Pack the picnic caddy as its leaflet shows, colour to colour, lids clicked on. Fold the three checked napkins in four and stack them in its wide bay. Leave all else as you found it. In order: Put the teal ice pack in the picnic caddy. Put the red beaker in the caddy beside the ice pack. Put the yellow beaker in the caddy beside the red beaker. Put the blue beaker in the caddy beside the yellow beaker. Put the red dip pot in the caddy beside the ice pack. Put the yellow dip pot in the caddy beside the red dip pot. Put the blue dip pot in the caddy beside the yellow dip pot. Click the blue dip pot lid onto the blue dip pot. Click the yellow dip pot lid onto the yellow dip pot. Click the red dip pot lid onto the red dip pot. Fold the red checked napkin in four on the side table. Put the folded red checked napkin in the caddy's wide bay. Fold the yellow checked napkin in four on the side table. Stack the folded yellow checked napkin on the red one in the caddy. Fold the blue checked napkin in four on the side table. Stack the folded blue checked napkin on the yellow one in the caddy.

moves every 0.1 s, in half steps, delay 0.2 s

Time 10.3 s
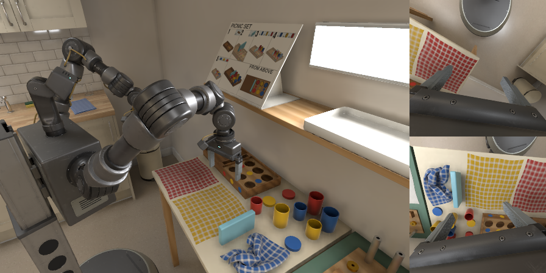C528 R514629419500600500428500570110e478546368 L422635496500600500428500570110e365533513

hold
R500496500 L500498500
R500490500e500490500 L500490500e500490500
R500480500e500480500 L500480500e500478500
R500468500e502468500 L498468500e500468500
R498460500e500460500 L498460500e500460500
R498450500e498452500 L500450500e498454500
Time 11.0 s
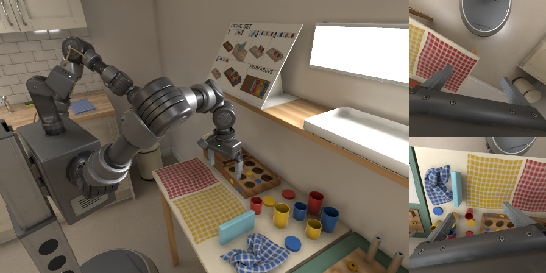C528 R514626419500600500428500570110e478543368 L422633496500600500428500570110e365530513

R498444500e496448502 L500444500e494450500
R500444500e496450502 L500444500e494450500
R500450500e498452502 L498450500e498452500
R500454500e500456500 L500456500e500454500
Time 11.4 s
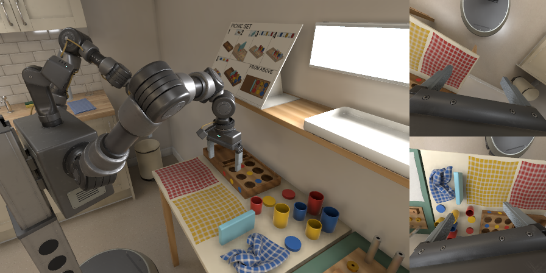C528 R514616419500600500428500570110e477533368 L422622496500600500428500570110e364520513

R500454500e500456500 L500456500e500454500
R500456500e502456500 L500456500e502456500
R498456500e500454500 L500454500e500454500
R498454500e500454500 L500454500e500454500
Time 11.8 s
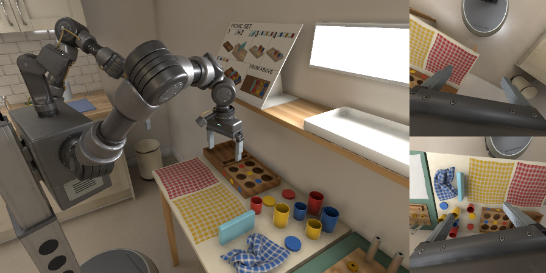C528 R514605419500600500428500570110e477524368 L422612496500600500428500570110e364511513

R500454500e500454500 L500454500e500454500
R500454500e500454500 L498454500e500454500
R500458500e502456500 L498458500e502456502
R500456500e500456500 L500456500e500454500
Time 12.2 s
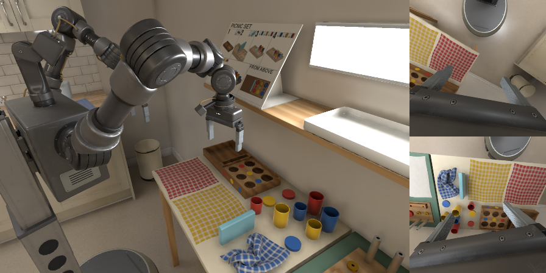C528 R514597419500600500428500570110e477515368 L422604496500600500428500570110e364502513

R500454500e500456500 L500454500e500456500
R500456500e500456500 L500456500e500456500
R498454500e500456500 L500456500e500456500
R498456500e500456500 L500456500e500456500
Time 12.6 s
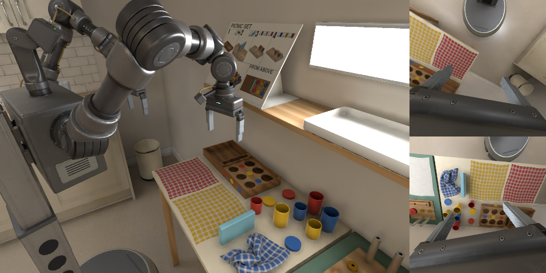C528 R514587419500600500428500570110e477506368 L422594496500600500428500570110e364493513

R500456500e500456500 L500456500e500456500
R500456500e500456500 L498456500e500456500
R500456500e500456500 L498456500e500456500
R500456502e500456500 L500456502e500456500
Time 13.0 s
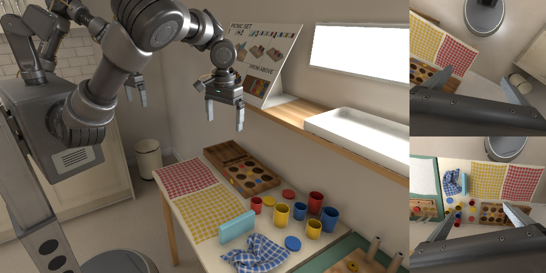C528 R514580419500600500428500570110e477497368 L422586496500600500428500570110e364484513

R498460500e502458500 L500460500e502458500
R500464500e504460498 L500466500e506460502
R500476500e506470498 L500476500e508468502
R500486500e504482498 L500486500e504480502
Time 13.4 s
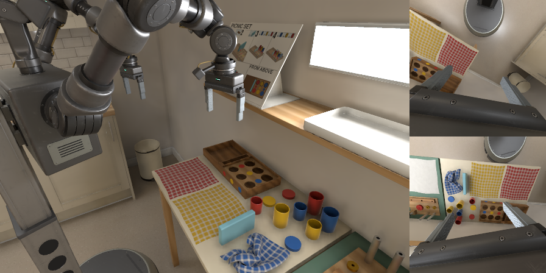C528 R514570419500600500428500570110e477489368 L422577496500600500428500570110e365476513

hold
hold
hold
R500498500
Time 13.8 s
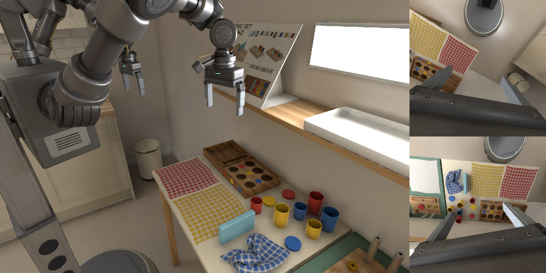C528 R514569419500600500428500570110e478486368 L422576496500600500428500570110e365473513

R502502500502498500500
R506510498504496498500
R512520495506494498500
R517528491508492499500
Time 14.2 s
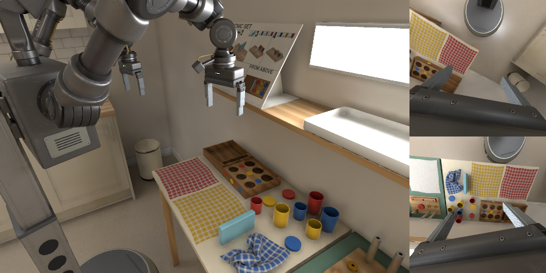C528 R514570419500600501428499569110e478487367 L422575496500600500428500570110e365473513

R521538489510490497500
R525546492514488495500
R527556492516486493500
R526564494518484493500
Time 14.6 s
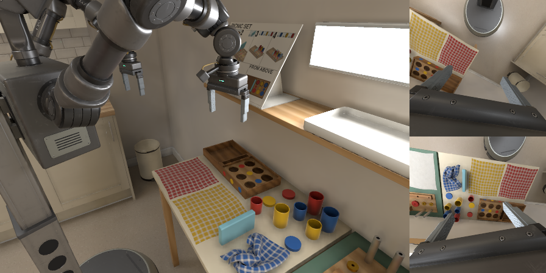C528 R518577418502600508423496564110e482494361 L422575496500600500428500570110e365473513

R524572496521484491500
R524580500523484489500
R522586505525484488500
R517590513527484486500
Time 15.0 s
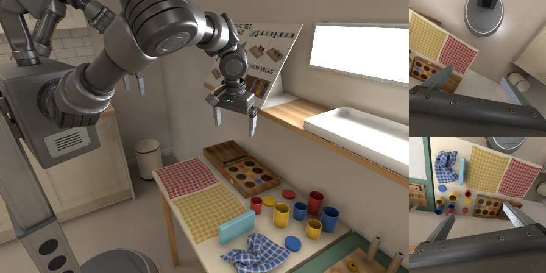C528 R523589417505598520417493555110e486507350 L422575496500600500428500570110e365473513

R515590521529486482500
R514586531532488476500
R511582543532490472500
R509576551532494470500
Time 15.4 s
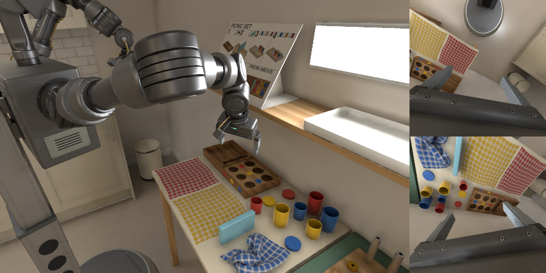C528 R527609420514590542410493544110e489530339 L422575496500600500428500570110e365473513

R504568556532498470500
R502562560530504470500
R498554564528508470500
R498546566526514470500
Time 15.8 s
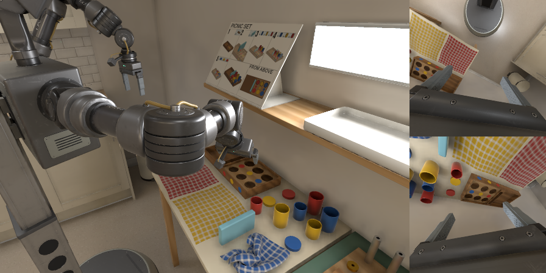C528 R528623431529575560409502541110e487557332 L422575496500600500428500570110e365473513

R502530562522522471500
R504518556518530473500e466640530
R505510550513536477500
R497508544509538483500
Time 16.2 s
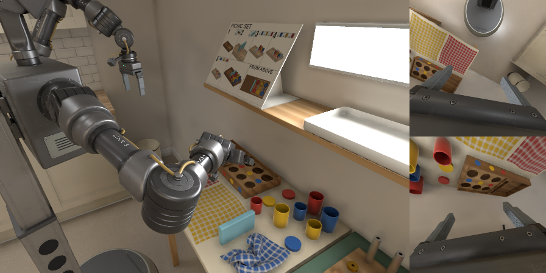C528 R528631443551557564417512554110e481587335 L422575496500600500428500570110e365473513

R488510537504538492500
R476516533500536502500
R464520530498532508500e453602581
R452522531495528516500e451594585
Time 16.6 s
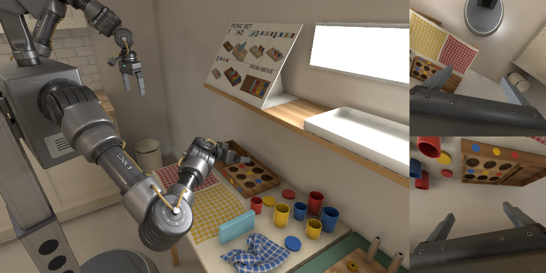C528 R526633451569552551434515574110e473612347 L422575496500600500428500570110e365474513

R440526530493524522500e452584589
R434524532491518523500e458568588
R428524534490514527500e461558584
R426520533492508530500e463546580
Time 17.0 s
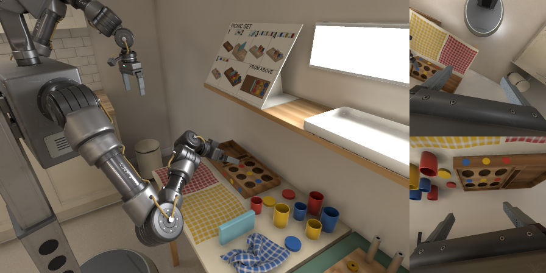C528 R515638457569563536446511583110e464628364 L422575496500600500428500570110e365473513

R426516531492504528500e465538574
R428512530494500526500e468530566
R432508528495498524500e472524560
R440506524495498522500e477518553
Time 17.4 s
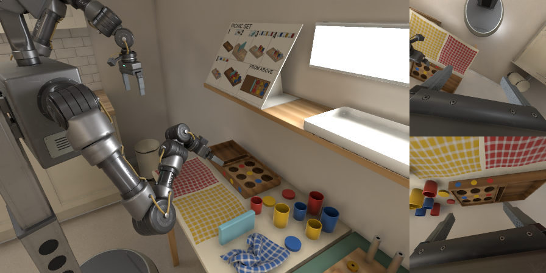C528 R500642463557576531447505585110e456637379 L422575496500600500428500570110e365473513

R451504519495496518500e481512543
R463502516497496514500
R475500510499498508500
R488498505500500504500
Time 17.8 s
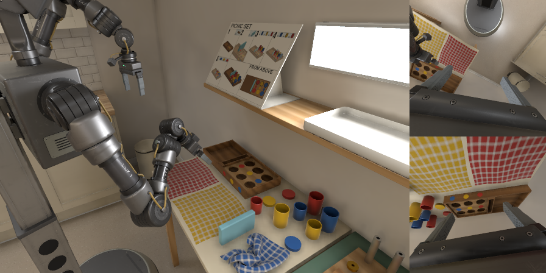C528 R491642467547583529445501583110e452639388 L422575496500600500428500570110e365473513

hold
R500500500
hold
hold
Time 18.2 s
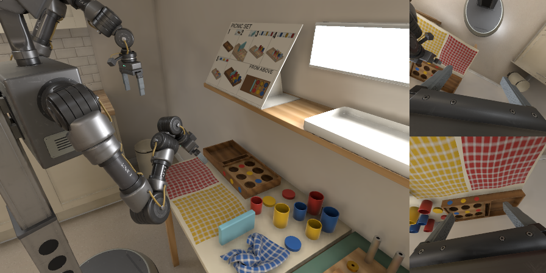C528 R489642468544585529445500583110e452640389 L422575496500600500428500570110e365473513

hold
B500500494
B500500484
B500500472
R502500496 B500500461
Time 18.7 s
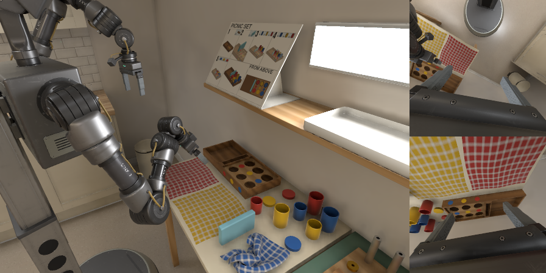C528 R489642464545585528447500585110e451640388 L424575495500600500430500572110e367473513

B500500451
R500500496 B500500442
L500500498 B500500435
L500500498 B500500429
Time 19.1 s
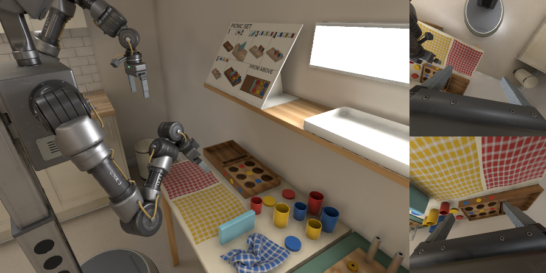C528 R494643443549585521460500592110e445640375 L434575483500600500442500581110e378473511

B500500423
R500500498 B500500420
B500500419
B500500419
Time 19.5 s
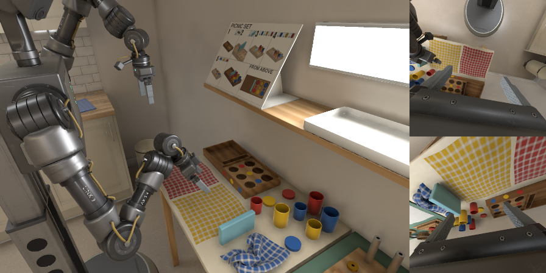C528 R494643412552585509482500598110e431640356 L445575464500600500462500592110e396473503

B500500421
B500500424
B500500429
B500500435
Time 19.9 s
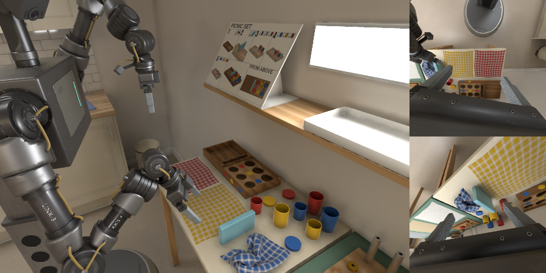C528 R487643380553585497505500600110e413640341 L451575443500600500484500599110e413473492

B500500443
B500500452
R500498502 B500500463
B500500473
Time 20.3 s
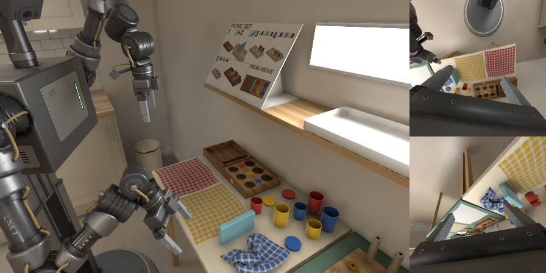C528 R478643360552585489521500598110e397640332 L452575427500600500500500600110e424473481

R502500504 B500500484
R502500504 L500500504 B503500494
B513500500
B528500501
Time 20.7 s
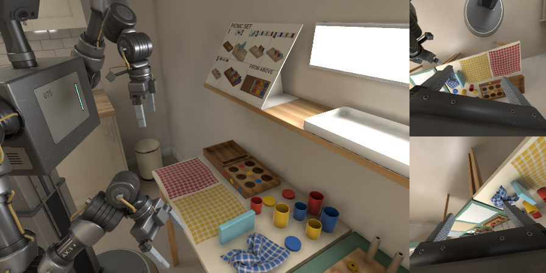C528 R476642355552585487525500597110e393640330 L453575424500600500504500600110e427473477

L510502501 B542500501
B552500501
B556500500
B554500500
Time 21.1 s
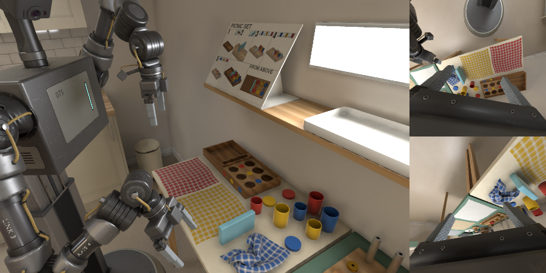C528 R491642355552585487525500597110e409640330 L468575423500600500504500600110e442473477

B544500500
B531500500
B514500500
B503500505
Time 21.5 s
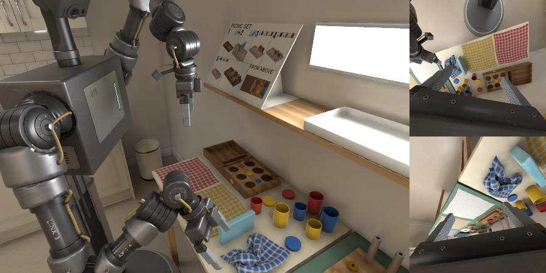C528 R512643354551585487525500597110e428640329 L489576423499600500504500600110e462473476

B498500516
B499500529
R504500504 B500500542
L508502506 B500500552
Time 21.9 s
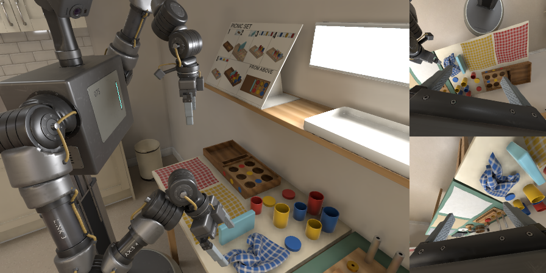C528 R514642359552585489521500598110e432640331 L487575426500600500499500600110e460473479

B500500561
R498498504500498500500 B500500568
B500500574
B500500578
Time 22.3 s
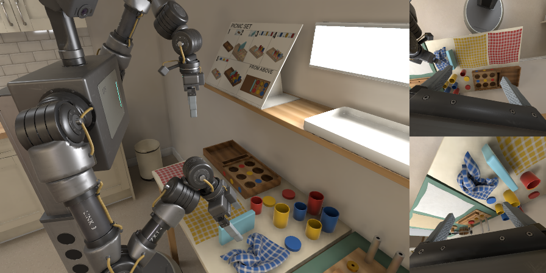C528 R524643382553585498503500600110e448640339 L487575444500600500482500598110e450473490

B500500578
B500500578
B500500577
B500500571
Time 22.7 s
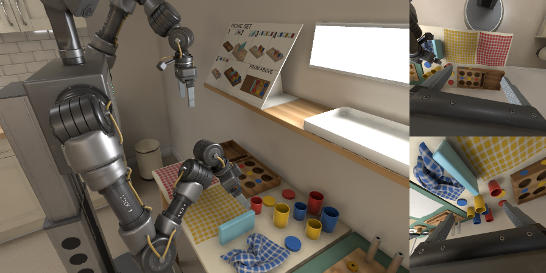C528 R530643414552585511479500598110e466640355 L480575465500600500460500592110e433473502

B500500564
B500500557
B500500547
R502500498 B500500536
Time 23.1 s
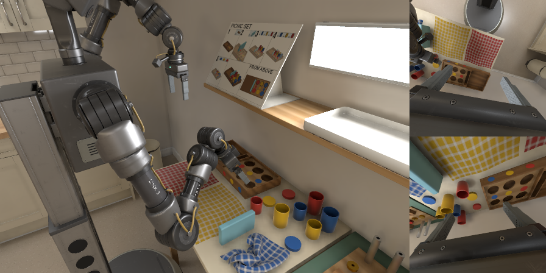C528 R530642441549585521461500592110e478640371 L470575481500600500443500582110e417473508

R500500496 B500500523
R500500496 L500500498 B500500511
R500500496500502500500 L502500496
hold
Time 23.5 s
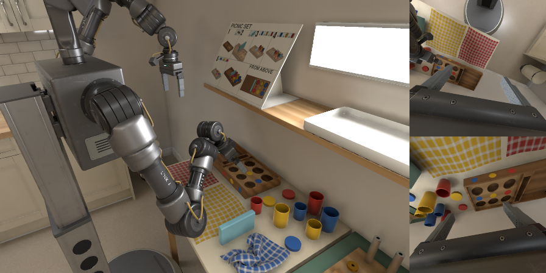C528 R528642451547585524454500589110e482640377 L465575487500600500437500578110e411473510

hold
hold
hold
R499502488500500500496
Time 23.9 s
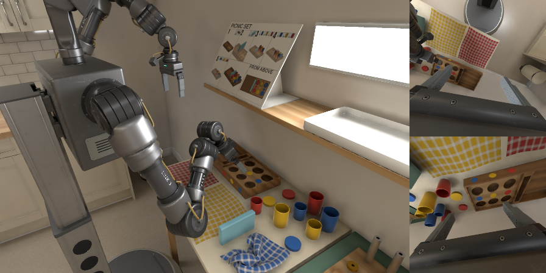C528 R528642451547585524455500589110e482640377 L466575487500600500437500578110e411473510

R498506470500500502489
R499512450498498504500
R498516434498498504490
R497518422498498504500
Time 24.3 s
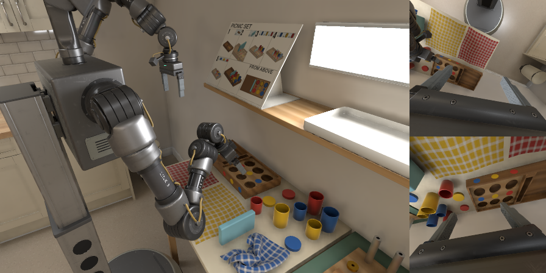C528 R528644445546586524454500589099e479641374 L466575487500600500437500578110e411473510

R497518418498498504500
R498512444e491492451
R500506476498500502500e537476450
Re565466454
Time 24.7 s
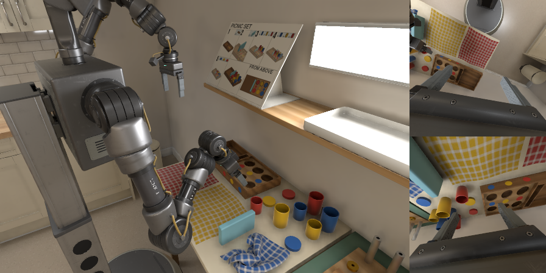C528 R528647431543587524453499588089e470642365 L466575487500600500437500578110e411473510

Re565464462
Re564464466
R499502484500500500490e542468465
R497510450498498504500e503480454
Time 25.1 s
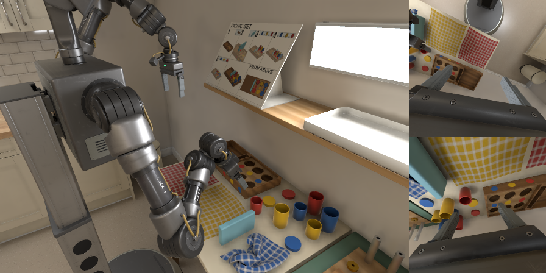C528 R528647431543587523453500588089e483635356 L466575487500600500437500578110e411473510

R496514436e493482449
R497510458e514476461
Re540468474
Re549464485
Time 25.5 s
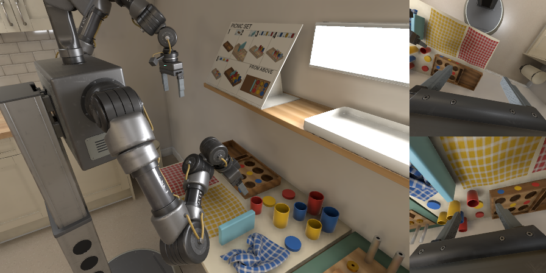C528 R527649421542588523452500588079e485630348 L466575486500600500437500578110e411474510

R502500498500500500490e547466489
R500506470498498502500e513480477
R496514438498498504484e482490463
R494514439498498504500e478492467
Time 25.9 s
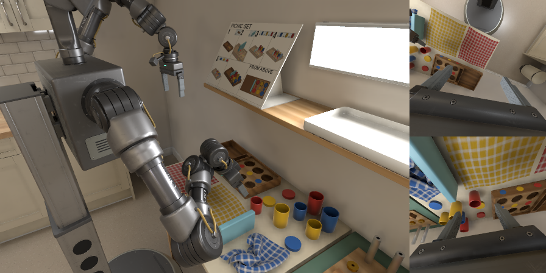C528 R528649420541588522452500588069e493624344 L466576487500600500437500578110e411474510

R498506468
hold
R502502502
hold
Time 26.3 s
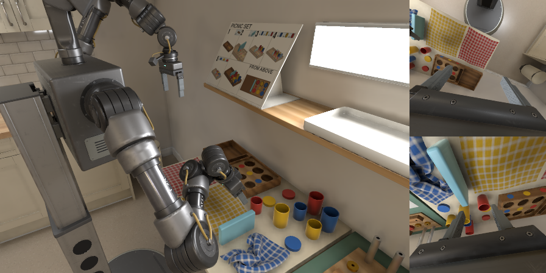C528 R527651412540589522451500587059e490623340 L466575486500600500437500578110e411473510

hold
hold
R494508496500500502500
R490518493500500502497e472518500
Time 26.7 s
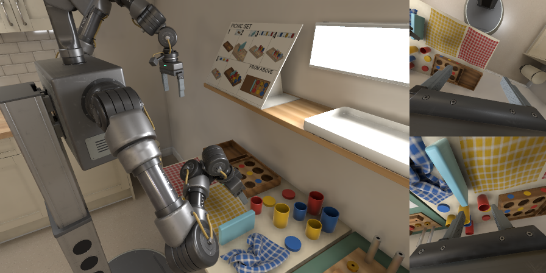C528 R527651412540589522451500587059e490623340 L466575487500600500437500578110e411473510

R487526491498500504500e452528503
R485530489498500504497e441534506
R485530485e437534508
R487528481500498502500e435532510
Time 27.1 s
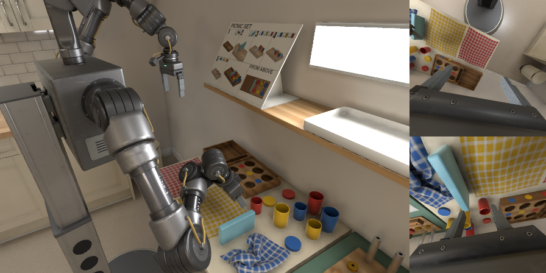C528 R525657410537590521451500587056e482628341 L466575487500600500437500578110e411473510

R496520474e439528512
R506514468e445526515
R510508467e451522517
R512506467e453522521
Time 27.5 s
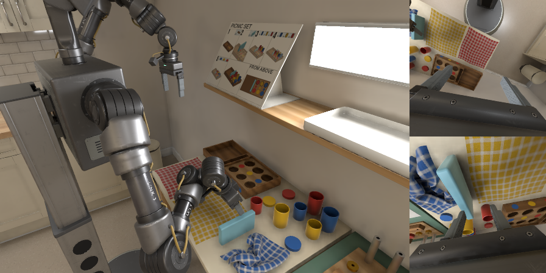C528 R524660405536591522450499587056e470634343 L466575487500600500437500578110e411473510

R510514471e450526533
R505528476e443532549
R501540486e438534566
R498544494e439534580
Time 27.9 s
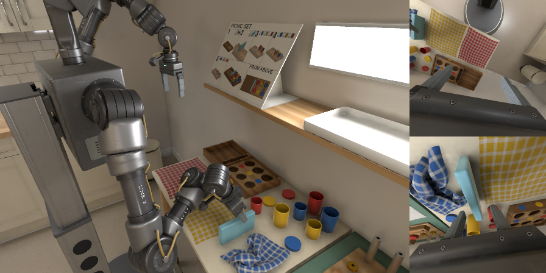C528 R526664399536591522450499587056e460640350 L466575487500600500437500578110e411474510

R498542498e449526579
R498532498e462518566
R498520500e478508539
Re491502515
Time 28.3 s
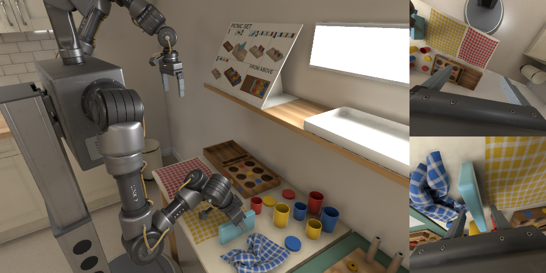C528 R526672399536591522450499587056e449645365 L466575487500600500437500578110e411473510

hold
hold
hold
R500500500498500500492
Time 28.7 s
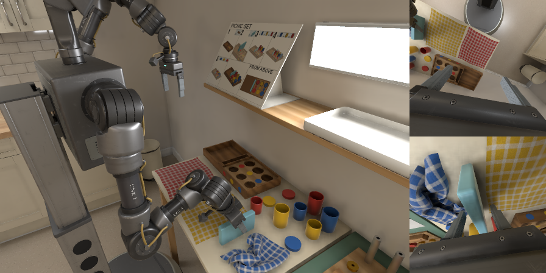C528 R525672399536591521450499587056e448646367 L466575487500600500437500578110e411473510

hold
hold
R500498498500500500492
hold
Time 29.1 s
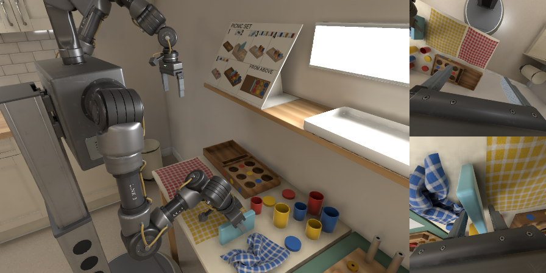C528 R525672399536591521450500587041e449645367 L466575487500600500437500578110e411473510

R500500500500500500492
hold
R500500500500500500492
hold
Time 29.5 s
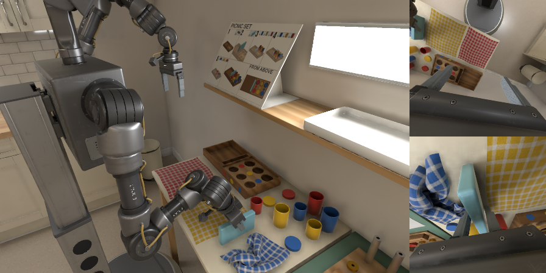C528 R525672398536591521450500587025e449645366 L466575487500600500437500578110e411473510

R500498500500500500492
hold
hold
hold
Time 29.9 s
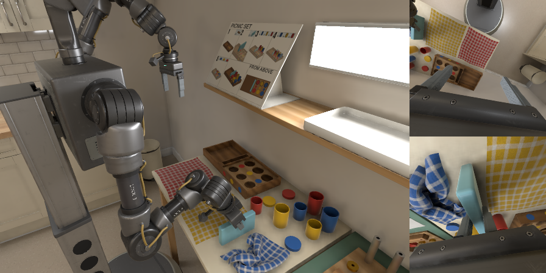C528 R525672398536591521450500587022e449645366 L466575487500600500437500578110e411473510

R500500500500500500492
hold
hold
R500488502e499498490
R499476508e504494476
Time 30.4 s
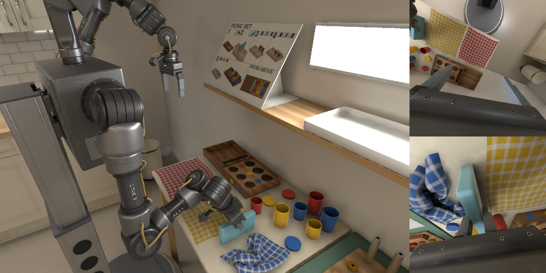C528 R526672398536591521450500587022e449645367 L466575487500600500437500578110e411473510

R496462524e511490459
R491454544
R484458567502502498500
R477470583
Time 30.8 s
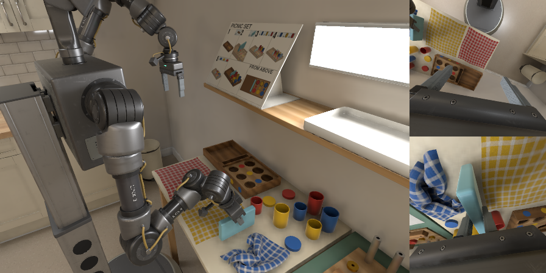C528 R525665404536591520451501587022e451643359 L466575487500600500437500578110e411473510

R474476595502502500500
R474478597
R476478597
R480480597502500500500
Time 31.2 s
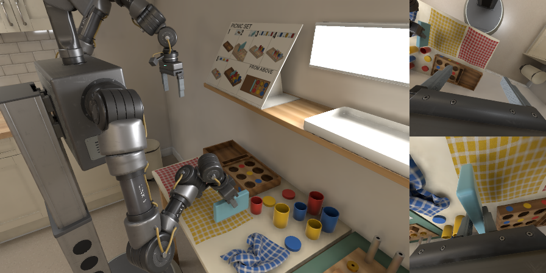C528 R521661420537591519452501588022e464639352 L466575487500600500437500578110e411473510

R486482599502502500500
R492486602
R500490602
R506492601
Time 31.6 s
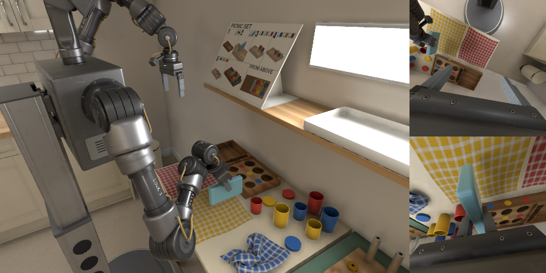C528 R517659439537591519453501588022e477639361 L466575487500600500437500578110e411473510

R510492603502502500500
R512494599
R512494599
R512496599
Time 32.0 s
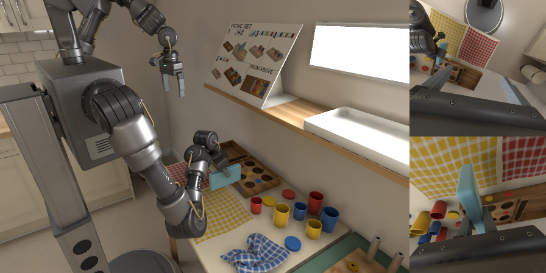C528 R519658459538591519454500589022e484639380 L466575487500600500437500578110e411473510

R512496599500500500500
R516496597
R520496595
R526498594502502500500
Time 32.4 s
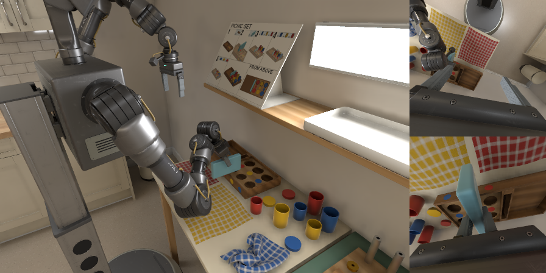C528 R522658481537591519454500589022e487637398 L466575487500600500437500578110e411473510

R536500590
R543500585
R545500575
R542502563
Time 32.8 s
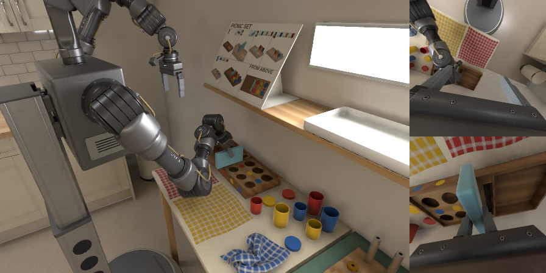C528 R530658499537591519455500589022e487632416 L466575487500600500437500578110e411473510

R533502544
R522500529
R511498513
hold
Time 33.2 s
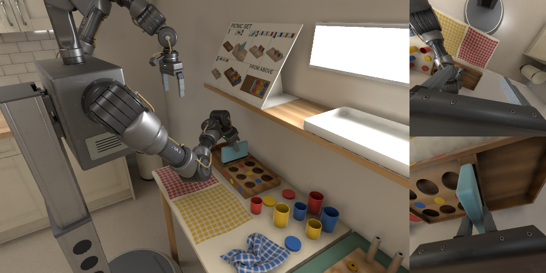C528 R535659507537591519455500589022e487627427 L466575487500600500437500578110e411473510

hold
hold
R500504500
R500510500
R500512500
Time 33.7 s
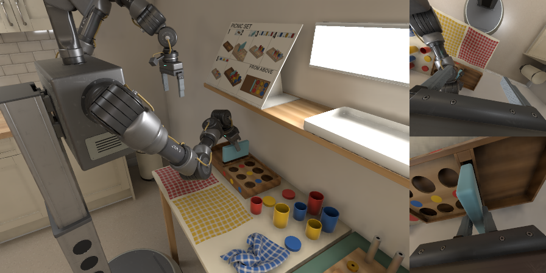C528 R536659507537591519455500589022e487627427 L466575487500600500437500578110e411473510

R500512500
R500512500
R498516500
R500518500
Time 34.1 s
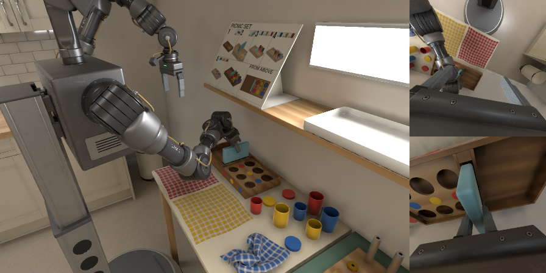C528 R536662507538591519455500589022e486627427 L466575487500600500437500578110e411473510

R500522500
R500524498
R498524498
R498524498
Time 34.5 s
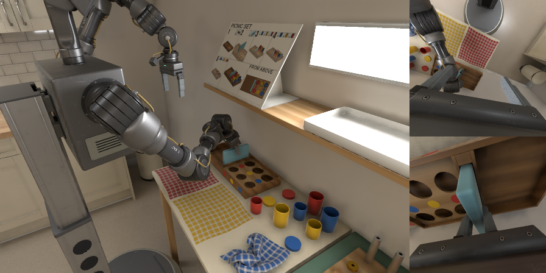C528 R536666507537591519455500589022e485628427 L466575487500600500437500578110e411473510

R498522500
R500512500
hold
hold
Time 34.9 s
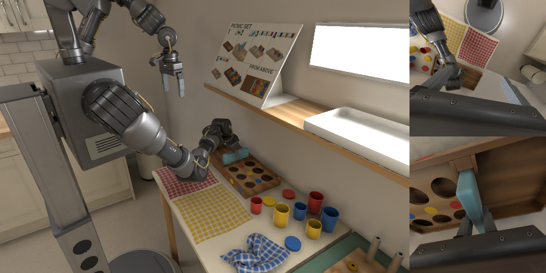C528 R536670507537591519455500589022e484629427 L466575487500600500437500578110e411473510

hold
R500502500500500500509
R500502500500500500520
R500500500
hold
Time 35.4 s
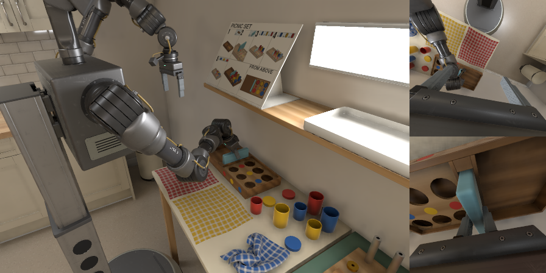C528 R536670507538591519455500589030e484629427 L466575487500600500437500578110e411473510

hold
R500498500
hold
hold
hold
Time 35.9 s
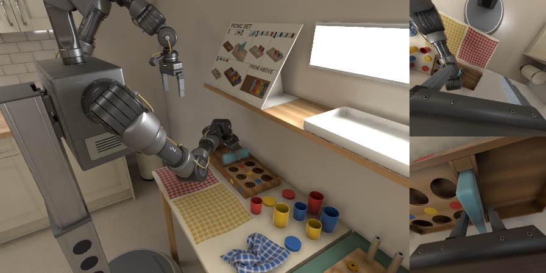C528 R536670507537591519455500589042e484629427 L466575487500600500437500578110e411473510

R500488500
R500474498
R500458498
R500450496
R511448487
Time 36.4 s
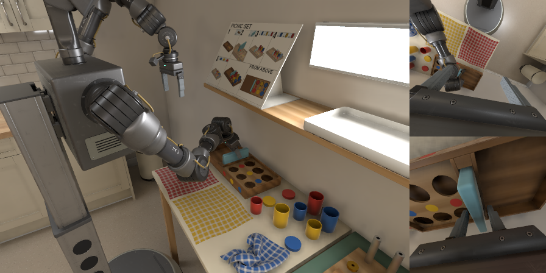C528 R536666507538591519455500589042e485628426 L466575487500600500437500578110e411473510

R524456471500500500504
R543474449
R556490431500500500506
R563500422
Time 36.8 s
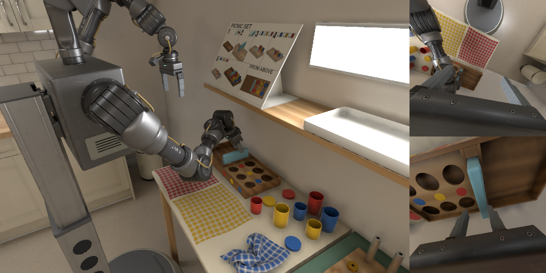C528 R542657500538591519455500589048e488628424 L466575487500600500437500578110e411473510

R563502422
R561500424
R561500424498500500505
R563500424
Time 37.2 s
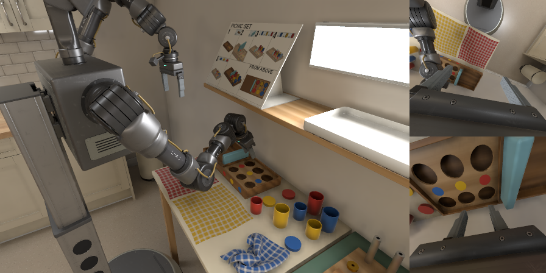C528 R553657487537591520455499589048e489631416 L466575487500600500437500578110e411473510

R563500422
R563500422
R563500422500500498505
R563500424
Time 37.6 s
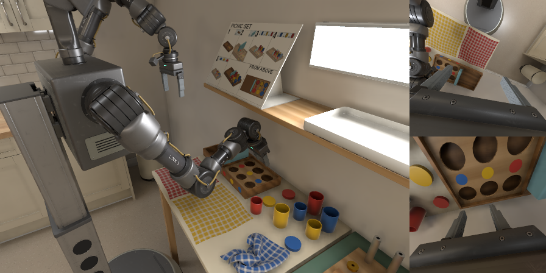C528 R565657471537591519455500589053e490632412 L466575487500600500437500578110e411473510

R561500424500500500500
R561498424
R563500424500500500504
R563500424
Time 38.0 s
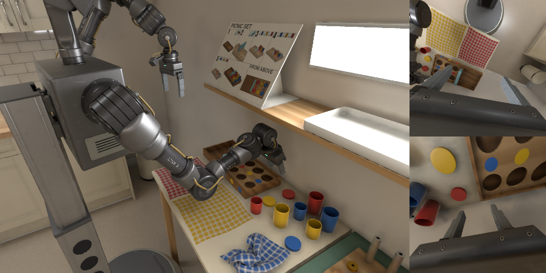C528 R579657454537591520454500589062e492631410 L466575487500600500437500578110e411473510

R563500422500500500503
R563498422
R561498424
R561500424
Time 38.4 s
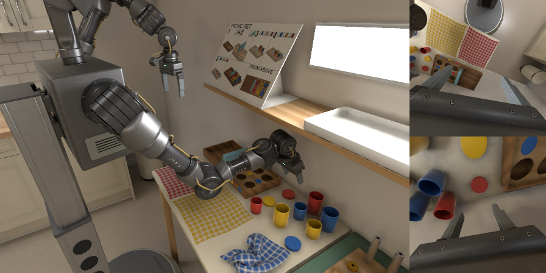C528 R591657441537591520454499589065e498628408 L466575487500600500437500578110e411473510

R559502426498500498503
R548516443
R534532462
R519542483500502500500
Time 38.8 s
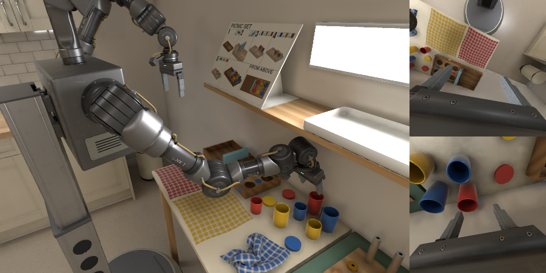C528 R602659427537591519454500589068e506623404 L466575487500600500437500578110e411473510

R508542495
R502538502
R502530502
R502518500
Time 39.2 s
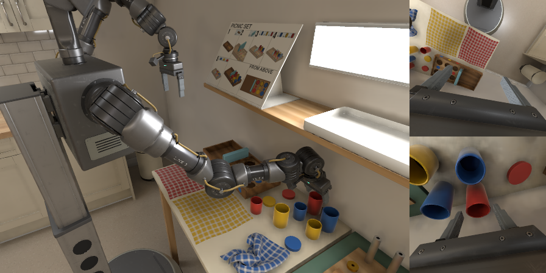C528 R605668425537591519454500589068e508622403 L466575487500600500437500578110e411473510

hold
hold
hold
hold
R498500502500500500494
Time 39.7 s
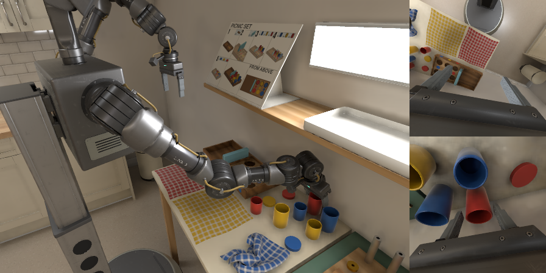C528 R605669425537591519455500589068e508622402 L466575487500600500437500578110e411473510

R498500504
R498500504
hold
hold
hold
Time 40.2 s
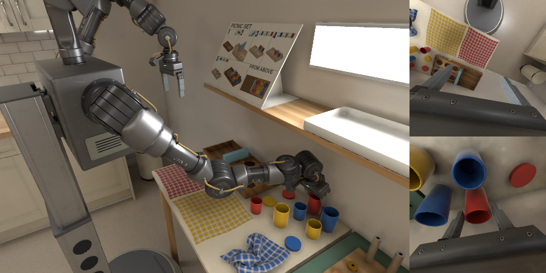C528 R605669425537591519455500589062e508622403 L466575487500600500437500578110e411473510

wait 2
R500498500500500500497
R500498500500500500497
R500498500500500500497
R500500500
R500500500500500500497
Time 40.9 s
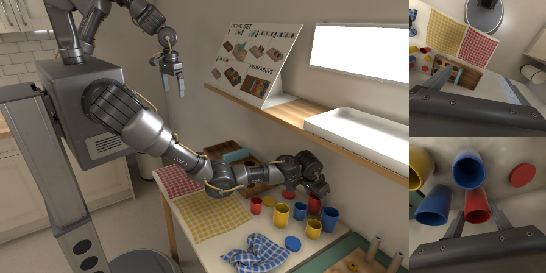C528 R605669425537591519455500589056e508622403 L466575487500600500437500578110e411473510

hold
R500500500500500500497
hold
R498500500500500500497
R498500500500500500497
R500500500500500500497
R500500500500500500497
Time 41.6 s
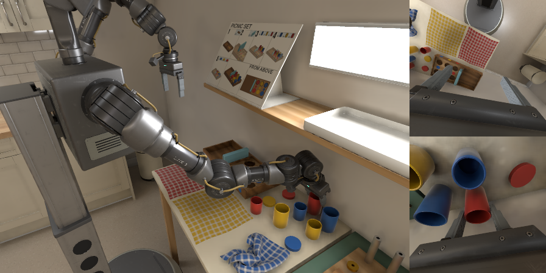C528 R605669425537591519455500589053e508622403 L466575487500600500437500578110e411473510

R500500500500500500497
R500498500500500500497
R500488500500500500497
R498476502500500500497
R491462515500500500497
R480454531500500500497
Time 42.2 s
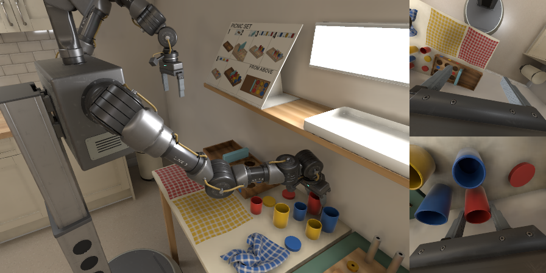C528 R605666425537591519455500589053e508622403 L466575487500600500437500578110e411473510

R467458554500500500497
R454470569500500500497
R449478581500500500497
R447482581
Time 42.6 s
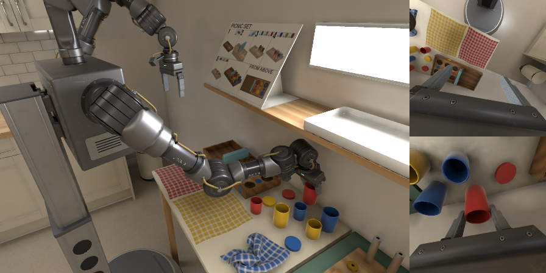C528 R599659434537591519455500589053e504624407 L466575487500600500437500578110e411473510

R447484581
R447486581
R445490581
R443496581
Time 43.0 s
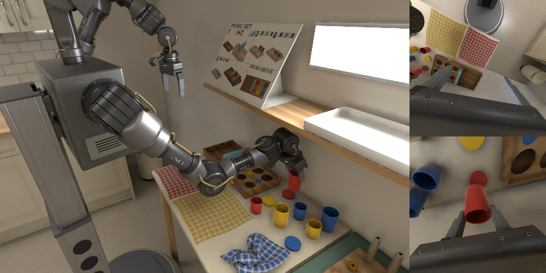C528 R588656450537591519455500589053e499627411 L466575487500600500437500578110e411473510

R441500580
R443498579
R443498579
R443498581
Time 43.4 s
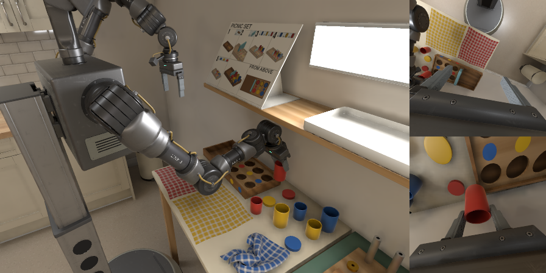C528 R577656466537591519455500589053e495628414 L466575487500600500437500578110e411473510

R443500581
R443500579
R443500579
R443500579
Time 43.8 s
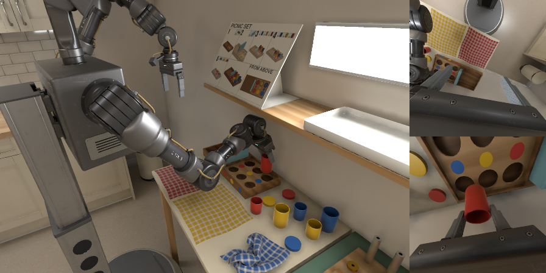C528 R564656484537591519455500589053e493628418 L466575487500600500437500578110e411473510

R451502573
R460504564
R469506548
R480504531500498500497
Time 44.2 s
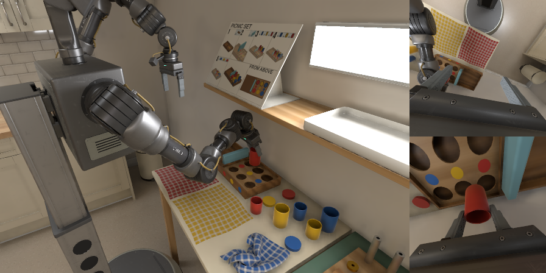C528 R555656498537591519455500589053e492625425 L466575487500600500437500578110e411473510

R489502515500500500497
R496500504500500500497
R500498500502500500497
R500498498502498500497
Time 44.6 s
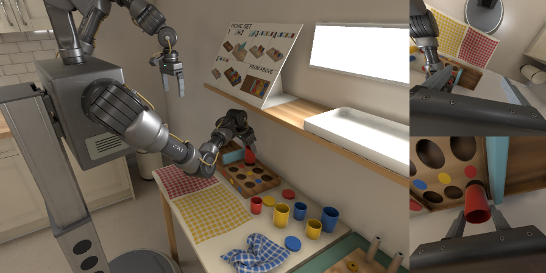C528 R553657501537591519455500589053e491624427 L466575487500600500437500578110e411473510

R500500500500500500497
R500500500500500500497
R500500500
R500500500500500500500
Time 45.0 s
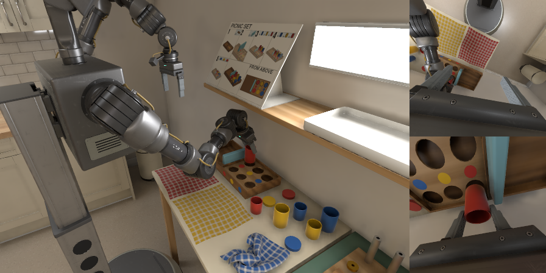C528 R553657501537591520454500589053e491625427 L466575487500600500437500578110e411473510

R500500500500500500497
hold
hold
R498506500500500500497
R498512500
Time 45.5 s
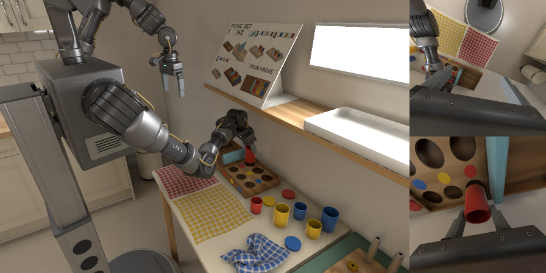C528 R553657501537591520454499589053e491625427 L466575487500600500437500578110e411473510

R498516502
R500512502
R500512500500500500497
R500512500500500500497
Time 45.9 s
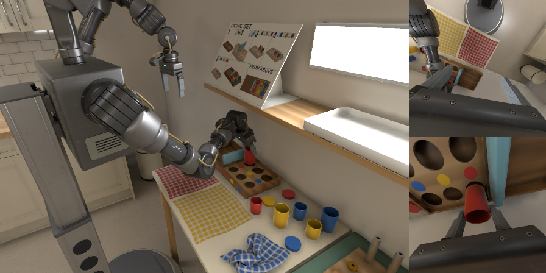C528 R553659501537591520454499589053e490625427 L466575487500600500437500578110e411473510

R500514500500500500497
R500514500500500500497
R500518500500500500497
R498522500500500500497
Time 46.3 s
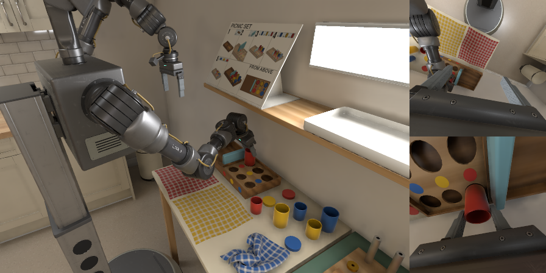C528 R553662501537591520454499589053e490625427 L466575487500600500437500578110e411473510

R498522500500500500497
R498520500500500500497
R500512500
hold
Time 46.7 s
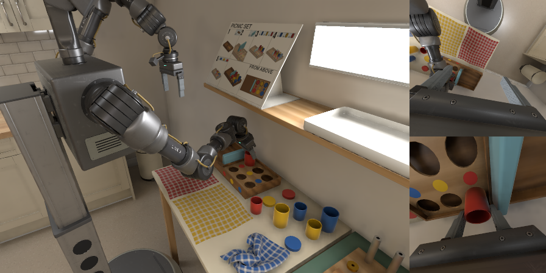C528 R552666501537591519454500589053e489626427 L466575487500600500437500578110e411473510

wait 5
R500500500500500500510
R500500500500500500507
hold
hold
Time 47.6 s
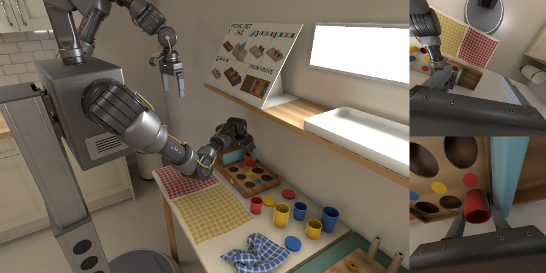C528 R553667501537591519454500589053e489626427 L466575487500600500437500578110e411473510

hold
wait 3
R500488500
R500476500
R500458498
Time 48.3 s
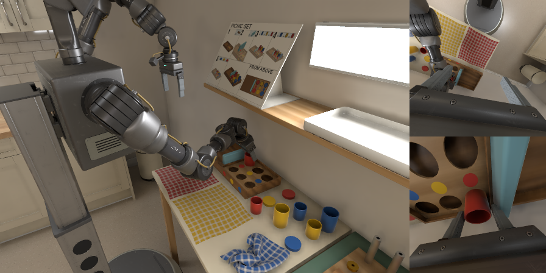C528 R553667501537591519454500589060e489626427 L466575487500600500437500578110e411473510

R501452492
R506460466
R510478435
R514492411
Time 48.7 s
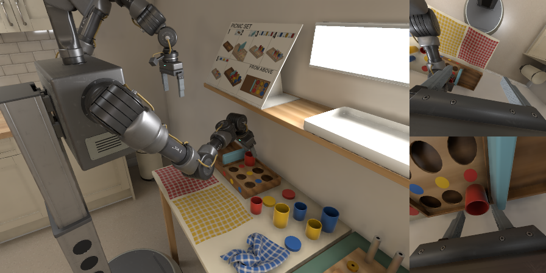C528 R553658499537591520454499589060e490626426 L466575487500600500437500578110e411473510

R514498403500500500503
R514502403
R514502403498500500504
R514502405
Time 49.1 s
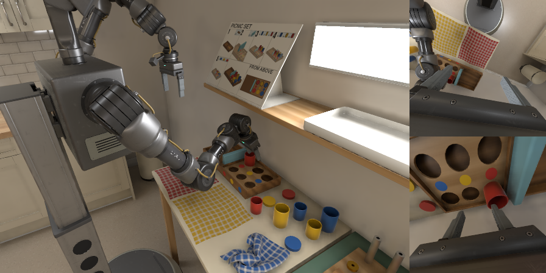C528 R556657480537591520454499589063e488633413 L466575487500600500437500578110e411473510

R516502403
R514502405
R514502405
R514502405
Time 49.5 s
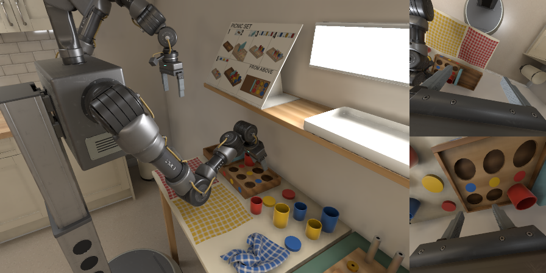C528 R558658464537591519454500589064e484637404 L466575487500600500437500578110e411473510

R514502405500500500503
R514500405
R514502405500502500504
R514500405
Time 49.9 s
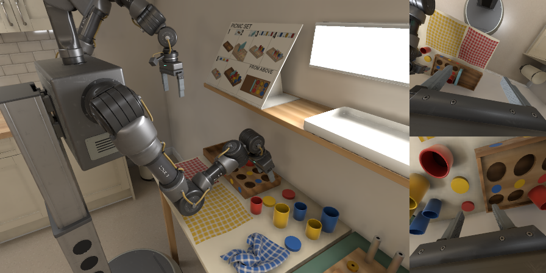C528 R561658444537591520454499589067e478640401 L466575487500600500437500578110e411473510

R514502405
R514500403
R514504407498500500500
R513514421
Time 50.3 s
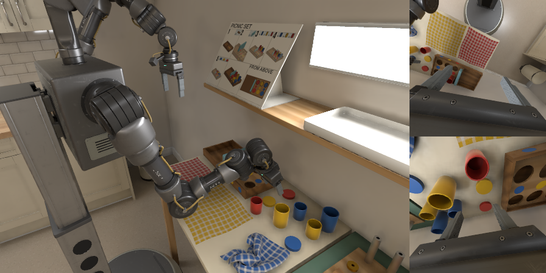C528 R564658423537591520454499589068e475641402 L466575487500600500437500578110e411473510

R512526439
R508538466
R505540488
R502538500
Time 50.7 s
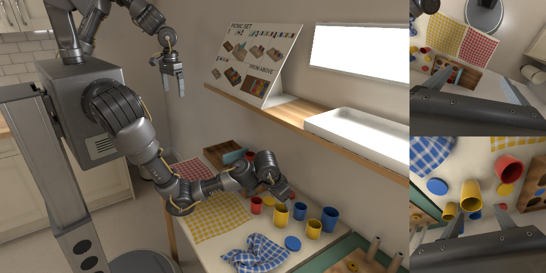C528 R567662411537591520454499589068e474641403 L466575487500600500437500578110e411473510

R502530502
R500518500
hold
hold
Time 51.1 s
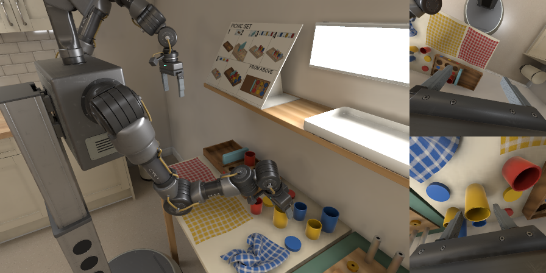C528 R567669410537591519454500589068e473642404 L466575487500600500437500578110e411473510

hold
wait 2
R500500500500500500497
R500500500500500500497
hold
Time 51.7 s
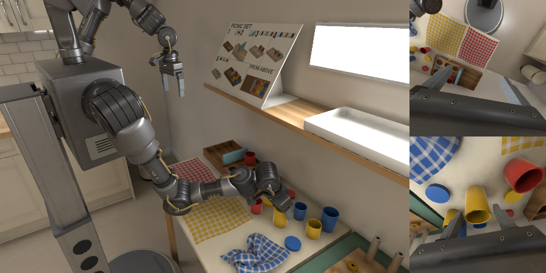C528 R567669410537591519454500589068e473642404 L466575487500600500437500578110e411473510

R500500500500500500497
hold
R500498500500500500497
hold
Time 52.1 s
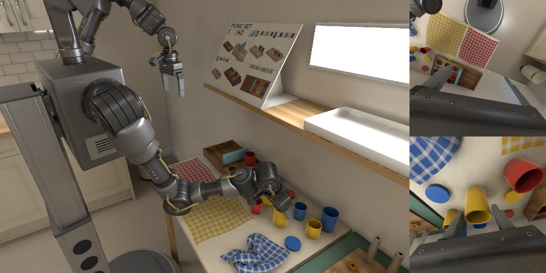C528 R567669410537591519454500589062e473642404 L466575487500600500437500578110e411473510

R500500500500500498497
hold
R498500500500500500497
hold
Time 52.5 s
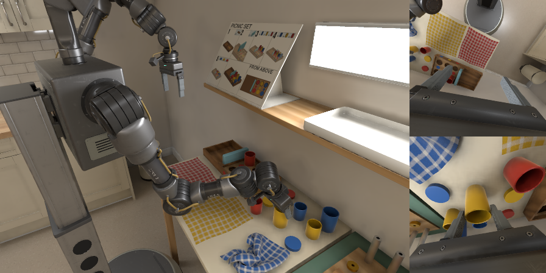C528 R567669410538591519454500589056e472642404 L466575487500600500437500578110e411473510

R500500500500500500497
R500500500
R500500500500500500497
R500498502500500500497
R500498500500500500497
R500500500500500500497
R500500500500500500497
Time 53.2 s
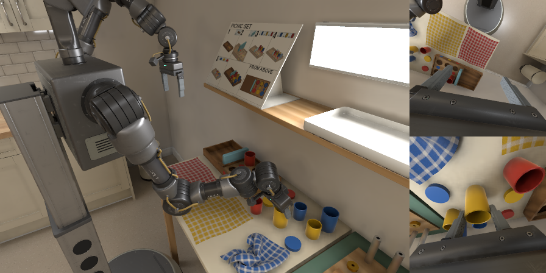C528 R567669410537591519454500589053e472642404 L466575487500600500437500578110e411473510

R500500500500500500497
R500498500500500500497
R500488500500500500497
R500474502500500500497
R500460504500500500497
R499452512500500500497
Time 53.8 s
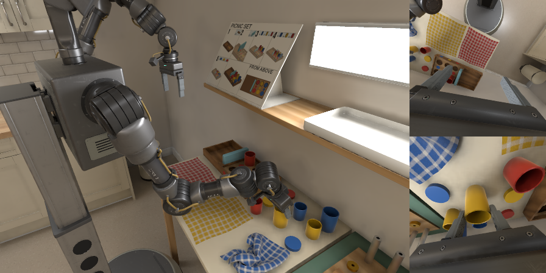C528 R567668410537591519454500589053e473642403 L466575487500600500437500578110e411473510

R500458538500500500497
R500470566500500500497
R500480588500500500497
R500486596500500500497
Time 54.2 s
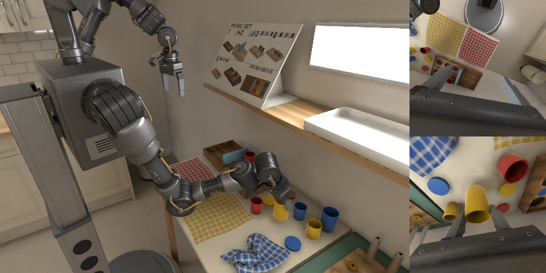C528 R567659417537591519454500589053e476641401 L466575487500600500437500578110e411473510

R500490598502500500497
R500490598502500500497
R498490598502500500497
R496492598500498500497
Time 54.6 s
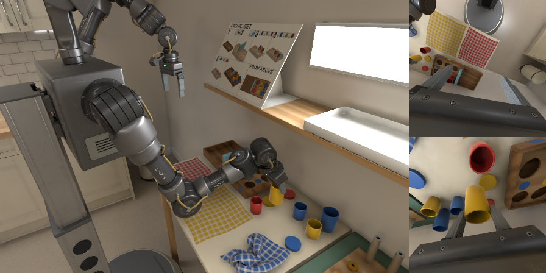C528 R567657436537591519455500589053e480639401 L466575487500600500437500578110e411473510

R492494598500498500497
R488496599500500500497
R484496597502500500497
R484498597502500500497
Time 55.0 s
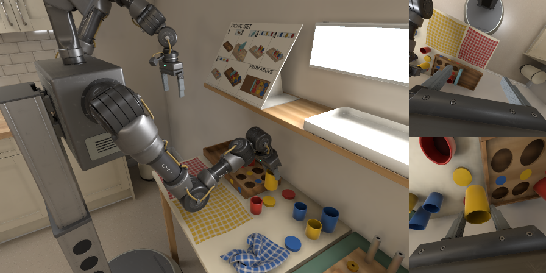C528 R566656453537591519454500589053e486636405 L466575487500600500437500578110e411473510

R482498597502498500497
R482498595500500500497
R483500585500500500497
R487504571500500500497
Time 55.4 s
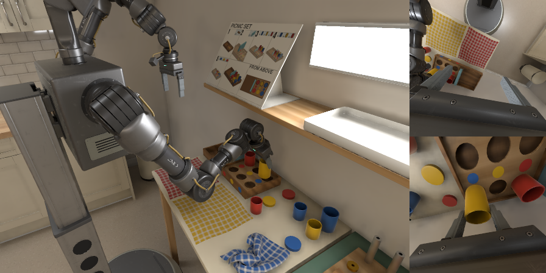C528 R563656473537591519454500589053e490632413 L466575487500600500437500578110e411473510

R491514548502498500497
R495518524
R498514506
hold
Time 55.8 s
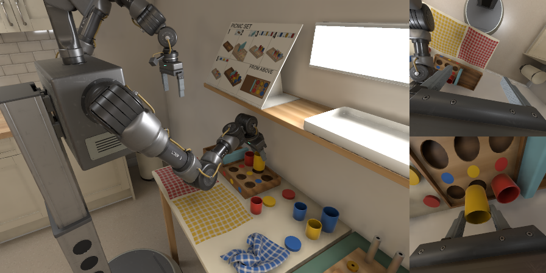C528 R560658486537591519454500589053e491629419 L466575487500600500437500578110e411473510

hold
R498500500
hold
R500502500
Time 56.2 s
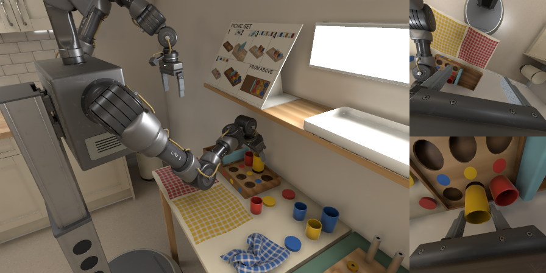C528 R560659486537591520454499589053e491629419 L466575487500600500437500578110e411473510

R500506500
R500510500
R498512500
R498514500
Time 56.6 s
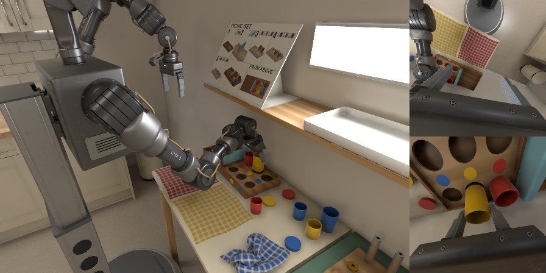C528 R560660486537591520454500589053e490629419 L466575487500600500437500578110e411473510

R498514500
R500516500
R500520500
R498526500
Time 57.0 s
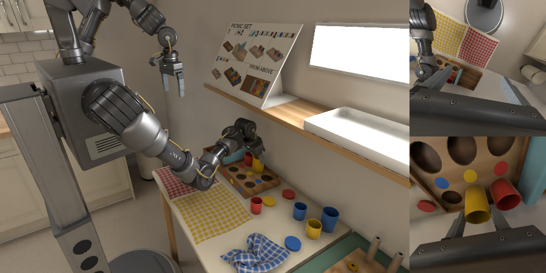C528 R560662486537591520454500589053e490630419 L466575487500600500437500578110e411473510

R496532498
R496530498
R496522498498500502497
R494512498498500502497
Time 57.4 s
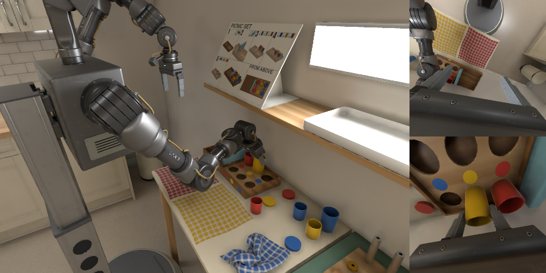C528 R561666486538590520454500589053e489630418 L466575487500600500437500578110e411473510

hold
R494508498498500504497
R494510498498500504497
R494510498498500504497
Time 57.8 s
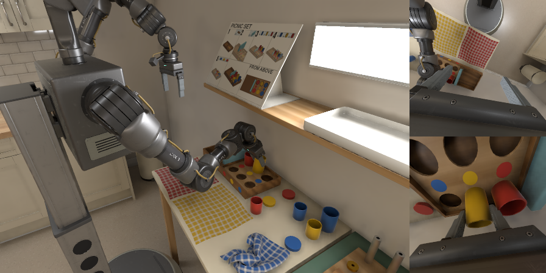C528 R561666486538590520454500589052e489630418 L466575487500600500437500578110e411473510

R494508498500500504497
R494508498500500504497
R494508498498502502497
R494508498498502502497
hold
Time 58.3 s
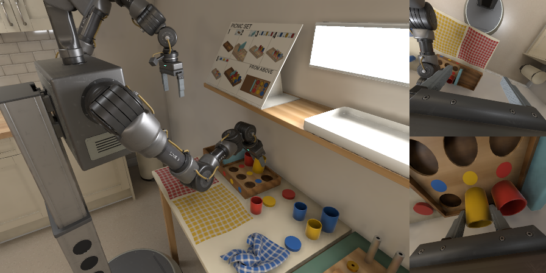C528 R561666486538590520454499589052e489630418 L466575487500600500437500578110e411473510

R496506498500500504497
R496502498498500504497
R496500498500500502497
R496496498500500496500
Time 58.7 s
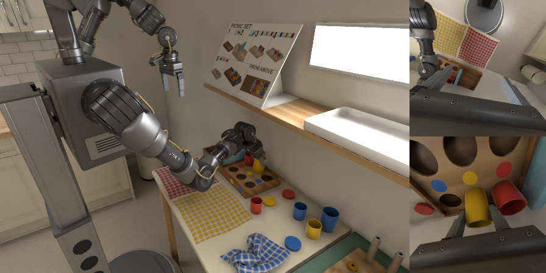C528 R561666486538590520454500589052e489630418 L466575487500600500437500578110e411473510

R496494498502500492500
R496494498505500490500
R496494498507500488500e487512485
R496496498507500488500
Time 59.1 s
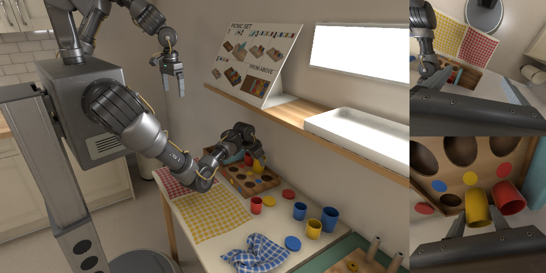C528 R560665486541589521454500589052e488632416 L466575487500600500437500578110e411473510

R496496500507500488497
R496496498507500486497
R496496498505500488497
R498498498502500494497
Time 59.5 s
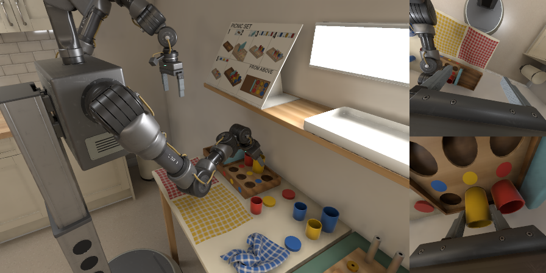C528 R559665485548584525455500589052e486634412 L466575487500600500437500578110e411473510

R500500500500500498497
R500502500500500500497
R500500500500500500497
R500500500500500502497
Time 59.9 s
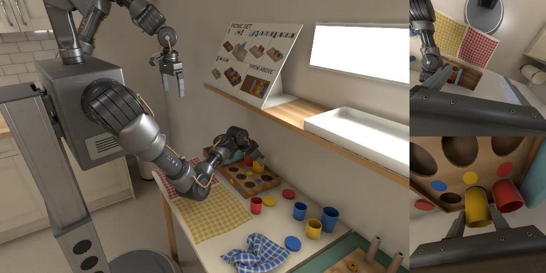C528 R559664485551582526454500589052e486635411 L466575487500600500437500578110e411473510

R498498500500500500497
R498498500500500500497
R500500500500500500497
R500500500500500500497
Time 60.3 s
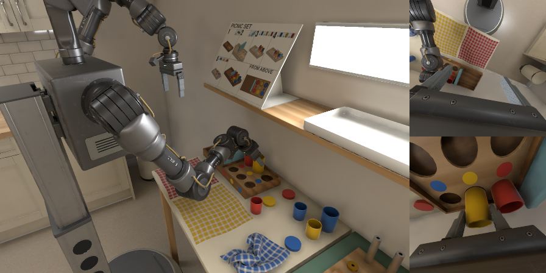C528 R559664485551582526455500589052e486635411 L466575487500600500437500578110e411473510

R500500500500500500497
R500500500500500500497
R500502500500500500497
R500502500500500500497
R498504500500500500497
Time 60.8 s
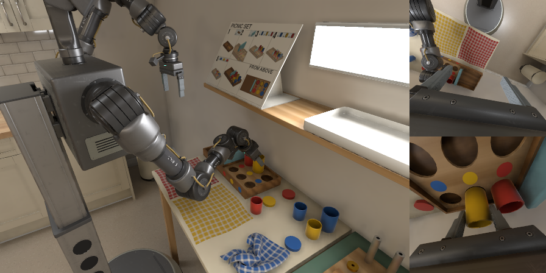C528 R559664485551582526455500589052e486635411 L466575487500600500437500578110e411473510

R500504500500500500497
R500504500500500500497
R500502500500500500497
R500502500500500500497
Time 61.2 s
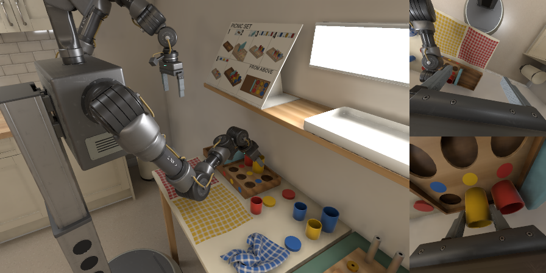C528 R559665485551582526455500589052e485635411 L466575487500600500437500578110e411473510

R500502500500500500497
R500500500500500500497
R498500500500500500497
R500500500500500500497
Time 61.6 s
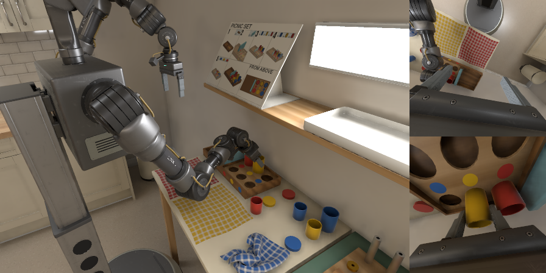C528 R559666485551582526454500589052e485635411 L466575487500600500437500578110e411473510

R500500500500500500497
R500500500500500500497
R500504500500500500497
R500510500500500500497
R500512500500500500497
R498514500500500500497
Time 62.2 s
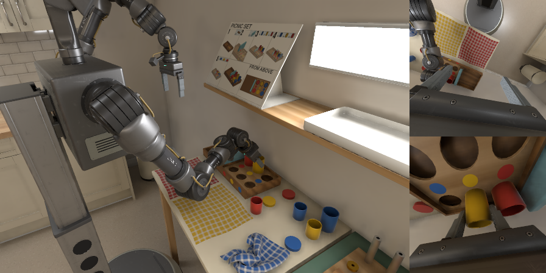C528 R559667485551582526454500589052e485635411 L466575487500600500437500578110e411473510

R498514500500500500497
R500512500500500500497
R500506500500500498497
R500502500500500498497
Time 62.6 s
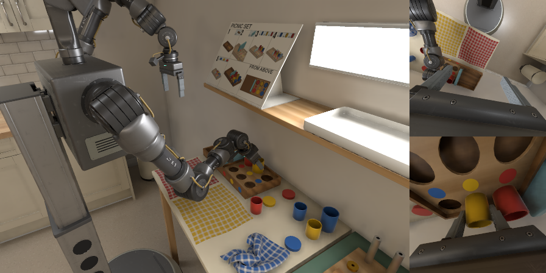C528 R559670485551582526454500589052e484635411 L466575487500600500437500578110e411473510

R498502500500500500500
R500502500
hold
hold
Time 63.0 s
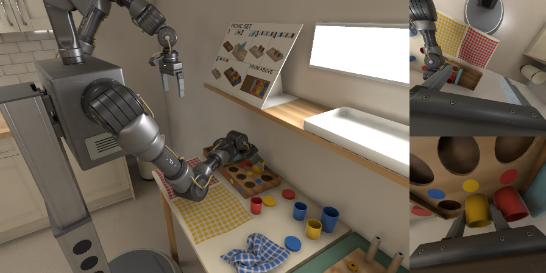C528 R559670485551582526455500589052e484635411 L466575487500600500437500578110e411473510

hold
hold
hold
R500502500500500500510
R500502500500500500505
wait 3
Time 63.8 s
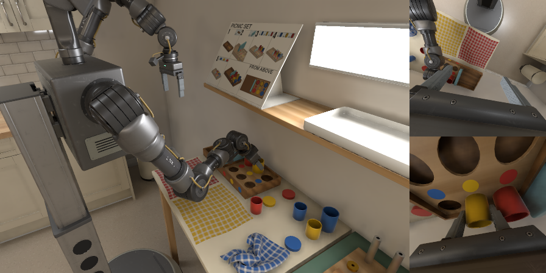C528 R559670485551582526455500589057e484636411 L466575487500600500437500578110e411473510

hold
hold
hold
R494488498
R490478493
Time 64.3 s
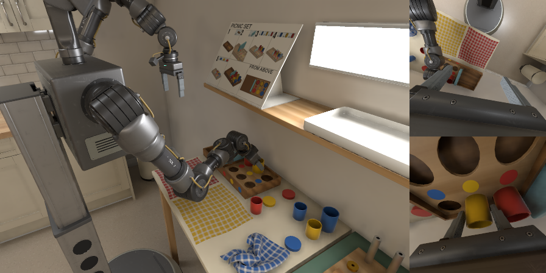C528 R559670485551582526455500589057e484636411 L466575487500600500437500578110e411473510

R485466491
R485456489
R495448490
R509446485500500502500
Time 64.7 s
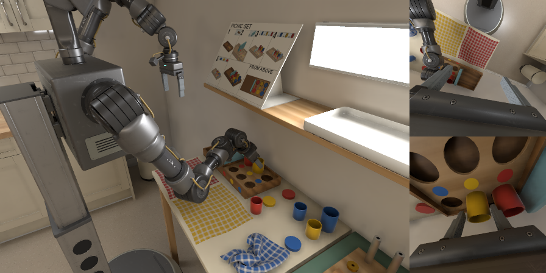C528 R556664484551582526455500589057e485636408 L466575487500600500437500578110e411473510

R528462462498500504500
R544484437498500504503
R551500419498500504500
R553502415498500504504
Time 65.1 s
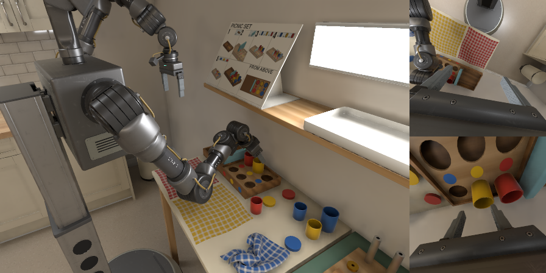C528 R563656475550583526454500589060e487635407 L466575487500600500437500578110e411473510

R554502413498500506500
R553502417498500506500
R553502419498500504500
R555500417496500504500
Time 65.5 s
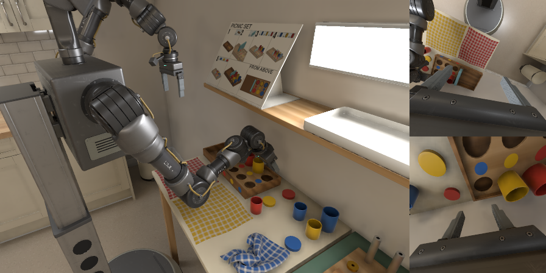C528 R572657460547585525454499589062e484636407 L466575487500600500437500578110e411473510

R553500415496500504500
R553502415496502504504
R553502415498502504500
R553502417498500504505
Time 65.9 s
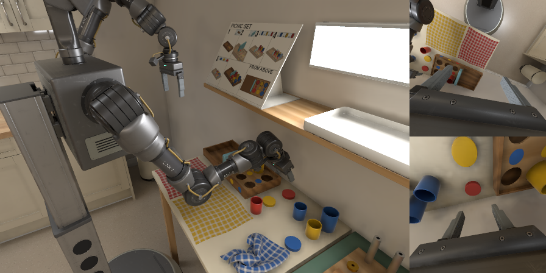C528 R583657443544587523454500589062e488634408 L466575487500600500437500578110e411473510

R553500417498500504500
R553500415496500504500
R553500415496502506500
R553500415
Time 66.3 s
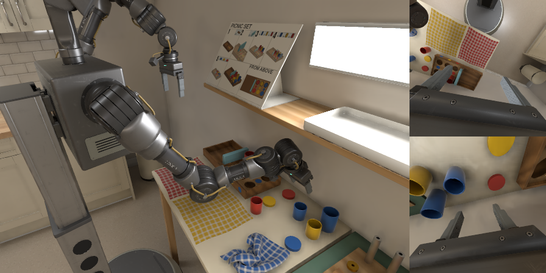C528 R595658425541589521454500589067e496630406 L466575487500600500437500578110e411473510

R553500415498500504500
R551504419498500504503
R544514433498500504500
R533530452498500504500
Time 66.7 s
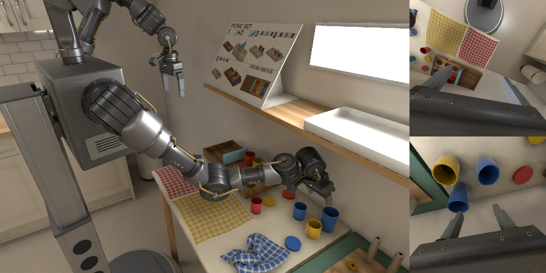C528 R604658410539590520454500589067e507623401 L466575487500600500437500578110e411473510

R520538475
R509542491
R502538500
R500530502
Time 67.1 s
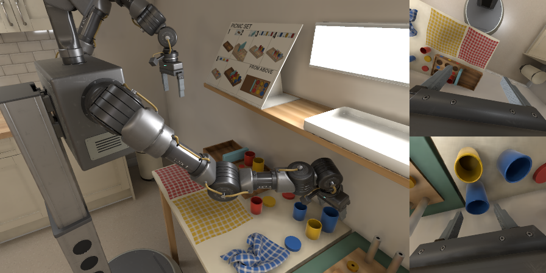C528 R609665403537591520454500589070e511620396 L466575487500600500437500578110e411473510

R498518500
hold
hold
hold
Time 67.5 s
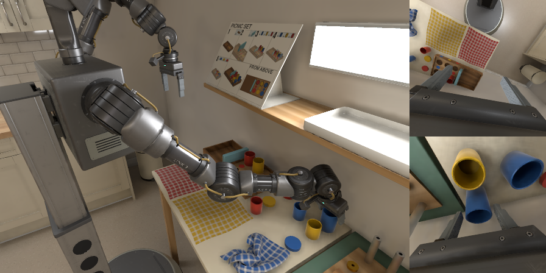C528 R609669403537591519454500589070e511620396 L466575487500600500437500578110e411473510

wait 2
R500500502500500500497
R500500504500500500497
hold
R498498502500500500497
hold
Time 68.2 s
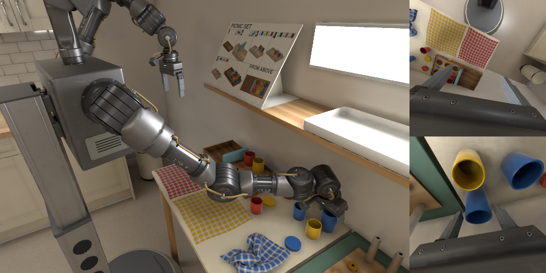C528 R609669404537591519454500589067e511620396 L466575487500600500437500578110e411473510

hold
R500500500
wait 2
R500500500500500500496
hold
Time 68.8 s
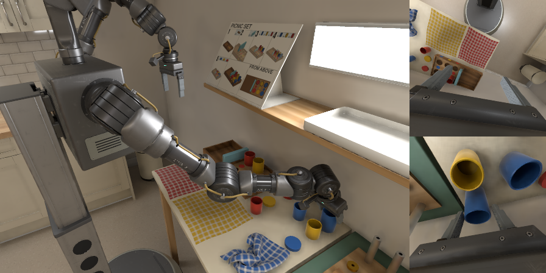C528 R609669404537591519454500589064e511621396 L466575487500600500437500578110e411473510

hold
R500498500
R500498500500500500496
hold
R500500500500500500496
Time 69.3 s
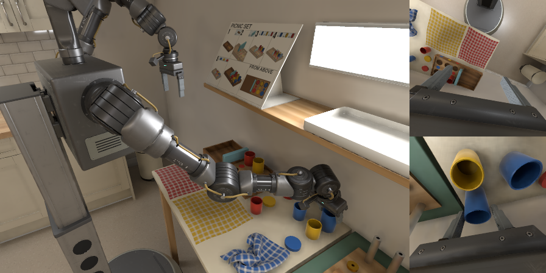C528 R609669404537591519454500589056e511620396 L466575487500600500437500578110e411473510

hold
R500500500500500500496
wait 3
R498490500
R498476500
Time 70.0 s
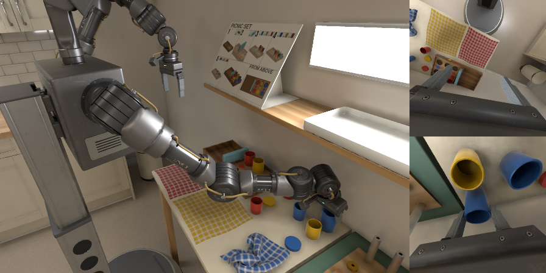C528 R609669404537591519454500589053e511620396 L466575487500600500437500578110e411473510

R498462504
R497454510
R488456531
R479464555
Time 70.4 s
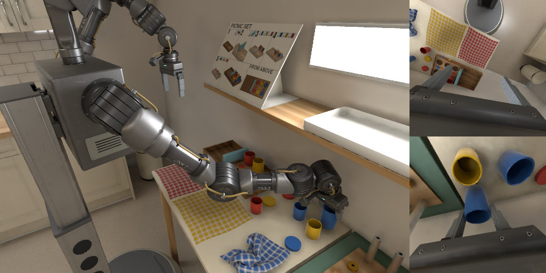C528 R609663405537591519454500589053e511620397 L466575487500600500437500578110e411473510

R471476576
R469482584
R462486588
R459490586
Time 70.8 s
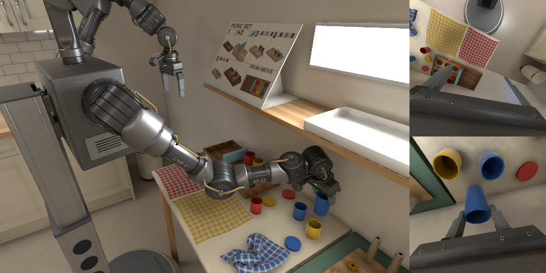C528 R603657420537591519454500589053e507623402 L466575487500600500437500578110e411473510

R455492581
R451496579
R447498577
R445500579
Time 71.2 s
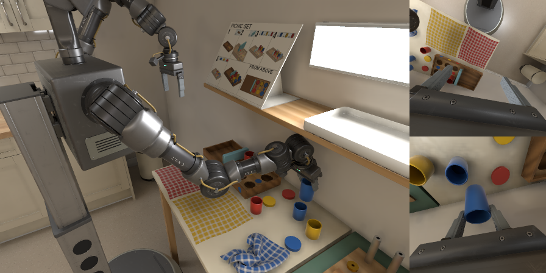C528 R595656434537591519454500589053e501626407 L466575487500600500437500578110e411473510

R443500575
R443500577
R443498575
R445500575
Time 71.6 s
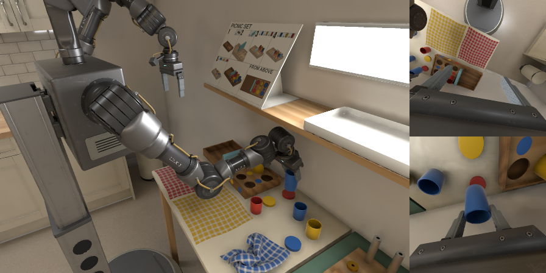C528 R584656450537591519454500589053e495630410 L466575487500600500437500578110e411473510

R443500575
R445502573
R452508563
R465518548
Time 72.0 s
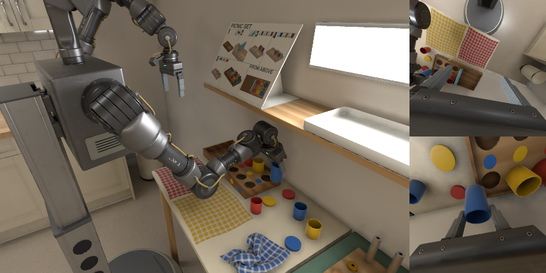C528 R573656464537591519454500589053e492631412 L466575487500600500437500578110e411473510

R480524525
R491524509
R498516502
hold
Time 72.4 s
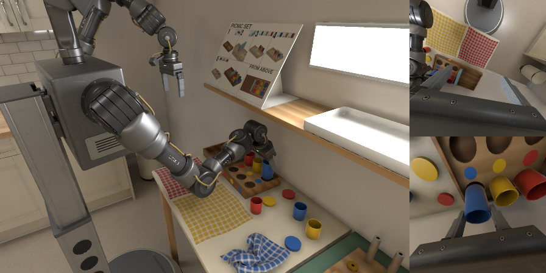C528 R568660471537591519454500589053e490632413 L466575487500600500437500578110e411473510

R500500500
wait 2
R502500500
R504502500
R502504500
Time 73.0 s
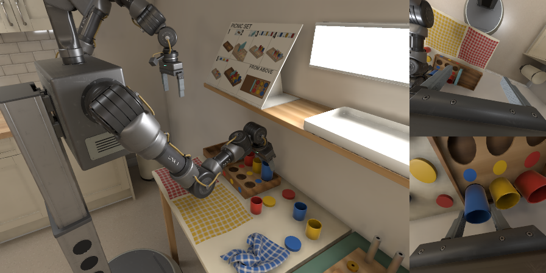C528 R568661471537591519454500589053e490632413 L466575487500600500437500578110e411473510

R500504500
R500506500
R500506500
R500506500
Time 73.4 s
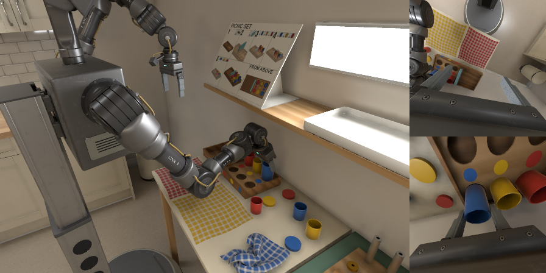C528 R568662471537591519454500589053e490632413 L466575487500600500437500578110e411473510

R500504500
hold
hold
R498500500
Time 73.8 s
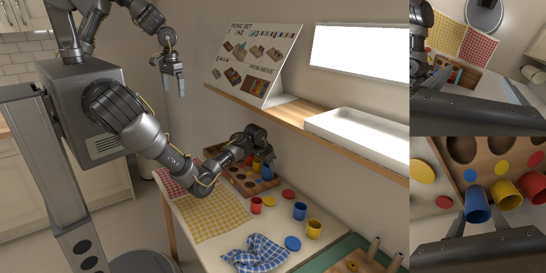C528 R568663471537591519454500589053e489632413 L466575487500600500437500578110e411473510

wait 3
R500506500
R500510500
R500514500
R500514500
R500514500
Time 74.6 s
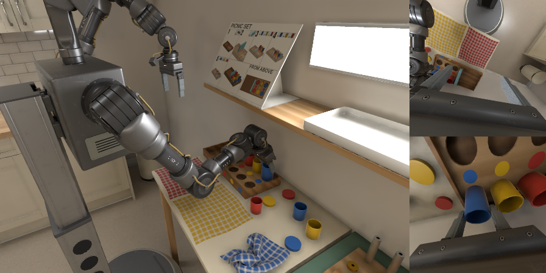C528 R568664471537591519454500589053e489632413 L466575487500600500437500578110e411473510

R498512500
R500508500
hold
R500500500
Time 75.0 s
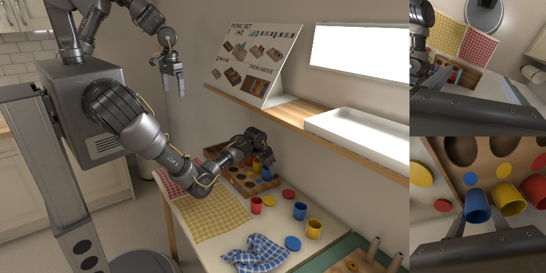C528 R568667471537591519454500589053e488633413 L466575487500600500437500578110e411473510

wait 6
R500500500500500500510
R500500500500500500505
hold
hold
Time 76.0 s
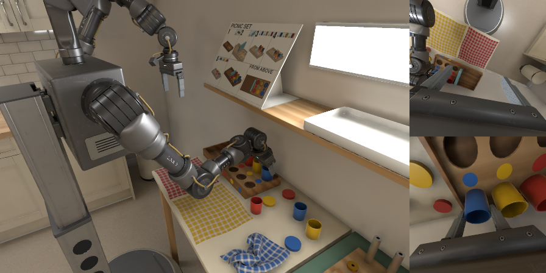C528 R568667471537591519454500589054e488633413 L466575487500600500437500578110e411473510

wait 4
R500488500
R500476500
R500458498
R496452494
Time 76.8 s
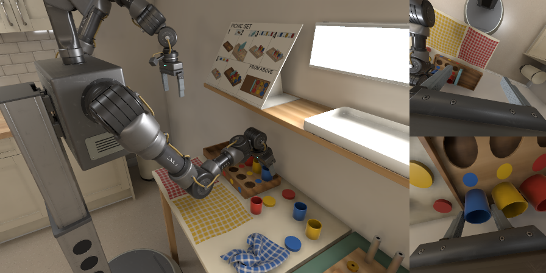C528 R568666471537591519454500589058e489632413 L466575487500600500437500578110e411473510

R488460467
R476480438
R469496416
R466502410500500500503
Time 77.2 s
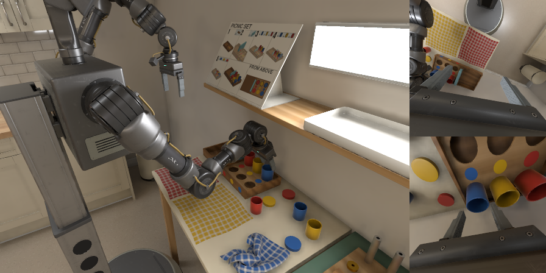C528 R566658465537591519454500589058e488634409 L466575487500600500437500578110e411473510

R463504412
R457504413500500500505
R455502417
R451502417
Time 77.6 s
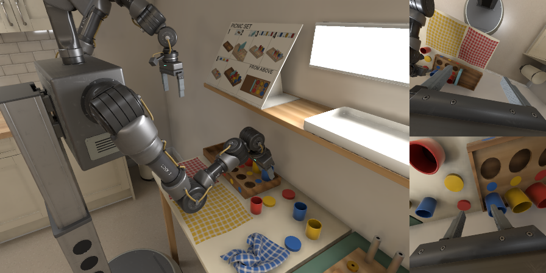C528 R560658449537591520454499589063e478641400 L466575487500600500437500578110e411473510

R451502419e447520457
R455508425498500500503e446518463
R467522446
R482538469
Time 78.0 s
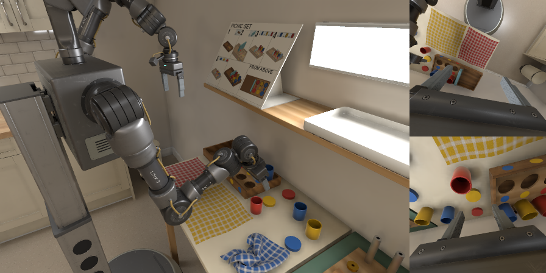C528 R550658433537591520454499589066e466645392 L466575487500600500437500578110e411473510

R493546488
R498546498
R502542502
R502542502
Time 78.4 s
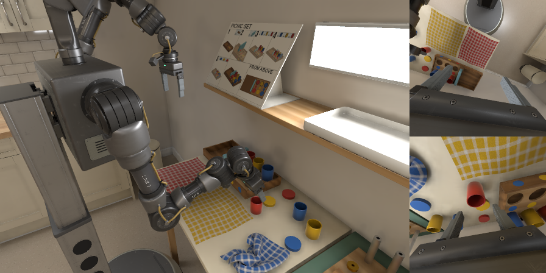C528 R547666427537591520454500589066e459646393 L466575487500600500437500578110e411473510

R502538500
R500530500
R500518500
R500506500
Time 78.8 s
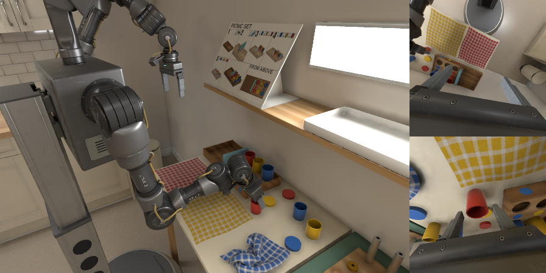C528 R547674427537591519454500589066e456646395 L466575487500600500437500578110e411473510

hold
hold
R500500500500500500496
hold
hold
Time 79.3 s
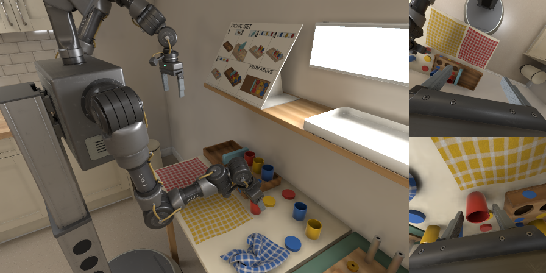C528 R547675427537591519454500589066e455646395 L466575487500600500437500578110e411473510

R500498500500500500496
hold
R500500500500500500496
hold
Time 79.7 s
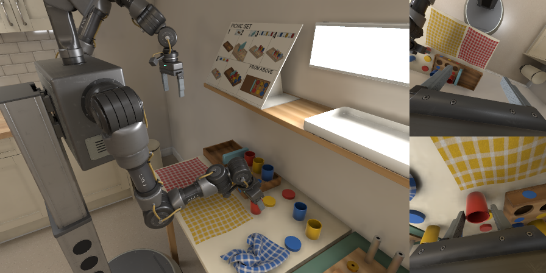C528 R547675427537591519454500589058e455646395 L466575487500600500437500578110e411473510

R498500500500500500496
hold
R500500500500500500496
R500500500
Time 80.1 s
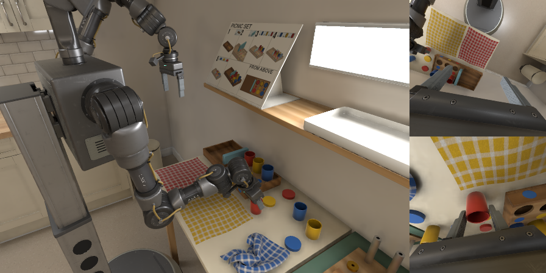C528 R547675427537591519454500589050e455646395 L466575487500600500437500578110e411473510

R500500500500500500496
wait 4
R500490500
R500478500
R500462500
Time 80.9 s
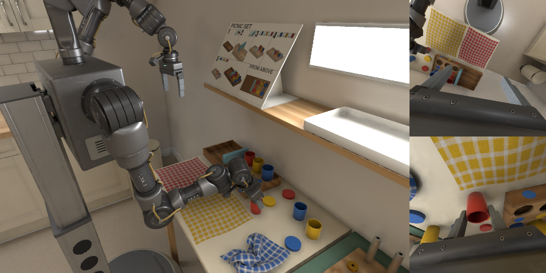C528 R547675427537591519454500589047e455646395 L466575487500600500437500578110e411473510

R500454506
R497454522
R493456546
R490466569
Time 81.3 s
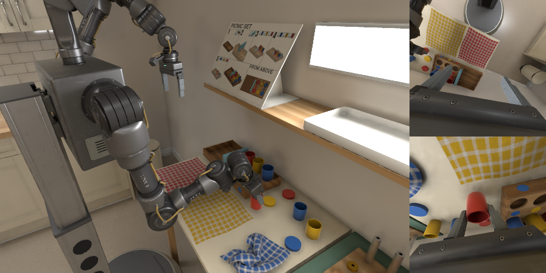C528 R547666429537591519454500589047e460646392 L466575487500600500437500578110e411473510

R487478583
R480490589
R476494591
R474498591
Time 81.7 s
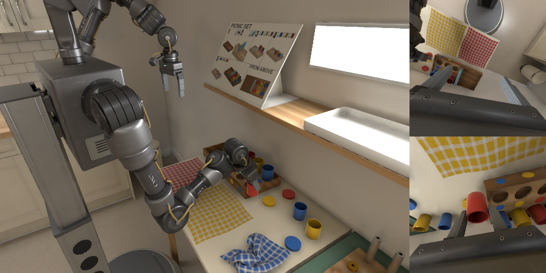C528 R544662444538591519454501589047e469644389 L466575487500600500437500578110e411473510

R474498591
R474498593
R474498591
R472498590
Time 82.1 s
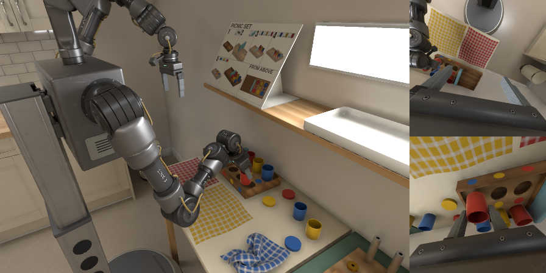C528 R539661464538591519454501589047e478642393 L466575487500600500437500578110e411473510

R472500590
R472500590
R475500585
R480508567
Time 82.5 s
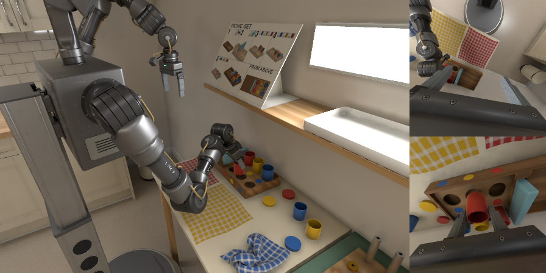C528 R533661482538591519454500589047e484638403 L466575487500600500437500578110e411473510

R485518545
R493524524
R498522508
R500514500
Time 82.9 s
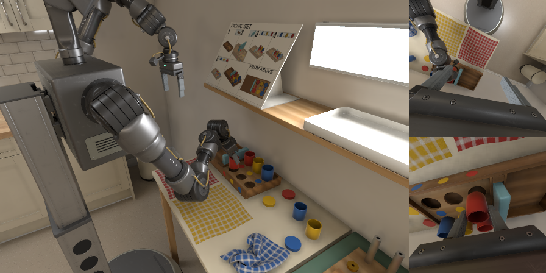C528 R531665490537591519454500589047e484636409 L466575487500600500437500578110e411473510

hold
hold
hold
R498502500
R498504500
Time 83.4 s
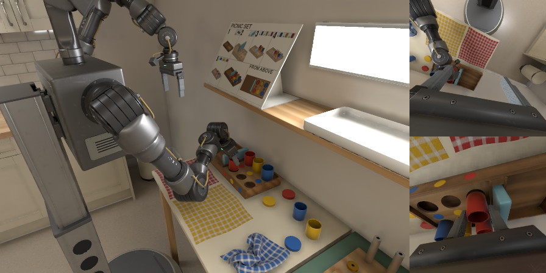C528 R531666490537591519454500589047e484636409 L466575487500600500437500578110e411473510

R498506500
R500506500
R500506500
R500506500
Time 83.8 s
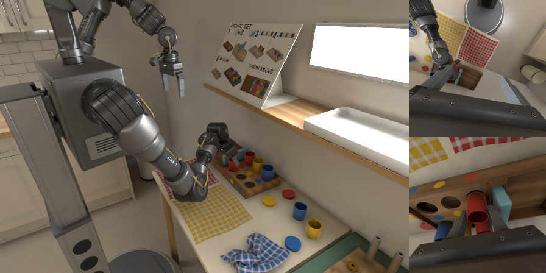C528 R531667490537591519454500589047e483636409 L466575487500600500437500578110e411473510

R498506500
R498506500
hold
hold
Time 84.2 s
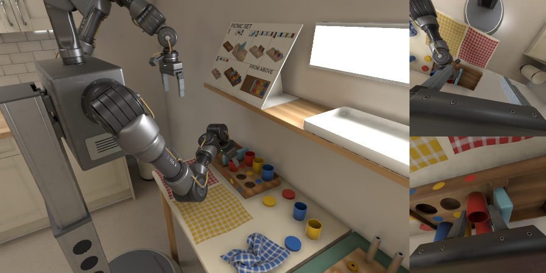C528 R530669490537591519454500589047e483637409 L466575487500600500437500578110e411473510

hold
R500506500
R500510500
R500514500
R500514500
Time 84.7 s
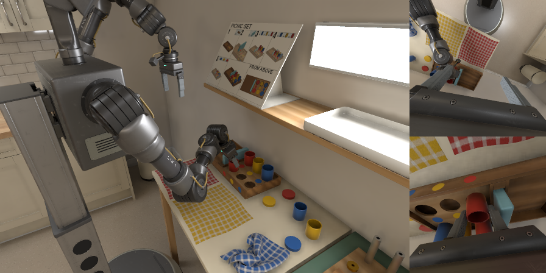C528 R530670490537591519454500589047e483637409 L466575487500600500437500578110e411473510

R500514500
R500512500
hold
hold
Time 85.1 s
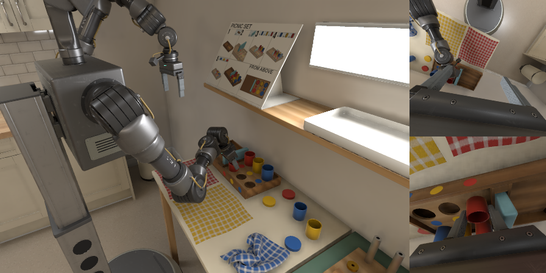C528 R530673490537591519454500589047e482637409 L466575487500600500437500578110e411473510

R500500500
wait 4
R500500500500500500510
R500500500500500500505
hold
hold
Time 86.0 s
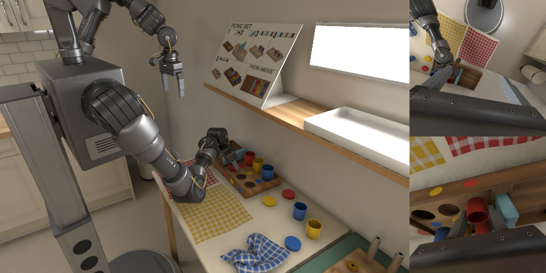C528 R531673489537591519454500589056e482637408 L466575487500600500437500578110e411473510

hold
hold
hold
hold
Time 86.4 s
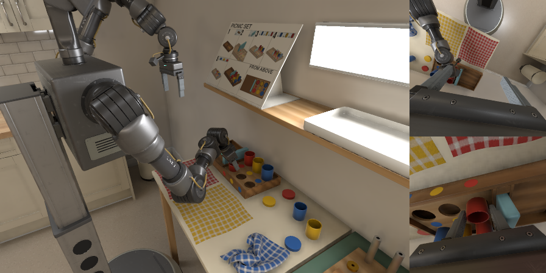C528 R531673490537591519454500589052e482637409 L466575487500600500437500578110e411473510

R498488500
R498476500
R500460500
R502450496
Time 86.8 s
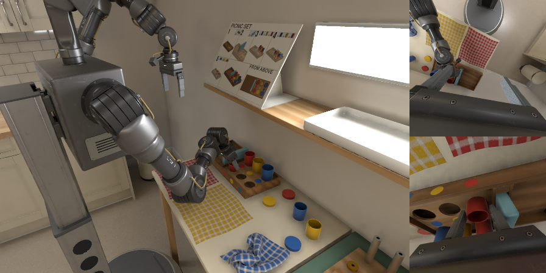C528 R530670490537591519454500589052e482637409 L466575487500600500437500578110e411473510

R511452481
R521464459
R534480436
R541494422
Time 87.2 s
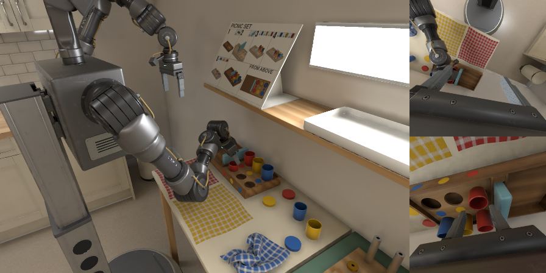C528 R532662486537591520454500589052e484636407 L466575487500600500437500578110e411473510

R545500415
R545502415
R546502413
R545502415
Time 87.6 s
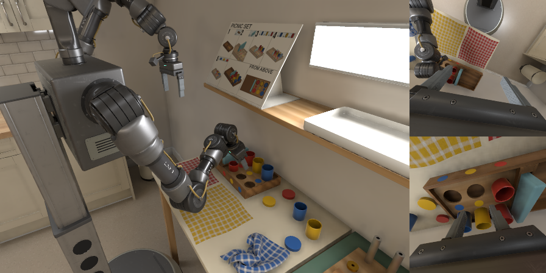C528 R541661470537591520454500589052e480640400 L466575487500600500437500578110e411473510

R545500415
R545500415
R547502415
R549502417500502500503
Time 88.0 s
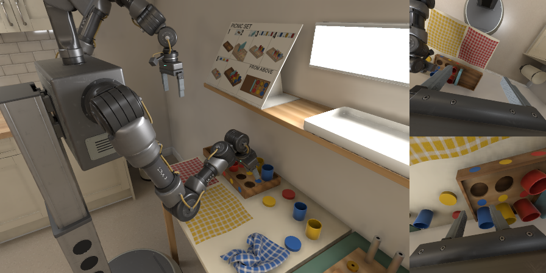C528 R550661453537591520454499589052e475642397 L466575487500600500437500578110e411473510

R553502419
R555500421
R559498424
R559500424498500498504
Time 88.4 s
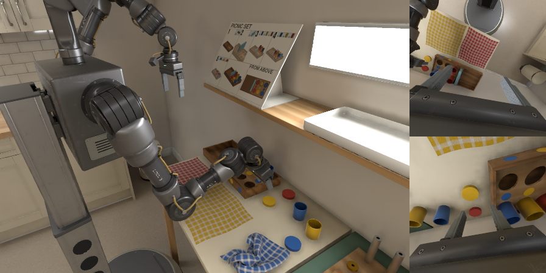C528 R562662435537591520454499589055e473642400 L466575487500600500437500578110e411473510

R559500422
R557500421
R559498424
R557500423500502500505
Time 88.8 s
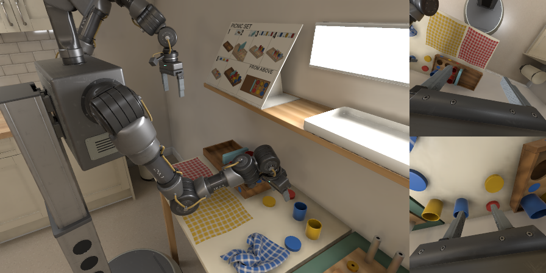C528 R572662421537591520454500589059e479639403 L466575487500600500437500578110e411473510

R557500421
R557500421
R557504425498500500500
R552510431
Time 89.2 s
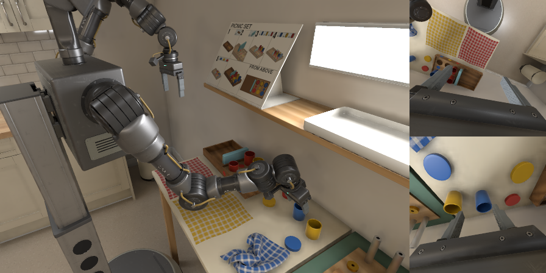C528 R585662404537591520454499589064e489635403 L466575487500600500437500578110e411473510

R537524452
R520538475
R506544494
R502542500
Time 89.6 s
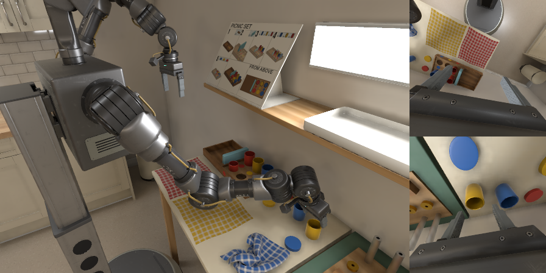C528 R592667396537591519454500589064e496632399 L466575487500600500437500578110e411473510

R500536502
R500530500
R500518500
hold
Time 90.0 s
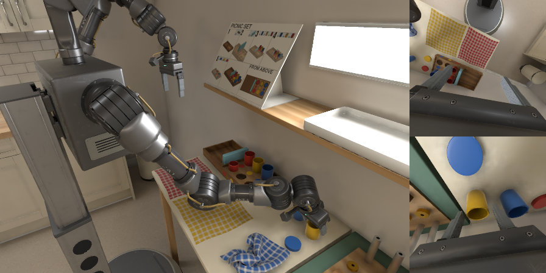C528 R592674396537591519454500589064e496632399 L466575487500600500437500578110e411473510

hold
hold
hold
R500500500500500500496
hold
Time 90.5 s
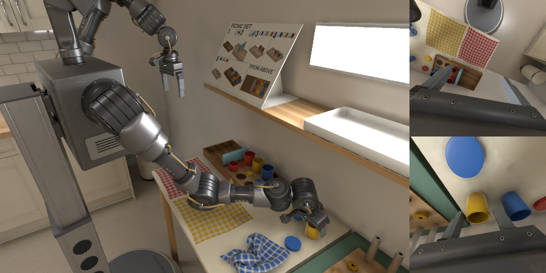C528 R592675396537591519454500589064e495632399 L466575487500600500437500578110e411473510

R500500500500500500496
R500498500
R500498500500500500496
hold
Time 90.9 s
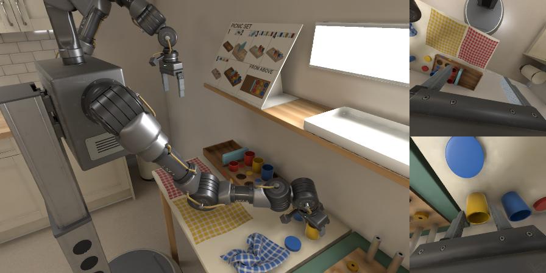C528 R592675396537591519454500589053e496632399 L466575487500600500437500578110e411473510

R500500500500500500496
hold
R500500500500500500496
hold
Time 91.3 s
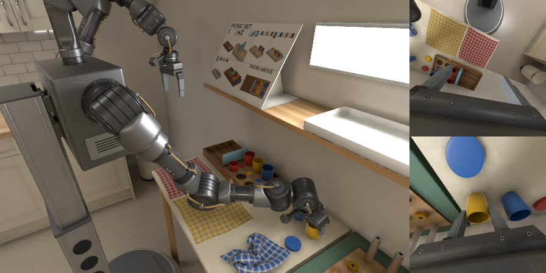C528 R592675396537591519454500589047e496632399 L466575487500600500437500578110e411473510

R500500500500500500496
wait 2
R500488500
R500476500
R498460500
R494454504
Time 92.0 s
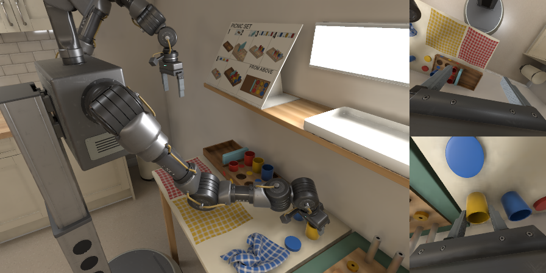C528 R593674396537591519454500589047e496632399 L466575487500600500437500578110e411473510

R475454514
R454458527
R435470542
R429480552
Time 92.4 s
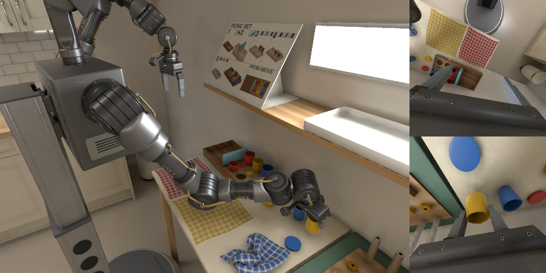C528 R589666398537591519454500589047e493633401 L466575487500600500437500578110e411473510

R428490562
R435494570
R445498579
R451500583
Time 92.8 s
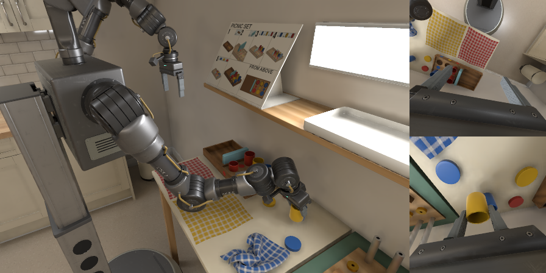C528 R574661410537591519455500589047e481639403 L466575487500600500437500578110e411473510

R453500585
R455500585
R455498583
R455500583
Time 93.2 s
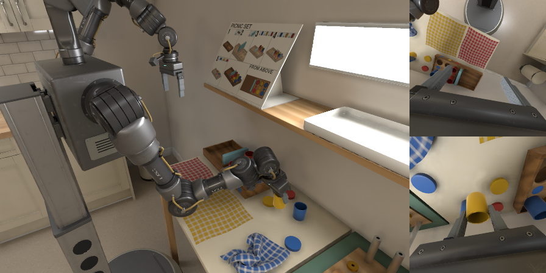C528 R566661425537591519455500589047e474642401 L466575487500600500437500578110e411473510

R453500585
R455500585
R455498585
R455500583
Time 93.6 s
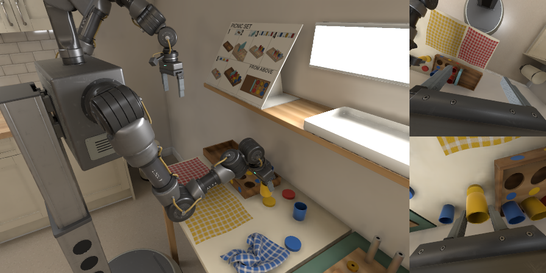C528 R556661441537591519455500589047e473643397 L466575487500600500437500578110e411473510

R455500585
R455500585
R455498583
R455500581
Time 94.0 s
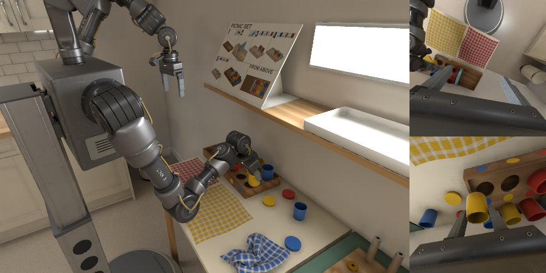C528 R546662460537591519455501589047e478641397 L466575487500600500437500578110e411473510

R464508566
R475516547
R487524523
R495524510
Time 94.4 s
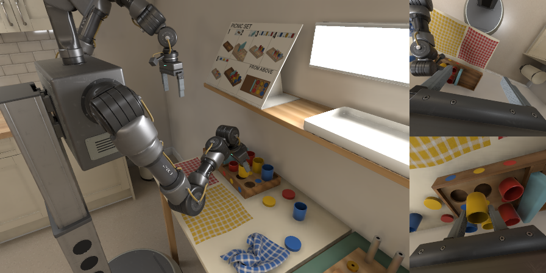C528 R539663474537591519455500589047e481639400 L466575487500600500437500578110e411473510

R500516500
hold
hold
hold
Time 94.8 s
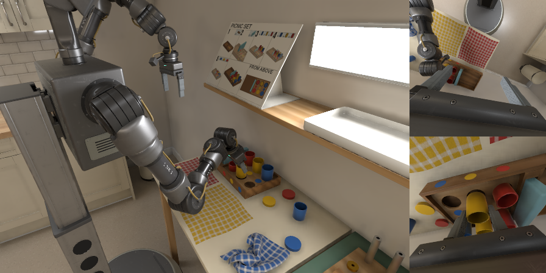C528 R538666475537591519454500589047e480640400 L466575487500600500437500578110e411473510

R500502502
R500504502
R500506502
R498506500
R498506500
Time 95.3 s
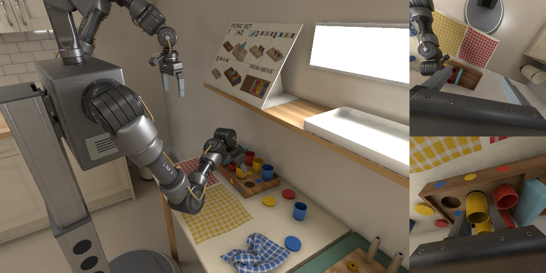C528 R538667475537591519454500589047e480640400 L466575487500600500437500578110e411473510

R500506500
R500506500
R500506500
hold
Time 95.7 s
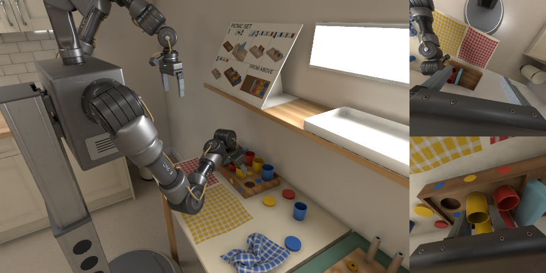C528 R538669475537591519454500589047e480640400 L466575487500600500437500578110e411473510

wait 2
R500504500
R500510500
R498514500
R498514500
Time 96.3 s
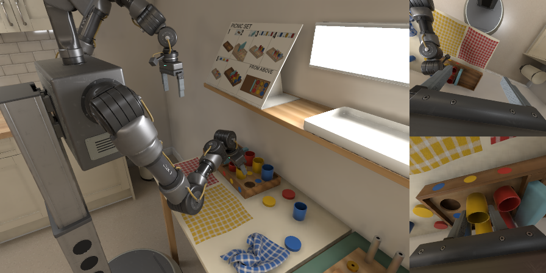C528 R538670475537591519454500589047e479640400 L466575487500600500437500578110e411473510

R500514500
R500512500
R500508500
hold
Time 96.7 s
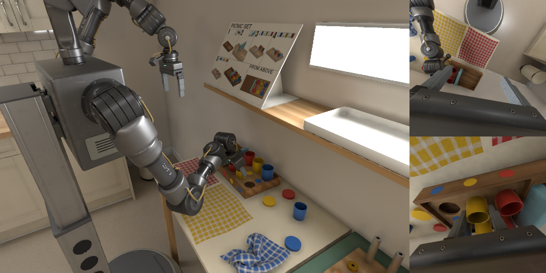C528 R538673475537591519454500589047e479640400 L466575487500600500437500578110e411473510

hold
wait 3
R500500500500500500510
R500500500500500500507
hold
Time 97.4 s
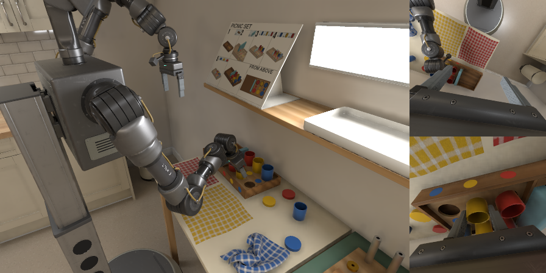C528 R538673475537591519454500589047e479640400 L466575487500600500437500578110e411473510

hold
hold
hold
hold
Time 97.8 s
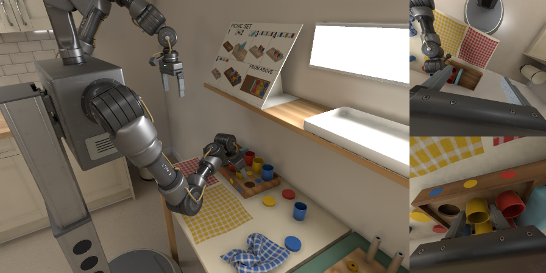C528 R538673475537591519454500589054e479640400 L466575487500600500437500578110e411473510

hold
R500488500
R500476500
R500460500
R502452496
R513458477
R527472452
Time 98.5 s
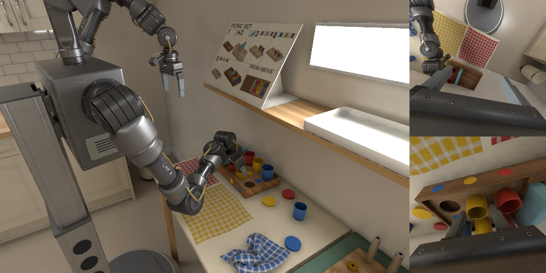C528 R538667475537591519454500589054e480640400 L466575487500600500437500578110e411473510

R538488430
R545496421
R547502419
R549502419
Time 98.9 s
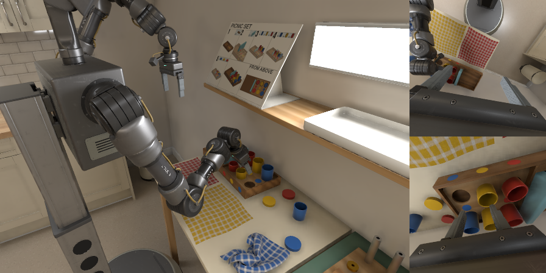C528 R544663465537591519454500589054e477641398 L466575487500600500437500578110e411473510

R549502419
R549502421500500498503
R555502423
R559502428500500500505
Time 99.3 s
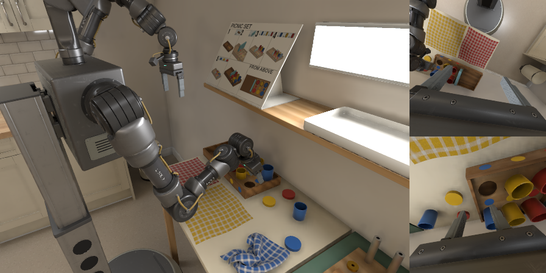C528 R553663449537591520454499589054e473643398 L466575487500600500437500578110e411473510

R566500432498502500500
R570500436498502500503
R574500439
R572500440500500500503
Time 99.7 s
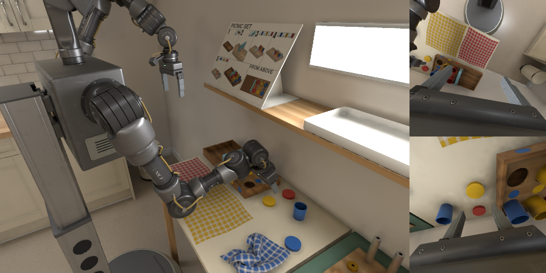C528 R567664433537591519454500589062e477641402 L466575487500600500437500578110e411473510

R572500440
R570502442
R557516453
R538530470
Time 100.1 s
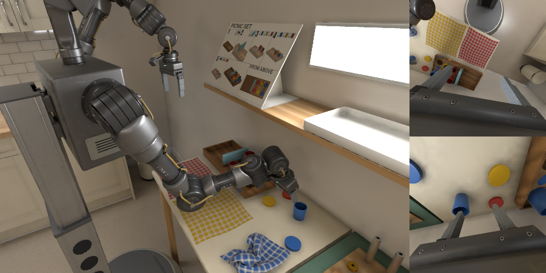C528 R580664423537591520454499589065e487636404 L466575487500600500437500578110e411473510

R519540485
R508540497
R502536500
R500528502
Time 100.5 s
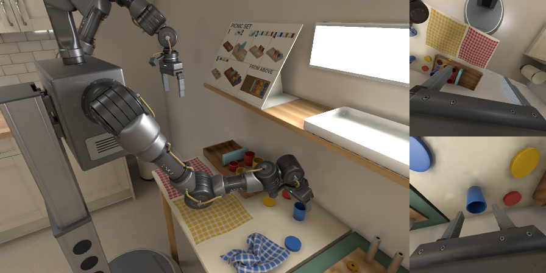C528 R587671418537591520454499589065e491634403 L466575487500600500437500578110e411473510

R500516500
R500506500
hold
hold
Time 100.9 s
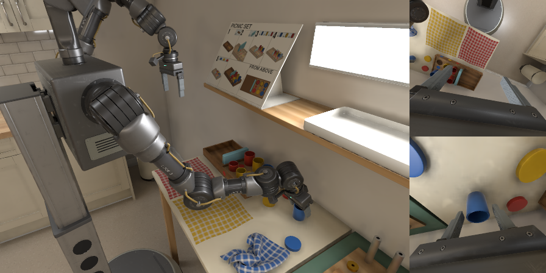C528 R588675418537591519454500589065e490635403 L466575487500600500437500578110e411473510

hold
hold
R500500500500500500496
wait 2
R500498500500500500496
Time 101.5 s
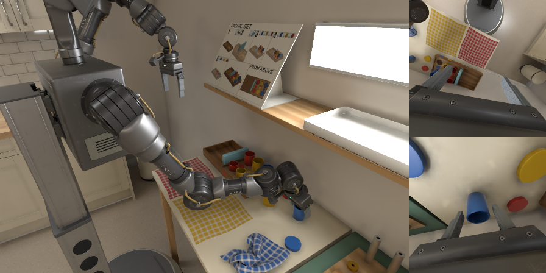C528 R588675418537591519454500589061e490635403 L466575487500600500437500578110e411473510

hold
R500500500500500500496
hold
R500500500500500500496
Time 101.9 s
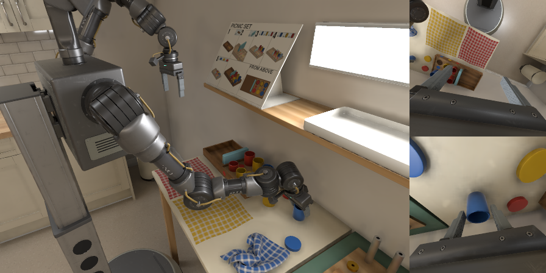C528 R588675418537591519454500589053e490635403 L466575487500600500437500578110e411473510

hold
R498498500500500500496
hold
R500500500500500500496
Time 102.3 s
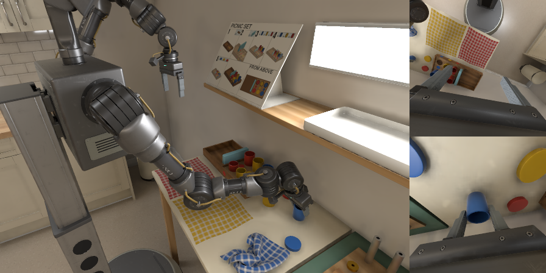C528 R588675418537591519454500589047e490635403 L466575487500600500437500578110e411473510

hold
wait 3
R498488500
R498474500
R498460502
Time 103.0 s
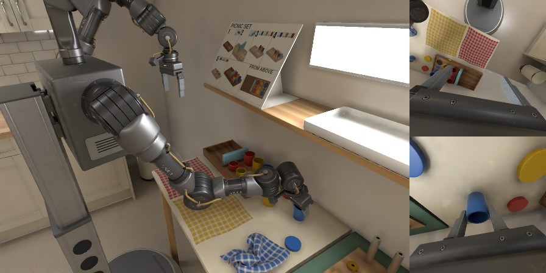C528 R588675418537591519454500589047e490635403 L466575487500600500437500578110e411473510

R494454506
R475454514
R450462527
R429472538
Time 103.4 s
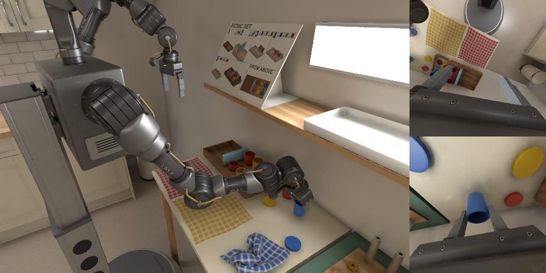C528 R587667418537591519454500589047e490635403 L466575487500600500437500578110e411473510

R419480547
R420488555
R424494563
R433498570
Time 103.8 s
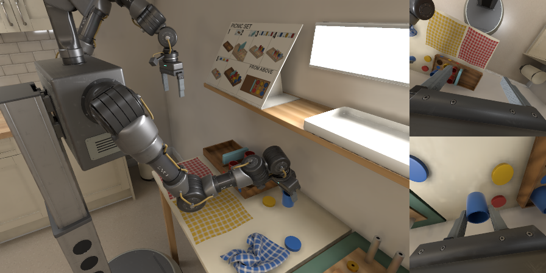C528 R573662426537591519454500589047e479640403 L466575487500600500437500578110e411473510

R439500574
R443500579
R445498581
R447498583
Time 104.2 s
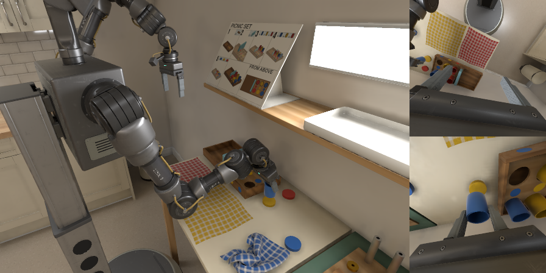C528 R559661440537591519454500589047e474642399 L466575487500600500437500578110e411473510

R449500579
R458510565
R469518546
R485524523
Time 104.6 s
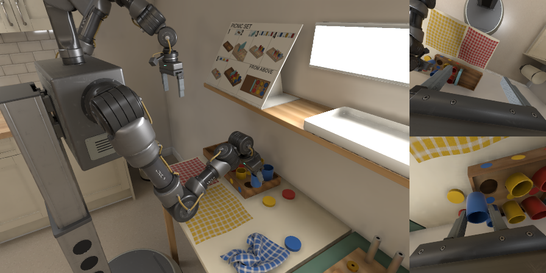C528 R548662457537591519454500589047e476642397 L466575487500600500437500578110e411473510

R494524508
R498516502
R500506500
hold
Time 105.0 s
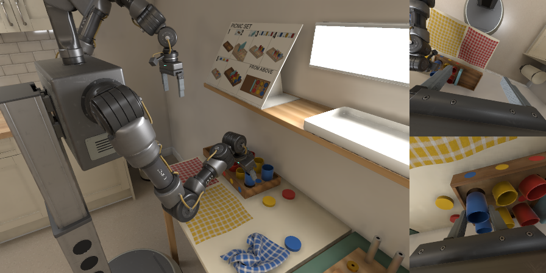C528 R546666460537591519454500589047e475642396 L466575487500600500437500578110e411473510

hold
R500502500
R500504500
R500506500
R500506500
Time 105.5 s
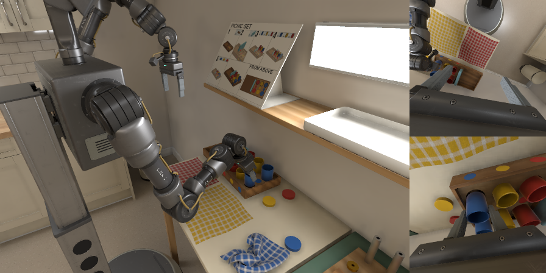C528 R546667460537591519454500589047e475642396 L466575487500600500437500578110e411473510

R500506500
R500506500
R500506500
R500504500
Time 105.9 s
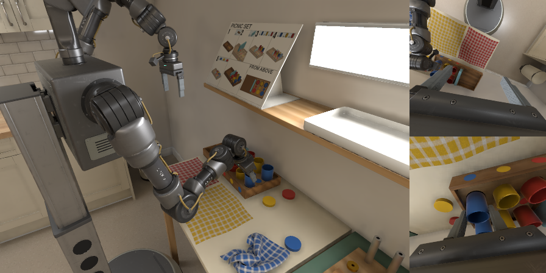C528 R546668460537591519454500589047e474642396 L466575487500600500437500578110e411473510

R500502500
hold
hold
hold
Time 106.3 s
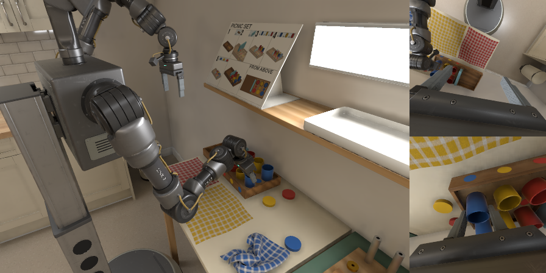C528 R546669460537591519454500589047e474642396 L466575487500600500437500578110e411473510

R498506500
R498510500
R500514500
R500514500
R500514500
R500514500
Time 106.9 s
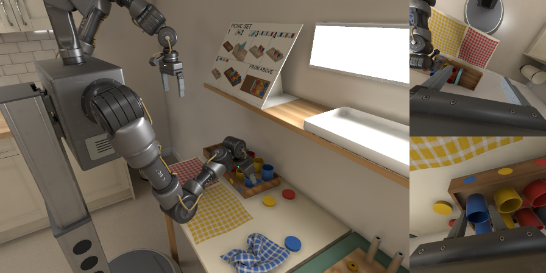C528 R546671460537591519454500589047e474643396 L466575487500600500437500578110e411473510

hold
hold
hold
hold
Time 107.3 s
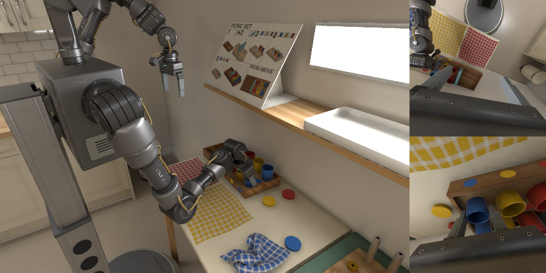C528 R546673460537591519454500589047e473643395 L466575487500600500437500578110e411473510

hold
R498500500500500500510
R498500500500500500508
hold
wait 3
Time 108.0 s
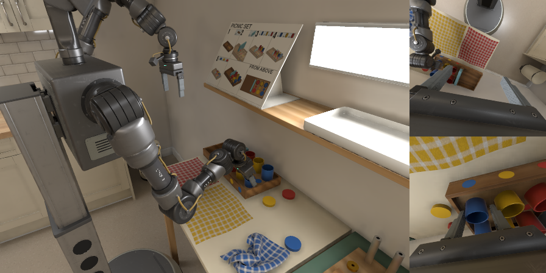C528 R546673460537591519454500589054e473643396 L466575487500600500437500578110e411473510

R502498498 L500498498
R502488498e502488498 L500490500e500490500
R502472498e502472496 L500472500e500472500
R502456498e502458496 L500458500e500458500
R498452498e502454498 L498452498e500454500
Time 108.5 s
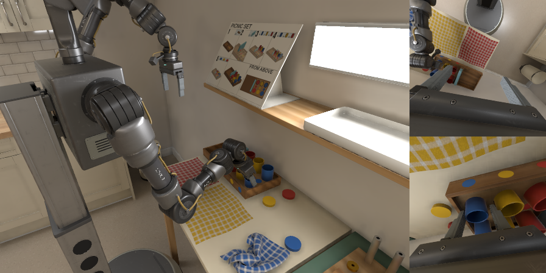C528 R546671460537591519454500589055e473641395 L466573487500600500437500578110e411471510

R498458500e500456500 L498460500e502458500
R500474500e498470500 L500474500e502472500
Re498488500
hold
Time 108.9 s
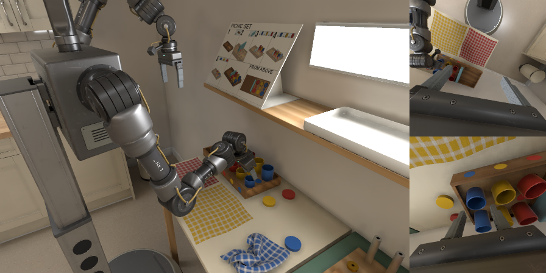C528 R546662460537591519454500589055e473632395 L466565487500600500437500578110e411463510

hold
hold
hold
R503498490
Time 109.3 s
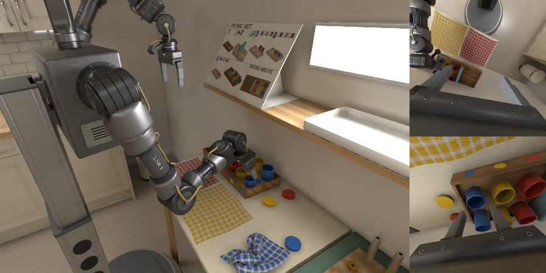C528 R546663460537591519454500589055e473632395 L466565487500600500437500578110e411463510

R507500478498500502500
R516502461498500504500
R523504445498500506500
R528504430496500508500
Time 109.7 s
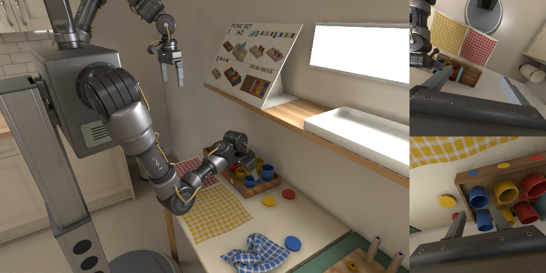C528 R548663456536591519454500589055e472633395 L466565487500600500437500578110e411463510

R531506420494500508503
R533508414494500508500
R534512410495500510505
R532514412495500510500
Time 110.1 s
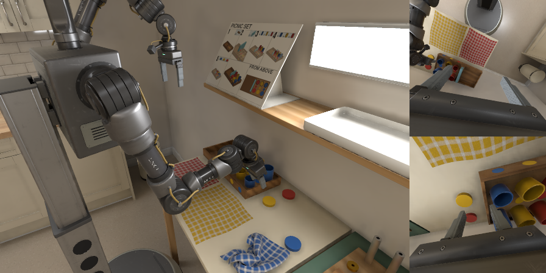C528 R554664441531594516454500589058e470633398 L466565487500600500437500578110e411463510

R528516412495500510500
R528516412494502508500
R530516412494502508505
R530516410494500508500
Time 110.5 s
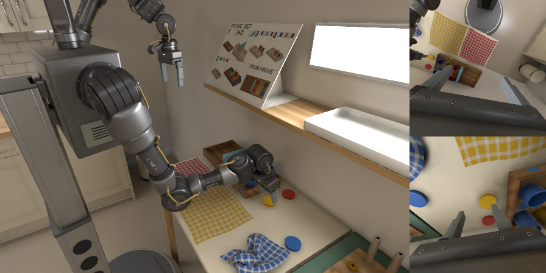C528 R560667423525596513454500589060e472632399 L466565487500600500437500578110e411463510

R530516410496500508500
R530516412496500508500
R530516412495500510504
R527516414495500510500
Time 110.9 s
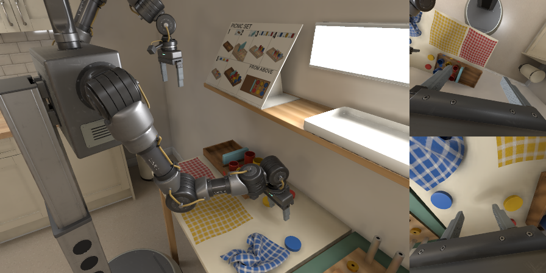C528 R566671405519598510454500589065e479630396 L466565487500600500437500578110e411463510

R525518415496500508500
R520526435496500506500
R513536459
R505538482
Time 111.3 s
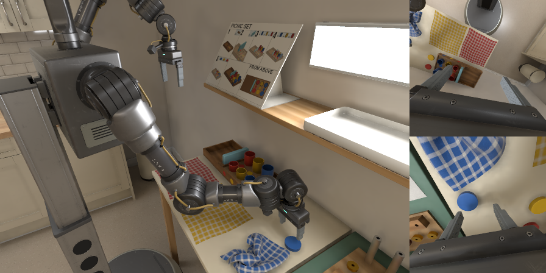C528 R571675389513599507454500589069e487628390 L466565487500600500437500578110e411463510

R500536494
R500530500
R500526500
R500516500
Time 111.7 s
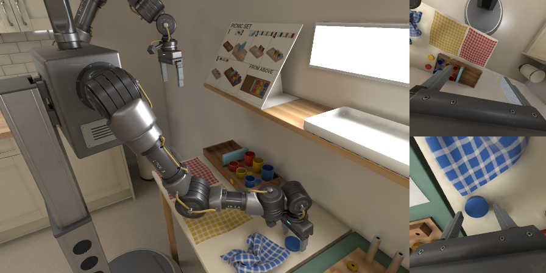C528 R572682387513599507454500589069e487627387 L466565487500600500437500578110e411463510

hold
R500500500
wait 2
R500500500500500500492
hold
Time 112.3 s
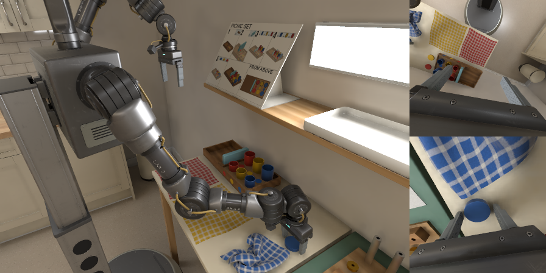C528 R572684387513599507454500589069e487627387 L466565487500600500437500578110e411463510

hold
R500498500500500500492
hold
R500498500500500500492
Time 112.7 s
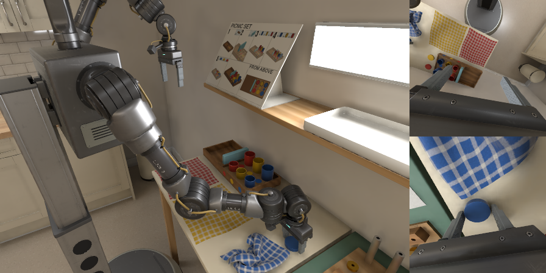C528 R572684387513599507454500589055e487627387 L466565487500600500437500578110e411463510

hold
hold
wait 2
R498488502
R498476502
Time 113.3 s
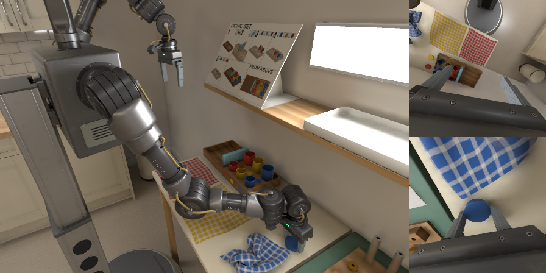C528 R572684387513599507454500589054e487627387 L466565487500600500437500578110e411463510

R498460508
R495452518
R485456545
R478466571
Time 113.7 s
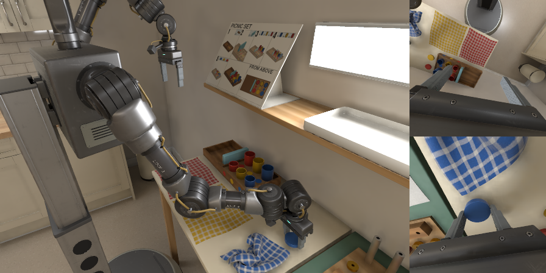C528 R571676389513599507454500589054e487628389 L466565487500600500437500578110e411463510

R473476586
R472478590
R470480592
R472478592
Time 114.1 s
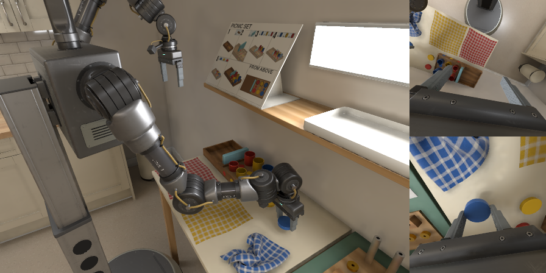C528 R567672404513599506454500589054e483629394 L466565487500600500437500578110e411463510

R472480590
R472480590
R470482590
R470484590
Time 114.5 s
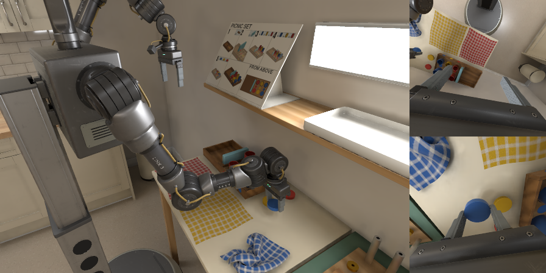C528 R560667424513599506454500589054e480629399 L466565487500600500437500578110e411463510

R466488590
R464494592
R462498590
R462500588
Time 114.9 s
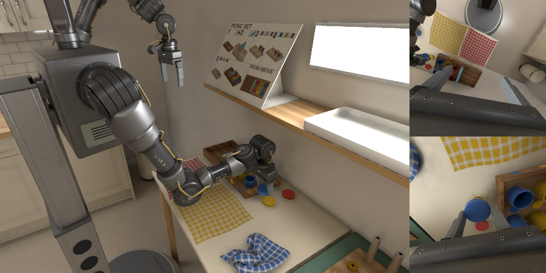C528 R554665440513599506454500589054e479629403 L466565487500600500437500578110e411463510

R467500580
R472500568
R479506547
R486510527
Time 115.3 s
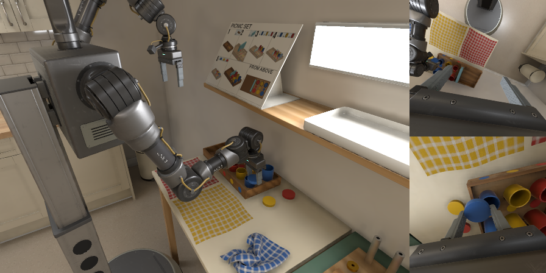C528 R547665456513599506454500589054e479628407 L466565487500600500437500578110e411463510

R493508512
hold
R500500500
hold
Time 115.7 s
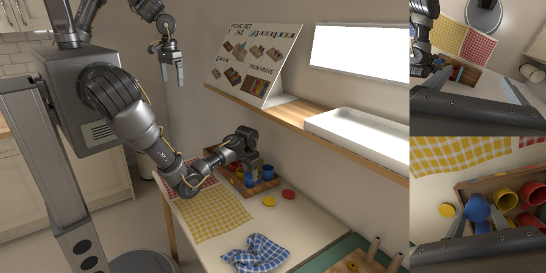C528 R546667460513599507454500589054e479628409 L466565487500600500437500578110e411463510

hold
R502502500
R502504500
R502506500
R500506500
R500506500
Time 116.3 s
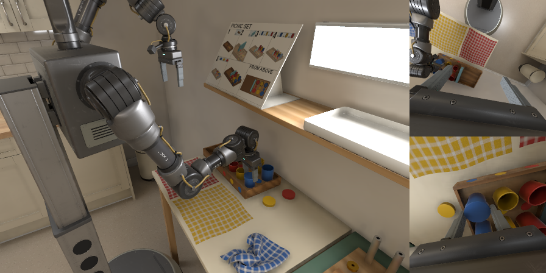C528 R546667460513599507454500589054e479628409 L466565487500600500437500578110e411463510

R500506500
R500506500
R500506500
R500506500
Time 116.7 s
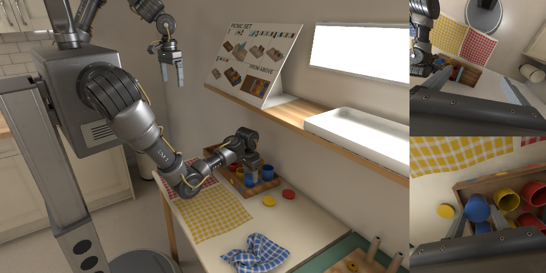C528 R546669460513599507454500589054e479628409 L466565487500600500437500578110e411463510

hold
R498502500
hold
hold
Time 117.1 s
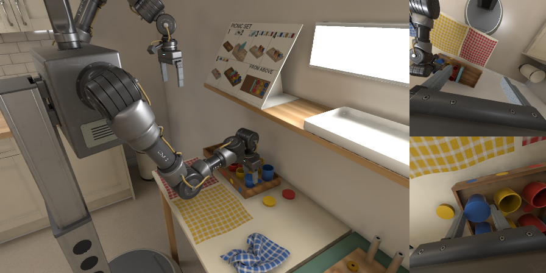C528 R546670460513599507454500589054e479628408 L466565487500600500437500578110e411463510

hold
R500502500
R500506500
R500506498
R500506498
R500510498
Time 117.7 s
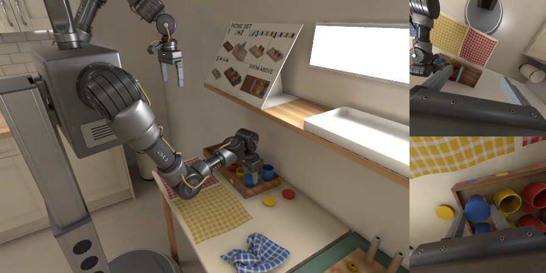C528 R546670460513599507454500589054e479628408 L466565487500600500437500578110e411463510

R500512500
hold
hold
hold
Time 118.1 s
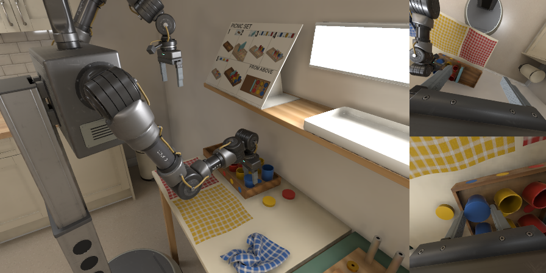C528 R546670460513599507454500589054e479628408 L465565487500600500437500578110e411463510

R498514498
R498516498
R498518498
R498520498
hold
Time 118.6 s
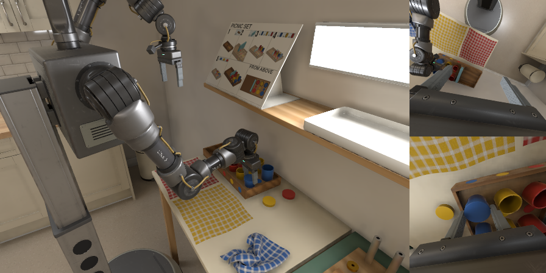C528 R546670460514599507454500589054e479628408 L465565487500600500437500578110e411463510

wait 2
R498520498
R498524498
R498526498
R498528498
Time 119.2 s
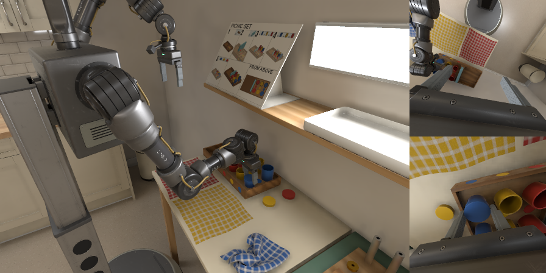C528 R546670460514599507454500589054e479628408 L465565486500600500437500578110e411463510

hold
hold
R498522498
R500518498
R500512498
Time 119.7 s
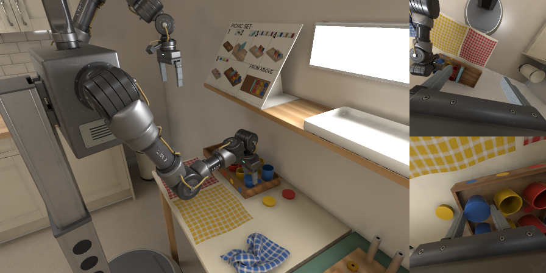C528 R546670460514599507454500589054e479628408 L465565486500600500437500578110e411463510

R500506498
R500502498
R500496500
R500492500
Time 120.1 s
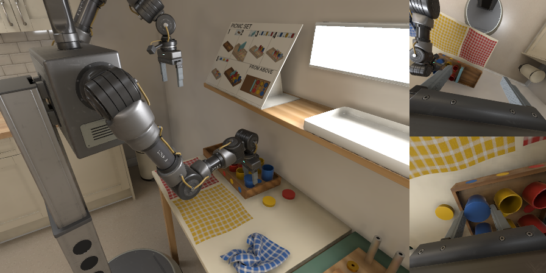C528 R546670460513599507454500589054e479628408 L466565487500600500437500578110e411463510

R500486500
R500484500
R500486500
R500488500
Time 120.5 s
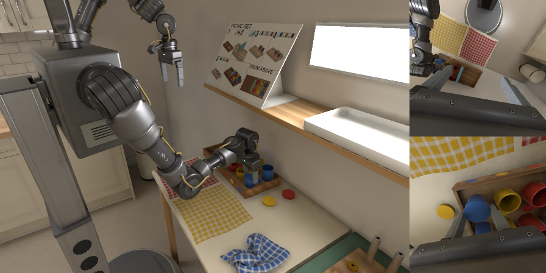C528 R546668460513599507454500589054e479628408 L466565487500600500437500578110e411463510

R498488500
hold
R500496500
hold
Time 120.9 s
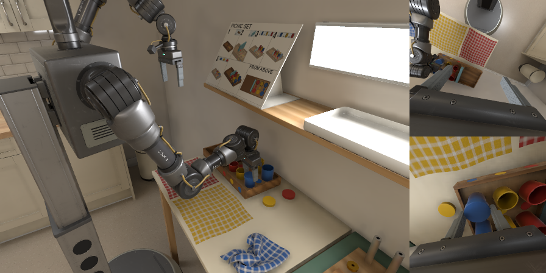C528 R546666460513599507454500589054e479628409 L466565487500600500437500578110e411463510

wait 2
R500506500
R500510500
R500514500
R500514500
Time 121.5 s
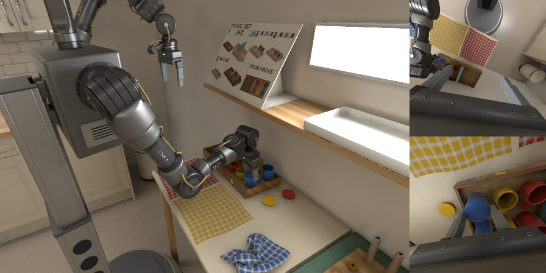C528 R546667460513599507454500589054e479628409 L466565487500600500437500578110e411463510

R498516500
R498514500
hold
R500504500
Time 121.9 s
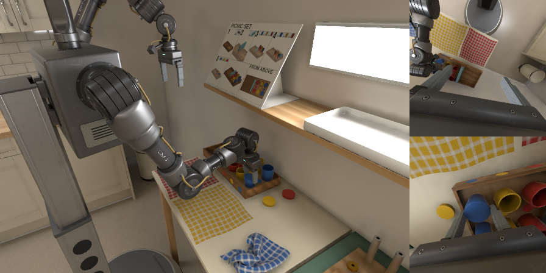C528 R546670460513599507454500589054e479628408 L466565487500600500437500578110e411463510

hold
R500500500
hold
hold
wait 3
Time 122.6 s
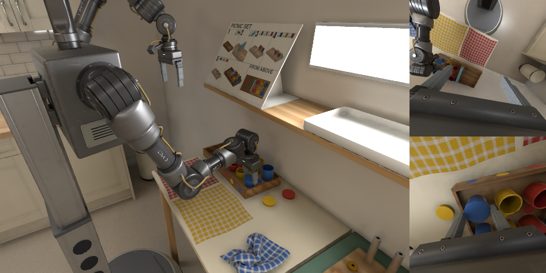C528 R546670460513599507454500589054e479628408 L466565487500600500437500578110e411463510

R500500500500500500510
R500500500500500500506
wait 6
R500490500
R500480498
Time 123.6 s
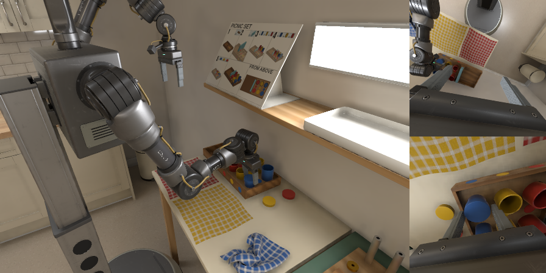C528 R546670460513599507454500589060e479628408 L466565487500600500437500578110e411463510

R507474488
R518476475
R533486454
R546496439500500500503
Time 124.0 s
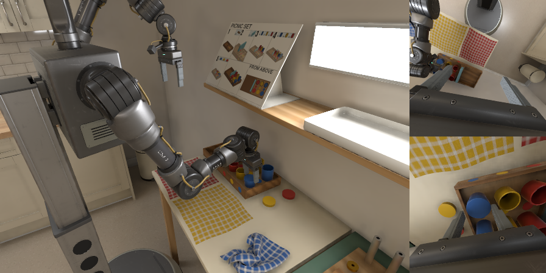C528 R548666457513599507454500589060e479628408 L466565487500600500437500578110e411463510

R550512433
R552524435500500500509
R548540445
R539550456
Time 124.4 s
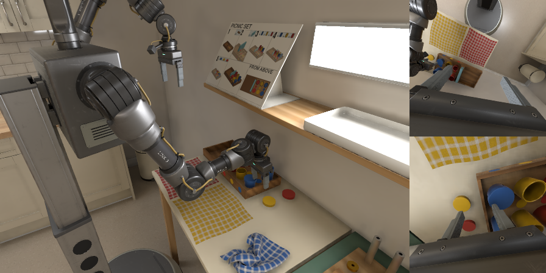C528 R557668445513599507454500589069e482627405 L466565487500600500437500578110e411463510

R526558470
R517550483
R506540492
R500534498
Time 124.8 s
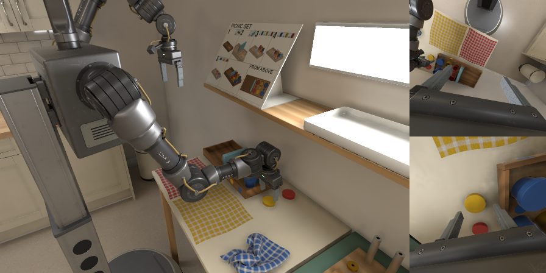C528 R563677439513599507454500589069e485626403 L466565487500600500437500578110e411463510

R498528502
R498522502
R500514500
hold
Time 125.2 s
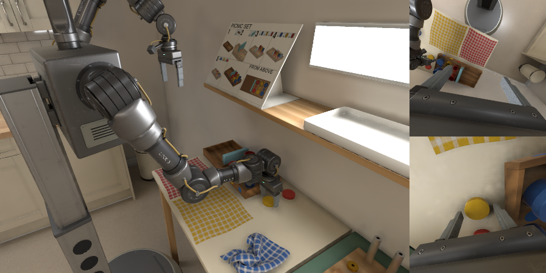C528 R563683439513599507454500589069e486626402 L466565487500600500437500578110e411463510

hold
hold
hold
hold
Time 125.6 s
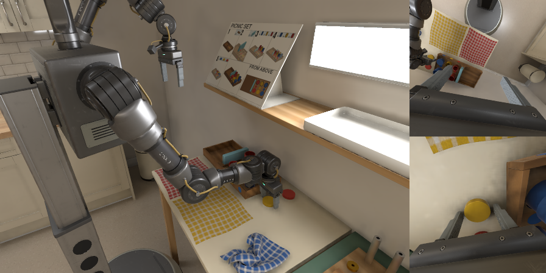C528 R563684439513599507454500589069e486626402 L466565487500600500437500578110e411463510

hold
R500500502
hold
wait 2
R500500500500500500492
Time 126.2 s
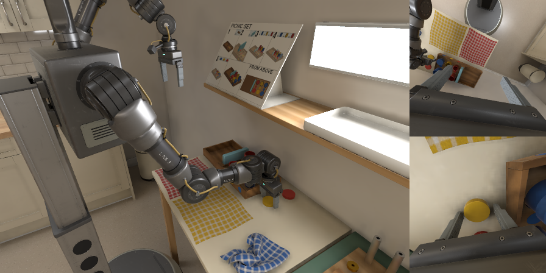C528 R563684439513599507454500589069e486626402 L466565487500600500437500578110e411463510

hold
hold
R500500500498500500492
hold
R500500500500500500492
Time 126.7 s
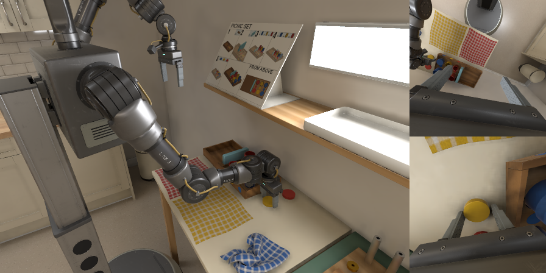C528 R563684439513599507454500589055e486626402 L466565487500600500437500578110e411463510

hold
hold
hold
hold
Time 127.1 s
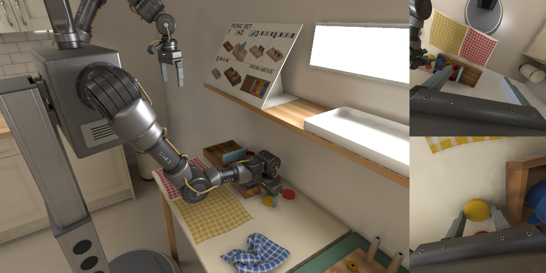C528 R563684439513599507454500589054e486626402 L466565487500600500437500578110e411463510

R498488500
R498476500
R496458502
R492448507
R481436521
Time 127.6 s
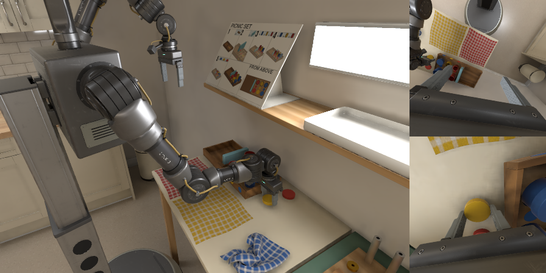C528 R563679439513599507454500589054e485627403 L466565487500600500437500578110e411463510

R468434536
R457444553
R450460565
R449478575
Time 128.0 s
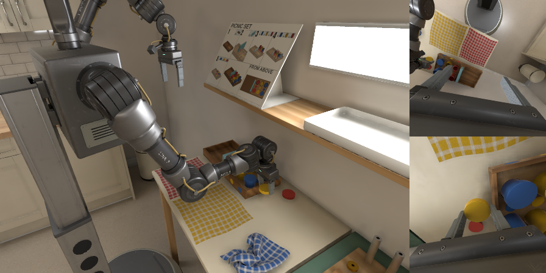C528 R557668445513599506454500589054e483627405 L466565487500600500437500578110e411463510

R449490581
R451498583
R449500581
R453502573
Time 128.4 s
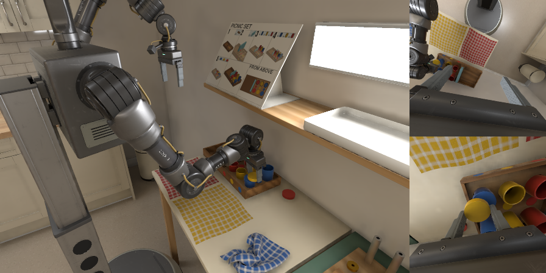C528 R547665461513599506454501589054e481627410 L466565487500600500437500578110e411463510

R460502564
R475506545
R484510527
R493508510
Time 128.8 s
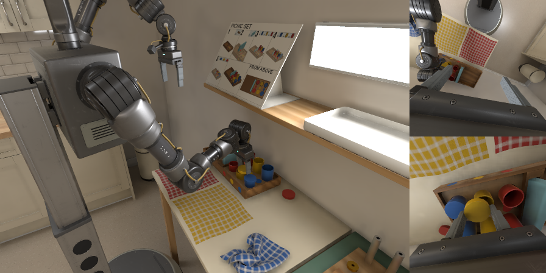C528 R539665474513599506454501589054e480626414 L466565487500600500437500578110e411463510

hold
R500500500
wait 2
R500502500
R500504498
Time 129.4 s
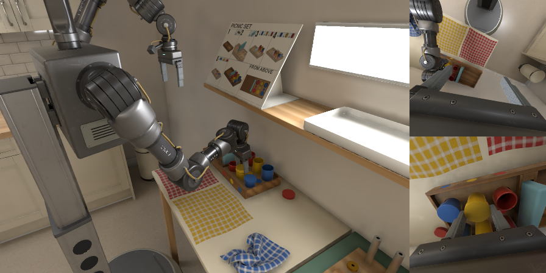C528 R538666475513599507454500589054e479626415 L466565487500600500437500578110e411463510

R498506498
R498506500
R500506500
R500506500
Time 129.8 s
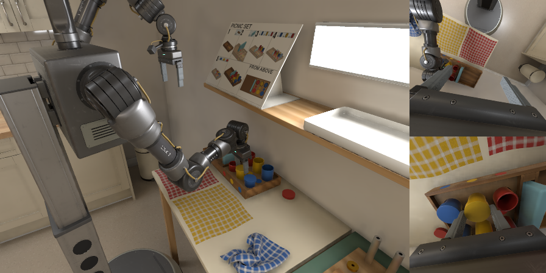C528 R538668475513599506454500589054e479626415 L466565487500600500437500578110e411463510

R500506500
R500506500
R500506500
R500504500
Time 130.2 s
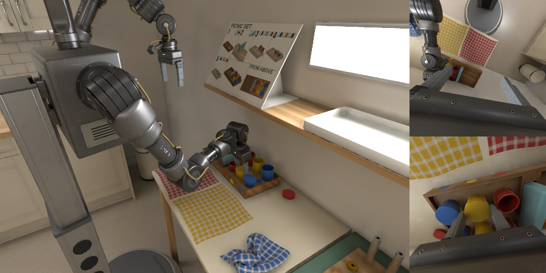C528 R538669475513599506454500589054e479626415 L466565487500600500437500578110e411463510

hold
R500500500
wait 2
R500504500
R500506500
R500508500
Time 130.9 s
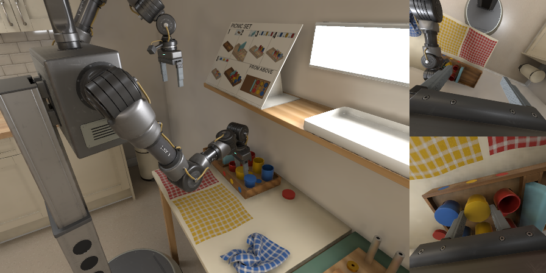C528 R538670475513599506454500589054e479626415 L466565487500600500437500578110e411463510

R500510500
R498512500
R498516500
R498520498
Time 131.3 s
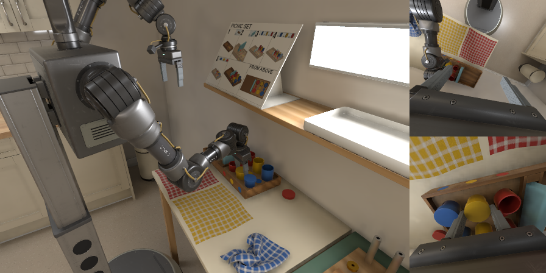C528 R538670475513599507454500589054e479626415 L466565487500600500437500578110e411463510

R498524498
R498526498
R498528498
hold
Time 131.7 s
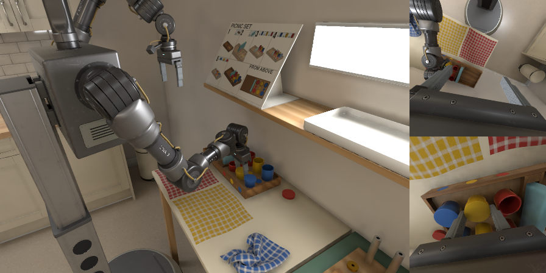C528 R538670475514599507454500589054e479626414 L465565486500600500437500578110e411463510

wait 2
R498524500
R498518500
R498514500
R500508500
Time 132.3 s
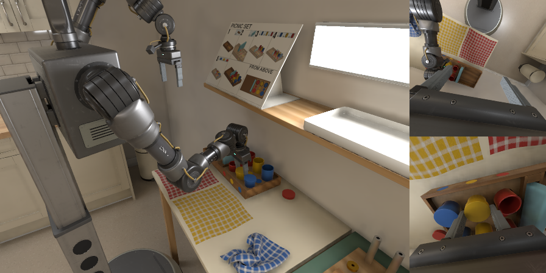C528 R538670475514599507454500589054e479626414 L465565486500600500437500578110e411463510

R500502500
R500498500
R500492500
R500488500
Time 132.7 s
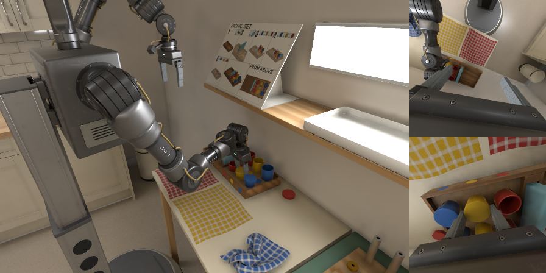C528 R538670475513599506454500589054e479626414 L466565487500600500437500578110e411463510

R500484500
R498486500
R498486500
R500488500
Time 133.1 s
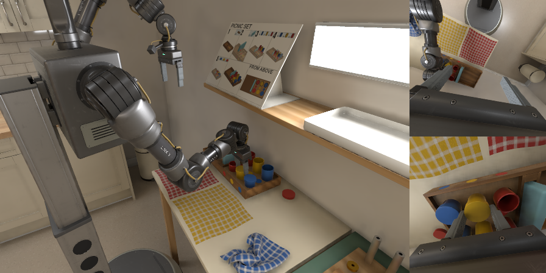C528 R538668475513599507454500589054e479626415 L466565487500600500437500578110e411463510

R500492500
hold
hold
hold
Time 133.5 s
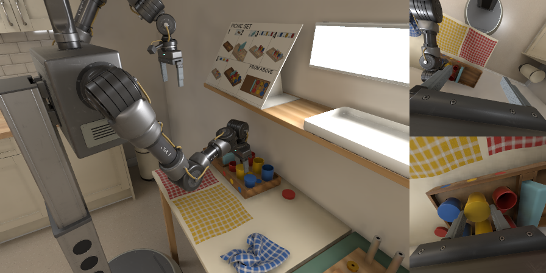C528 R538666475513599507454500589054e479626415 L466565487500600500437500578110e411463510

R500506500
R500512500
R500514498
R500514498
R500514500
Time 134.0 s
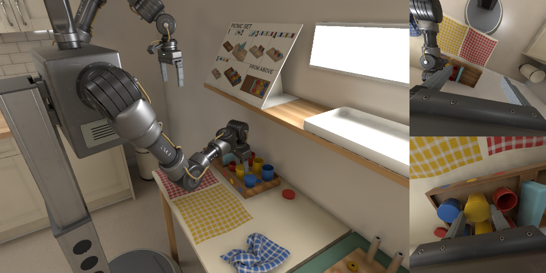C528 R538667475513599506454500589054e479626415 L466565487500600500437500578110e411463510

R500514500
hold
hold
hold
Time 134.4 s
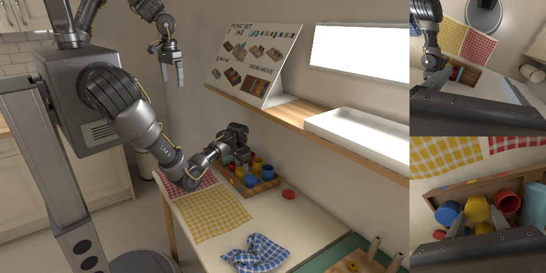C528 R538670475513599506454500589054e479626414 L466565487500600500437500578110e411463510

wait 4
R498500500500500500510
R500500500500500500505
hold
R500500500
hold
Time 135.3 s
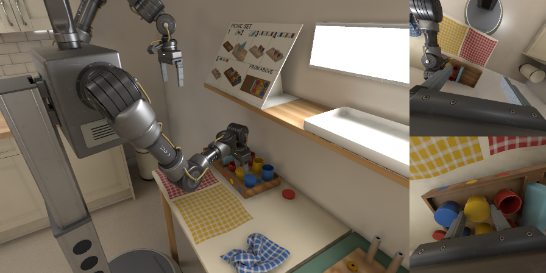C528 R538670475513599506454500589064e479626414 L466565487500600500437500578110e411463510

hold
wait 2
R500488500
R500476498
R511470485
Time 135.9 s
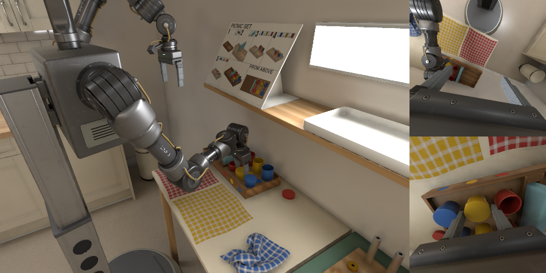C528 R538669475513599506454500589059e479626414 L466565487500600500437500578110e411463510

R522474467500500498500
R538484444
R547496427502500496500
R553500419
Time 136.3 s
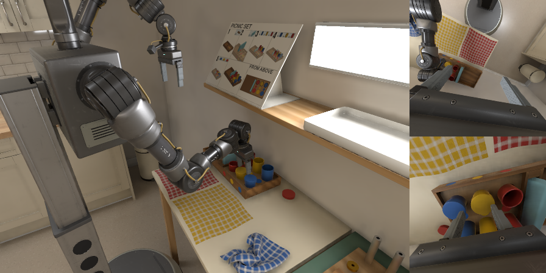C528 R542665469514599507454500589059e480626412 L466565487500600500437500578110e411463510

R553502415502502496500
R553500419502500494500
R555502421502500494503
R566506434
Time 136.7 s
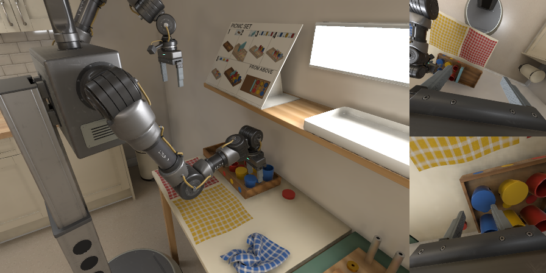C528 R553665453516598509454500589059e480628406 L466565487500600500437500578110e411463510

R577514455500500496506
R585522487
R589526512500500498504
R591528526
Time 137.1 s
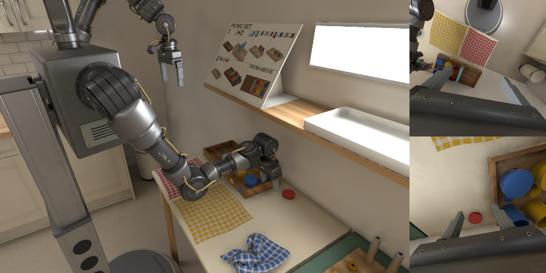C528 R568668443519598510454500589065e488625405 L466565487500600500437500578110e411463510

R586530527
R567536522
R545540515
R522542507
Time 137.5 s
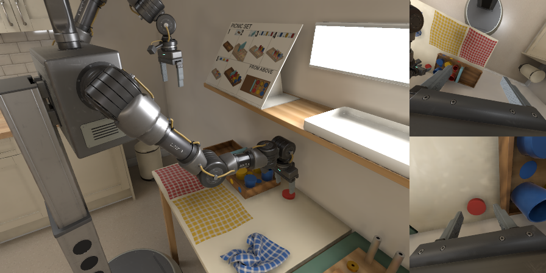C528 R584674448519598510454500589069e504613410 L466565487500600500437500578110e411463510

R508536502
R500534500
R500528500
R500518500
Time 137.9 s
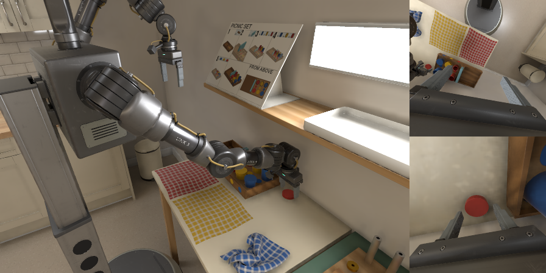C528 R587682449519598510454500589069e508608412 L466565487500600500437500578110e411463510

hold
hold
hold
R498498500500500500492
hold
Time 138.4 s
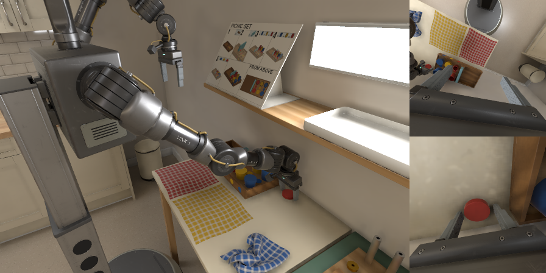C528 R587684449519598510454500589069e509607412 L466565487500600500437500578110e411463510

R500500500500500500492
R500500502500500500492
hold
R500500500500500500492
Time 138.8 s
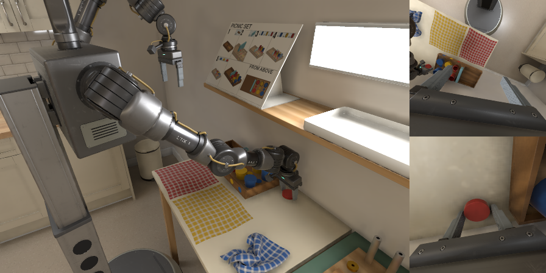C528 R587684449519598510454500589055e509607412 L466565487500600500437500578110e411463510

hold
hold
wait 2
R500488500
R498476500
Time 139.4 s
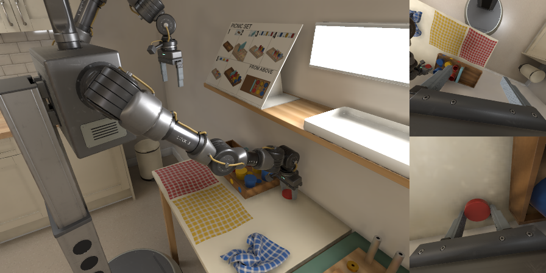C528 R587684449519598510454500589054e509607412 L466565487500600500437500578110e411463510

R494460500
R482452497500498500500
R458450491500494500500
R433458486500490502500
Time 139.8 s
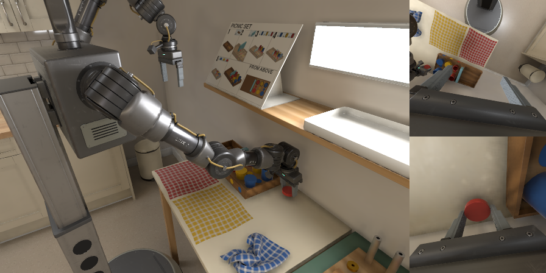C528 R585676449519598510453500588054e506611411 L466565487500600500437500578110e411463510

R417464483500488502500
R413468482500486500500
R411470488498482500500
R412474498498478502500
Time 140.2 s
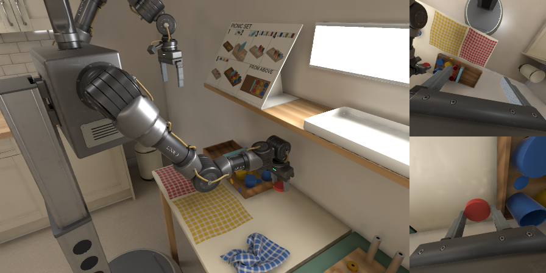C528 R571669446519598512447500585054e491623407 L466565487500600500437500578110e411463510

R423480519500474502500
R436488536500472502500
R451496549500470500500
R461500554500468500500
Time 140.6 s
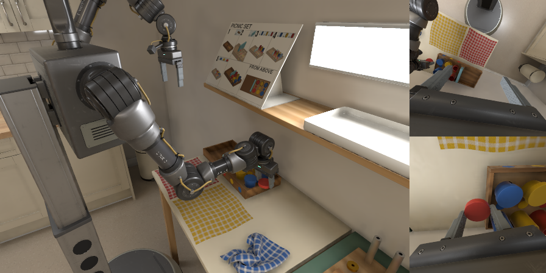C528 R556665448516598514433500575054e479628408 L466565487500600500437500578110e411463510

R466502558500468500500
R468500556500470500500
R466498558500470500500
R466498556500470500500
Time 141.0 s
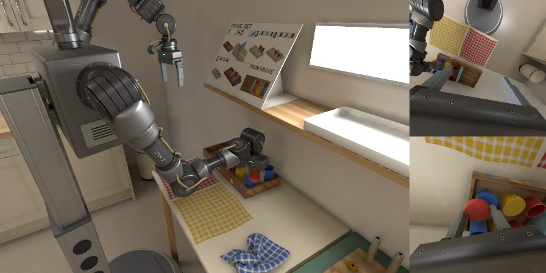C528 R549665459513598517419501559054e476628413 L466565487500600500437500578110e411463510

R466500556500470500500
R466500556500470500500
R466500556500470500500
R466500556500470502500
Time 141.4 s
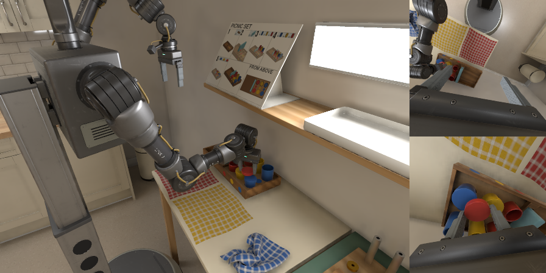C528 R542665471509598519409501541054e474626418 L466565487500600500437500578110e411463510

R466500556500470500500
R466500556500470500500
R467500554500470500500
R469500550500472500500
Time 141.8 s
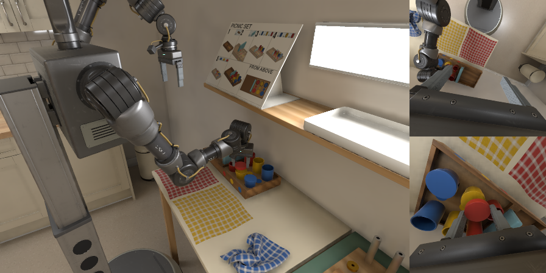C528 R535665482505598520402501521054e474624423 L466565487500600500437500578110e411463510

R478504539502480500500
R484510525502488500500
R493508512500494500500
hold
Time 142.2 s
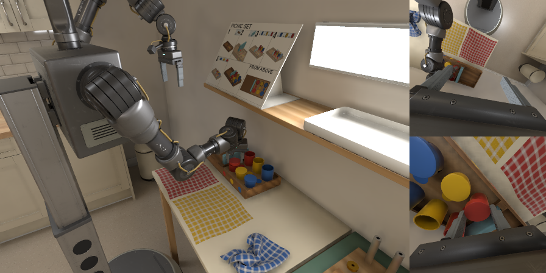C528 R530666490502598521400501506054e474623427 L466565487500600500437500578110e411463510

R500500498
hold
hold
hold
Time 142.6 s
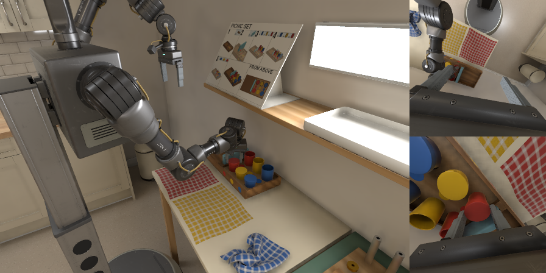C528 R530666490502598521400501505054e474623427 L466565487500600500437500578110e411463510

R500500500500500502500
R498502500502500502500
hold
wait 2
R500502500
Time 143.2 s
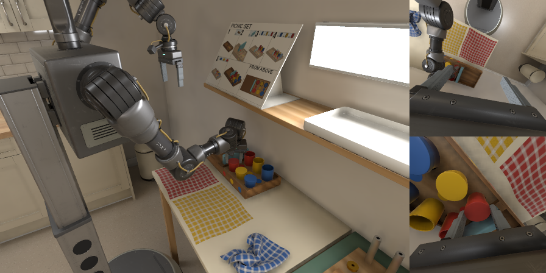C528 R530667490501598522400500505054e473623427 L466565487500600500437500578110e411463510

R500504500
R500506500
R500506500
R500506500
R500508500
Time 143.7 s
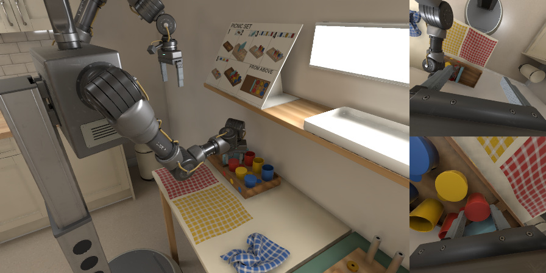C528 R530668490501598521400500505054e474623427 L466565487500600500437500578110e411463510

R500510500
R498512500
R498512498
hold
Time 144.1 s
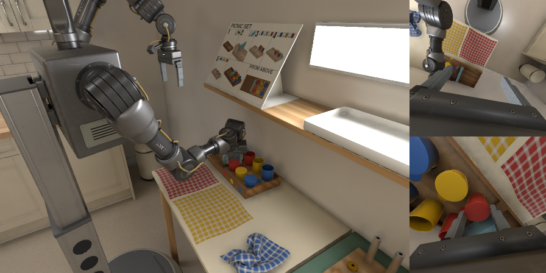C528 R530668490502597522400501505054e474623426 L466565487500600500437500578110e411463510

hold
hold
R498508500
R498506500
R498502500
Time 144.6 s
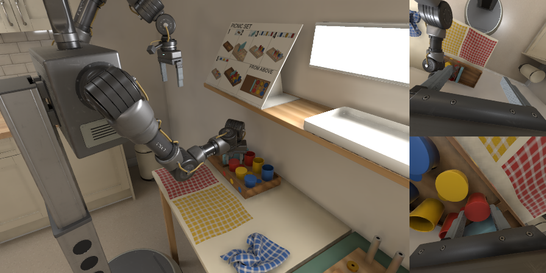C528 R530668490502597522400501505054e474623426 L466565487500600500437500578110e411463510

R498500500
R498496500
R500494500
R500494500
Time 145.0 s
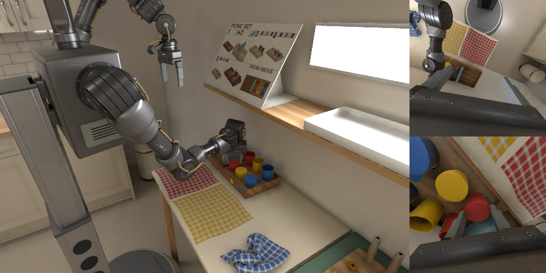C528 R530668490501598521400500505054e474623427 L466565487500600500437500578110e411463510

hold
hold
hold
R500502500
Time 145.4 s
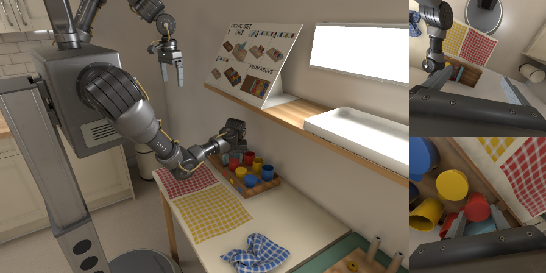C528 R530667490501598522400500505054e474622427 L466565487500600500437500578110e411463510

R500504500
R500504500
R500504500
R500504500
R500504500
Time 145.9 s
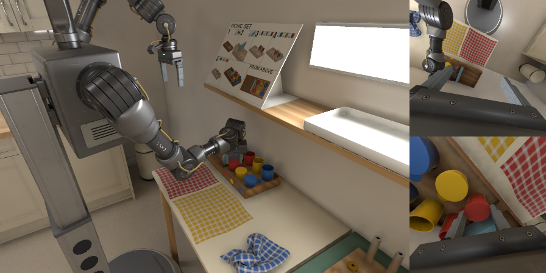C528 R530668490501598521400500505054e474622427 L466565487500600500437500578110e411463510

hold
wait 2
R498504500
R498506500
R500508500
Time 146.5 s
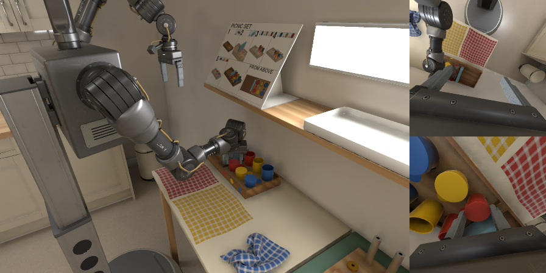C528 R530668490501598522400500505054e474623427 L466565487500600500437500578110e411463510

R500506500
R500508500
R500508498
R500510498
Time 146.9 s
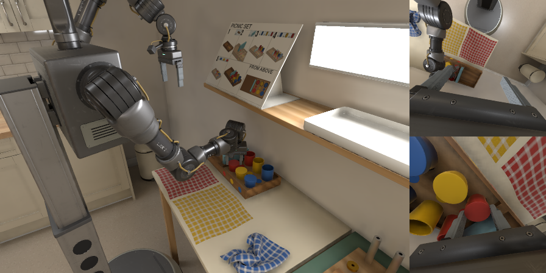C528 R530670490501598521400500505054e474623426 L466565487500600500437500578110e411463510

R500514498
R500518498
R500522498
R500524496
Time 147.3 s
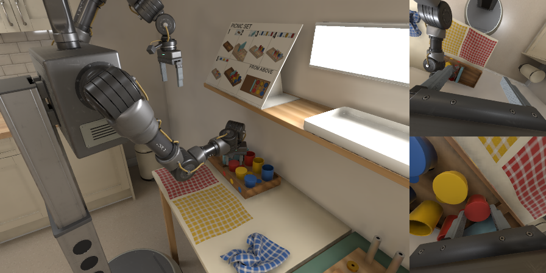C528 R530670490501598522400500505054e475623426 L465565487500600500437500578110e411463510

R500526496
R500528496
hold
hold
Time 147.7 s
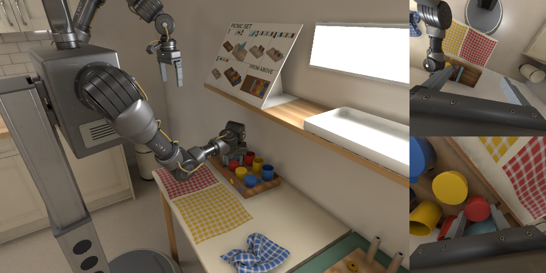C528 R530670490501597523400500505054e475623426 L465565486500600500437500578110e411463510

R500522496
R500516498
R500512498
R500506498
R500502498
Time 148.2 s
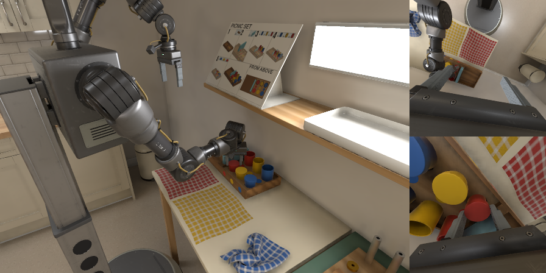C528 R530670490501597522400500505054e474623426 L465565487500600500437500578110e411463510

R498496500
R498492500
R500486500
R500486500
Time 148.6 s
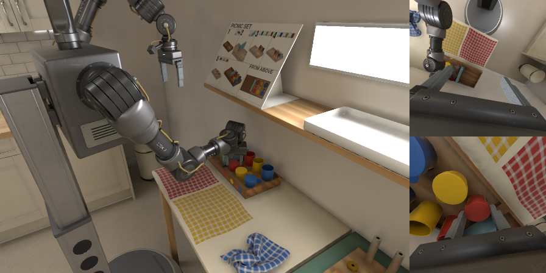C528 R530669490501598521400500505054e474623426 L466565487500600500437500578110e411463510

R500486500
R500486500
R500486500
hold
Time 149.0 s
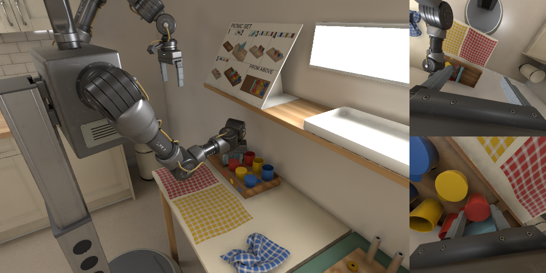C528 R530667490501598522400500505054e474622427 L466565487500600500437500578110e411463510

hold
hold
R500504500
R500510500
R500514498
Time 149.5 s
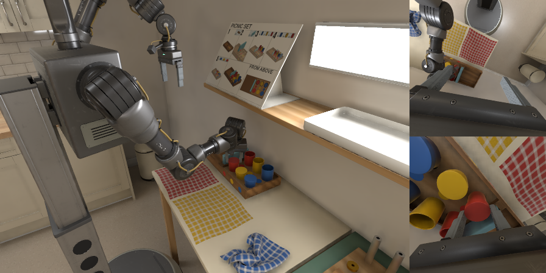C528 R530666490501598522400500505054e474622428 L466565487500600500437500578110e411463510

R500516498
R500514500
R500514500
hold
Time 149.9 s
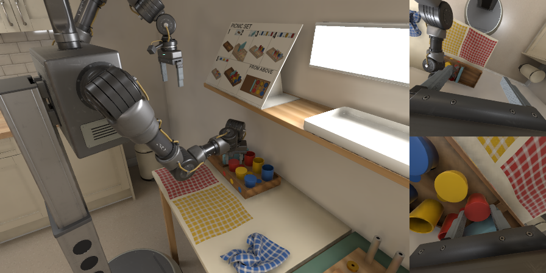C528 R530669490501598522400500505054e474623427 L466565487500600500437500578110e411463510

hold
hold
R500500500
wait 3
R500500500500500500510
R500500500500500500508
hold
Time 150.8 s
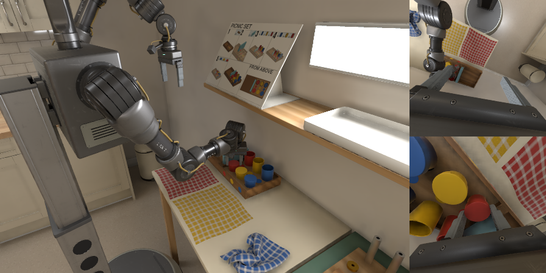C528 R530670490501598522400500505055e474623426 L466565487500600500437500578110e411463510

hold
hold
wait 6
Re492502501
R500496500
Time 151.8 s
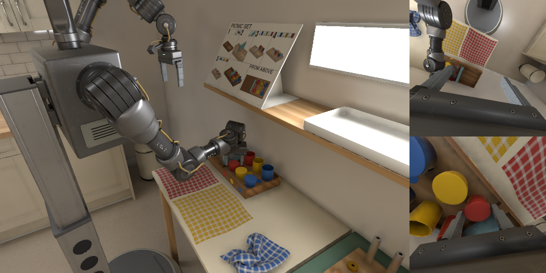C528 R530670490501598522400500505062e474623426 L466565487500600500437500578110e411463510

R498488500
R498478498
R492468494498496498500
R485468485496494494500
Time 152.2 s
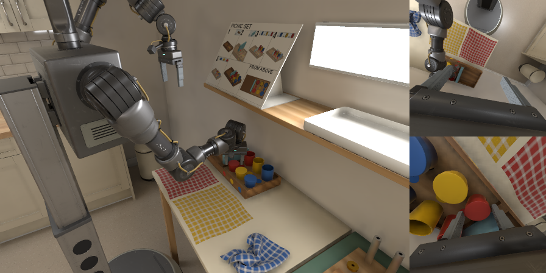C528 R530668490501598522400500505062e473623427 L466565487500600500437500578110e411463510

R470480472493488490500
R458496459489484485500
R453502455487482483500
R451504455487480483500
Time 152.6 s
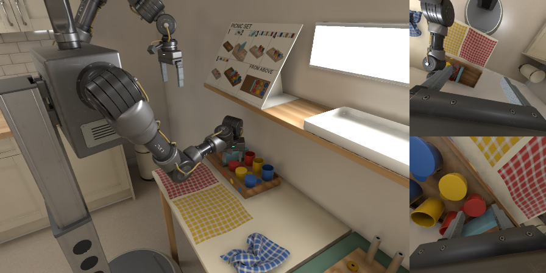C528 R525664485506598518400506497062e468626422 L466565487500600500437500578110e411463510

R451504455489480483500e478528432
R449506455491480483497e481526427
R445508454491478485500e478524429
R441510454493476488494e472520434
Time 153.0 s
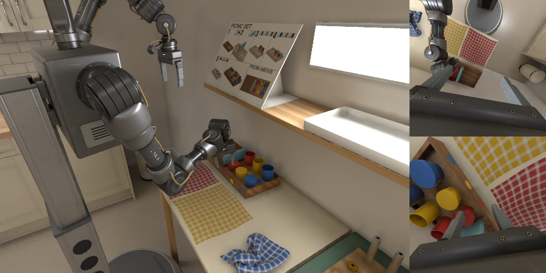C528 R515664476516598512403518483062e464632409 L466565487500600500437500578110e411463510

R437512454495474492500e466518434
R435514456496476494497e464514434
R440514462496478494500e470510440
R452512467496480494500
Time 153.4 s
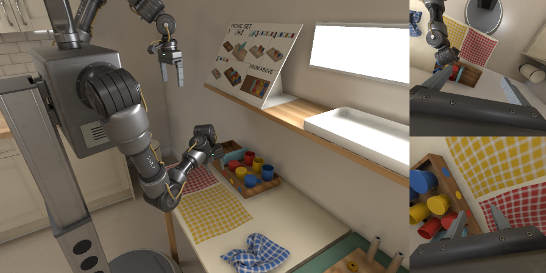C528 R503666467522597511409524466053e458636395 L466565487500600500437500578110e411463510

R465508476498486496500
R477506485498490498500
hold
hold
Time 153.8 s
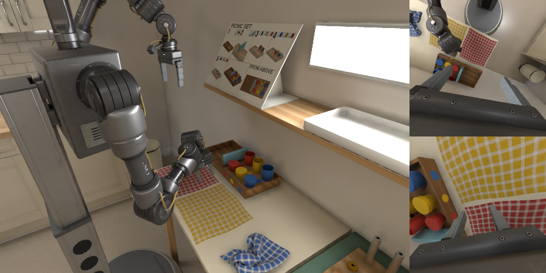C528 R495668462524596512414527456053e455637387 L466565487500600500437500578110e411463510

R500500500
hold
hold
hold
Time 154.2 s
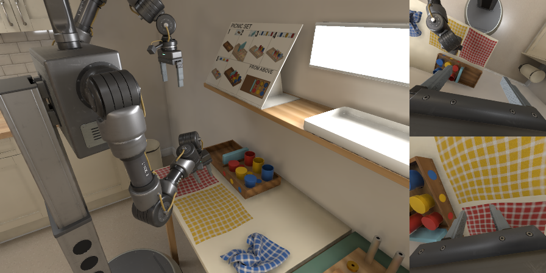C528 R494668461524596512414526456053e455637387 L466565487500600500437500578110e411463510

hold
L500502500500498500500
L502506496498496498500
L506512492498492498500
L511518487496488498500e519516517
L513524483494484496500e524524526
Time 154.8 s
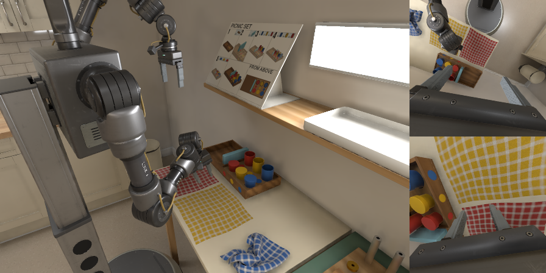C528 R494668461524596512414526456053e455637387 L466566486501600499435501576110e412464510

L515530479492480496500e528530532
L517534477490478493500e532536532
L522536471488474493500e536542536
L522538467486468493500e540550539
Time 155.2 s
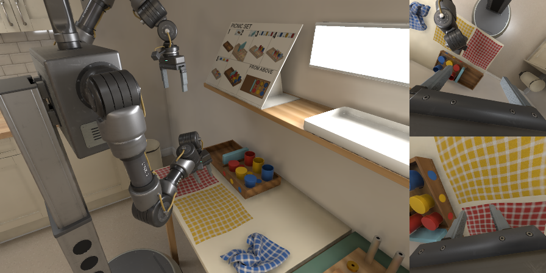C528 R494668461524596512414526456053e455637387 L470573481505600494424508565110e418469516

L524540461484462493500e544558541
L525542457482460493500e545568545
L527542456478456493500e545576547
L527540454474450492500e543586547
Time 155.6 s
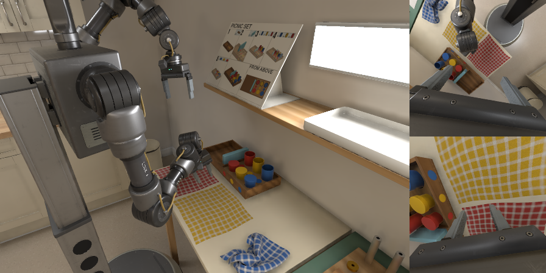C528 R494668461524596512414526456053e455636387 L474580475511598486412516546110e426481524

L527536454472446492500e541592547
L527534452470444494500e541602545
L531530454466440496500e537612542
L533526458462436498500e532620540
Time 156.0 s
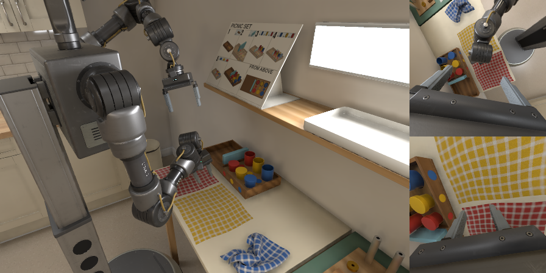C528 R494668461524596512414526456053e455636387 L481588464524593473403526502110e435499533

L532522464458430499500e526628536
L532518472456428503500e518630533
L533518480452426505500e510640529
L535516490449424507500e502642524
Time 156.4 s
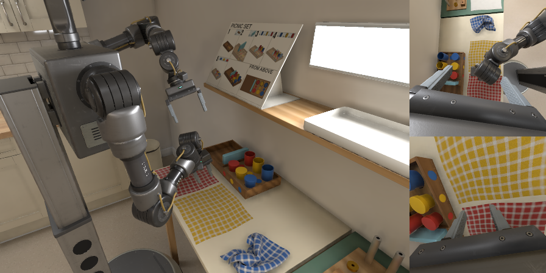C528 R494668461524596512414526456053e455636387 L486592458538585464412520457110e440523540

L534516502445422511500e489644521
L531518516443422512500e477644519
L526526532441422516500e460650524
L521532547441424518500e447644521
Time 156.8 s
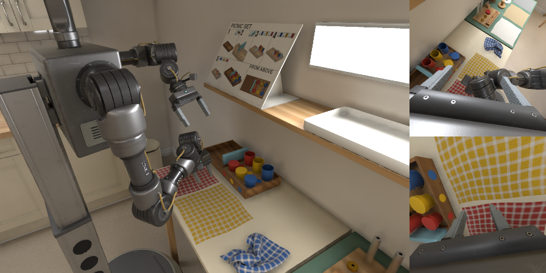C528 R494668461524596512414526455053e455636386 L493595458553574459447491416110e438552545

L516544561440424522500e433638518
L508554571442424522500e423632511
L499566580444424525500e413624507
L489576585448426525500e408616502
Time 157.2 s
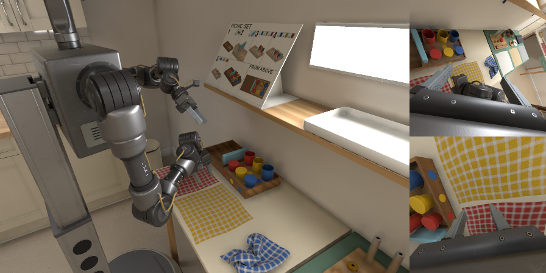C528 R494668462524596512414526456053e455636387 L497603470565566461499450413110e426579548

L478584589452428525500e402606498
L466588588456430525500e402594492
L454594589460430526500e399584488
L447594585466434524500e401572484
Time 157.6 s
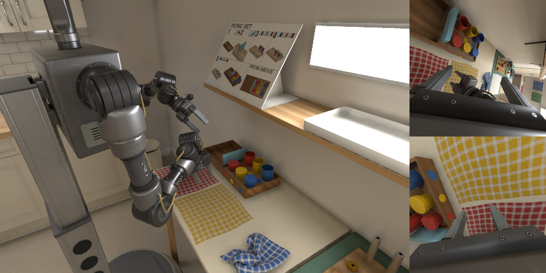C528 R494668462524596512414526456053e455637387 L493620487570566473547429447110e407601547

L439592580470438524500e403562482
L433588572475442522500e409552480
L428584566479446521500e415542481
L426578559483450519500e419536481
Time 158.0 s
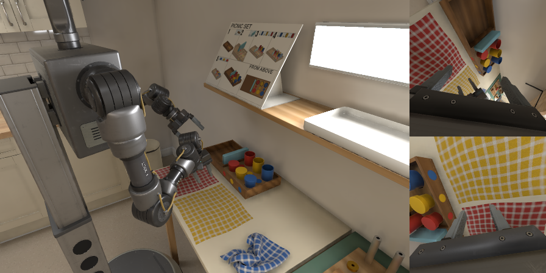C528 R494668461524596512414526456053e455636387 L481638503567573488572432489110e387614544

L428570556487454517500e427528483
L433562548489460517500e435520484
L437554540491466515500e443516484
L444544533493472512500e451512487
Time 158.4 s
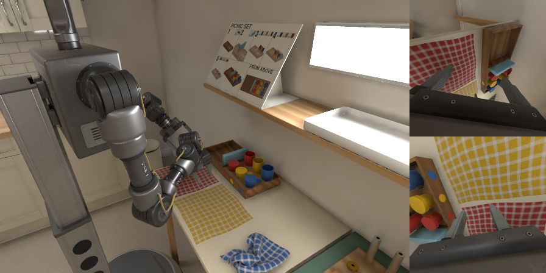C528 R494668462524596512414526456053e455637387 L465654515558581501579443524110e372620540

L452536525495476510500e461510490
L463526520496480508500
L475518514498486506500
L486512507
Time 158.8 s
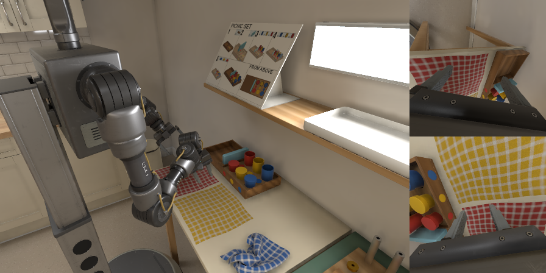C528 R494668462524596512414526456053e455636387 L456660520553585506578449537110e364621538

R500500500
L500500500500500500500
hold
hold
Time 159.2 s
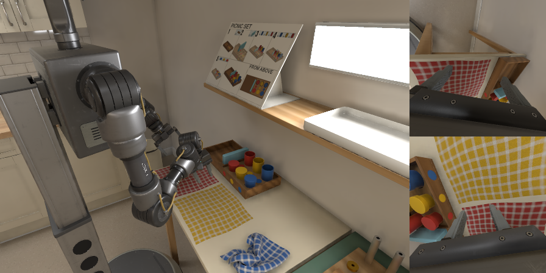C528 R494668462524596512414526456053e455636387 L455661521552585507577450540110e362621538

R494502504500500502500 L502508492500500506493
R488506507498500506500 L505516486497498514482e559490514
R481512511498500508500 L511522479497498522500e594472532
R477514515495500510500 L513526477496498526476e613442559
R471518518493500512500 L513528477496498528500e620422566
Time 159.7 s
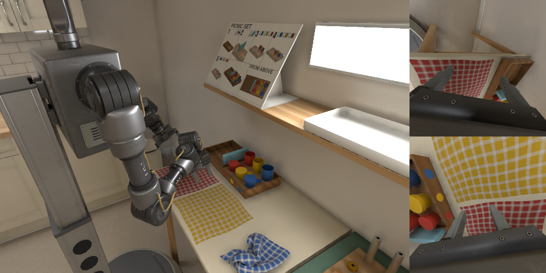C528 R492669463521597511414523455053e453637389 L455664518545589506580457541092e372619541

R465518520493500514500 L507530480498496530489e617420551
R460522524493500516500 L507528480496496530500e609432525
R458522523493500516500 L507526476496498528489e600444504
R467526518493500514500 L509526477496498528500e591456492
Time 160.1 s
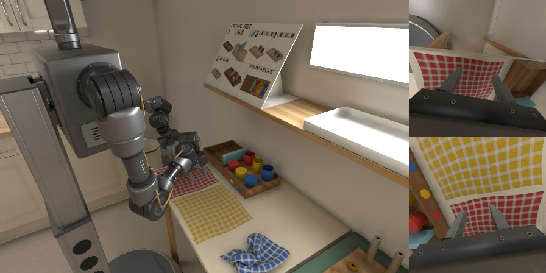C528 R485674467510599505412512454053e449636395 L458670513525597505587476544063e394605550

R477526513493500510500 L509528477496498528494e581466479
R486524507496500508500 L509532477494498526500e570474474
R490522505498500506500 L507534480495498522500e554480475
R492520501498500506500 L505532486497498514500e535488482
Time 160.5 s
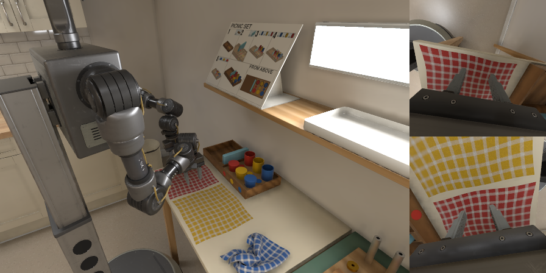C528 R480679470504600501411504454053e447636400 L460677509507600502589493545052e410598548

R494518502 L501528492498500508500e521494487
R496516502 L500526496498500506500e512498493
R498514502500500502500 L500520496e508498495
L500512496498500502500e506498496
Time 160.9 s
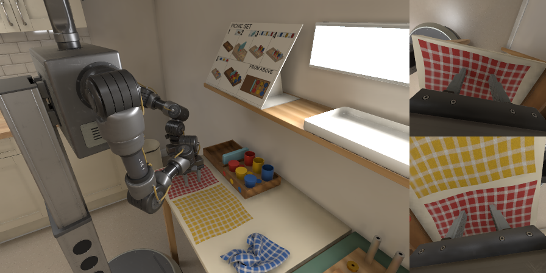C528 R479682470502600500411502454053e447636400 L460682507501600501589499546052e416596545

hold
hold
hold
R498504500 L500502500
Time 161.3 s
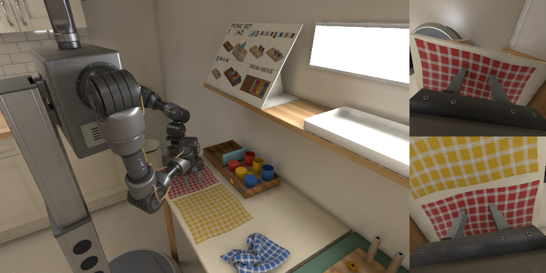C528 R479683470501600500411501454053e447636401 L460683507500600500589500546052e417596544

R500506498 L500506500e506494500
R500508498 L500508500e508490502
R500506498500500502500 L500506500e508488502
R498508498 L500506500
R498506500 L500506500
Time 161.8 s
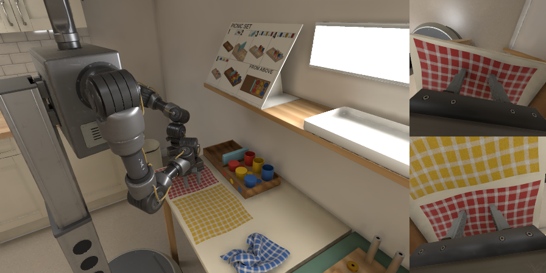C528 R479684470501600500411501454053e447636400 L460684507500600500589500546052e418595545

R498506498498500500497
R500506500
hold
hold
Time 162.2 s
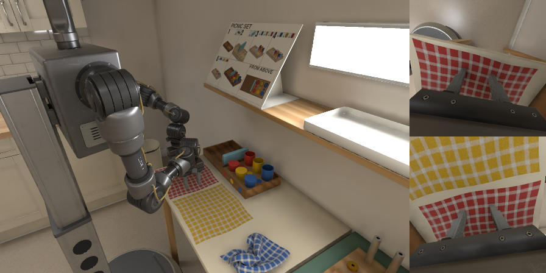C528 R479685470500600500411500454050e447635401 L460685507500600500589500546052e418594544

hold
hold
R500506498500500500496 L500504500500500500494
R500504498500500500490 L500504500500500500490
L500504500500500500490
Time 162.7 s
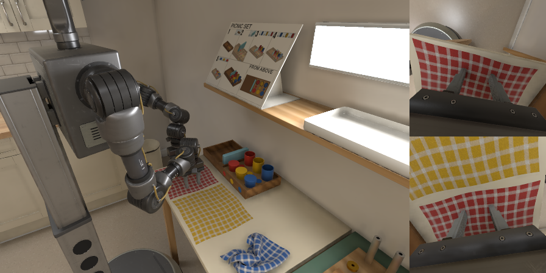C528 R479685470500600500411500454046e447635401 L460685507500600500589500546052e418594544

hold
L498504502500500500497
hold
hold
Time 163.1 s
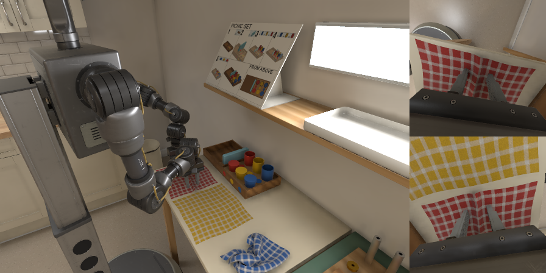C528 R479685470500600500411500454040e447636400 L460685507500600500589500546040e418594544

R500504500500500500494 L500504500500502500495
hold
hold
hold
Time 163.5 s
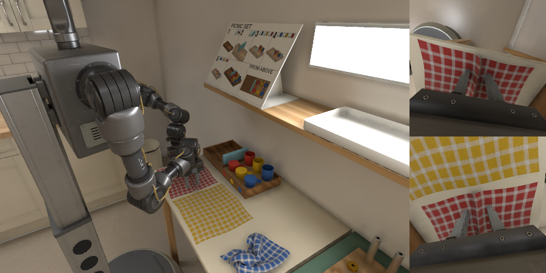C528 R479685470500600500411500454039e447636400 L460685507500600500589500545035e418594545

R502504500500500500494 L500504502500498500494
hold
hold
hold
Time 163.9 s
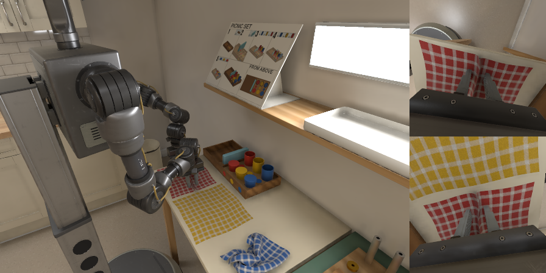C528 R479685470500600500411500454029e447636400 L460685507500600500589500546029e418594545

R500504500500500500495 L500504500500500500494
hold
R500504500500500500497
hold
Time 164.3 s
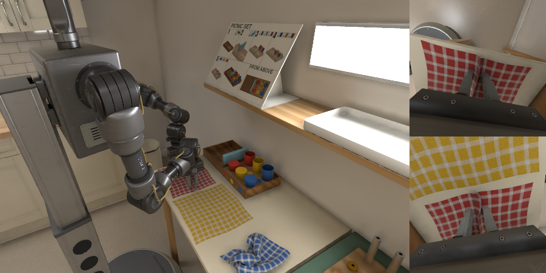C528 R479685470500600500411500454024e447636400 L460685507500600500589500546023e418594545

R500504498500500500497 L498504502500500500494
hold
R502504500498500500497
L500504500
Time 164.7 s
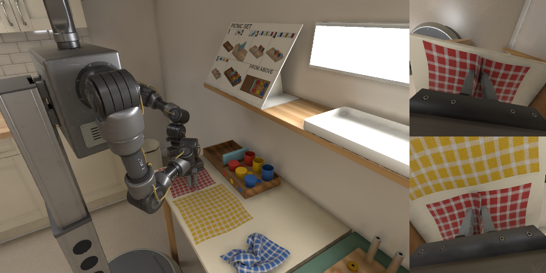C528 R479685470500600500411500454018e447636400 L460685507500600500589500546017e418594545

R500504500
hold
R500504500500500500496 L500504500500500500494
hold
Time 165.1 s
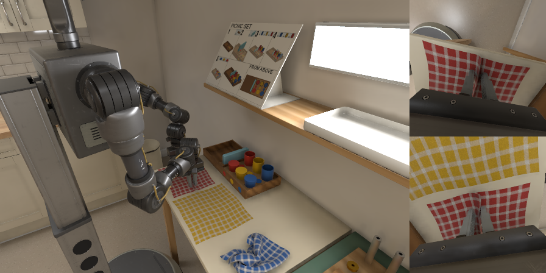C528 R479685470500600500411500454015e447635401 L460685507500600500589500546017e418594545

hold
hold
R500504498500500500496 L498504502500500500496
hold
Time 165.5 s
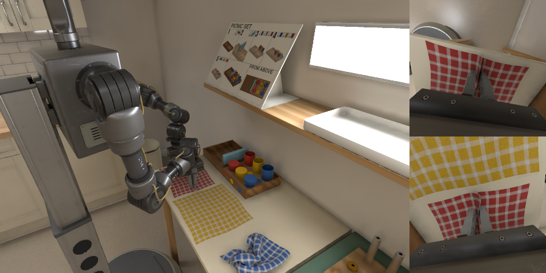C528 R479685470500600500411500454012e447635401 L460685507500600500589500546012e418594545

L500504502500500500495
hold
hold
hold
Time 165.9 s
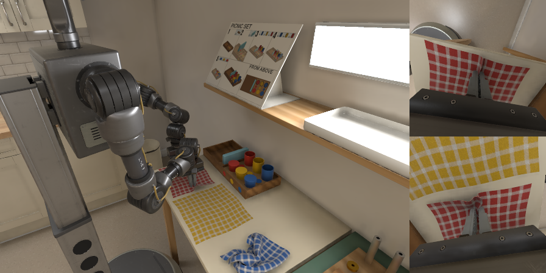C528 R479685470500600500411500454007e447636400 L460685507500600500589500546002e418594545

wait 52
Re506502492
R502500500 L500500500
R504492500500500498500e511502489 L502490502502500498500e504490506
R506480500502500496500e511502489 L504478502502500496500e509476513
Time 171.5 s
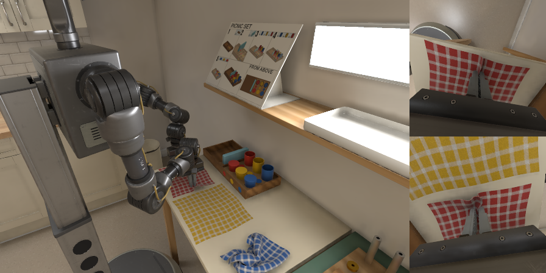C528 R479685470500600500411500454007e448636400 L460685507500600500589500546002e418594545

R506466502504500494495 L506466504504500494500e513464519
R506458502504500492500 L506458502504500492500e515458519
R508458502504500492500 L506456504504500492500e515456519
R512458505504500492500 L508458504504500492500e513458517
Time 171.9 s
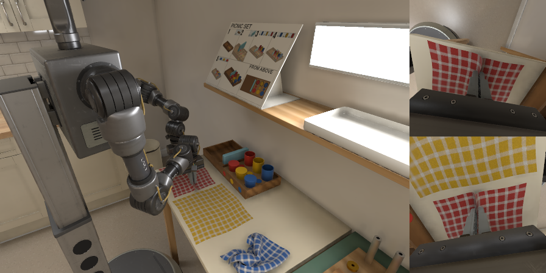C528 R480679470504600502411504454005e450636398 L461679508504600502589495546002e420588548

R514458507504500492500 L512458507504500492500e515456515
R517458509505500490500 L516458507504500492500e517454513
R521460511505500490500 L519460509504502492500e513460511
R527462514505500490500 L525462514505502490500
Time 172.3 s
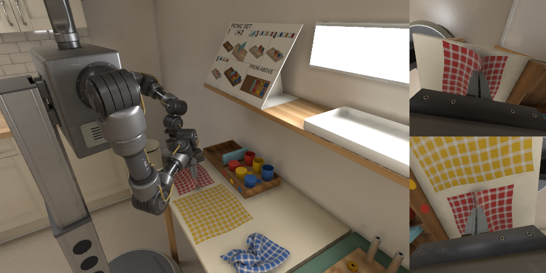C528 R483670472510599505412511454002e452636398 L464670509510599505588488546002e423580551

R531466516505500490500 L531466518505500490500
R537470518505500490500 L537470518505500490500
R541474521505500490500 L541474521505500490500
R545476521505500490500 L545476521505500490500
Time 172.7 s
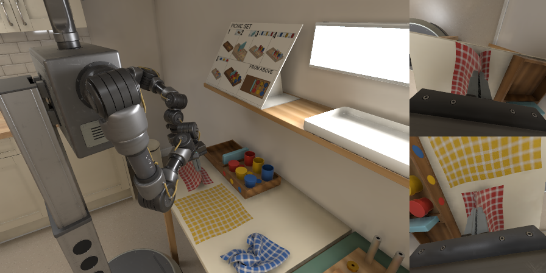C528 R488663475516598509413518455002e457635400 L469663512516598508588482545002e424574552

R545478521505500490500 L545476523505500490500
R545478523505500490500 L545476523505500490500
R543478523505500490500 L543478523505500490500
R541480521504500492500 L541480521505500490500
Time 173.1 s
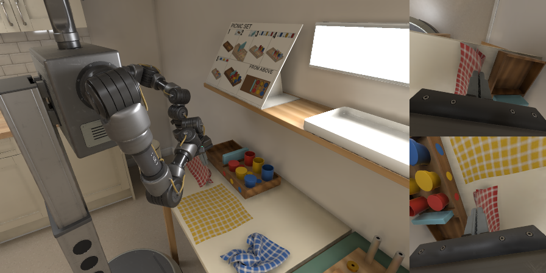C528 R498658480523597512414526456002e464633404 L479658517523597512586474544002e426571553

R535482516504500494500 L535482518504500492500
R525488512502500494500 L523488511
L512494505
hold
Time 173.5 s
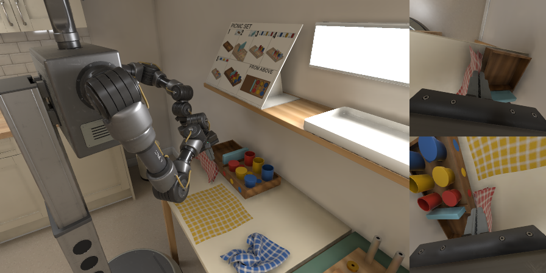C528 R504655483527595514415530456002e468632406 L485655520527595514585469543002e427569552

R500498500
hold
hold
hold
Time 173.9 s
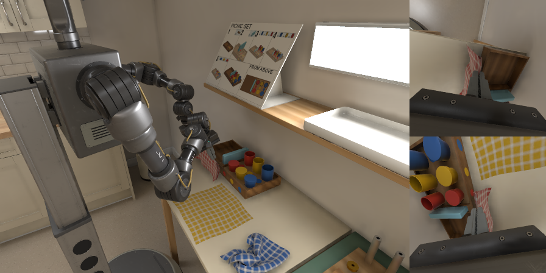C528 R505655483528595514416531456002e469631406 L485655520527595514585469543002e427568552

hold
hold
hold
hold
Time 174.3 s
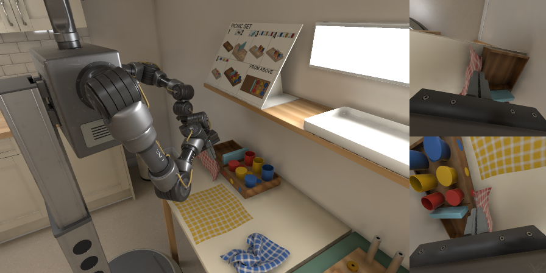C528 R505655483528595514416531456002e469631406 L485655520527595514585469543002e427568552

hold
hold
hold
hold
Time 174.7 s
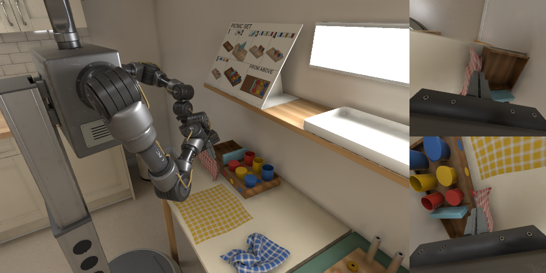C528 R505655483528595514416531456002e469631406 L485655520527595514585469543002e427568552

hold
hold
hold
hold
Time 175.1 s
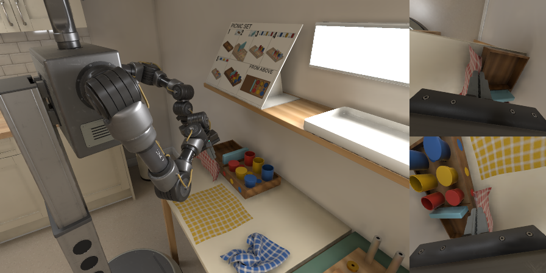C528 R505655483528595514416531456002e469631406 L485655520527595514585469543002e427568552

R490504495 L492504498500500498500
R483508491 L482508493
R475514488502500498500 L475512488502500498500
R473514486 L473514486502500498500e496508502
R471518484 L471518484502500498500
R473520484500500498500 L473520484
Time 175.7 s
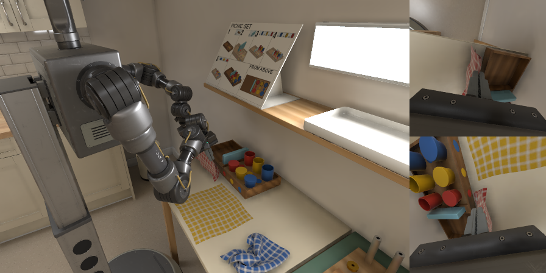C528 R500657481528595515416532457002e468633402 L481657518529595515584468543002e425570553

R471524486 L473524486500500498500
R473526486502500496500 L473526486500500496500
R473528486 L471528486502500496500
R473530486502500496500 L473528486502500496500
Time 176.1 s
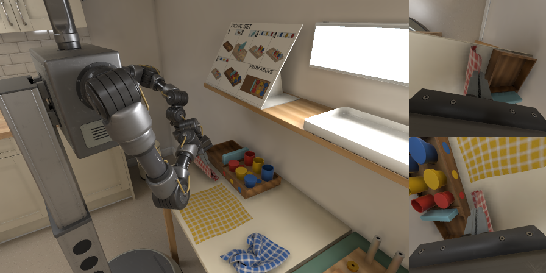C528 R496661478530594515416533457002e469634397 L477661516530594515584467543002e423574553

R473530486 L475530486502500496500
R475530484502500496500 L475530486
R475528486 L473530486502500496500
R475528486502500498500 L473528488
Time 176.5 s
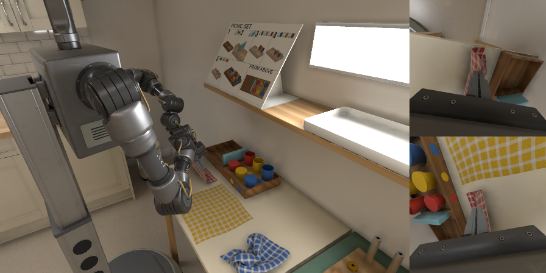C528 R490667475532593516417536457002e472633391 L471667513532593517583464542002e421580552

R473528488502500498500 L473530486502500496500
R473528488500500496500 L473528486
R475528486500500496500 L473528486502500496500
R473528486 L475526486e488518497
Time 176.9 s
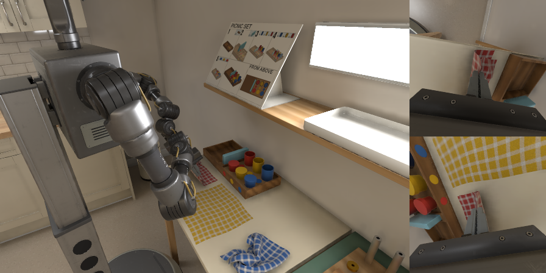C528 R484673473534592518418539458002e478632387 L465674510534592518582461542002e418585552

R473524486502500498500 L473524486
R473522486502500498500 L475520486500500498500
R477518487502500498500 L475518488500500496500
R475514488 L475516488
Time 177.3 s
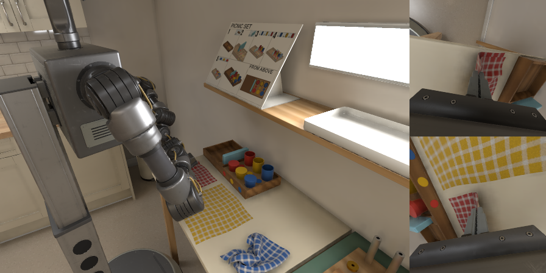C528 R479678470536591518419541458002e484629386 L460678507536591518581460542002e415589551

R477510489500500498500 L477512489502500498500
R481508491 L481508491
R488506493 L488504493
hold
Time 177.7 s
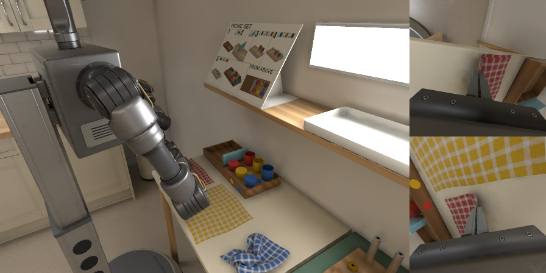C528 R475681468537591519419542459002e486628387 L456681505537591519581458541002e413592550

hold
hold
hold
R500498500500500500510 L500500500500500498510
R500498498500500500517 L498500500500500498517
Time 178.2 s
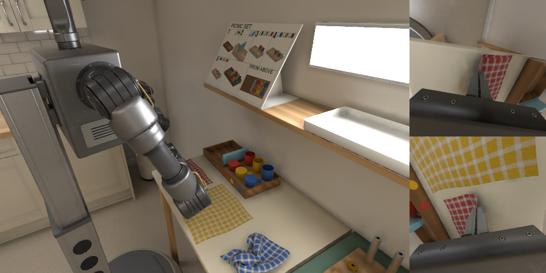C528 R474681467537591519419542459002e486628387 L455681505537591519581458541002e413593550

R498498498 L498498500
R498498498500500498509 L498498498500500500524
R498498500 L498498498
R498498500 L498498498
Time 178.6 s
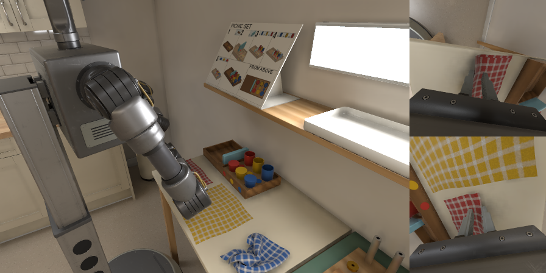C528 R474681467537591519419542459028e487628387 L455681505538590520580457541028e412593550

hold
hold
hold
hold
hold
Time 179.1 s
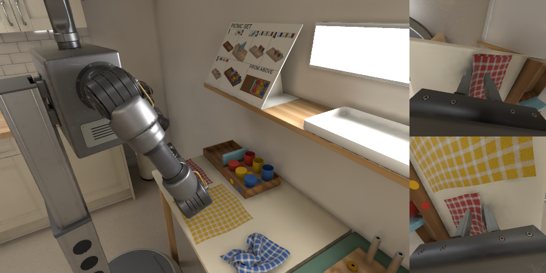C528 R474681467538591519419542459028e487627387 L455681504538590519580457541028e412593550

R496492498 L496492498
R492482496 L492484498
R492472494502504502500 L490478499e504494502
R494468494504508504505 L488474503498498500503e504490502
R500470496506516506500 L487472511498494500500
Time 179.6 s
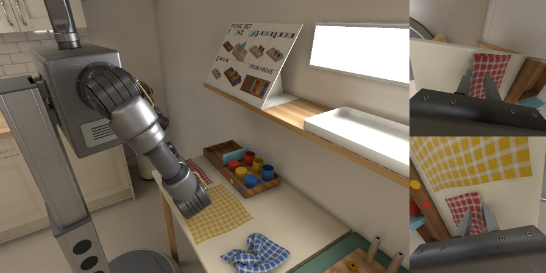C528 R473678466538591519419542459028e486628386 L453678504538590519581457541028e412593551

R506478496506522506509 L487472523496490498508
R514484501508526506500 L485474541494486498500
R514488503508526506503 L485474555492482496505
R516490503507526508500 L486476563492480496500
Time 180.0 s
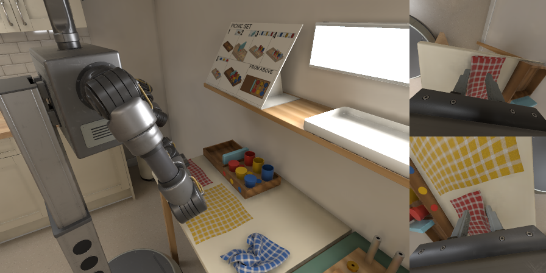C528 R474673465536592518412539473037e483630384 L451673508538591519577458547036e410590555

R516490503507526508503 L486478565492480496504
R516490501507526508500 L488478561492482496500
R516490503508526506504 L488480557492482496503
R514490503508526506500 L489482551492484498500e454470533
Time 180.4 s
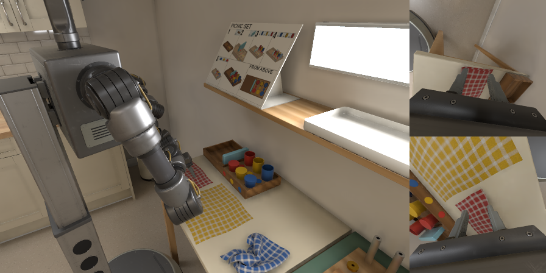C528 R477671466533593516407535491043e479631383 L448668521538590519569458559045e398584564

R514490503508524506503 L491484544494486498500
R514490503507524508500 L494488534496490498500
R514492501508522506500 L495490524496492498500
R510494501506514504500 L495494514
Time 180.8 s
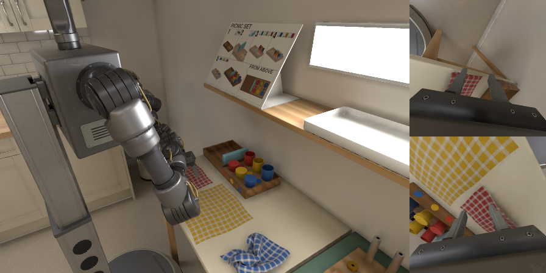C528 R480669467531594515405530509050e477632383 L446665530538591519562460568048e389580570

R504498500502506502500 L498498506500498500503
hold
hold
hold
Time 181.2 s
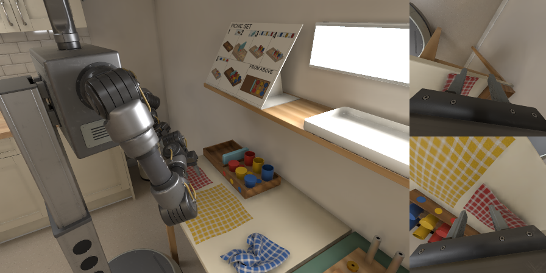C528 R481668467530594515405527516050e476632383 L445664532538591519560460569049e387579571

hold
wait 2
R499502510502508502500
R497506520504518504503
R496508528506526506500
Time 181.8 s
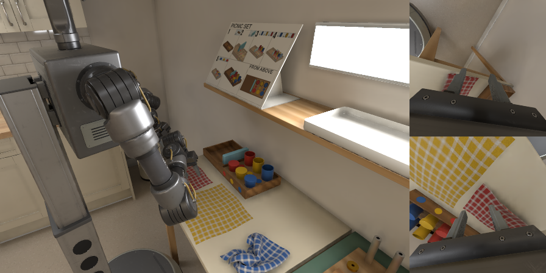C528 R481669468530594515406527519050e476632384 L445664532538591520560460569051e388579571

R496510530506528506500 L500500500
R496510532506528506500
R496510532506528506500
R496510532508528506500
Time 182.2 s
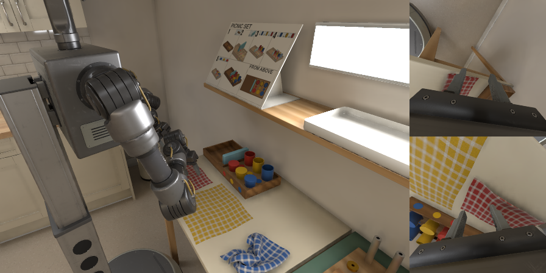C528 R480671474528595513410522538053e475632390 L445664532538591519560460569051e388579571

R496508532508528506500
R494510532505528508503
R494510532505528508500
R494510532506528506500
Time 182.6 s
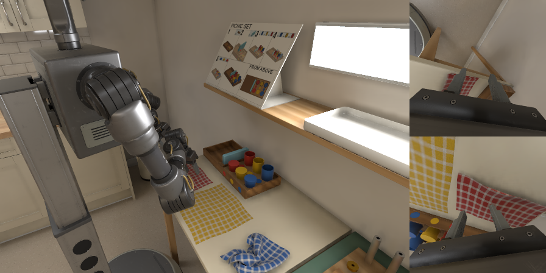C528 R479672480526596512417516553053e473632397 L445664532538591520560460569051e388579571

R496508532508528506500
R496508532508528506500
R496510532505528508500
R494514530503528510500
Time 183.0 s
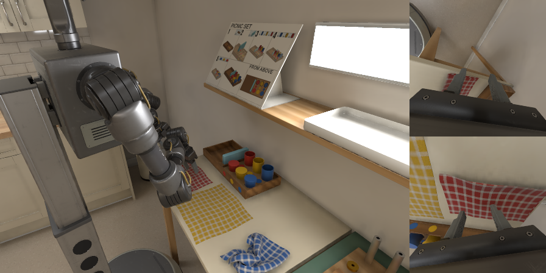C528 R478674486524597511429509569056e470632403 L445664532538591520560460569051e388579571

R494518528501526514503
R495524522499522516500
R495524516497520518500
R495524510495516518500
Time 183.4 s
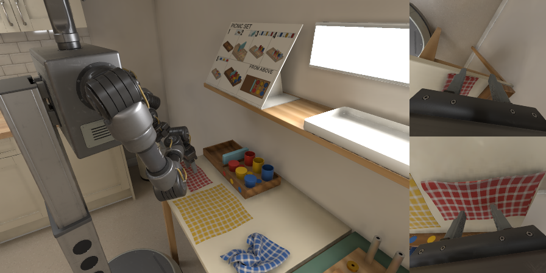C528 R477678492517598508442503581059e464632410 L445664532538591519560460569051e388579571

R496520508495512516500
R496514506495506510500
hold
hold
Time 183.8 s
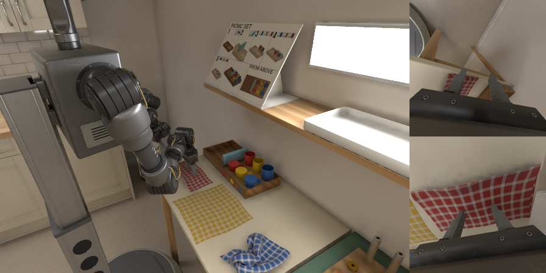C528 R476682494506600503449500586059e458631416 L445664532538591519560460569051e388579571

hold
hold
hold
R500500498
hold
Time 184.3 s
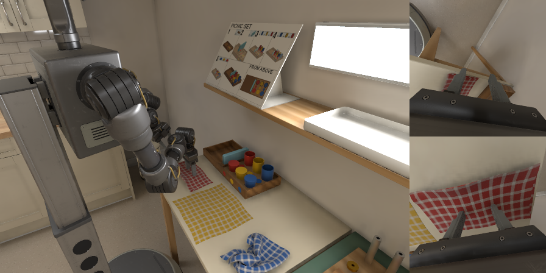C528 R476682493507600504449500586059e458631416 L445664532538591519560460569051e388579571

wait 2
R500502498
R500506500
R500510500
R500510500502500500500
R502508500
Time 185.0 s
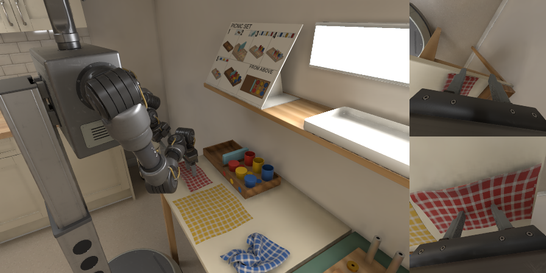C528 R476683493507600503449500586059e458631416 L445664532538591519560460569051e388579571

R502508500
hold
R500504500500500500497
R500504500500500500496
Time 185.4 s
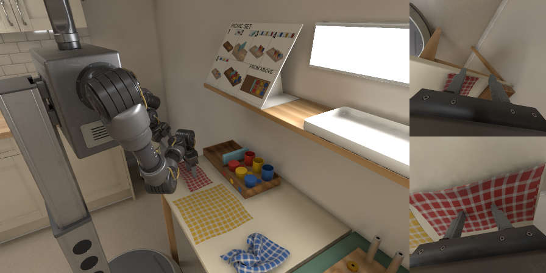C528 R476684493507600504449500586059e457631415 L445664532538591520560460569051e388579571

hold
R500504500500500500503
hold
hold
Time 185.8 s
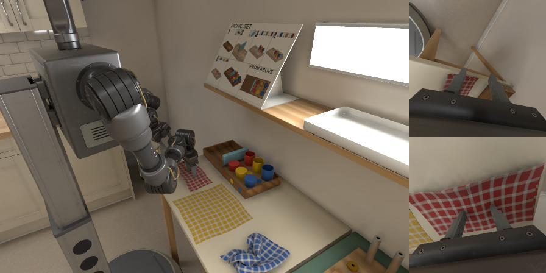C528 R476684493507600504449500586055e457631415 L445664532538591520560460569051e388579571

R500504500500500500490
R500504498500500500490
R500504498500500500490
hold
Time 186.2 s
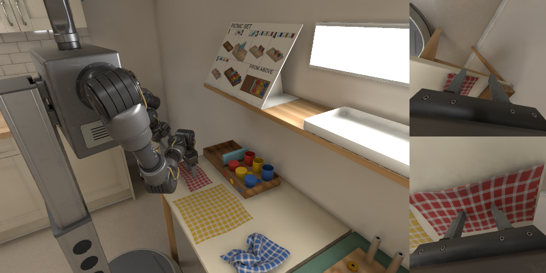C528 R476684493507600504449500586055e457631416 L445664532538591519560460569051e388579571

R500504500500500500497
hold
hold
hold
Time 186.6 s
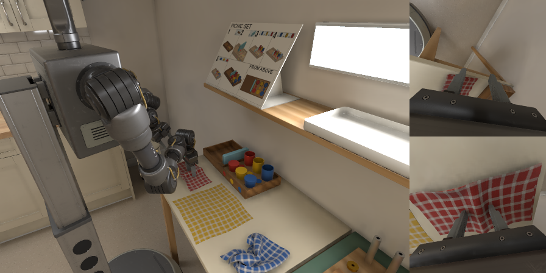C528 R476684493507600504449500586045e457631416 L445664532538591520560460569051e388579571

R500504500500500500490
hold
R502504498500500500497
hold
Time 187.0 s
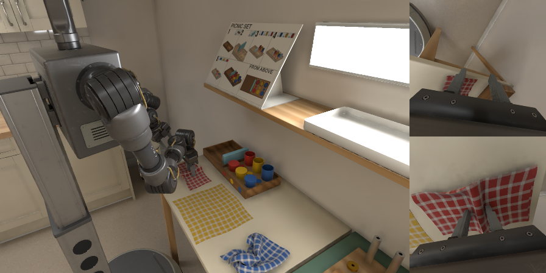C528 R476684493507600504449500586036e457631416 L445664532538591520560460569051e388579571

R500504498500500500490
hold
R500504500
hold
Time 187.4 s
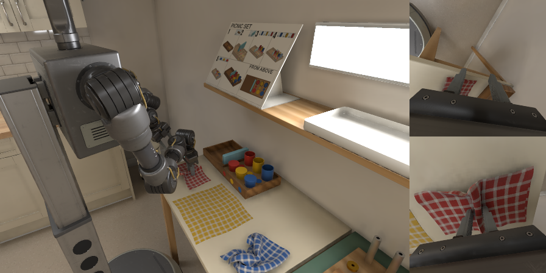C528 R476684493507600504449500586023e457631415 L445664532538591520560460569051e388579571

R500504500500500500490
R500504500500500500490
R500504498500500500497
hold
R500504498500500500494
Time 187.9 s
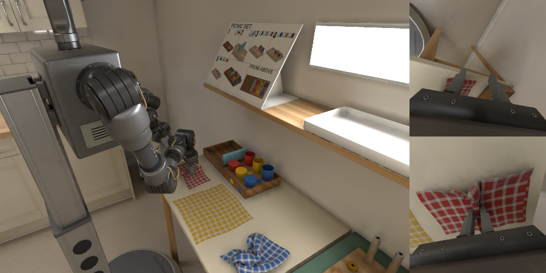C528 R476684493507600504449500586013e457631415 L445664532538591520560460569051e388579571

R500504500500500500494
R500504500500500500495
R500504500500500500495
R500504498500500500495
hold
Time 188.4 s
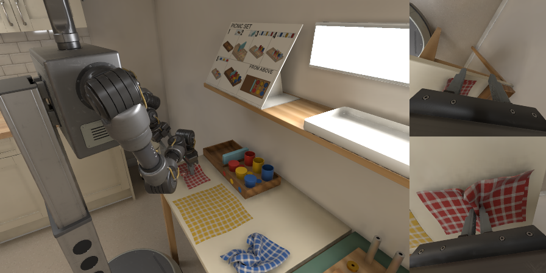C528 R476684493507600504449500586010e457631415 L445664532538591519560460569051e388579571

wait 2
R502494500500500498500
R502484500502500494500
R504472500505500490500
R504466500505500488500
R506460502507500486500
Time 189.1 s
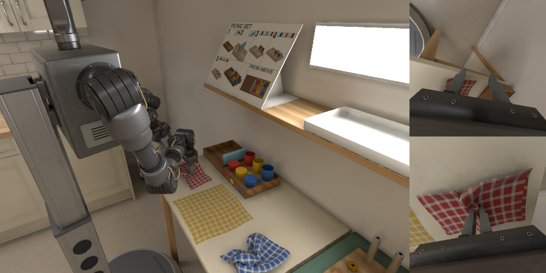C528 R476682494509599505449500586009e459632414 L445664532538591519560460569051e388579571

R508458504507500484500
R508454504509500483500
R508454504509498481500
R510454505507492478500
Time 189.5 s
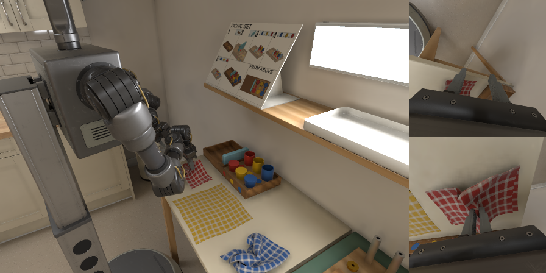C528 R478673494521597511449501586009e468631412 L445664532538591519560460569051e388579571

R511454509503486478500
R509456511499482480500
R509462511497480480500
R509466511495476482500
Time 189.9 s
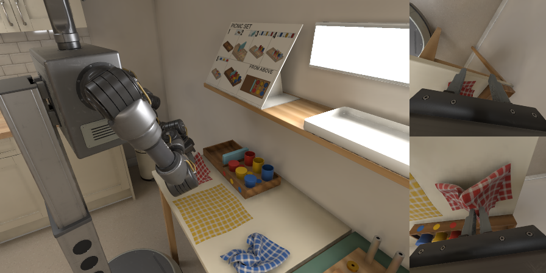C528 R480665495533593516444505583009e479627413 L445664532538591520560460569051e388579571

R511470511493474482500
R509474511491474483500
R507476512491476483500
R507476512491476485500
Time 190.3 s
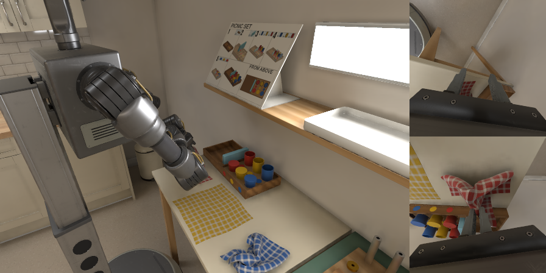C528 R482659498542589519433516572009e486623416 L445664532538591519560460569051e388579571

R507476512493474486500
R507476510493474486500
R507476510491474483500
R509478513491474483500
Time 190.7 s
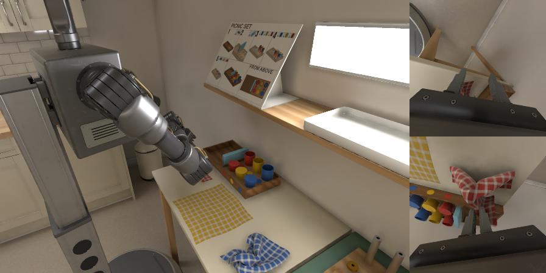C528 R483654500547585522423528558010e489620418 L445664532538591519560460569051e388579571

R509480515491476485500
R509482513489476485500
R507484512489476485500
R509486513487476485500
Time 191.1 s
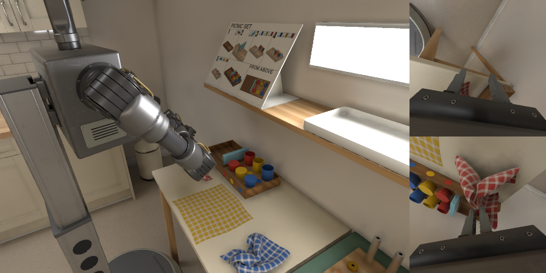C528 R485650503552581525418539542010e492617421 L445664532538591519560460569051e388579571

R509486513487476485500
R509488513487476485500
R509492513487476485500
R511492513485478487500
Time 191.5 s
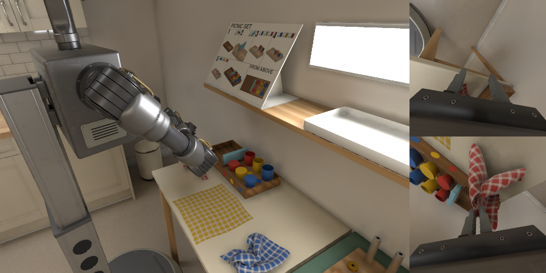C528 R487647505557577528418552522010e494615423 L445664532538591519560460569051e388579571

R509494513485478487500
R509494513485478487500
R509494513485476485500
R511492513485478485500
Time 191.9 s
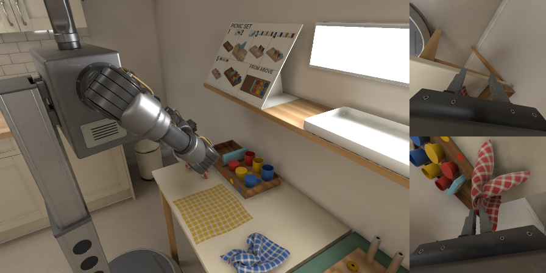C528 R489645508560575529421561503010e494613425 L445664532538591519560460569051e388579571

R511494513485478485500
R509494513485478487500
R509494513485476487500
R509494513485476487500
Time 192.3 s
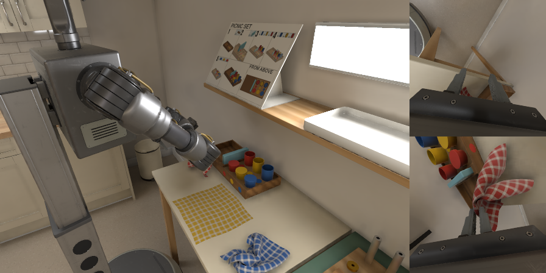C528 R491644510562572530428568487010e495611427 L445664532538591519560460569051e388579571

R509494513487478487500
R505496508491488491500
hold
R500500500
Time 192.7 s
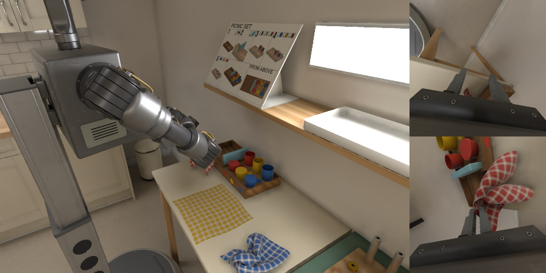C528 R492643513563570533437572470010e497610428 L445664532538591519560460569051e388579571

hold
hold
hold
hold
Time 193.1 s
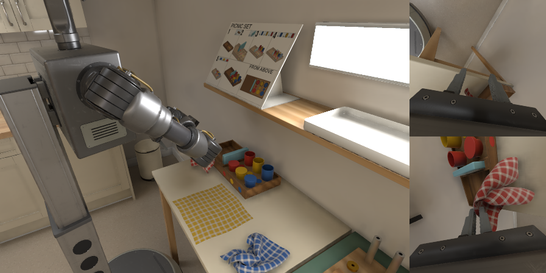C528 R493643513564570533438572468010e496610429 L445664532538591519560460569051e388579571

hold
hold
hold
B491500500
B477500500
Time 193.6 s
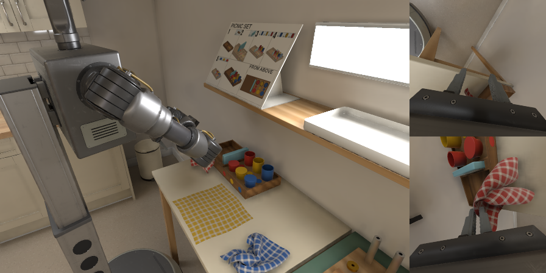C528 R493643513564570533438572468010e496610429 L445664532538591519560460569051e388579571

B462500500
R489492491502498498500 B457500500
B461500500
B473500500
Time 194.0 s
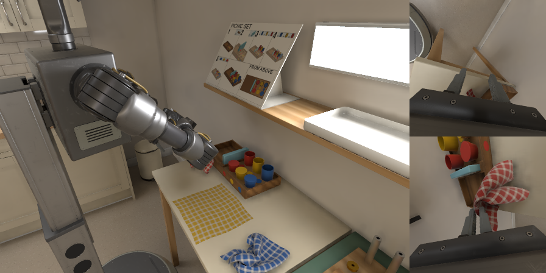C528 R482643505564570533438572468010e486610420 L435664524538591519560460569051e377579562

hold
hold
hold
hold
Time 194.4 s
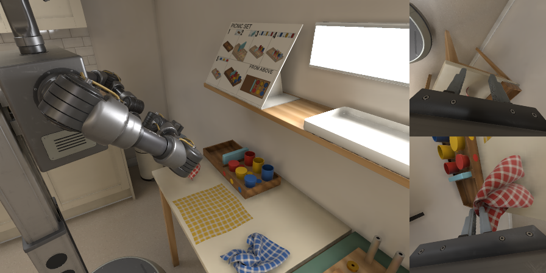C528 R476643500564569534439572468010e481610416 L429664518538590520560460569051e372579558

hold
hold
hold
hold
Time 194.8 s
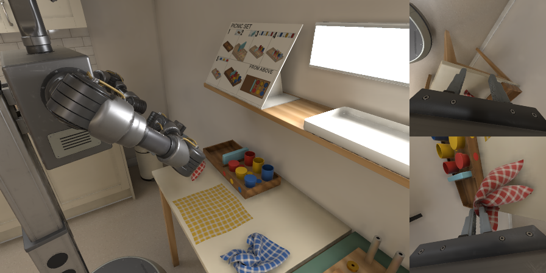C528 R477643500564569533438572468010e481610416 L430664519538590520560460569051e372579558

hold
R500498500
hold
hold
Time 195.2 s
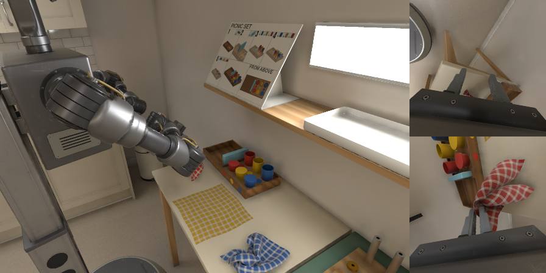C528 R477643501564570533438572468010e481610416 L430664519538591519560460569051e372579558

hold
hold
hold
R498500498
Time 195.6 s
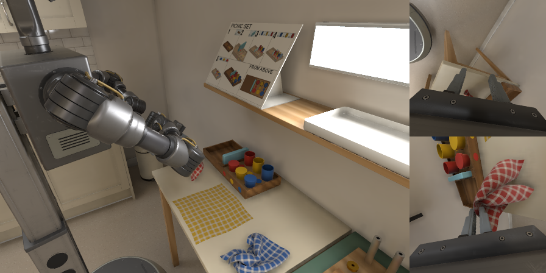C528 R477643501564569533438572468010e481610416 L430664519538591519560460569051e372579558

hold
hold
hold
R492506494504506506500
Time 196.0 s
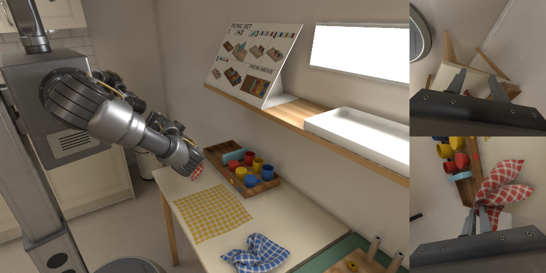C528 R477643500564569533438572468010e481610416 L430664519538591520560460569051e372579558

R485510485505514510500
R477516479509520515500
R473516478511522517500
R471518476511522521500
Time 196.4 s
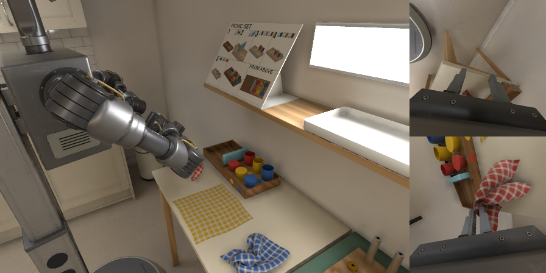C528 R475645499562572531433570474010e479612415 L430664519538591519560460569051e372579558

R471518476511522521500
R471520476511522519500
R471518476511522519500
R471518476509524519500
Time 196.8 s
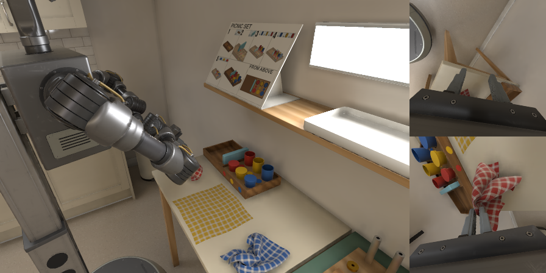C528 R469648494557578528421561490010e475617411 L430664519538591519560460569051e372579558

R473520476509524519500
R473522478509524519500
R475524478507524518500
R475524478507524518500
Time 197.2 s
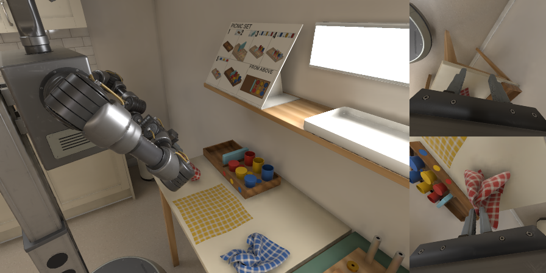C528 R464652489551583524414551507010e471621408 L430664519538591519560460569051e372579558

R475526478505524518500
R477526479505524518500
R479528479505526518500
R479530479503526518500
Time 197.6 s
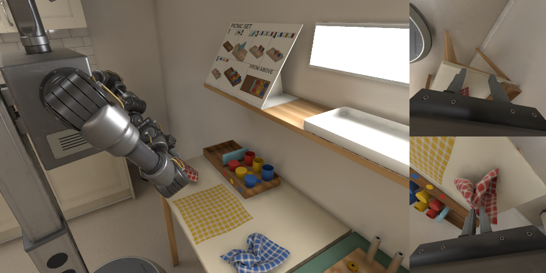C528 R459657485543588520411538524010e466624404 L430664519538591519560460569051e372579558

R479530479503526518500
R479528481503526516500
R479528481503526516500
R479528481503524518500
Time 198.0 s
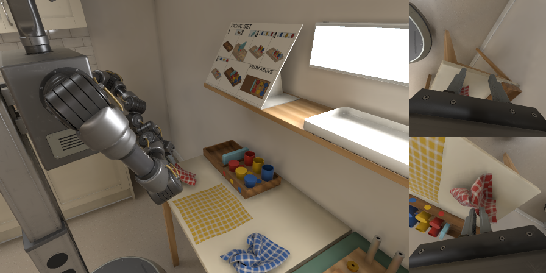C528 R455663481535592515412526541010e461628400 L430664519538591519560460569051e372579558

R479530481503524518500
R481526481503522516500
R485522485503520512500
R491514491501512508500
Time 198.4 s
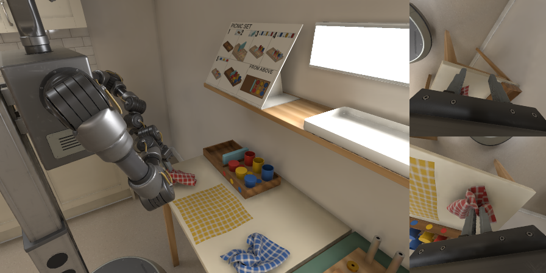C528 R451669477526596512418515556009e454631396 L430664519538591519560460569051e372579558

hold
hold
R500498500500500500500
hold
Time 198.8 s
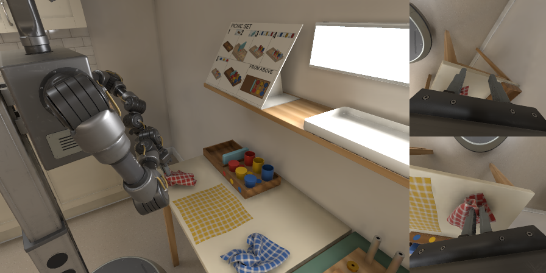C528 R449671476522597511422511562009e452632395 L430664519538591519560460569051e372579558

R500500500500500500510
R498502498500500500508
R496504498500500500526
R496504498
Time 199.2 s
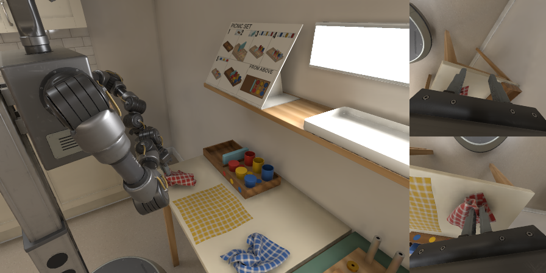C528 R449671476522597511422511562020e452632395 L430664519538591519560460569051e372579558

R500500498
R504490496502500498500
R510480495504500494500
R516472493504500492500
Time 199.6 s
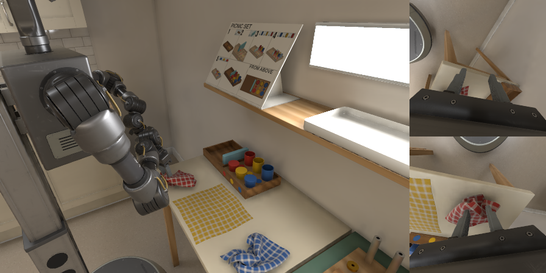C528 R449671475522597511422511562035e453632394 L430664519538591519560460569051e372579558

R521466491504500492504
R521464491504500492500
R520468493502500492500
R514474495502500492500
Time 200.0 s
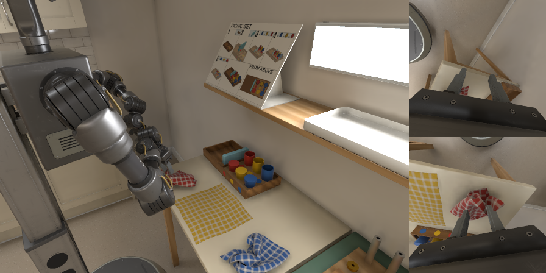C528 R453665474527595515423513562039e459630393 L430664519538591519560460569051e372579558

R510484497
R506492498
hold
hold
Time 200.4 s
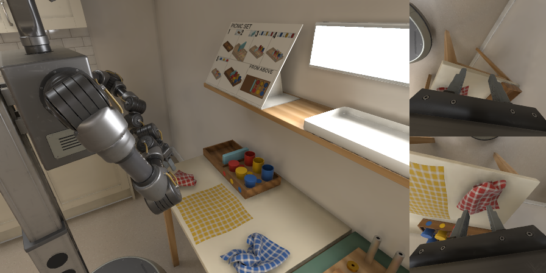C528 R455661473531594516423515562039e463629393 L430664519538591519560460569051e372579558

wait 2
R506500492498496500500 L506502494500502502497
R515502483498492500500 L513502489498506506500
R528502470496484500500 L521504481496508508500
R539502460494480498500 L528506476495510510497
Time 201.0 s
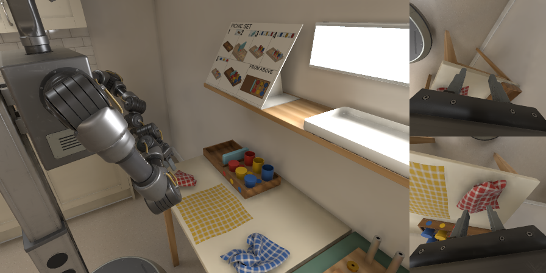C528 R456661472530594516422515560039e463629392 L431665518537591518562461568048e374579558

R547502455490476497500 L532508470495512512500
R549504453490474497500 L538506468493514514497
R547506453490474499500 L538506466493514514500
R545506457492474498500 L538508466493516516500
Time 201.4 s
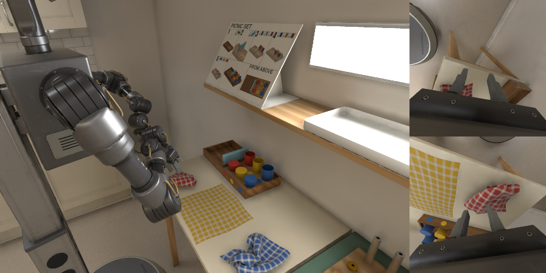C528 R463661465529595515414519548039e462631382 L436666514532594513569468565042e383579554

R540508464492472499500 L538508466493516516500
R536512472494472500500 L538508466493516516497
R531514482494472502500 L538510464493514514500e554496469
R529516486496472502500 L536512464493512514500e554496465
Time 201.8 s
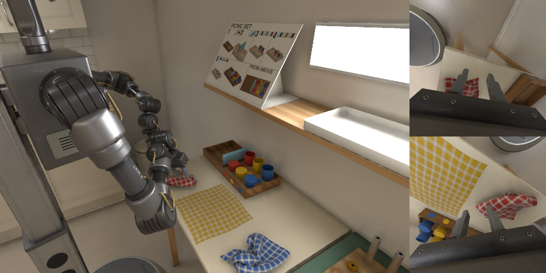C528 R472663457526595515407521530039e458633373 L444667507523597505578478558039e394578549

R527516488496472502500 L534514464493510512500
R527518490496472502500 L532516464493510512500
R527518492496472502500 L530518462495510512500
R524518494496472502500 L528518464495508512500
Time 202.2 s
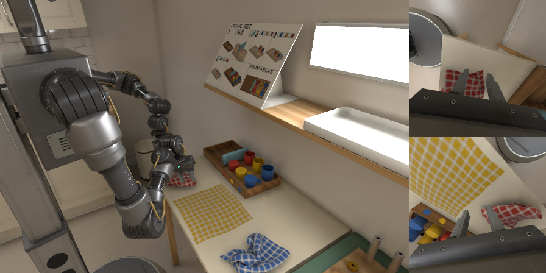C528 R478666454522596517403520511039e448635372 L451670500514599499584488553039e404578542

R525518492496472502500 L524518467495508510500
R525518492496472502500 L522516471496506508500
R520516493496476502500 L517512477498504506500
R516512495498480500500 L513508483498504504500
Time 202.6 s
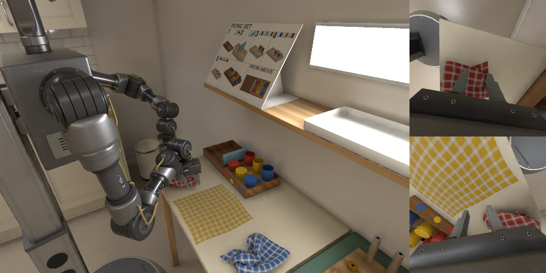C528 R483670452516597518402518491039e439637376 L457674493506600495588497548039e412580533

R510508495498488500500
hold
R500500500
hold
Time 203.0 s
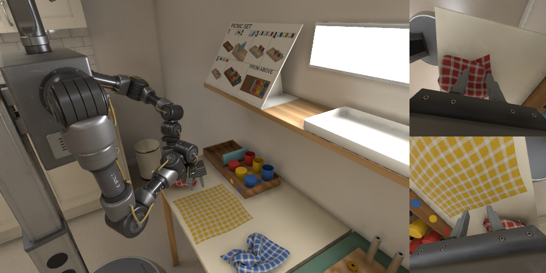C528 R486672451513597518404517480039e436637378 L459675490504600494589500546039e414581531

hold
L500508500
L502516500
L502522500500500502500
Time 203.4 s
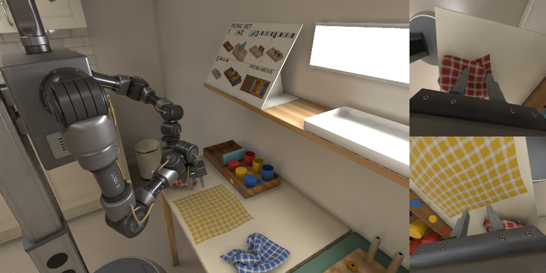C528 R486672451513597518404517480039e437637378 L459675491504600494589499546039e414581531

L502522502
L502524502
L502524500
L502522500
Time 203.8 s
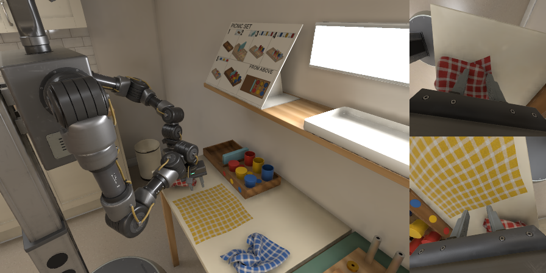C528 R486672451513597518404517480039e437637378 L459679491503600494589500546039e414583529

L502518502
L502512502
hold
hold
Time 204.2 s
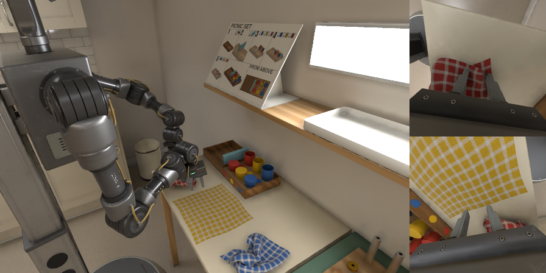C528 R486672451513597518404517480039e437637378 L460684491503600494589500546039e414586527

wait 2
L500500500500498500492
L502500500500498500490
L502500500500500500490
L504498500500500500490
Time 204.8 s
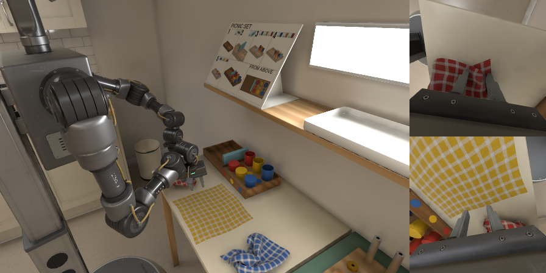C528 R486672451513597518404517480039e437637378 L460684491503600494589500546030e414586527

L504498502500500500490
L504500502500500500490
hold
L502500500500500500495
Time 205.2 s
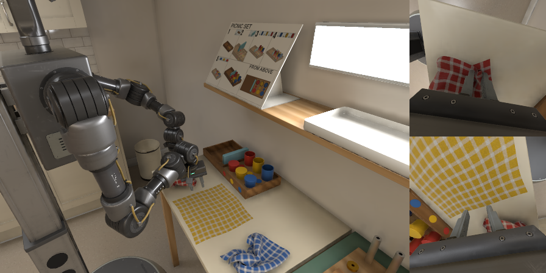C528 R486672451513597518404517480039e437637378 L460684491503600494589500546012e415585527

L502500502500500500495
L504502502
hold
hold
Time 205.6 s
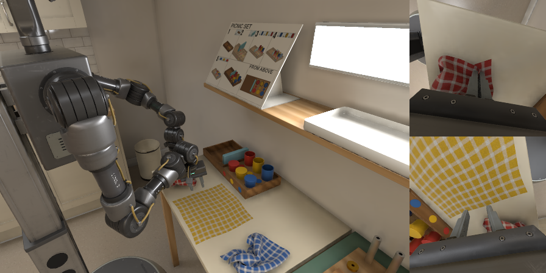C528 R486672451513597518404517480039e437637378 L461684492503600494589501546003e415585526

hold
L500494502
L498488504502500498500
L498482508502500496500
L498480508502500496500
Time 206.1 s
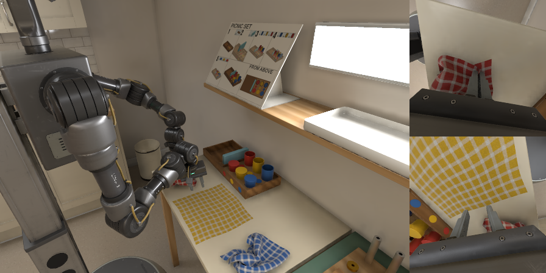C528 R486672451513597518404517480039e437637378 L461683492503600494589500546003e415585527

L498478508502500496500
L498478506502500496500
L498480506
L498482506502500498500e499484512
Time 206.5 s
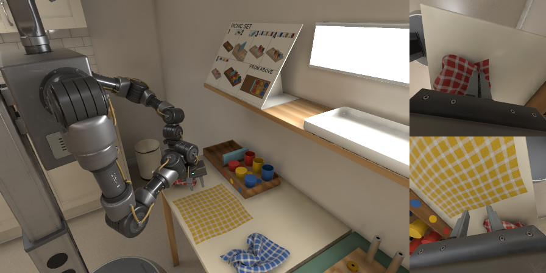C528 R486672451513597518404517480039e437637378 L461679493506600496589497546003e413583530

L498490504
hold
hold
hold
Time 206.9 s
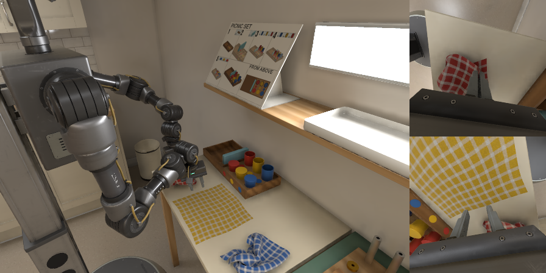C528 R486672451513597518404517480039e437637378 L460676494507600497589495546003e413581532

L499498510
L497496520
L494496532
L492496536
L493496540
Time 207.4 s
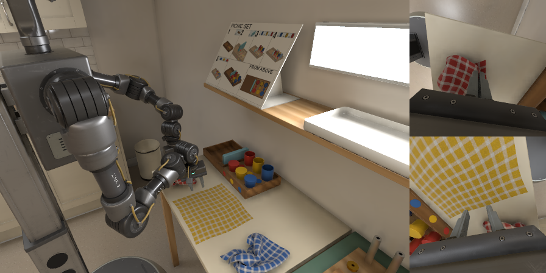C528 R486672451513597518404517480039e437637378 L460676497507600497589495546003e412580534

L494494538
L494496538
L492496538
L491498540
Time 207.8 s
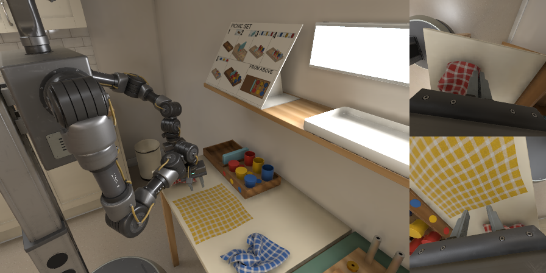C528 R486672451513597518404517480039e437637378 L458675505507600497589495546003e408578538

L492500538
L492502538
L492502538
L490504537
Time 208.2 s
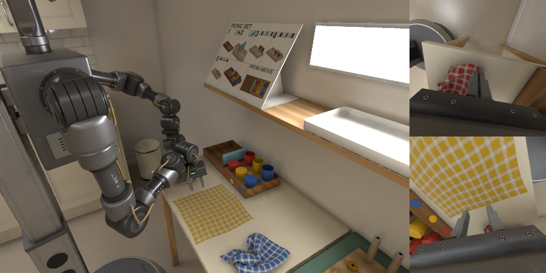C528 R486672451513597518404517480039e437637378 L457675513507600497589495546003e405577542

L490504537
L490504535
L492504538
L492504534e487490513
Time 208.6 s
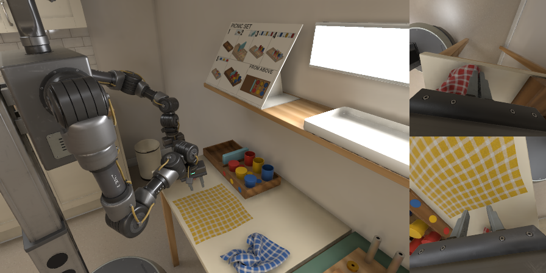C528 R486672451513597518404517480039e437637378 L455676519507600497589495546003e401577545

L492502528
L495500516500500498500
hold
L500500500
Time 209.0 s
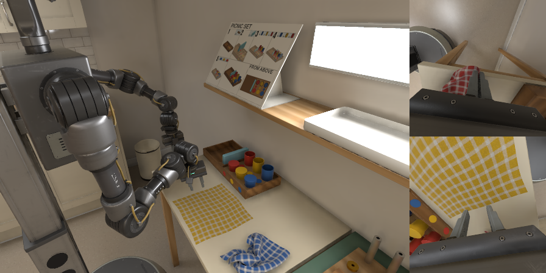C528 R486672451513597518404517480039e437637378 L453676526507600497589495546003e399575547

hold
hold
hold
hold
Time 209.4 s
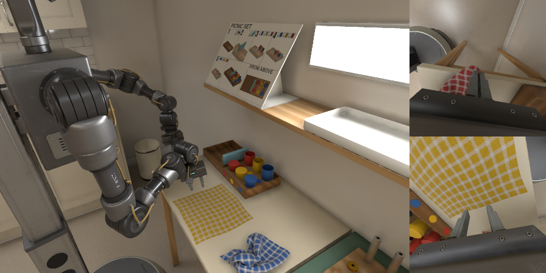C528 R486672451513597518404517480039e437637378 L453676526508600496589495546003e399575547

hold
Re490500505
hold
Re481500513
R500500502502498500500
R499500512504496500500
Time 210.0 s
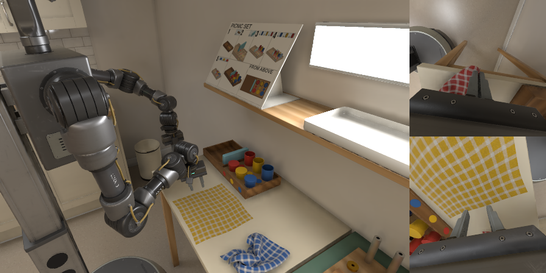C528 R486672451513597518404517480039e435637379 L453676526508600496589495546003e399575547

R498500528506494498500
R495500550512488497500
R494500566516484495500
R493500574518482493500
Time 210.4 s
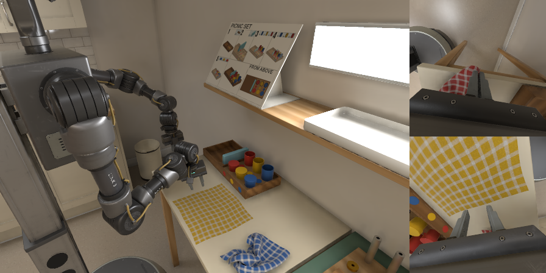C528 R486672455513597521404518477039e433637383 L453676526508600496589495546003e399575547

R493498578518482493500
R491498576518482493500
R491498572518484495500e498494532
R492500558514486497500
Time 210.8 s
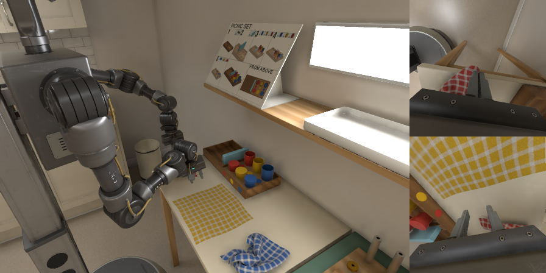C528 R484672469514593535409525468039e431636390 L453676526508600496589495546003e399575547

R495498542512490497500
R497498522
hold
R500500500
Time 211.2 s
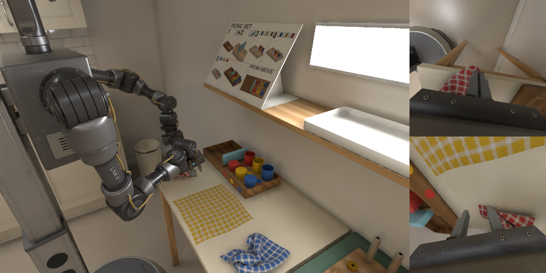C528 R483672480513589544412531463039e432635394 L453676526508600496589495546003e399575547

hold
hold
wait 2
Re514500497
Re533500490
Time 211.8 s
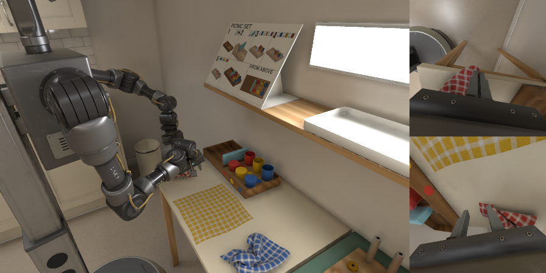C528 R483672480513589545412531463039e432635394 L453676526508600496589495546003e399575547

R502500500500498500500e547500485
Re553498487
Re557496488
Re561494486
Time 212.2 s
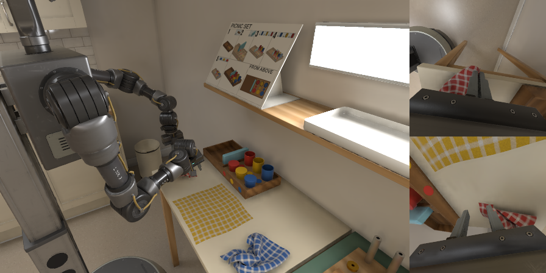C528 R483672481513589545413531463039e440635391 L453676526508600496589495546003e399575547

Re567490486
Re575486485
Re581480485
R500500500e585476487
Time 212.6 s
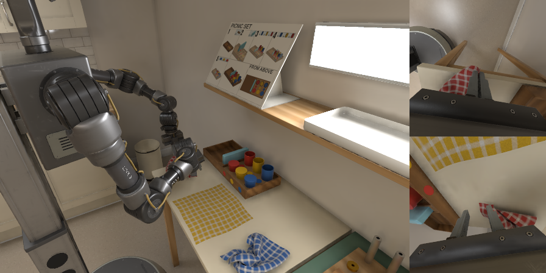C528 R483672481513589545413532462039e454633388 L453676526508600496589495546003e399575547

Re587470489
Re589462492
Re590456496
Re590450500
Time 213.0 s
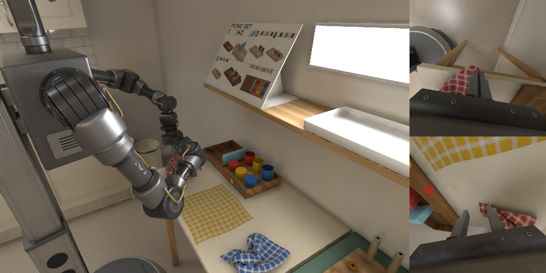C528 R483672481513588545413532462039e471627385 L453676526508600496589495546003e399575547

Re586446505
Re580440509
Re575436515
Re571432520
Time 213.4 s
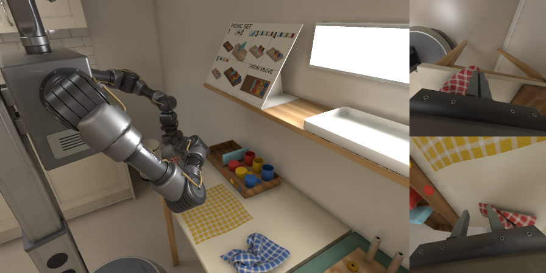C528 R483672481513588545413532463039e488617386 L453676526508600496589495546003e399575547

Re566430526
Re560428532
Re554426537
Re542432537
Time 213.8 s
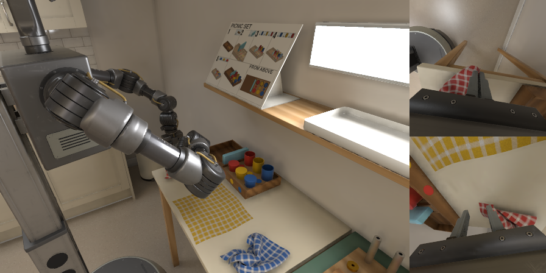C528 R483672481513588545413532463039e501603391 L453676526508600496589495546003e399576547

hold
R498500498
hold
hold
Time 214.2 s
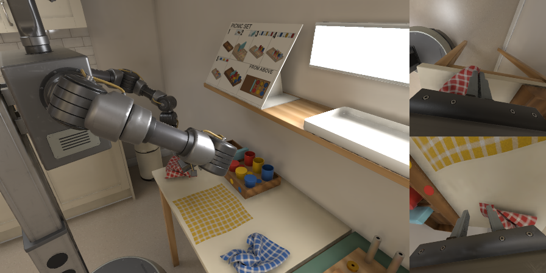C528 R483672481513588545413531463039e506594395 L453676526508600496589495546003e399575547

hold
R498506508494500504500e498492524
R497510512486500507497
R495514518479498509500
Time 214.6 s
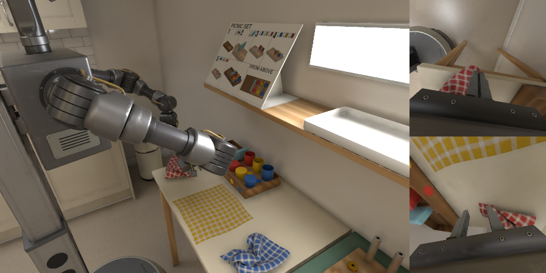C528 R483673481512589544412530462039e506594396 L453676526508600497589495546003e399575547

R495516518475498510500
R495518518475498510500
R495516518473498510495
R495518516473498510500
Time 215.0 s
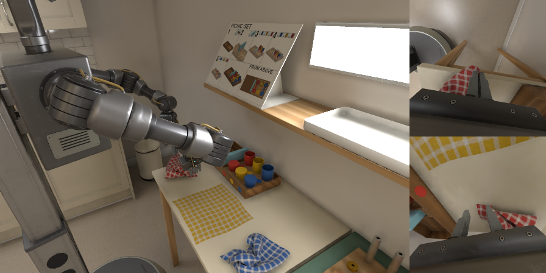C528 R482675484506595532411520458036e503592409 L453676526508600496589495546003e399575547

R495516516475498510500
R495520514477500511500
R495522512479500511500
R497520510483500509500
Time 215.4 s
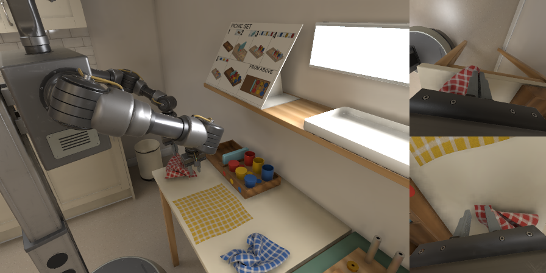C528 R481679487498599515411505454031e496590422 L453676526508600496589495546003e399575547

R500516506488500507500
R500510504
hold
R500500500
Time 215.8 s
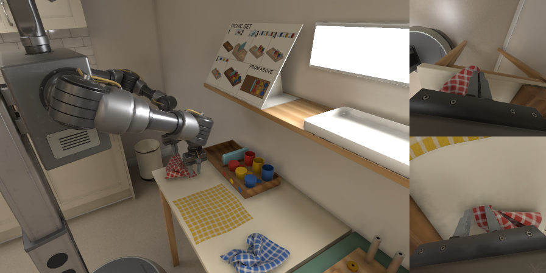C528 R481683489492600504411495455031e489589431 L453676526508600496589495546003e399575547

hold
hold
R500504500
R500508498
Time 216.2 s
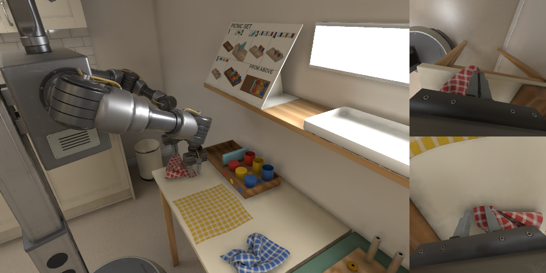C528 R481683489492600504411495455031e489589431 L453676526508600496589495546003e399575547

R500510498498498500500
R500510498
hold
hold
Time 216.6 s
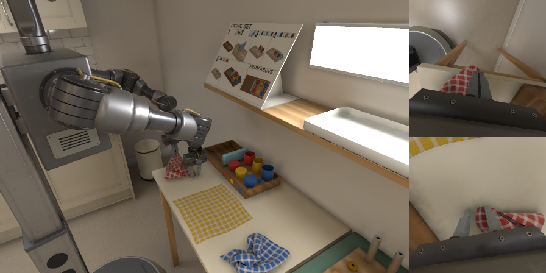C528 R481684489492600503411495454031e488589432 L453676526508600497589495546003e399575547

R500506500
hold
hold
R498506498500500500494
R496506498500500500487
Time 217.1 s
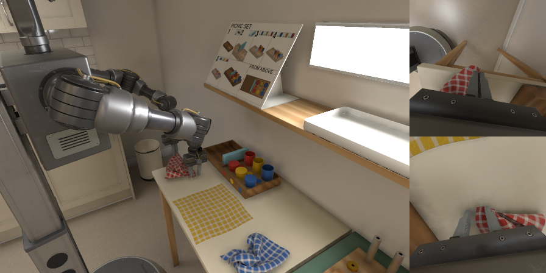C528 R481685489493600503411495454031e488589432 L453676526508600497589495546003e399575547

R494506498
R490506495500500502490
R488506493
R488506493500500502495
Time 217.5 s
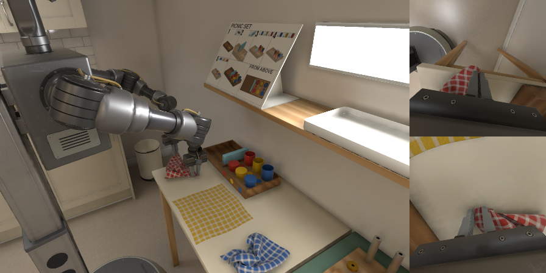C528 R480685489494600504411496454013e488589431 L453676526508600496589495546003e399575547

R490506493
R494506496500500502495
R494506496
R494506496
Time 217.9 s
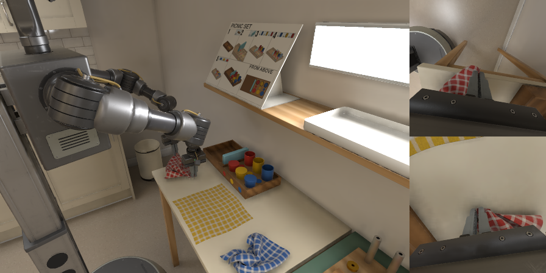C528 R479685488493600504411495454002e488590431 L453676526508600496589495546003e399575547

R494506496
hold
hold
hold
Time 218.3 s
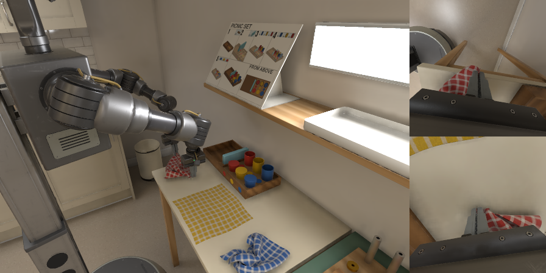C528 R479685488493600504411495454002e489590430 L453676526508600496589495546003e399575547

R498496496502500498500 L504494500500500498500
R498484494504500494500 L508490501500502496500
R499472492507502490500 L510486501502502494500
R501464492507502488500 L510484501502502494500
R501462492507502486500 L512482503502502492500
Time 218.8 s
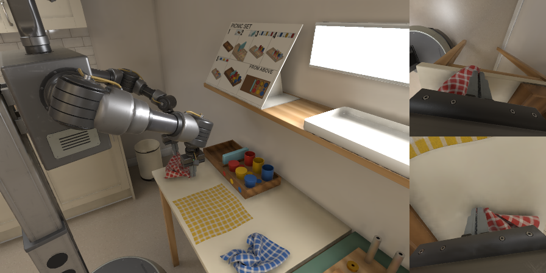C528 R478682487496600506411500454002e492590427 L454675526510599497589493545003e398575548

R502462494507502486500 L514482503502502492500
R502462494507502486500 L512484503502502492500
R502462494507502488500 L512484503502502492500
R500466494507502490500e516482493 L510484503502502492500
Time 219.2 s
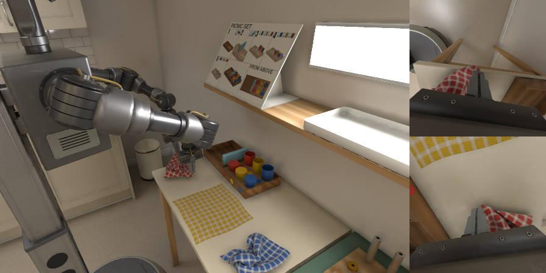C528 R479673485507599512411511456002e496588423 L457671527516599499589487544003e397573549

R500472494507502490500e516478497 L510486501502502494500
R500484496 L506492500
hold
hold
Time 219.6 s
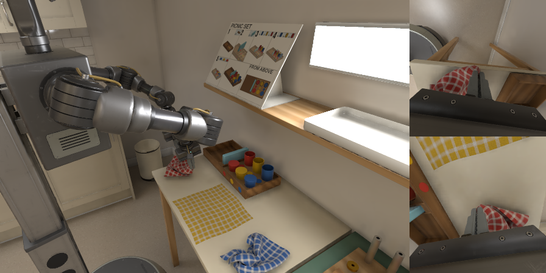C528 R479669484512598515411518458002e499585422 L459669527519598500589483543003e396572550

hold
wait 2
R498500500
hold
hold
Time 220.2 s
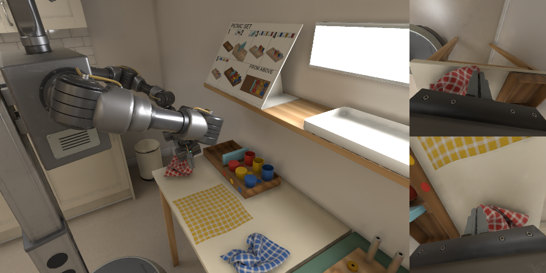C528 R479669484512598515411517458002e499585422 L459669527519598500589483543003e396572550

hold
R506490500502496494500 L500490498502498494500
R512480501507494490500e514478499 L502478496507494488500
R520466501511490485500e522462497 L502464496511488485500
R524458502511486481500e524460496 L502458494511486481500
R526454502513484479500e523468489 L502454492513486479500
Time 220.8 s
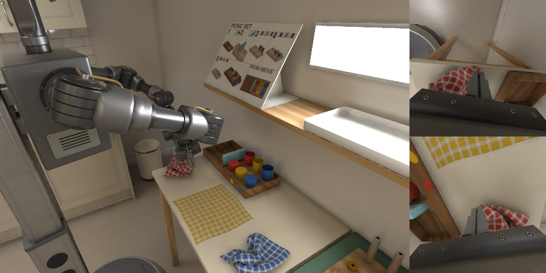C528 R481665485517597519414524455002e501581422 L459665526525597505586476545003e394571552

R526454502513484479500 L502456492513486479500
R528452504513486479500 L504454492513486479500
R528454504513486479500 L502454494513484479500
R530452504515484479500 L502454494513484479500
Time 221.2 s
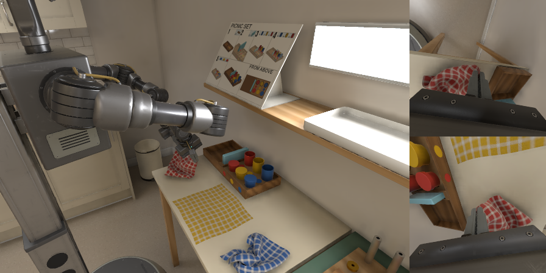C528 R486656485528591530424540449002e506575420 L459656525537591516576460550003e391569554

R530452504515484479500 L504454494515484481500
R530452506515484479500 L506456492517484483500e541486483
R530456508515484481500 L508456493517484483500e552484475
R531456510517484481500e527492452 L508456493517484483500e568474466
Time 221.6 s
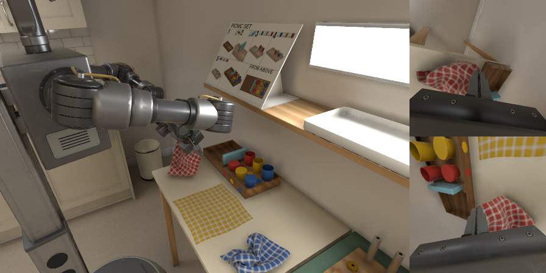C528 R492646486536583543437556446002e510571415 L460647524547583530564445553003e395567553

R533454512519484483500e528490442 L509456491517484483500e589456448
R531456510519484483500e530484440 L511458487517484483500e626412416
R533454510519482483500 L511456489519484483500e650372373
R532454508519482483500 L510454495519482485500e649362335
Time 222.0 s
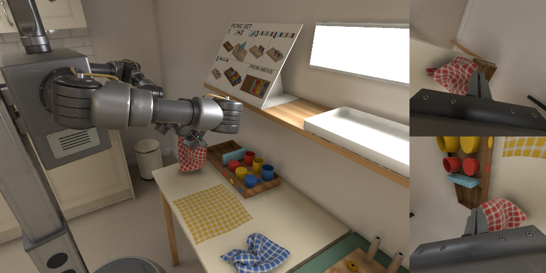C528 R497639488540574554448567447002e516568405 L461639522552574542553433553003e412558543

R532454508519484485500 L508452499519482485500e622390317
R524462507515486487500 L506458500517484487500e582430339
R517468509511490489500 L502466502515486489500e552458373
R507482508506494492500 L500480504e525480427
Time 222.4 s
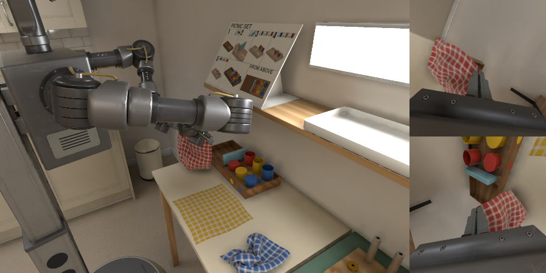C528 R505629490541561568463579452002e520563395 L464629520555561557538421548003e435536512

Le510490467
hold
hold
hold
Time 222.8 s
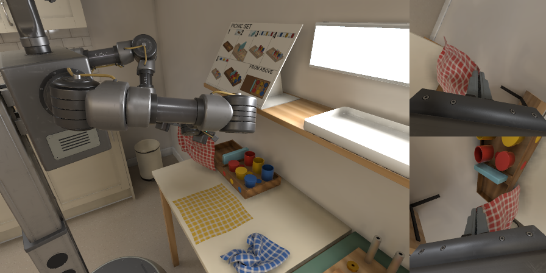C528 R506627491541557571467582453002e521562393 L464627521555557561534418547003e439533502

hold
hold
R500498500
hold
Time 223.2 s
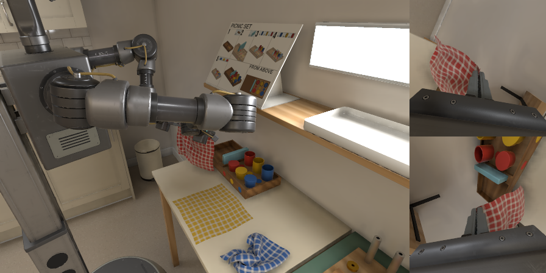C528 R506627491541557571467582453002e521562393 L464627521554558561534418547003e439533502

hold
hold
hold
hold
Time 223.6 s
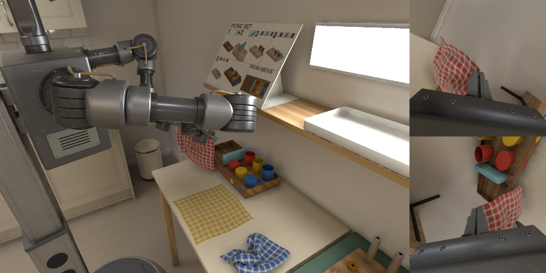C528 R506627491541557571467582453002e521562393 L464627521554558561534418547003e439533502

hold
hold
hold
hold
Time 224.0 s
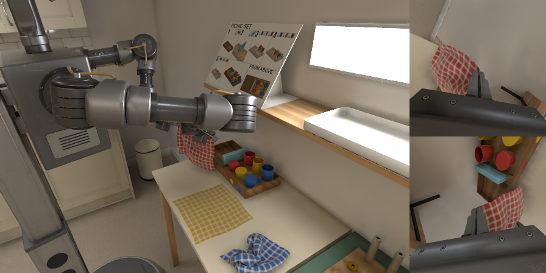C528 R506627491541557571467582453002e521562393 L464627521554558561534418547003e439533502

hold
hold
hold
hold
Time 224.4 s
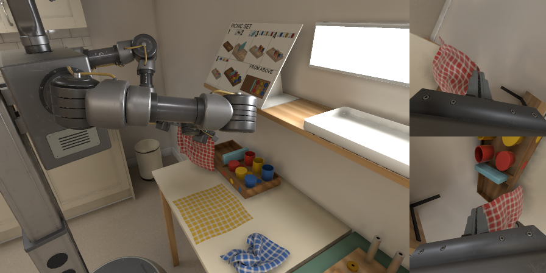C528 R506627491541557571467582453002e521562393 L464627521554558561534418547003e439533502

hold
R494498494496500504500 L494500494496500502500
R491498485492500505500 L489498487492500505500
R489498479489500509500 L483498483490500507500
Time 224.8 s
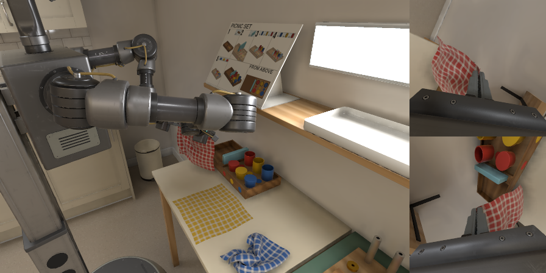C528 R506627491541558571467582453002e521562393 L464627521554558561534418547003e439533502

R487498477487500509500 L481498483489500509500
R486500475487500509500 L481502479487500509500
R486504475485500509500 L481504479485500509500
R486512475485500509500 L481510479485500509500
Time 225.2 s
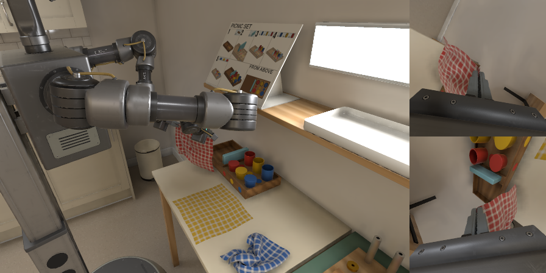C528 R503627486536566566462575446002e521559394 L460627517550566556539425553003e437529506

R485516477487500509500 L481516479487500509500
R483524477488500507500 L481522477489500509500
R483526477488500507500 L483524477489500509500
R485524477490500507500 L483524479490500507500
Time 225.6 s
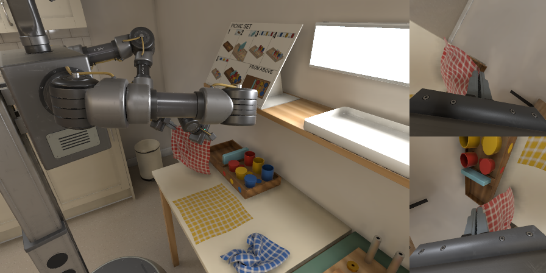C528 R500630481532573560457568440002e521557395 L457630512546573550543432560003e435528510

R483524477489500509500 L483524479490500507500
R483524477490500507500 L483524477490500507500
R483524479488500507500 L483524477489500509500
R485524479488500507500 L483524479490500507500
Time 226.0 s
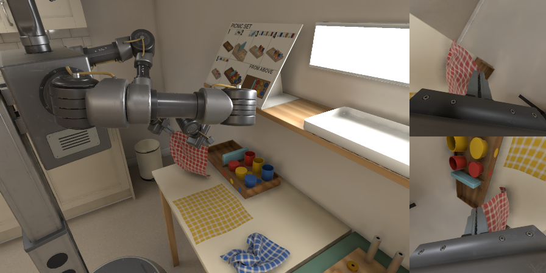C528 R497635477528579554454561435002e521558396 L454635508542579544547439564003e435531512

R485524479488500507500 L483524479488500507500
R485524479490500507500 L483524479488500507500e490524525
R485524477490500507500 L483524479490500507500e486532531
R483524477490500507500e500502504 L483524479490500507500e486534525
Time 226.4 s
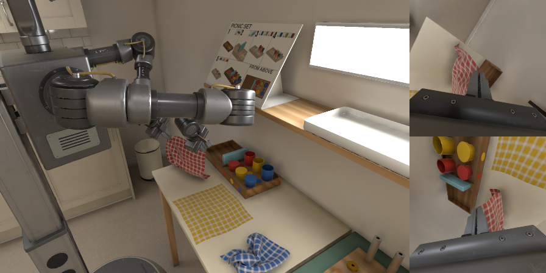C528 R494639472524584548451553431002e520559398 L450640503538585538550447569003e433534516

R483524479490500507500e500502506 L485524479490500507500
R485524479490500507500e498504504 L485524479490500507500
R485526479490500507500e498508504 L483526479490500507500
R485526479490500507500 L483524479490500507500
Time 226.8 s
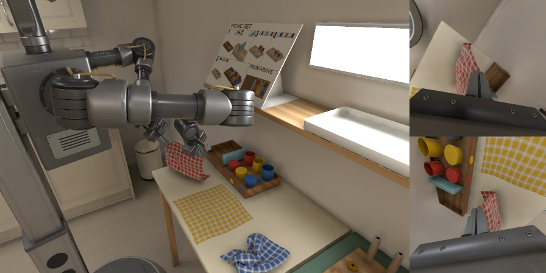C528 R491644468520589542449546427002e520560399 L447645499533589532552455572003e431540521

R483526479490500507500 L483524479490500507500
R483524479490500507500 L485524479492500507500
R485524479490500507500 L485524479490500507500e485534521
R485524477490500507500 L483524479490500507500e480542527
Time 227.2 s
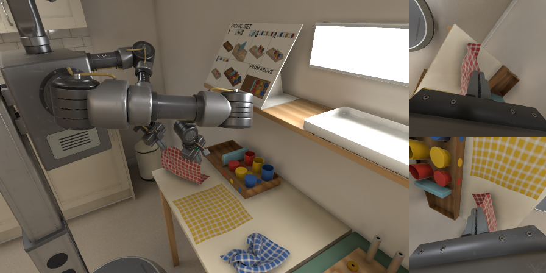C528 R488649464515592536447538424002e519562399 L444649495529592526554462575003e430544523

R485524479490500507500 L483524481490500507500e480540527
R485522481490500507500 L485522481492500505500
R487518483492500505500 L487520483492500505500
R493510490 L493510490
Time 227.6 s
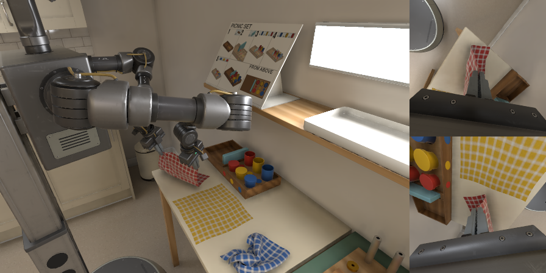C528 R485654460511595530445531422002e519564400 L442654491525595520556469577003e427552527

hold
R500500498
hold
hold
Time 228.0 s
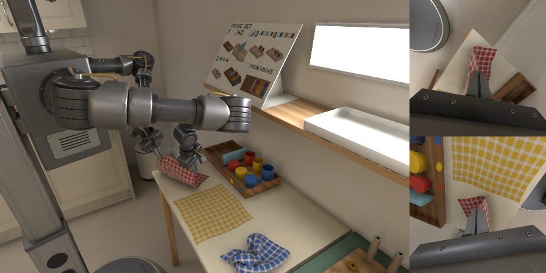C528 R484656458509596527445528422002e519565400 L440656490523596517556472578003e426553527

L500500500
R502502504498500502500 L498504502498498502500
R501508512494496504500 L496512506494494506500
R503514518492494505500 L495518512490492507500
R503516522490492507500 L495520516485490509500
R504516524490492507500 L499520518486492507500
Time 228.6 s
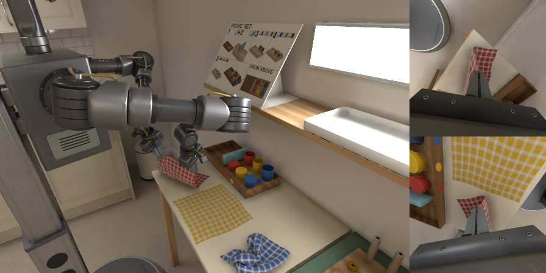C528 R484657460507597525445525420002e518565402 L440657490520597516555476580003e424554531

R506516524490494507500 L503518518488494507500
R509516523490496505500 L507518518490496507500
R511516523492496505500 L509516521492496505500
R512516525492496505500 L511516521492496505500
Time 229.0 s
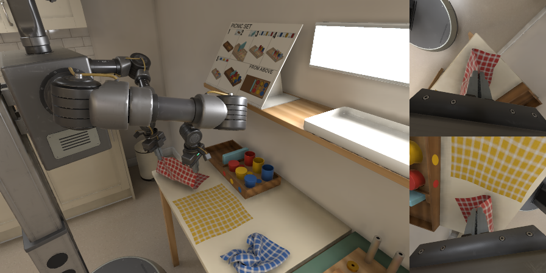C528 R485660465501598517448515416002e516566407 L440662494514599507551487585003e417557538

R514516525492498505500 L511516523492498503500
R512516525492498503500 L513516521492498503500
R513516523492498503500 L511516521492498503500
R513516523492498503500 L511516519492498505500
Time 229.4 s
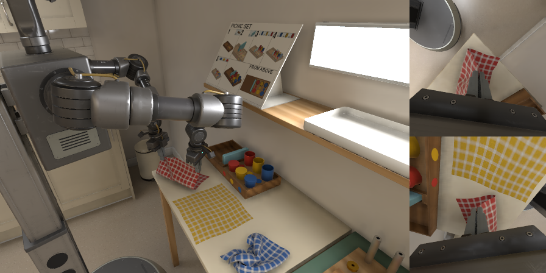C528 R488663469497599512449509414002e513567412 L442664498511599502550493586003e413559542

R515516523492498505500 L509518519492498505500
R513518523492498505500 L509518517492498503500
R513518521492498505500 L509520517492498503500
R511520519492498503500 L507520514492500503500
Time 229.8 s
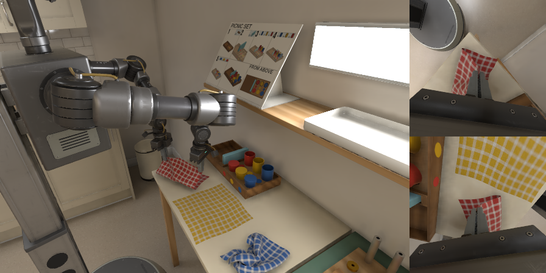C528 R490667474494600507451503413002e509568419 L444668502507600497549499587003e410561544

R509522517492498503500 L505520512492500505500
R507524514492500503500 L505520512494500504500
R507524512492500503500 L507522510494500504500
R507524510492500503500 L505522510494500504500
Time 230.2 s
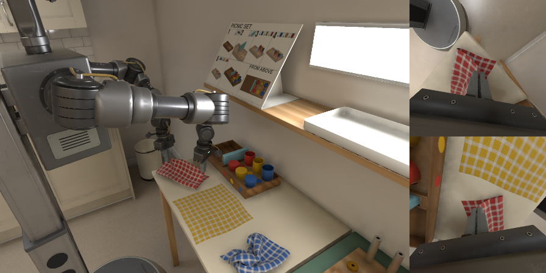C528 R492672478490600500452495413002e504571426 L446672505504599490549506587003e409564544

R507524510492500505500 L505522510492500503500e490526499
R507524510490500505500 L505520510492500503500e490526499
R507524512490500503500 L505522510492500505500
R505526510490500503500 L505520510494500504500
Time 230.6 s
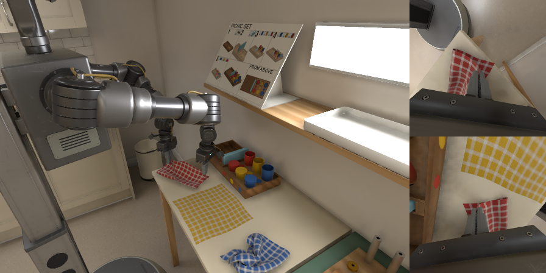C528 R494676480487599495452489413002e496574434 L447676507502599486548511587003e407568544

R505524508492500503500 L503518510494500504500
R505514508 L504514506
R504504506
hold
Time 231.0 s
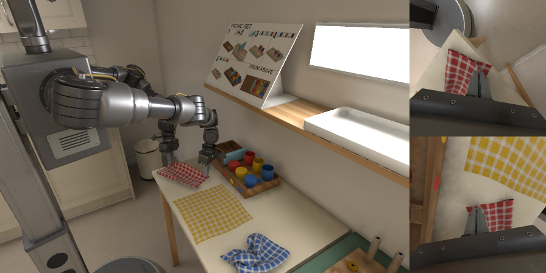C528 R495681482484598489452482414002e482579443 L448681509499598481548517586003e408571542

hold
hold
R500500500
hold
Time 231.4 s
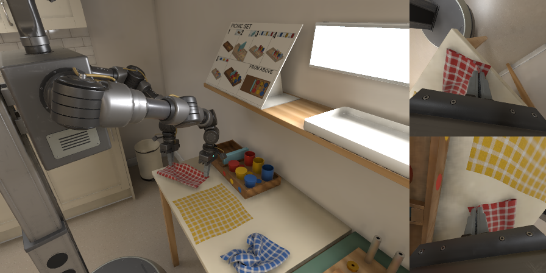C528 R495681483484598489452483414002e481580444 L448681509499598481548517586003e408571542

R500500500500500500510 L498500502500500500507
R500500500500500500508 L500500502
hold
R500500500 L500500500
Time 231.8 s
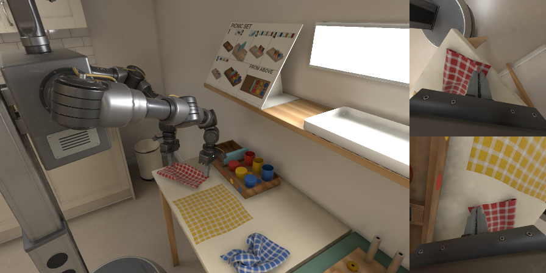C528 R495681483484598489452483414002e481580444 L448681509499598481548517586007e407571542

L500500500500500500497
hold
hold
L500500498500500500506
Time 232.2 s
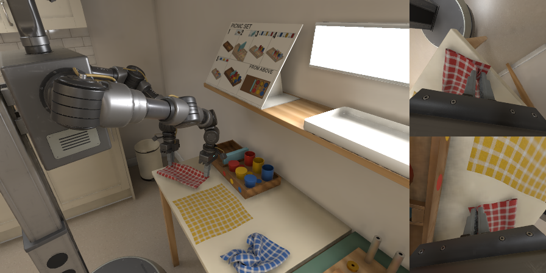C528 R495681483484598489452483414009e480580444 L448681509499598481548517586003e408571542

hold
hold
R500500500500500500508 L498500502500500500509
hold
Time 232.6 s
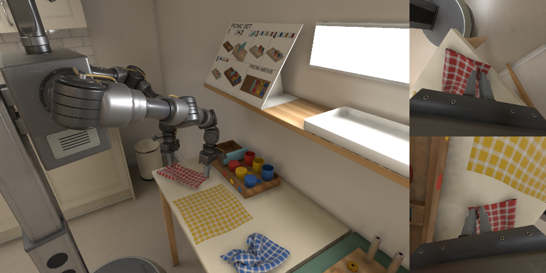C528 R495681483484598489452482414009e480580444 L448681509499598481548517586009e408571542

hold
R500500500
hold
hold
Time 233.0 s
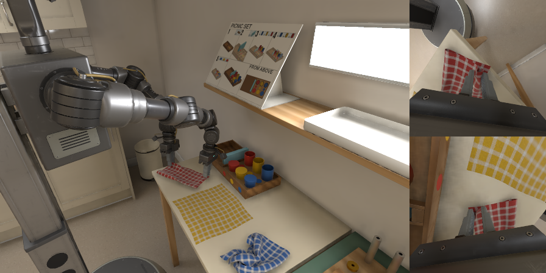C528 R495681483484598489452482414017e480580444 L448681509499598481548517586018e407571542

R502500500500500500509 L500500500500500500508
hold
L500500502
hold
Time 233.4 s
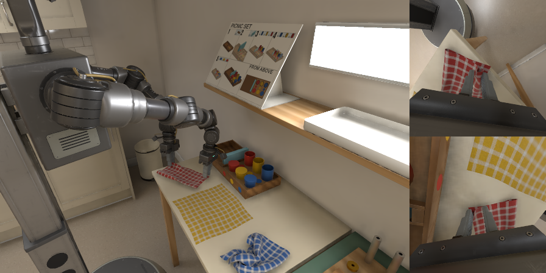C528 R495681483484598489452482414026e479580445 L448681509499598481548517586021e407571542

R500500496502500500500 L500496500500500498503
R500492496506500500500 L500488500504500496500
R502482496510500499507 L500480500506498492504
R502472500512500497500e574482441 L500474500511498491500
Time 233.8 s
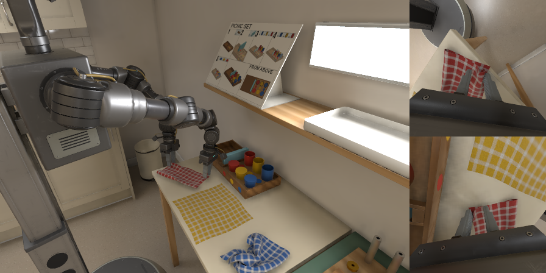C528 R496681483484598489452483414026e483579442 L448681510500598481548517586029e407571543

R504468500516500497511e572488436 L498470500511500489504
R502466500516500497500 L496468500511500489500
R502468498514502497503 L496472500511500491503
R500474500512502497500 L498476500509500491500
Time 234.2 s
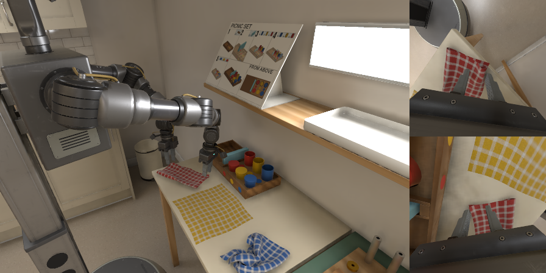C528 R496676482486599498452492413037e498576430 L448676510506599488549508587037e404567546

R502484500510500499500 L498482500506500494500
R500492500
hold
hold
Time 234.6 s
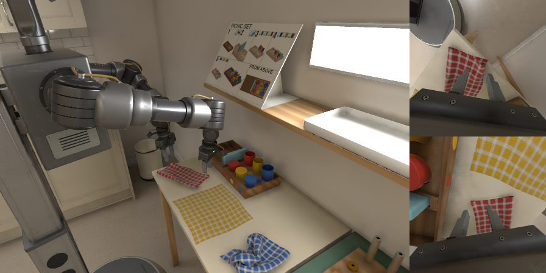C528 R496671483488599506452500412040e504574424 L447671510512599493548500587040e404564548

hold
R494500494500508500500 L504500504500508498500
R487500487500516500500 L509500509498516498503
R479500483500522502500 L515500511498522498500
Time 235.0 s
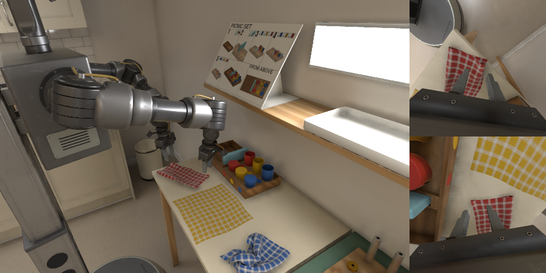C528 R496671482488599507450500413040e504575423 L448671510512599493550500587040e404564548

R475500482502526502503 L519500511500524500500
R473500482502526502500 L519500509500526500500
R473500484502526500504 L519500509498528498500
R473500484500528502500 L520500507498528498500
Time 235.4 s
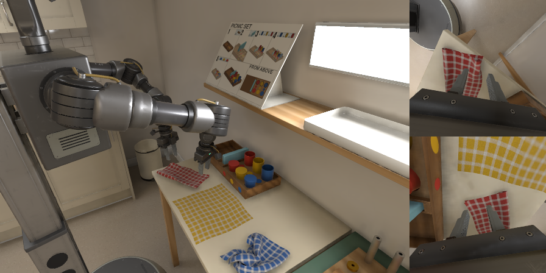C528 R492671479489599510436500423043e506577417 L451671512511599491563500577043e405563547

R473500486500528502500 L520500507500528498503
R473500488502528502500 L522498503500528500500
R471500490502526500503 L522498503498526500500e511504491
R473500490502526500500 L522500501498526500500
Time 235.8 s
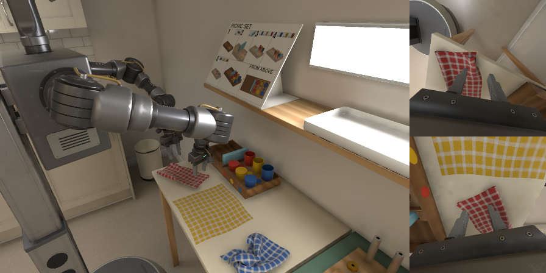C528 R486671476490599512423500436044e507581413 L455671513510599488577500564046e408562545

R472500494500526500500 L518502501498526498500
R472502494500528502500 L518500499498528498500
R472500496502528502500 L518500497498528498504
R474500496502528500500 L520500495500528500500
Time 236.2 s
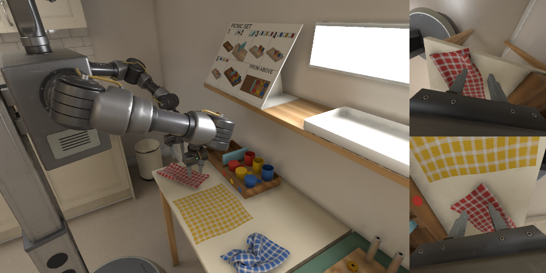C528 R480671475492599515411500454047e507584411 L460671514508598484589500546046e410563543

R474502498502526500503 L520502493500526500500
R474504500502526500500 L518502493500526500500
R474504500502526502500 L516502493498526500500
R474502502502528502500 L517502491498528500500
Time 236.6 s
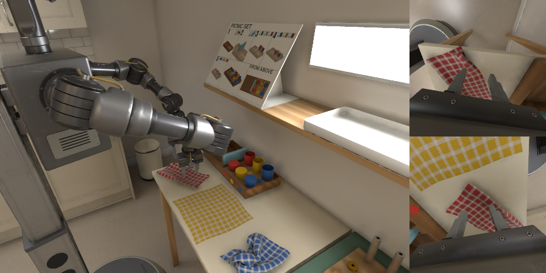C528 R476672474495598517405500469050e505588410 L463672513505598483595501531050e415562539

R476502504502528500500 L517504491498528498500
R478504505502528500500 L515504487498528498500e517514479
R478506505502526500500 L513506487498526500500e511518479
R480506507502526500500 L513506485498526500500e516514475
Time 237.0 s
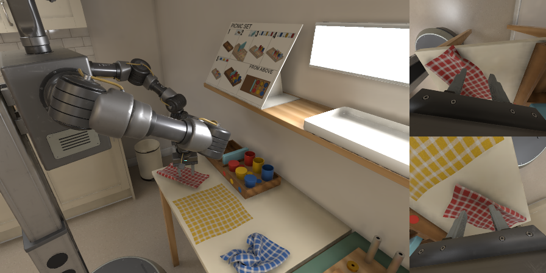C528 R471672475498598519401500488050e503591410 L466672511502598481599500512050e418563535

R478506507500526500500 L511506485500528500500e522508471
R482506507500528500500 L511506485500528500500e516510473
R483506509502528500500 L509506483500526500503e518514473
R483508511502528498500 L507508482498526500500e516512473
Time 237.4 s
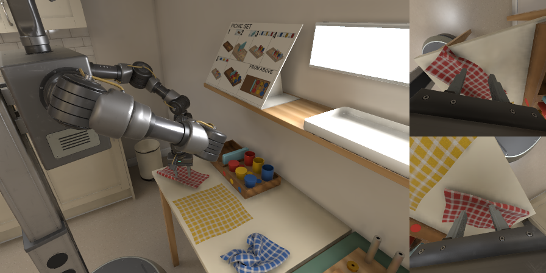C528 R467674476501598520400500507050e499594412 L469674508498598480600500493050e422566529

R483508511502526498500 L507508482498526500500e518508471
R483508511502526498500 L505510482500528500500e518512469
R487508511502526500500 L503508480500528500500e516514471
R489510511502528500500 L503508480498528500500e516514471
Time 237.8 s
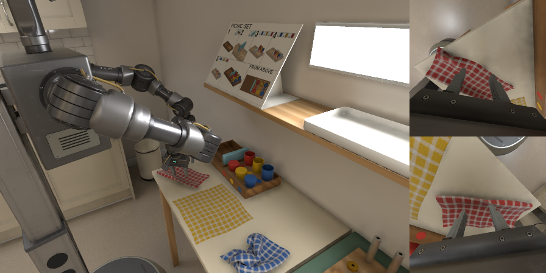C528 R463675479507598521404501528050e495597415 L470676504494598480596500472053e425568524

R489510511502528500500 L503508480498526500500e512514473
R491508511502528498500 L499510480500526502500e510516469
R491508511502526498500 L497510482500526502500
R491508509502524498500 L497508482500526500500
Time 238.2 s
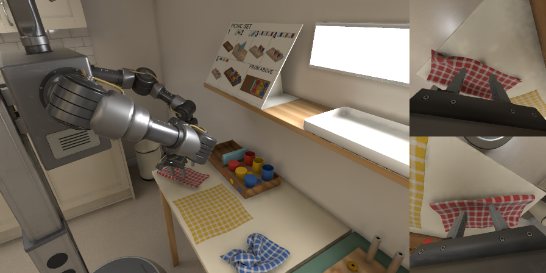C528 R461677481511597521411500546050e491600418 L471677500489598481589501455053e428571518

R496508508502522500500 L499506486498522500500e505510480
R498504506500514500500 L499504490498514500500e503510486
Le500508494
hold
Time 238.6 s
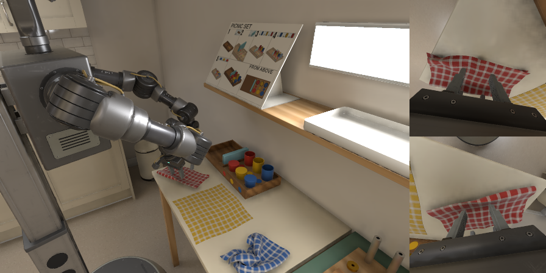C528 R460678482513597520417500557050e488601420 L470679497487597481583500444053e429573514

hold
hold
R500504500 L500504500
R500510500 L500510498
R498514498 L498514498
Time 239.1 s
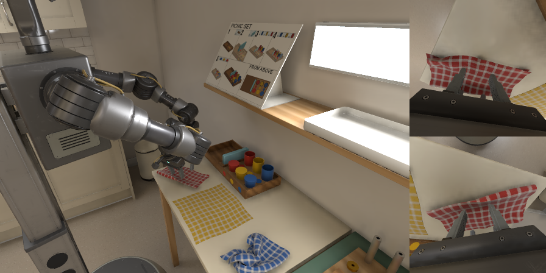C528 R460679482514597519417500556050e487601420 L470679497487597481583500444053e429573513

R498516498 L498516498
R500516498 L498516498
R500516500 L500516498
R500516500 L500516500
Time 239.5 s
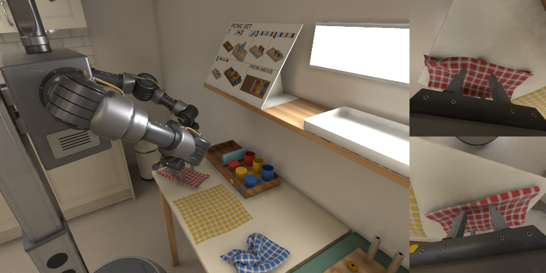C528 R460681482514597519417500556050e487603419 L470682497487597481583500444053e429576511

R500514500e500500500 L500514500
R500508500 L498508498
L498504498502500500497
hold
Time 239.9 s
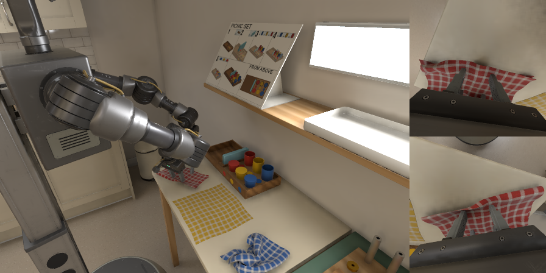C528 R460684482514597520417500556050e487603419 L470684497487597481583500444053e429578509

hold
hold
hold
hold
R500504500500500500490 L498504500500500502492
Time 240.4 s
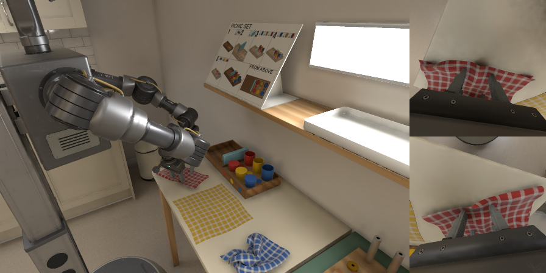C528 R460684482514597520417500556050e487603419 L470684497487598482583500444050e429577509

hold
hold
hold
R500504498500500500490 L498504500500500500490
hold
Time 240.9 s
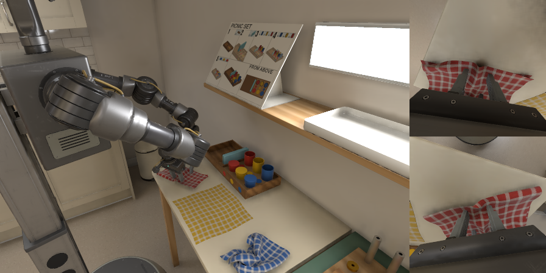C528 R460684482514597520417500556034e487603419 L470684497487597482583500444035e429578509

L498506500500500500497
hold
R500504498500500500490 L498504500500500502490
hold
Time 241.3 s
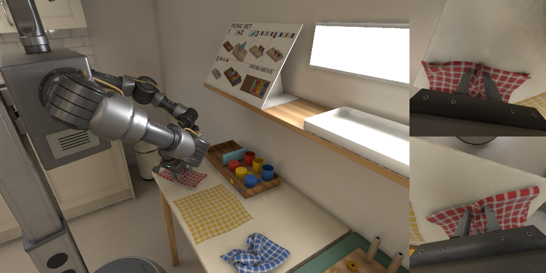C528 R460684482514597520417500556024e487603419 L470684497488598482583500444023e429577510

R502504500
hold
R500504500498500500490 L498506500500500500490
hold
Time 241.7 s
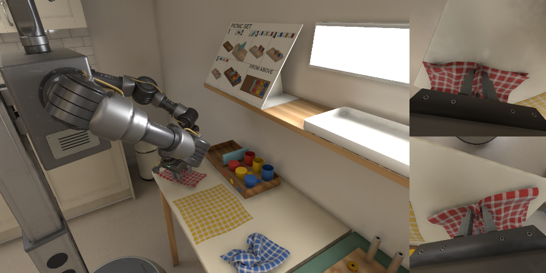C528 R460684482514597520417500556021e487603419 L470684497487597482583500444020e429578509

R500506500500500500497
hold
hold
R500506500500500500495 L498506502500500502495
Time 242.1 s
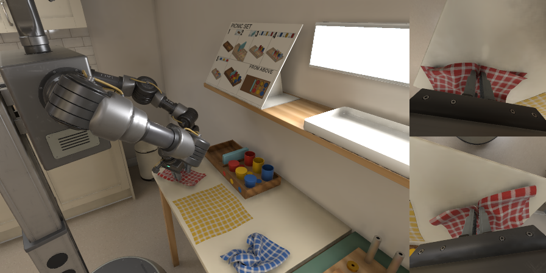C528 R460684482514597520417500556008e487603419 L470684497487598482583500444010e429578509

L498506502500500502495
hold
hold
hold
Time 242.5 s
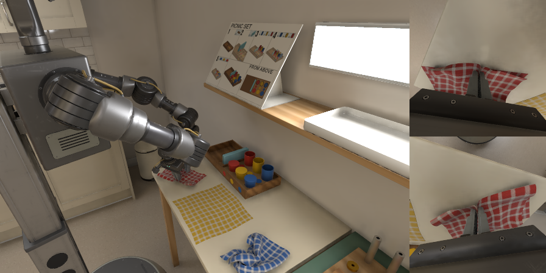C528 R460684482515597520417501556005e487603419 L470684497487597482583501444003e429578509

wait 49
R500498500 L500500500
R500492500 L500492500
R500484500 L500484500
R500478500 L500478500
R498478498 L500476500
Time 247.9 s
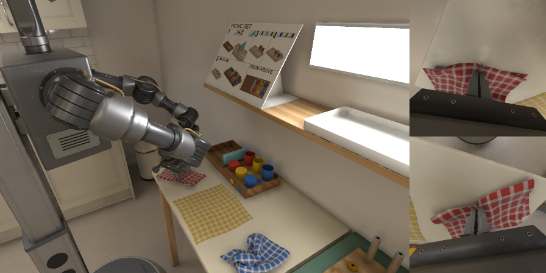C528 R460682482514597520417500556004e487603419 L470683497486597482583501444002e429576510

R498478500 L500476502
R498478500e507484512 L500476500
R500478500e511478515 L500478500
R500480500e511476515 L500480502
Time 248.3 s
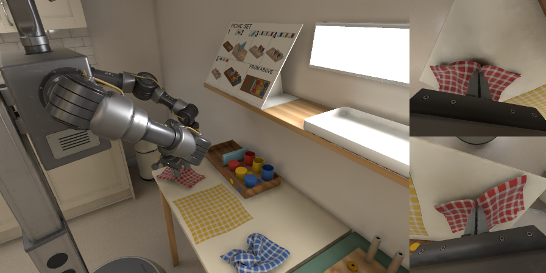C528 R460678482514597520417500556003e488601420 L470678497487597482583501444002e429573514

R500482500e507480512 L500484500
L500488500
hold
hold
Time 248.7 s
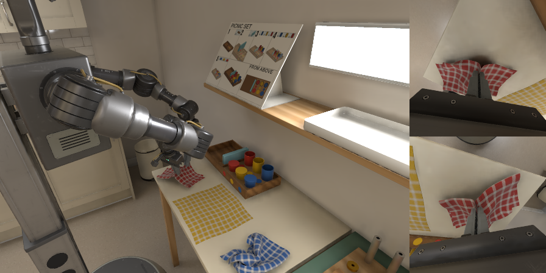C528 R460674482514597520417500556003e490597423 L470674497487597482583501444002e429570516

hold
hold
hold
hold
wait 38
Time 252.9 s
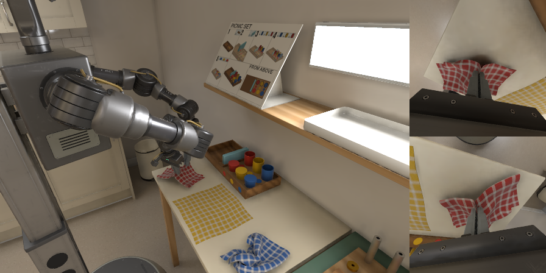C528 R460675482514597520417500556003e490597423 L470675497487597482583501444002e429570516

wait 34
R496506502 L498508502
R494514504 L494514504
R490522505 L490522505
R490524505 L490524507
R490522505 L490524505
R494518506500500500513 L492518505500500500513
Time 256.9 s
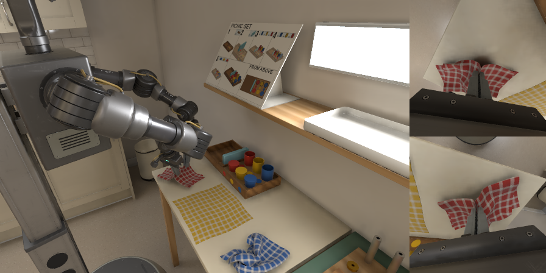C528 R459678483514597520417500556003e488599423 L469678498487597482583501444002e428573516

R496510502 L496510504
R498504500
hold
R500500500500500500515 L500500498500500500515
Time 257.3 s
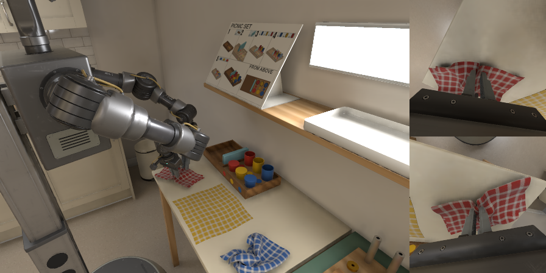C528 R458681484514597520417500556016e486600423 L468681499486597482583501444015e428574515

hold
hold
hold
R500500500500500500515 L500500500500500500515
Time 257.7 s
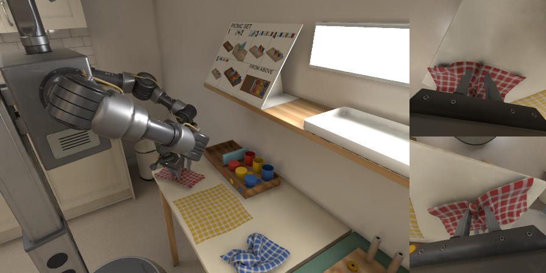C528 R458681484514597520417500556031e486600423 L468681499486597482583501444030e428574515

hold
hold
hold
R500498498 L500498500
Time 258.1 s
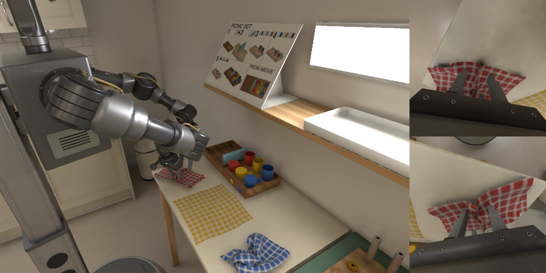C528 R458681484514597520417500556046e486600423 L468681499486597482583501444045e428574515

R504494496 L504494496
R511488491500500500497 L512488493500500498497
R519480485 L521480487
R525474480 L527474484500500500500
R527470480e531480486 L531470480
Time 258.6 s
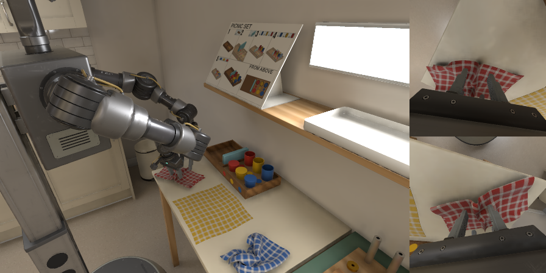C528 R460679482514597520417500556043e488599422 L470679497487597482583500444042e429573514

R529470480e535470490 L531470482
R523476483e530468496 L525476486
R517484487e522474497 L517482489
R506492494498500500497 L508490497500500500497
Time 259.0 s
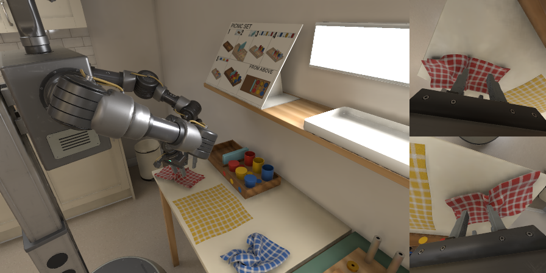C528 R465673478514597520417500556043e495594419 L476673494487597482583501444042e432570508

R502496498 L502496498
hold
hold
hold
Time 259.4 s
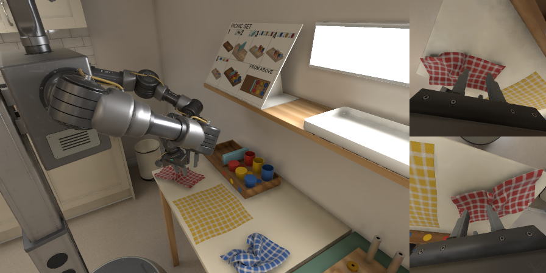C528 R466672477514597519417501556040e496592420 L477672493487597481583500444039e433570507

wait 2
B504500495
B515500481
B528499465
R508504501500500502500 L508504501 B534499458
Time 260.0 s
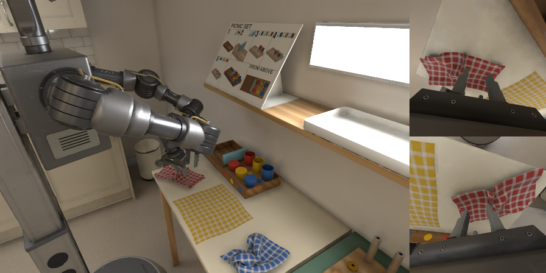C528 R468671477515597519419501558040e498592419 L479672493487597482581500442039e437570508

B528499466
B514500483
hold
hold
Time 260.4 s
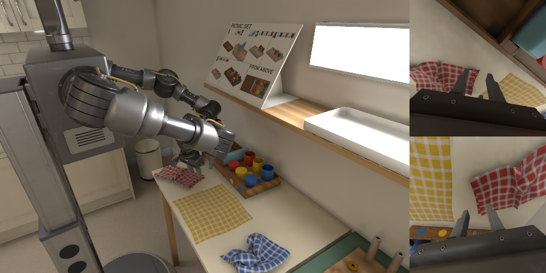C528 R486673475515597517425500566040e507592413 L499673489483597483575501434039e455570507

hold
hold
hold
hold
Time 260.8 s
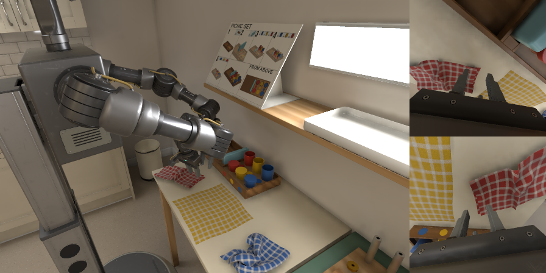C528 R482671474517597518424501565040e507592413 L494671488486598483576500435039e454570508

hold
hold
hold
hold
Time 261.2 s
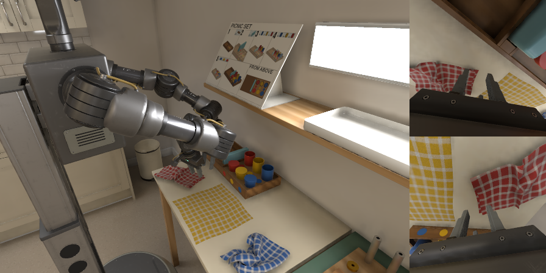C528 R484672475516597518424500565040e507592413 L496672489485597483576500435039e454570508

R498506496500500502500 L498506496502500500500
R492512494500500506497 L494510494504500500497
R481516487501502508500 L485514487506502500500
R473518480501502508500 L477516481508504501500
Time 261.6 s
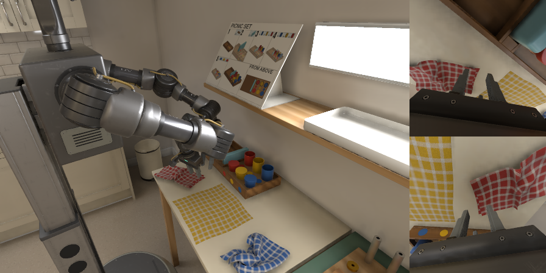C528 R483673474514597518424499565040e507593412 L495673488485598484576501435039e454570508

R469520476501504510500 L474520474510504501500
R473520476499504510497 L475522476510504501497
R479518481499502508500 L481520483508502501500
R485512487500500506500 L487512489506502500500
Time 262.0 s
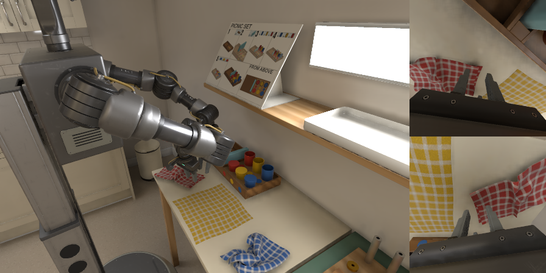C528 R477677469509598518426494567034e506597408 L491677484484598491574506433033e454572506

R490506493 L492506494
L496502498502500500500
hold
hold
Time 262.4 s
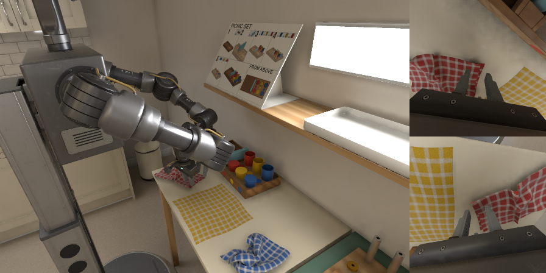C528 R475678468506598518426492567034e506599406 L489679482484598494573508433033e454573505

hold
hold
R500500502
hold
hold
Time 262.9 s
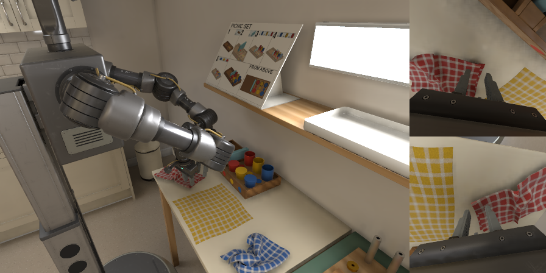C528 R475678468506598518426492567034e506599406 L489679483484598494574508433033e454573505

R500500500
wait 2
R500506500 L498504500
R498512500 L498510500
R498516500 L496516498
R496516500 L496516498e492522494
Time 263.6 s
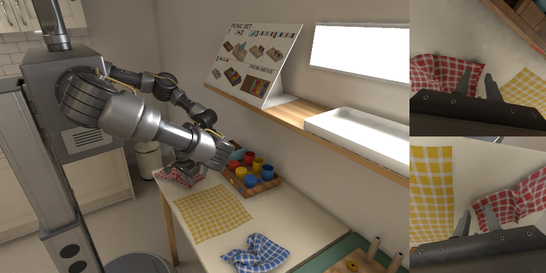C528 R475680468506598518426492567034e505599406 L489679483484598494574508433033e454574504

R496516500 L496516498e493524492
R496516500 L496516500e493522492
R498516500 L496516500e497516490
R498514500 L498514500e497512492
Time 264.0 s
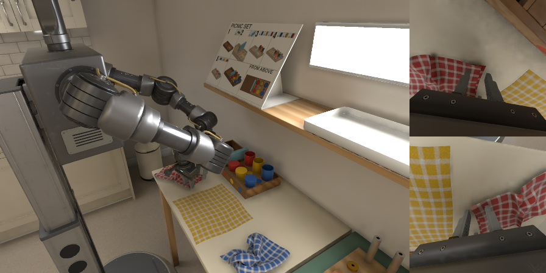C528 R475683468506598518426492567034e504601405 L488683482484598494574508433033e452578503

L498510500
R500506500
hold
hold
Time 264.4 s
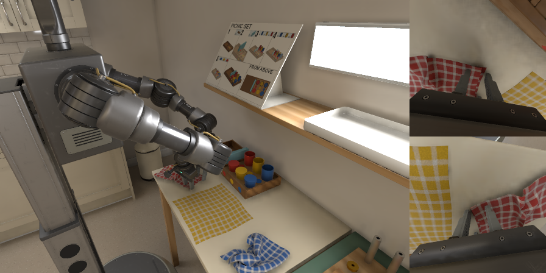C528 R475684468506598518426493567034e504601405 L488684482484599494574507433033e452579502

R498506502502500502493 L498504500500500502493
R496506504502500502486 L496504502500500502487
R492506507 L494504504
R489506509502500502493 L492504507500500502493
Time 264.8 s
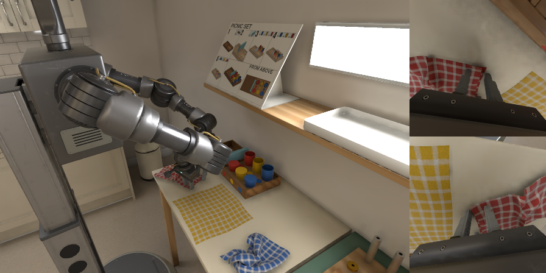C528 R475684468507598518426493567021e504601405 L488684482484599494574507433020e452579502

R489506511 L491504509
R489504509500500502493 L491504509500500500494
R491504509 L492504507
R494506506 L496504506500500500495
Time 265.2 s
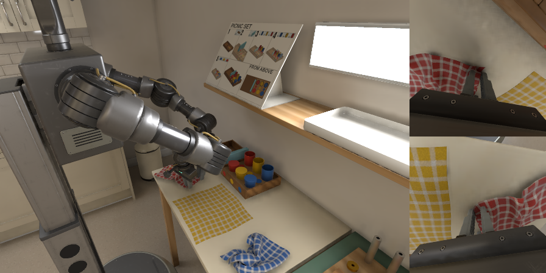C528 R473684469506598518426493567009e503602406 L487684483484598493574507433007e452579504

R496506504 L496504506
R496506504 L496506504
R498506502500500500500 L498510502
R498506500
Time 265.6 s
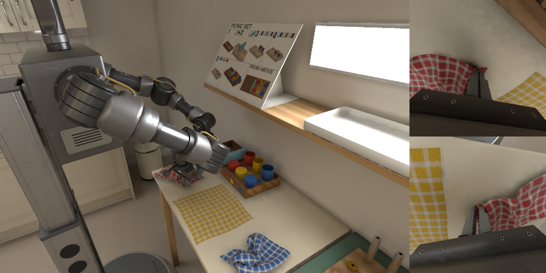C528 R472684470506598518426492567009e502602407 L486684484484598493574508433002e451578506

hold
hold
R500498498498500500500 L498502502
R500490498498500498500 L498494502498500498500
R500484500496500496500 L500488502496500496500
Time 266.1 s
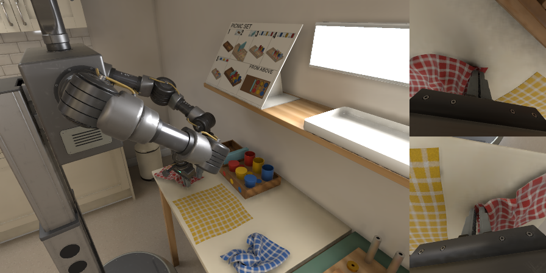C528 R472684470506598518426492567009e502602408 L486684484484598493574508433002e451578506

R498478500496500494500 L500478502494500496500
R498474500496500494495e504478528 L498474502494500496500
R500474500496500494500e506474530 L498474500494500496500
R500478500496500496500e506472530 L500478500494500498500
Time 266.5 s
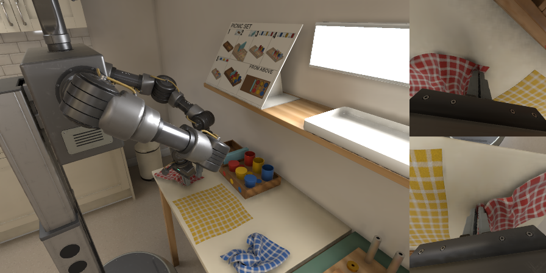C528 R472681470509598516426496567006e502600411 L486681484486599491574504433002e450576513

R500482500496500496500e504476526 L502480500494500498500
R502488500 L500488500
hold
hold
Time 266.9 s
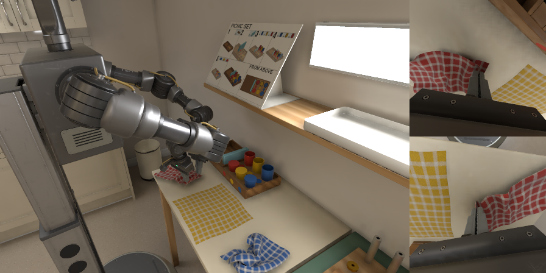C528 R472677470513598514426500567002e503595416 L485676484488598487574500432002e449573518

hold
R500508498502500498500 L502506498504500498500
R500514498504500498500 L502514498506500494500
R502522496506500496500 L502520496510500493500
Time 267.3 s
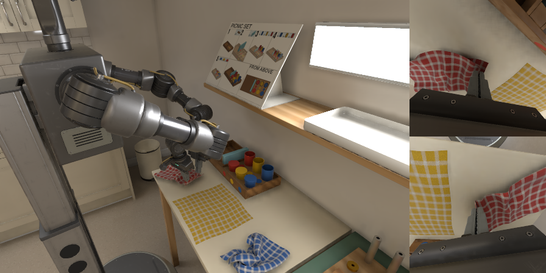C528 R473677470513598514426500567002e503595416 L486676484488599488574500432002e449574518

R502524496508500497500 L502524498513500491500
R502522496508500497500 L502522496510500493500
R502516496506500496512 L502518498508500495512
R502510498 L502510498
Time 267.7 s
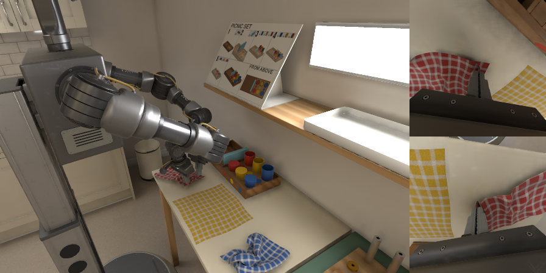C528 R473681469515597518426499567002e503598412 L486680484493600494574501433002e449576515

L500506500502500498500
hold
R498500500500500500514 L498500500500500500514
hold
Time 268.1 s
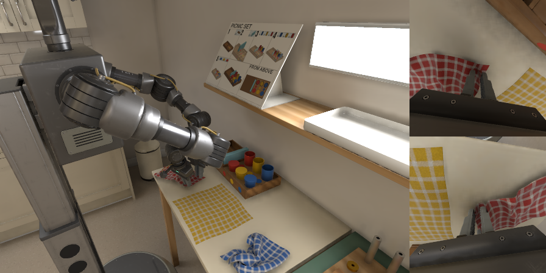C528 R473682469516597520426498567014e503599411 L486682483495600497574502433014e449577514

hold
R500500500 L500500500
R500500500500500500514 L500500500500500500514
hold
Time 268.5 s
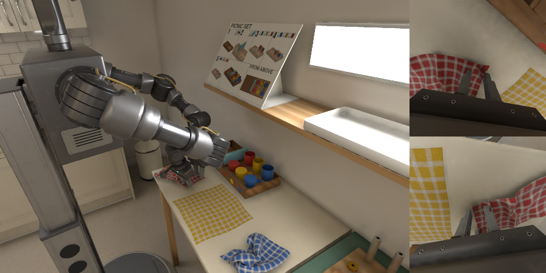C528 R473682469516597520426498567028e503599411 L486682483495600497574502433028e449577514

hold
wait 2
R498496504 L498496504502500498500
R496492506502500498500 L496492506
R492488507 L492488507502500498500
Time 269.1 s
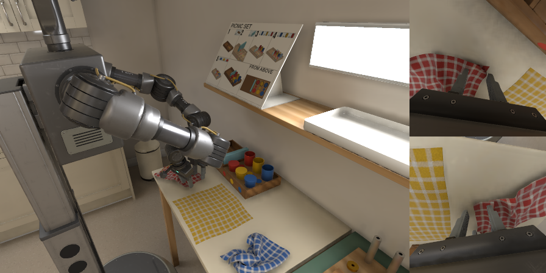C528 R473682469516597520426498567042e503599411 L486682483495600497574502433042e449577515

R490486507502500498500 L492486507502500498500
R491486509502500498500 L492486507502500496500
R494490508504500498500 L494488508
R496494504502500498500 L496494504502500498500
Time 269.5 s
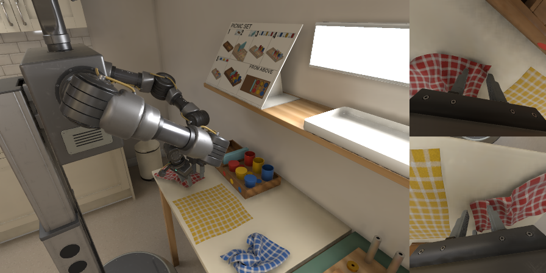C528 R472680471517596522426498567042e502599413 L485680485497600499574502433042e449575518

L498498502502500500500
hold
hold
hold
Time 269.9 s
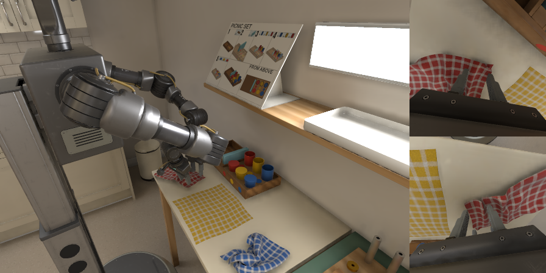C528 R471679471518596523426498567042e502599413 L484679486498600500574502433042e448574519

R504502496500500500497 L508502495500500500497
R508504493500500500495 L517504489500500500492
R513506491 L523506483
R511506491500500500496 L523506485
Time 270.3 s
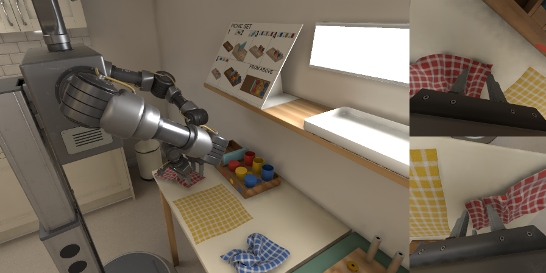C528 R472679471518596523426498567038e502599412 L485679485498600500574502433035e449575517

R511506491 L517510489
R508508493 L508516497
R506508496 L500518502
R502510498 L494516504
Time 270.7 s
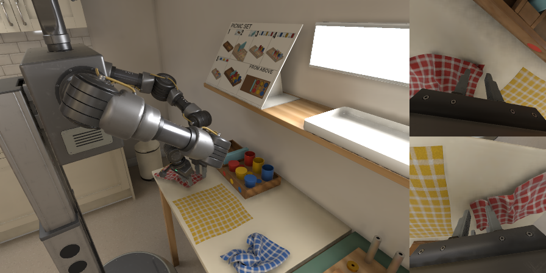C528 R474680469518596523426498567034e504599410 L489681483497600500574502433034e450576512

R500510500 L490510507
R500510500 L487504511
R500508500 L487502513
R498508500 L489504511500500500497
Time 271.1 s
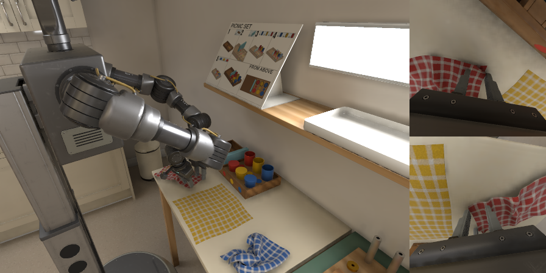C528 R474682469518596523426498567034e503600409 L487683484497600500574502433034e449578513

R498510500e500498502 L492508507500500500509
R500508500 L496510504
R500506500
hold
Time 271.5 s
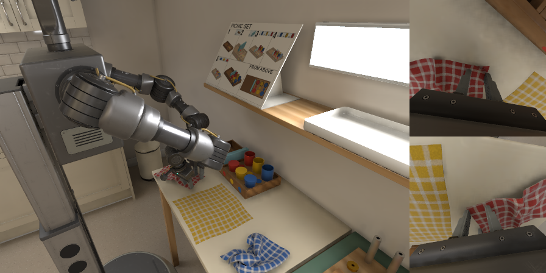C528 R474684469519596523426498567034e503600409 L486685485498600500574502433033e448578515

hold
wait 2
R498506502500500502493 L498504502500500500494
R496506504500500502490 L496504504500500500490
R494506506500500502490 L494504506500500502490
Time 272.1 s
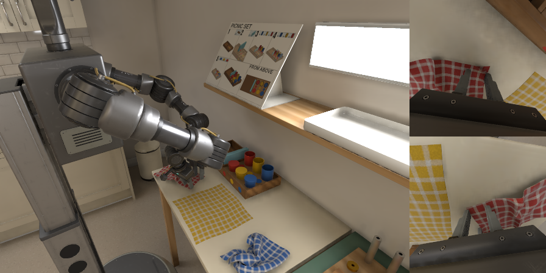C528 R474684469519596523426499567034e503600409 L486685485498600500574502433033e448578515

R492506507500500500490 L496504508500500502490
R492506507500500500490 L494504508
R494506508502500502490 L494506506498500500495
R494506506502500502492 L494506508
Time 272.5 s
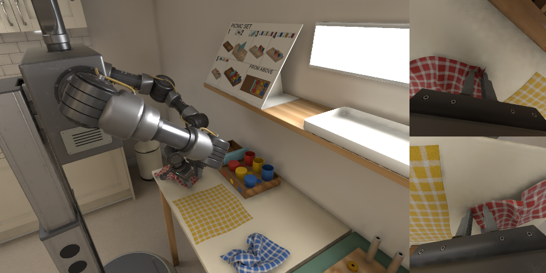C528 R473684470519596522426499567021e502600411 L485685486497600500574502432013e448578516

R494506506500500502492 L496506506500500500495
R492506505500500500494 L494506508
R494506508 L494506508
hold
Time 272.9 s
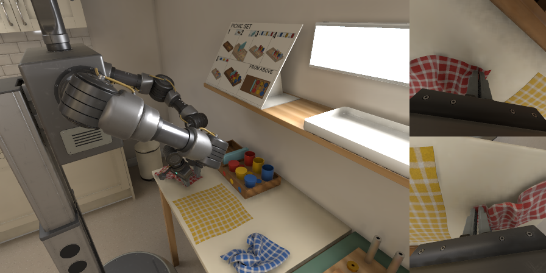C528 R472684471519596523426498567005e501600411 L484684487498600500574502432002e447578518

hold
hold
R498500500 L500500502
R498492500498500502500 L500492502498500502500
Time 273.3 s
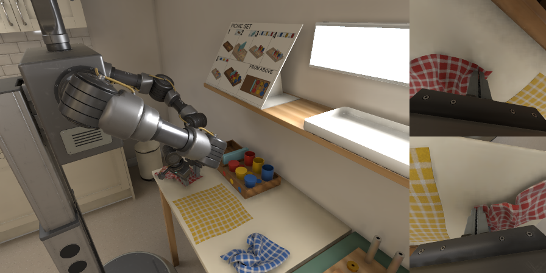C528 R471684471519595523426499567002e501601412 L483684487498600500574502432002e447578518

R500486502 L500486502
R500480502 L500480500
R498480500498500500495 L500478498498500500500
R498480500 L502478496496500502500
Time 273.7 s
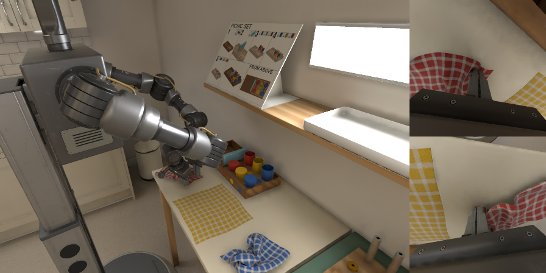C528 R471682472518596522426499567001e501600413 L483682488497600499574502433002e447577520

R500480502 L502480498
R500482502 L502480500
R500482500498500500500e505482518 L500482500498500500500
R498484500e505478520 L500482498
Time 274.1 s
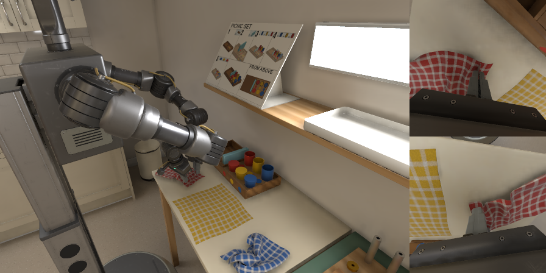C528 R471678472518596521426499567000e501598414 L484678487496600497574501432002e447574522

Re503484516 L500490498498500500500
hold
L500500500
hold
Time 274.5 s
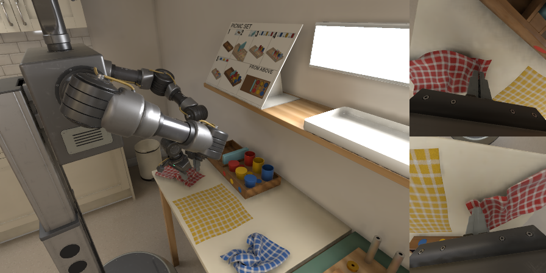C528 R471676472518596521426500567000e502596417 L484676487497600496574500432002e447573523

hold
hold
R500498500498500500510 L502508498502500502500
R498496502 L504516496504500504500
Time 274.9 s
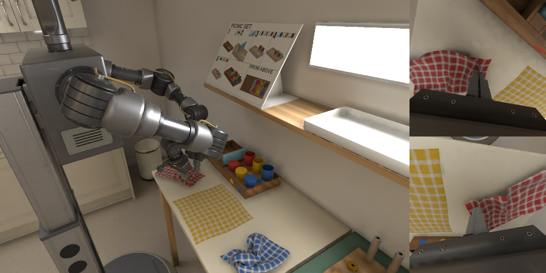C528 R471676472518596520426500567000e502595417 L484676487497600496574500432002e447573523

R496496504 L506522494504500504500
R496496502500500502506e501488510 L508522493506500504500
R496496502498500502500 L506522492506500504500
R496496502498500502507 L506518494504500504513
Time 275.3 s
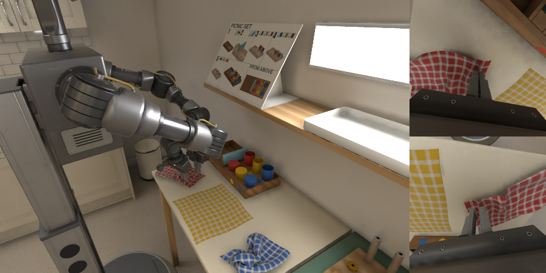C528 R470675472518596520426500567016e502595419 L485679486493600499574504432002e449575517

R496498502498500502500e499492510 L504512498
R496496504498500502507e503486512 L502506500502500502526
R496494504498500502500e501486512
R496494504498500502506e499492510 L498498500500500500505
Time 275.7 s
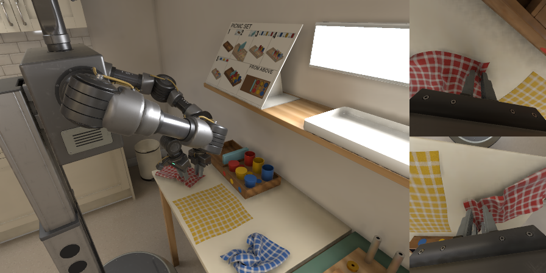C528 R470674473517597518426500567030e502592421 L486682486491600501574507433029e450577512

R494496502e499490510 L496492502498500500500
R494496504498500502506e501488512 L496484506496500500507
R496494504e501488510 L491474509492500499500
R498496502498500502505e499492508 L487468513490500499507
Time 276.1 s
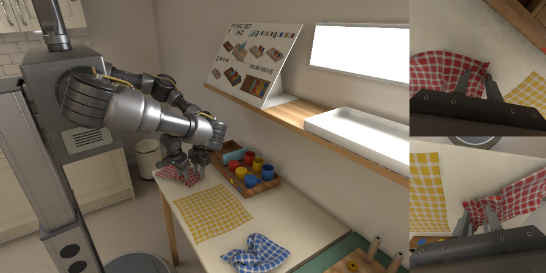C528 R469673473515597517426500567042e502590423 L485680486491600499573506432041e450576513

R496496502e499490508 L487464513490500501500
R496498502498500502505e501488510 L487466513490500501504
R496496502 L489472509490500501500
R498496502 L492478507e490482529
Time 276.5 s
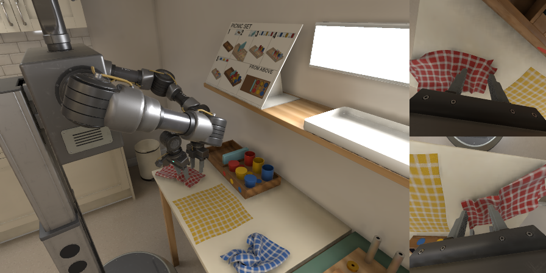C528 R468673474515598516426500567052e502588425 L483674489491599493573502432052e448572523

L496488504496500502500e497486512
hold
hold
hold
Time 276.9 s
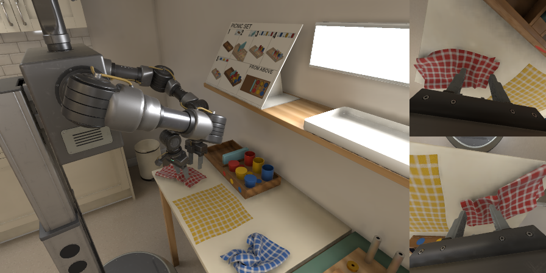C528 R468672474514598516426500567052e502587426 L482671490490599490574500432052e447569527

B496500500
B486500500
B476500501
R494496496500500500500 B475500503
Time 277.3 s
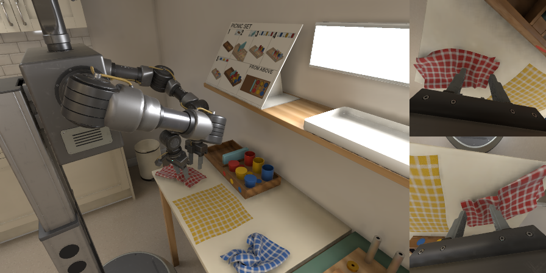C528 R467672473514598515426500568052e500587424 L481672489490599489573500432052e445569525

B486500504
R500500502
hold
hold
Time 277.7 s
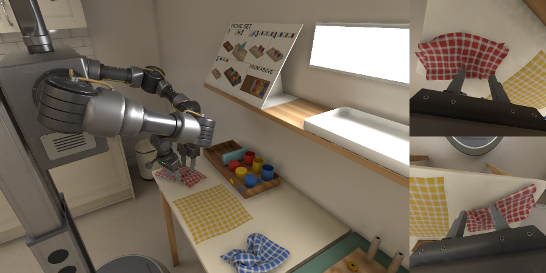C528 R459672469514598516426500567052e495587421 L473671485491599490574500433052e439569522

hold
hold
hold
hold
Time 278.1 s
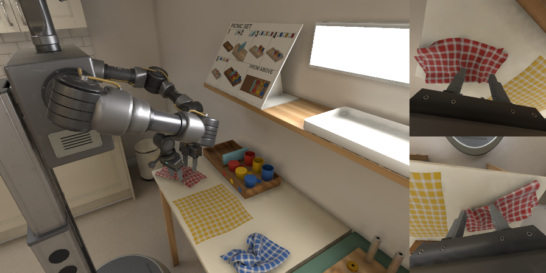C528 R460672470514598515426500567052e495587421 L475671485490599490574500432052e439569522

hold
hold
hold
R498496498500492500500 L498500506500492500500
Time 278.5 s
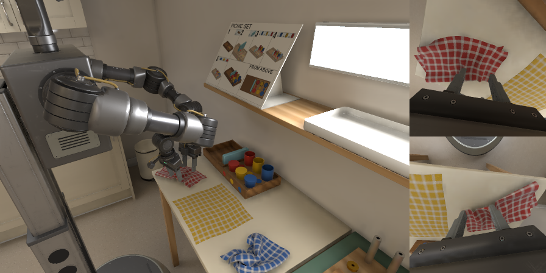C528 R461672470514598515426500567052e495587421 L475671485490599490574500432052e439569522

R502496500500484500500 L499502518500482500500
R506498500498478502500 L502504528500474500500
R508500501498476502500 L502502530500472500500
R510500501498474502500 L500500532500470500500
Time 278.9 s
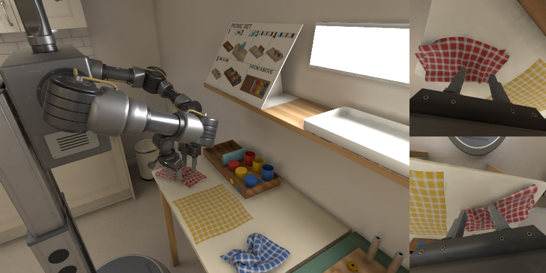C528 R461672470512598516420500560052e496586420 L475672488491599489580500440052e438570524

R510500499498474502500 L498498530500470500500
R510500499498476500500 L496498530500468498500
R512500501498476500500 L496500530500468500500
R514500501498476502500 L494500532500468500500
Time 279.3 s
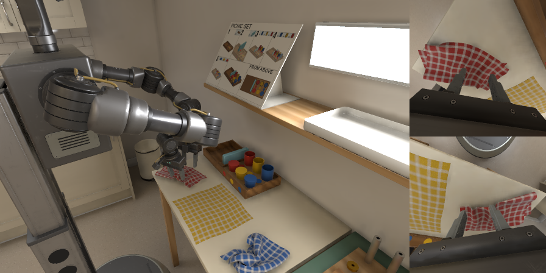C528 R463672470508598516411500546052e499585418 L474671494494599487591500458052e434571530

R514500501498476502500 L494500532500468500500
R516500499498478502500 L492500530500468500500
R516500501498478500500 L490500527500468500500
R518500501498478500500 L488500527502468500500
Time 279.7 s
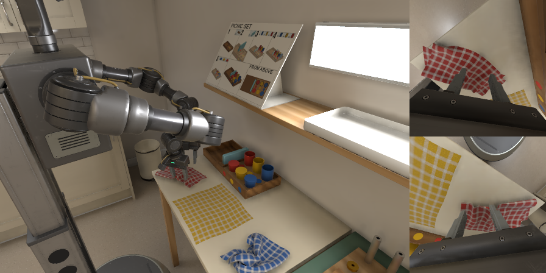C528 R465672470505599516405500530052e501583416 L473671500497599486598500479052e429572536

R518502503498478502500e510484497 L486500525502468500500
R520502503498478502500 L486502525502468500500
R522502503498478500497 L485502523500468500497
R522502503498478500500 L485502519500466500497
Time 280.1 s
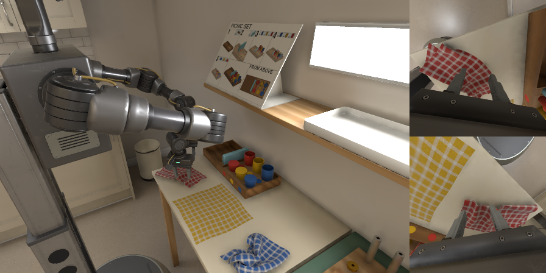C528 R470672470502599515401500514052e503580415 L470672506500599487600500504052e424574541

R522502505498480502500 L483502519500466500500
R522504507498480502500 L481502517502466500500
R522504505498478502500 L479504517502468500500
R522504507498478500500 L479504513502468502500
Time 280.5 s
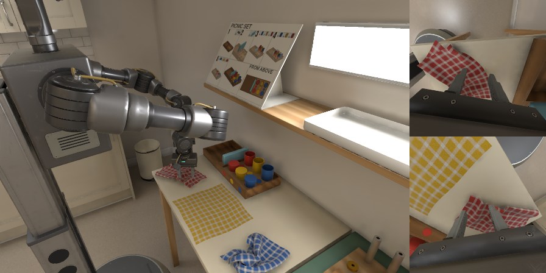C528 R474673471499599513400499499049e504578415 L467672510503599488596500528049e418576545

R524504507498478500497 L479504511500468502497e481504515
R523504509498478500500 L479504509500468502500
R523504509498478502500 L479504509502468500500
R521504511498478502500 L478504507502468502500
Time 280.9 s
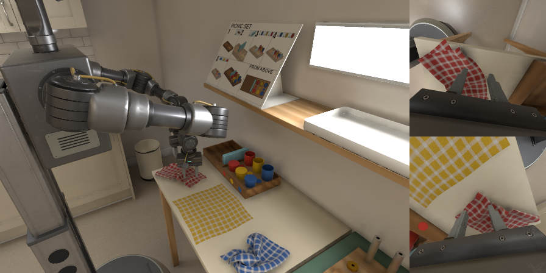C528 R479674473496599511401498484046e504577416 L463673512505599489588501548046e414577549

R521506513498478502495 L476504504500468502495
R521506513498478500500 L476506502500468502500
R523506513498478500500 L476508500502468502500
R521506515498478500500 L478506499502468502500
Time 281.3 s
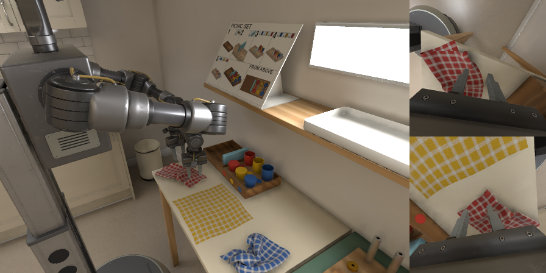C528 R483675475494599509405497470041e503575419 L459674513506599491576502564041e409580551

R523506517496476500496 L478506497500468502496
R521506517496476500500 L478506497500470502500
R519504519498476500500 L478506497500470504500
R519506519498476500500 L478506493500470504500
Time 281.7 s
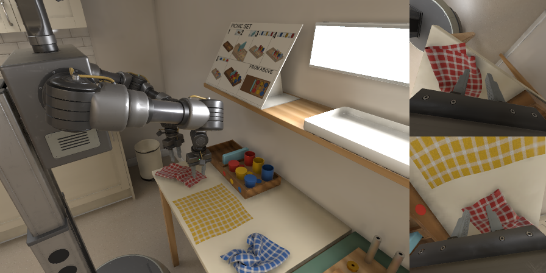C528 R488676479492600505412496453037e500574424 L454675512506600493559502581037e406582552

R521506521498474500496 L481506491500470502496
R517506519498476500500 L483504491500474502500
R513504517498480500500 L484504495500480502500
R507502508 L492502498500488502500
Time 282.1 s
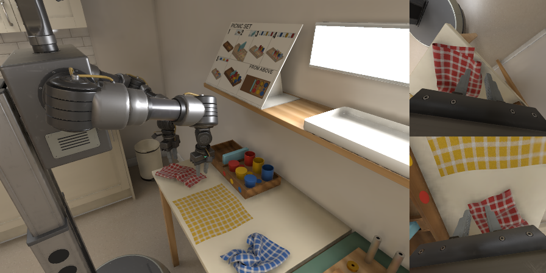C528 R491677483492600503420495441033e495573430 L450676511505600494543503590033e403585552

hold
R502500498 L500500498
hold
R500500500
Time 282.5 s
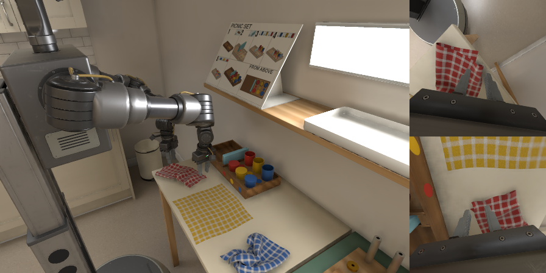C528 R492678484491600502423495437033e494573432 L449677511505600494538503592033e403585552

hold
hold
R498500500
hold
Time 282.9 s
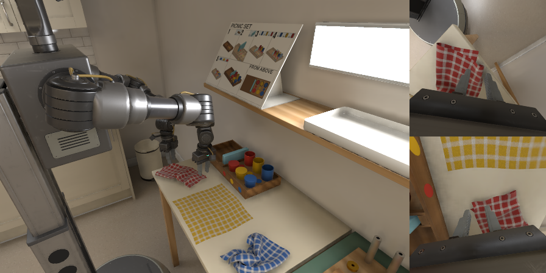C528 R492678484492600502422495437033e493573432 L449677511505600494538504592033e403586552

hold
hold
R500504500500498498500 L500504500
R500510500 L500510502502500498500
R500514498502500498500 L500516502
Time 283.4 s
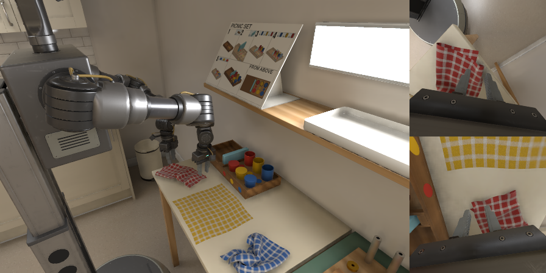C528 R492678484492600502423495437033e493574432 L449677511505600494538503592033e403586552

R500514498 L500518502
R500514498 L500516500502500500500
R500514500502500498500 L500516500
R500514500 L500516500502500498500
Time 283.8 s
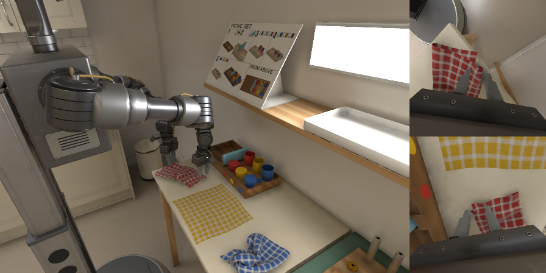C528 R492681484493600503423496437033e493576432 L449680511505600496538502592033e402587551

R500514500 L500516502502500498500e502502498
R500514500500500498500 L500516502
R500514500 L502514502502500498500
R500508500502500498500
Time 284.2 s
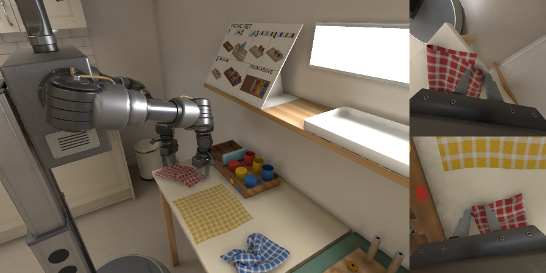C528 R492684484494600504423498437033e492578432 L449684511506600497538500592033e403588550

Re502494500 L500502500
hold
hold
hold
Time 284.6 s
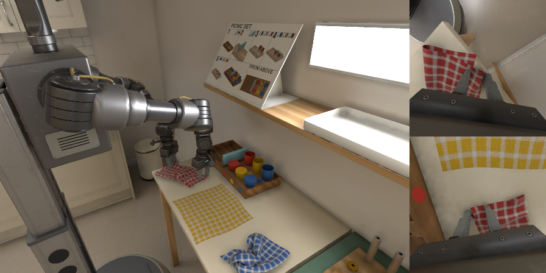C528 R492685484495600505423499437033e491577432 L449684511507600497538500592033e403589550

hold
R500502500500500500496 L500502500500500500496
R498502498500500500491 L498502498500500500492
hold
R498502498500500500495 L498502498500500500495
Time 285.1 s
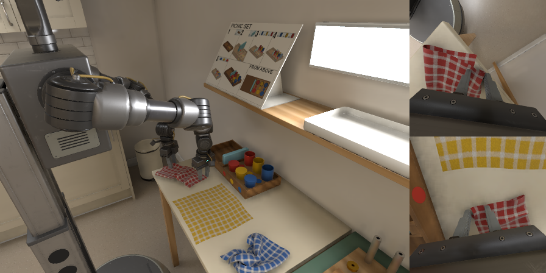C528 R491685484495600504423499437024e491577432 L449684511507600497538500592025e403589550

R498502498 L498502498
R498502498500500500496 L498502498500500500495
R498502498 L498502498
R498502498500500500495 L498502498500500500495
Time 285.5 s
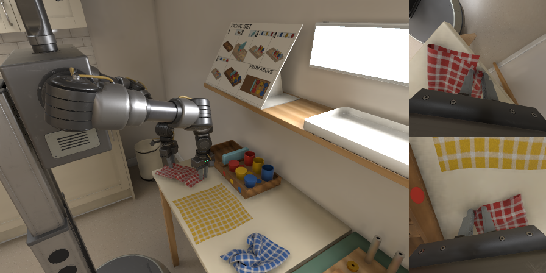C528 R491685483495600504423499437015e492577432 L449684511507600497538500592015e403589550

L498502496
R498502498500500500497 L498502498500500500497
R496502498 L498502496
R496502498500500500495 L498502498500500502495
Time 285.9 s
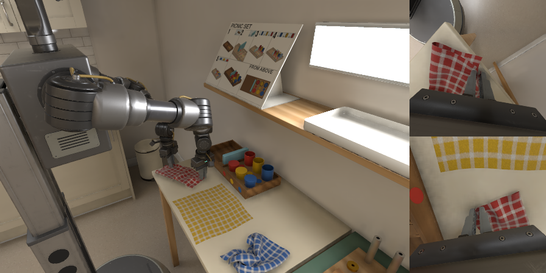C528 R491684483495600504423499437003e492577431 L449684510507600497538500592003e403589549

hold
R498502498 L498502498
hold
hold
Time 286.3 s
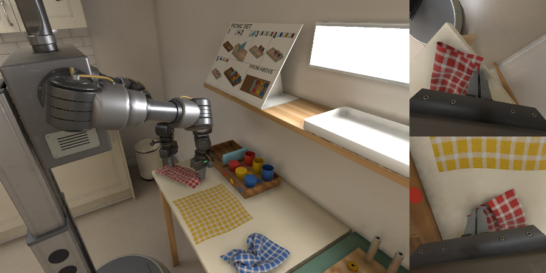C528 R490685483495600504423499437002e492577431 L449684510506600497539500592002e403589549

L500502500500500500500
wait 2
R502494498502496500500 L500496500502504498500
R502486498504490498500 L502488500504508498500
R504478498506484496500 L504478502504514496500
R504474496506478494500 L506472502504520496500
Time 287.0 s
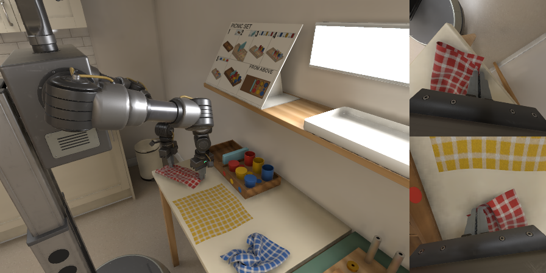C528 R490683482495600505425500434002e494576430 L449684510507600498541499591002e403589549

R506470496508474495500 L506470504506522494500
R504472496508474497500 L506472504506522494500
R504474498506480496500 L506474504504518496500
R504480498504486498500 L504480502504512496500
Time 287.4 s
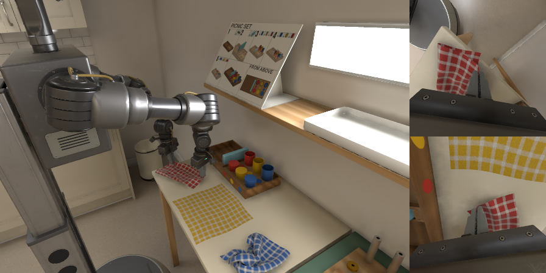C528 R491678482497599510436506423002e499571427 L450678511511599501553494584002e404585551

R502486500504492498500 L502488500502506498500
hold
hold
hold
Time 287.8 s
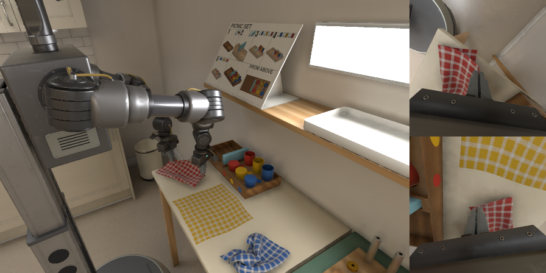C528 R492675482498599512442509419002e502568425 L451675511512599502558491581002e404584552

hold
hold
hold
hold
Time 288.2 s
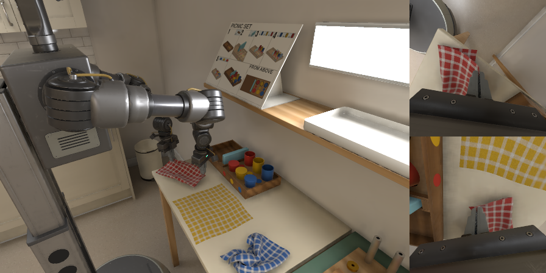C528 R492675482498599512442509419002e502568425 L451675511512599502558491581002e404584552

R502492498502500498500 L502492500504502496500
R504484498506502494500 L506482502508504495500
R508470499511504491500 L512470505513504491500
R510460499515504489500 L516460505515504489500
R512454497519504487500 L516454505517506487500
R512452497519506485500e528468468 L518452505519506487500e534462498
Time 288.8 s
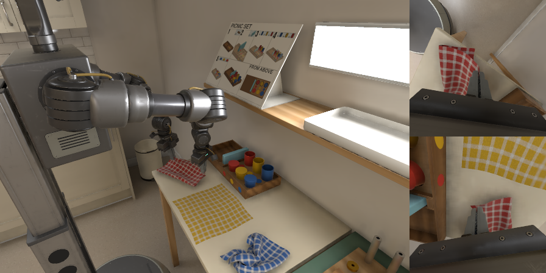C528 R493671482502598517441515421002e506565421 L452671512517598508559484579002e406581552

R512450499519506485500e526468472 L520450507519506485500e542450495
R512450499519506485500e522470473 L519448509521506485500e551442491
R514450499519506485500 L520450507519506485500e551442483
R514450501519506485500 L520450507519506485500e551440481
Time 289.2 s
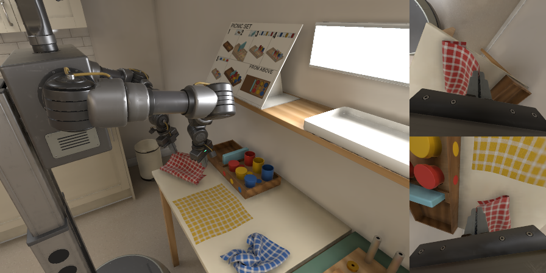C528 R495661481513595530440531426002e511559415 L456661513527595519560469574002e413573551

R516450501519506483500 L521450509519506483500e552438477
R516452501517506483500 L521450509519506483500e552442471
R518452501517506483500 L523452509517506485500e550440467
R520452503517506485500 L525452512517504485500e550440463
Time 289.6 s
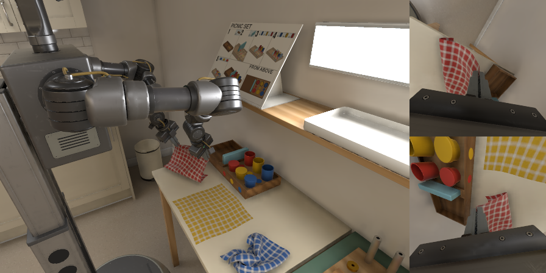C528 R499650481525587542442549435002e514554410 L460650515539587530558451565002e423561547

R522452503517506485500 L525452514517504485500e547442457
R522454503515506485500 L527454512517506485500e545444457
R522456505515506485500 L527456512517506487500e543444455
R524454507515506485500 L529454514515504487500e541442452
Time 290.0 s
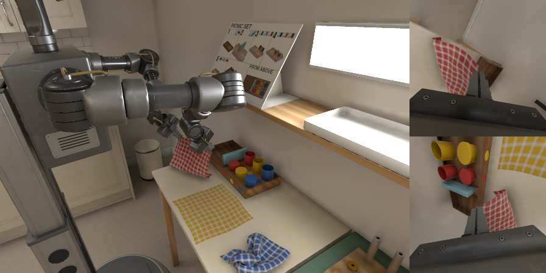C528 R502642482535580549444560442002e516550408 L465642517548579537555440558002e432549540

R526456508515506485500 L531454516515504487500e537444450
R526458506513506485500 L529458516515504485500e531450452
R526456506513504485500 L531456514513504485500e525452451
R522462505513504487500 L527462512513504487500e518464461
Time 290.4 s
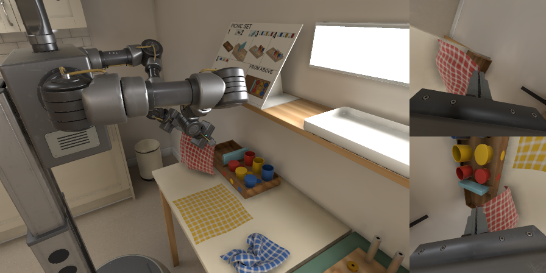C528 R507633483544571555449571451002e516547406 L471633520556570543551429549002e439538530

R516474503511504491500 L519474509511504491500e514480469
R512476505506504492500 L516476507e509480479
R506490502 L506490504504500496500e507486482
Le504492492
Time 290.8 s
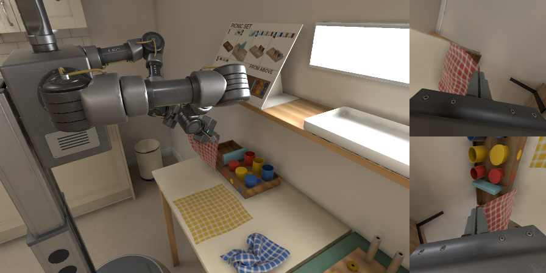C528 R511626484551562559454578458002e517546405 L476626522563562547546422542002e442532524

hold
L500500500500500500500
hold
hold
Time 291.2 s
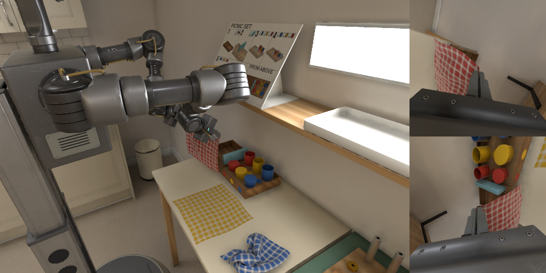C528 R511625484552562559454579459002e517545405 L476625523564561547545421541002e443532523

hold
hold
hold
hold
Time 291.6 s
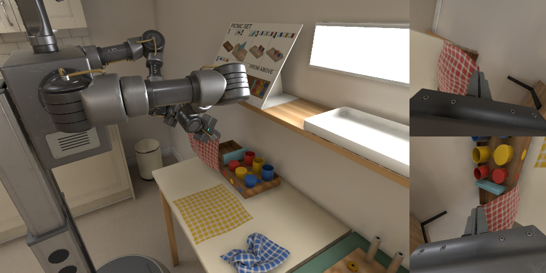C528 R511625484552562559454579458002e517545405 L476625523564561547545421541002e443532523

hold
hold
hold
hold
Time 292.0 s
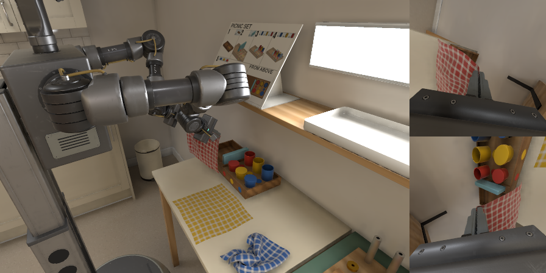C528 R511625484552562559454579458002e517545405 L476625523564561547545421541002e443532523

hold
hold
hold
hold
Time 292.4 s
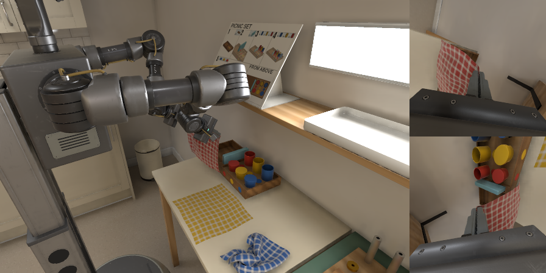C528 R511625484552562559454579458002e517545405 L476625523564561547545421541002e443532523

hold
hold
hold
hold
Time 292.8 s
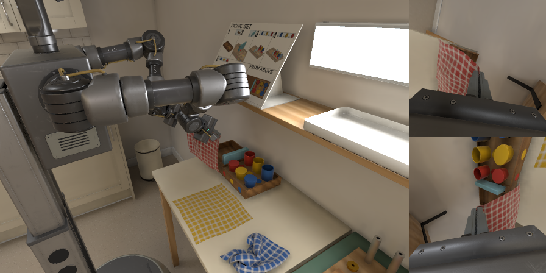C528 R511625484552562559454579458002e517545405 L476625523564561547545421541002e443532523

hold
hold
hold
hold
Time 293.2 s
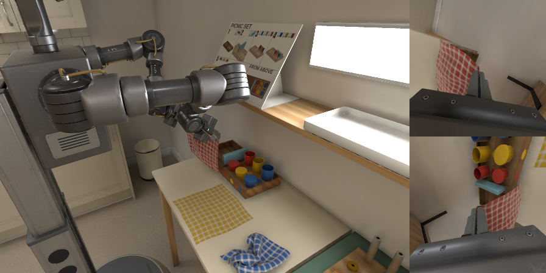C528 R511625484552562559454579458002e517545405 L476625523564561547545421541002e443532523

hold
R494504494498500502500 L494504496498500502500
R491508489498500504500 L489508491496500504500
R487512485496500506500 L483510489496500506500
R487512481494500506500 L481512487494500506500
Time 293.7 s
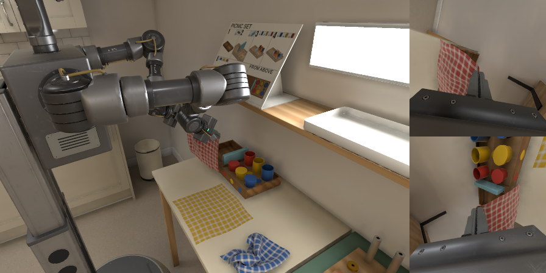C528 R510626483551563558453577458002e517546405 L475626522563563546547423543002e442532523

R485512481494500508500 L479512487494500508500
R483512481494500508500 L479514487494500508500
R483514481494500508500 L477514487494500508500
R481512481494500506500 L477514487494500508500
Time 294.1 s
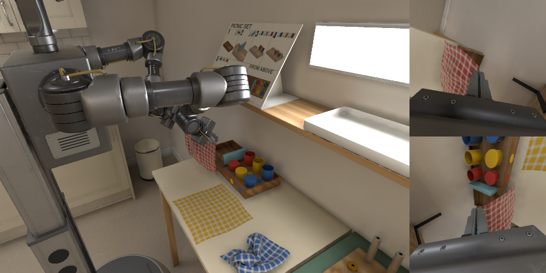C528 R507629480548568556449573455002e517547404 L471628519560567543550426546002e442533525

R481512481494502506500e493496514 L477512485494500508500
R477514483492502507500 L475512482494500508500
R477514483492500507500 L475514482494500508500
R475514480492500507500 L475514482493500510500
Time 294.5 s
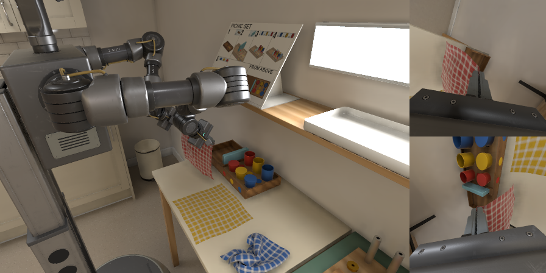C528 R503632476544573552445568451002e517547406 L466631515556573539554432549002e442534525

R477514481492500507500 L475514482493500510500e500500500
R475514480494500508500 L473514480493500510500
R475516480494500508500 L473516480492500507500
R475518480491500509500 L475516482492500507500
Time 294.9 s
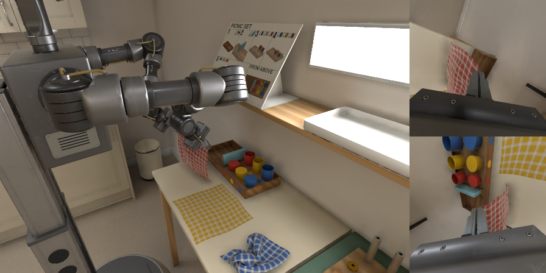C528 R499634473540577549443563448002e516547407 L462634512552577536557437552002e442534525

R477518481491502509500 L475516482491500509500
R477518481491502509500 L475518482493500510500
R475520480492500507500 L475520482493498510500
R477520481492500507500 L475520482491500509500
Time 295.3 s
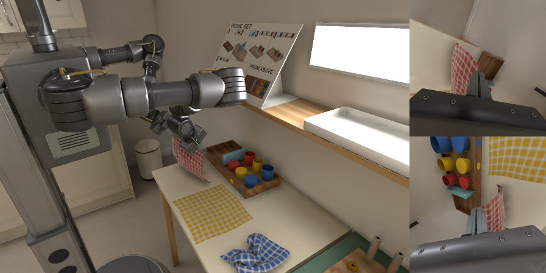C528 R494637469536582545439557445002e516549408 L457637509548582532561443555002e441537527

R477522481491500509500 L475520482491500509500
R477522483491500509500e498504506 L475522482491500509500
R477522483489500509500 L475524482491500509500
R477522483489500509500 L477524483491500509500
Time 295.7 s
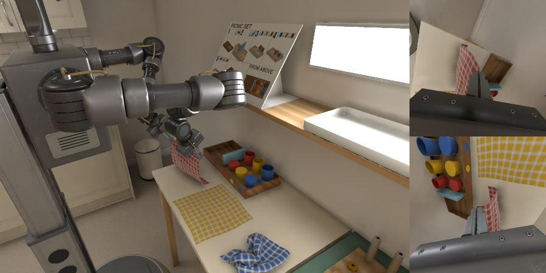C528 R488642465530587540435549441002e515551409 L452642504542587526564451559002e440540529

R477522483491500509500 L477524483491500509500
R477524483491500509500 L477524485491500509500
R477526481491500509500 L477524483491500509500e485528521
R479524483491500509500 L477524483491500509500e478538525
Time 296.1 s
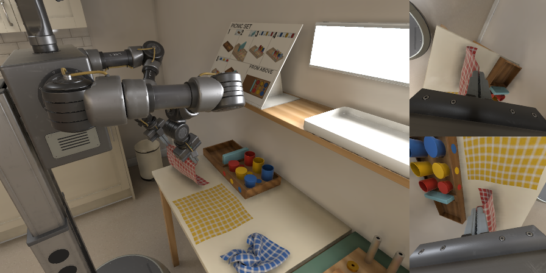C528 R484646462525590535433542439002e514553410 L448646501537590522567458561002e438544532

R477524483491500509500 L477524485491500509500e478536527
R477524483491500509500 L477524485491500509500e481532523
R477524483491500509500 L477524485491500509500
R481524483491500509500 L477524483491500509500
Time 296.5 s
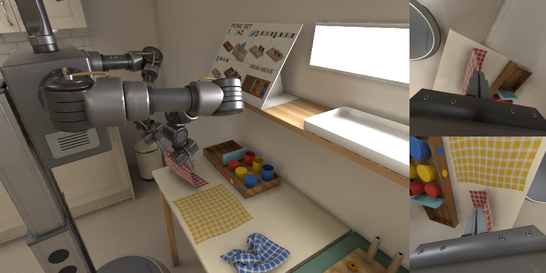C528 R479652458518594529430533436002e514556409 L443652498531594516570467563002e434551537

R483520485492500507500 L481520485493500510500
R487516487494500506500 L485516489496500508500e487524513
R490508493 Le487520513
R496504498498500502500 L494504498
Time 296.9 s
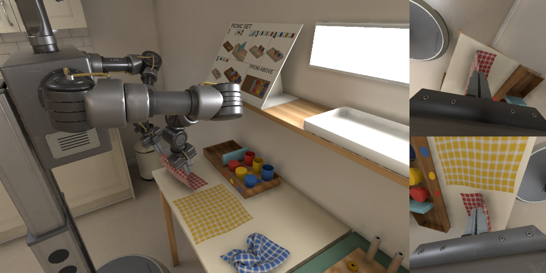C528 R476655455513596525429527435002e514559409 L440655495526596512571473565002e432556539

L498500500500500500500
hold
hold
hold
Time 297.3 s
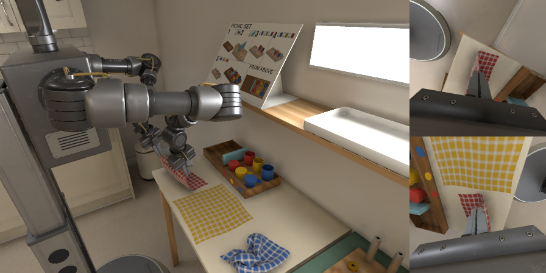C528 R476656455513596524429526435002e513560409 L439656495525596511571474565002e430558540

hold
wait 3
R500508500498502502500 L500508504498500504500
R498516502496502506500 L500516506496502506500
R498522506494502508500 L499522510494502508500
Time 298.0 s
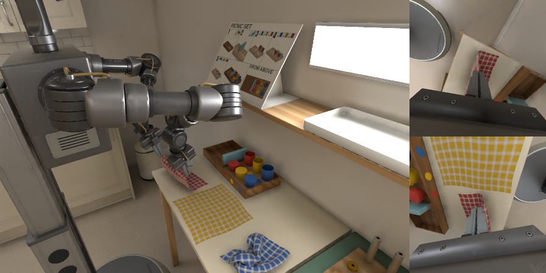C528 R476656455512596524428525435002e513560409 L439656495525596511572474565002e430558541

R499524508492502507500 L501524512492502507500
R505524510492502507500 L507524516491502509500
R511522513492502507500 L511522517492500507500
R517520513494502508500 L515520517494500508500
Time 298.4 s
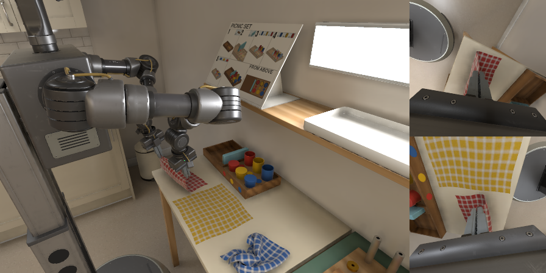C528 R476661456508598519426519435002e513563409 L440661497520598506573481565002e423561547

R519518515494500508500 L517518519494500508500
R521518515494500508500 L521518519494502508500
R521518515494500506500 L521518519494500506500
R521518515494500506500 L519518519496500506500e494502506
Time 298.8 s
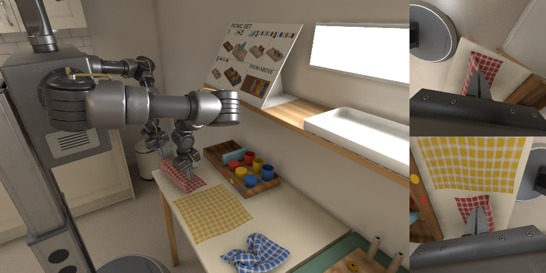C528 R479664459503599515425512435002e512565410 L443664500515599502574488566002e419562550

R521518515494500506500 L517518519496500508500e496502504
R519520513494500506500 L517518517494500508500e498500502
R519520513494500506500 L517520517494500508500
R517522511494500506500 L515522517496500506500
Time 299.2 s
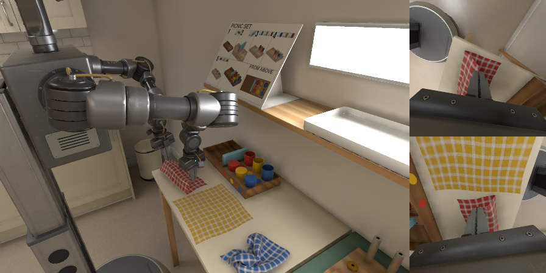C528 R483668463498599511425506434002e511566411 L446668504510599498575494566002e418563551

R517522511494500506500 L513522515496500506500
R515524511494500506500 L511524515496500506500
R513524509494500506500 L511524513496500508500
R512524507494500506500 L511524511496500508500
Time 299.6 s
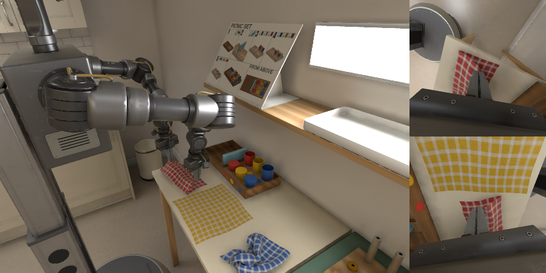C528 R486673465494600507425500434002e508569414 L450673506506600494575499566002e418565551

R514524507494500506500 L511524511496500508500
R514526507494500506500 L511524511494500506500
R512526507494500504500 L509524511494500506500
R510522507496500504500 L507522510496500506500
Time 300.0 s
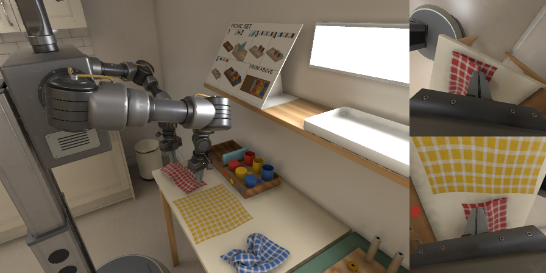C528 R488678468488599503425493434002e505572417 L452678509501599489575506566002e419568549

R510516507496500504500 L505518508498500506500
R506510502 L504510506
hold
L500500502
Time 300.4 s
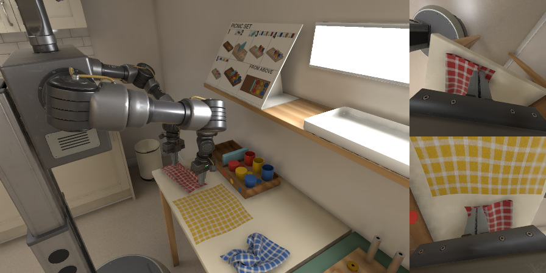C528 R490681469486599500425489435002e502575420 L454681510498599487575510566002e419570547

hold
hold
R502502498498500500510 L500500502500500500510
R502502498498500500508 L500500502500500500508
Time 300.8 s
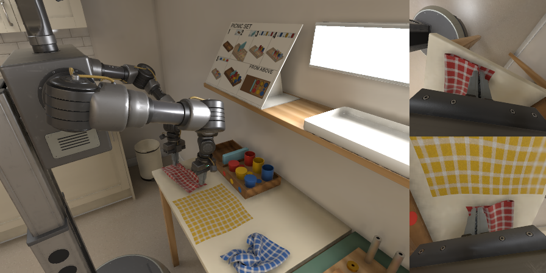C528 R490682469486599500425489435002e502575420 L454682510498599487575510565002e419570547

hold
hold
hold
hold
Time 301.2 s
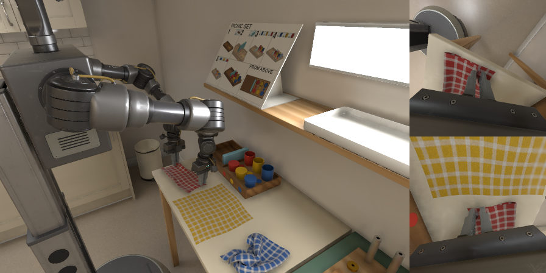C528 R490682469486599499425489435010e502575421 L454682510498599486575510565010e419570547

R500498500500500500509 L502500500500500500509
hold
R502500500
hold
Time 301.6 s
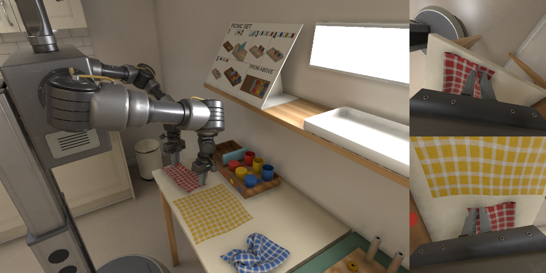C528 R490682469486599499425489435015e502575421 L454682510498599486575510565019e419570547

R500500500500500500510 L500500500500500500509
hold
R500500502
hold
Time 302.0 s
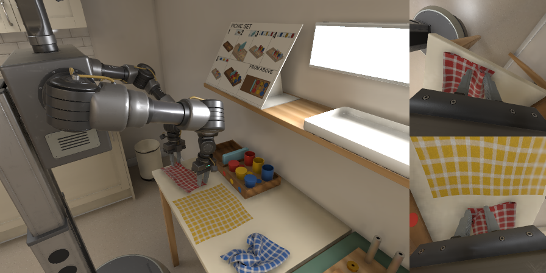C528 R490682469486599499425489435029e502575421 L454682511498599486575510565028e419570547

R500496500502500498500e504492500 L500496500500500498503
R500490498504500498500 L500490500502500496500
R500480498506500498508 L498480500502500494505
R498474498508500497500 L496474500502500492500
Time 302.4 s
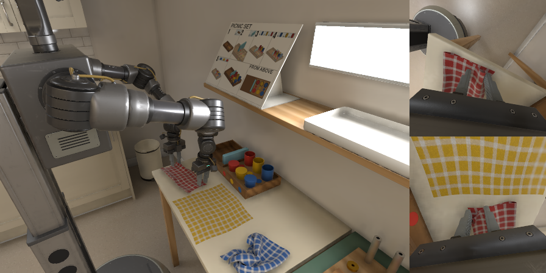C528 R490681469487599500425490435029e503574421 L454681511499599487575509565031e419570548

R500468496510500495514 L496468500503500490506
R498468496510502497500 L496468498503500490500
R498470496508502497500 L496470498503500490503
R498476498508500499500 L498478500501500492500e491482513
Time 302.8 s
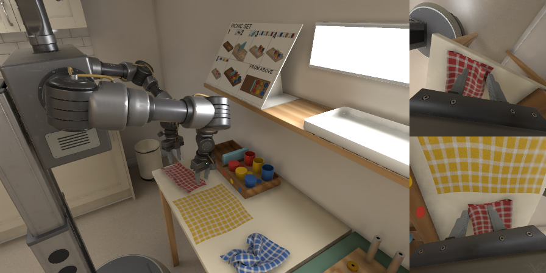C528 R490675468489599507425496434043e508570415 L453675510505599489575503566042e416566551

R498486498 L498486500500500494500
R500494498502500500500
R500498500500500500503
hold
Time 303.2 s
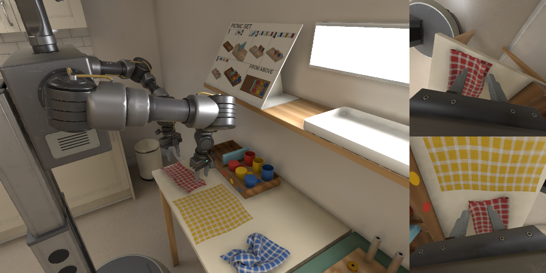C528 R490672468490599510424499434043e510568412 L453672510510599490575500566045e415564553

hold
hold
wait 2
R490500497500508500500 L508498502500508500500
R482500497500516500500 L516498505500516500503
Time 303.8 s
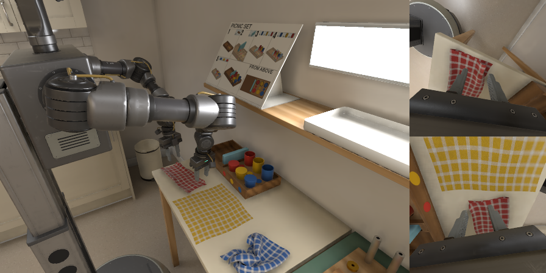C528 R490672468490599510424499434046e510568412 L453672510510599490575500566045e415564553

R474500494500524500500 L524498507498524500500
R472500494500526500503 L524500505498526500500
R470500494500528500500e498508496 L526500506498528498500
R472498498502530500500 L526500504498528498500
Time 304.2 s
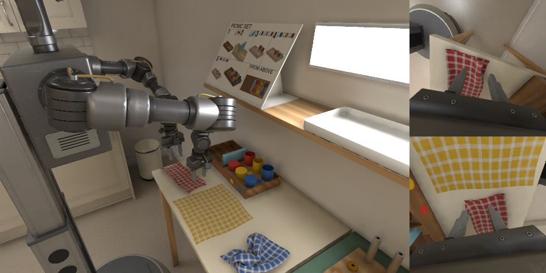C528 R486672467492599512416499446048e510570411 L457672511508599487584500554048e417563552

R472500500502530500500 L526500502498530498500e515502487
R472500502500528500500 L524500500498528500500e513510487
R472500502500528500500 L524500498500528500503e515508485
R472500504500528500503 L524500498498528500500
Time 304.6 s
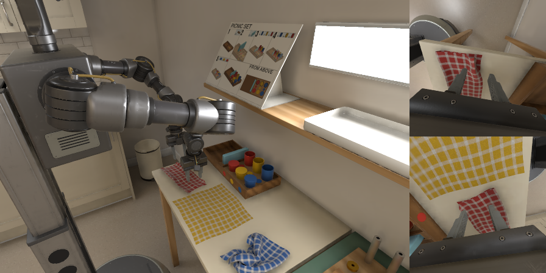C528 R480672467494599514407500464049e509573410 L462672512506599485593500537048e419563550

R472502506500528500500 L524500496498530500500
R474502506500528500500 L522500495498528500500
R475500508500528500500 L522502493498528498500
R477500509500528500500 L520502493498528498500
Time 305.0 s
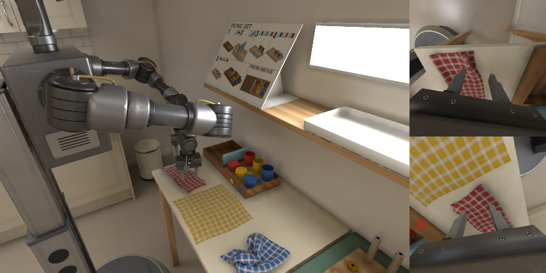C528 R474672468497599515401500485052e507576412 L467672511502598482599500515051e424563546

R477502511500528500500 L519502491498528500500
R477504513500528500500 L519502491498528500503
R481504513500530500503 L519504489498528500500
R481504513500530500500e483510521 L519504489498528500500
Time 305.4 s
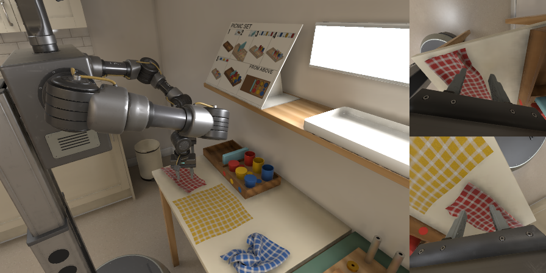C528 R470673471500599515400500505052e504579415 L471673510499598480600500495054e428563541

R481504513500528500500e483508521 L515504489498528500500e518510473
R483504515500528500500 L515504487498528500500e518512473
R485504517500528500500 L513504487498528500500e518514473
R487506517500528500500 L513506487498528500500e518514471
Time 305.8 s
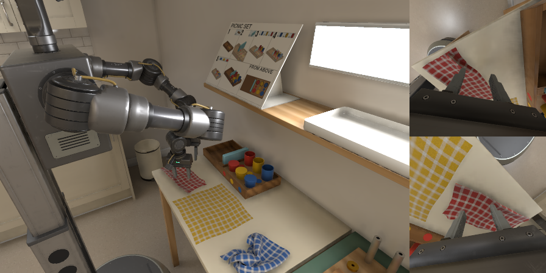C528 R466673473503599515403499522055e500581419 L474673507496598480598500478054e432564536

R487506517500528500500 L511506487498528502500e516512469
R487506517500528500500 L509506485498530502500
R491506517500528500500 L507506484498530502500
R491506517500528500500 L507506486498528502500e516514467
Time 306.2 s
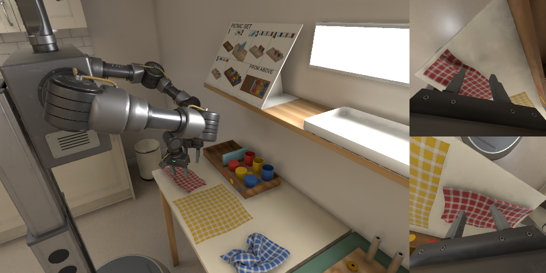C528 R464675476506599514409499541055e496584423 L477675505491597479591500459054e436566529

R493506518498528500500 L507506484498528500500e514516469
R493506518498528500500 L505508484498528500500e512516469
R495506518500528500500 L505506486498528502500e514512463
R495508516500528500500 L501508486498528502500e514514465
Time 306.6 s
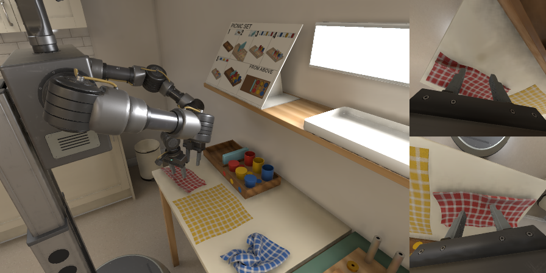C528 R462676480508599512419500558055e491586426 L478676502486597480581500442054e439569523

R499506516500528500500 L501506486498528502500e514512465
R499506518500528500500 L501506486498528502500e512514463
R499506518500528500500 L501506488500528502500e510516461
R499506514500526500500 L499506488500524502500e508516464
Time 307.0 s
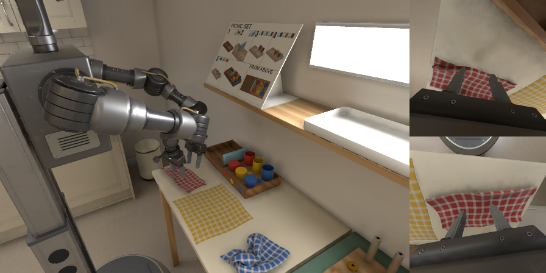C528 R462677483510599510432500573055e487588429 L478677499481596482568500427054e442571516

R499504508500516500500 L499504492500516502500e504510476
Le501502488
hold
hold
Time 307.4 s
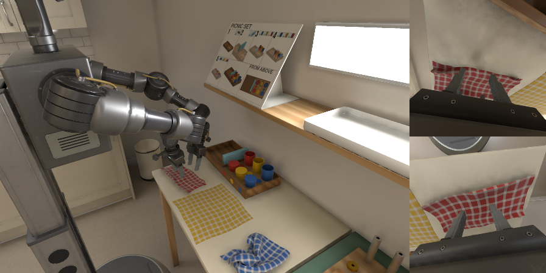C528 R462678485511599508441500581055e484589431 L478678497478596484559500419054e443574511

hold
R500504500
R500510500
R500516500
R500518500
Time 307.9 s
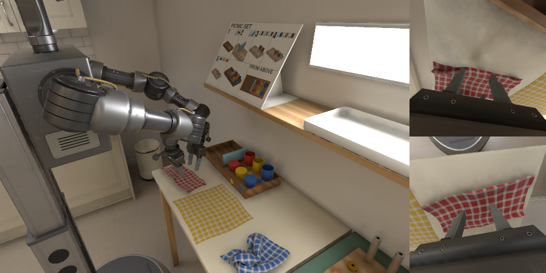C528 R462679485511599508441500581055e484589431 L478678498478596484559500419054e443573510

R498518500
R498516500
R500516500
R500514500
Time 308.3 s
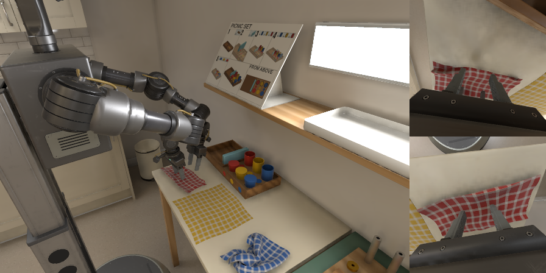C528 R462682485511599508441500581055e483591431 L478678498478596484559500420054e443573510

R496510498e495516492
R490504493500500500497e495518490
R489504491e497516490
R489504491
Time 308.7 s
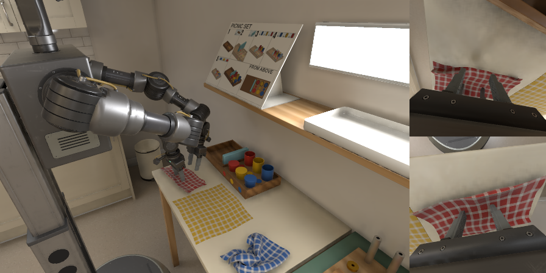C528 R461684485511599508441500581055e482593430 L478678497478596484559500420054e443573510

R489504491
R489504489
R489504489
R489504491
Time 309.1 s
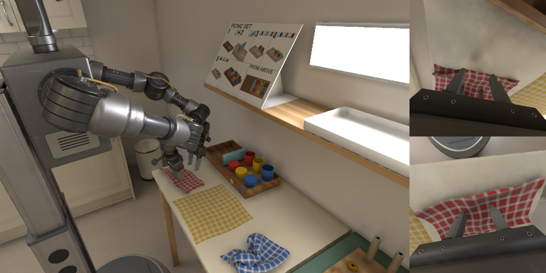C528 R459684484511599508441500581052e482594429 L478678497478596484559500420054e443573510

R492504494500500500503
hold
hold
hold
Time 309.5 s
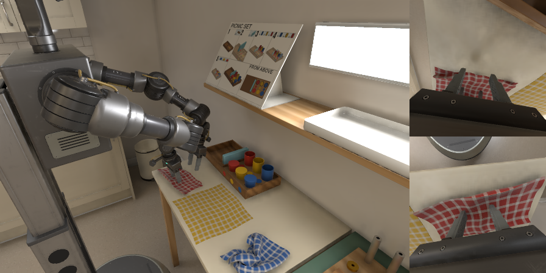C528 R458684483511599509441500580054e481595429 L478678497478596484559500420054e443573510

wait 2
R498498496 L492502496502500496500
R496494496502500498505 L485504489504500492503
R494490496504500494500 L479504485507500490500
R494488496504502492500 L477504483507500488504
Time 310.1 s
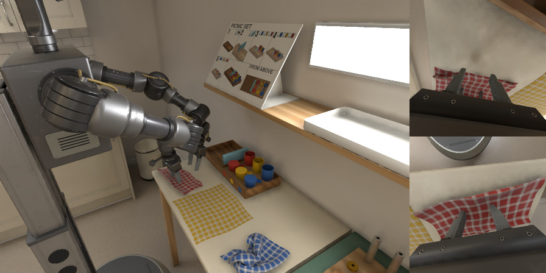C528 R457684482512599509441500580055e482595428 L477679497480597485559500420055e442573514

R492490494504502492500 L475504480509500489500
R492494494506500494500 L475506480509500487500
R491498491504500494500 L479508481509500487500
R493500492504500494500 L481510485509500489500
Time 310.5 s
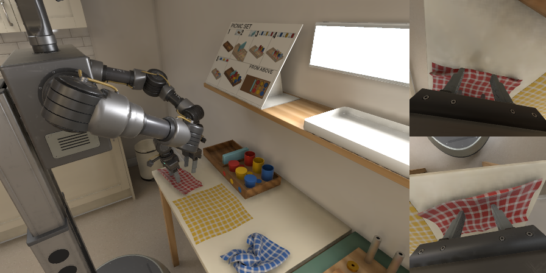C528 R456682481516598512441500581059e482596428 L473679493487599490559500420059e439572522

R490502495504500494500 L487512489507500488500
R494506496 L490514495507500490500
R496508498 L496514498504500494500
R498510500 L498514498502500496500
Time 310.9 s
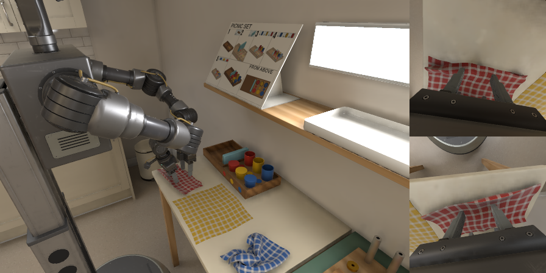C528 R455682480520597515441499581059e481597427 L469682491495600496559500420059e436573525

R500512500 L500516500
R500512500 L500514500
L500508500
L500506500
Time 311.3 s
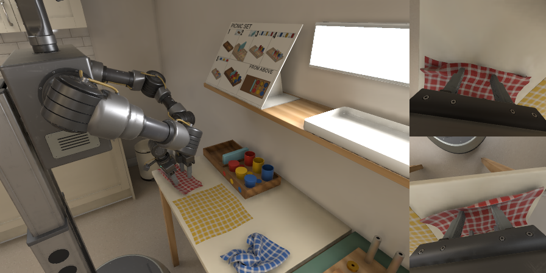C528 R454684480520597515441500581059e481598427 L469684491498600498559500420059e436575524

R500508500500500500500
hold
hold
R500508500500500500494 L500506500500500500494
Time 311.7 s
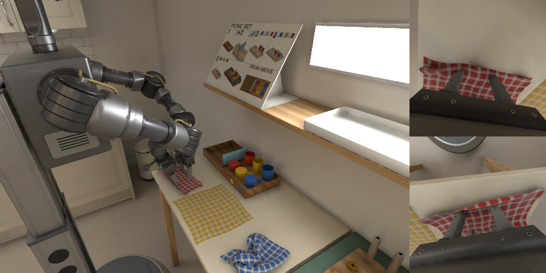C528 R454684480521597515441500581059e480598427 L469684491498600498559500420059e436575524

hold
hold
L500506500498500502500
hold
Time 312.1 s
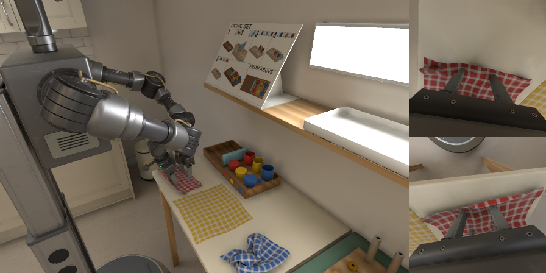C528 R454684480521597515441500581054e480598427 L469685490498600498559500419053e436575523

hold
R502508498500500502493 L500506502500500500493
hold
hold
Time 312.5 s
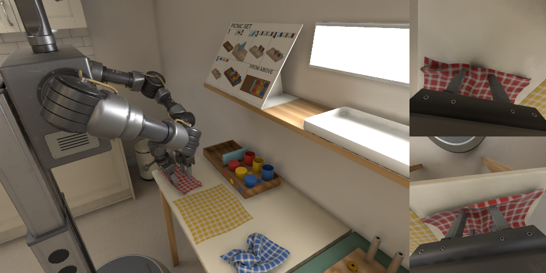C528 R454684480520597515441500581047e480598427 L469684490498600498559500419047e436575523

hold
R500508498500500500493 L500506502498500502493
hold
R500508500
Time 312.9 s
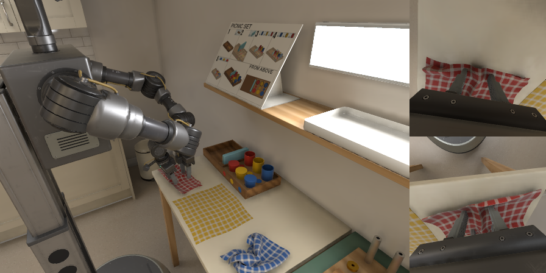C528 R454684480521597515441500581040e481598427 L469684490497600498559500419040e436575523

L500506500500500500500
R500508500500500500493 L500506500500500500493
hold
hold
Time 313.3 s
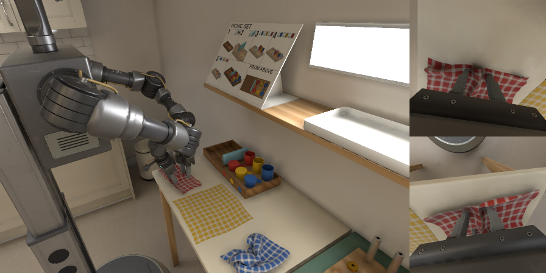C528 R454684480521597515441500581034e480598427 L469684490498600498559500419033e436575523

hold
R500508500500500502493 L500506502500500500493
hold
R502508498
hold
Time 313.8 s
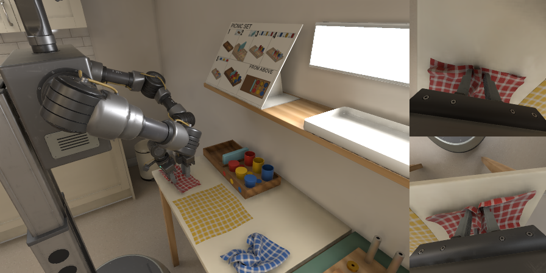C528 R454684480520597515441500581027e481598427 L469684490498600498559500419027e436575523

R502508500500500500493 L500506502500500502493
hold
R500508500
hold
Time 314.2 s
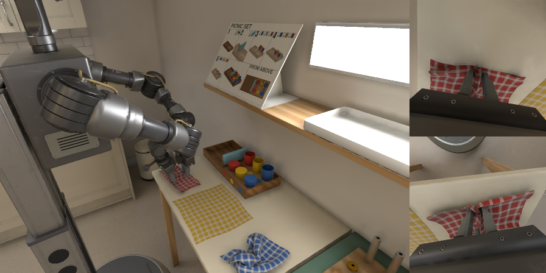C528 R454684480521597515441500581021e481598427 L469684490497600498559500419020e436575523

R500508500500500502493 L498506502500500500493
hold
hold
hold
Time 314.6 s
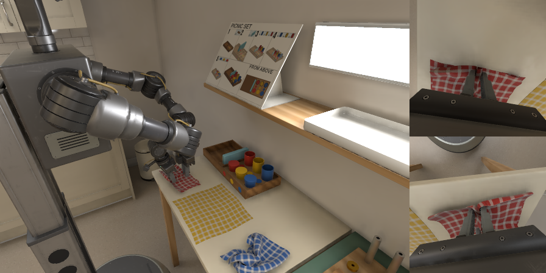C528 R454684480520597515441499581015e481598426 L469684490498600498559500419014e436575523

R500508498498500500494 L500506504500500500495
hold
hold
hold
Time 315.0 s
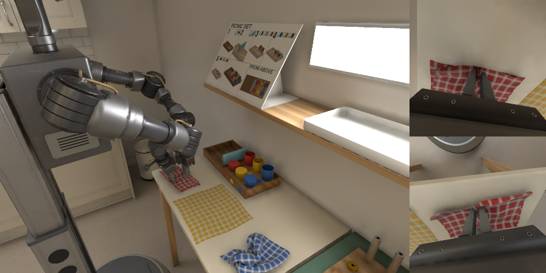C528 R454684480520597515441500581008e480598427 L469684490498600498559500419011e436575524

L500506502500500502494
L500506504500500502494
L500506502
hold
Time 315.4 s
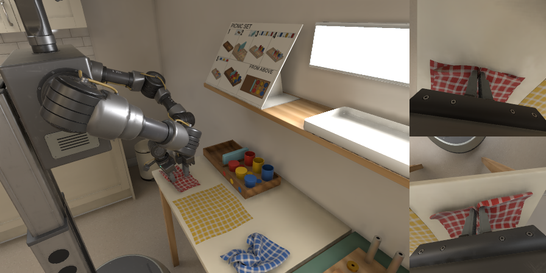C528 R454684480520597515441500581008e480598427 L469684490498600498559500419003e436575523

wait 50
R504504500500498500500 L502500506500498502500
R508498501500494502500 L503494508500496502500
R510492501498494502500 L505488510498494502500
R510488503498494502500 L505484508498494502500
R508484504498492502495 L505482508498494502500
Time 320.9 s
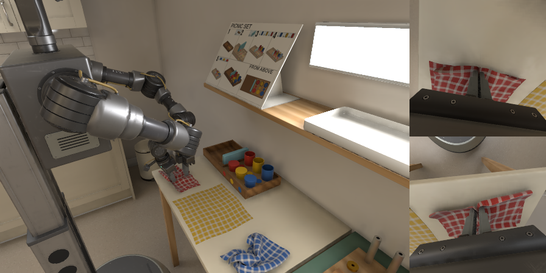C528 R455684480520597515439500580008e482597426 L469684491497600498560500420002e436575524

R508482504500492502500 L506482506498494502500
R508482502500494502500 L508482506498492504500
R508484502498494502500 L505484508498492504500
R510486503498494500500 L505484508498494502500
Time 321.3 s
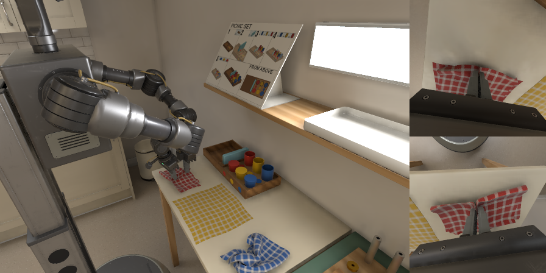C528 R457680481518597516436499577003e484595426 L470680493495600496564500423002e436573526

R508486504498494500500 L504486506498494502500
L502490502
R500496500
L500500500
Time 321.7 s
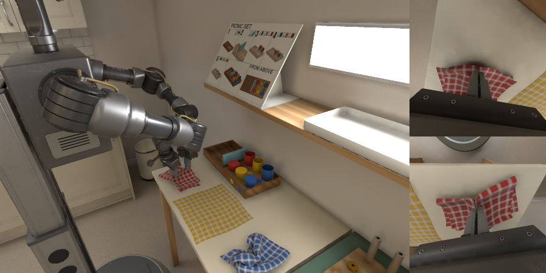C528 R458677482517597515433500574003e485593427 L472677494494600494568500426002e436571527

hold
hold
hold
R500494500 L500494500
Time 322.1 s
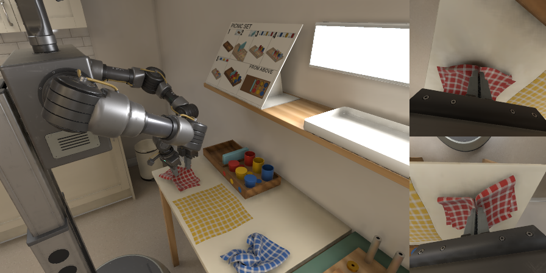C528 R458677481517597515433500574003e485593427 L472677494493600494568500426002e436571527

R500488500 L500488500
R500482500 L500482500
R500480500 L500480500
R500478500 L500476500
R500478500e507480508 L500476500
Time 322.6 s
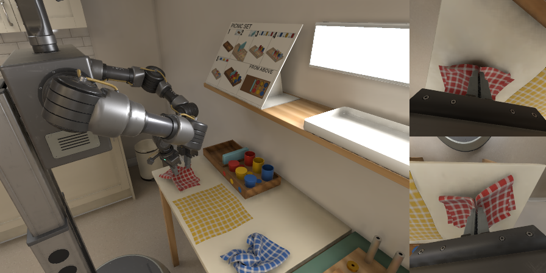C528 R458675481517597515433500574003e486592427 L471675494494600494568500426002e436569528

R500480500e509476511 L500480500
R500484500e507476510 L500484500
Re506486506
R498496500 L500496500
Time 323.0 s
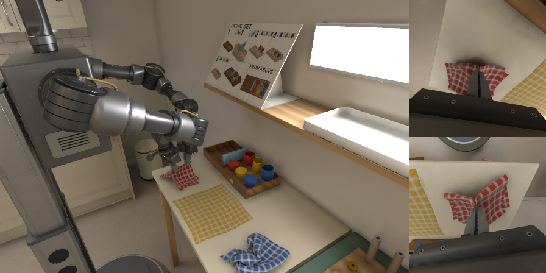C528 R458671481517597515433500574003e487588429 L472670494494600494568500426002e436566529

hold
hold
hold
R500500500 L500506500
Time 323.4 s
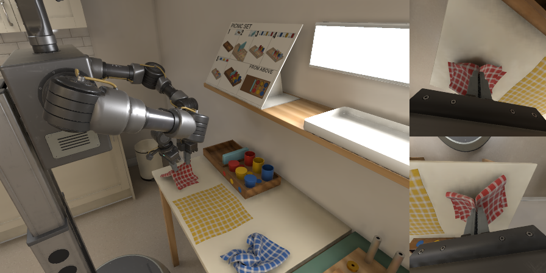C528 R458670481517597515433500574003e488587430 L472670494494600494568500426002e436566529

L500512500
L500516500
L500514500500500500518
L500508500
hold
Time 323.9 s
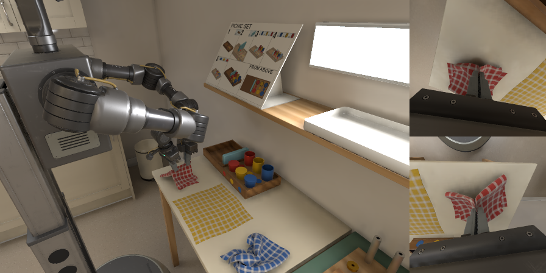C528 R458670482517597515433500574003e488587430 L472672494493600494568500426002e436568529

hold
L500500500500500500525
hold
hold
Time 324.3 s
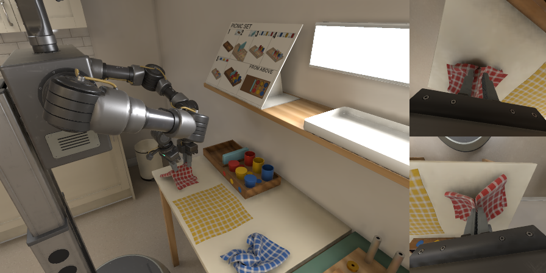C528 R458670481517597515433500574003e488587430 L472673494493600494568500426034e436568528

hold
L500500498500500500525
hold
hold
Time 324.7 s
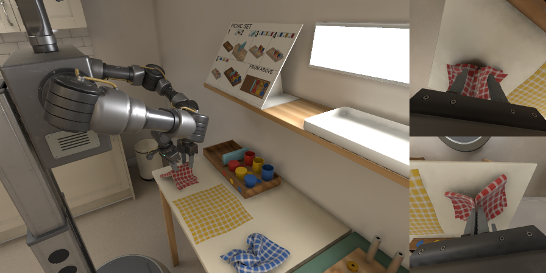C528 R458670482517597515433500574003e488587430 L472673494493600494568500426052e436568528

hold
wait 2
L494502496494500508500
L491504491485500515503
L489506489481500521500
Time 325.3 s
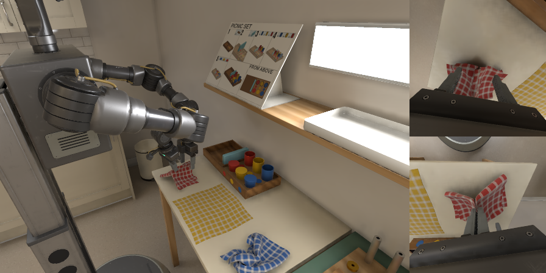C528 R458670482517597515433500574003e488587430 L472673494493600493568500426070e436568528

L489506491481500521505
L489506491481500523500
L491504491483500521500
L495502492489500513500
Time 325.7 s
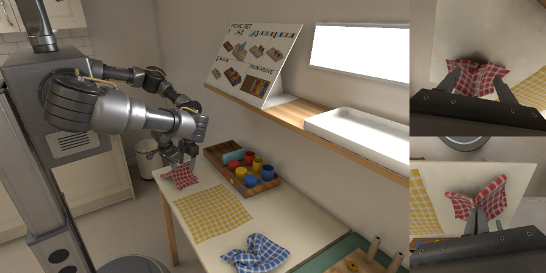C528 R458670482517597515433500574003e488587430 L469674492480596481568500426075e438571524

hold
L498500500
hold
hold
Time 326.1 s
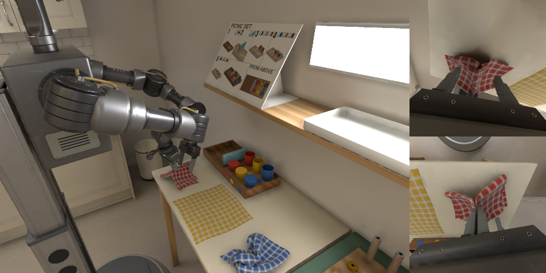C528 R458670481517597515433500574003e488587430 L468674491472593475568500426075e439572520

L500510500500500500492
L502520500500500500485
L500524500
L502522500
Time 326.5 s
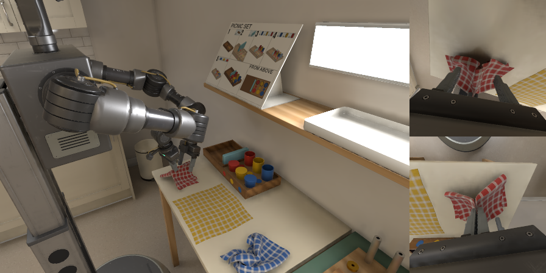C528 R458670481517597515433500574003e488587430 L468676491472593475568500426070e439574519

L500516500
hold
hold
L500500500500500500488
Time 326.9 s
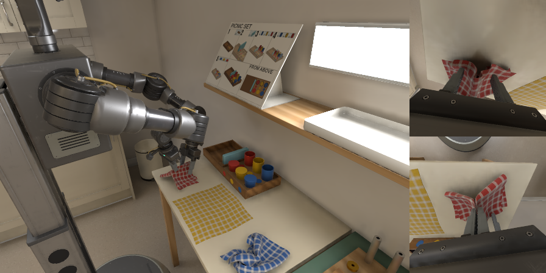C528 R458670482517597515433500574003e488587430 L468679491472593475568500426060e439576517

hold
hold
hold
L500498500500500500488
hold
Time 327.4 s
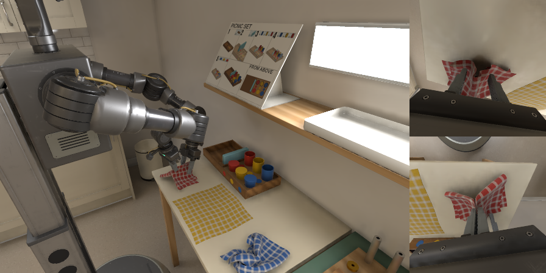C528 R458670482517597515433500574003e488587430 L468679491472593475568500426048e439576517

hold
hold
L500500500500500500488
hold
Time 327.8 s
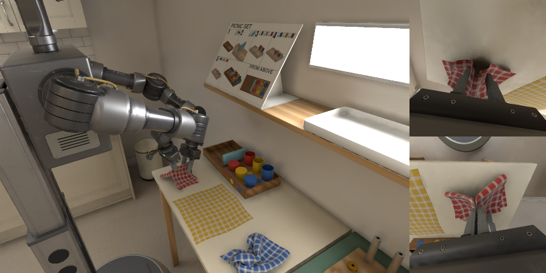C528 R458670482517597515433500574003e488587430 L468679491472593475568500426030e439576517

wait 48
L500500500500500500490
L500500500500500500490
L500500500500500500490
L500500500500500500490
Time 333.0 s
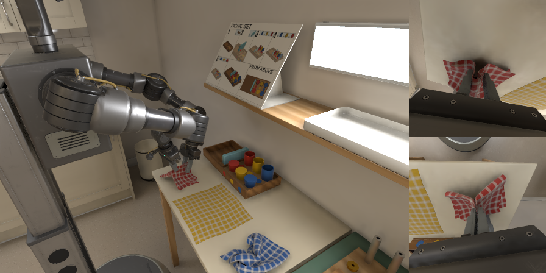C528 R458670482517597515433500574003e488587430 L469679491472593475568500426015e439576517

hold
hold
hold
hold
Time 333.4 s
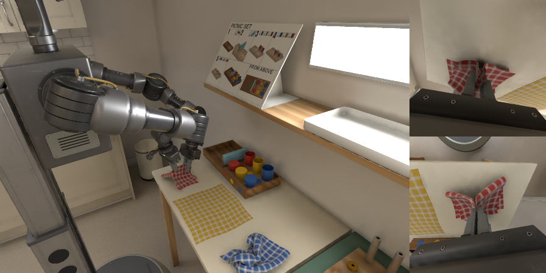C528 R458670482517597515433500574003e488587430 L469679491472593475568500426012e439576517

L498500500500500498494
L498500500500500498494
L500498500500500500500
hold
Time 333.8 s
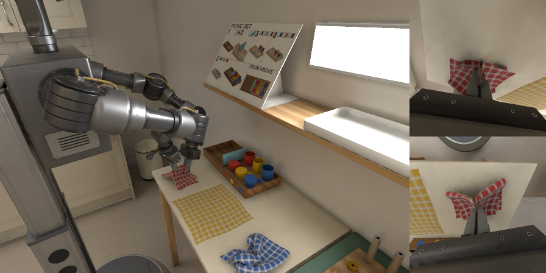C528 R458670481517597515433500574003e488587430 L468679491473593475568500426004e439576518

hold
hold
hold
hold
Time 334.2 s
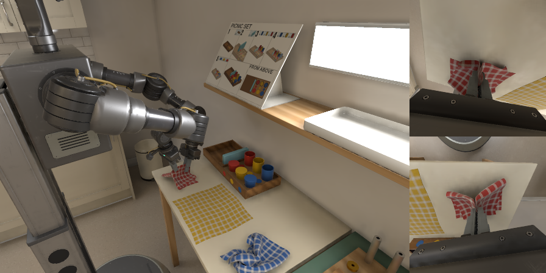C528 R458670482517597515433500574003e488587430 L468679491472593475568500426004e439576517

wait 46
L500492500500500498500
L502484502502500496500
L502476502
L502474502504500496500
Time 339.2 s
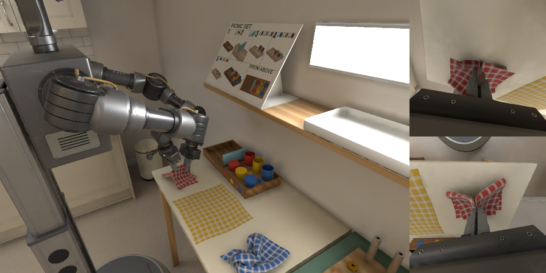C528 R458670481517597515433500574003e488587430 L469678491473593475568500426004e439575519

L502472502504500496500
L502472502504500496500
L502474502502500496500
L502476502502500498500
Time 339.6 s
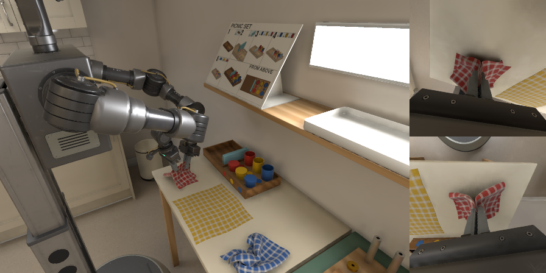C528 R458670482517597515433500574003e488587430 L469673492476594478568500426004e438571523

L502484504502500498500
hold
hold
hold
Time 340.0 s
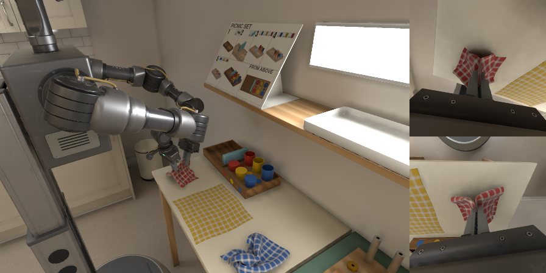C528 R458670482517597515433500574003e488587430 L469670492477595479568500426004e438568526

R500496498500496502500 L502494502500496500500
R502490500500492502500e512482501 L502488504500492500500
R504484500500488500500e516472505 L504482506500488500500
R506482500498486500500e516468505 L503480508500486500500
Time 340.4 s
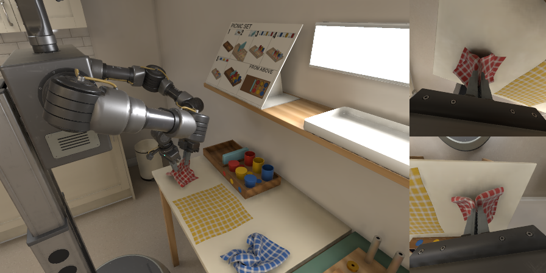C528 R459669482516597516431500572003e489586429 L469669492478595479569500428004e437568527

R506484500498486502500e514476501 L501480508500488500500
R504488500498488502500 L502484506500490500508
R502494498 L502490502
R500498498500498500500
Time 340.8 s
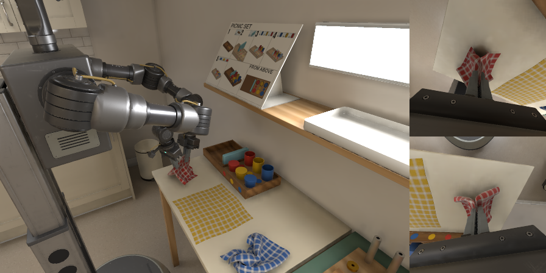C528 R460665482515597517425500566003e491581430 L470665494480595477575500434004e436566530

hold
L500500500500498502516
hold
hold
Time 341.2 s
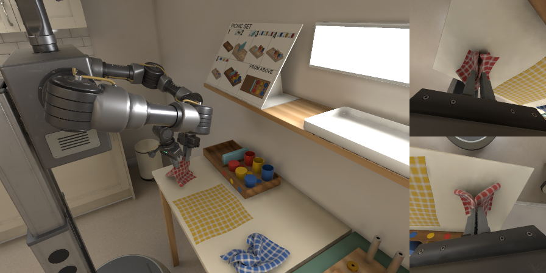C528 R460665482515597517424500565003e492580430 L470665494480595477576500435026e436566530

hold
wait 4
R500492500500498500500 L498502500496498502507
R502486500500494500500e508480504 L498504502492494503514
R504480500500492500500e510474505 L498504504490492505500
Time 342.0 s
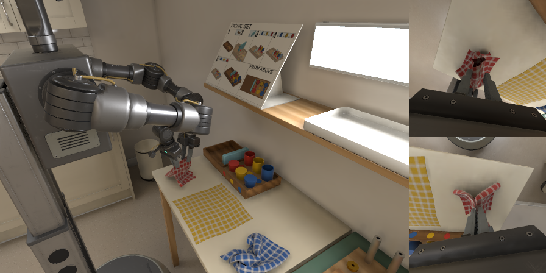C528 R460665482514597517424500565003e492580430 L470665494479595476576500435028e436566530

R504480500500492500500e510476503 L498502502492492507520
R502482500500492500500e510478503 L498502502492494507500
R502482500500492500500e510476505 L496504500492494507507
R502482498500492500500e508480502 L496504502492492507500
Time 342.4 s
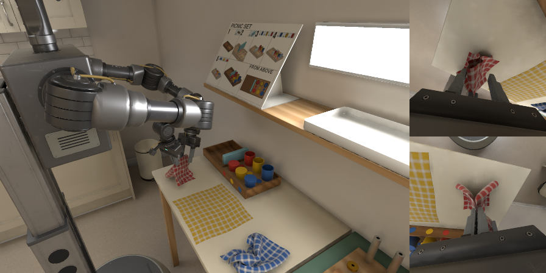C528 R461661482514597518420500560003e494575431 L469666494477592469580500440048e435568530

R502482500500494500500e508482501 L498504502492492505500
R502488500500496500500 L500502502494496504500
hold
hold
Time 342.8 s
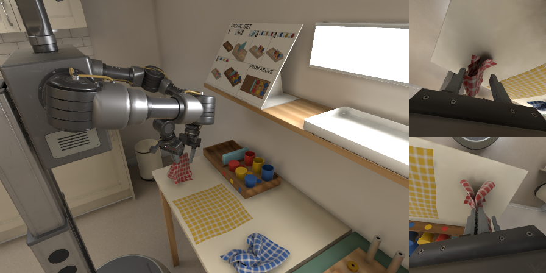C528 R461658482513597519418500557003e495572431 L469666495474589463582500443055e435570529

hold
hold
hold
hold
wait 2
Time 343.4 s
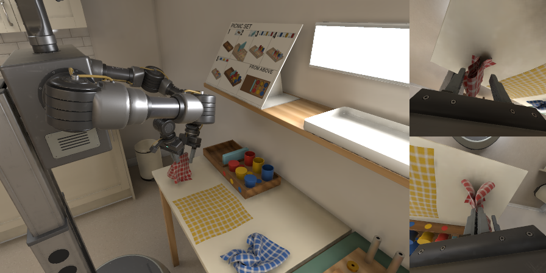C528 R461658482513597519418500557003e495572431 L469666495474589462582500443055e435570529

hold
R498496500500498500500 L496496502498496502495
R498492500500496500500 L494492504496492504490
R500488500 L492492503494490504500
R500490500500496500500e504480504 L492492503494490504485
R500490500 L492490503494490504500
R500490500500496500500 L492490503496490504500
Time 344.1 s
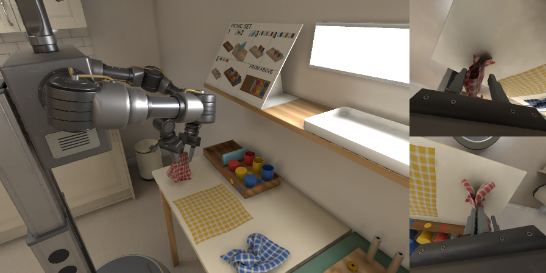C528 R461656482512597519417500555003e496570431 L468665495475587458585500448040e433570531

hold
hold
hold
L500500500500500500490
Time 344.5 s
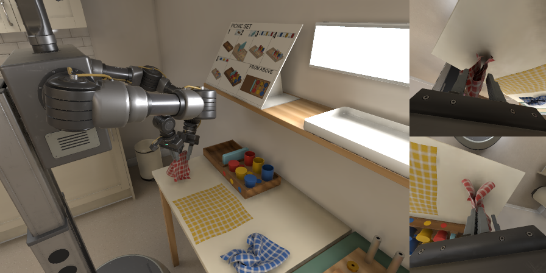C528 R461655482512597519416500554003e496568431 L467664496475586455588500452040e432570534

hold
hold
hold
L498500500500500500490
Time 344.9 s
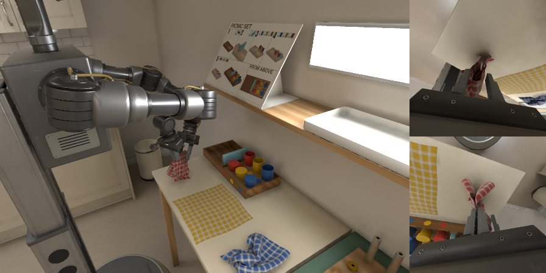C528 R461655482512597519416500554003e496568431 L467664496475586455588500452030e432570534

hold
hold
hold
hold
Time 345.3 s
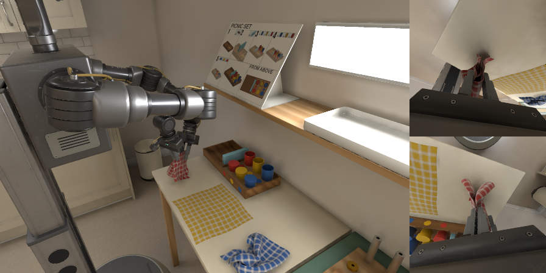C528 R461655482512597519416500554003e496568431 L467664496475586455588500452020e431570534

hold
hold
hold
hold
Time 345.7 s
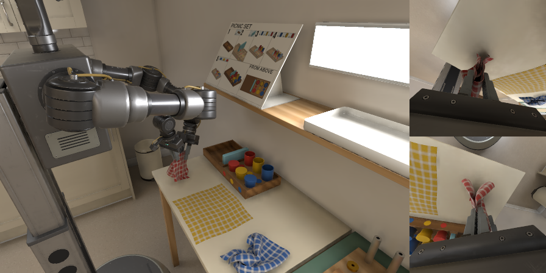C528 R461655482512597519416500554003e496568431 L467664496475586455588500452020e431570534

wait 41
L500498500500500500490
hold
hold
hold
L500500500500500500494
L500500500500500500494
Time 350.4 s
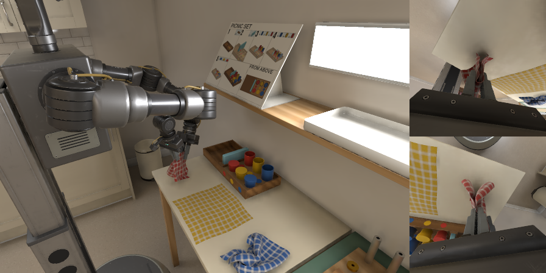C528 R461655482512597519416500554003e496568431 L467663496475586455588500452012e431570534

hold
hold
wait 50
R504496502498496498500 L504496504500496498500
R510490507494492498500 L507492508502492494500
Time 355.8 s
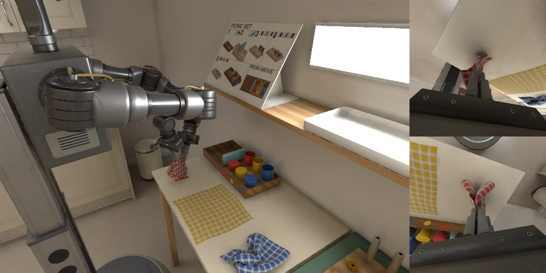C528 R461655482512597519416500554003e496568431 L467664496475586455588500452004e431570534

R517486511492488496500e495468518 L511484515505486490500
R523482515490484493500e492450526 L515480519507482486500
R527482518491480491500e490452525 L519478523507478486500
R527484518491478491500 L517478523507476486500
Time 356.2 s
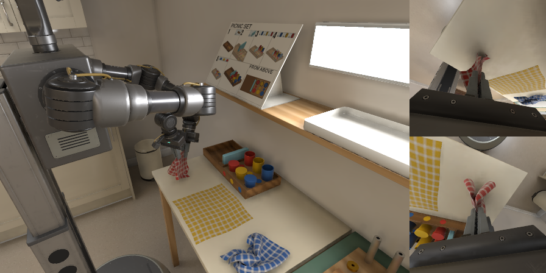C528 R464653484513598516412504547003e495563434 L469661498484588456591496459004e427569540

R525488516493476492500 L517480521507476486500
R525492514493476490500 L515484519505478488500
R523496513495476490500 L513488519503476488500
R521498515495476488500 L509490519503476488500
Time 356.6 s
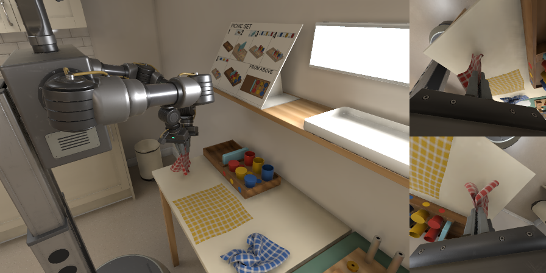C528 R470650488518598512406514530003e494557438 L472657503500591459596489476004e419568548

R521498515497476488500 L509490519505476488500
R521500515497474488500 L509488519505476488500
R521500513499474490500 L511488517505476488500
R519500513499474490500 L509490517503476488500
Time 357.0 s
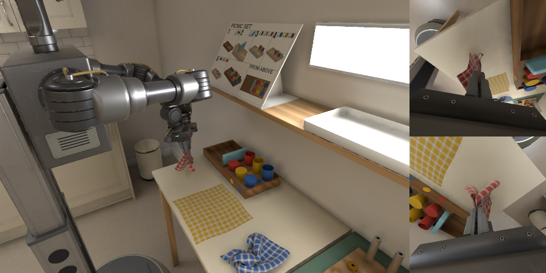C528 R474650490523596513403521515003e492555440 L474655507513592462598482490004e412569554

R519500513499476490500 L509490515503476488500
R519500513499476488500 L507490516505476488500
R519500513499476488500 L507490514505476488500
R519500513499474490500 L507490514505476488500e475500514
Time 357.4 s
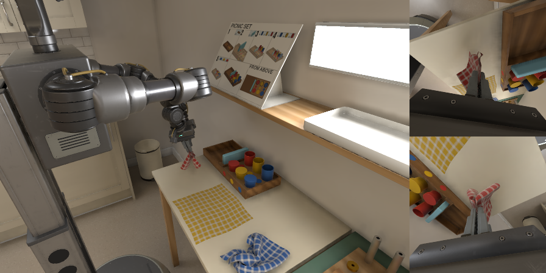C528 R478650494528594517404529496003e491554441 L476653510528591469596473508004e405570557

R519502513501474490500 L505492512505476488500
R517500513501474490500 L505490514507476490500
R517500511501474490500 L503492512505476490500
R517500513501476490500 L503492512505476490500
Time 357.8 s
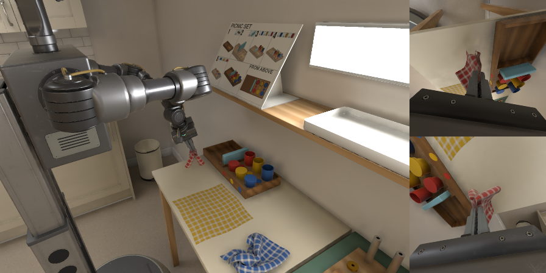C528 R481650496530593522408535481003e491553441 L477652513538590477592467520004e401571560

R517500513503476490500 L503494510505476490500
R515500513503476490500 L503492508505476490500
R515498513502476492500 L503494508505476490500
R513500511501478492500e513502489 L501496508504480492500
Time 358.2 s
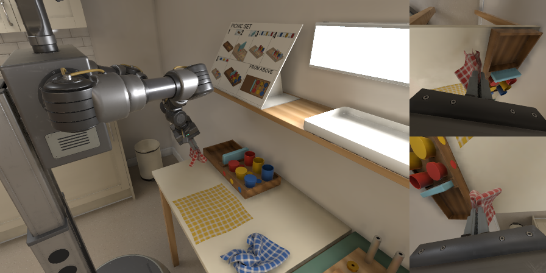C528 R484650499532590529415541467003e493552439 L478650515547588487585460534004e398573561

R508500506e509510491 L502496506502488496500
R502500502500496498500e506504494
L500500502500498500500
L498500500
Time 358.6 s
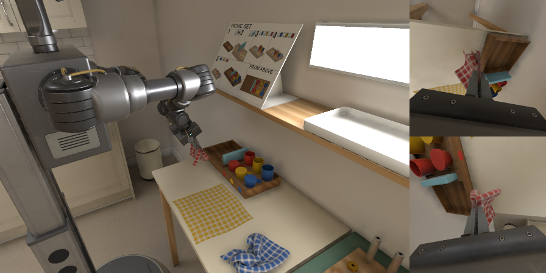C528 R486650501532589532420544459003e494552438 L478650516550586493580457541004e397574561

hold
hold
hold
hold
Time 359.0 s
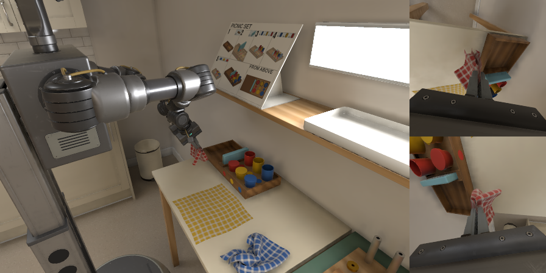C528 R486650501532589532420544459003e494552438 L478650516550586493580457542004e397574561

hold
hold
hold
hold
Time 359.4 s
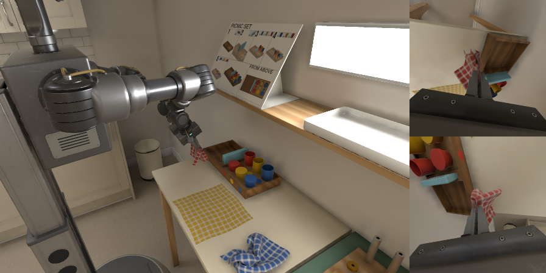C528 R486650501532589532420544459003e494552438 L478650516550586493580457542004e397574561

hold
hold
hold
hold
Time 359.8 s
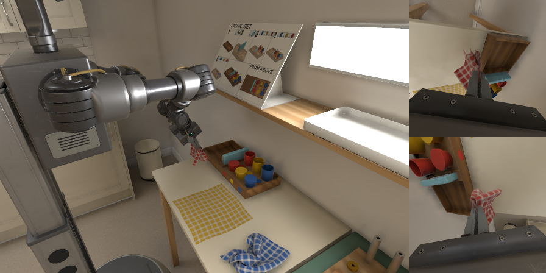C528 R486650501532589532420544459003e494552438 L478650516550586493580457542004e397574561

hold
hold
hold
hold
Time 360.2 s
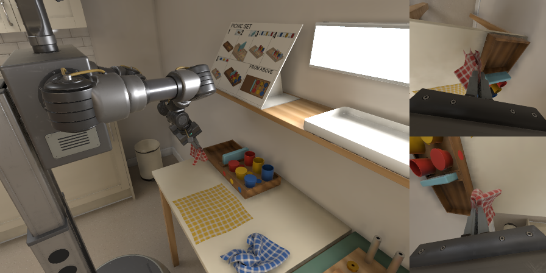C528 R486650501532589532420544459003e494552438 L478650516550586493580457542004e397574561

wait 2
Re502504498 L500498500e502500504
Re504504498 Le502504504
Re504506498 Le502506506
R502498500e504504498 Le502508506
Re504506498 Le504510506
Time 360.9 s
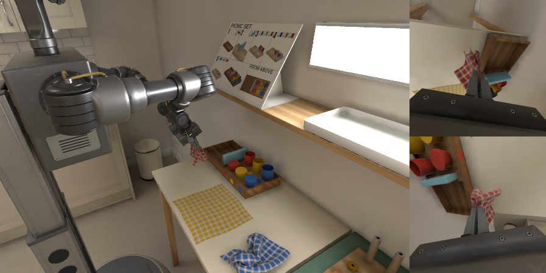C528 R486650501532589533420544459003e495553438 L478650516550586493580456542004e397575561

Re504506498 Le504510506
Re504508498 L500496500e504510506
Re504508498 Le504512506
R500498498e504508498 Le504512506
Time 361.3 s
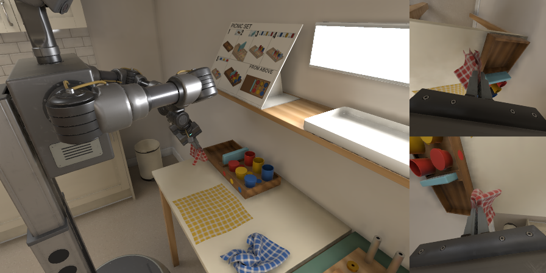C528 R486650501532589533420544459003e496555437 L478650516550586493580456542004e398577562

Re502508498 Le506512506
Re502510496 Le506512506
Re502512496 Le506514506
R502500500e502512496 Le506514504
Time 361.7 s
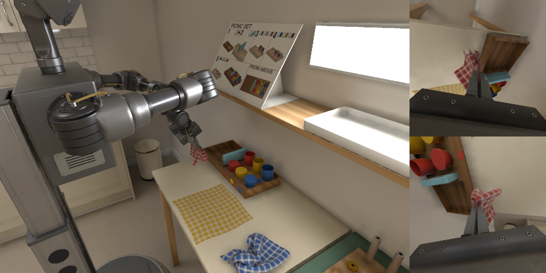C528 R486649501532589533420544459003e496556437 L478650516551586493580456542004e399580563

Re500510496 Le504512504
Re500510496 Le504510504
Re500510496 Le506510502
Re498512496 Le504512502
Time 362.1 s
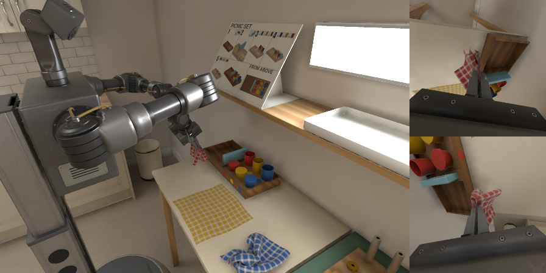C528 R486649501532589533420544459003e497559436 L478649516551586493580456542004e400582564

Re498510496 Le504512502
Re498510496 Le504512502
Re498512494 Le502510502
Re498512494 Le502510502
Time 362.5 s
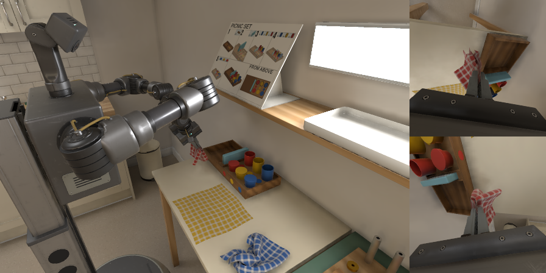C528 R486649501532589533420544459003e496561435 L478649516551586493580456542004e401585564

Re498512494 L500500500e502510502
Re496510494 Le502512500
R500502500e496512494 Le502512500
Re496510494 L498500500e500510500
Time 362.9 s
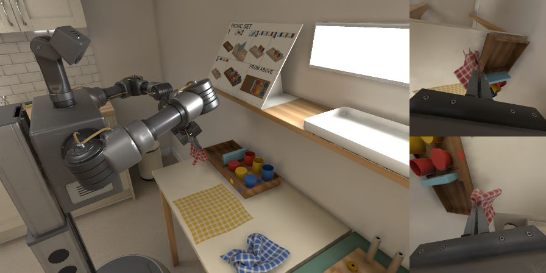C528 R486650501532589533420544459003e496563434 L478650516551586493580456542004e401587564

hold
hold
R500502498e500504498 Le500502500
Re500508500
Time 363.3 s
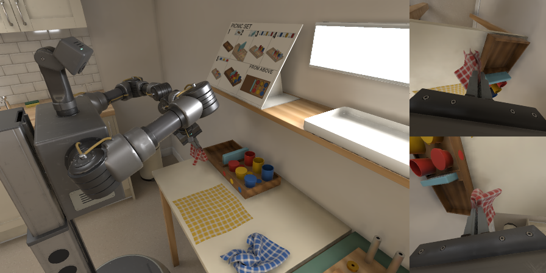C528 R486649501532589533420544459003e496564433 L478649516551586493580456542004e401588564

hold
hold
hold
hold
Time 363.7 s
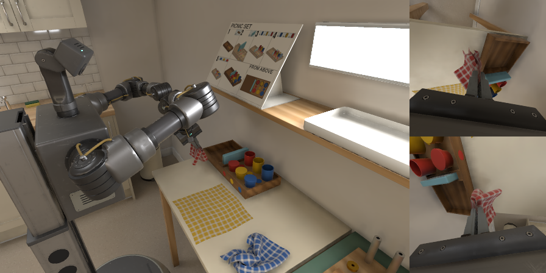C528 R486650501532589533420544459003e496565433 L478650516550586493580457542004e402589564

hold
hold
L500500500
hold
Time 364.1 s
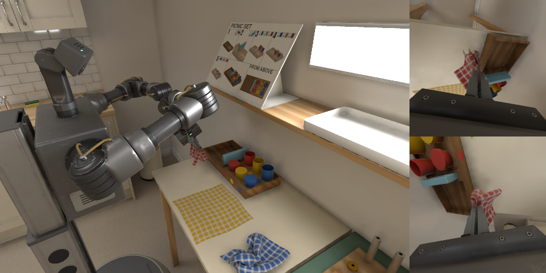C528 R486650501532589533420544459003e496565433 L478650516550586493580457542004e402589564

hold
R498500494 L496500496 B502500502
R495500490 L495500490500502500500 B505500505
R491502485500502500500 L491500485 B508500509
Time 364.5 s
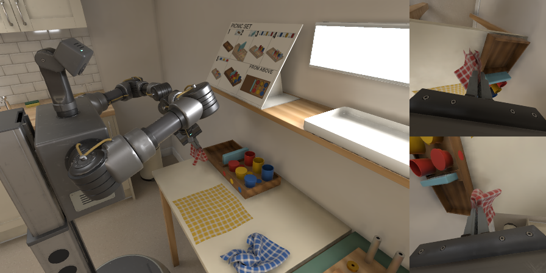C528 R486650501532589533420544459003e496565433 L478650516551586493580456542004e402589564

R489502481 L489500483500502500500 B511500511
R486502475500502500500 L485500477500502500500 B513500513
R486500471498504500500 L488500471500504500500 B514500514
R488502467498506500500 L490500469500504500500 B514500515
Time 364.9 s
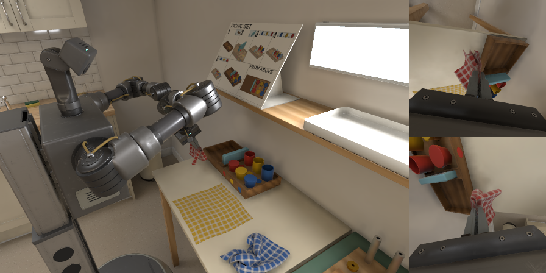C528 R485650502531589534421544457003e500565438 L477650518551586494579456543004e402589567

R490500465 L492498467500504500500 B514500514
R494500466500504500500 L494498468500506500500 B513500513
R498500470500506500500e500486494 L500498472500506500500 B510500511
R502500474e498488496 L502500476500504500500 B507500508
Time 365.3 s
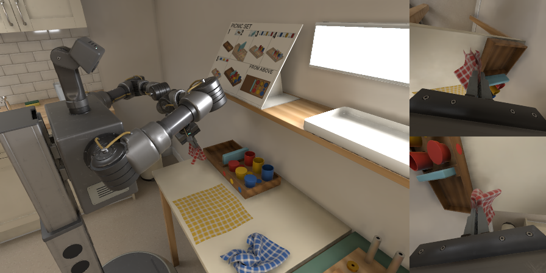C528 R484650503531589534421544456003e504564445 L476650518551586495579456544004e404588569

R501500478498504500500e502496496 L503498480500504500500 B505500504
R505500482498504500500e506500494 L505498484500504500500
R509502489 L509498489
R508502493500502500500 L506500492500502500500
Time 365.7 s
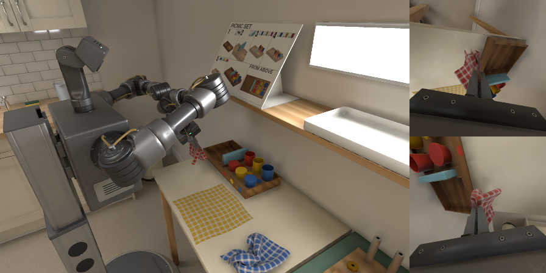C528 R485650502531589533421544458003e506562447 L477650517551586494579456542004e406588570

R502500494 L504498496
hold
hold
R502500500
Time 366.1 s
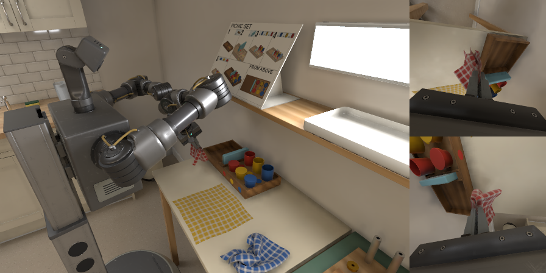C528 R486650501531589533420544458003e507562446 L478650516551586493580456542004e408588569

hold
hold
hold
R500500500 L500500500
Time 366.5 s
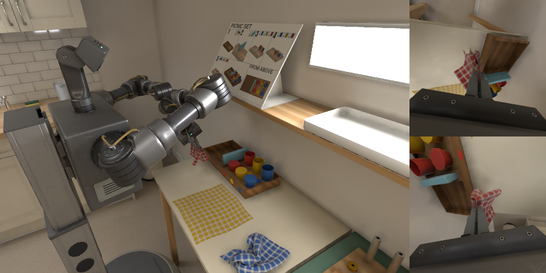C528 R486650501531589533420543458003e507562446 L478650516551586493580456542004e408588569

hold
hold
hold
hold
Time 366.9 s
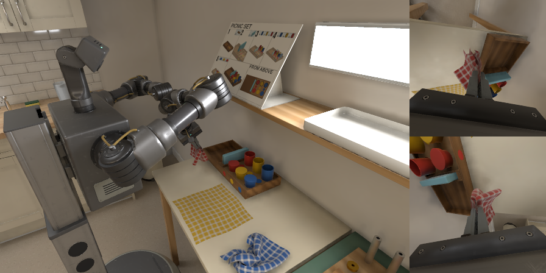C528 R486650501532589533420543458003e507562446 L479650516551586493580456542004e408588569

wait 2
R506502502 L506502502
R514506507e498492498 L512506507e500496500
R523512511500500498500e496486498 L521512511e502498498
R529514514e498496500 L529514514
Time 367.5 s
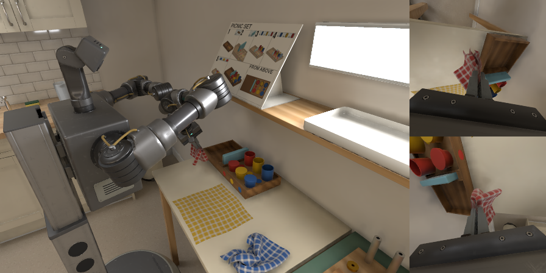C528 R487650502532589533420543459003e507562446 L480650517551586493580456542004e408588569

R533514516500502498500e506508498 L533514516500500498500
R535516516498502498500 L533514516
R535516516 L533516516
R533516516500500498500 L531516516502500498500
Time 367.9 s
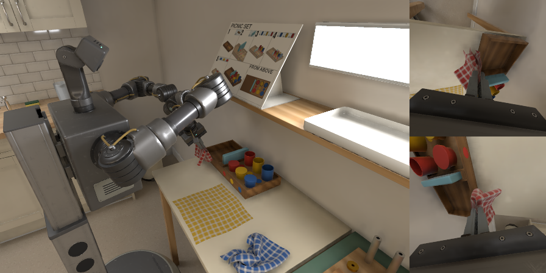C528 R493653505533589532420544459003e508562445 L486653520551586493580456542004e409590568

R531516516 L531516516
R531516514500500498500 L531514514
R529516514 L531514516500500498500
R529516514 L529516516
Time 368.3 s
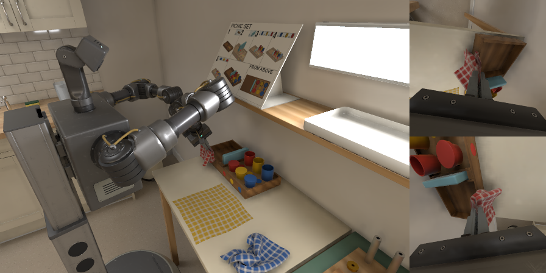C528 R501657508534589532421545459003e510566445 L493657523551586494579455541004e411593567

R529516514 L527516514
R529516514 L527514514
R527516514 L527514514
R527516514 L527514514
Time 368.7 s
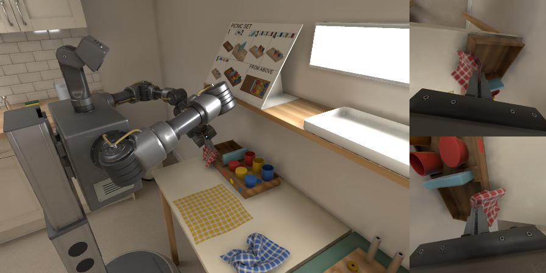C528 R505660511534589532421545459003e511569444 L498660526552585494579455541004e413596566

R527514514 L527514514
R527514514 L527514514
R527516514 L525514514
R525516514 L525514514
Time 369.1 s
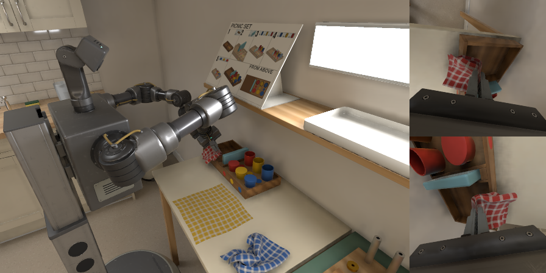C528 R512663514534589532421545459003e512573444 L504663529552585494579455541004e415598564

R521512509 L521512511
R516508507 L517508509
R510504505 L508504504
hold
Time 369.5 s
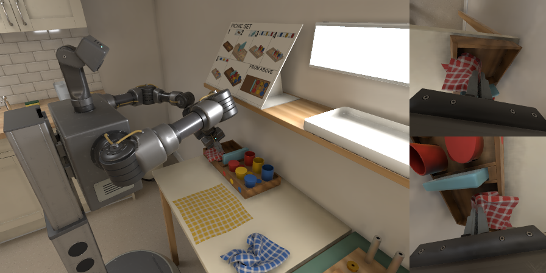C528 R516665516534589532421545459003e513575444 L508666531552585494579455541004e417599562

hold
hold
hold
R506504502 L506502502
R514506505 L514506507
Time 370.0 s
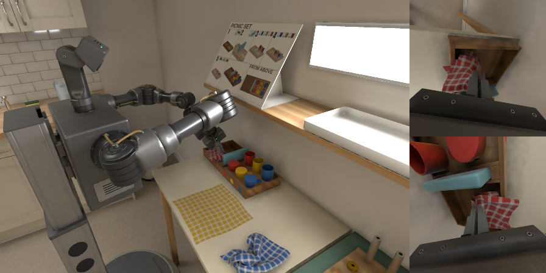C528 R516666516534588532421545459003e513576444 L508666531552585494579455541004e417599562

R519510509498500502500 L519508509498500502500
R523510511 L521510511
R523512511 L523510511500500502500
R521512511500500502500 L523510511500500502500
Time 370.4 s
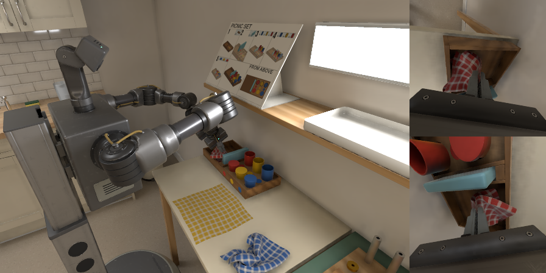C528 R519667518533589531420544459003e513577445 L512667533551586493579456542004e420600561

R521512509498500502500 L523510511498500502500
R523512511498500502500 L521512511498500502500
R523514511498500502500 L519514511498500504500
R521516511498500504500 L519514511498500504500
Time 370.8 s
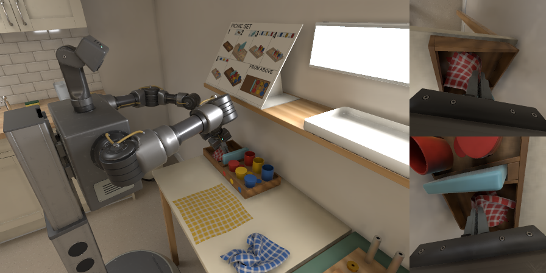C528 R524670521532590530420542458003e512580446 L517670535550586492580457542004e423601558

R519516509498500504500 L521516511498500504500
R520518507498502504500 L519518509498500506500
R517520509496502506500 L519518509498500506500
R517520509496500506500 L517518509496502506500
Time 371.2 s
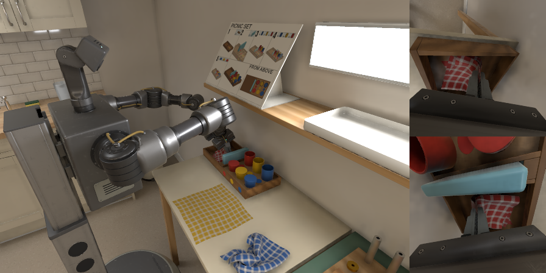C528 R528673522530591529418540458003e511584447 L520673537547588491582461542004e428602554

R517520509496500506500 L515520509496500506500
R518520507496500506500 L515520509496500506500
R514520507496500504500 L516518507
R512514505498500502500 L512514507498500504500
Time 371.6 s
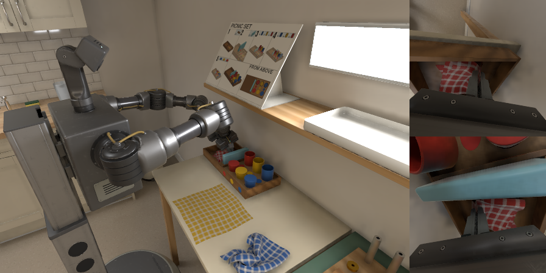C528 R532678525525593525416534457003e508588450 L524678539543590488584466543004e434602548

R506508502498500502500 L506508504
R504504500
L500502502500500500500
hold
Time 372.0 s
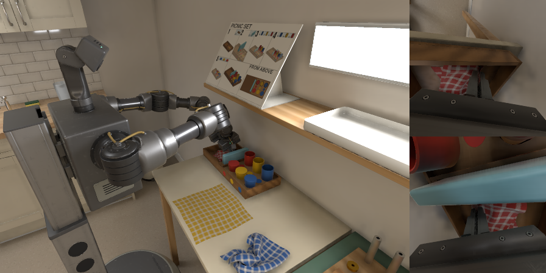C528 R533679525524594524416533456003e507590452 L525679540542590487584467543004e437603544

hold
L500500500
R502502500500500500510 L502500500500500500504
R506502500500500500505 L504500502
R508502502500500498511 L506500504502500498508
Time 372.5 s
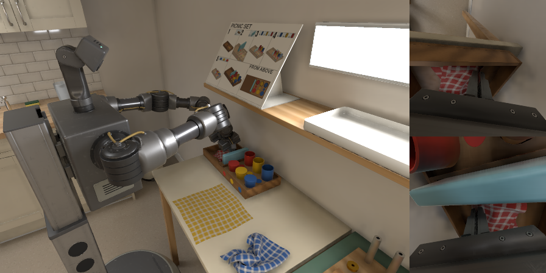C528 R533679525524594525416533456003e507590452 L525679540542590487584467544006e436603544

R506500504 L508500502
R506498504500500498514 L508500502500500498506
R506498504 L508498502500500498500
R510498505502500496500 L510498503
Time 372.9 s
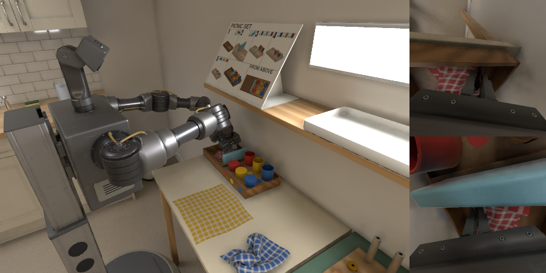C528 R534679526525594524416533456017e506591453 L526679541542590487584466543020e437603543

R512496507502500494500 L514496505502500496500
R517492509504500492500 L517492509504500492500
R519490511504500492500 L519490511505500490500
R521488511505500490500 L519488511505500490500
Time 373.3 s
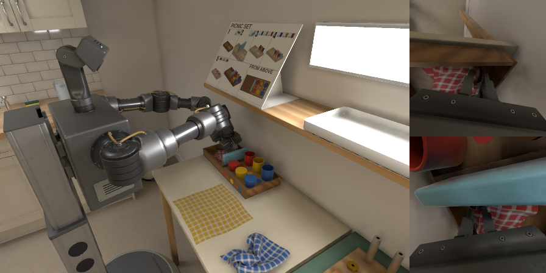C528 R536679527527593525417536457020e505591453 L529679542544589488583464543020e438603542

R519486509505500490500 L519486509505500490500
R515480509507500490500 L517482509505500490500
R512478507507500490500 L512478507505500488500
R508476504505500490500 L510476505507500488500
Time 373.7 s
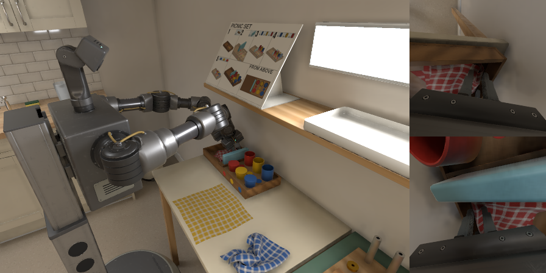C528 R540676529533590528420543458020e506590453 L533676544550586491580458542020e438603543

R508478502505500490500 L506478502505500490500
R506482502 L506482502502500494500
R504492500502500496500
hold
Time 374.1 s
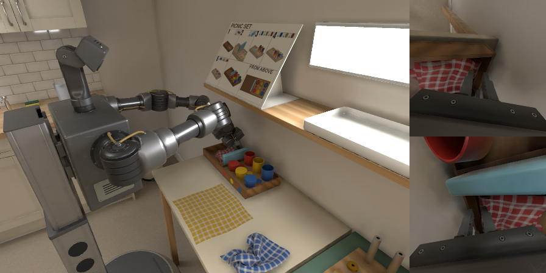C528 R542672530539586532423549460020e507588451 L534672545556583494577451540020e435602546

hold
hold
R492500496 L492498496
R485498491 L484496493502500498500
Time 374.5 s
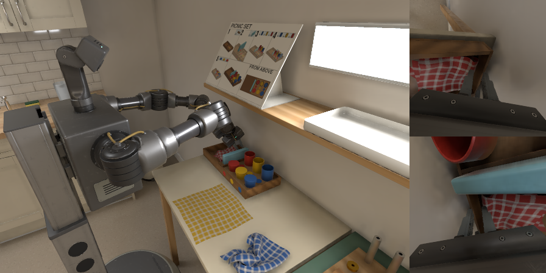C528 R542671530540586532423550460020e507588451 L535671545556582494577450540020e435602546

R475494486e508480493 L473494488e474496532
R465492484 L463494482e468496536
R453490477500500498500 L453490477e459496540
R446488471500500500504 L446490471500500500504e453502541
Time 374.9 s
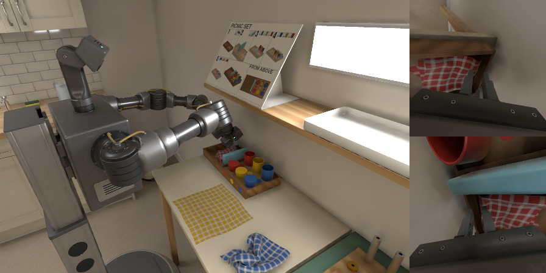C528 R538671528540586532423550460020e509584450 L530670543557582495577449539020e430601552

R440488468 L442488468e458498537
R440486466500500502507 L438488466498500502505
R438486466498500504500 L438486466496500506500
R440486466496500506504 L440488464496500506504
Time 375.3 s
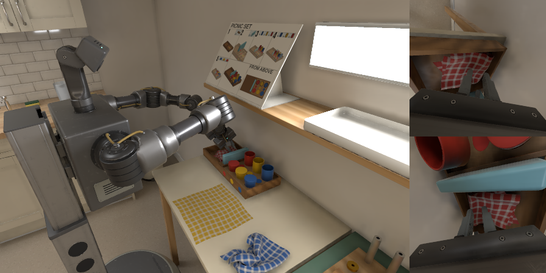C528 R526668522540586533423551460027e512579446 L519668536557582495577449540027e421601559

R440486466496500508500 L440486464498500506500
R440488462496500508504 L438488466498500508504
R442488460496498508500e502478492 L438488466497496510500
R446488459493496510504e505476488 L438488466497494512504
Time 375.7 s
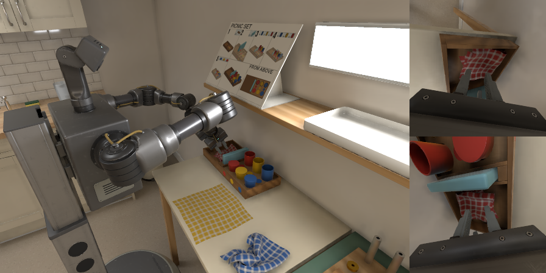C528 R515665514536588531421546459035e513576444 L507665530554584493578453541035e416600563

R451490453491494511500e509480485 L438488468499490516500
R455492449491490513503e515484477 L438490468501486518503
R461494447489488513500 L440494468501484520500e521464489
R465494450489488513504 L442496468499484522503e523456487
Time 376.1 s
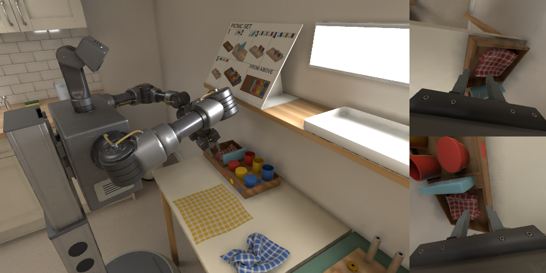C528 R504663505529592528420539454042e515572441 L494663523546589496579461547042e415596564

R469494452487488513500 L444494472499484522500e527444482
R473494452487486513503 L442494472501482522504e527444480
R475496452487486511500 L442496472501482522500e525446480
R475494454487488511500 L444494472499484522500e526442474
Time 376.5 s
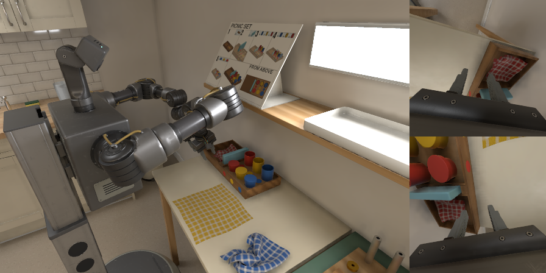C528 R499662497519595523422529445049e518570436 L484662518535594500578471555049e420587561

R477498458487488511500 L447496475499486520500e519442477
R480496465489490509503 L453496479499486518503e517450477
R486496473492492507500 L465496484499490514500e515462479
R489498481494494506500 L475498488499494510500e509474487
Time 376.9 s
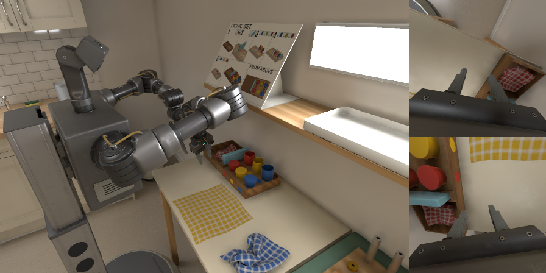C528 R494661488510598516425518436052e520568432 L473662513522597503575481563052e424576557

R495500492 L486498493
R498500498
hold
hold
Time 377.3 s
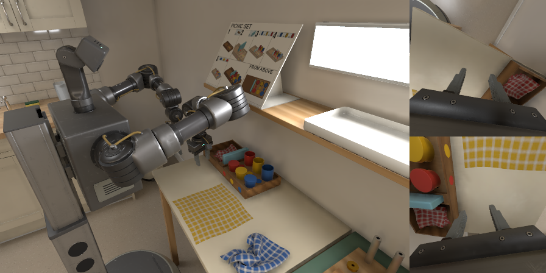C528 R492661485507599513427514433052e521568431 L469661511516599503573486566052e425572555

L512502505502502500496e504492494
L523504509502504498486e507490490
L541506519506508496500
L553508525508510495484
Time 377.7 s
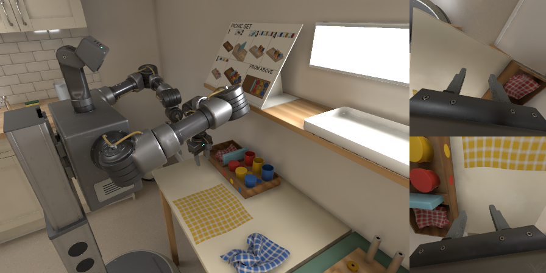C528 R492661485507599513427514433052e521568431 L471662512517599504574485565041e426571554

L566512532510514495500
L576514537510516493487
L582514541512518493500
L584514539512518493488e526508476
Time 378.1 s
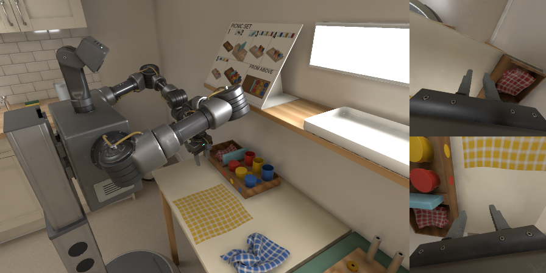C528 R492661485507599513427514433052e521568431 L481663517520598507578480559018e429573552

L582518539512516493500
L580526537510514493500
L572540535506510494500
L562550530504506496500
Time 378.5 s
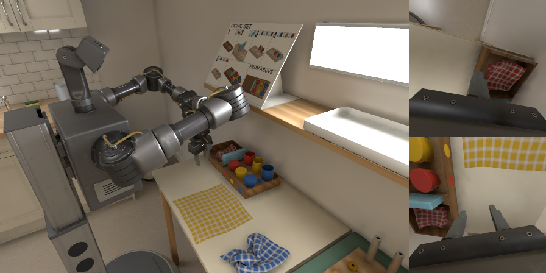C528 R492661485507599513427514433052e521568431 L497667525525596513584472547000e435576547

L545552521
L527544512
L512534505
L504528502
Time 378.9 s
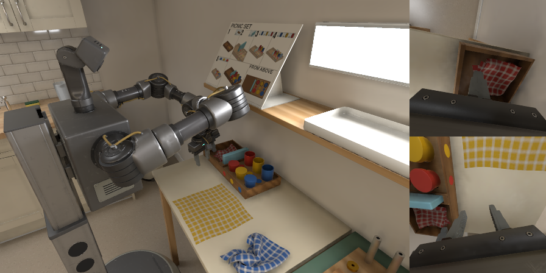C528 R492661485507599513427514433052e521568431 L509676530527595514585470543000e439585542

L500522500
L500518498
L502512502
L506504504
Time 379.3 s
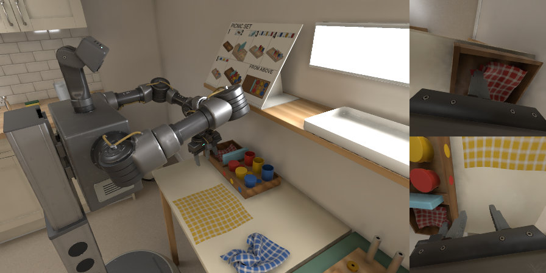C528 R492661485507599513427514433052e521568431 L509682531527595514585469543000e440588542

L506506506
L507506508
L505504508
L505504508
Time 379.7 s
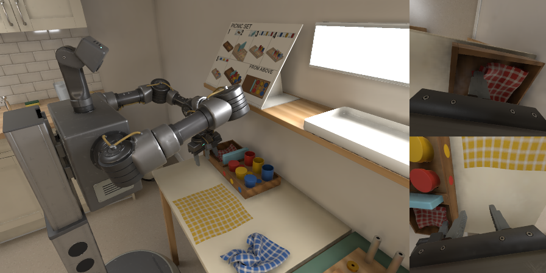C528 R492661485507599513427514433052e521568431 L510682531528595514585469543000e440589541

L505504508
L507504510
L507504510
L505504508
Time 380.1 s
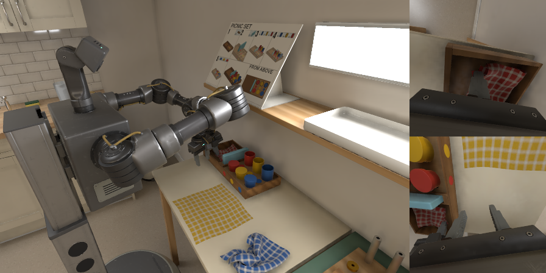C528 R492661485507599513427514433052e521568431 L512682533528595514585469543000e440589541

hold
L500504502
L500496502
Re500498500 L498486502e500484500
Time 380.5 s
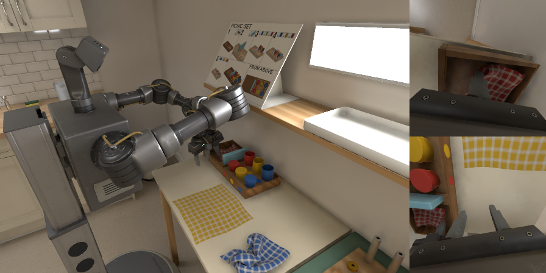C528 R492661485507599513427514433052e521568431 L513682534528595514585469543000e441589541

L498472500e498472502
L496462498
L496458498
L496460500
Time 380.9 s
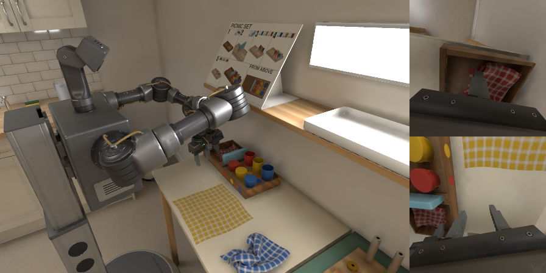C528 R492661485507599513427514433052e521567431 L512677534528595514585469543000e440585541

L498466500
L498474498
L498484498
hold
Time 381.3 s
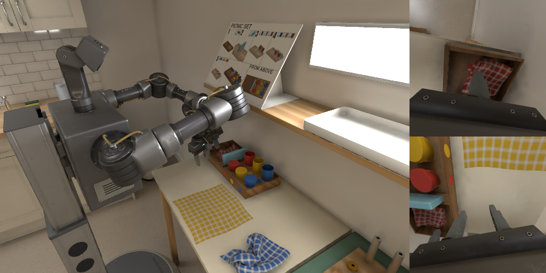C528 R492661485507599513427514433052e521567431 L512671534528595514585469543000e439580542

hold
hold
L492498496500498500510
L481494489500498500512
L463488480500496500500
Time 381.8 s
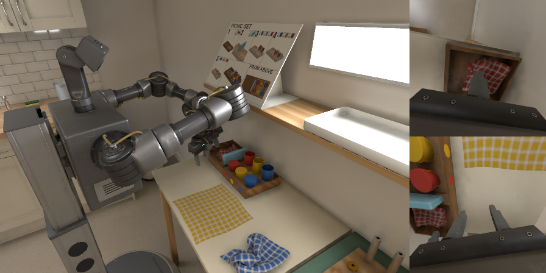C528 R492661485507599513427514433052e521567431 L511670533527595514584469544000e439580542

L446484473500494500518
L432482464498492502500
L420482459496490504510e474476524
L417482457492486505500e475476522
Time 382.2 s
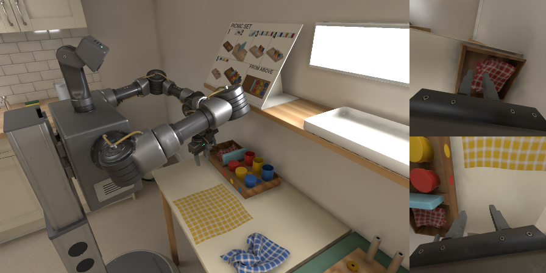C528 R492661485507599513427514433052e521567431 L500667527527595515582470548029e435577546

L413484454488484507509e472480524
L413486454485484509500e475484522
L413486454483484509507
L420488459485486509500
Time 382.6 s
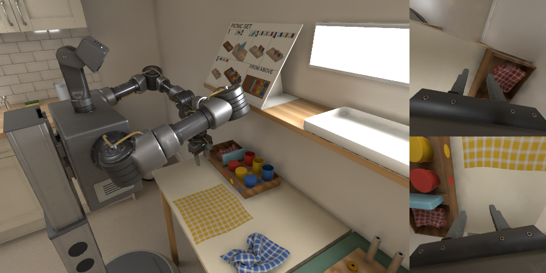C528 R492661485507599513427514433052e521567431 L483663518521597510578477558048e430573551

L432490462488488507503
L448492471492490505500
L463494480494492506500
L481498491
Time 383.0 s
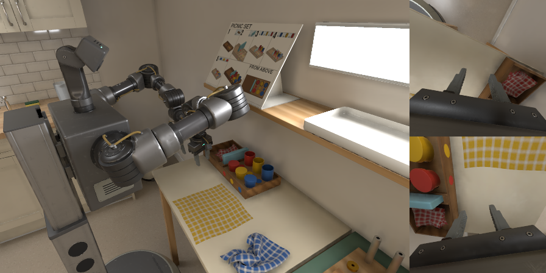C528 R492661485507599513427514433052e521567431 L470661511518598504574484566052e426572554

hold
hold
L500500500
hold
B499500497
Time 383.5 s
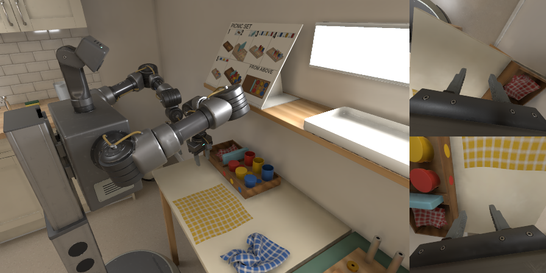C528 R492661485507599513427514433052e521567431 L469661511516599503573486567052e425572555

B498500487
B495500472
R500500496 L502498496 B492500457
B490500446
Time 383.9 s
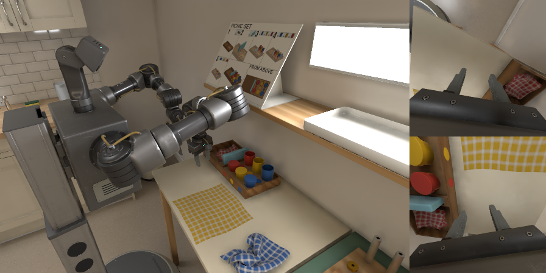C528 R494661481507599513424514436052e520567426 L471661508516599502576486564052e429572553

R500498494 L500498494 B488501436
B487501429
B486501424
L500498498 B486501425
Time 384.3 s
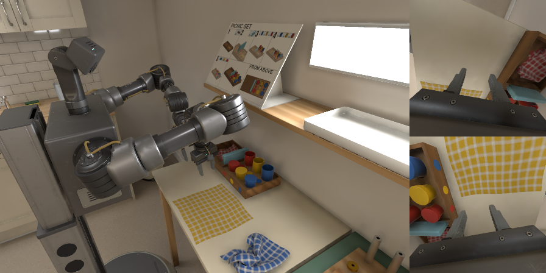C528 R499661458509599511414514451052e515567399 L481661488516599500586486549052e448572541

B486501426
B487501431
B488501438
B490501448
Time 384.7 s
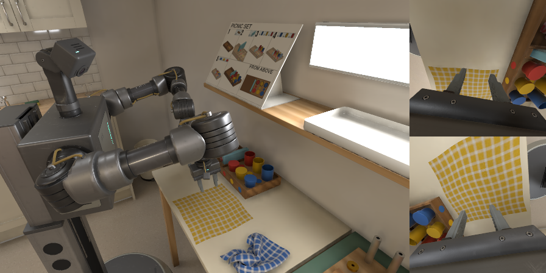C528 R499661430512599509406514470052e502567370 L488661464516599496594486530052e467571522

B493500461
L500500504 B496500476
R502502504
L500502506
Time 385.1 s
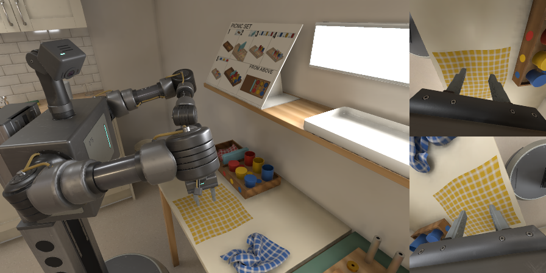C528 R496661415513599508403514482052e492567355 L490661449515599495597486518052e476571510

R500500504
hold
hold
hold
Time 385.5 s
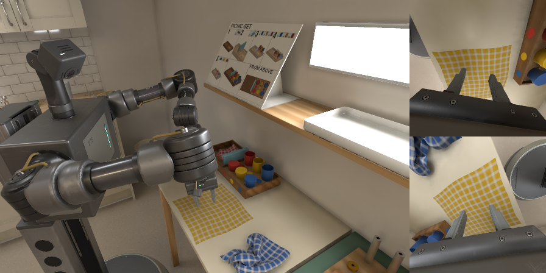C528 R496661416513599507403514482052e492567355 L490661450515599494597486518052e476572510

hold
hold
R504506498500496502500 L500506500500496502500
R510512497498494502500 L502512500502494504500
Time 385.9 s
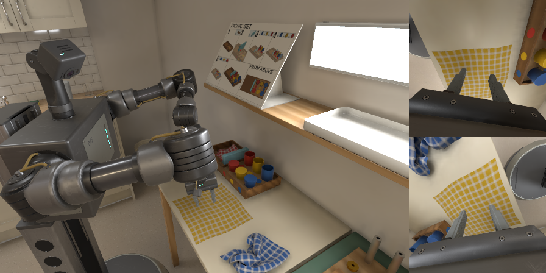C528 R496661416513599507403514482052e492567355 L490661450515599494597486518052e476572510

R518522493498490504500 L502522498502490506500
R525530492496486506500 L504528498502486506500
R531538490496482508500 L504538498503482508500
R535540490494480508500 L506542498503478510500
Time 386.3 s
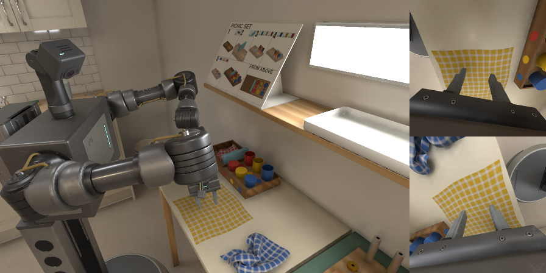C528 R500666414509599506404510474052e493571355 L490666450511599496596490526052e477575509

R537544490494478508500 L504544496503478512500
R539544492494478508500 L504544496501478512500
R532542494494482508500 L502542496501480510500
R528538494494484506500 L502538496501482508500
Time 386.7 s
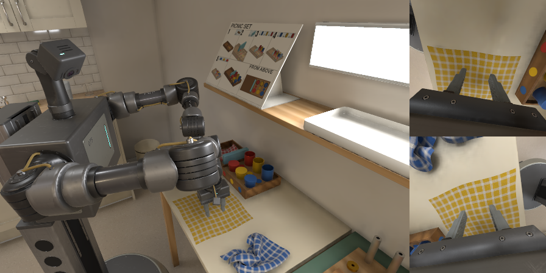C528 R507675412502600502408503460052e494576357 L491675449503600499592497540052e479581505

R518532497496488504500 L502532496
R512528497 L502528496500494502500
R504524500500498500500 L500524498
R500522500 L500522500
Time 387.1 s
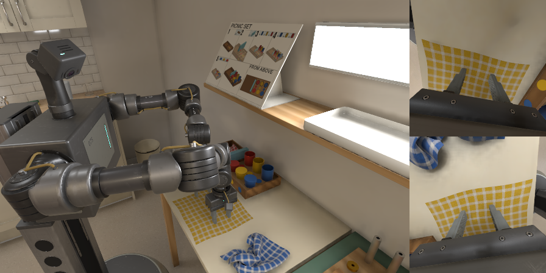C528 R511681412500600500411500454052e494581361 L492681449500600500589500546052e480587503

R500518500 L498520502
R500516500 L498516500
R500510500 L500508500
hold
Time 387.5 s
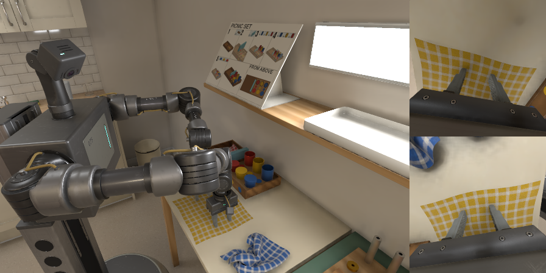C528 R511685412500600500411500453052e494584362 L491685449500600500589500547052e480590502

hold
R500504500500500500493 L500504500500500500493
hold
hold
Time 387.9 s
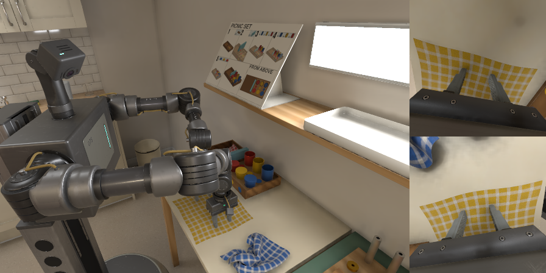C528 R511685412500600500411500454050e494584362 L491685448500600500589500546052e480590502

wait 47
R500504500500500500492 L502504500500500500492
hold
hold
hold
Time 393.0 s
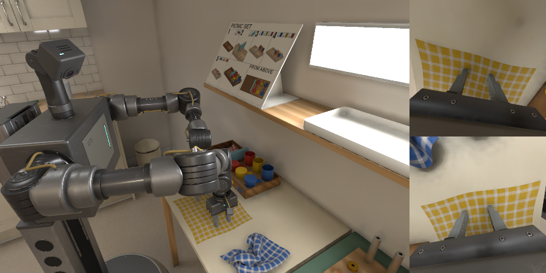C528 R511685412500600500412500453038e494584362 L491685448500600500589500546043e480591502

R500504498500500500492 L500504502500500500493
hold
hold
hold
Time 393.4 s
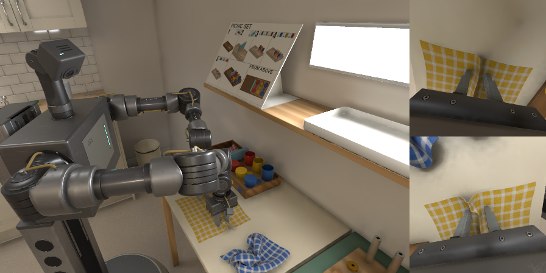C528 R511685412500600500412500453029e494584362 L491685448500600500589500546030e480591502

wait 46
R500504500500500500493 L500504500500500500492
hold
hold
hold
R500504500500500500492 L502504502500500500492
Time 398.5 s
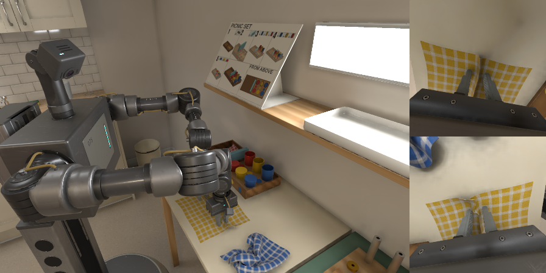C528 R511685412500600500412500453022e494584362 L491685448500600500589500546022e480591502

hold
hold
L500504500
R500504500500500500494 L500504500500500500494
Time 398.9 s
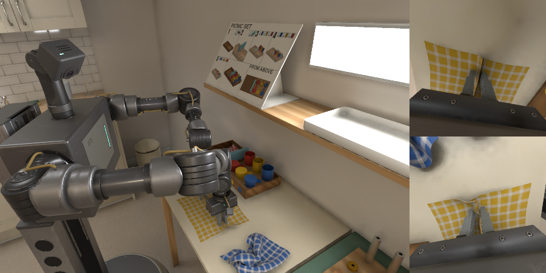C528 R511685412500600500412500453015e494584362 L491685448500600500589500546015e480591503

hold
hold
hold
R502504500500500500495 L500504502500500500495
hold
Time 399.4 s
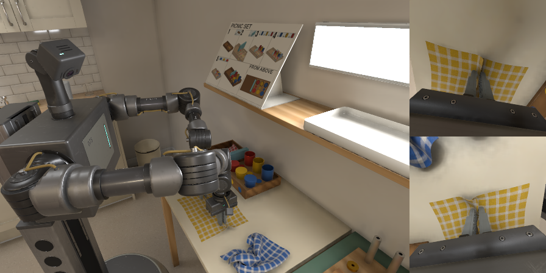C528 R511685412500600500412500453003e494584362 L491685448500600500589500546002e480591502

hold
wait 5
R502496500 L502496502e502488498
R502486500500502498500 L502486502502500500500
R502470500 L502470502502500498500
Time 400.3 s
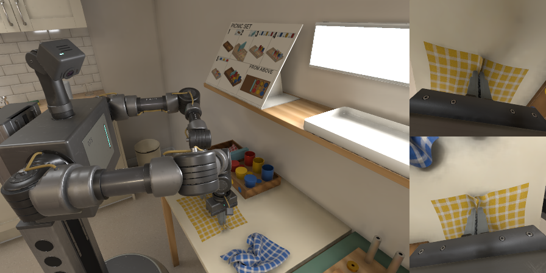C528 R511684412500600500412500453002e494584362 L492684449500600500589500546002e480590503

R500460502502500496500 L500458502502500496500
R502452502502500494500e497460490 L500452504502500494500e496452498
R504450504502500494500 L502450506504498494500e496438494
R507450508504498494500 L505452508504498494500e495440492
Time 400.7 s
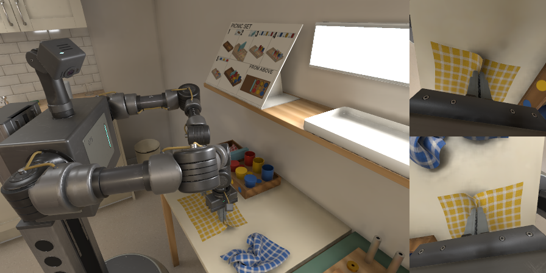C528 R511677412503600501412503454002e494579360 L492677449503600501589497546002e480583503

R513450515504496492500 L509452511504496492500
R519456521507494488500 L511456517507494488500e492448498
R526458530507492484500 L514456525509490485500e490442493
R532462536509488483500 L516462529509488485500e489444491
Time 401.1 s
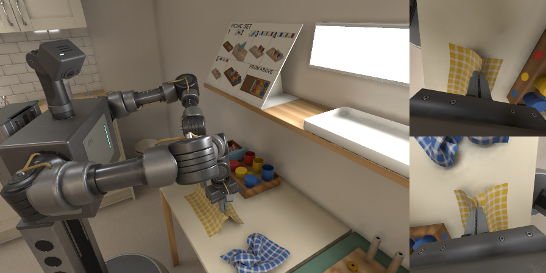C528 R514668415508600505413510452002e493572359 L493668451509600505587490548002e478572502

R535466542511486481500 L520466531511488483500
R539468545513486481500 L522468533513488483500e491458485
R539470545511486483500 L522470533513486483500e489454479
R538472540511488483500 L520472531513486483500e489456477
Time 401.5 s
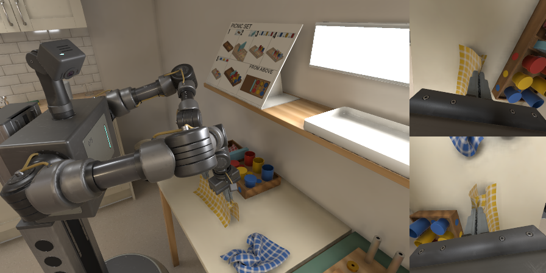C528 R520661423520597513419523446002e492568360 L497661458519597513581477554002e476562500

R532476536511488485500 L518476527511488485500
R524480530509492489500 L515480521509492489500
R517486521506494492500 L509488515506494492500
R509494511 L505494508
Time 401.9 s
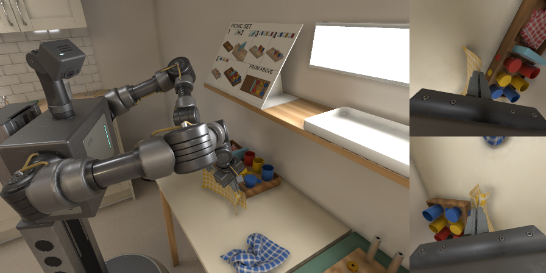C528 R527656430527594522427535442002e491567361 L501656463528594522573465558002e475556496

R502498502502498498500
R500500500
hold
hold
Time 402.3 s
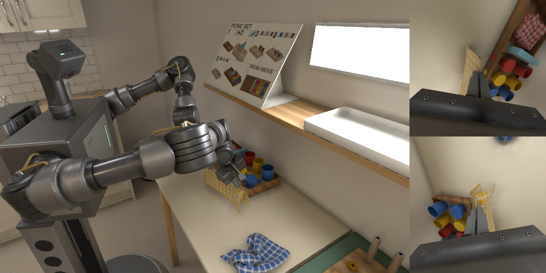C528 R528655432529593524428537441002e492567361 L502655464529593524572463559002e475555496

hold
hold
hold
hold
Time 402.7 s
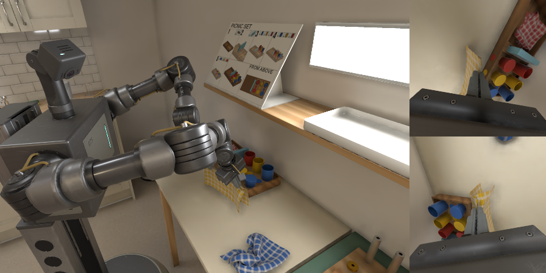C528 R528655432529593524428537441002e492567361 L502655464529593524572463559002e475555496

hold
hold
hold
hold
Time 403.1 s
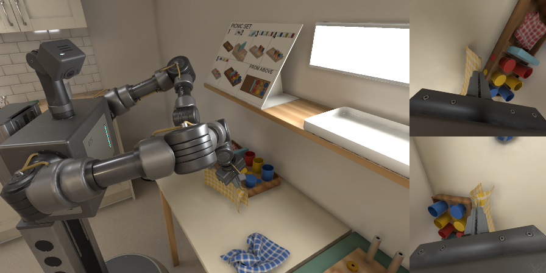C528 R528655432529593524428537441002e492567361 L502655464529593524572463559002e475555496

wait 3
R494504496502500498500 L494504498502500498500
R489510491502500496500 L488510493502500496500
R485518487504500494500 L485516487504500496500
R483520485504500494500 L483520485504500494500e505500458
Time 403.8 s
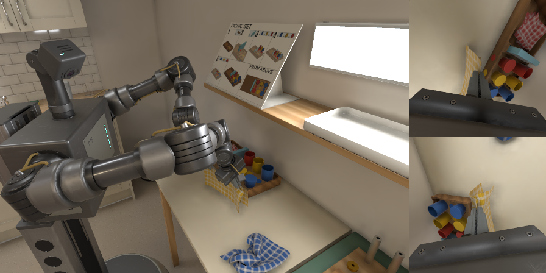C528 R527656431530592525429539441002e492568359 L501656463530592524571461558002e475556494

R481522483504500496500 L481522483504500494500e501492446
R479522483504500496500 L479520483504500494500e501496448
R477522483502500496500 L475520482e503508456
R475520482502500496500 L475522482502500498500
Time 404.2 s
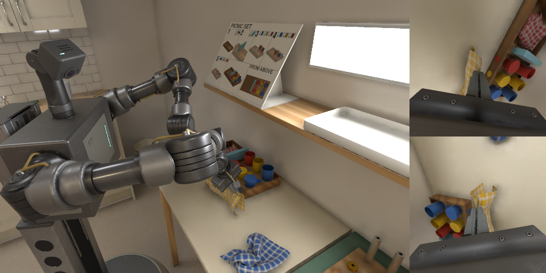C528 R523660428533590527430543443002e493570354 L497660460533590527570457557002e476556485

R475520480 L475522480502500498500
R475522478 L475522480
R475522478 L475522478
R475522480 L475522480
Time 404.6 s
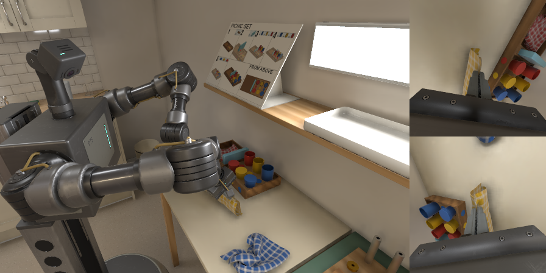C528 R518664424534590528431544443002e493573350 L492664456535589528569455557002e477559478

R477522483 L477522483
R479522483e501508490 L477522483
R479524483 L477522483
R479524483498500502500 L479522483498500502500
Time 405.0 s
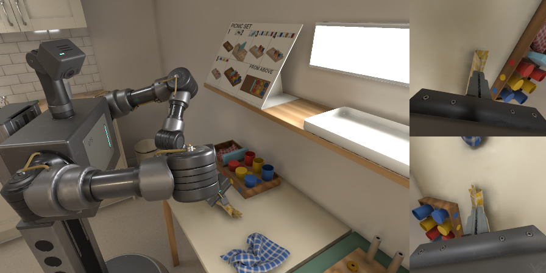C528 R513669420534590528431544443002e493575347 L487670452535590528569455557002e478563472

R479524483 L479524485
R483522485498500502500 L481524485498500502500
R483524487498500502500 L483524487498500502500
R483522487498500502500 L483522487498500504500
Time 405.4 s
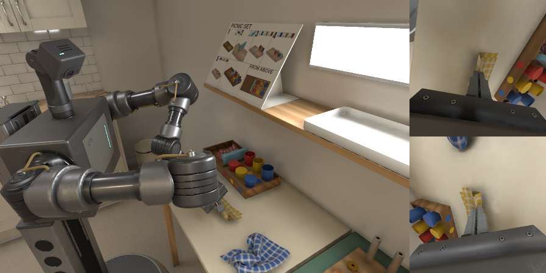C528 R510674417533590527430543443002e493578346 L484674449534590527570457557002e478568468

R485522487498500504500 L485522489498500504500
R487522489498500504500 L487522489498500504500
R489522489498500504500 L489522491498500504500
R489522491496500504500 L489520491498500504500
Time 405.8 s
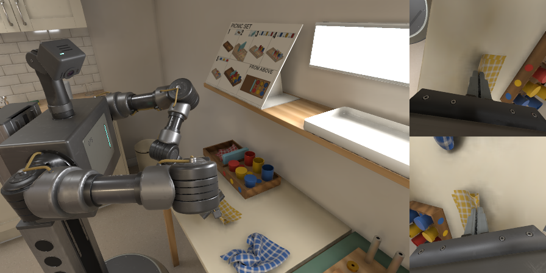C528 R507678415531591526429541442002e494581345 L481678447531591526571459558002e479572466

R491520491 L489520491496500504500
R490516493498500502500 L490518493
R494510496498500502500 Le504518506
hold
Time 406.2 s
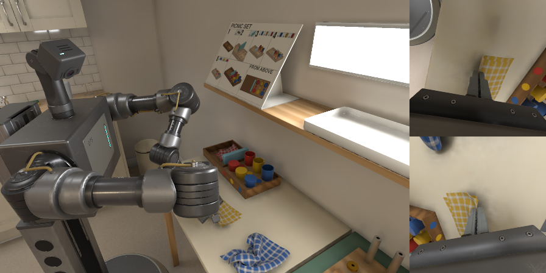C528 R505682413529592524429538441002e494584345 L479682445529593524572462559002e479576466

hold
L500500500
hold
hold
hold
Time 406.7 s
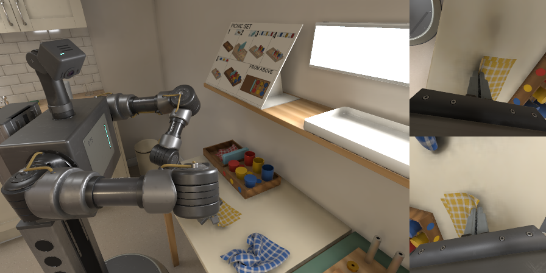C528 R505683413529593524428537441002e494584345 L478683445529593524572462559002e480577467

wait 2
R496498496500500500510 L496498498500500500510
R492494494500500500522 L492494496500500500522
R491492491 L489492491
R491492491 L489492491
R491492491 L489494491
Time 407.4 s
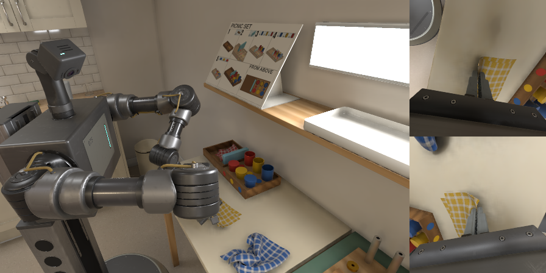C528 R504682412529593524428537441013e494583344 L478682444529593524572462559019e479577466

R489492491e498486496 L489492491
R485488489 L487488489
R483484487 L483484487500500502500
R483478487496500504500 L483476487496500506503
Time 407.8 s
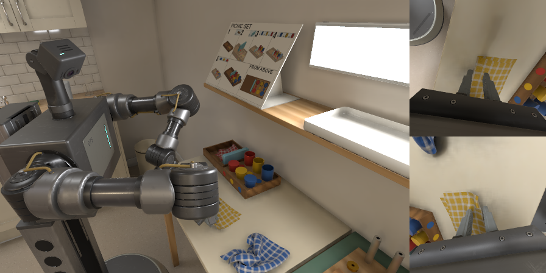C528 R501680410529593524428537441024e493581343 L475680442529593524572462559024e479576463

R487470489494500508505 L487470489494500508505
R492464494491500511500 L492464494491500511500
R494464498489502513506 L494466498489500513500
R496470498491500511500 L496470496489500511500
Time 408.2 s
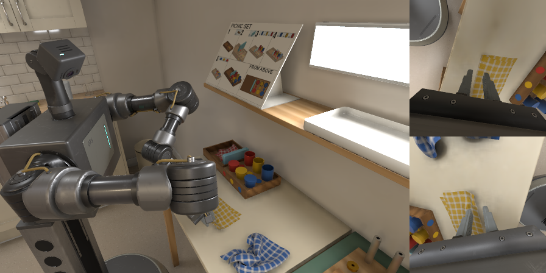C528 R499676407526594521427533440024e493575343 L472676440526594521573467560029e478571466

R498478500493500510500 L496478498494500508500
R498488498 L498488498
hold
hold
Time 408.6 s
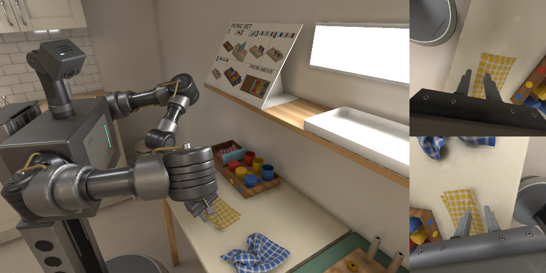C528 R498670407519597516425525439030e492570345 L472670439519597515575475561029e479567473

hold
hold
hold
R498500500498506502500 L508500504498506502503
R496500502498514502504 L515500509496514502505
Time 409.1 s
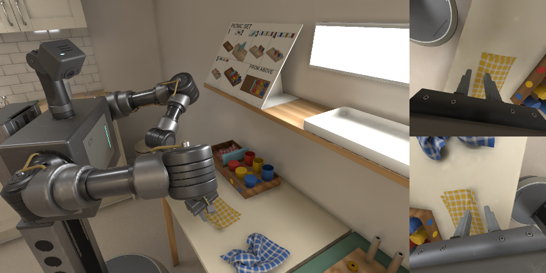C528 R498670407519597516425524439030e492570345 L472670439519597515575475561029e479567473

R494500506498520504500 L525500514494522502500
R494500508498524506504 L527500516492526501500e502496556
R494500506500526506500 L529498514492526501500
R494498506500526506500 L529498512492528501504
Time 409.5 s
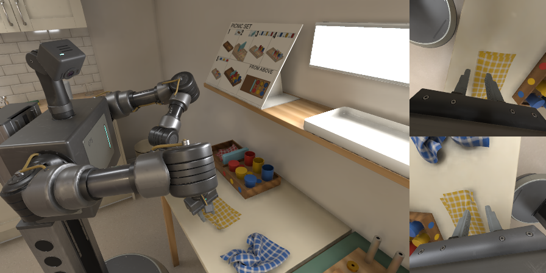C528 R497670408518598513419522446036e492570348 L475670441519598511582478554034e479567481

R492500505500526506500 L529498510492528501500
R491498509498526506504e500494526 L529500510492528503500
R491500509498526506500e500496524 L529500512492526503500
R493498512500526506500e498494524 L529500510494526504505
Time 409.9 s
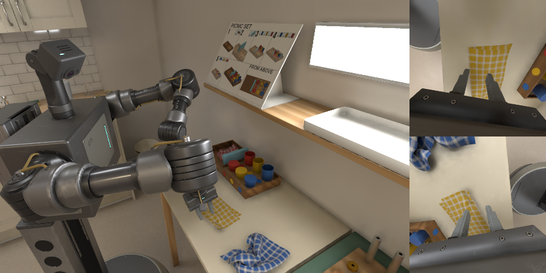C528 R495670409515598509408518464040e492570352 L482670444519598500592482536038e479568493

R493500512502526506500e499500520 L528500508494526504500
R495498512502524504504e499502518 L528498506494528504500
R493500512500526504500 L526500504492528503500
R493502514500526506500 L526500504492528503503
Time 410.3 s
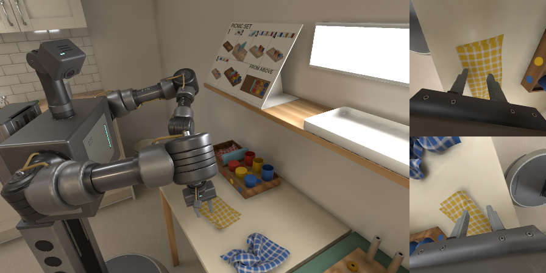C528 R494670411513599506403514479044e492570355 L487670445516599494597486522043e478569503

R493502514500526506500 L526502504494526504500
R495502514502526504504 L524500502494526504500
R495502514502526504500 L524502502494526504500
R495502514502526504500 L522502499494526504503
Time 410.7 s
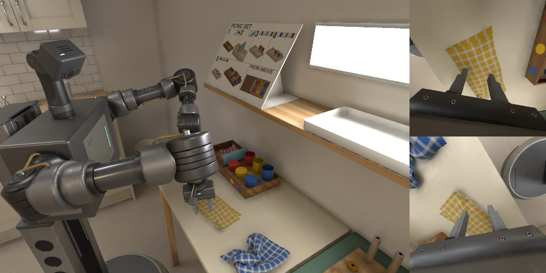C528 R493670414511599504401511496048e493571359 L492670446511598486599489504046e477571509

R495502514502526504500 L520504499494528506500
R495504514502526504500 L520504497494528506500e500502506
R495504516502526504500 L520504497494526506500e500500504
R495504516502526504504 L518502495494526504503
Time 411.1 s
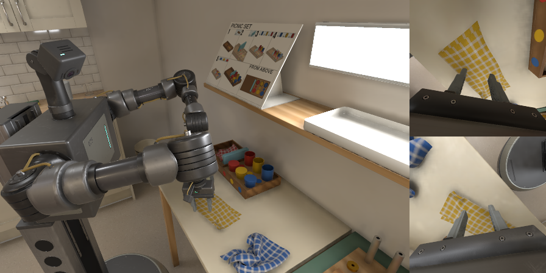C528 R492670416509600503401508515048e493573361 L496671446505598480599492485049e476573511

R495504516502526502500 L516504495494526504500
R497504516502526502500 L516504495494528506500
R497506516500526502500 L514506495494528506500
R497508516500526502500 L514506495494526506500
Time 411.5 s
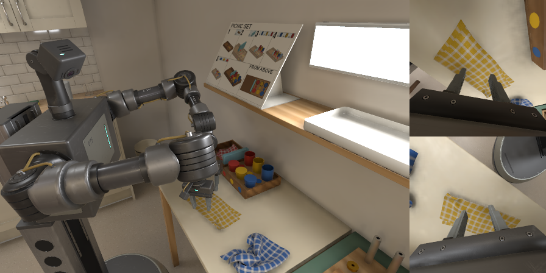C528 R491671420507600503406506533052e493575364 L500671445498597476594494468052e477574510

R497508516502526502500 L512508493494526506500
R499506516502526502500 L510508493494526506503
R499506514502526502500 L511508491496526506500
R499508514502526502503e499508514 L508508493496526506500
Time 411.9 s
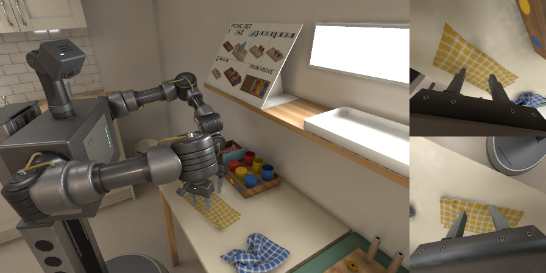C528 R491673423506600503413504549052e493578367 L503673444489596473587496451052e478576507

R499508516502528502500e499506514 L508506493496528506500
R501508516502528502500 L508506493496526506500
R503508516502526502500 L509508491496526508500
R503508514502526500500 L507508490496526508500
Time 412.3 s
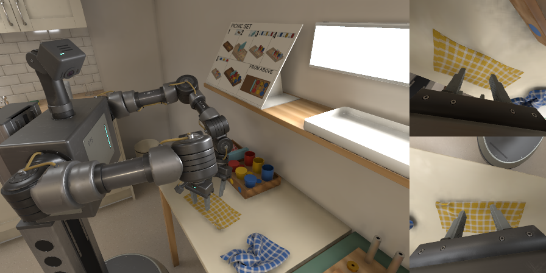C528 R491674426505600503425502567055e493579370 L505674442478594473575498434055e479577501

R503508514502526500500 L504508492496526508500
R503506512502522500500 L502506494498524506500
R501502508500514502500 L502504496498514504500
hold
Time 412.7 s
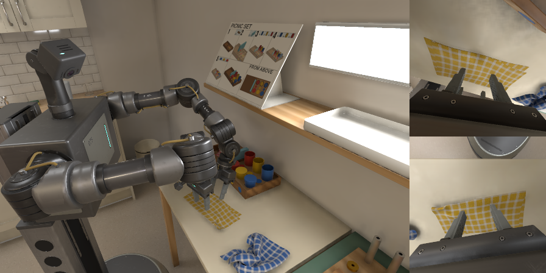C528 R491676429504600503437500577055e493582372 L506676441470592474564500423055e481579492

hold
L500500500500500500500
R500500500
hold
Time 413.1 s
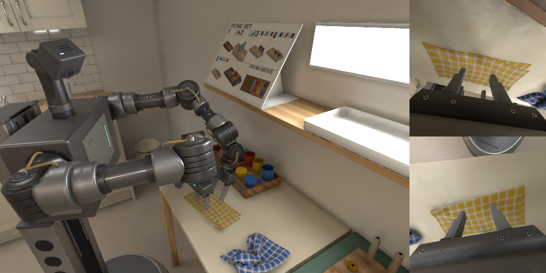C528 R492676430504600503440500580055e492582372 L506676441468591475560500420055e481579491

R500506498
R500514498500496500500
R500522496
R502526494500494498500
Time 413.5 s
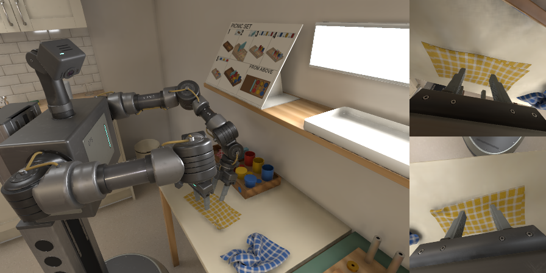C528 R492677429504600503440500580055e493583372 L506676441467591475560500420055e481579490

R502526494
R500522496500496500500
R500520498
R500518500
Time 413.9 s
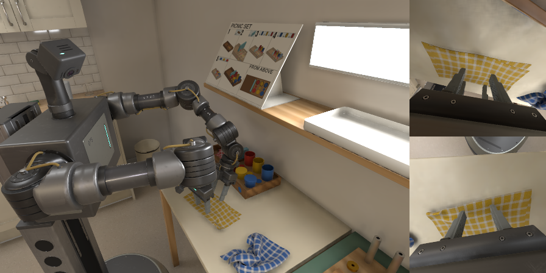C528 R492682428504600503437501578055e493587372 L506676441467591475560500420055e481579490

R500514500
hold
hold
hold
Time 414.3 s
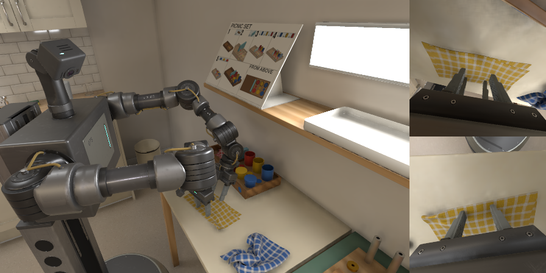C528 R492684428504600503437500577055e493589372 L506676441468591475560500420055e481579490

R500504500500500500494 L500500500
hold
hold
hold
R500504500500500500493
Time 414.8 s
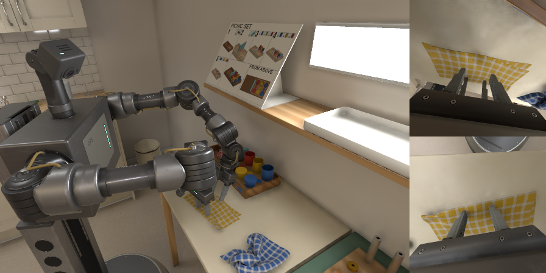C528 R492684428504600503437500577049e493589372 L506676441467591475560500420055e481579490

hold
hold
hold
R500504500500500500492
hold
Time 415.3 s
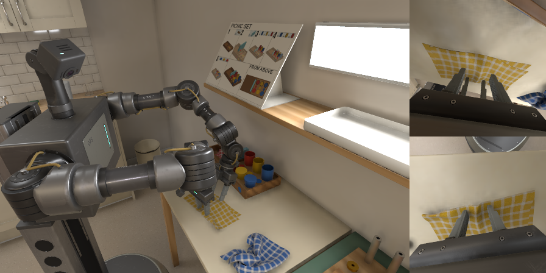C528 R492684428504600503437500577043e493589372 L506676441467591475560500420055e481579490

hold
hold
R500504500500500500493
hold
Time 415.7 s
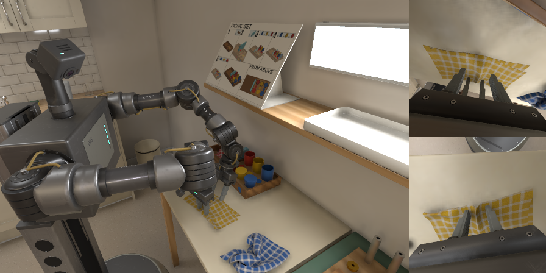C528 R492684428504600503437500577035e493589372 L506676441467591475560500420055e481579490

hold
hold
R498504500500500500493
hold
R500504498500500500497
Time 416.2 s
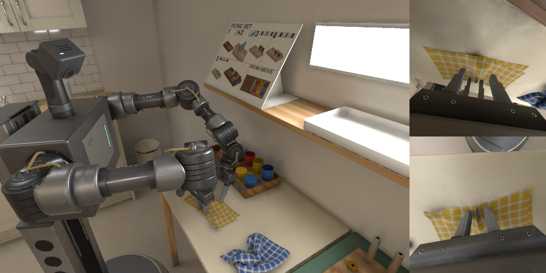C528 R492684429504600503437500577022e493589372 L506676441467591475560500420055e481579490

hold
R500504498500500500495
hold
R500504500500500500494
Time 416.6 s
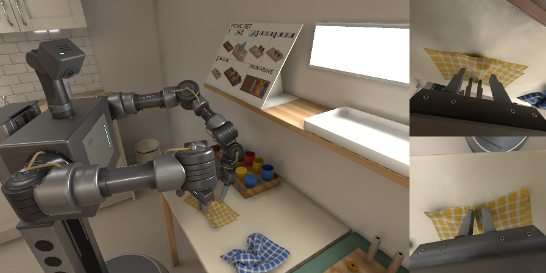C528 R492684429504600503436500577015e493589372 L506676441467591475560500420055e481579490

hold
hold
hold
hold
hold
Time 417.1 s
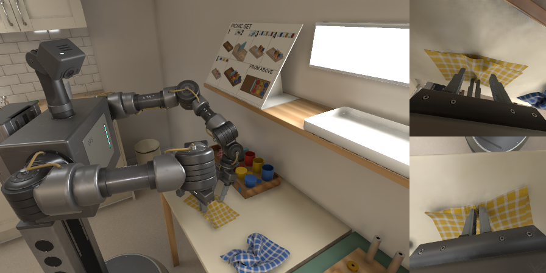C528 R492684428504600503437500577008e493589372 L506676441467591475560500420055e481579490

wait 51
R500496500502500498500 L500498500500500500504
R500488500504500494500 L502498502500498502507
R500478500506500492495 L502496502
R500474502506500492500e501478490 L500496500498498502508
R500472502506500492500e501476488 L500494500498498502500
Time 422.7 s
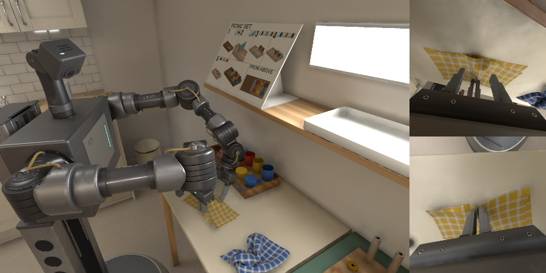C528 R492682428507600506437500577007e493587370 L506676441467591475561500421062e481579491

R500472500506500492500e501478486 L500496500498498502504
R502472500506500492500e501482486 L502496500498498502500
R502472500506500492500e501482488 L502496500498498502503
R500474500504500492500e501482488 L502496500
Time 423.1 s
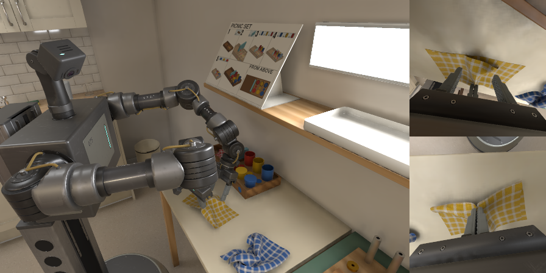C528 R492677429512599510437500577002e493583367 L507675441466590473562500421069e481579491

R500474500504500492500e499478492 L502496500500498502503
R500476502504500494500 L500496500498498502500
R502478502504500494500 L502494500498498502500
R502486500504500496500
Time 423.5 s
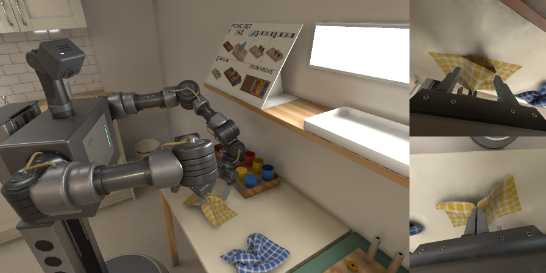C528 R492672429517598514436500577002e493579366 L507674441465589472563500422075e481579492

R500494500
hold
hold
hold
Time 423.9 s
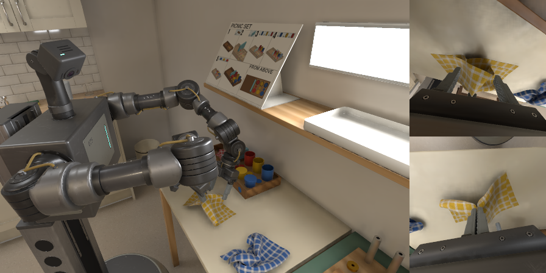C528 R493670429519597515436500577002e493578364 L507674441465589471563500423075e481579492

R498494500 L502498504500500500503
R498488498 L506494506500500500505
R498484498498500502500 L510492507
R496484498 L510490507
R496484498 L509492509
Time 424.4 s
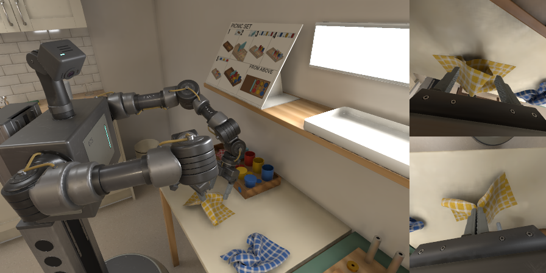C528 R492668429518597515436500577002e493576364 L508673442465589471563500423080e481579492

R496484498 L509490511500500500505
R498482498500500502500 L511490509
R498482498498500502500 L511490509500500500503
R498484498 L509492509
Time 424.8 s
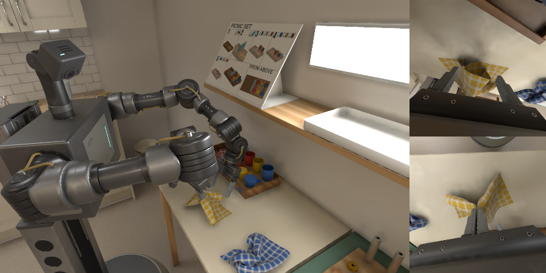C528 R492664428517597514436500577002e493574364 L511671444465589471563500423088e481578491

R498486498 L509492509
R498484500500500502500 L510492507
R498484498 L508492506
hold
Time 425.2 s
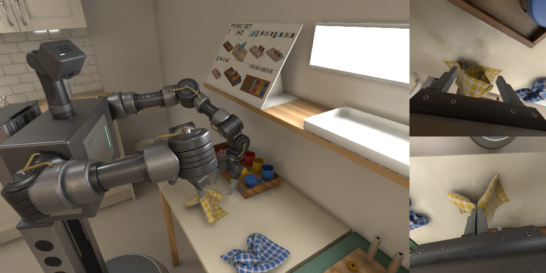C528 R491662428517598514436500577002e492572364 L512669445465589471563500423088e481577491

L502498502500500500503
hold
hold
hold
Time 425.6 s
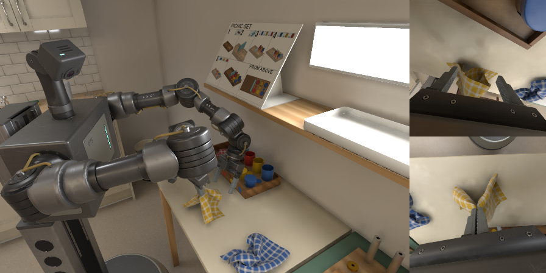C528 R491661428516598514436500577002e492571363 L513669446465589471563500423091e481577491

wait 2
R498492500498500500500 L498498498498500502500
R496488500498500502500 L496498498498500504500
R496484498 L494498498496500506500
R496484496498500502500 L494498498496500506500
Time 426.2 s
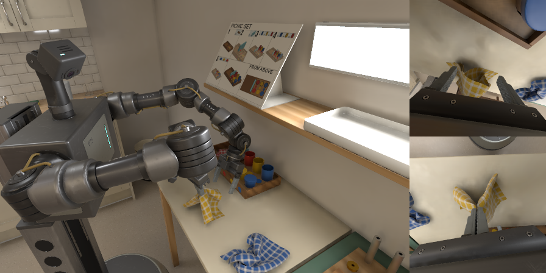C528 R491659428515598513436500577002e492570364 L512669445463588470563500423091e481577491

R498484496498500502500 L496498496496500506500
R498484498 L496498496496500506500
R496484498498500502500 L496498496496500506500
R496486498498500502500 L496498498496500506500
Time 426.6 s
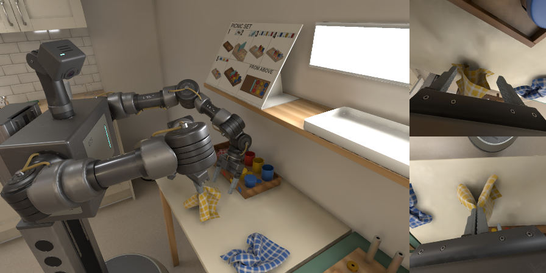C528 R491656427514598512436500577002e491568363 L512668445460586468563500423091e481578490

L498498498496500504500
R500496500
L500500500
hold
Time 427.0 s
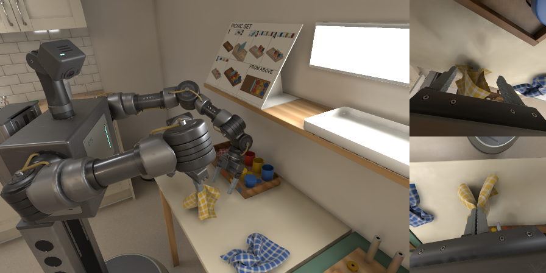C528 R490655427513598511436500577002e491566363 L511668444458584465563500423091e481579490

hold
hold
hold
hold
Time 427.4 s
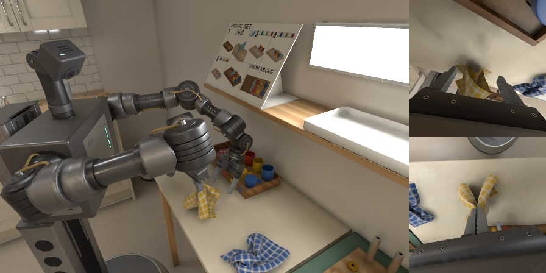C528 R490654427514598511436500577002e491566363 L511668444458584465563500423091e481580490

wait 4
R494500496 L496498500498500504490
R489500491500498500500 L492496499493498510481
R487500489 L488494499491498511500
R487500489500498500500 L488494499491500511475
R485500489500496500500 L490494499491500511500
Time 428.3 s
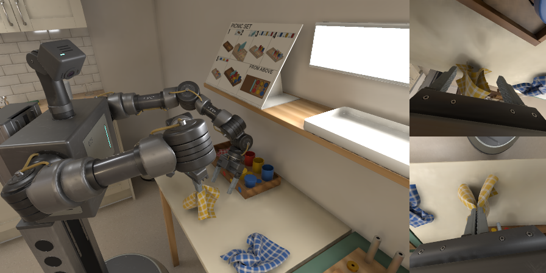C528 R489654426514598511436500577002e491566362 L510668444455581463564500423080e481581491

R485500487 L490496499489498511492
R485500487500496500500 L488496499489498511500
R487498489 L488494499491500511491
R487498491500498502500 L490494499491500511500
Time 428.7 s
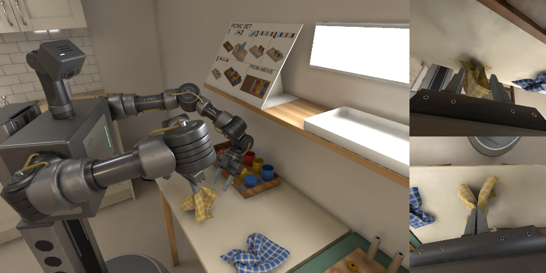C528 R486655423513598511434500575002e491566360 L508667444449575457564500423054e481583492

R487500489500498502500 L490494499491498509500
R490500493500498500500
R496500498
hold
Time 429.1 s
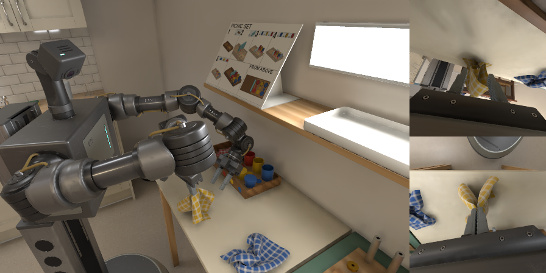C528 R483655421513599512433500574002e491566359 L506665444445568452565500424045e481585493

hold
hold
hold
hold
hold
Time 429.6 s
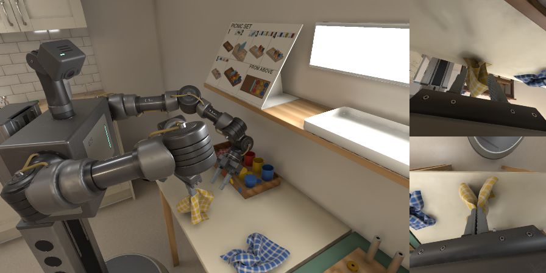C528 R483654421513598512433500574002e491566359 L506666444445568452565500424045e481585493

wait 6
R496498504500492500500e498492504 L496502500
R494498506502486498500 L492504501500498500497
R493496510502482498500 L488504503
R493498510502482498500 L490504505500498500500
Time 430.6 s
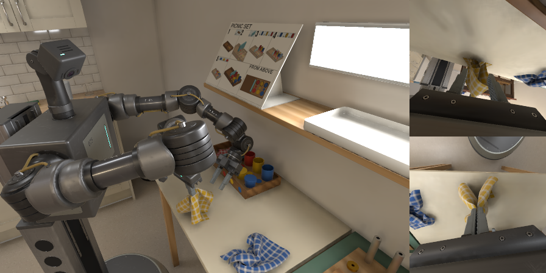C528 R483654422513598513428500570002e491565359 L505666444445568452565500424045e481585494

R491498509502482498500 L490504503500498500500
R492498507502482498500 L490504501
R492496507502482498500 L488504501500498500500
R494496508502484500500 L490504503500496500500
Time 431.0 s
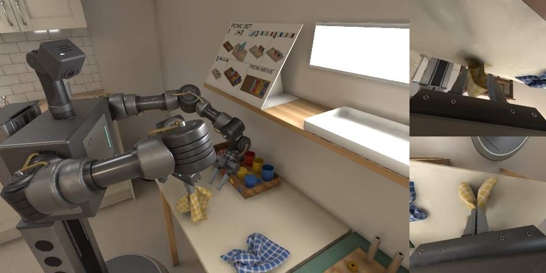C528 R481654424512598516420500560002e491565359 L503667445445568451566500425042e481586498

R496498506500490500500 L494502502500498500497
R498500504500496500500 L498502502
hold
hold
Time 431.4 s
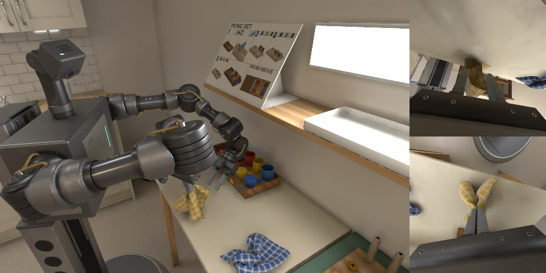C528 R481653425511598517417500555002e491565359 L502667445446568451567500426039e480586500

hold
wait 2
R502494500 L496496508504492498500
R502488500 L491490513506482494497
R502484502498500500500 L487486521510476493500
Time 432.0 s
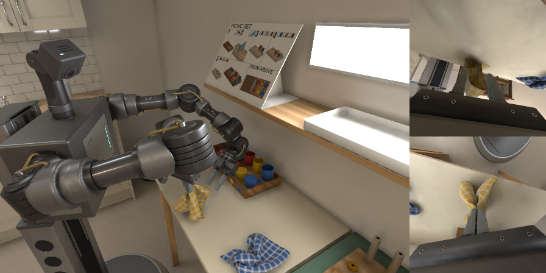C528 R481653425511598517417500555002e491565359 L502667445447569451568500427039e480586502

R502484502498502502500 L484484525511474491500
R504484502498502502500 L486486525513472491500e471488582
R506484500 L487486521510472493497e469486574
R508484502498500500500 L487488517510472493500
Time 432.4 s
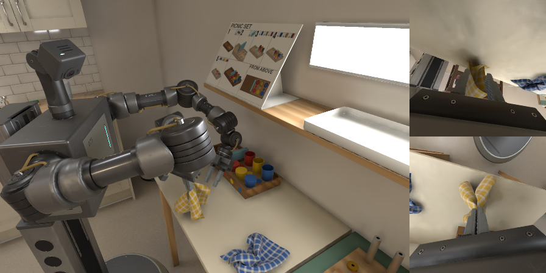C528 R481650425511598516417500556002e491563359 L499665449459575448579501438036e475584519

R508484502 L485490519510472495500
R510484507498502502500 L487492519510472495500
R512484507 L487494519510472495500
R515488509498504502500 L487496517512470497500
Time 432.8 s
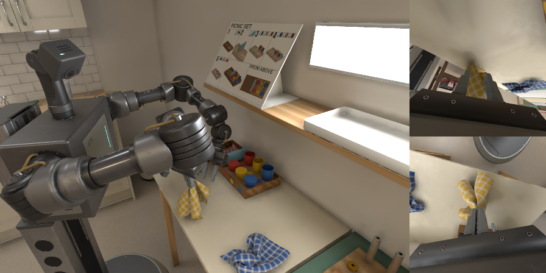C528 R483647426510598515417500556002e490560359 L497663453473580447589501455033e469582531

R519492509 L487496517512470497500
R521494511 L487498515510470497500
R521494511500502500500 L487498515510472497500
R521496513500504500500 L485498515510472497500
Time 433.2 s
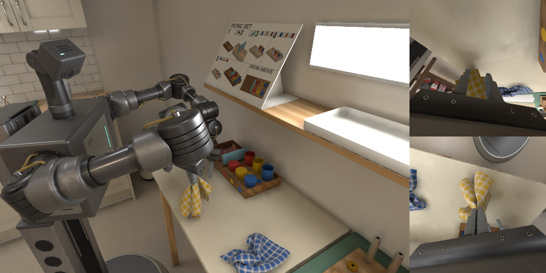C528 R486645427509599514419500558002e489560361 L494662457486585450597501474033e464582538

R521498513 L487498515510472497500
R521500513500504500500 L487500515510470499500
R521500513 L487500515510470499500
R523498513498504500500 L485500515510470497500
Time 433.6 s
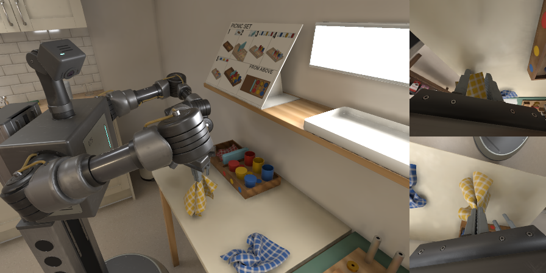C528 R490645430510599513420500560002e489560363 L491662460498589454600500494033e461581542

R523498513e497494516 L485500515510472497500
R521498513500502500500e497496514 L487498515510472497500
R521498513500504500500e497498514 L487498517510470497500
R521498511e497500514 L485500517510470497500
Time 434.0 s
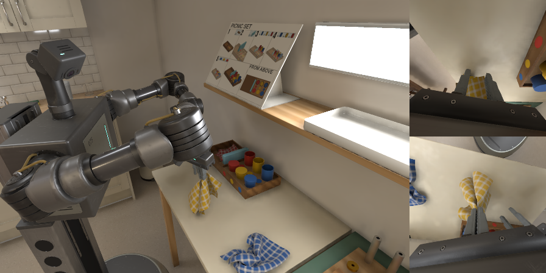C528 R495644433510599512421500562002e489559366 L488662463509592462598497517033e459580544

R523498511 L485500517510470499500e505480488
R521500513500502500500 L485498517512472499500
R521500513500504500500 L487498515512472497500
R521500513500504500500 L485500515510472497500
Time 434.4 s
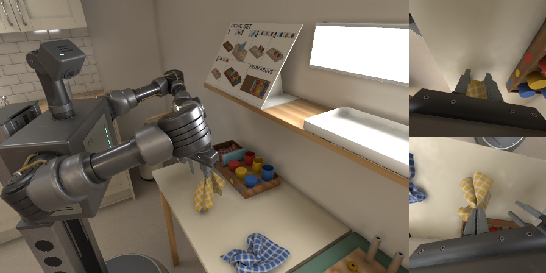C528 R499644436510599512422500563002e489559369 L486662467517594470594494535033e460576543

R523498513500504500500 L485500517510470497500
R523498513 L485498517510470499500
R521498513498504500500 L487498515510474499500
R521498511 L491498509506482498500
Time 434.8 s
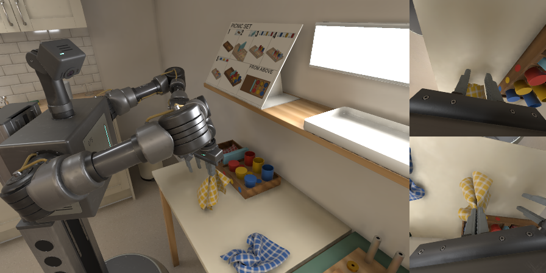C528 R504644439510599512424500565002e488560372 L483661470525595483583488554033e462573539

R521498513
R521498513500502500500
R519500513500504500500
R517500511
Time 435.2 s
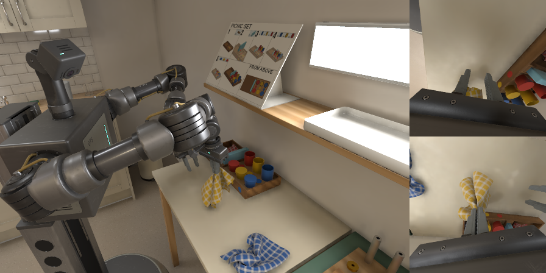C528 R508644441509599511425500566002e487561376 L482661472527596487578486560033e464571536

R515500509500502500500
R510498505
hold
hold
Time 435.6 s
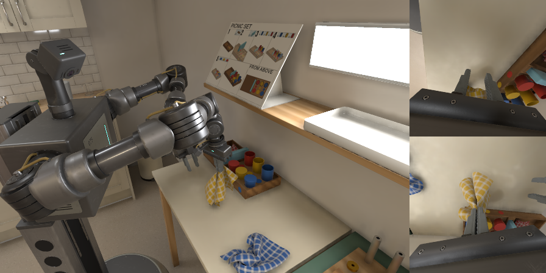C528 R511644443509599510426500568002e487561379 L482661472527596487579486560033e464571536

R500500500
hold
hold
hold
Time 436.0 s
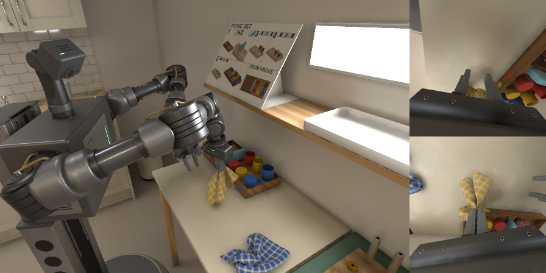C528 R512644443510599510426500568002e487561379 L482661471527596487579486560033e464571536

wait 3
R494504496
R487510491
R483516489502500498500
R483516487
R481518485502500498500
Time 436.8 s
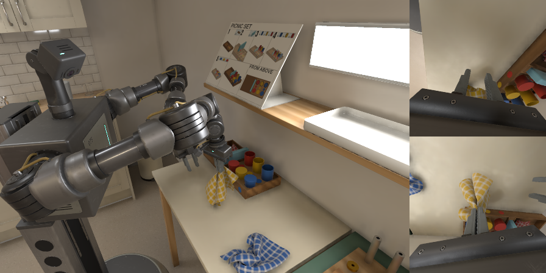C528 R510645442510599510426500568002e488562377 L482661472527596487579486560033e464571536

R481518485502500498500
R481518487504500498500
R481518487504500498500
R481520485502498498500
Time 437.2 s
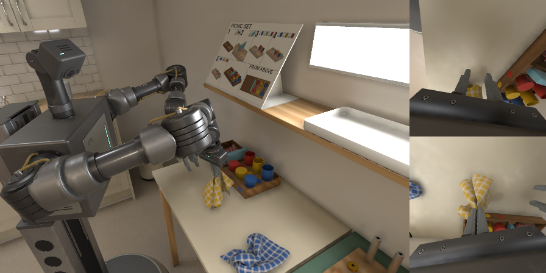C528 R506649439511599513426500568002e489564372 L482661472527596487579486560033e464571536

R481520485502498496500
R481520485504498496500e505508476
R479520485504498496500e506508474
R479520483504498496500e505512478
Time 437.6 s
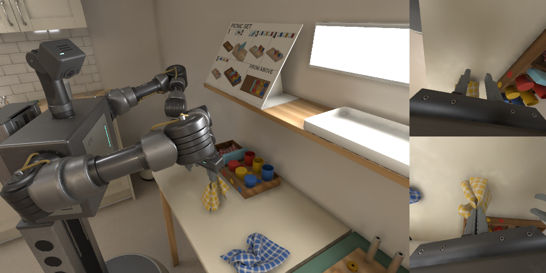C528 R503653437513598514426500567002e491567368 L482661471527596487579486560033e464571536

R479520485504496496500e505512478
R481520485
R481522485504496498500
R481522485504498496500
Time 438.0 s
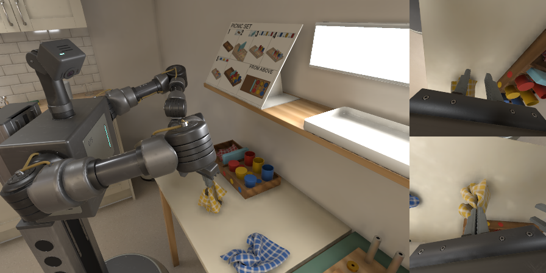C528 R498657433515597518424500565002e492569364 L482661471527596487579486560033e464571536

R483522485504498496500
R483524487502496498500
R483526487502496498500
R483526487502496498500
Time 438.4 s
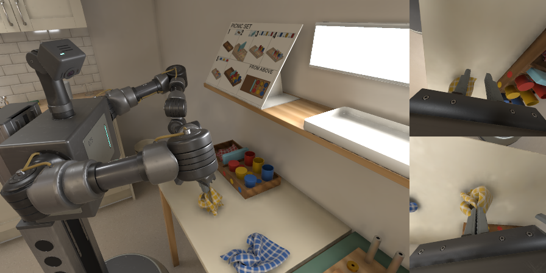C528 R495661431517596521423500564002e493573360 L482661471527596487579486560033e464571536

R485526487502496498500
R485526487
R485528489502496500500
R485528489
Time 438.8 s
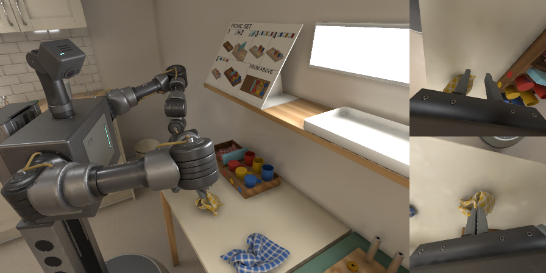C528 R492666428518596522421500562002e494577358 L482661471527596487579486560033e464571536

R485528487500496498500
R485528487500496498500
R485528489502496498500
R487526489502496500500e501516490
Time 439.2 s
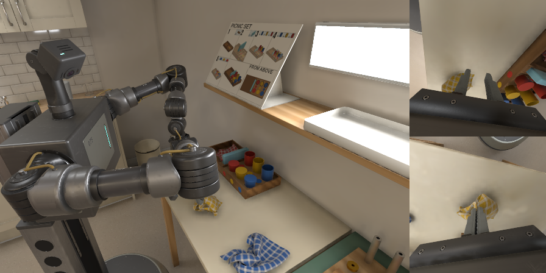C528 R489672426518596523420500560002e494582356 L482661471527596487579486560033e464571536

R487526489502496500500
R487524489
R487522491500498498500
R492514494500498498500
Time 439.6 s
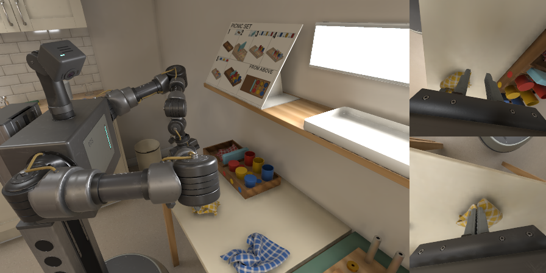C528 R486678423517595525418500558002e494586354 L482661471526596487579486560033e463571536

hold
hold
hold
R498498498500500500511
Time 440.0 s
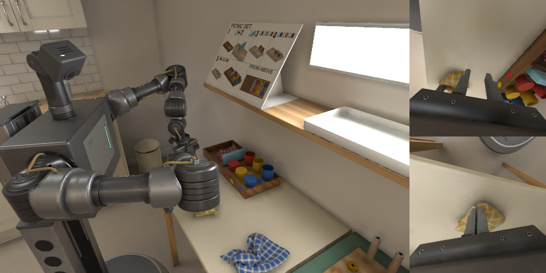C528 R485680422518595525418500557002e494587354 L482661471527596487579486560033e463571536

R498498496500500500523
R496496496
R496494496500498500522
R498486494498494502500
R503478490496490502503
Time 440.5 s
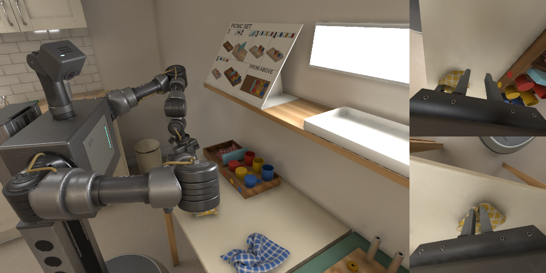C528 R484679422518595525418500557025e494587353 L482661471527596487579486560033e463571536

R505464486494482504500
R507456482494474504500
R511458481494470502500
R515466481494470502500
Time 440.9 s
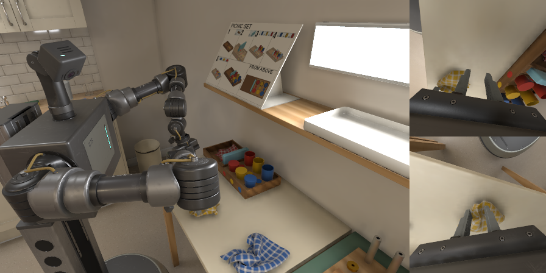C528 R485674420514596524413500549029e494581350 L482661472527596487579486560033e463571536

R517472483494470500500
R519478485496470500503
R521482483496470498500e495478480
R523486483498470498500 L500500498
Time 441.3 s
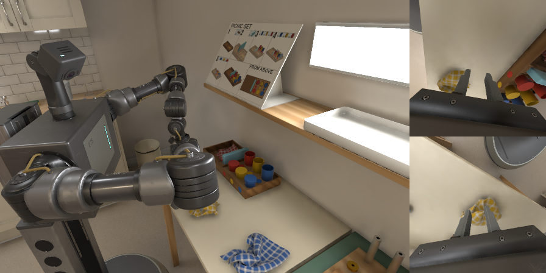C528 R488667416508597523404502527032e493576345 L482661471527596487579486560033e463571536

R523488485498470496500 L503504490502500502500
R521492483498470496500 L505508480502502506500
R523490483496470496500 L510510471501502508500
R523492483496470498500 L512512465499502510500
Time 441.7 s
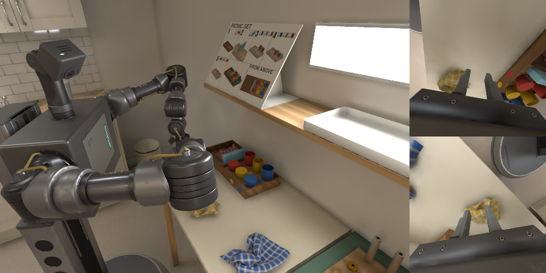C528 R493664413506597523400504507032e492573341 L482662470525596488579487560033e465571534

R523490485498470498500 L514514461499500510500
R523492483498470498500 L514514461501500510500e525504457
R523490483498470496500 L514514461501502510500e523500457
R523490483498470496500 L514514461501502510500e520502461
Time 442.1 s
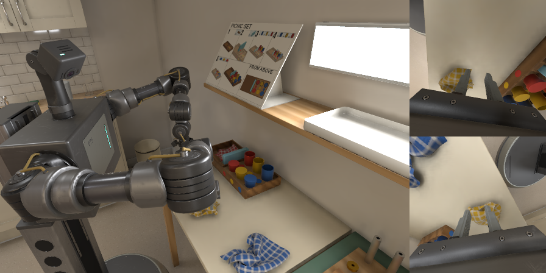C528 R497663409503598522401506485032e491571338 L485665462518598488580493559033e470573527

R523490485498470496500 L514514463501502510500e521512459
R523492485496470496500 L512512463501502508500e518510463
R521492485496472498500 L512510467499502508500
R519492487498476498500 L508510474500500506500
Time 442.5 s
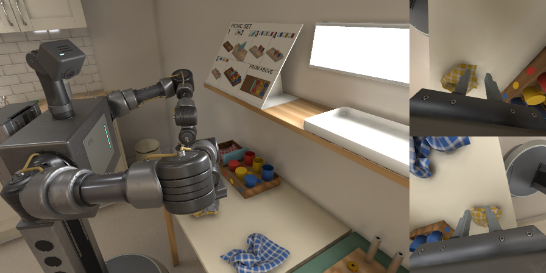C528 R502661407501598521406508467032e491569336 L487667456512599489581497558033e474574518

R512492493498486498500 L505506484500500504500
hold
R500500500
R500500500500500500500
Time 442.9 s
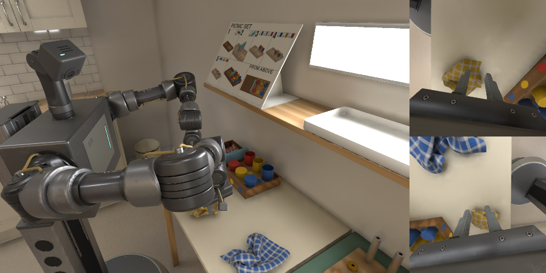C528 R505660404500598519411508454032e490568336 L489669451508599488582500558033e476576514

hold
hold
L500508500502500500500
L500516498504502502500
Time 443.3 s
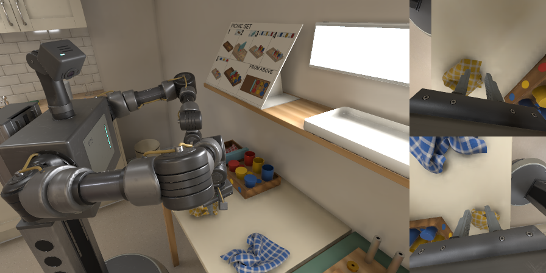C528 R505660404500598519411508454032e490568336 L489669451508599488582500558033e476576515

L502526498506502504500
L502530496506504504500
L500532496508504504500
L500530496
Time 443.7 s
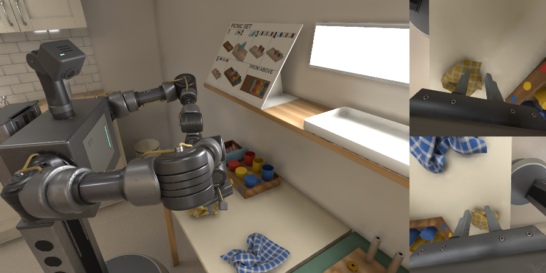C528 R505660404500598519411508454032e490568336 L489672451506599491582500557033e477579511

L500528498506502502500
L500526498
L500522498
L500520500
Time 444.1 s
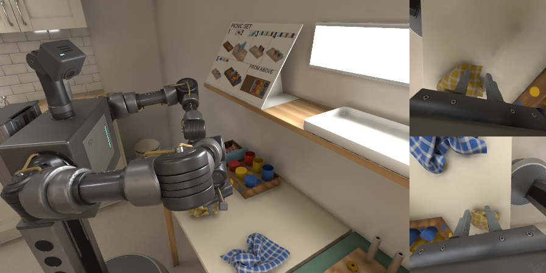C528 R505660404500598519411508454032e490568336 L489679450503600495583500555033e479583507

L500518500
L500516500
L500516500
L500516500
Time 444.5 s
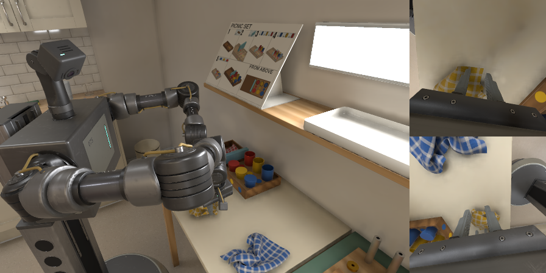C528 R505660405500598519411508454032e490568336 L489683450503600495583500555033e479586507

hold
hold
hold
hold
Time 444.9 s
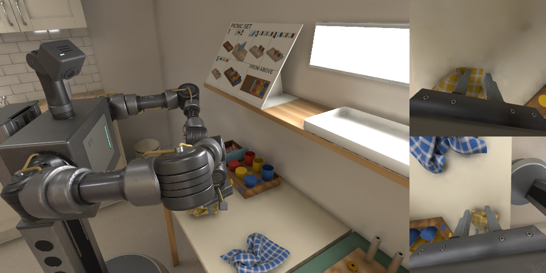C528 R505660404500598519411508454032e490568336 L490685450503600495583500555033e479587507

L498504500502500502493
L496504500502500500487
L496504498500500500500
L496504498500500500487
hold
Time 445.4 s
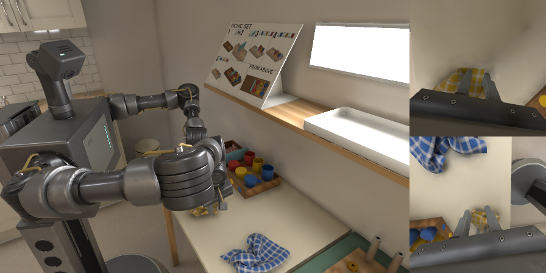C528 R505660404500598519411509454032e490568336 L489685450503600495583500555015e479587506

L496504500500500500494
hold
L496504500500500500495
L496504498
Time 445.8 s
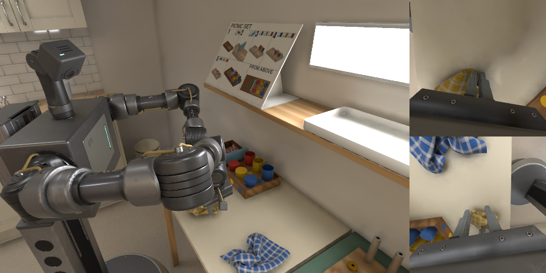C528 R505660404500598519411508454032e490568336 L489685449503600495583500555006e479587506

L496504498
hold
L496504500
hold
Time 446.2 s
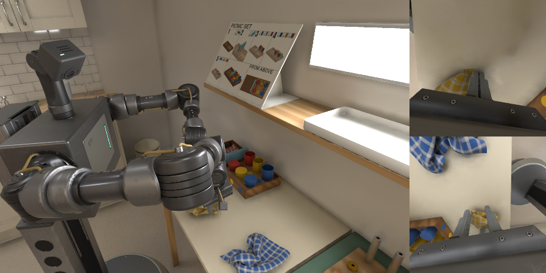C528 R505660404500598519411508454032e490568336 L488685449503600495583500555002e479587506

hold
hold
L498492502500500498500e500484502
L498480506500500496500
L498466508498500494500
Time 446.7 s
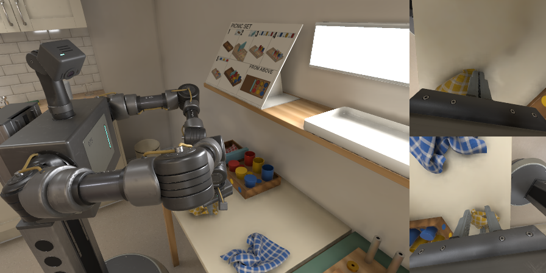C528 R505660404499598519411508454032e490568336 L488684449504600495584499555002e479586506

L498458508498500494500
L497452510499500492500
L497452510499500492500
R500500500 L497452510499500492500
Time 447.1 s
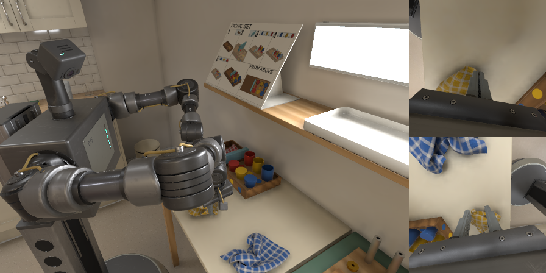C528 R505660405500598519411508454032e490568336 L487677451508600494583496555002e478580509

L497452512499500492500
L495454518499502490500
L493456520499502490500
L491460523499502490500
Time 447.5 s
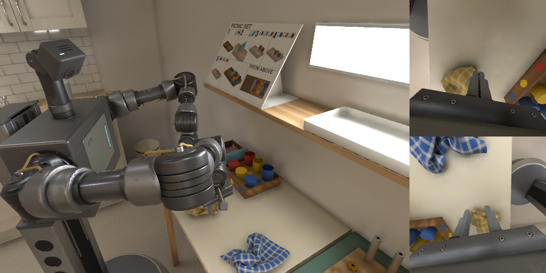C528 R505660404499598519411508454032e490568336 L487667453514599493583492555002e476573513

L490462525499500490500
L490464529497500490500e478468533
L490464529497502490500
L488464531499502488500
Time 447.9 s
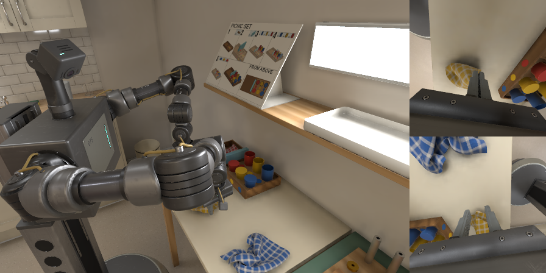C528 R505660404499598519411508454032e490568336 L485658459522597491583486554002e472567519

L488466531499502488500
L488466531499500490500
L490466531497500490500
L488464531497502488500
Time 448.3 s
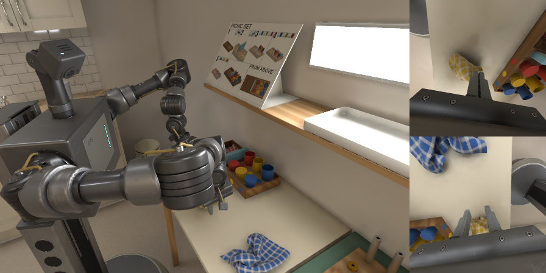C528 R505660404499598519411508454032e490568336 L482651465529595490582480554002e467562527

L488466529499502488500
L490470527499502490500
L493476522498500494500e473476522
L495486512500500496500
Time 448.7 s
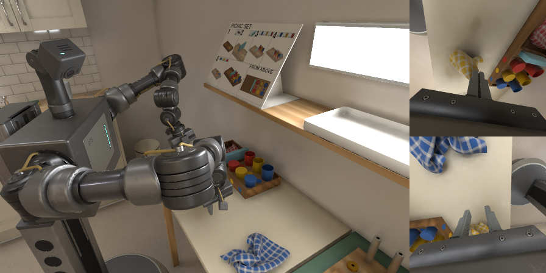C528 R505660405500598519411508454032e490568336 L480646470536593488581475553002e461558534

L498494504
hold
hold
hold
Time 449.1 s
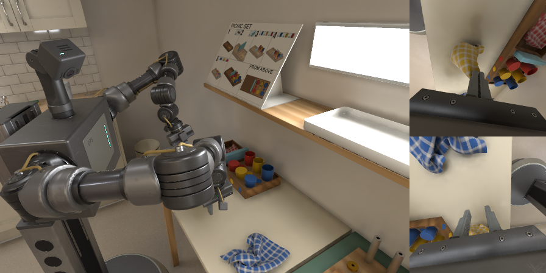C528 R505660404500598519411508454032e490568336 L480644472538592488581474553002e459555535

hold
hold
hold
hold
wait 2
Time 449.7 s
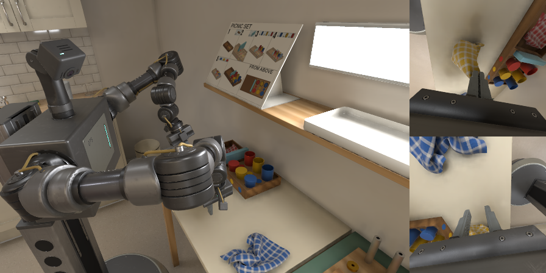C528 R505660405500598519411508454032e490568336 L480644472537592488581474553002e459555535

L500498500
R500502500 L500492500
Re502492502 L500486500e498486502
Re504488504 L500480500e500480502
Re504488502 L500474500e502474500
Re506492502 L500472500e502472500
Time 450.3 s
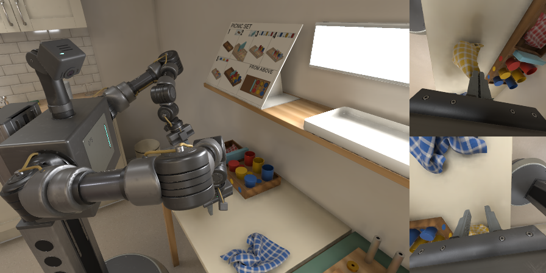C528 R505660405499598519411508454032e491566337 L480642472537592488581474553002e458553535

Re506490502 L500466500e500466500
Re506490504 L500462500e500462502
Re506490504 L498458500e498458502
Re506490504 L498456500e498456502
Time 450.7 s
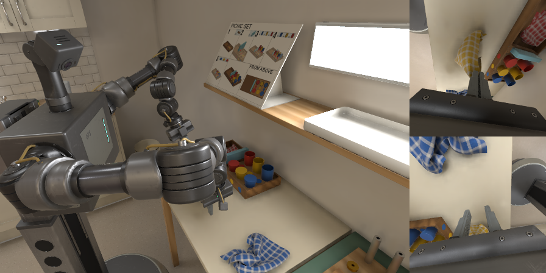C528 R505660405500598519411508454032e492565338 L480636472537592488581474553002e458546536

Re506488504 L500454500e498454502
Re506488504 L500452500e498454502
Re504488504 L500454500e498456502
Re504490504 L500460500e500460500
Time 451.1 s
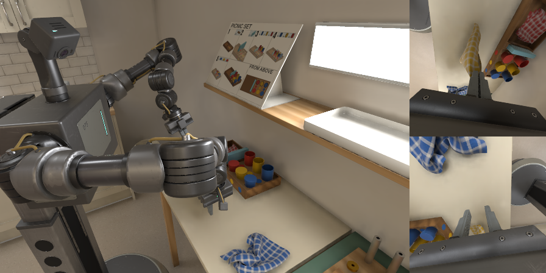C528 R505660405499598519411508454032e493562339 L480625472537592488581474553002e458537536

Re504488504 L500460498e500460500
Re502490504 L500462498e502462500
Re502490504 L500464500e502462500
Re502488504 L500466500e504464500
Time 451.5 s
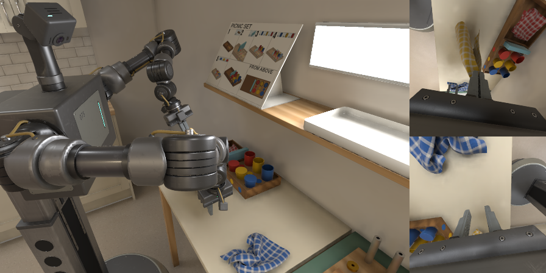C528 R505660405499598519411508454032e493560340 L480617472537592488581474553002e458529536

Re502488506 L500468500e504466500
Re502488506 L500472500e504470500
R500498500e500490504 L500478500e502476500
Re500494500 L500484500e502484500
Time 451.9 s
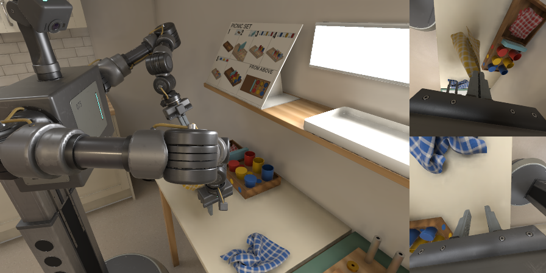C528 R505660405500598519411508454032e494558341 L480611472537592488581474553002e458522536

R500498500 L500490500e502492502
Le500494502
hold
hold
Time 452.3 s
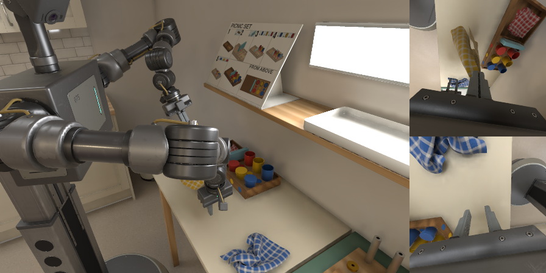C528 R505660405499598519411508454032e494557341 L480609472537592488581474553002e459520536

hold
hold
hold
hold
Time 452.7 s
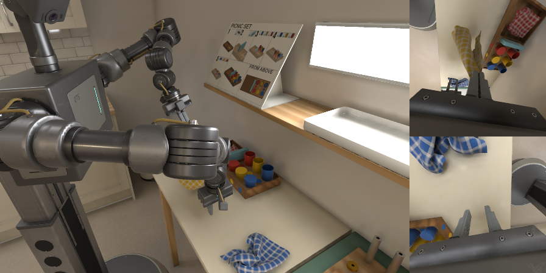C528 R505660405500598519411508454032e494557341 L480609472537592488581474553002e458520535

hold
hold
hold
hold
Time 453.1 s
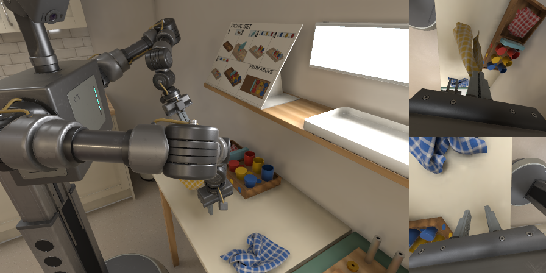C528 R505660405500598519411508454032e494557341 L480609472537592488581474553002e458520535

hold
hold
hold
hold
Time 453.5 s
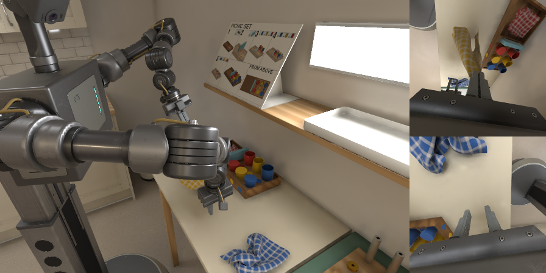C528 R505660405500598519411508454032e494557341 L480609472537592488581474553002e458520535

hold
hold
hold
hold
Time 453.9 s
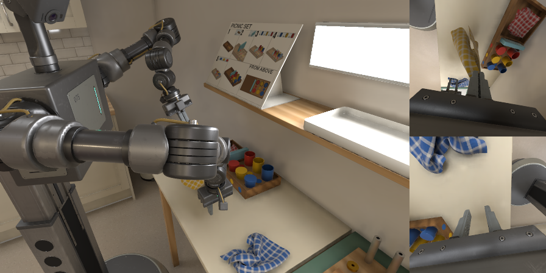C528 R505660405500598519411508454032e494557341 L480609472537592488581474553002e458520536

hold
hold
hold
hold
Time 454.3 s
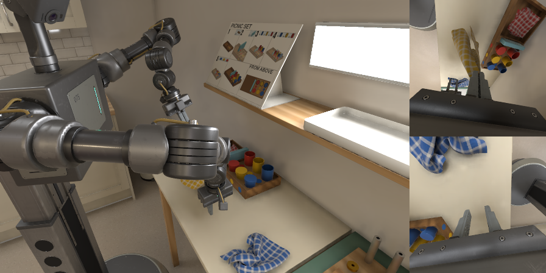C528 R505660405500598519411508454032e494557341 L480609472537592488581474553002e458520535

hold
hold
hold
hold
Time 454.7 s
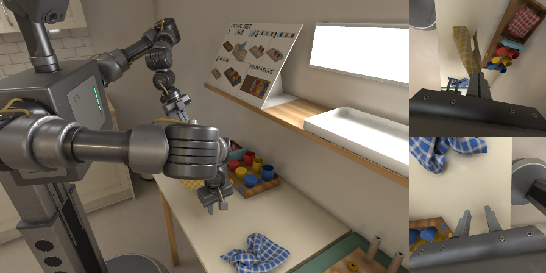C528 R505660405500598519411508454032e494557341 L480609472537592488581474553002e458520535

hold
hold
hold
hold
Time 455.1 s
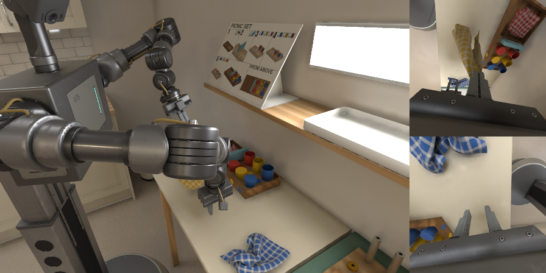C528 R505660405500598519411508454032e494557341 L480609472537592488581474553002e458520536

hold
hold
hold
hold
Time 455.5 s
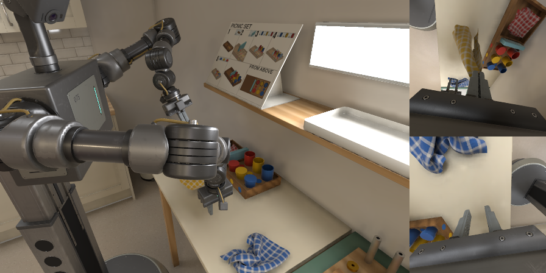C528 R505660405500598519411508454032e494557341 L480609472537592488581474553002e458520536

hold
hold
hold
hold
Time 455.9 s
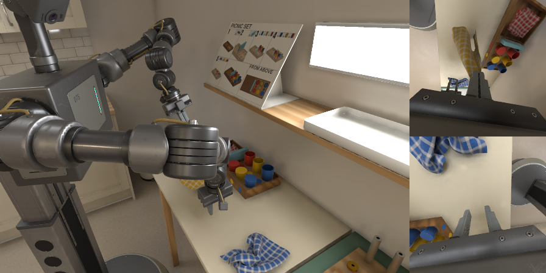C528 R505660405500598519411508454032e494557341 L480609472537592488581474553002e458520536

hold
hold
hold
hold
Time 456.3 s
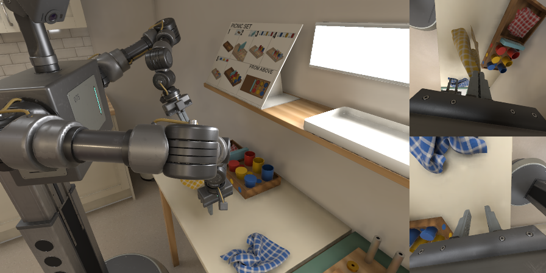C528 R505660405500598519411508454032e494557341 L480609472537592488581474553002e458520536

hold
hold
hold
hold
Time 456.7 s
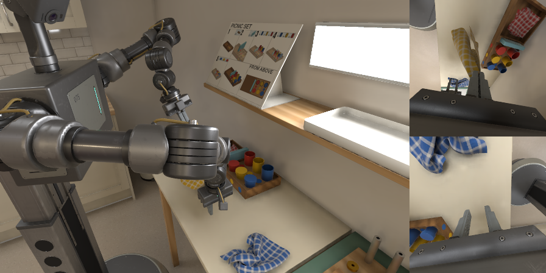C528 R505660405500598519411508454032e494557341 L480609472537592488581474553002e458520536

hold
hold
hold
hold
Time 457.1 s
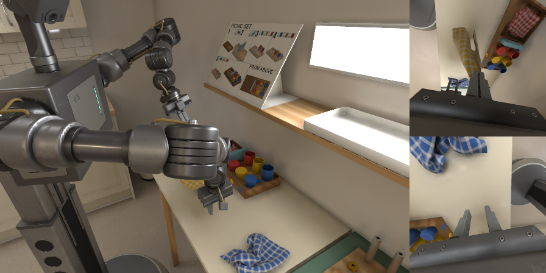C528 R505660405500598519411508454032e494557341 L480609472537592488581474553002e458520536

hold
hold
hold
hold
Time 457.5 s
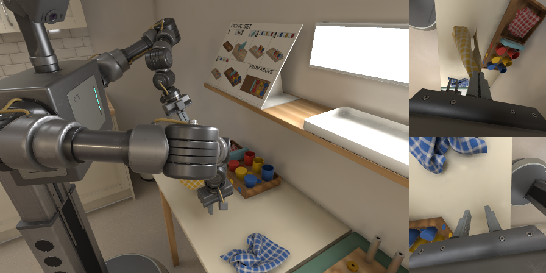C528 R505660405500598519411508454032e494557341 L480609472537592488581474553002e458520536

hold
hold
hold
hold
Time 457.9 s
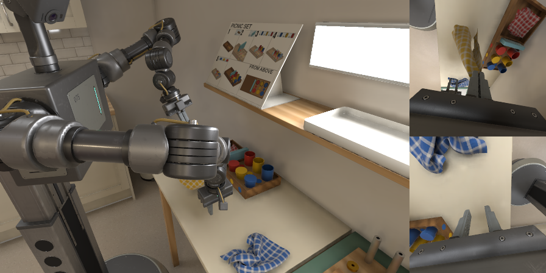C528 R505660405500598519411508454032e494557341 L480609472537592488581474553002e458520536

hold
L500498496502512500500
L500498494504524502500
L502498492506530504500
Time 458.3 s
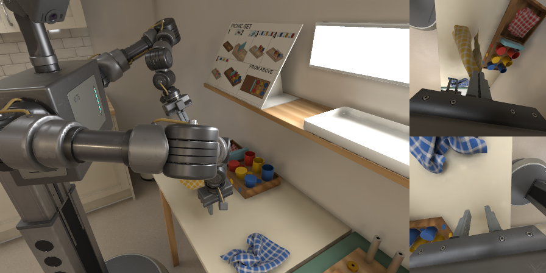C528 R505660405500598519411508454032e494557341 L480609472537592487583474549002e458520536

L502498492506530504500
L504498492506530504500
L502498492506530502500
L502496492506530502500
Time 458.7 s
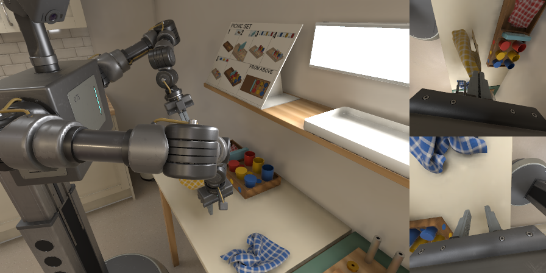C528 R505660405500598519411508454032e494557341 L481608470530594484592475529002e457522538

L502496492506530502500
L502498492506530504500
L502498494506530504500
L502498494506530504500
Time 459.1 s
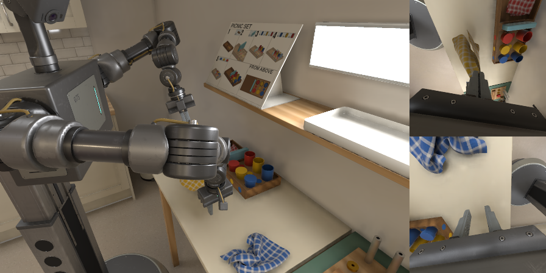C528 R505660405500598519411508454032e494557341 L481608469525595482597477509002e457523539

L502498492506530502500e502494494
L502498492506530502500
L502498492506530502500
L502498494506530502500
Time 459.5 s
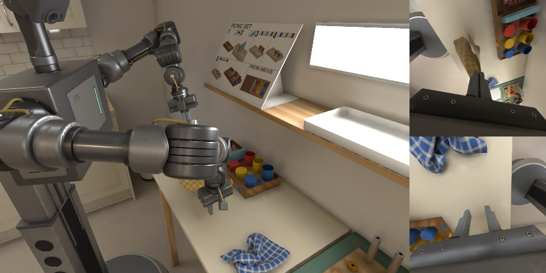C528 R505660405500598519411508454032e494557341 L482608468519596481597478490002e458523538

L502498494506530502500
L502498494506530500500
L502498492504530500500
L501498492504530500500
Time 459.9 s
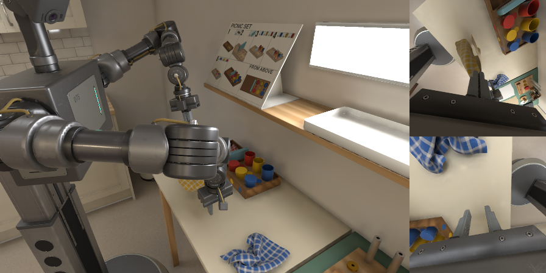C528 R505660405500598519411508454032e494557341 L482607466514597482592481467002e459523536

L502498492506530502500
L502498494506530500500
L502498494506530500500
L502498494504530500500e505490486
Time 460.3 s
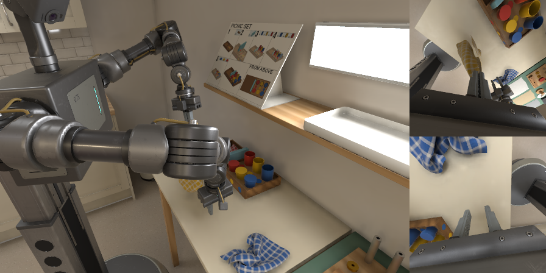C528 R505660405500598519411508454032e494557341 L483607465509598483583483448002e461522534

L502498494506530500500
L502498494506530500500
L502498494504530500500
L502498494504530500500
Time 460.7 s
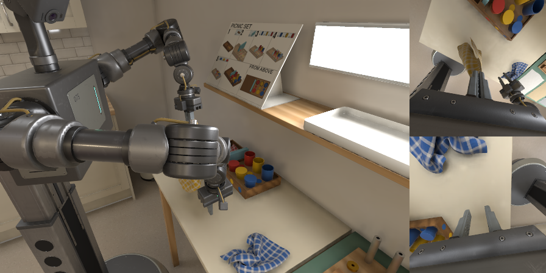C528 R505660405500598519411508454032e494557341 L483607464506599484573485433002e462521531

L502498494504530500500
L502498494504530498500
L502498494504530498500
L501500492504532498500
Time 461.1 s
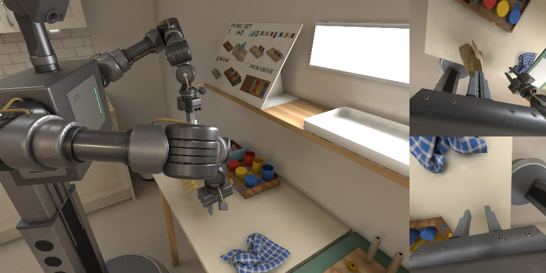C528 R505660405500598519411508454032e494557341 L484606463503599486557487419002e463520528

L502500492504532498500
L502500494504530498500
R500500500502500500500 L502498494504530498500
R501498508508494506500 L502498494504530500500
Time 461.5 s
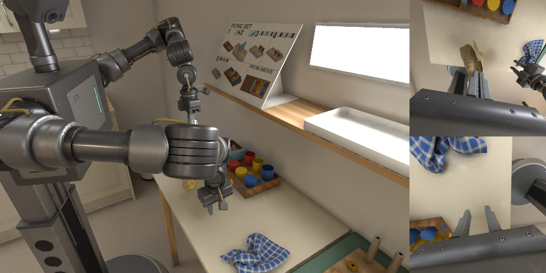C528 R505660405500598519411508454032e494557341 L484606461501599489536489407002e465519525

R501498514513490513500 L502498494504530500500e503486480
R503496520517488515500 L502500494504530498500
R503496520517488515503 L502500492504530498500
R503494520517486517500 L502500492504530498500
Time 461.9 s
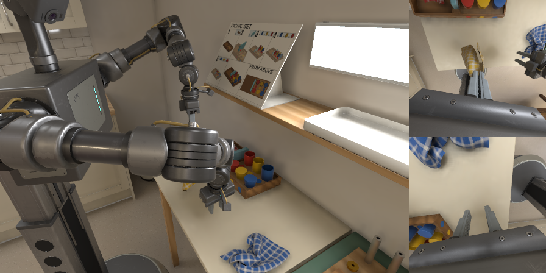C528 R505659408490596527414506449032e493559340 L485606460499600492516492402002e466517521

R505496520517486517504 L502498494504530498500
R505496522519486517500 L500500494502530498500
R503496520519486517500 L500500494502530498500
R503494520519486517500 L502500494502532498500
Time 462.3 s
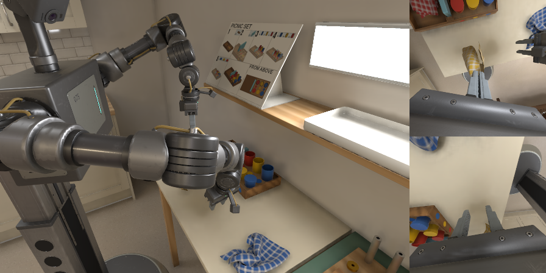C528 R506659411478591536418503443036e493562340 L485606459499600494497494400002e467516518

R505494520517488517500 L502498494504532498500
R503494520517488517500 L502498494504530498500
R503494520517488517503 L502500494504530498500
R503494518519486517500 L502500494504530498500
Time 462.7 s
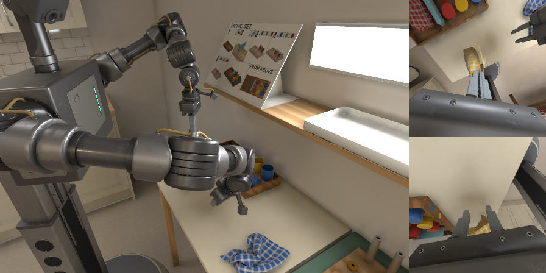C528 R507658415464582544423500436036e493565345 L486606457499600497476496403002e467515515

R505494518519486517500 L502500494502530498500
R503496518517486517500 L502500494502530498500
R503494518515488515500 L502500494502528498500
R501496512 L500500496502518500500
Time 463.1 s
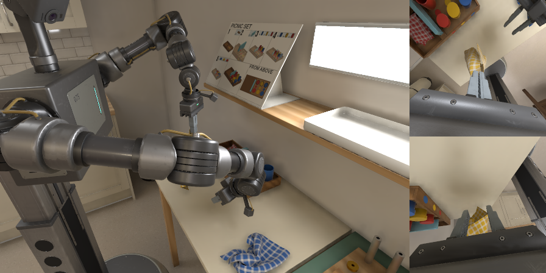C528 R508657419450571549430500429039e493570353 L486606456500600499456499410002e468514512

R500498504504498504500 L498500498502508500500
hold
hold
L500498500
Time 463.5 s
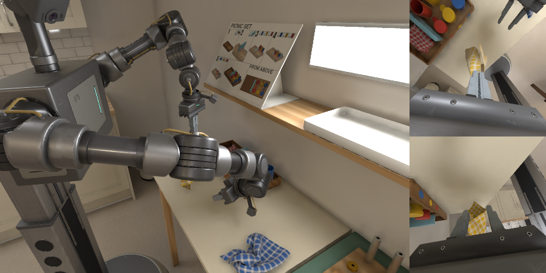C528 R508656420445567550432500426039e493571357 L486606456500600500449500414002e468514510

hold
hold
hold
L500498500
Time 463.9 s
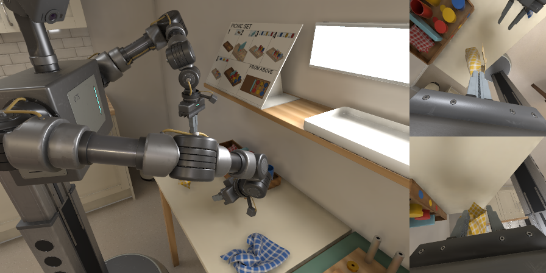C528 R508656420445567550432500427039e493571357 L486606456500600500449500414002e468514510

hold
hold
hold
hold
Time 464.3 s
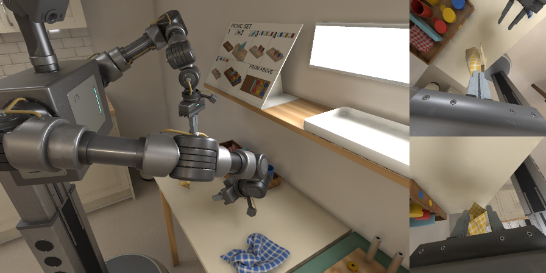C528 R508656420445567550432500427039e493571357 L486606456500600500449500414002e468514510

hold
hold
hold
hold
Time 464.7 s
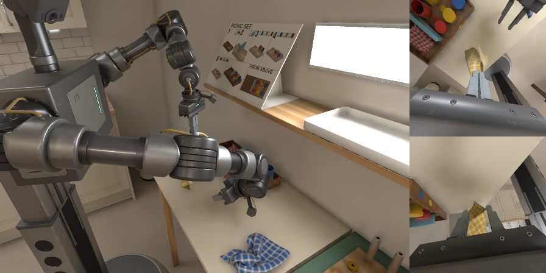C528 R508656420445567550432500427039e493571357 L486606456500600500449500414002e468514510

hold
hold
hold
hold
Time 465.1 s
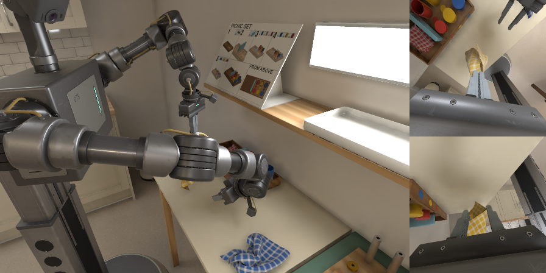C528 R508656420445567550432500427039e493571357 L486606456500600500449500414002e468514510

hold
hold
hold
hold
hold
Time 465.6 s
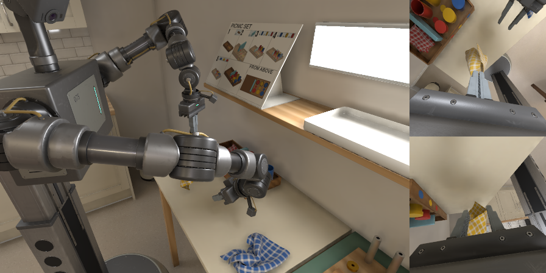C528 R508656420445567550432500427039e493571357 L486606456500600500449500414002e468514510

hold
hold
hold
hold
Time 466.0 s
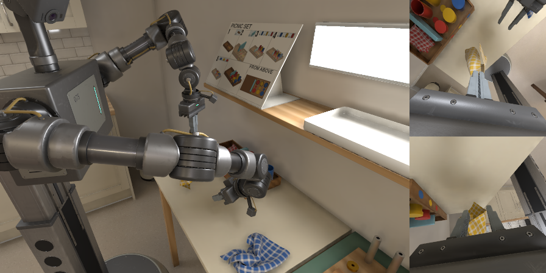C528 R508656420445567550432500427039e493571357 L486606456500600500449500414002e468514510

hold
hold
hold
hold
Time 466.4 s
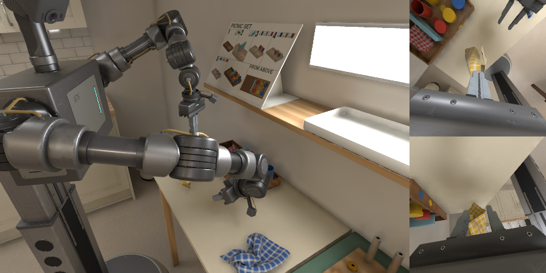C528 R508656420445567550432500427039e493571357 L486606456500600500449500414002e468514510

R498494506502498500500 L502500496500512500500e498492494
R493486514502496500497 L503500490500522500500
R487476521502492500500 L505500484500528500500
R482470525500492502500 L505500484500528500500
R480466531500490502500 L505500486500528500500
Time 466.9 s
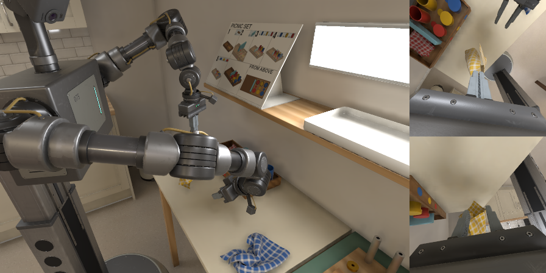C528 R506653423443566549435501424036e493570358 L487606454500600500437500422002e468513508

R480464533502490502495 L503498486500528500500
R480464533502490502500 L503498486500528500500
R482468529502490502500 L503500484500528500500
R487474523502492502500 L505500484500528500500
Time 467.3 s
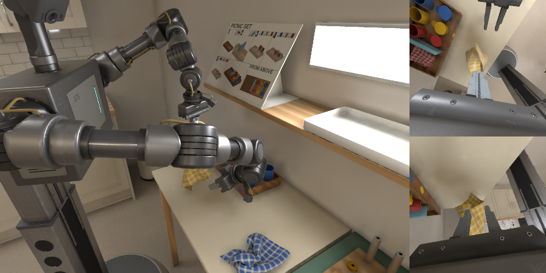C528 R502646429439565546440500420031e493566362 L488606451500600500423500436002e469512505

R489482517502494502500 L505500486500526500500
R493488510 L502500492498518500500
R498494504500498500500 L500500496
hold
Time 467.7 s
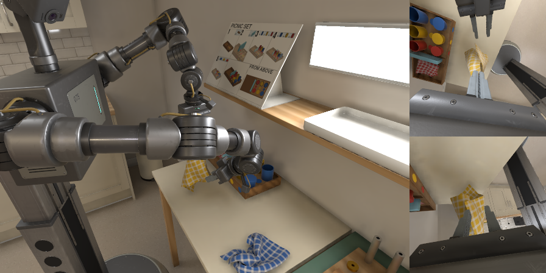C528 R500643432437564544443500418031e493563366 L489606449500600500415500448002e470512503

hold
hold
hold
hold
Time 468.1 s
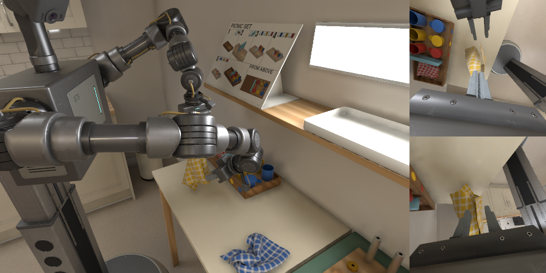C528 R500643432437564544443500418031e493563366 L489606449500600499415499448002e470512503

hold
hold
hold
L500500498
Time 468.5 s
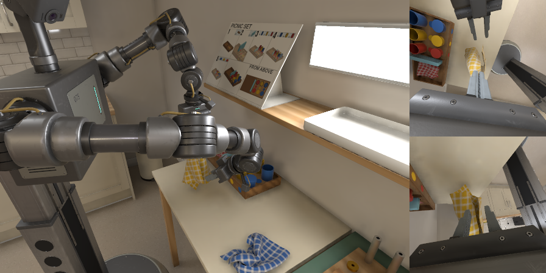C528 R500643432437564544443500418031e493563366 L489606449500600499415499448002e470512503

hold
hold
hold
hold
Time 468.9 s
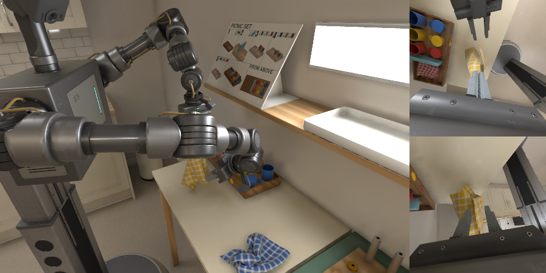C528 R500643432437564544443500418031e493563366 L489606448500600499415499448002e470512503

hold
hold
hold
hold
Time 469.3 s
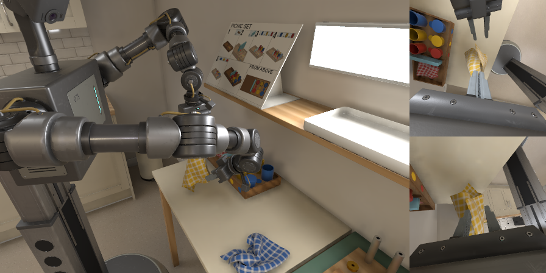C528 R500643432437564544443500418031e493563366 L489606448500600499415499448002e470512503

hold
hold
hold
hold
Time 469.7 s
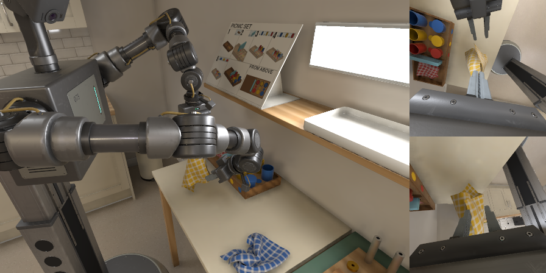C528 R500643432437564544443500418031e493563366 L489606448500600499415499448002e470512503

hold
hold
hold
hold
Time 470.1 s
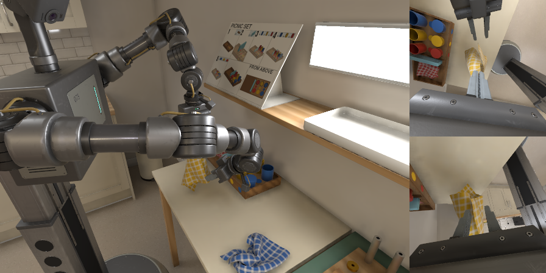C528 R500643432437564544443500418031e493563366 L489606448500600499415499448002e470512503

hold
hold
hold
hold
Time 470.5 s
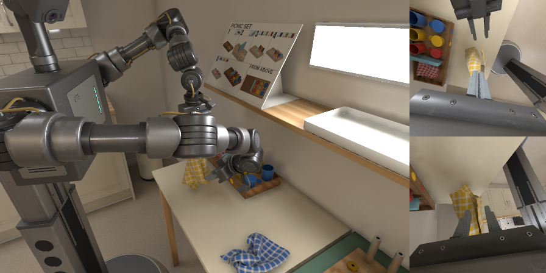C528 R500643432437564544443500418031e493563366 L489606448500600499415499448002e470512503

hold
R494506504500500500497
R488512507
R483516511
R483516511
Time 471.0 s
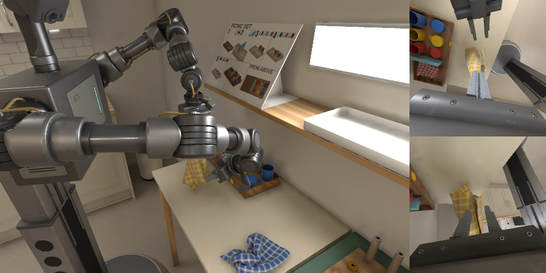C528 R499644433437564544443500418028e493564366 L489606448500600499415499448002e470512503

R483518511
R483518511
R483518513
R483518513
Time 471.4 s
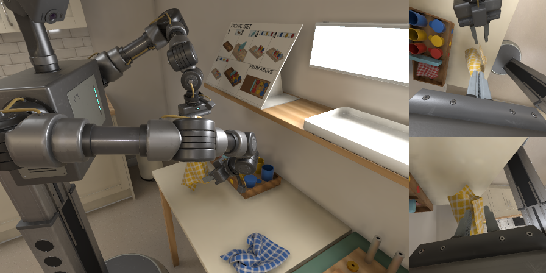C528 R496647435437564544443500418028e493567366 L489606448500600499415499448002e470512503

R481518513
R481518511500500500497
R483516511 L498500500
R487514509
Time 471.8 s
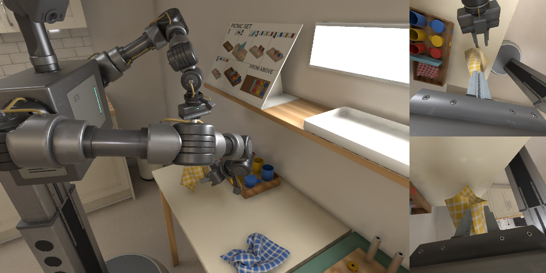C528 R492651438437564544443500418028e492569367 L489606448500600499415499448002e470512503

R492508505
hold
hold
hold
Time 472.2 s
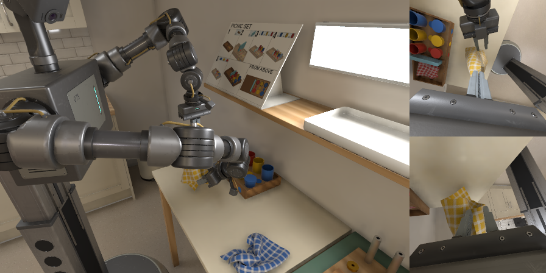C528 R491653439437564544443500418025e492571368 L489606448500600499415499448002e470512503

R500500500
hold
hold
hold
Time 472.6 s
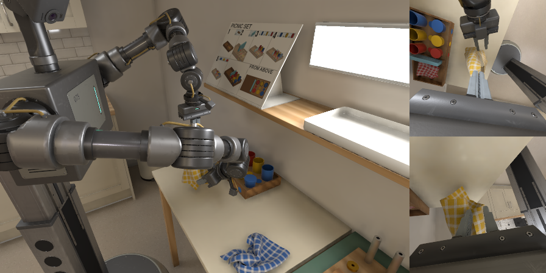C528 R491653439437564544443500418025e492571368 L489606448500600499415499448002e470512503

hold
hold
hold
hold
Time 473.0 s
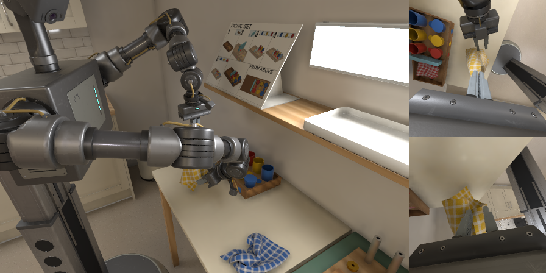C528 R491653439437564544443500418025e492571368 L489606448500600499415499448002e470512503

hold
hold
hold
hold
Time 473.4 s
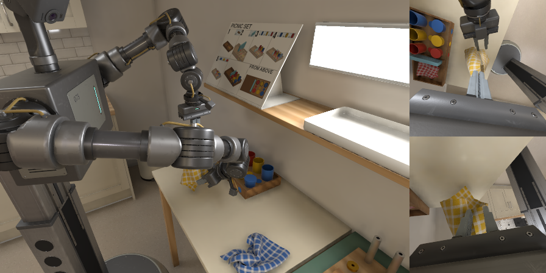C528 R491653439437564544443500418025e492571368 L489606448500600499415499448002e470512503

hold
hold
hold
R500500500500500500492
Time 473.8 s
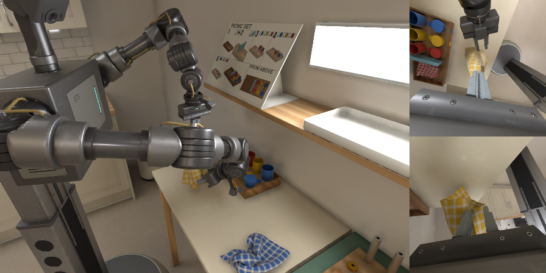C528 R491653439437564544443500418025e492571368 L489606448500600499415499448002e470512503

hold
hold
hold
R500500500500500500492
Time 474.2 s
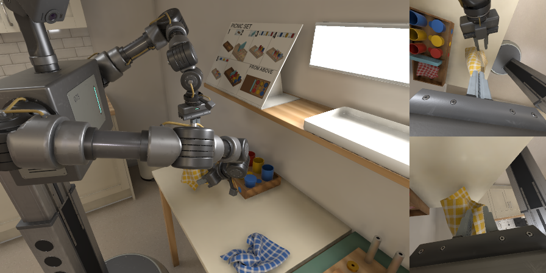C528 R491653439437564544443500418017e492571368 L489606448500600499415499448002e470512503

hold
R500500500500500500491
hold
hold
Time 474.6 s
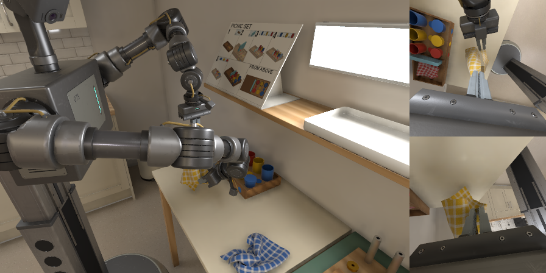C528 R491653439437564544443500418002e492571368 L489606448500600499415499448002e470512503

hold
hold
hold
hold
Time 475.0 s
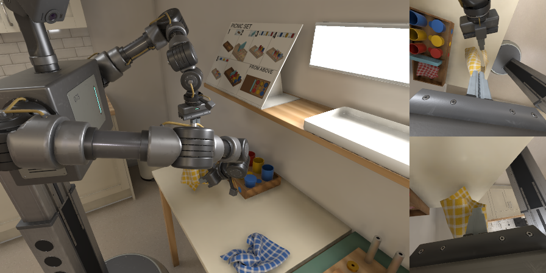C528 R491653439437564544443500418000e492571368 L489606448500600499415499448002e470512503

hold
hold
hold
hold
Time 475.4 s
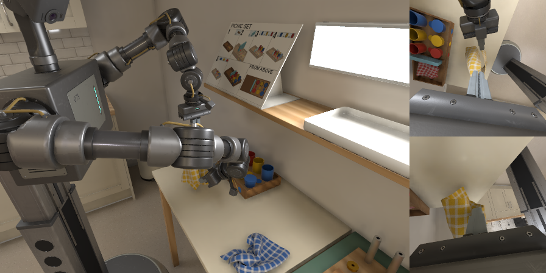C528 R491653439437564544443500418000e492571368 L489606448500600499415499448002e470512503

hold
R504496496500500500510 L500500500
R508494493500500500515 L500502500
R511492491 L500504500
R510492493500500500511 L500504500
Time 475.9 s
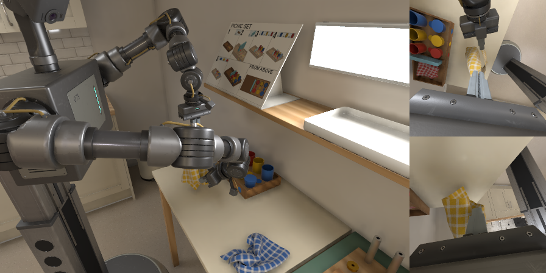C528 R492652438437564544443500418015e492571368 L489606448500600499415499448002e470512503

R510492493 L500504500
R511492491500500500508 L500504500
R513492491 L498504500
R513490491500500500508 L498504500
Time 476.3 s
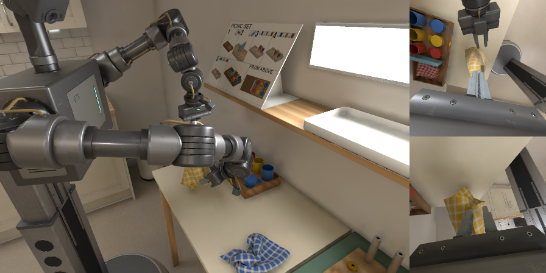C528 R494651437437564544443500418031e492569367 L489607449500600499415499448002e470513503

R512490493 L500504500
R510492493500500500507 L500504500
R510492493 L500504500
R510494493
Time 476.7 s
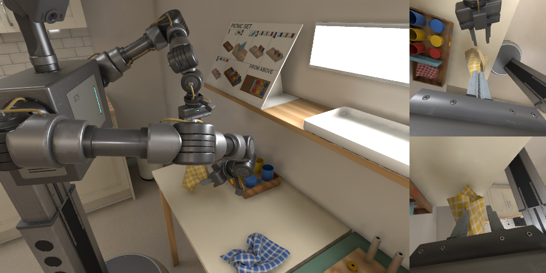C528 R497649435437564544443500418046e493568367 L489608448500600499415499448002e470514503

R508494495 L500502500
R502498498
hold
hold
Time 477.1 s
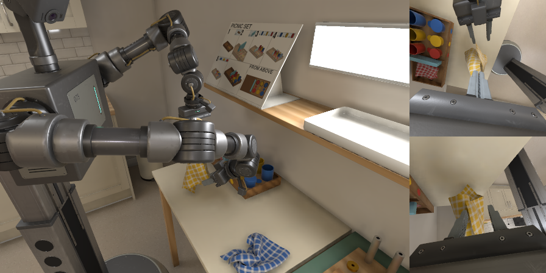C528 R498648434437564544443500418046e493567367 L489608448500600499415499448002e471514503

hold
hold
hold
hold
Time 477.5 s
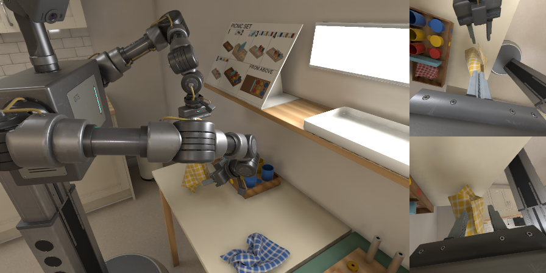C528 R498648434437564544443500418046e493567367 L489608449500600499415499448002e471514503

hold
hold
hold
hold
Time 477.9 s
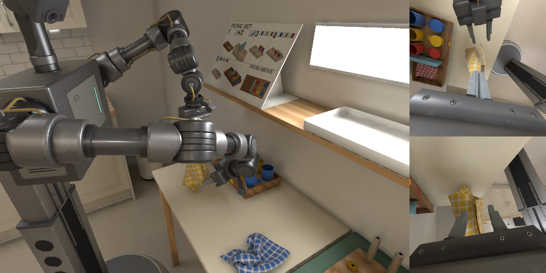C528 R498648434437564544443500418046e493567367 L489608449500600499415499448002e471514503

hold
hold
hold
hold
hold
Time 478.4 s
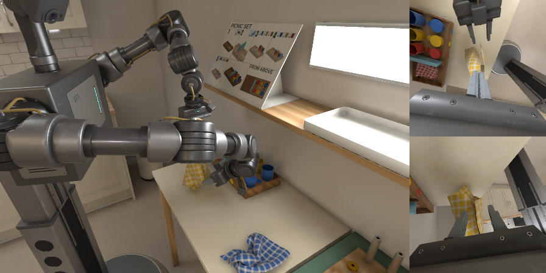C528 R498648434437564544443500418046e493567367 L489608449500600499415499448002e471514503

hold
hold
hold
hold
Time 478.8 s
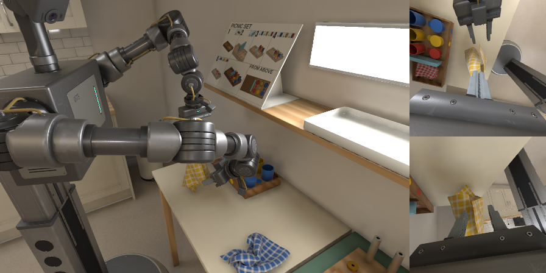C528 R498648434437564544443500418046e493567367 L489608449500600499415499448002e471514503

hold
hold
hold
hold
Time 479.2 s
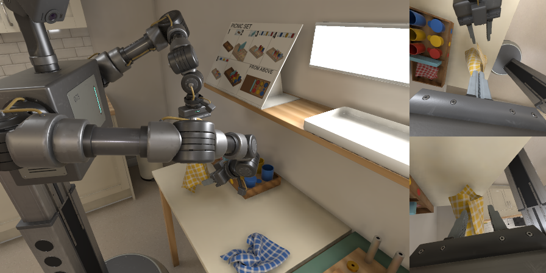C528 R498648434437564544443500418046e493567367 L489608449500600499415499448002e471514503

hold
hold
R502506500 L498506500
R502512502500500500503 L498512500
R504516502 L500518500
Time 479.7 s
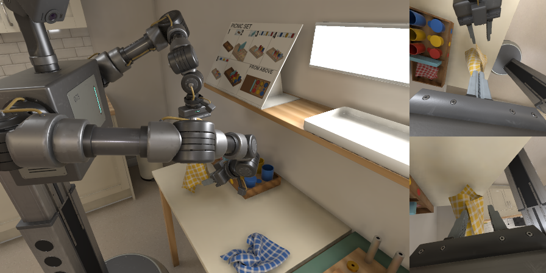C528 R498648434437564544443500418046e493567367 L489609448500600499415499448002e471514503

R504516502 L500518500
R506516502 L500518500
R504516502 L500518500
R504516502 L500518500
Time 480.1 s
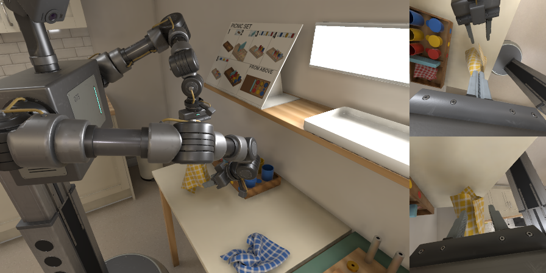C528 R499652435437564544443500418049e492570370 L489613448500600499415499448002e472517502

R504516502 L500518500
R504516502 L500516500
R504514502 L500514500
R502508502 L498510500
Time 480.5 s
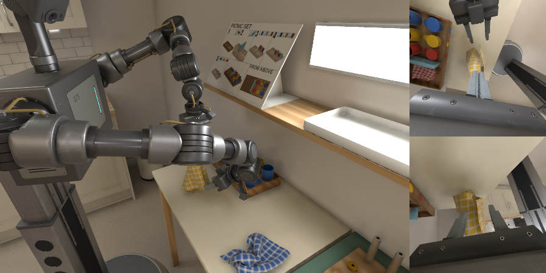C528 R500655435437564544443500418049e491573373 L489616448500600499415499448002e473519502

hold
hold
hold
hold
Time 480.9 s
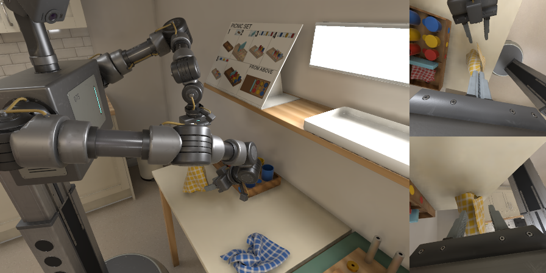C528 R500656435437564544443500418049e490574374 L489617448500600499415499448002e474520502

hold
hold
hold
hold
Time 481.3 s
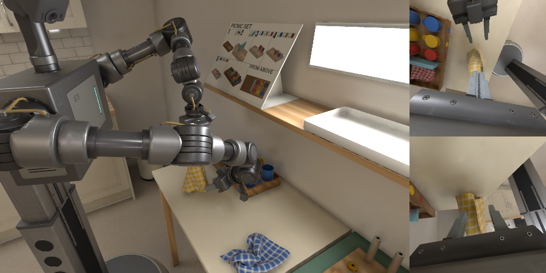C528 R500656435437564544443500418049e490574374 L489617448500600499415499448002e473520502

hold
hold
hold
hold
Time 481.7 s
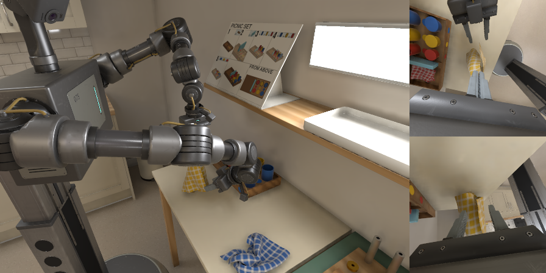C528 R500656435437564544443500418049e490574374 L489617448500600499415499448002e473520502

hold
hold
hold
hold
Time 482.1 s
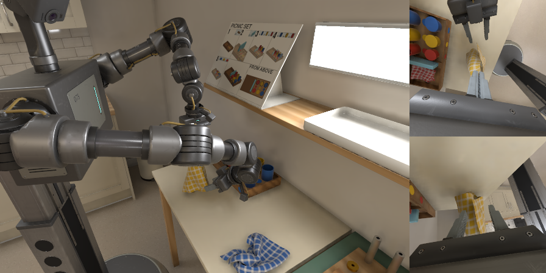C528 R500656435437564544443500418049e490574374 L489617448500600499415499448002e473520502

hold
hold
hold
hold
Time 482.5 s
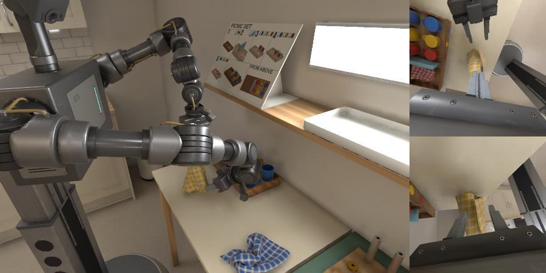C528 R500656435437564544443500418049e490574374 L489617448500600499415499448002e473520502

hold
hold
hold
hold
hold
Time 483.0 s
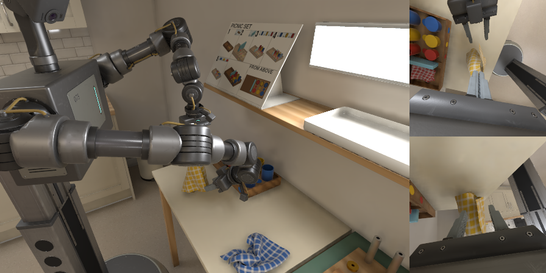C528 R500656435437564544443500418049e490574374 L489617448500600499415499448002e473520502

hold
hold
hold
hold
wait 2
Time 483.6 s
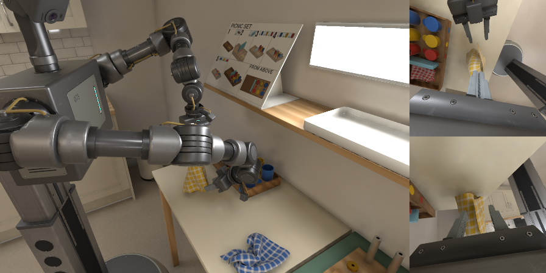C528 R500656435437564544443500418049e490574374 L489617448500600499415499448002e473520502

hold
hold
hold
R498502500
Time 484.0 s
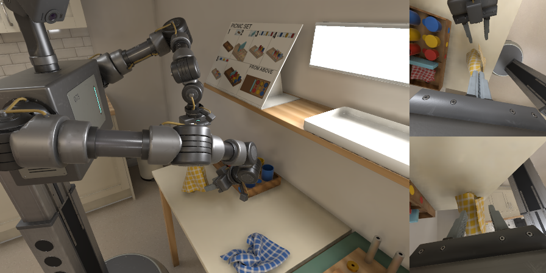C528 R500656435437564544443500418049e490574374 L489617448500600499415499448002e473520502

R494506504
R490510507500500500497
R487514511
R487516513
R485518513
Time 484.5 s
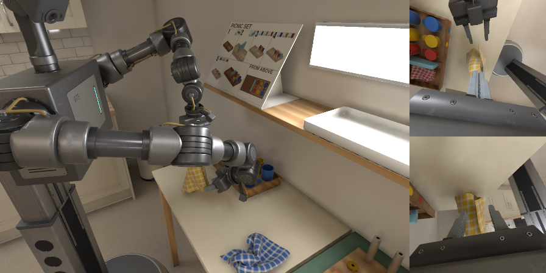C528 R499657436437564544443500418046e490575374 L489617448500600499415499448002e473520502

R485516513500500500496
R483516513
R485516513
R485516511
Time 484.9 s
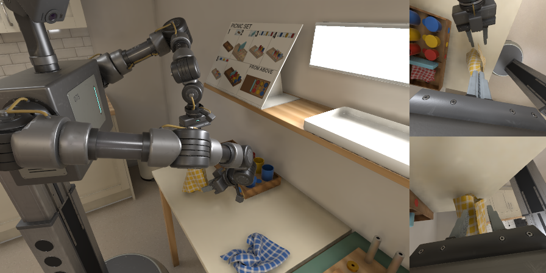C528 R496661439437564544443500418042e489578376 L489617448500600499415499448002e473520502

R489514509
R494510506
R498504502
hold
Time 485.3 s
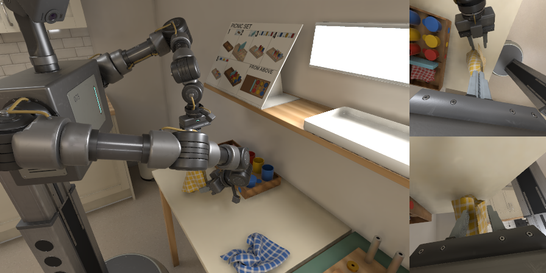C528 R493664441437564544443500418042e488580377 L489617448500600499415499448002e473520502

hold
R500500498500500500485
hold
hold
hold
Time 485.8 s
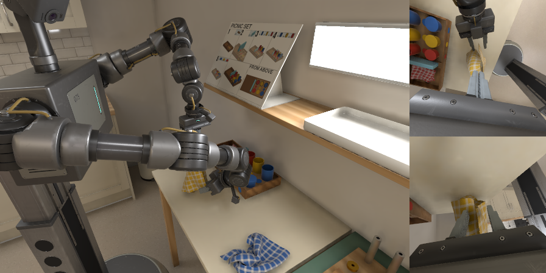C528 R493664441437564544443500418029e488580377 L489617448500600499415499448002e473520502

hold
hold
R500500500500500500487
R502500500
hold
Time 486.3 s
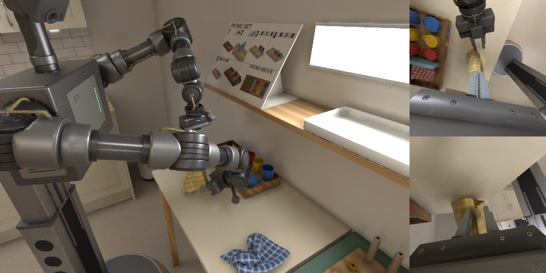C528 R493664441437564544443500418014e488580377 L489617448500600499415499448002e473520502

hold
hold
R500498500500500500486
R500498498
hold
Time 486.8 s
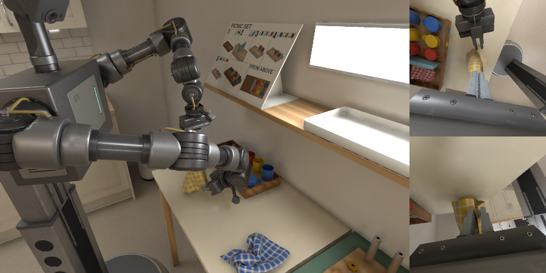C528 R493664441437564544443500418007e488580377 L489617448500600499415499448002e473520502

hold
R500500500
hold
hold
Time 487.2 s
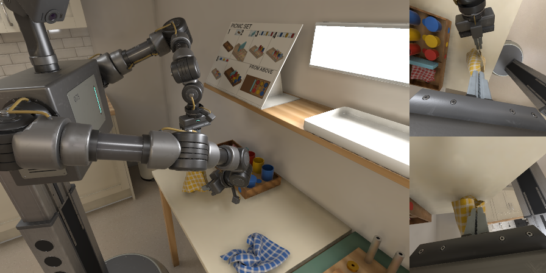C528 R494664441437564544443500418002e488580377 L489617448500600499415499448002e473520502

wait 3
R502498498500500498500 L500498500502496500500
R504496496 L500498502502490500500e498494496
R506496494498502498500 L500498502500486500500
R504496494498502498500 L500500504500486500500
R504496494498500496500 L500500504500486500500
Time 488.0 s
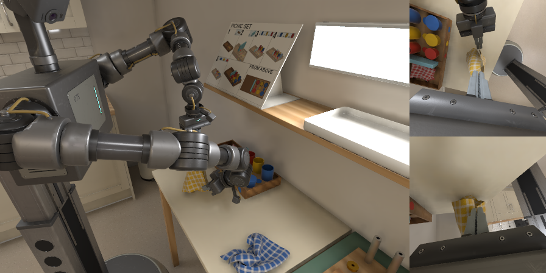C528 R494664440438565544443500418002e489579376 L489617449500600500418500443002e473520502

R504496496498500496500 L500500504500486500500
R506496496 L500498502500486500500
R506494494498502498500 L500498504500486500500
R506494494498502496500 L500498504500484500500
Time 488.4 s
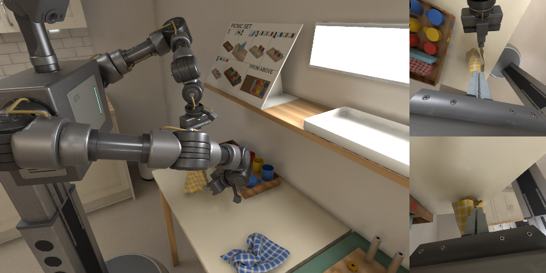C528 R495663439439567543442501418002e489578375 L489617449500600500424500435002e473520503

R506494494 L498498504500482500500
R506494494498500496500 L498498504500482500500
R506494492498500496500 L500500504500482500500
R508492495498502496500 L500500504500480500500
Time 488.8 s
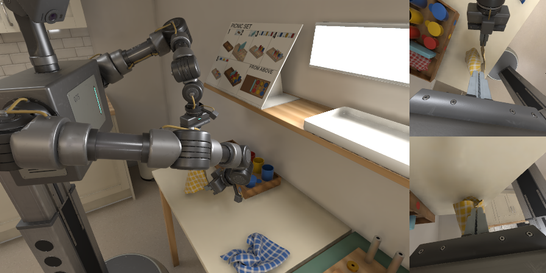C528 R497662438441568543442501419002e490576373 L489617450500600500431500428002e473520504

R508492495498502496500 L500498504500478500500
R508492493498502496500 L500498504500478500500
R508492493496502496500 L500498506500478500500
R510492493496502494500 L502498506500476500500
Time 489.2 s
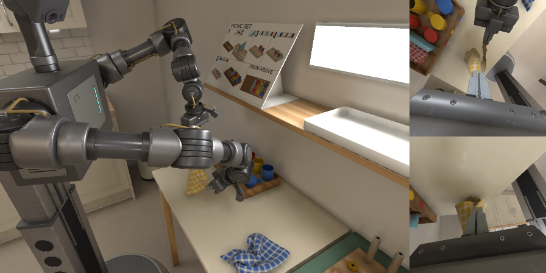C528 R498660437443571543441502419002e491573371 L489617451500600500441500419002e473521505

R510490493 L502498506500476500500
R510490493498502494500 L502498506500474500500
R512488493498502494500 L500500504500474500500e498496502
R512488493497502492500 L500500504500472500500
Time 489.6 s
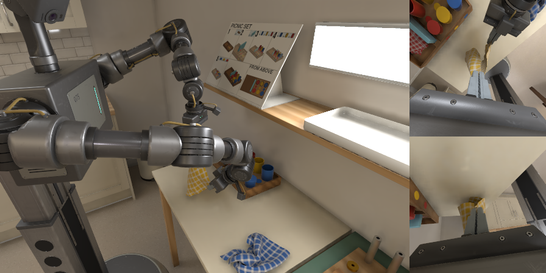C528 R500659435446573542440502420002e492571369 L489616452500600500455499411002e473522506

R513488491497502492500 L500498506500470500500
R513488491497502492500 L502498506500468500500
R513486491496504494500 L504498506500468500500
R515486491496504494500 L504500506500468500500
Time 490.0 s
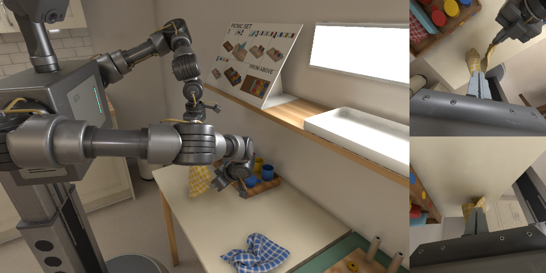C528 R503656434452577541439504421002e493567366 L489616453500600499477499403002e473521507

R515486491497504492500 L504500506500466500500
R517484491497502490500 L502500506500466500500
R515482491497502490500 L502500506500466500500
R517482491497504490500 L504500506500464500500
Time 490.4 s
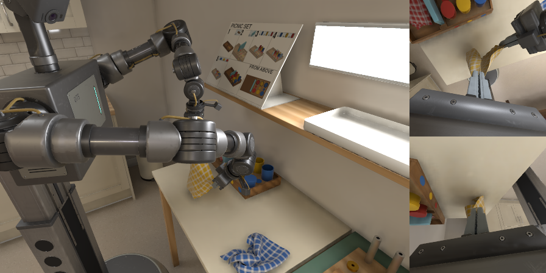C528 R506654432456580540437505422002e494564364 L490616454500600499497499400002e473523509

R517482491497504490500 L506500506500462500500
R519480491497504490500e503470488 L506498506498462500500
R519478491495504490500 L506498506496462498500
R521476491495504488500 L506500506496462498500
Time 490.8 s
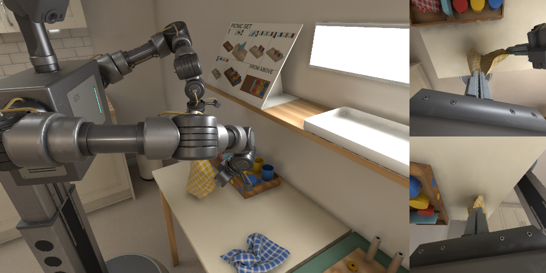C528 R510650430464585539436508424002e494559361 L491616456500600499525499403002e473524511

R519478491497506488500 L506500506496460498500
R521476491497506486500 L506500506496460498500
R521476489497506488500 L508500506496460498500e495502516
R521476491497504488500 L508500506494460498500e495504516
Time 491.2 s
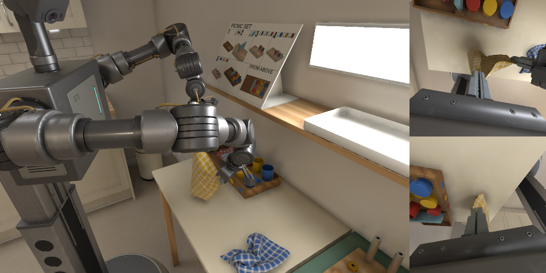C528 R513646429471588538434511425002e494553358 L492616457502600497547496412002e472526514

R518476493497506488500 L508498506494460496500e495502518
R520476495497506486500 L506500506494462496500
R518476495497506486500 L508500506494462494500
R518478495497506486500 L508500506496462494500
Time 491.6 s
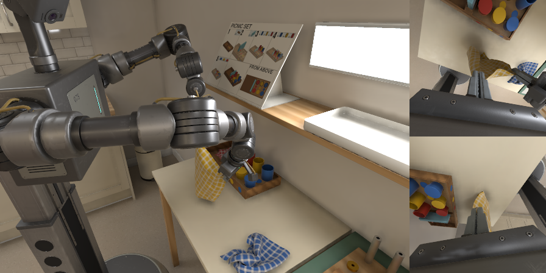C528 R517641427481591537433515428002e494548356 L493616458506600494570492429002e471526517

R518480495497506486500 L507498508496462494500
R518480497497506488500 L507500508496464494500
R516482497499506488500 L507500508496464494500
R516482499499508488500 L507502508496466494500
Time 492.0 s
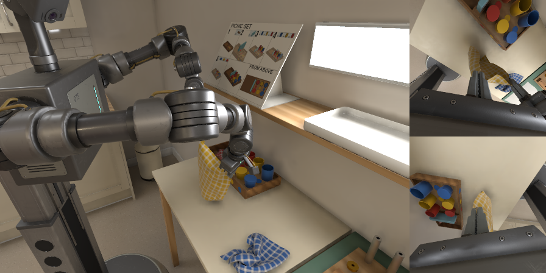C528 R521637426491593535432520430002e494544354 L495616460511599493585487449002e470528520

R514484499501508486500 L507502508497466492500
R514484499501508486500 L507502508497466490500
R514484499501506486500 L507502508497468490500
R514484499501506488500 L507502508497470490500e498494496
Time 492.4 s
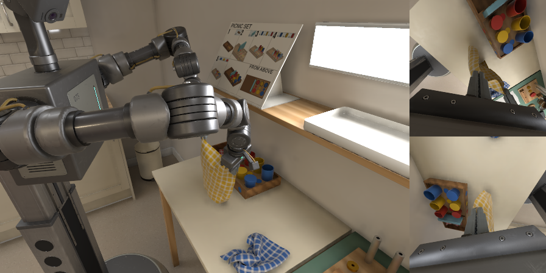C528 R524633426501594535430526433002e494542352 L497616462518598494594481471002e470529521

R514486501501506486500 L509504509499470488500e500492494
R514488501501508486500 L509504509499470488500
R512488499503508486500 L508506506501472488500e505490482
R512488499503506488500 L508506506501474488500e504478474
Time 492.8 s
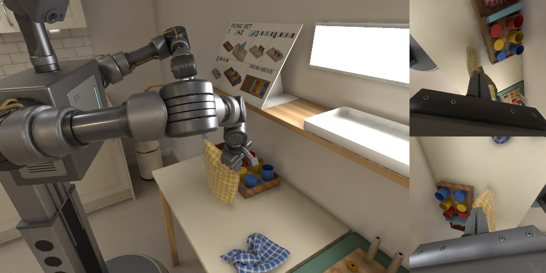C528 R527630426511593535430533436002e493540350 L498617463527596497596473492002e470528520

R510488501503506488500 L508504506501474486500e506482472
R510488501503506488500 L507504508501474486500e507494476
R510488501503506488500 L505506508503476488500e510498475
R510490501503506488500 L507506508503478488500e506484466
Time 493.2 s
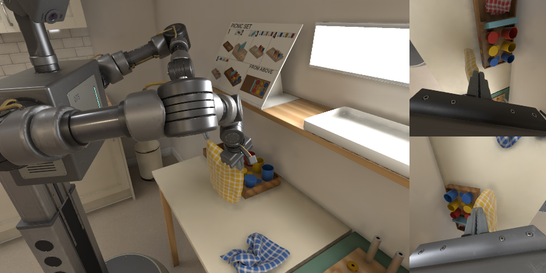C528 R529628426521591536430539440002e493539348 L500618465535594503593465510002e471525515

R510492501503506488500 L508504506503478488500e505476458
R510492501503506490500 L506504506503480488500e505478460
R508490501503506490500 L506504506503480490500
R508492502503506490500 L506504506505482490500
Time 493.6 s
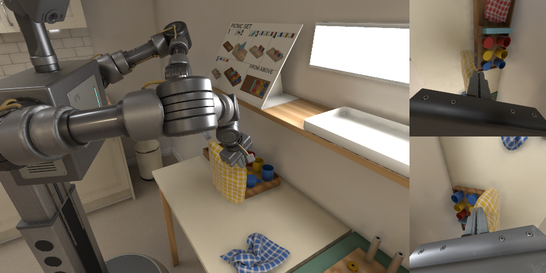C528 R531626426529588536431546444002e493538347 L502619467541590511587457524002e473522508

R506494502503506490500 L506504506505482490500e509494458
R506494502503506490500 L506504506505484490500e505486456
R506494500503506490500 L506504506503484490500e503486456
R506494500502504492500 L506504504503486490500
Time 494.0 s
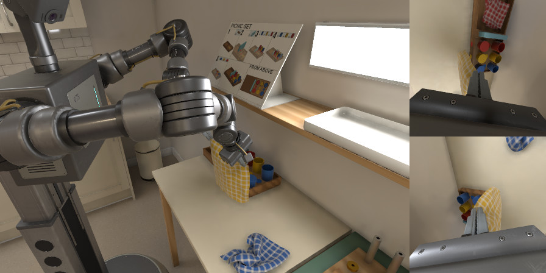C528 R533625426537586537432551448002e493538347 L503620468545587518581451533002e474521500

R506494502502504492500 L504504504504486492500
R506494502501504492500 L504504506504486492500e504500462
R506494502501504492500 L504504506504486492500e501492456
R506494502502504492500 L506504504504488492500
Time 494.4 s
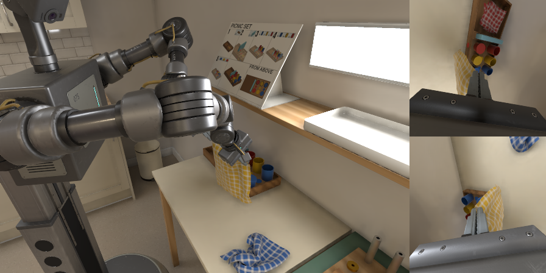C528 R534624426543583537434556451002e493538347 L504621469548584525574445539002e475520493

R504494502502506494500 L504502504504488494500e499494458
R504496502502506494500 L504502504504488494500
R504496502502504494500 L504502504504488494500
R502498500
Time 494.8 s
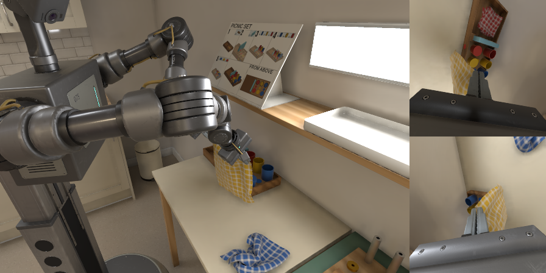C528 R535622427548580536435560454002e493538348 L505622470550580533567440544002e475519485

R502498500
R500498500500500498500 L500500500500500498500
hold
hold
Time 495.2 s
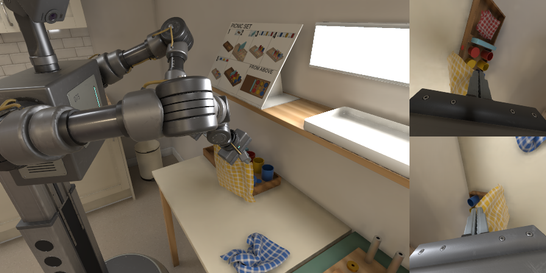C528 R536622427550579536435561455002e493538347 L505622470550579535565439546002e475520482

hold
hold
hold
hold
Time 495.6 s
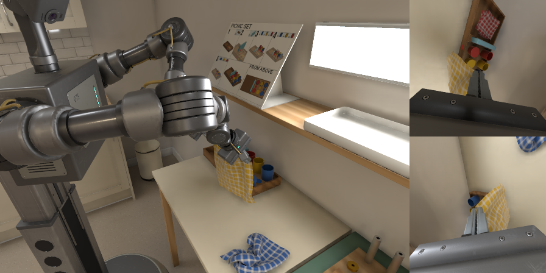C528 R536622427550579536436562455002e493538347 L505622470551579535564438546002e475520482

hold
hold
hold
hold
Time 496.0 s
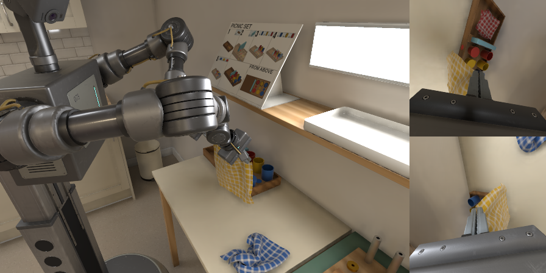C528 R536622427550579536436562455002e493538347 L505622470551579535564438546002e475520482

R496504496 L494504498
R491510491e500502496 L488510493
R481520485e501504492 L481518487
R475524478 L473524482
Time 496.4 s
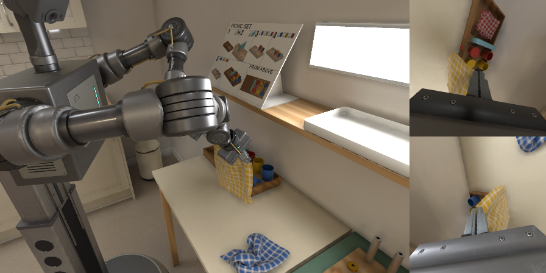C528 R535623426550579536436562455002e493538347 L504623470551579535564438546002e476521481

R471526476500500502500 L467526478500498502500
R470526474498500504500 L465526476498498506500
R468524474496498508500 L464526474496498508500
R465524476493498510500 L464524474493498510500
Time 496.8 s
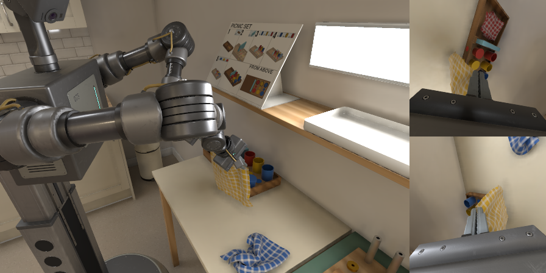C528 R531627423550579536435561454002e493540343 L499627466550579535564439546002e477525475

R465522476491498509500 L464522474491498509500
R466522474491498509500 L462522474491498509500
R466524474491498511500 L462522472491498511500
R468526474491498511500 L462524472491498511500
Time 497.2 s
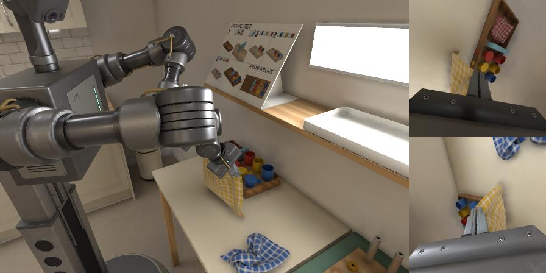C528 R524632417545583532433555451002e493541341 L492632461544584532567445550002e478528473

R467528476491498513500e500500500 L464526472491498511500
R467530476491498513500e500500502 L465530476491498513500
R469530478491498513500 L467532476489498513500e504520500
R469534478489498513500 L469536476489498515500
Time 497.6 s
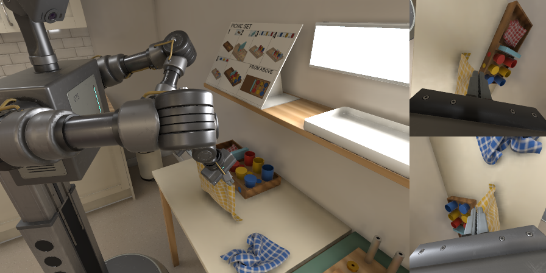C528 R517637412537589528429546447002e493541341 L485637455537588528571453553002e478532472

R469536478489500515500 L469536476489500515500
R471538478489500515500 L471538478489500515500
R471538478487500515500 L471538478487500515500
R471538480487500515500 L471538480487500513500
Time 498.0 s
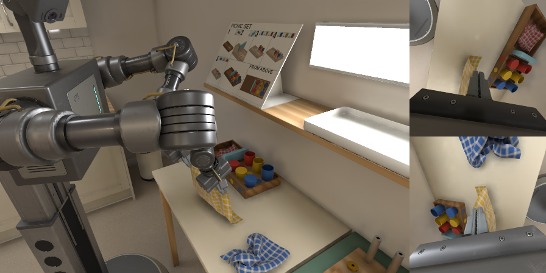C528 R511644408528593522426536443002e493544342 L478644450528594521574465557002e480537473

R471538480489500515500 L471536480489500513500
R473534480489500513500 L473536482489500513500
R479528483491500511500 L479528483491500511500
R485520489494500508500 L485520487494500508500
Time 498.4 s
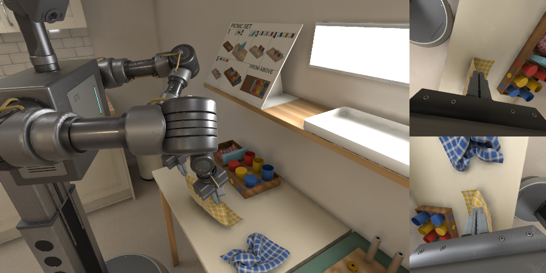C528 R506652404518597514423523441002e494548344 L473652446519597514577477559002e481545477

R492510496 L492510494
R496504498 L496504500498500502500
hold
hold
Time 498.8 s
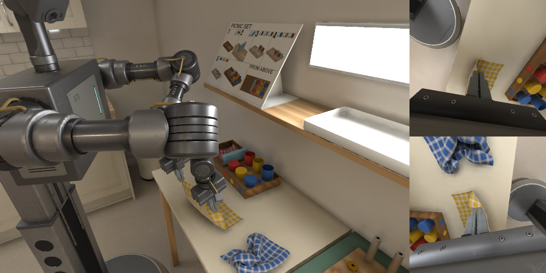C528 R503655402514598511422518440002e494549345 L470656444514598510578482560002e482548479

hold
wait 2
R504506498498502502500 L506506500500502502500
R508512497498502506500 L510512501498502504500
R514520497496502508500 L516520501496502506500
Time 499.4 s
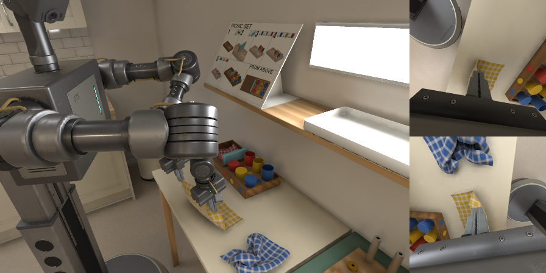C528 R503656401514598511422518440002e494550345 L470656444514599510578483560002e482548479

R518524499496502508500e502532506 L520524503494502508500
R520526503494502508500e501536512 L524526507494502508500e501514522
R522524505494502506500e501528520 L523522511494502508500e500512532
R523520511496502506500 L523520513494502506500e500516538
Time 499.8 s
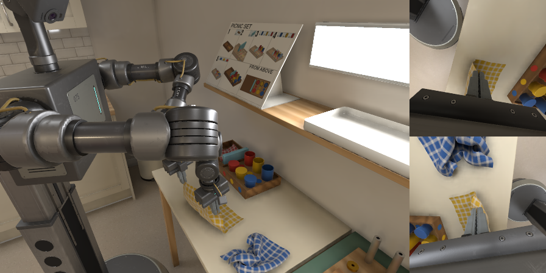C528 R506660401509599508420512441002e494555347 L474660445510599507580488559002e482552485

R523518513496502506500 L523520517496500506500e499530548
R523518517496500506500 L523520519496500506500e495536548
R525518516496500504500 L523518517496500506500e495530544
R523518515496500504500 L523518517496500506500
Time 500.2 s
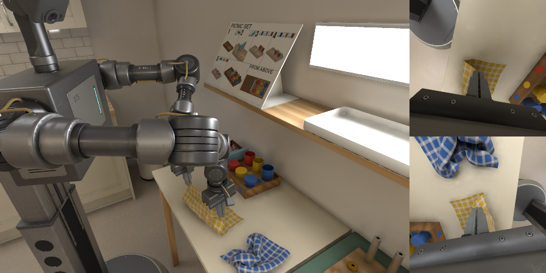C528 R511664403505600504419507442002e494558354 L478664448505600504581493559002e481556493

R523518515496500506500 L523518515496500506500
R521518513496500506500 L519520515496500506500
R519520513496500506500 L519520515
R517524511496500504500 L517522513496500504500
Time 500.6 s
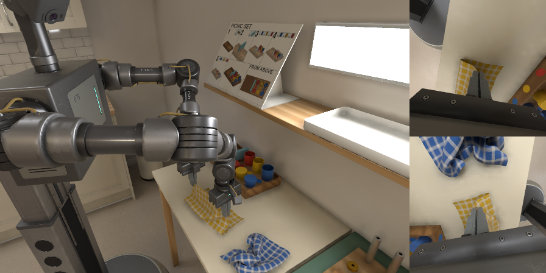C528 R516668407501600501419501441002e494562361 L483668451501600500581499559002e480560499

R517524511496500504500 L515522513496500506500e495528516
R515522509496500504500 L513524511496500506500e493532522
R513522509496500506500 L511524509498500506500e493532516
R511524509e490532533 L511524509498500504500
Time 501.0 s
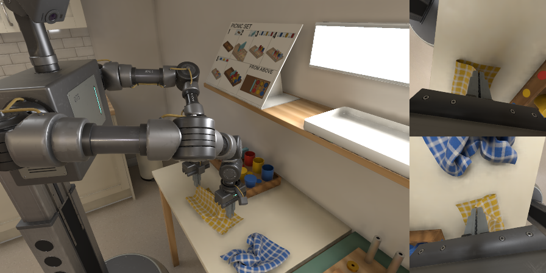C528 R519672409498600499419498441002e492567369 L486672454498600498581503559002e479565503

R509526509498500504500e488540533 L511524509498500504500
R512524507496500504500e484540539 L511524509496500506500
R512524507496500506500e477540547 L510524507496500506500
R510520507e481536545 L510520507496500504500
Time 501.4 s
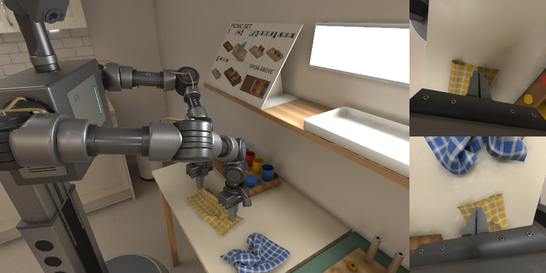C528 R522678411494600496419493441002e490574376 L489678456494600496581507558002e478569504

R508516506498500504500e479530541 L508516506498500504500
R504510504e484520527 L504510504
hold
hold
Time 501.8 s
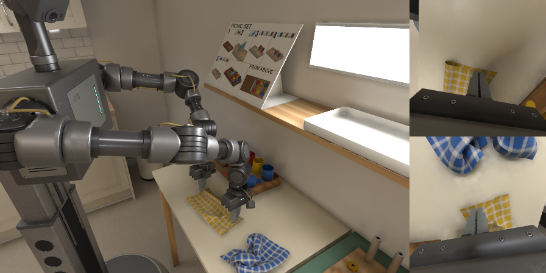C528 R523681412492599494419490442002e486580384 L491681457492599494580511558002e478572504

hold
hold
R502498500500500500510 L500500500500500500510
R502498500500500500512 L502500500500500500512
L502498500
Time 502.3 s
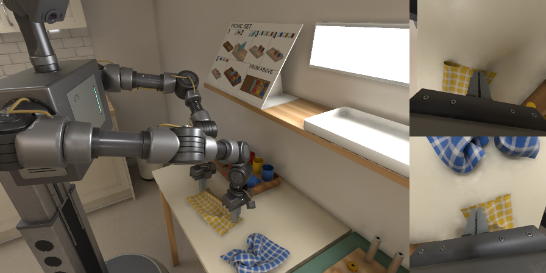C528 R523681412492599494419490442002e486580385 L491681457491599494581511558002e478572504

L502498500
hold
R502500502500500500507 L500500502500500500507
L500500502
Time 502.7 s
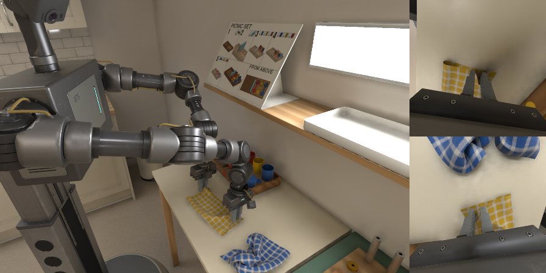C528 R524681412492599494419490442014e486580385 L491681457491599494581511558014e478572504

R502500502500500500507 L502500502500500500507
hold
R502498502 L502498500
R504492502 L504492502
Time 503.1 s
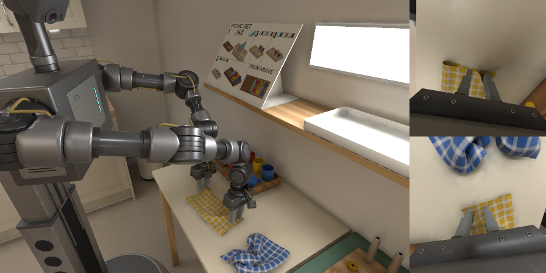C528 R524681412492599494419490442028e485580386 L491681457491599494581511558028e478572504

R506488504500500500506 L506486504500500500506
R506482504 L508482506
R506478504500500498507 L508478504500500498507
R506470502502500496500 L506470504502500496500
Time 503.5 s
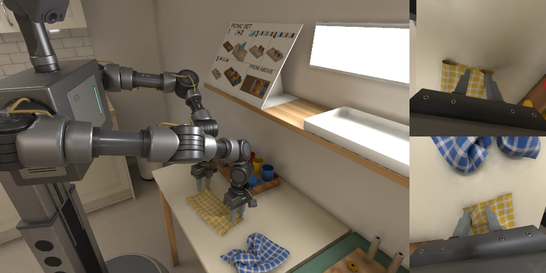C528 R525679413492599494420490442034e485579387 L492679458491599494581511558034e478570505

R504462502504500494506 L504462502506500492506
R502458500507500490500 L502458502507500490500
R500458500509500491503 L500460498507500490503
R500466500506500492500 L500468500506500492500
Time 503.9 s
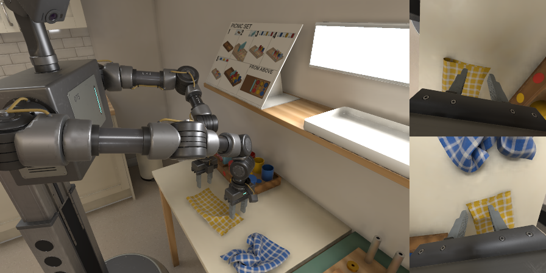C528 R526673414495600496419493441047e489572379 L493673459495600496581506559047e478565506

R500476502504500494500 L500478500504500494500
hold
R500496500 L500496502
hold
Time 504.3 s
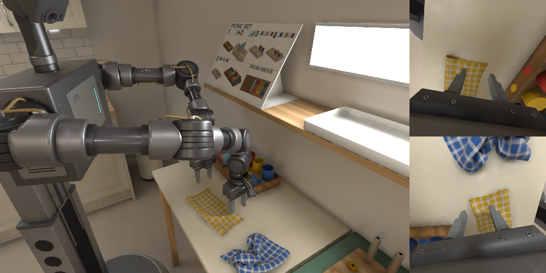C528 R526667414500600500419500441050e492568372 L493667459500600500581500559050e479561506

hold
hold
R500500500
hold
hold
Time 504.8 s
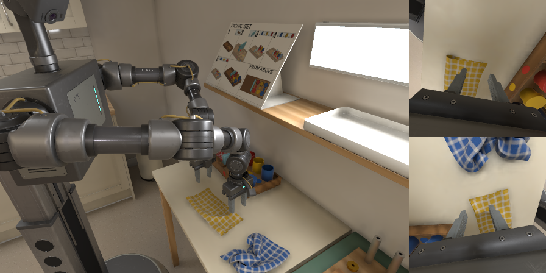C528 R526667414500600500419500441050e492568372 L493667459500600500581500559050e479561506

Re502500498 Le502496496
R500498500 L500498500
Re502506492 Le500502502
Re503508490 Le500506506
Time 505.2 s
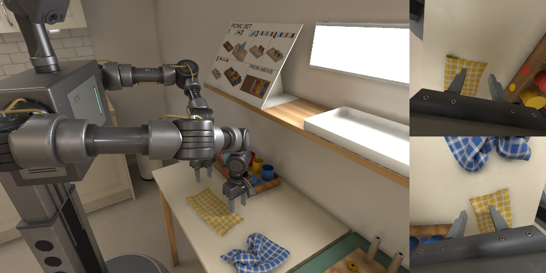C528 R526667414500600500419500441050e492568372 L493667459500600500581500559050e479561506

Re505510490 Le498512504
Re504508492 Le500510504
Re505510490 Le500510504
Re503512490 Le498510506
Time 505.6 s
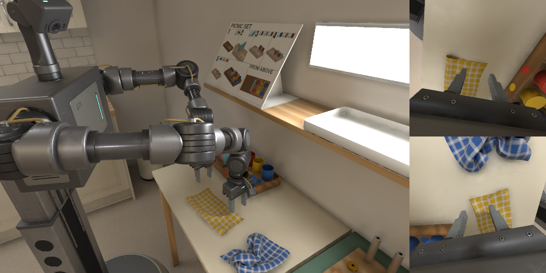C528 R526667414500600500419500441050e493570370 L493667459500600500581500559050e479563507

Re503514490 Le498512506
Re503514490 Le498512506
Re501514492 L500498500e496510504
Re501514492 Le496512504
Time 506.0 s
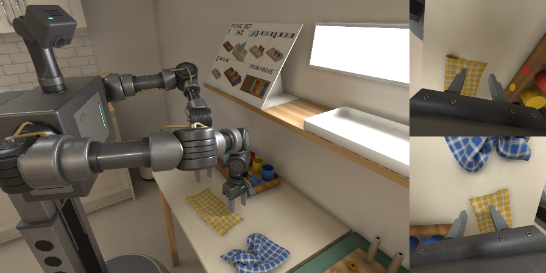C528 R526667414500600500419500441050e493572368 L493667459500600500581500559050e478565508

Re500514494 Le496512504
Re500512494 Le496512504
Re500512496 Le496510504
Re498512496 Le496512502
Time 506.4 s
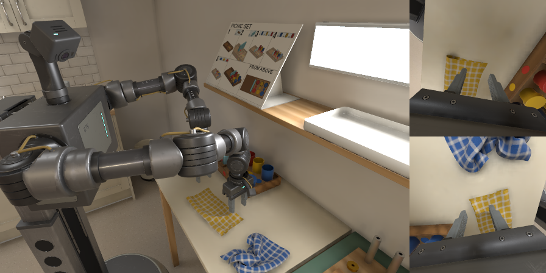C528 R526667414500600500419501441050e494575367 L493667459500600500581500559050e477567510

R500500500e498512496 L500500500e494510502
Re498512496 L500502500e494510502
Re498510498 Le496508502
R500500500e498506498 Le498506500
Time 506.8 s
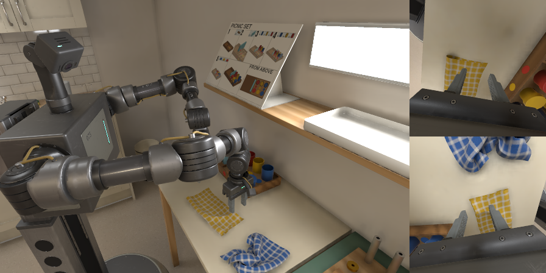C528 R526667414500600500419500441050e493578366 L493667459500600500581500559050e476569510

hold
hold
hold
hold
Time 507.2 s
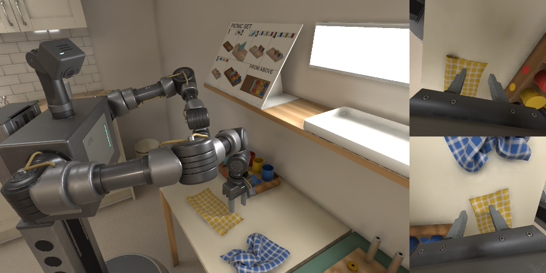C528 R526667414500600500419500441050e493578366 L493667459500600500581500559050e476569510

R492500498500508500500 L504500500500508498500
R482498495502514502500e501496486 L512500501498514498500
R474498492502520502500e500484474 L518498499498520498500
R470498492504524502503e500482474 L520498499496524498503
R468498494504528502500e500488470 L520496497496528498500
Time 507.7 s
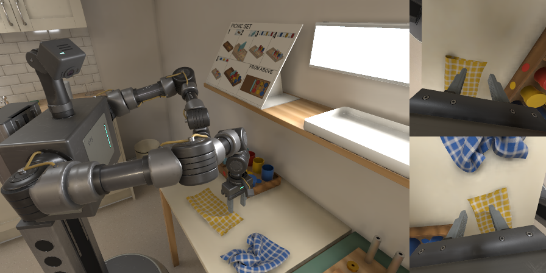C528 R523667413499600501415500448050e493577363 L495667459501600499585500552050e476570511

R466498496504528502500e502500472 L520498497496528498500
R468496498504526502500 L520498495496528498500
R468496498504526502500 L520498493494526498500
R470498500502528502500 L519498491494526500500
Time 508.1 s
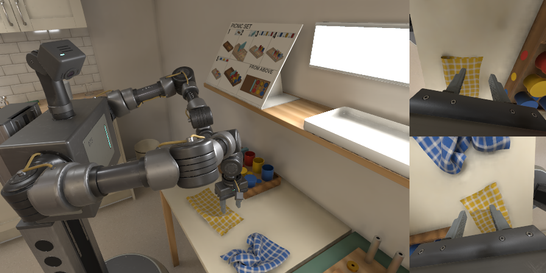C528 R517666412499600503407500463053e494576357 L499666458502600496593500537053e475569511

R470500502502528502500 L517498491494526500500
R472498504504526500500e499496482 L517498491496528498500
R472500502504526500503e499490486 L517500491496526498503
R474498504504526500500e499490488 L517500487494526500500
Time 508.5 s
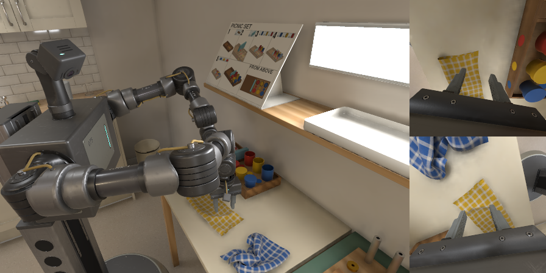C528 R512666412499600506402500481053e494577353 L503666457501600492598500519053e476569511

R474500504504526500500e499498490 L515500485494526500500
R476502506504526500500e501508488 L515502487494528500500
R478502507504528500500e501508490 L513502485492528499500
R480502507504528500500e501508492 L513502485492526499500
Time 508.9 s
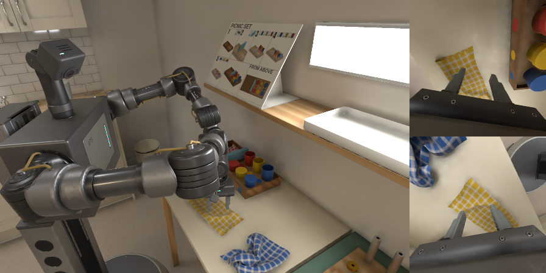C528 R506666413500600509400500499056e493576351 L506666454500599488600500501056e476569509

R477506509504526500500e500510496 L511504487494526502500
R479504509504526500500e502514494 L511502485494526502500
R481506509504526500500e502512496 L511504485492526501500
R483506509504526500500 L509508485492526501500
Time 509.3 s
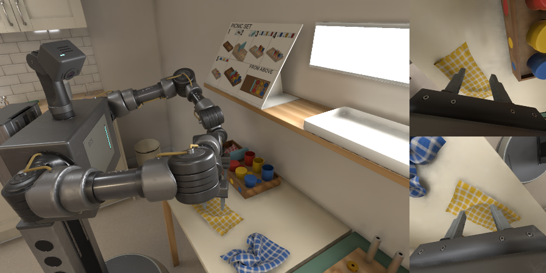C528 R502667415503599511402500520056e494578350 L509667451496599483598500480056e477570507

R481508509504526498500 L509508485492526501500
R483506511504526498500 L507506484492526501500
R485508509504526498500 L507506484492526503500
R487508511504526498500 L505508482492526503500
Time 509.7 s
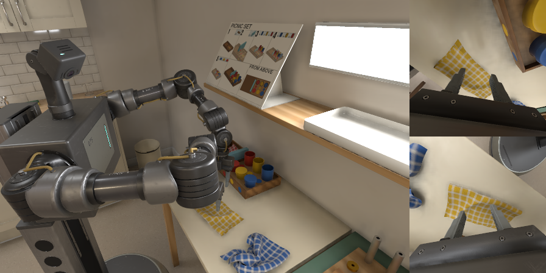C528 R499668416505599513407500536056e494581350 L511668448492598479593500464056e478572504

R487508511502524498500 L505510482492526503500
R487510511502524498500 L503510482494526506500
R487510509504526498500 L503510484494526506500
R489510509504526498500 L503510482492524505500
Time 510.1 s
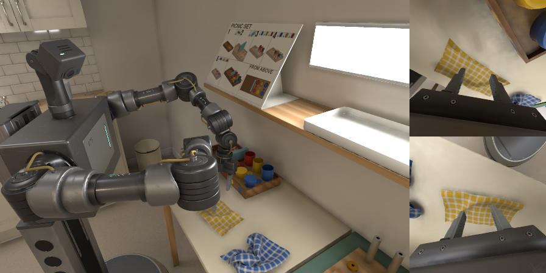C528 R496670419509599514414500552056e494583352 L512670445486596476585500448056e479574499

R491510509504526498500 L501510482492524505500
R491510511502526498500 L501510484494526506500
R491512511502526498500 L501510484494526506500
R493512512502526496500 L499514484494526506500
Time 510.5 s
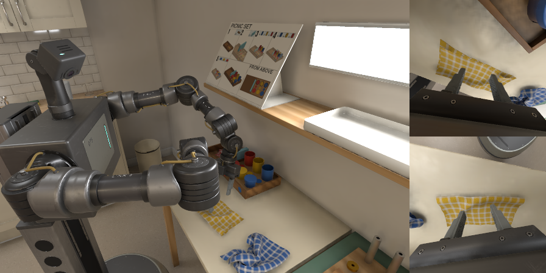C528 R494672421513598515427500568056e494586354 L512672441476594475573500432056e481577492

R493516510502524496500 L499516484494524506500
R496520508502518498500 L499522488496518504500
R498526504500510498500 L498526494498510502500
R500526500 L498524498500504502500
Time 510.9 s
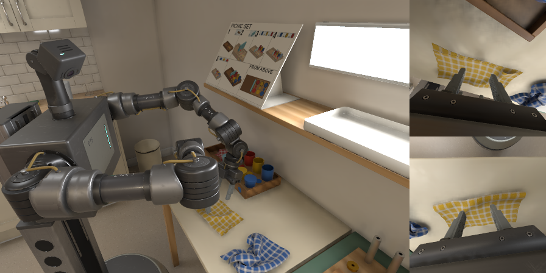C528 R493674423517598514438500578056e494589358 L512675438469592475562500422056e481580484

R500520500 L500520498
R500512500 L500512500
hold
hold
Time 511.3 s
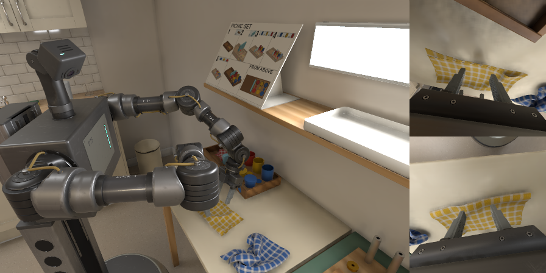C528 R493679423518597513440500580056e494592359 L512679438467591476560500420056e482584482

hold
hold
R500504500 L500504500
R500508500 L500508500
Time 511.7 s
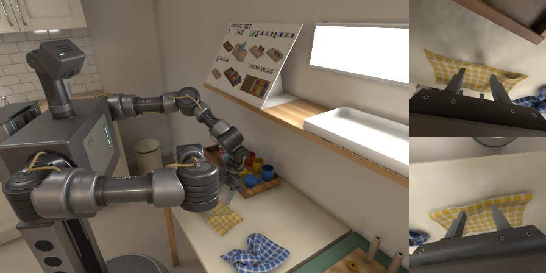C528 R493679423518597513440500580056e494592359 L512679438467591476560500420056e482584482

R500512502e502502500 L500512500
R500510502 L500512500
R500510500 L500512500
R500510500 L500510500
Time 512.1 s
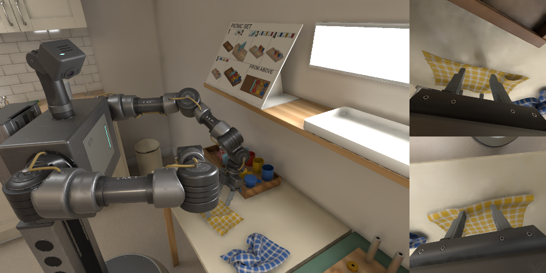C528 R493682423518597513440501580056e494593359 L512682438467591476560500420056e482585482

hold
hold
hold
R500502500 L498502500
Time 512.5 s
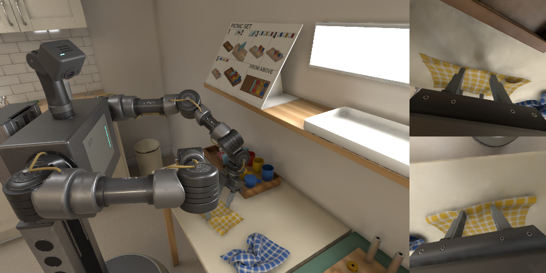C528 R493683423518597513440500580056e494594359 L512683438467591476560500420056e482586482

R500504500 L500504500
R500506500 L500506500
R500506500 L500504500
R498506500 L500504500
R498504500 L500504500
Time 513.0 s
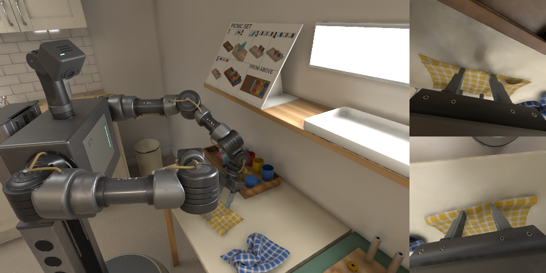C528 R493684423518597513440500580056e494595360 L512684438467591476560500420056e482587481

hold
hold
R500502500500500500495 L500504500500500500495
hold
hold
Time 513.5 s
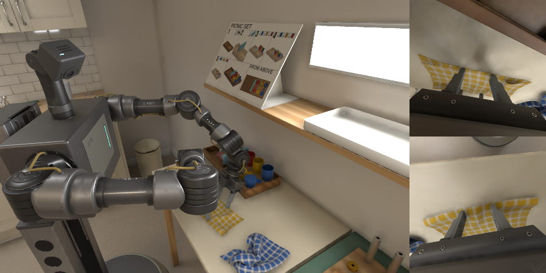C528 R493684423518597513440500580056e494595359 L512684438467591476560500420056e482587481

hold
hold
hold
hold
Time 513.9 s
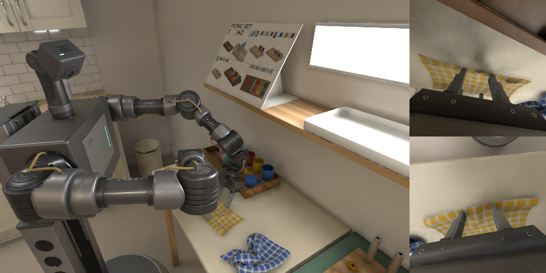C528 R492684423518597513440500580051e494595359 L512684438467591476560500420051e482587481

hold
R502502500500500500495 L500504500500500500495
hold
hold
hold
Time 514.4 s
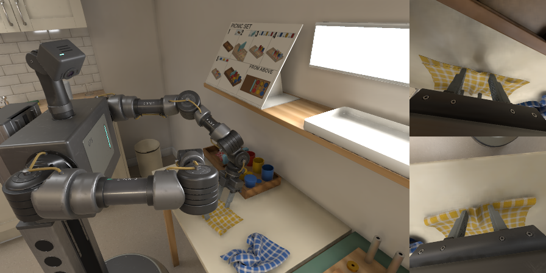C528 R492684423518597513440500580046e494595359 L512684438467591476560500420046e482587481

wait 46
R500502500500500500495 L500504500500500500494
hold
R502502500500500500495
R502502500500500500497
hold
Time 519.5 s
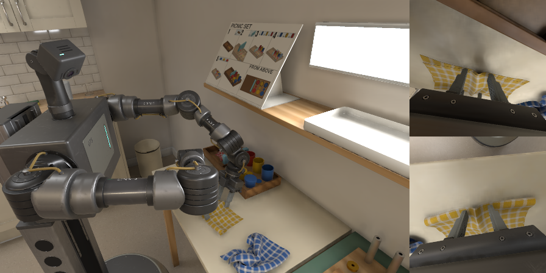C528 R492684423518597513440500580041e494595359 L512684438467591476560500420040e482587481

hold
R500502500500500500497 L500504500500500500495
hold
hold
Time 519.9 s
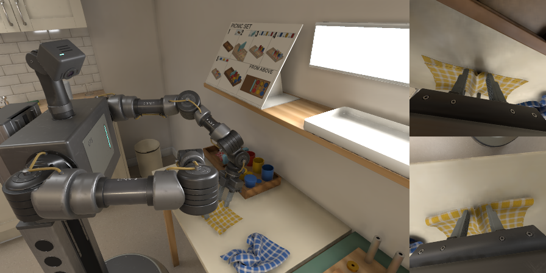C528 R493684423518597514440500580035e494595359 L512684438467591476560500420035e482587481

hold
R500502500500500500495 L500504500500500500495
hold
hold
hold
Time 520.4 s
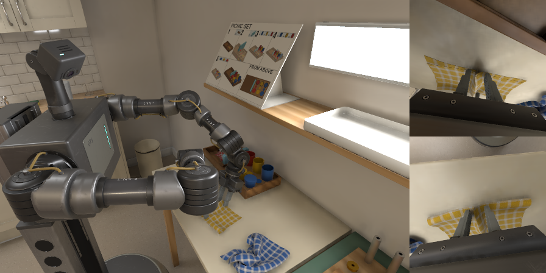C528 R492684423518597514440500580030e494595359 L512684438467591476560500420030e482587481

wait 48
R502502500500500500495 L500504500500500500495
hold
R502502498500500500497 L500504500500500500495
hold
R500502500 L500504500500500500497
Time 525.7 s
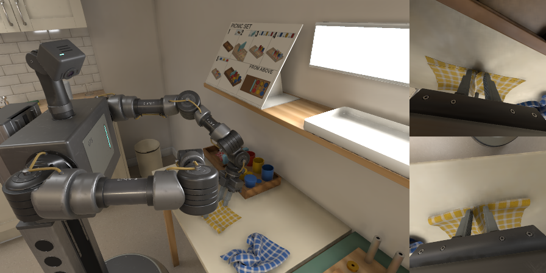C528 R493684423518597514440500580023e494595359 L512684438467591475560500420026e482587481

hold
R500502500500500500497 L500504500500500500497
hold
hold
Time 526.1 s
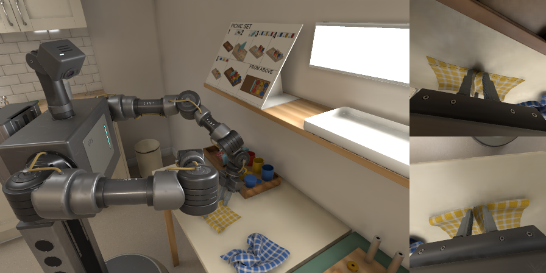C528 R492684423518597514440500580020e494595359 L512684438467591475560500420020e482587481

hold
R502502500500500500495 L500504500500500500495
hold
hold
hold
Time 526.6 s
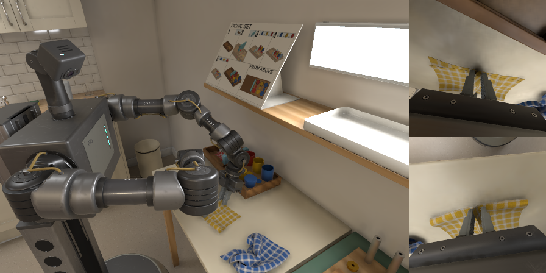C528 R492684423518597514440500580016e494595359 L512684438467591475560500420015e482587481

R500502500500500500494 L500504500500500500495
hold
L500504500500500500497
hold
R502504498498500500496 L500504500502500500497
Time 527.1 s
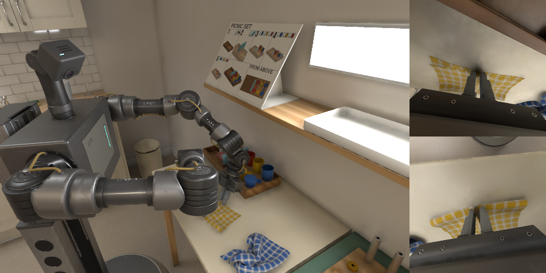C528 R492684423518597514440500580011e494595359 L512684438467591475560500420006e482587481

hold
L500504500500500500504
hold
R500506500500500500495 L500504500500500500495
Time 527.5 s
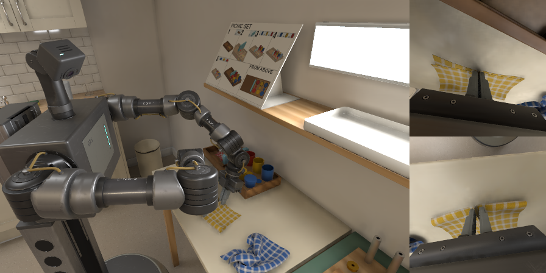C528 R492684423518597514440500580010e494595359 L512684438467591476560500420003e482587481

hold
hold
R502506498
hold
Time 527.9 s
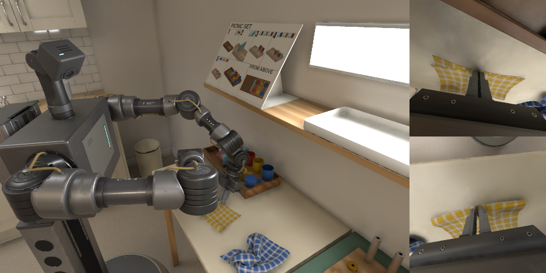C528 R492684423518597514440500580007e494595359 L512684438467591476560500420003e482587481

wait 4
R500504498
R500502498 L502502500
hold
R502500500
hold
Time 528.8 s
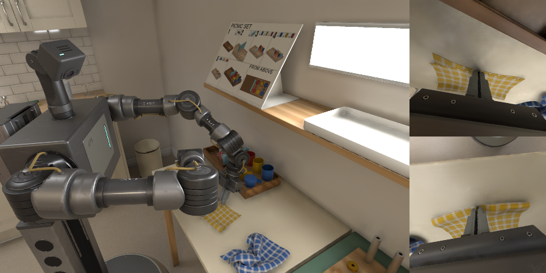C528 R492684423518597514440500580003e494595359 L512684438467591476560500420003e482587481

L500502500
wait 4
R500492502 L500496500
R500486502 L500488500500500498500
R500480502 L500480500
R500476500 L498474500500500498500
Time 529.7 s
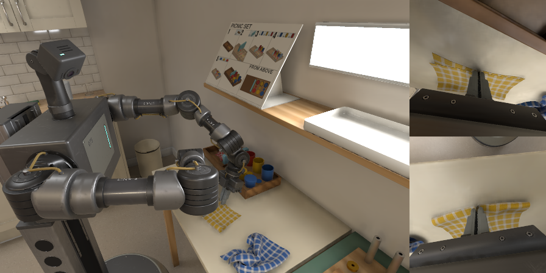C528 R493683423518597514440500580003e494594359 L512683438467591476560500420003e482586482

R500474500 L500474500502500498500
R500474500 L500474500
R500474500 L500474500502500498500
R500474500 L498474500
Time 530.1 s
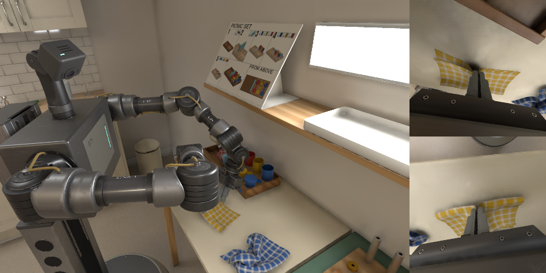C528 R493678423518597514440500580003e494590359 L512678438469592477560500420003e482582483

R500474500e500470502 L498474500502500498500
R500474500e498462502 L500474500e500484504
R500474500e498458502 L500474498500500498500
R498478500e498466500 L498478500500500498500
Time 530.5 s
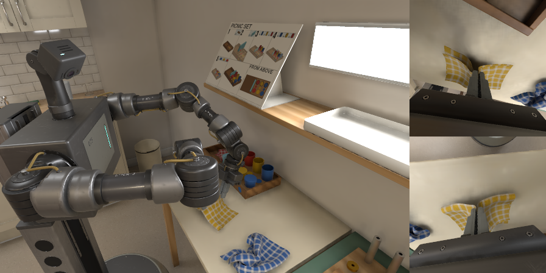C528 R493673423518597513440500580003e494584359 L512673438470593478560500420003e481577484

R502476502e498470498 L500476500
R500482502e498480500 L500482500502500498500
R500488500 L498490500
L500494500
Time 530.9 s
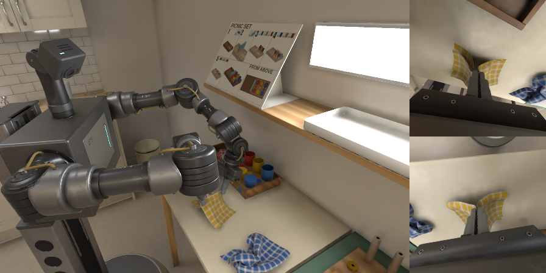C528 R493668423518597514440500580003e494579359 L512668438471593478560500420003e481575485

hold
hold
hold
R498494498500498502500 L498494500500498498500
R498486498498494502500 L496486502500494496500
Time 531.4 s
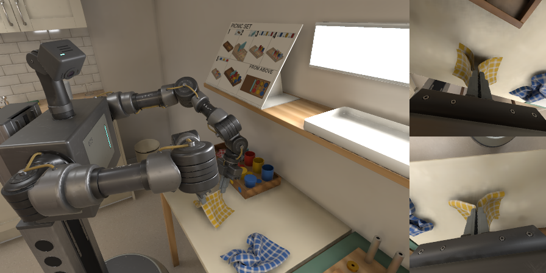C528 R493667423518597514440500580003e494578359 L512668438472593479560500420003e481574485

R498476498496490502500 L494476504500492494500
R496472498494488502500 L490470503502490494500
R498468496494486502500 L490468505502486492500
R498468496492484499500 L490468505501482492500
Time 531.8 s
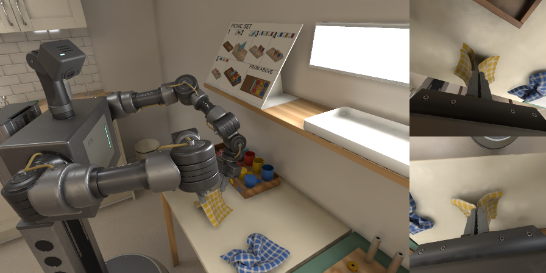C528 R493663423516598512435501576003e493575359 L511664438476595478564498423003e480571490

R500472496490480497500e491456513 L487470509499478490500
R500476500490478497500e487446523 L487474513497478490500
R502478502488476497500e487452523 L487478515495476490500
R504480502488476495500 L487482515495476490500
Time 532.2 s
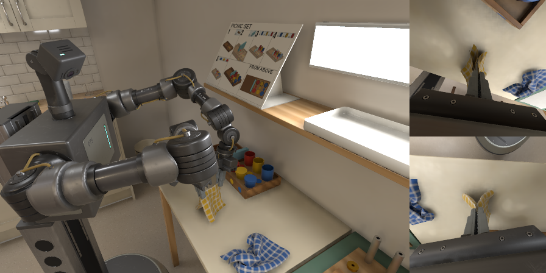C528 R493658422516598509426506567003e492567361 L508658440486596475574494433003e477567500

R504484502488478493500 L489484513495476490500
R506486502490478493500 L489486513497476490500
R504488504490478493500 L489488513497476490500
R506488504490478493500e486470525 L487488513497476490500
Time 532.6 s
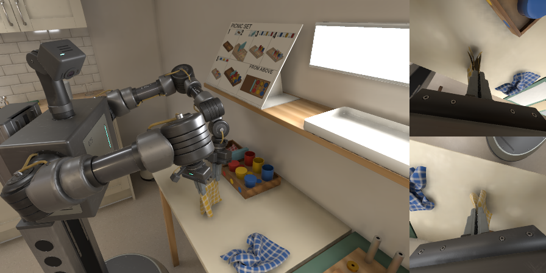C528 R493654423519598504417514554003e490562366 L506655443497596471583486446003e474566512

R506488504491478491500e480456531 L487488513495476490500
R506488504491476491500 L487488513497478490500
R506488504491476491500 L487488513497478488500
R506490504493478492500 L489490513499476488500e487488523
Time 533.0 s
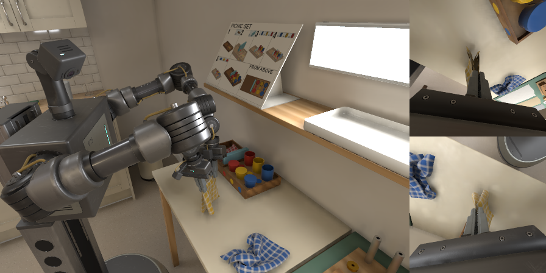C528 R494652424523597501411520541003e486555371 L504653445508595469589479459003e471565520

R506490504493480490500 L489490511497476488500e487488517
R506490506493478490500 L487490511499476490500
R505490508493478490500 L485490511499476490500
R507490508493478490500 L487490511499476488500
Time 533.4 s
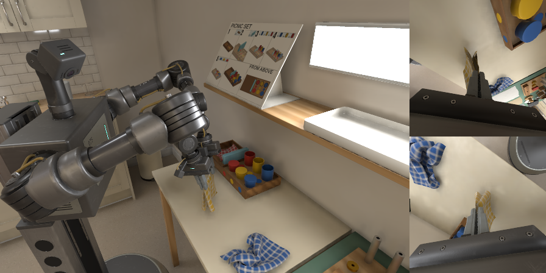C528 R495650425529596499408528526003e485553374 L502651448521593469592471474003e469563524

R506490506495480490500 L489492509501478488500
R506492506497482490500 L492492507501482490500
R502494504498490494500 L494494506500488494500
R502498502498496498500
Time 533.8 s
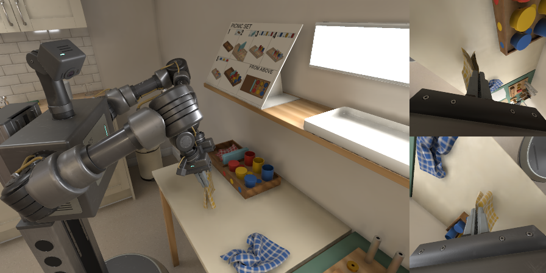C528 R497648426536593500407536509003e483551377 L499648450534591474592463490003e468561524

hold
hold
hold
hold
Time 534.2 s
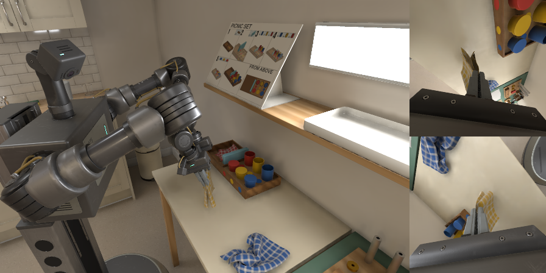C528 R497648427537593500407537507003e483550377 L499648450535590475592462493003e468560524

hold
hold
hold
hold
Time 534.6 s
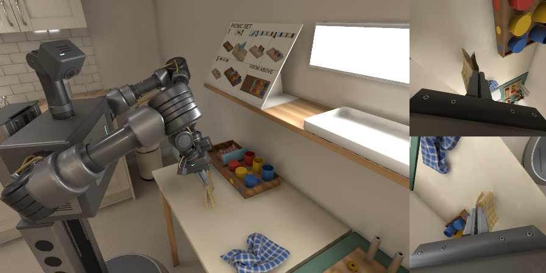C528 R497648427537593500407537507003e483550377 L499648450535590475592462493003e468560524

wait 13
B501500503
B502500513
B505500528
B508500543
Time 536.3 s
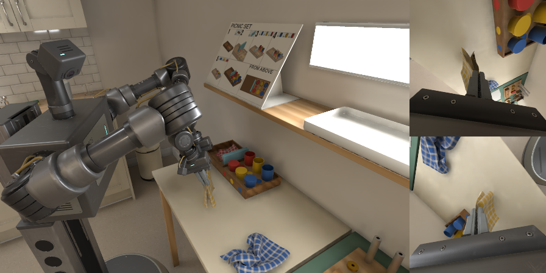C528 R497648428537593501407537506003e484550379 L499648451535590475592462494003e467560525

R500500504 L500500506 B511501555
R500500504 B512501565
B513501571
R498498502 L498500500 B514501575
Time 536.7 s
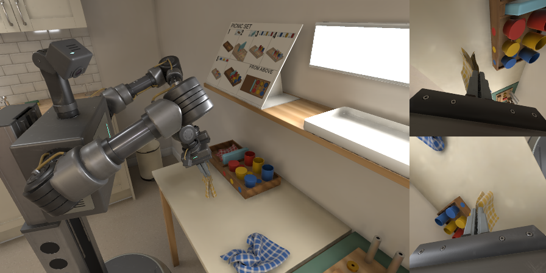C528 R498648447537593506407537492003e492550396 L496648471539590481592462508003e453560538

B515501576
R500500502500498500500 B515501575
B513501570
R500500498 B511501562
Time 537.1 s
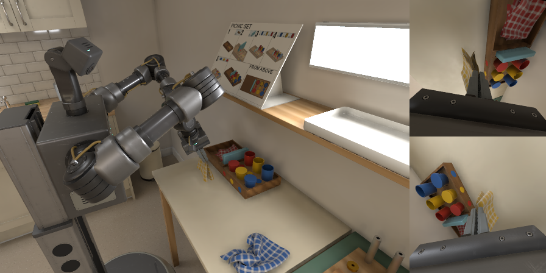C528 R495648475534593514411537472003e500550423 L487648497542590489588462528003e431561554

B509501550
B508500537
B505500523
L504500496
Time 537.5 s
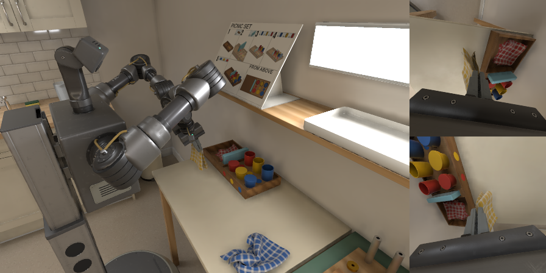C528 R488648493532593519417537458003e502550443 L477648514543590496583462541003e413561561

R502500496500502500500
hold
hold
hold
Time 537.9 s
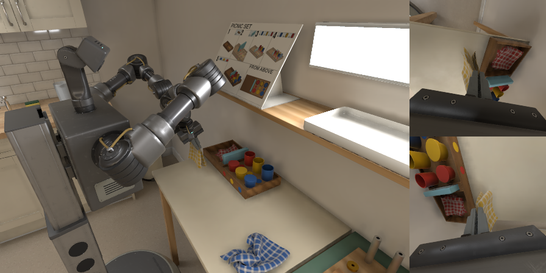C528 R488648494532593520417537458003e502550445 L477648515543590497582462542003e412561562

hold
hold
hold
hold
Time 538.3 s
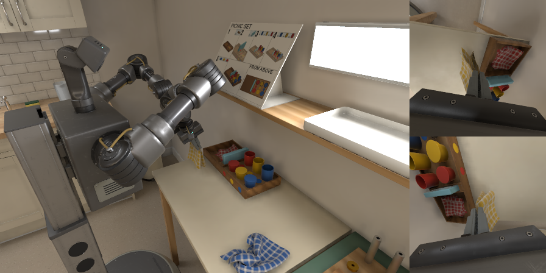C528 R488648494532593520417537458003e502550445 L477648515543590497582462542003e412561562

hold
hold
hold
hold
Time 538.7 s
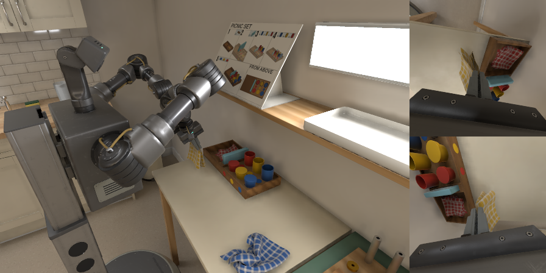C528 R488648494532593520417537458003e502550445 L477648515543590497582462542003e412561561

hold
hold
hold
hold
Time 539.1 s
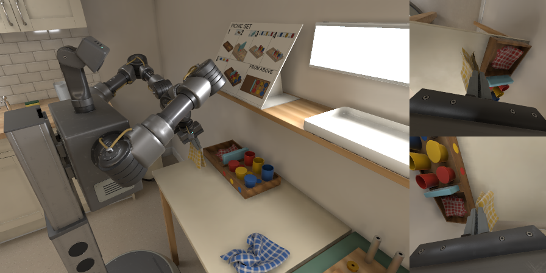C528 R488648494532593520417537458003e502550445 L477648515543590497582462542003e412561562

hold
hold
hold
hold
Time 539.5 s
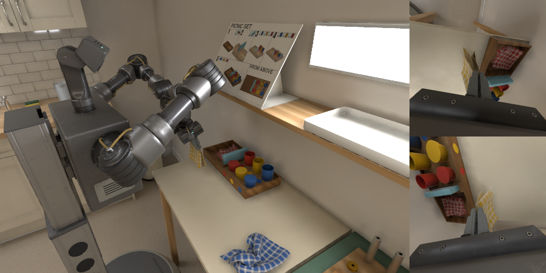C528 R488648494532593520417537458003e502550445 L477648515543590497582462542003e412561562

hold
R506504504500500498500 L506502504
R511508509502500496500 L513506511500500498500
R519512515502500496500 L521510515502500496500
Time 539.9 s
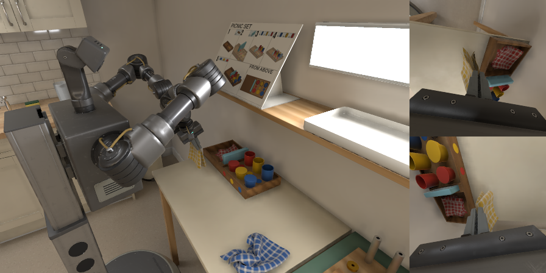C528 R489648495532593520418538458003e502551445 L478648516543590497582462542003e412561562

R523514517502502496500 L525512520502502494500
R527514520502502494500 L527514520502502494500
R527514520502502494500 L527514520502502494500
R525514520502502494500 L527514520502502494500
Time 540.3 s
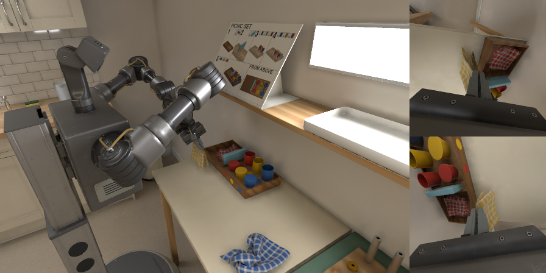C528 R493651498536591521418541459003e502554446 L483651520546589498582459541003e412564563

R525514520502502494500 L529512520502502494500
R525514518 L529512520502500494500
R527514518502500496500 L527514520502500496500
R529514518504502496500 L527514518502500496500
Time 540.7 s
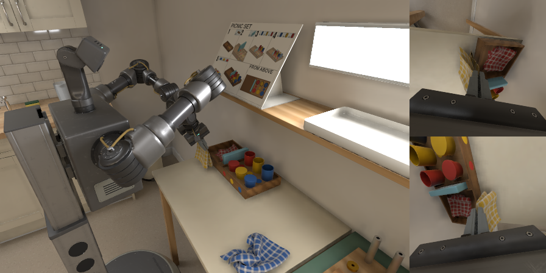C528 R498654502538590521419544461003e502557448 L488654524549587499580455539003e413568564

R529514518504502494500 L529514518502502496500e508514499
R527514516 L529516518502502494500e506510498
R527514516502500496500 L529514518e508516499
R527516516 L527516516502500496500e508518499
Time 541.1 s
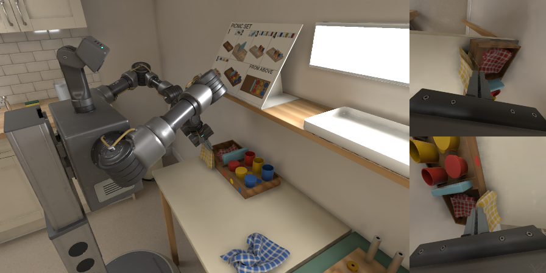C528 R503657506541588523420547462003e503560449 L493657527551586499580453538003e414571564

R529516516500500496500 L529514514
R529516514500500496500 L527516514502500496500
R529514514e500510504 L529514514
R527516514502500498500 L527516514
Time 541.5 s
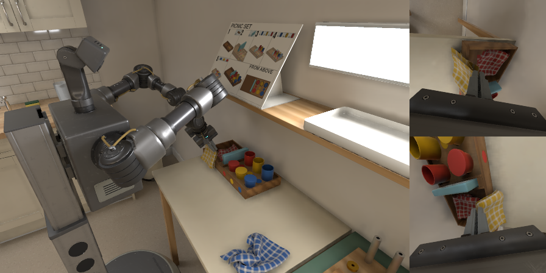C528 R509660509543587523421549463003e504564450 L499660530553585500579451537003e416575563

R527514516502500498500 L527516514500498498500
R527516514502500498500 L527514514500498496500
R527512514502500498500 L529512514
R525512514 L527512514
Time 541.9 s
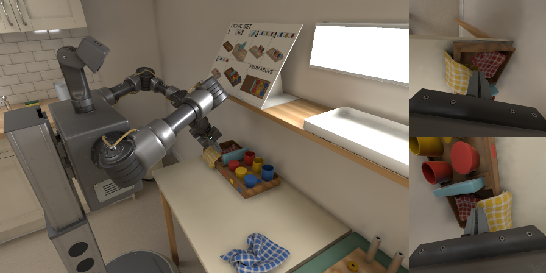C528 R515663512544586524422550463003e504567450 L504663533554584501578450537003e418578562

R525512514500500498500 L525510514502500498500
R525512512 L525510514
R525508512 L525510512
R525508512e512524495 L523510511
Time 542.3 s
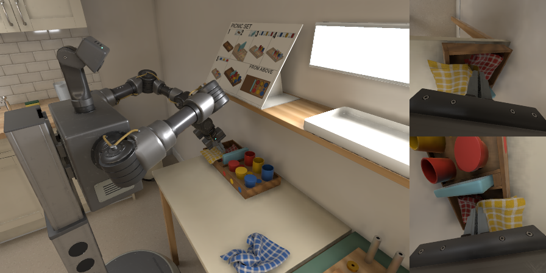C528 R520666515545586524422551463003e505570451 L510665536555584501577448537003e421581561

R523510511e512526495 L523508511
R523510511e508522497 L523508513
R523508511 L523508511
R521506511 L521508511
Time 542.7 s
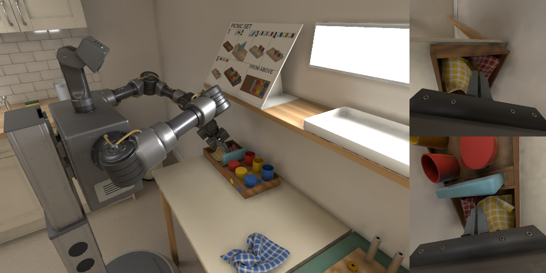C528 R525667517545586524422551463003e506575450 L514667538555584501577448537003e424583559

R517506509 L517506509
R510504505 L510504505
hold
hold
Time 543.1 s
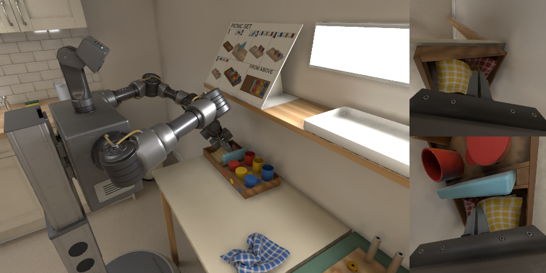C528 R528669519545586524422551464003e506577451 L518669540555584501577449537003e426585557

hold
hold
R506504502 L506504502
R510508505500500502500e506518498 L510508505498500502500
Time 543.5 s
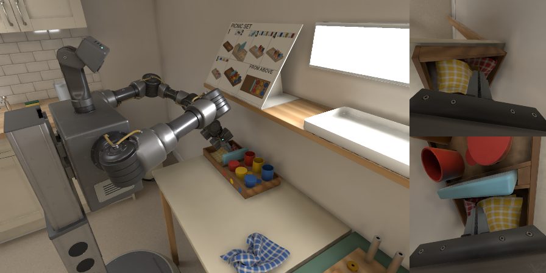C528 R528669519545586524422551464003e506577451 L518669540555583501577448537003e426585557

R514512507498500504500e506526498 L514510507498500504500
R516512507498500504500e504524500 L516510507498500504500
R515512509498500504500 L516512507498500504500
R515510509 L515512509498500504500
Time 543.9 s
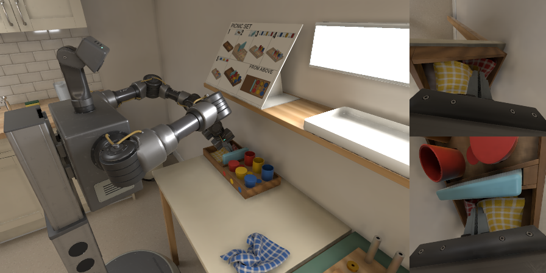C528 R531671520543587523421549463003e507581451 L521671541553585500579451537003e428586555

R515512509498500504500 L513514509498500504500
R516512507498500504500 L515512509500500504500
R516510507498500504500 L516512507500500504500
R514510507 L516510507498500504500
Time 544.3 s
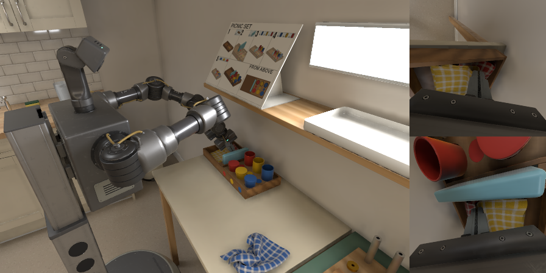C528 R534673522541589522420546462003e506584452 L524673543551586499580454538003e431589552

R514512507498500504500e494524508 L514510507
R512510507e496526506 L512510505498500502500
R508506504e500516502 L508506504500500502500
Re500504500
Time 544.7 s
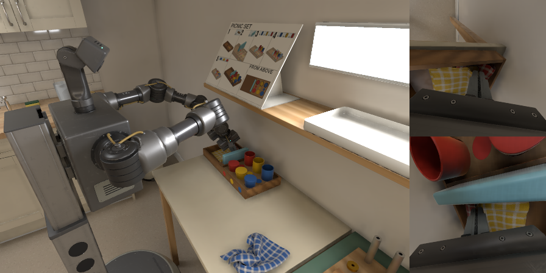C528 R537675523539590520419544462003e505588453 L526676545549587497581456538003e434591549

hold
hold
hold
L500500500
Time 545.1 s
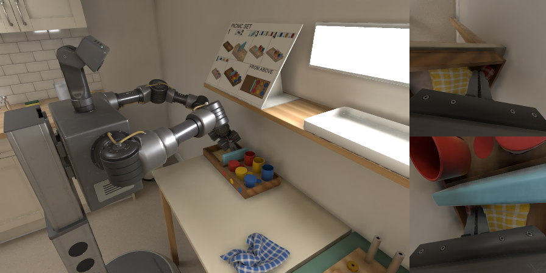C528 R537676523539590521419544462003e505588453 L527675545548587498581456538003e435591548

R500500500500500500504 L500500500500500500510
R502500500 L500500500500500500504
R502500500500500500507 L502500500500500500504
R504500500 L504500500
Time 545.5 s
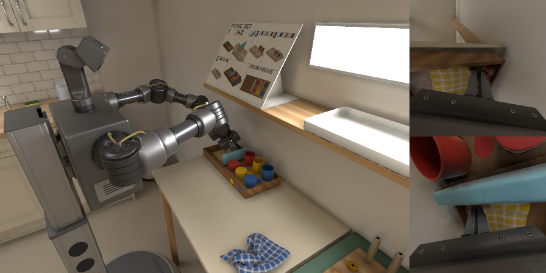C528 R537676523539590521419544462010e505588453 L527675545548587498581456538013e435591548

R504498502500500498506 L504498502500500498507
R504498502 L504498502
R504498502500500498504 L504498502500500498504
L504500502
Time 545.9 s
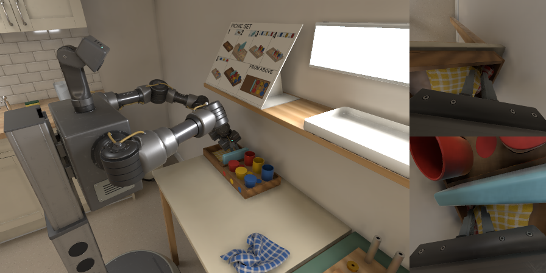C528 R538675524540589521419545462020e505589454 L528675545549587498581455538020e435591548

R504500502 L504500502502500498500
R508498504502500496500 L508498504502500496500
R514494507504500494500 L512494507502500494500
R516492507504500492500 L515492509504498492500
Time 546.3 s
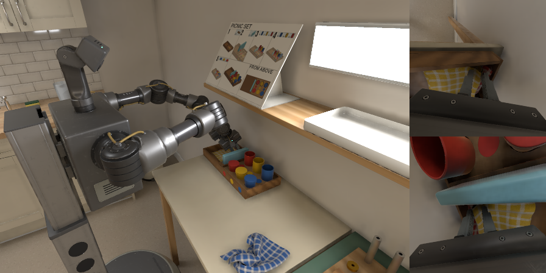C528 R539675524541589521420547462020e504589454 L529675546551586499580453538020e435591548

R517490509504500492500 L518490507505500490500
R515488509505500490500 L518488507505500490500
R516484507505500488500 L515484509505500488500
R510480505507500486500 L512480507507500486500
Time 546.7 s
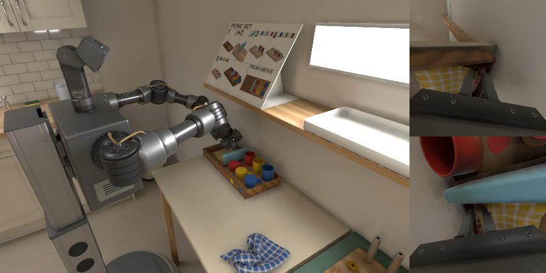C528 R542674526546586524422551463020e504589454 L532673547555583501577448536020e435592548

R506476502507500486500e515498487 L504476502507500486500e487482517
R492474496505500488500 L492474494505500488500e479478523
R479476489504500492500 L479474489502500492500
R465478482502500494500 L463480482502500494500
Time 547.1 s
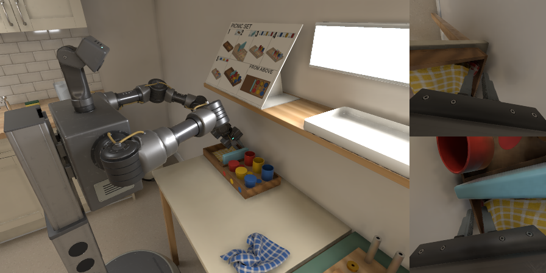C528 R543669526553581527427559466020e507588452 L533669548562578504573440534020e433589551

R453484477 L451484477
R446486473498500502500 L446486471500500502500
R444488470498500504500 L446488471498500504500
R442488468498500506500e500470496 L442488468496500506500
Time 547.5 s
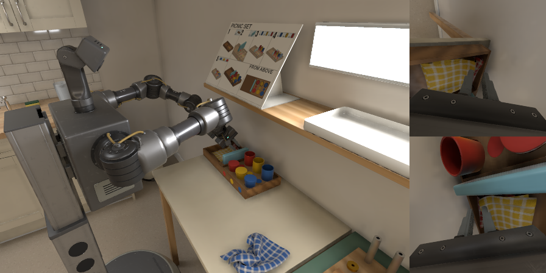C528 R535666522555579528429561466020e509583449 L524666544564577505571438534020e426586557

R440490468496500508500e496468500 L440490470496500508500e475472516
R436488468495500510500 L438488468495500510500
R434488468495500512500 L434490468495500512500
R436490466493500512500e490466503 L436488466495500512500
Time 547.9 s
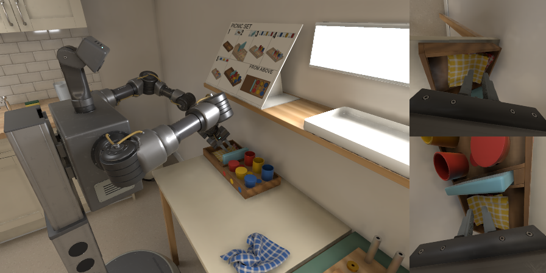C528 R523663516551582526426557465020e509578449 L512663537560580504574443535020e420581561

R438490468493500512500e479450509 L438490468495502512500
R444490472493500510500e482458507 L444490470495502512500
R451492475496502508500e490478503 L451492477495500510500
R463496482498500506500e494486502 L465494482498500508500
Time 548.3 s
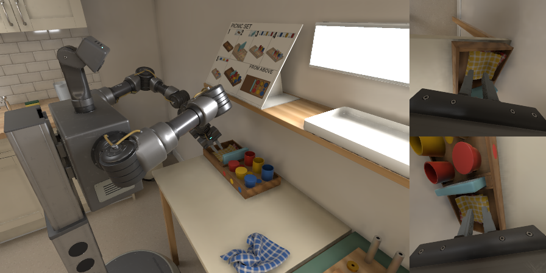C528 R510661509545586523422550463020e507570449 L500661531554584501578449537020e416576563

R477496487498500506500e492484503 L477498487498500506500
R488498493
L496498498
hold
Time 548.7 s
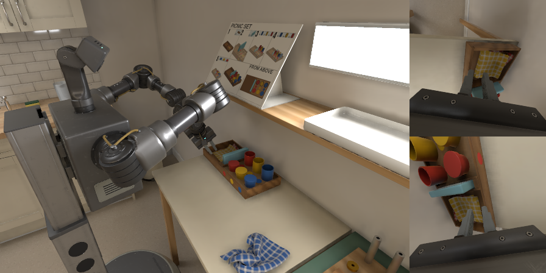C528 R505660507542588522420547462020e505568449 L495660528551586499580453538020e415574564

hold
L500500498
R496500496 L496500496
R491498489 L488500493
R483496481500500502504e498484496 L481498489498500502504
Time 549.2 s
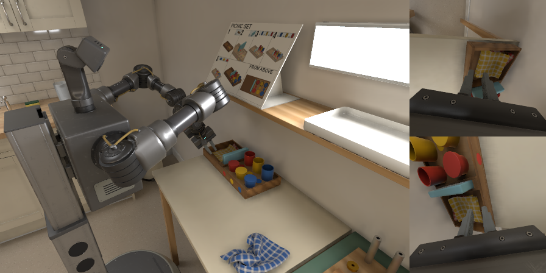C528 R505660506541588522420547462020e506568449 L495660528551586499580453538020e415574563

R476494472498500504500e492472498 L471494482498500504500
R466494462498500506508e492468496 L461492476496502504508
R459494453498500506500e496476494 L450492471496502506500
R455494447496500506504e503482490 L444494468496500506504
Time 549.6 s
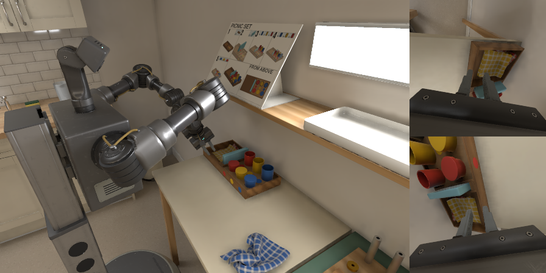C528 R501660502540589521419545462028e505563449 L490660525550587498581455538028e413573564

R451492445496500508500e499480492 L442494464496500506500
R455492449496500508503e494476494 L448492467494502506500
R463494456498500506500e486468497 L454494471496502506500
R470496466498500504500e486470499 L463496478496500506504
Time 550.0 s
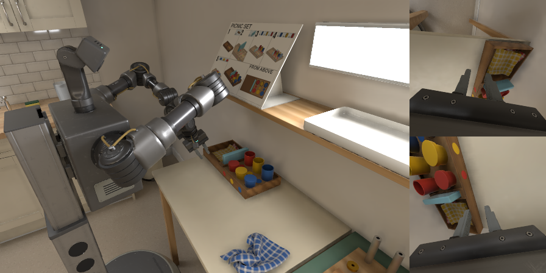C528 R492658492536591519417541461035e504559447 L480658519547588495582459539032e410570565

R478496475498500504500e490480499 L473498484
R485498483 L485498491
hold
hold
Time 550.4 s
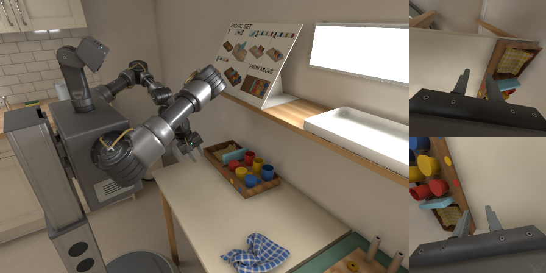C528 R486657485533593518416538460035e502555447 L472657515544589493583462540036e410569566

hold
B500500496
B498500486
B497500471
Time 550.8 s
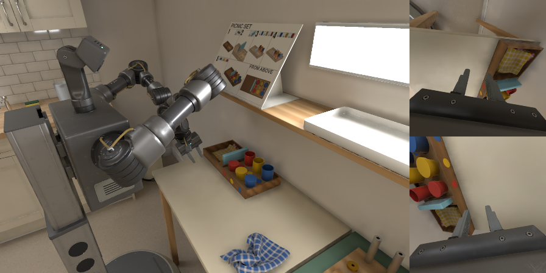C528 R487657484533593518416538461035e502555447 L473657514544589492584462539036e410569565

R502500496 L500498496 B495500455
L502498494500502500500 B494500442
R502500496 B493500433
B492501428
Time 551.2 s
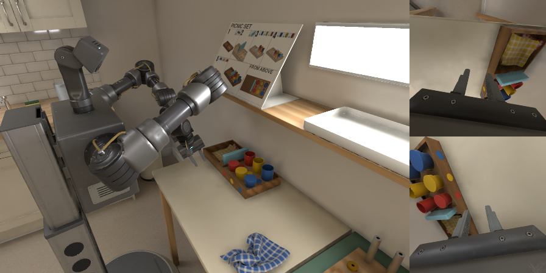C528 R493657469535593513411538473035e503555432 L483657500543589486589462527036e425569561

L500500498 B492501426
R498498498500502500500 B492501428
B493500432
R500500500 B493500441
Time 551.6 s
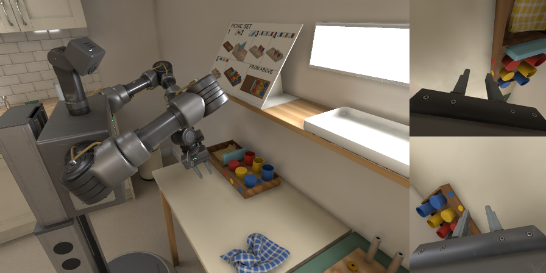C528 R497657447537593506408538490035e500555406 L494657480539589478592462510036e451569549

L500500502 B495500453
B496500468
R500500504 L498500504 B498500483
R500500504500498500500
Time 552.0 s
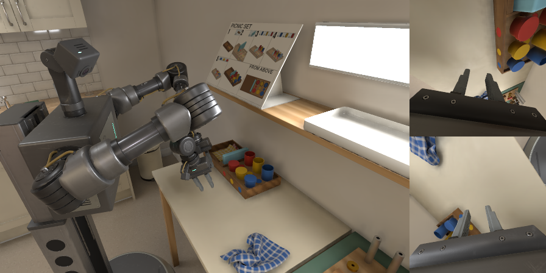C528 R498657430538593500407538504035e494555389 L499657463535589473592462496036e467569537

R500500504 L498500504
hold
hold
hold
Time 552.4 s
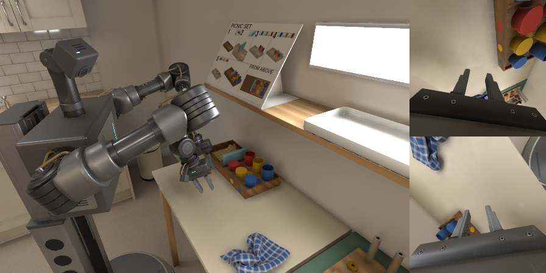C528 R498657430538593500407537504035e494555388 L499657462535589472592462496036e467569537

R509502491500496502500 L503502488500498502500
R517504481500492502500 L505504478500496502500
R526506470502490504500 L508504466500494502500
R530506462502488506500 L509506460498494502500
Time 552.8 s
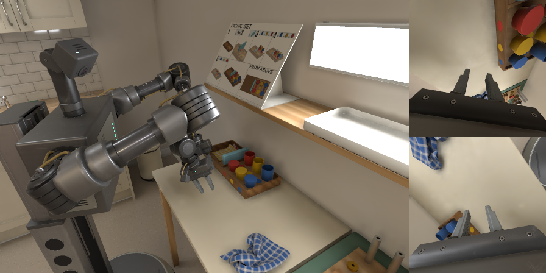C528 R500658428537593502407537501035e495555385 L499658460535590473593463497036e469569535

R539506456501486508500 L509506452498494504500
R545508451501482508500 L511508447498494506500
R552510445501480510500 L514510437498492506500
R554512437499478510500e511514396 L516512431498490504503e531504426
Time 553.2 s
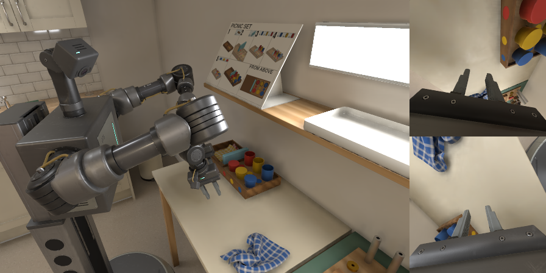C528 R506659420532595505406532493035e500558369 L501659451534590473594465501036e474570526

R556510435499476510500e504514402 L517510427498490504500e527502424
R556510437499476510500e500514408 L515510429498490506500
R554510441499478510500e497516422 L512510435498490506500
R549508447499480510500e494510437 L512510441498492504500
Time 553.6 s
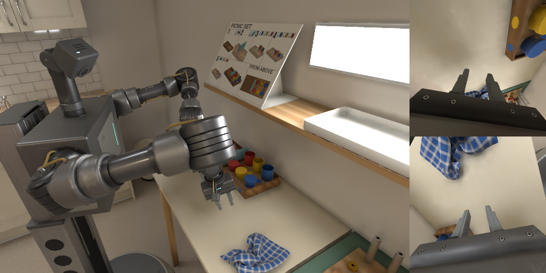C528 R519662406522597510406524476035e501561350 L505662436532591474595470509039e479571511

R541508454499484508500e495510454 L511508451498492502500
R534506462500486506500 L509506458498494502500
R528504470498488504500 L508504466498494502500
R522504475498492504500 L506504472498496502500
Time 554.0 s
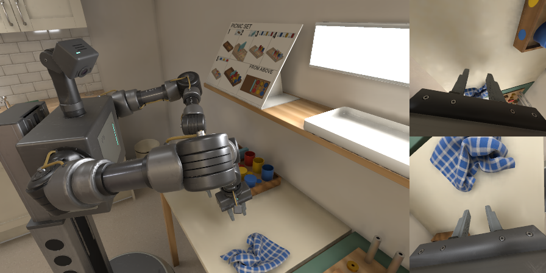C528 R526663398516598512408519467035e500563339 L507663427531591474595471514039e482573500

R513502487 L503502484
R504502494500498500500
hold
hold
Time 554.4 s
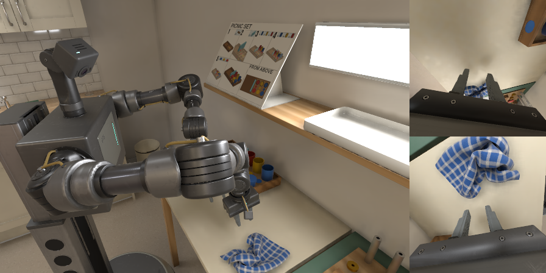C528 R529664395514598512409517463035e500564337 L508664423531592474595472516039e483574497

hold
R512500493500496502500 L504502492
R525502484498492504500 L509504485500498498500
R536504474498488504500 L512504475500498496500
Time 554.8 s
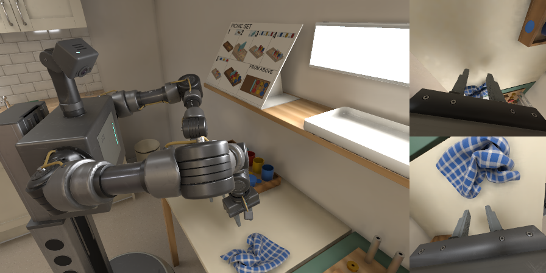C528 R530664394514598512409517462035e500564337 L508664423531591474595472516039e483574496

R540506470498486504500 L514506471500496494500
R546506467498484504500e503520490 L516506467501496492500
R552508465498482506500e506532494 L518508463501496490500
R556512463498480506500e510532507 L521510455501496490500
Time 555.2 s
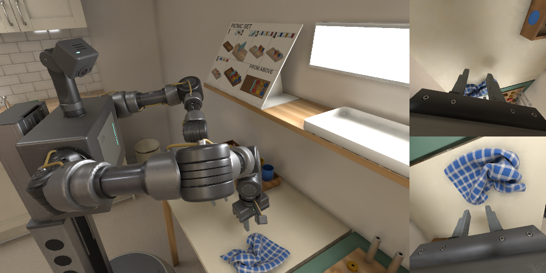C528 R539665388509599511414514452035e500566336 L511665416536590475593468518039e483576490

R558514464496480506500e511526521 L523512449501494490497
R556516467494480506500e512526533 L527512446501494488500
R552518473494482506500e514532539 L527510446501494488500
R543520479496484506500e513534541 L527510446501494488500
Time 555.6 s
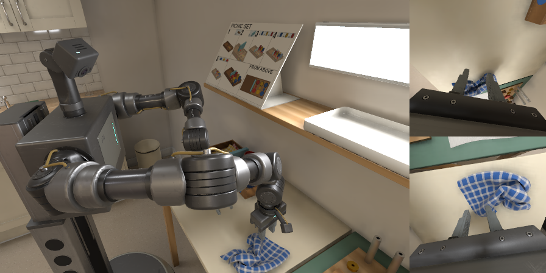C528 R551668381503600509421508440035e502572339 L516668406543587477590461521036e483579479

R537520482496486506500e513540547 L525510447501494488500
R531522486496490504500 L521510453501496490500
R525522492496492504500 L521508457501496490500
R518520495496494502500 L518506465501496492497e492528463
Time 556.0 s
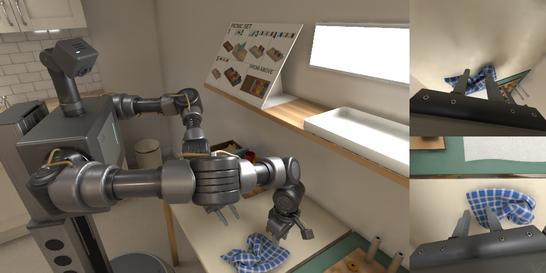C528 R558672378499600507426503433035e505580348 L521670396550584480586455524036e482582466

R514516499496494502500e504530536 L514506469501496492500e494532472
R510514499e500530528 L512504475e496532476
R508510501498498502500 L509504479500498496500e493522482
R504506498
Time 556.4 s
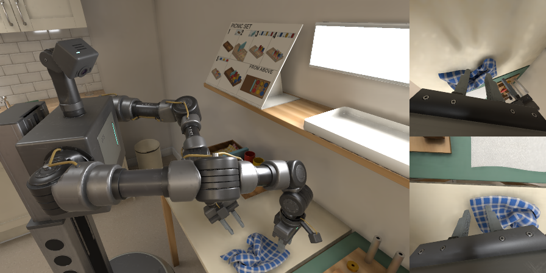C528 R561676377497600505428501431035e506585356 L524671390554582481583451526033e480588459

L502500496
L500500502500500498500
hold
hold
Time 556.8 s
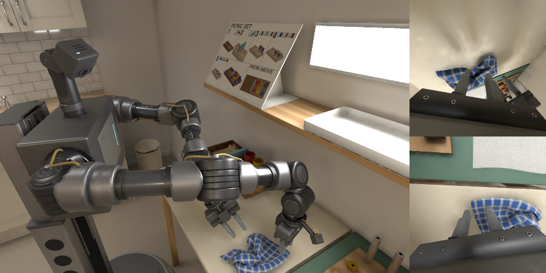C528 R561676377496600504428500430035e506587357 L525671389555581481583450526033e480589458

hold
L502504498
L504510496500500498500e502520500
L506516494500500496500e500530500
L508518495e498530498
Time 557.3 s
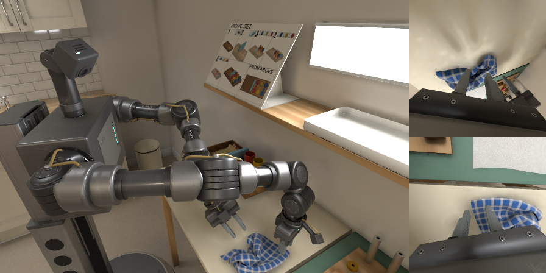C528 R561676377496600504428500430035e506587357 L525672389555581481582450526033e480591458

L510520495502500496500e495526490
L510522495502500496497e497524492
L512520495500500496500e496526496
L512518497500500496500e498524500
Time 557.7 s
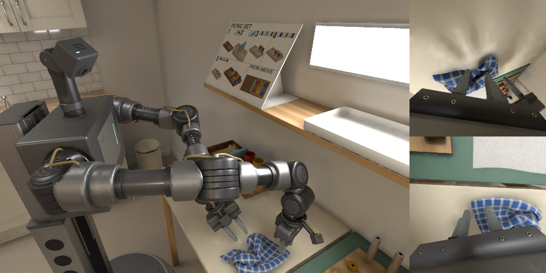C528 R561676377496600504428500430035e506587357 L527676388557580482581448525033e479596457

L512514501e498524502
L514508503500500498497e500520506
L516504505e500518506
L516504505e500512504
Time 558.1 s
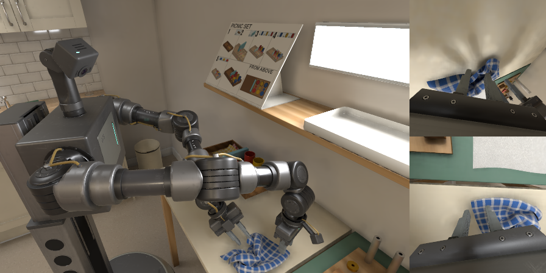C528 R561676377496600504428500430035e506586357 L529679387559579483580446525027e479601457

L514504505e500510504
L514502505
L512500505
L510500505500500500497
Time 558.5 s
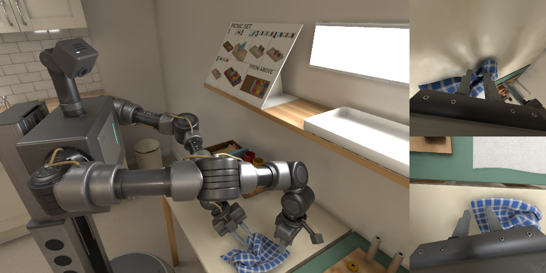C528 R561676377496600504428500430035e506586357 L533680388559579483580446525027e479603458

L508500504
L506500504
L504500504
hold
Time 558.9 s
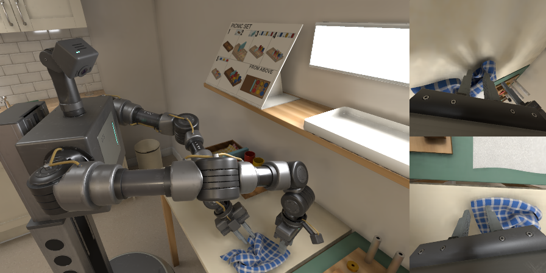C528 R561676377496600504428500430035e506586357 L534680389559579483580446525024e479603458

hold
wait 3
L502500500500500500497
L504500498
L506502498500500500496
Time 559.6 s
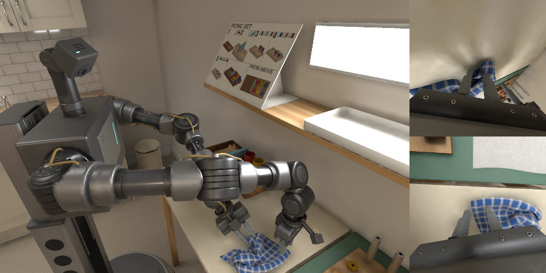C528 R561676377496600504428500430035e506586357 L535680390559579483580446525024e479603458

L506502500500500500497
hold
L504500500
hold
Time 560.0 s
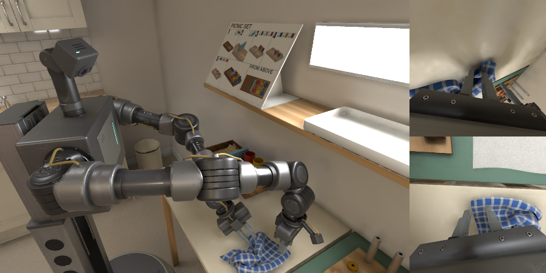C528 R561676377496600504428500430035e506586357 L536680389559579483580446525018e479603458

L502500500500500500496
hold
L500500500500500500496
L502500500
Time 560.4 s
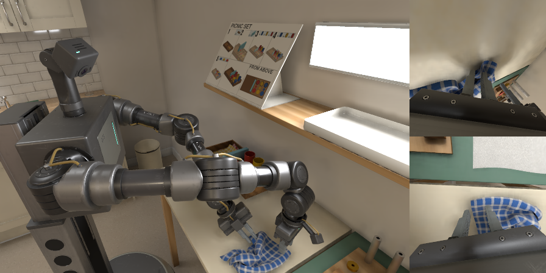C528 R561676377496600504428500430035e506586357 L536680389559579483580446525010e479603458

hold
hold
hold
L500500500500500500497
hold
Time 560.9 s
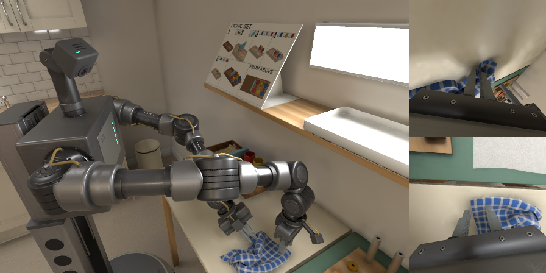C528 R561676377496600504428500430035e506586357 L537681389559579483580446525010e479604457

hold
hold
L500498500500500500495
hold
hold
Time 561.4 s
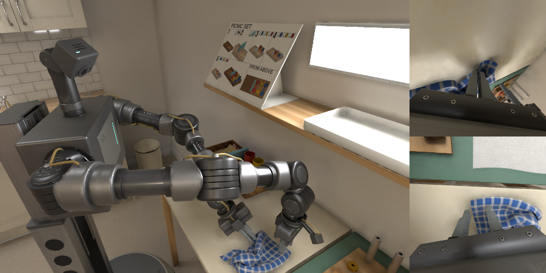C528 R561676377496600504428500430035e506586357 L537681389559579483580446525002e479604457

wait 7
R498492494500504500500 L500498502500502500500
R495486488500510500500 L498494502
R493480484500514500500 L498490504500504502500
R493482484500516500500 L496488504498504502500
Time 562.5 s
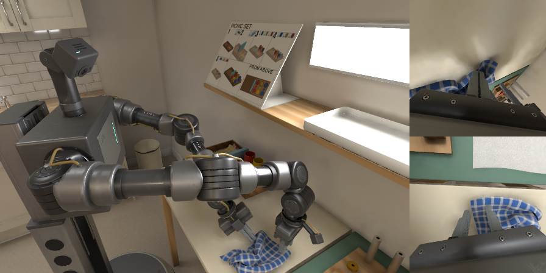C528 R561675376497600504427500432035e506585356 L537680390559579482580446524002e479603458

R493480482500516500500 L498488506498506502500
R493480484500516500500 L496488506500508502500
R491480483500516500500 L496486508500510504500
R489482483500518500500 L494484508500512506500
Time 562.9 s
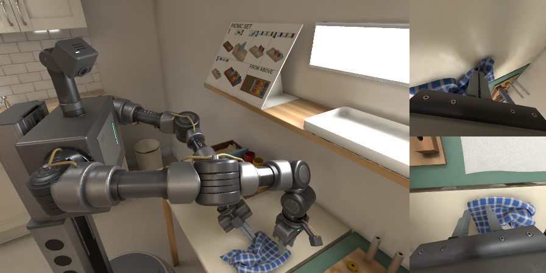C528 R560671373497600504419500441035e505582350 L536678390557580479582447521002e480601461

R487484481500520500500 L493482510498514506500
R485484483500522500500 L493484512500516506500
R483486485500522502500 L491486515500518506500
R483488487500522502500 L491486517499520508500
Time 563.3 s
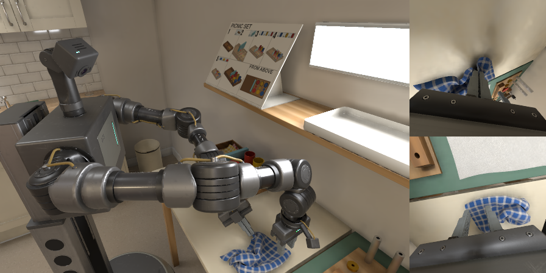C528 R557668369498600505412501452035e504580342 L535675392552582474586450514002e482598467

R481492489500524500500 L491486519499522508500
R477494489500528500500 L491486521499524508500
R473494488500530500500 L489488521499526510500
R469494488502530500500e487486459 L489488521499526510500
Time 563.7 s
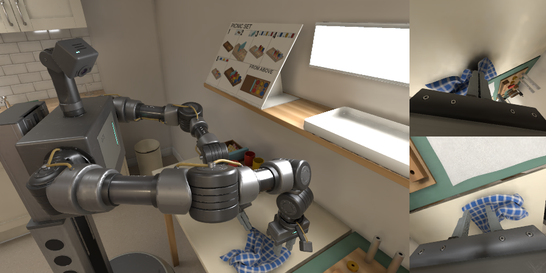C528 R554666367499600505406500466035e502579335 L533672396544584468589454503002e484595475

R467494488502532500500 L491490523499526508500e504480534
R465494488502532500500 L491492521501526508500
R463494488502534500500 L491492519501524508500
R461498488502536502500 L491494519502520506500
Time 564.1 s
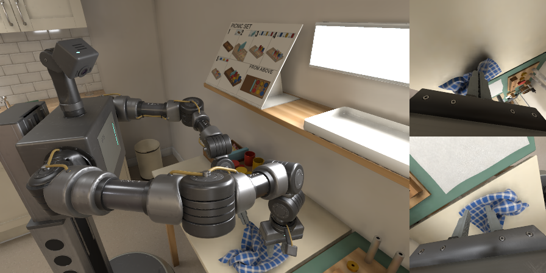C528 R547665364500600506401501490035e499577326 L531670400532586460590460485002e484592482

R461498490502538502500e481494459 L493496518502518506500
R462496492502536500500e480490463 L493498516502518506500
R462496492502536500500e480494463 L495498516502516504500
R462496492502538500500 L495496512502514504500
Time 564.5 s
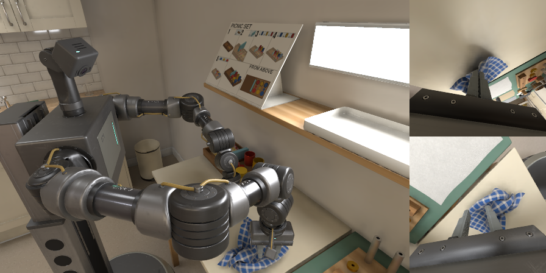C528 R540664362501600507401500512035e496576318 L530669403523588458590464474002e484590485

R464498494502538500500 L498498506
R466500496502536500500
R468500498502534500500
R472500502502534500500
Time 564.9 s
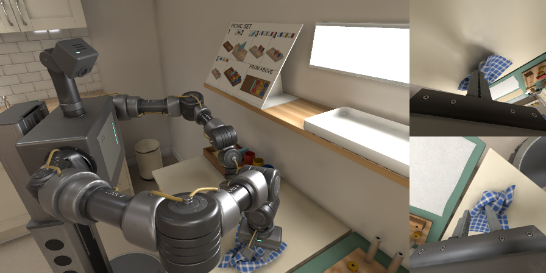C528 R533664360504600508407500537035e492577311 L529669405518588457588466467002e484590486

R472502504500532500500e493492490
R471504508500532500500e496486498
R471506512500530500500e498488500
R471508514502530500500
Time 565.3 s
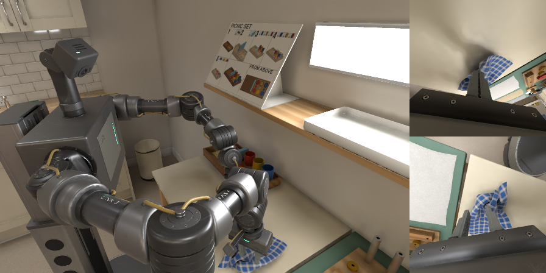C528 R527664361506600507418500557035e490576308 L529669405518588457588466467002e484590486

R471510516502528500500
R473510518502528500497
R473512520500526500500
R473512520500524500500
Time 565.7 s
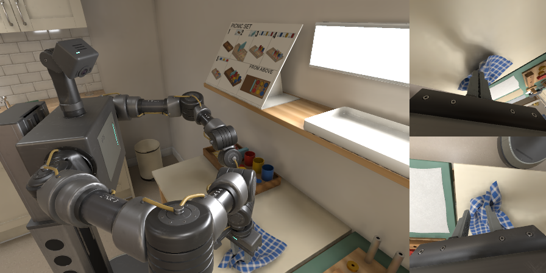C528 R522666364507599507431500573035e490577308 L529669405518588457588466467002e484590486

R475512522500522500500
R477512523500522500500
R477512523500522500500
R477512521500522500500
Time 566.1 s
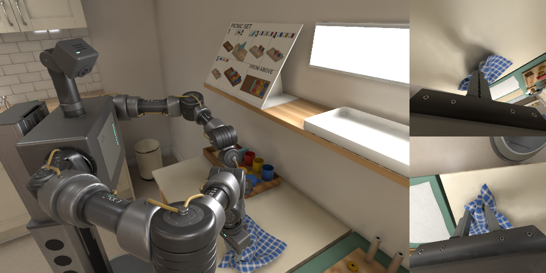C528 R516668368509599506445500583032e492579311 L529669405518588457588466467002e484590486

R479510523500520500500
R481512523500520500500
R481512521500518500500
R481512521500518500500
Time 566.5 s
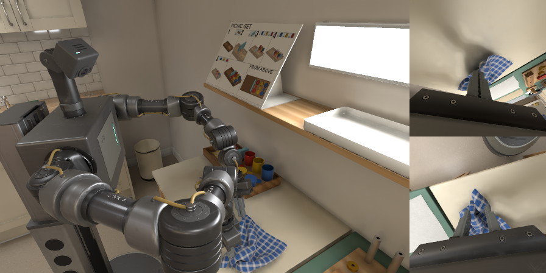C528 R512671373510599504459500591032e495581315 L529669405518588457588466467002e484590486

R487506513
hold
hold
hold
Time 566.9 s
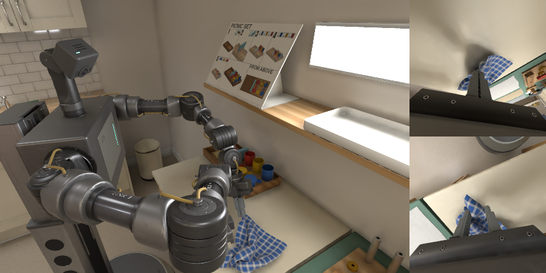C528 R509672375510599503467500594032e496582317 L529669405518588457588466467002e484590486

R498502496502490500500e495496490
R499504490502478498500
R497506486500470498500
R497506484500470498500 L498498500
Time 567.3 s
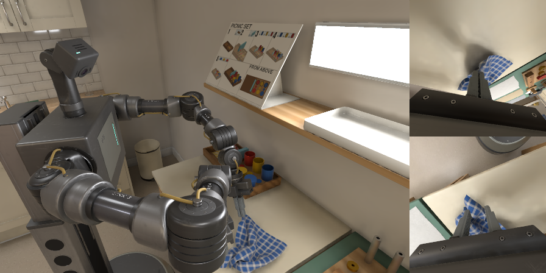C528 R509673374510599505460500592032e495582316 L529669405518588457588466467002e484590486

R495508484502468498500
R495508484502466498497
R495510486500466498500
R497510486500468498500
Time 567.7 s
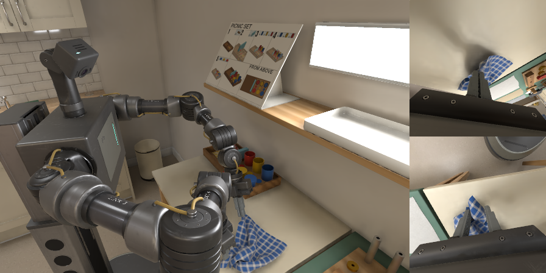C528 R508674371510599508441500581029e493583310 L529669405518588457588466467002e484590486

R497512488502472498500
R499514488502478498500
R499514492500484500500
R498516496500488500500
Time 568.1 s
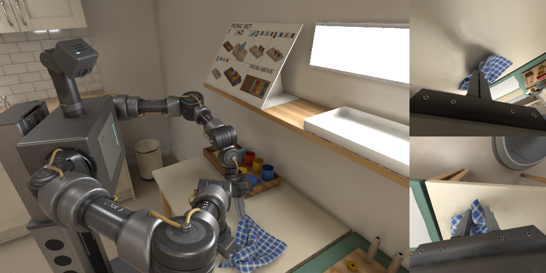C528 R508677369509599510426500568029e490586306 L529669405518588457588466467002e484590486

R498516498
R500516498500496500500
R500514500e502502502
R500514500
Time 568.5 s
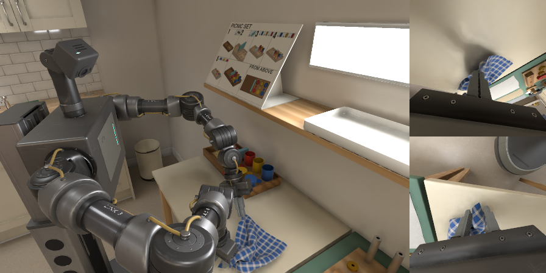C528 R508680368509599511422500563029e490588306 L529669405518588457588466467002e484590486

R500514500
R498514500
R498514500
R500512500
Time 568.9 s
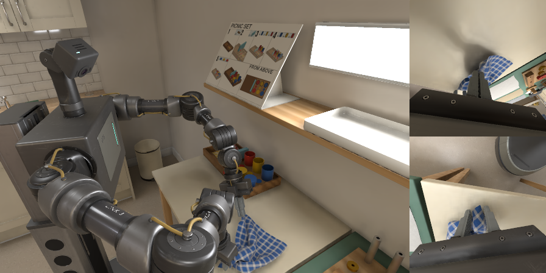C528 R507683368508599511422500563029e490589306 L529669405518588457588466467002e484590486

hold
hold
hold
R500500500500500500495
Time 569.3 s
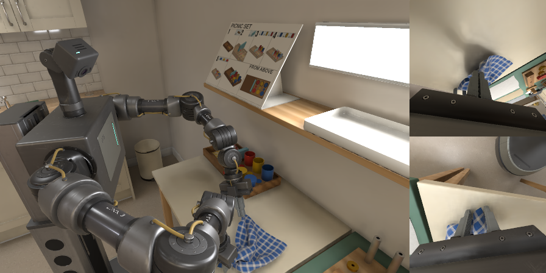C528 R507685368509599511422500563029e490590306 L529669405518588457588466467002e484590486

hold
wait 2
R500500502500500500496
hold
hold
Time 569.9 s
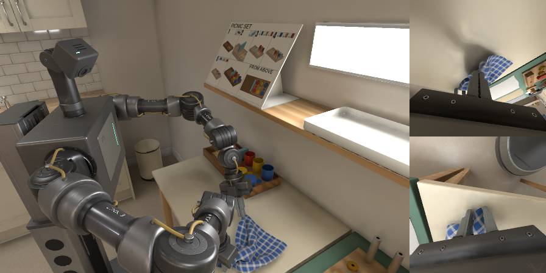C528 R508685368509599511422500563020e490590306 L529669405518588457588466467002e484590486

hold
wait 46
R500500500500500500495
hold
hold
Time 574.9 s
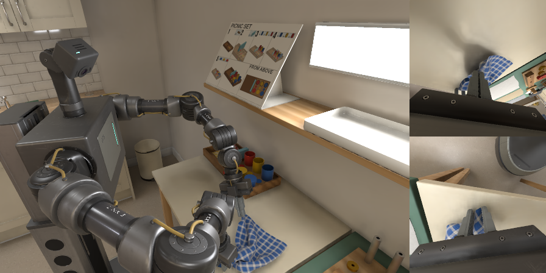C528 R508685368509599511422500563016e490590306 L529669405518588457588466467002e484590486

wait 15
R500500500500500500495
hold
hold
hold
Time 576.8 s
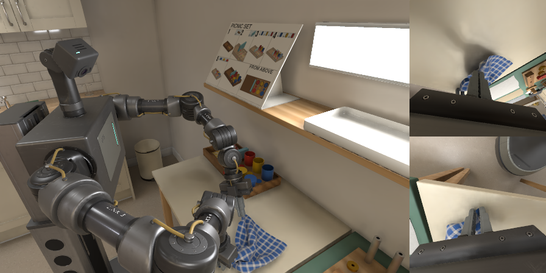C528 R508685368509599511422500563011e490590306 L529669405518588457588466467002e484590486

R500500500500500500497
R500500502500500500497
R500500502500500500497
hold
R500500500
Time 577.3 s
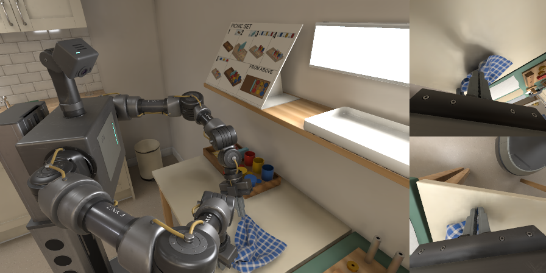C528 R508685368508599511422500563002e490590307 L529669405518588457588466467002e484590486

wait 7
R500492500498496498500 L500496500
R500482500496494496500 L498494502502500502500
R500474500496494494500 L498492502502500504500
R500472500496494494500 L498490502
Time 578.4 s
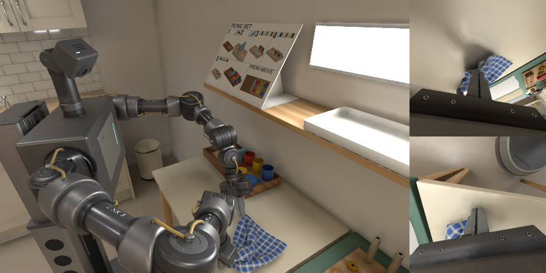C528 R508683368510599510421501561002e491589307 L529668405518589457588467467002e484589486

R500472500496492496500 L498490504502500504500
R500470502496492496500 L496488504
R502466500494492494500 L494488506502502504500
R500464500495490492500 L494486506502502504500
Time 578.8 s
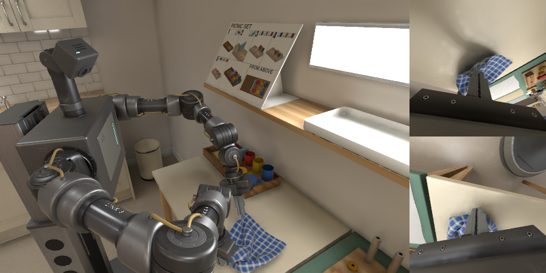C528 R508678368513599508418506557002e491585307 L528666406515590458589469467002e484587485

R500458500495488492500 L496482508502500504500
R500456500495488492500e500466506 L494480508502500504500
R502452500493486490500e500458506 L493478510502500504500
R500452502493484490500e499458508 L491476511
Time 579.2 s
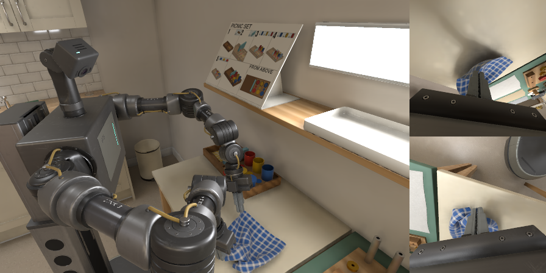C528 R508670368518598506415513551002e491580308 L527663407513590459590472466002e484585486

R502448502493482488500e497450512 L491472513500500502500
R502446502495482488500e492442507 L489470515500500502500
R502446502495480488500e490448507 L489468517
R502446502495480488500e488456503 L487464519500498500500
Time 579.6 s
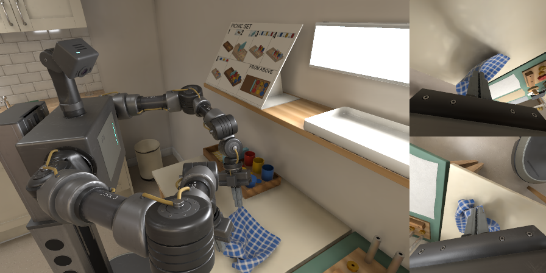C528 R508659368526597504411522540002e490570310 L526658410511591459590473466002e484581489

R506446506495478488500e486448505 L486456525500492498500
R511446513495478486500e485442511 L482454531498488494500
R515444519493476486500e489446513 L480448535497480490500
R519446523493476486500e493462514 L478446539495474486500
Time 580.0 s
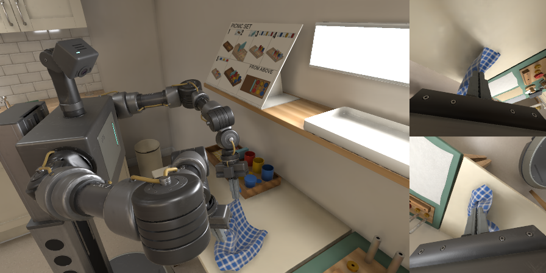C528 R509650369532594505409530527002e487559311 L523651414514590460591473469002e483576496

R524448530495474488500e493468512 L477444543497470484500
R526452530497474488500 L477446543497468484500
R526454532497474488500 L477450541499466484500
R526456534497474488500 L477454541499468484500
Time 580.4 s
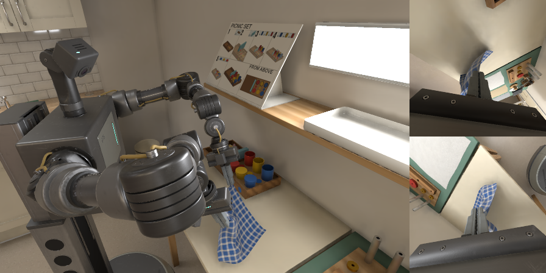C528 R513640374540591508409539510002e486552313 L519640421530587461592463487002e480570507

R524460536499476488500 L480458539501470486500e483450511
R524464536501476488500 L482462539501474490500
R524468534501476490500 L484468535502474492500
R526468536501476490500 L484470533502476492500
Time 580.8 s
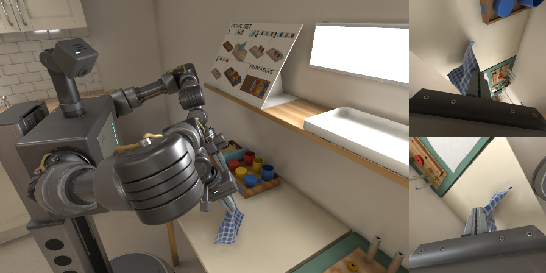C528 R519630381546588515412547492002e485550314 L514630431548583470588452508002e477561511

R526472538501478492500 L486472531502476492500e483446489
R524474538501480492500 L488474531502478492500e479440487
R522476537501480492500 L488478531502480494500e477442485
R520478535501482492500 L488480527502482494500e477446483
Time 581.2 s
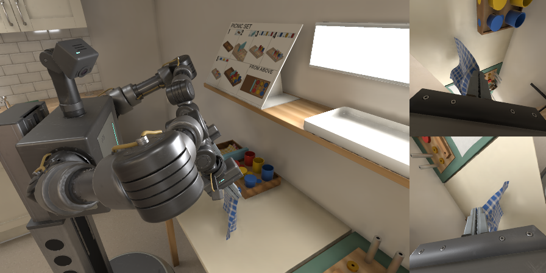C528 R523625388548585521417552480002e485549315 L512625436555580478583448520002e473551509

R518482533500484494500e509508509 L490482525502482496500e477450481
R518484531500484496500 L491484523502484496500e479456481
R516488529502486496500 L493488522502484496500e481462481
R516488527502488496500 L493488520500486496500e481464481
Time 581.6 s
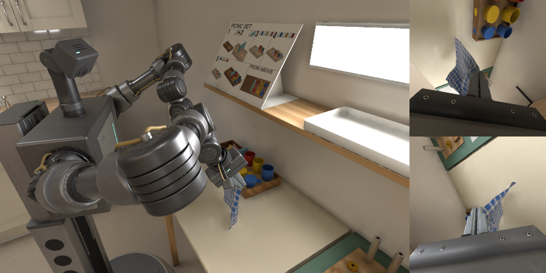C528 R527621395548583528423555469002e487550317 L509621442561578488577444530002e469541506

R512490525500488496500 L493490516500488498500e481466481
R513490523500490496500 L493490514502490498500e483470483
R511492523502490496500 L495494514502490498500e487480485
R511494519502492498500 L497494514502490498500e491486489
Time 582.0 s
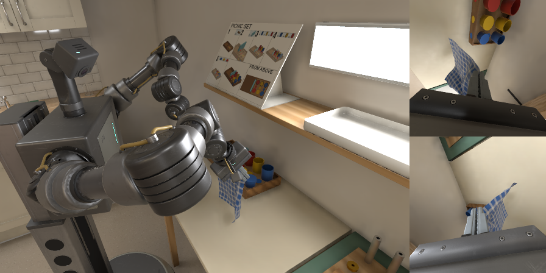C528 R530619400548582532426557464002e488551319 L508619445563577493574443536002e465534502

R509494517500492498500 L497494512500492498500e489482489
R509494517500494498500 L495494510500492498500e489480487
Le491486491
R502498504500498500500 L498498504
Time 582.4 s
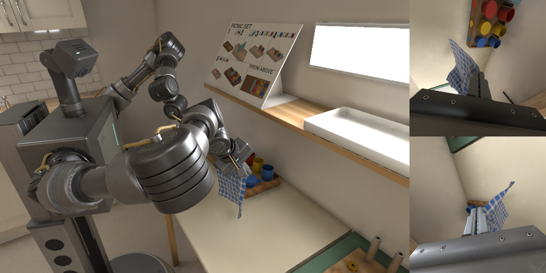C528 R532618404547581535430559460002e489551321 L508618448565576497570441540002e463531500

hold
hold
hold
L500500500
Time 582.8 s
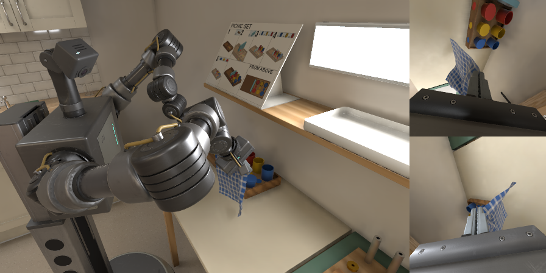C528 R533617405547581536430559459002e489551321 L507617448565576498570441541002e462530499

hold
hold
hold
hold
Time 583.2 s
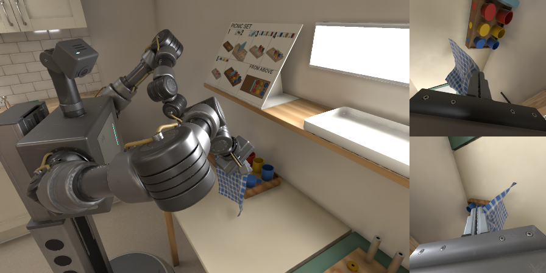C528 R533617405547581536430559459002e489551321 L507617448565576498570441541002e462530499

hold
R498500500 L496500500500500502500
R496502498498500502500 L494500498
R494502498498500504500 L492500496498500504500
R492502496498498506500 L490500493496500506500
R488502495496498508500 L484500493496500508500
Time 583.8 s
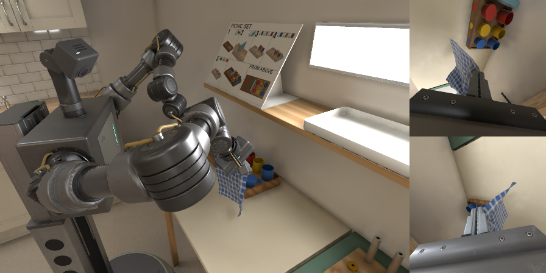C528 R532618404546581535430558459002e489551321 L506617448564577498570442541002e462530499

R484504493493498510500 L481502491495502510500
R480506493493498512500 L475502488493502512500
R479508491491498515500 L469504486491502515500
R477508489489496517500 L465502484491502519500
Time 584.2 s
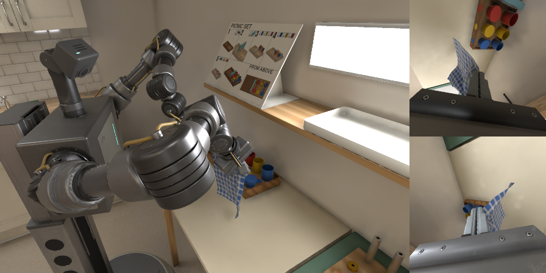C528 R530618403541585533427553456002e489550321 L503618446560580495574447542002e462530502

R473508486487496519500 L461502482491502521500
R469510484487496521500 L457502479489502523500
R467510484487496523500 L455504477489502523500
R467512484485496523500 L453504477489502523500e501504518
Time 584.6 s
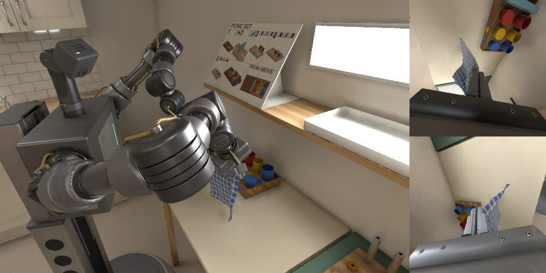C528 R525620401530591527423540451002e489548324 L496618443549587489580460544002e462531505

R469510484485496523500 L453504477488502525500e501504516
R469510484485496521500 L455504479488502525500
R471510486487496519500 L459504481491502523500
R473510488489496517500e499486520 L463502482491504519500
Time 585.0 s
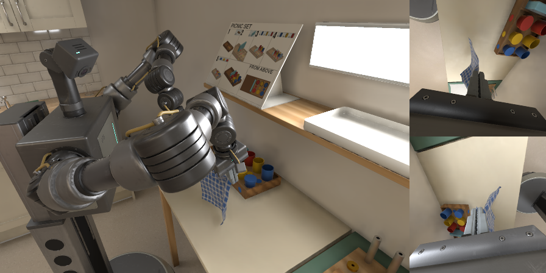C528 R519622397515597518419522446002e490546327 L487619438534592482586477546002e462532509

R477508489489496517500e497482520 L467502484493504518500
R481504491491496513500e497482520 L471502486493502516500
R482504493491498511500e497486516 L477502491495500514500
R486504493494498508500e497490512 L483502491495500510500
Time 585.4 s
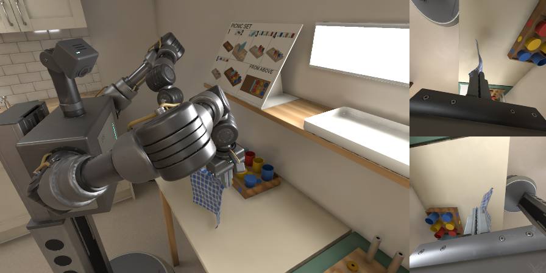C528 R514624395503599511419508442002e489544331 L480620435521595476589492545002e463535511

R490504495496498508500e499494510 L486500493496502508500
R494502496e502498506 L490500495
R494502498498500504500 L494500498498500504500
L496500498
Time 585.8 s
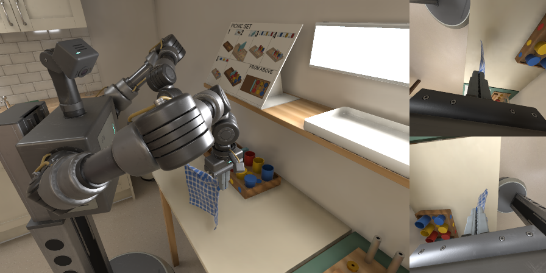C528 R511625394497600507419501441002e489542333 L477620433515595472590499544002e464536512

L498500498
hold
hold
hold
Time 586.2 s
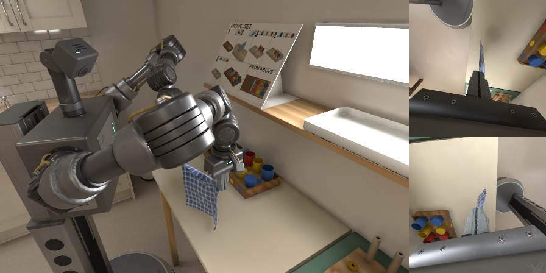C528 R511625394496600506419500441002e489542334 L476620433514595472589500545002e464536512

hold
hold
hold
hold
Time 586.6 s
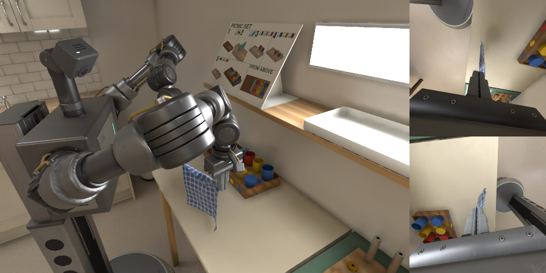C528 R511625394496600506419500441002e489542334 L476620433514595472589500545002e464536512

hold
hold
hold
hold
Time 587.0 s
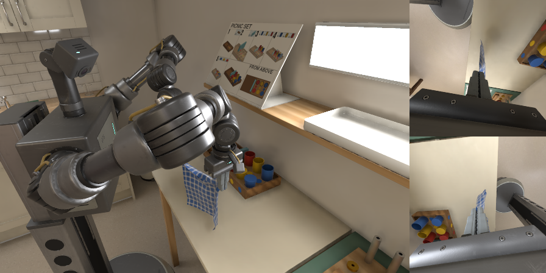C528 R511625394496600506419500441002e489542334 L476620433514595472589500545002e464536512

hold
hold
hold
R500508500 L500504502
R502518502 L502510502
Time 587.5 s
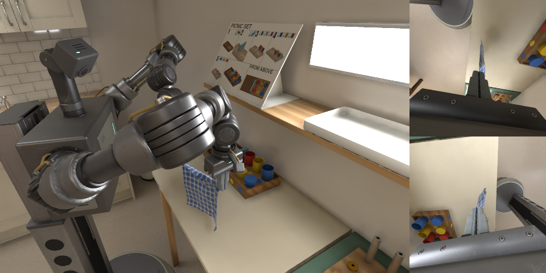C528 R511625394496600506419500441002e489542334 L476620433514595472589500545002e464536512

R504526504 L504514502
R504528504 L506514502
R506528504 L506514504
R506530506 L506514506
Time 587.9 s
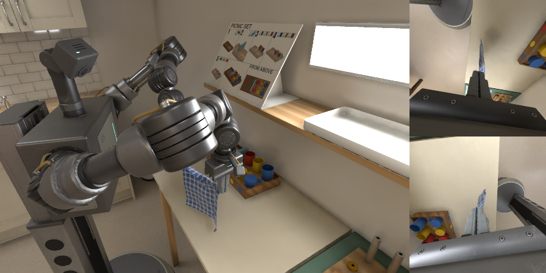C528 R511629394496600506419500441002e491545334 L477622433514595472589500545002e465538512

R507532508 L507516508
R509532511 L511520509
R513534513 L515522511
R517532515 L519522513
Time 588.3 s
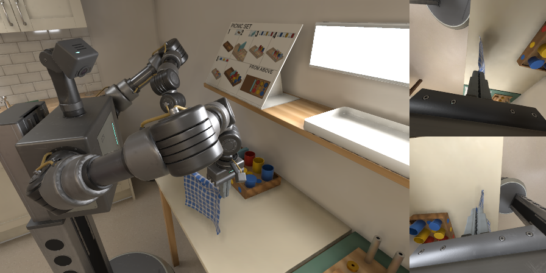C528 R513636396496600506419500441002e494549336 L479626435514595472589500545002e466541513

R521530519500500498500 L523522517502500498500
R525526524502500496500 L527522522502500496500
R532524530502500494500 L532520530504500492500
R538522534504500494500 L538520534505500488500e499508514
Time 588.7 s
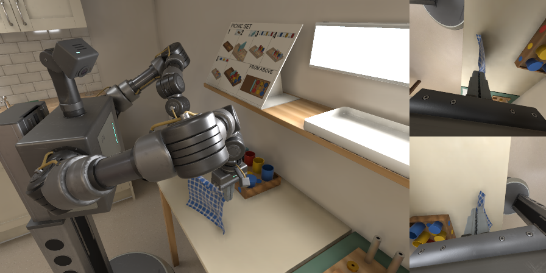C528 R517642400497600507419502441002e497553341 L484631439515595473590498544002e468545515

R542522539504500494500 L542522539507500486500e499506514
R544522539504500494500 L544524539507500486500e501512514
R542524537 L542526537505500488500e503520516
R540528535502500496500 L540530535505500490500
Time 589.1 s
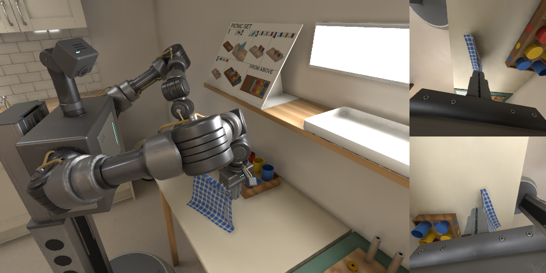C528 R526647408500600509420506441002e499557347 L492635446523595477589489544002e468547518

R536530530 L534532532504502492500
R532532528 L532534530502502494500
R530532526 L530532526502504494500
R529534524 L527534524502504496500
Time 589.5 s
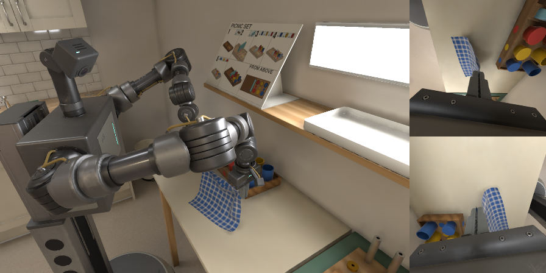C528 R533653414501600510420507441002e502562356 L499642453528594479589483543002e469552522

R525532522 L525532520502504496500
R521530519 L521532519500504496500
R519528517 L519528517500506496500
R517526515 L515528515
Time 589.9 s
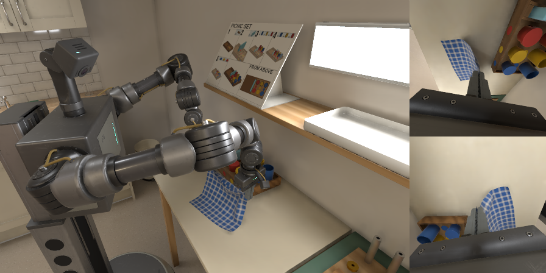C528 R537659418501600510420507441002e503568363 L503647456529593479590481540002e470558525

R515524513 L515524513500504498500
R511522511 L513524511502504498500
R511520511 L511520511
R509518509 L509518509500504500500
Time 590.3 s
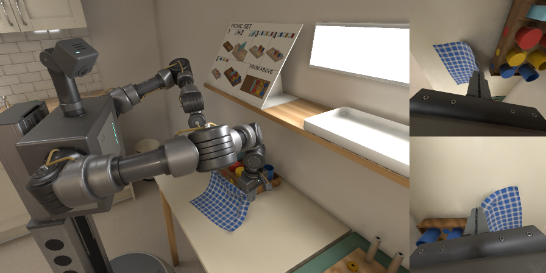C528 R540664420502600510420507441002e504572367 L506653459530593479591479537002e471563528

L506510506
R502504502 L502504502
Re498492504
Le500492494
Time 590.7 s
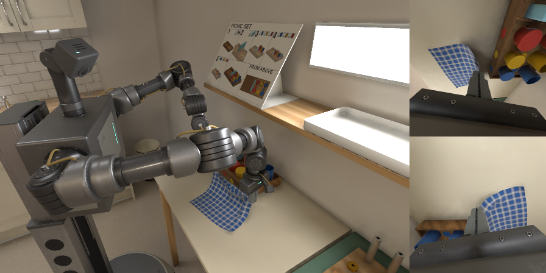C528 R542666422502600510420507441002e504574369 L508655460529593478591479536002e471566529

hold
hold
hold
hold
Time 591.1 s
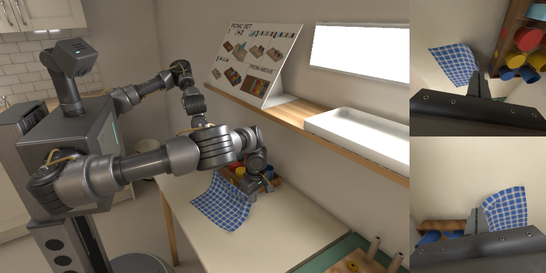C528 R542666422502600510420507441002e504573370 L508655460530593478591479536002e471564529

hold
R496500498 L496504498500502502500
R494504496 L494508496500504502500
R492506496 L492510496500506504500
R490508495500502502500 L492512496500506504500
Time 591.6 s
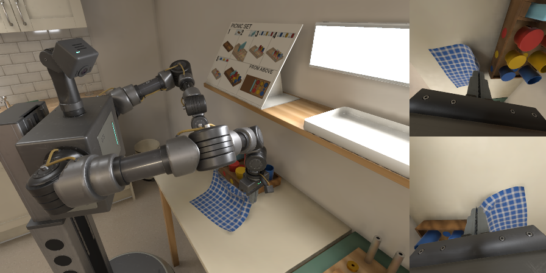C528 R541666421502600510420507441002e504573369 L507656460528593478592480535002e471565529

R488506495 L490514493500506506500
R488508493 L489516491500508506500
R486508493498500502500 L487516489500510506500
R487510491498502502500 L483518487500510506500
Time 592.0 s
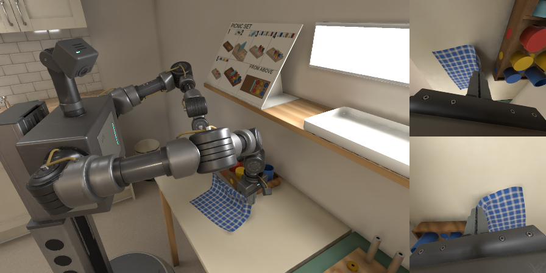C528 R539668420501600510419507442002e504574367 L505659459524594476594484530002e472567528

R485510491498502502500 L481518485500512506500
R483510489498502502500 L477518483501514508500
R483510489498502504500 L473520478501516508500
R481512487 L469520476503518508500
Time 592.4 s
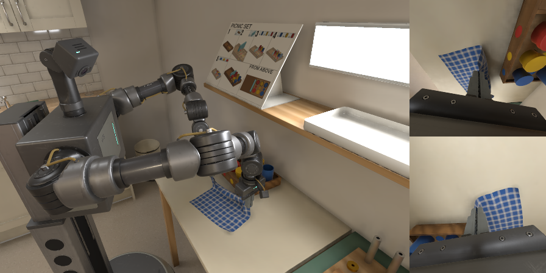C528 R536670418500600508418504443002e504574366 L501663455517595475597489521002e473570526

R481512487498500504500 L469520476503518508500
R481512487498500506500 L471520476503518508500
R483514487498502506500 L471524478503516508500
R485516489498502504500 L475526480506516506500
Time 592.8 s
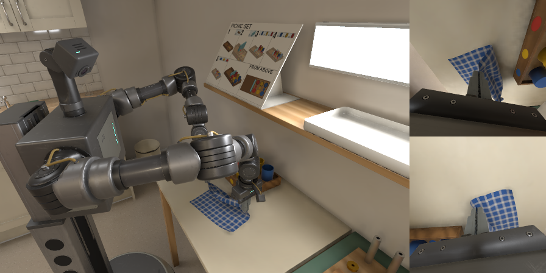C528 R533672416497600507418502443002e505576364 L496666451509596475599493510002e476572522

R487516491496502504500 L479526483506514504500
R487514491 L483526485504514504500
R489514491498502504500 L483528487504512504500e510508475
R488514493498500504500 L485526489504510504500e510512473
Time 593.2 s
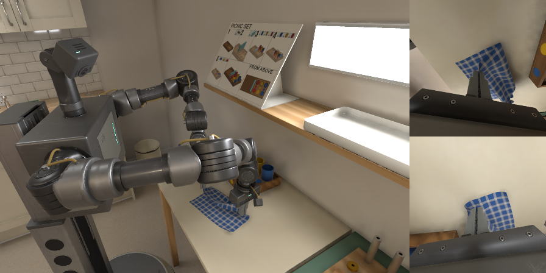C528 R530676414495600505417498444002e505578363 L492672447503597478600497500002e479575516

R490514493498500504500 L489522491504508502500e507508476
R492512496498500504500 L490522493504508502500e507514480
R494512496498502504500 L492520494504506500500
R494510498 L492518496504506500500
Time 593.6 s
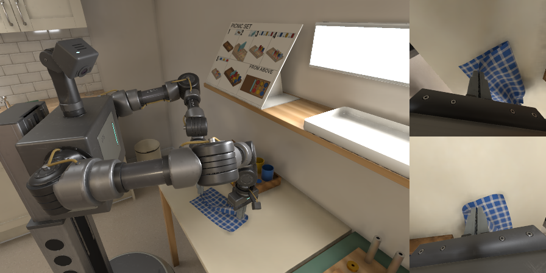C528 R528679412492600503417495444002e505580363 L489677445500598480600499494002e480577512

R494510496498500502500 L494518496
R496508496 L494514496502504502500
R498504498 L496508498
hold
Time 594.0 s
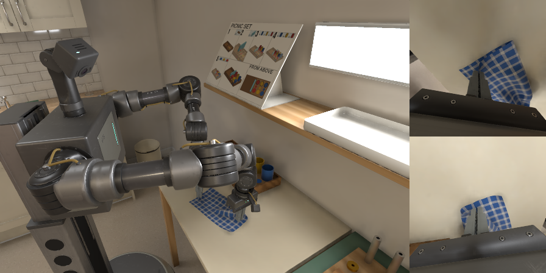C528 R527681412491600502417493445002e505581364 L488680444498598482600500490002e481580509

hold
hold
R496496498 L500498498
R494494496 L498496498
R495490492500500502500 L496496498
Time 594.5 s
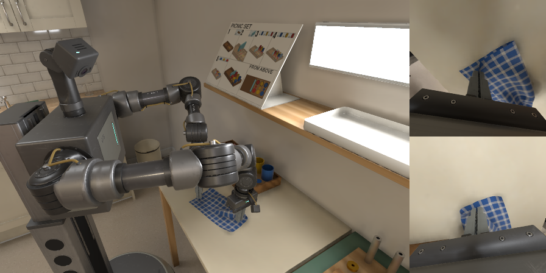C528 R527681412491600502417493445002e505581363 L488681444498598482600500490002e481580509

R493490490 L496494498
R491490489498498502500 L496494496
R489492489498498502500 L496496496
R489494487498498504500 L494498496
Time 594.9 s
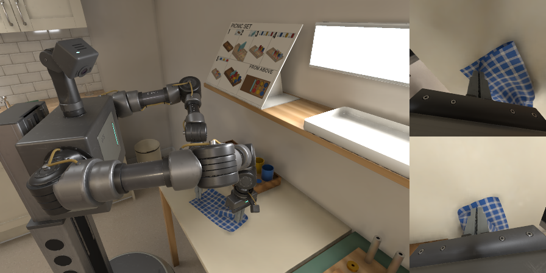C528 R525679410490599502417493445002e505579361 L487680444498598482600500491002e481579508

R489498487498498504500 L494500496
R489502487498498504500 L494502496
R489506487498498504500 L494504496
R491508489498498504500 L496504498
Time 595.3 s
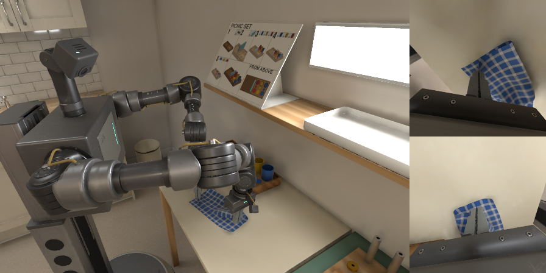C528 R523678407488599500418490443002e505579360 L486680443498598482600500490002e482579508

R492508494498498504500 L496504498
R494506496
R494506496498500502500 L498504498
hold
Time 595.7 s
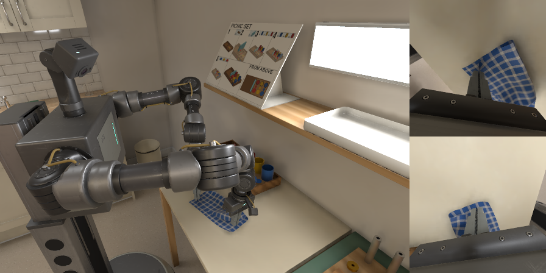C528 R522680406485599499419487443002e505580360 L485680442498598482600500490002e482580507

hold
hold
R498500498 L498500500
R496500496
R492500494 L496500498
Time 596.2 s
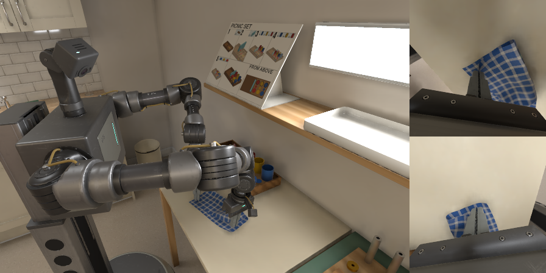C528 R521680405485599498419486443002e505580360 L485681442498598482600500490002e482580507

R493500492
R493500492
R494498494500500500510 L498498500500500500510
R496498498500500500508 L498500500500500500508
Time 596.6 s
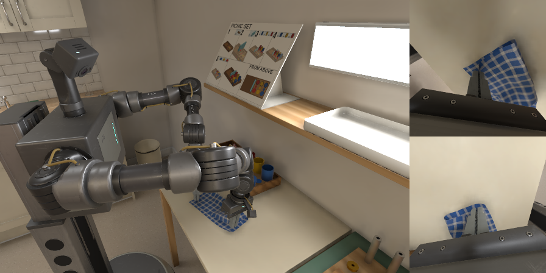C528 R520680404485599498419486443002e505580358 L485681442498598482600500490002e482580507

R498498498500500500516 L498500500500500500513
R498500498
R498500498500500498513 L498500500500500500512
R498500500502500498500
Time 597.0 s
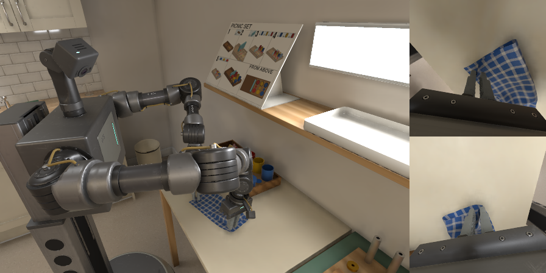C528 R519680403485599498419487443011e505580357 L485681442498598482600500491014e482581507

R498498498502500496506 L498498500500500500505
R498498498 L496498500
R496498496502500498503 L496498500500500500503
R496498496502500498500 L494498502
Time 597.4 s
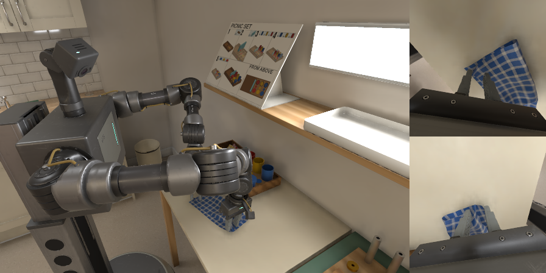C528 R519680403487599499419489443030e505579355 L484681442498598482600500491026e482580507

R494494494502500496504 L494496502
R493490492502500496500 L492492501
R493486492504500496503 L490488501500500500505
R493486492504500496500 L492486499
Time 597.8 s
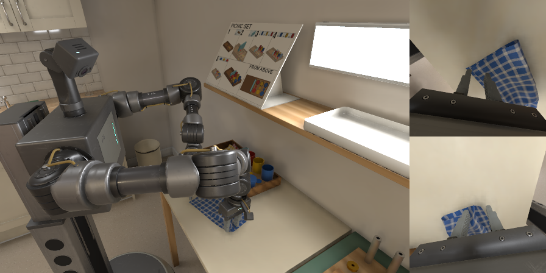C528 R518679401489599501419491443037e505578352 L483680442498598482600500490029e482580507

R494484494502500494503 L494484500500500500503
R498480496502500494500e495478486 L496480500
R498478500502500496503 L498476500500500500504
R498474500502500496500 L500472500
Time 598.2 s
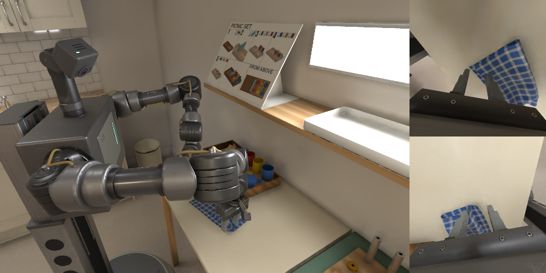C528 R517676400492600503418495443043e504576348 L482677442498598482600500491037e481578508

R500472500502500496504 L500470500500500500504
R500468500504500496500 L500466500e494466500
R500468500 L500464500
R500476500502500498500 L500474500
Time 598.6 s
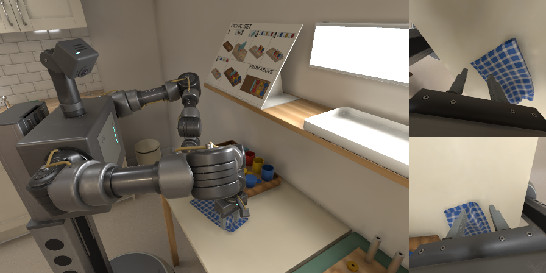C528 R517671400495600505418498442050e503572345 L482672442498598482600500491045e480573508

hold
hold
hold
hold
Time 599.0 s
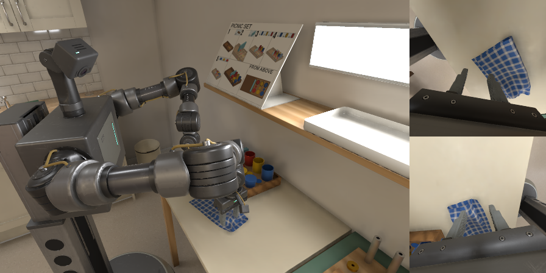C528 R517667400496600506418500442050e503570344 L481668442498598482600500491045e480570508

R494498502500508500500 L508498504500506500500
R490496503500516500500 L518496507500510500500
R488496503502522500500 L523494509500512500500
R488496505502524502500 L523494509500514500503
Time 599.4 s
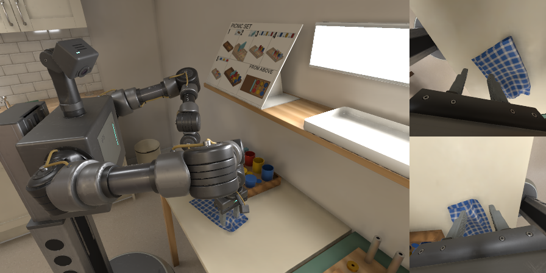C528 R516667400496600506415500447050e503570344 L483667443498598483599500487045e480569509

R488496505502524502500 L524494507500514500500
R486496505502524502503 L524496507500514500504
R486496505502526500500 L526496508500514500500
R486496507502528500500 L526496508500516500500
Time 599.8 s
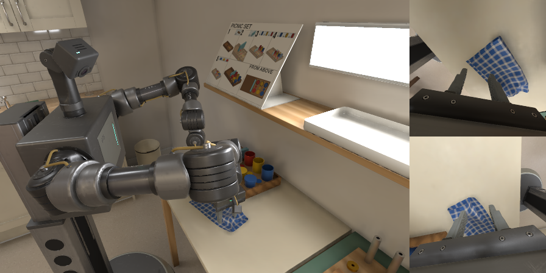C528 R514666401496600508409500459050e502571342 L487666444496598483598500479049e479569510

R486496507502528500500 L528496508498516500500
R485498509504530500500 L528498506498516500500
R485498511504530500500e500502498 L528498506500516500500
R485498513504532502500 L528498504500516500503
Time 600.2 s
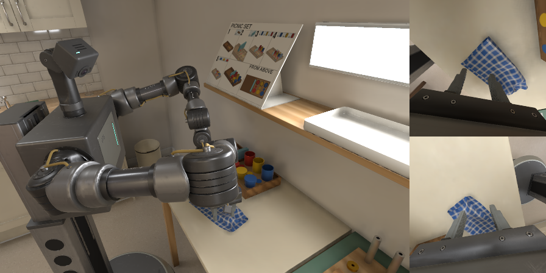C528 R511666403498599510402500480053e502572340 L493666446494598482595500467049e479568510

R485498513504532500500 L528498504500518500500
R485500515504534500500 L526500502498518500500
R487500517504534500500 L526500500498518500500
R489502519504536500500 L526500498498518500500
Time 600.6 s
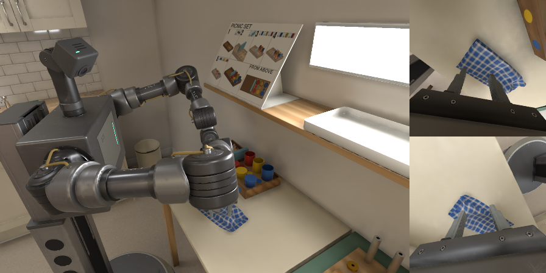C528 R508665405500599513400500500053e503573340 L498665447492598483590500457052e480568508

R489502523504538498500 L526502496500520500500
R486504527506538498500e503502518 L529506492500522500500
R486506529506540498500e504506524 L529508488500522500500
R486510531506542498500e506512524 L529510484498522500500
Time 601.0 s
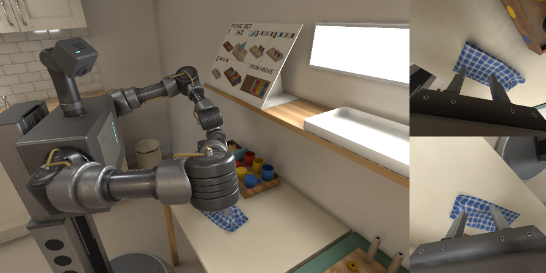C528 R505666410505599516404500528053e503574343 L504666446489598484583500444052e480568503

R486510531506540498500e506514530 L529510484498520502500
R486514531506538498500 L527514484498520502500
R488514529504536496500 L525514482498518500500
R488514527504532496500 L523514483498516500500
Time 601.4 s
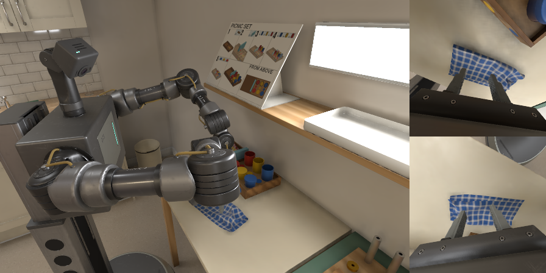C528 R503668416511598517416500554053e504576349 L510668443485598484574500433052e482570495

R489514523504526496500 L519514485500514500500
R491514519502522498500 L517514487500512500500
R493514516502518498500 L513514489
R497512512502514498500 L508512493500504500500
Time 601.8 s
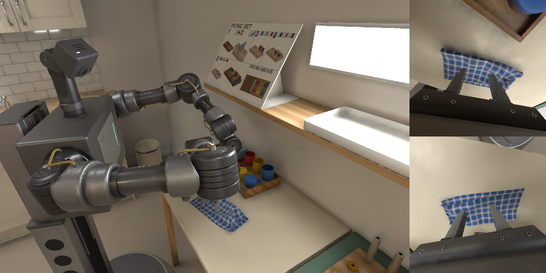C528 R501671420516597517426500568053e505579356 L514671440484598485567500426052e483573488

R497512510500508500500 L504512496
R498512506500506500500 L502512496
R498514504500504500500 L502514496
R498514504500504500500 L502514496
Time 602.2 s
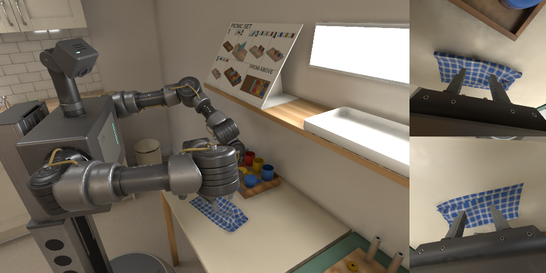C528 R500673423518597516433500574053e505581359 L515673438483597486565500424052e483575485

R498514504 L502514498
R498514502500502500500 L502514500
R500516502 L500514500
R500514502 L500514498
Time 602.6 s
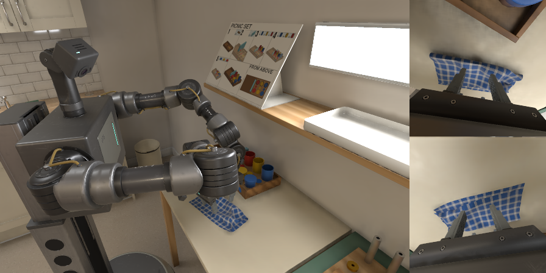C528 R500676424518597516434500576053e506584361 L516676438483598486565500424052e484578484

R500508500
L500504500
hold
hold
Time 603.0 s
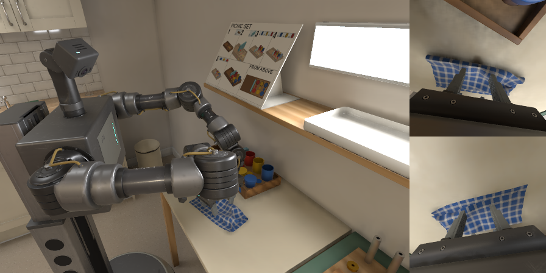C528 R500678424518597516435500576053e506586361 L516678438483598486565500424052e484579484

R500504500500498500500 L500504500
R500510498502496498500 L500510500
R500514498502494498500 L500514500
R500514496502494496500 L502512500
R500512496502494496500e500504494 L502512500
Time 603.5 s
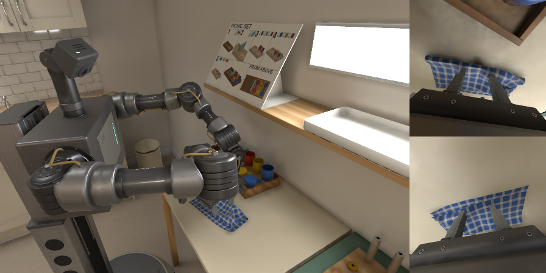C528 R500680423519597517433500575053e506587360 L516680438483598486565500424052e484580484

R500512496502494498500 L500512502
R500510500 L500510500
R500508500500498500500 L500508500
R500506500 L500506500e502516504
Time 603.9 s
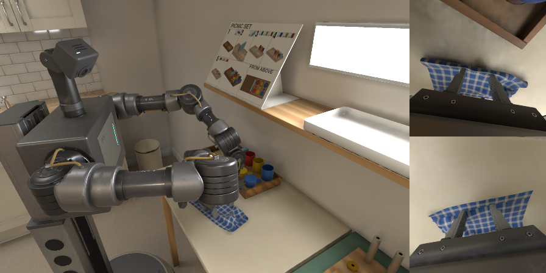C528 R500683423519596519430500572053e506589358 L516682438483598486565500424052e484582483

R500506500 L500506502e502518506
R500506500 L500506500
R498506500 L500508500
hold
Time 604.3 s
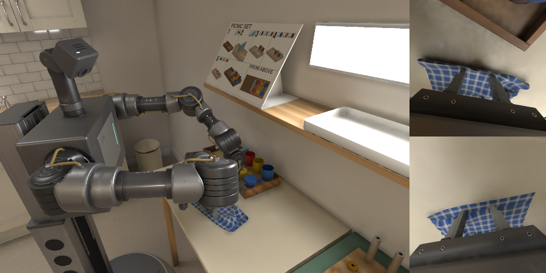C528 R500684423519596519430500571053e506590358 L516683438483598486565500424052e484585484

R500502500
R500502500500500500495 L500502500500500500497
hold
hold
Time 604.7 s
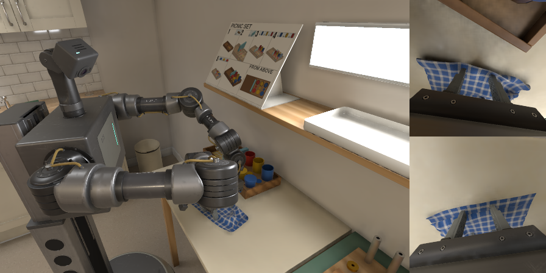C528 R500684423520596519430500571053e506590358 L516684438483598486565500424052e484585484

hold
hold
hold
hold
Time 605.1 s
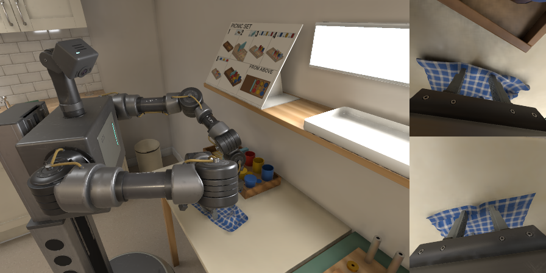C528 R500684423520596519430500571049e506590358 L516684438483598486565500424049e484585484

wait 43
R500502500500500500495 L500502500500500502494
hold
L500502500500500500500
hold
hold
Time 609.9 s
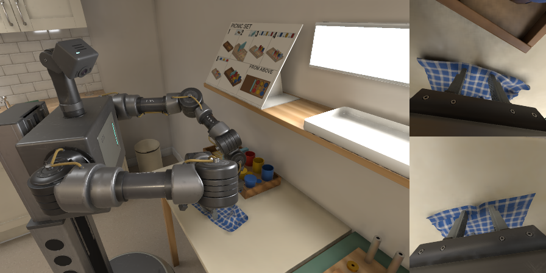C528 R500684423520596519430500571044e506590358 L516684438483597485565500424043e484585483

hold
R500502500500500500495 L500500500500500500495
hold
hold
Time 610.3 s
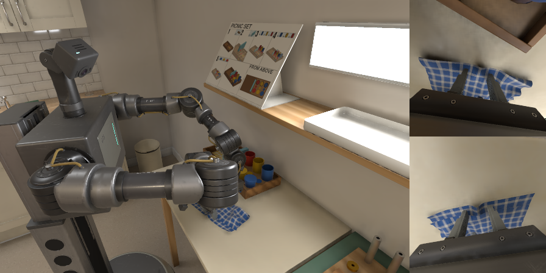C528 R500684423520596519430500571039e506590358 L516684438483597485565500424038e484585484

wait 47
R500502500500500500494 L500500500500500500495
hold
hold
hold
hold
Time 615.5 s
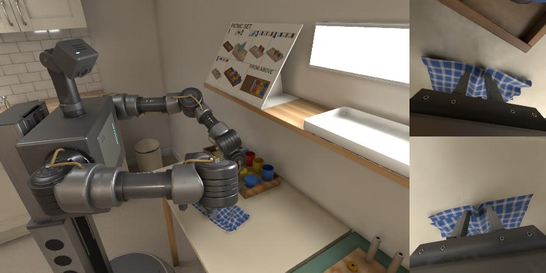C528 R500684423520596519430500571033e506590358 L516684438483597485565500424033e484585484

hold
R500502500500500500495 L500502500500500500495
hold
hold
hold
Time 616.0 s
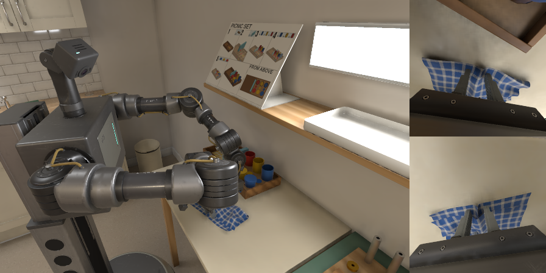C528 R500684423520596519430500571028e506590358 L516684438483597485565500424030e484585484

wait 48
R500500500
R502496500
R502494502
R502492502
R504494504498500502500
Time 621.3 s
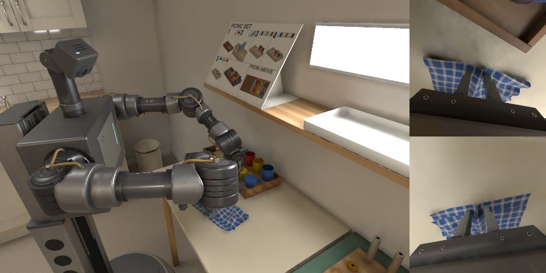C528 R500683423520596519430500571028e506589358 L516684438483597486565500424029e484585484

R508496506496502504500
R509500509496502506500
R510500507496502506500
R506502504
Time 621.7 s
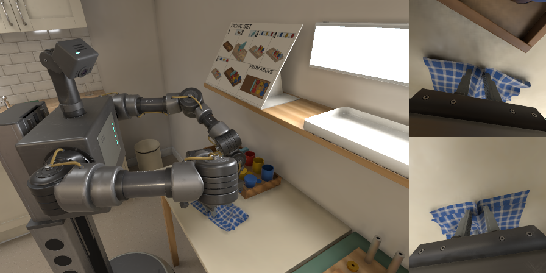C528 R501683424517597517431500572028e506588360 L516684438483597485565500424029e484585484

R502504502
R500506500
R500506500
R500506500
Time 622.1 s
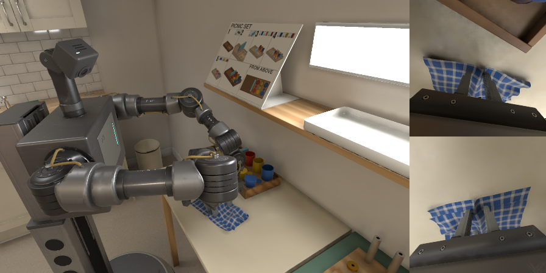C528 R502683425516597516431500572028e506589361 L516684438483597486565500424029e484585484

R500506500
hold
hold
hold
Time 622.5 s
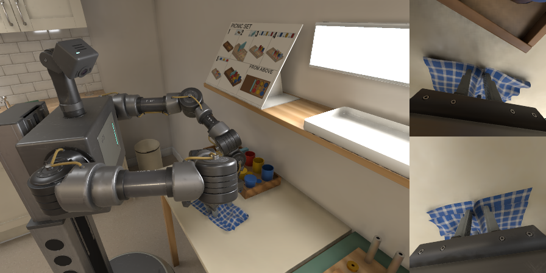C528 R502684425516597516431500572028e506589361 L516684438483597486565500424029e484585484

R500502500500500500496 L500502500500500500495
hold
R500502500500500500496
hold
R500502500500500500497
hold
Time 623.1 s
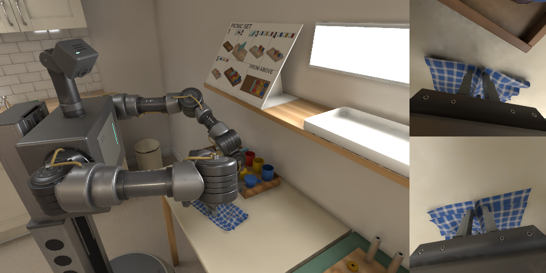C528 R502684425516597516431500572021e506589361 L516684438483598486565500424024e484585484

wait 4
R500502500500500500503
hold
hold
R500502500500500500497
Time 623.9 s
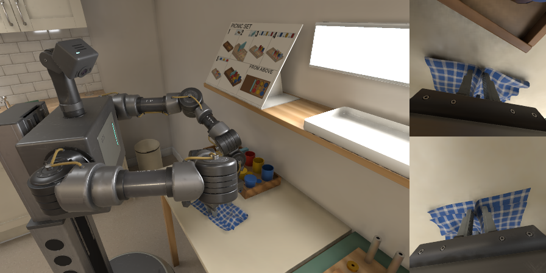C528 R502684425517597516431500572024e506590361 L516684438483598486565500424024e484585484

hold
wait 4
R500502500500500500503
hold
hold
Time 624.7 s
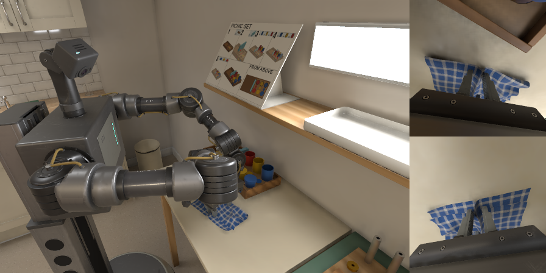C528 R502684425517597516431500572021e506590361 L516684438483598486565500424024e484585484

R500502500500500502497
hold
hold
hold
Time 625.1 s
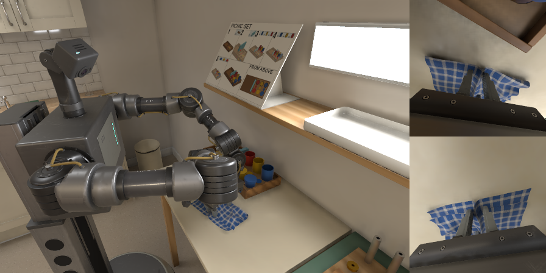C528 R502684425516597516431499572022e506590361 L516684438483598486565500424024e484585484

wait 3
R500502498500500500503
hold
hold
R500502500500500500497
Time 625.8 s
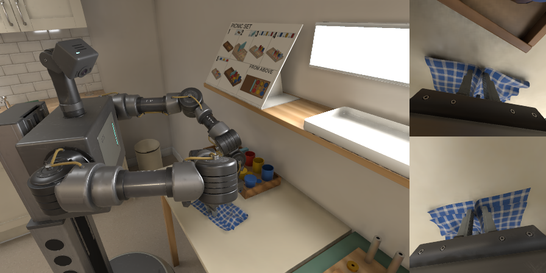C528 R502684425516597516431499572024e506590361 L516684438483598486565500424024e484585484

hold
hold
hold
hold
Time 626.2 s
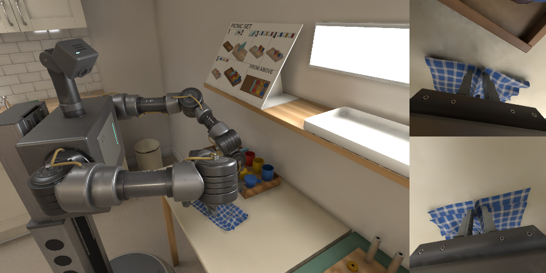C528 R502684424516597516431500572021e506590361 L516684438483598486565500424024e484585484

hold
hold
R500502500500500500503
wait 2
R500502500498500500497
hold
R500502500500500500500
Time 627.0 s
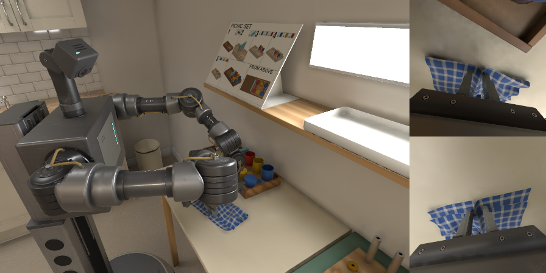C528 R502684424516597516431500572022e506589361 L516684438483598486565500424024e484585484

hold
hold
hold
R500502500500500500503
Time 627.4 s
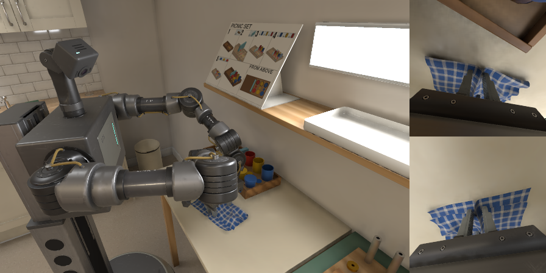C528 R502684424516597516431500572021e506590361 L516684438483598486565500424024e484585484

hold
R500502500500500500497 L500502500500500500495
hold
hold
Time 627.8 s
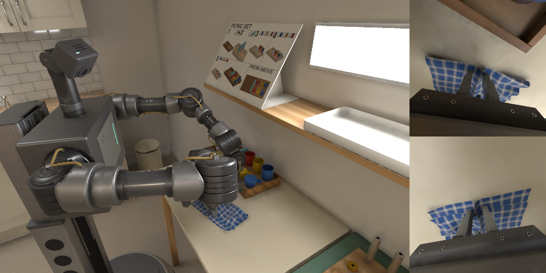C528 R502684424516597516431500572024e506590361 L516684438483598486565500424024e484585484

hold
hold
hold
R502502500500500500496 L500502500500500500495
hold
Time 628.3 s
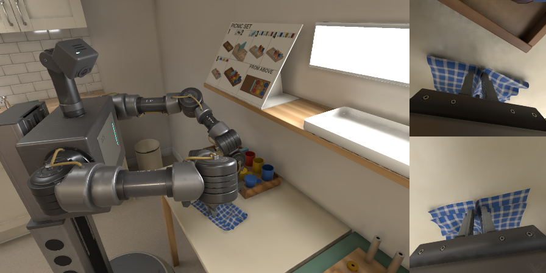C528 R502684425516597516431500572014e506590361 L516684438483598486565500424014e484585484

hold
R500502500
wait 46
R500502500500500500495 L500502500500500500496
hold
L500502500500500500496
L500502500500500500497
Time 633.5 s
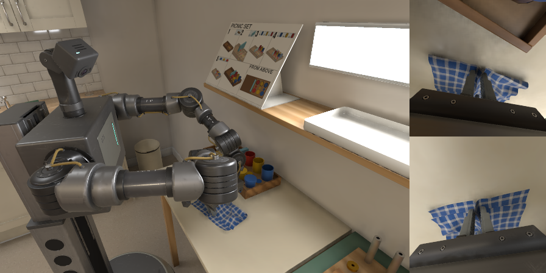C528 R502684425517597516431500572009e506590361 L516684438483598486565500424011e484585484

hold
L500502500500500500503
R500502500500500500497 L500502500500500500497
hold
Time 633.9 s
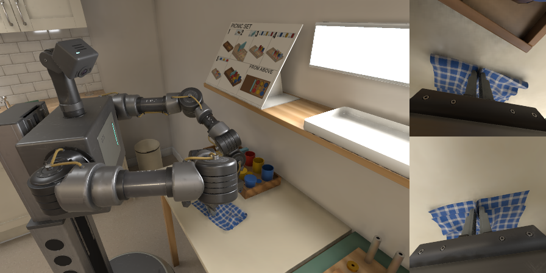C528 R502684425517597516431500572004e506590361 L516684438483598486565500424010e484585484

R500502500500500500503 L500502500500500500497
hold
R500502500500500500495 L500502500500500500495
hold
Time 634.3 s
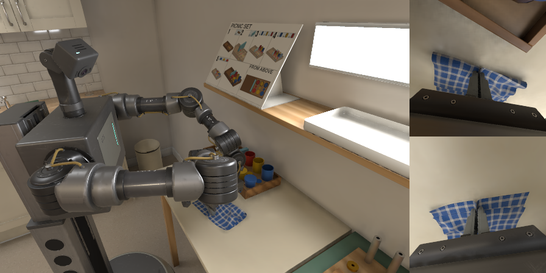C528 R502684425517597516431500572004e506590361 L516684438483598486565500424003e484585484

hold
hold
hold
hold
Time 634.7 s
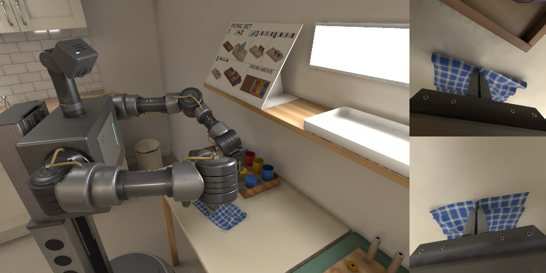C528 R502684425517597516431500572002e506590361 L516684438483598486565500424002e484585484

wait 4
R502500500 L500500500
hold
R500498500 L500498500
R500496500 L500496500
hold
hold
hold
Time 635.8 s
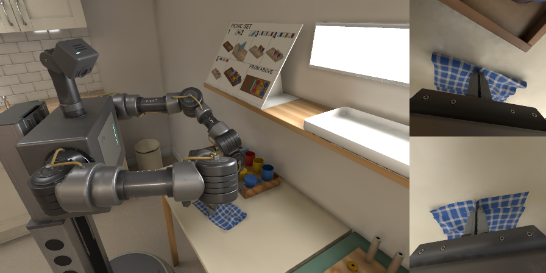C528 R502684425517597516431500572002e506589361 L516684438483598486565500424002e484585484

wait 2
R498492500500504500500 L500492500500496500500
R498484500500506500500 L500484500500494500500
R500476502 L500476500
R500474502 L500474498
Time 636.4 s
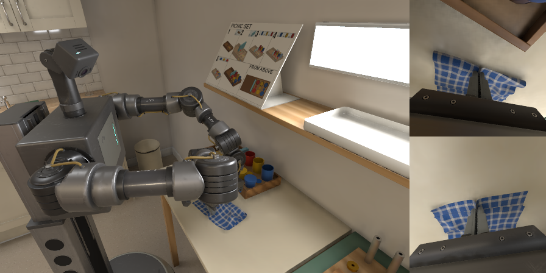C528 R502682425517597516433500574002e506588361 L516682438484598485567500426002e484584484

R500472500 L500472498
R500474498 L500472500
R500472500 L500472502
R500472502 L500472502
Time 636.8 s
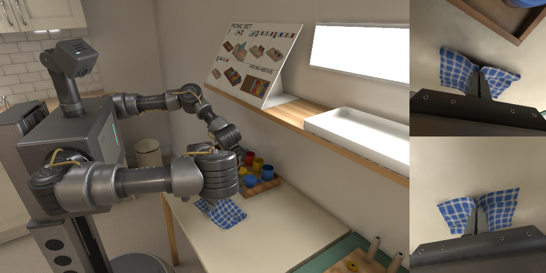C528 R502676424517597516433500574002e506584361 L516676438484598485567500426002e484580485

R500472502 L498474500
R500474500e498474500 L498474498
R500476500e498474500 L500476498
R500480500 L500478500
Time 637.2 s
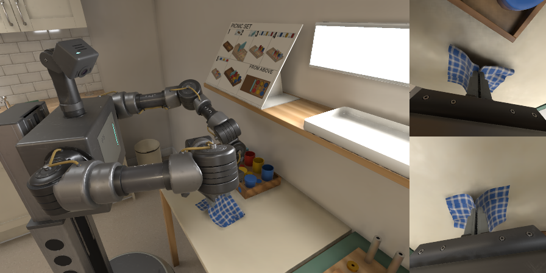C528 R502671425517597516433500574002e505580360 L516671438484598485567500426002e484577486

R500488500 L500488502
hold
L500500500
hold
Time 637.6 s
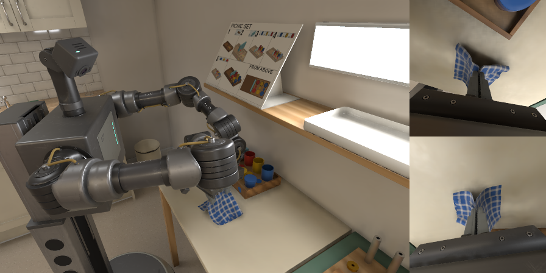C528 R502669425517597516433500574002e505577360 L516669438484598485567500426002e483574486

hold
R498492500498498500500 L498492500498496500500
R498484500496494500500 L496484502496494500500
R496474500494490502500 L494474506496492500500
R496468500494488502500 L490468507496488498500
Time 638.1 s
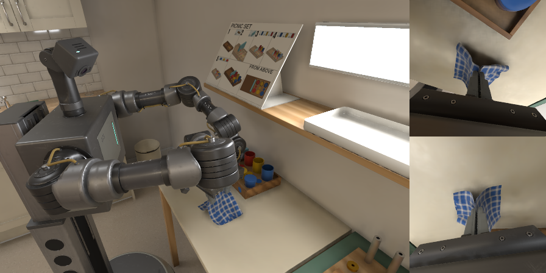C528 R502667425517597515432501573002e505576361 L516667438484597484569499427002e483574488

R496464502492486499500 L488464507494484498500
R496466502490482497500 L487464511492482496500
R498468508488478495500 L487468515490478495500
R497472510488476495500 L485472519490476493500
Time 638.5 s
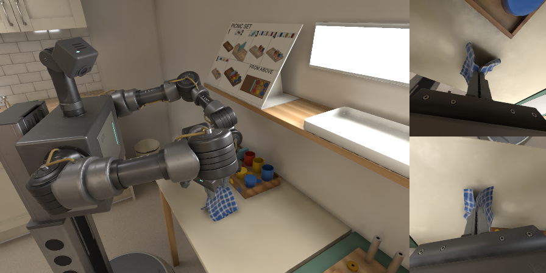C528 R501661425516598511425504566002e504570363 L514661439488597479575495434002e482570497

R497476512488476493500 L483478521493474492500
R497480512491476491500 L483480521493474492500
R499482512491474491500e488472531 L485482521493474492500
R499484514491474491500e484462533 L485484521493476490500
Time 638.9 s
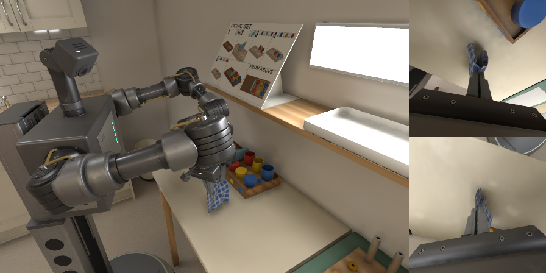C528 R501655427519598506414514550002e502565369 L510655444499596471586487451002e479569511

R501486514491476489500e480456537 L485486521493476490500
R499486516493476490500e480462533 L483486523493476490500e479492551
R499486516493474490500 L485486523495474490500
R499488516493474490500 L485486521495474490500
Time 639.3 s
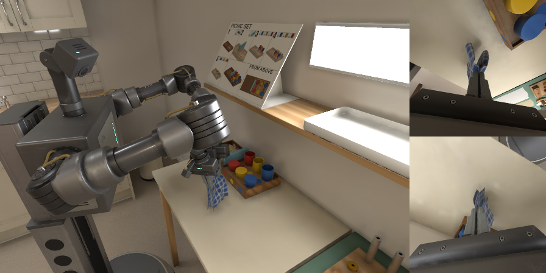C528 R501653430525597504408522533002e498557375 L507653448511594468592478467002e475569523

R501488516495476490500 L483488519495474490500
R501488516495476488500 L483488521497476488500
R501486518495474488500 L483488521497476488500
R499488516495474488500 L485488519497476488500
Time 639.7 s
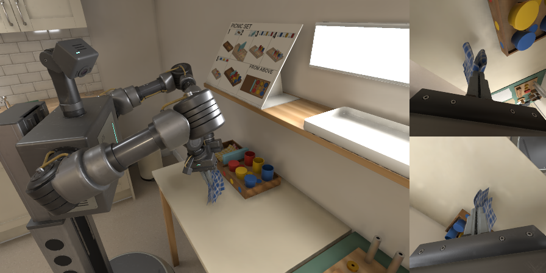C528 R501650433530595505406529518002e496554380 L504650452522592468594471482002e471568530

R501488514497478490500 L485488517499478490500
R501490512497484492500 L489490513501482492500
R501494508498490494500 L494494508500488494500
hold
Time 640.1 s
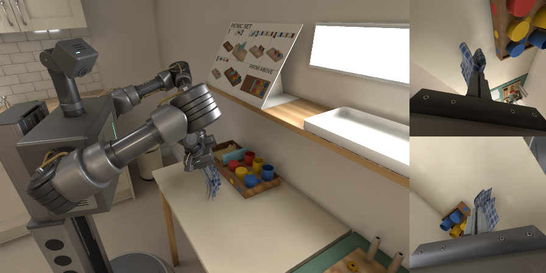C528 R501648436536593507407536503002e494552383 L502648455534589471593464497002e469566533

hold
hold
hold
hold
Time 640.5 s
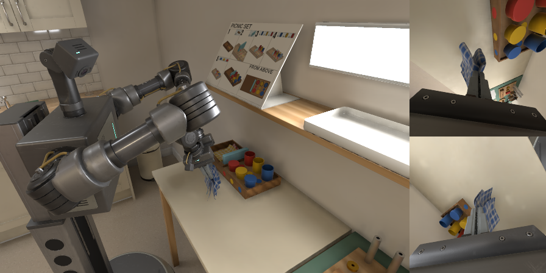C528 R501648437538592508407538501002e494552384 L501648456536589472593462499002e469565533

hold
hold
hold
hold
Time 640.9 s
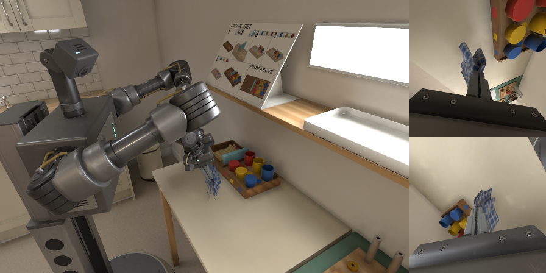C528 R501648437538592508407538501002e494552384 L501648456536589472593462499002e469565533

hold
hold
hold
hold
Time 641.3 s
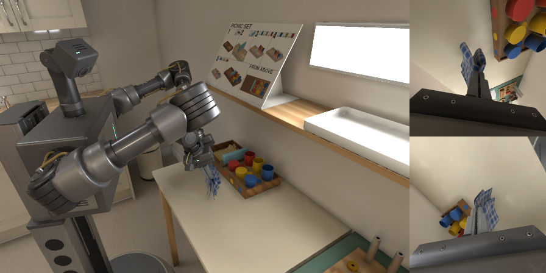C528 R501648437538592508407538501002e494552384 L501648456536589472593463499002e469565533

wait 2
B500500501
B501500510
B503500524
L500500504 B504500541
R500500506 B506500554
L498500506498500500500 B507500565
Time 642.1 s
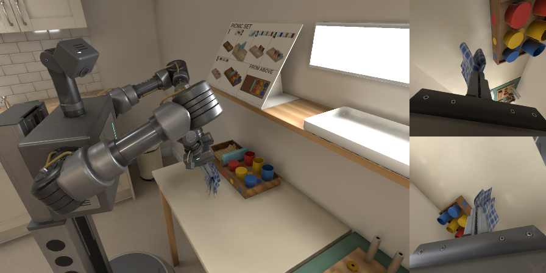C528 R501648444537592511407538496002e497552391 L500648463537589474593463504002e463565538

R498500504 B508500571
B508501574
B508501573
B507501569
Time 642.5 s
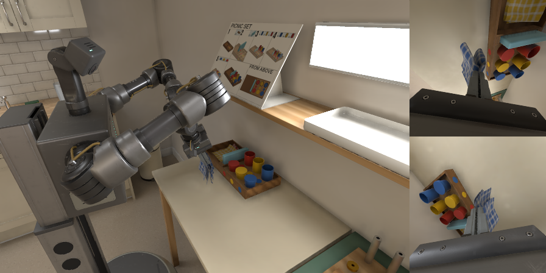C528 R496648468534592517410538477002e503552415 L491648487542589481590463523002e440566553

B506500561
B505500551
B504500537
L502500496 B503500522
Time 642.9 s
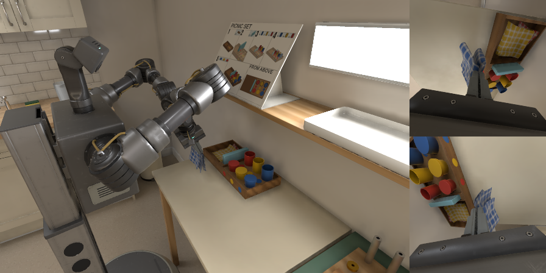C528 R487648490530592524417538460002e505552438 L479648508545589490583463540002e417566562

R502500496
R504500494 L504500496
hold
hold
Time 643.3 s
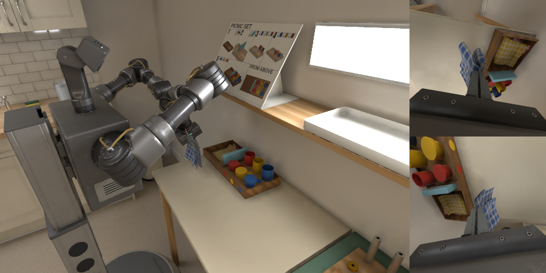C528 R486648493530592525418538458002e505552443 L478648510545589491582463542002e412566563

hold
R498500502
hold
hold
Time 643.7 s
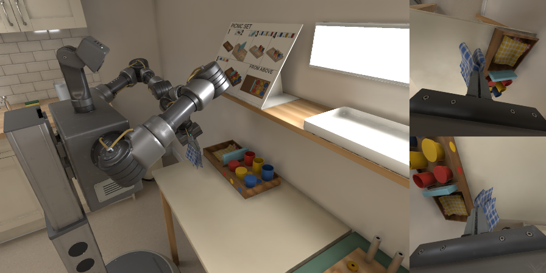C528 R486648493530592525418538458002e505552443 L477648510545589491582463542002e413566563

hold
hold
hold
hold
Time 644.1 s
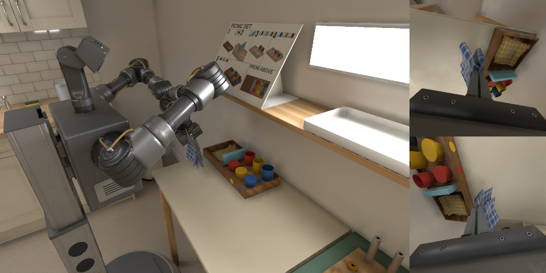C528 R486648493530592525417538458002e505552443 L478648510545589491582463542002e413566563

hold
hold
hold
hold
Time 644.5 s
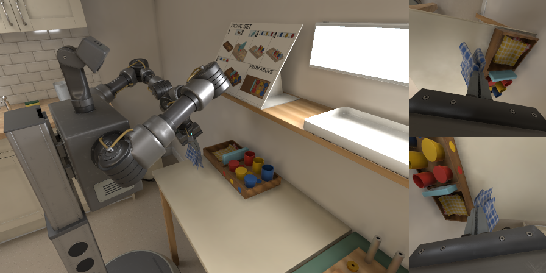C528 R486648493530592525417538458002e505552443 L478648510545589491582463542002e413566563

hold
hold
hold
hold
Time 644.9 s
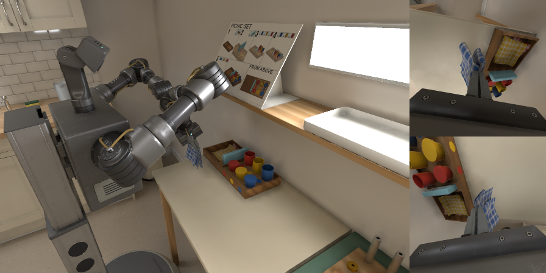C528 R486648493530592525417538458002e505552443 L478648510545589491582463542002e413566563

hold
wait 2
R506502504 L506502504
R511506511502500498500 L511506511502500498500
R519510519502500496500 L517510519502500496500
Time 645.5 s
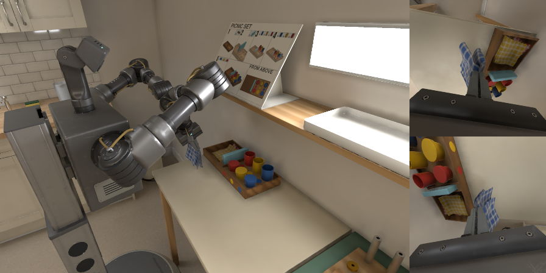C528 R486648493530592525418538458002e505552443 L478648510545589491582462542002e413566563

R523512523502500494500 L521512523502500494500
R524512526502500494500 L523514523502500494500
R523512523502500494500 L525514524502500494500
R523512521502500494500 L525512524502500494500
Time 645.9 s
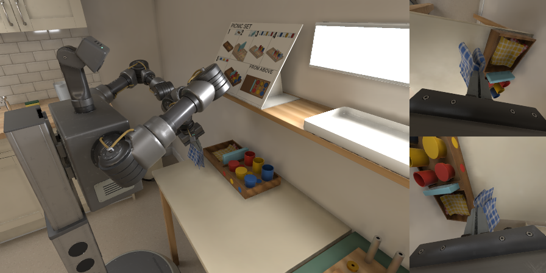C528 R491650497532591526419541459002e505555444 L482650514548588492581459541002e412569564

R525512524504498494500 L525512524502498494500
R525512524 L525512524502498494500
R525514522502500496500 L525514522
R525514522502500496500 L527512522502500496500
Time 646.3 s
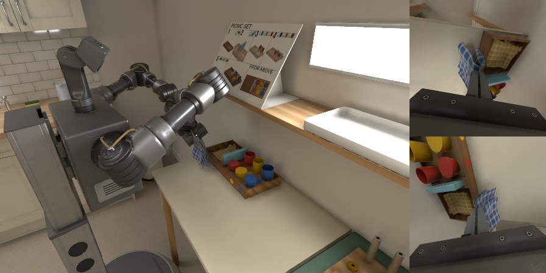C528 R495653501535589528420544459002e506558445 L486653518550586494580456541002e412573566

R525514520502500494500 L525512520502500496500
R527512518 L527514520502500494500e506512498
R527514518502500496500 L527514518
R529514518e502510502 L527514516502500496500
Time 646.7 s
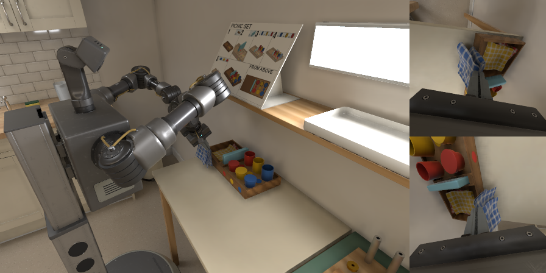C528 R500656506538588529421547460002e506562447 L492656523553585495579453541002e412577566

R529514516502500496500 L527514516
R529514514 L529514516502500496500
R527514514 L529514514
R529514514502500498500 L529514514
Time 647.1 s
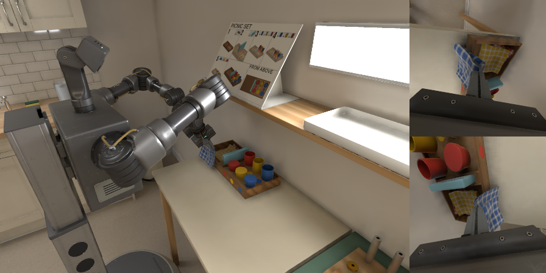C528 R506658509540587530422549460002e506564447 L497659526554584496578452540002e414579565

R529514514 L529514514500500498500
R529514514502498498500 L527514514
R527514514 L527512514502498496500
R527512514500500498500 L527512514
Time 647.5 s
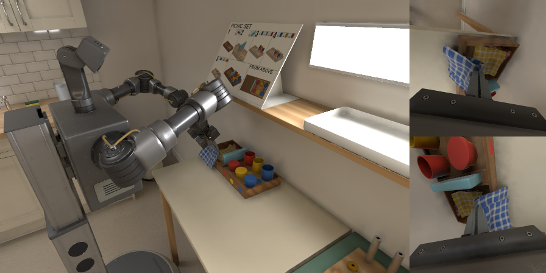C528 R511661512540586530423550461002e508568447 L503661529555583496577450540002e416583564

R527510514500500496500 L527512514
R525510514 L525510514
R525510514 L525508514500500498500
R525510512 L525508512
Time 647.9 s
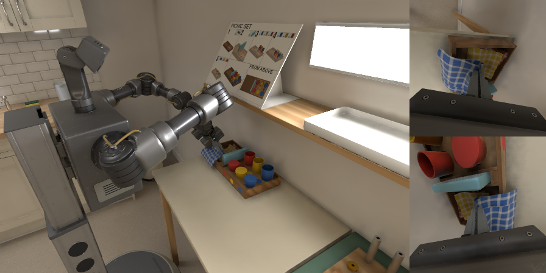C528 R517664515542586531424551460002e509571447 L508664532556583497576449540002e419585563

R525508512 L525510512
R523508511 L523508511e515500489
R523508511 L523508513
R523508511e498506504 L523506511
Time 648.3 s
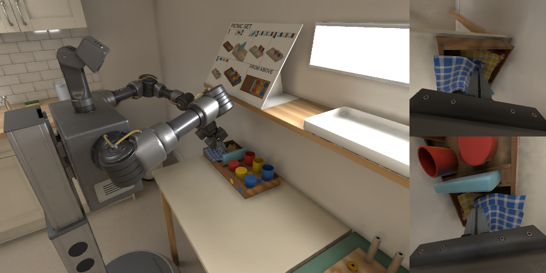C528 R522666517542585531424551460002e509573447 L513666534557582497576449539002e421587561

R523506511 L523508511
R521504511 L521506511
R517506509 L517504509
L510502505
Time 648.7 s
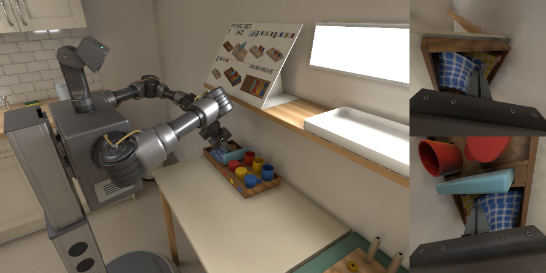C528 R526667520542586531424551460002e509575448 L518667537557582497576449540002e424588559

hold
hold
hold
hold
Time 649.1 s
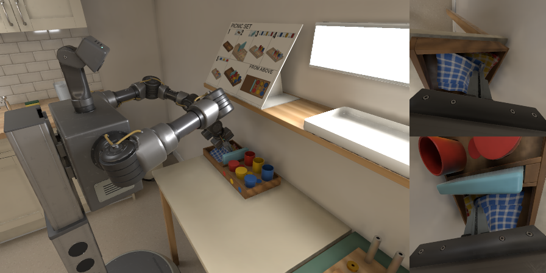C528 R528668521542585531424551460002e509576448 L519668538557582497576449539002e425588558

R506504502 L506504502
R510506505500500502500e506516496 L510506505500500502500
R514510507e506522498 L514510507
R516512507500500504500e506522498 L516512507498500504500
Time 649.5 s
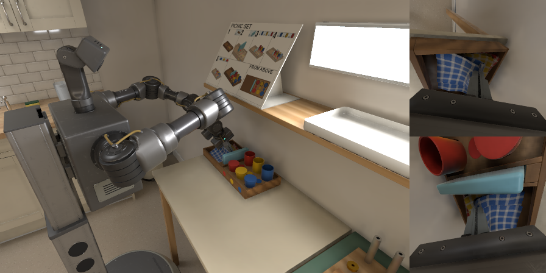C528 R529668521541586531424551460002e509577448 L520669538557582497576449540002e426589557

R516512507e504520500 L516512505
R514512507498500502500 L514510507498500502500
R514510507498500502500 L513510509500500502500
R513510509498500502500 L513510509500500502500
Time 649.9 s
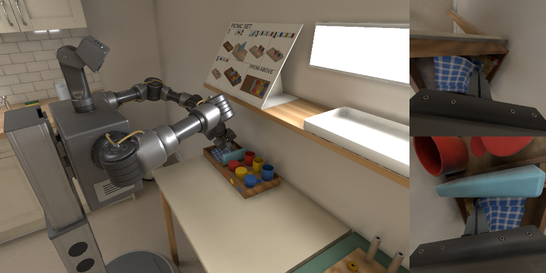C528 R532671522540587530423549460002e510581448 L523671539555584496577451540002e428590555

R514510507 L514510507500500502500
R514510505500500502500 L512510505498500502500
R508506502500500502500 L508506502
hold
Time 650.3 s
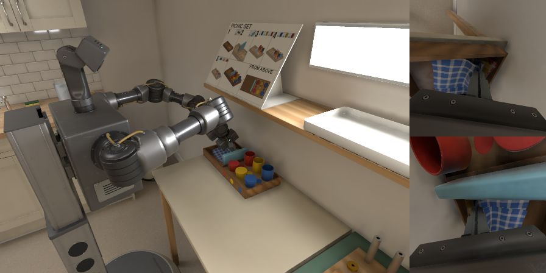C528 R535673524538588529422548460002e509584449 L526673541553584495578453540002e431592552

hold
hold
hold
R502498500500500500510 L502500500500500500510
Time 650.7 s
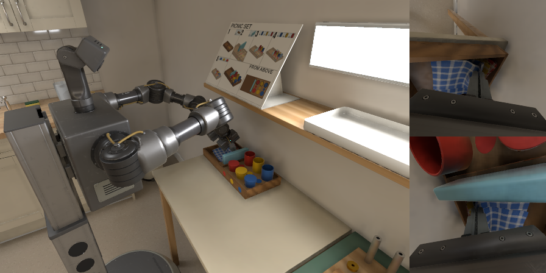C528 R535673524538588529422547460002e509584449 L526673541553584495578453540002e431592552

R504498500500500500508 L504500502500500500508
R504498502 L504498502
R504498502500500498506 L504498502502500500504
R504498502 L504498502502500498500
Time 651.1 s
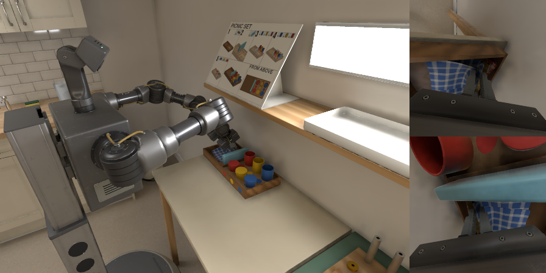C528 R536673524538588529422547460010e509584449 L527673542553584495578453540010e432592552

R504498502500500498510 L504498502500500498510
R504498502
R502498502502500498500 L504498502500500498500
R508496504502500496500 L508496502502500496500
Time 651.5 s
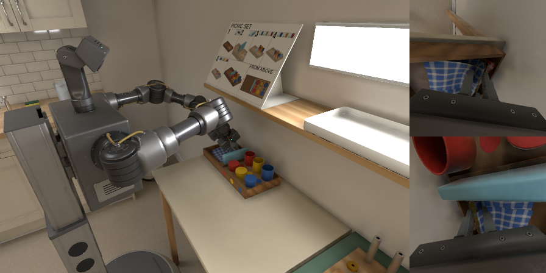C528 R536673525539587529422548460020e508584450 L528673542554584495578452540020e432592551

R512494507504500494500 L514494507504500494500
R516492507504500492500e504508498 L516492507504500492500
R516492507504500492500e506512496 L517490509504500492500
R518488507505500490500 L515488509505500490500
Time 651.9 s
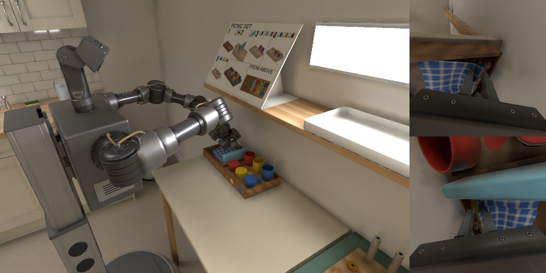C528 R538672526542585531424552461020e509585449 L530672543557582497576448539020e432593551

R516484507505500488500 L516484507507498488500
R514478507507500486500 L512478505507500486500
R504476504509500487500 L506474502507500484500
R494474496507500486500 L494474498507500486500
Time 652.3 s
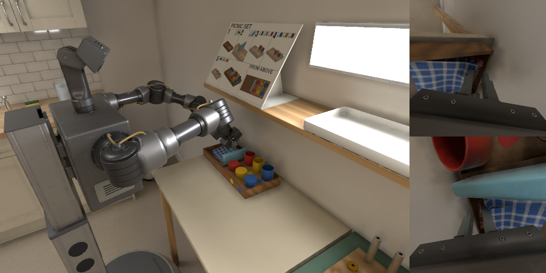C528 R542668528549580535429560463020e509585449 L533669545564577501572440537020e431593552

R481474489505500488500 L479476489505500488500
R465478482 L465478482
R453484477 L453484477e470480528
R446488473500500502500 L448486473500500502500
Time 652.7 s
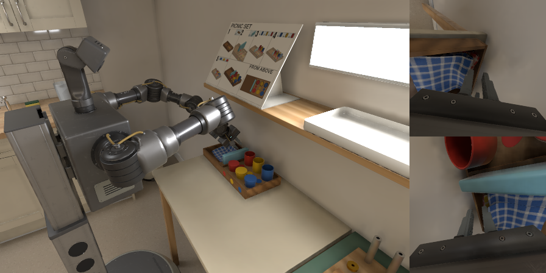C528 R538664526554575537433565465020e511581447 L529664543569573503567435535020e425591557

R444488470498500504500 L444488470498500506500
R442488470496500508500 L440488468496500508500
R440488470495500510500e496476500 L438488468495500510500
R436488468493500512500 L436488470495500512500
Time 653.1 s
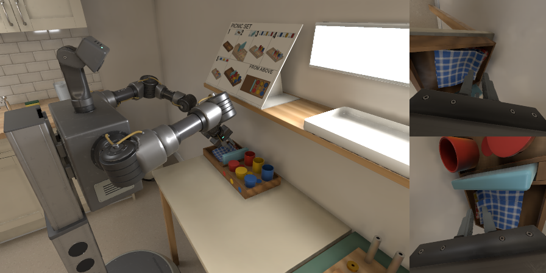C528 R527662520552577537431563464020e511577446 L519662537567574502569437536020e420587562

R434488468493500514500 L436488466493500514500e479468511
R434488466493500514500e490470503 L436488466493500514500
R438488466493500512500e488466503 L438490466493502514500
R444490470493500510500 L444492472495502512500
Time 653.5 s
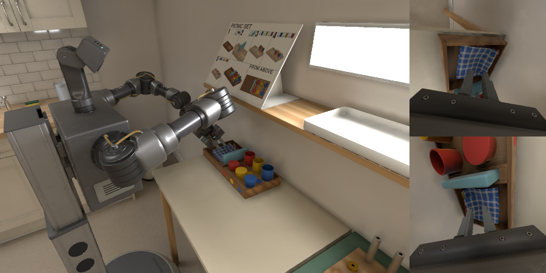C528 R515659514545583533426556462020e510572446 L506659531561579499573444538020e416581564

R453492477493500510500 L453492477495500510500
R465496484496500508500 L465494482496500508500
R479496487498500506500 L477496487498500506500
R488498493 L488498493
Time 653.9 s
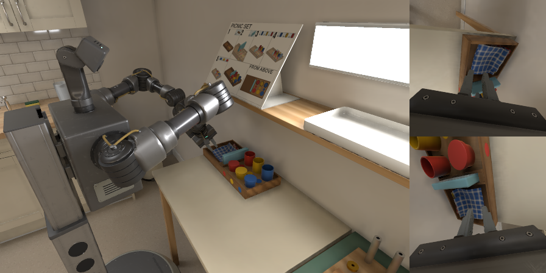C528 R505658509540586530423550460020e509568446 L496658526555583497577450540020e413578566

hold
L500500500
hold
hold
R508502502500500498497 L508500502500500498497
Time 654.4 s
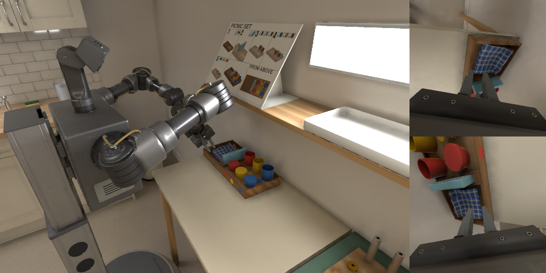C528 R503657508539587530422549460020e509568446 L495657525554584496578451540020e413578566

R518504507500500498494 L517504509500500498495
R531506516502500496500 L529508516502500496500
R541508521504500494495 L541510521504500494495
R551512523505500490500 L553510525505500490500
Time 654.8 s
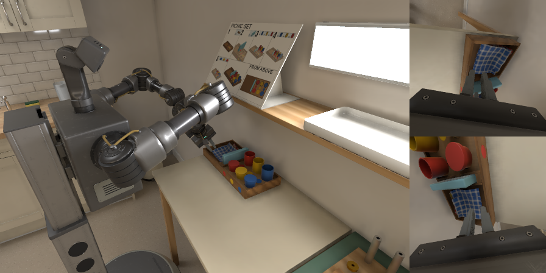C528 R507658510541586531423551460009e510569446 L498658527556583497577450540010e413579565

R558514528505500490500 L558512530505500490497e517518491
R562514530505500490500 L560514532505500490500e519520489
R562514530505500490491 L560514532505500490495e521520487
R556514528504500492500 L554514529505500490500e517522489
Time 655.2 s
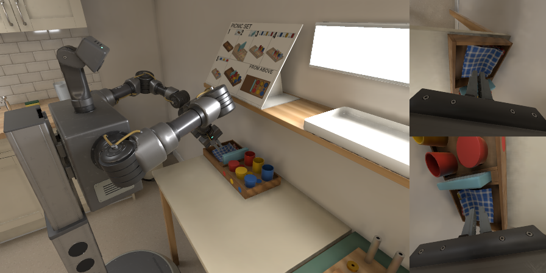C528 R519661516546582533427556462002e511573446 L510661533561579499574444538000e417583563

R551512525504500494500 L550512527
R545512521 L543512523502500496500
R539514518502500498500 L539514518
R535514516 L533516518
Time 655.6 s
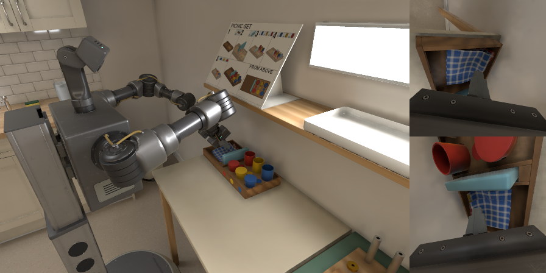C528 R529664521549580535429560463000e511577446 L520664538564577501572440537000e421587561

R529516516500500502500e496512508 L531514514500500502500
R525514514498500504500 L527516514498500504500
R523514513498500504500 L525516512498500504500
R521516509498500504500 L519518511498498504500
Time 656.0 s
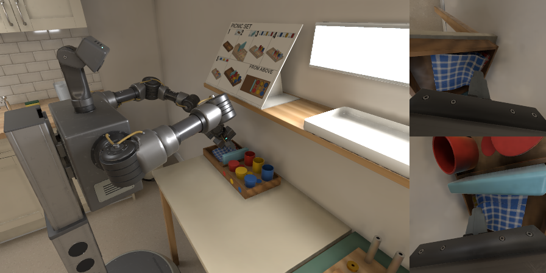C528 R535667524548581534428558463000e511580447 L526667541562578500573442537000e426590557

R516518507498500504500 L516516507500498506500
R508518504496500506500 L508518504500498506500
R504518502 L504518502500498506500
R502518502496502504500 L502518502498498506500
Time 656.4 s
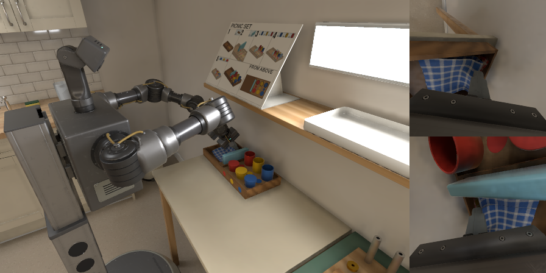C528 R538670525545583532426555462000e510583448 L529670543560580500574445538000e430592554

R502518500496502506500 L502516502498500506500
R502518500496502506500 L502516500500500506500
R502516500498500504500 L500516500500498506500
R500516500498500504500 L500516498500498506500
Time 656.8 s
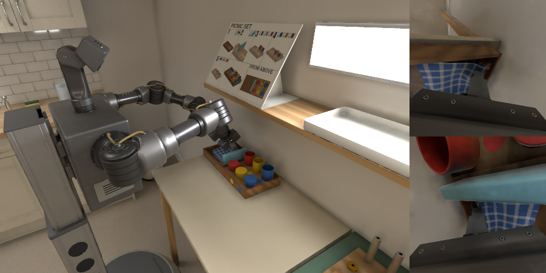C528 R538674525543585529424552461000e508586450 L529674543557582499576448539000e432594551

R500516500496500506500 L500516500500498506500
R500516500496500506500 L502518500500500506500
R500514500496500504500 L502516502500500506500
R502510500 L500510500
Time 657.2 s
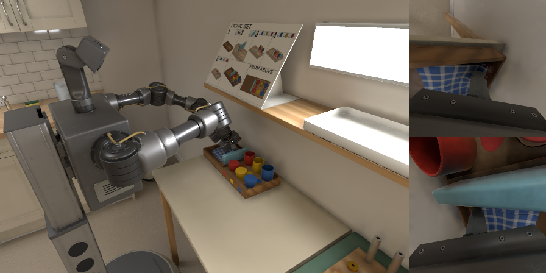C528 R538677525540588527422548460000e507589451 L529678543553585499578452540000e434595549

hold
L500500502
R498500500 L500500502
hold
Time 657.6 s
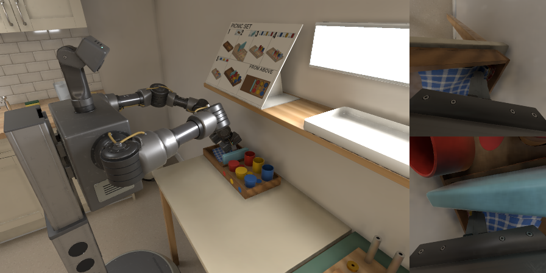C528 R538678525539588526422547459000e506590452 L529679543552586499579453540000e435596547

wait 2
R500494500502502498500 L500492500500500498500
R500486500502502496500 L500484500502500496500
R500478498502500494500 L498478498502500494500
R498476498502500492500 L498476496502500492500
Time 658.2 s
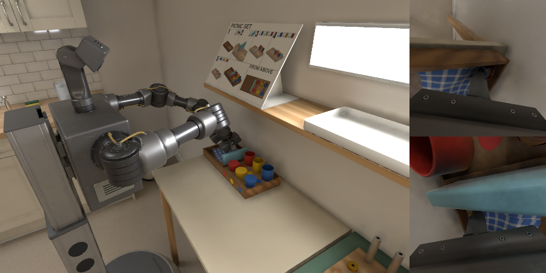C528 R538677526541587527422548460000e507590452 L529677543553585500578452540000e435596548

R498474500504500492500 L498476498504500492500e489480513
R498474500504500492500 L498474500504500492500
R498472498504500492500 L496474498504500492500
R492470496504500492500 L492472496504500492500
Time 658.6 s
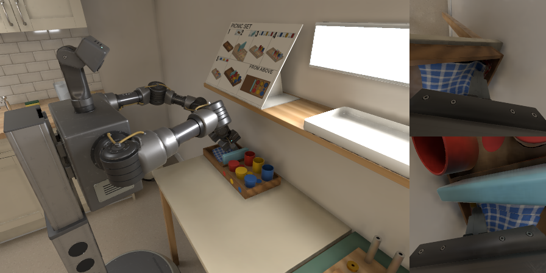C528 R538673525544585529424553461000e508586450 L529673543556583502576447539000e432592551

R479470491504500492500 L481470491504500492500
R467472484504500492500 L469468484502500492500
R459472477502500494500 L457472479502500494500
R453474475502500496510 L451476475502500496510
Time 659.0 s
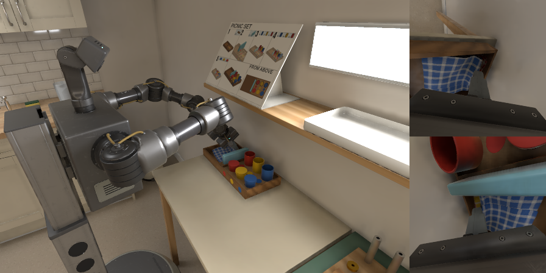C528 R535668524549581531427558463000e510581448 L527668542561579504573442537000e427589556

R450478473500500500508 L450478473500500500508
R444480472498500504514 L446478473496502502512
R442482470496500506500 L442482470494502506500e475474518
R440482470496500508516 L438482470494502508516
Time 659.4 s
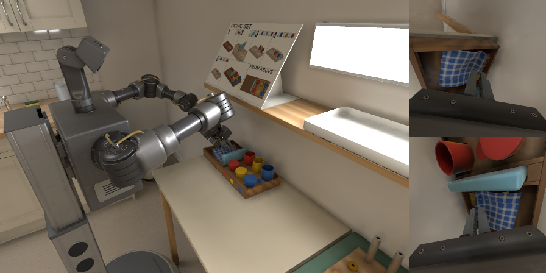C528 R526663519550580532429560464006e510577447 L517663537563578505571440537010e421585561

R438482468495500510500 L438482468493502510500
R438482466495498512510e496472496 L438484468493502510510
R438482466495498512500e486456501 L438482468493500510500
R440480466495500510512e482450503 L436480470495500510513
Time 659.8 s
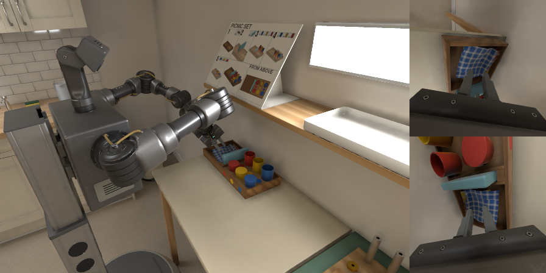C528 R514659513546584530426555462029e510572446 L505659531559581501575446538028e415580564

R440478464495500510500e480452503 L436478474497500510500
R442478462494500508515e476448502 L435478476499498512515
R444478460494502508500e476452502 L437476478499498512500
R446474459494502506517e478456501 L437474480501498510516
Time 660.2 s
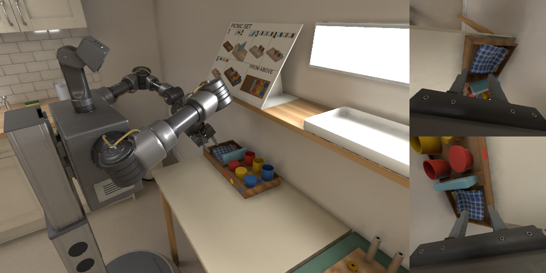C528 R502655506540587528422549460051e506562446 L492655525554584499578451540052e412574566

R446474459494502506500e474450500 L437476482503496510500
R450476461494500506512e470448500 L439476482503496510512
R456478465 L445478483503498508500
R464482470496502504505 L453482487502498506504
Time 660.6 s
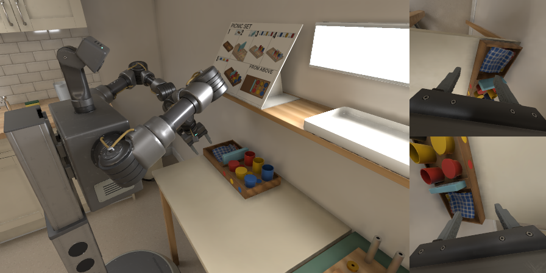C528 R491650498537590524420544459082e501552447 L479650521548588501580456541081e410566565

R473486478 L467486490502498506500
R481492485 L478492495
R491496491498500502500 L490496497
R496498498 L496498500
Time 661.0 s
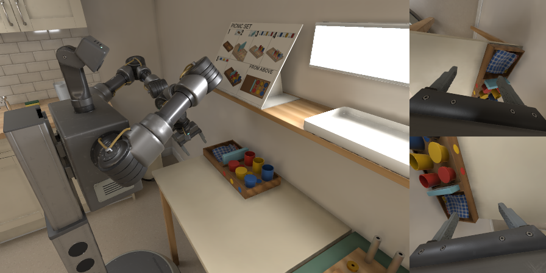C528 R484646492535591522419541459090e498548446 L470646518544590503581459542090e409562564

hold
hold
hold
L500500498
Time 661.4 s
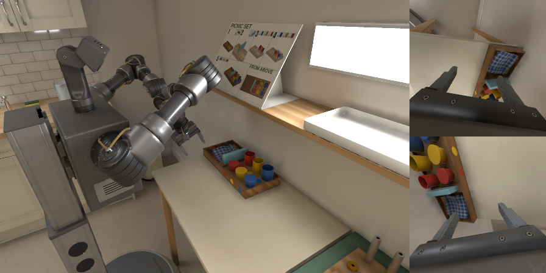C528 R484646492535591521419541458090e498548446 L470646518544590503581459542090e408561564

hold
hold
hold
hold
hold
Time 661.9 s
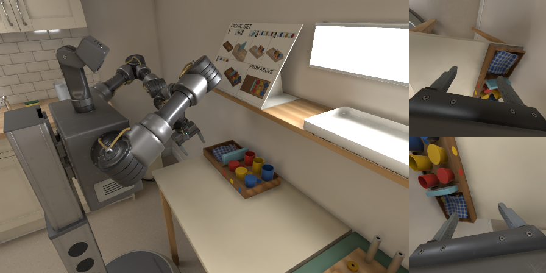C528 R484646492535591521419541458090e498548446 L470646518544590503581459542090e409561564

hold
hold
hold
hold
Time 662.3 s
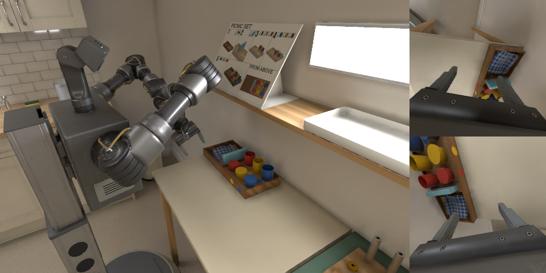C528 R484646492535591521419541458090e498548446 L470646518544590503581459542090e409561564

hold
hold
hold
hold
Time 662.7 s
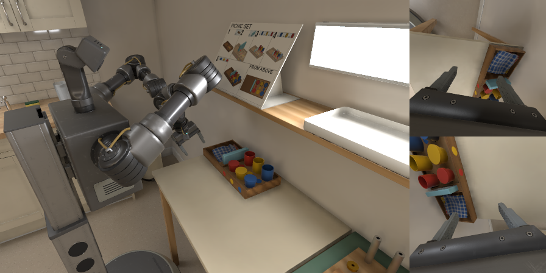C528 R484646492535591521419541458090e498548446 L470646518544590503581459542090e409561564

done
